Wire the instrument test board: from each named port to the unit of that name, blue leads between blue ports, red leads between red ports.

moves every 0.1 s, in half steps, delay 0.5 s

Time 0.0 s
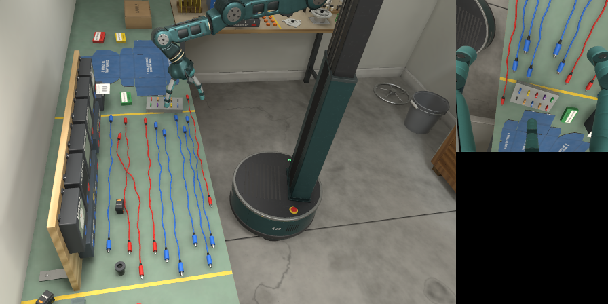C544 R474719548500600500400500507148t500416653i573542653m427542653e514641573

hold
R484516515498502506500t500506500i495497500m505497500
R460540539495504513500t500512500i490494500m510494500
R449552554494506517500i490494500m510494500e500584540
R452548557496506518500t500509500i491495500m509495500e508596543
R459546560498508518500t500506500i491495500m509495500
R463548567497508520500t500505500i491495500m509495500
R466550577496508522500t500505500i491495500m509495500
R474548584497508525500t500507500i491495500m509495500
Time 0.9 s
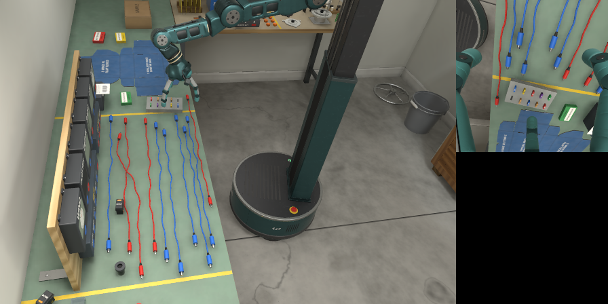C544 R467726555492600497401493510131t500426653i564537653m436537653e514650579

R483544587499508525500t500508500i490495500m509495500
R494540593501508526500t500508500i490494500m510494500
R501534596501510526500t500508500i490494500m510494500
R513526592502510524500t500508500i490494500m510494500
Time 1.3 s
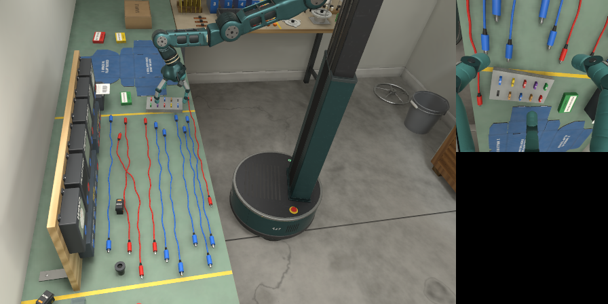C544 R458736569478597496404479516111t500433653i554531653m446531653e517667589

R523518589504508523500t500508500i490494500m510494500
R536512590506508524500t500508500i489494500m511494500
R544506588508510524500t500511500i489494500m511494500
R553500583508510524500t500512500i489493500m511494500
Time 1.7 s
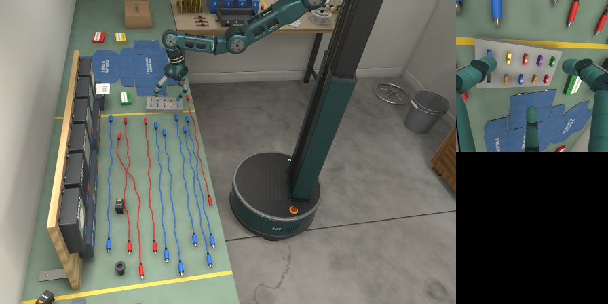C544 R455745590460592497410461522087t500443653i543525653m457525653e529686601

R558492574509510522500t500512500i489494500m511493500
R565486568510510520500t500513499i495497499m505497499
R570480564510510520500t500513499i495497499m505497499
R576472560511510521500t500513500
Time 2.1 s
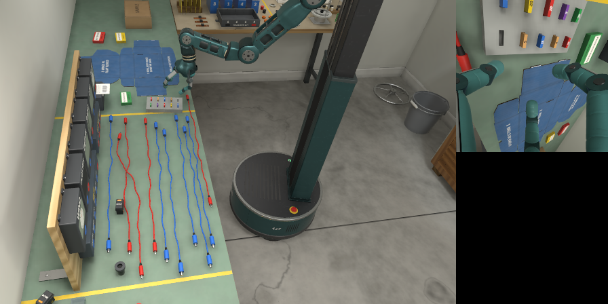C544 R462748609445583504420446526062t500453653i531518653m469518653e545701608

R580466555512510519500t500505498i490494496m510494496
R581462546513510517500t500499500i500500501m500500501
R582460538514510516500t500501500i500500501m500500501
R582456532514510516500t500514496i488493494m512493494
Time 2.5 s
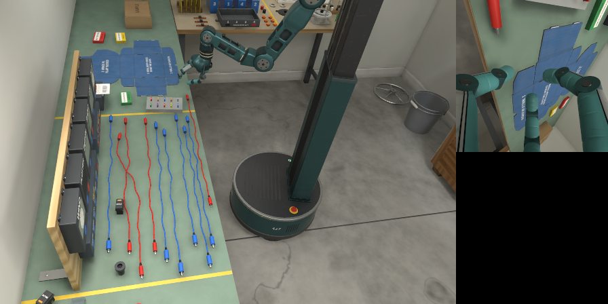C544 R476745625433573513432432527037t500469652i522512652m478513652e565711611

R583450528514510516500t500501500i502501500m499501500
R582448521512510513500t500500501i503502501
R567456516511508510500
R535476509
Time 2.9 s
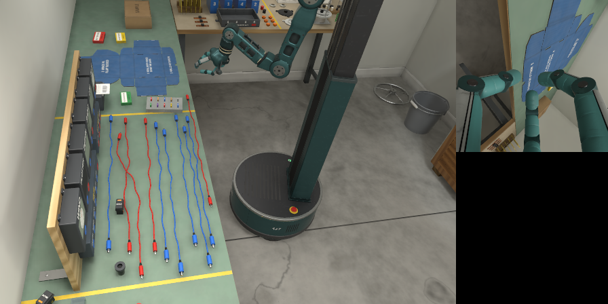C544 R493736636425561524444421525029t500474652i518510652m482510652e584715609

hold
R498500499
hold
B500500501
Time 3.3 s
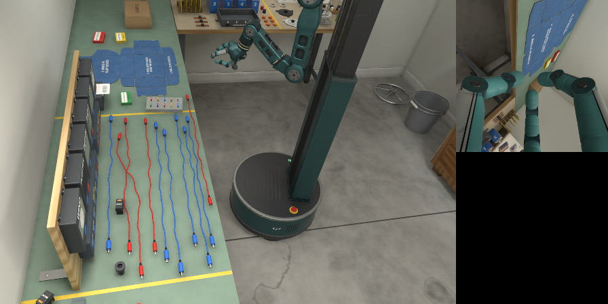C544 R510726641421551534453414521026t500478652i518510652m482510652e599715603

B500500506
B500500515
B500500525
R498500499 B500500535
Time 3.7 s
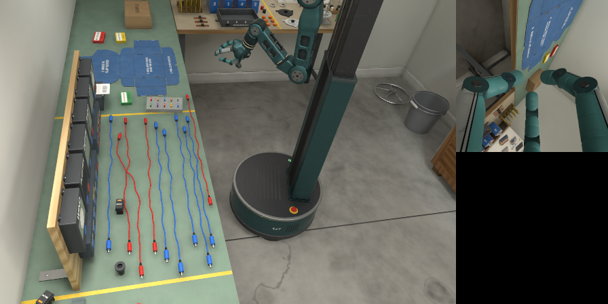C544 R512725642421550535454414520027t500478652i519511652m481511652e600715602

B500500543
B500500551
R501500498 B500500557
B500500564
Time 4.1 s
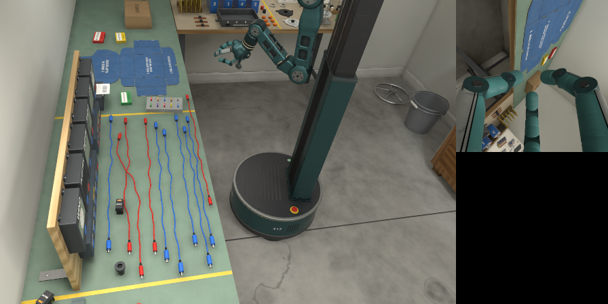C544 R510725637420550532453414519028t500478652i519511652m481511652e601715602

B500500569
B500500574
B500500577
B500500580
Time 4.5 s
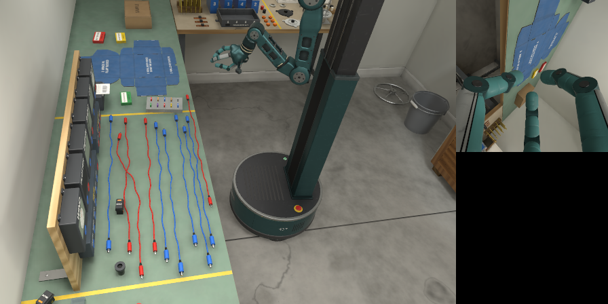C544 R506725622416550519451414511028t500478652i519511652m481511652e601715600

B500500582
B500500582
B500500580
B500500578
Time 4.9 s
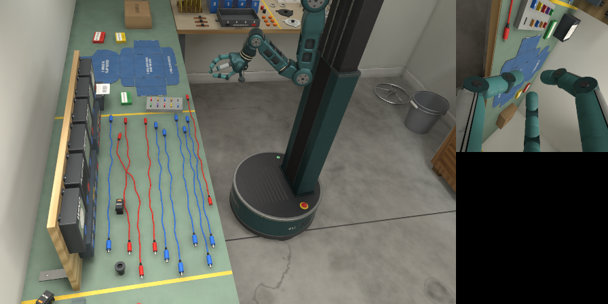C544 R505725598414550500450414500028t500478652i519511652m481511652e602715598

B500500575
B500500571
B500500566
B500500559
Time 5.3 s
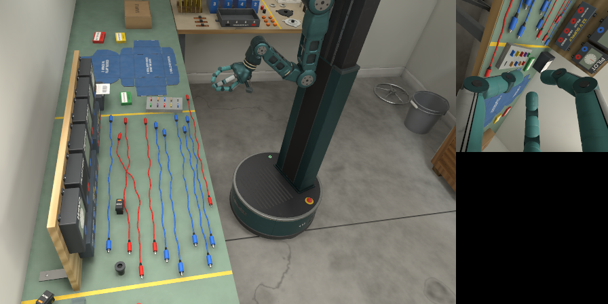C544 R510725572416550479451414488028t500478652i519511652m481511652e604715595

B500500552
B500500544
B500500536
B500500527
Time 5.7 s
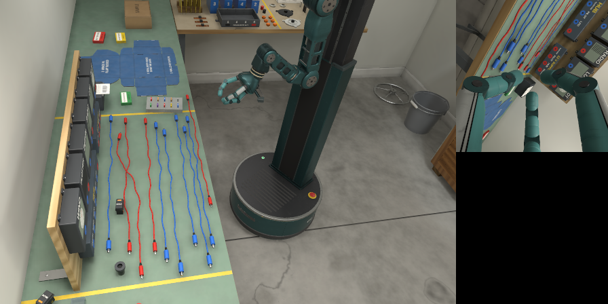C544 R520725551423550462455414478028t500478652i519511652m481511652e606715594

B500500518
R497500501 B500500509
B503500502
B509500500
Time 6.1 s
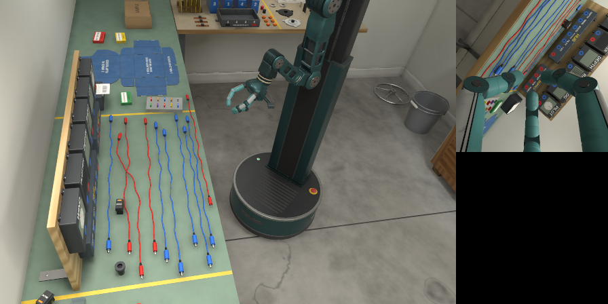C544 R528725538429550451458414472028t500478652i519511652m481511652e608715593

B517500499
B526500499
B534500500
B542500500
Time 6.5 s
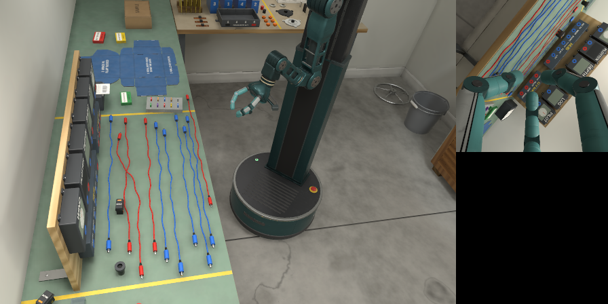C544 R530724535430550449459414470028t500478652i519511652m481511652e608715592

B548500500
B554500500
B559500500
B563500500
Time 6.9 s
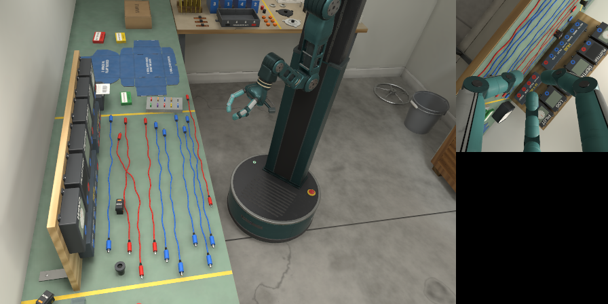C544 R524724527430550449459414470028t500478652i519511652m481511652e602715584

B566500500
B569500500
R500500500 B571500500
B571500500
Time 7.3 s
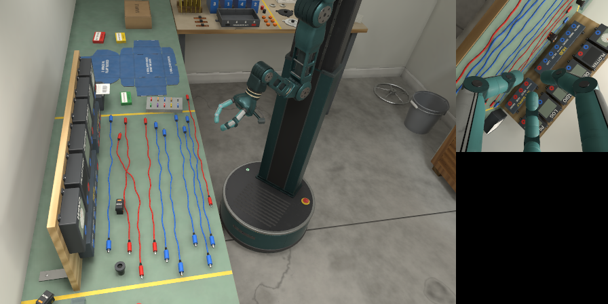C544 R511724508430550449459414470028t500478652i519511652m481511652e589715565

B570500500
B568500500
B565500500
B561500500
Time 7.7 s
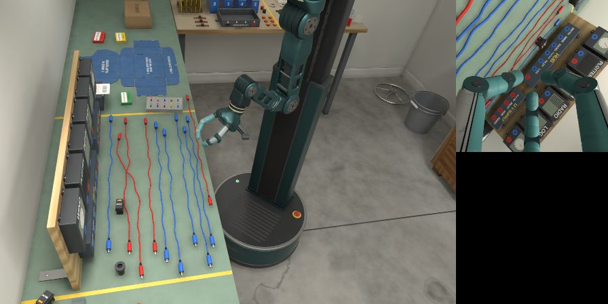C544 R494725483430550449459414470028t500478652i519511652m481511652e573715540

B557500500
B552500500
B546500500
R501498503499500502500 B539500500
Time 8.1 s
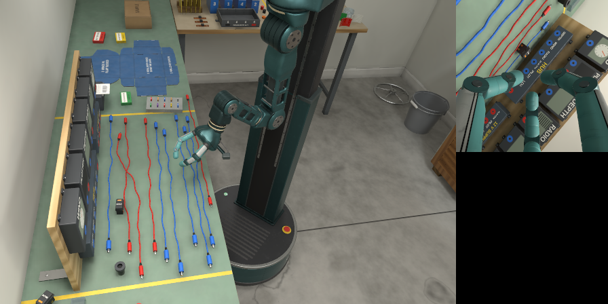C544 R478725458430551449459414470028t500478652i519511652m481511652e556715515

B531500500
B523500500
B515500500
B507500500
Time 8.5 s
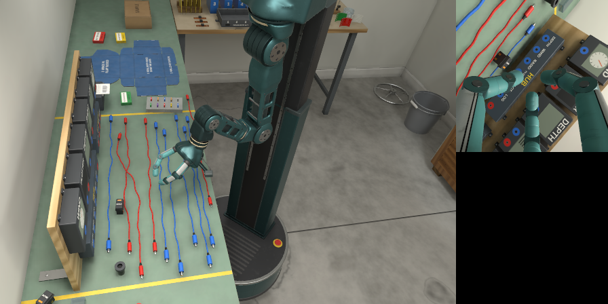C544 R465725439430551449459414470028t500478652i519511652m481511652e543715496

B501500496
B500500486
B500500474
B500500462
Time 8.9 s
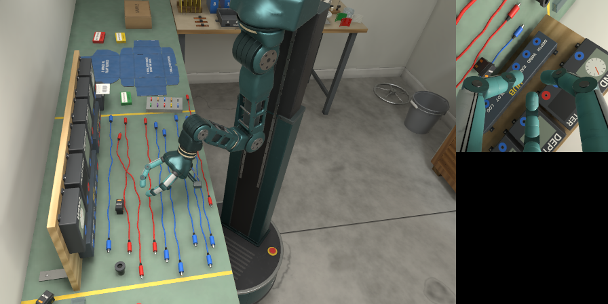C544 R459725430430550449460413470028t500478652i519511652m481511652e537715488

B500500452
B500500444
R499500502 B500500437
R499500502500502500500 B500500430
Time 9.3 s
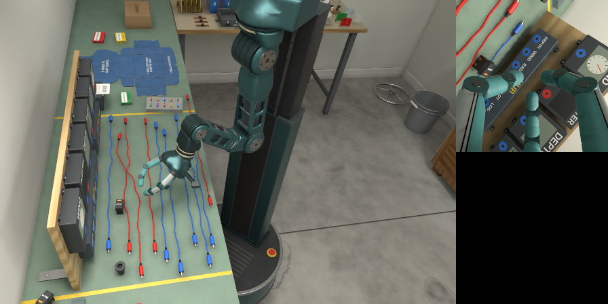C544 R456724433428550452459413472028t500478652i519511652m481511652e537715487

R499500502 B500500425
B500500422
B500500421
B500500422
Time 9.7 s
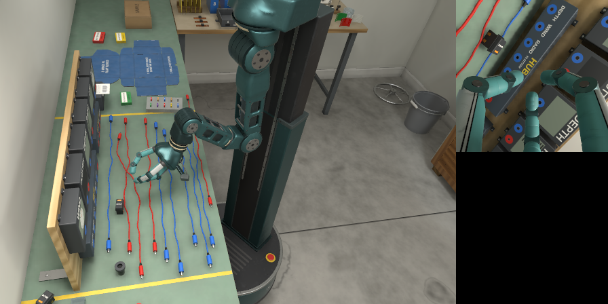C544 R446725448421550464455413479028t500478652i519511652m481511652e535715488

B500500425
B500500429
B500500434
B500500441
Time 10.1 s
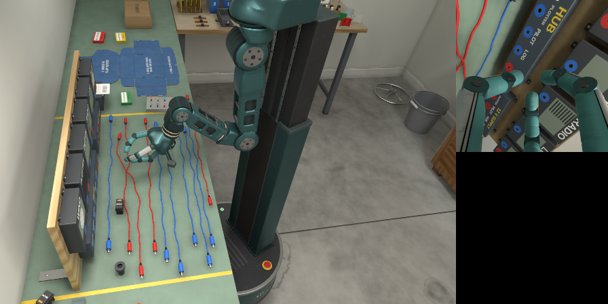C544 R437725471415550484451413491028t500478652i519511652m481511652e533715490

B500500451
B500500461
R501500498 B500500471
B500500482
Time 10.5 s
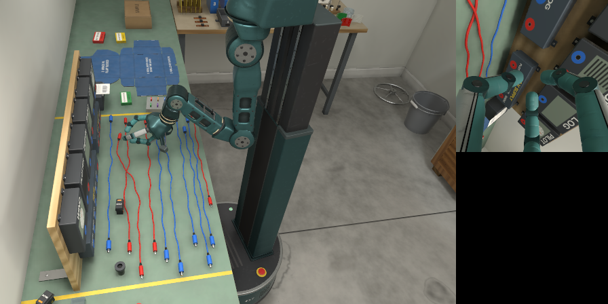C544 R434725495413550503450413501028t500478652i519511652m481511652e531715492

B501500493
R499500497500498500500 B509500500
R499500497 B518500501
B521500501
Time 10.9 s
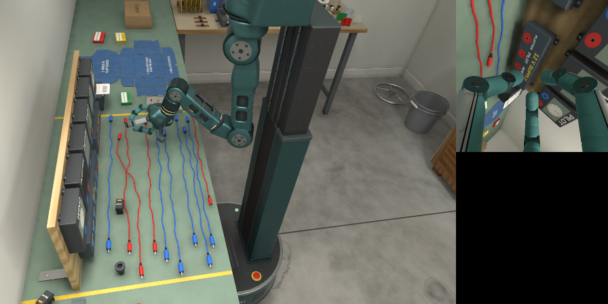C544 R434725508414550513451413508028t500478652i519511652m481511652e530715493

B514500500
hold
hold
hold
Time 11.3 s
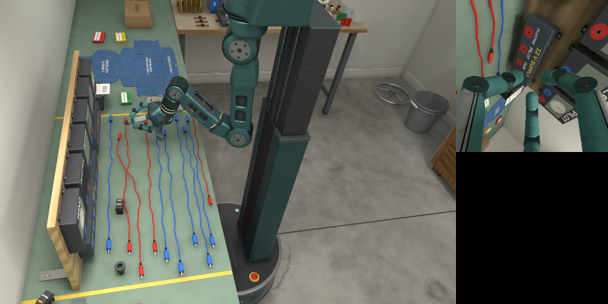C544 R432724508414550514451413508028t500478652i519511652m481511652e527715493

hold
hold
hold
hold
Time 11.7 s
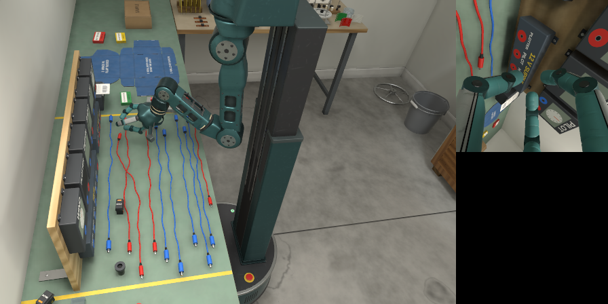C544 R426725507415550514450413508028t500478652i519511652m481511652e523715492

R504498501
hold
Rt500506500i498499500m502499500
Rt500526492m502499501
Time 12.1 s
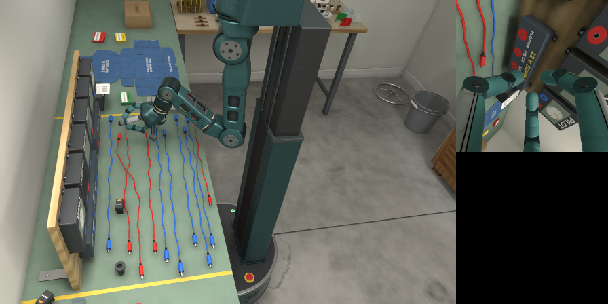C544 R427725507415550514450413508028t500478652i519511652m481511652e523715492

Rt500533481
Rt500535470
Rt500529468
Rt500519475
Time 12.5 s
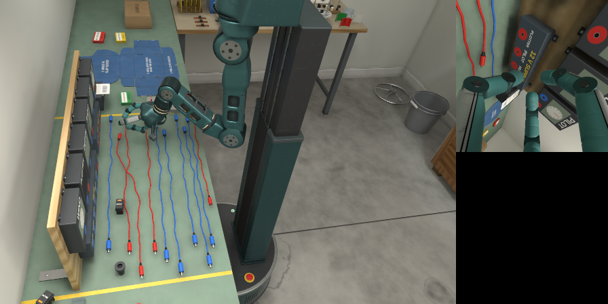C544 R427724508414550514451413508027t500479652i519511652m481511652e523715492

hold
Rt500503490
hold
Rt500500495
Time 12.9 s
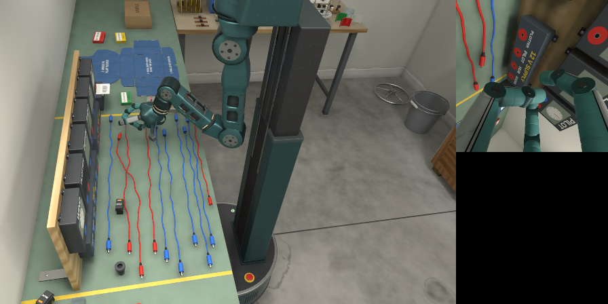C544 R427725508414550514451413508023t500519624i517510652m483510653e523715492

Rt500499496
hold
hold
R490508516499496497500
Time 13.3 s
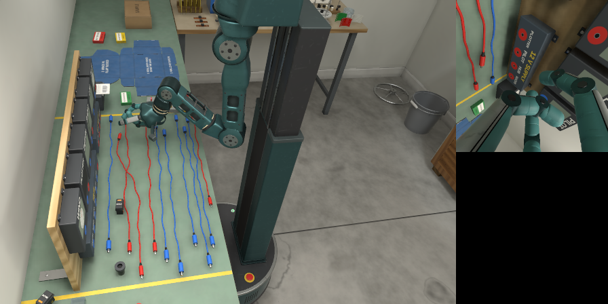C544 R427725508414550514451413508030t500530608i517510652m483510653e523715492

R480520531498490493500
R469532550498486487500t500500501
R460542562500482483500
R459550566500480481500t500501502
R459552566499480480500t500501502
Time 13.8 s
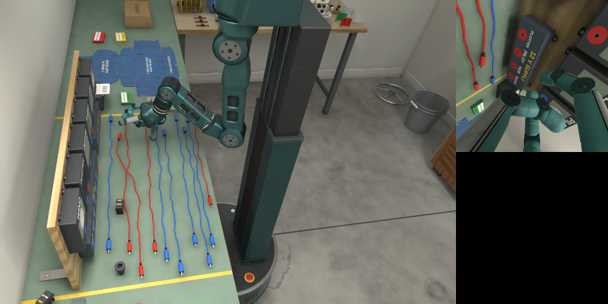C544 R427725508415550513450413508029t500529604i517510652m483510653e522715492

R461546567499480478500
R462540569503480475500
R463534572505482474500
R465532568504486476500
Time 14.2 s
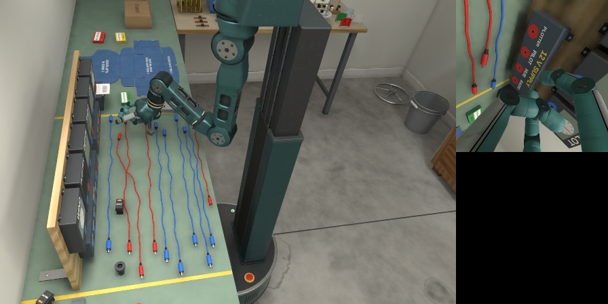C544 R420733519419559503441419502029t500529604i517510652m483510653e508715496

R468532548502490482500
R472534524502494490500
R479530505
R485520499
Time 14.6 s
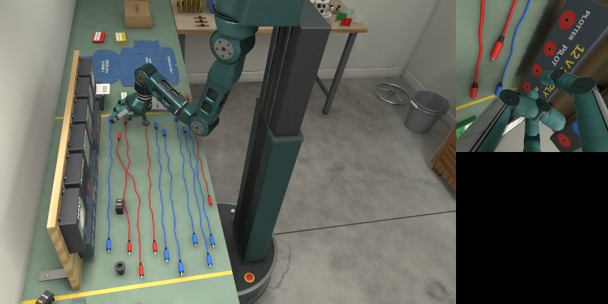C544 R412743533430571491429430492030t500530606i517510652m483510653e491711507

R492510497
hold
hold
hold
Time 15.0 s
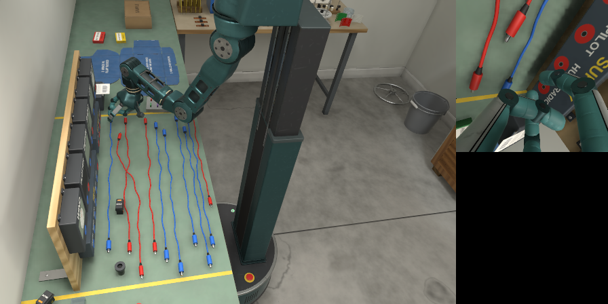C544 R405750542439579487423438485030t500530606i517510652m483510653e482706513

R494518500
R485536499503500499500
R482542498
R484540496
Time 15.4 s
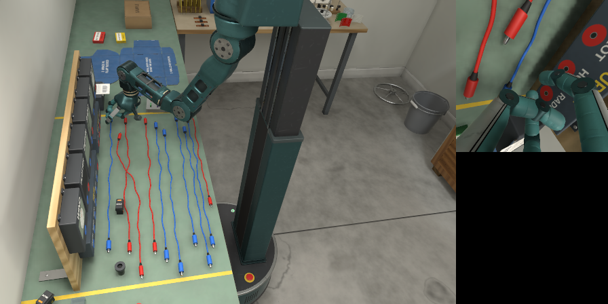C544 R404752542439579488423438485030t500530606i517510652m483510653e481706513

R491532497
R496520499
R506510500
R520502503
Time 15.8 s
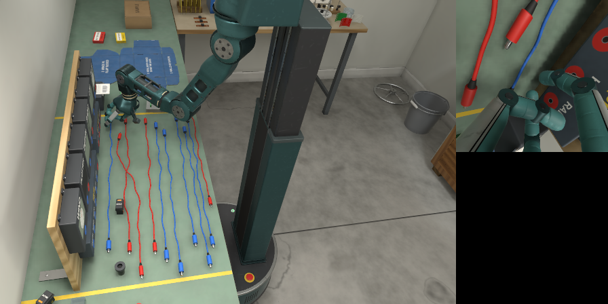C544 R401759542440579489422439485030t500530606i517510652m483510653e480706513

R544502507m500500499
R562498512
R558484510m501499498
R542466507m500500499
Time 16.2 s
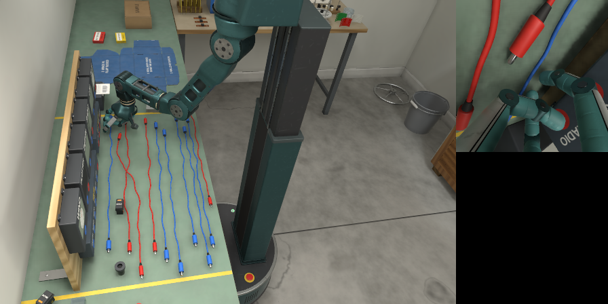C544 R400763541440579489423438485030t500530606i517510652m483510653e479705513

R522460504m500500501
R506464502
R499478502m500500501
hold
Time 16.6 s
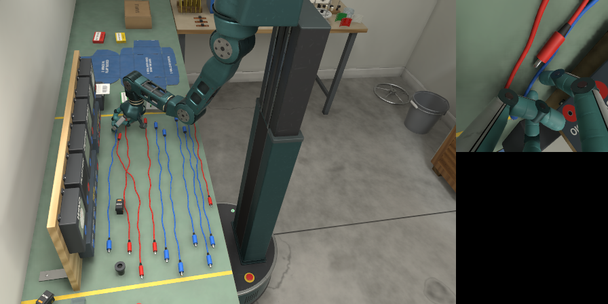C544 R411762543440579489423439485029t500530606i517510652m483510652e487709511

R500500500
hold
R498500499500502500500
R498500499499508502500
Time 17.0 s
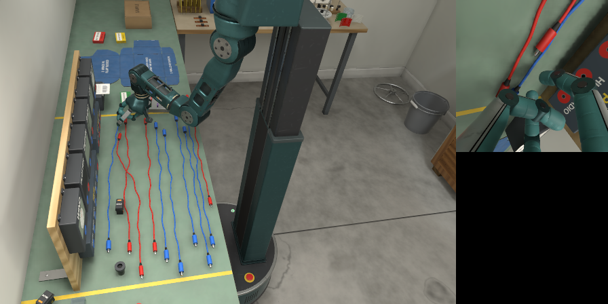C544 R414755544440579489423439485030t500530606i517510652m483510653e489710511

R501500498499514504500
R501500498499522504500
R501500498501530504500
R501500498500534506500
R501500498500534506500
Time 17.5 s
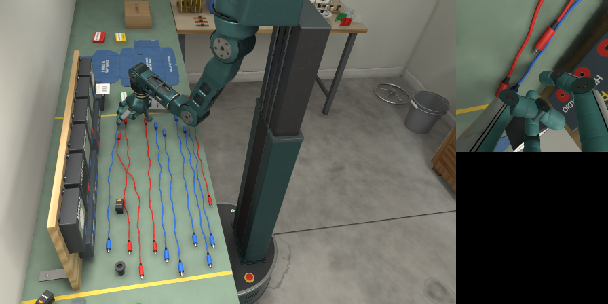C544 R414755544439579490422439486030t500530606i517510652m483510653e489710511

R501500498500534506500
R501500498502534507500
R500500500502534507500
R498500499502532507500
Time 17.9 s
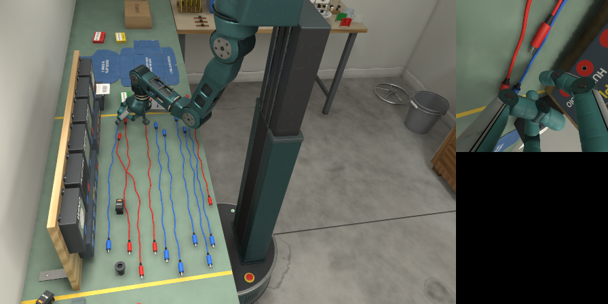C544 R414755544436577501423436500030t500530606i517510652m483510653e492711508

R498500499502532507500
R497500501502534505500
R497500503502534505500
R497498503504534506500
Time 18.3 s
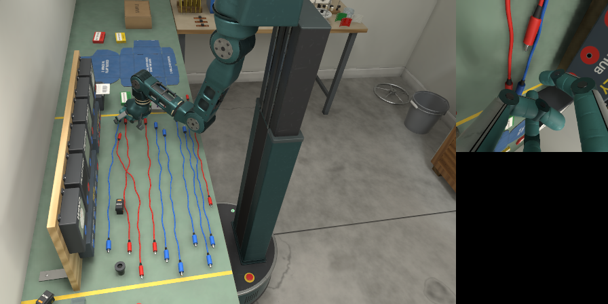C544 R414755544435573518429432519030t500530606i517510652m483510653e495713504

R497496503504534506500
R496494505504532506500
R495494507504532506500
R493490508505534504500
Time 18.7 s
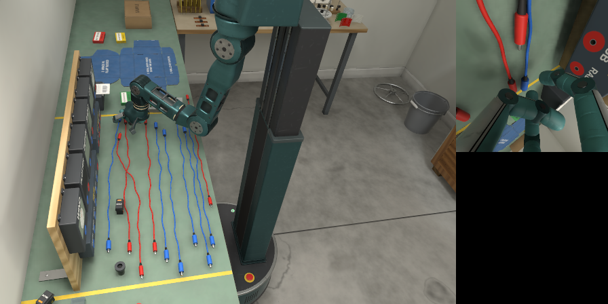C544 R413755545438570536439429535030t500530606i517510652m483510653e497713502

R492490510505534504500
R491492512505532504500
R490504516503526503500
R489514517503520503500
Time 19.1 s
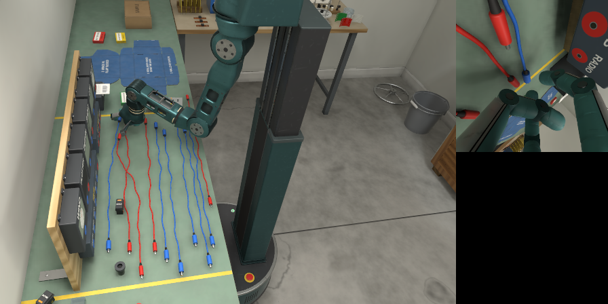C544 R413754546447566552453425546030t500530606i517510652m483510653e496713501

R493520514502512501500
R494518511
R498512506500502500500
R499504502
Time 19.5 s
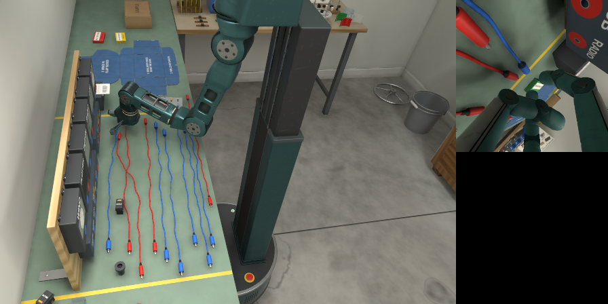C544 R411752549459563567467422553030t500530606i517510652m483510653e491712501

hold
hold
R496520511500508500500
R492538523500518500500
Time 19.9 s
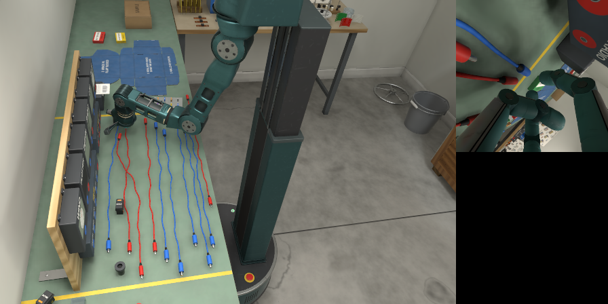C544 R410756552464562570472421555030t500530606i517510652m483510653e488711502

R494538517500514500500
R498528506
R500518500
R501512498
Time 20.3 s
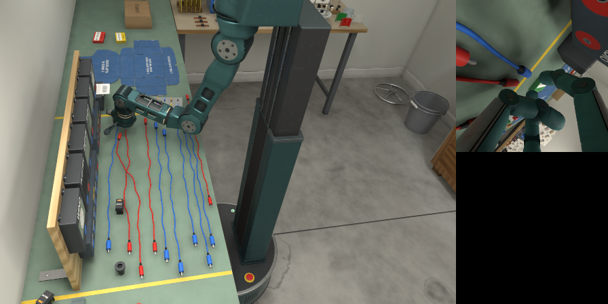C544 R410756552465561571473421555030t500530606i517510652m483510653e487711502

R503510499
R503508499
Rm502499499
Rm503498499
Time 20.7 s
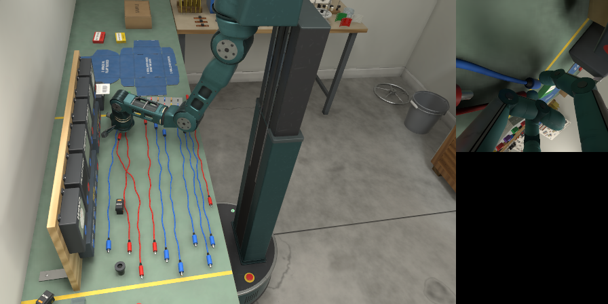C544 R408764556471561573477421557030t500530606i517510652m483510653e484709503

Ri498499500m502499499
Rt500499501i482490492m517490493
Rm518489492
Rt500499502i482489491
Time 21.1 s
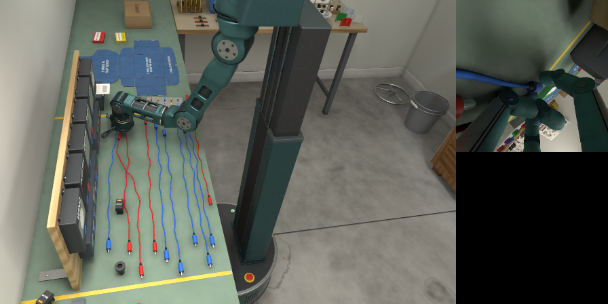C544 R408764556470561574477421557030t500530606i517510652m482510653e484709503

Rt500500501i481489489
Rt500500499i480488487
hold
hold
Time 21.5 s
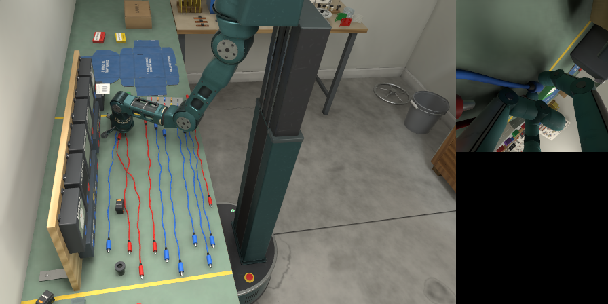C544 R408764556470561573477421557024t500529606i514508652m486508651e484709503

hold
Ri481489488m515491492
hold
hold
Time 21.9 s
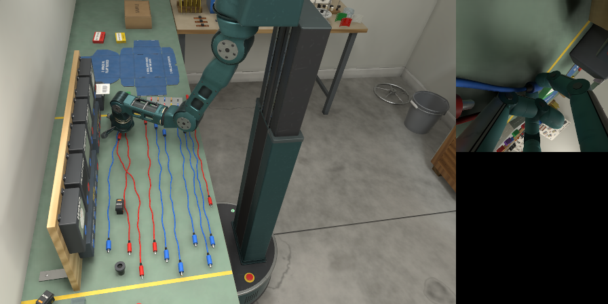C544 R408764556470561574478421557023t500529607i512507651m486508652e484709503

R512490496
R520470492
R518454492
R518452492
R515462493
R510474495
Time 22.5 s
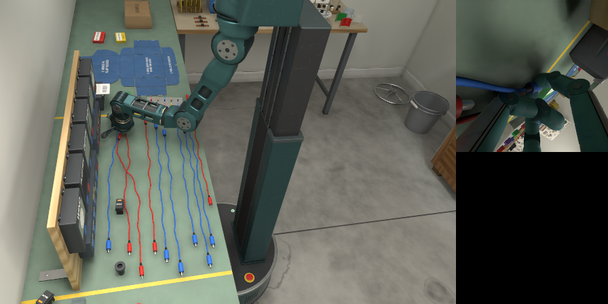C544 R408764556470561573478421557022t500529606i512507651m486508652e485710503

R504488499
R500496500
hold
hold
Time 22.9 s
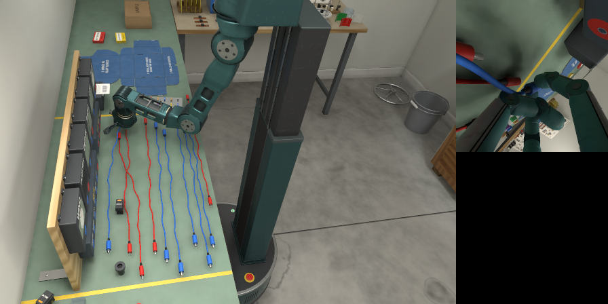C544 R413755554470562573477421557022t500529606i511506651m486508653e489711502

hold
R500496500
R500486500e497484501
R500470500e497468501
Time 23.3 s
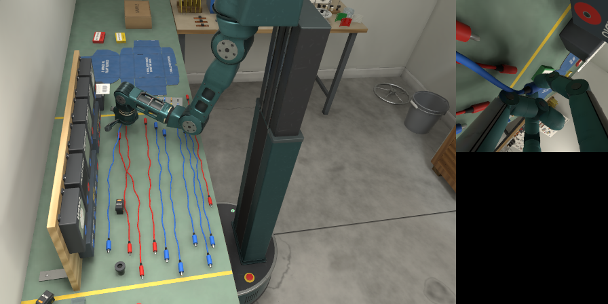C544 R414753553471562573477421557022t500529606i511506651m486508653e489711502

R500458500e497458501
R500450500e497458501
R500450500e497458501
R500456500e498458499
R500458500e500458500
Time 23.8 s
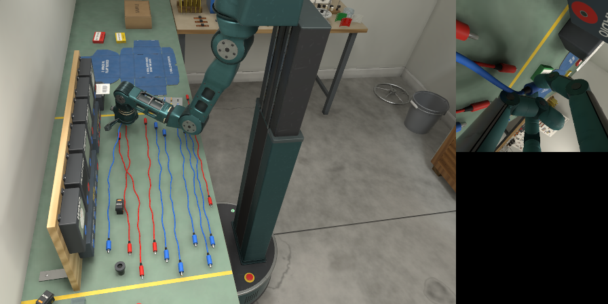C544 R413750553471562573477421557022t500529606i511506651m485508653e489708502

R500460500e500458500
R502458501e500458500
R502458501e500458500
R500460500e500458500
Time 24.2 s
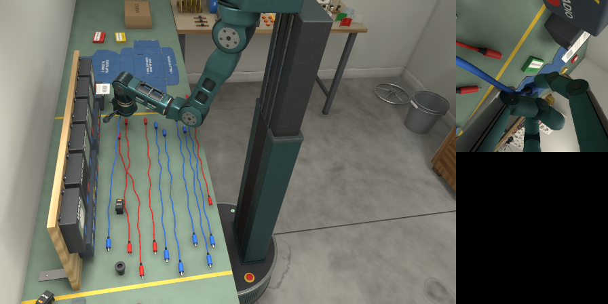C544 R413740553470562573477421557022t500529606i511506651m485508653e489699502

R500460500e498458499
R500464500e500458500
R500476500e500464500
hold
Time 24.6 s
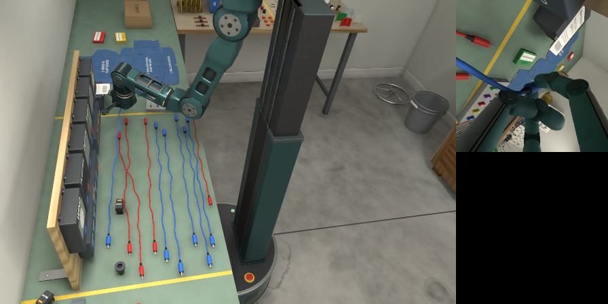C544 R414730553471561573477421557022t500529606i510506650m485509653e489690502

hold
hold
hold
hold
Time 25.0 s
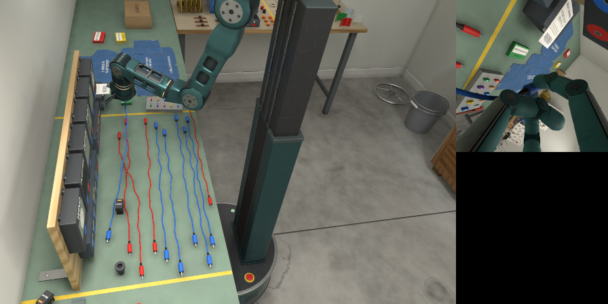C544 R414722554471562573477421557022t500529606i509505650m485509653e489681502

R506482483506496502500
R512466466511490504500
R520448445518484509500
R523436432521480512500
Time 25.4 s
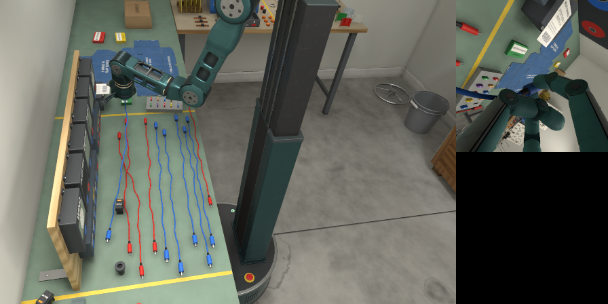C544 R414722553471562573477421557022t500529606i509505650m485509653e489681502

R523430425523478513500
R518428426525478513500
R514428426524480515500
R510428425522482516500
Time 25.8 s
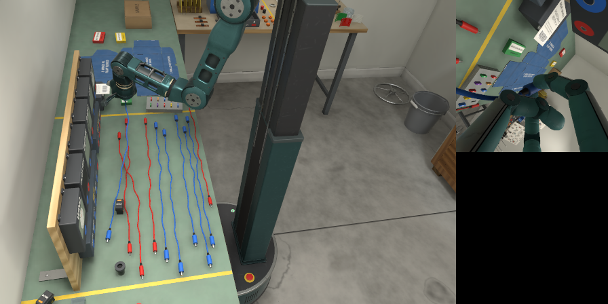C544 R415717549465557575476418551022t500529606i509505650m485509653e496683498

R506428425522482516500
R502428424522482516500
R498430425520484516500
R495428426517486517500
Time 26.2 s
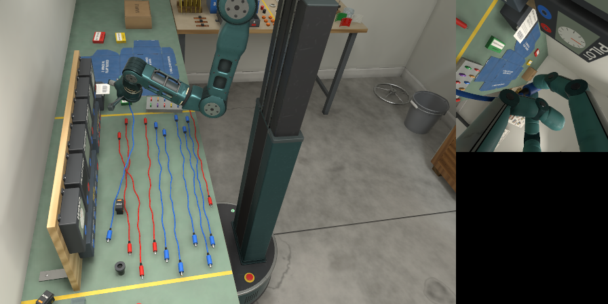C544 R419701532448539576478408532022t500529606i509505650m485509653e508685493

R493428425517486519500
R491430426517486517500
R486430427515486516500
R485428424515486518500
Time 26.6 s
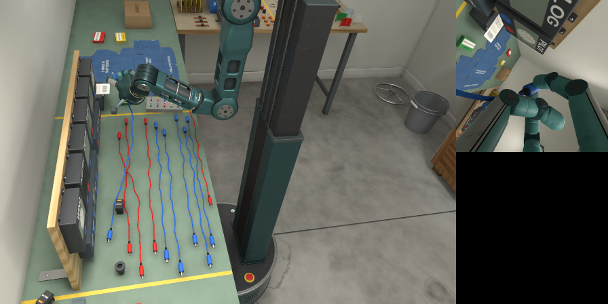C544 R420685516434520573486402515022t500529606i509505650m485509653e512685493

R485428424515488518500
R485428424515488518500
R487430425515488518500
R491430424513488517500
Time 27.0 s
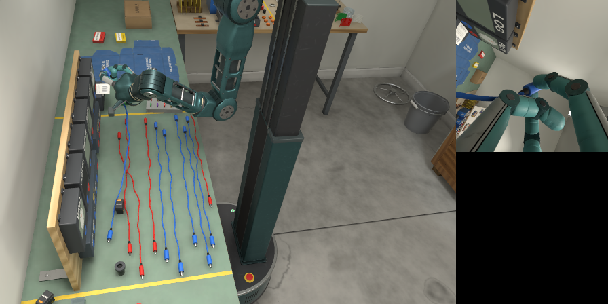C544 R418669499426503567498400502022t500529606i509505650m485509653e508684489

R496430424513488517500
R500430423513488517500
R507432422510488519500
R517434423510488519500
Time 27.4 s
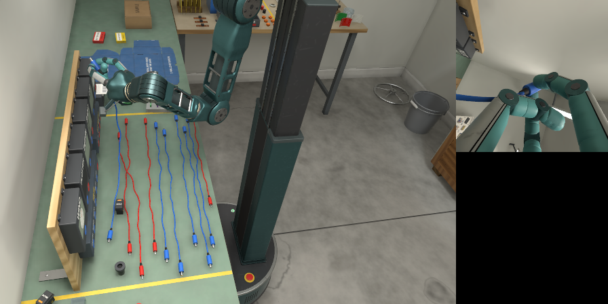C544 R415653483421486559512401492022t500529606i509505650m485509653e501683481

R532440424509488516500
R546446427508488513500
R564456434507488511500
R579468441504488508500
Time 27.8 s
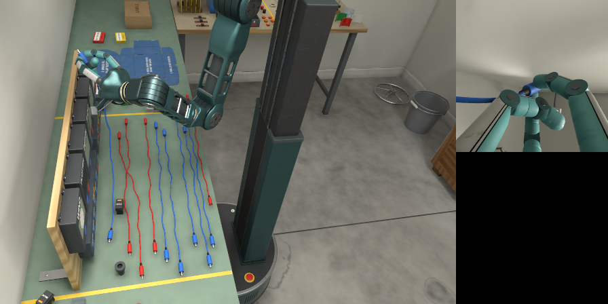C544 R415637466419470550526405484022t500529606i509505650m485509653e497680471

R587478447502486507500
R589488449502484507500
R584500452502478505500
R577514458502472505500
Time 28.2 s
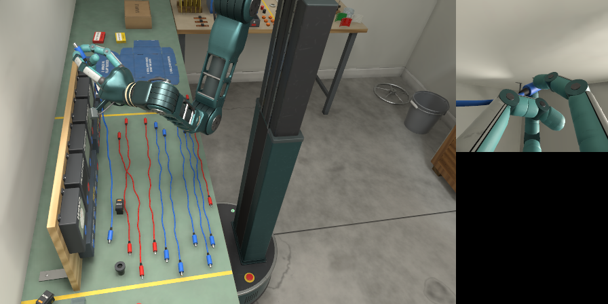C544 R423624449419458540537409482022t500529606i509505650m485509653e500678463

R561540471501468503500
R546564489499468497500
R533582510498474489500
R525592524498484482500
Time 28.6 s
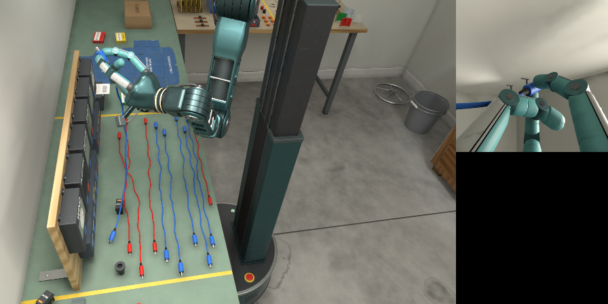C544 R441620437416454530544411485022t500529606i509505650m485509653e509679462

R519598530499492480500
R515598535499496478500
R512598536498496476500
R510596538499496474500
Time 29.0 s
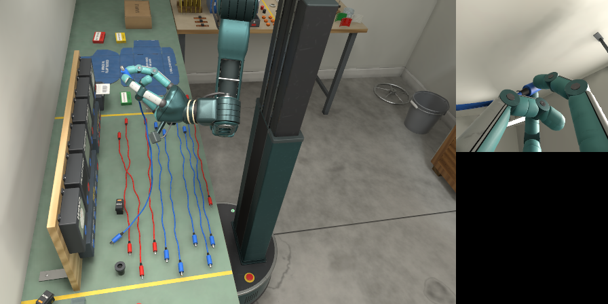C544 R454630431412454510545411495022t500529606i509505650m485509653e514683478

R505596538500496470500
R502596535500496466500
R499592532498494463500
R497586526500492464500
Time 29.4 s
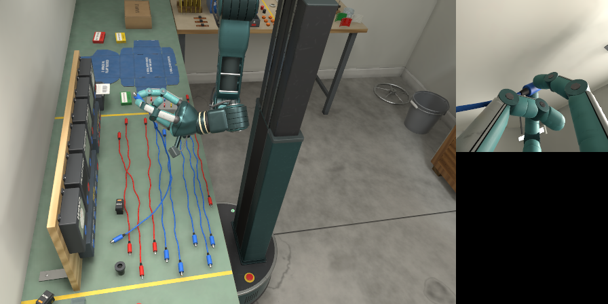C544 R458652438405468504532405499022t500529606i509505650m485509653e514685495

R496578524500492464500
R494572521501492462500
R492566516501490462500
R491564514502488465500
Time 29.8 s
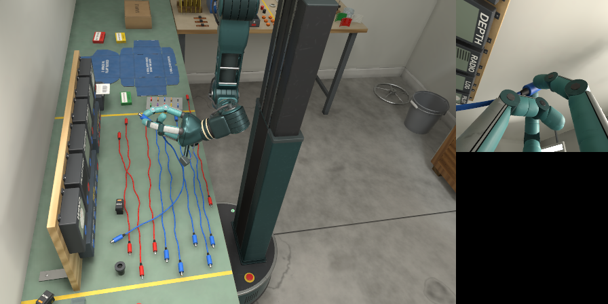C544 R459673445400491501509400500022t500529606i509505650m485509653e514684508

R489560513502488465500
R487556512505490463500
R483552513505490463500
R477550511504488465500
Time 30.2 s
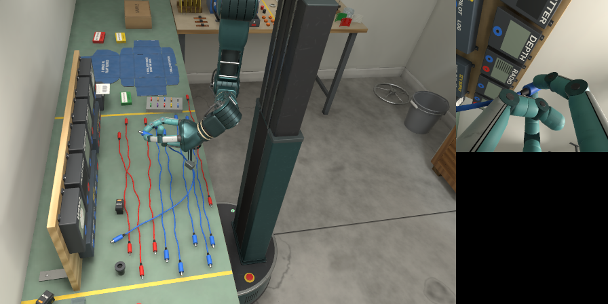C544 R458691450402518495482402499022t500529606i509505650m485509653e517682517

R469544510506488466500
R459530508507488469500
R453502506506490479500
R454478504501494492500
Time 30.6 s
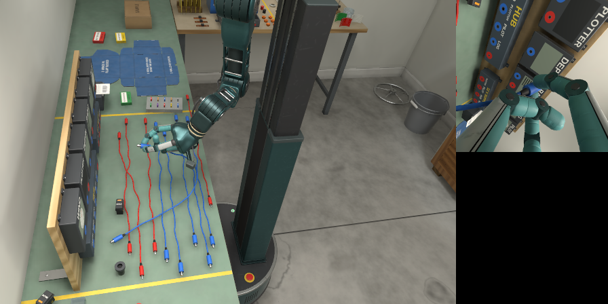C544 R455705453411543488457410494022t500529606i509505650m485509653e526681516

R466474500500498500500
R481478500
R492486499501500503500
hold
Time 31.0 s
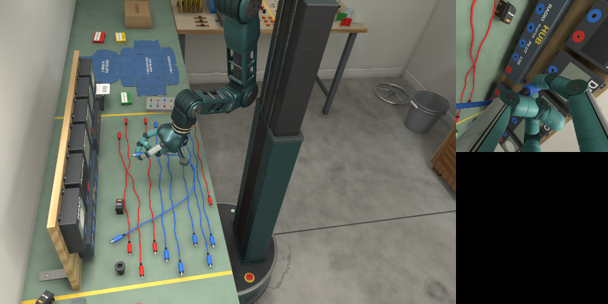C544 R448713455425564483438423486022t500529606i509505650m485509653e526683504

hold
hold
hold
R500504500
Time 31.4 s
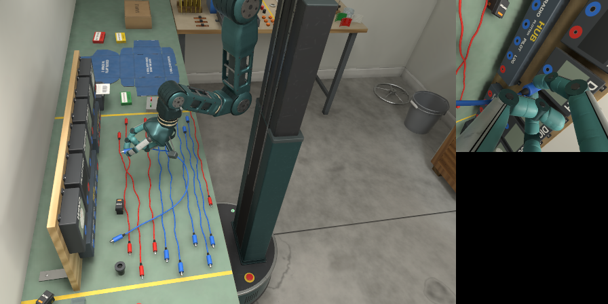C544 R442708455426565482437424485022t500529606i509505650m485509653e522684499

R502516501e502516501
R502530501e502532501
R500542500e502540501
R498548499e503540503
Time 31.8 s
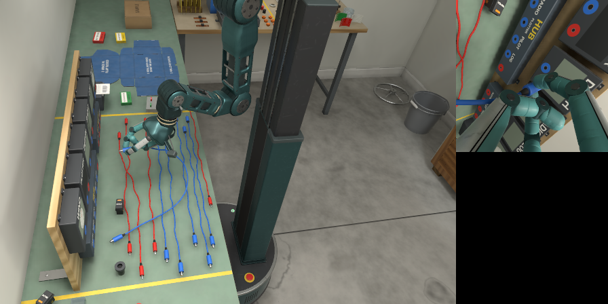C544 R442708455425564482438423484022t500529606i509505650m485509653e522684499

R500550500e503540503
R501544503e504540501
R500538500e502540501
R500538500e500540500
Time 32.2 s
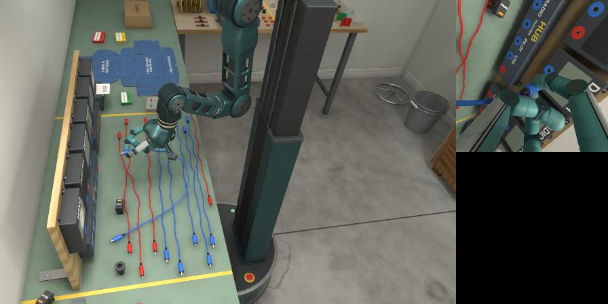C544 R442713455425564482438423485022t500529606i509505650m485509653e522690500

R500538500e500540500
R500536500e500540500
R500538500e500540500
R500538500e500540500
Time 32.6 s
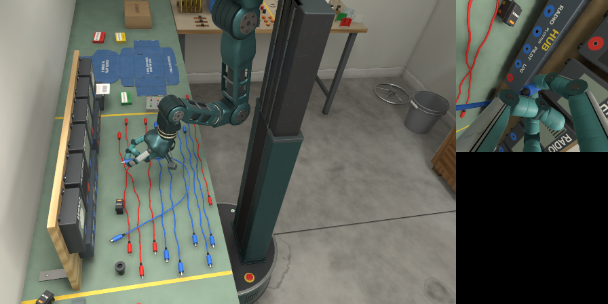C544 R442723455425564482438423484022t500529606i509505650m484509653e523698500

R500536500e500540500
R500528500e497540497
R500516500e497528497
hold
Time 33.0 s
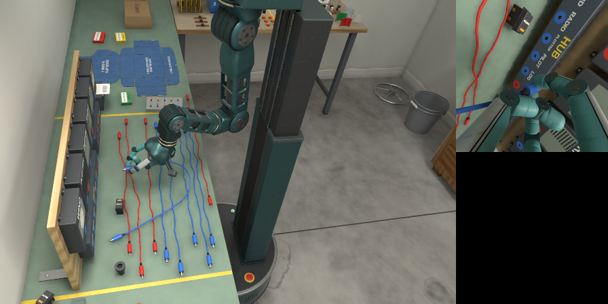C544 R442731455425564482438423485022t500529606i509505650m484509653e523707500

hold
hold
hold
R482510496499500497500
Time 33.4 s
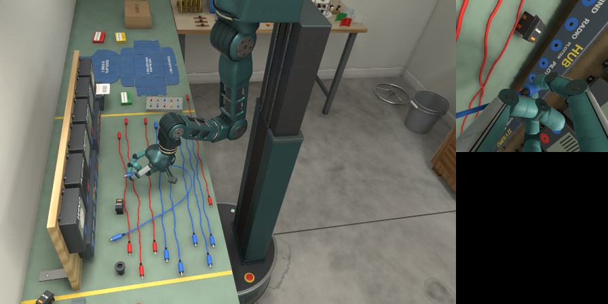C544 R442739455425564482438423484022t500529606i509505650m484509653e522715499

R462522493500500494500
R440534489503500492500
R429542485503500491500
R436540488501500492500
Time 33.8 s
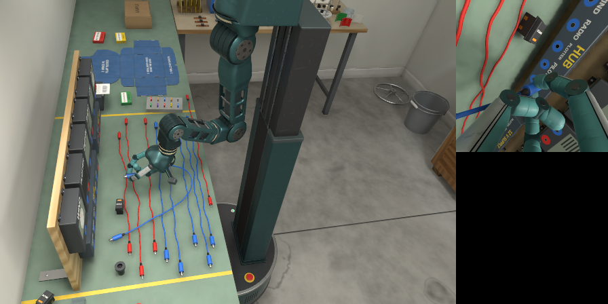C544 R442739455425564482438423484022t500529606i509505650m484509653e522715499

R452532491
R470524495
R480516497
R490508498
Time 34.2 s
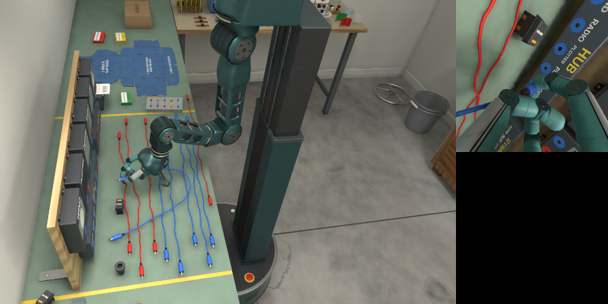C544 R433744453428567482435426484022t500529606i509505650m484509653e513715493

hold
hold
hold
Ri491495497m508495497
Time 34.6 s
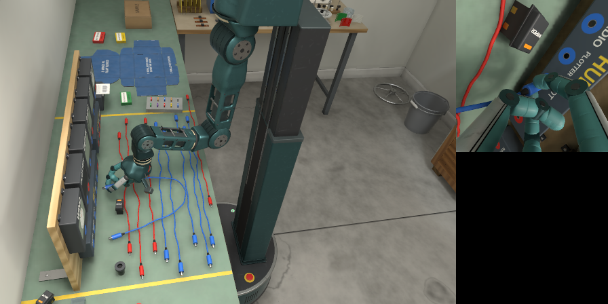C544 R423751451430569482432428484022t500529606i509505650m484509653e507715489

Ri483490490m521488489
Rm521488488
hold
hold
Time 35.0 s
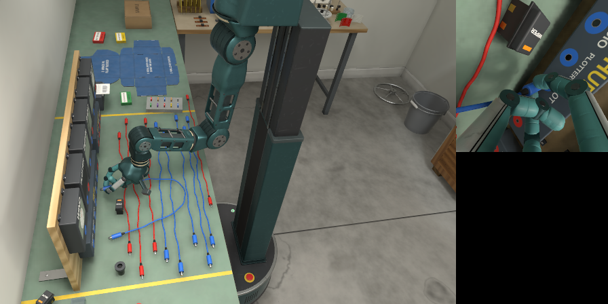C544 R422752451430569482433428484022t500529606i509505650m484509653e507715489

hold
Ri484491490
hold
hold
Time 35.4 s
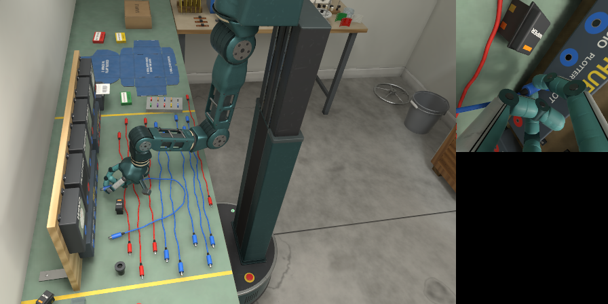C544 R422752451430569482433428484022t500529606i508505651m484509654e507715489

R498500495501512503500
R497500490500522506500
R496500488499526508500
R497500490501526509500
R498498493500516506500
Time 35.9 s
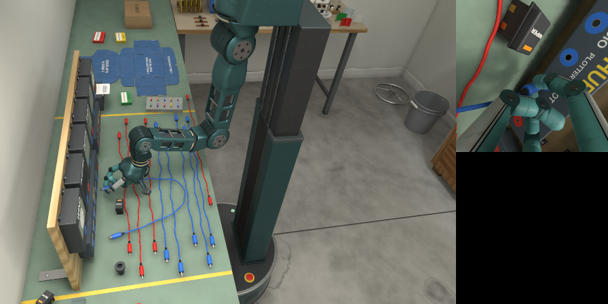C544 R422752451430569482433428484022t500529606i508505651m484509654e507715489

hold
hold
hold
R496500501
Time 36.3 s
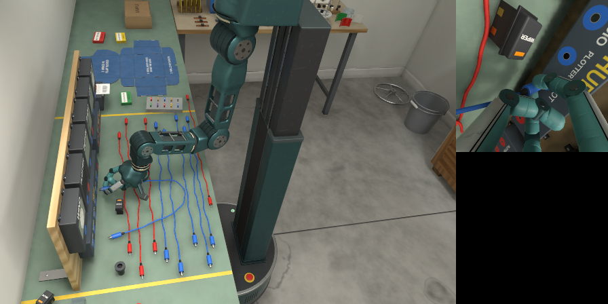C544 R422752450425566494434425494022t500529606i508505651m484509654e506715488

R494500500500498500500
R492500499
R492500499
R492500499
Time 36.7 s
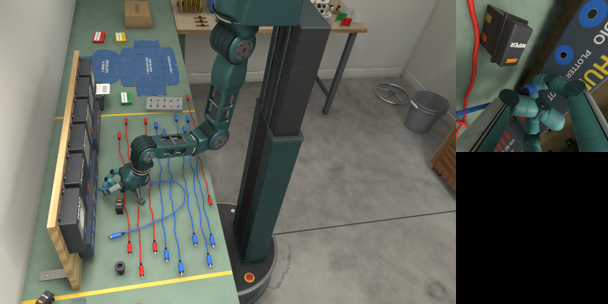C544 R421751449424564497436424497022t500529606i508505651m484509654e506715488

R492500499
R490500498
R490500498
hold
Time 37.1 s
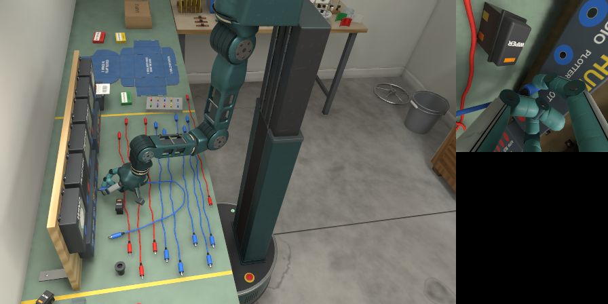C544 R420751449424564497436424497022t500529606i508505651m484509654e505715487

hold
hold
hold
R485498499
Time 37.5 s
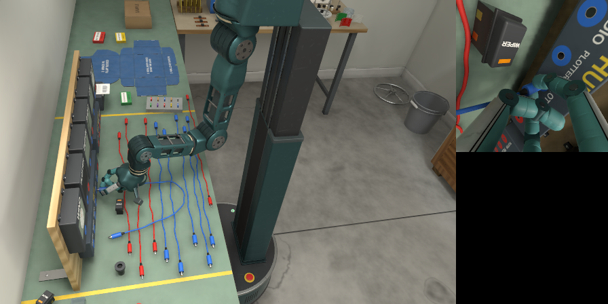C544 R419751449424565497435424496022t500529606i508505651m484509654e504714487

R479498499
R477498498
R474496497
R470496495
R467496497
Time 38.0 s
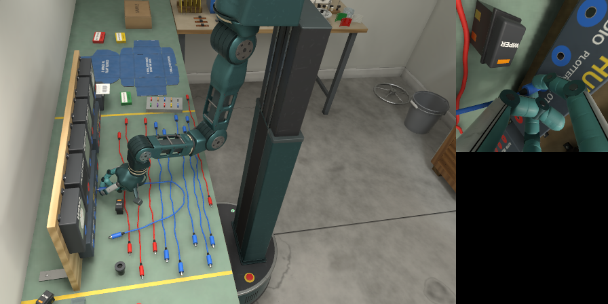C544 R419751449424565497435424496022t500529606i508505651m484509654e504714486

R470498495
R477496498
R484498498
R492498499
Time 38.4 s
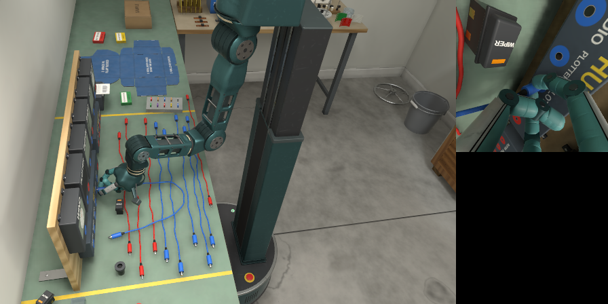C544 R418751448424565497435424496021t500529606i508505650m484509654e502714485

R499500502
R506500502
R506500502
hold
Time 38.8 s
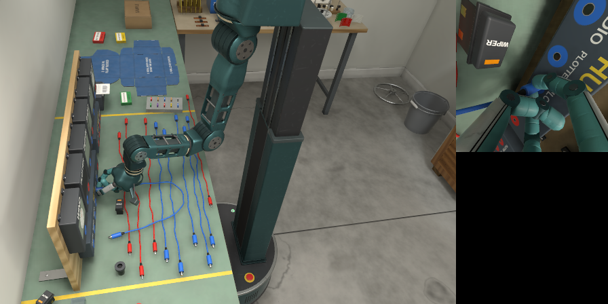C544 R416751448424565497435424496021t500529606i508505651m484509654e502714485

hold
hold
Ri501500498m503498497
Ri511506499m497502497
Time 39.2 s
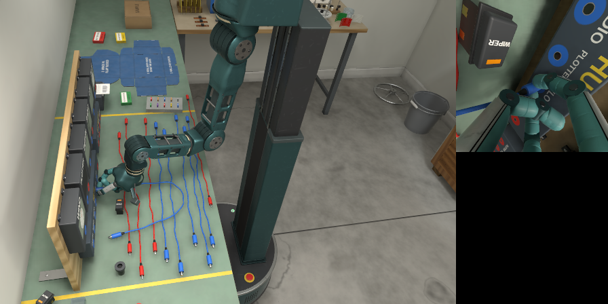C544 R417751448424564497436424497022t500529606i509505651m484509654e503714486

Rm494503497
R504500501i511506498m495503497
Ri505503501m498501500
Ri500500502m502499502
Ri497498503m503498502
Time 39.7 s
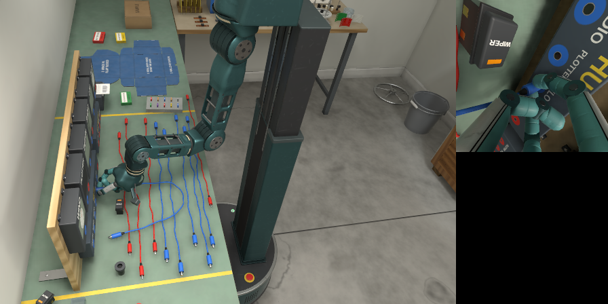C544 R417751449424564497436424497023t500529606i510506651m484510654e503714486

Rm503498501
hold
hold
R520490503
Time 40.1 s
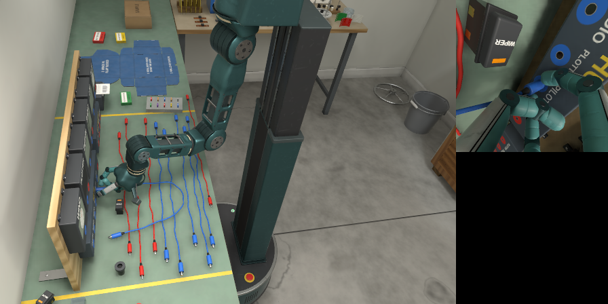C544 R418751449424565497436424497035t500529606i521512650m479512651e504714486

R542478509
R563464519499502502500
R572456530501508504500
R545466552501520504500
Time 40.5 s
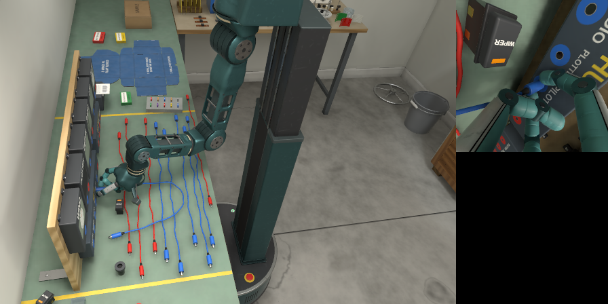C544 R418751449424564497436424497030t500529606i517510652m482510652e504714486

R508482571499530502500
R483496577500536500500
R475504576500538500500
R475508576502538501500
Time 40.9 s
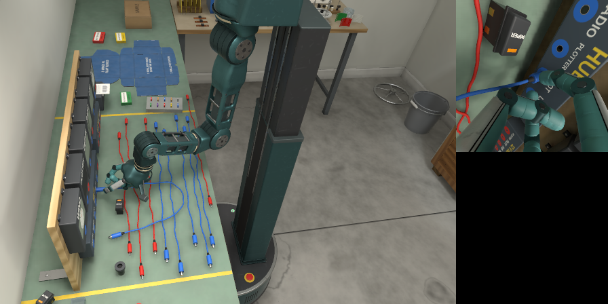C544 R428745452423564497436423498029t500529606i517510652m483510652e512715492

R479510575502538501500
R483512575500538500500
R484514573499538502500
R486516574501538503500
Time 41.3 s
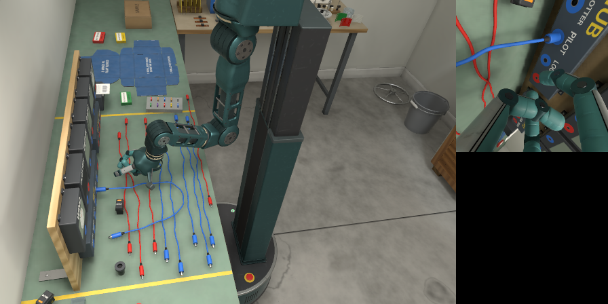C544 R429742467424563515438422512029t500529606i517510652m483510652e515715494

R486516574502536501500
R487514572502536501500
R487514570502538501500
R487512570500538500500
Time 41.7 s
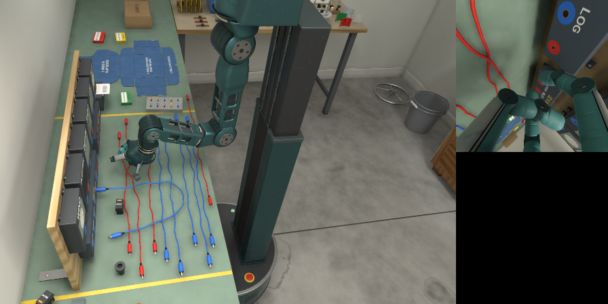C544 R425744484431563536444422529029t500529606i517510652m483510652e513715493

R487510570500536500500
R486508569500536500500
R484510567500536500500
R484516556500528500500
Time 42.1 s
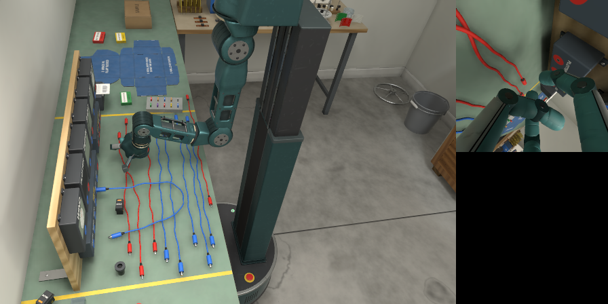C544 R422748501443562554455421542029t500529606i517510652m483510652e509715492

R486524544500520500500
R491526531
R496522518500504500500
R497512508
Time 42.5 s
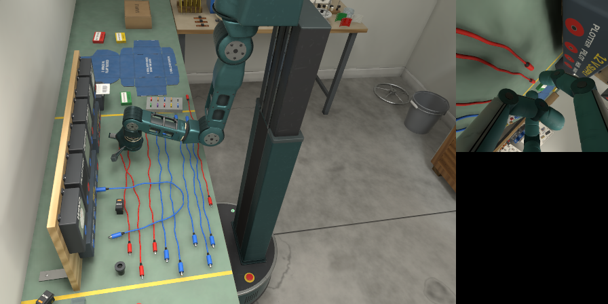C544 R420750516460562568468421553029t500529606i517510652m483510652e500714493

hold
hold
hold
R488518510
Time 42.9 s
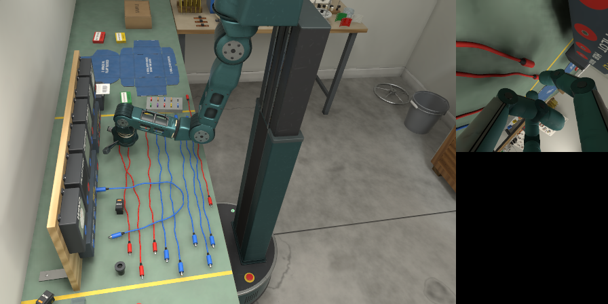C544 R417755525469562572475421557029t500529606i517510652m483510652e496713494

R476536519
R480538514
R492530505
R500520500
R501514498
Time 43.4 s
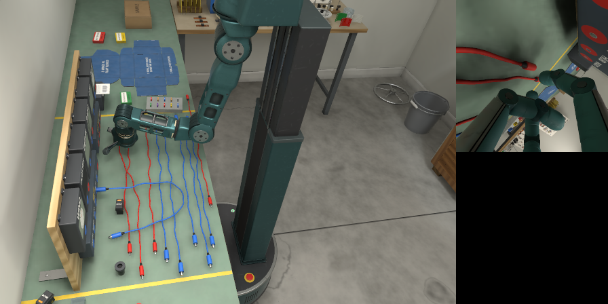C544 R417757526469562572476421557029t500529606i517510652m483510652e495713494

hold
R500506500500500500500t500500502
Rt500500503
Rt500499505m501499501
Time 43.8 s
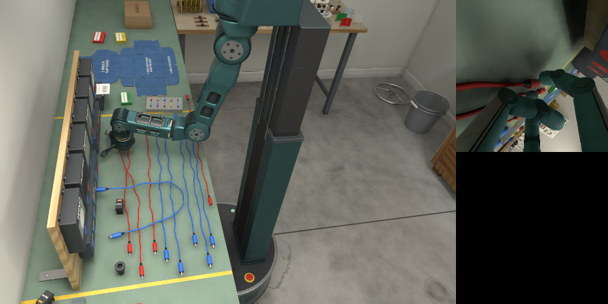C544 R413764529469562572476421557029t500529606i517510652m483510652e493713494

Rt500498504i491495500m509495500
Ri482489492m518490493
R500508500t500498499
Rt500500497i488492493m513492493
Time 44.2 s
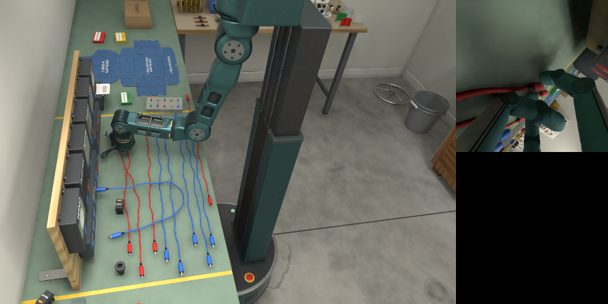C544 R413764529469562573476421557030t500530606i517510653m483510652e493712494

Rt500501497i492493495m509492494
Rt500502497i493493496m508492495
Rt500503497i493493496m507492495
hold
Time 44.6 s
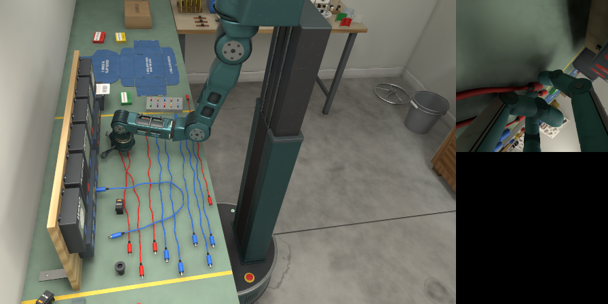C544 R413764529469561573477421556022t500528610i512507653m487508653e493712494

hold
Rt500498502
Rt500498502
hold
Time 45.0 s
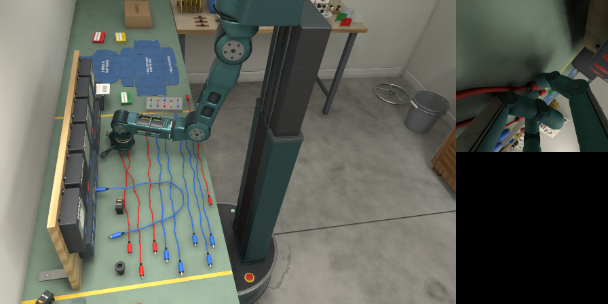C544 R413764529469561573477420556022t500530606i512507652m487507653e493712494

hold
R503498499
R504490499
R502488501
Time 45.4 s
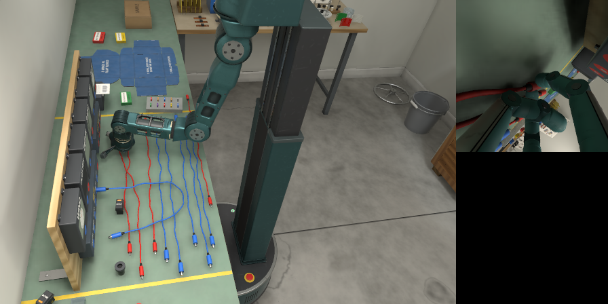C544 R413764529469561573477420556022t500530606i512507652m487507652e493712494

hold
hold
hold
Ri491495496m509495497
R498500499i481489487m520489488
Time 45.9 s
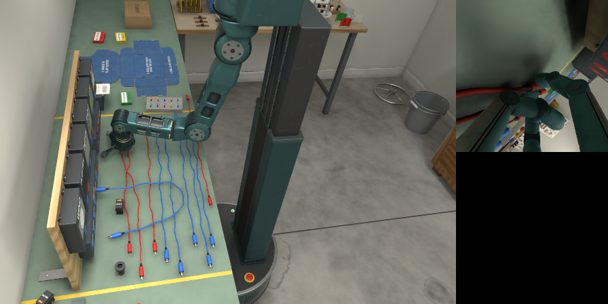C544 R414763529469561573476421557022t500529607i512507652m487507652e493713494

hold
hold
Ri482490488
hold
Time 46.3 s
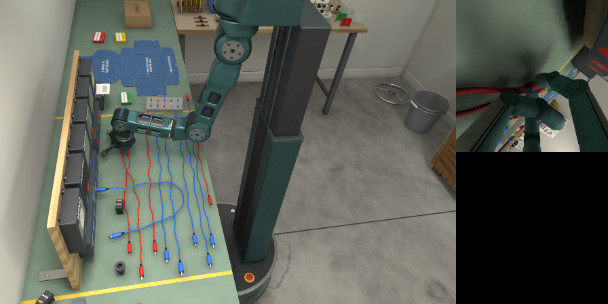C544 R414762529469562573476421557022t500529606i511507652m487507652e493713494

Ri483490489
hold
hold
R510480497
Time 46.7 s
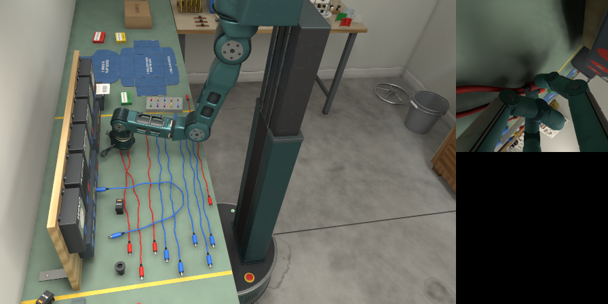C544 R414762529469562573476421557020t500529607i510506651m488507653e493713494

R521458495500496500500
R539440493500486500500
R553434496502476501500
R556448503504468501500
R550466508504464501500
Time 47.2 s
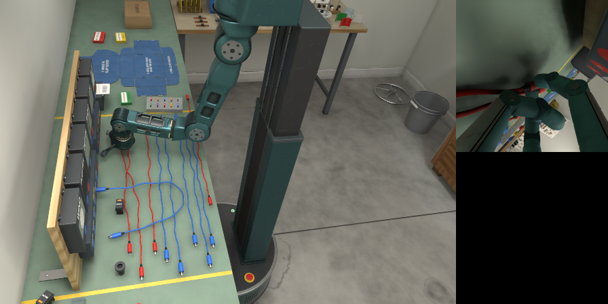C544 R414761528469562573476421557020t500530606i510506651m488507653e494713494

R538480512502464501500
R529488515502464501500
R517494519502464501500
R510496520502464501500
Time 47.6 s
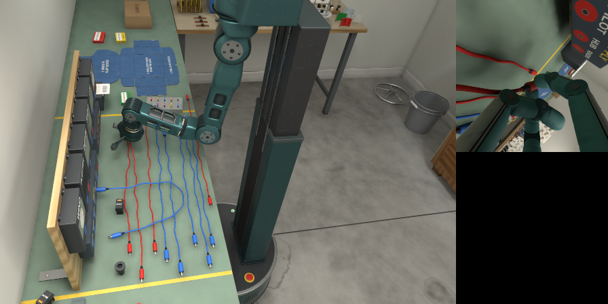C544 R424748527457561567468421551020t500529606i510506651m488507653e507715494

R502496524500464500500
R495500526501464498500
R487502529501464498500
R483504528501464498500
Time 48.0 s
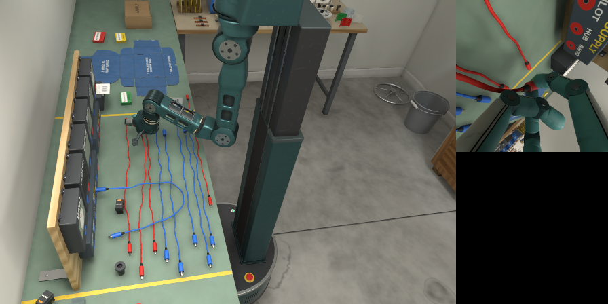C544 R430745530440560553455420540020t500529606i510506651m488507653e518715493

R482504525499464497500
R482506519499464497500
R484504509499464496500
R486504497499464496500
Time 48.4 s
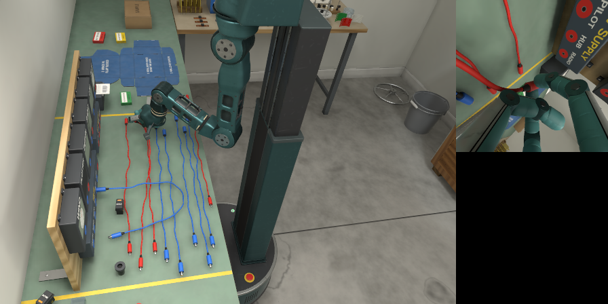C544 R429745535428560535446420526020t500529606i510506651m488507653e517715492

R490504475499464496500
R496506454500464494500
R500506430502466494500
R499506410500468494500
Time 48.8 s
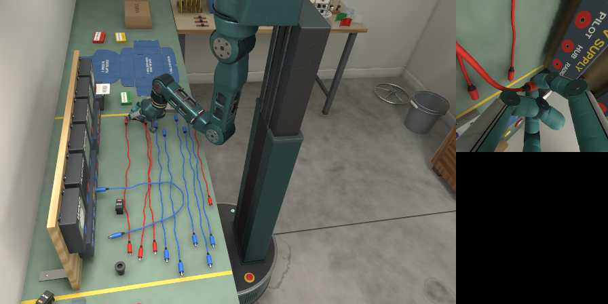C544 R425746539423562514439421511020t500529607i510506651m488507653e510715496

R484508403500474494500
R466512411500478494500
R455514437501484496500
R452512463501492498500
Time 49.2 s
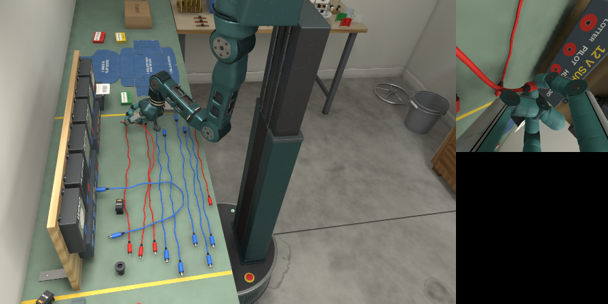C544 R424747529424565493435424494020t500529606i510506651m488507653e509715497

R460508481
R472504490
R487502495
hold
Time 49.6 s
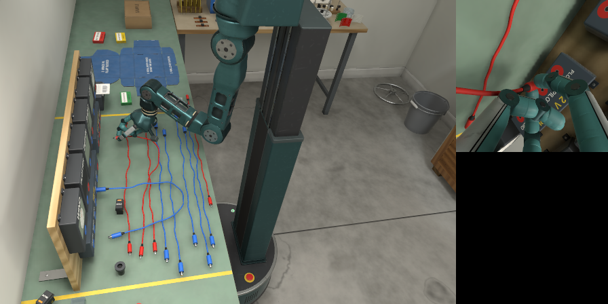C544 R418750510429568482434427483020t500529606i510506651m488507653e507715496

hold
hold
R492500497497504509500
R483500494496510516500
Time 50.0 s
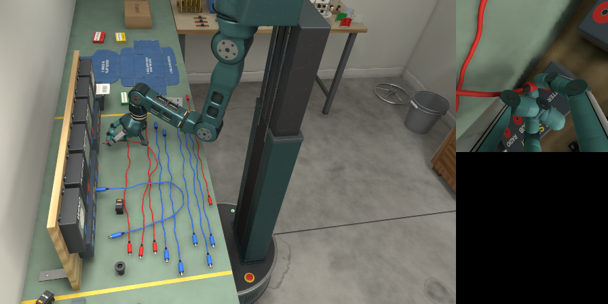C544 R411751507430568481434427482020t500529606i510506651m488507653e502714497

R484500496498508512500
R491500497
R492500499
R490500498
R490500498
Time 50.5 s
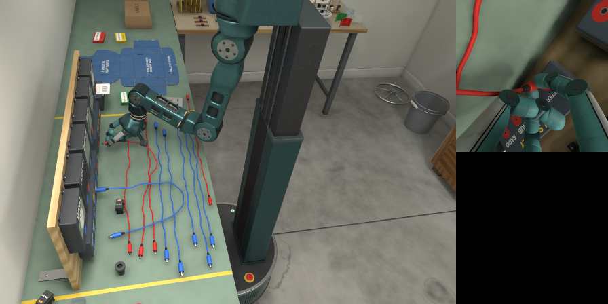C544 R410751507426565481437424485020t500530606i510506651m488507653e504715497

R489500496
hold
hold
hold
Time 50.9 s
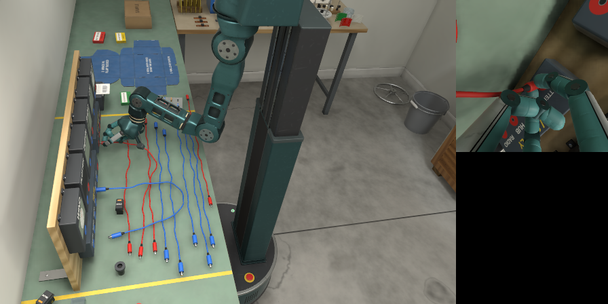C544 R408751506424562483439422486020t500529607i510506651m488507652e503714497

R486498497
R481498495
R476498496
R472496494
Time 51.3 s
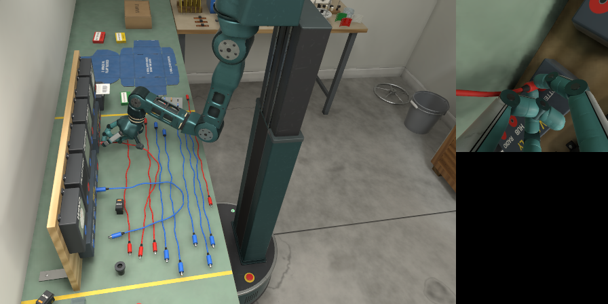C544 R407751506424563483439422487020t500530606i510506651m488507652e503714497

R469496493
R467498492t500500499
Ri489493493m512493493
Ri487493492m513492492
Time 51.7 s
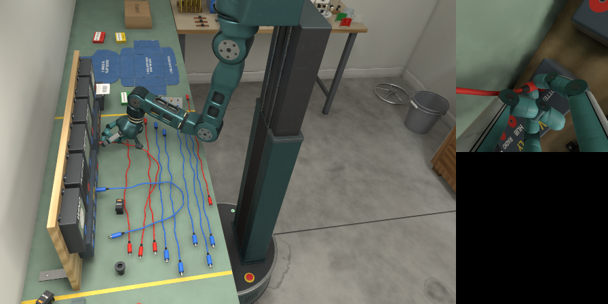C544 R406751506424563483439422487020t500529607i510506651m488507652e501714497

R494512498t500500501
R503514499m513492491
R511514500
R517514500
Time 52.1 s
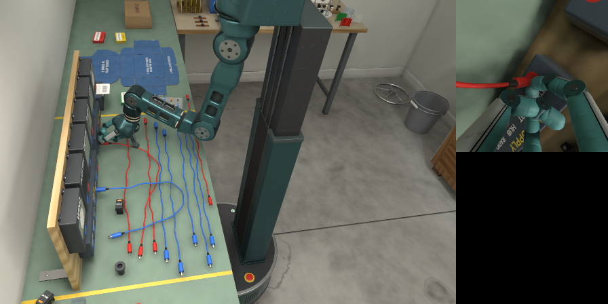C544 R403749506423562483440421487012t500529606i506504649m494504649e499714497

R516514502
hold
R509512499t500500499
hold
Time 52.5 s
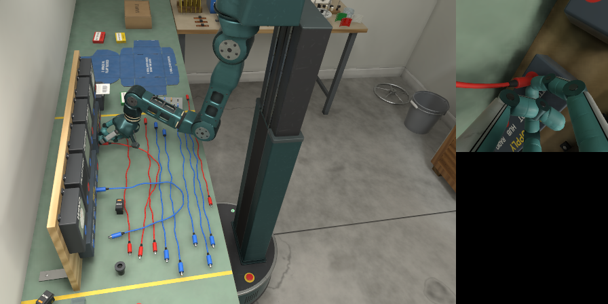C544 R404749506423561483441421486013t500529607i506504649m494504649e500714497

Ri504502500m497502500
Ri511506499m489506499
Rt500500501
Ri511506498m489506498
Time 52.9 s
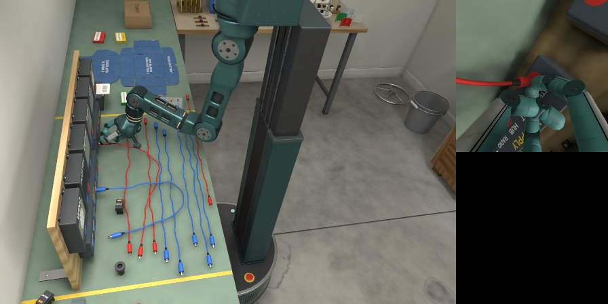C544 R405749506422561483441421486013t500529607i506504649m493504649e501714497

Ri508504502m491505502
Ri503501503m497502503
Ri499500504m501499504
hold
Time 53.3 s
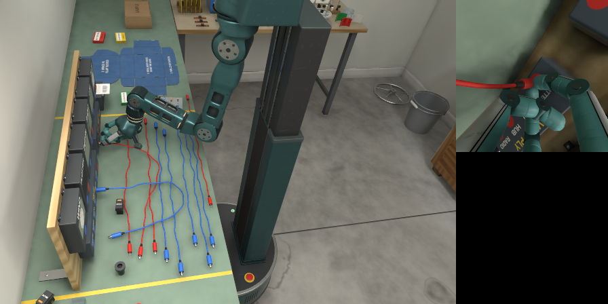C544 R406751506423562483439422486024t500529606i513508648m486508648e502714497

Ri498499502
Rm502499501
Ri499499501
hold
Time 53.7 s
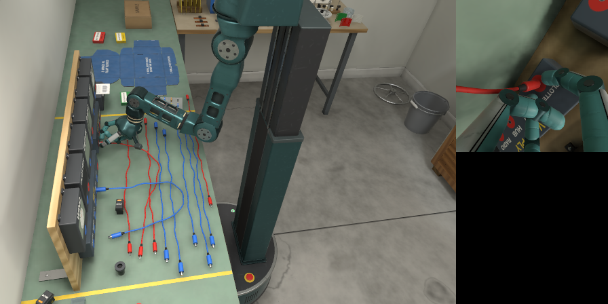C544 R406751506424562483439422486034t500530607i520511651m479512651e502714497

hold
R524506504500502500500
R545510510500504500500
R535506509
hold
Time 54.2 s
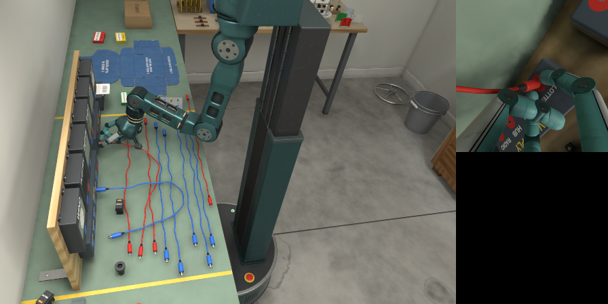C544 R406751506424562483439422486030t500529607i517510653m482510653e502714497

hold
R498502499
hold
hold
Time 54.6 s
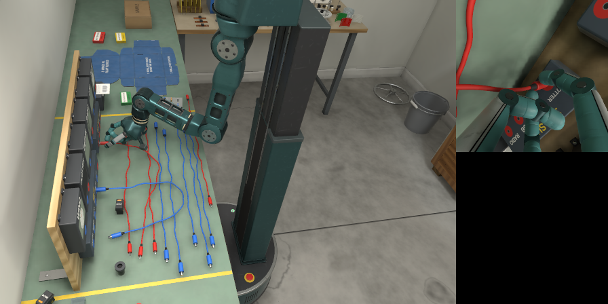C544 R412752507423562484439422487030t500530607i517510653m483510653e508715496

Ri488493499m512493499
hold
Ri490494498m510494498
Ri493496497m508495497
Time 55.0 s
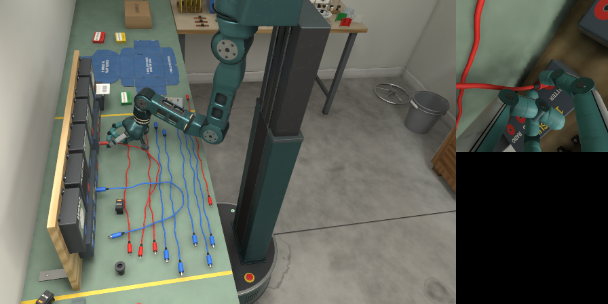C544 R412752507423562484439422487030t500529607i517510653m483510653e508715496

Ri490494494m512493494
Ri486492492m516491492
Ri483490489m519489488
Rt500500499i480488486m521488486
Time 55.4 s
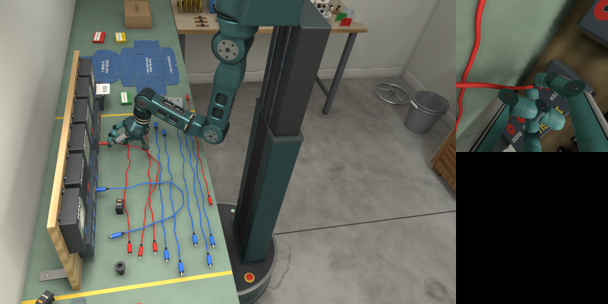C544 R412752507423562484439422487019t500530607i510506654m490506654e508715496

Ri478488485m522487485
hold
hold
R492498499
R486496497
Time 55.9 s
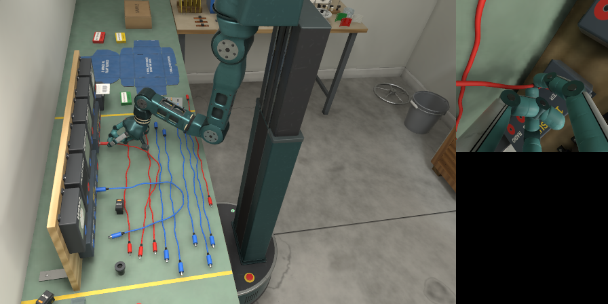C544 R412752507423562484439422487018t500529606i510506653m491505654e508715496

R480494497
R472492494t500500501i493496496m506496496
R468492495i489494494m509495493
R463492495i486492492m511493491
R470496495t500500499i482490490m515491490
R474494495i481489489m519489488
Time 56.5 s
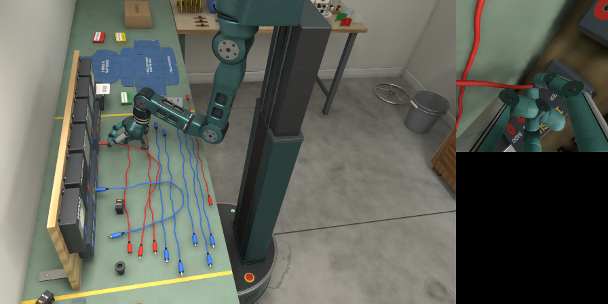C544 R412752507424563484438423488017t500529606i510506653m491505653e506715496

R480496497m518489490
R488500498
R496500501
R502502501
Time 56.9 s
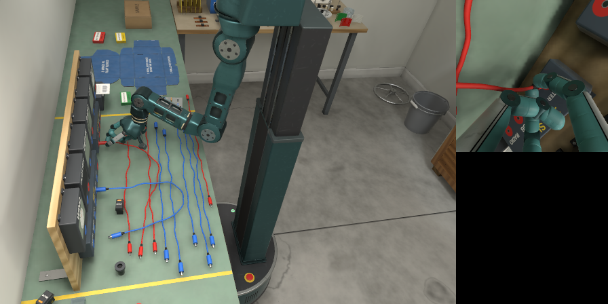C544 R410752507425564484437423488018t500529607i509505652m490506652e504715496

hold
R500502500
Rt500500501i494497497m508495497
Ri491495494m512493494
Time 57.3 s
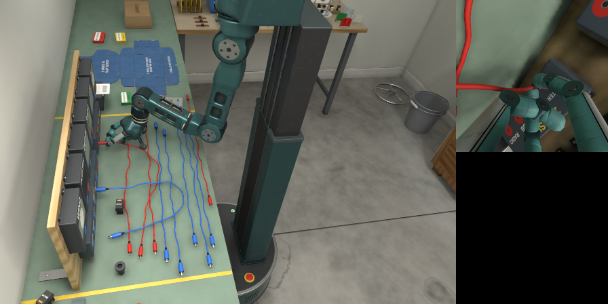C544 R411752507424563484439422488018t500529606i509505653m490506653e506715496

Rt500500499i502501498m499500498
Ri509505499m491505499
Rt500500499i511506499m489506499
Rt500500501i512507499m489506498
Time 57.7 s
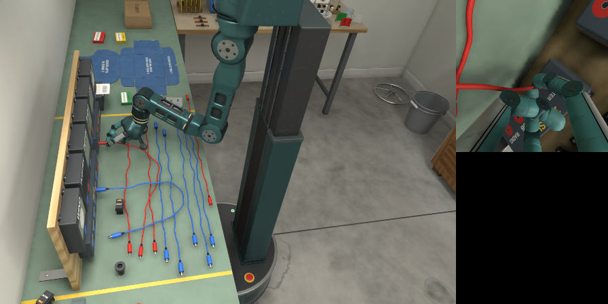C544 R411752507423562484439422487018t500529606i509505653m490506653e506715496

Ri504502500m495503500
Ri499499501m500500501
Ri496498501m503498501
hold
hold
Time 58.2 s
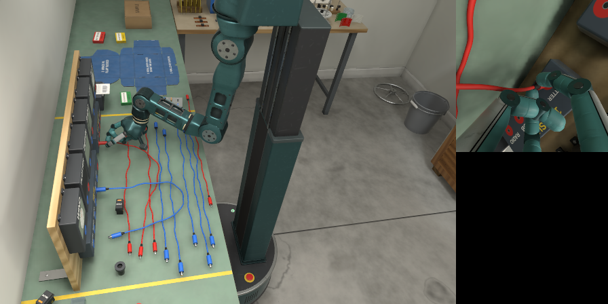C544 R411752507423562484439422487030t500529605i517510652m483510652e506715496

hold
R519490505
R542478509
R562466516500502500500
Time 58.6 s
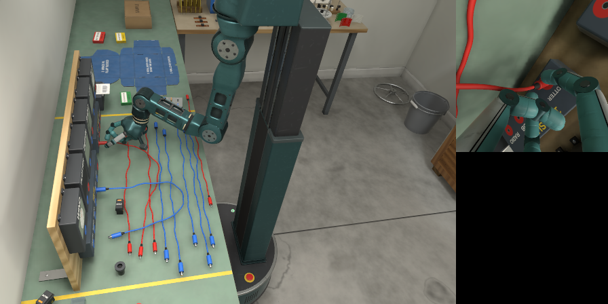C544 R411752507423562484439422487032t500529606i518511652m481511652e506715496

R572458524500508500500
R552470538500518500500
R522490551500530500500
R499504555499536502500
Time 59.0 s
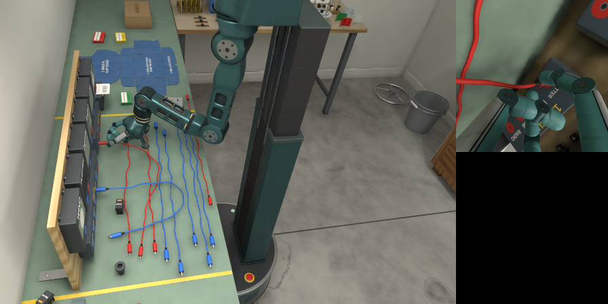C544 R415750508423562484439422487030t500529606i517510652m483510652e510715495

R490510552499536502500
R488510545500536500500
R491508537502536501500
R492508529502536501500
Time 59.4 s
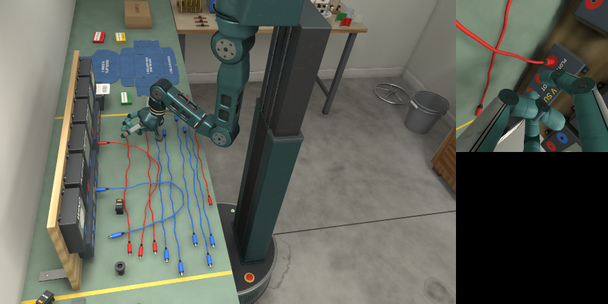C544 R426743516422562494438422496030t500529606i517510652m483510652e516715493

R492508523500536500500
R494508517500536500500
R497506514500536500500
R497504508500536500500
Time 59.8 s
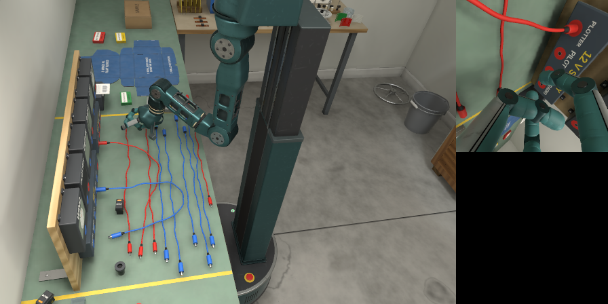C544 R424746527423562515440421512030t500529606i517510652m483510652e515715493

R498504506500536500500
R498504506498536499500
R497506508498534499500
R496506511500534500500
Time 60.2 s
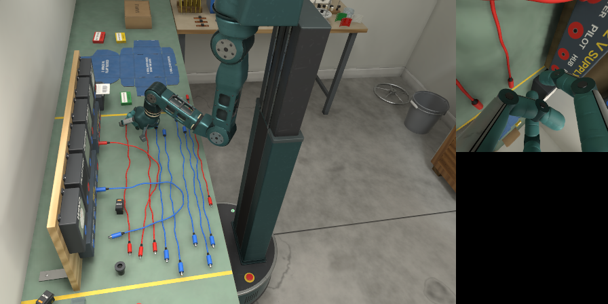C544 R423747532430561536445421528030t500529606i517510652m483510652e513715494

R495504513500536500500
R494502517500536500500
R492504521500536500500
R492504527500536500500
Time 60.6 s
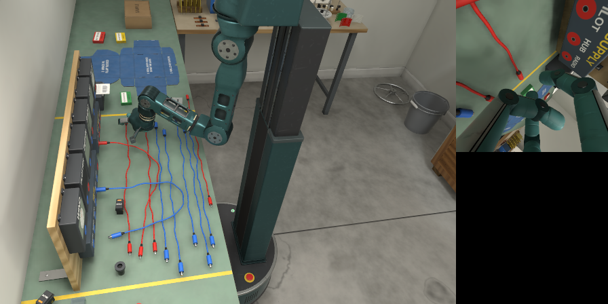C544 R423748534442562553454422542030t500529606i517510652m483510652e510715495

R489504530500536500500
R488506534500536500500
R488510534500534500500
R489516530500528500500
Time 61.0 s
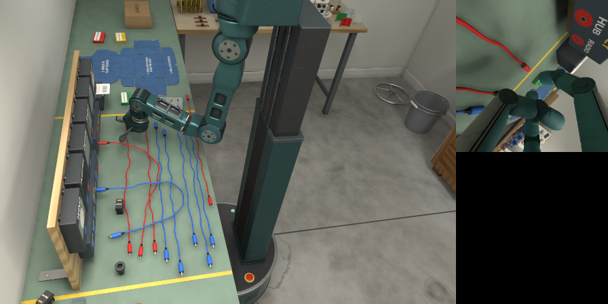C544 R422749538458562567468421552030t500529606i517510652m483510652e503714496

R492522523500520500500
R497524514500512500500
R500522506500506500500
R499514502
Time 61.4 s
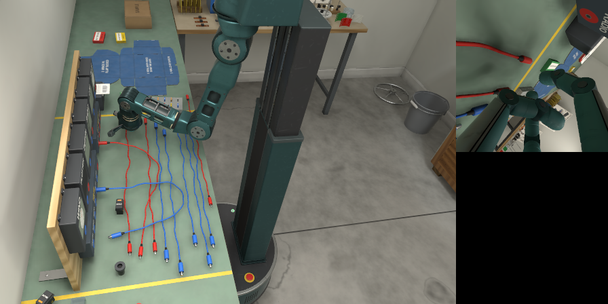C544 R420751545478562576483421559030t500529606i517510652m483510652e493712498

hold
hold
hold
R490518509
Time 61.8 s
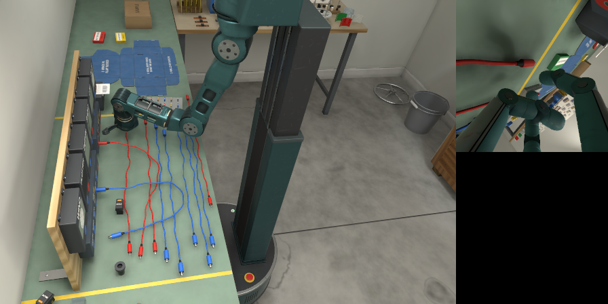C544 R419756549486561578489421561030t500529606i517510652m483510652e489711499

R481536518500498500500
R484538515
R494530506
R498520499
R501514498
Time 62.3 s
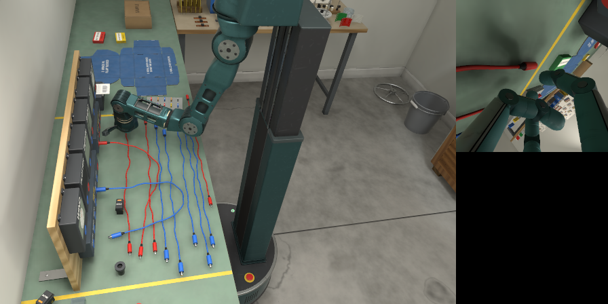C544 R419757549486561578489421561030t500530606i517510652m483510652e488711500

hold
hold
Ri492495500m509495500
Ri482489492m518490493
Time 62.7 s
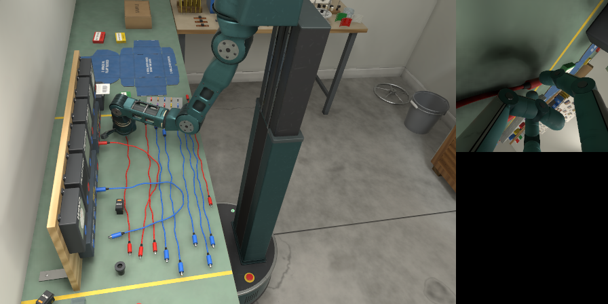C544 R416764551486561578489421560030t500530606i517510652m483510652e486710501

Ri481489490m519489491
Ri487492492m516490490
Ri489492493m514490491
Ri490493494m514490491
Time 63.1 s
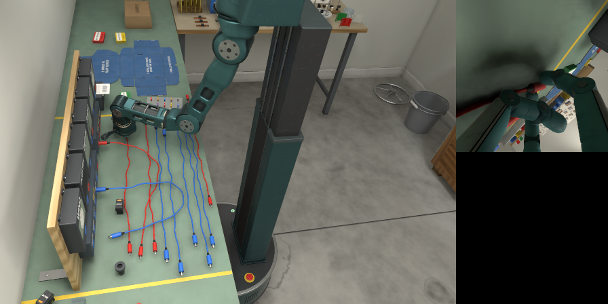C544 R416764551485562577489421561031t500531604i517510652m483510652e486710501

Ri490492494m513490492
Ri490492494m513490491
Ri491492494m513489491
Ri491492495m513489492
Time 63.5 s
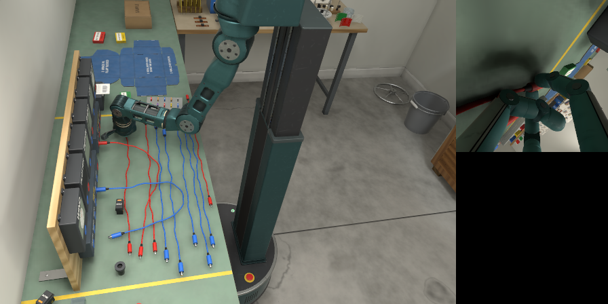C544 R416764551485561578489421560022t500530606i512507652m488507652e486710501

Ri491492495m512489492
hold
R501510498
R501500498
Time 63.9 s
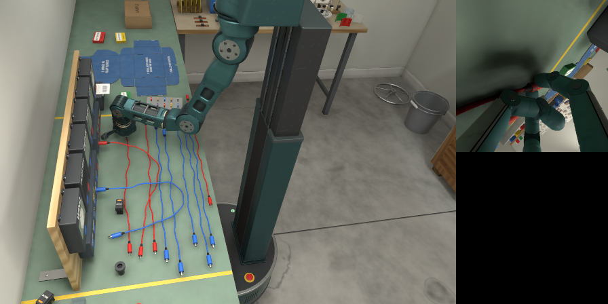C544 R416764551485561578489421560022t500530606i512507652m488507652e486710501

R501490498
R500488500
R503494499
R503498499
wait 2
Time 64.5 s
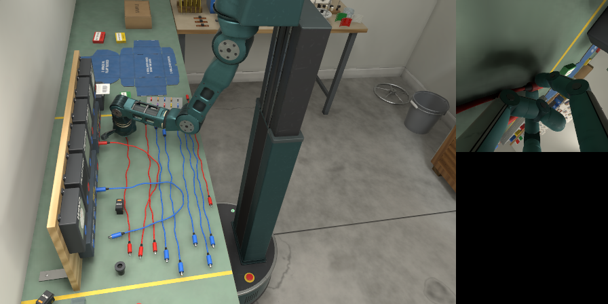C544 R416763551485562577489421561021t500530606i512507652m488507652e486710501

hold
hold
R497500501
hold
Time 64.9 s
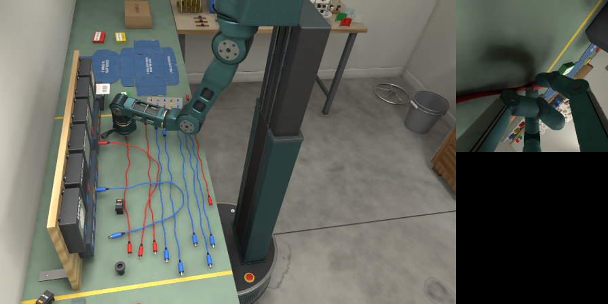C544 R416762551485562578489421560021t500529606i512507652m488507652e486710501

hold
hold
Ri490494496m509495497
Ri481489488m519489488
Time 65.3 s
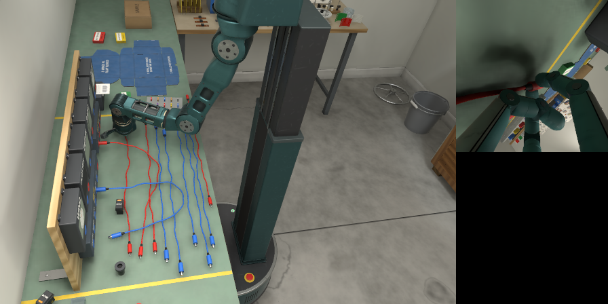C544 R416762551485561578489421560021t500529606i512507652m488507652e486710501

Rt500500499
hold
hold
Rt500500501
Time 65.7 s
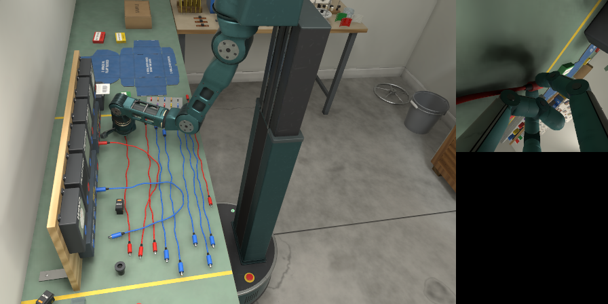C544 R416762551486561578489421560021t500529606i512507652m488507652e486710501

hold
hold
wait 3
R503500499
hold
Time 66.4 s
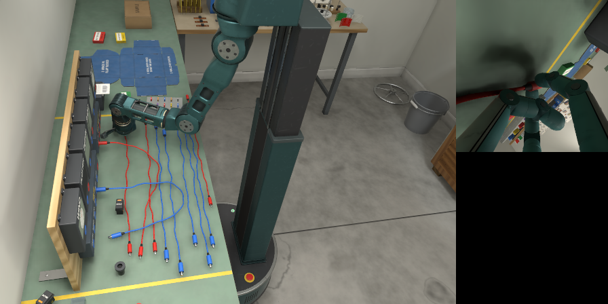C544 R416762551486561578489421560021t500530606i511507652m489507652e486710501

hold
hold
R503478503500498500500
R509458512500496500500
R506444536500490500500
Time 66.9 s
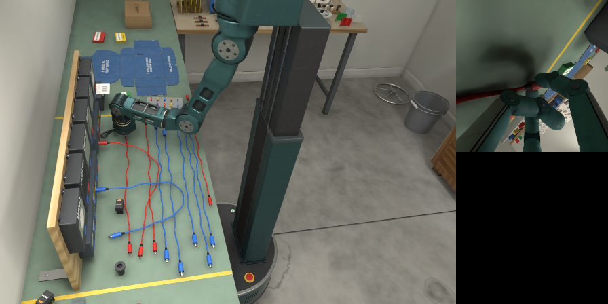C544 R416763551486561578489421560021t500529606i511507652m489507652e486710501

R498442563502484501500
R489448583502482501500
R483462594502480501500
R480472597502480501500
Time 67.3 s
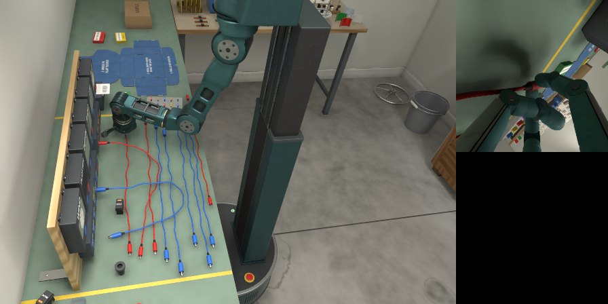C544 R417758552484562577488421560021t500530606i511507652m489507652e487711501

R478478596502480501500
R480480597502478501500
R482480596502474501500
R489480588502470501500
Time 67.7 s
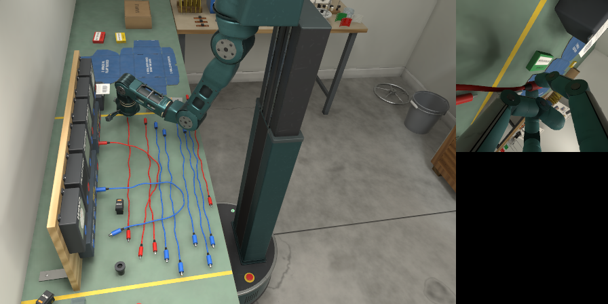C544 R414747569473561575480421558020t500529607i511507652m489507652e485709508

R497482573500466500500
R508486550499466497500
R518486528499466497500
R528490506499464497500
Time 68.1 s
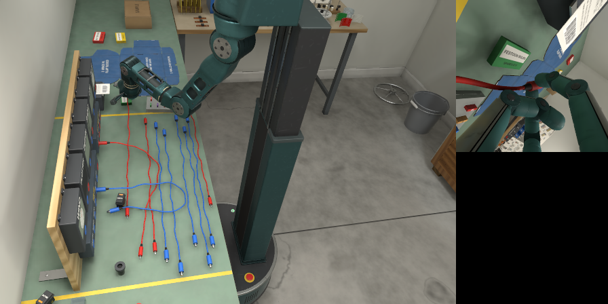C544 R410743590461560570471420553021t500530606i512507652m489506652e480703520

R533492491499464497500
R539494476499466497500
R545496463499466497500
R549498452497464497500
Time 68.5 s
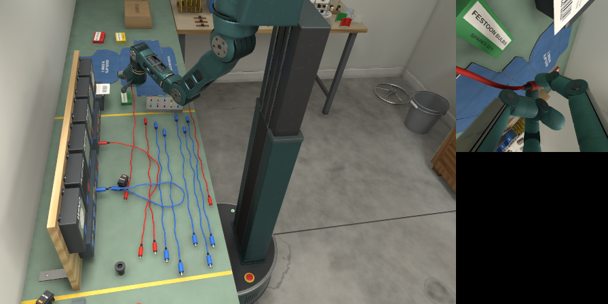C544 R410739601445561557458421544021t500529607i512507652m489506652e480700529

R548500445497464497500
R543502439498466495500
R538504435498466495500
R530504430499464496500
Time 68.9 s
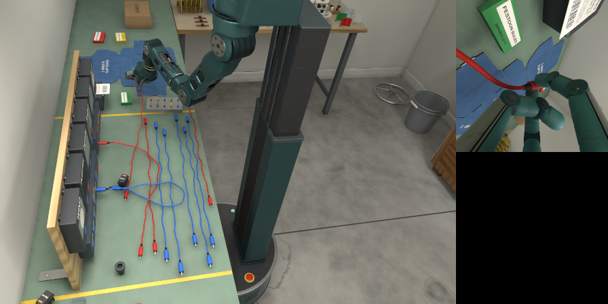C544 R419738596433563540446422532021t500529606i512507652m489506652e487703528

R523508425499464496500
R511512417499466496500
R499516410499468496500
R484520409499470497500
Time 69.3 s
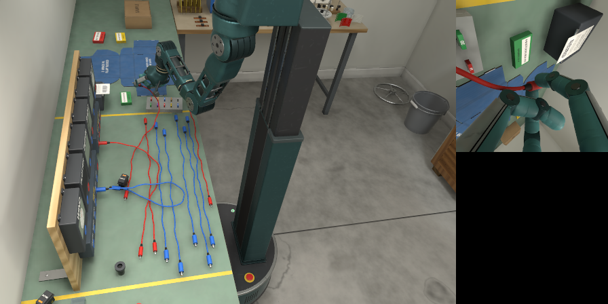C544 R428738583427565521437424518021t500530606i511507652m489507652e495708522

R471524411499472497500
R459524413501476498500
R449524418501480498500
R440526425499484497500
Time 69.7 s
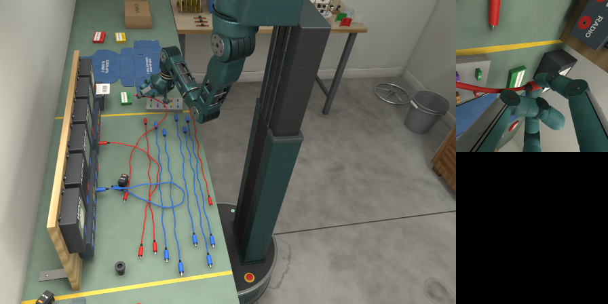C544 R431741564426568502432426501020t500529607i511507652m489507652e499711514

R432524435498486499500
R438518454500490500500
R448514473500494500500
R461508486
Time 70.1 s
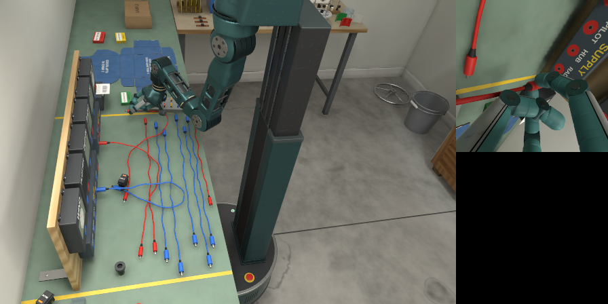C544 R423746545429569488432428489021t500530606i511507652m489507652e499713507

R473506492
R486502497
hold
hold
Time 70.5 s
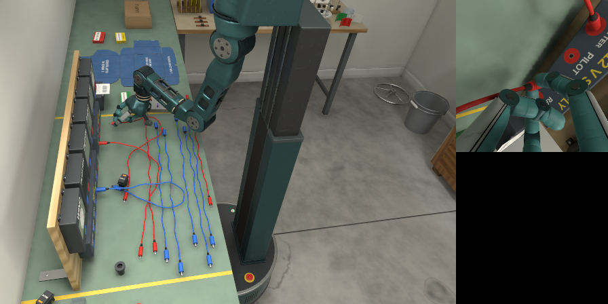C544 R409751534430570483432428483021t500529607i511507652m489507652e493711507

hold
hold
R496500499499502504500
R491498497498502506500
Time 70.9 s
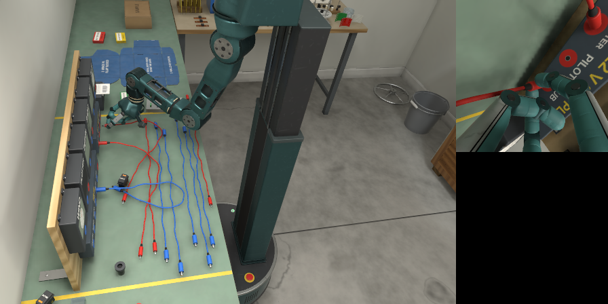C544 R406751533430570483432428484021t500530606i511507652m489507652e490711508

R488498498501502504500
R488500498
R491500497
R492500497
R492498499
R490498498
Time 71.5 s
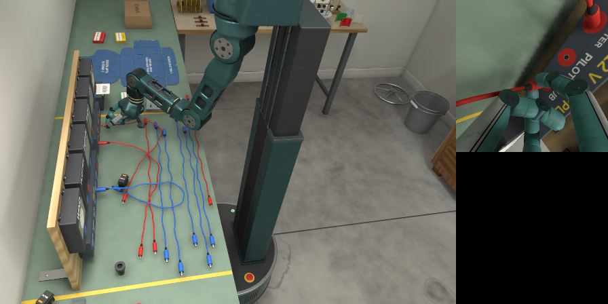C544 R404751532428568483434426485021t500530606i511507652m489507652e490711507

hold
hold
R494500498
hold
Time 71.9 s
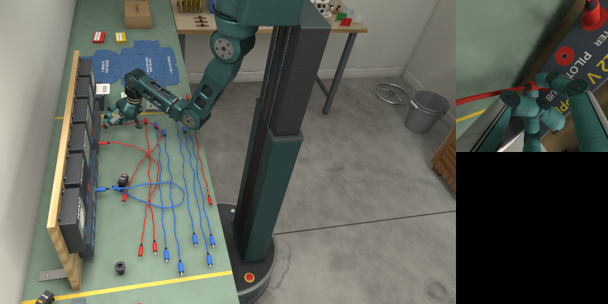C544 R403751532428568483434426485020t500529606i511507652m489506652e489710507

hold
R490500498
R486500497
R491500497
R496500499
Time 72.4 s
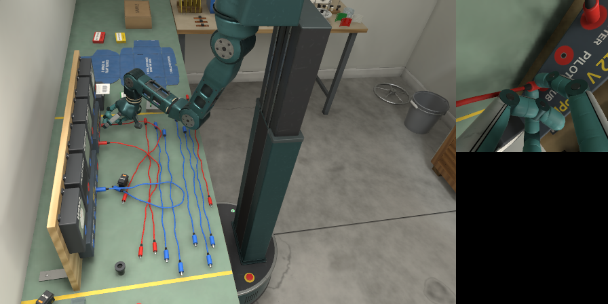C544 R402751532428568483434426485020t500530606i511507652m489506652e489710508

hold
hold
Ri508505500m489506499
Ri511507499
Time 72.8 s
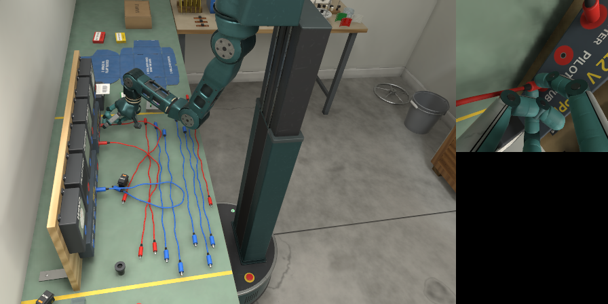C544 R402751532428568483434426485020t500529607i511506652m489506652e489710508

Ri511506498m489506498
Ri508504500m493504500
Ri500500501m500500501
Ri496498502m504498502
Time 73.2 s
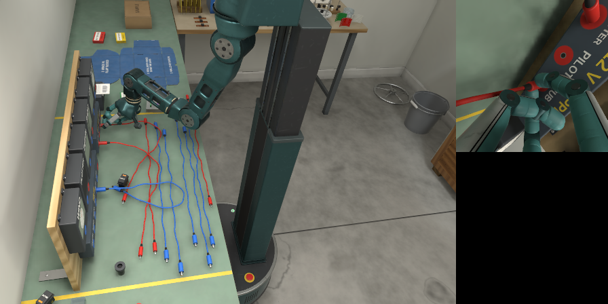C544 R402751532428568483434426485021t500530606i512507652m488507651e489710508

Rm505497502
hold
hold
hold
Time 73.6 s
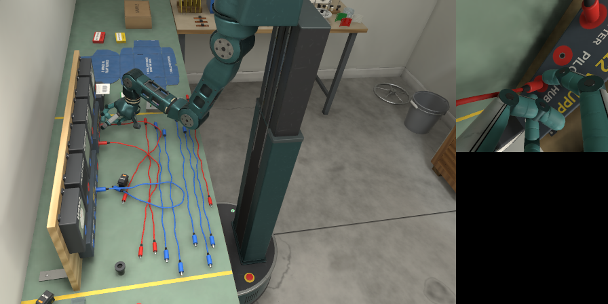C544 R401751532428567483434426485037t500530606i522513651m478513650e489710508

hold
hold
R522502504500502500500
R538502507500506500500
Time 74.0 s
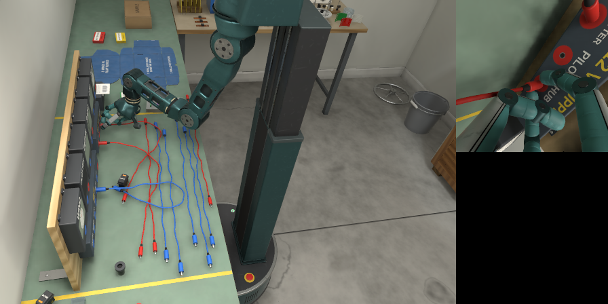C544 R401751532428567483434426485030t500530606i518510652m483510652e489710508

R530500505
hold
hold
hold
hold
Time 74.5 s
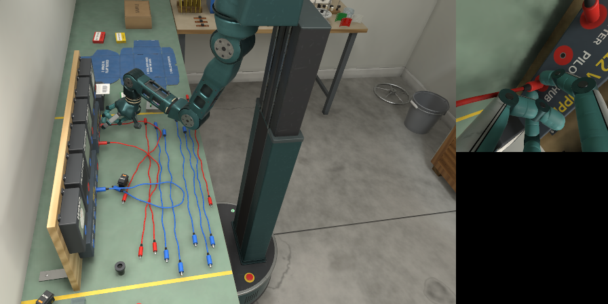C544 R404751532428568484434426485030t500530606i518510652m483510652e492711507

R500500500
Ri488493499m512493499
hold
Rm510494499
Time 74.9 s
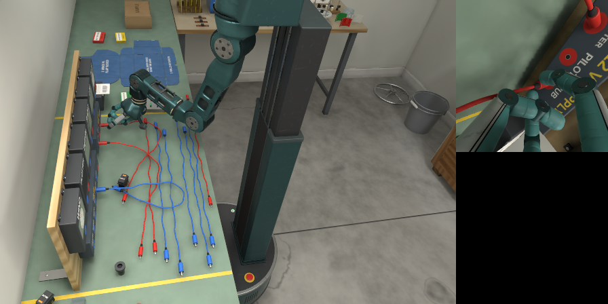C544 R407751533428567485434426486030t500529607i518510652m483510652e493712506

Ri493496498m508496498
Ri490494496m511494495
Ri486492494m515492493
Ri482490491m518490490
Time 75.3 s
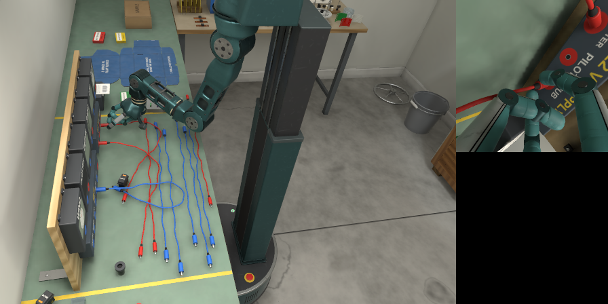C544 R407751533428567485434426486023t500530606i513508652m487507652e493712506

Ri480489488m520488486
Ri478487485m521488486
Rt500500499m521488485
hold
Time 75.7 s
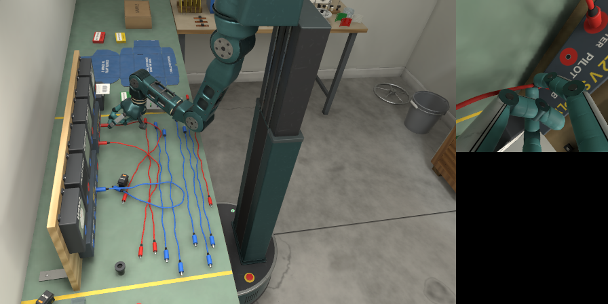C544 R407751533428567485434426486018t500529607i510506654m491505654e493712506

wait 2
R492500499
R484500496
R478498496
R472496496t500500501i494496495m507496495
R470494495i492496493m510494492
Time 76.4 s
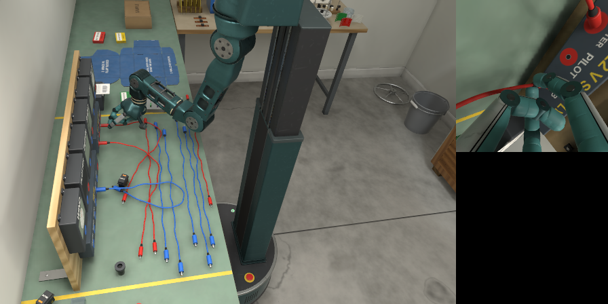C544 R407751533428567485434426486017t500529606i509505654m491505654e493712506

R470494495i491495493m512493491
R470494495t500500499i487493490m515491489
R474494495i484491490m519489488
R480496497i482489490m519489489
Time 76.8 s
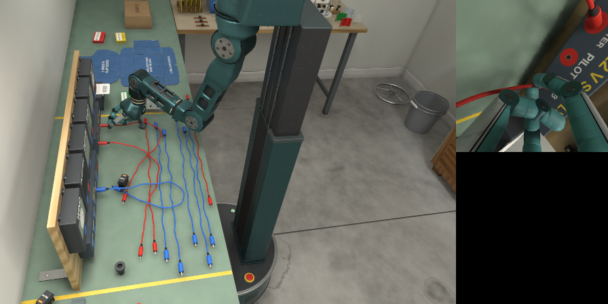C544 R406751533428568485433427487017t500529606i509505654m490506654e491711507

R488498498
R496500501
R502502501
hold
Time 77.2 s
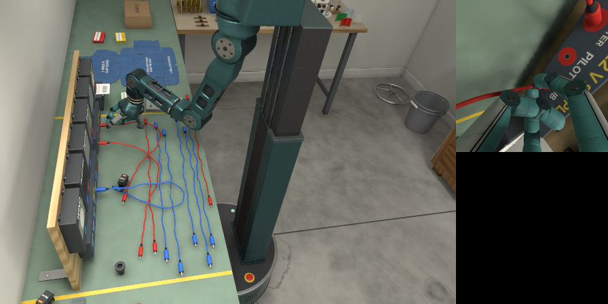C544 R405751533429569485432427487018t500529606i510506651m490506652e490711507

R500502500
Rt500500501i493496497m507496497
Ri490494495m511494495
Rt500500499i502501498m499501498
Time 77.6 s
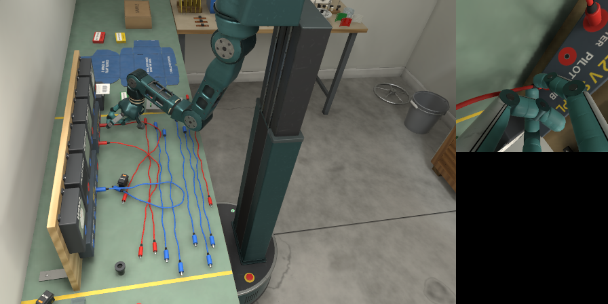C544 R405751533428568485434426486018t500529605i509505653m490506653e492711506

Rt500500499i508505498m492505498
Rt500500501i511506499m489506499
Rt500500501i512507499m489506498
Rt500500501i505503501m495503501
Ri499500501m500500501
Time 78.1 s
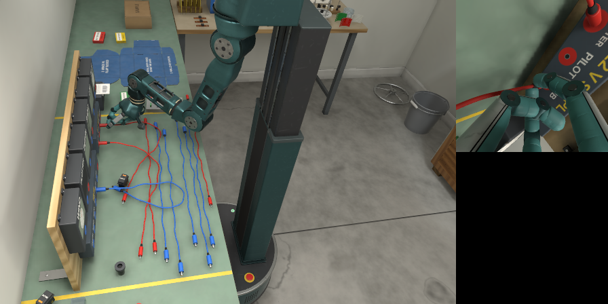C544 R406751533428567485434426486018t500529606i510506653m490506653e492711506

Rm503498502
Ri496498501
hold
hold
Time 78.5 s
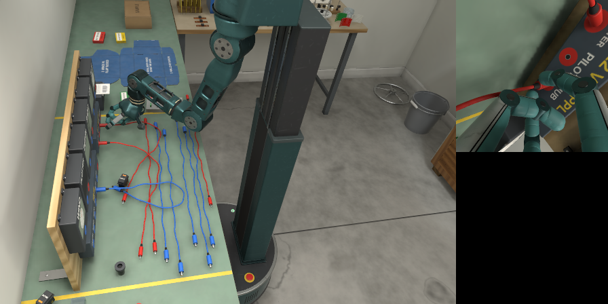C544 R406752533428567485434426486034t500529606i520512651m480511651e492711506

hold
R516492502
R536484507
R559482513
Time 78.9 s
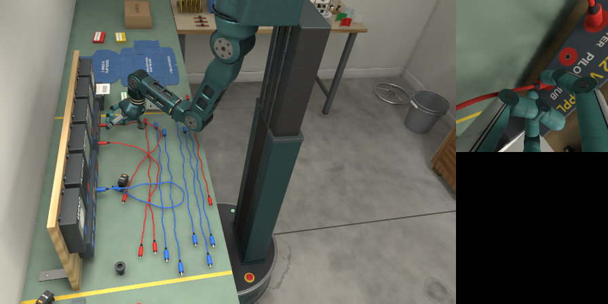C544 R406752533428567485434426486031t500530606i518510653m482510653e492711506

R577482515
R586482516499500502500
R586484516498500506500
R584484515497500508500
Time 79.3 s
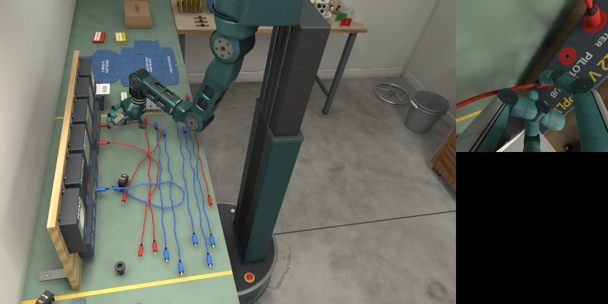C544 R409750534428567485434426486029t500529606i517510653m483510653e494712506

R580482514498500510500
R567484514498500510500
R552488510498500506500
R536492507499500504500
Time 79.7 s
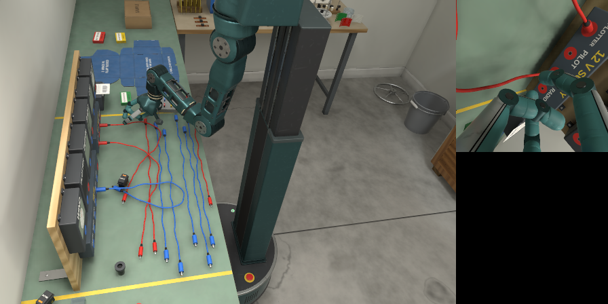C544 R427746537426566485436425487029t500530606i517510653m483510653e505714502

R524496504499500504500
R511498504
hold
hold
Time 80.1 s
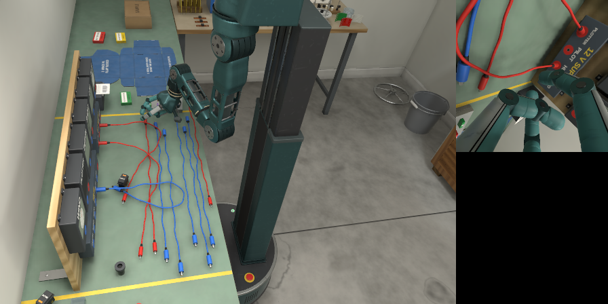C544 R442742540422561484441420488029t500529606i517510653m483510653e512715497

hold
hold
R500492500e501492498
R500478500e501480498
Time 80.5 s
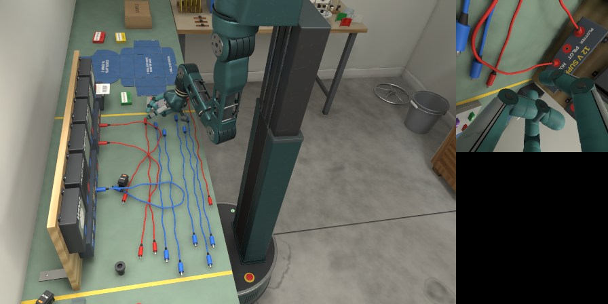C544 R445742541421559484442419489029t500530606i517510653m483510653e513715496

R500466500e501466498
R500456500e500458500
R500446500e499456502
R500446500e499458502
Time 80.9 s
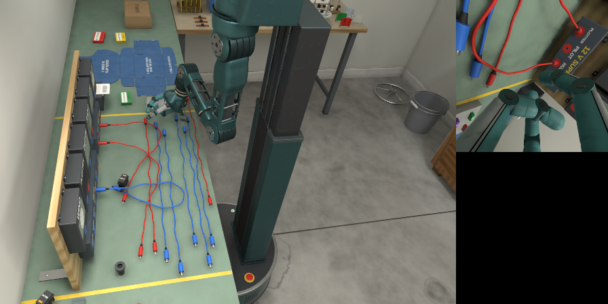C544 R445741541421559484442419489029t500529606i517510653m483510653e513715496

R500454500e500458500
R500462500e501458498
R500460500e501458498
R501458498e501458498
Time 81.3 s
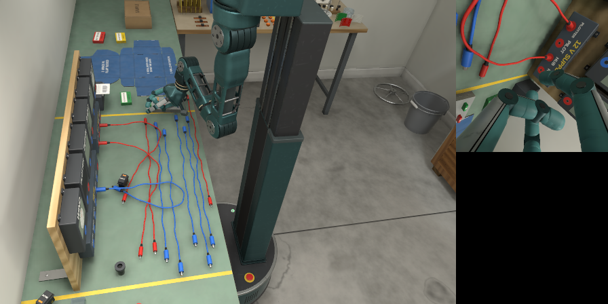C544 R445731541421559484442419489029t500530606i517510653m483510653e513706496

R500456500e500458500
R500458500e500458500
R500462500e501458498
R500472500e504458495
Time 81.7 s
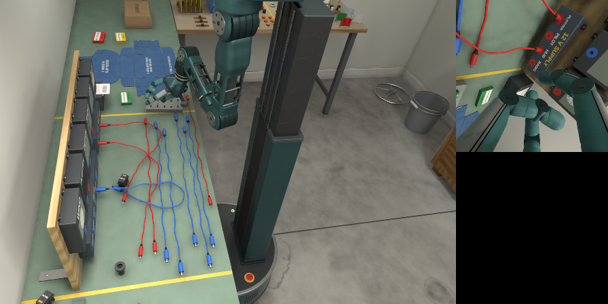C544 R445722541421559484442419489029t500530606i517510653m483510653e513697496

R500486500e504474495
hold
hold
hold
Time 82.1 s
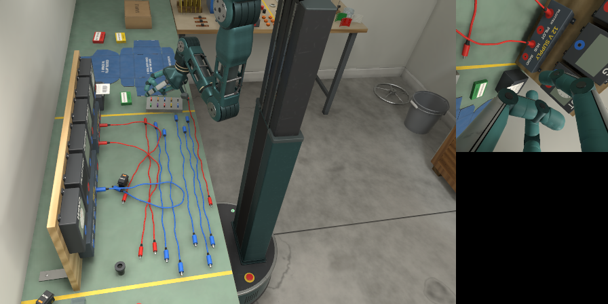C544 R445713541421559484442419489029t500529606i517510653m483510653e513688496

hold
R497504484502504494500
R493512466503510491500
R490524441503518486500
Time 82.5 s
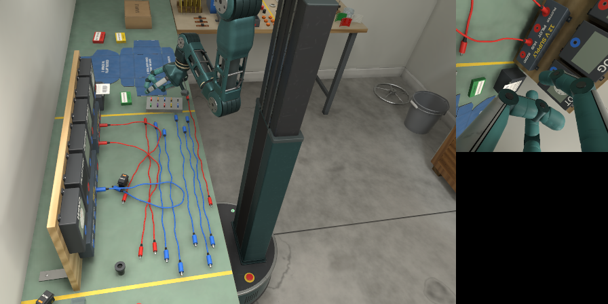C544 R445711541421559484442419489029t500530606i517510653m483510653e513684495

R490532422502522482500
R489538413502522482500
R488540415501520485500
R488540415500516489500
R489540413497514490500
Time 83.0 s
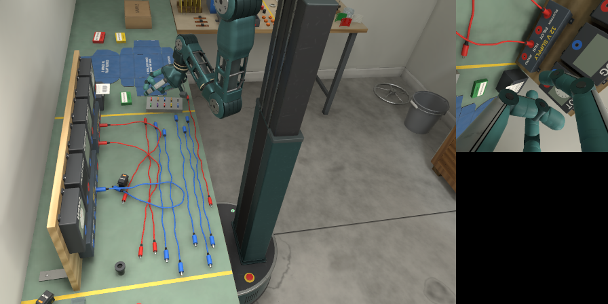C544 R444713536423563489437423491029t500529606i517510653m483510653e517684491

R491540414497512490500
R490538411499512491500
R488534409498512493500
R488530409496512492500
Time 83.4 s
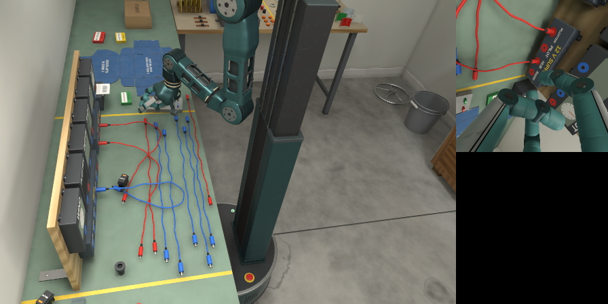C544 R442722518431573502427431500029t500530606i517510653m483510653e527684488

R488530409495512490500
R487530408495512490500
R486532410497512490500
R486536416497512490500
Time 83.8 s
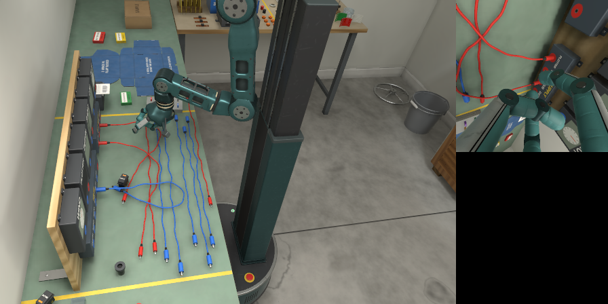C544 R440730499437577508423436508029t500530606i517510653m483510653e528684494

R485538437496508492500
R485536460497506497500
R487530478
R491522490498500499500
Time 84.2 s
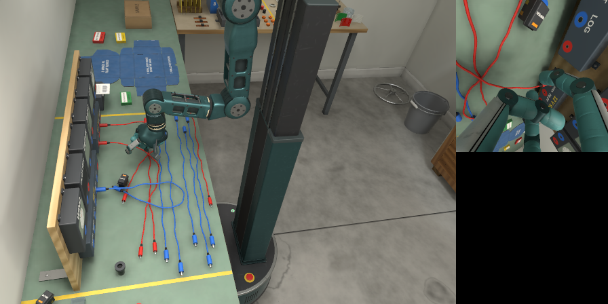C544 R438737479443581513420442516029t500529606i517510653m483510653e517685495

R497512497
hold
hold
hold
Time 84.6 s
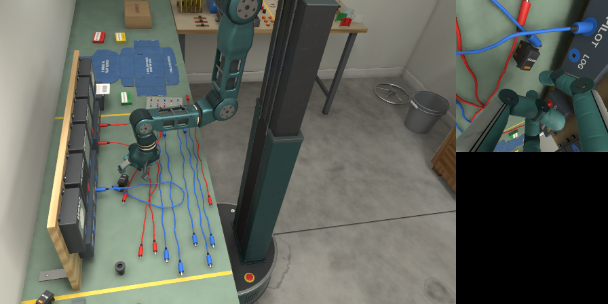C544 R435745467447584516419445522029t500530606i517510653m483510653e509684491

Ri511507500m489506500
Ri513508500m486508500
Ri514508500m486508500
Ri513507500m487507500
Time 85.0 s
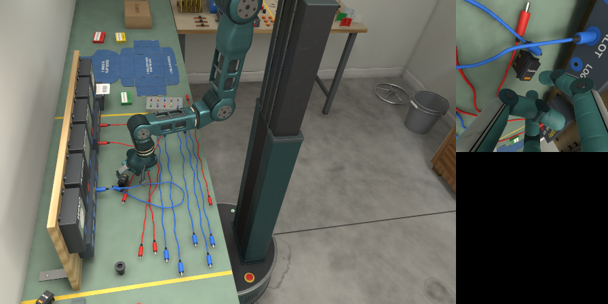C544 R434748466447584515419445522029t500529606i517510653m483510653e509684491

hold
hold
hold
hold
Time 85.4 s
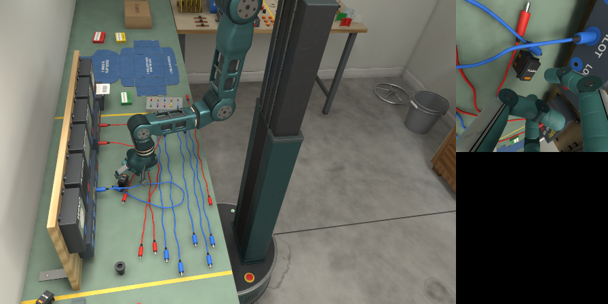C544 R434748466447584515419445522047t500530606i528516653m471516653e509684491

hold
R500512500
R500526500
R498538499498500499500
R498546499
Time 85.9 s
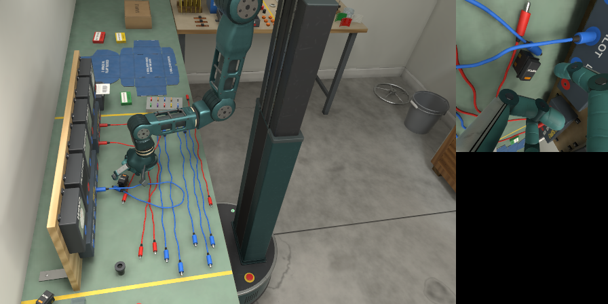C544 R434748466447584515419445522059t500530606i536521653m463521653e509684491

R498540499
R500528500
R500518500
R500512500
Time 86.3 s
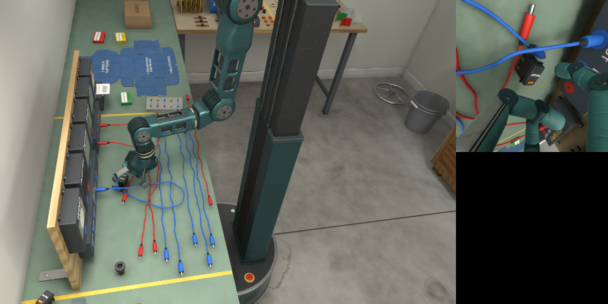C544 R434753466448584515419446522059t500529606i537521653m463521653e508684490

R500506500
hold
hold
hold
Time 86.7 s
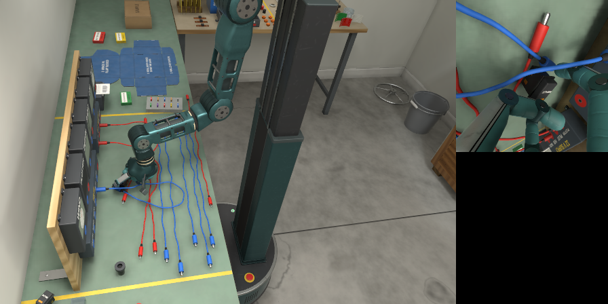C544 R434760466448584514419446522060t500530606i537521653m463521653e507684490

Ri490494500m508495500
Ri485491500m515491500
Ri484491500m515491500
Ri484491498m512493499
R502502501i483490497m516491497
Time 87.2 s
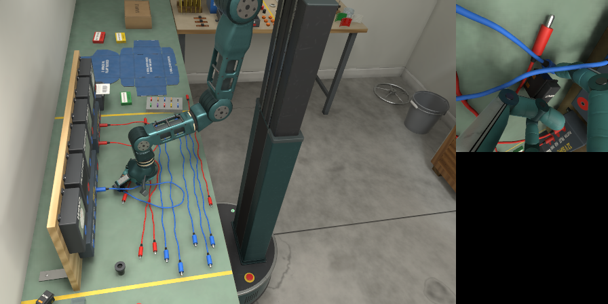C544 R433760466448584514419446522060t500529606i537521653m463521653e506684490

Ri482490495m517490496
hold
Ri482490494
hold
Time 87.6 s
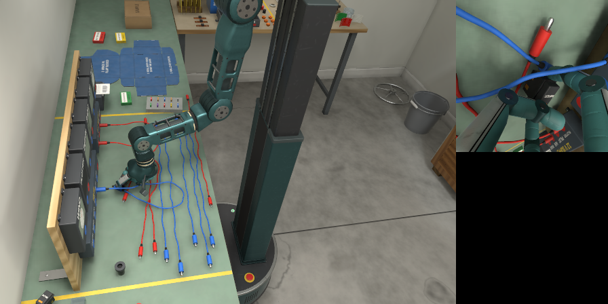C544 R433760466448584514419446522043t500530606i526515655m474515654e506684490

Rm515492495
Rm515492495
hold
R500500500
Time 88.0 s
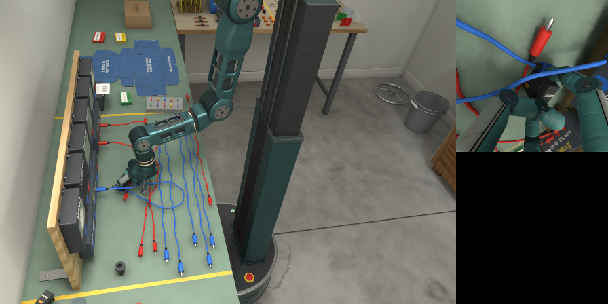C544 R434760466447584514419446523042t500530606i526515656m476514655e507684490

R500484500
R500462500
R499438496500498500500
R500424489500494500500
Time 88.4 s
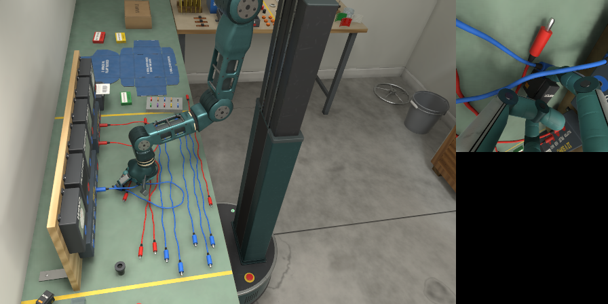C544 R434760466447584514419446523041t500529606i525515656m475514655e507684490

R502442465500482500500
R507472439500470500500
R508492426500464500500
R506500425500462500500
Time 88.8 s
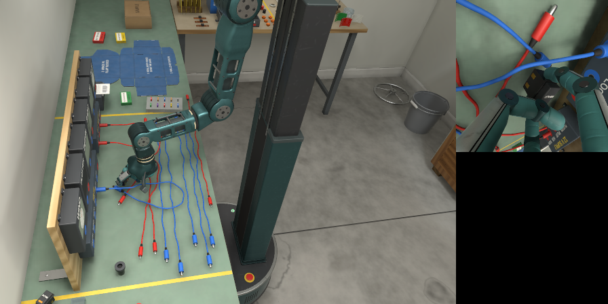C544 R434752466448584514419446522040t500530606i524514656m476514655e508684490

R506502425500462500500
R507508428500464500500
R506538449500474500500
R503566474500486500500
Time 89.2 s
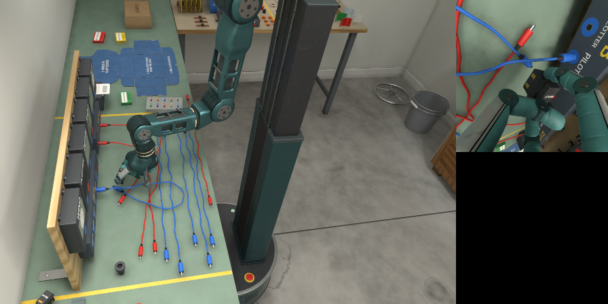C544 R435744454446584503416446506040t500529606i524514656m476514655e507684489

R502566490
R501546498
R502530501498500499500
R501520503
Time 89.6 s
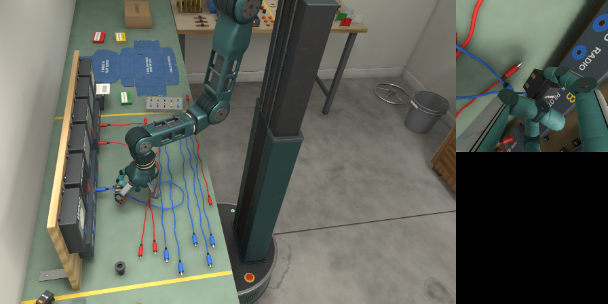C544 R436748440447584491417446485040t500530606i524514656m476514655e503683484

R499510502
hold
hold
hold
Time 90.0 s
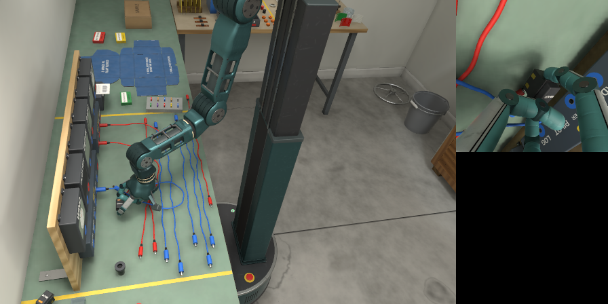C544 R437759438447584489418446483040t500529606i524514656m476514655e501683482

R500500500i505503500m498501500
Ri508505500m496502500
Ri510506500m495503500
hold
Ri500500499m500500499
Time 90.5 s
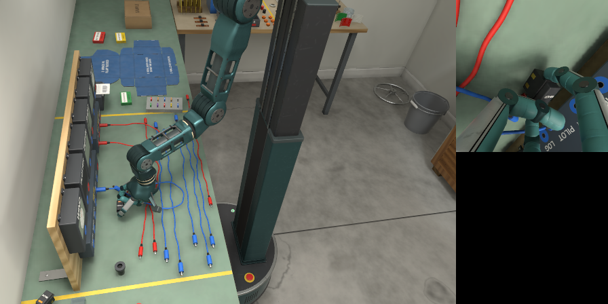C544 R437760438447584489418446483040t500529606i524514656m476514655e501683482

Ri496498498
Rm501500498
Ri497498498
hold
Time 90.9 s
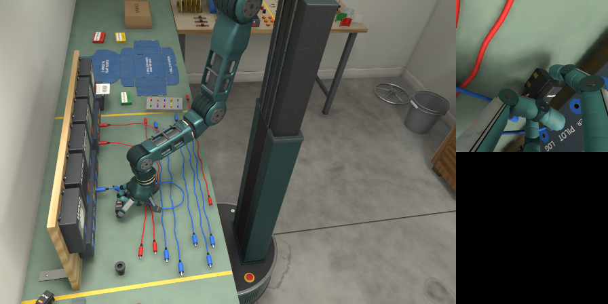C544 R437760438447584489418446483050t500530606i533519656m471517656e501683482

Rm499500499
Ri500500499
Rm500500498
Ri505503499m495503499
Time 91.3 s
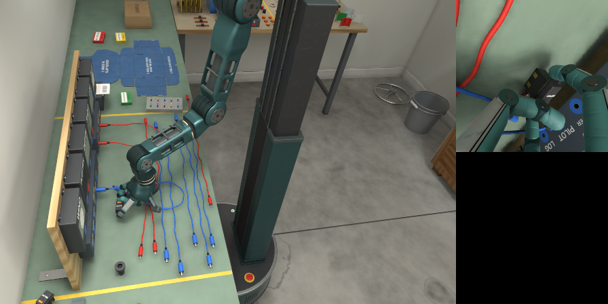C544 R437760438447584489418446483047t500529606i529517654m472516654e501683482

Ri508505499m492505499
Ri508504500m492505500
hold
hold
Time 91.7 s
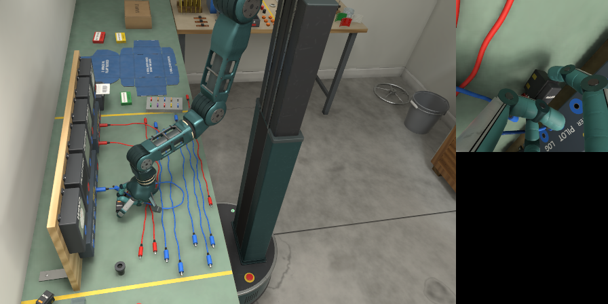C544 R437761438447584489418446483047t500530606i529516653m472516653e501683482

hold
hold
hold
hold
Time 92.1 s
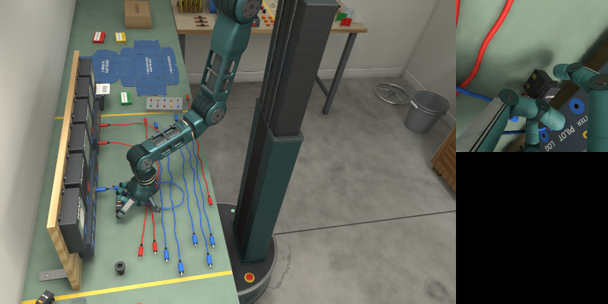C544 R437760438447584489418446483059t500530606i536521652m464521652e501683482

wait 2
R500480500
R500460500
R500452500
R500452500
R500462500
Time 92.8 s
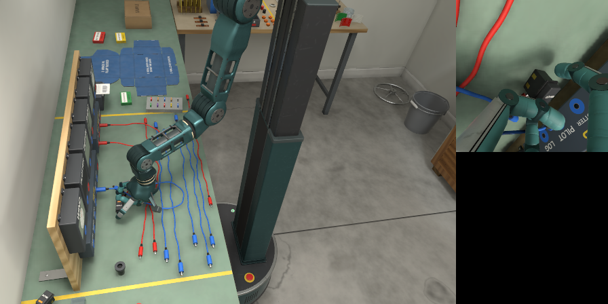C544 R437760438447584489418446483060t500529606i537521652m463521652e501683482

R500474500
R500486500
hold
hold
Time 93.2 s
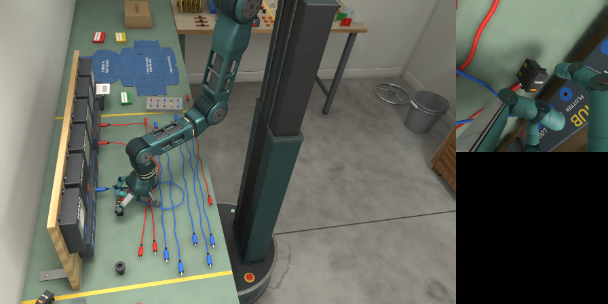C544 R437751438447584489418446483060t500530606i537521652m463521652e503683484

Ri490494500m510494500
Ri486492501m513492502
Ri486492501m513492501
Ri487493500m513492500
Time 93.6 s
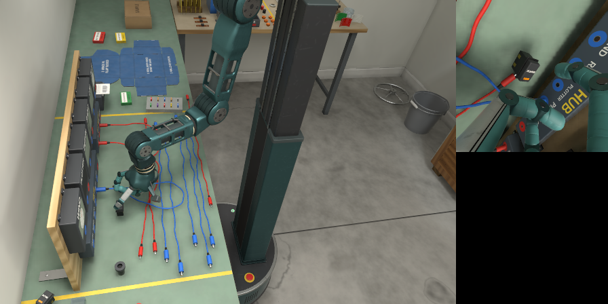C544 R437747438447584489418446483060t500530606i537521652m463521652e503683484

hold
hold
hold
hold
hold
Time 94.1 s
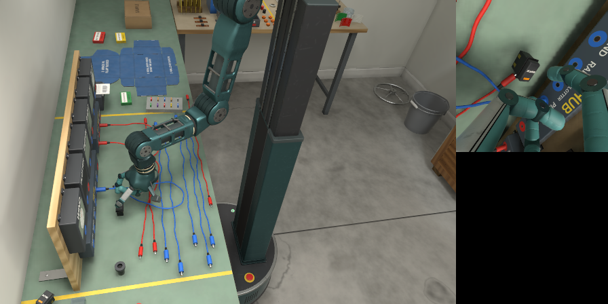C544 R437747438447584489418446483041t500529606i524514654m475514653e503683484

hold
R499498508499506504500
R500494519498512510500
R497490531498518516500
R496488539499522521500
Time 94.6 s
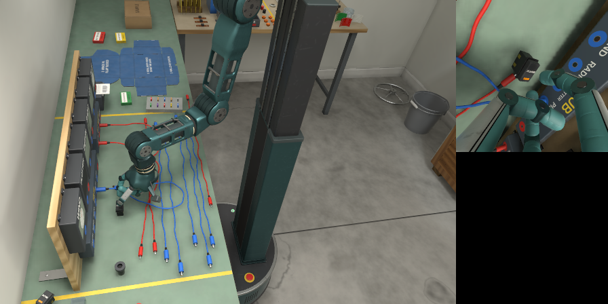C544 R437747438447584489418446483030t500530606i517510653m483510653e503683484

R494490553500524523500
R489496564500524523500
R485508577500520523500
R484522579501516522500
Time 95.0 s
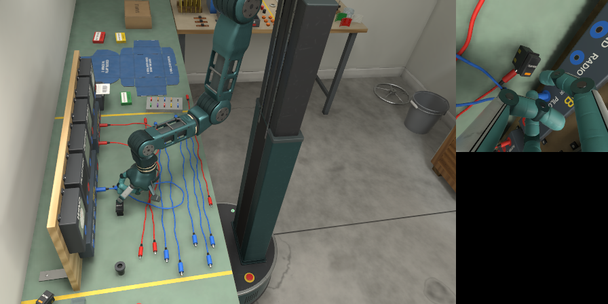C544 R436746442441580493420440490030t500530606i517510653m483510653e507684487

R490536558501512515500
R496544528502508507500
R497538508
R499528497501500503500
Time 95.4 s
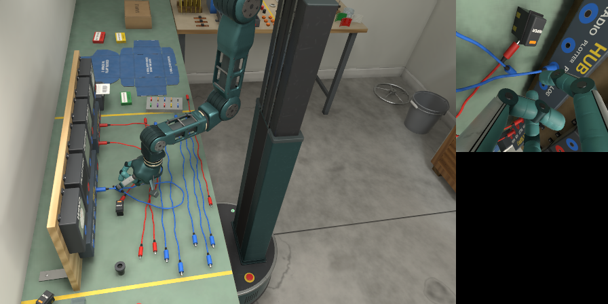C544 R433745456428569504431428503030t500529606i517510653m483510653e515685494

R499516497
R501504498500500500500
hold
hold
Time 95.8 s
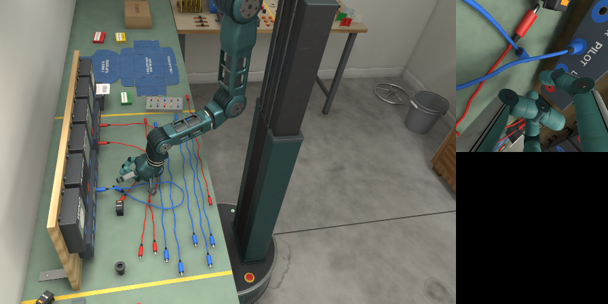C544 R431753464423564509437423507030t500530606i517510653m483510653e517684495

R491522484499508497500
R483542470499516497500
R485542476
R493532489500504500500
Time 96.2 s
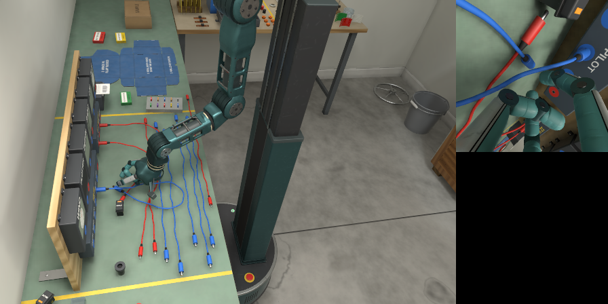C544 R431755464423563509437422507030t500529606i517510653m483510653e517685495

R500524500
R504518501
R502512501
hold
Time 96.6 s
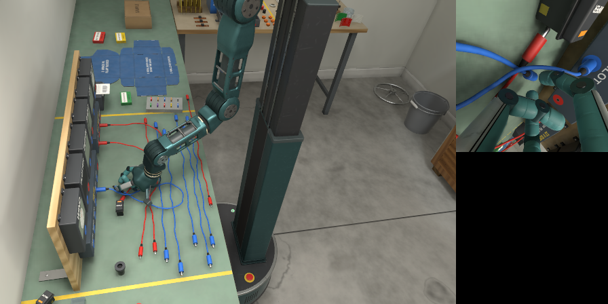C544 R429761460424563514438423512029t500530606i517510653m483510653e510684490

R502508501
hold
Ri497498500m503498500
Ri481489492m518489492
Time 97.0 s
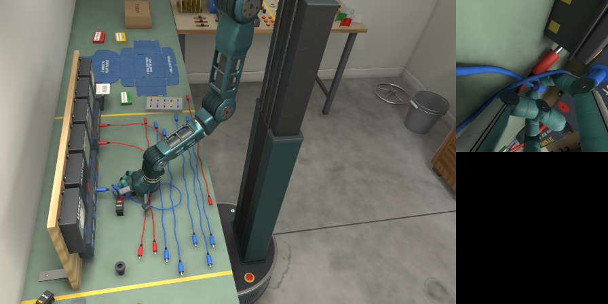C544 R429764460424563514438422513030t500530606i517510653m483510653e509684489

Ri481489491m519489491
Ri480488489m520489489
Ri479488486
Ri479488486
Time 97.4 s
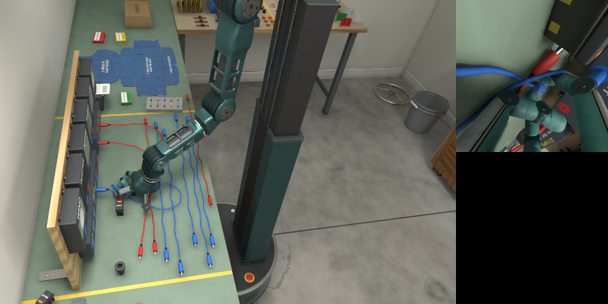C544 R429764460424563514438423513030t500531605i517510653m483510653e509684489

hold
hold
hold
hold
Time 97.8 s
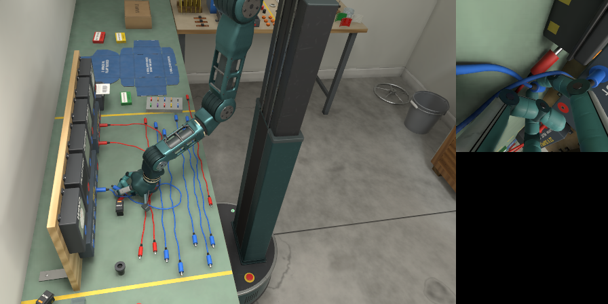C544 R429764460424563514438422513024t500530606i513508652m486508652e509684489

hold
hold
R504498501
R504488501
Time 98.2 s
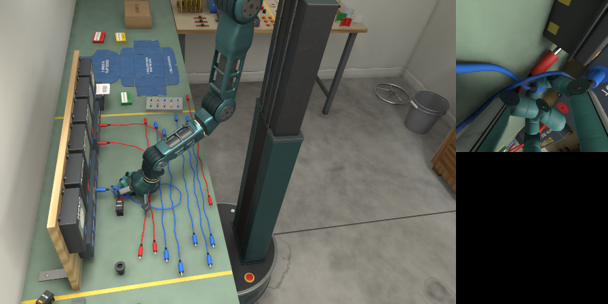C544 R429764460424563514438422513024t500530606i512507651m486508652e509684489

R502486501501500498500
hold
hold
R499500502
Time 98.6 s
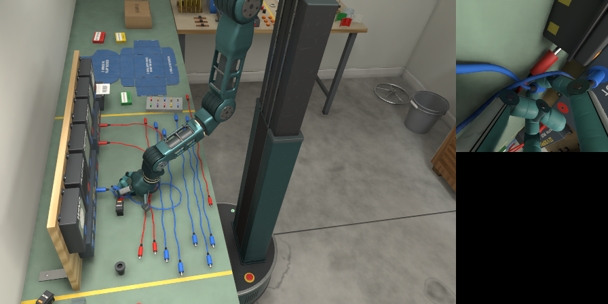C544 R429764460424563514438423513024t500530606i512507651m486508653e509684489

hold
hold
R498502499
hold
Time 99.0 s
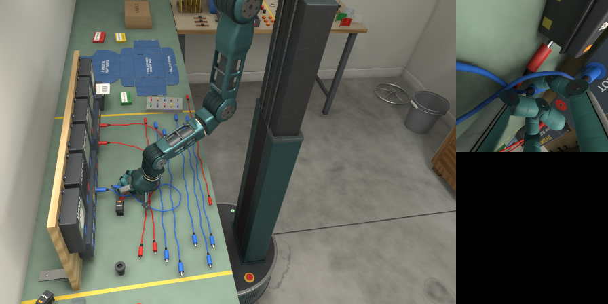C544 R429762460425564514437423512023t500529606i509505650m484509653e510684490

hold
hold
hold
Ri484491491m520489489
Ri483490490m521488488
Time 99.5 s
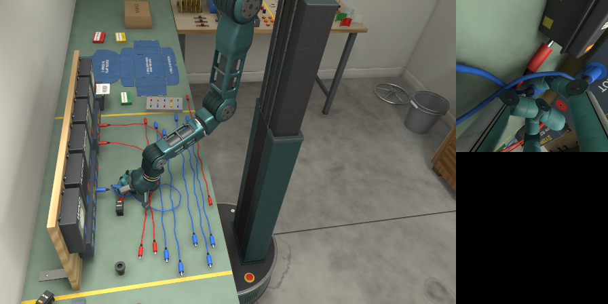C544 R429762460424564514437423512022t500529606i509505650m484509653e509684490

hold
hold
Ri484491490
hold
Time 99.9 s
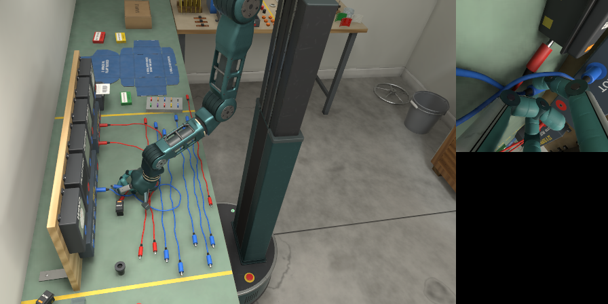C544 R429762460424564514437423512022t500530606i508505649m484509654e509684490

hold
hold
hold
hold
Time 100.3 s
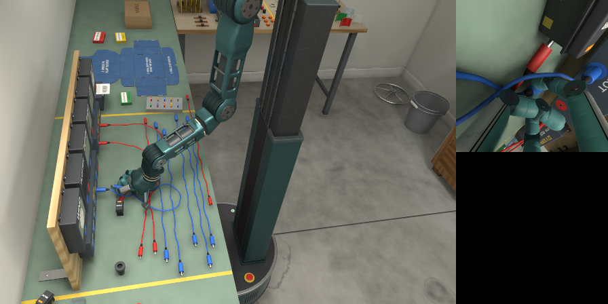C544 R429762460424564514437423512022t500530606i508504650m483510654e509684490

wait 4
R509478503
R518454509500498500500
R515432524501494498500
R505418544501490498500
R485422565499486497500
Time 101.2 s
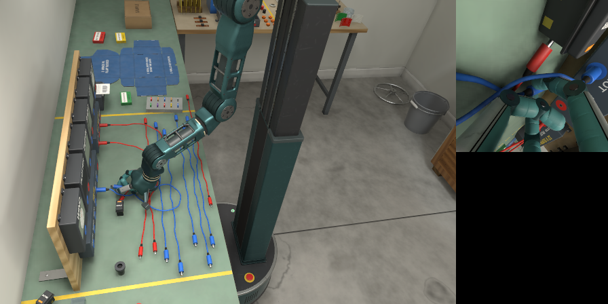C544 R429762460424564514437423512022t500530606i508504650m483510654e509684490

R468434578499482496500
R460444586499480496500
R462450588499480496500
R466456594502478494500
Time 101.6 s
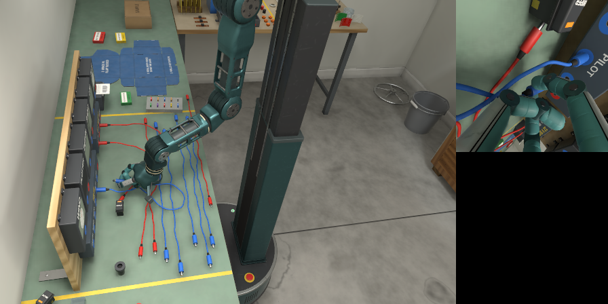C544 R432751463425565512436424510022t500529606i507504650m483510654e518684496

R473460599502476494500
R483462600501478496500
R488466602501480496500
R492468604501480496500
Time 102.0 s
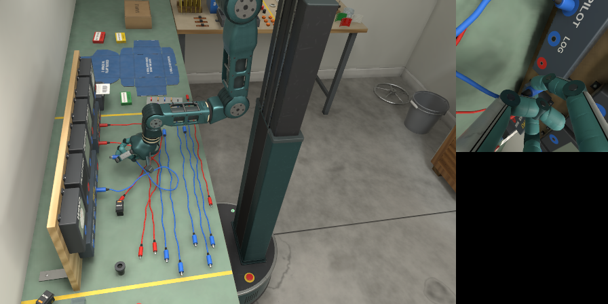C544 R425737480426568500433426502022t500530606i507504649m482510654e520684494

R496470605503482499500
R499470604503484499500
R499472604501486498500
R483474600501486498500
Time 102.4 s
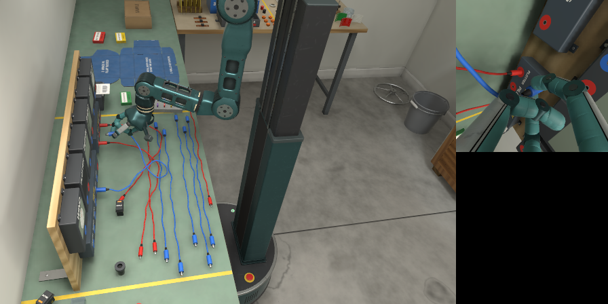C544 R420728501430570488431429490022t500530606i507504649m482510654e512685494

R465480590502486501500
R451492559502490501500
R446502527501496498500
R456504505
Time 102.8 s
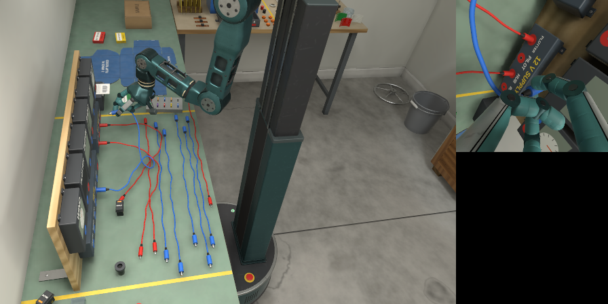C544 R420722524433571479432430481022t500529606i507504649m482510654e501683502

R470502495
R484502496502500501500
R496500499
hold
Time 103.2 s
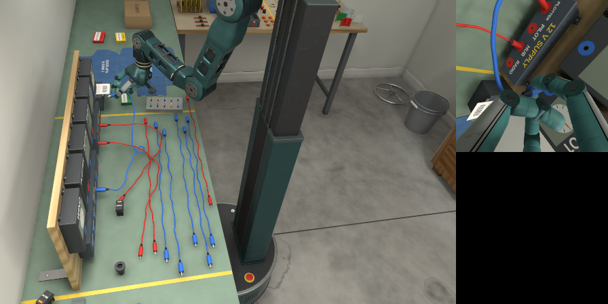C544 R412719540435571473434430475022t500530606i507504649m482510654e488678513

hold
R499500496499516502500
R499500491501530503500
R498500489503536503500
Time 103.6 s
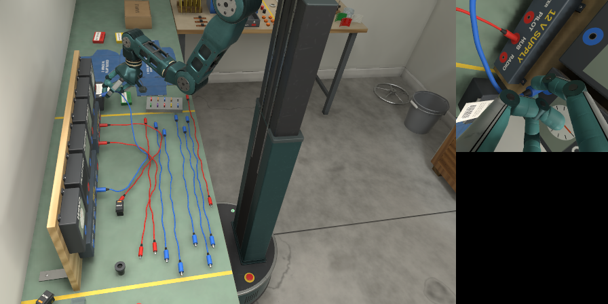C544 R406719539435572473433430474021t500529606i507504649m482510654e485677514

R498498489503536503500
R498500489501536503500
R496500492501534503500
R497500497499522502500
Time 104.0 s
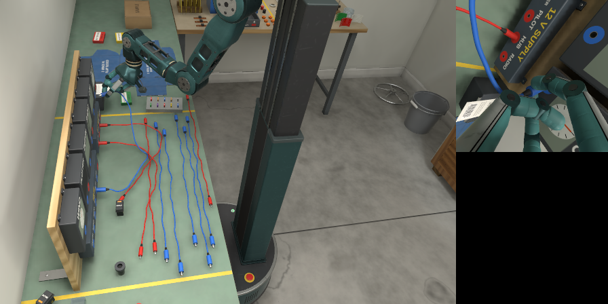C544 R406719539433571478432430480022t500530606i506504649m482510654e487678511

hold
hold
hold
R496500499500498500500
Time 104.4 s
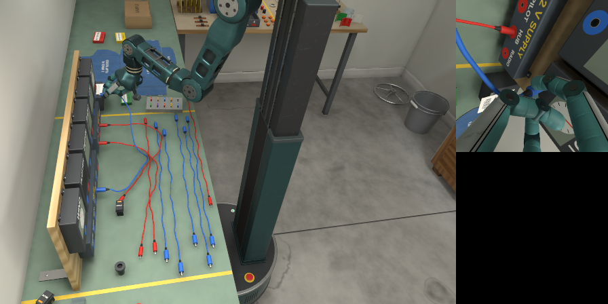C544 R405719537428570499430428497022t500530606i506504649m482510654e491680506

R492500497501496503500
R492500497
R492502497
R491500497
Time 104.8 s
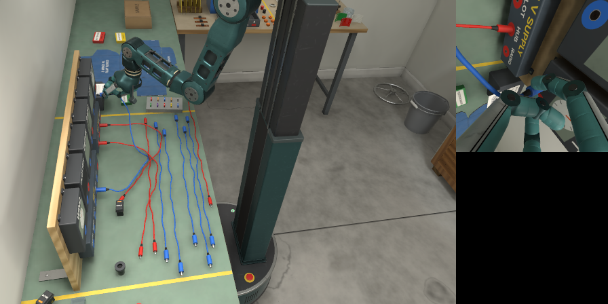C544 R405719537428569503431428502022t500530606i506504649m482510654e491680506

R492500497
R492500499
R490498498
hold
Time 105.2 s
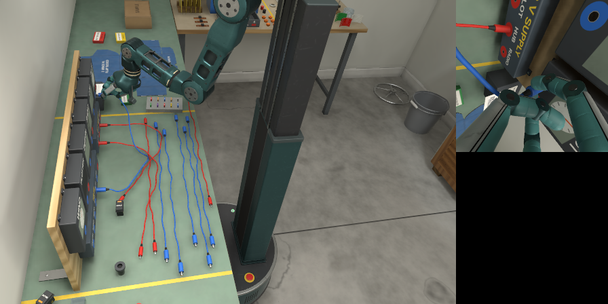C544 R403719537427569502431427500022t500530606i506504649m482510654e491680506

hold
hold
R489498496
R482498496
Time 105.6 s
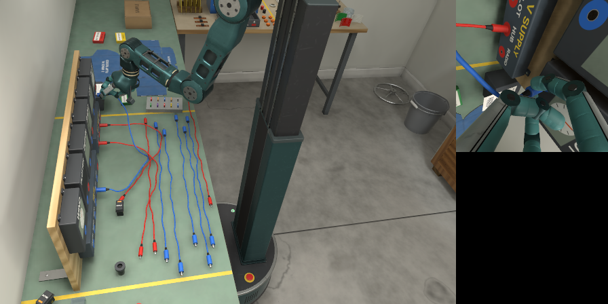C544 R402719537427569502431427501021t500529606i506503649m482510654e490680506

R481498495
R477496494500498500500
R472496494
R470496494
R472496494
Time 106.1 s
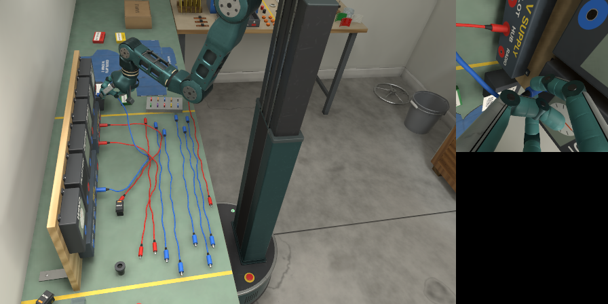C544 R402719536428569502431428501021t500530606i505503649m482511654e489680506

hold
R482498498t500500499
R490498498
R497500501
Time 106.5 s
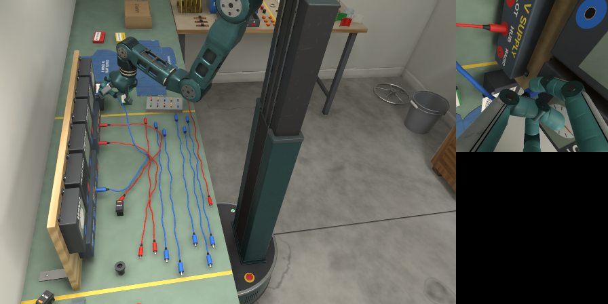C544 R401719536429570503430429501020t500529606i503502647m480511655e487679507

R502500501t500500501
R503500499
hold
hold
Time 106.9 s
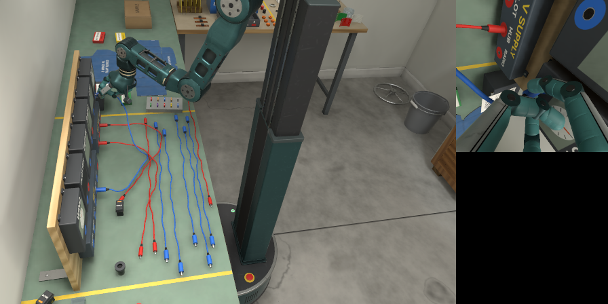C544 R401719536428570503430428501020t500529606i502501647m480512655e488679507

R494498498
R488498498
R482496496
R476496496
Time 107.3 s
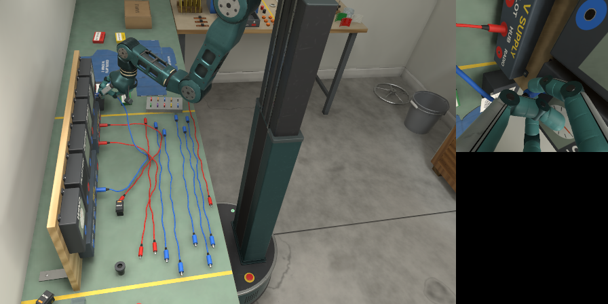C544 R401719536428569502431428500020t500530606i503501647m480512655e489680506

R472494496
R468494495
R468494495
hold
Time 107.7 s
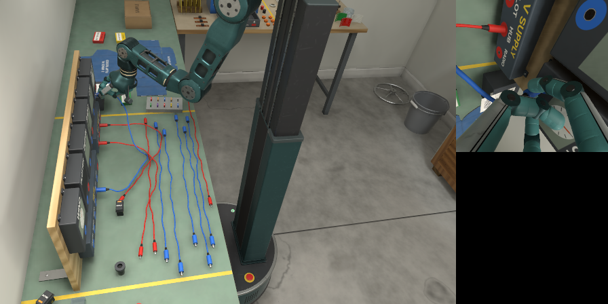C544 R401719536428569502431428501020t500529607i502501647m480512655e488679507

R481496500
R491496501
R499498502
R506498502
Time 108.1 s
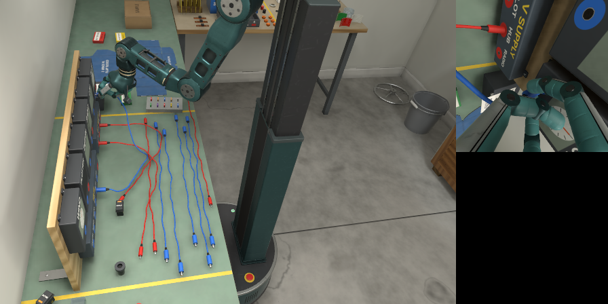C544 R400719536429570503430429502019t500530606i500500645m479512655e486679507

R506498502i491495494
Rt500500499
hold
hold
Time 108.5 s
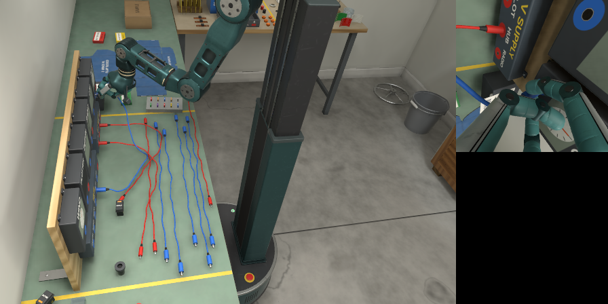C544 R400719536428570502430428501019t500529607i500500645m479512655e488679506

Ri516509505m506496495
Rt500500501m507496494
Ri516509505m508496494
R502500501i517510504m509495493
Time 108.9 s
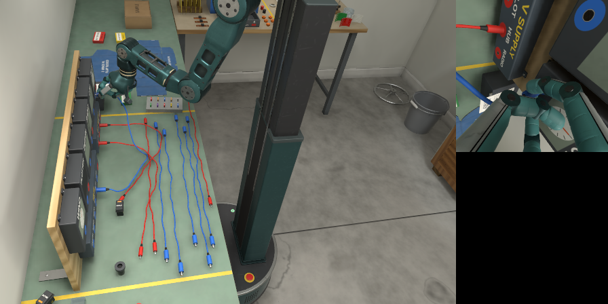C544 R400719536428569502431428500020t500530606i501500646m479512655e488679506

Ri508505502m508495495
Ri501500501m507496497
Ri495497499m505497501
Rm504498503
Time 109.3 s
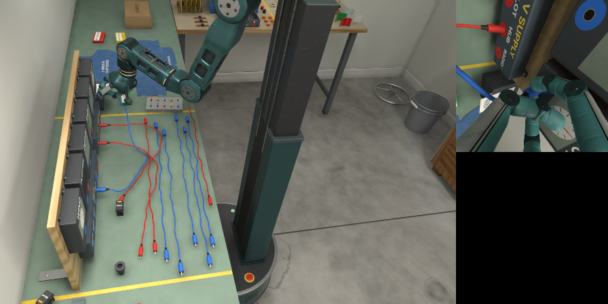C544 R401719536428569502431428500026t500530606i512507650m482510652e488679506

Ri497498499m503498503
Rm500500504
Rm498501502
Rm497502500
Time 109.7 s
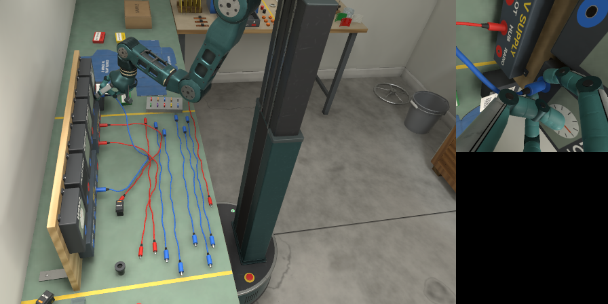C544 R401719537428569502431428500031t500530607i521512652m485509650e488679507

R501502498500498500500m495503497
R509500503499488502500m492505498
R517500511499478502500m492505497
R522500515497472501500m500500498
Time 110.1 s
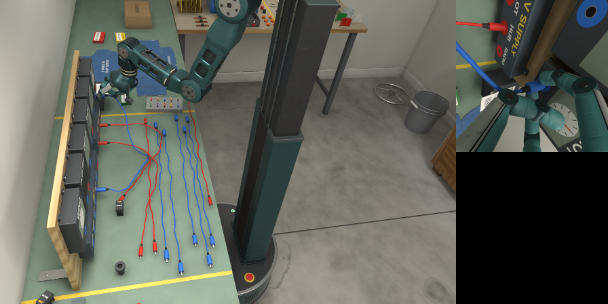C544 R401719536428569502431428500029t500529607i517510651m484509655e489679506

R521502512498472499500i500500501m505497499
R512502507500484500500m507496500
hold
R500500500500500500500
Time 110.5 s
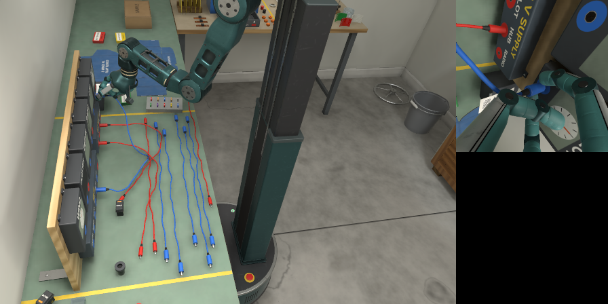C544 R402719536427569497432427496033t500530607i517510651m478513653e490680507

hold
Ri492495500m509495500
Ri488493499m512493499
hold
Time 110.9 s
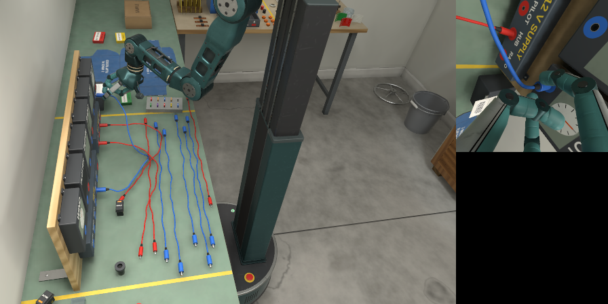C544 R406720538428568485433427487031t500529607i517510652m481511652e490679509

Ri490495497m511494497
Ri486492494m515492495
Ri482490491m516491493
Rm518490491
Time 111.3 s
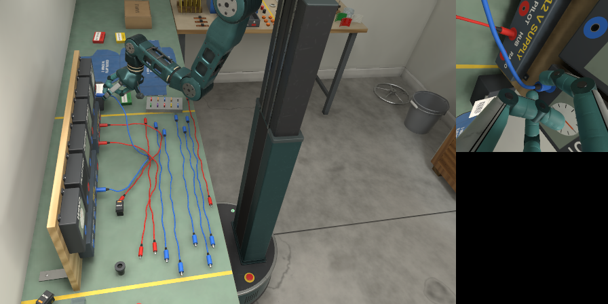C544 R406720538428568485433427487025t500530607i514508653m486508653e490679509

Rm519489487
Rt500500499m518490487
R495500496
hold
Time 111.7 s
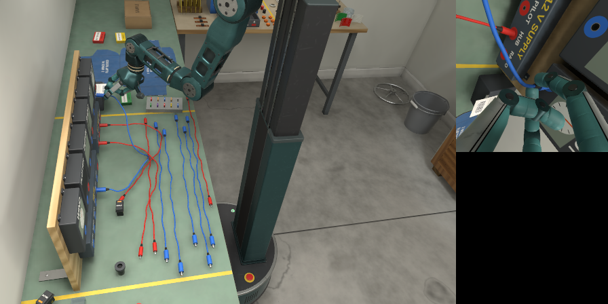C544 R406720539428568486433427487018t500529607i511506654m492505653e490679509

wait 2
R488498498
R482496498
R476494496
R470494495t500500501m501499497
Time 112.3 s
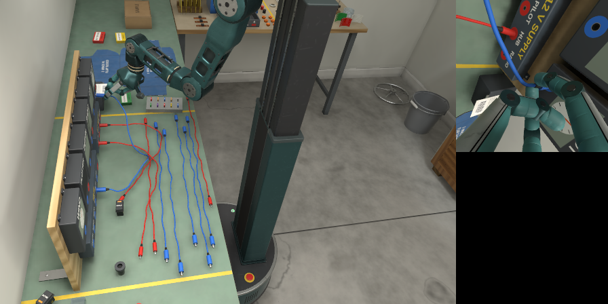C544 R406720539428568486433427487016t500530606i511506655m493504653e490679509

R465494496m501499496
R462492495t500500499
Rt500500499m505497495
R470492494m508495496
R478494496t500500501m511494497
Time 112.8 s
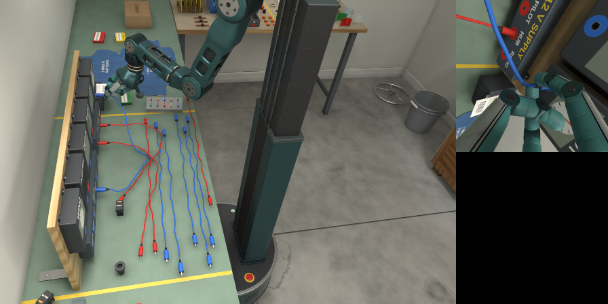C544 R406719539429569486432428487016t500529606i511506655m494503652e488679510

R486496497
R492498497
R499498497
R499498497m502499499
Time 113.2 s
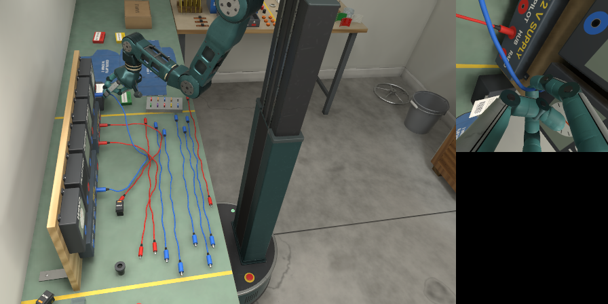C544 R404719539430570486431428487013t500529605i505503652m491505650e487678510

Rm504498498
Rm505497497
Rt500500499m508495496
Ri505503500m496502499
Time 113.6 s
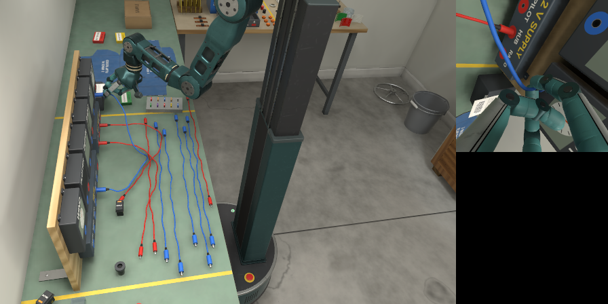C544 R405720539429569486432427487013t500530606i505503653m493504652e489679510

Ri511506500m489506499
Rt500500501
Ri511506499m489506498
Ri511507499m493504500
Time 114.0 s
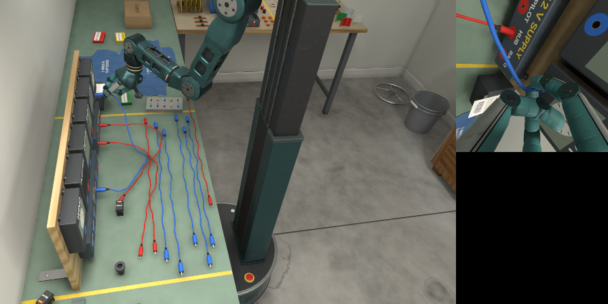C544 R405720539429569486433427487013t500530606i505503652m492505652e489679510

Ri505503500m499500501
Ri500500501m503499502
hold
Rm503498501
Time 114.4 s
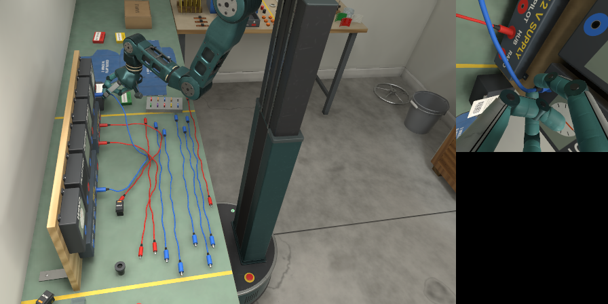C544 R404719538428568486433427486026t500530606i513508652m483510651e489679510

Ri498499500
hold
hold
R520490503
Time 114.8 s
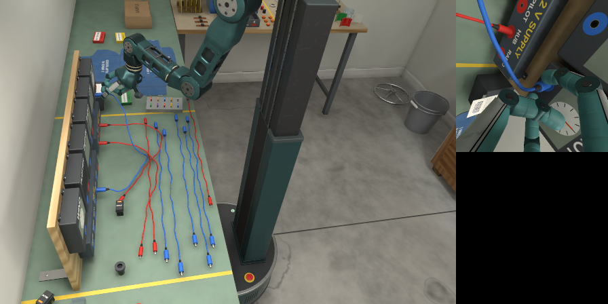C544 R404719539428568486433427487033t500530607i519511652m481511652e489679510

R544478507499498502500
R567466507499496508500
R579462499498494510500
R569480463497482508500
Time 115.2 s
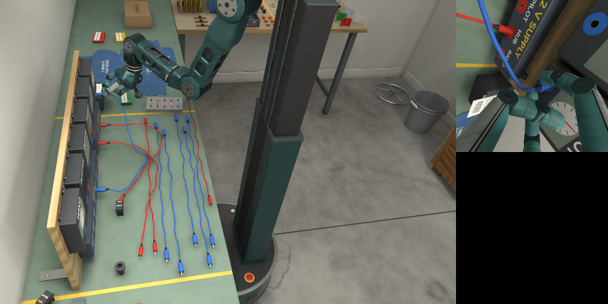C544 R404719539428568486433427487029t500529607i517510652m483510653e489679510

R547504428499470504500
R528522412500464500500
R515528412501464498500
R511530423501464496500
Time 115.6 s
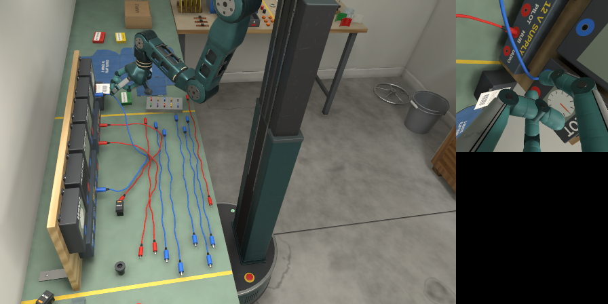C544 R417713540426565483437424485029t500530607i517510652m483510653e498682507

R509530435501462496500
R507528445501462498500
R504528453501464498500
R504528459501464498500
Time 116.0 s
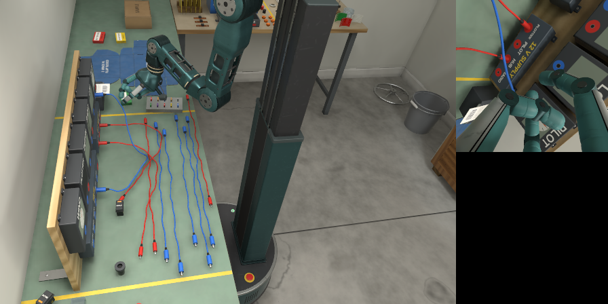C544 R425716522431564466443423471029t500529607i517510652m483510653e506684500

R500526464503464499500
R501526462503464499500
R502526458503464499500
R506526449503464499500
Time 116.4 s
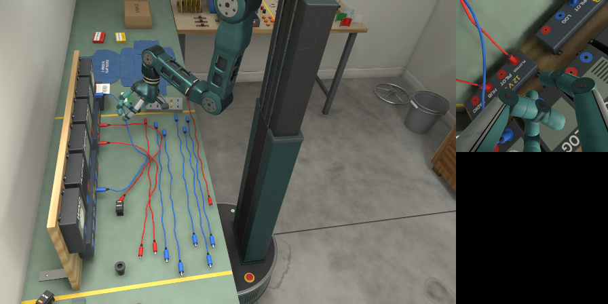C544 R427722509445566449452425455029t500530607i517510652m483510653e507684498

R505526440503464499500
R508526426503464499500
R510528414503464499500
R513540411503468499500
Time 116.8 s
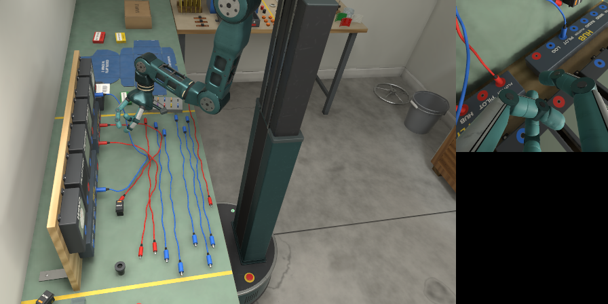C544 R428728500461567437465426442029t500530607i517510652m483510653e504684498

R512550419502472501500
R510554444500482500500
R505552470500490500500
R502542488
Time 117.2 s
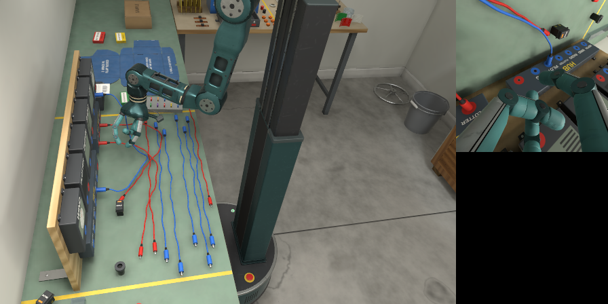C544 R431734484481569430482428433029t500530607i517510652m483510653e503684497

R501528496
R500514500
hold
R500500500
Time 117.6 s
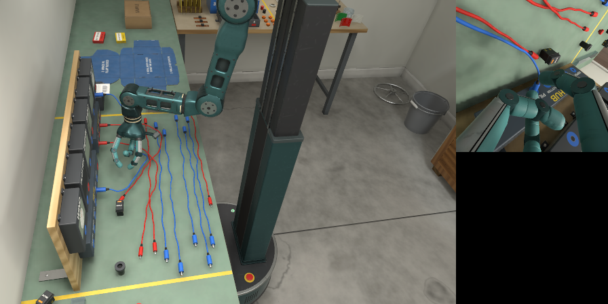C544 R433746471492570429492428431029t500530607i517510652m483510653e501684495

hold
hold
R501500496506504500500
R503502491513508498500
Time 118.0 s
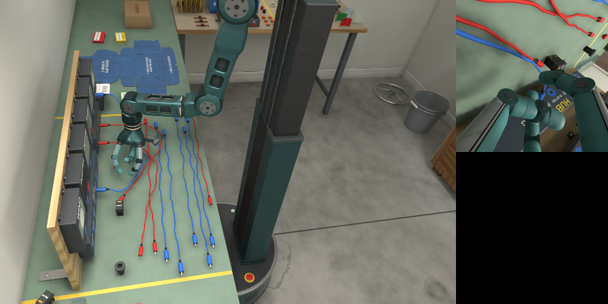C544 R433750470492570429492428431029t500529607i517510652m483510653e501683495

R505504485521514495500
R507504481525518494500
R508504479530520494500
R508504479531520492500
R505506481529518489500
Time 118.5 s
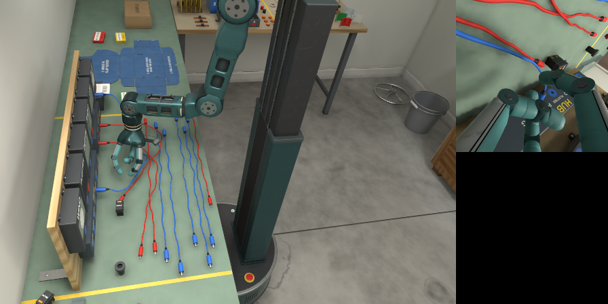C544 R433750470490573433490432428029t500530607i517510652m483510653e502684494

R504510482527518491500
R503530486520514492500
R503548491510508495500
R501546496
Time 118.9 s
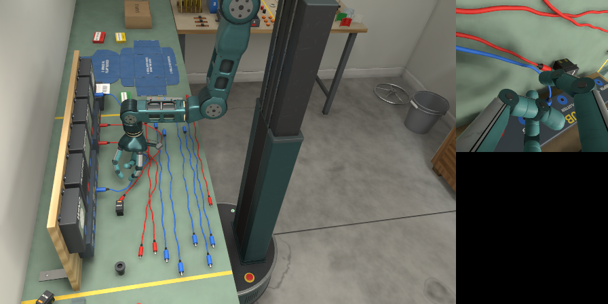C544 R435751466485586452476449417029t500530607i517510652m483510653e503684491

R502534501
R500522500500500500500
R500514500
R500508500
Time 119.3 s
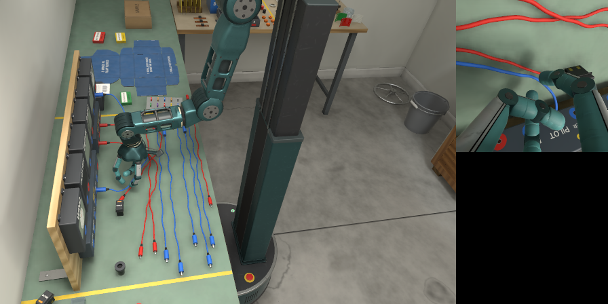C544 R436758463486593467465464414029t500530607i517510652m483510653e498683488

Rm499501501
Ri500500501m498501501
hold
Ri490494501m508495501
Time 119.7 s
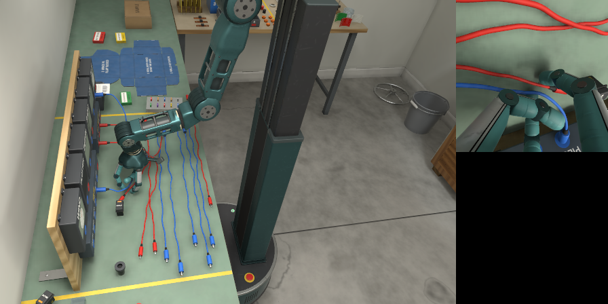C544 R436763463486593467464464414029t500530607i517510652m484510652e497682487

Ri489493500m512493499
hold
Ri493495499m506496499
Ri492495498m504498499
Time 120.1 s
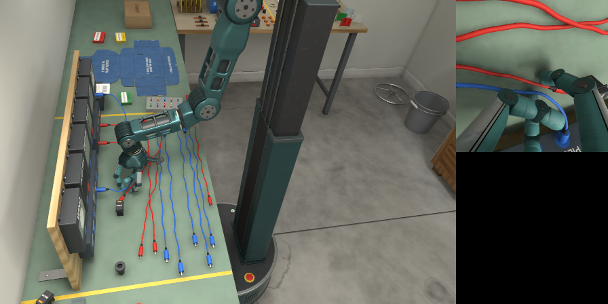C544 R436763463486593467464464414029t500529607i517510652m483510652e497682487

hold
hold
hold
Rt500500499i493496497
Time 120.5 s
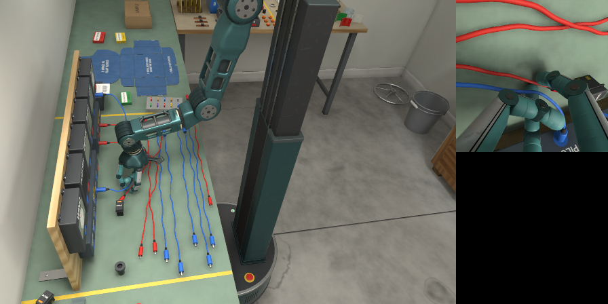C544 R436762463486593466465463414018t500530607i513507654m494503652e497682487

hold
hold
Rt500500501
Rt500500501
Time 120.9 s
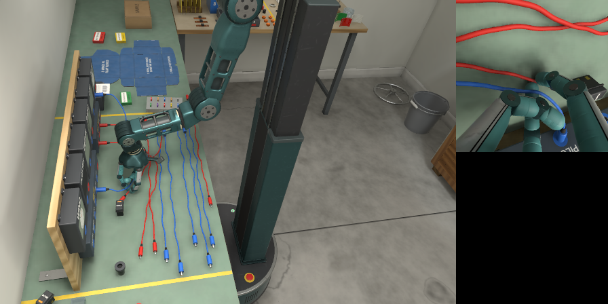C544 R436762463487593466465463414016t500529607i513507655m496502651e497682487

hold
R498510506
R497508509
R495506519
R495506530502498501500
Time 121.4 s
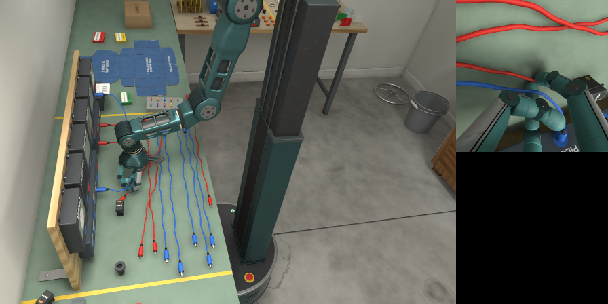C544 R436762463487593466464463414016t500530606i513507654m496502651e497682487

R494506545502494501500t500500499
R490506556503492499500
R481506559503492499500
R474506554502492501500t500500501
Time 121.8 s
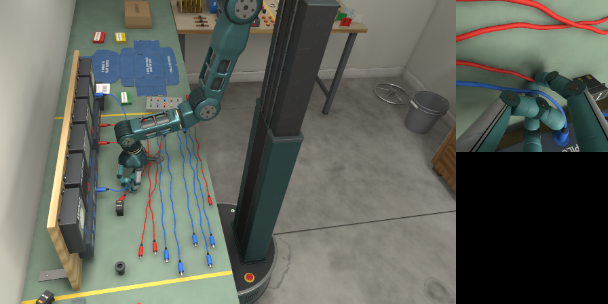C544 R435762464486593466464463414015t500529607i511507654m496502651e497683488

R476506542502492501500t500500501
R480506531502494501500
R485506522502496501500
R489506517
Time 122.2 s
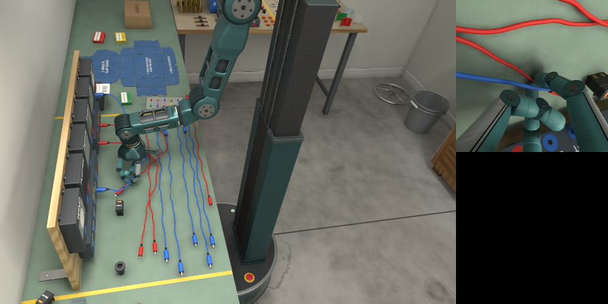C544 R433762474488593465469464412015t500530606i511506654m496502651e495682490

R494506511502498501500
Rt500500499
hold
hold
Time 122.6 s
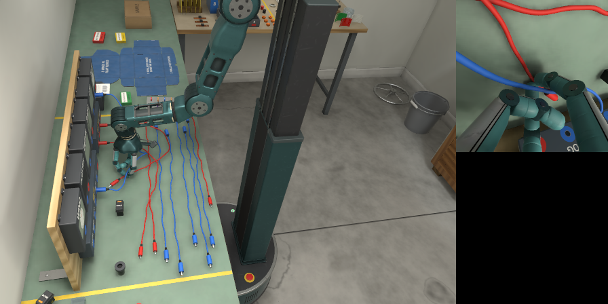C544 R428762481490593465473463411015t500530607i511506654m496502651e492681491

Ri501500500m489506501
Rt500500501i503502500m488507501
Ri506503500m489507501
Ri508504501
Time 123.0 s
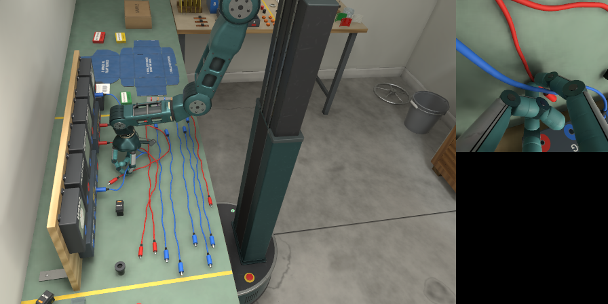C544 R428762482490593465474463411015t500530606i511506654m496502651e491681492

Ri508505501
Ri508505503
Ri507504504
Ri503501504
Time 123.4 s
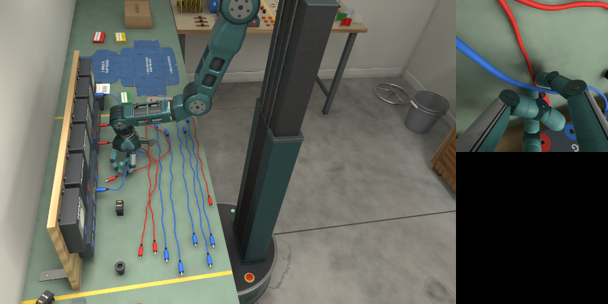C544 R427762482490593465474463411024t500530607i513508653m486508652e491681492

Ri498499503
Ri495497502
Ri494496501
Ri493496499
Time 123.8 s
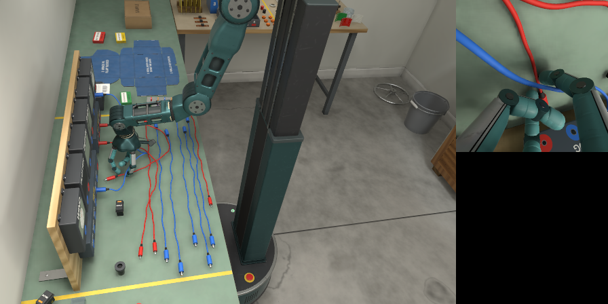C544 R427762482489593465474464411029t500530607i518510654m484510652e491681492

R500506500i494496497
R502498501497504501500i496498496
R504486499492508504500i502501497
R516470497489512507500i504502498
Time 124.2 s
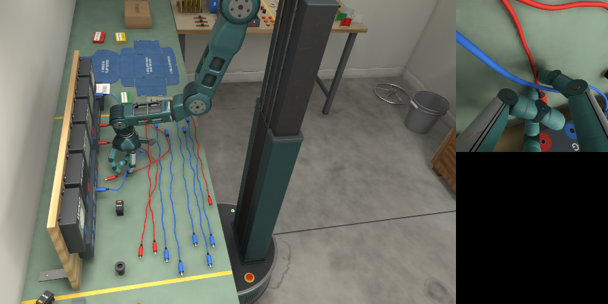C544 R427762482490593465474463411027t500530607i515509656m483510652e491681492

R528460493485518507500i505503499
R526458492482520508500i504502500
R515462493480520508500
R505472493483516507500
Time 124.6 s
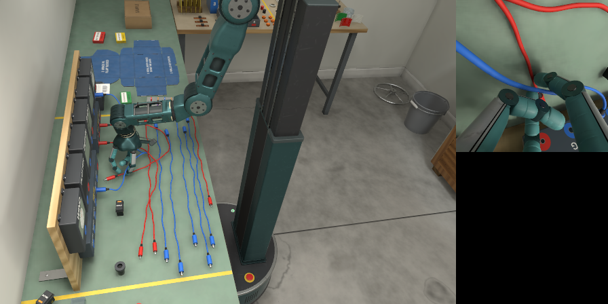C544 R428760482488592463471461413024t500530607i511506653m483510652e493682492

R499480496487512506500
R497486497492508505500
R498492499495506502500
R500496500497502501500
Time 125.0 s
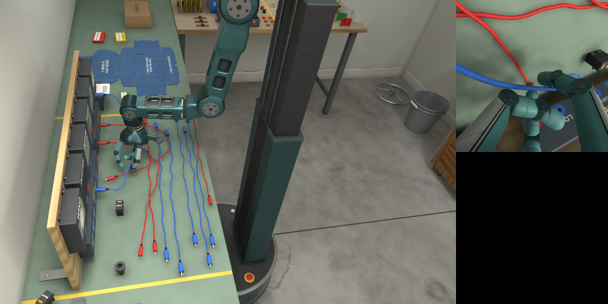C544 R432752480477586454463448423028t500529607i516509653m483510652e504684494

R500498500
hold
hold
Ri510506500
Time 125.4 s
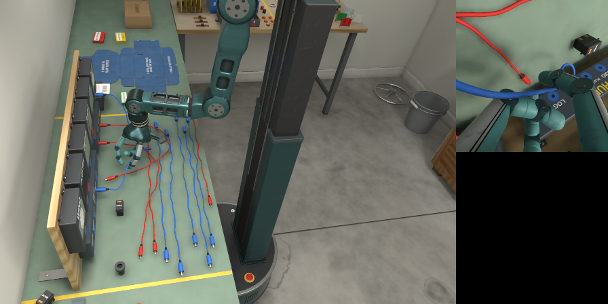C544 R432748480470581450459442430029t500530607i517510653m483510652e507684494

Ri515509501
Ri520511503
Ri521512502
Ri521512500
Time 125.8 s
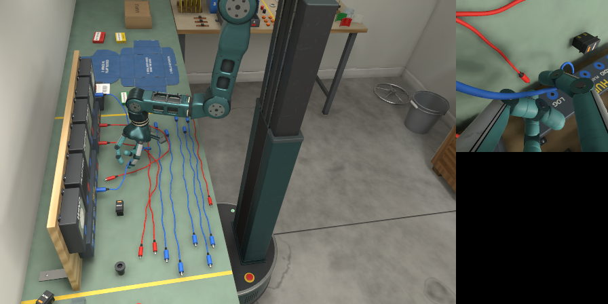C544 R432748480470581450459442430029t500529607i517510653m483510652e507684494

Ri519511498
Ri515509497
hold
hold
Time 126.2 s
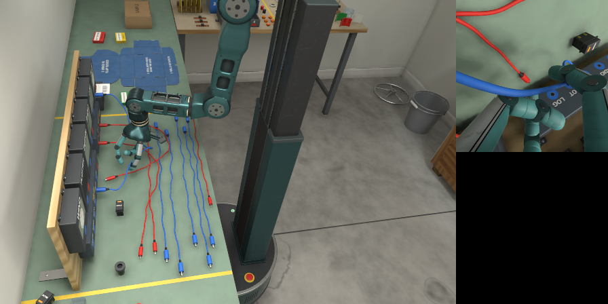C544 R432748480470581450459442430043t500530607i535520655m483510652e507684494

hold
hold
Ri487493500
Ri478487501
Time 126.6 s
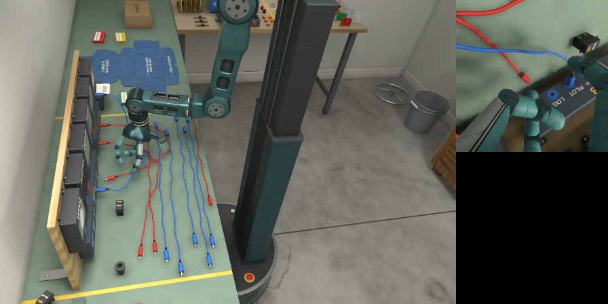C544 R432748480470581450459442430058t500530607i555532653m483510652e507684494

Ri481489502
Ri484491502
Ri484491500
Ri483490499
Ri485491498
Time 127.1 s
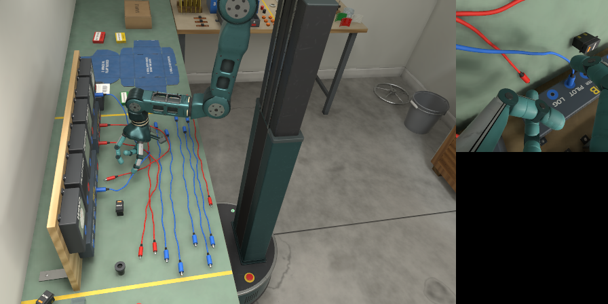C544 R432748480470581450459442430052t500530607i547527653m483510652e507684494

hold
hold
R496502499497506503500
R492504497494514504500
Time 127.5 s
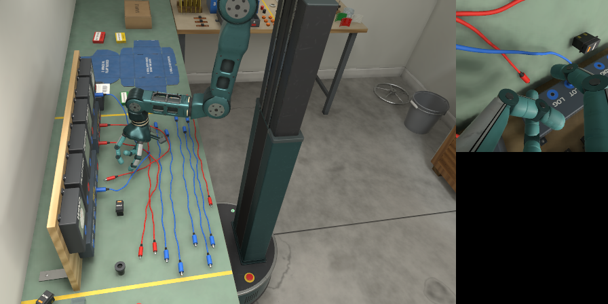C544 R432748480470581450459442430036t500530607i527515654m483510652e507684494

R489506496492520505500
R485506495489524507500
R486506493488526509500
R485508495488528510500
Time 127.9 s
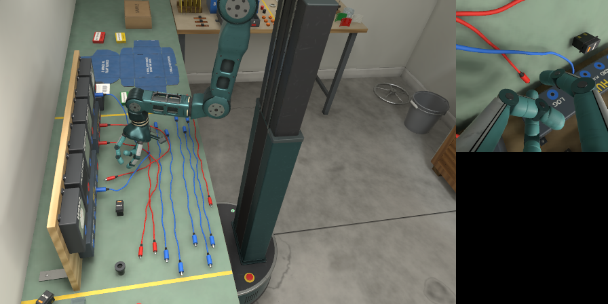C544 R431748479469580450459441431029t500529607i517510653m483510652e508684494

R483508494490528511500
R483506494490526511500
R484508492491526512500
R484510492491526512500
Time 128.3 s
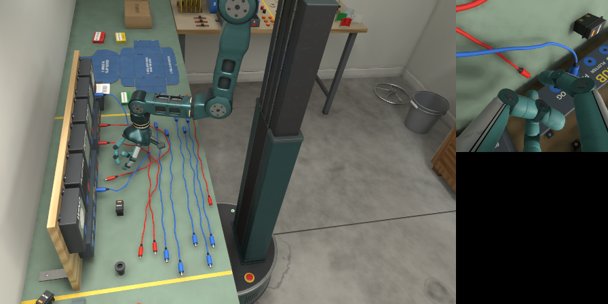C544 R428749478456575450451434443029t500530607i517510653m483510652e510684494

R488514493492522510500
R491518497495516507500
R494520498499508504500
R498520499
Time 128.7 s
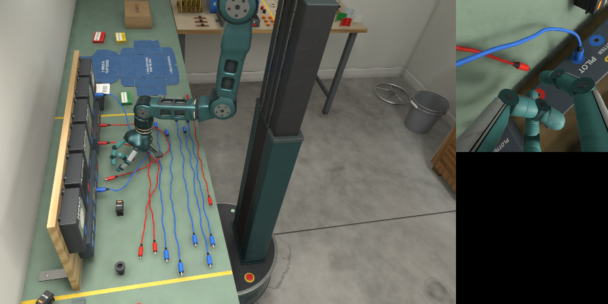C544 R424751477441567455447426459029t500530607i517510653m483510652e513685494

R502514501
hold
hold
hold
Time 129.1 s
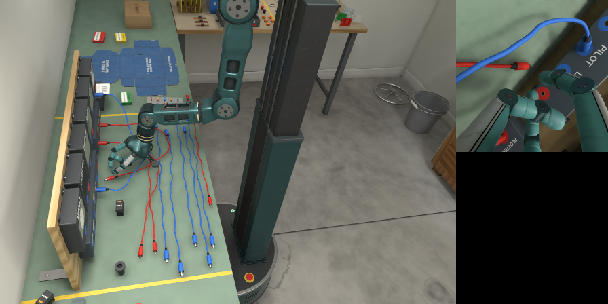C544 R421754476432562461447421469029t500530607i517510653m483510652e514685494

R491520495500502500500
R483540489500504500500
R486540493
R494530498
R500518500
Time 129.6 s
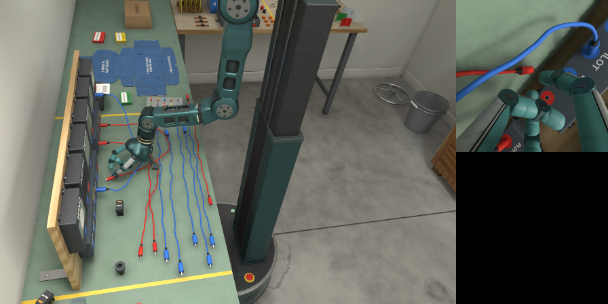C544 R422756476432562461447421469029t500530607i517510653m483510652e514685494

R502512501
hold
R500508500m499500500
R500508500498500499500
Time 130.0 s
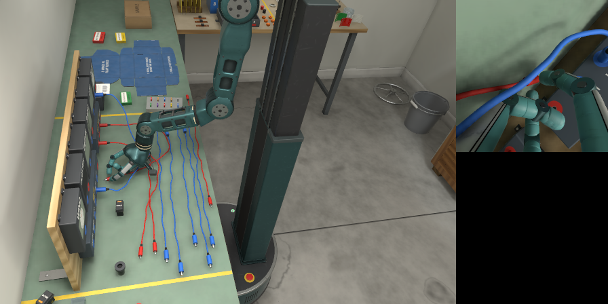C544 R419763475431562462446421470029t500529607i517510653m483510652e508684493

hold
Rm499501501
Ri492495500m509495501
Ri482489492m518490492
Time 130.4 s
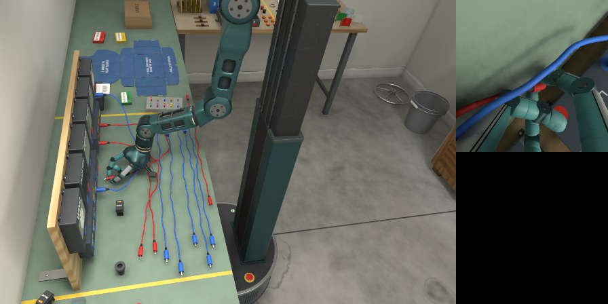C544 R419764475431562462446421470030t500531605i517510653m483510652e507684493

hold
Ri488492493m513491492
Ri491492494m510492493
Ri491492495m510492494
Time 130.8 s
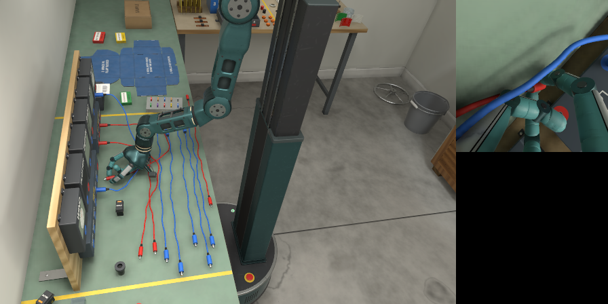C544 R419764475431562462446421470030t500531605i517510653m483510653e507684493

Ri492492495m509491494
Ri493492495m509491494
Ri493492495m508491494
Ri494492496m508491495
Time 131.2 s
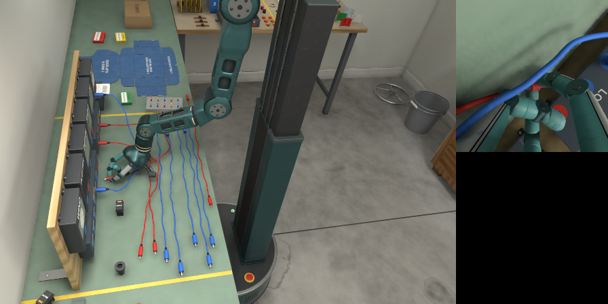C544 R419764475431561462447421471022t500530606i512507652m488507652e507684493

Ri494492496m507491495
Rt500500499i495492496m506491495
Ri496492497m506490496
Rt500499500i496492497m505490496
R504500499i497492497m505490496
R504490499t500499501i497492497m504490496
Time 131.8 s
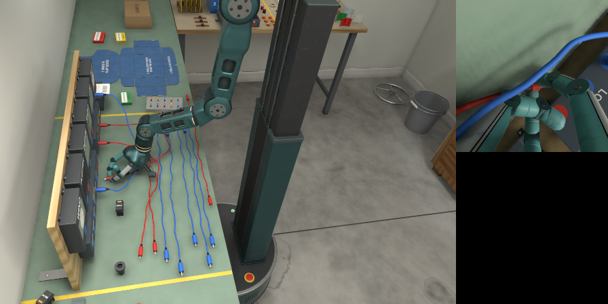C544 R419764475430561462447421471022t500530606i512507652m488507652e508684493

R500488500t500500501i496492497m505490496
Ri496492497m505490496
R502498501i496492497m505490496
Ri496492497m505490496
Ri494496499m507496498
Ri480489488m520488488
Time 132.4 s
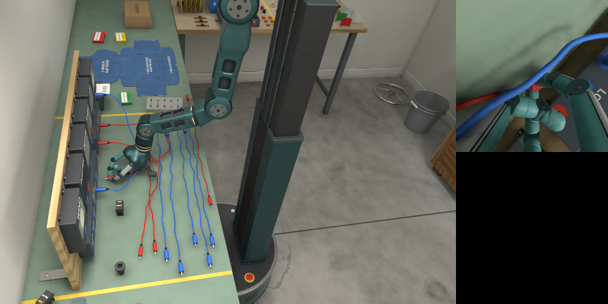C544 R419763475431562462446421470022t500529606i512507652m488507652e509684493

hold
Rm520489487
hold
hold
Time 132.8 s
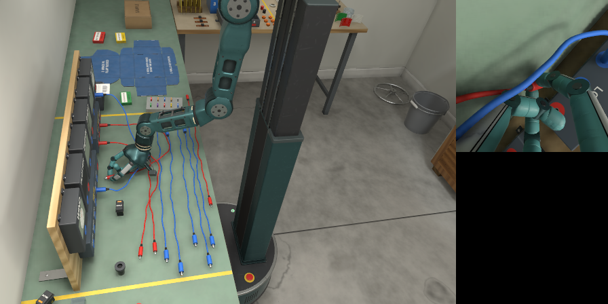C544 R419762475431562462446421470022t500530606i513507652m488507652e509684493

hold
hold
hold
hold
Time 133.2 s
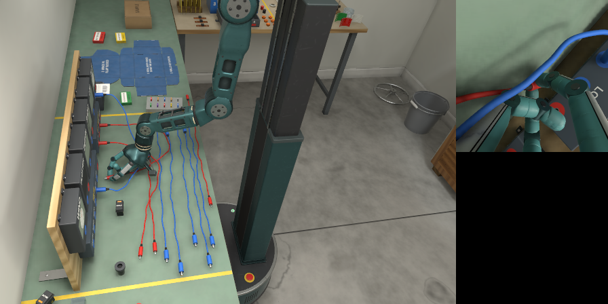C544 R419762475431562462446421470021t500530606i511507652m489506652e509684493

hold
R504478499
R510454497
R512432483501502496500
R513418464505504493500
R508416443505506491500
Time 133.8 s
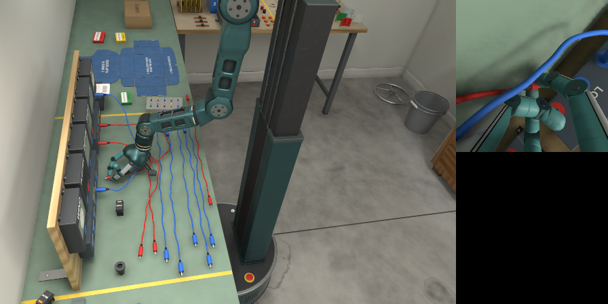C544 R419762475431562462446421470021t500530606i511507652m489506652e509684493

R504422429504508489500
R504418431505508487500
R506414443505508487500
R512420466503512491500
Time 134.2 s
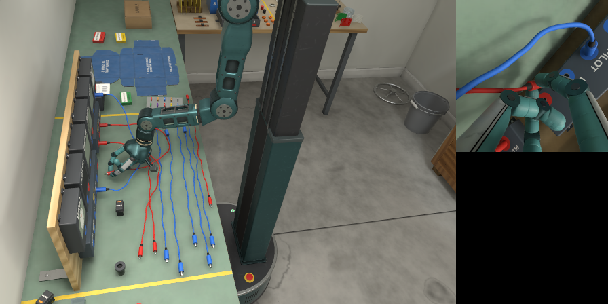C544 R421751472432563463444423470021t500530606i511507652m489506652e515685494

R520438490503516492500
R522492527501516496500
R520546556497512501500
R515574569496510505500
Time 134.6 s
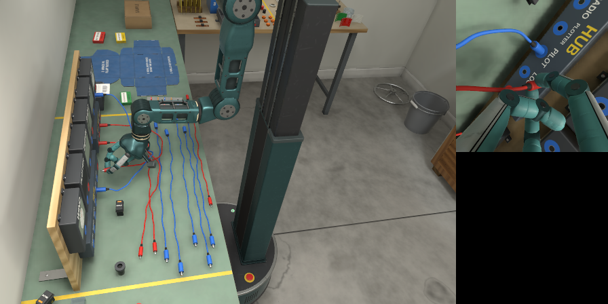C544 R423733459436571470436429470021t500530606i511507652m489506652e510684492

R509580569498508506500
R492582563500506506500
R475578552500506506500
R461560532501506504500
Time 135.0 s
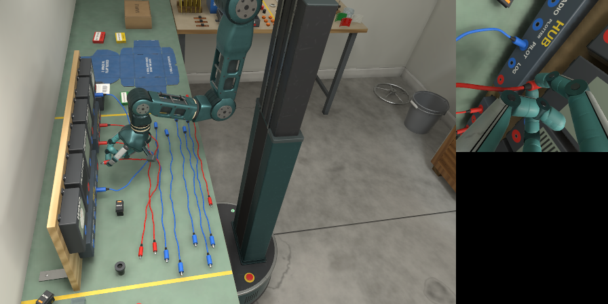C544 R427726460436574479430432477021t500530606i511507652m489506652e514685493

R455538513
R461520503
R473510499500500500500
R485502499
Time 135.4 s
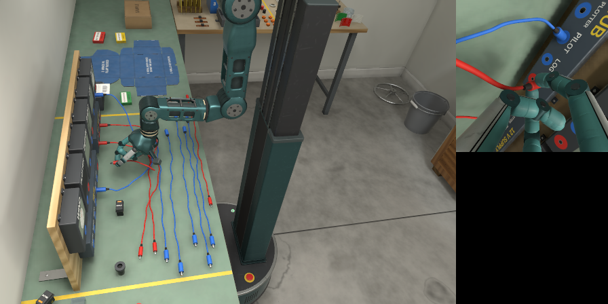C544 R427744475432570481432429482021t500530606i511507652m489506652e518684494

hold
hold
R501500498
R498500499499500502500
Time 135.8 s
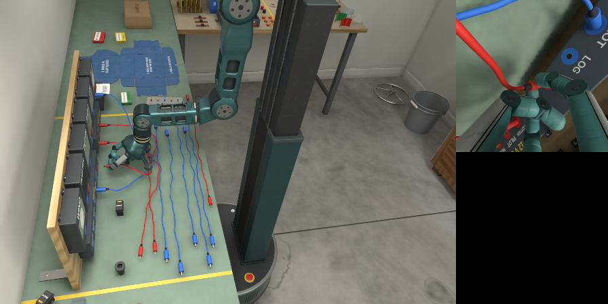C544 R418751478430569482433428483021t500530606i511507652m489506652e510684493

R494500500497500508500
R492500499498500512500
R490500498498500510500
R490500498
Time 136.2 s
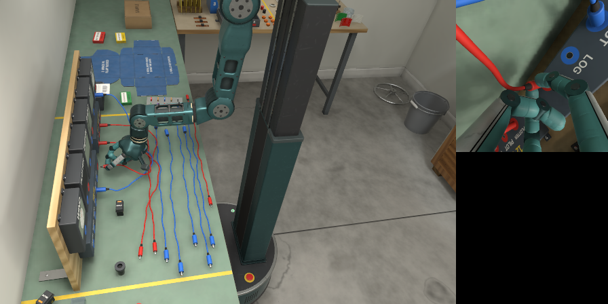C544 R417751477430569482433428483021t500530606i511507652m489506652e509684493

R490498498
R492498497
R490498498
R488498498
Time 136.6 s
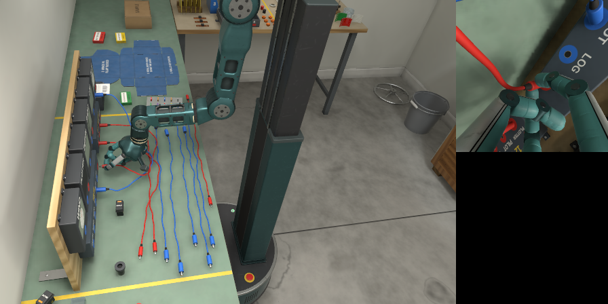C544 R416751477426565482437424484021t500530606i511507652m489506652e511684493

hold
hold
R486500497
R484498498
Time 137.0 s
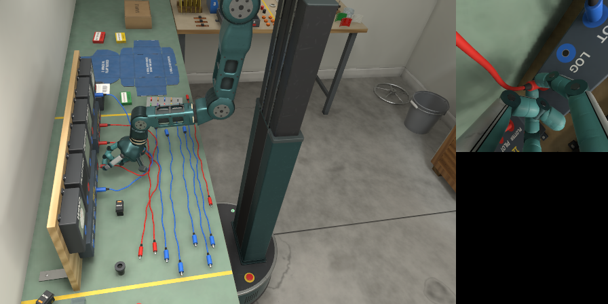C544 R414751477426564481437424484020t500530606i511507652m489506652e509684493

R488498498
R492500499
hold
hold
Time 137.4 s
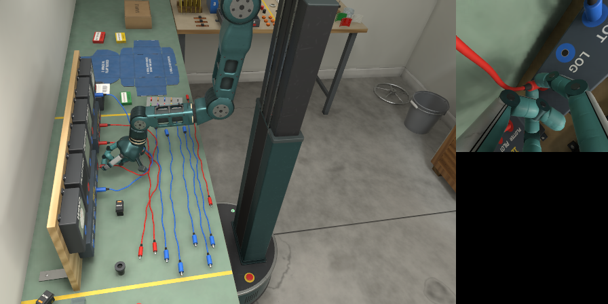C544 R414751477426565481437424484020t500530606i511507652m489506652e509684493

hold
Ri508505500m489506500
Ri511507499m489506498
Ri511506498
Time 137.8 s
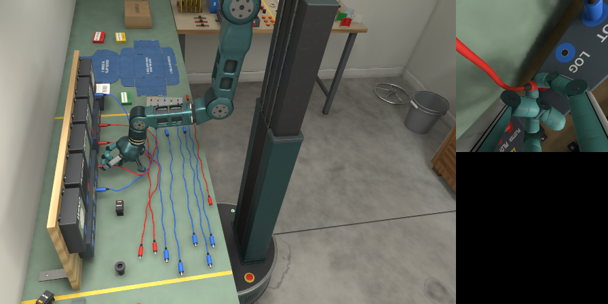C544 R414751477426565481437424484020t500530606i511507652m489506652e508684493

Ri507504500m493504500
Ri500500501m500500501
Ri496498502m503498502
hold
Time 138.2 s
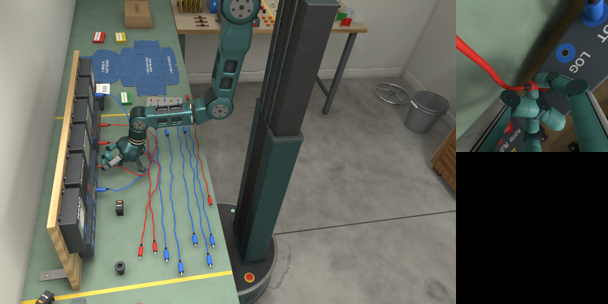C544 R413751477426564481438423484023t500530606i513508651m487508651e508684493

Rm503498501
R500500500
hold
hold
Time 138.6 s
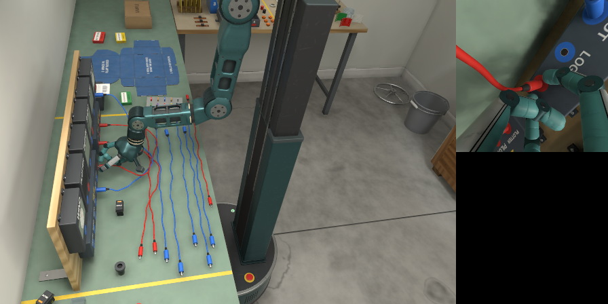C544 R412751477426564481438423484036t500530606i521512651m479512651e508684493

R525502503500506500500
R543504505500510500500
R533504503
hold
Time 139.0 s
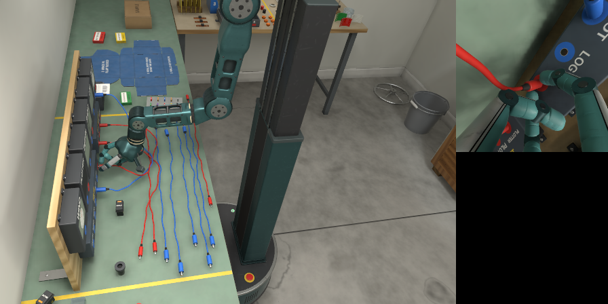C544 R412751477426564481438423484030t500530606i518510652m482510652e508684493

R500500500
hold
Ri491495500m508495500
Ri488493499m512493499
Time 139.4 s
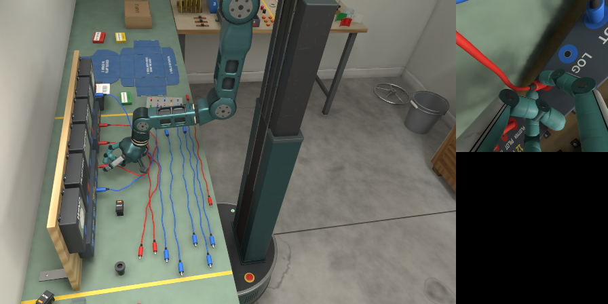C544 R418752477425564485437424487030t500530606i518510652m483510652e514685493

hold
Ri492495498m508495498
Ri489493495m511494495
Ri485491492m515492492
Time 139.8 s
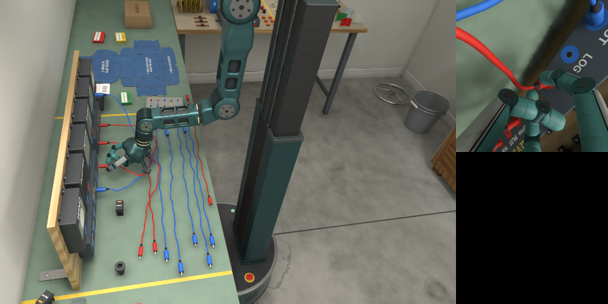C544 R418752477425564485437423487030t500530606i517510652m483510652e514685493

Ri481489489m518490489
Ri479488487m521488487
Ri478487485m522488485
hold
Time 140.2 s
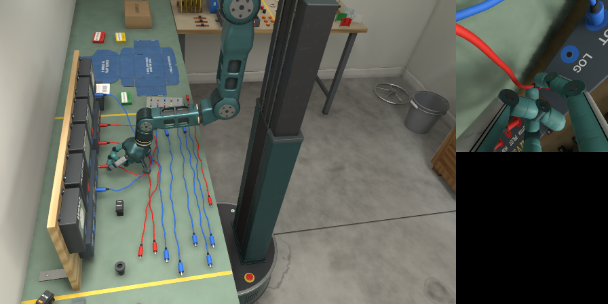C544 R418752477425564485437423487019t500530606i510506654m490506654e514685493

hold
R492500499
R486498497
R478496496
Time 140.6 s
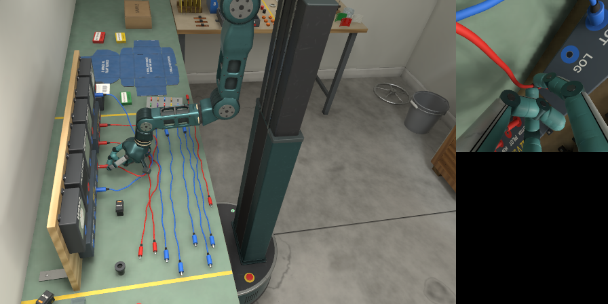C544 R418752477425564485437423487018t500530606i509505654m491505654e514685493

R472494494
R466492494i495497497m505497497
R462490493t500500499i492496495m508495495
R462490493i490494493m511494493
R468492495i486492491m514492491
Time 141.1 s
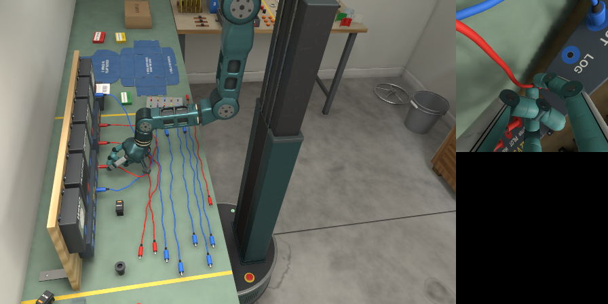C544 R418752477426565485436424487017t500530606i509505653m491505653e512685493

R480496497t500500501i483490489m517490489
R488498498i480489488m519489488
R496500499
R502502501
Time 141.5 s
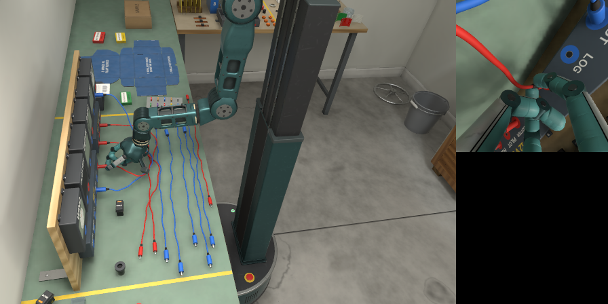C544 R416751477426566485436425487018t500530605i510506653m490506653e510684493

R502502501
hold
hold
hold
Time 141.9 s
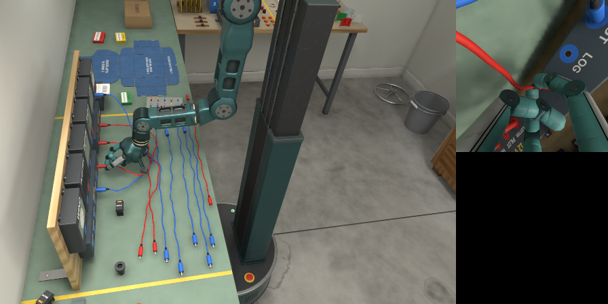C544 R417752477425565485437424487018t500530606i509505652m490505652e512685493

hold
Ri511506500m489506500
Ri511506499m489506499
hold
Ri508505500m492505500
Ri501501501m499500501
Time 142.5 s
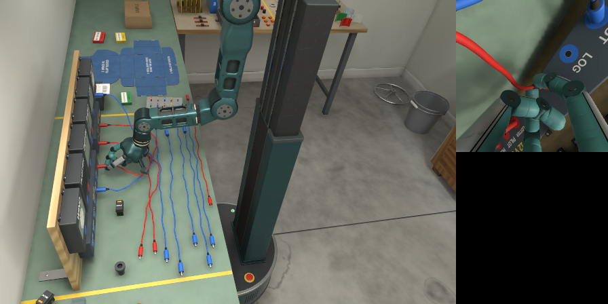C544 R417752477425564485437423487018t500530606i509505653m490506653e512685493

Ri498499501m502499501
hold
Rm503498500
hold
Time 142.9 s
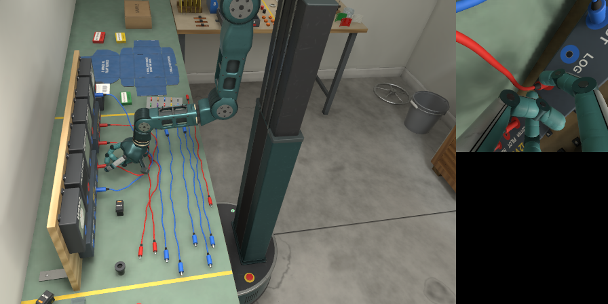C544 R417752477425564485437423487033t500530606i519511652m480511652e512685493

hold
R520490503
R542478507
R564464511501498498500
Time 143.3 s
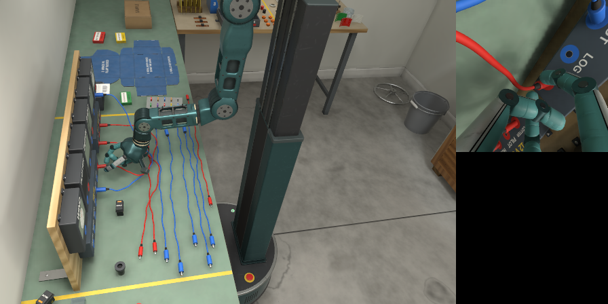C544 R417752477425564485437423487031t500530606i518510653m482510653e512685493

R574454508501494496500
R560458486501484498500
R534470464500472500500
R516482450499464502500
R505488446499464502500
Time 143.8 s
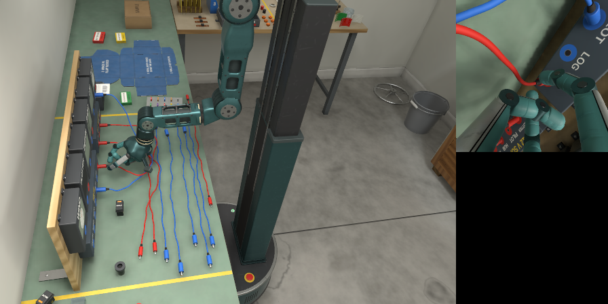C544 R423749478425565484437424487030t500530607i517510653m483510652e521684494

R505494440499464502500
R510498431499464502500
R517502423498464499500
R522506416498464499500
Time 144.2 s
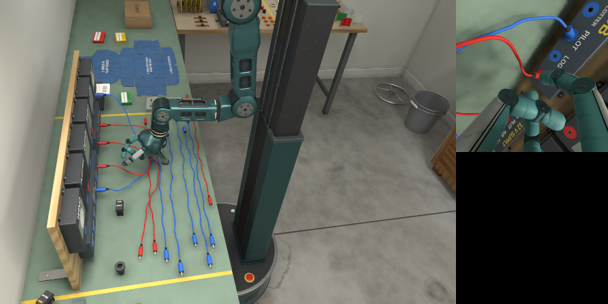C544 R434741474429566474439424477030t500530606i517510653m483510652e529683496

R526510411500466500500
R529512408500466500500
R530514407500468500500
R532516405498468499500
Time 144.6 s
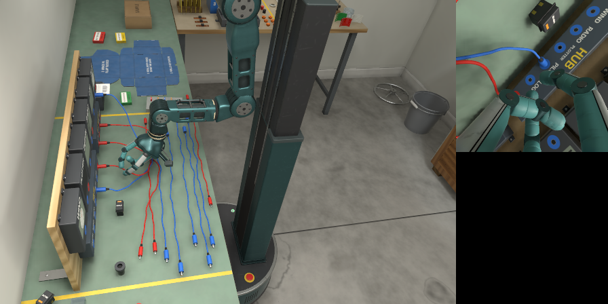C544 R436740459438565455448424462030t500530606i517510653m483510652e525684497

R533516408498468499500
R532516412500466500500
R529516419500464500500
R525516430498464499500
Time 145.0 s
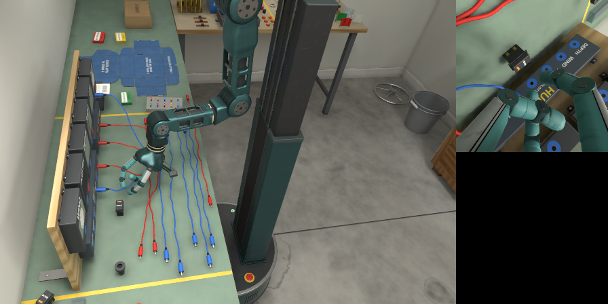C544 R443742439451565441459424450030t500530607i517510653m483510652e520684497

R518514449498464499500
R512512468497464501500
R504512484496464501500
R499516496496466499500
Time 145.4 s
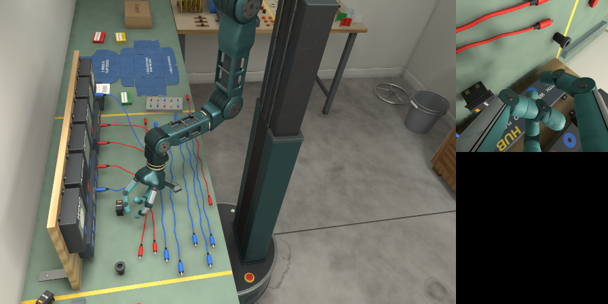C544 R450745419467565431473424441030t500530606i517510653m483510652e512684491

R499522496498472499500
R498528493499480502500
R500526489499488502500
R502522490
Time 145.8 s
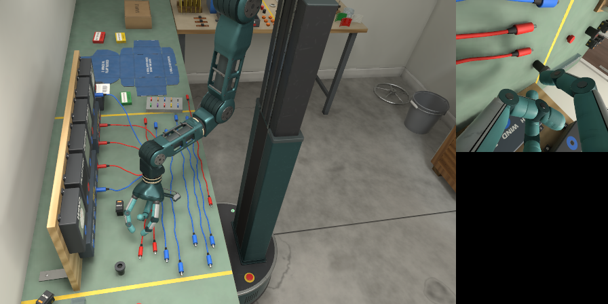C544 R455749409487563424490422438030t500530607i517510653m483510652e506684486

R502514494
R501504498500500500500
hold
hold
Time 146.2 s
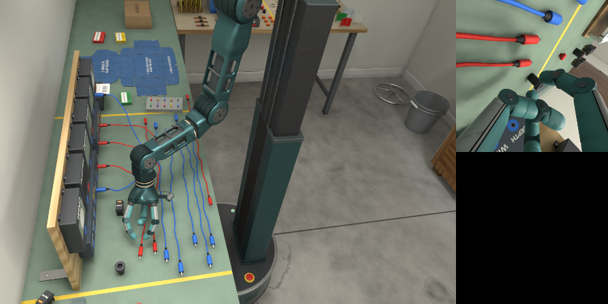C544 R455754407501562421502421438030t500530606i517510653m483510652e501683482

R498520487501496498500
R501540475501492498500
R499540478500494500500
R498530493
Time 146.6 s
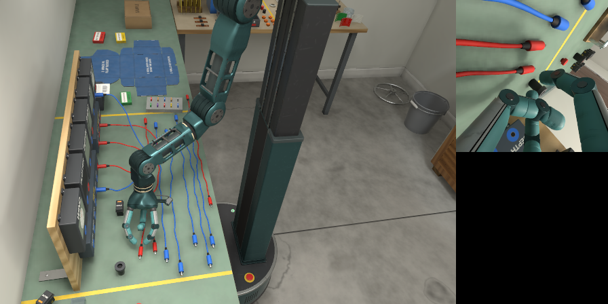C544 R455756406502562421503421438030t500530606i517510653m483510652e500682481

R500520500500500500500
R501512503
hold
hold
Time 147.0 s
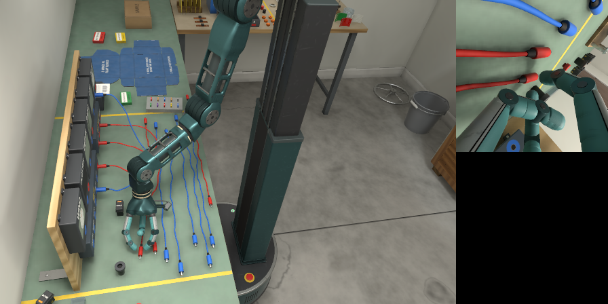C544 R455762403506562421505421439030t500530606i517510653m483510652e495680476

Ri497498500m503498500
Ri482489492m518489492
hold
Ri485491493m515491493
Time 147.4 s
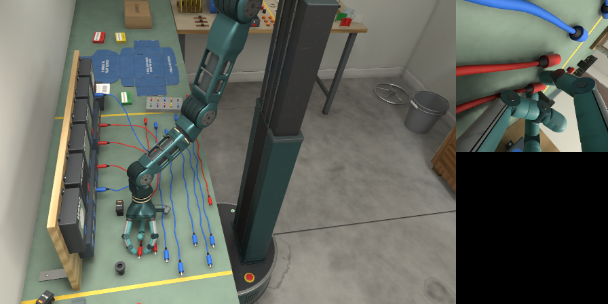C544 R455764402505562421505421439031t500531605i517510653m483510652e493679474

Ri490492495m510492495
R503512503i490492495m510492495
Ri491492495m509492495
Ri491492495m508492495
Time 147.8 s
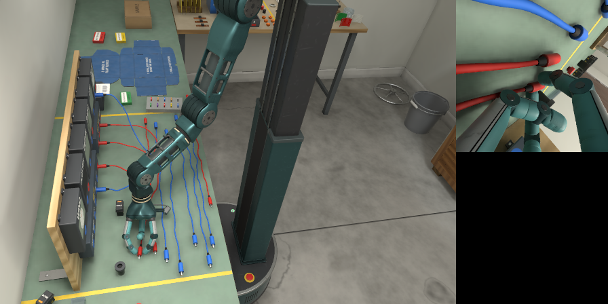C544 R455764402505561421505421439023t500531606i513507652m488507652e493680474

Rt500500499i492492495m508492495
Ri492491495m507492495
Rt500499500i493491495m507491495
Ri493491496m506491496
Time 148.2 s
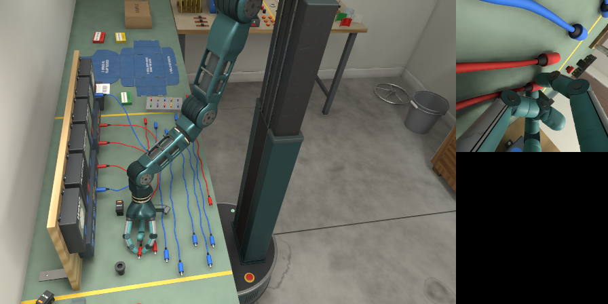C544 R455764402505561421505421439022t500530606i513507652m488507652e493680474

R503510503i494491496m506491496
R501500503i494491496m505491496
R501490503i495491496m505491496
R502490501i493491495m507491495
R502494501t500500501i493491496m507491496
Ri494491496m507491496
Rt500500499i494491495m506491495
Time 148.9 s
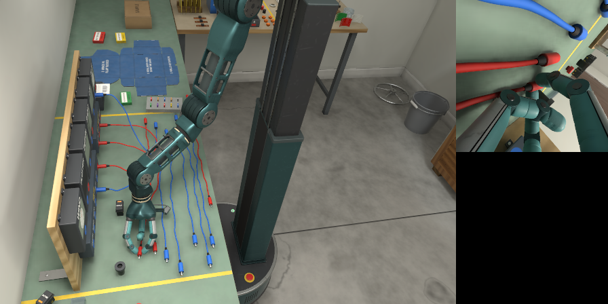C544 R455764402506561421505421439022t500530605i512507652m488507652e494680475

Rt500500499i489494495m511493495
Ri480488487m521488486
Rt500500501
hold
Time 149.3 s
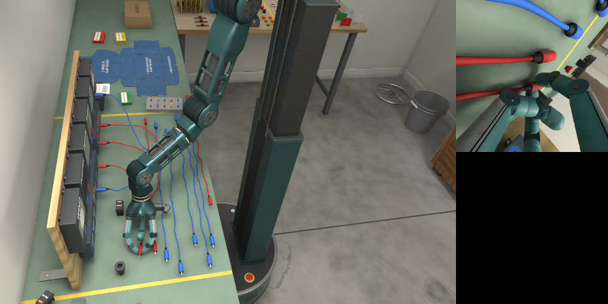C544 R455762403506562421505421439021t500529606i512507652m488507652e495680476

hold
hold
hold
hold
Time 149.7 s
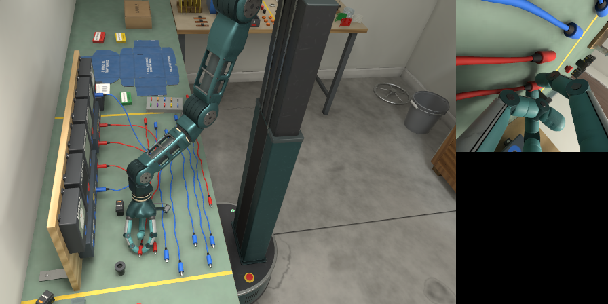C544 R455763403506562421505421439021t500529606i512507652m489506652e495680476

hold
hold
R500478506
R498454512500504500500
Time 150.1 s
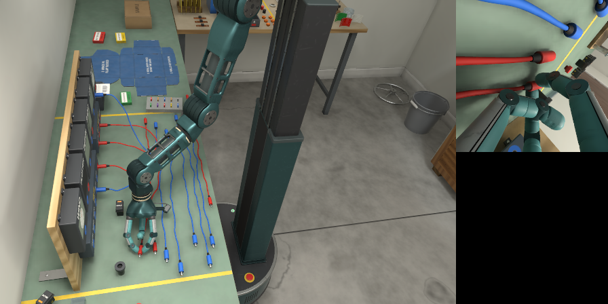C544 R455762403506562421505421439020t500529607i512507652m489506652e495680476

R495438519500516500500
R493436525502528501500
R490452522503534499500
R490474516501536498500
R490486511500536500500
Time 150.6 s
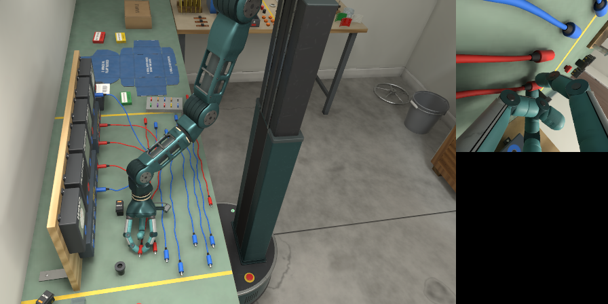C544 R455759403506562421504421439020t500529606i512507652m489506652e498682478

R492488510502538501500
R492488510503538499500
R493488508501536498500
R493488508500536500500
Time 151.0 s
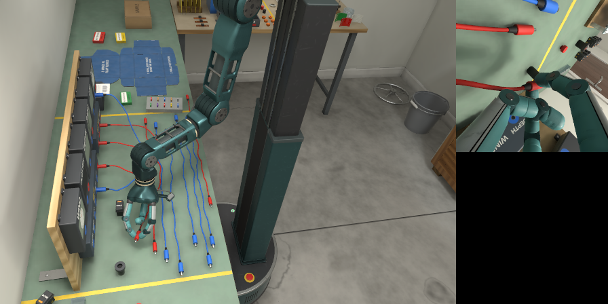C544 R452748408489563423491422438020t500529606i512507652m489506652e505684485

R494488506500538500500
R494486506501538498500
R493482508501536498500
R491476512503536499500
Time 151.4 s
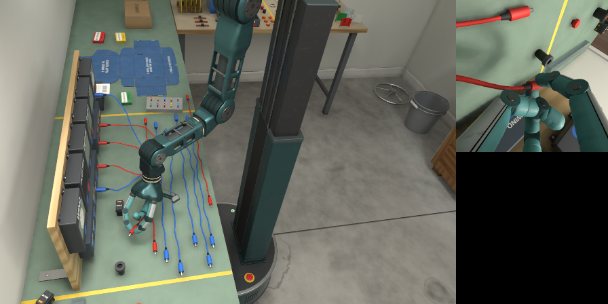C544 R450745410469564430474423442020t500529607i512507652m489506652e509684488

R491470518503538499500
R492462523501538498500
R490454528501536496500
R487444536501536496500
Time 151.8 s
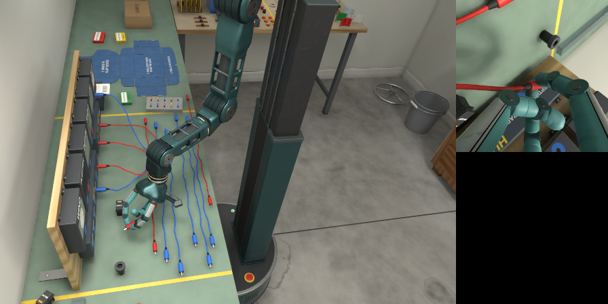C544 R448742412451565442458424451020t500529606i512507652m489506652e510684488

R481436540501538496500
R464436540502536494500
R445442533502534494500
R438464518503524497500
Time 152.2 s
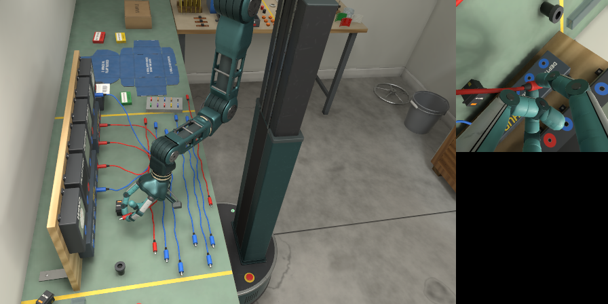C544 R446735417438566458445425464020t500529607i512507652m489506652e511684488

R441486504503512499500
R454500498
R469502497500502500500
R486502497
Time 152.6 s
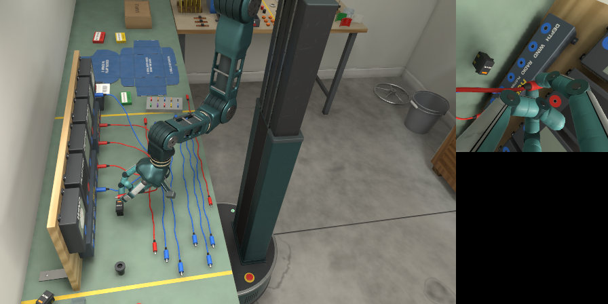C544 R440721426431569477434427479020t500529606i512507652m489506652e507684485

hold
R500500500499500502500
hold
hold
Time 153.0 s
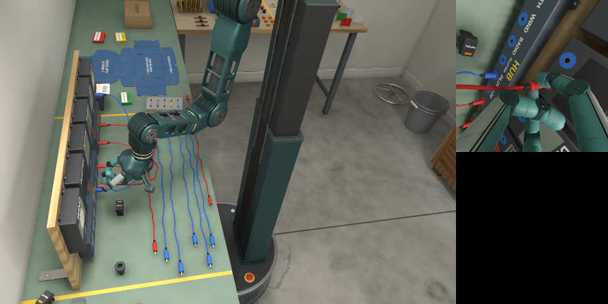C544 R428719427431570484432429484020t500529606i512507652m489506652e501682479

R492498499
R485498499501500498500
R485498499
R490500498
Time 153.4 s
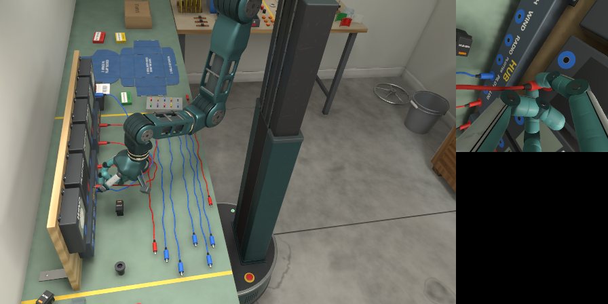C544 R427719427430570484432428485020t500529607i512507652m489506652e501682479

R492500497
R492500499
R490498498
R488498498
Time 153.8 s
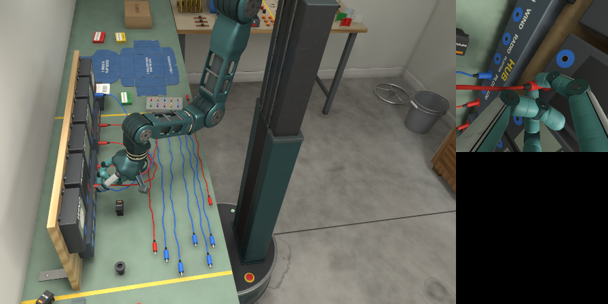C544 R425719427430570484432429485020t500529606i512507652m489506652e499682478

hold
hold
hold
R486500497
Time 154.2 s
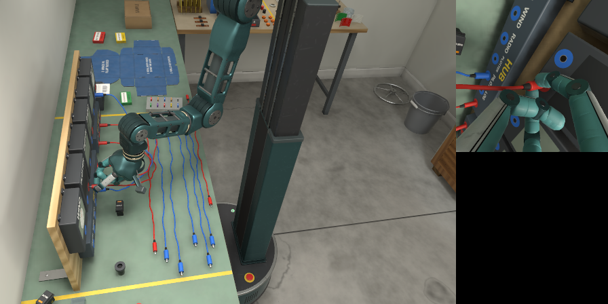C544 R424719427431570484432429484020t500529607i512507652m489506652e498681477

R484500496
R488500498
R492500499
hold
hold
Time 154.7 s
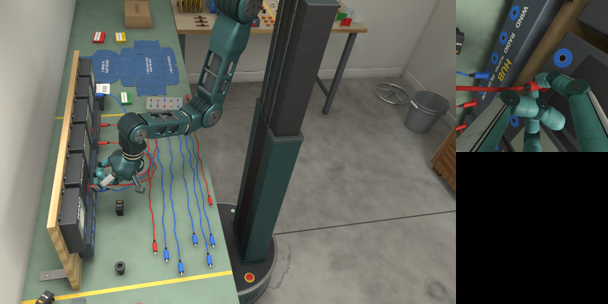C544 R424719427431570484431429484020t500529606i512507652m489506652e497681477

hold
hold
Rt500500499i508505500m490506500
R492500499i511507499m490506498
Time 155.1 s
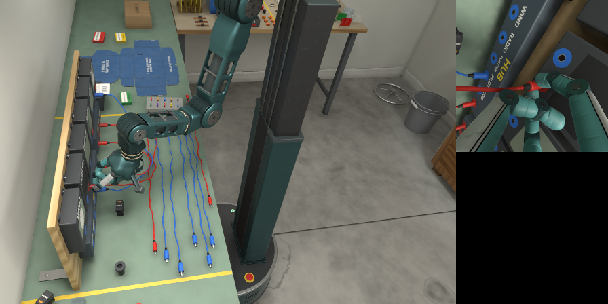C544 R423718426431570484431429484020t500529607i512507652m489506651e497681477

Rt500500501i510506498m489506498
Rt500500501i507504500m492505500
Ri499500501m499500502
Ri496498502m503498503
hold
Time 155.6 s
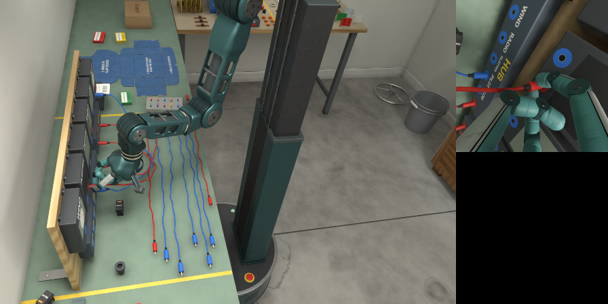C544 R423718426430570484432429484026t500529606i516509651m485509650e497681477

hold
Rm502499500
hold
hold
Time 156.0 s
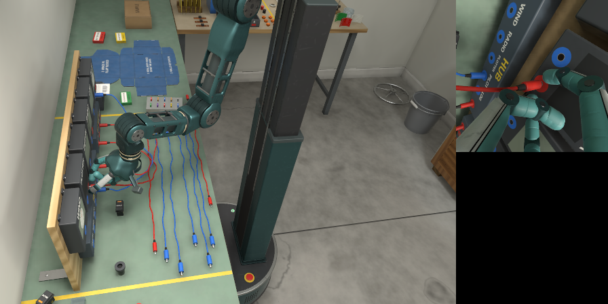C544 R422719426430570484432429484035t500529607i520512652m479512652e497681477

hold
R526504505499504504500
R545508510498506506500
R535504509
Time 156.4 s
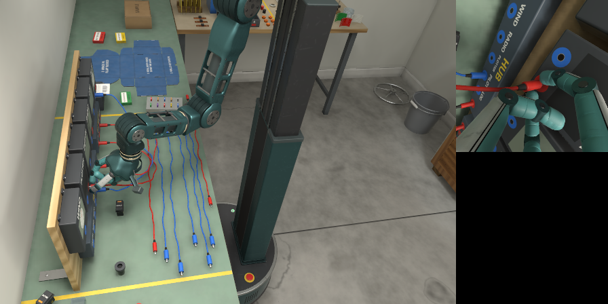C544 R422719426431570484432429484030t500529607i518510652m483510652e497681477

hold
hold
hold
hold
hold
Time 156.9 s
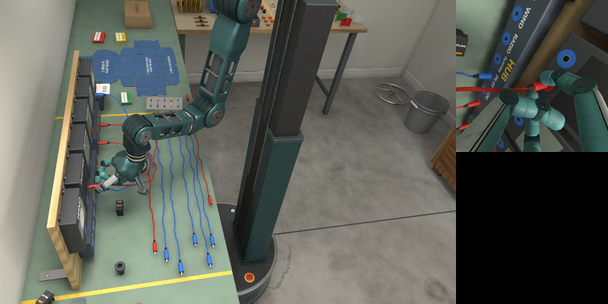C544 R428720428428568485433427487030t500529607i518510652m483510652e502683481

Ri488493499m512493499
R502500501
hold
Ri493496498m507496498
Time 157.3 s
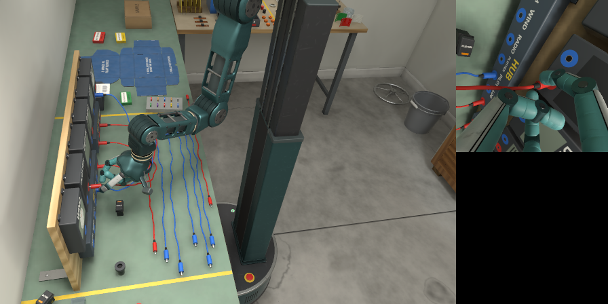C544 R428719428428568485433427487030t500529607i518510652m483510652e502683481

Ri489494496m510494496
Ri486492494m514492493
Ri482490491m517490490
Rt500500499i480488487m520489486
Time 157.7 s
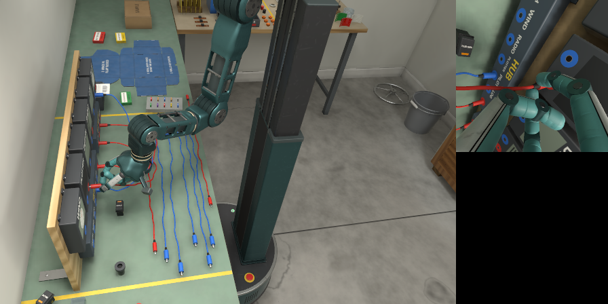C544 R429719428428568485433427487019t500529607i510506653m490506653e502683481

Ri478488485m521488486
Rm522488485
hold
hold
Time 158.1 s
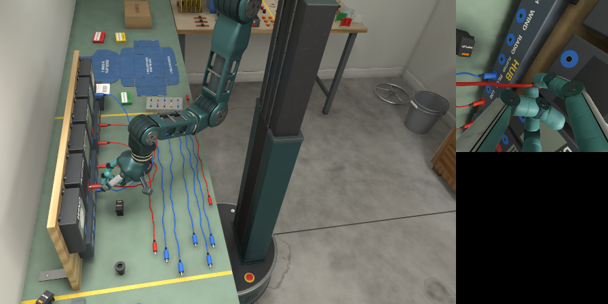C544 R429719428428568485433427487017t500529607i509505654m491505654e502683481

R491498497
R485498495
R479494494
R471492492t500500501i494497495m507496495
R465492491i493496493m510494492
R461492490t500500499i492495493m512493491
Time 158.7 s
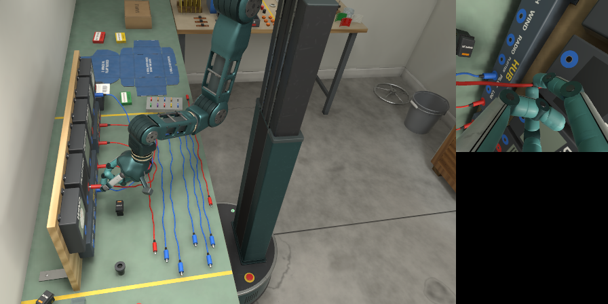C544 R429720428429568485433427487017t500529606i509505654m491505654e502683480

Rt500500499i487493491m515491489
Ri483490490m518490489
R481498495t500500501i482490491
R489500496
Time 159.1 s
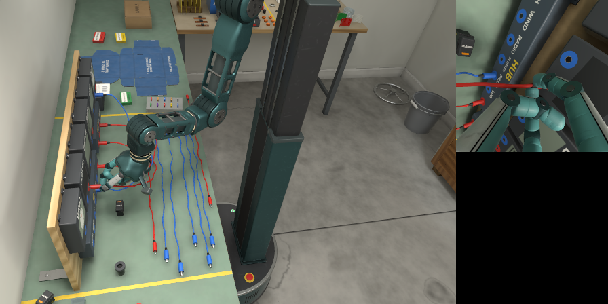C544 R428719427429569486432428486017t500529606i509505653m491505653e500682479

R496502499
R502504501
R502504501
hold
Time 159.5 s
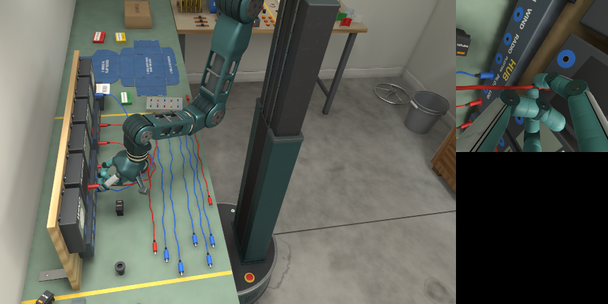C544 R427719427430570486432428486018t500529605i510506652m491505652e500682478

hold
hold
Rt500500499i509505500m491505500
Ri511506499m489506499
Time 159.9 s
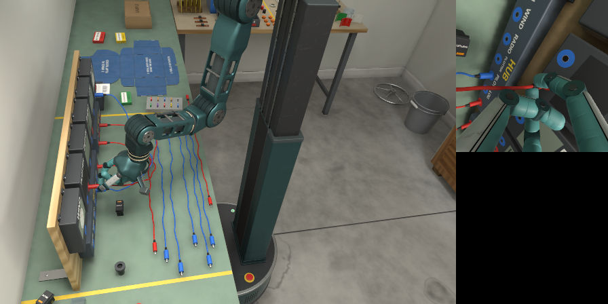C544 R427719427428568485433427487018t500529607i510506653m491505652e501682480

Rt500500501
Rt500500501i509505500m491505500
Ri502501501m499501501
Ri498499501m502499501
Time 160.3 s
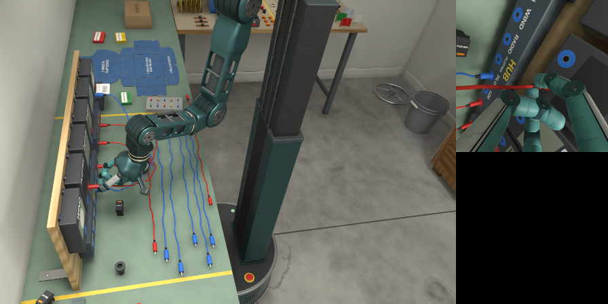C544 R427719427428568485433427487018t500529606i510506653m490506652e501682480

hold
Ri497498500
hold
hold
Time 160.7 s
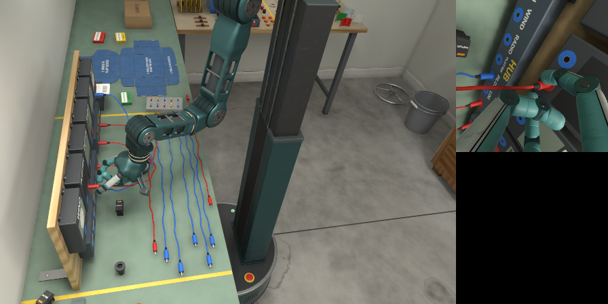C544 R427719427428568485433427487035t500529607i521512652m479512652e501682480

R519490505
R543478509501500503500
R565466521499502508500
R572460537498506512500
R553474564498516510500
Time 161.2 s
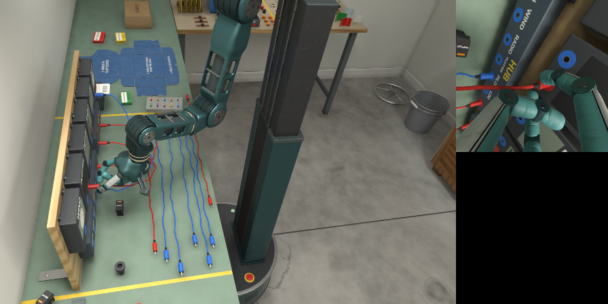C544 R427719427428568485433427487030t500529607i517510653m482510652e501682480

R522494591501524504500
R499510604499528502500
R488516604500530500500
R487518602500534500500
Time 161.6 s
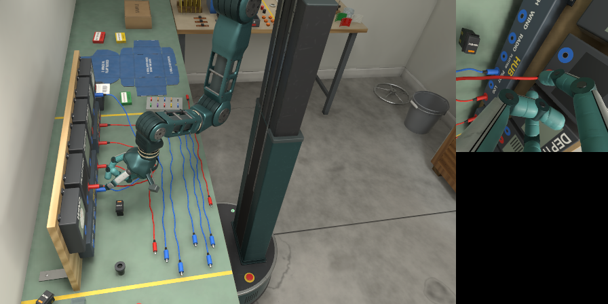C544 R437714430426565486436424488030t500529607i517510653m482510652e509684487

R489518600500536500500
R491518595500536500500
R491516588501536498500
R492514580503538499500
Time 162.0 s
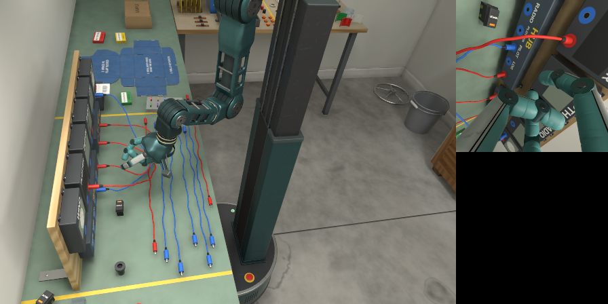C544 R441713450422563499437422500030t500529607i517510653m482510652e518684497

R495512573502538501500
R497512567500538500500
R497510561500538500500
R497508561500538500500
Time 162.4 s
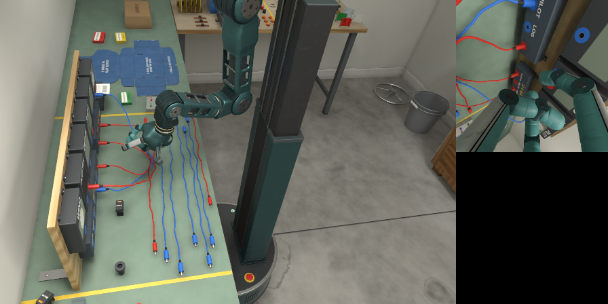C544 R439717472425563519439423516030t500529607i517510653m482510652e524684500

R498506565500538500500
R497506571501538498500
R497504578501536498500
R495502585502536501500
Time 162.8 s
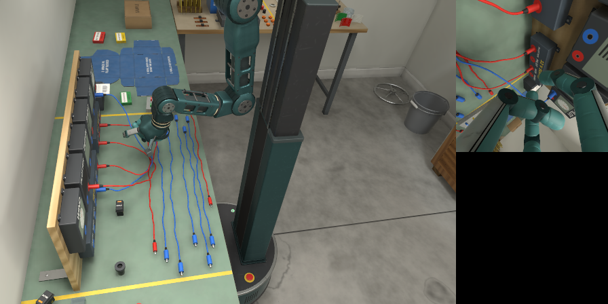C544 R438720489434564539445423533030t500529607i517510653m482510652e525684498

R494498593502538501500
R494498600502536501500
R492496604502534501500
R493496606504532501500
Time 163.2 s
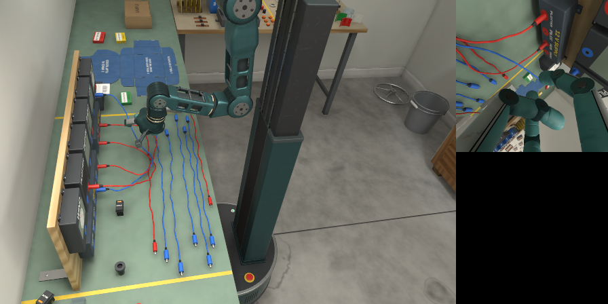C544 R438721504448564556456423547030t500529607i517510653m482510652e522684495

R493500606504532501500
R492512604502532501500
R494528593502528501500
R497560556502518501500
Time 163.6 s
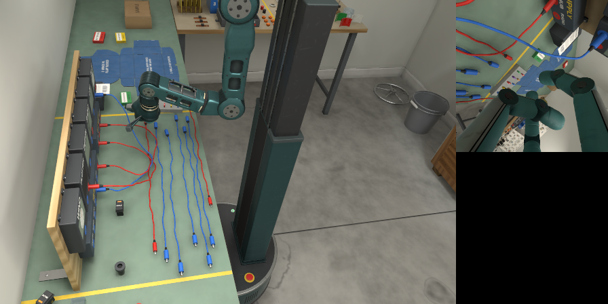C544 R437721525465564569471423556030t500529607i517510653m482510652e515685494

R500590519502508501500
R502604494
R501604485
R501588485
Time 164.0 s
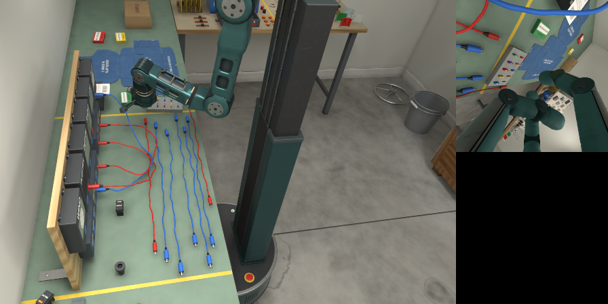C544 R436722548482562576485422561030t500529607i517510653m482510652e505684497

R502566490
R500546494
R499530496
R501516496
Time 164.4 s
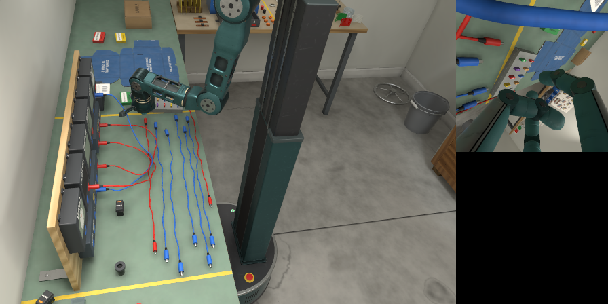C544 R436741553487561578489421560030t500529607i517510653m482510652e503684497

hold
hold
hold
R500520513500496500500
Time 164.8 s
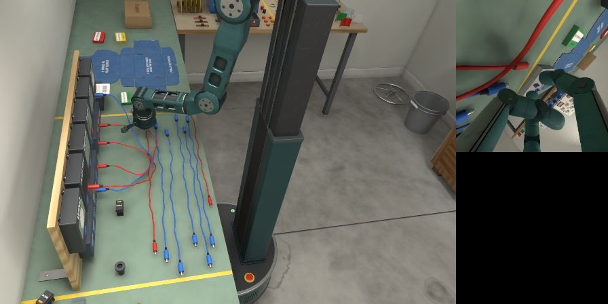C544 R436755551486561578489421560030t500529607i517510653m482510652e501683498

R497538525500492500500
R498538518
R498528506
R500520500
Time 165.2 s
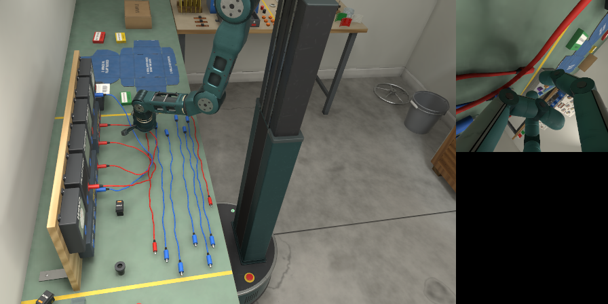C544 R436756551486561578489421561030t500529607i517510653m482510652e501683498

R500514500
hold
hold
Ri498499500
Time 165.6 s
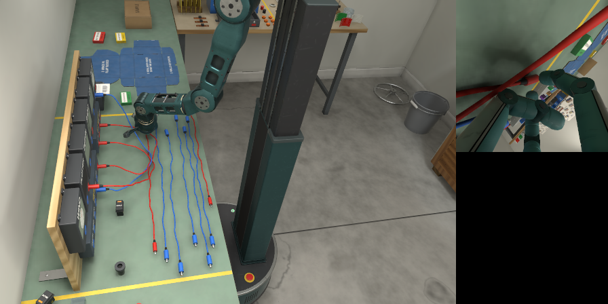C544 R436763554483561577487421560030t500529607i517510653m482510652e498683500

Ri500500499m518490493
Ri481489491
Rm518489491
Rm520489488
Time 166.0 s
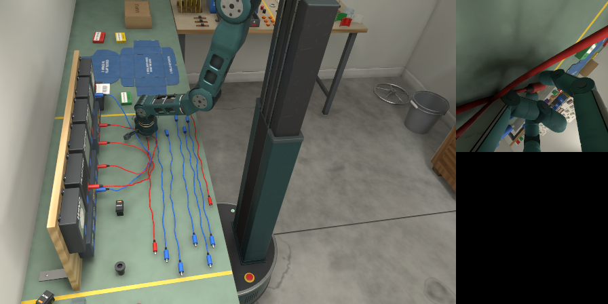C544 R436764554483562577487422561031t500531604i517510653m482510652e497682500

R500512500m521488485
hold
hold
hold
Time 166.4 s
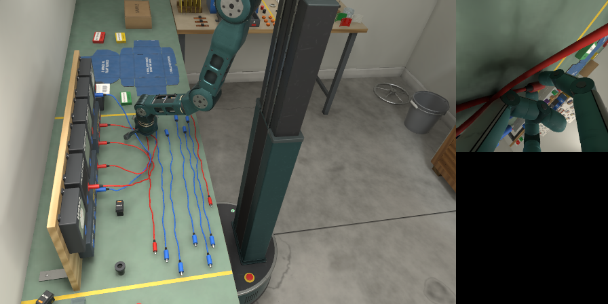C544 R436764554483562577487421560023t500530605i512507651m487507652e497682500

Rt500500499
hold
hold
R500500500
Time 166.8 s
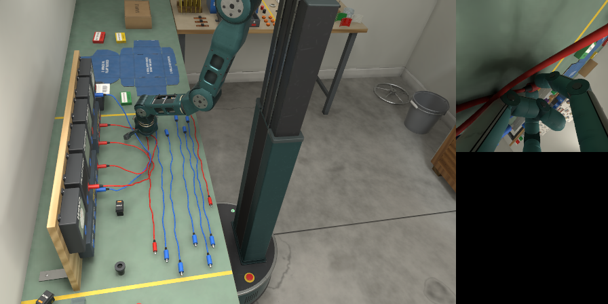C544 R436764554483561577487421560021t500530606i511507651m488507651e497682500

R500490500
R499488502
hold
R503498499
hold
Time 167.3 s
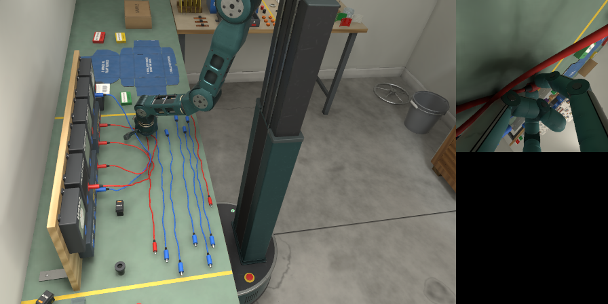C544 R436764554483562577487421560021t500530605i512507651m489506650e497683500

Rt500500501i493496499m513492494
Rt500499500i481489488m518490490
Ri480488488
hold
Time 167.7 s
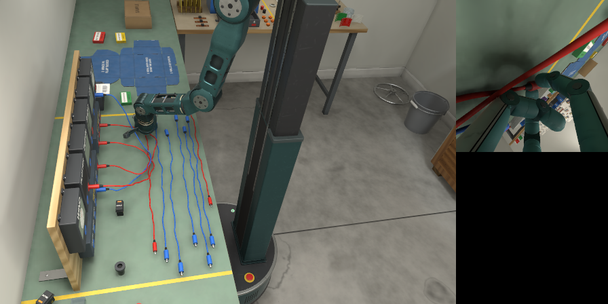C544 R436762554483562577487421560021t500530605i512507651m489506650e498683500

Rt500500501
Rt500501501
hold
hold
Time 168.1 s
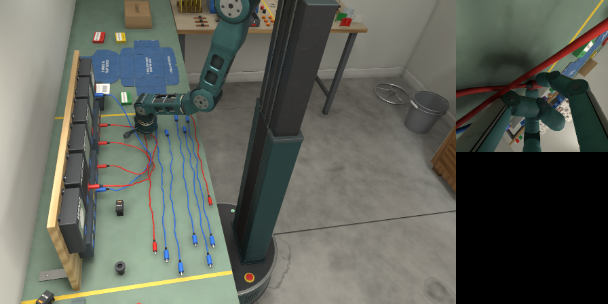C544 R436762554483562577487421560020t500529605i512507652m489506651e498683500

hold
hold
hold
R502478494500498500500
R507454492500494500500
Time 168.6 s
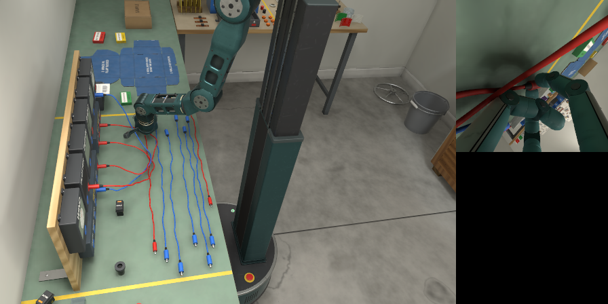C544 R436762554483562577487421560020t500530606i512507652m489506652e498683500

R517430493500486500500
R527416497498476499500
R532422501498468499500
R531438507500464500500
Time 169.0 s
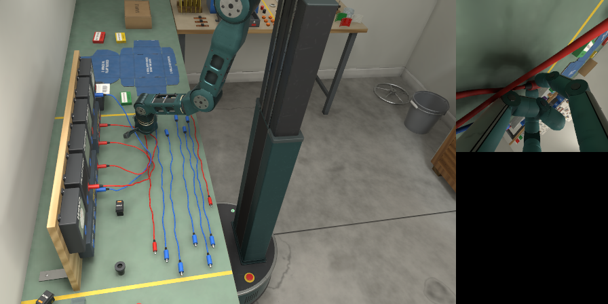C544 R436761554483562577487421560020t500530606i512507652m489506652e500683499

R528452512501464498500
R521462512499464497500
R514468507498464499500
R507472505500464500500
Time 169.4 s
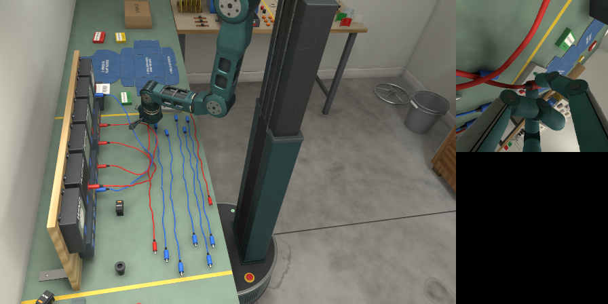C544 R441745553470563572477422558020t500530606i512507652m489506652e513685494

R497476503501464498500
R489480502499464497500
R480486501499464497500
R475490499501464498500
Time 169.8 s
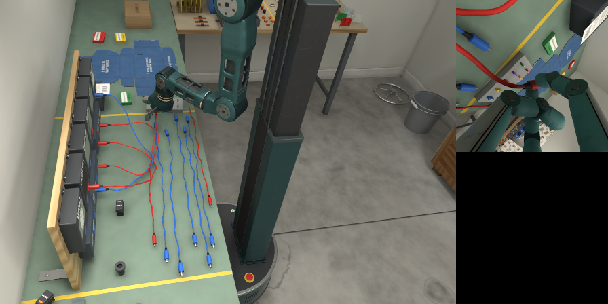C544 R445736554452564560461423551020t500530606i512507652m489506652e519684490

R469494497501464498500
R465496496499464497500
R466498494499464497500
R463498495499464497500
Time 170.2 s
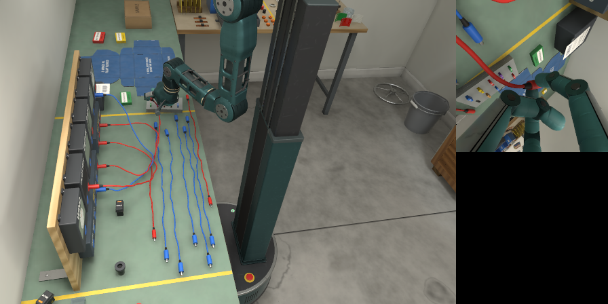C544 R443731554438565545448424539020t500530606i512507652m489506652e518684491

R462502495499464497500
R462504495499464497500
R460508492501464498500
R457512491501464498500
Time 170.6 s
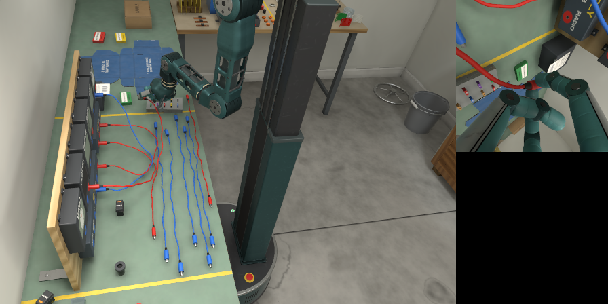C544 R435730553430566526438425523020t500530606i512507652m489506652e512684496

R448522490499464497500
R438532488499466497500
R431548486501478498500
R429562485501488498500
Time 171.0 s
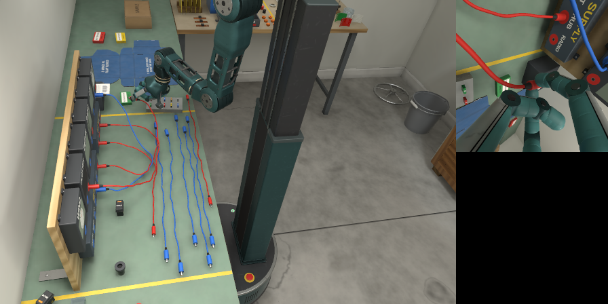C544 R427731551426567506433426505020t500530606i512507652m489506652e505684503

R445560488
R462548493
R479536494
R486524497
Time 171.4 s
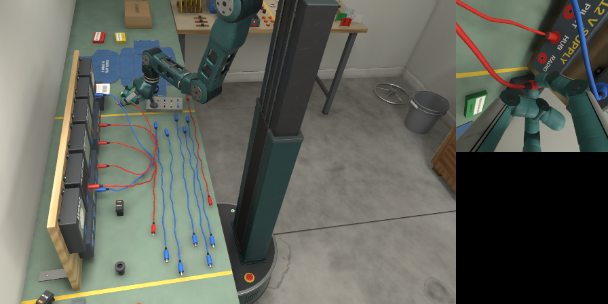C544 R414738548428568489432427490020t500530606i512507652m489506652e494680510

R494512500
hold
hold
hold
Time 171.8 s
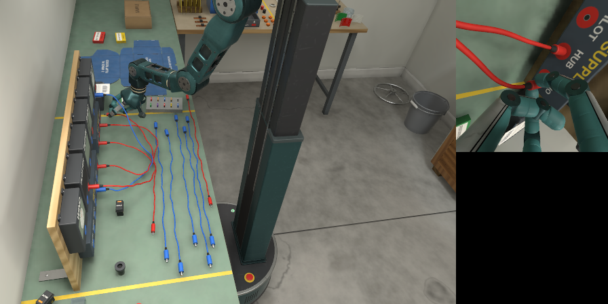C544 R404750545428569487432427488020t500530606i512507652m489506652e485677514

R496500501499492502500
R489498500499484502500
R487498502
R489500500500496500500
R490500498
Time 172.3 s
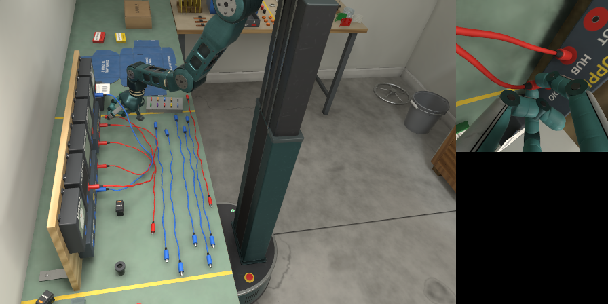C544 R403751545428569488432427488020t500530606i512507652m489506652e484676515

R492498497
R492498497
R490500498
hold
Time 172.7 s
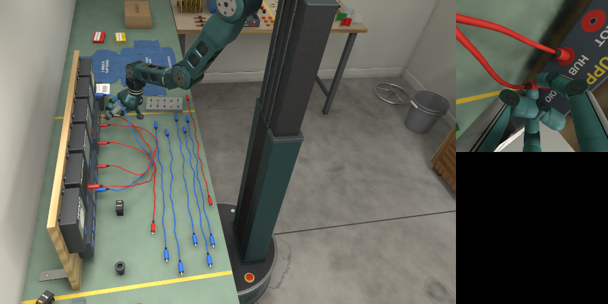C544 R401751545429568482434427484020t500530606i512507652m489506652e480674518

hold
hold
R490498498
R486498497
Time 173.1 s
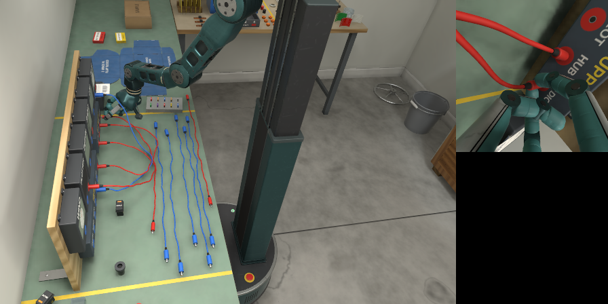C544 R400751545429568482434427484020t500530606i511507652m489506652e479673518

R490498498
R494500500
hold
R496500499
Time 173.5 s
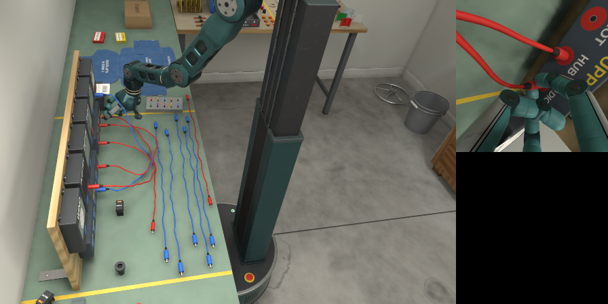C544 R400751545429568482434427484020t500530606i511507652m489506651e479673518

hold
hold
Ri499499498m500500498
Ri510506500m489506499
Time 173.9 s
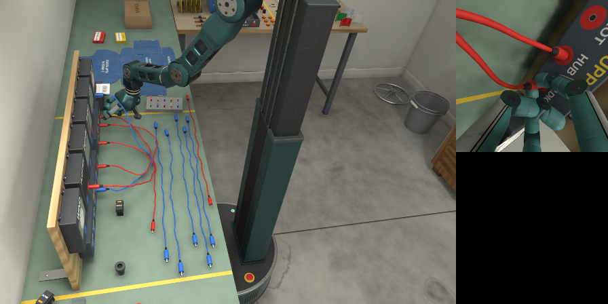C544 R399751545429568482434427484020t500530606i511507652m489506651e479673518

Ri511506498
Ri511506499m489506498
Ri503502500m497502501
Ri498499502m502499502
Ri495497502m504498503
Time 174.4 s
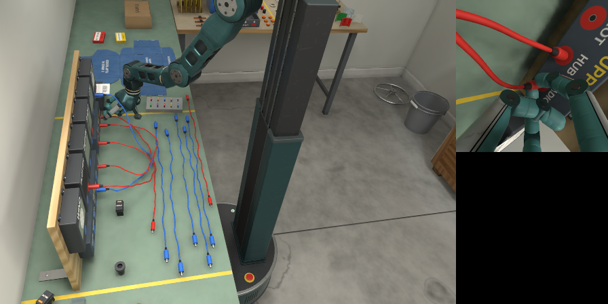C544 R399751545429568482434427484023t500530606i513508652m487507651e479673518

R500500500
hold
Rm502499500
hold
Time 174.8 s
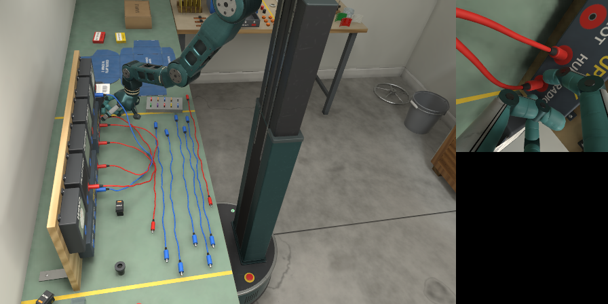C544 R399751545429568482434427483036t500530606i521512651m479512651e478673518

hold
R521502501500506500500
R539504504500510500500
R531504503
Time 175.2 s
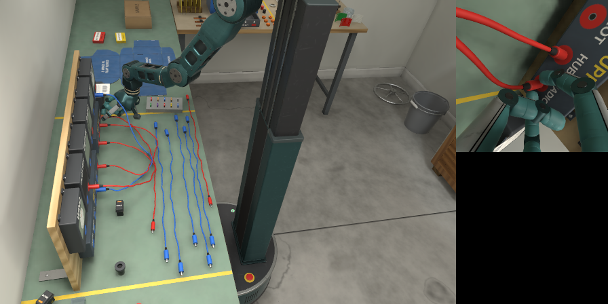C544 R399751545429568482434427483030t500530606i517510653m482510653e478673518

hold
hold
hold
hold
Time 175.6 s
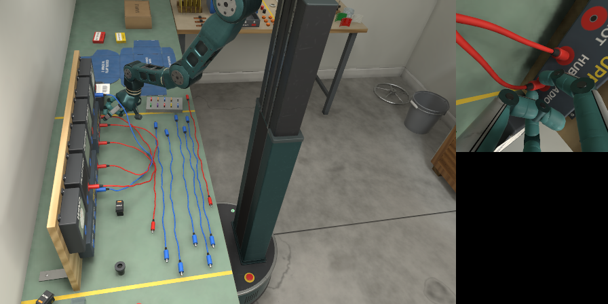C544 R403751545428568485433427486029t500530606i517510653m483510652e483675516

hold
Ri488493499m511493499
hold
hold
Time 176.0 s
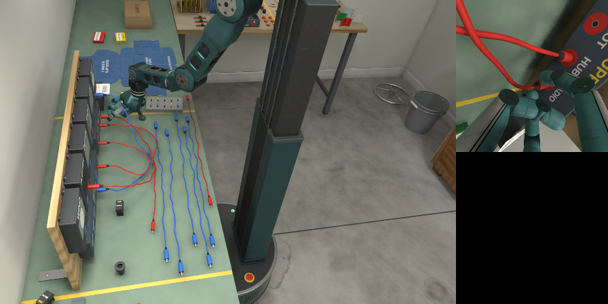C544 R404752545428568485433427486029t500530606i517510653m483510652e484676516

Ri493496497m508495497
Ri490494495m512493495
Ri486492492m516491492
Ri483490489m519489489
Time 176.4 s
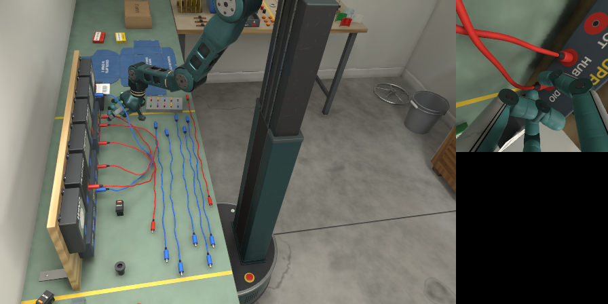C544 R404752545428568485433427486020t500530606i511506653m489506653e484676516

Ri480488486m521488486
Ri478487485m522487485
hold
hold
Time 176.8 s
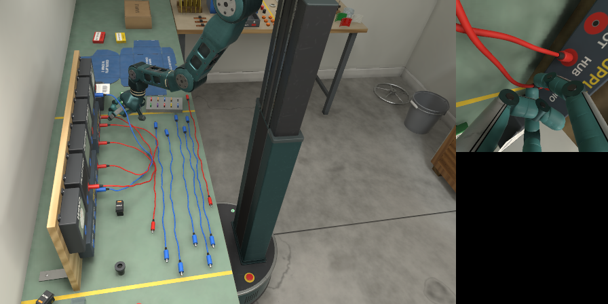C544 R404752546428568485433427486018t500530606i510506654m491505654e484676516

R492500499
R486498497
R480496497i495497497m504498497
R474494497i491495495m506496495
R470494495i488493492m508495493
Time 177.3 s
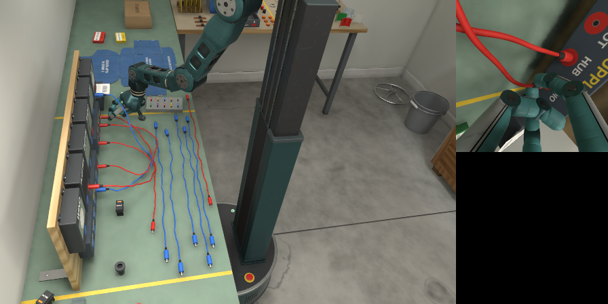C544 R404752546428568485433427486017t500530606i510506653m491505654e484676516

R472496494i484491490m511494491
R472494496i482490488m515491489
R474494497i481489489m519489489
R482496498
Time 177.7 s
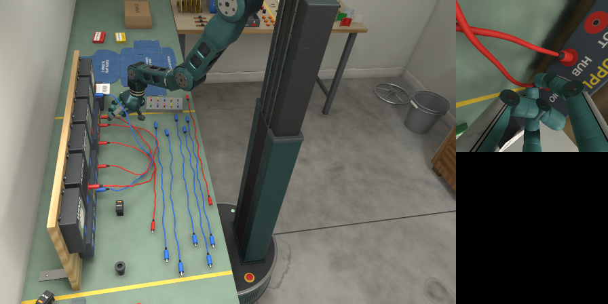C544 R403751545429568485433427487018t500530606i510506653m491505653e482675516

R488498498
R496500501501500503500
R502502501
R502502501
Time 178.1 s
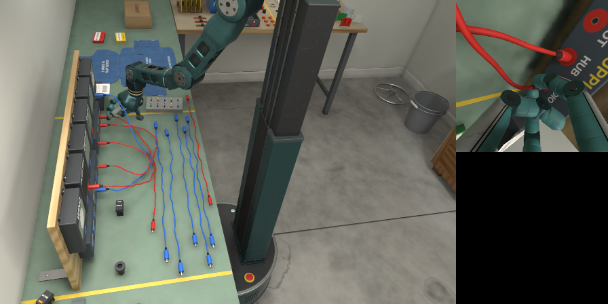C544 R403752545429569485432428487018t500530606i509505652m490506652e481674517

hold
hold
Ri511506499m489506500
Rm489506499
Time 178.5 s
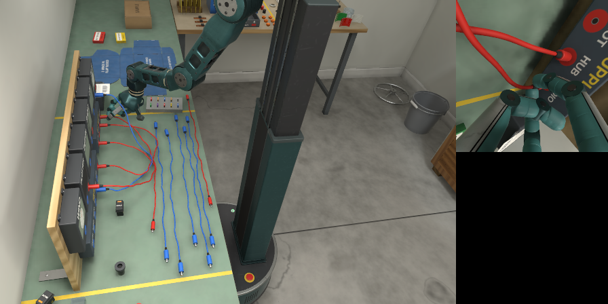C544 R403751545428568486433427487017t500530606i509505653m490506653e483675516

Rm489506499
Rt500500499i509505500m492505500
Ri502501501m499500501
Rt500499500i499499501m502499501
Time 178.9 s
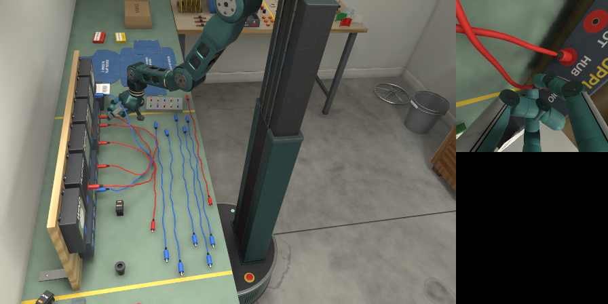C544 R403752545428568485433427487018t500530606i509505653m490506652e483675516

Rt500500501i497498501m504498501
hold
Rm502499500
hold
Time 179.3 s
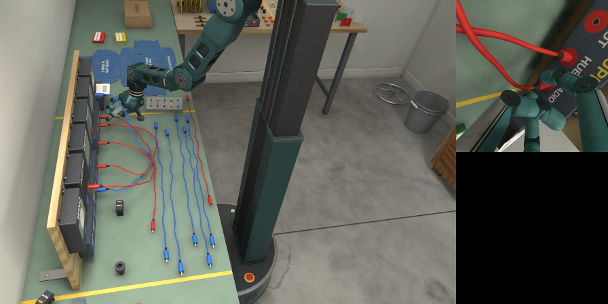C544 R403752545428568485433427487035t500530606i520512652m479512652e483675516

hold
R522492504
R546482508
R574478514
R593478519
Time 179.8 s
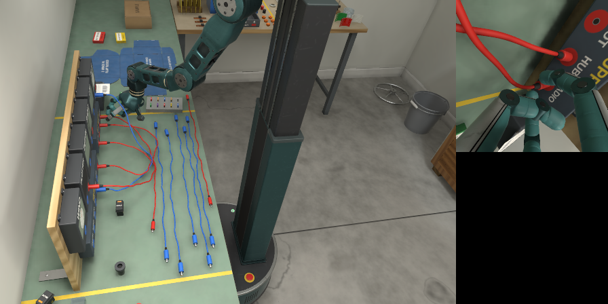C544 R403752545428568485433427487030t500530606i517510653m483510653e483675516

R603478520
R603478516
R595476496500496500500
R585474471500490500500
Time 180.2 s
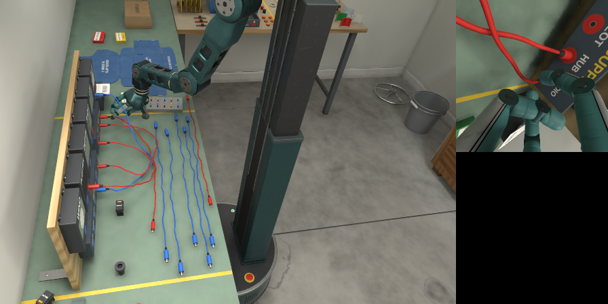C544 R412749547428568486433427487030t500530606i517510653m483510653e491679513

R564474440500484500500
R544476414500480500500
R528480400500476500500
R519482396499476502500
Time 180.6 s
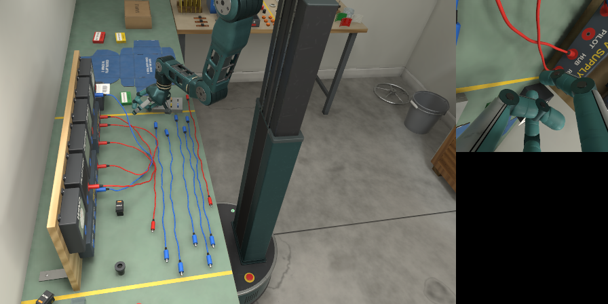C544 R434743550428568485433427486030t500530607i517510653m483510653e505683505

R513482398499474502500
R512484398497472501500
R510486397497470501500
R508486396499468502500
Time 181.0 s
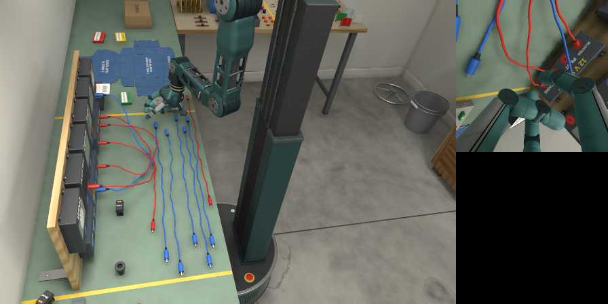C544 R445738533431568475436427476030t500530606i517510653m483510653e516685492

R507488398499464504500
R504490401497462503500
R502492407497462503500
R500492411497462501500
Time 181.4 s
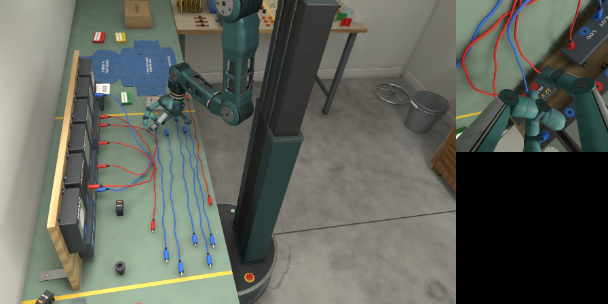C544 R448734510437568461443426464030t500530606i517510653m483510653e526683485

R502492413496462501500
R502490413495462502500
R507488409497464503500
R511484406497464501500
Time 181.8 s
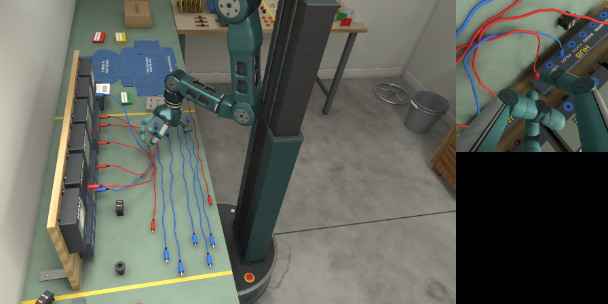C544 R450732488449566445456425451030t500530607i517510653m483510653e533682486

R514478403496462501500
R515476401496464501500
R519474401497466501500
R521474401497466501500
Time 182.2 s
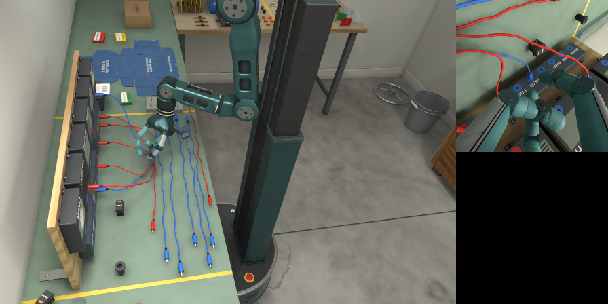C544 R451730468466565432472424442030t500530606i517510653m483510653e532683492

R524486400496466501500
R523506406496468499500
R516546444498480499500
R505586485498492499500
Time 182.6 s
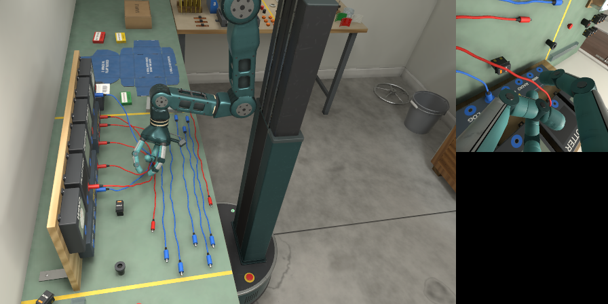C544 R456725446485563424488423438030t500530607i517510653m483510653e525684497

R501606509
R499604515
R500586513
R499564508
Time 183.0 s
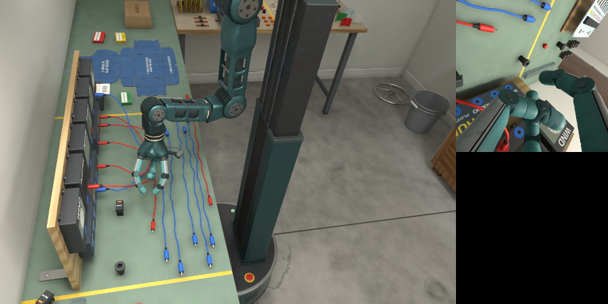C544 R461727428502562422502422438030t500530606i517510653m483510653e517685495

R500546506502500501500
R501530504
R499514502
R499504502
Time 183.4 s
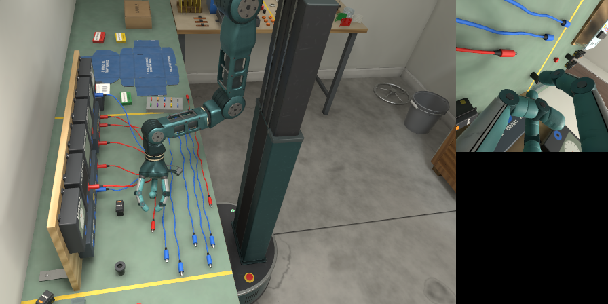C544 R461749430503561421502421439030t500530607i517510653m483510653e517685495

hold
hold
R498520487500494500500
R500540477500490500500
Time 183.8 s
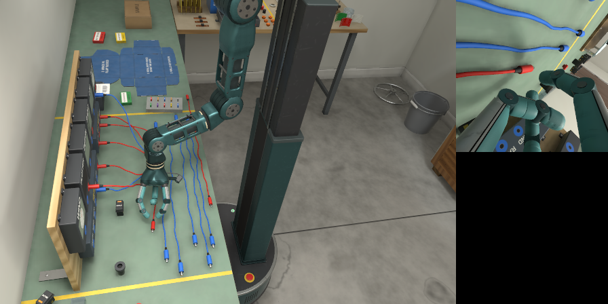C544 R461756430503561421502421439030t500530607i517510653m483510653e515685494

R500540481
R500530494
R500518500
R500512500500500500500
R500510500
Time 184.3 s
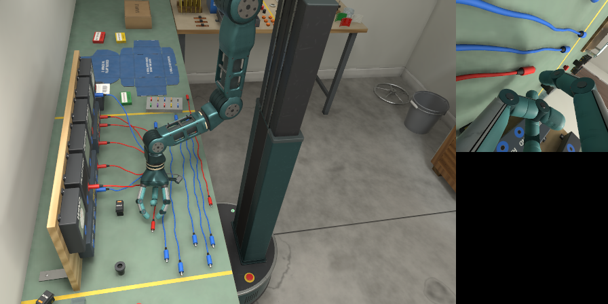C544 R461759429505561421504421439030t500530606i517510653m483510653e512684492

hold
hold
Ri482490493m518490493
Ri481489492m519489491
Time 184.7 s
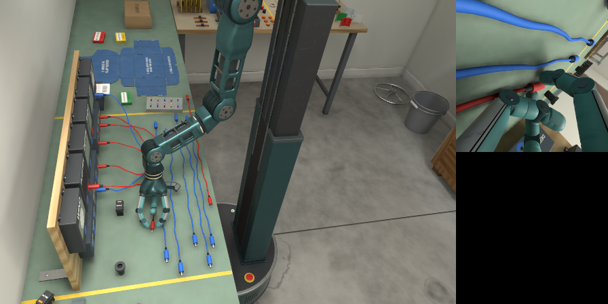C544 R461764427506562421505421439030t500531605i517510653m483510653e509684490

Ri483490492m517490492
Ri486492492m514492492
hold
hold
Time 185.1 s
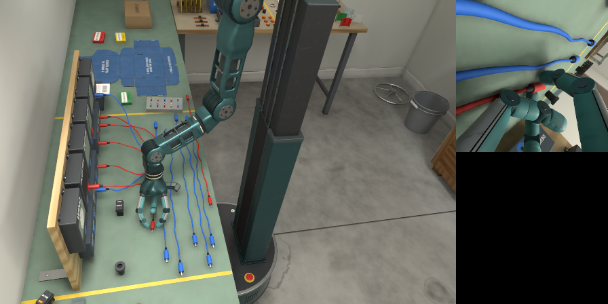C544 R461764427506562422505421438031t500531605i517510653m483510653e509684490

hold
hold
Rt500499500
hold
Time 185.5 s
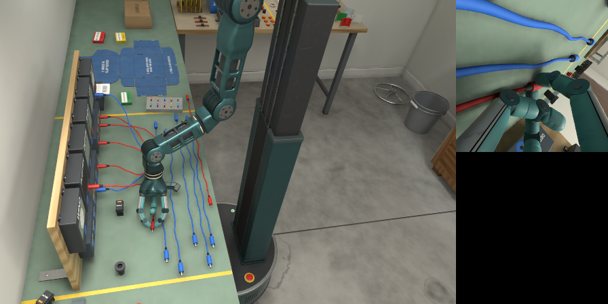C544 R461764427506561421505421439022t500530606i513507652m488507651e509684490

hold
R502500501
R504490501t500500501
R502488501
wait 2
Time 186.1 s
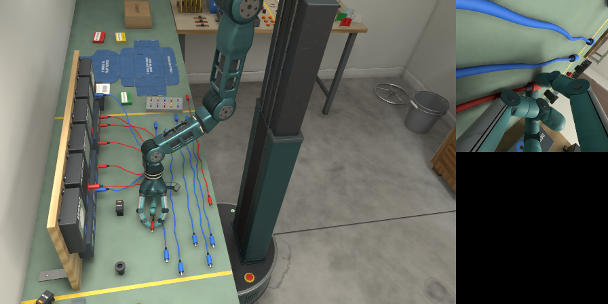C544 R461764427506561421505421439022t500530605i512507652m488507651e509684490

hold
Ri491495496m509495496
Rt500500499i481489489m519489488
hold
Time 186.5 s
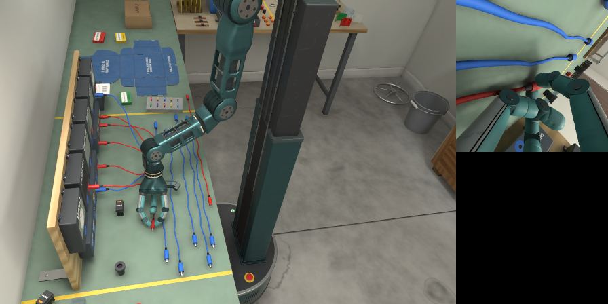C544 R461762427506562422505421439021t500530606i512507652m489507651e510684491

Rm519489488
Rt500500501
hold
hold
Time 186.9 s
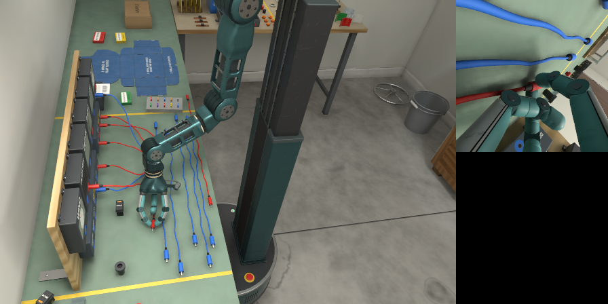C544 R461762427506562421505421439021t500530606i512507652m489507652e510684491

hold
hold
hold
hold
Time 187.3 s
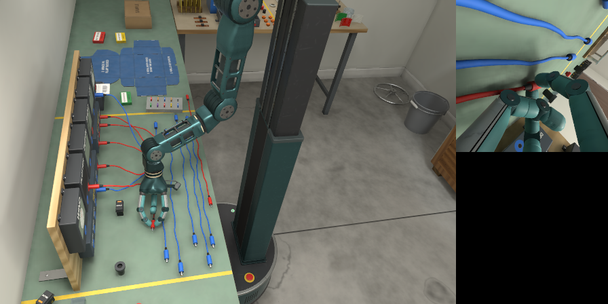C544 R461762427506562421505421439021t500530606i512507652m489506651e510684491

R511486510
R525470524
R539454540
R547440551
R547432559
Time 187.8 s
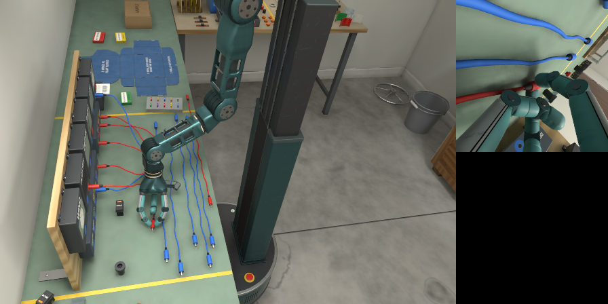C544 R461762427506562421505421439021t500530607i512507652m489506651e510684491

R535432562
R511434553500500500500
R488438534504500499500
R465460485506502500500
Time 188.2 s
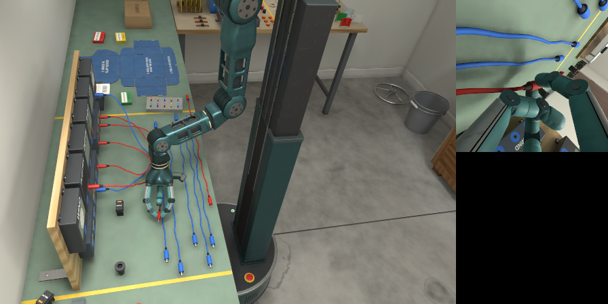C544 R469753435506562422505421438021t500530606i512507652m489506651e522684497

R449480441508504501500
R447482440509514499500
R455472465509526499500
R470464495507532498500
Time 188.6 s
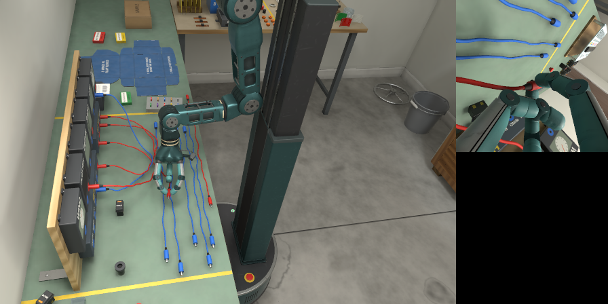C544 R472738446506563423505422437021t500530607i512507652m489506651e532683499

R483462517504534499500
R489462530504536499500
R491464535504536499500
R487468536503534499500
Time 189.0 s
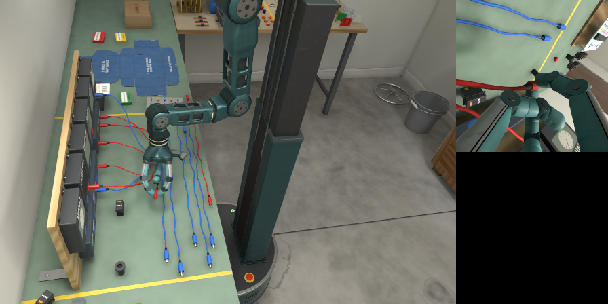C544 R461734436497568427498427432021t500530606i512507652m489506651e521684497

R483476536503534499500
R477484534503534499500
R473492535503534499500
R464502534500534500500
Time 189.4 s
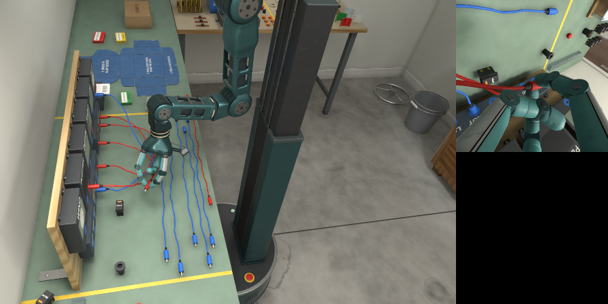C544 R457725442479571433479429432021t500530606i512507652m489506651e523684498

R457514531500536500500
R449526530500536500500
R444532531499534502500
R446528538497534503500
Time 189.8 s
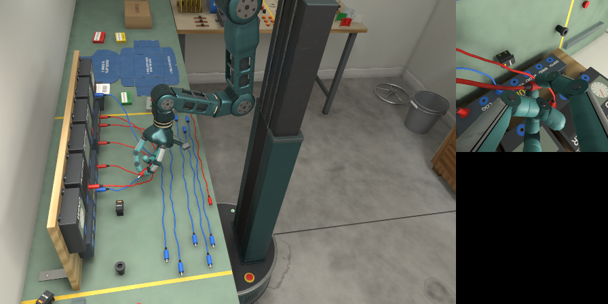C544 R452722450463572441462431439021t500530607i512507652m489506651e525684498

R451518548497536503500
R461502560499536502500
R470486572501534503500
R480470580499534502500
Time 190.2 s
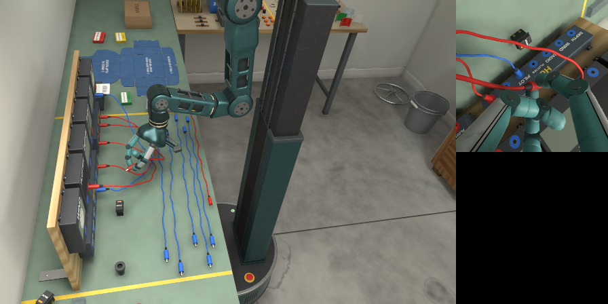C544 R441726457449572453447430451021t500530606i512507652m489506651e523684496

R483460583499532502500
R471460579499528502500
R454466568502524501500
R444480543502518501500
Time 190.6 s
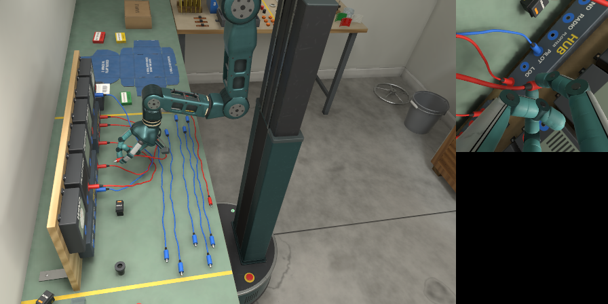C544 R432727470437570467438429468021t500530607i512507652m489506651e521684495

R445496516500510500500
R457504501500504500500
R472502496
R486500497
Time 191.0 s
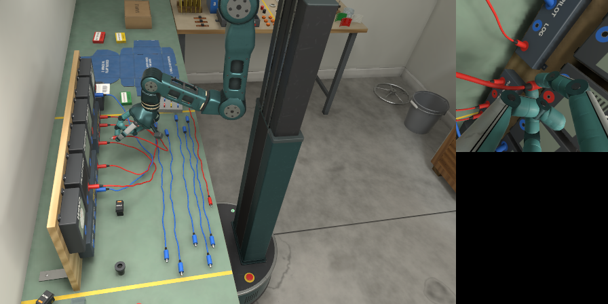C544 R425719487430569480433428482021t500530606i512507652m489506651e516685494

hold
hold
hold
R496500499
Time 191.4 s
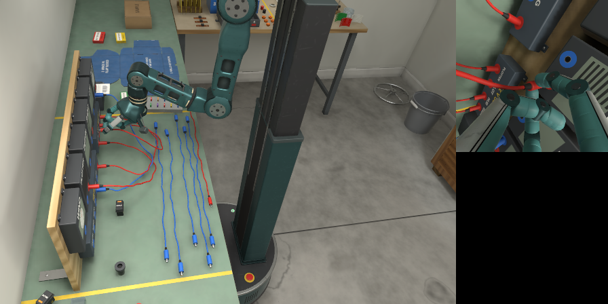C544 R415719489430569484433428485021t500530606i512507652m489506651e507684494

R491498497499498502500
R489498496
R491500497
R492500499
R492500499
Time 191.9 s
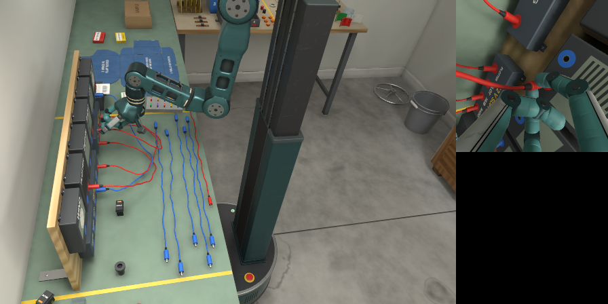C544 R415719489430569484433428485021t500530606i512507652m489506651e507684494

R492498499
R490498498
hold
hold
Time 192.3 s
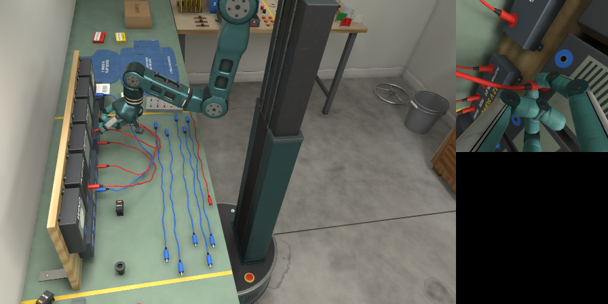C544 R412719488429568483433427484021t500530606i512507652m489506651e505684494

hold
hold
R491500497
R488500498
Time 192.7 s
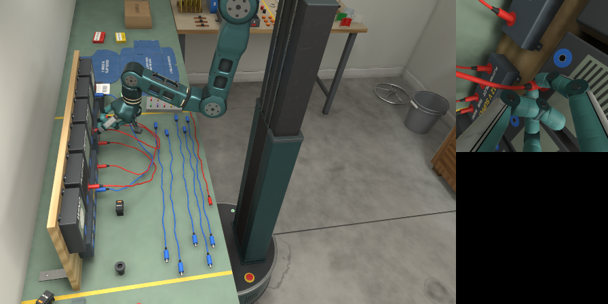C544 R411718488429569483433427484020t500530607i512507652m489506651e504684494

hold
R494500498
hold
hold
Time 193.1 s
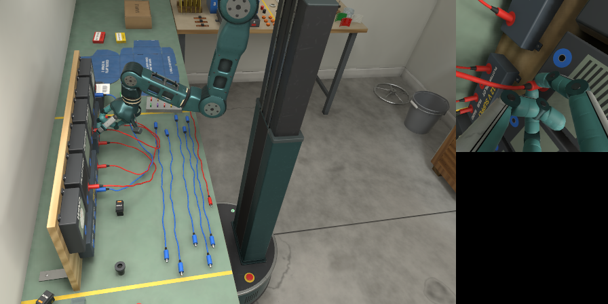C544 R411719488429569483433427484021t500530606i512507652m489506651e503684494

hold
hold
Rt500500499i499500498m501499498
Ri510506500m489506499
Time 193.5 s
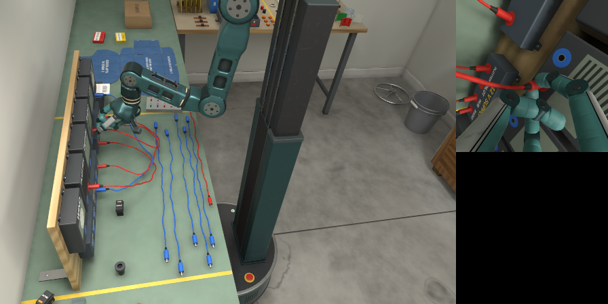C544 R411719488429569483433427484021t500530607i512507652m489506651e503684494

Ri511506498
Rt500500501i511507499m489506498
Ri503502501m496502501
R504500501i497498502m502499502
Rm504498503
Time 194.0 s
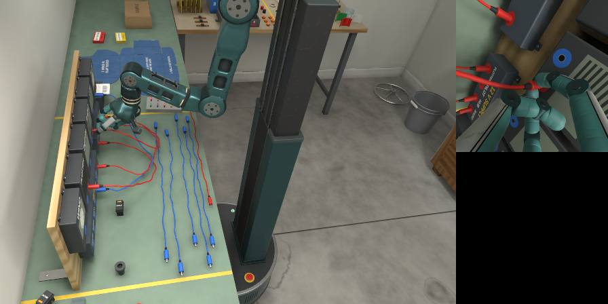C544 R411718488429568483433427484023t500530606i514508651m488507651e503684494

Ri495497501
hold
hold
hold
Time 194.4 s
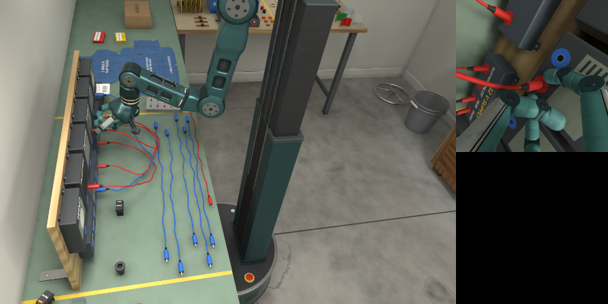C544 R410719488429568483433427484037t500530607i522513652m479512651e503684494

R500500500
R504500501
R520502503500504500500
R537504505500506500500
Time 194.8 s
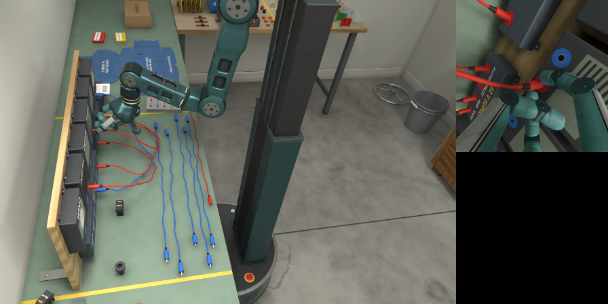C544 R411719488429568483433427484030t500530607i517510653m482510652e503684494

R529504502
R510500502501502503500
R500500500
hold
hold
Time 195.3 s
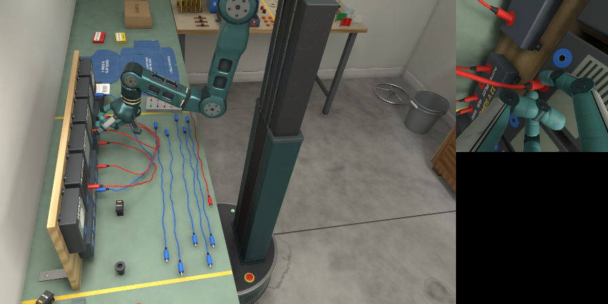C544 R413719489429569484433427486030t500530607i517510653m482510652e508684494

hold
Ri489493498m512493499
hold
hold
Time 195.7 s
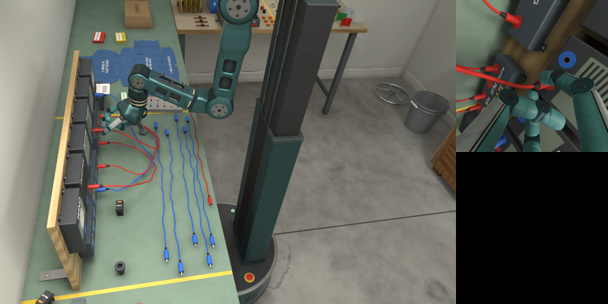C544 R416719489428568486434426486030t500530607i517510653m482510652e509684494

Ri493496498m508496498
Ri489494496m511493495
Ri485491494m515491493
Ri482490491m518489489
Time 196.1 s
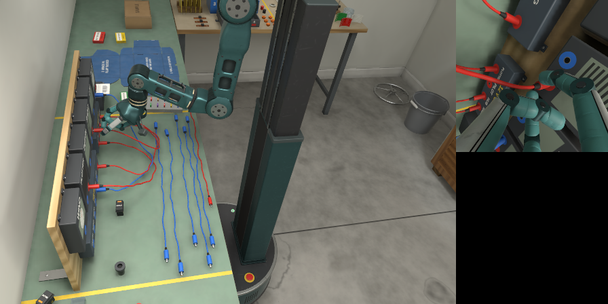C544 R416719489428568486434427486023t500530607i513507653m487508653e509684494

Rt500500499i480488488m521488486
Ri479488485m522488485
hold
hold
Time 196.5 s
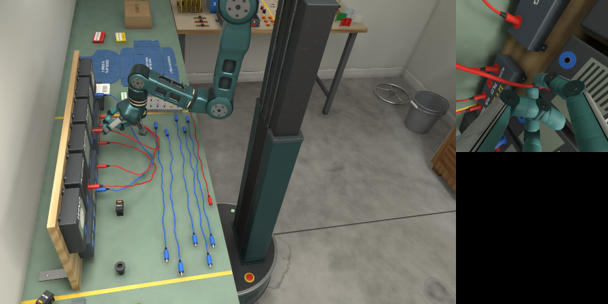C544 R416719489428568486434427486018t500530607i510506654m490506654e509684494

hold
R492500499
R484498496
R478496496500500500500t500500501i496497496m505497496
R472496496i493496494m508495493
R468494495i491495492m510494492
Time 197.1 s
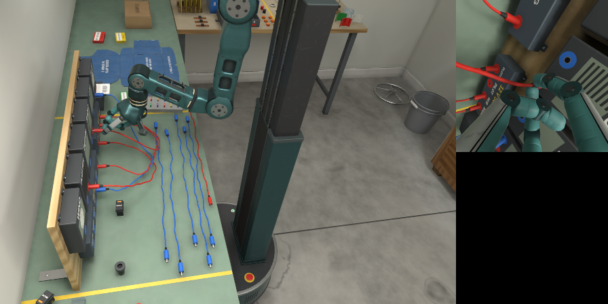C544 R416719489428568486434427486017t500530606i509505654m490505654e509684494

R470496494t500500499i487493490m514492490
R472494494i484491490m517490489
R474494495i482490491m518489490
R482496498
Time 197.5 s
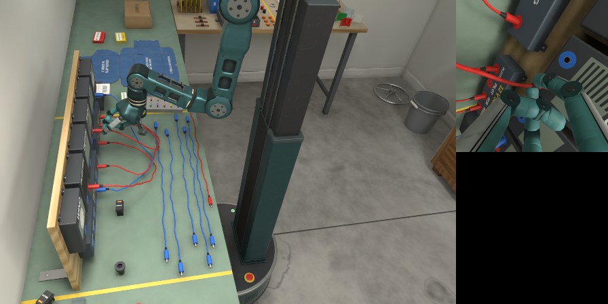C544 R415719489429569486433427486018t500530606i509505653m490506653e507684494

R490500498
R496502499
R502502501
R502502501
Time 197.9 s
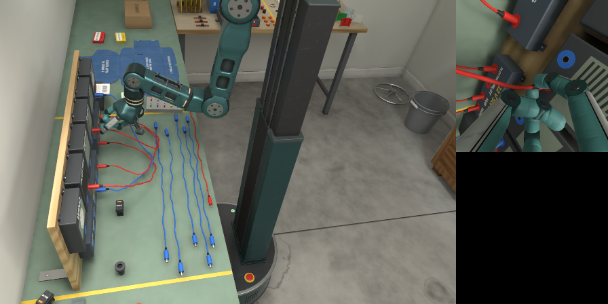C544 R414719489430570486432428486018t500530606i510506651m490506652e505684494

hold
hold
hold
R500502500i494496497m507496497
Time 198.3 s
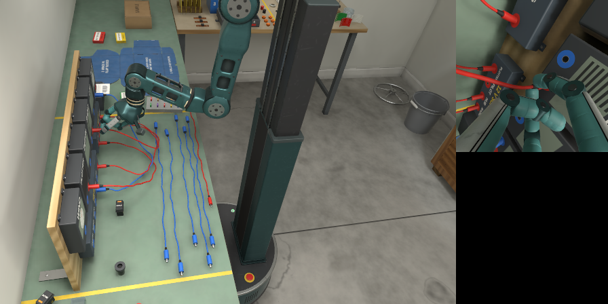C544 R414719489428568486433427486018t500530606i509505653m490506653e508684494

R500504500i491495495m511494495
Rt500500501i488493493m514492493
Ri485491491m518490490
R500502500i482489488m521488487
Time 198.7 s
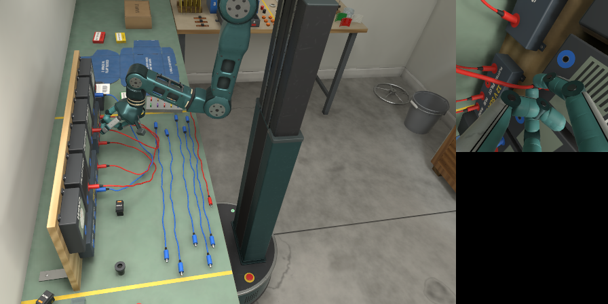C544 R415719489428568486433427486018t500530606i509505653m490506653e508684494

Ri479488486m522487485
hold
R500502500i511506500m489506500
Ri511506499m489506499
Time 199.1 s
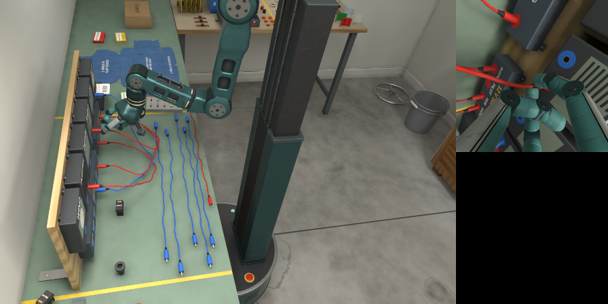C544 R415719489428568486433427486018t500530606i509505653m491505653e508684494

Rt500500499
Ri508505500m492505500
Ri501501501m499501501
Rt500500501i498499501m502499501
Rm503498500
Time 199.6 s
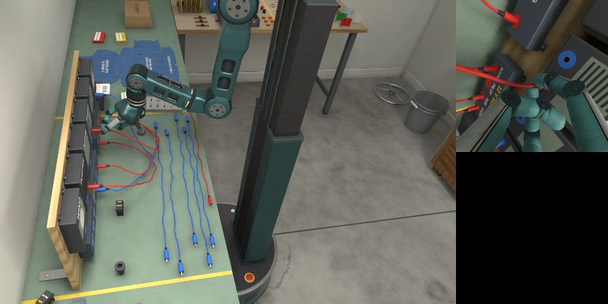C544 R415720489428568486433427486024t500530607i514508652m486508652e508684494

hold
hold
hold
hold
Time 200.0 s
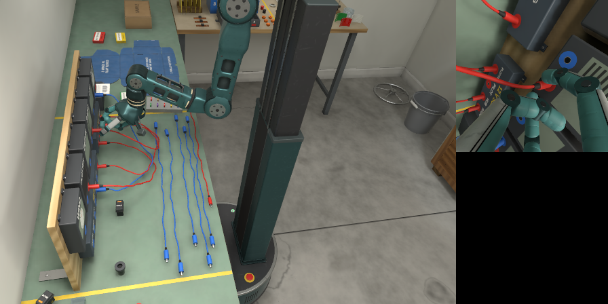C544 R415720489428568486433427486033t500530606i520511653m481511653e508684494

hold
R500498500
hold
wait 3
R518490502
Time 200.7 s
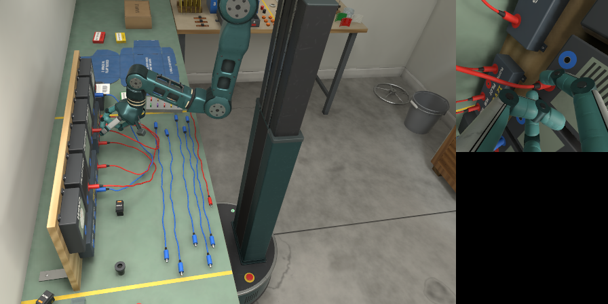C544 R415719489428568486433427486030t500530607i518510653m483510653e508684494

R540478506499500502500
R565466509499498504500
R580460503497494508500
R570474477497482508500
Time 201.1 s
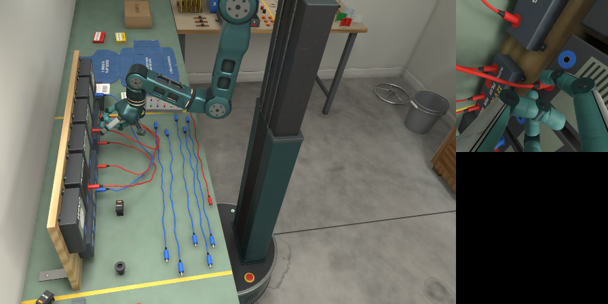C544 R415719489428568486433427486030t500530607i518510653m483510653e508684494

R551494446499470504500
R533510431499464502500
R524518428500464500500
R523520430500464500500
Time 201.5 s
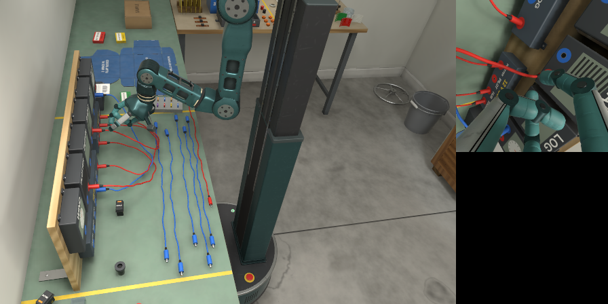C544 R427713490427566484436425486030t500530607i518510653m483510653e520684493

R526520433500464500500
R530520434500464500500
R534520436500464500500
R540522438498464499500
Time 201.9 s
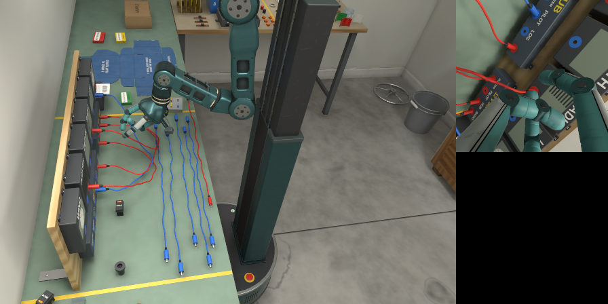C544 R436713476431564466442423471030t500530607i518510653m483510653e528683494

R541522438497464501500
R543522441497464501500
R545522442499462502500
R546522442500462500500
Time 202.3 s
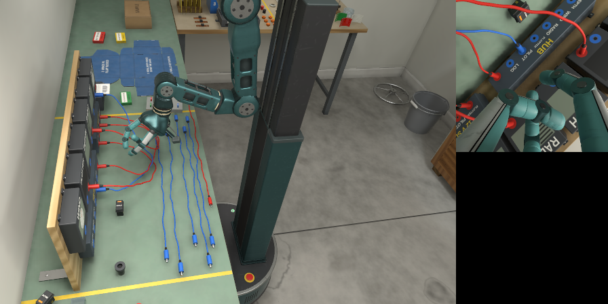C544 R443718461443564449452424457030t500530607i518510653m483510653e530683497

R545526442498464499500
R541530438498464499500
R540534438497464501500
R537538435497464501500
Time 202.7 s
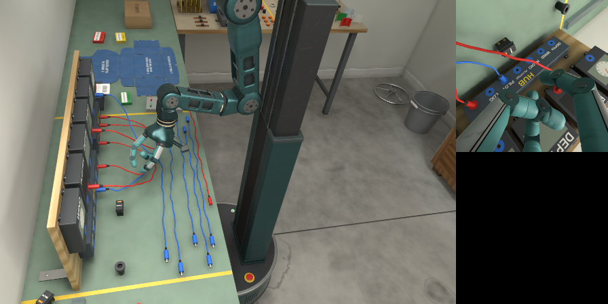C544 R453723448458563435467423446030t500530607i518510653m483510653e531683500

R533542433498464499500
R528550429500464500500
R522558427500464500500
R518564428498466499500
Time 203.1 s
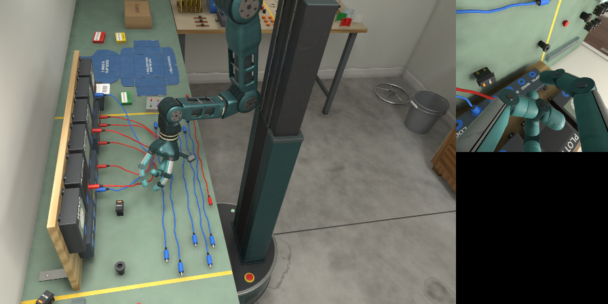C544 R463729434477563425482422440030t500530607i518510653m483510653e528683502

R517566430498470499500
R514558443500478500500
R510546461500486500500
R506534477500492500500
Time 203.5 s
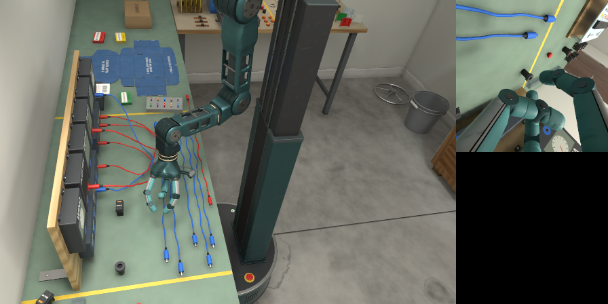C544 R470740419498562422499422438030t500530607i518510653m483510653e519684498

R503524486
R502512494
R501502498
hold
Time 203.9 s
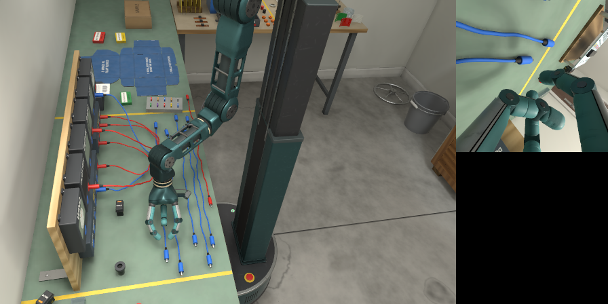C544 R473753406512561422510421440030t500530607i518510653m483510653e510684488

hold
R501520485500496500500
R503538474500494500500
R501538479
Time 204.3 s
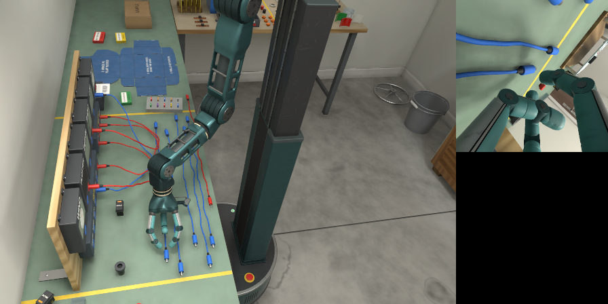C544 R474756404513561422511421440030t500530607i518510653m483510653e508684486

R500530494502498501500
R500520500
R501512503
R500508500
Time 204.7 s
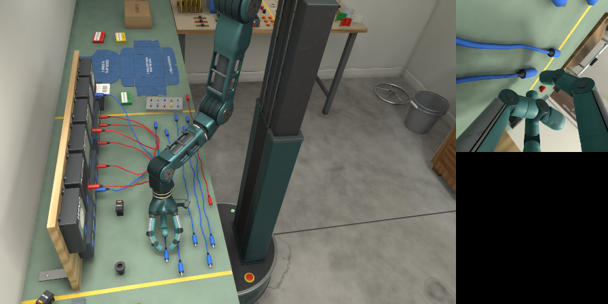C544 R475760401515561422512421440030t500530607i518510653m483510653e505683482

Ri499500499
Ri499499499
Ri498499499
Ri490494499m509495500
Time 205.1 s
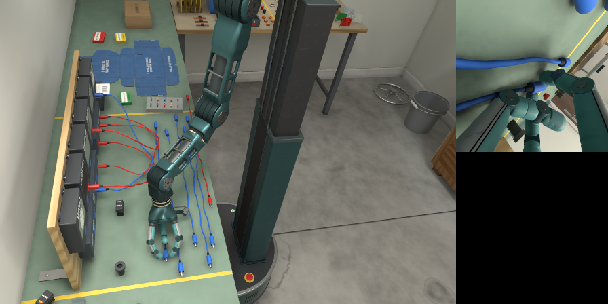C544 R475764400516562423513421440031t500531605i518510653m483510653e503683479

Ri481489492m518489492
Ri482490492
R501510503i487491493m513491493
R501510503501500498500i488491493m512492493
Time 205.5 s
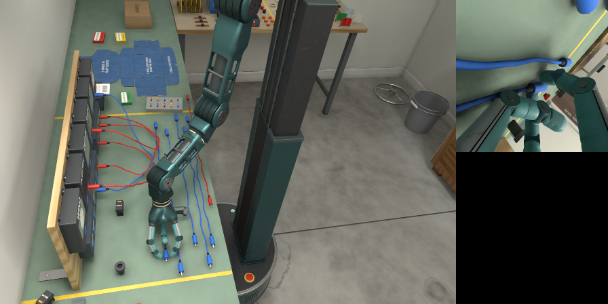C544 R474764400515562423513422439031t500531605i518510653m483510653e503683479

Ri489491493m511491493
Ri489491493m511491493
Ri489491493m511491493
Ri490491493m511491493
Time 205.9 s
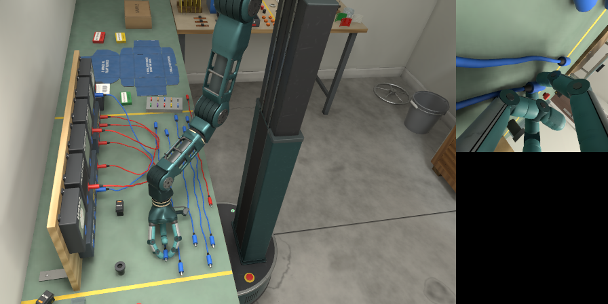C544 R474764400515561423513421440024t500530606i514508653m487508653e503683479

Ri490491494m511491494
Ri490490494m510491494
Ri490490494m510491494
Ri490490494m509491494
R501508503i490490494m509491494
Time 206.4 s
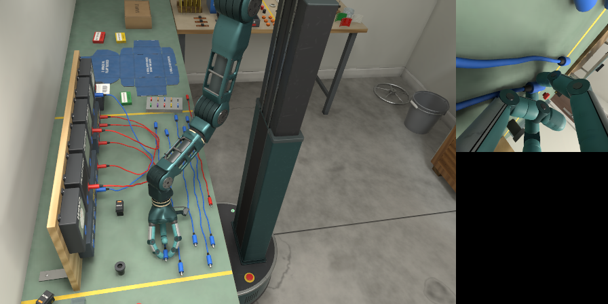C544 R474764400515561422513421440024t500530606i514508653m487508653e503683479

R501498503i490490494m509491494
R501488503i490490494m509491494
R502486501i490490494m510490494
Ri490490494m510490494
Ri490490494m510491494
hold
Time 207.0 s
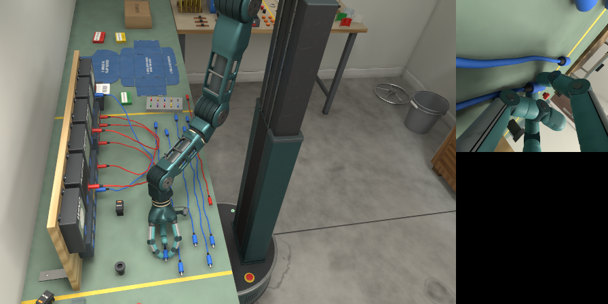C544 R474764400516561423513421440024t500531606i513508652m487508652e503683479

Ri491495498m509495498
Ri480488488m520488488
hold
hold
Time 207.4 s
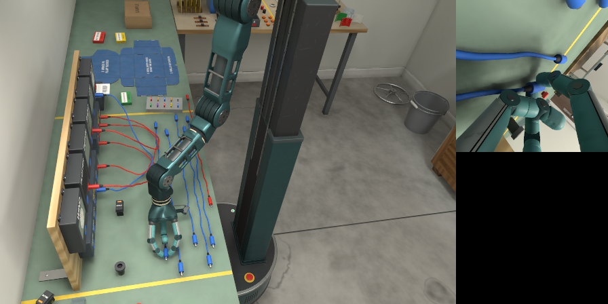C544 R475762400516562423513421440024t500530607i513508652m487507652e504683480

hold
hold
hold
hold
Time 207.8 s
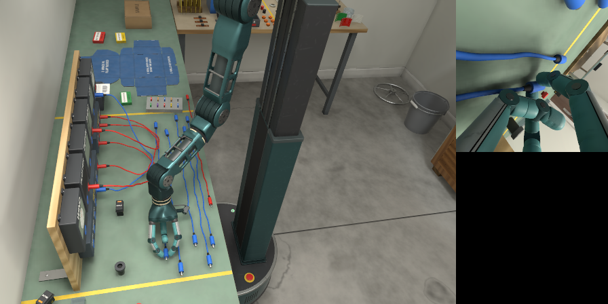C544 R475762400516562423512421440023t500530607i513507653m487507653e504683480

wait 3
R497480508
R491458514500504500500
R478446526500514500500
R464444536500524500500
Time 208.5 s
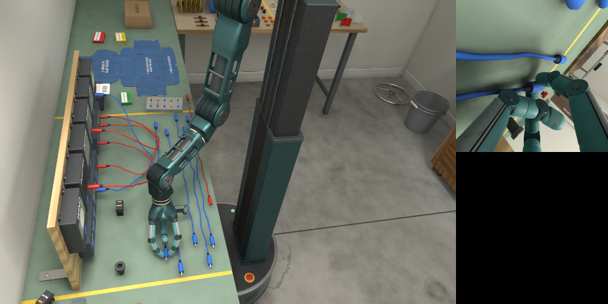C544 R475762400516562423513421440023t500530607i513507653m487507653e504683480

R457462537498530499500
R455484530498534499500
R461498520500536500500
R469500510502536501500
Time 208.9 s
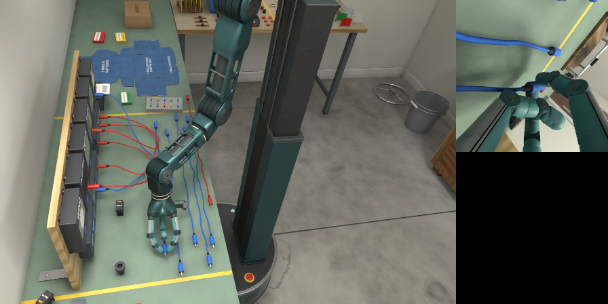C544 R472755403512562422510421439023t500530607i513507653m487507653e507684485

R477500504504536499500
R481498500504536499500
R487498495504536499500
R488498491503534499500
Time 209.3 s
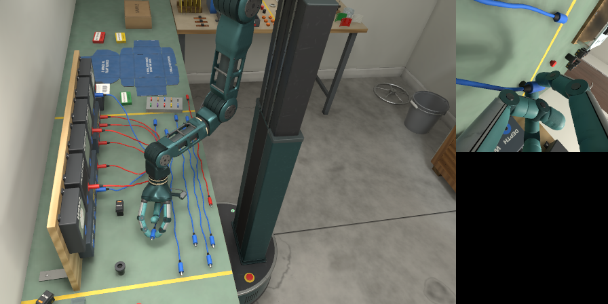C544 R462749410493561421494421439023t500530607i513507653m487507653e511684490

R491496488503534497500
R491498488505536498500
R493498491505536498500
R491496495503534497500
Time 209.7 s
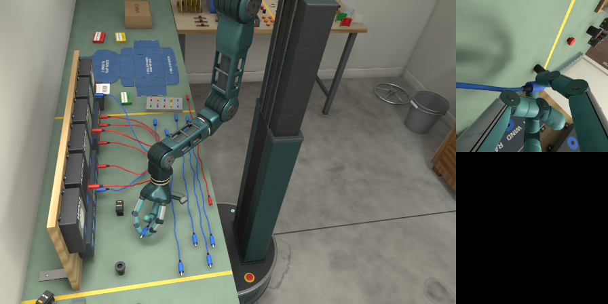C544 R458749410473564428478423440023t500530607i513507653m487507653e511684490

R488494498501534496500
R488494504503536497500
R486494510503536497500
R484492515501534496500
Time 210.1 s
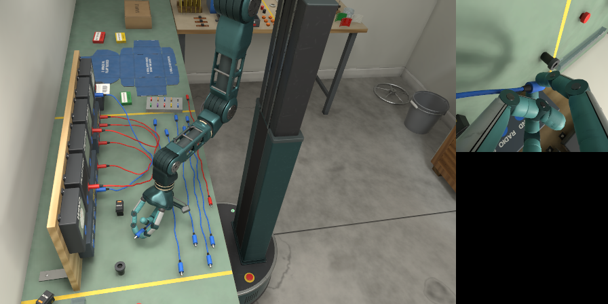C544 R455749408456567440461425446023t500530607i513507653m487507653e510684487

R481492523501534498500
R478490532500536500500
R471490538500536500500
R465492543500534500500
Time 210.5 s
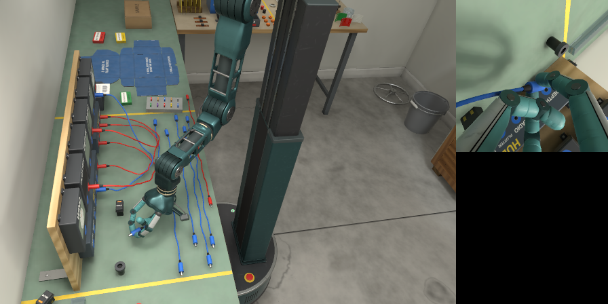C544 R452748409443569455446427457023t500530607i513507653m487507653e509684484

R447502540500530500500
R432514535500522500500
R432522524500512500500
R445524516
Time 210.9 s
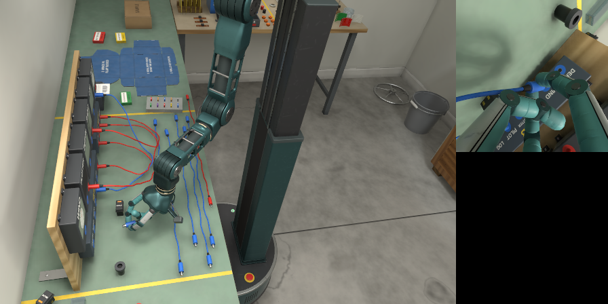C544 R447746416434570471436428472023t500530607i513507653m487507653e508684484

R463520508
R477514504
R488506504
hold
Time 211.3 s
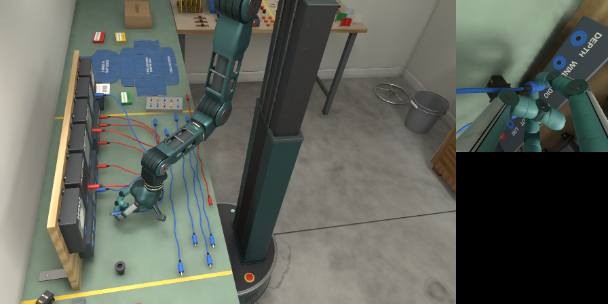C544 R434748424430570482432428483023t500530607i513507653m487507653e504683481

hold
hold
R492500497501504496500
R485502495502508494500
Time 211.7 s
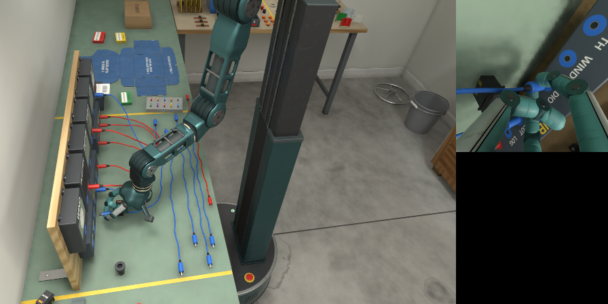C544 R428751426430570483432428483023t500530607i513507653m487507653e500682479

R482500496
R488500498501502498500
R492500499
R492500499
R490498498
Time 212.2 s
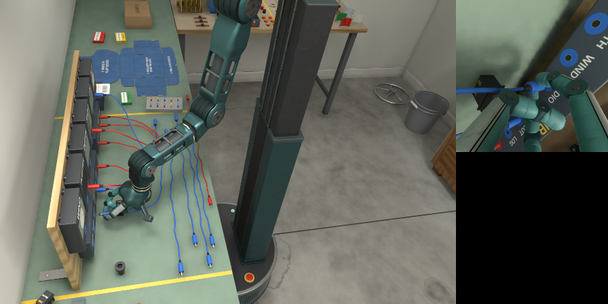C544 R427751425431571484431429484023t500530607i513507653m487507653e498681477

R490498498
hold
hold
hold
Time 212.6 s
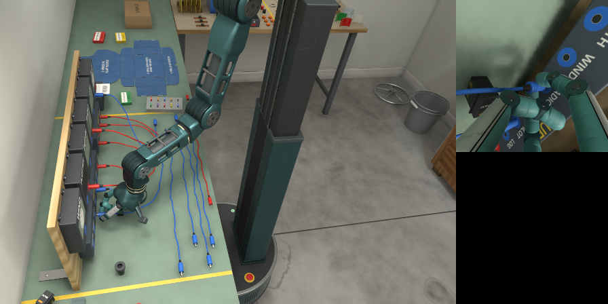C544 R424752425432572486430430485023t500530607i513507653m487507653e496681475

hold
R486498497
R479498494
R474496495
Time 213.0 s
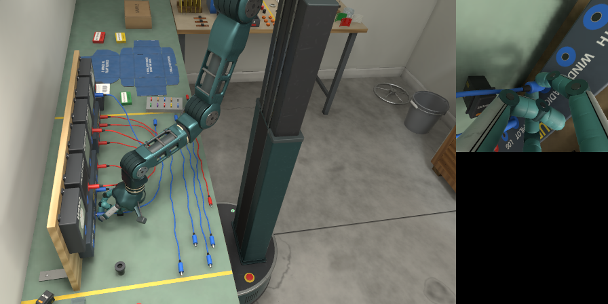C544 R424752425432572486430430485023t500530607i512507653m487507653e496680475

R472494494
R474496495
R481496495
R486496497
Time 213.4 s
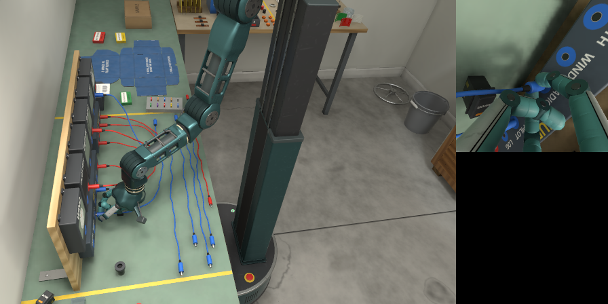C544 R423752425432572486430431485022t500530607i512507653m488507653e495680474

R492498497
R498498499
R504500501
R504500501
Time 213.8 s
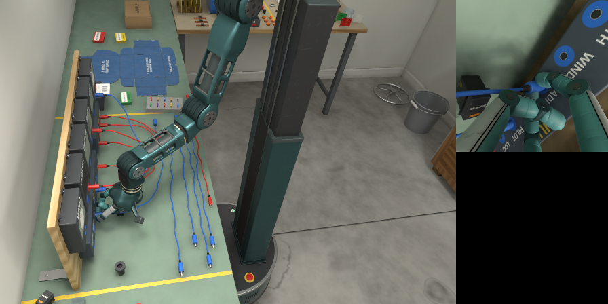C544 R422752424432572486429431485022t500530607i513507652m488507653e494680473

hold
hold
hold
Ri500500499m500500499
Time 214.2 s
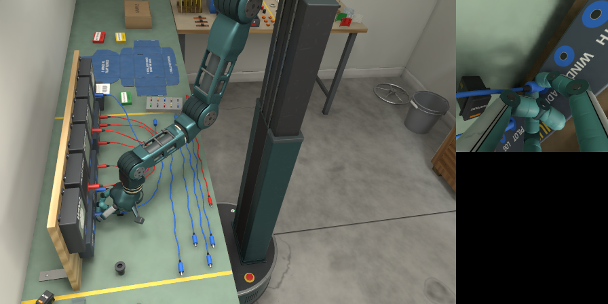C544 R422752424432572486430430485023t500530607i513507653m488507653e495680474

Ri507504500m493504500
Ri509505500m491505500
Ri509505499m490506499
Ri502501500m498501500
Ri498499500m502499500
Ri496497501m505497501
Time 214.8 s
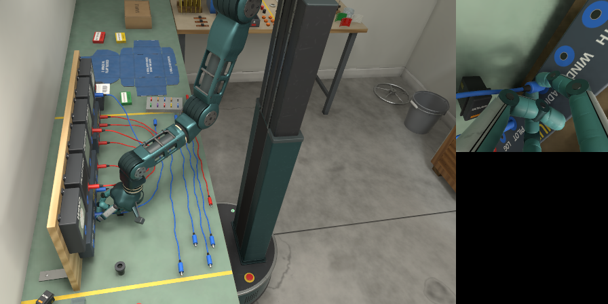C544 R422752424432572486430430485024t500530607i514508653m486508653e495680474

Rm503498500
Ri498499500
hold
hold
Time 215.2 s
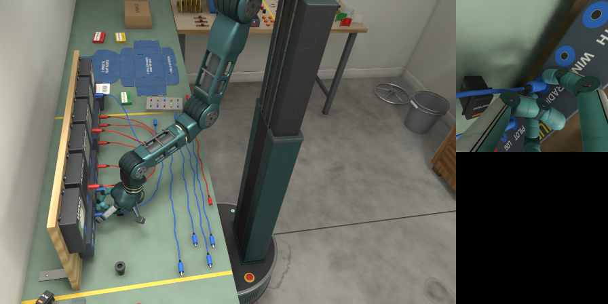C544 R423752425432572486430430485036t500530607i521512652m479512652e495680475

hold
R520490503
R546482508
R574480514
R591478518
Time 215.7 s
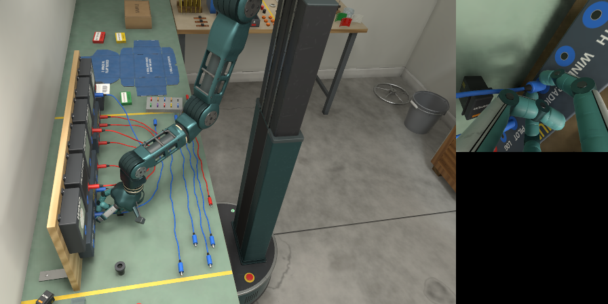C544 R423752425432572486430430485030t500530607i517510653m483510653e495680475

R601478522
R600476524500502500500
R587472536500508500500
R568468552500514500500
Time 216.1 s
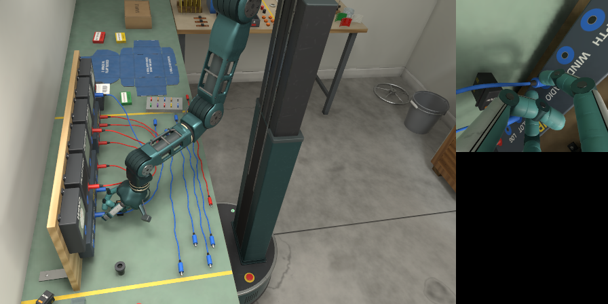C544 R432749426432572486430430485030t500530607i517510653m483510653e502683480

R532468569499524502500
R499468580499534502500
R478470585499538502500
R469472586501538503500
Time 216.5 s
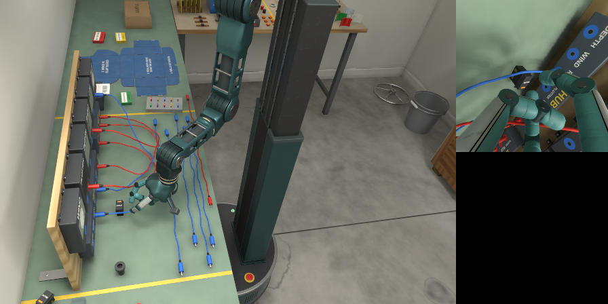C544 R453743432431572488430430487030t500530607i517510653m483510653e514685493

R469476586501538503500
R472478588501536504500
R479482592502536505500
R482484596503538503500
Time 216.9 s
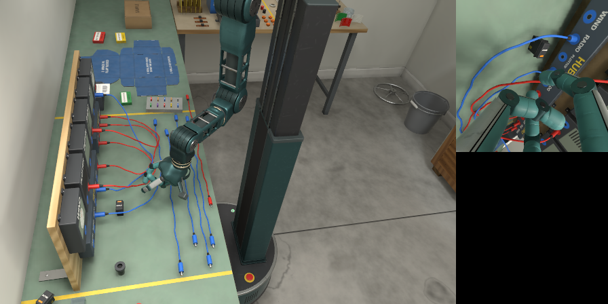C544 R455736449430571503429429503030t500530607i517510653m483510653e521684502

R485486595503538503500
R487486595503538503500
R489488596503536503500
R490490598503536503500
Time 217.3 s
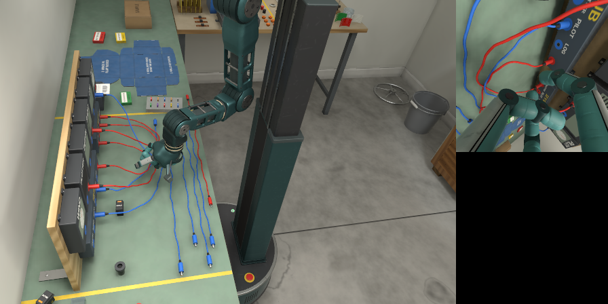C544 R449731469431569522434428522030t500530607i517510653m483510653e526683504

R494492600503538503500
R493494602503538503500
R495496602503536503500
R495500602504536501500
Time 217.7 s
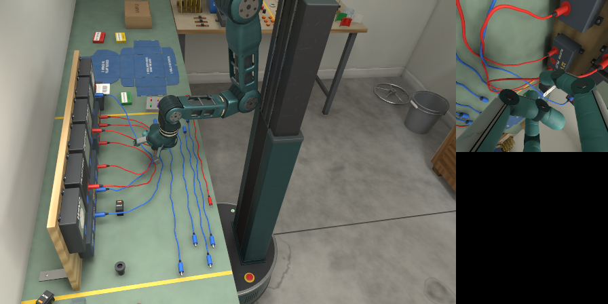C544 R446728491439568542444426538030t500530607i517510653m483510653e531683501

R497502603504536501500
R499506604504536501500
R501510603506536502500
R502516601506534502500
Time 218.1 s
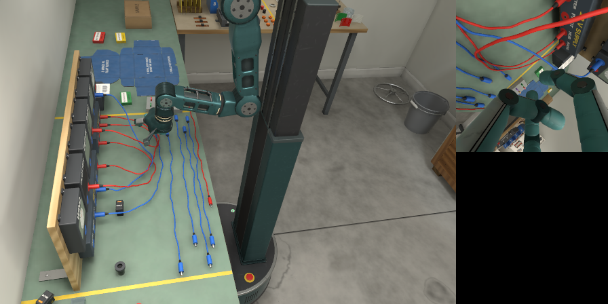C544 R445727514452566558458425551030t500530607i517510653m483510653e531683495

R503534592506532502500
R502554575504528501500
R503578537502516501500
R502592501
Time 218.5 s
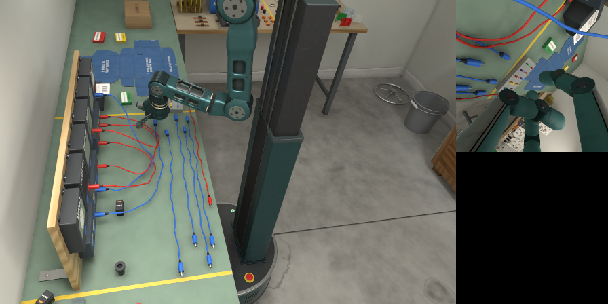C544 R446728537469564570474423558030t500530607i517510653m483510653e523684492

R502584484
R502564484
R502546490
R502532494
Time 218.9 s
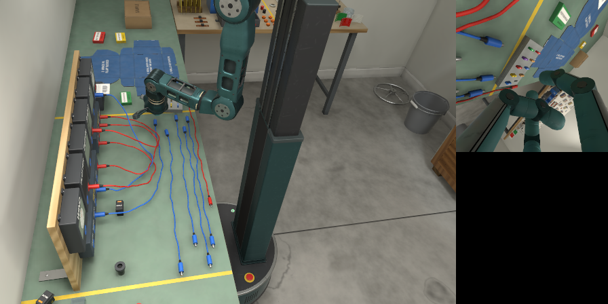C544 R447739553483562577486421560030t500530607i517510653m483510653e515685493

R501516498
hold
hold
hold
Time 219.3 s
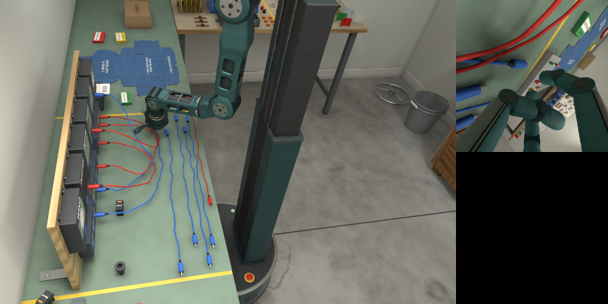C544 R447754550483561577486421560030t500530607i517510653m483510653e514685494

R497520509500508500500
R493538519500512500500
R492538516500510500500
R495530507
R500520500
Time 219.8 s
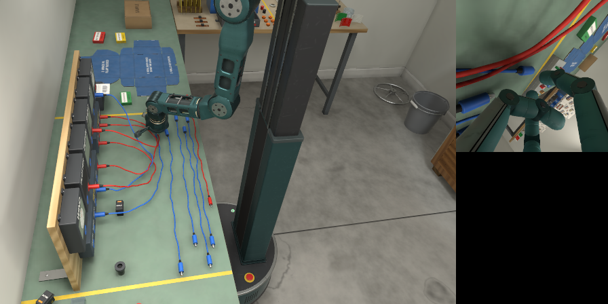C544 R447756550482562577486421560030t500530607i517510653m483510653e513685494

R503514499
hold
Rt500498502
hold
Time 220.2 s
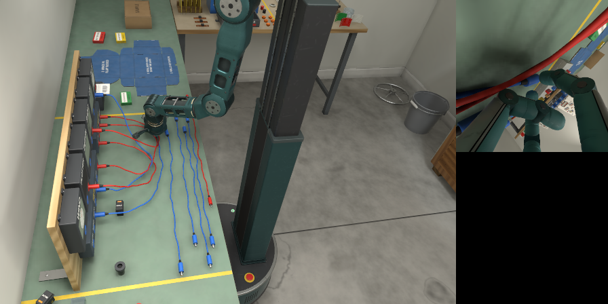C544 R446763553488561578490421561030t500530607i517510653m483510653e506684497

hold
Ri497498500m503498500
Ri482489492m518489492
Ri481489492
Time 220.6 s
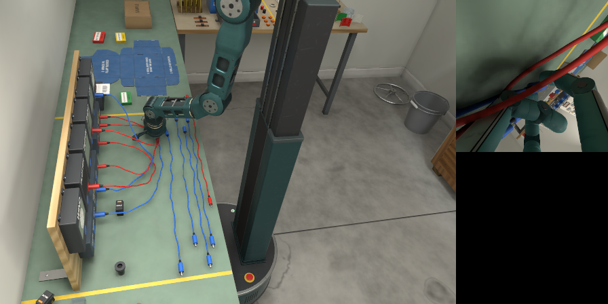C544 R446764553487562577491422561031t500532604i517510653m483510653e506684497

Ri480489489m520488488
Ri479488485m521488485
hold
Rm521488486
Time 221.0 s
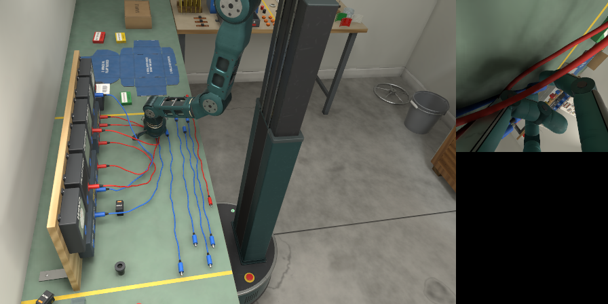C544 R446764553487563577490422562030t500531604i516509653m483510653e506684497

Ri479488486
hold
hold
R503498499
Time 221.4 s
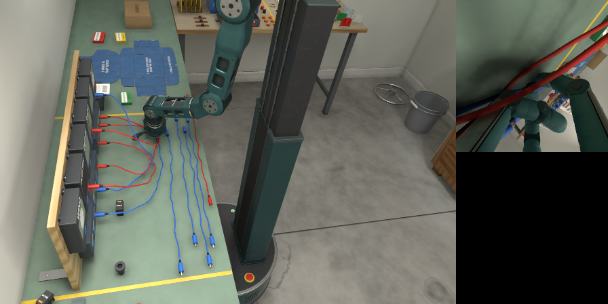C544 R446764553487562577490422561023t500531605i513507652m487507652e506684497

R505488498
R503488499
hold
hold
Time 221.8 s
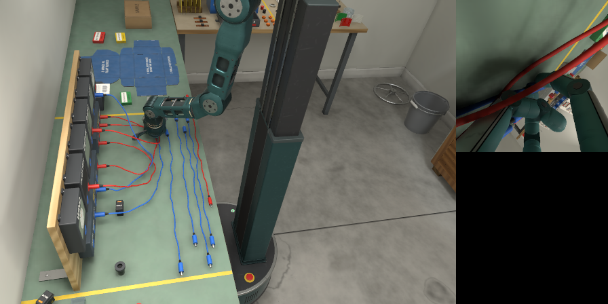C544 R446764553487562578491421561023t500531605i512507651m487507651e506684497

hold
R500500500i484491491m516491491
Rt500500499i481489489m519489490
hold
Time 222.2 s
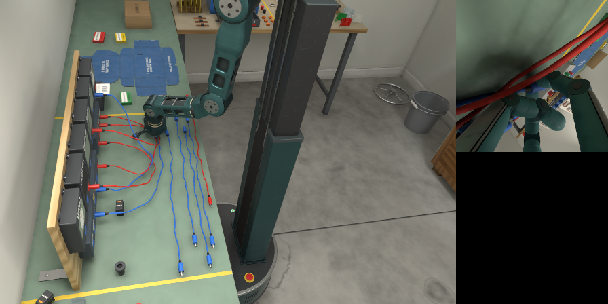C544 R446762553488562578490421561022t500530606i512507651m487507651e507684497

Ri481489489
Rt500500501
hold
hold
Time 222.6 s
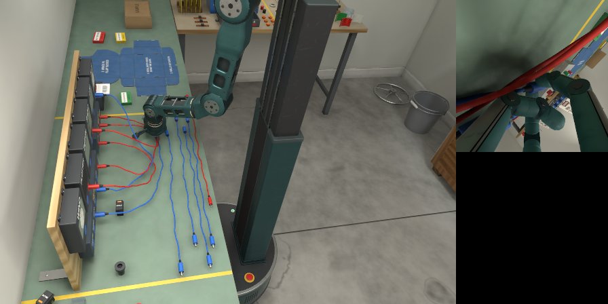C544 R446762553488562578490421561023t500530606i513507652m487507652e507684496

hold
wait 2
R520490499500494500500
R542478496500486500500
R558466491500476500500
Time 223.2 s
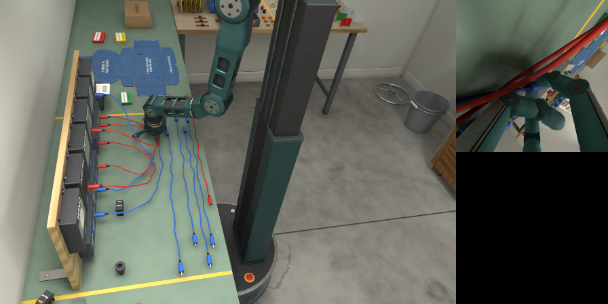C544 R446762553488562578490421561023t500530606i513507652m487507653e507684496

R562456486500468500500
R550456486502464501500
R529462485502462501500
R514468486502462501500
R505468487500464500500
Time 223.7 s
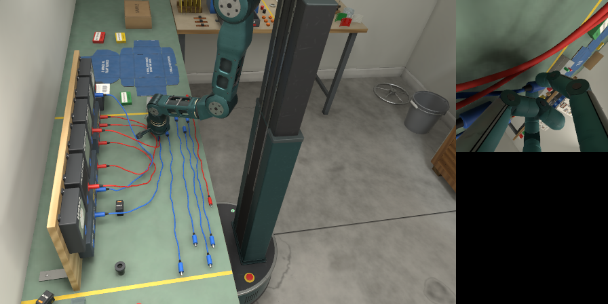C544 R452759552482562576486421560023t500530607i513507652m487507653e518684492

R501466485501464498500
R500466483501462498500
R498464482500462500500
R495462479502462501500
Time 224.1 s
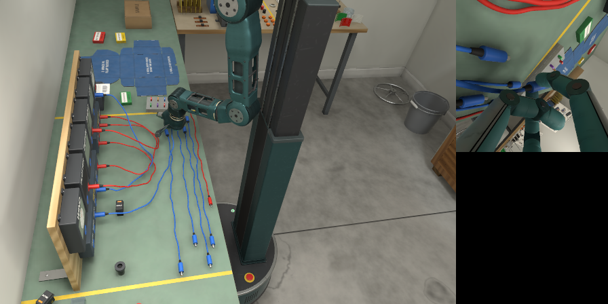C544 R461750548461562569470421554023t500530607i513507652m487507653e531682482

R487460476502462501500
R483460470500462500500
R478456462500464500500
R472452454500464500500
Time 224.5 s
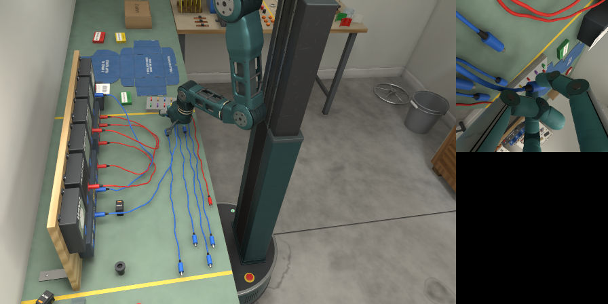C544 R460743545444562555456422544023t500530607i513507652m487507653e533681476

R464448442500462500500
R458446434500464500500
R455448430498464499500
R455452430499464497500
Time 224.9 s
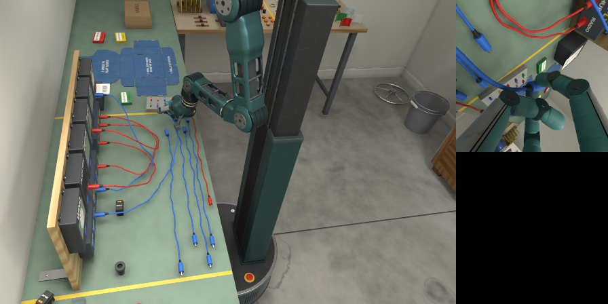C544 R457734538431562538446421529023t500530607i513507652m487507653e534680474

R457464431498468493500
R456474429498472489500
R450476420499476491500
R446478414499480496500
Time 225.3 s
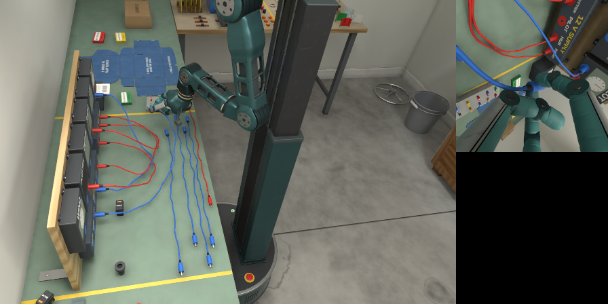C544 R449722524424562518439422514022t500530607i513507652m487507653e536681479

R452484408499480497500
R460494405499478497500
R462514412499478497500
R460532424499478497500
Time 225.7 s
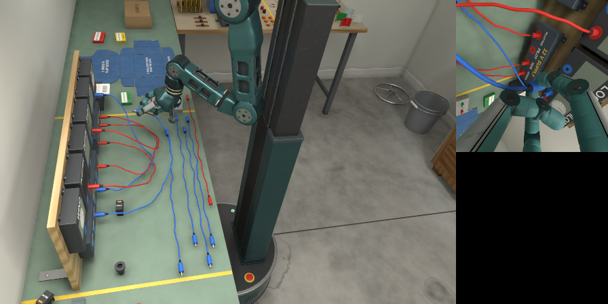C544 R440715508426567500433426500023t500530607i513507652m487507653e529683489

R455530448499484497500
R451520472
R457512489
R470506495
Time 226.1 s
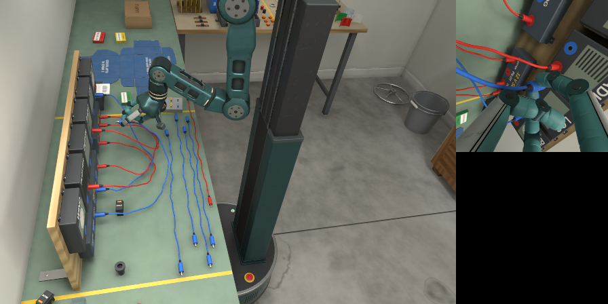C544 R430713488428569489432427489023t500530607i513507652m487507653e520684494

R486502497
hold
hold
hold
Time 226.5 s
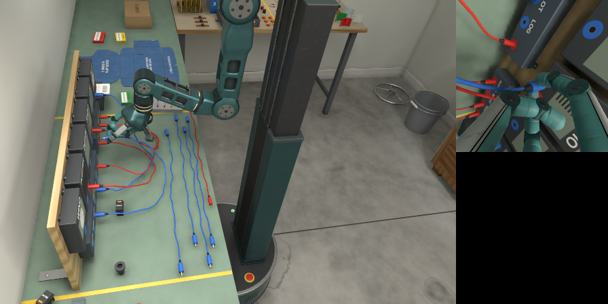C544 R420718477430570483432428484023t500530607i513507652m487507653e510684493

R494498498501508498500
R491498497502514494500
R489500496502510494500
R491500497501504498500
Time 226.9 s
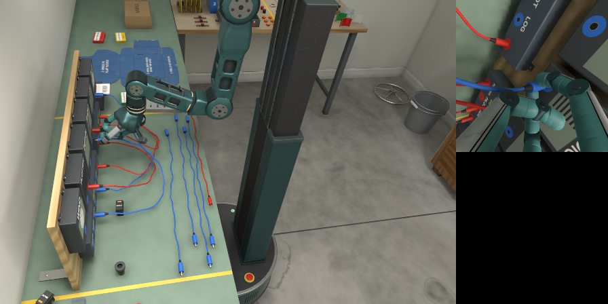C544 R417719477430570483432428484023t500530607i513507652m487507653e508684493

R492500499
R492498499
R492498499
R490500498
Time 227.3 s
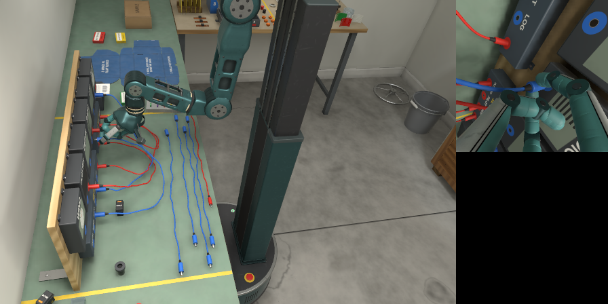C544 R416719477431571488430430487023t500530607i513507652m487507653e505684492

hold
hold
hold
R494500498
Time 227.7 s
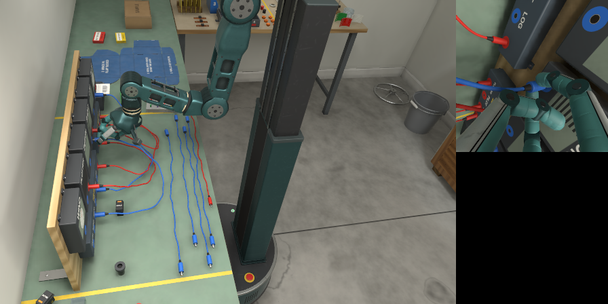C544 R415719476431572488429430488023t500530607i513507652m487507653e504684492

hold
R488500498
R481498495
R476498496
R472496494
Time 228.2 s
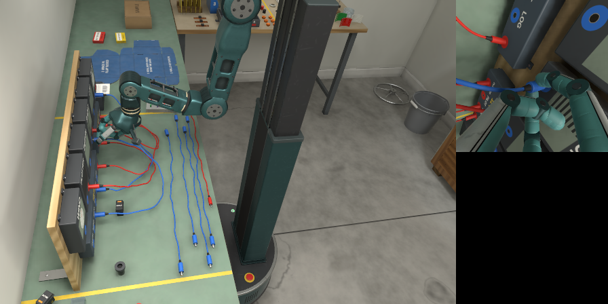C544 R414719476431572488429430488022t500530607i512507652m487507653e503684492

R472496494
hold
R484498496
R492500497
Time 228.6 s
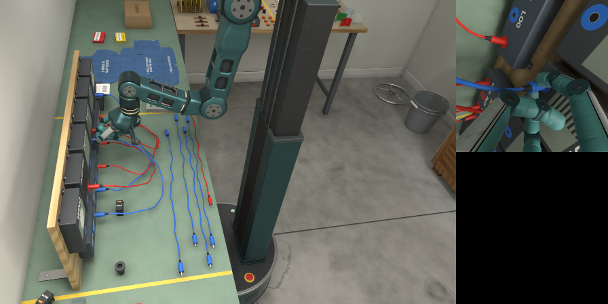C544 R413719476432572488429431488022t500530607i512507652m488507652e502684491

R498500499
R504500499
R504502499
R504502499
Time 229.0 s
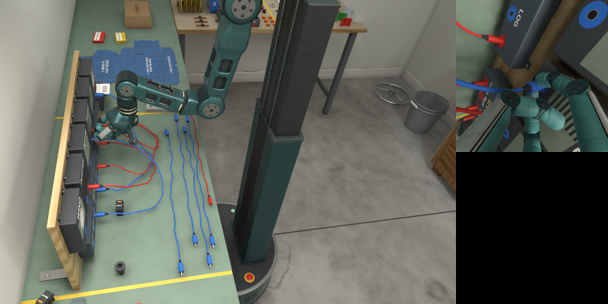C544 R412719476432572489429431488022t500530607i512507652m488507652e501683491

Ri481489489
hold
hold
Ri496498497m504498497
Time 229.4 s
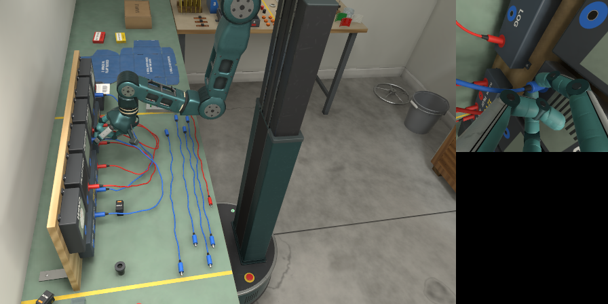C544 R413719476431571488430430488023t500530607i512507652m487507653e503684491

Ri507504500m493504500
Ri509505500m491505500
Ri510506499m490506499
Ri503502500m497502500
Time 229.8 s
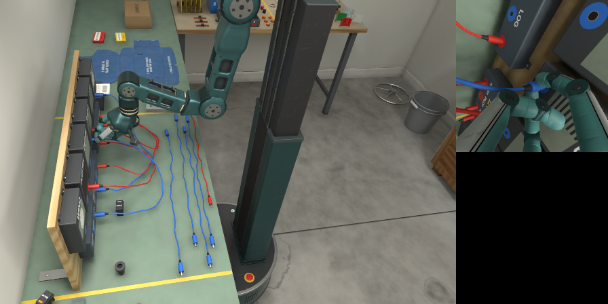C544 R413719476431571488430430488023t500530607i512507653m487507653e503684491

Ri498499500m502499500
Rm505497501
Ri496498500m504498500
hold
hold
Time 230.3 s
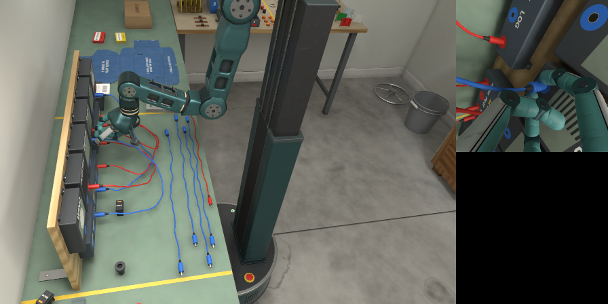C544 R413719476431572488429430488036t500530607i521512652m478512652e503684492

R519490505501500503500
R542478509500500506500
R567466509498498510500
R584460503498494512500
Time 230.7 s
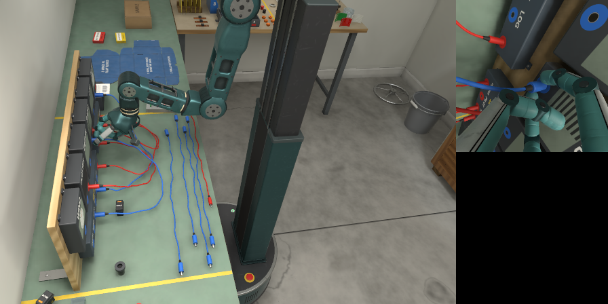C544 R413719476431572488429430488031t500530607i518510652m482510653e503684492

R585476478498484510500
R574498448498472506500
R561512433499464502500
R551520429501462498500
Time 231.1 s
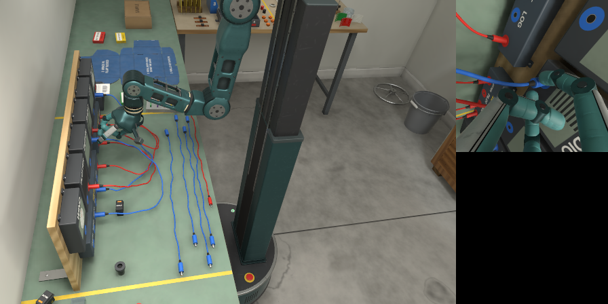C544 R419716477429569488432428488030t500530607i517510652m482510653e512685493

R547524430501464498500
R548526432499464497500
R547528436498462499500
R544530437500462500500
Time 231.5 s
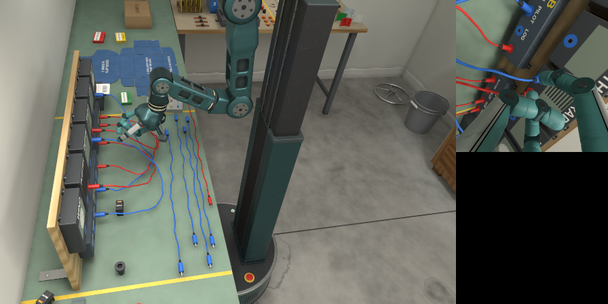C544 R437712470428565476439424479030t500530607i517510652m482510653e528683498

R543532439500464500500
R542532443497464501500
R541534445497464501500
R541534445497462501500
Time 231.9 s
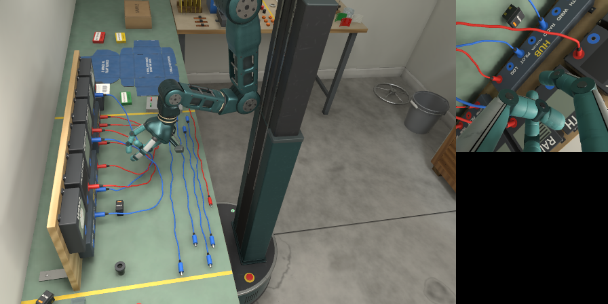C544 R447717454438566458446425463030t500530607i517510652m482510653e530683502

R541534445497462501500
R539534446497464501500
R538536443497464501500
R538536442498464499500
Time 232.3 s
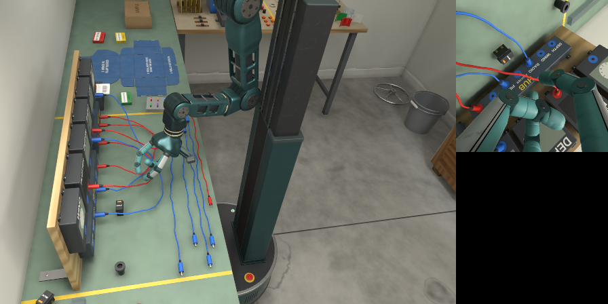C544 R457724441451565442459424450030t500530607i517510652m482510653e530682506

R539536440498464499500
R538538437498464499500
R537538435498462499500
R536538430498462499500
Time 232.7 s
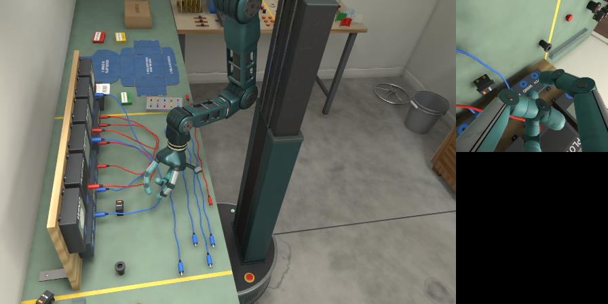C544 R466732429468563430475423442030t500530607i517510652m482510653e526683506

R537542426498464499500
R535546428500466500500
R528546440500474500500
R518540456500484500500
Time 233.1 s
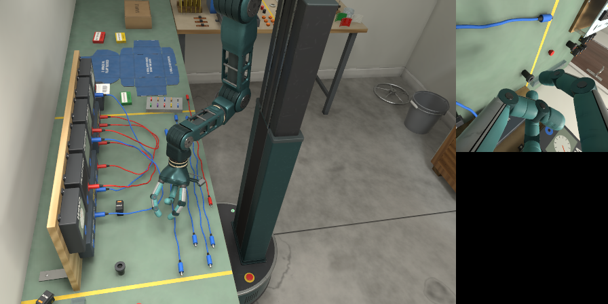C544 R476740415488562423491422438030t500530607i517510652m482510653e519684500

R510530472500492500500
R505520485500496500500
R502512494
hold
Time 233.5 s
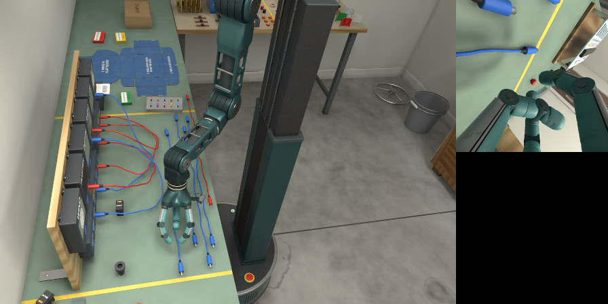C544 R484750399509562422507421439030t500530607i517510652m482510653e511684488

hold
hold
R502520488500496500500
R502538477500494500500
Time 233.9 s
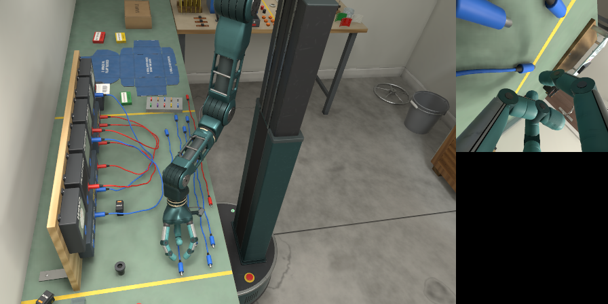C544 R486756394514561422511421440030t500530607i517510652m482510653e509684483

R500538481500494500500
R500528494
R500518500
R501512503
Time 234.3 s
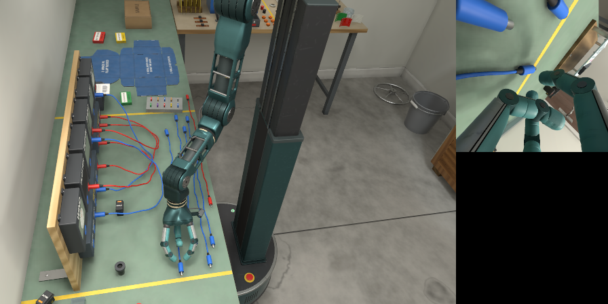C544 R487758393514561422512421440030t500530607i517510652m482510653e508683481

hold
R500508500
hold
hold
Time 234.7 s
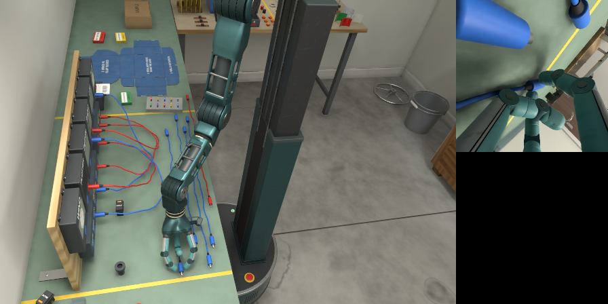C544 R487764390516561423513421440030t500530606i517510652m482510653e505682476

Rm509495500
Ri493496500m518489492
Ri482490492m520489490
R504508501501500498500m520489487
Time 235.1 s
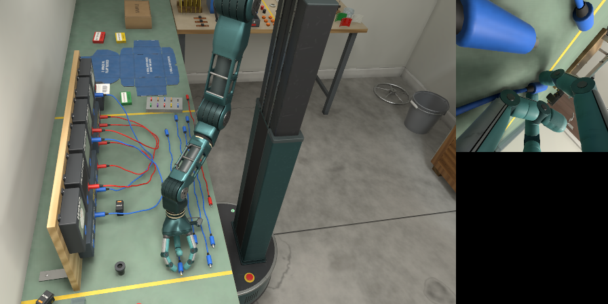C544 R487764390516562423513421440031t500531605i517510652m482510653e505682475

Rm517490489
Ri485492492
Rm516490490
Rm516490490
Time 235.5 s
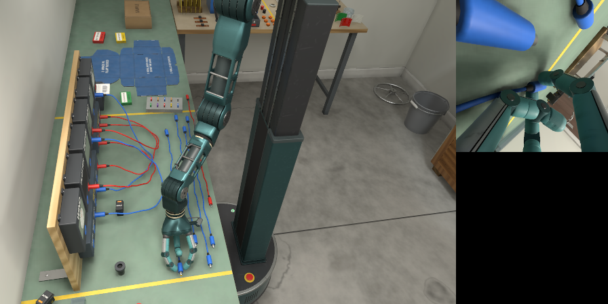C544 R486764390516561422513421440025t500530606i514508653m487508652e505682475

Ri485492492m516490490
Ri485492492m515490490
Ri485492492m515490491
hold
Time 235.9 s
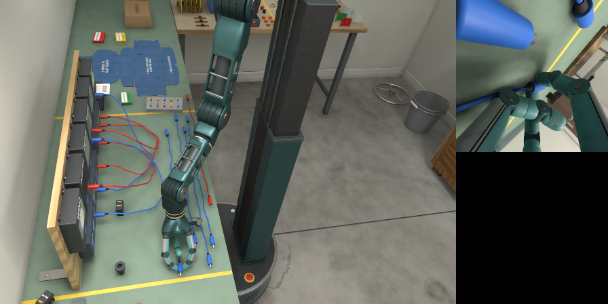C544 R486764390516561423513421440023t500530606i514508652m488507652e505682475

R502506505
R500488511
R498464518503504499500
R489432530500514500500
R480416544500524500500
R475422551502532501500
R472436549502536501500
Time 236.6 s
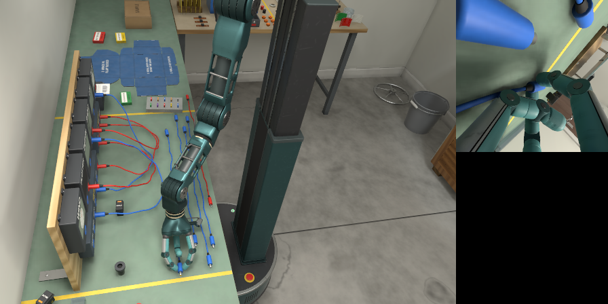C544 R486763391516562423513421440023t500530606i514508652m488507652e506682476

R469450550503538499500
R468458552503538499500
R466462558503538499500
R467464562503538499500
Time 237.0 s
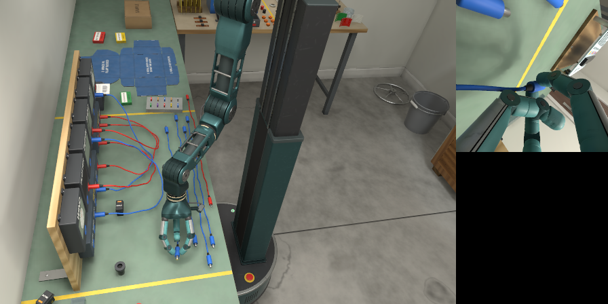C544 R482748399504563422503422437023t500530607i514508652m488507652e512684489

R465464566502536501500
R462466569502536501500
R460468569503538499500
R460470570501538498500
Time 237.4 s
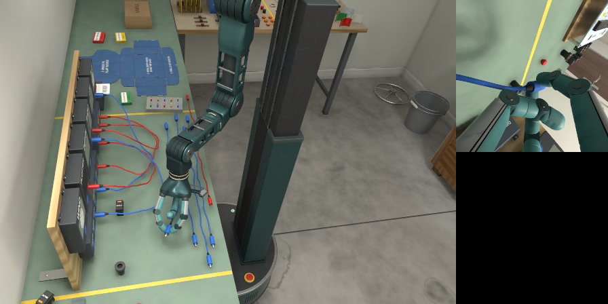C544 R475738411482565426485424437023t500530607i514508652m488507652e518684498

R459474572500538500500
R459478572502538501500
R458482570503538499500
R456488569503536499500
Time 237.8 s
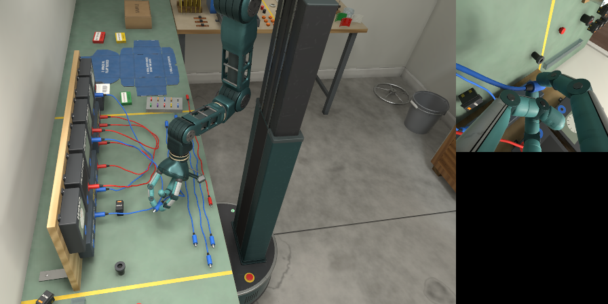C544 R466730426463566435467425443023t500530607i514508652m488507652e523683504

R455496567503536499500
R452504563503538499500
R447518557501538498500
R445532552501538498500
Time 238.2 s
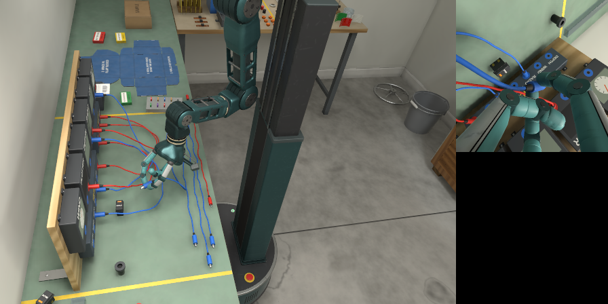C544 R456725442447567448452426454023t500530607i514508652m488507652e529683505

R438546548503536499500
R430556541503532499500
R426564522501522498500
R427568503501512498500
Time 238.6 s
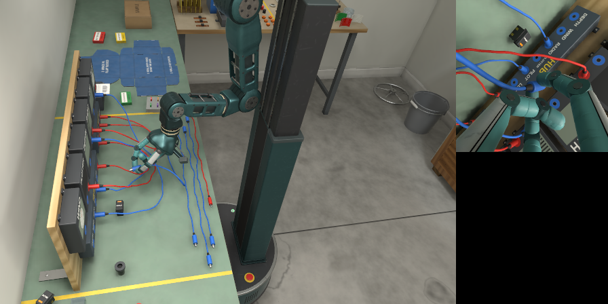C544 R445726456436568465440427468023t500530607i514508652m488507652e530683502

R443562494
R462550495
R478536496500500500500
R486524497
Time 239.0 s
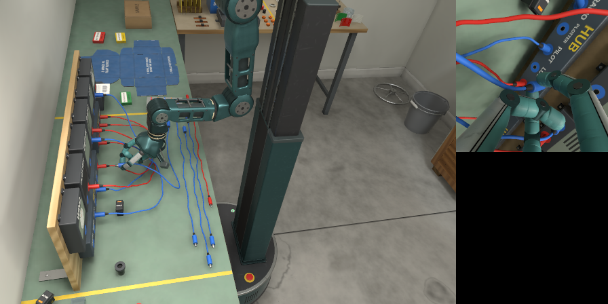C544 R431738465430569481433428482023t500530607i514508652m488507652e521684496

R494514498
hold
hold
hold
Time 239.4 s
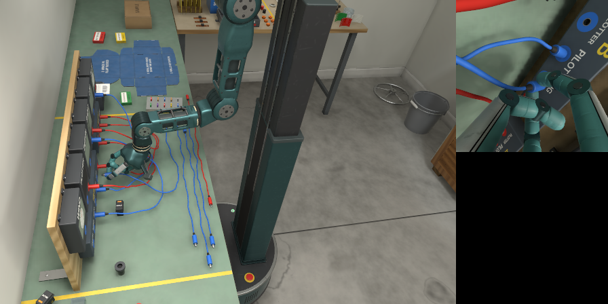C544 R421750464430570482433428483023t500530607i514508652m488507652e511684492

Ri482489490m518490490
Ri480489489m519489489
hold
hold
hold
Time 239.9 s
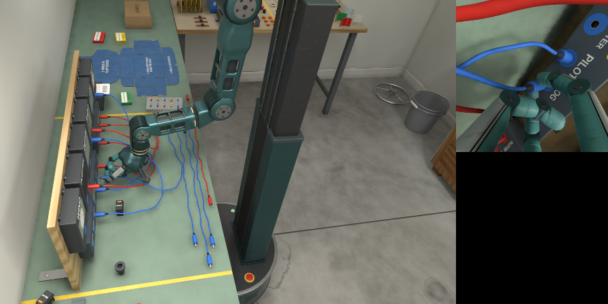C544 R420751464430570482433428483023t500530607i514508652m488507652e509684492

hold
hold
hold
hold
R494500500
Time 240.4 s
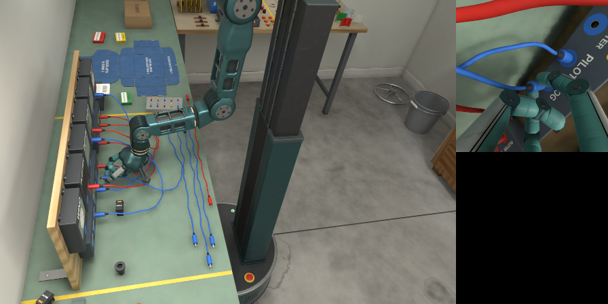C544 R420751464430570482433428483023t500530607i513508653m488507652e509684492

R487502500499498502500
R485500499
R490500498
R492500499
R492500499
R490498498
R490498498
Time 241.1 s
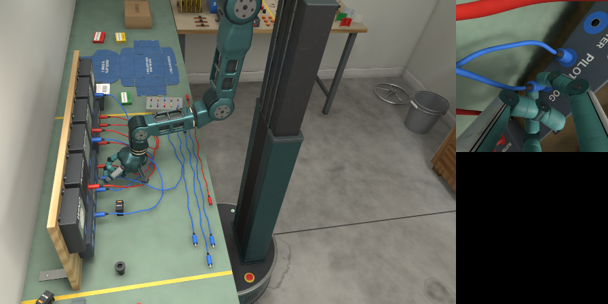C544 R418752464430569482433427483023t500530607i513508653m488507652e508684491

hold
hold
R486498497
R481498495
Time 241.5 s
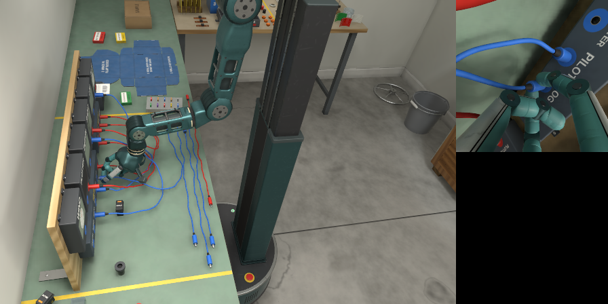C544 R417752463430569482433428483023t500530607i513508653m488507652e506684491

R478498496
R474496495
R470494494
R467494492
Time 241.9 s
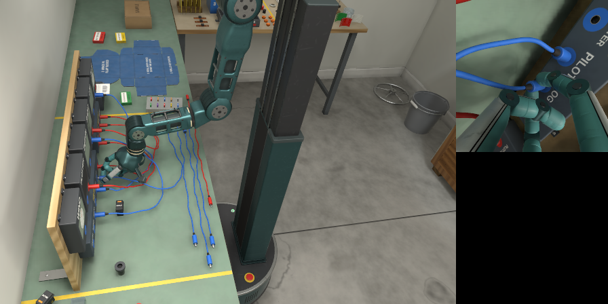C544 R416751463430569482433428483022t500530607i513508653m488507652e506684491

hold
hold
R482496496
R490498498
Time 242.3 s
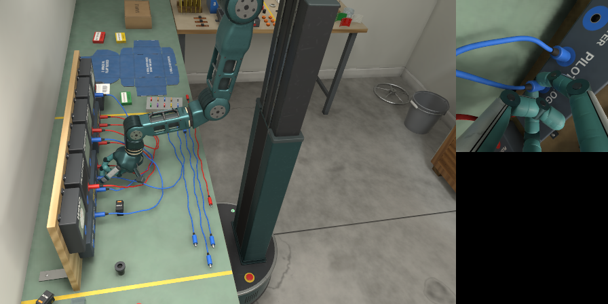C544 R415751463430570482433428483022t500530607i513508653m489507652e503684490

R498500499
R504500499
R504500501
hold
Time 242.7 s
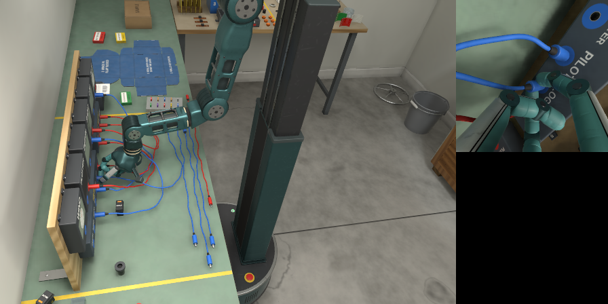C544 R415751463431570482432428482022t500530607i513508653m489507652e503684490

hold
hold
Ri500500499m501500498
Ri504502500m489506500
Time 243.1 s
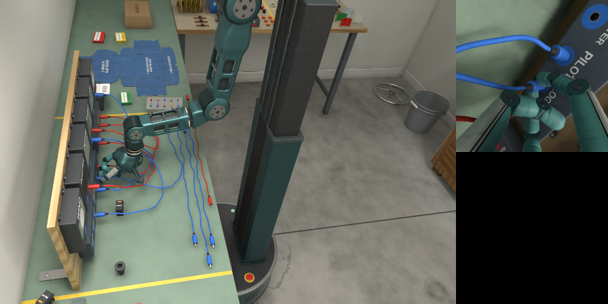C544 R415751463430569482433427483023t500530607i514508653m488507652e505684490

Ri505503500m489506498
Rm489506498
Ri501500500m498501500
Rm503498502
Rm505497502
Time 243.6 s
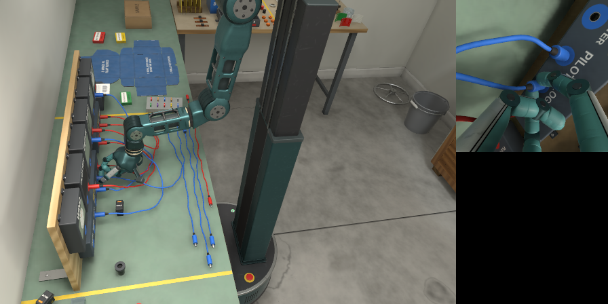C544 R415752463430569482433428483024t500530607i515508653m487507652e505684490

hold
hold
R520492503
R546482508
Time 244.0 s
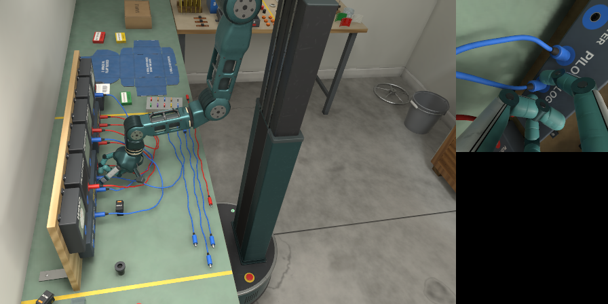C544 R415751463430569482433428483034t500530607i518510653m478513651e505684491

R574478514501500498500
R593478519501500496500
R601478520502500488500
R597476520506500479500
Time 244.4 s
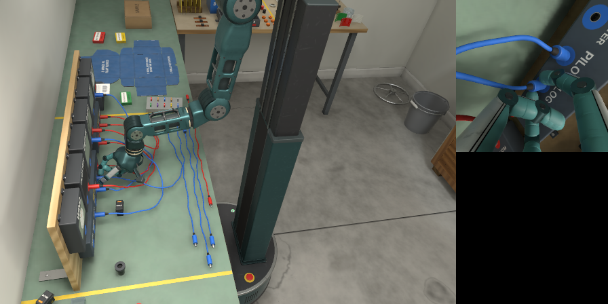C544 R416751463430569482433427483030t500530607i518510653m482510652e507684491

R583468524506506472500
R569462527506512470500
R537454533505522481500
R507448539502532494500
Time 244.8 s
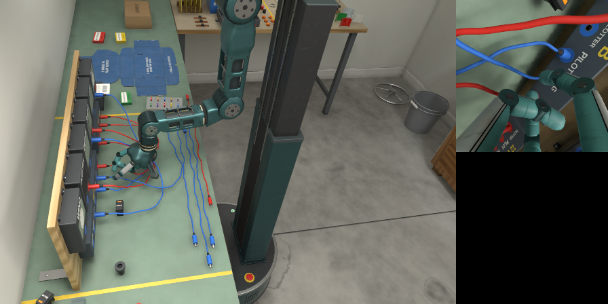C544 R433747467432571482431430482030t500530607i518510653m482510652e523684497

R487450542499536502500
R480454544500536506500
R481460553501536509500
R484466562501536509500
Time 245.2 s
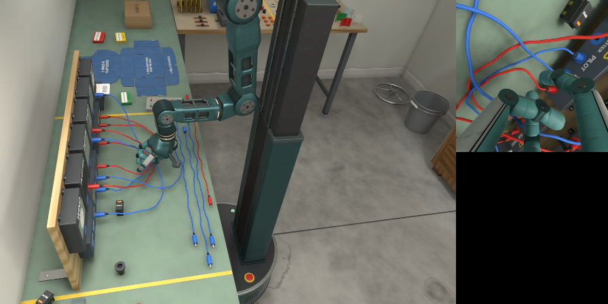C544 R450739472446583489418445484030t500530607i518510653m482510652e529683499

R489470572503538510500
R493474578504538508500
R497478584504536508500
R497480590504536508500
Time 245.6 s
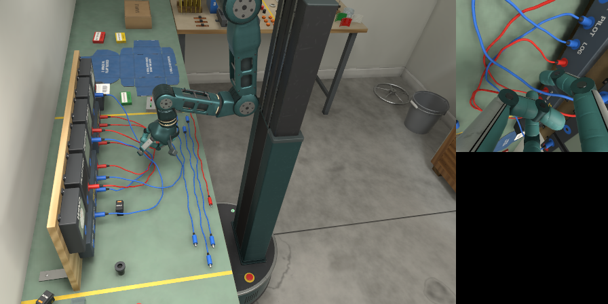C544 R448729482443582504418443506030t500530607i518510653m482510652e529683497

R500484594504536506500
R502486594504536506500
R505492593506536506500
R506498589506536506500
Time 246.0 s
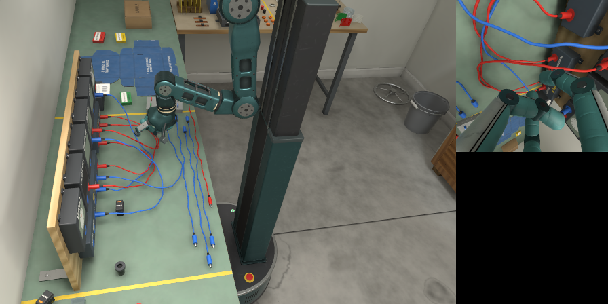C544 R445722499442579521426438527030t500530607i518510653m482510652e530683494

R509508582507536505500
R513516575507538505500
R517530564509538505500
R522546551509536505500
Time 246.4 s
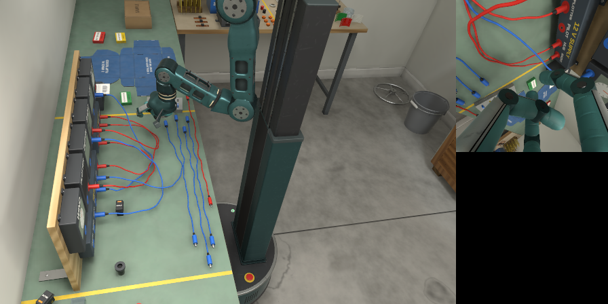C544 R446719520446575538439434544030t500530607i518510653m482510652e527684490

R529568532509534505500
R533584514509532505500
R533594503509530503500
R530596500509526503500
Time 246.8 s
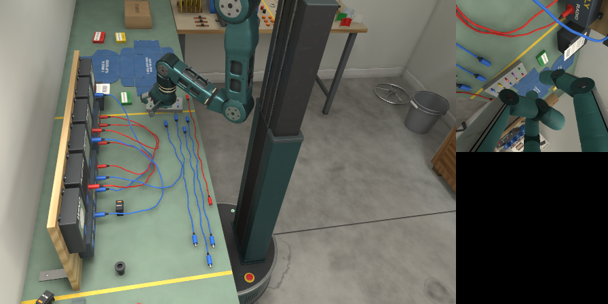C544 R448721538456571555456429556030t500530607i518510653m482510652e524684489

R522582504506518502500
R514564507504512501500
R505544508
R502528507500502500500
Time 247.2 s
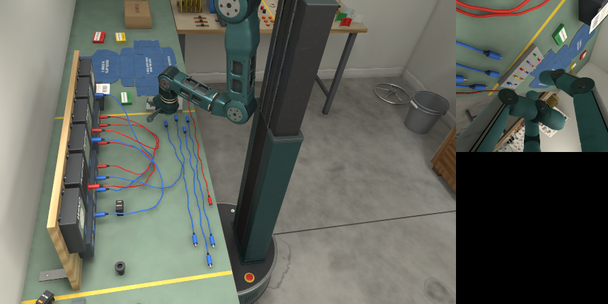C544 R455737544470565569473424560030t500530607i518510653m482510652e528683488

R501514504
hold
hold
hold
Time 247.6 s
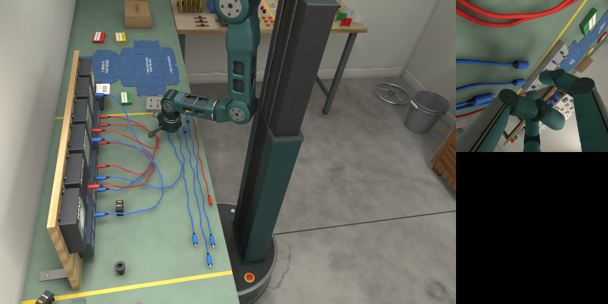C544 R459753546478561576482421559030t500530607i518510653m482510652e527684489

R495518519
R493534536499502502500
R494536528
R497530509
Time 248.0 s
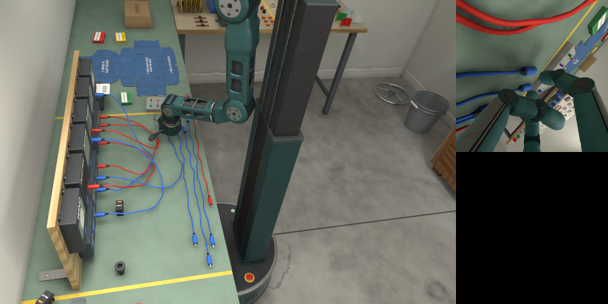C544 R459756547478562576482421559030t500530607i518510653m482510652e526684489

R499522502
R500514500
hold
hold
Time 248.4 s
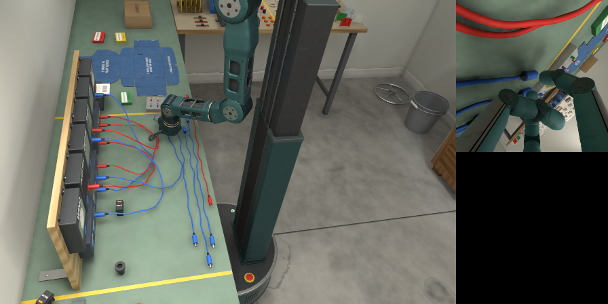C544 R459761551479562576484421559030t500530607i518510653m482510652e521684490

Ri491495500m509495500
Ri493496500m518490493
R502506501i481489491m519489491
Ri484490490m518489488
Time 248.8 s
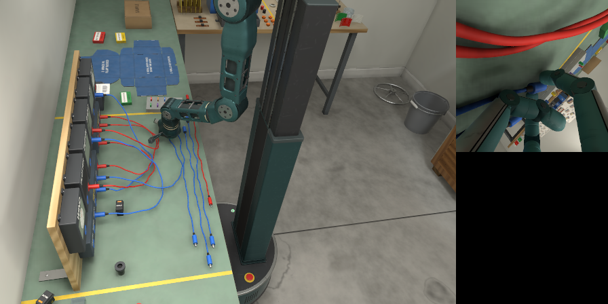C544 R458764552478562576484421559031t500531605i518510653m482510652e519684491

Ri485490490m516490490
Ri486491491m515490490
Ri486491491m515490491
Ri486491491m515490491
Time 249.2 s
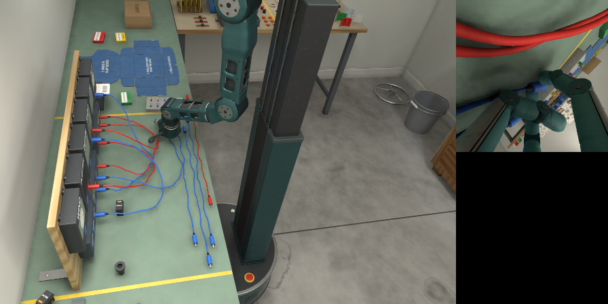C544 R458764552478562576484421559025t500531606i515509654m487508653e519684491

Ri486490491m514490491
Ri486491491m514490491
Ri486491491m514490491
hold
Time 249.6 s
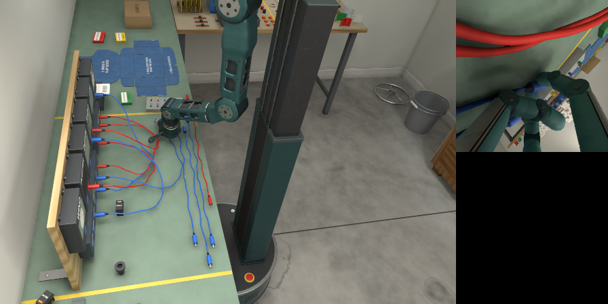C544 R458764552478561576484421559024t500530606i514508653m487507652e519684491

R503506499
R503486497
R503462497496498499500
R497430514491490497500
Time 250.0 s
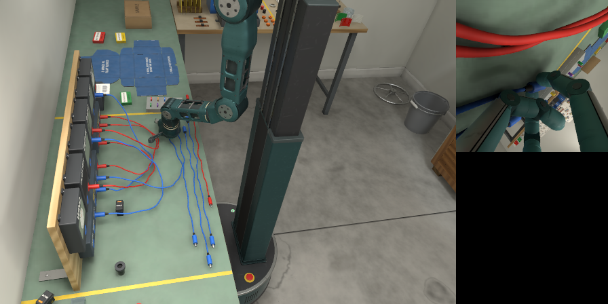C544 R458764552478561576484421559024t500530606i513508653m487507652e519684491

R497414533485482495500
R492422550481476493500
R486438561480474491500
R483450553483470489500
R480454537488466491500
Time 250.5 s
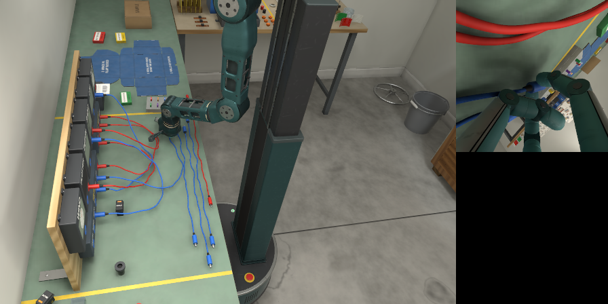C544 R458759552478563574482423561023t500530607i513508653m488507652e522684489

R480458514493464495500
R482460496498464499500
R483464481503464503500
R480468472507466505500
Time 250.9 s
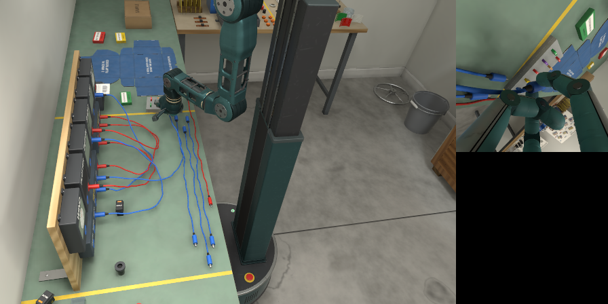C544 R456743562469574559466433566023t500530607i513508652m488507652e513685495

R479472463508466507500
R480472461507464509500
R480474456507464511500
R478474454505466510500
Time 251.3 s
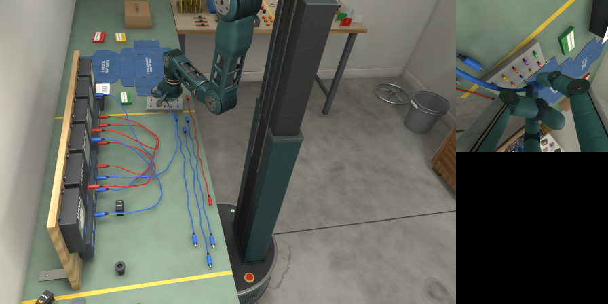C544 R452734564457577546448437557023t500530607i513508653m488507652e511684498

R477476451505466510500
R475478451503464510500
R472478447502464507500
R469478446501464504500
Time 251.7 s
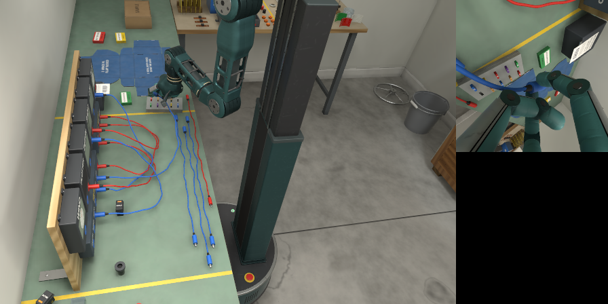C544 R447728556441572536438431538023t500530607i513508653m488507652e515685493

R464482442501462503500
R460484439500462500500
R454486434499464496500
R445490433499464496500
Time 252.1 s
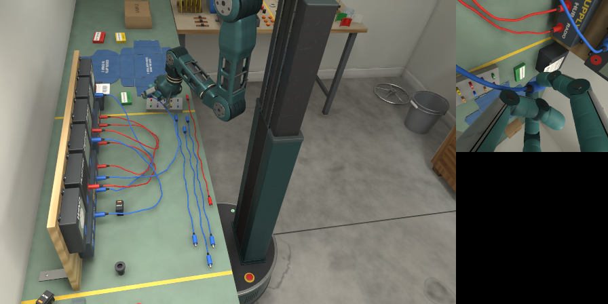C544 R441722544429567521436426519023t500530607i513508653m488507652e518684491

R431496437499468496500
R423500442499472496500
R428504457499482496500
R441506474499490497500
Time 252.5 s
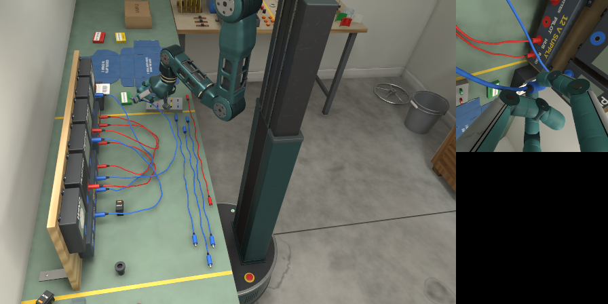C544 R433718531425566501434425501023t500530607i513508653m488507652e515685493

R459506485
R471504492500498500500
R486500497
hold
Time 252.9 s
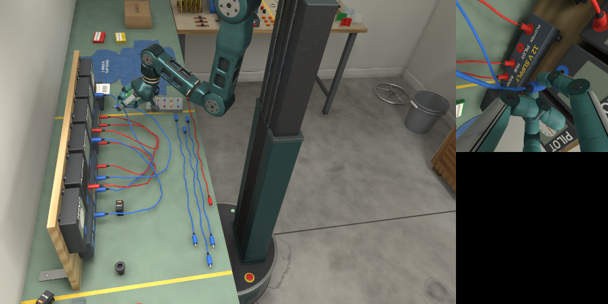C544 R418718517429569485433428485023t500530607i513508652m488507652e504684498

R500500500
hold
Ri494497498m507496498
Ri481489489m519489489
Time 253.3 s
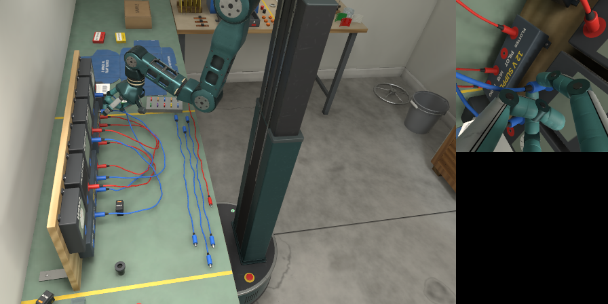C544 R410719514431570482432428483023t500530607i513508652m488507652e498683499

hold
hold
Rm518490489
hold
hold
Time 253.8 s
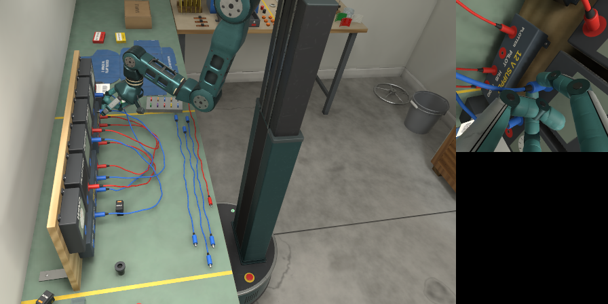C544 R410719514430570482432428483024t500530607i514508653m487507652e498683499

hold
hold
hold
R494500500501504498500
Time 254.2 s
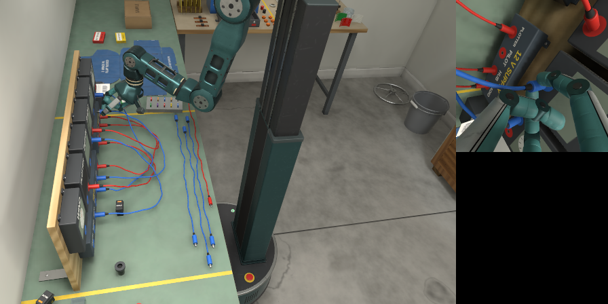C544 R410719514430570482432428483023t500530607i514508653m488507652e498683499

R487500500502506494500
R486500497
R490500498501502498500
R492500499
R492498499
R492498499
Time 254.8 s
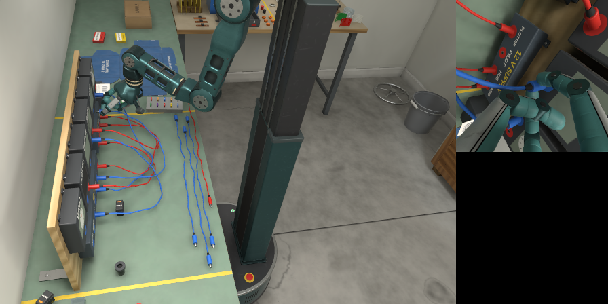C544 R409719514431571484431430485023t500530607i514508653m488507652e496682500

R492500499
R492500499
hold
hold
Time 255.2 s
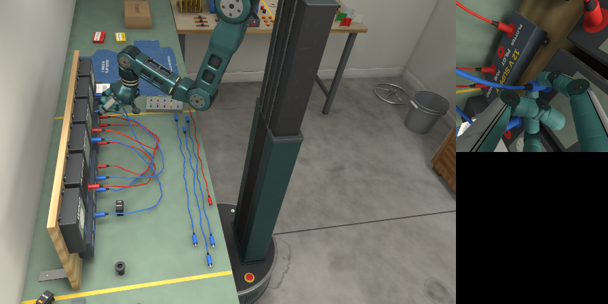C544 R407719513432572485430430485023t500530607i514508653m488507652e494682500

hold
R490500498
R482498496
R478498496
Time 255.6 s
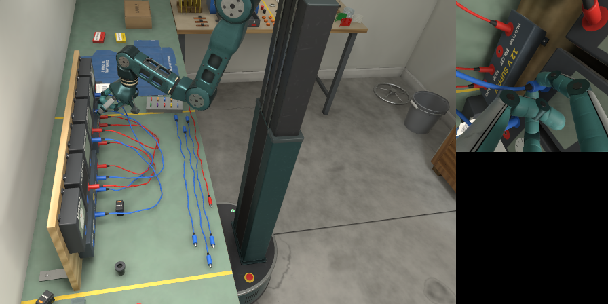C544 R406719513432572485430430485023t500530607i514508653m488507652e494682500

R476498496
R478498496
hold
R488498498
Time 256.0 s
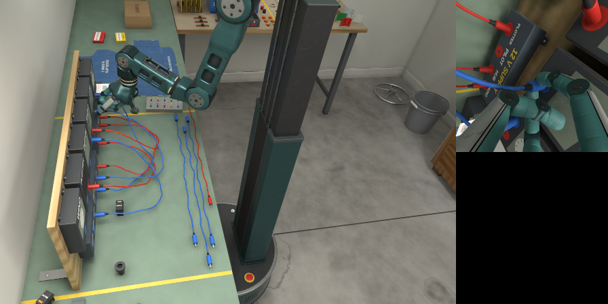C544 R406719513432572485430431485022t500530607i514508653m489507652e493682500

R494500500
R500500500
R504500501
R504500501
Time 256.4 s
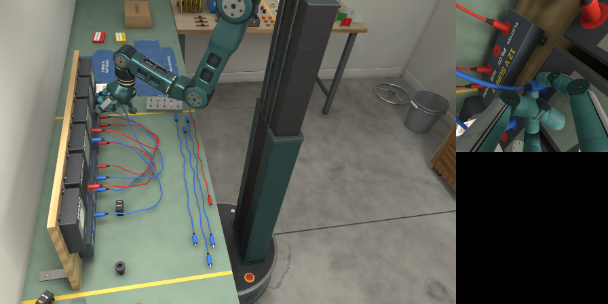C544 R404719513433572485429431485022t500530607i514508653m489507652e492681500

hold
hold
hold
Ri503502500m492505500
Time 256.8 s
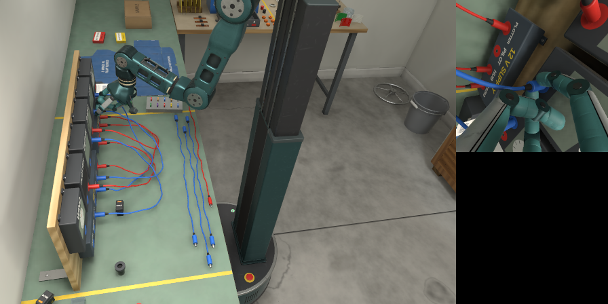C544 R405719513432572485430430485023t500530607i514508653m488507652e493682500

Ri504503500m489507499
Ri505503500m489506498
R502500501i504502500m493504499
Ri501500500m501500501
Ri499499500m504498502
Rm505497502
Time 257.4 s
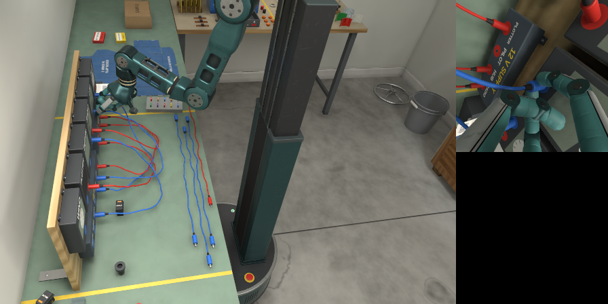C544 R405719513432572485430430485025t500530607i515509653m486508652e493682500

hold
hold
R520490503499500502500
R542478509499500504500
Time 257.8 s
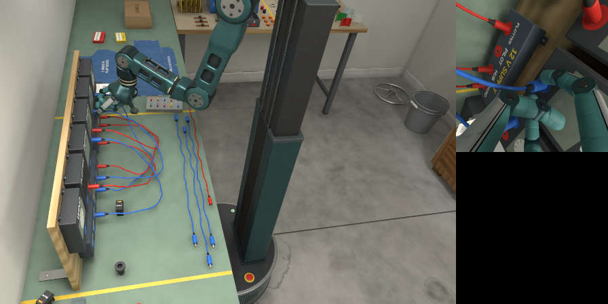C544 R405719513432572485430430485034t500530607i519511653m479512651e493682500

R566466511498498510500
R583462507496494518500
R586476485496484516500
R578494460498472510500
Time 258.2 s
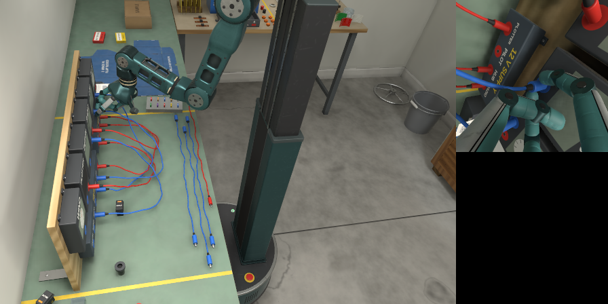C544 R406719513432571485430430485030t500530607i517510653m483510653e495682500

R566508447499466504500
R555516443500464500500
R546520438501464498500
R542522432501464498500
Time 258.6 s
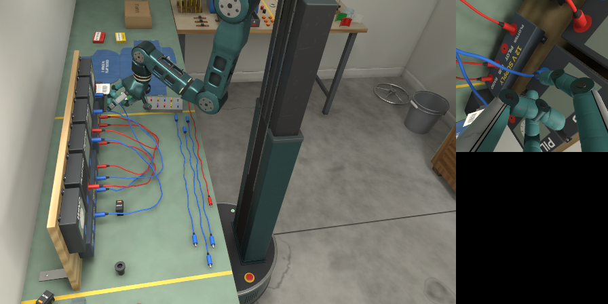C544 R421712515426565481437424484030t500530607i517510653m483510653e510684496

R540522430501464498500
R538522424501464498500
R535522421501464496500
R532522418503464497500
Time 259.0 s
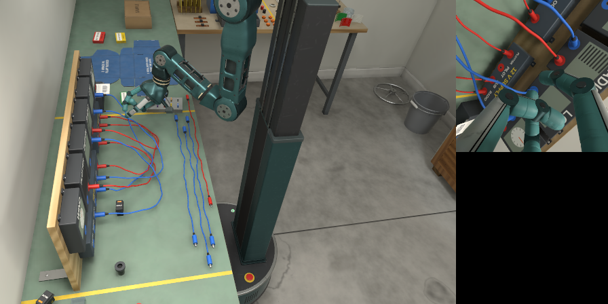C544 R435713503432563463445422470029t500530607i517510653m483510653e521684490

R528522417503464499500
R528524417501464498500
R531524415501464498500
R537526416503464499500
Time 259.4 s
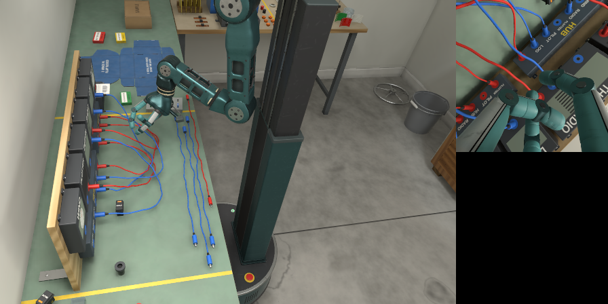C544 R444718486445564447454423455030t500530607i517510653m483510653e529683489

R541528415503464499500
R547532417500464500500
R554534422498466499500
R558538428498468499500
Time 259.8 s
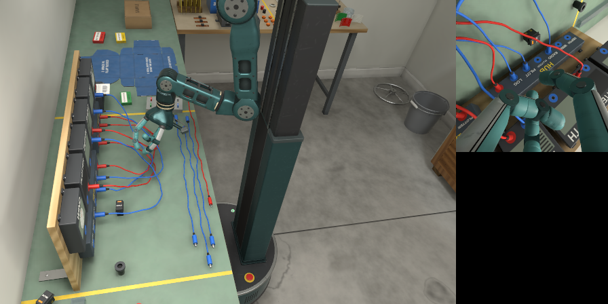C544 R451723468462566435467425443029t500530607i517510653m483510653e532683494

R564540434496470501500
R569542440496472501500
R571544445494474500500
R572546447494476500500
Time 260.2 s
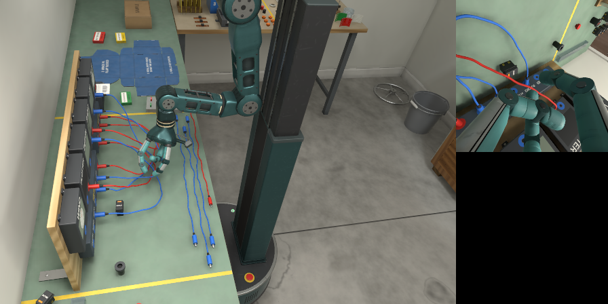C544 R461730449481567429483426435030t500530607i517510653m483510653e532683500

R572550447494476500500
R567552450494478500500
R552546457496484499500
R533538467496490499500
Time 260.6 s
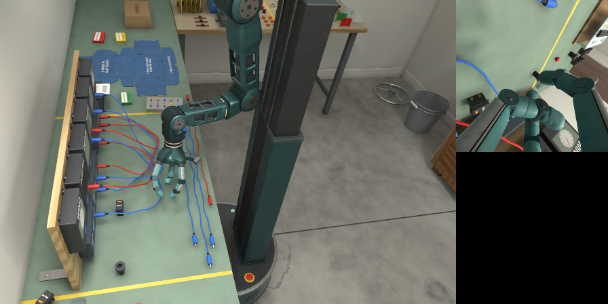C544 R476739435497566425498425434030t500530607i517510653m483510653e530682506

R519530477498494499500
R510522484
R505512493
hold
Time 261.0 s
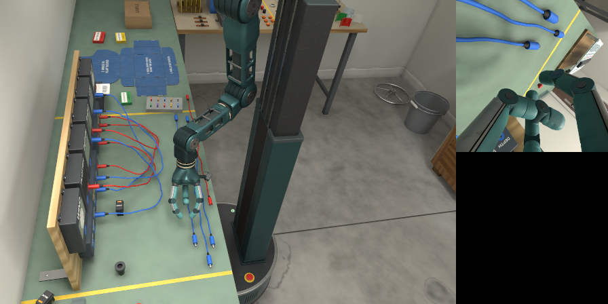C544 R492750424510563423509422438030t500530607i517510653m483510653e525683508

hold
hold
R500520487500496500500
R501538475500494500500
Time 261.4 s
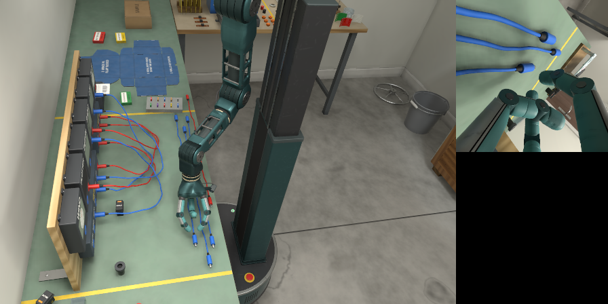C544 R496756419513562422511421439030t500530607i517510653m483510653e522683506

R501538479
R501528492500498500500
R500520500
R499512502
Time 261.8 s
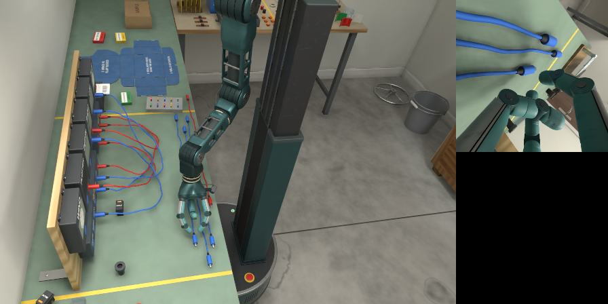C544 R496758418514562423512421439029t500530607i517510653m483510653e521684505

R500508500
R500508500
hold
Ri500500499
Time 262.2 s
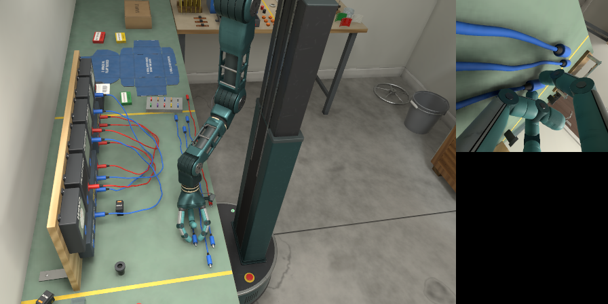C544 R496764415516562423513421440030t500530606i517510653m483510653e518684500

Ri501501499m503498500
Ri482490492m519489491
Ri481489492m519489490
hold
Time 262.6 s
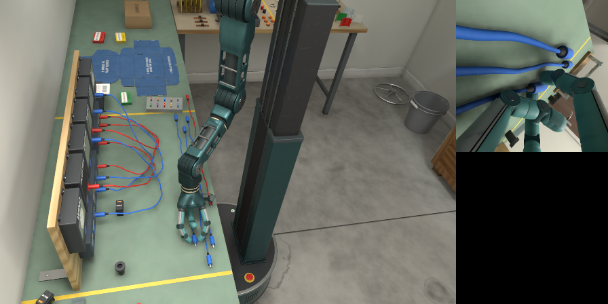C544 R496764416515562423513421440030t500531605i517510653m483510653e518684500

Rm515491491
hold
hold
hold
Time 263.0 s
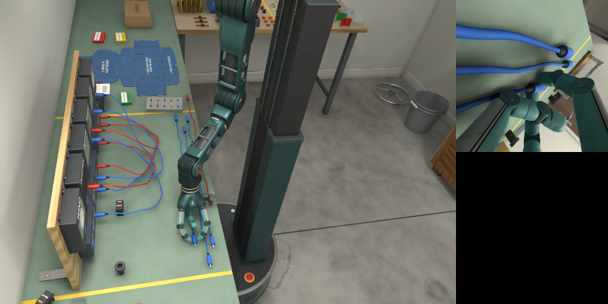C544 R496764415515562423513421440024t500531605i513507651m486508652e518684500

hold
hold
R492488499503506499500
R481468500503512499500m515491492
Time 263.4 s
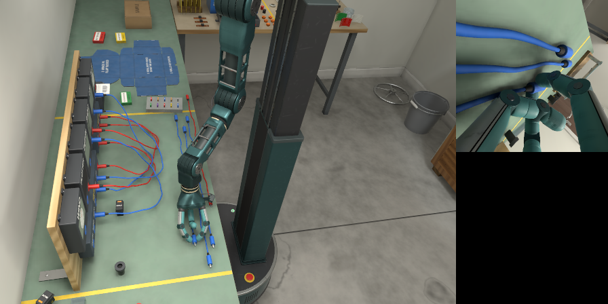C544 R496764415516561423513421440023t500530606i513507651m487508652e518684500

R468448495500522500500i486492492
R460444494500530500500
R460456492502536501500m515491491
R463474491502536501500
R464488489502536501500
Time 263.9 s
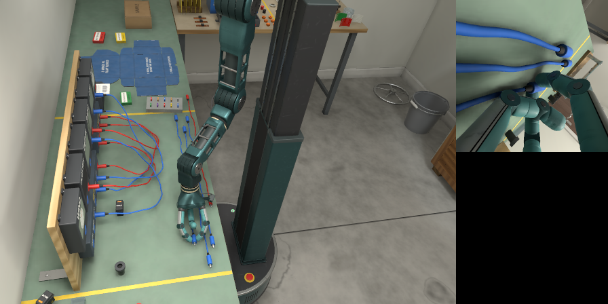C544 R495762415514562423511421439023t500530606i512507652m487508652e519684501

R464494487502536501500
R466498488503536499500
R465498490503536499500
R465496490503534499500
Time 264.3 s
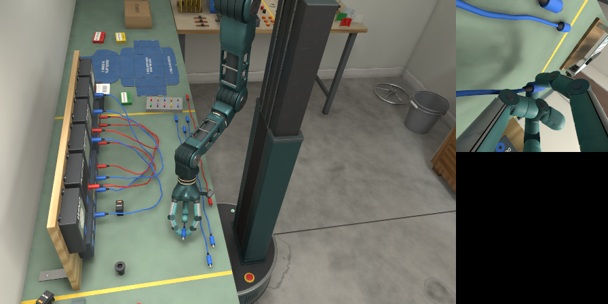C544 R486752414496563422496422437023t500530607i512507652m486508652e520684502

R466496488501534498500
R466496488501536498500
R464496487503536499500
R464496487503536499500
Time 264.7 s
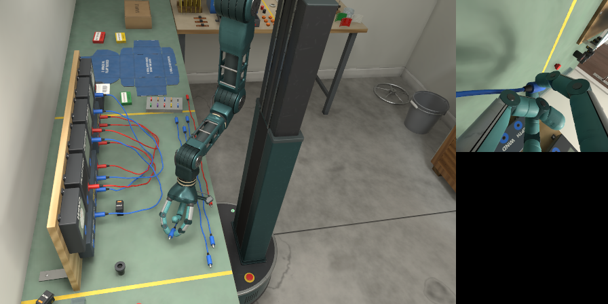C544 R478751411475564427479423439023t500530607i512507652m486508652e517684499

R466498488503536499500
R466498488503536499500
R464496487503536499500
R464496487501534496500
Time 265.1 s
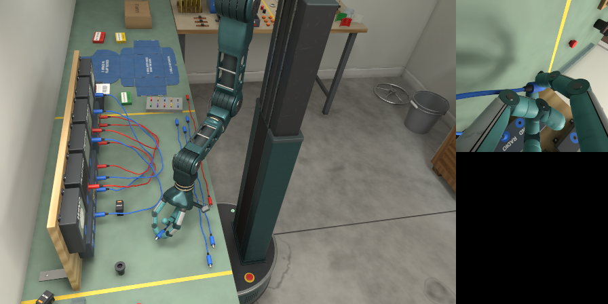C544 R470750409458565437463424446023t500530607i512507652m486508652e514685493

R464496487501534496500
R462496488501536498500
R458498487501536498500
R440502483501534498500
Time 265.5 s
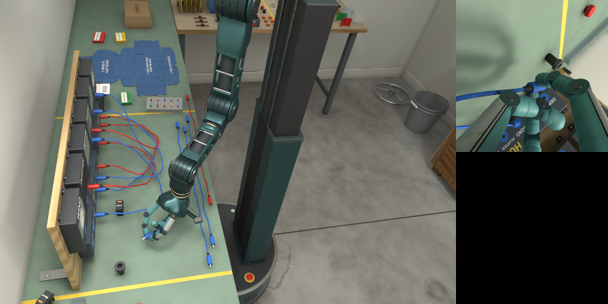C544 R461750407443567452449426457023t500530607i512507652m486508652e511684485

R425506479501528498500
R428508482501518498500
R441508487501510498500
R458508493
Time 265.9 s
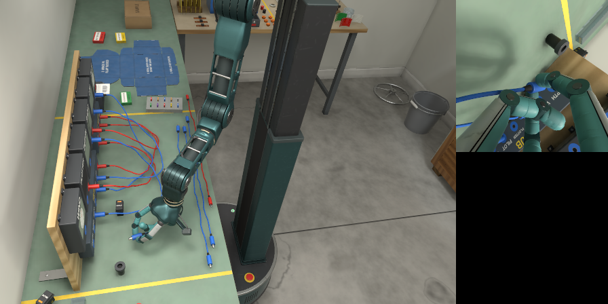C544 R453749405434568469438427471023t500530607i512507652m486508652e506682475

R472504496
R486502497
R496500499
hold
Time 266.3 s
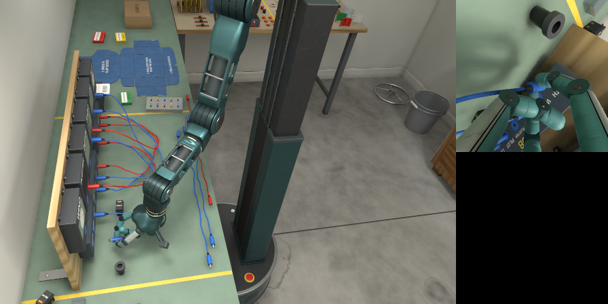C544 R438750401430569482433428483023t500530607i512507652m486508652e497677462

hold
Ri482490490m518489490
Ri481489489m520489489
hold
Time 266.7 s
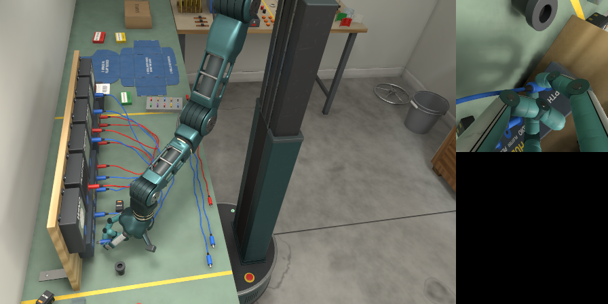C544 R433751400430569482433428483023t500530607i512507652m486508652e494675460

hold
Rm520488488
hold
hold
hold
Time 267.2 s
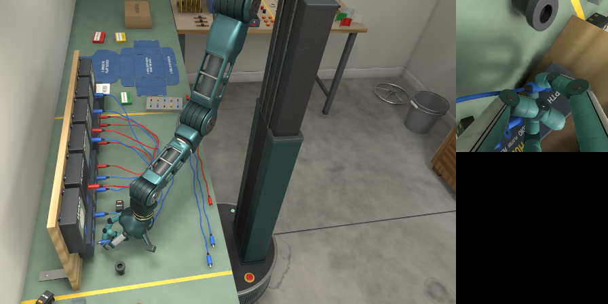C544 R433751400430569482433428483023t500530607i511507652m486508653e494675460

hold
R495500496501512496500
R490500492503522492500
R488498491502518494500
R489500496
R490500498
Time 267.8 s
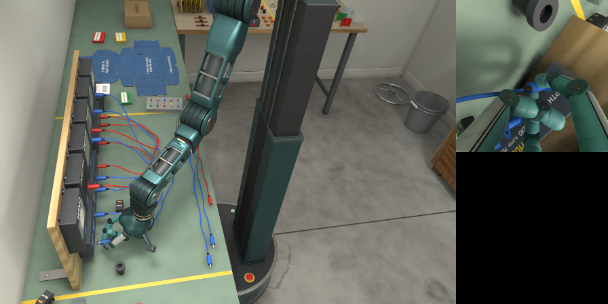C544 R433751400430569482433428483023t500530607i511506652m486508653e494675460

R494498500
R492498499
R490500498
hold
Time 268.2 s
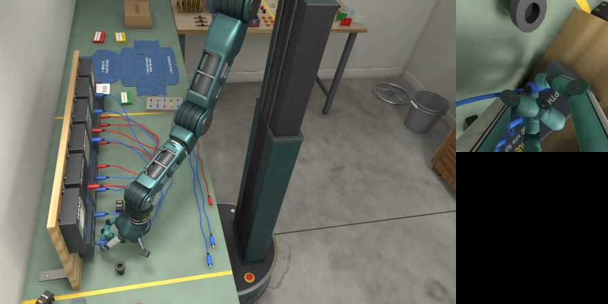C544 R431752399431572491429431490023t500530607i511506652m486508653e490670454

R494500498
hold
hold
R488498498
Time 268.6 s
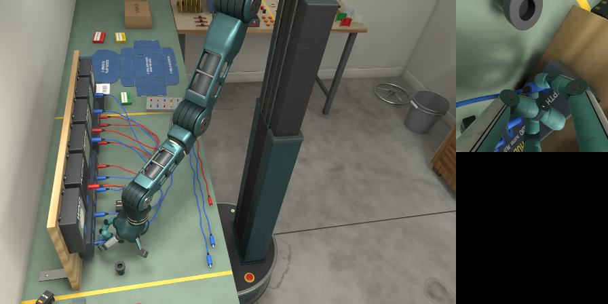C544 R430751399431572491429431490022t500530607i511506652m486508653e488669453

R482498496
R479496494
R475496493
hold
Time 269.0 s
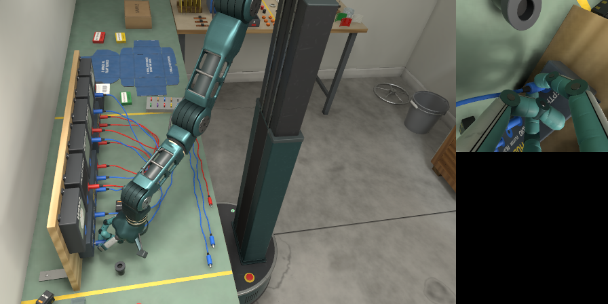C544 R430751399431572491429431490022t500530607i511506652m486508653e488669452

hold
R488498498
R494498498
R500500500
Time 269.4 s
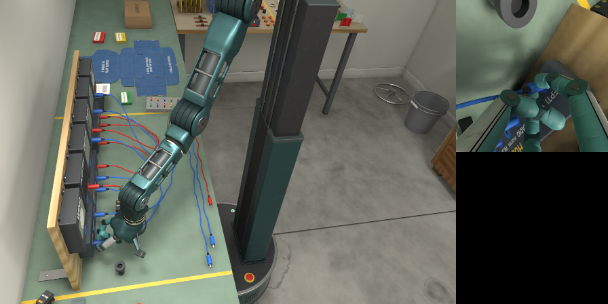C544 R428751398432573491428431489022t500530607i511506651m486508653e486667451

R504500501
R504500501t500500499
hold
hold
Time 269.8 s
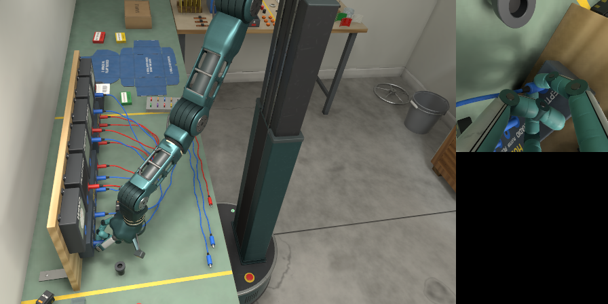C544 R428751398431572491428431490022t500530607i511506651m486508653e487668451

hold
Rt500500501i499500498m500500499
Ri511506499m496502500
Rm495503500
Ri511506498
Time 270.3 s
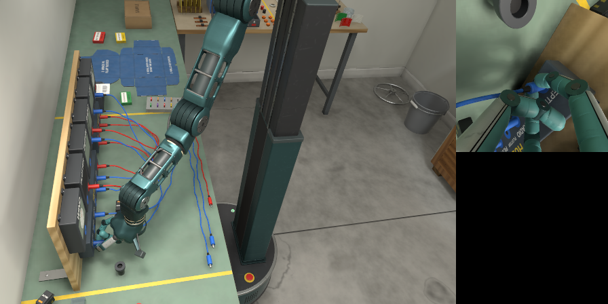C544 R428751399431572491429431490023t500530606i511506652m486508653e488669452

Ri504502501m499500500
Ri498499502m501499500
Ri496497502
Rm501499499
Ri497498500
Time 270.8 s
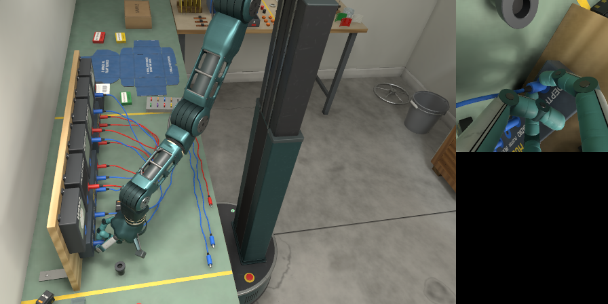C544 R429751399431572491429431490033t500530607i520512650m482511653e488669452

hold
hold
R514492503
R532484505
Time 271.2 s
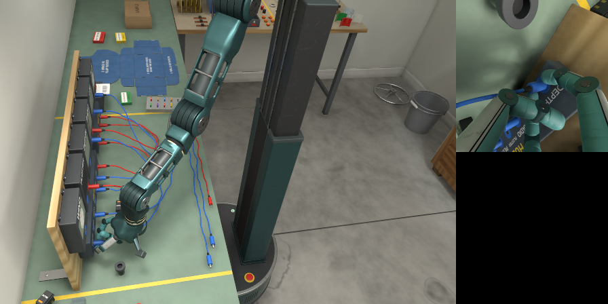C544 R429751399431572491429431490031t500530607i519511652m483510653e488669452

R552474510
R561464514
R555466513
R542474509
R528484506
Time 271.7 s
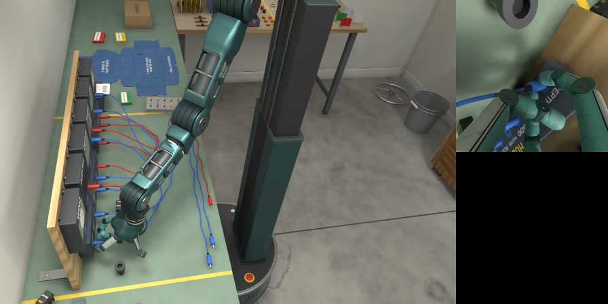C544 R431750399431572491429431490030t500530607i517510652m483510652e491672455

R518490504
R508494501
hold
hold
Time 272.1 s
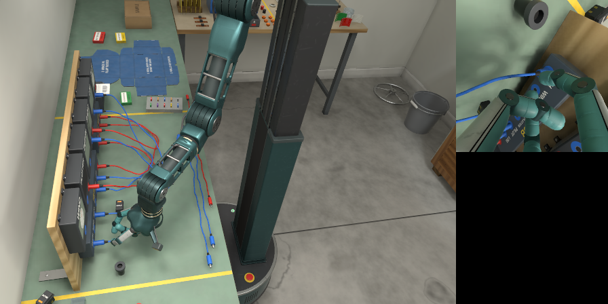C544 R442743402431572491429431490029t500530607i517510652m483510652e499678463

hold
B499500500
B491500500
B477500500
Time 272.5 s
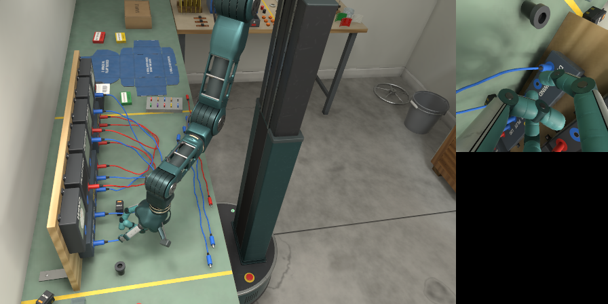C544 R446741402431572491429431490029t500530607i517510652m483510652e501678465

B462500500
B451500500
B445500500
B446500500
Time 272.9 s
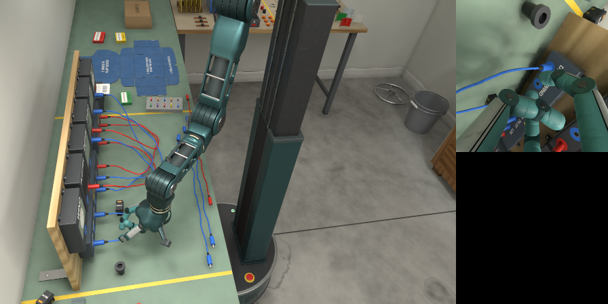C544 R446742402431572491429431490029t500530607i517510652m483510652e502678465

B453500500
B465500500
B481500500
hold
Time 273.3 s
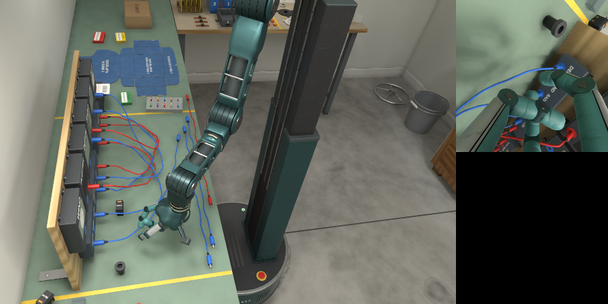C544 R466741406431572491429431490029t500530607i517510652m483510652e521678468

hold
hold
hold
hold
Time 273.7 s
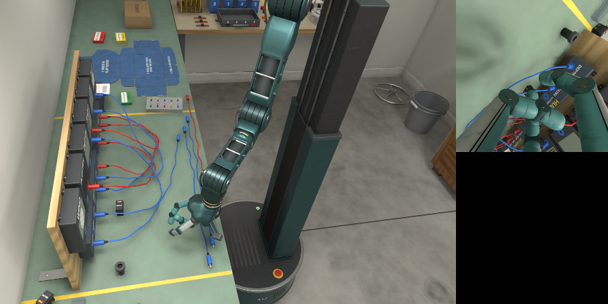C544 R483741409431572491429430490029t500530607i517510652m483510652e537678471

hold
hold
hold
hold
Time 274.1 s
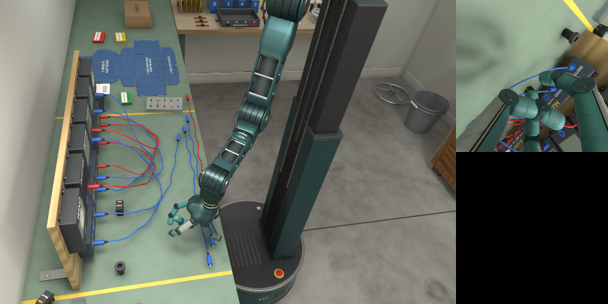C544 R481742409431572491429431490029t500530607i517510652m483510652e536678471

hold
R501500520500508500500
R500500540499516502500
R496502564499526502500
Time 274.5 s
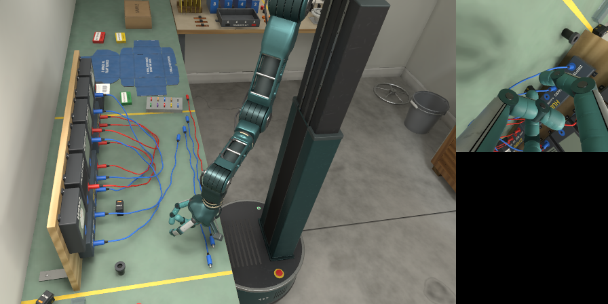C544 R482741409431572491429431490029t500530607i517510652m483510652e537678471

R493502583499532502500
R493502591499536502500
R494502593502538501500
R494502593502536501500
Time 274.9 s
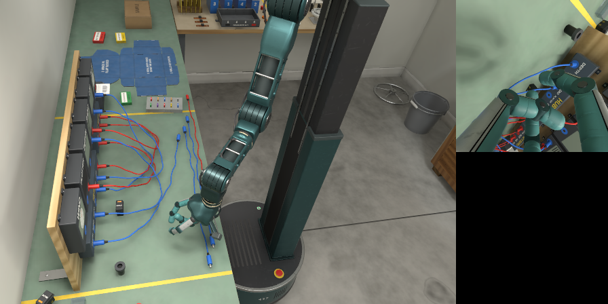C544 R481742413431572495428430494029t500530607i517510652m483510652e537679474

R492502593501536503500
R491502597499538502500
R490500598500536500500
R487500600500536500500
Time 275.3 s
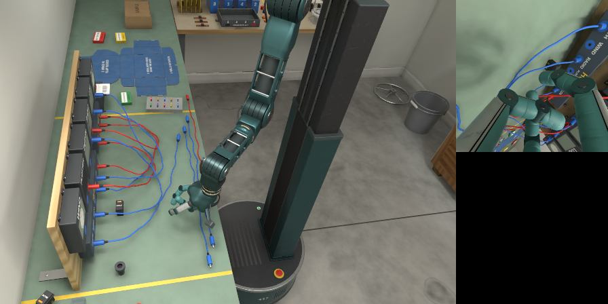C544 R480742433431571513430430513029t500530607i517510652m483510652e541682484

R487500600502536501500
R487498600502536501500
R487498602500536500500
R487498602498534499500
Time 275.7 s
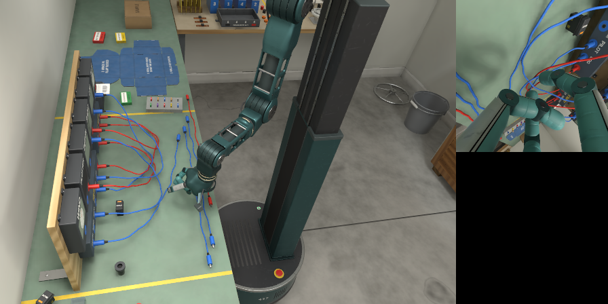C544 R478742454437571531436430531029t500530607i517510652m483510652e544684493

R485496601500532500500
R483494600500532500500
R482496602499534497500
R484498603499534497500
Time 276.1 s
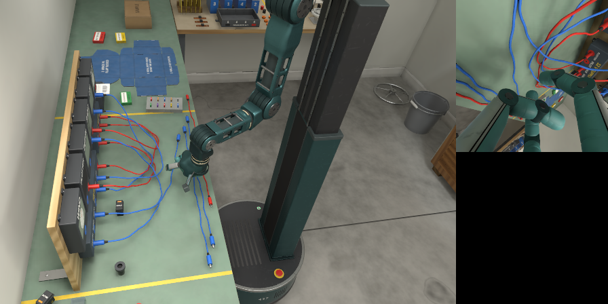C544 R475742477448572547447430548029t500530607i517510652m483510652e548685499

R485498601500534500500
R484500596502534501500
R486502593504536501500
R490508581506536502500
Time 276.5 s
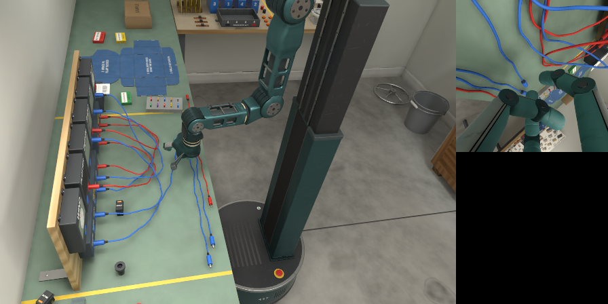C544 R472741499462573557459432560029t500530607i517510652m483510652e549685500

R495514562508536503500
R504526525512532502500
R510540495518530502500
R514548486516522502500
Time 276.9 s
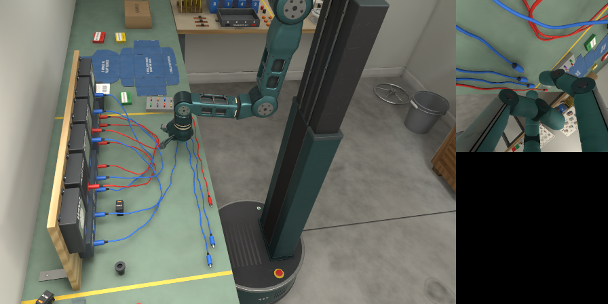C544 R470741521478573565476431569029t500530607i517510652m483510652e544684500

R512548491512514502500
R506540500506508500500
R502528505
R501514504
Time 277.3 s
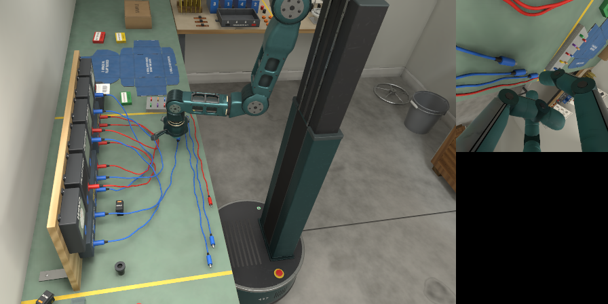C544 R471747528495566575495425566029t500530607i517510652m483510652e538684500

hold
hold
hold
R503520510502498501500
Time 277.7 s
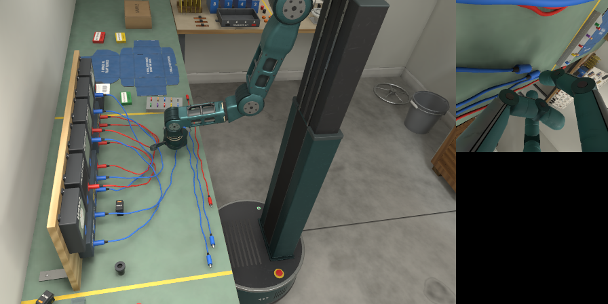C544 R472756528500561579500421561029t500530607i517510652m483510652e534683499

R505538517
R504538512
R501528504
R498518499
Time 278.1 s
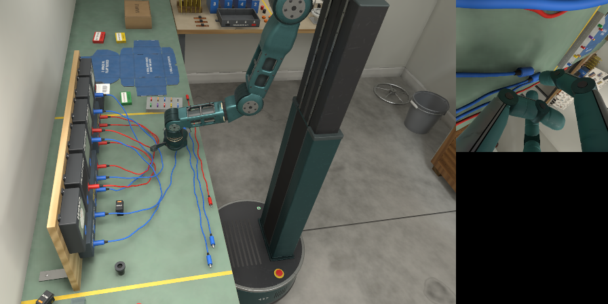C544 R472756528500562579500421562029t500530607i517510652m483510652e534683499

R500512500
R500508500
R500506500500500500500
hold
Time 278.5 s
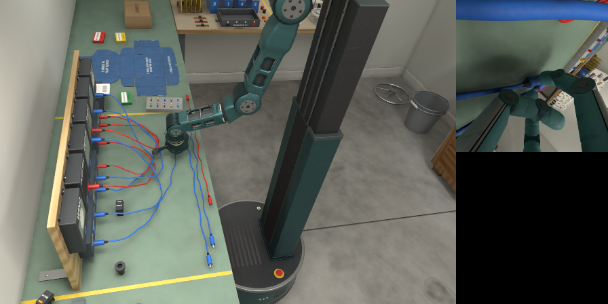C544 R473763531499561579499421561030t500530607i517510652m483510652e531682499

hold
Ri491495501m509495501
Ri482490493m518490493
hold
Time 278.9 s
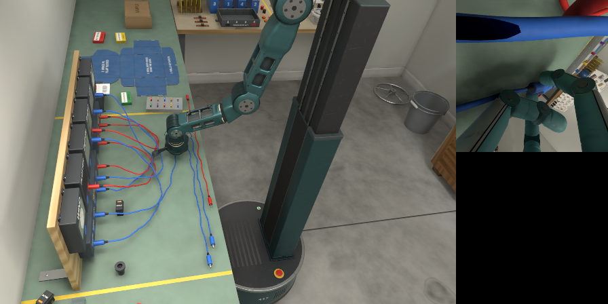C544 R473764531499562579500421562030t500531605i517510652m483510652e530682499

Ri487491492m514491492
Ri489492493m512491493
Ri489492493m511491493
Ri490492493m511491493
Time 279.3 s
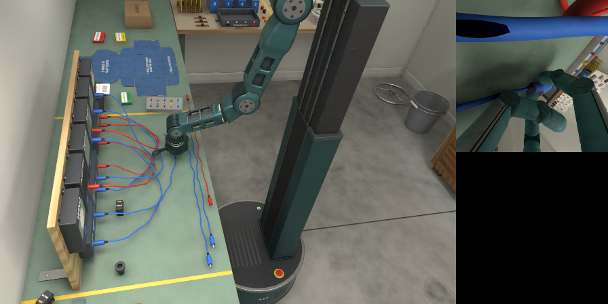C544 R473764530498561579500421561026t500531605i514508654m485509654e531682499

Ri490491494m510491494
Ri490491494m510490493
Ri491491495m510490494
Ri491491495m510490494
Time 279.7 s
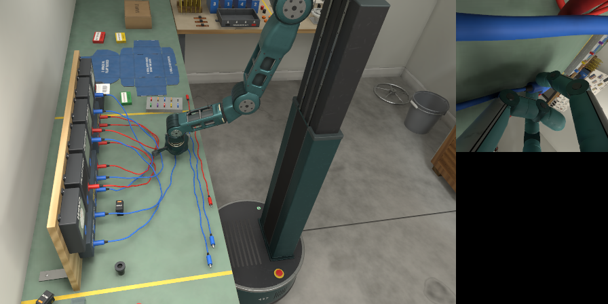C544 R473764531499561579500421561024t500530606i513507653m486508653e531682499

Ri491491495m509490494
R502506501i492491495m509490494
R508488501498496499500i492491495m508489494
R515464499500492500500i492491495m509489494
R520430492500482500500i491491494m509489494
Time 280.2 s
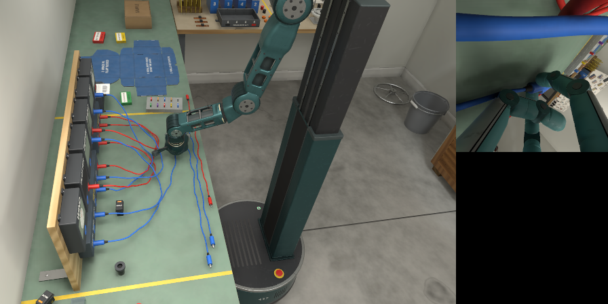C544 R473764531498561579500421561024t500530606i513507652m486508653e531682499

R521408484500474500500i491491494m509489494
R513410477502468501500i491491494m509489494
R501422473503464499500i491491495m509489494
R491436467501464498500i491491495m509489494
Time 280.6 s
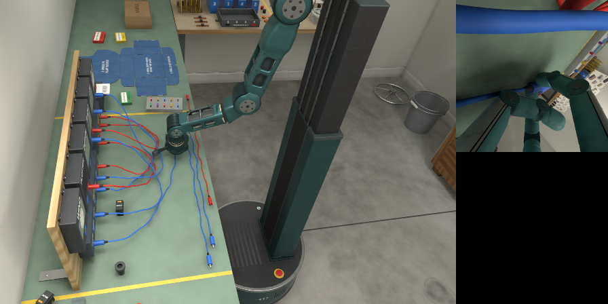C544 R474762531497562579498421562024t500530607i513507652m486508653e536683499

R485446460501464498500
R480456455500464500500
R475464451500464500500
R473474446498464499500
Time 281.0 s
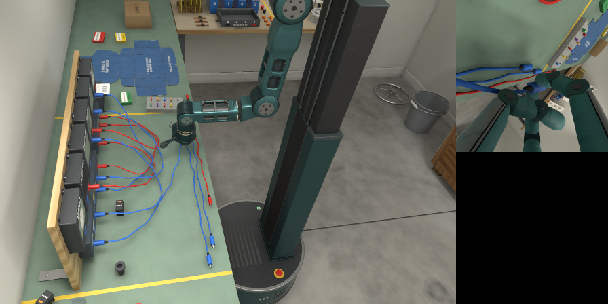C544 R477744527480562576486421560023t500530607i513507652m486508653e551685500

R470482442499464497500
R466484441499464497500
R464484442499462497500
R465484443496462499500
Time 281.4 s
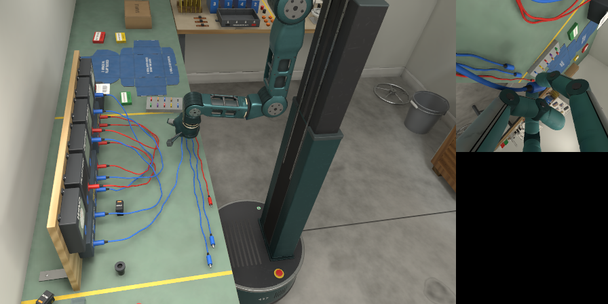C544 R472733517461562568470422554023t500530607i513507653m486508653e554684501

R466484441496464499500
R466484441499464497500
R466484441499464497500
R465484443499464497500
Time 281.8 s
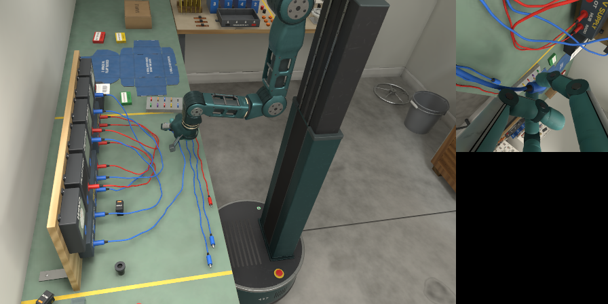C544 R465729504445563554455423544023t500530607i513507653m486508653e551685501

R465484443499464497500
R465484443499464497500
R465484443499464497500
R466484441499462497500
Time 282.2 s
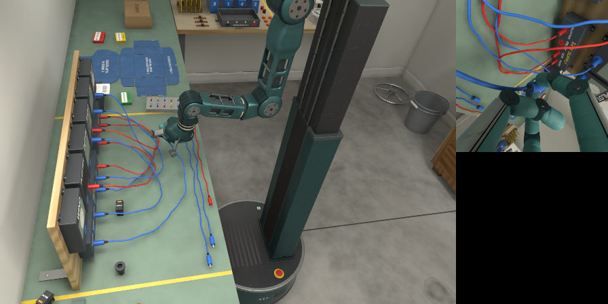C544 R457725491433565536443424531023t500530607i513507653m486508653e546684499

R466484441499462497500
R464484442499464497500
R457486442499464496500
R440490442501468498500
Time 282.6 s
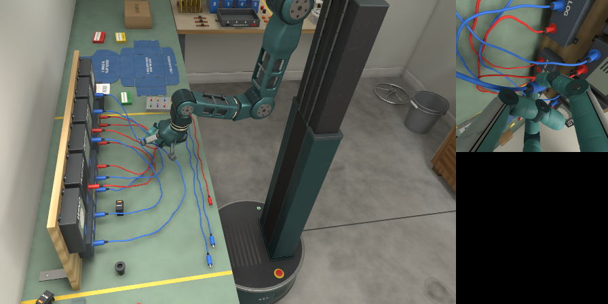C544 R450722478427567517435425515023t500530607i513507653m486508653e539684495

R426496446501472498500
R430502460499482497500
R441506476498490499500
R457506489500496500500
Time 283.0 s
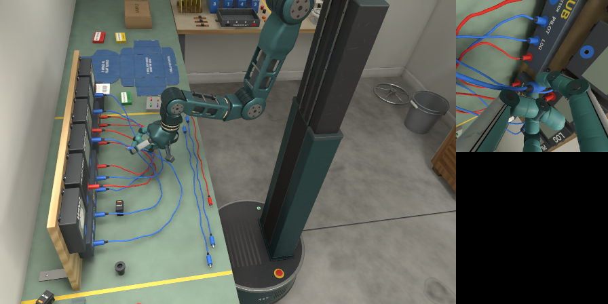C544 R442718464427568496432427497023t500530607i513507653m486508653e529681491

R474502495
R488500498
hold
hold
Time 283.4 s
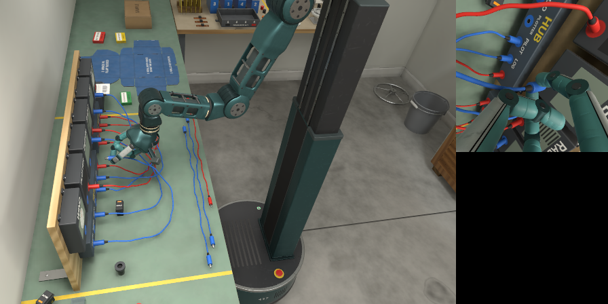C544 R428718453430569483432428485023t500530607i513507653m486508653e515676486

hold
Ri491495497m508495498
Ri480489487m520489488
hold
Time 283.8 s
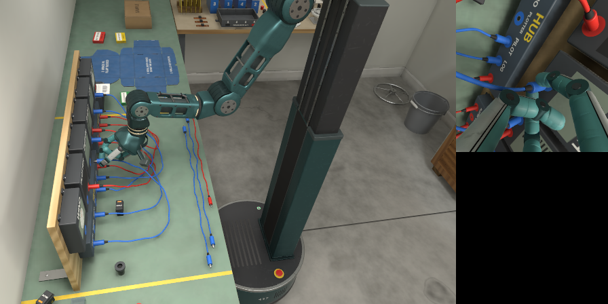C544 R422719452430569482433428484023t500530607i513507653m486508653e511674484

Ri481489488
Ri482490489
hold
hold
hold
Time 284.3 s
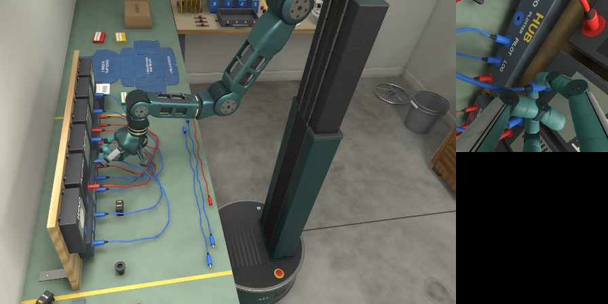C544 R422719452430569482433428484023t500530607i512507653m486508654e512674484

hold
R494500498501510496500
R488502493504520495500
R486500493503514497500
R489500496501504498500
R492500499
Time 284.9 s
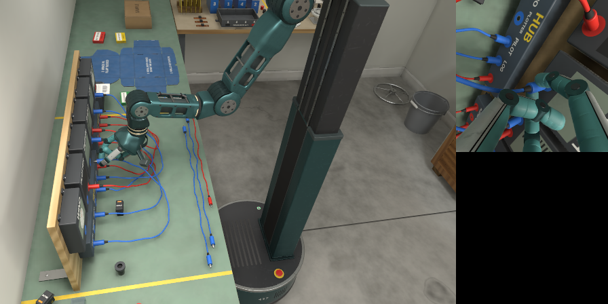C544 R422719452430569482433428484023t500530607i512507652m486508653e512674484

R494500500
R492500499
R488500498
hold
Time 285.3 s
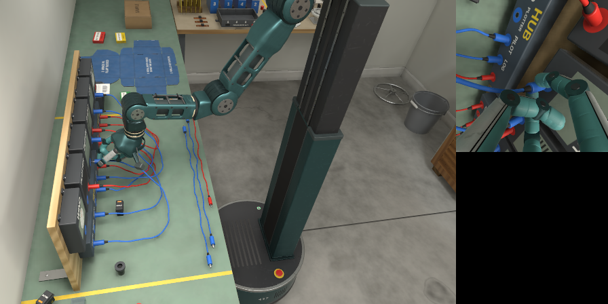C544 R420719451431571490430430489023t500530607i512507652m486508653e508671482

hold
hold
hold
R488498498
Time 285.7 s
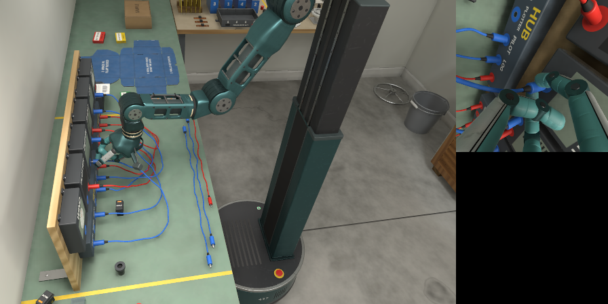C544 R419719451431572490429430489023t500530607i511507652m486508653e507670481

R480496497
R474496495
R472496494
R472496494
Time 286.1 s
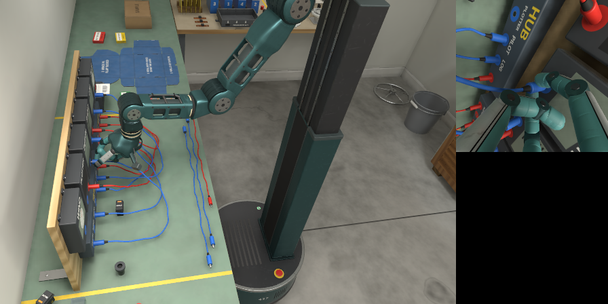C544 R419719451431572490429430489022t500530607i511507652m486508653e506670481

R480498497
R488498498
R494498500
R498500499
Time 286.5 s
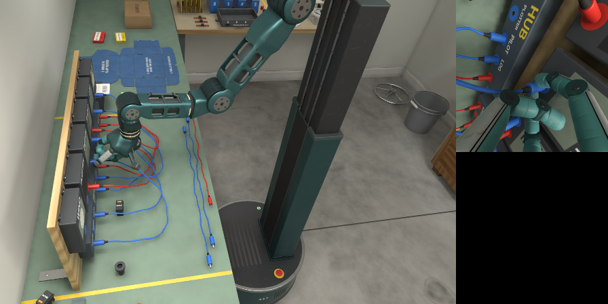C544 R418719451431572490429431489022t500530607i511506652m486508653e504668480

R504500501
R504500501
hold
hold
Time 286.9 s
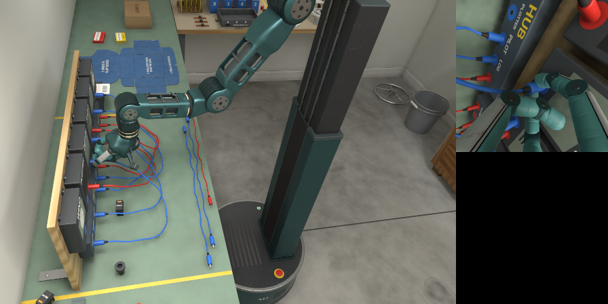C544 R417719451431572490429430489022t500530607i511506652m486508653e505669481

hold
Ri501500499m499500500
Ri510506500m496502500
Ri511506499m495503500
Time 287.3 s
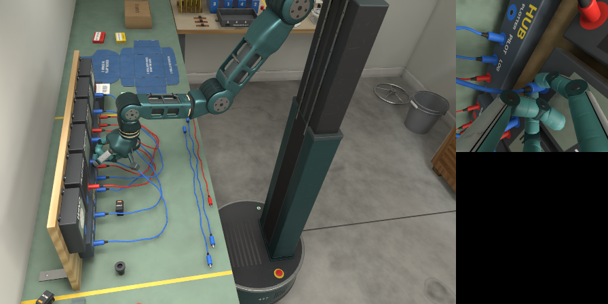C544 R418719451431571490430430489023t500530607i511507652m486508653e506669481

Ri511506498
Ri503502500m499500500
Ri497498501
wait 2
Ri497499500
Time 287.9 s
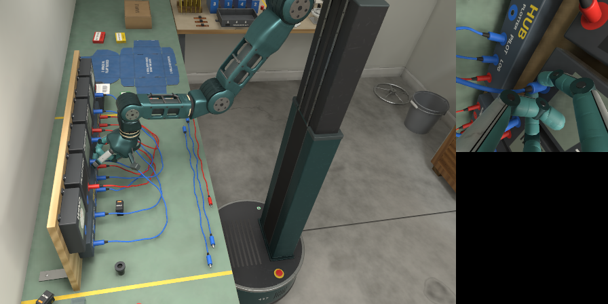C544 R418719451431571490429430489032t500530607i520511652m483510653e506670481

Rm501500499
hold
hold
R520490503
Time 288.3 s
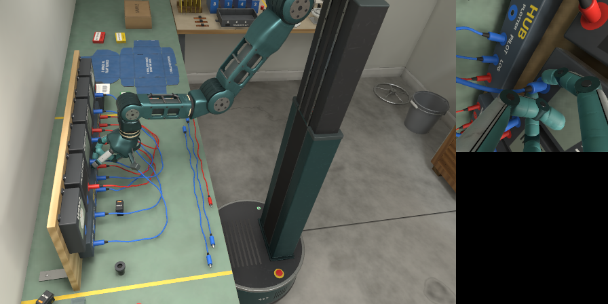C544 R418719451431571490429430489031t500530607i519511652m482510653e506670481

R544478507
R569466510499498504500
R585464507498496506500
R594486487501486504500
R592512463501476504500
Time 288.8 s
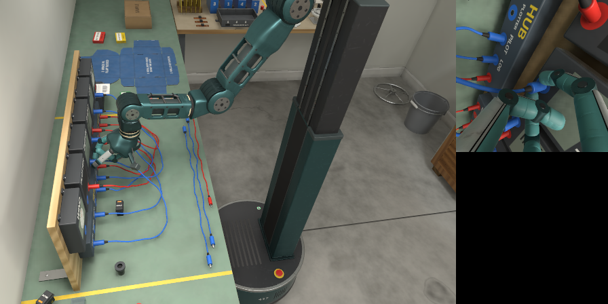C544 R419718451431571490429430489029t500530607i517510652m483510652e507670481

R587530449499468504500
R580540444499466502500
R573542446499464502500
R567540450497462503500
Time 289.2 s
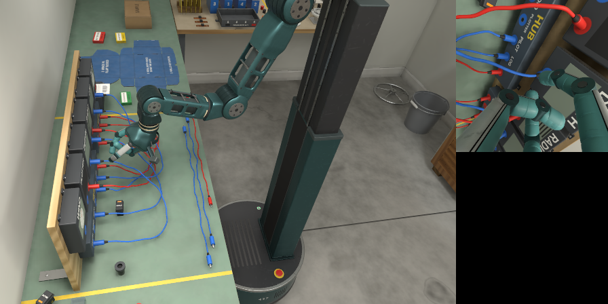C544 R437712451429569486432428486029t500530607i517510652m483510652e522678486

R561538456497462503500
R557536461497464501500
R550534463497462501500
R545532465497462501500
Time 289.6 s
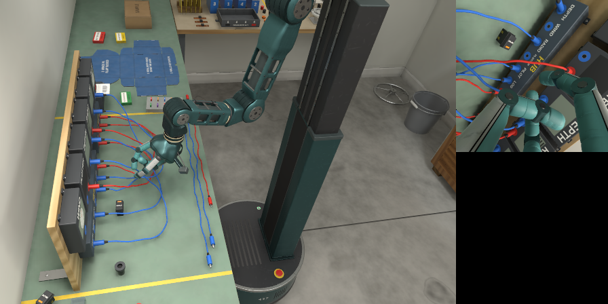C544 R454720439434568469439426470029t500530607i517510652m483510652e535682489

R541530468497462501500
R540528472499464502500
R540528472497464501500
R540528472497462501500
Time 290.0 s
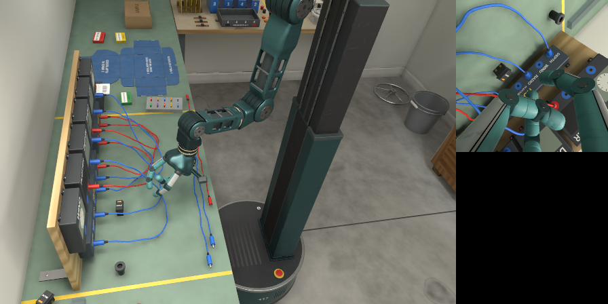C544 R467728430444566450451425456029t500530607i517510652m483510652e541684493

R540528472497462501500
R543528471497462501500
R545526470498464499500
R548526468498464499500
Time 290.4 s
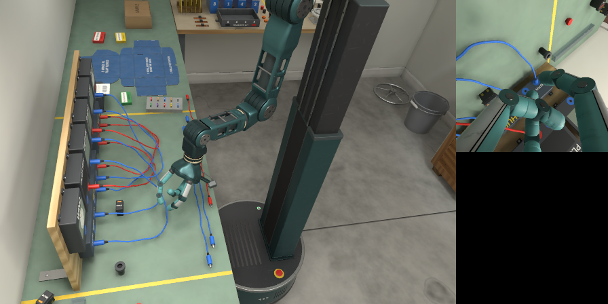C544 R477734423459564435466423445029t500530607i517510652m483510652e543684494

R550526467497462501500
R555528467499462502500
R558532464500464500500
R559536462499464497500
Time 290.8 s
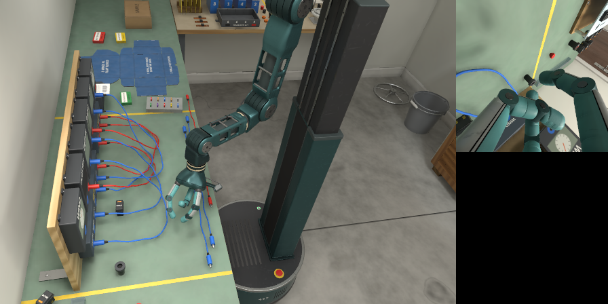C544 R487740416479563425483422439029t500530607i517510652m483510652e543684494

R547538464498472499500
R532536469500480500500
R520530480500488500500
R511524487
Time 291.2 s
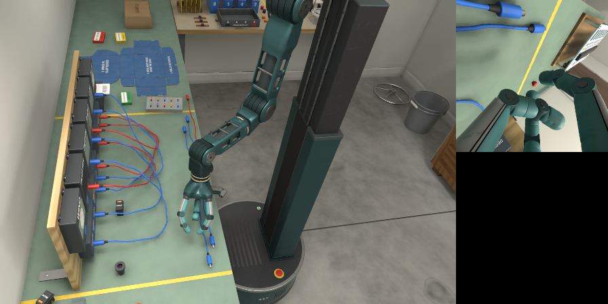C544 R499747408500562422501422438029t500530607i517510652m483510652e542684491

hold
hold
R500500500
hold
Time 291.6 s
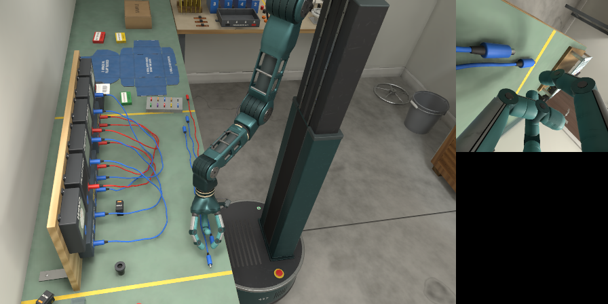C544 R507755402513562422511421439029t500530607i517510652m483510652e539683486

hold
R500520487500496500500
R502538477500492500500
R500536481
R498528493
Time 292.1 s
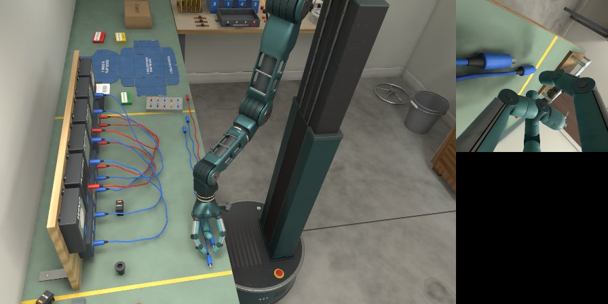C544 R508756401513562422511421439029t500530607i517510652m483510652e539682484

R500520500
R501512503
R501508503
hold
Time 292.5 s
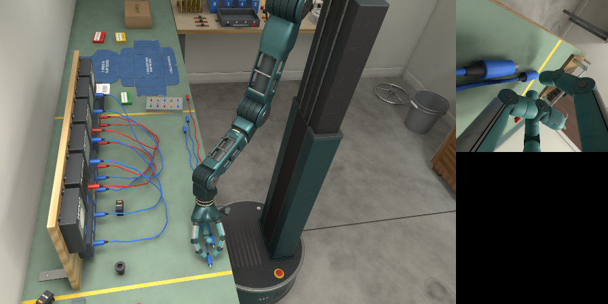C544 R508761398516561423513421440029t500530607i517510652m483510652e535680478

hold
hold
Ri491495501m509495501
Ri482490492m518490492
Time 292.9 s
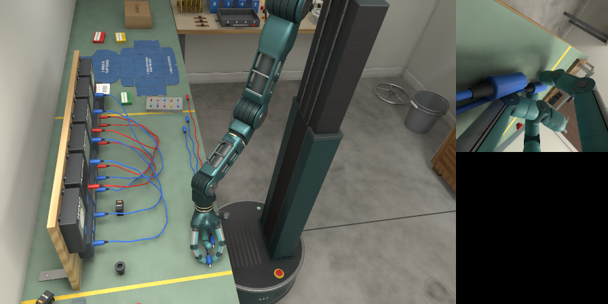C544 R508764398516562423513421440030t500531605i517510652m483510652e533679476

Ri483490492m517490492
Ri487491492m513491492
R501510503i488491493m512491493
Ri488491493m512491493
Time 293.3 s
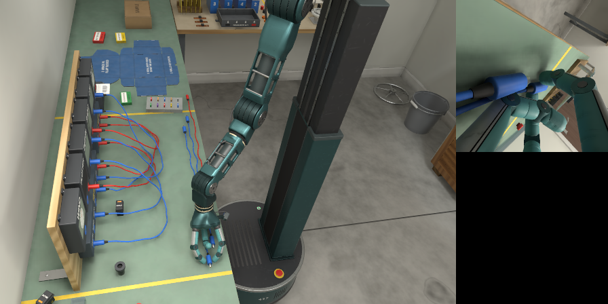C544 R508764398516562423513421439030t500531605i517510652m483510652e533679477

Ri488491493m512491493
hold
hold
R499490508
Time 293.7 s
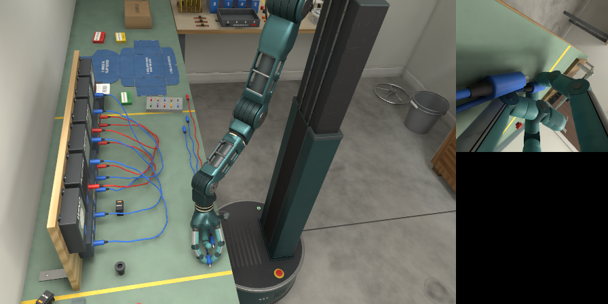C544 R508764397516561423513421440024t500530606i514508653m487507653e534679477

R495466513503504499500
R485436518500514500500
R478422524500522500500
R476430525500528500500
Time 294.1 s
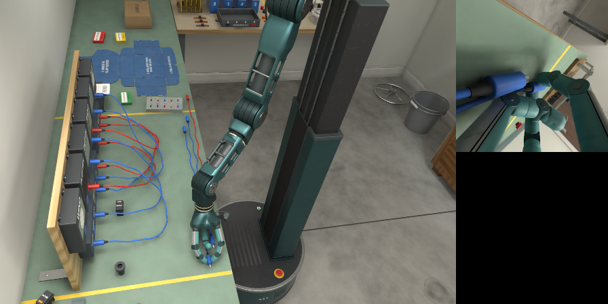C544 R508764397516561422513421440024t500530606i514508653m487507653e533680477

R473448522503534499500
R470462517503536499500
R468466512502534501500
R470468512502534501500
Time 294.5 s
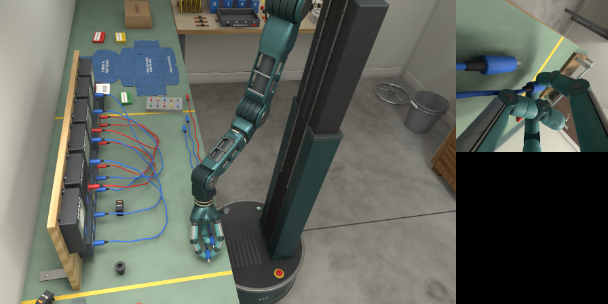C544 R506755400511562422509422438023t500530607i513508653m487507653e539683485

R471466515501536498500
R473466516501536498500
R471466515503534499500
R472468513503534499500
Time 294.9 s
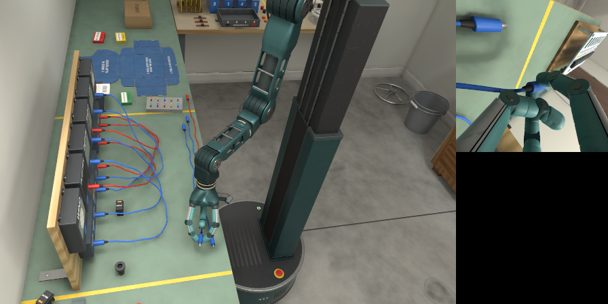C544 R499744405491563423493423437023t500530607i513508653m487507653e543684490

R470468512503534499500
R470466512503534499500
R470466512503534499500
R470466512501534498500
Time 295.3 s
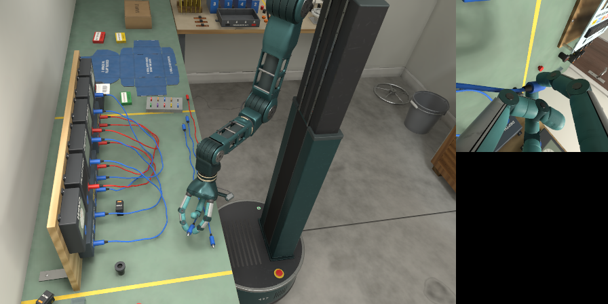C544 R492736408472565429476424440023t500530607i513508653m487507653e544684491

R470466512501534498500
R469466514503536499500
R470468512503536499500
R470468512501534498500
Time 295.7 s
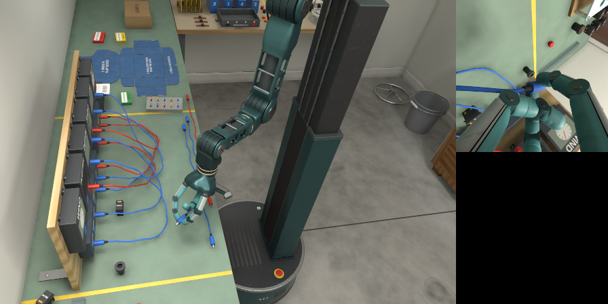C544 R485729412456566440460425447023t500530607i513508653m487507653e543684490

R470466512501534498500
R469466514501534498500
R470466512501534498500
R475474510503528499500
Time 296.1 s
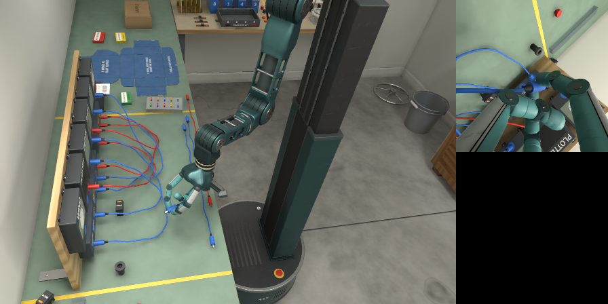C544 R478722415442568454447426458023t500530607i513508653m487507653e540683486

R480480508503522499500
R485486505500516500500
R492490504500510500500
R496494501
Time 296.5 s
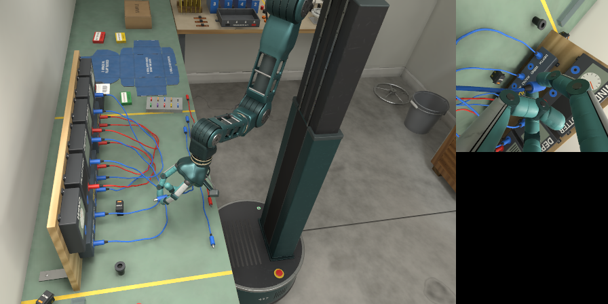C544 R471715418434569471437427473023t500530607i513508653m487507653e536681481

hold
hold
hold
R502504501
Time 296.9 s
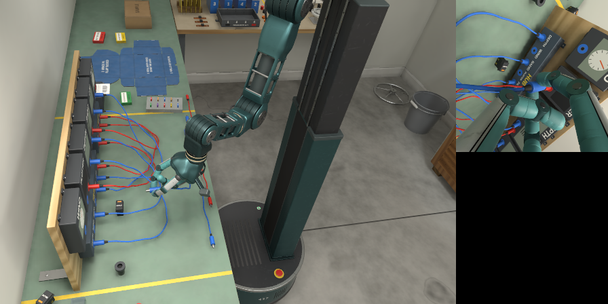C544 R467711420430569482433428483023t500530607i513508653m487507653e533680477

R501514503e500514500
R500526500e500528500
R500538500e500538500
R498550499e501542503
R500552500e501544503
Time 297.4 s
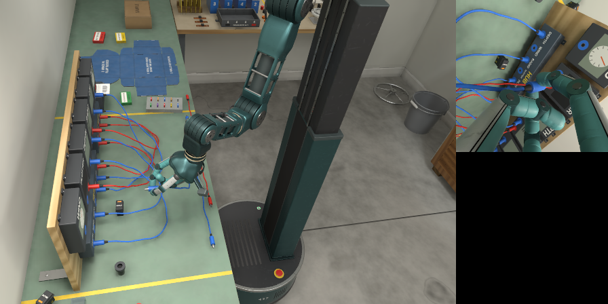C544 R467710420430569482433428483023t500530607i513508653m487507653e533680477

R500546500e500542500
R500540500e500542500
R500540500e500542500
R500538500e500542500
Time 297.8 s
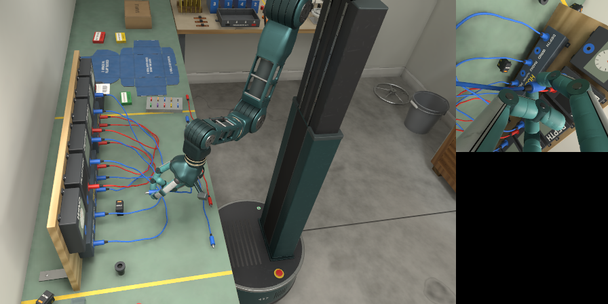C544 R467717420430569482433428483023t500530607i513508653m487507653e533687477

R500540500e500542500
R500540500e500542500
R500540500e500542500
R500540500e500542500
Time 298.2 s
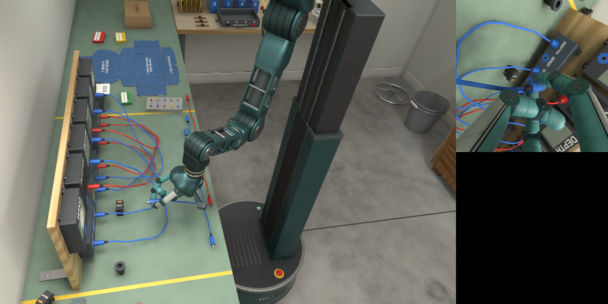C544 R467727420430569482433428483023t500530607i513508653m487507653e533696478

R500536500e498540499
R500524500e497534497
hold
hold
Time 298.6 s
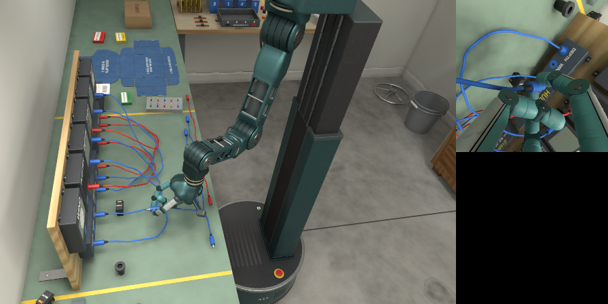C544 R467736420430569482433428483023t500530607i513508653m487507653e533705477

hold
hold
hold
R480508497
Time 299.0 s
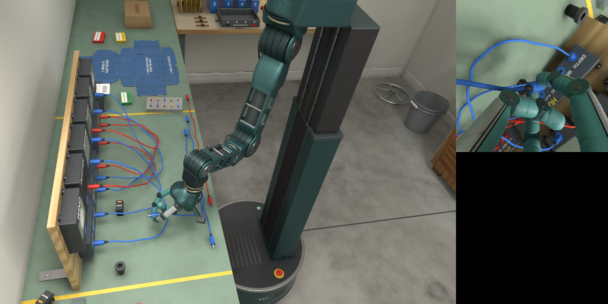C544 R467743420430569482433428483023t500530607i513508653m487507653e533712477

R456516493
R428524487
R409530482498500499500
R399528480
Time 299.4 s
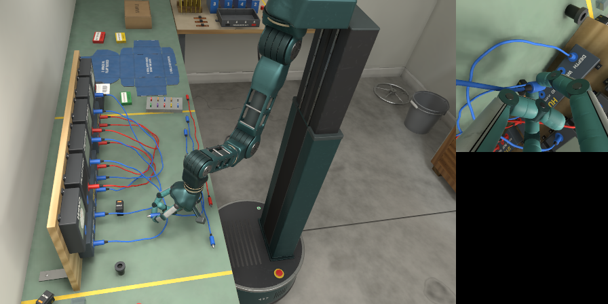C544 R467743420430569482433428483023t500530607i513508653m487507653e533712477

R401522481
R416514485500500500500
R436508488
R457504491
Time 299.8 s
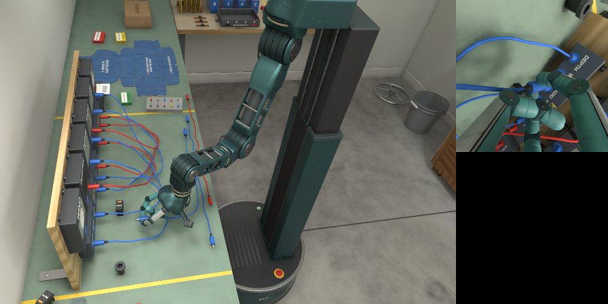C544 R453747417430569482433428483023t500530607i513508653m487507653e525708472

R470502494
hold
R496498501
hold
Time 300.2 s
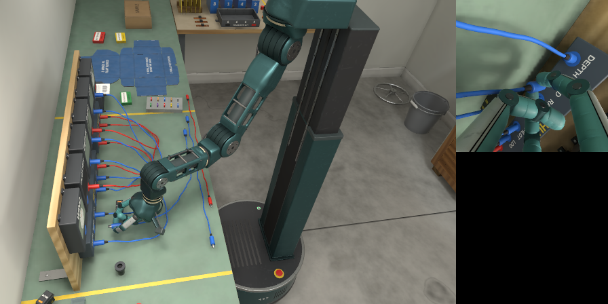C544 R434751414430569482432428484023t500530607i513508653m487507653e512699465

R500500500
hold
Ri491495497m509495497
Ri481489488m520489487
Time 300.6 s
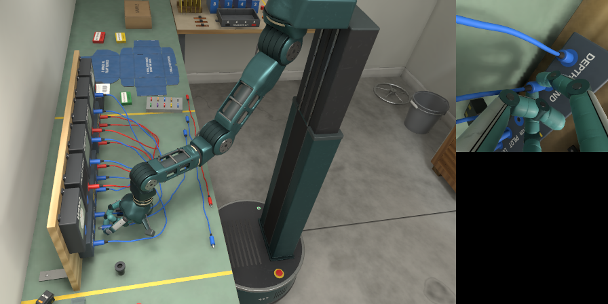C544 R430751413430569482433428484023t500530607i513508653m487507653e509697464

hold
hold
Rm519489488
hold
hold
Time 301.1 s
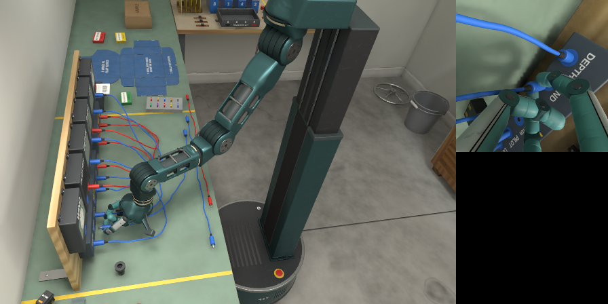C544 R430752413430569482433428484023t500530607i513508653m487507653e509697464

hold
hold
hold
hold
R492500497501504498500
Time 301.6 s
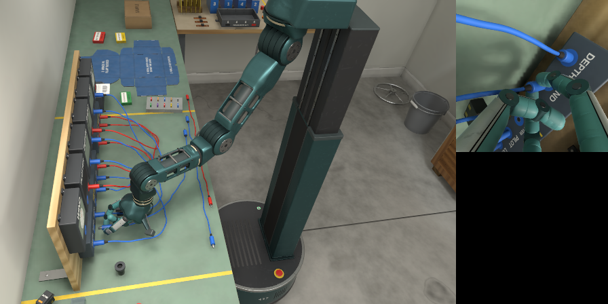C544 R430751413430569482433428484023t500530607i513508653m488507653e509697464

R485500495501508496500
R483500494
R488502498
R492500499
R494498500500500500500
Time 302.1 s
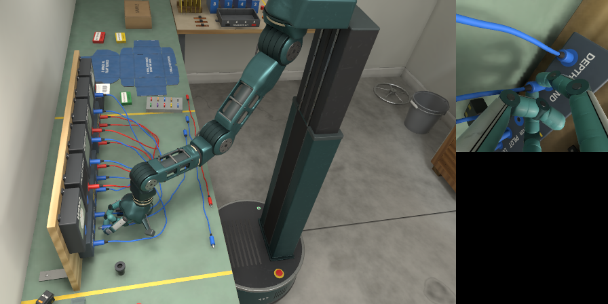C544 R430752413430570483432428484023t500530607i513508653m488507653e508696463

R492498499
R490500498
hold
hold
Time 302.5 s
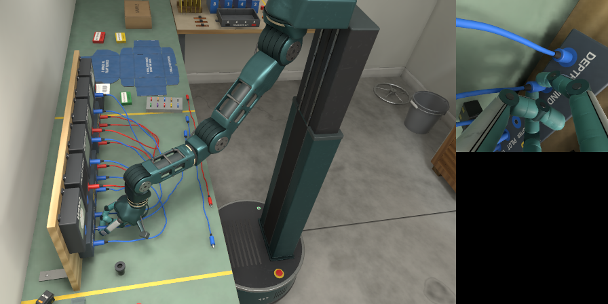C544 R427752412431571485431429486023t500530607i513508653m488507652e505692461

hold
R488498498
R482498496
R478496496
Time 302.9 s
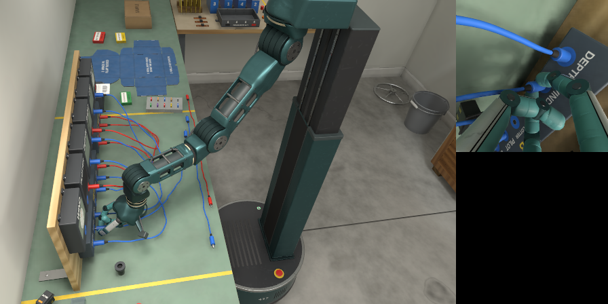C544 R426752412431571485431429485023t500530607i513508653m488507652e504691460

R474496495
hold
hold
R488496498
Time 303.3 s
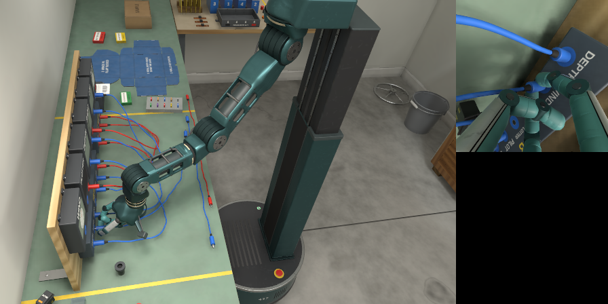C544 R426752412431571485430430485022t500530607i513507652m488507652e503690460

R494498498
R500500500
R504500501
R504500501
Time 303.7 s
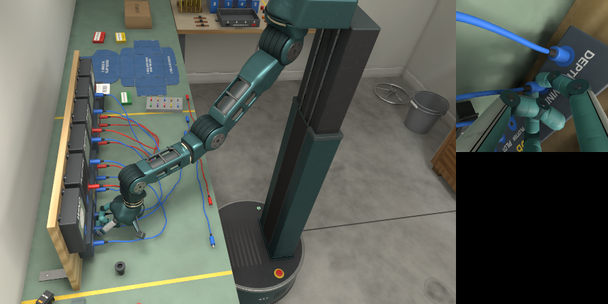C544 R425752412431571486430430485022t500530607i513507652m488507652e501688459

hold
hold
hold
Ri501500499m501500498
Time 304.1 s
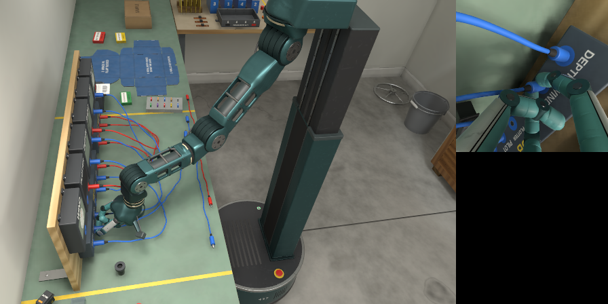C544 R425752412431571485431429486023t500530607i513508652m488507652e503690460

Ri507504500m489506500
Ri509505500m489506499
Ri509505499m489506498
Ri502501500m498501500
Ri497498500m503498501
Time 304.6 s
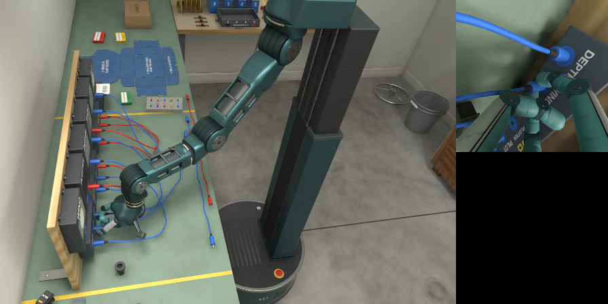C544 R425752412431571485431429486023t500530607i514508652m488507653e503690460

Rm505497502
Ri496498500m505497501
hold
hold
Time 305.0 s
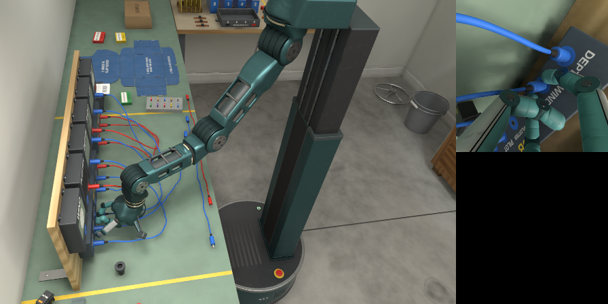C544 R425752412431571485431429486038t500530607i522513652m477513651e503691460

hold
R520490503
R546482508
R576480515
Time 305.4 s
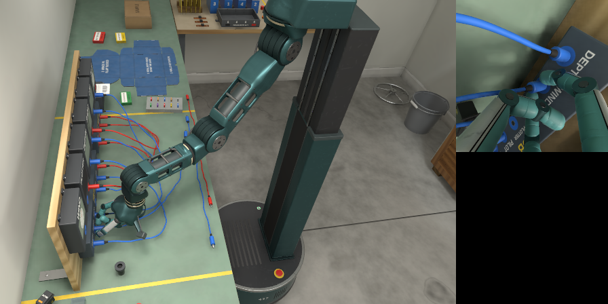C544 R425752412431571485431429486030t500530607i517510652m483510653e503691460

R593478519
R603478522501500503500
R604480525501502504500
R596482535500506506500
R586486550500512506500
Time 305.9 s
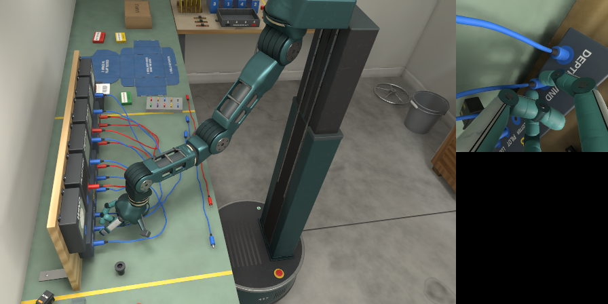C544 R432749413431571485431429486029t500530607i517510652m483510653e511698464

R564492574498522506500
R541500592499532504500
R523506602501536503500
R516508604501536503500
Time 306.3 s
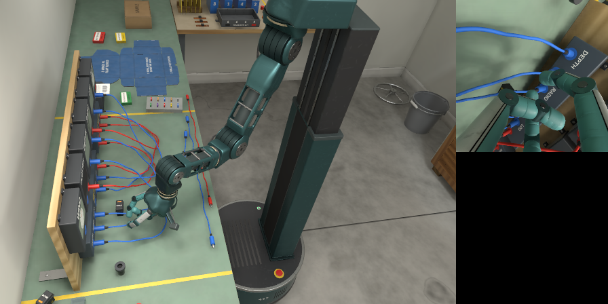C544 R454744418429569486432428486029t500530607i517510652m483510653e527709473

R514508603501538503500
R514508601501538503500
R516506602502538501500
R518506602500538500500
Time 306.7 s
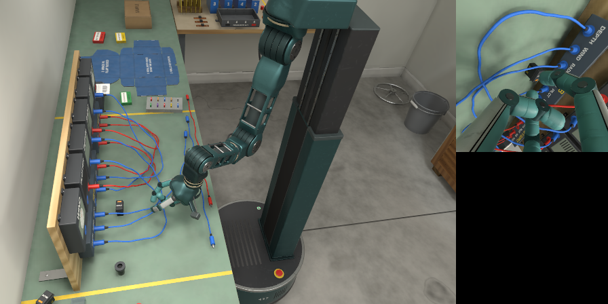C544 R466743436425566498434425499029t500530607i517510652m483510653e538715485

R519504600501538503500
R517504600501538503500
R520504599502538501500
R520504599502538501500
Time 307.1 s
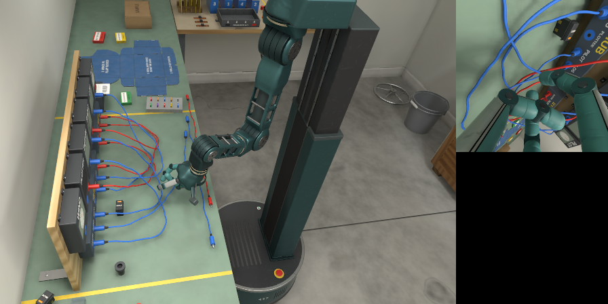C544 R469745459427565519437424517029t500530607i517510652m483510653e545717495

R518502596502536501500
R516502591502538501500
R515504586501538503500
R513506581503538503500
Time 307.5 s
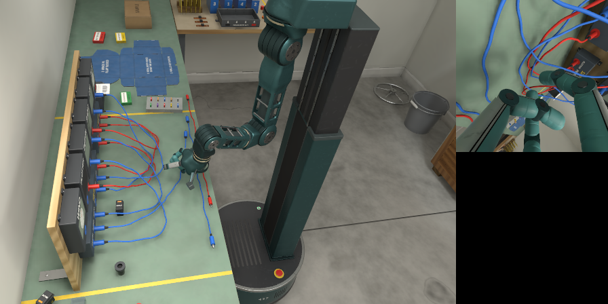C544 R473745481435565539445424534029t500530607i517510652m483510653e552717502

R511506574504536501500
R508506567502536501500
R505508557502538501500
R503510550502538501500
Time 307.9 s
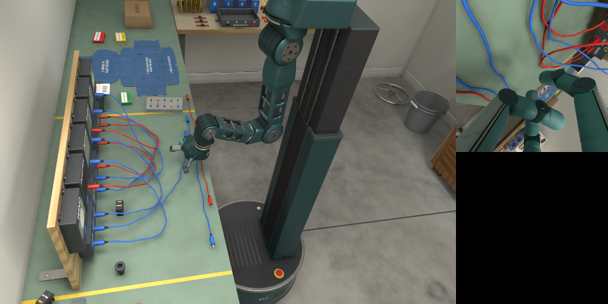C544 R477746502448564556457423548029t500530607i517510652m483510653e558717503

R501512545502538501500
R500516542502536501500
R496524539500530500500
R497528533500522500500
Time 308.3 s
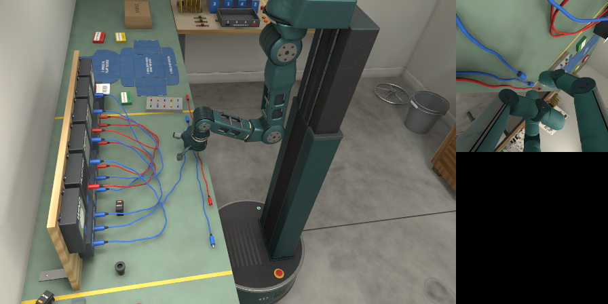C544 R480747519465563569472422556029t500530607i517510652m483510653e557717502

R499526525500512500500
R501522515500504500500
R500514506
hold
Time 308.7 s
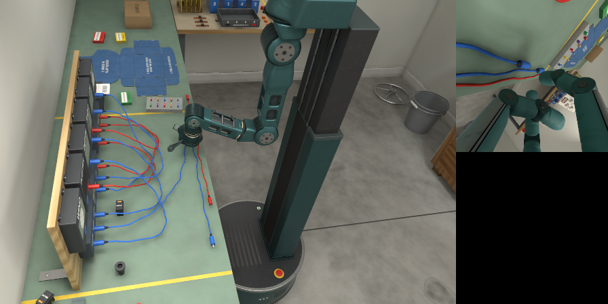C544 R481751529485562577489421561029t500530607i517510652m483510653e551717500

R500500500500500500500
hold
R499502502
R495518509502504501500
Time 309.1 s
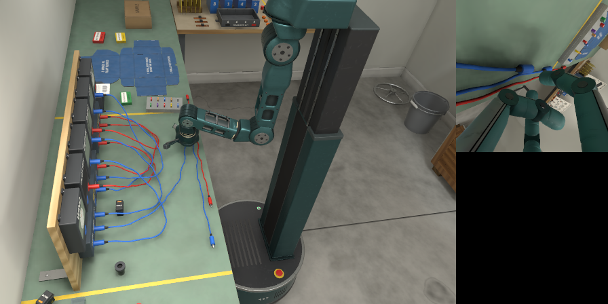C544 R481756534492562578494422562029t500530607i517510652m483510653e550717500

R491534514502508501500
R492534510
R494526504
R500518500
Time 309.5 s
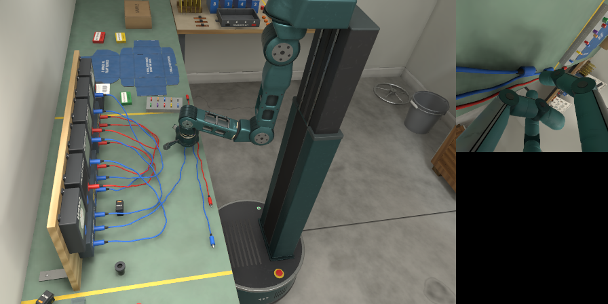C544 R481756534492562578494422562029t500530607i517510652m483510653e550717500

R501510498
R502506501
hold
R500504500501500498500
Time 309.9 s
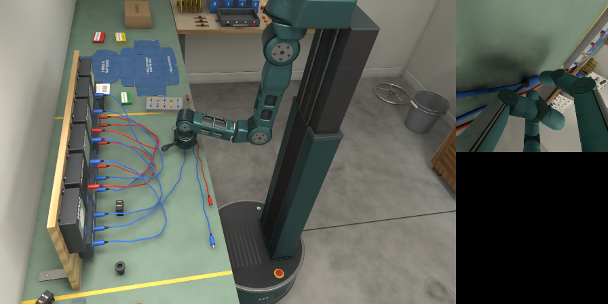C544 R479762536495561579496421561029t500530607i517510652m483510653e548717500

hold
hold
R502504501i497498500m503498499
Ri482490492m519489491
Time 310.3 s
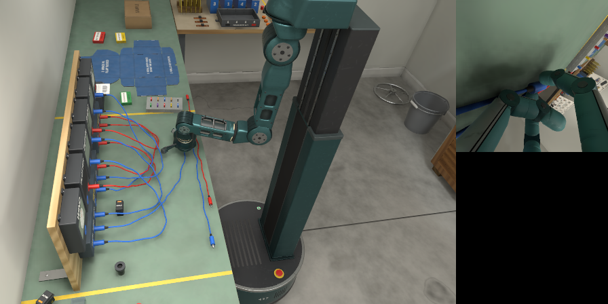C544 R479764536494562579496421561030t500531606i517510652m483510653e548717500

hold
Ri482490491m519489491
Ri481489488m520488487
Ri480489488
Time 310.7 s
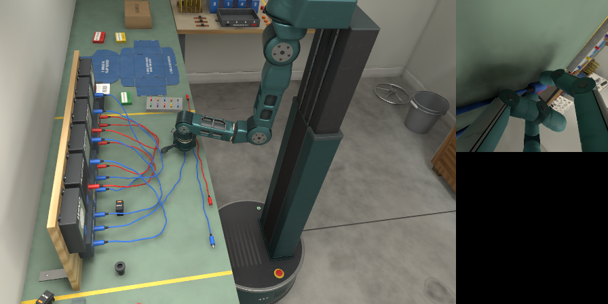C544 R479764536495562579496421562030t500531605i517510652m483510653e547717500

hold
hold
hold
R502484494504496499500
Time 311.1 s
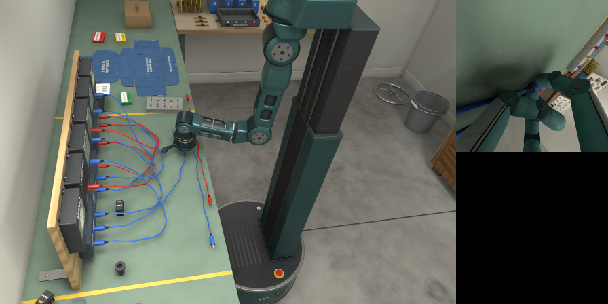C544 R479764536495561579496421561023t500530606i512507652m487508652e547717500

R502460484511492500500
R497434467518484502500
R494422453522478504500
R490426441524474504500
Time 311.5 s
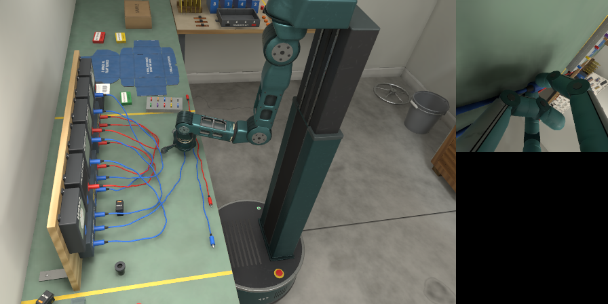C544 R479764536495561579496421561023t500530606i512507652m487507652e547717500

R484436433526474505500
R482446427523472506500
R481454423521470508500
R483462419516468508500
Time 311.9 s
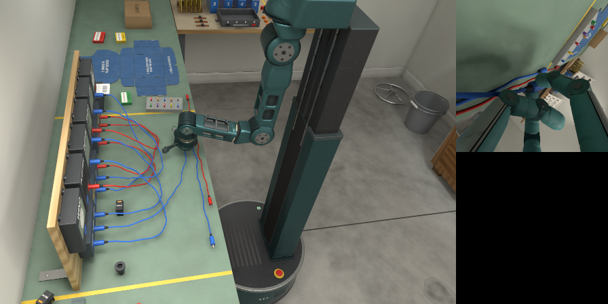C544 R478751530485552584491414551022t500530607i512507651m487507652e550717500

R484466415514468507500
R486468410512466507500
R487472406509464505500
R488478404507464505500
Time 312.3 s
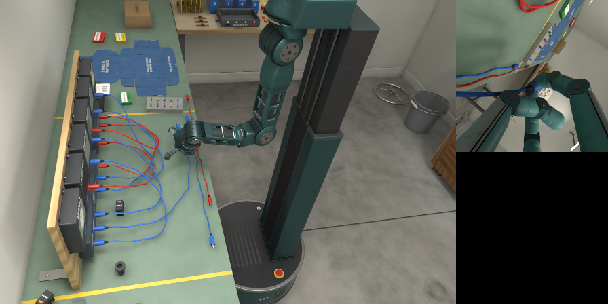C544 R474738514464535586486407533022t500530607i512507651m487507652e549717500

R489480402505464504500
R489480400503464503500
R487480400502464501500
R486480399500466500500
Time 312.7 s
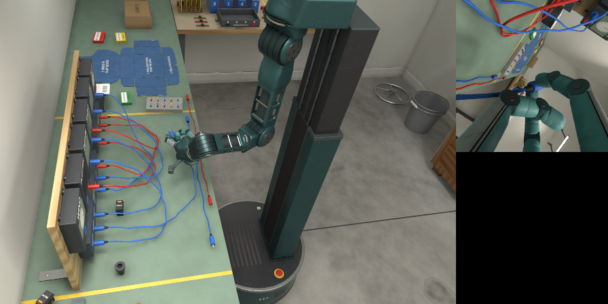C544 R471731494441526577485403521022t500530607i512507651m487507652e548717498

R485480401498468499500
R485478401499468497500
R483478400497468497500
R481478400498468495500
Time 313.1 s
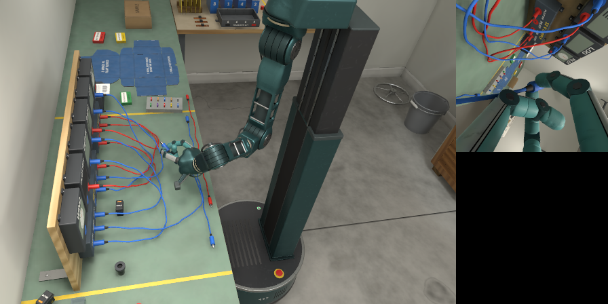C544 R468727472422522559482402513022t500530607i512507651m487507652e545716492

R480478401498470495500
R480480401497470490500
R478482403498468489500
R477486411497468484500
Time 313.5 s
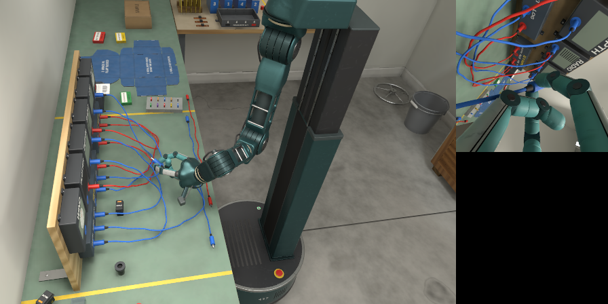C544 R464722449411524538478403510022t500530607i512507651m487507652e541715483

R476490421497470478500
R473492427498472476500
R473494428499472474500
R475494427501472475500
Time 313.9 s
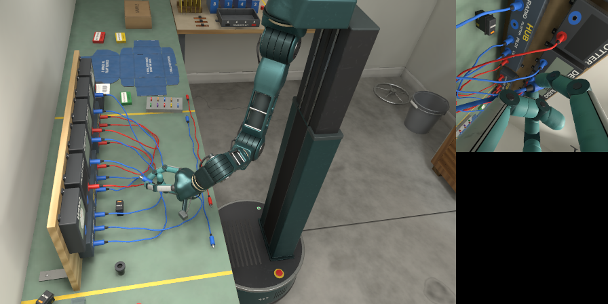C544 R460718427406530516470405505022t500530607i512507651m487507652e536711472

R473494428501474475500
R454500432503476474500
R436504441505480474500
R433506461504488478500
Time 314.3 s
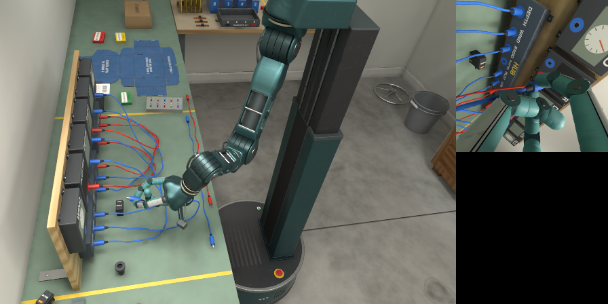C544 R454717409411546496454411498022t500530607i512507651m487507652e527704461

R442508479502496484500
R457508491502498490500
R472504494
R486502497501500498500
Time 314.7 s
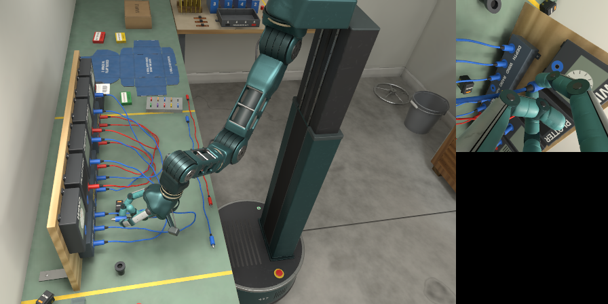C544 R445717394424562483439422486022t500530607i512507651m487507652e514691451

R496500499
hold
hold
Ri487493494m513492494
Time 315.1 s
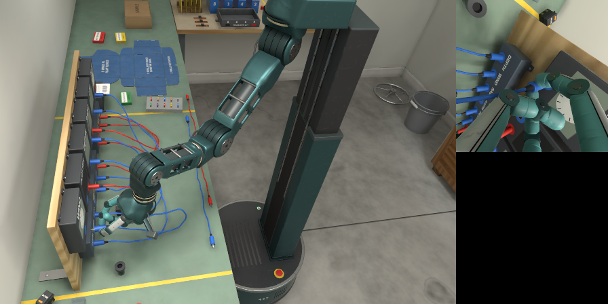C544 R435719391430569483433427483022t500530607i512507651m487507652e506681447

Ri481489489m520489489
hold
hold
hold
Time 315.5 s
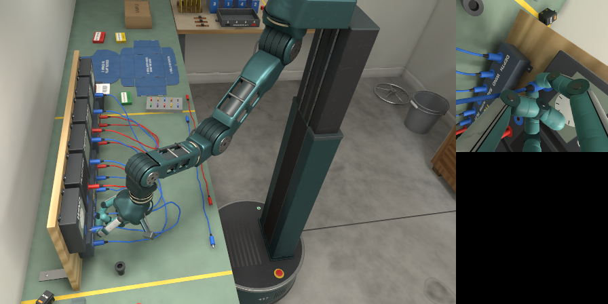C544 R435719390430569483433428483022t500530607i512507651m487507652e505680447

hold
hold
hold
hold
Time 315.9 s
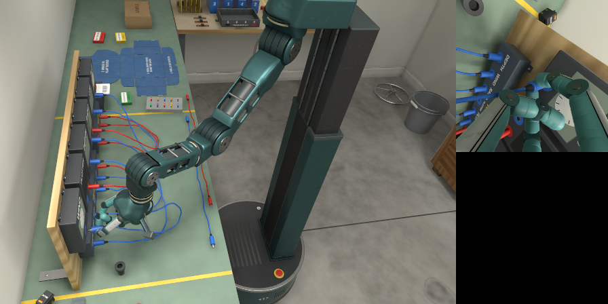C544 R435719390430569483433428483022t500530607i512507652m487507653e505680447

R499498497500514500500
R498498495500524500500
R496498494500518500500
R492500497
R489498500
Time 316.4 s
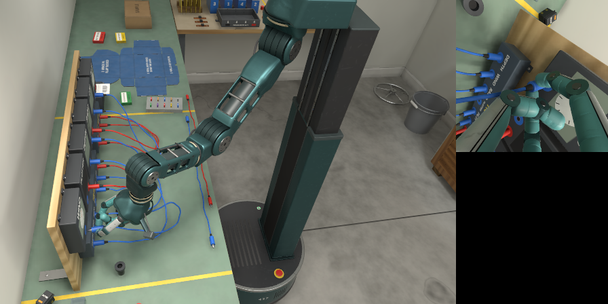C544 R435719390430569483433428483022t500530607i512507652m487507653e505680447

R491500501
R492500499
R490498498
hold
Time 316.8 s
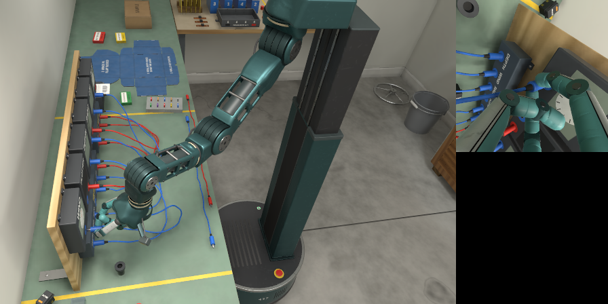C544 R434719389428569491431428491022t500530607i512507652m487507653e504676444

hold
hold
R494500500
R490500498
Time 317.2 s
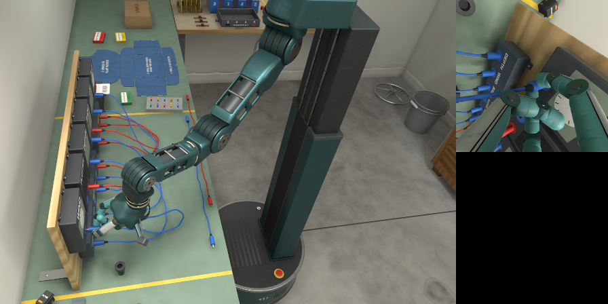C544 R433718389429569491431428491022t500530607i512507652m487507653e503675443

R484500496
R478498496
R475498497
R478498496
hold
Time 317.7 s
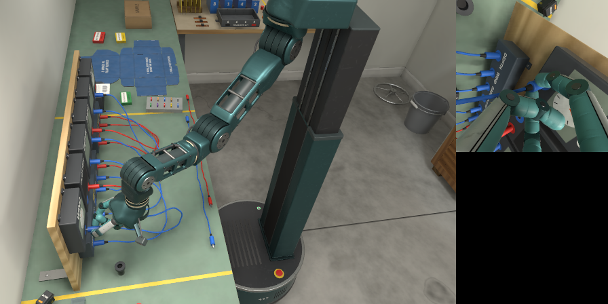C544 R432718389429570491431428491022t500530607i512507652m487507653e503674443

R490500498
R496500501
R500502500
R504502501
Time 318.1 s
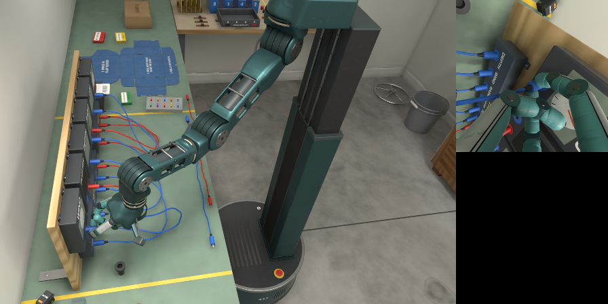C544 R431718389429570492431428491022t500530607i512507652m487507653e501671442

R504500501
hold
hold
hold
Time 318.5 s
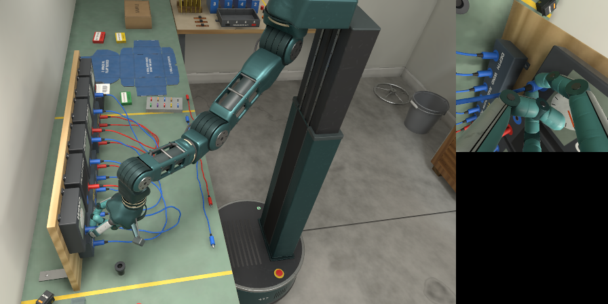C544 R431718389429570491431428491022t500530607i512507652m487507653e502673443

hold
Ri508505500m494503500
Ri511507499m491505500
Ri511506498m489506499
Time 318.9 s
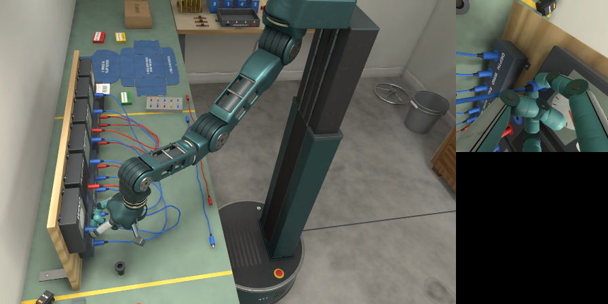C544 R431719389428569491431428491022t500530607i512507652m487507653e502674443

R502500501i508504500m493504500
Ri499500501m501500500
Ri496498502m504497500
Ri495497501m505497500
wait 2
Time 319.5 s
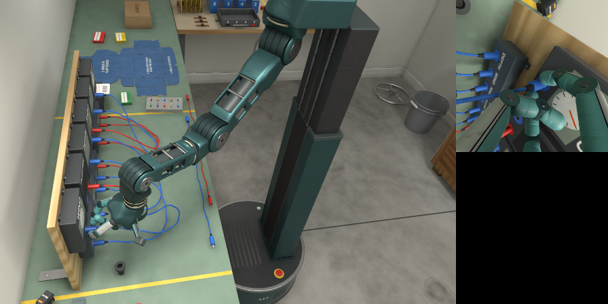C544 R431719389428569491431428491036t500530607i521512651m479512652e503674443

R520488503501500503500
R542478507500500506500
R564470512498500516500
R575466517497496525500
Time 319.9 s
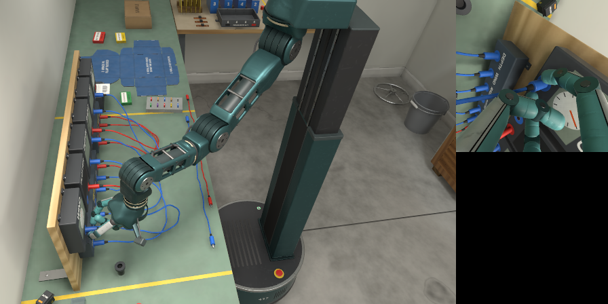C544 R432719389428569491431428491032t500530607i519511652m482511653e503674443

R580486525496486524500
R578510531496474518500
R569528533498466510500
R559538532501464503500
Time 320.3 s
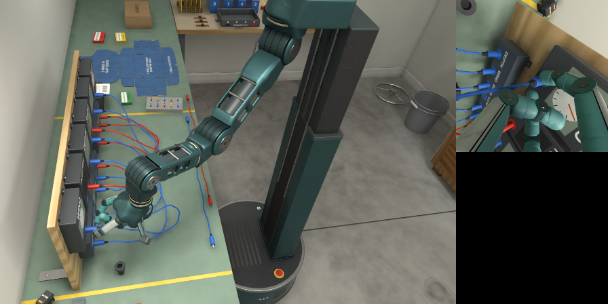C544 R437715390426567491434426492030t500530607i518510652m483510652e509683445

R551542529501464498500
R547540528501464498500
R545536527501464498500
R546534525501464498500
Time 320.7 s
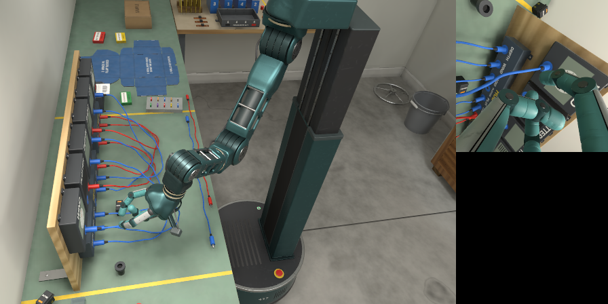C544 R454714395419555478447416486030t500530607i518510652m483510652e524700457

R542532524501464498500
R541530521503464499500
R539528521503462499500
R537526520503462499500
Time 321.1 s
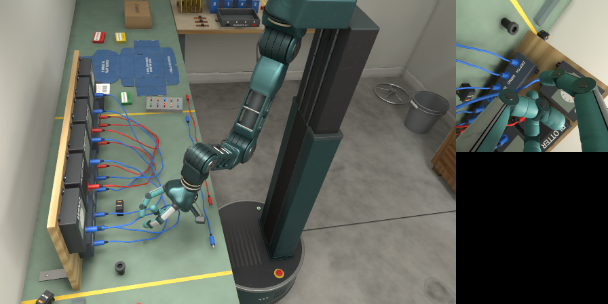C544 R466722401429555457453417471030t500530607i518510652m483510652e531709471

R537526520501464498500
R537526520501464496500
R539526521503464499500
R541526521503464499500
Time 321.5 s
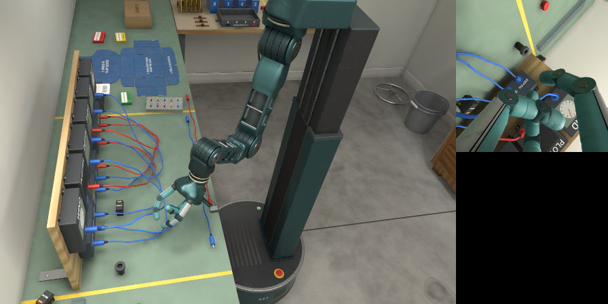C544 R476729406444557440462418458030t500530607i518510652m483510652e536714481

R541528523503462499500
R543528522503462499500
R545530523503464499500
R547532523503464499500
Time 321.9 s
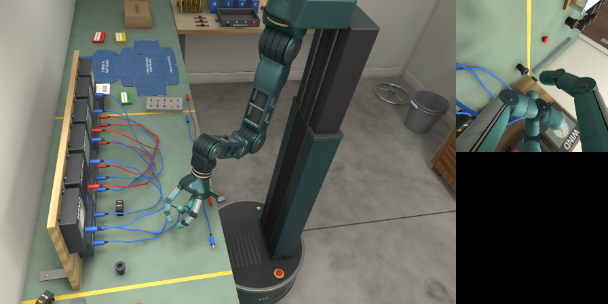C544 R485735410463558427474418448030t500530607i518510652m483510652e540716489

R549536524504462501500
R549540522504464501500
R542542513503470499500
R532542505503478499500
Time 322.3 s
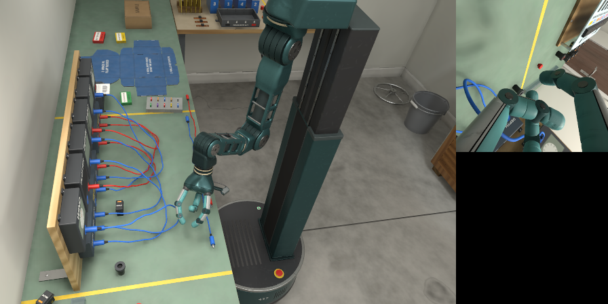C544 R495741415485559421489420442030t500530607i518510652m483510652e545717495

R520536499502486501500
R509528493
R504514495500498500500
R501504498
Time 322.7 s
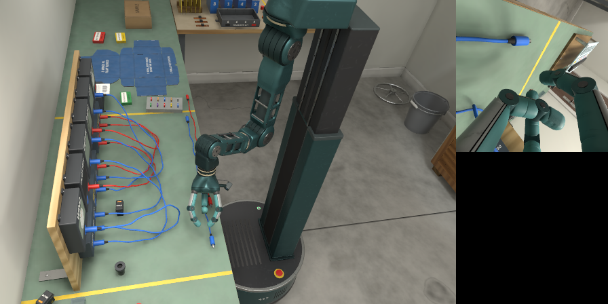C544 R506749420507561421505421439030t500530607i518510652m483510652e549717499

hold
hold
R501518485500496500500
R501536473500492500500
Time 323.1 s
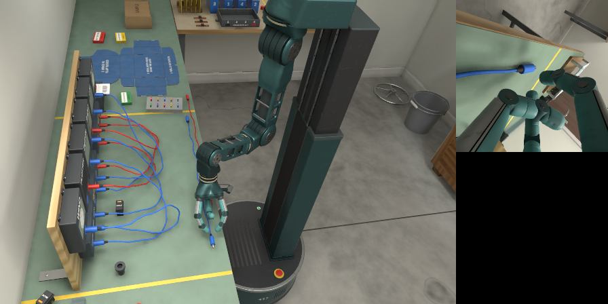C544 R510756419514562423510421439030t500530607i518510652m483510652e549717499

R499536478
R501528492500498500500
R500520500
R499512502
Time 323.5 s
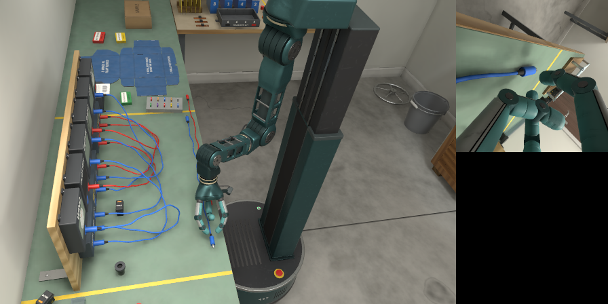C544 R510758418515562423511421439030t500530607i518510652m483510652e549717499

R499508502
hold
hold
Ri491495500m499501500
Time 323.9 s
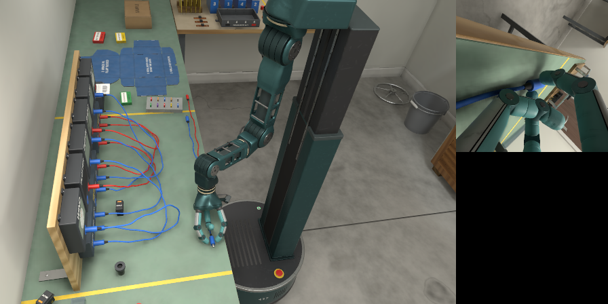C544 R510764415517562423513421440030t500530606i518510652m483510652e547717497

Ri482490493m507496500
Ri481489491m518489492
Ri481489488
Ri483490490
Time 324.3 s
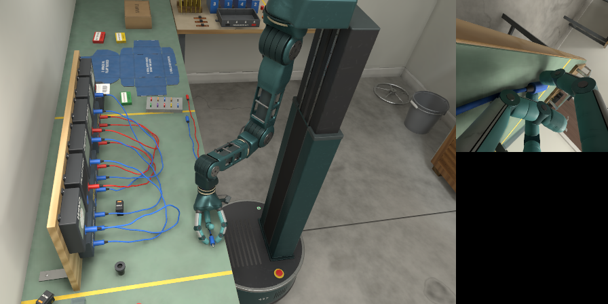C544 R510764415517562423513422439031t500531605i518510652m483510652e547717497

Ri484490490
hold
Ri485490491
Ri485490491m514493493
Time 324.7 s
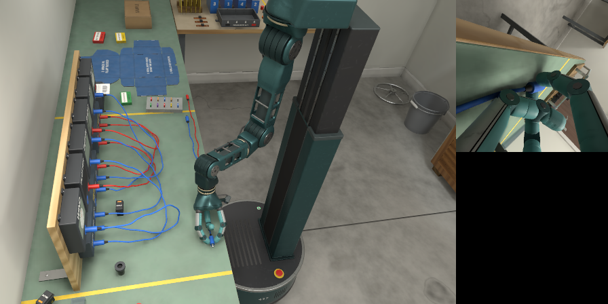C544 R510764415517561423513421440024t500530606i513507652m486508653e547717497

Ri485490490m515493492
Ri485490491m515493492
hold
R499506504
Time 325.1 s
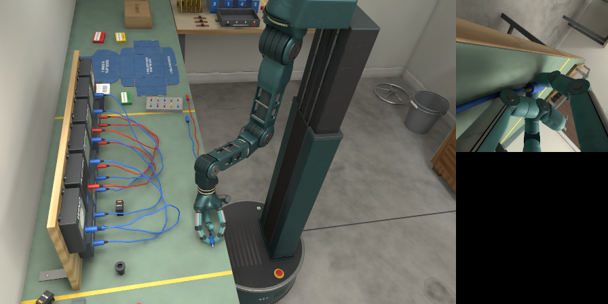C544 R510764415517561423513421440024t500530606i513507652m487508653e547717497

R494490511498506499500
R489470519494514500500
R485448531490524498500
R481440540490530498500
R481448542489534500500
R479460539489536500500
R478470537492536499500
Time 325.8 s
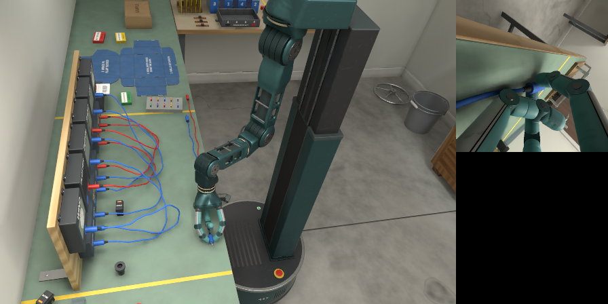C544 R509761417513560421510420441023t500530607i512507652m486508653e549717499

R479476535494536500500
R479480535495536502500
R479484535495536502500
R476486532496536501500
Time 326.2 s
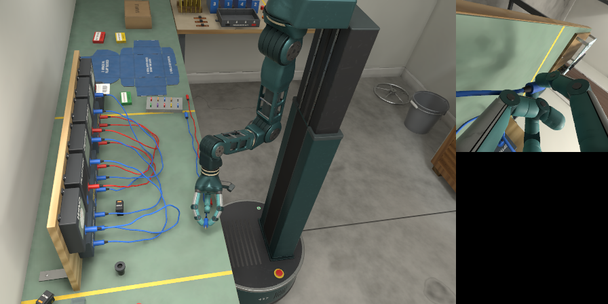C544 R504750425493554416496416447023t500530607i512507652m486508653e557717506

R471486528497536501500
R465490521502536501500
R458496515505536498500
R451498506506536494500
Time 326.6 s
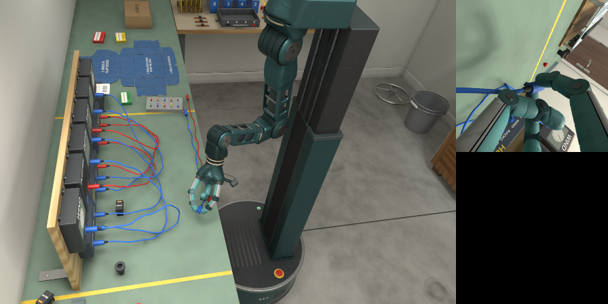C544 R498745433470550419483413453023t500530607i512507652m486508653e564715511

R448502502509534493500
R447504500509534493500
R447504500508534490500
R447504500508534490500
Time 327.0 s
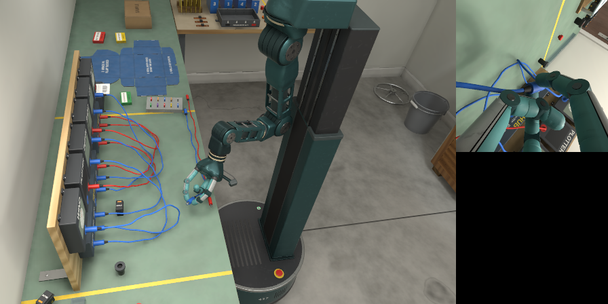C544 R490743438449551430470414459023t500530607i512507652m486508653e564715511

R444504501508536490500
R444504501506536489500
R442502500504534489500
R437504498504532489500
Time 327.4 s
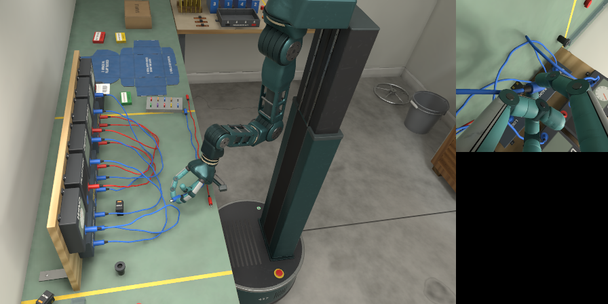C544 R478744439437558448455418464023t500530607i512507652m486508653e554717503

R427506497503530491500
R414508492503522492500
R402510488501512496500
R397514490
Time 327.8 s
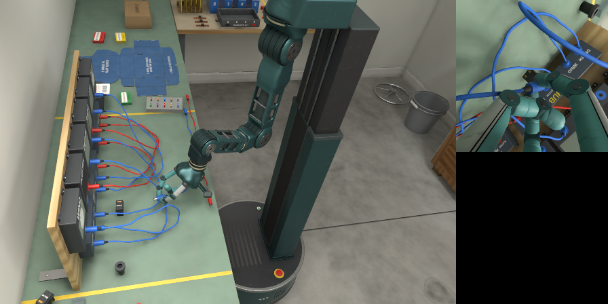C544 R466745440431565469440424474023t500530607i512507652m486508653e542716494

R400514494
R417512500500500500500
R437512503
R458512504
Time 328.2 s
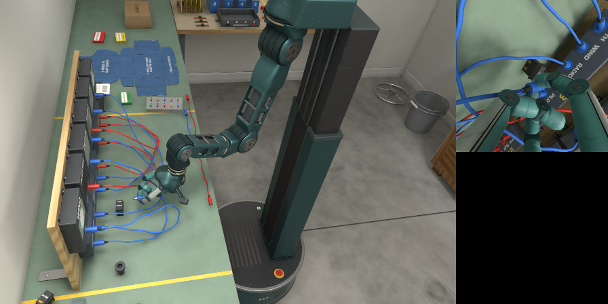C544 R447747438430569482433428483023t500530607i512507652m486508653e527712483

R473510503
R487506500
hold
hold
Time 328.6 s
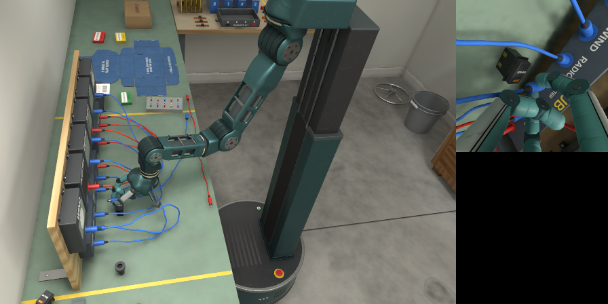C544 R429750438430570483432428484023t500530607i512507652m486508653e514706478

hold
Ri490494497m510494497
Ri481489489m520489489
hold
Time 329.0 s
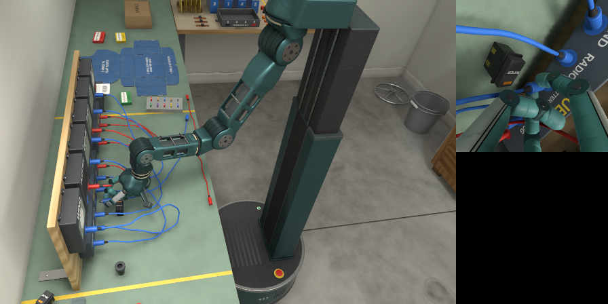C544 R425751438430569483433428484023t500530607i512507652m486508653e511704478

hold
hold
hold
hold
hold
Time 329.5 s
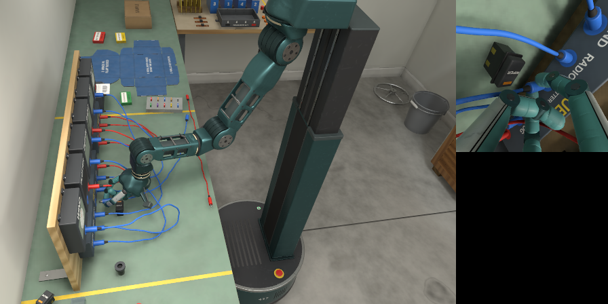C544 R425751438430569483433428484023t500530607i512507653m486508654e511704478

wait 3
R493500495501512498500
R488500493501522496500
R488500493501516498500
R489500496
R490500498
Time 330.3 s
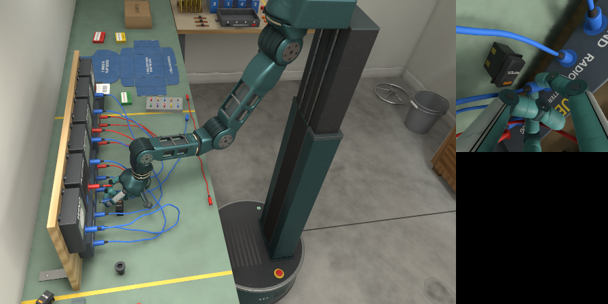C544 R425751438430569483433428484023t500530607i512507652m486508654e511704478

R492498499
R492498499500500500500
R490500498
hold
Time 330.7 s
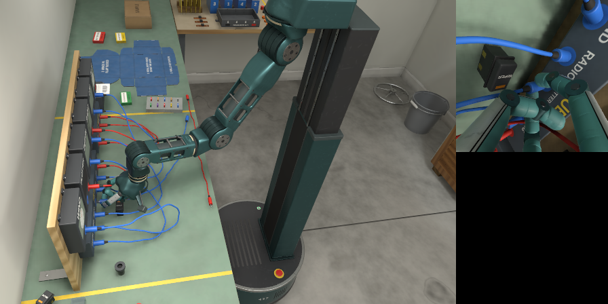C544 R423751437430570491430429490023t500530607i512507652m486508654e508701475

hold
hold
R488498498
R482498496
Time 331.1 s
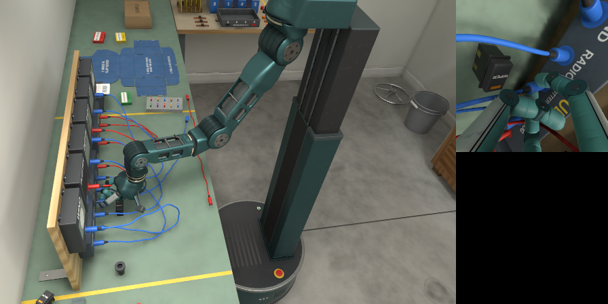C544 R422751437430571491430429490022t500530607i511507652m486508654e506700474

R478496496
R476496496
hold
hold
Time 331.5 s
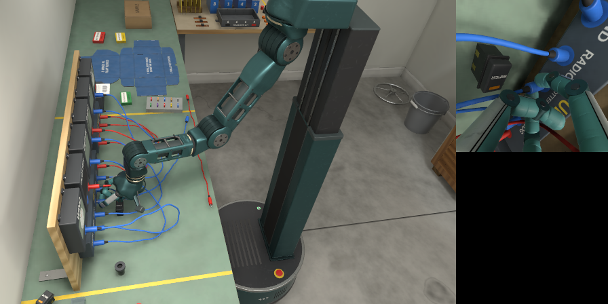C544 R421751437430571491430429490022t500530607i511506652m486508654e506700474

R491498497
R494500498
R500500500
R504500501
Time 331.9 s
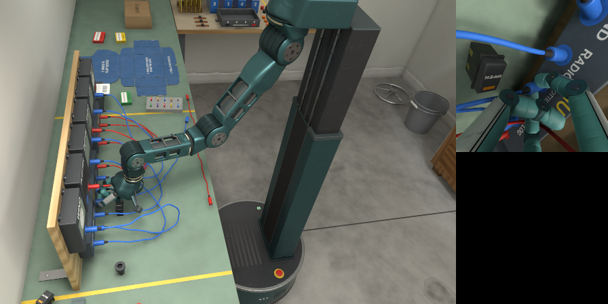C544 R420751437430571491430430490022t500530607i511506652m486508653e504698473

R504500501
hold
hold
hold
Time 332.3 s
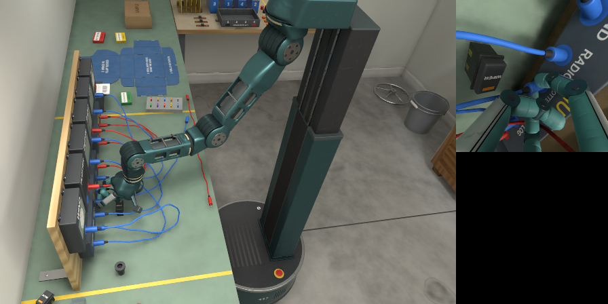C544 R420751437430571491430429491022t500530607i511506652m486508654e505699474

Ri500500499m499500500
Ri510506500m496502500
Ri511506499m495503500
Ri511506498
Ri503502500m499500500
Ri497499501m501499499
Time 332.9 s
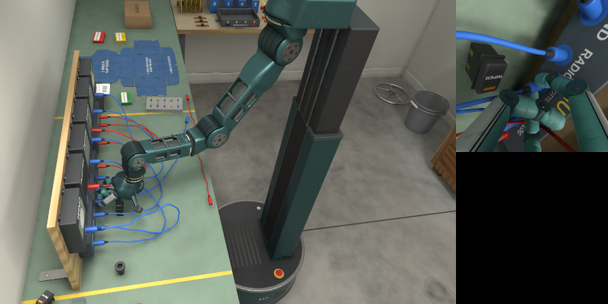C544 R420751437430570491430429490023t500530607i512507652m486508654e506700474

Ri495497502
hold
R500500500
hold
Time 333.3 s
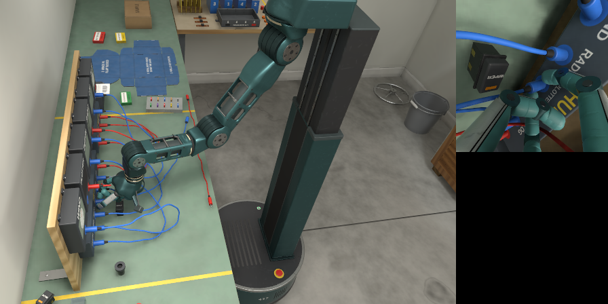C544 R421751437430570491430429490035t500530607i522513651m482511654e506700474

hold
R520492503
R543484509
R572480520
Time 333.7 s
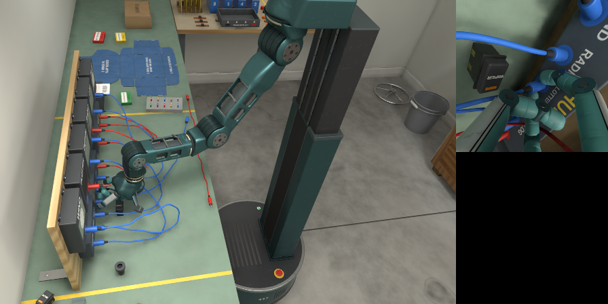C544 R421751437430570491430429490030t500530607i518510653m483510653e506700474

R590478526
R600478530501500504500
R598478534500500506500
R592480544499504508500
R585480554498510510500
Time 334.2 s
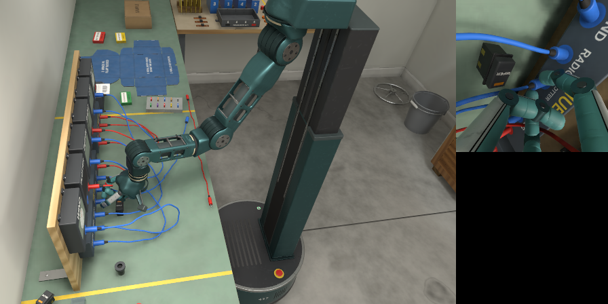C544 R427749438430570490430429490029t500530607i517510653m483510653e513705477

R573482569499518508500
R560484581502526507500
R546488591502532507500
R535492596501536504500
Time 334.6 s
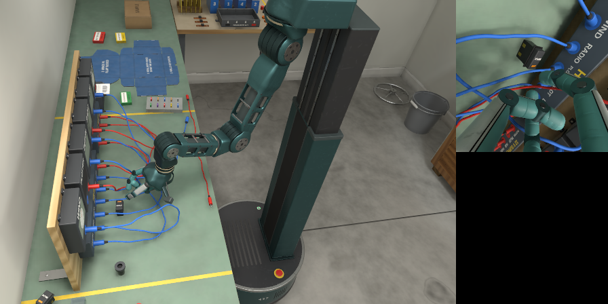C544 R448744445427568490432427491030t500530607i517510653m483510653e531714487

R528496598501536503500
R523498600501536503500
R521500599501536503500
R521502599501536503500
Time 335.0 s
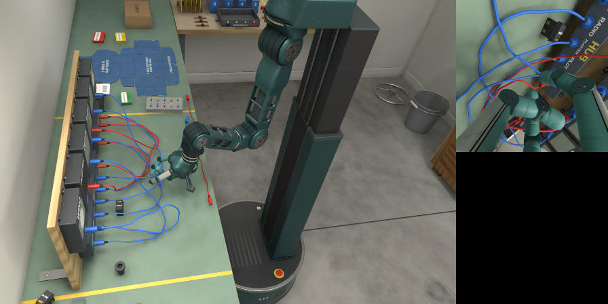C544 R463740461423563502437423501029t500530607i517510653m483510653e546717497

R519504600500538500500
R516506602500538500500
R513506600502536501500
R513508600502536501500
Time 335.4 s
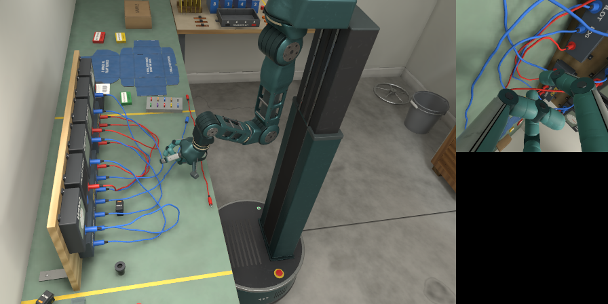C544 R469739484425562522441421517030t500530607i517510653m483510653e556717503

R513508600500536500500
R513510600500536500500
R510510595500536500500
R509510586501538498500
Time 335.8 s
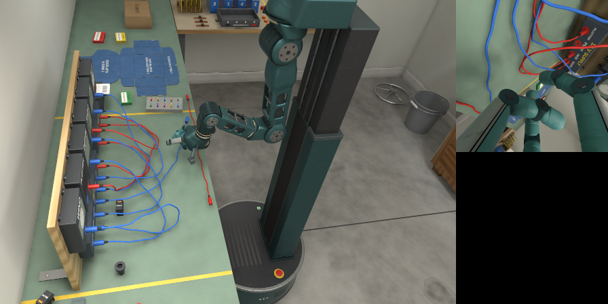C544 R473740506433561542448421533030t500530607i517510653m483510653e562716503

R508510577501538498500
R506510570500538500500
R503512561500536500500
R503512550500536500500
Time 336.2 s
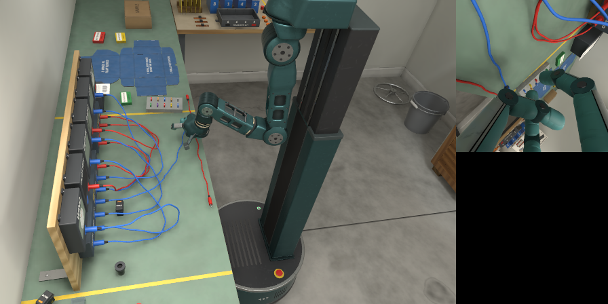C544 R476742529447562558459421546029t500530607i517510653m483510653e560716499

R502514535502538501500
R500516523502538501500
R499518515500536500500
R500522513500534500500
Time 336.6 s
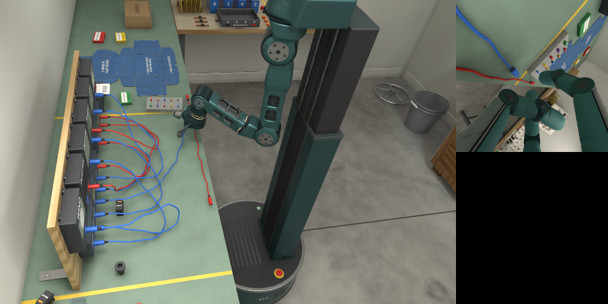C544 R478744546465562570473422556030t500530607i517510653m483510653e552717500

R499528515500528500500
R498532516500522500500
R501528515500514500500
R502524511
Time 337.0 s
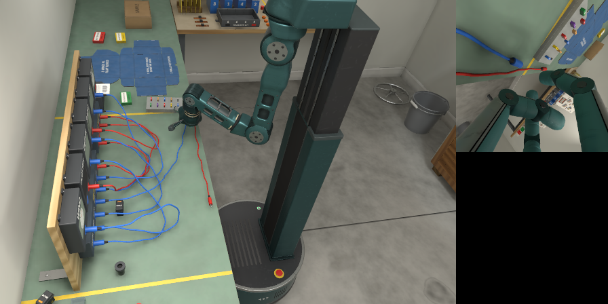C544 R479748553486562578489421561029t500530607i517510653m483510653e545717502

R500514506
hold
hold
hold
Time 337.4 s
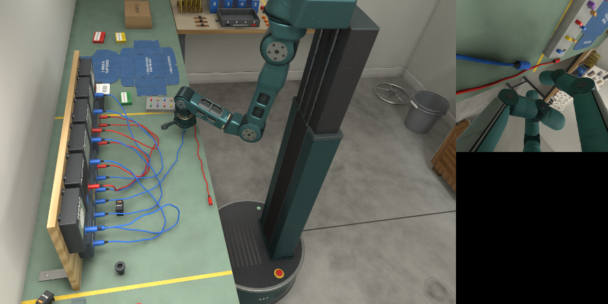C544 R479754557502561579501421561030t500530607i517510653m483510653e541716503

R502518511
R503536522
R502536518
R500528506
R500520500
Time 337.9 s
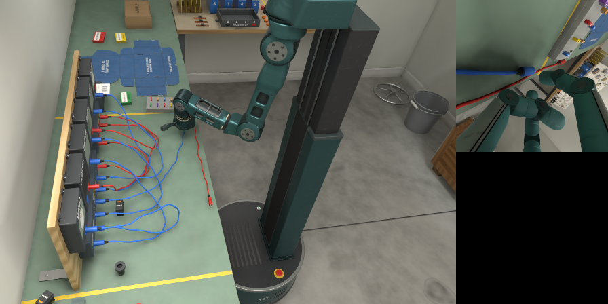C544 R479756558502561579502421561029t500530607i517510653m483510653e541716503

R500512500
R500508500
hold
hold
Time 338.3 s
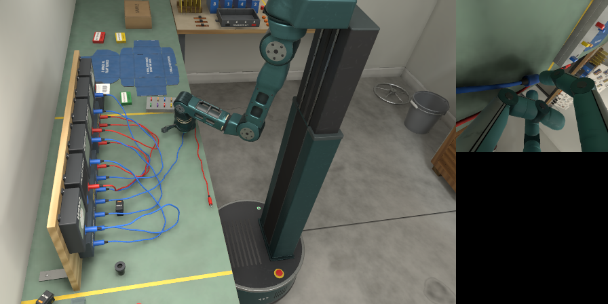C544 R480763561503561579502421561029t500530607i517510653m483510653e541716504

Ri492495500m498501500
Ri481489492m507496500
Ri480488489m519489491
Ri480488486
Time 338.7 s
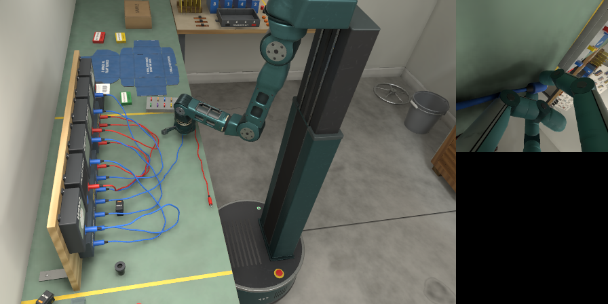C544 R480764561502562579502421562031t500531605i517510653m483510653e540716504

Ri482489488m516491492
Ri483490489m515492492
Rm516492491
Ri484490489m516492491
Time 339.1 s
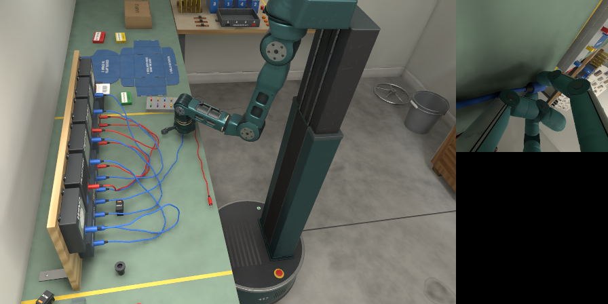C544 R479764561502561579503421561024t500530606i513507653m486508653e540716504

Ri484490490m516492491
Ri485490490m516492491
Ri485490490m516492491
hold
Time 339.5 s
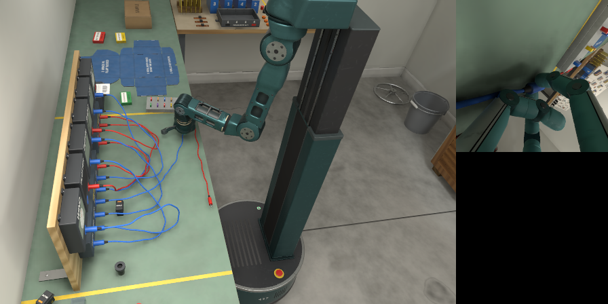C544 R479764561502561579503421561023t500530606i512507652m486508653e540716504

hold
R503498499e500490500
R503482499e500474500
R503462499e500462500
R503452499e500458500
R501452498e500458500
R500464500e498458499
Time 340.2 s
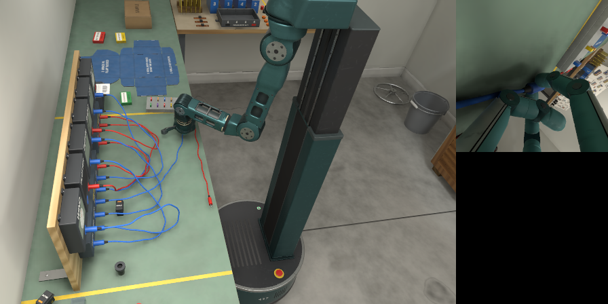C544 R479764561502562579502421562023t500530606i512507651m486508653e540716504

R499480502e498470499
hold
R500500500
hold
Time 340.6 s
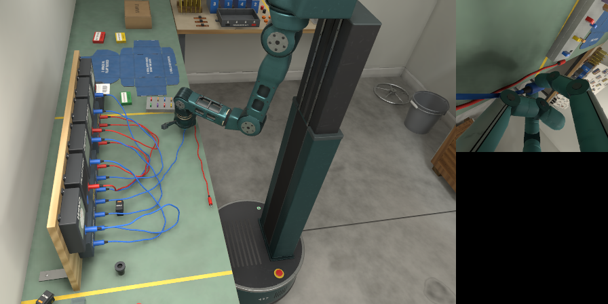C544 R480754561502562579502421562023t500530607i512507651m486508653e541707504

hold
hold
hold
R499480491504496499500
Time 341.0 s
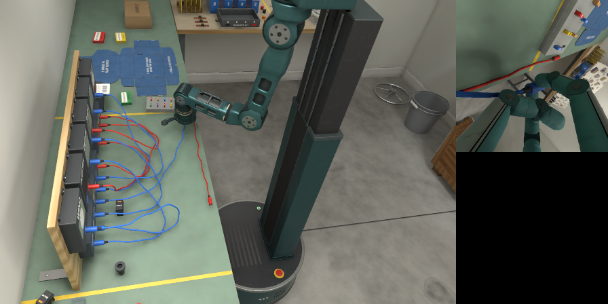C544 R480752561503562579502421562023t500530607i512507651m486508653e541703504

R497458480508492501500
R496436464513486500500
R497420450519480500500
R497418439521476501500
R497426433521474501500
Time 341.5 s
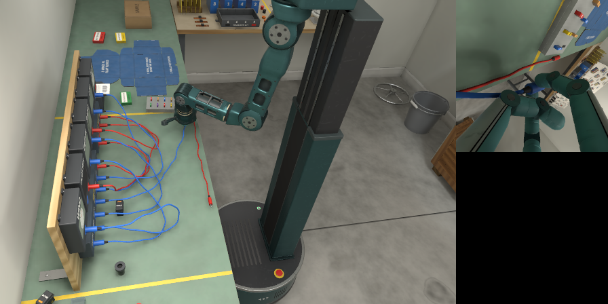C544 R480752561502561579502421561023t500530607i512507651m486508653e541704503

R496436428520472503500
R493448425519470505500
R494460421519470507500
R496468418517468506500
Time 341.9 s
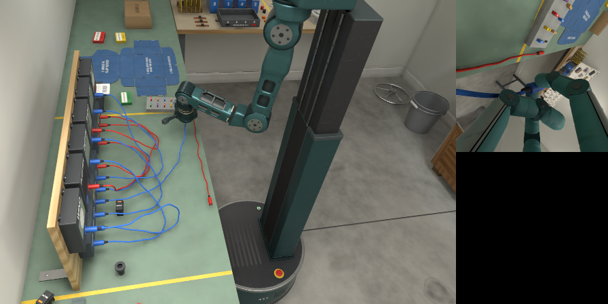C544 R478737552491552585495415552023t500530607i512507651m486508653e547704501

R495474413515468505500
R493478408512468507500
R492482404509466505500
R493484402507466505500
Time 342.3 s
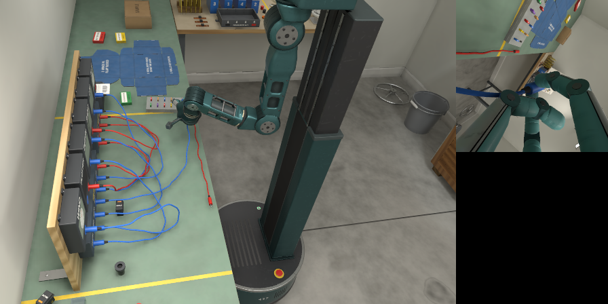C544 R477723536471539587488408537023t500530607i512507651m486508653e555704501

R494486400505468504500
R492490399503468503500
R490492399502470501500
R490494399500470500500
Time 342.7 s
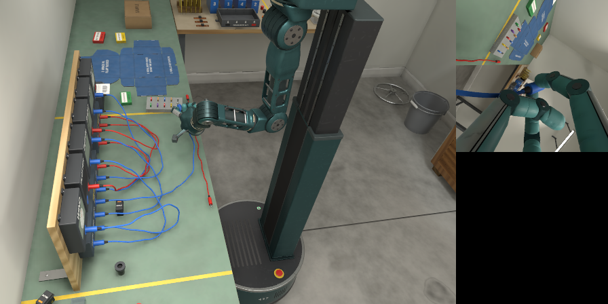C544 R475717516449528581485404524023t500530607i511507651m486508653e557704505

R488496398499470497500
R486498399497470497500
R483496400496468494500
R479496401495468492500
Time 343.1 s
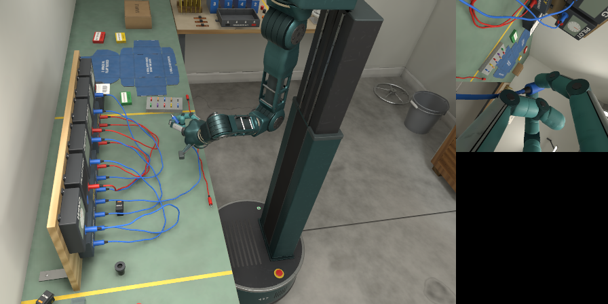C544 R473714494430524567483403516023t500530607i511507651m486508653e553704503

R475498404494468487500
R472500407495468485500
R469500410493468483500
R467500414494468481500
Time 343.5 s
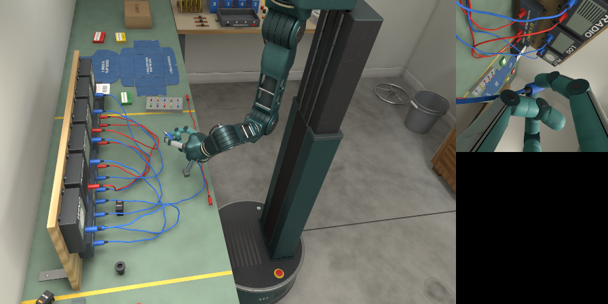C544 R470713471417525550478403513023t500530607i511507651m486508653e548704496

R465502421496468482500
R462502429496468482500
R457502442498468482500
R456502450499468480500
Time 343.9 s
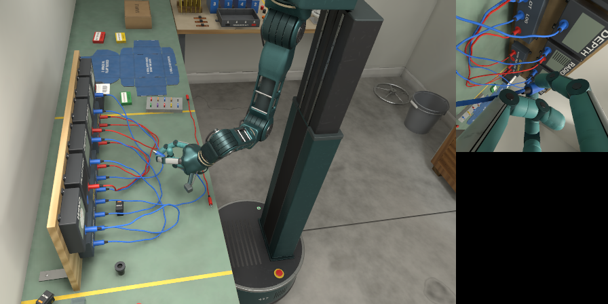C544 R465713450411535528466406510023t500530607i511507651m486508653e541702486

R455504454500468481500
R451504454500470481500
R437508456503474480500
R423510461503480480500
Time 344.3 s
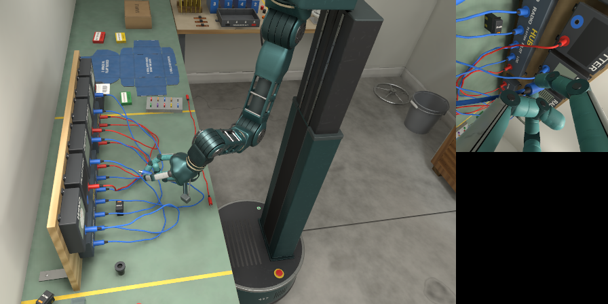C544 R457714432413548505452412503023t500530607i511507651m486508653e533699477

R427512472502488484500
R440510483502496490500
R458506491502498494500
R474504497501500496500
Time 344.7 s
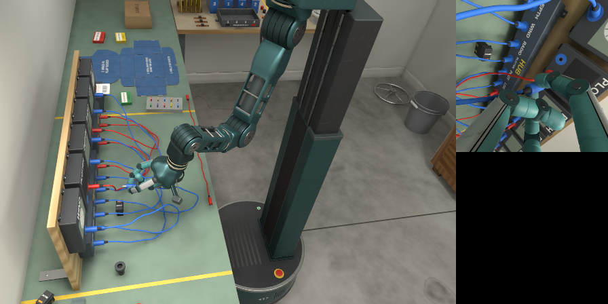C544 R447716421421560487440420490023t500530607i511507651m486508653e521693470

R488502498
hold
hold
Ri491495497m507496497
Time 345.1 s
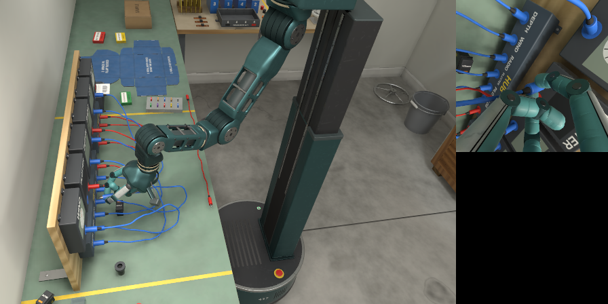C544 R432718416429569483433427484023t500530607i511507651m486508653e508684464

Ri481489489m520488488
hold
Ri482490489
hold
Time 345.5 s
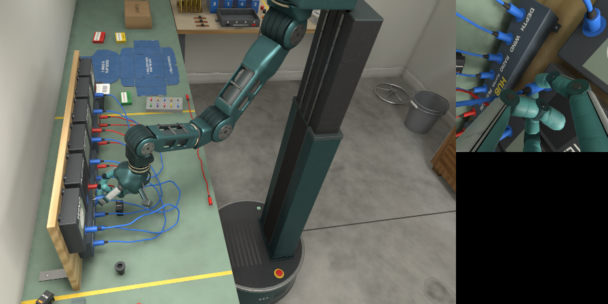C544 R430719415430569483433428484023t500530607i511507651m486508653e507683464

hold
hold
hold
hold
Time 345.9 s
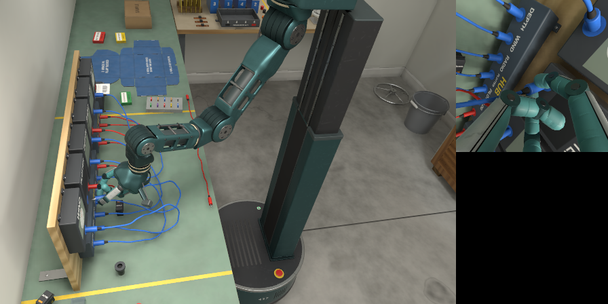C544 R430719415430569483433428484022t500530607i510506651m485509653e507683464

R497500497500510500500
R496500494500520500500
R496500492500522500500
R496500492501522498500
R497500497501514498500
hold
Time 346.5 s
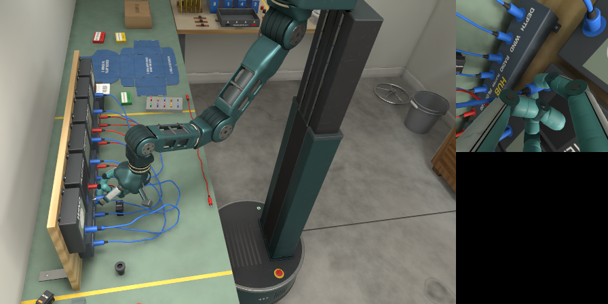C544 R430719415430569484432428484023t500530607i510506651m485509653e507682463

hold
hold
hold
hold
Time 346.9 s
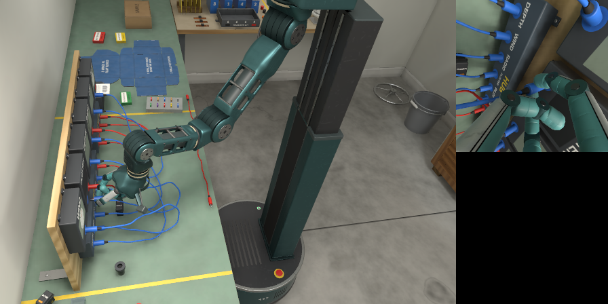C544 R429719414429570495430429495022t500530607i510506651m485509653e505679459

R498500499499500502500
R494500498
R492500499
R492500499
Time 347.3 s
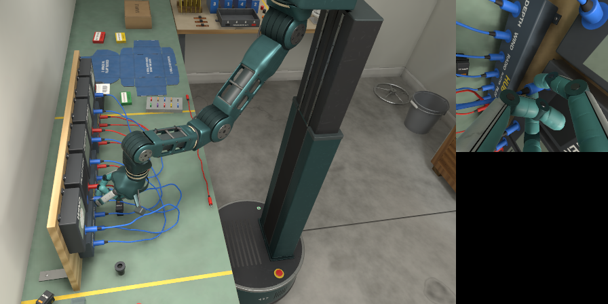C544 R429719414429570496430429495023t500530607i510506651m485509653e505679460

R492500499
R492498499
R492500499
R490500498
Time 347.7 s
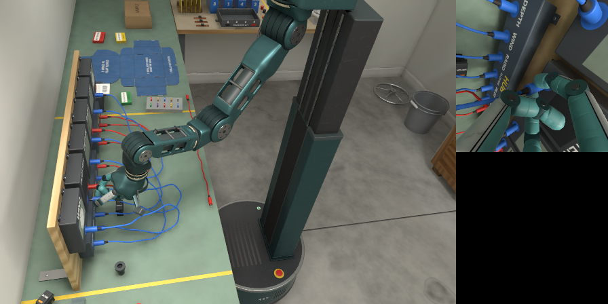C544 R428719414428569495431428495022t500530607i510506651m485509653e505679459

hold
hold
hold
hold
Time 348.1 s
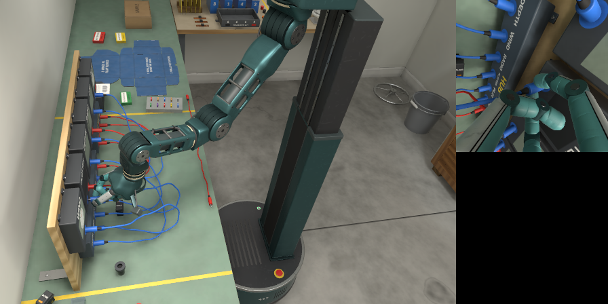C544 R426719414428569496431428495022t500530607i510506651m485509653e504677459

R490498498
R484498496
R480498497
R476498496
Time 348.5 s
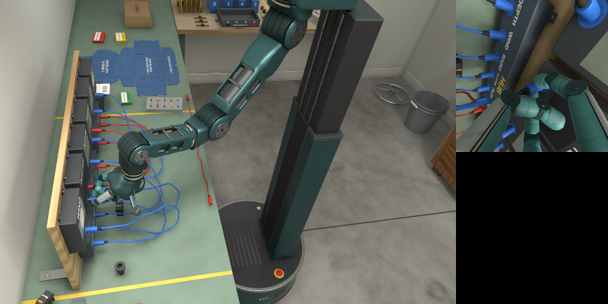C544 R426719414428569496431428495022t500530607i510506651m485509653e504677459

hold
hold
R490498498
R496500501
R500500500
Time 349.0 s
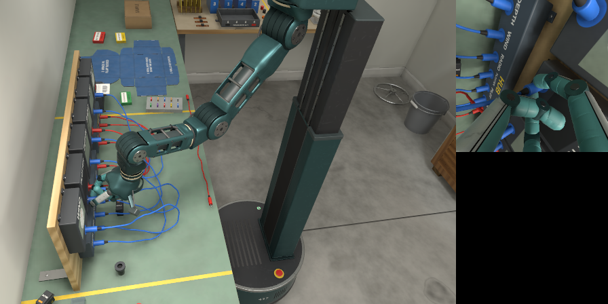C544 R425719413428570496430428495022t500530607i510506651m485509653e502675458

R504500501
R504500501
hold
hold
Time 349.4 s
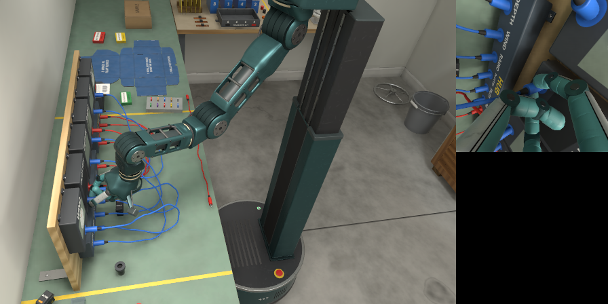C544 R424719413428570496430428495022t500530607i510506651m485509653e502675458

hold
Ri500500498m500500499
Ri511506499m496502500
Rm495503500
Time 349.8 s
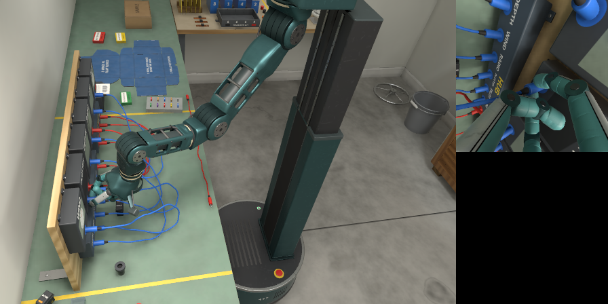C544 R425719413428569495431428496022t500530607i510506651m485509653e503676459

Ri511506498
Ri504502501m499500500
Ri499499502m502499500
R500500500i496498503
Rm502499499
hold
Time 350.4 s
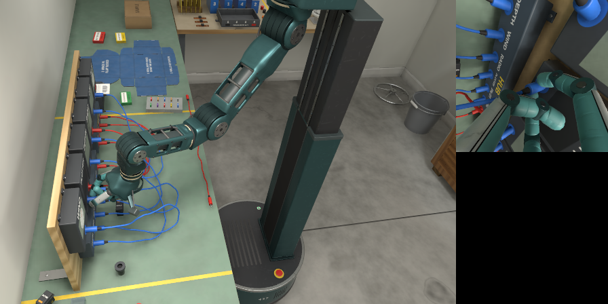C544 R425719414428569496431428495031t500530607i518511650m481511653e503676459

hold
R516492504
R532484505501500503500
R550474510501500509500
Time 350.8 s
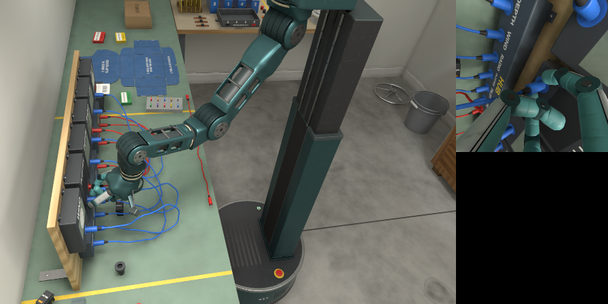C544 R425719413428569495431428495032t500530607i519511652m482510653e503677459

R562466512499500515500
R557468512498500516500
R543474509500500517500
R528484506500502513500
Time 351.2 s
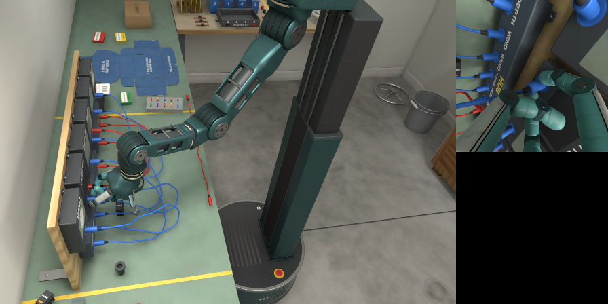C544 R427718414428569495431428495030t500530607i517510653m483510652e506679459

R518490504499502508500
R508494501
hold
R500500500
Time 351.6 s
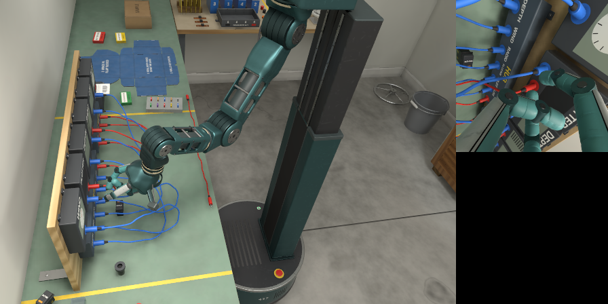C544 R439711416421561495439421496030t500530607i517510653m483510652e516688463

hold
hold
R500490500e500490500
R500474500e500474500
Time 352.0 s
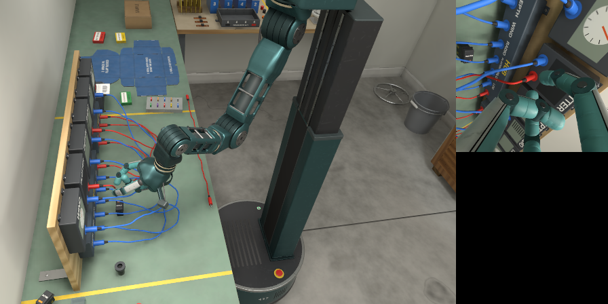C544 R442709417418557495443418496030t500530607i517510653m483510652e519689464

R500458500e500462500
R500450500e499456497
R499450502e499456497
R499454502e498458499
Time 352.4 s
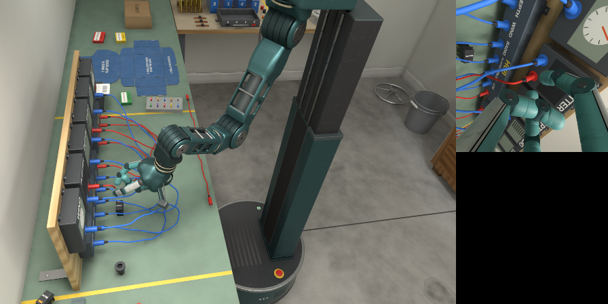C544 R442708417418557495443418496030t500530607i517510653m483510652e519689464

R500458500e500460500
R500462500e500460500
R500470500e503462503
Re505476504
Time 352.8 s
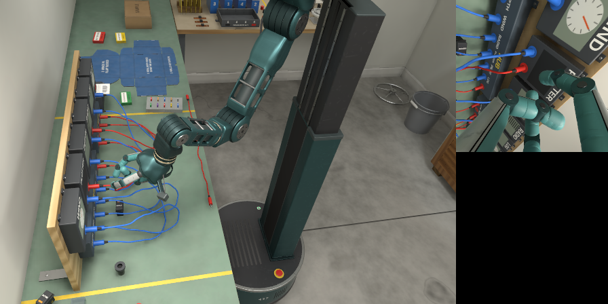C544 R442698417418557495443418496030t500530607i517510653m483510652e518680464

hold
hold
hold
hold
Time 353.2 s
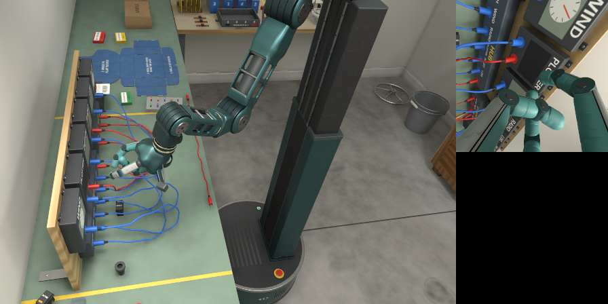C544 R442690417418557495443418496030t500530607i517510653m483510652e518671464

R507504505500490500500
R513510511500480500500
R521520518501472498500
R528528523501466498500
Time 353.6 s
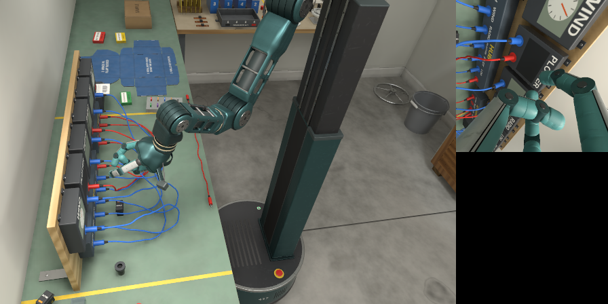C544 R442690417418557495443418496030t500530607i517510653m483510652e519670464

R531532526501464498500
R532532524501464498500
R532534524501464498500
R534536525501464498500
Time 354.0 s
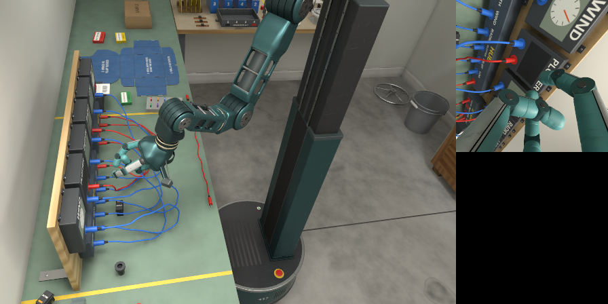C544 R445692419420558485443418489030t500530607i517510653m483510652e521673469

R535538527501464498500
R537540528501462498500
R537542526500462500500
R539542527502464501500
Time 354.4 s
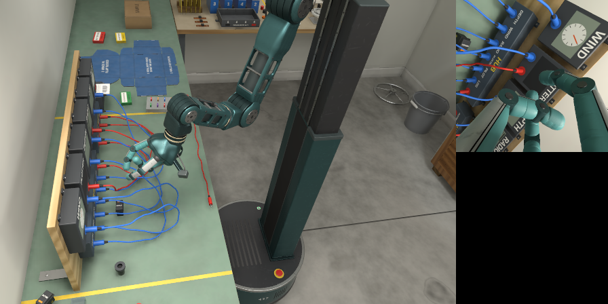C544 R452699424428559464448419473030t500530607i517510653m483510652e528679480

R540544530503464499500
R542546530501464498500
R544548531500464500500
R548550532500462500500
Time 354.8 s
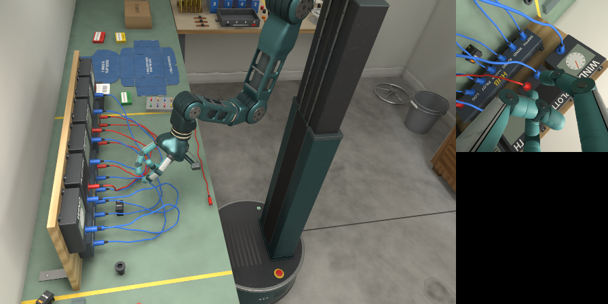C544 R460708429441560445456420459030t500530607i517510653m483510652e536683490

R553552536502462501500
R556554539502464501500
R562558546503464499500
R568558548501464498500
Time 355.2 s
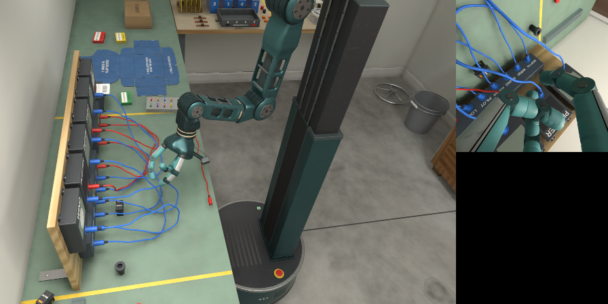C544 R470718435458560432469420449030t500530607i517510653m483510652e544684497

R569560551500466500500
R569560551502468501500
R570562549503470499500
R568564542503472499500
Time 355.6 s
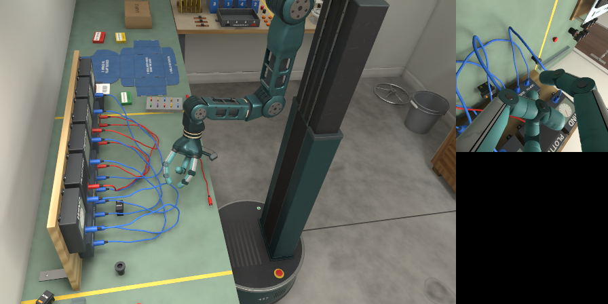C544 R483730444479561424484421441030t500530607i517510653m483510652e554685502

R554558528502478501500
R537550516502484501500
R519538505500490500500
R509526499
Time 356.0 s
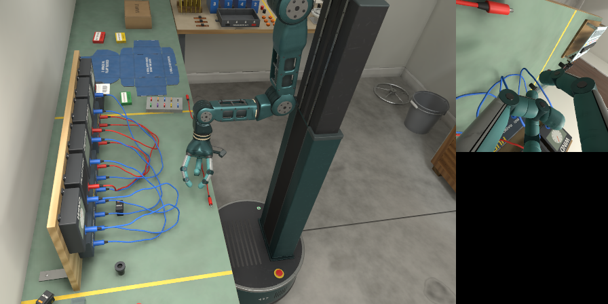C544 R498743454498561421498421439030t500530607i517510653m483510652e563684503

R503514497
R501504498502500501500
hold
hold
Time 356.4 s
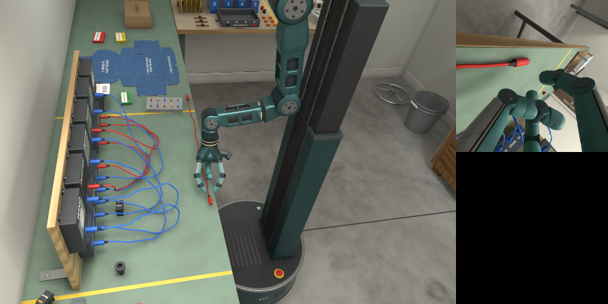C544 R507754459508561421506421439030t500530607i517510653m483510652e565683503

R497520490501488498500
R494540481501480498500
R493538485500484500500
R498530495
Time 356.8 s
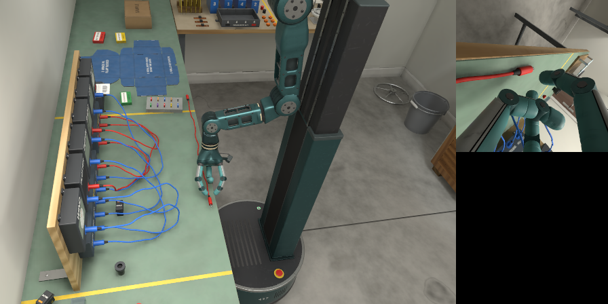C544 R508756458508561422507421439030t500530607i517510653m483510652e565683503

R500520500
R502512501
R502508501
hold
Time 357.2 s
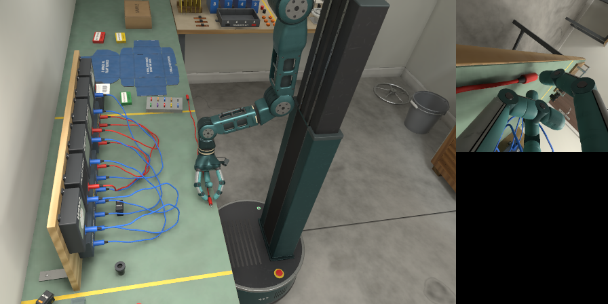C544 R507762456517561423512421440030t500530607i517510653m483510652e558684502

Ri499499500
hold
Ri491495500m509495501
Ri481489492m518490492
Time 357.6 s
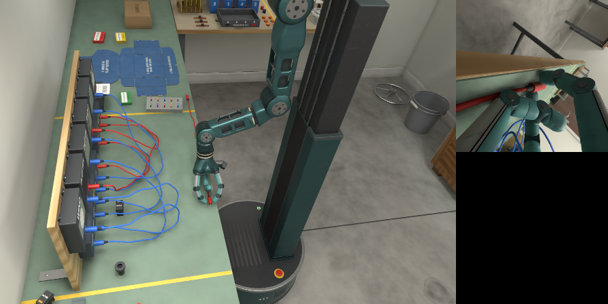C544 R507764456516562423513421440031t500531605i517510653m483510652e557684502

hold
Ri485491491m515491491
Ri486492491m513492492
hold
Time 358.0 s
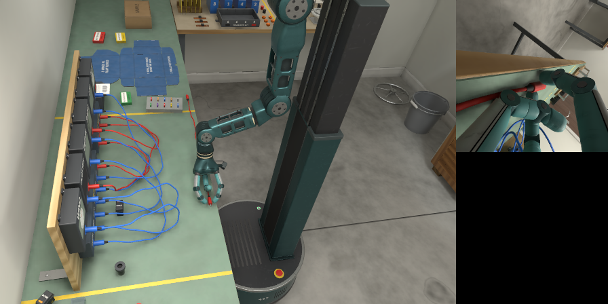C544 R507764456517562423513421440030t500531605i517510653m483510653e557684502

hold
hold
hold
hold
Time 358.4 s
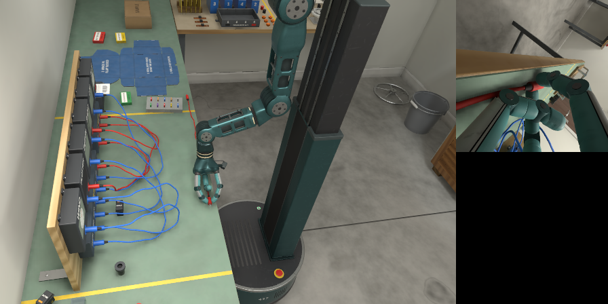C544 R507764455517561423513421440023t500530606i513507652m488507652e557684502

R500490506
R493464512501502498500
R476432515496508499500
R462414518492510499500
R448410520490514498500i487493493
R440414519488516498500
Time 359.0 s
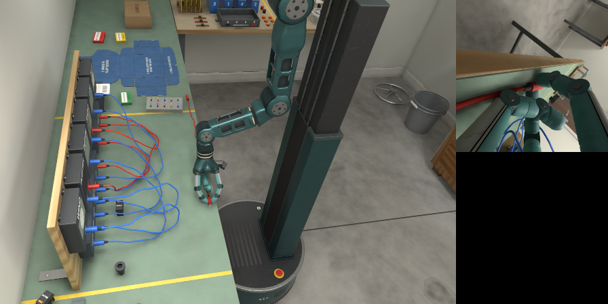C544 R507764456517561423513421440022t500530606i512507652m488507652e557684502

R434418512485518499500t500500499
R431420509484520498500
R434418500485524499500
R440416491485528501500
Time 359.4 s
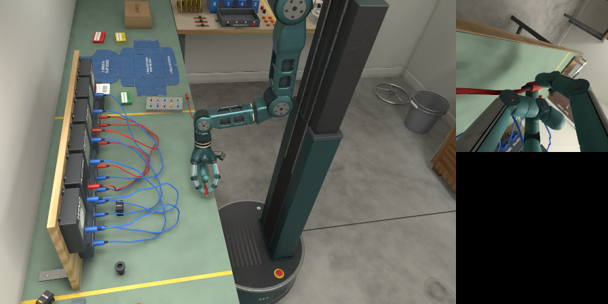C544 R501749459512558420509419442021t500530607i512507652m488507652e558684501

R448414479487530502500
R456412469487532502500
R464412457489534502500
R470416453490536503500
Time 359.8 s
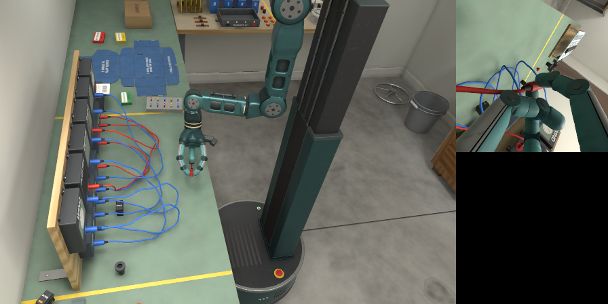C544 R486731461501550413500413450021t500530606i512507652m488507652e551685500

R474430461493536502500
R473446473493536502500
R469464491497538501500
R468482507500538500500
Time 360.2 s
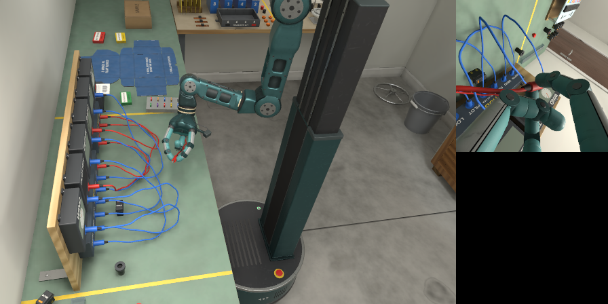C544 R475711456479541411491409460021t500530606i512507652m488507652e550685500

R464498523501536498500
R464512536504536495500
R461524548506536494500
R461534556506536494500
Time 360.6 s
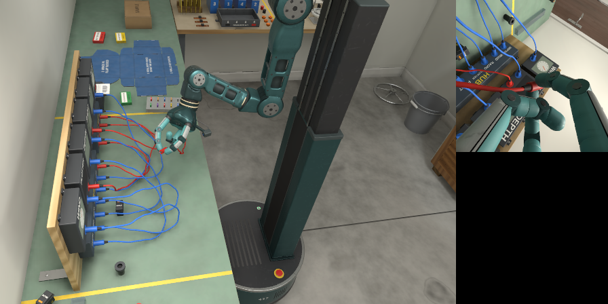C544 R468697449455537419482407467021t500530606i512507652m488507652e551685500

R455540565507536492500
R452540574508534490500
R448536579507532486500
R445534582508530484500
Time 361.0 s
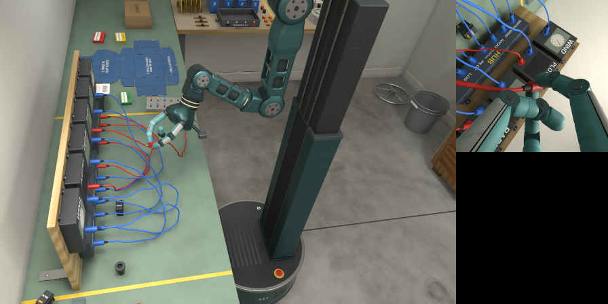C544 R460698455436540435471409472021t500530606i512507652m488507652e551685500

R442530583508526484500
R442524583509524482500
R440518584509520482500
R441516581507518481500
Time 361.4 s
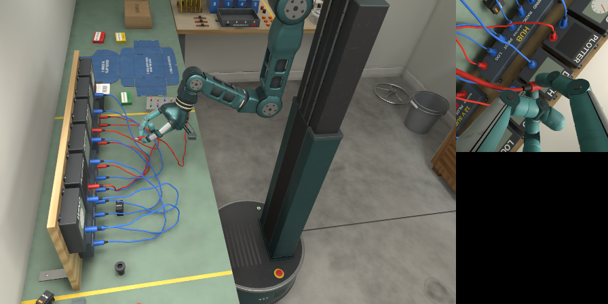C544 R450706470425548455458412476021t500530606i512507652m488507652e546685500

R449512569506514483500
R462508552505510487500
R474504535503506491500
R483502524502504494500
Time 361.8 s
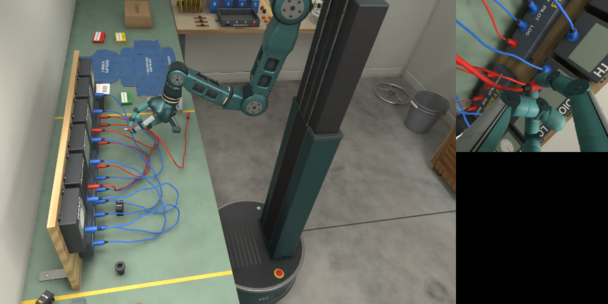C544 R437713489424560473443420481021t500530606i512507652m488507652e531682501

R491500512
hold
hold
hold
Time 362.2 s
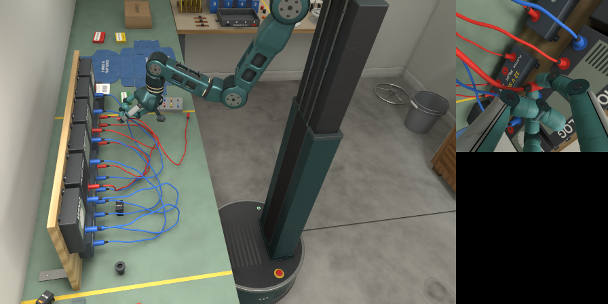C544 R427715503430569482433427483021t500530606i512507652m488507652e518678504

R500508500e498508499
R500522500e498522499
R500538500e500536500
R500550500e500542500
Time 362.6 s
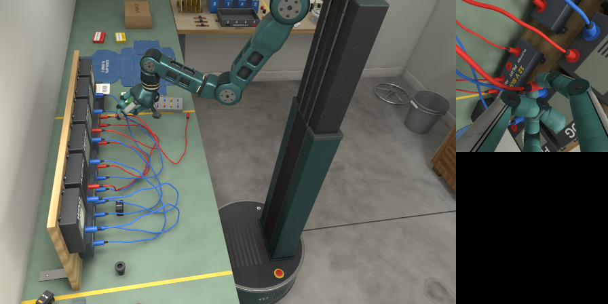C544 R425716505431570483432429484021t500530606i512507652m488507652e517678504

R500552500e500542500
R500544500e500540500
R500540500e500540500
R502536501e498540499
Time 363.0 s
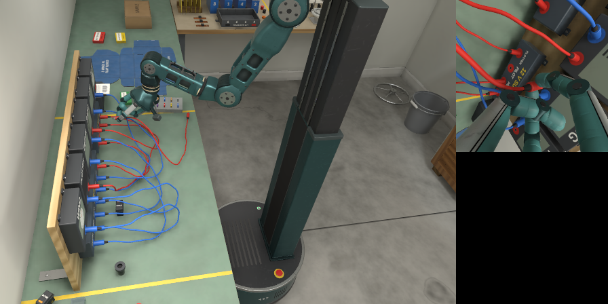C544 R425720505431570483432429484021t500530606i512507652m488507652e517682504

R502538501e498540499
R500538500e498540499
R500536500e497540501
R500526500e496538501
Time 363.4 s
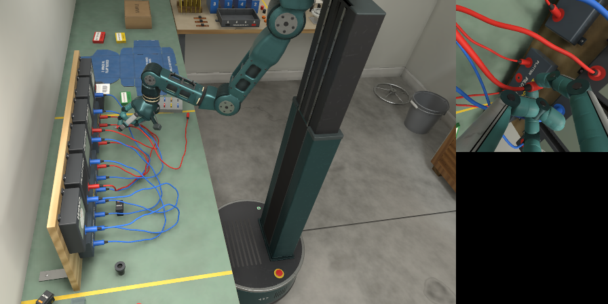C544 R425731505431570483432429484021t500530606i512507652m488507652e517691504

hold
hold
hold
hold
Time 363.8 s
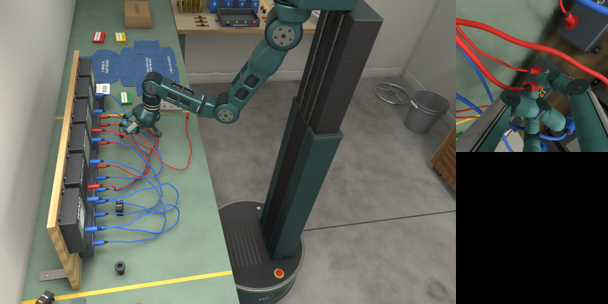C544 R425739505431570483432429484021t500530606i512507652m488507652e517700504

hold
R488506517
R473510539499500497500
R454520558
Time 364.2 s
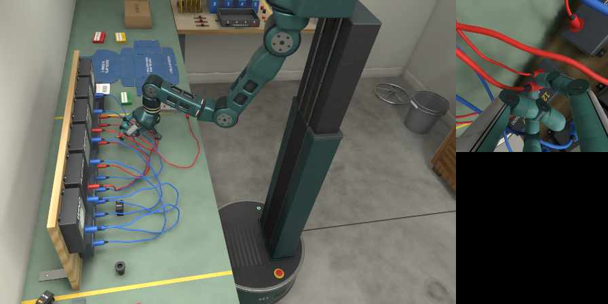C544 R425740505431570483432429484021t500530606i512507652m488507652e517703504

R442532566
R445538552
R457538529
R471530511
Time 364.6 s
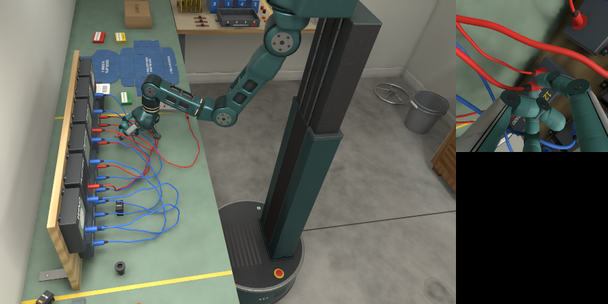C544 R422741509431570483432429484021t500530606i512507652m488507652e514701506

R480522503
R489512500
hold
hold
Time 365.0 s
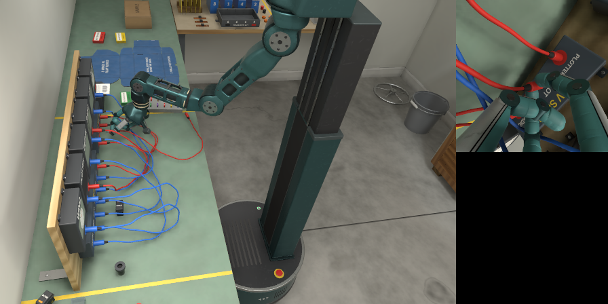C544 R411749520431570482431429484021t500530606i512507652m488507652e503694512

hold
Ri482490490m518490489
Ri481489489m519489488
Rt500500501
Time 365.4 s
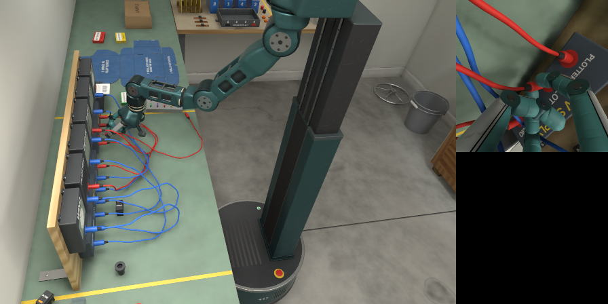C544 R408752520431571483431429484021t500530606i512507652m488507652e500692512

hold
hold
hold
hold
hold
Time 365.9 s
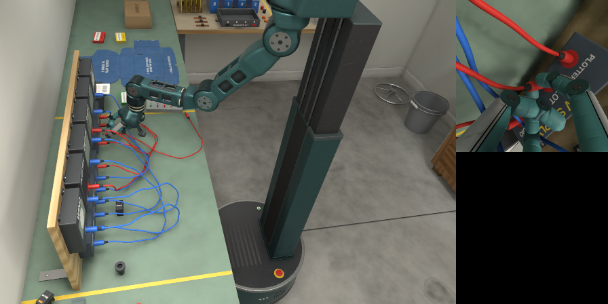C544 R408752520431571483431429484021t500530606i512507652m489506651e500692512

hold
R491498501499498504500
R485498499500496506500
R485498499
R488498498
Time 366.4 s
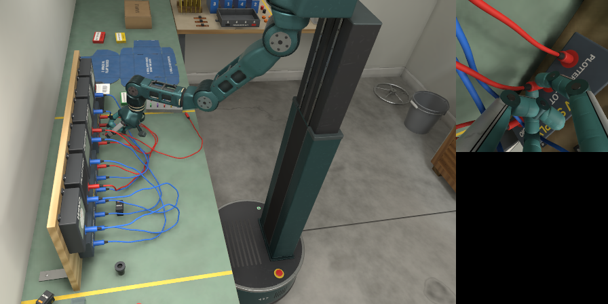C544 R408752520431571483431429484021t500530607i512507652m489506651e500692512

R490500498
R492502499
R490500498
R488500498
hold
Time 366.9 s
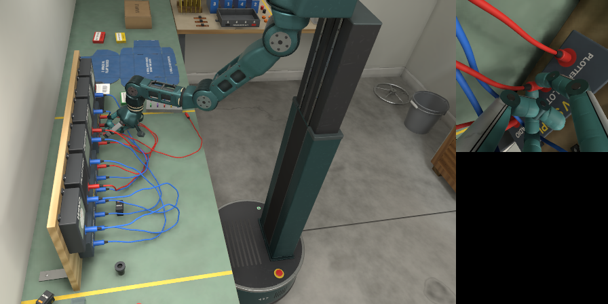C544 R406751520430569482434427483021t500530607i512507652m489506651e498691512

hold
hold
R485498499
R484498498
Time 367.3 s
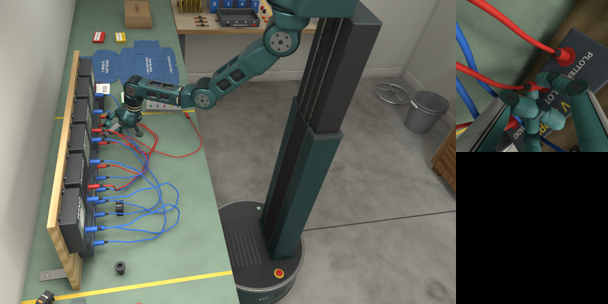C544 R405751519430569482433427483021t500530607i512507652m489506651e497690512

R488500498
R492500499
hold
hold
Ri499499498m501500498
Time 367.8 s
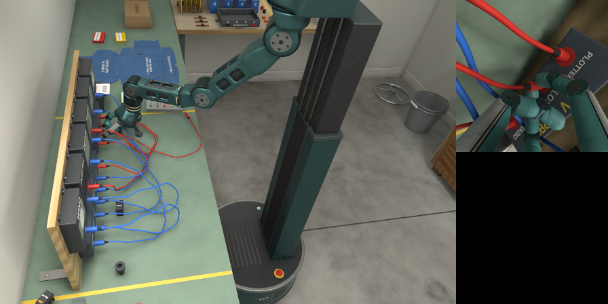C544 R404751519430569482433428483021t500530607i512507652m489506651e496689512

Ri510506500m489506499
R492500499i511506498
Rt500500499i511506498m489506498
Ri503502500m496503501
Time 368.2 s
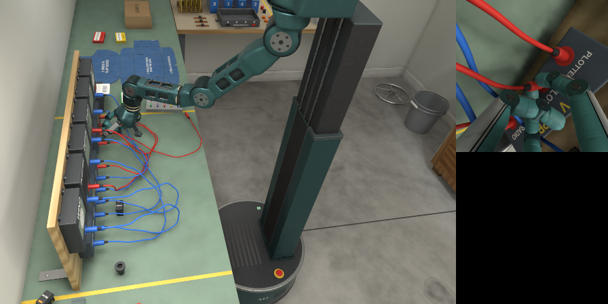C544 R404751519430569482433428483021t500530607i512507652m489506651e496689512

Ri497498502m501499502
Rm503498503
R499502502t500500501i495497501
Rm502499501
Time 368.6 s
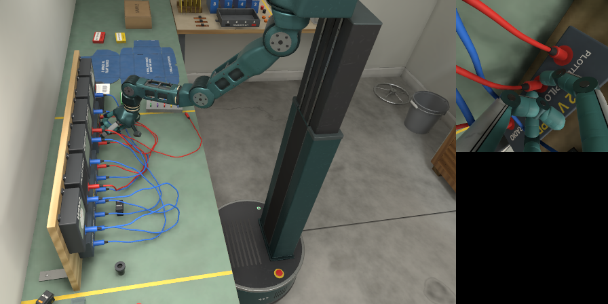C544 R403751519430569482434427483034t500530606i521512650m481511650e496689512

hold
hold
R525502503497506501500
R545504506497510501500
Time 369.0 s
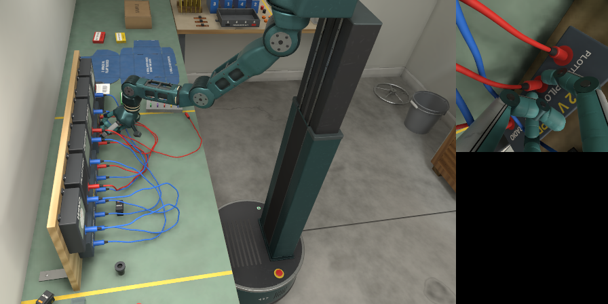C544 R403751519429569482434427483032t500530606i519511652m482511652e496689512

R537506503500508500500
hold
hold
hold
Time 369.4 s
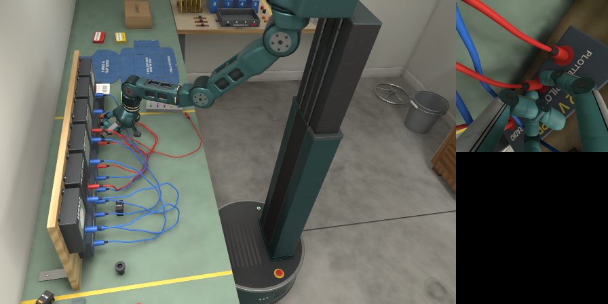C544 R405751520429568483434427484030t500530607i517510652m483510652e498691512

hold
hold
R502498501i489493499m512493499
hold
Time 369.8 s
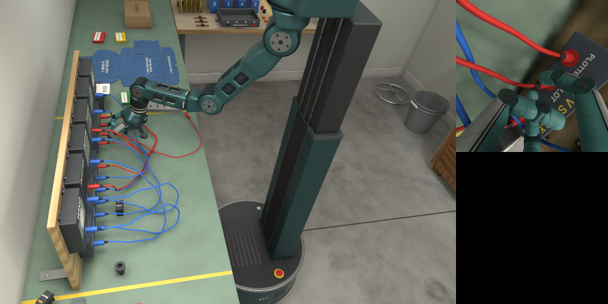C544 R410752520428568486433427486029t500530607i517510652m483510652e503695511

hold
Ri493496498m506496498
Ri489494496m509495496
Ri486492494m513493494
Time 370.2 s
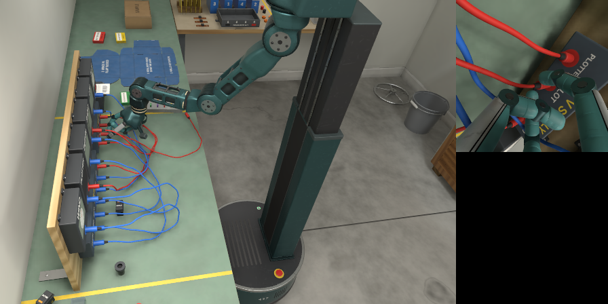C544 R410752520428568486433427486027t500530607i516509652m484509653e503695511

Ri482490491m516491491
Ri480488487m519489487
Ri478487485m521488486
hold
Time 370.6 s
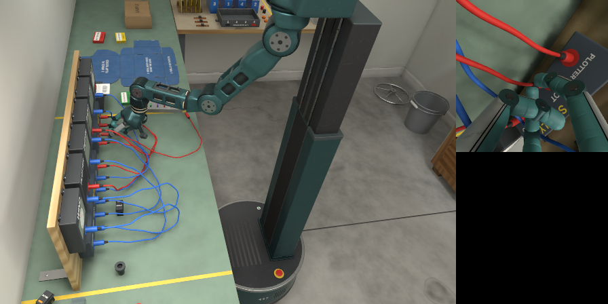C544 R410752520428568486433427487018t500530607i510506653m490506653e504695511

hold
R490500498
R484498498
R477494498i495497496m506497496
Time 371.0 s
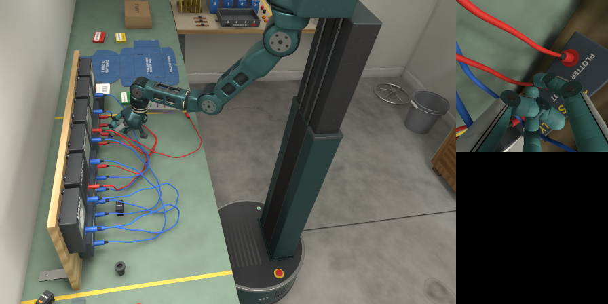C544 R410752520428568486433427487018t500530607i509505654m490506654e504695511

R470494495499500502500i493496494m509495493
R464492493i492495493m511494492
R462488495i489493491m514492489
R463490495i485491490m518490488
Ri481489489m519489488
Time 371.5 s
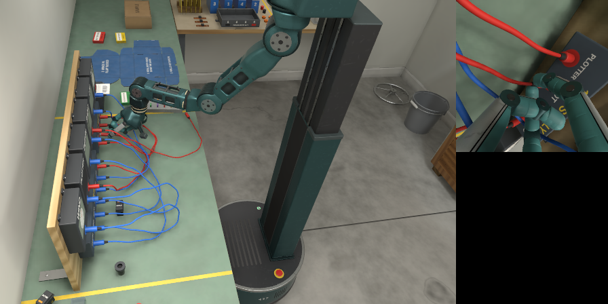C544 R410752520429569486432428487018t500530607i509505654m490506654e502694511

R482498498
R490500498
R496502501
R502504501
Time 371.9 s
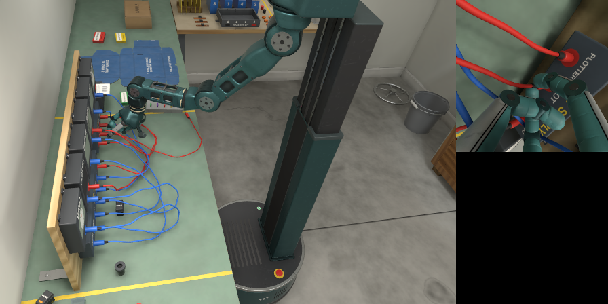C544 R408751520429569485432428487018t500530607i510506652m490506652e499692512

R504504501
hold
Ri494497498m506497498
Ri490494496m509495497
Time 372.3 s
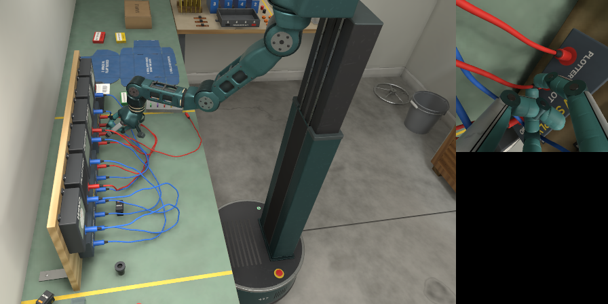C544 R408751520429569485433427487018t500530607i510506652m490506652e501693511

Ri502501499m497501499
Ri509505499m491505499
Rt500500499i511506499m489506499
Ri511506498m489506498
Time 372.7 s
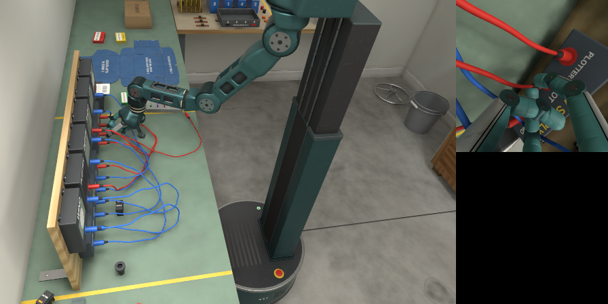C544 R408752520428568485433427487018t500530607i510506653m491505652e502694511

Ri504502500m496502500
R500500500t500500501i499499501m501500501
hold
hold
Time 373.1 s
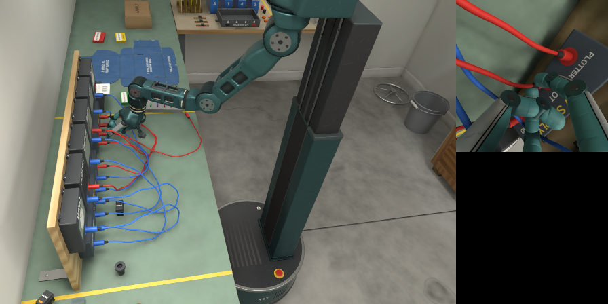C544 R408752520428568485433427487024t500530607i514508652m487508652e502694511

Ri498499500
hold
hold
R519492505
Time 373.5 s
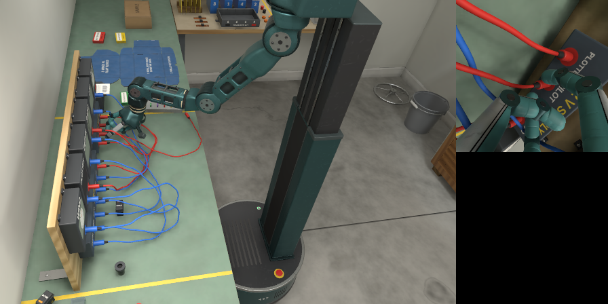C544 R408752520428568486433427487033t500530606i520511652m481511652e502694511

R545484510
R574480514
R594478517
R604476519
R605478521
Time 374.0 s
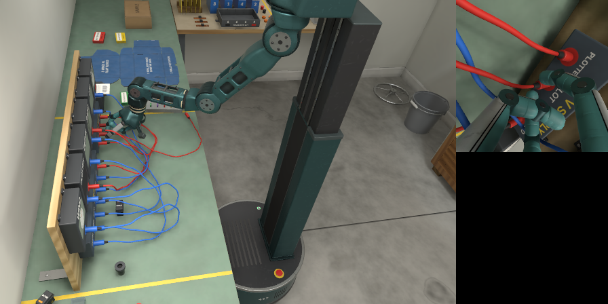C544 R409752520428568486433427487030t500530607i517510653m483510652e503695511

R603484527500504500500
R600488534499512502500
R594498545499522502500
R585510554499530502500
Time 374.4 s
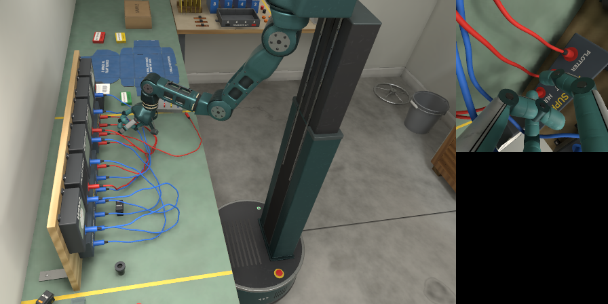C544 R425747523428568485433427487030t500530607i517510653m483510652e520703510

R577522558498538499500
R583528564497546497500
R583516571497546501500
R565506566499544504500
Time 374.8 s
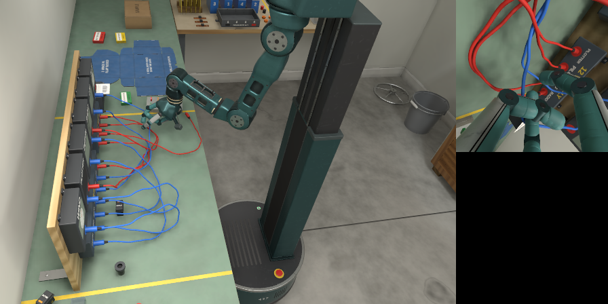C544 R447743530427567490433426490031t500530607i517510653m481511653e537708507

R555508565502544501500i475485496
R542504549502538501500i490494497
R536502541502538501500
R535500538501538503500
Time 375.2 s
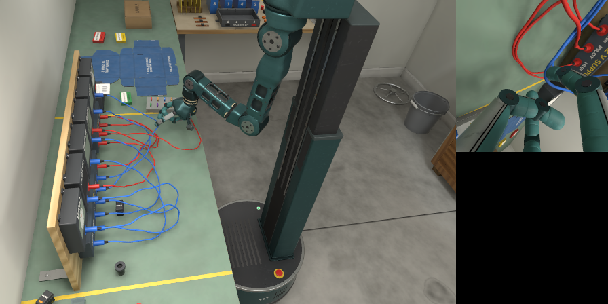C544 R460746540426566507434425507046t500530607i538522658m482510653e547709503

R536500536501538503500
R535502534501538503500
R527504527501538503500
R521506518502538501500
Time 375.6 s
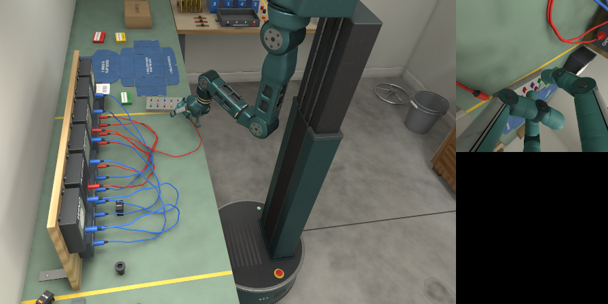C544 R472747554430566529440425526031t500530607i519511654m482510653e551709499

R516512508502538501500
R510518502504536501500
R505526504504528501500
R499532508502520501500
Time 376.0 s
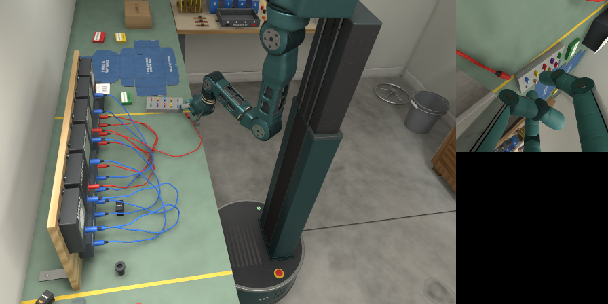C544 R480747562440564548451423541030t500530607i517510653m482510653e553709497

R497530509499512502500
R495524509500506500500
R498514506
R499504502500500500500
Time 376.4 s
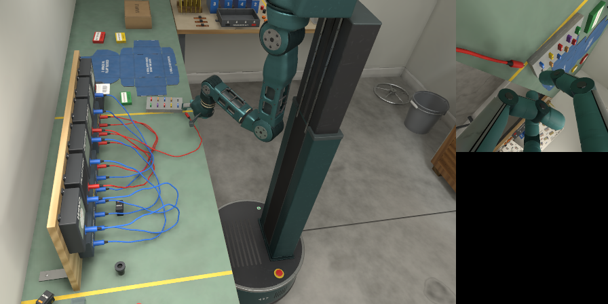C544 R483750564455562564464422551030t500530607i517510653m482510653e555709497

R500500500
hold
R499504502
R493520512
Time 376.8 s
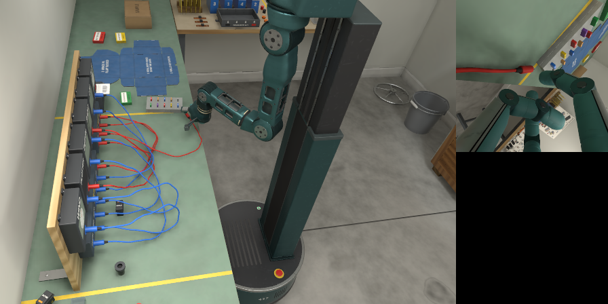C544 R482756566461562568469421553030t500530607i517510653m482510653e553709498

R490534522
R491536518
R498530506
R500520500
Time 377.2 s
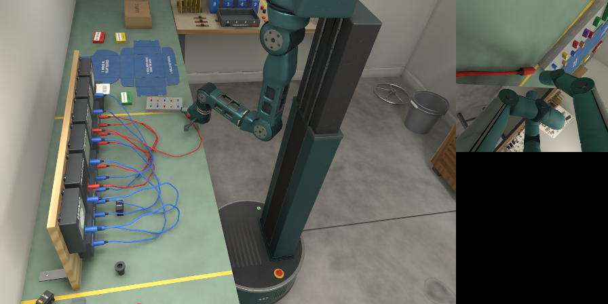C544 R482756566460562568469421554030t500530607i517510653m482510653e553709498

R503514499
Rt500499501
Rm501500500
hold
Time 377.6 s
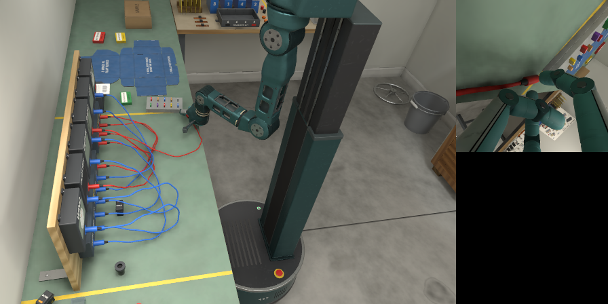C544 R481763570460562568469421554030t500530607i517510653m482510653e551709500

Ri499500499
Ri491495499m509495499
Ri481489491m519489492
Ri483490492m518490492
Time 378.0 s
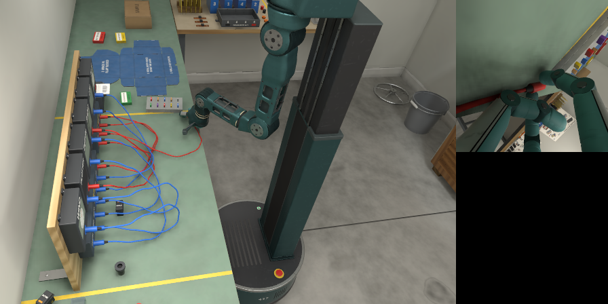C544 R481764569460562568469421554031t500531605i517510653m482510653e550709500

R502512501500500500500i488492493m512492493
Ri491493495m510492494
Ri491492495m509492494
Ri492492495m509491494
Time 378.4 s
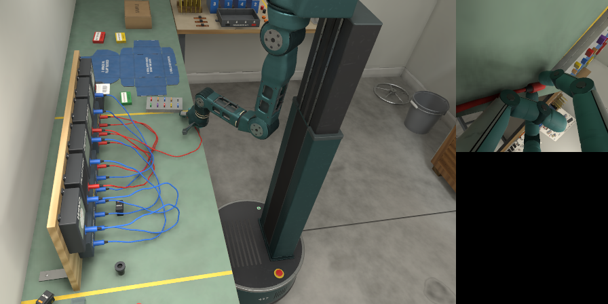C544 R481764570460562568469421553025t500531606i513508653m486508653e550709500

Ri492492495m508491495
Rt500500499i493492495m507491495
R501512498i493492496m507491496
Rt500499500i494492496m506490495
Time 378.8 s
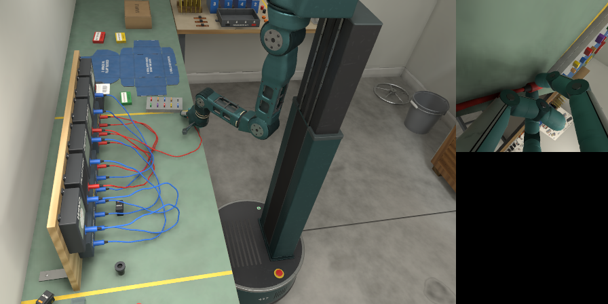C544 R481764570460561568470421553022t500530606i512507652m487507652e551709500

Ri494492496m506490495
Ri495492497m506490496
R501508498i495492497m505490496
R500490494i496492497m505490496
R495466492499496497500i496492497m505490496
R470440495500486500500t500500501i494492496m506490495
R445428499502476501500i494492496m506490495
R423440506502470501500t500500499i494492496m506490495
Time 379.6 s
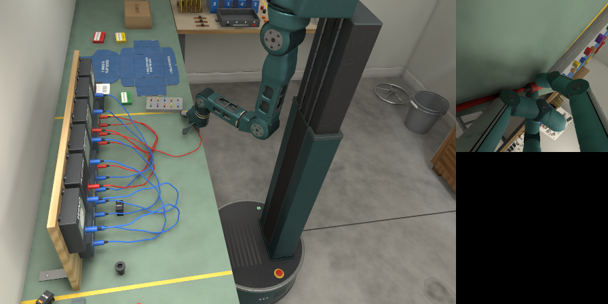C544 R481764570460561568470421553022t500530605i512507652m487507652e551709500

R410458512500464500500i494492496m506490495
R409464510500462500500t500499500i494492496m506490495
R416460503500462500500
R423452495499462502500
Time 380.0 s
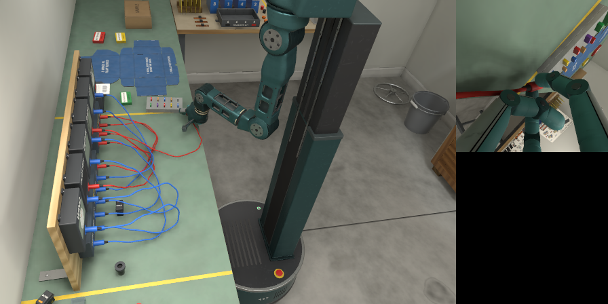C544 R476755569455562565466421551022t500529606i512507652m487507652e548709502

R428444489501464503500
R431438484501464503500
R434436482501462503500
R438438482500462500500
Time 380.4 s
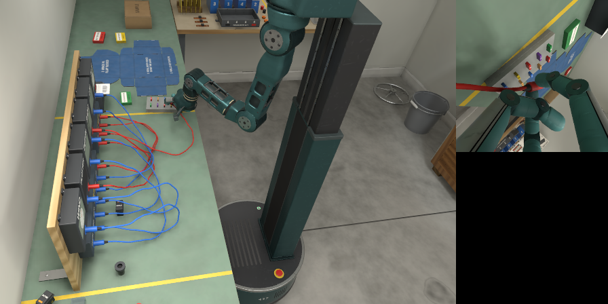C544 R457745570440561551453421540021t500529606i512507652m488507652e535707511

R442444479500464500500
R444450478500464500500
R447458476499462497500
R450470473500462494500
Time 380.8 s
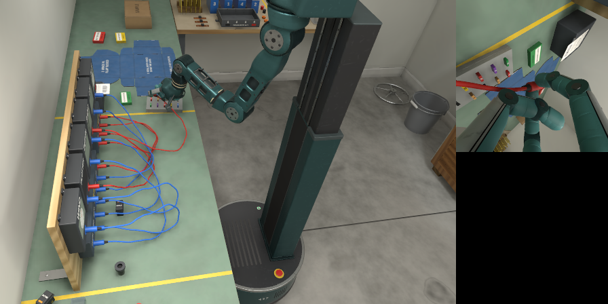C544 R441733567427560533446420525021t500529606i512507652m488507652e524704518

R448480473501464492500
R434490472500468489500
R422496469500472487500
R427502473502480490500
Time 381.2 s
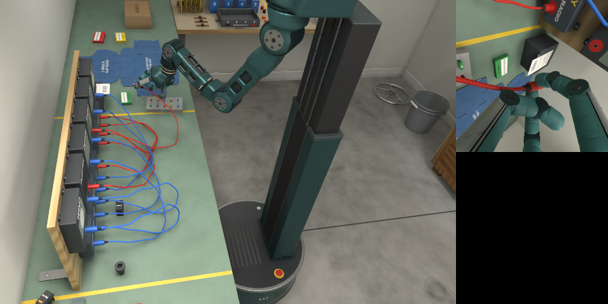C544 R429721561421560512440420509021t500529606i512507652m488507652e513697524

R438506482501490492500
R455506490
R472504494501500498500
R486502497
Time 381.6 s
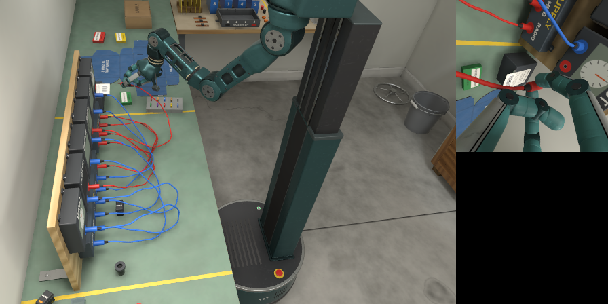C544 R415717554425566491435425493021t500529606i512507652m488507652e499687528

R496500499
hold
hold
Rt500501500i483490489m518490489
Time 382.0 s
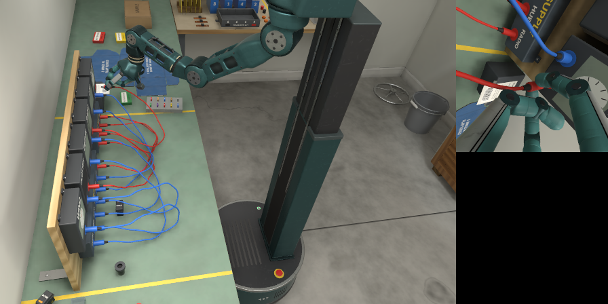C544 R403719551429570486432428488021t500529606i512507652m488507652e490678529

Ri481489488m519489488
Rm519489489
Ri482490489
hold
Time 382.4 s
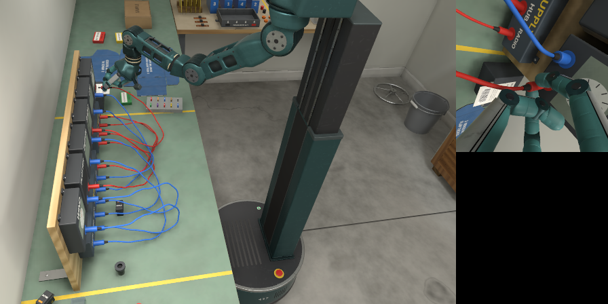C544 R402719550430570486431428487021t500529606i512507652m488507652e490677529

hold
hold
hold
hold
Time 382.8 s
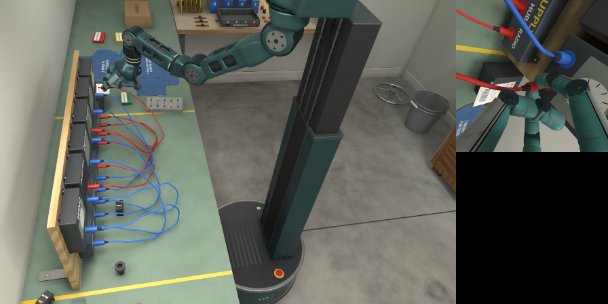C544 R402719550430570486431428488021t500530606i511506652m488507652e490677529

R494498498501500496500
R486498497
R486498497
R490500498501500498500
R492498499
R492498497
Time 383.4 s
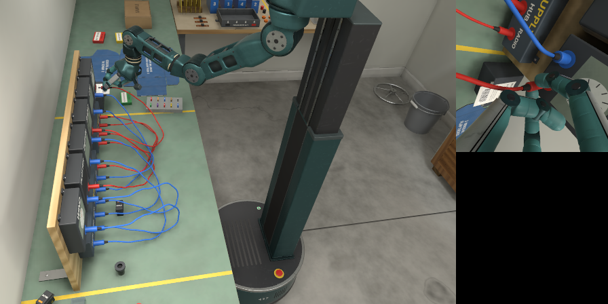C544 R402719550430570487431429487021t500530606i511506652m488507652e489677528

R492500497
R490500498
R490500498
hold
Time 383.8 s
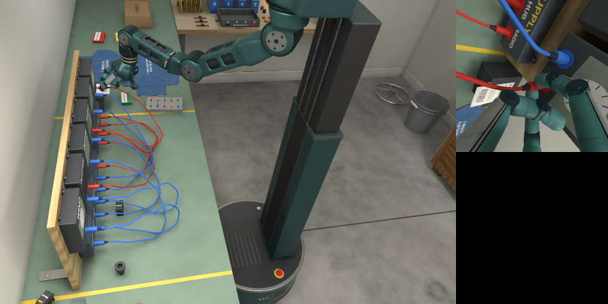C544 R399719550431571487430430487021t500530606i511506652m488507652e487673529

hold
hold
R489500496
R486498497
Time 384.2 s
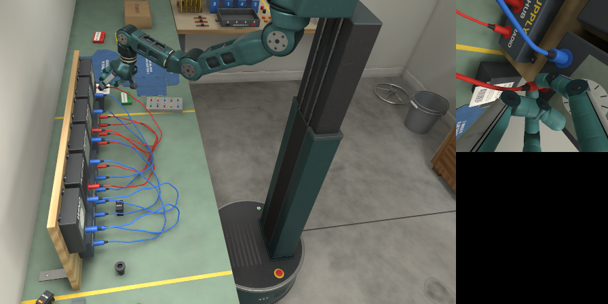C544 R399719550431572487430430487021t500530606i511506652m488507652e486672529

R490500498
R494502498
hold
hold
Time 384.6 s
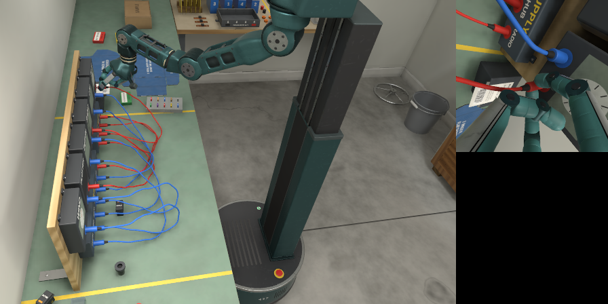C544 R399719550431572487430430487021t500530606i511506651m488507652e485672529

hold
Ri486492492m515491491
Ri511506500m491505500
Ri510506499m489506499
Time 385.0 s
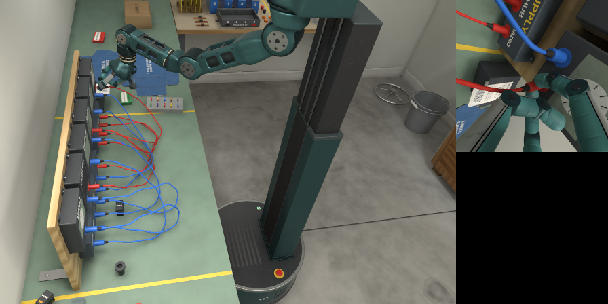C544 R398719550431572487430430487021t500530606i511506651m488507652e485672529

R494500498i511506498m489506498
Ri507504500m493504500
Ri500500501m501500501
Ri497498503m504498502
Ri495497502
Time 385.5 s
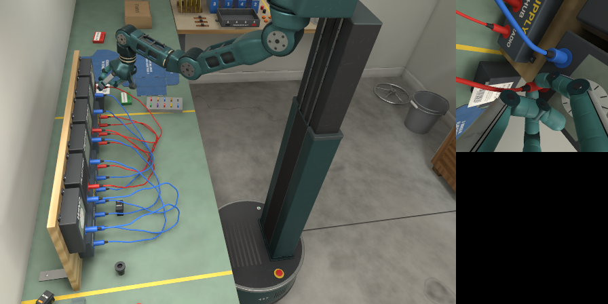C544 R398719550431571487430430487028t500530606i516509651m484509651e485672529

Rm503498501
Rm502499500
hold
hold
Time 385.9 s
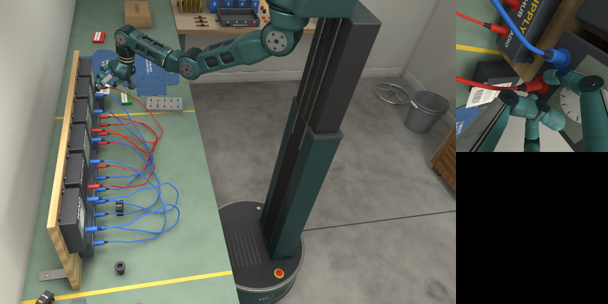C544 R397719549431571487430430487035t500530606i521512651m479512652e485672528

hold
R523506506498498506500
R541510511498496510500
R533506510
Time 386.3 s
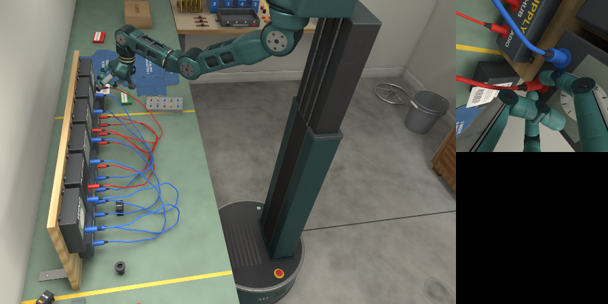C544 R397719549431571487430430487030t500530606i517510652m482510653e485672529

hold
R500500500
hold
hold
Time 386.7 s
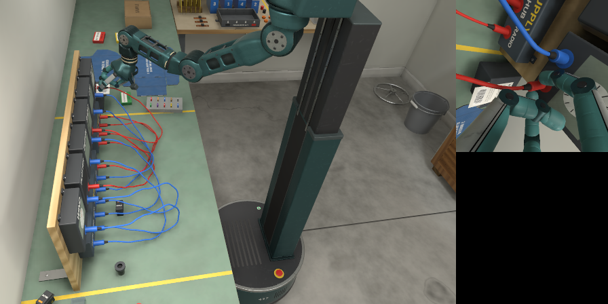C544 R402720551429569486432428487030t500530606i517510652m482510652e490678529

hold
Ri489493499m512493499
hold
hold
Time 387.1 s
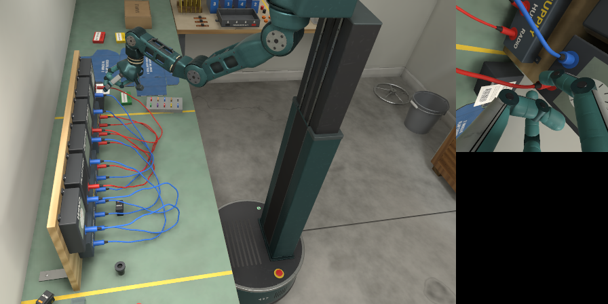C544 R403720551428568485433427486030t500530606i517510652m482510652e491679529

Ri491495498m508496498
Ri487493495m512493495
Ri483490492m515491492
Ri480489488m519489488
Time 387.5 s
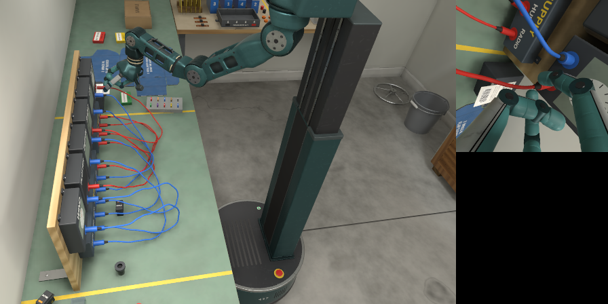C544 R403720551428568485433427486020t500530606i511506653m489506653e491679529

Ri479488485m521488485
Ri480488486m522487485
hold
hold
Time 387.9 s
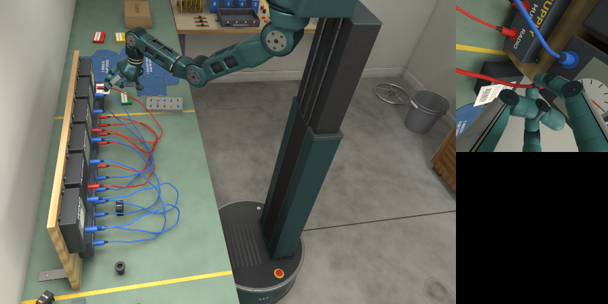C544 R403720551428568485433427486018t500530606i509505654m490506654e491679529

R492498497
R484496496
R479494494
R473492492i495497495m507496495
R467492492i494496494m510494493
R464492493i492496493m513493491
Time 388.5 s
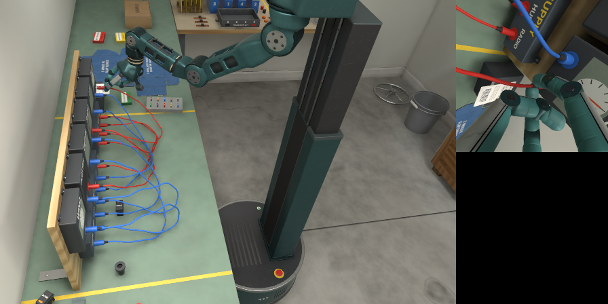C544 R403720551429568485433427486017t500530606i509505654m491505654e491679529

R470496494i488493491m516491488
Ri484491491m519489488
R482498498i483490492
R490500498
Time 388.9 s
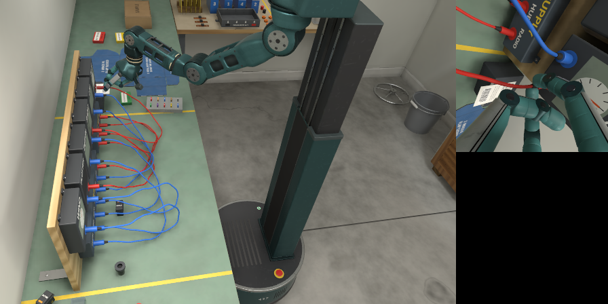C544 R402719551429569485432428487018t500530606i509505652m490506653e489676529

R496502499
R503502499
R503504499
Ri495497498m505497499
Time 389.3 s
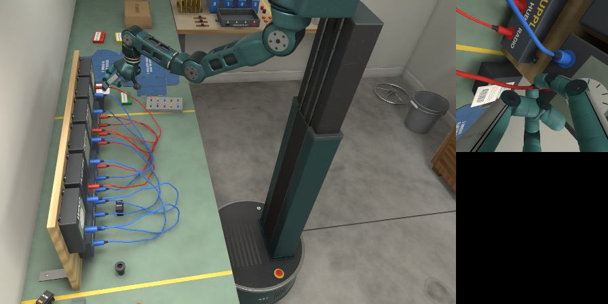C544 R401719551429569485432428486018t500530606i510506652m491505652e489676529

Ri491495496m508495497
Ri488493493m511493495
R498502499i498499497m499500498
Ri503502497m492505498
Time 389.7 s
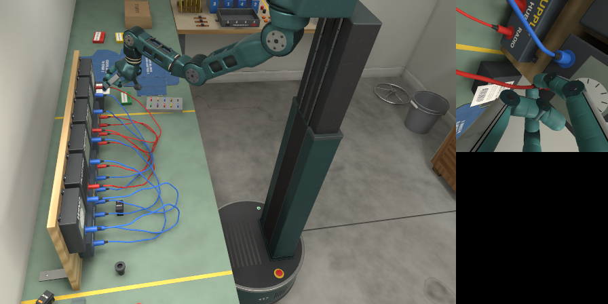C544 R402719551428568485433427486018t500530606i509505653m491505652e490678529

Ri508505498m489506499
Ri511506499m489506498
Ri508505502m494503501
Ri502501502m500500501
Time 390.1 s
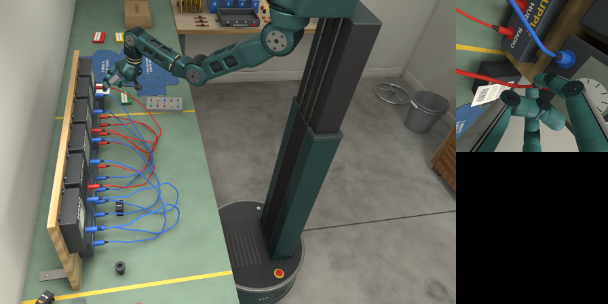C544 R402719551428568485433427486018t500530606i510506653m490506653e490678529

Ri498499501m503498501
hold
hold
hold
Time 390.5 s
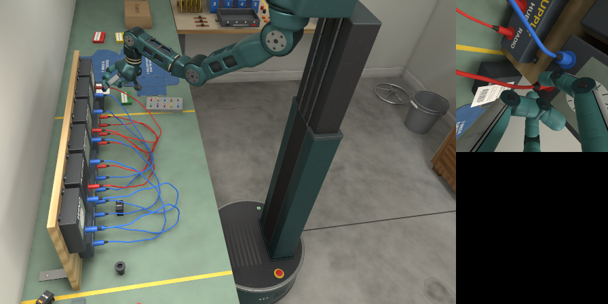C544 R402719551428568485433427486033t500530606i519511651m480512651e490678529

R520490503499500502500
R543478509498500506500
R567464514497500514500
R587458512496500524500
R598472493495500526500
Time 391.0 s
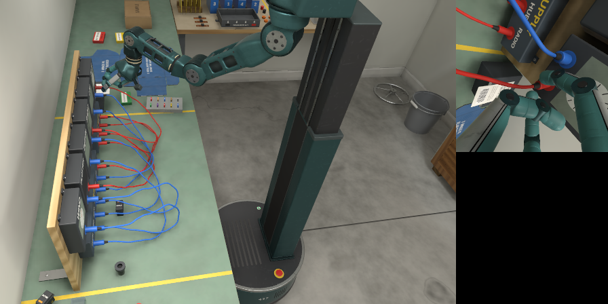C544 R402719551428568485433427486030t500530606i517510652m483510652e490678529

R597492473494498521500
R579502469496498518500
R559502477496500516500
R536502488498500512500
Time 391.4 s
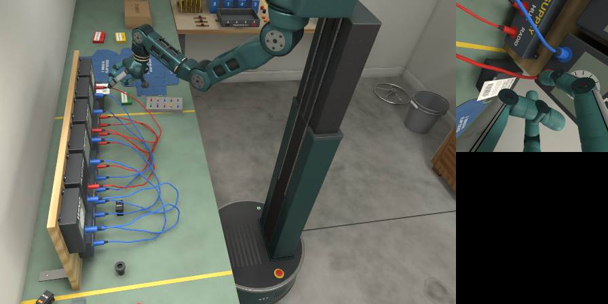C544 R413713553424563485439422488030t500530606i517510652m483510652e502689529

R517502495497500509500
R504502499
R502502501499500502500
hold
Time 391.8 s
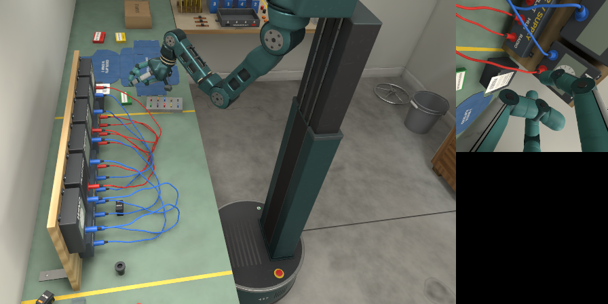C544 R431711548415550483451413490030t500530606i517510652m483510652e520701523

hold
Rt500487523i497498500m503498500
Rt500456543i502501500m498501500
Rt500447540i507504500m493504500
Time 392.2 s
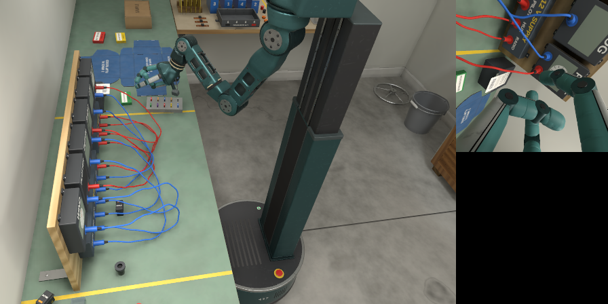C544 R435711547412544482456410492030t500530606i517510652m483510652e523702521

Rt500452524i513507500m487508500
Rt500473507i516509500m484509500
Rt500477503i517510500m483510500
Rt500480501i517510500m483510500
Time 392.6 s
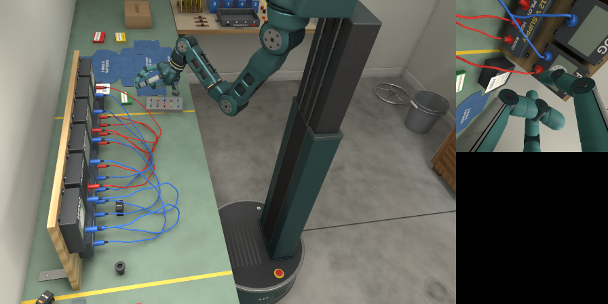C544 R435711547412544482457410491025t500524618i516509652m484509652e523702521

Rt500478501i517510500m483510500
Rt500479500i517510500m483510500
Rt500479500i517510500m484509500
Rt500482500i516509500m484509500
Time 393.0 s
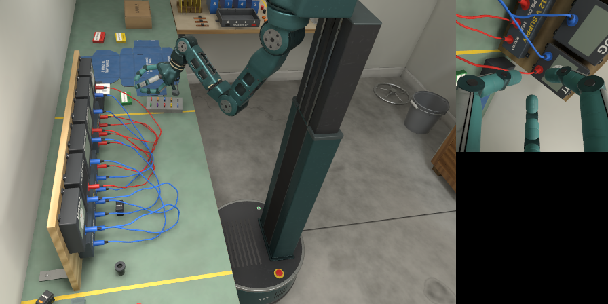C544 R435711547412544482457410491048t500470651i529517653m471517652e523702521

Rt500481500i516509500m486508500
Rt500481499i516509499m487507500
Rt500489500m491505500
Rt500495500m492505499
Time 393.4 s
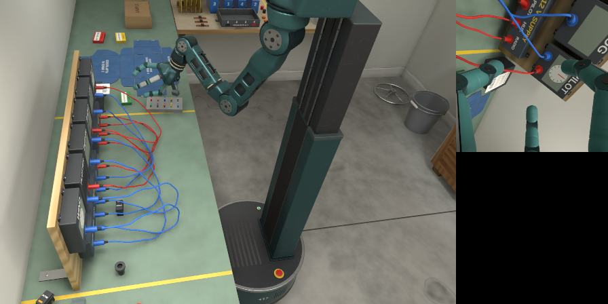C544 R435711547412544482457410491097t500443653i549529653m451529653e523702521

Rt500499500i502501500
Rt500497500
Rt500499500
hold
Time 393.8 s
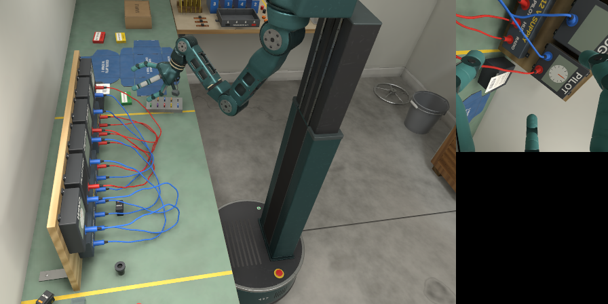C544 R435711547412544482457410491142t500419653i569540653m433539653e523702521

hold
hold
hold
hold
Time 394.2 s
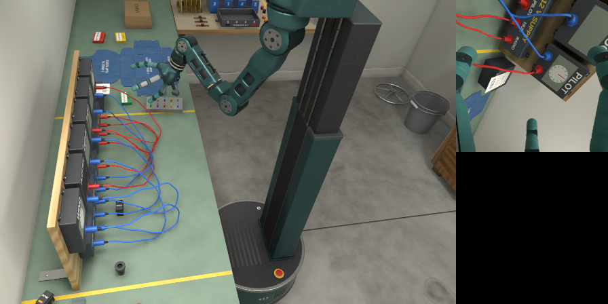C544 R435711547412544482457410491148t500415653i573542652m427542652e523702521

hold
hold
hold
hold
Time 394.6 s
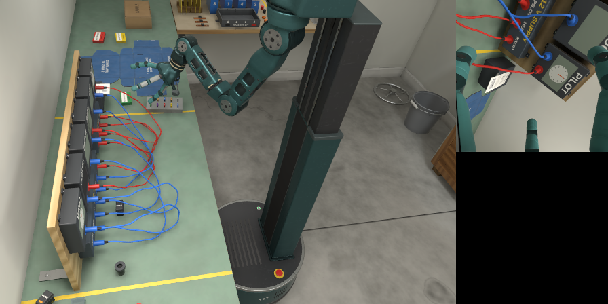C544 R435711547412544482457410491148t500416653i573542652m427542652e523702521

hold
hold
hold
hold
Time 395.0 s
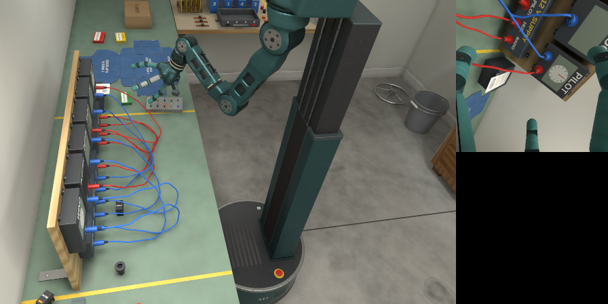C544 R435711547412544482457410491148t500416653i573542652m427542652e523702521

done
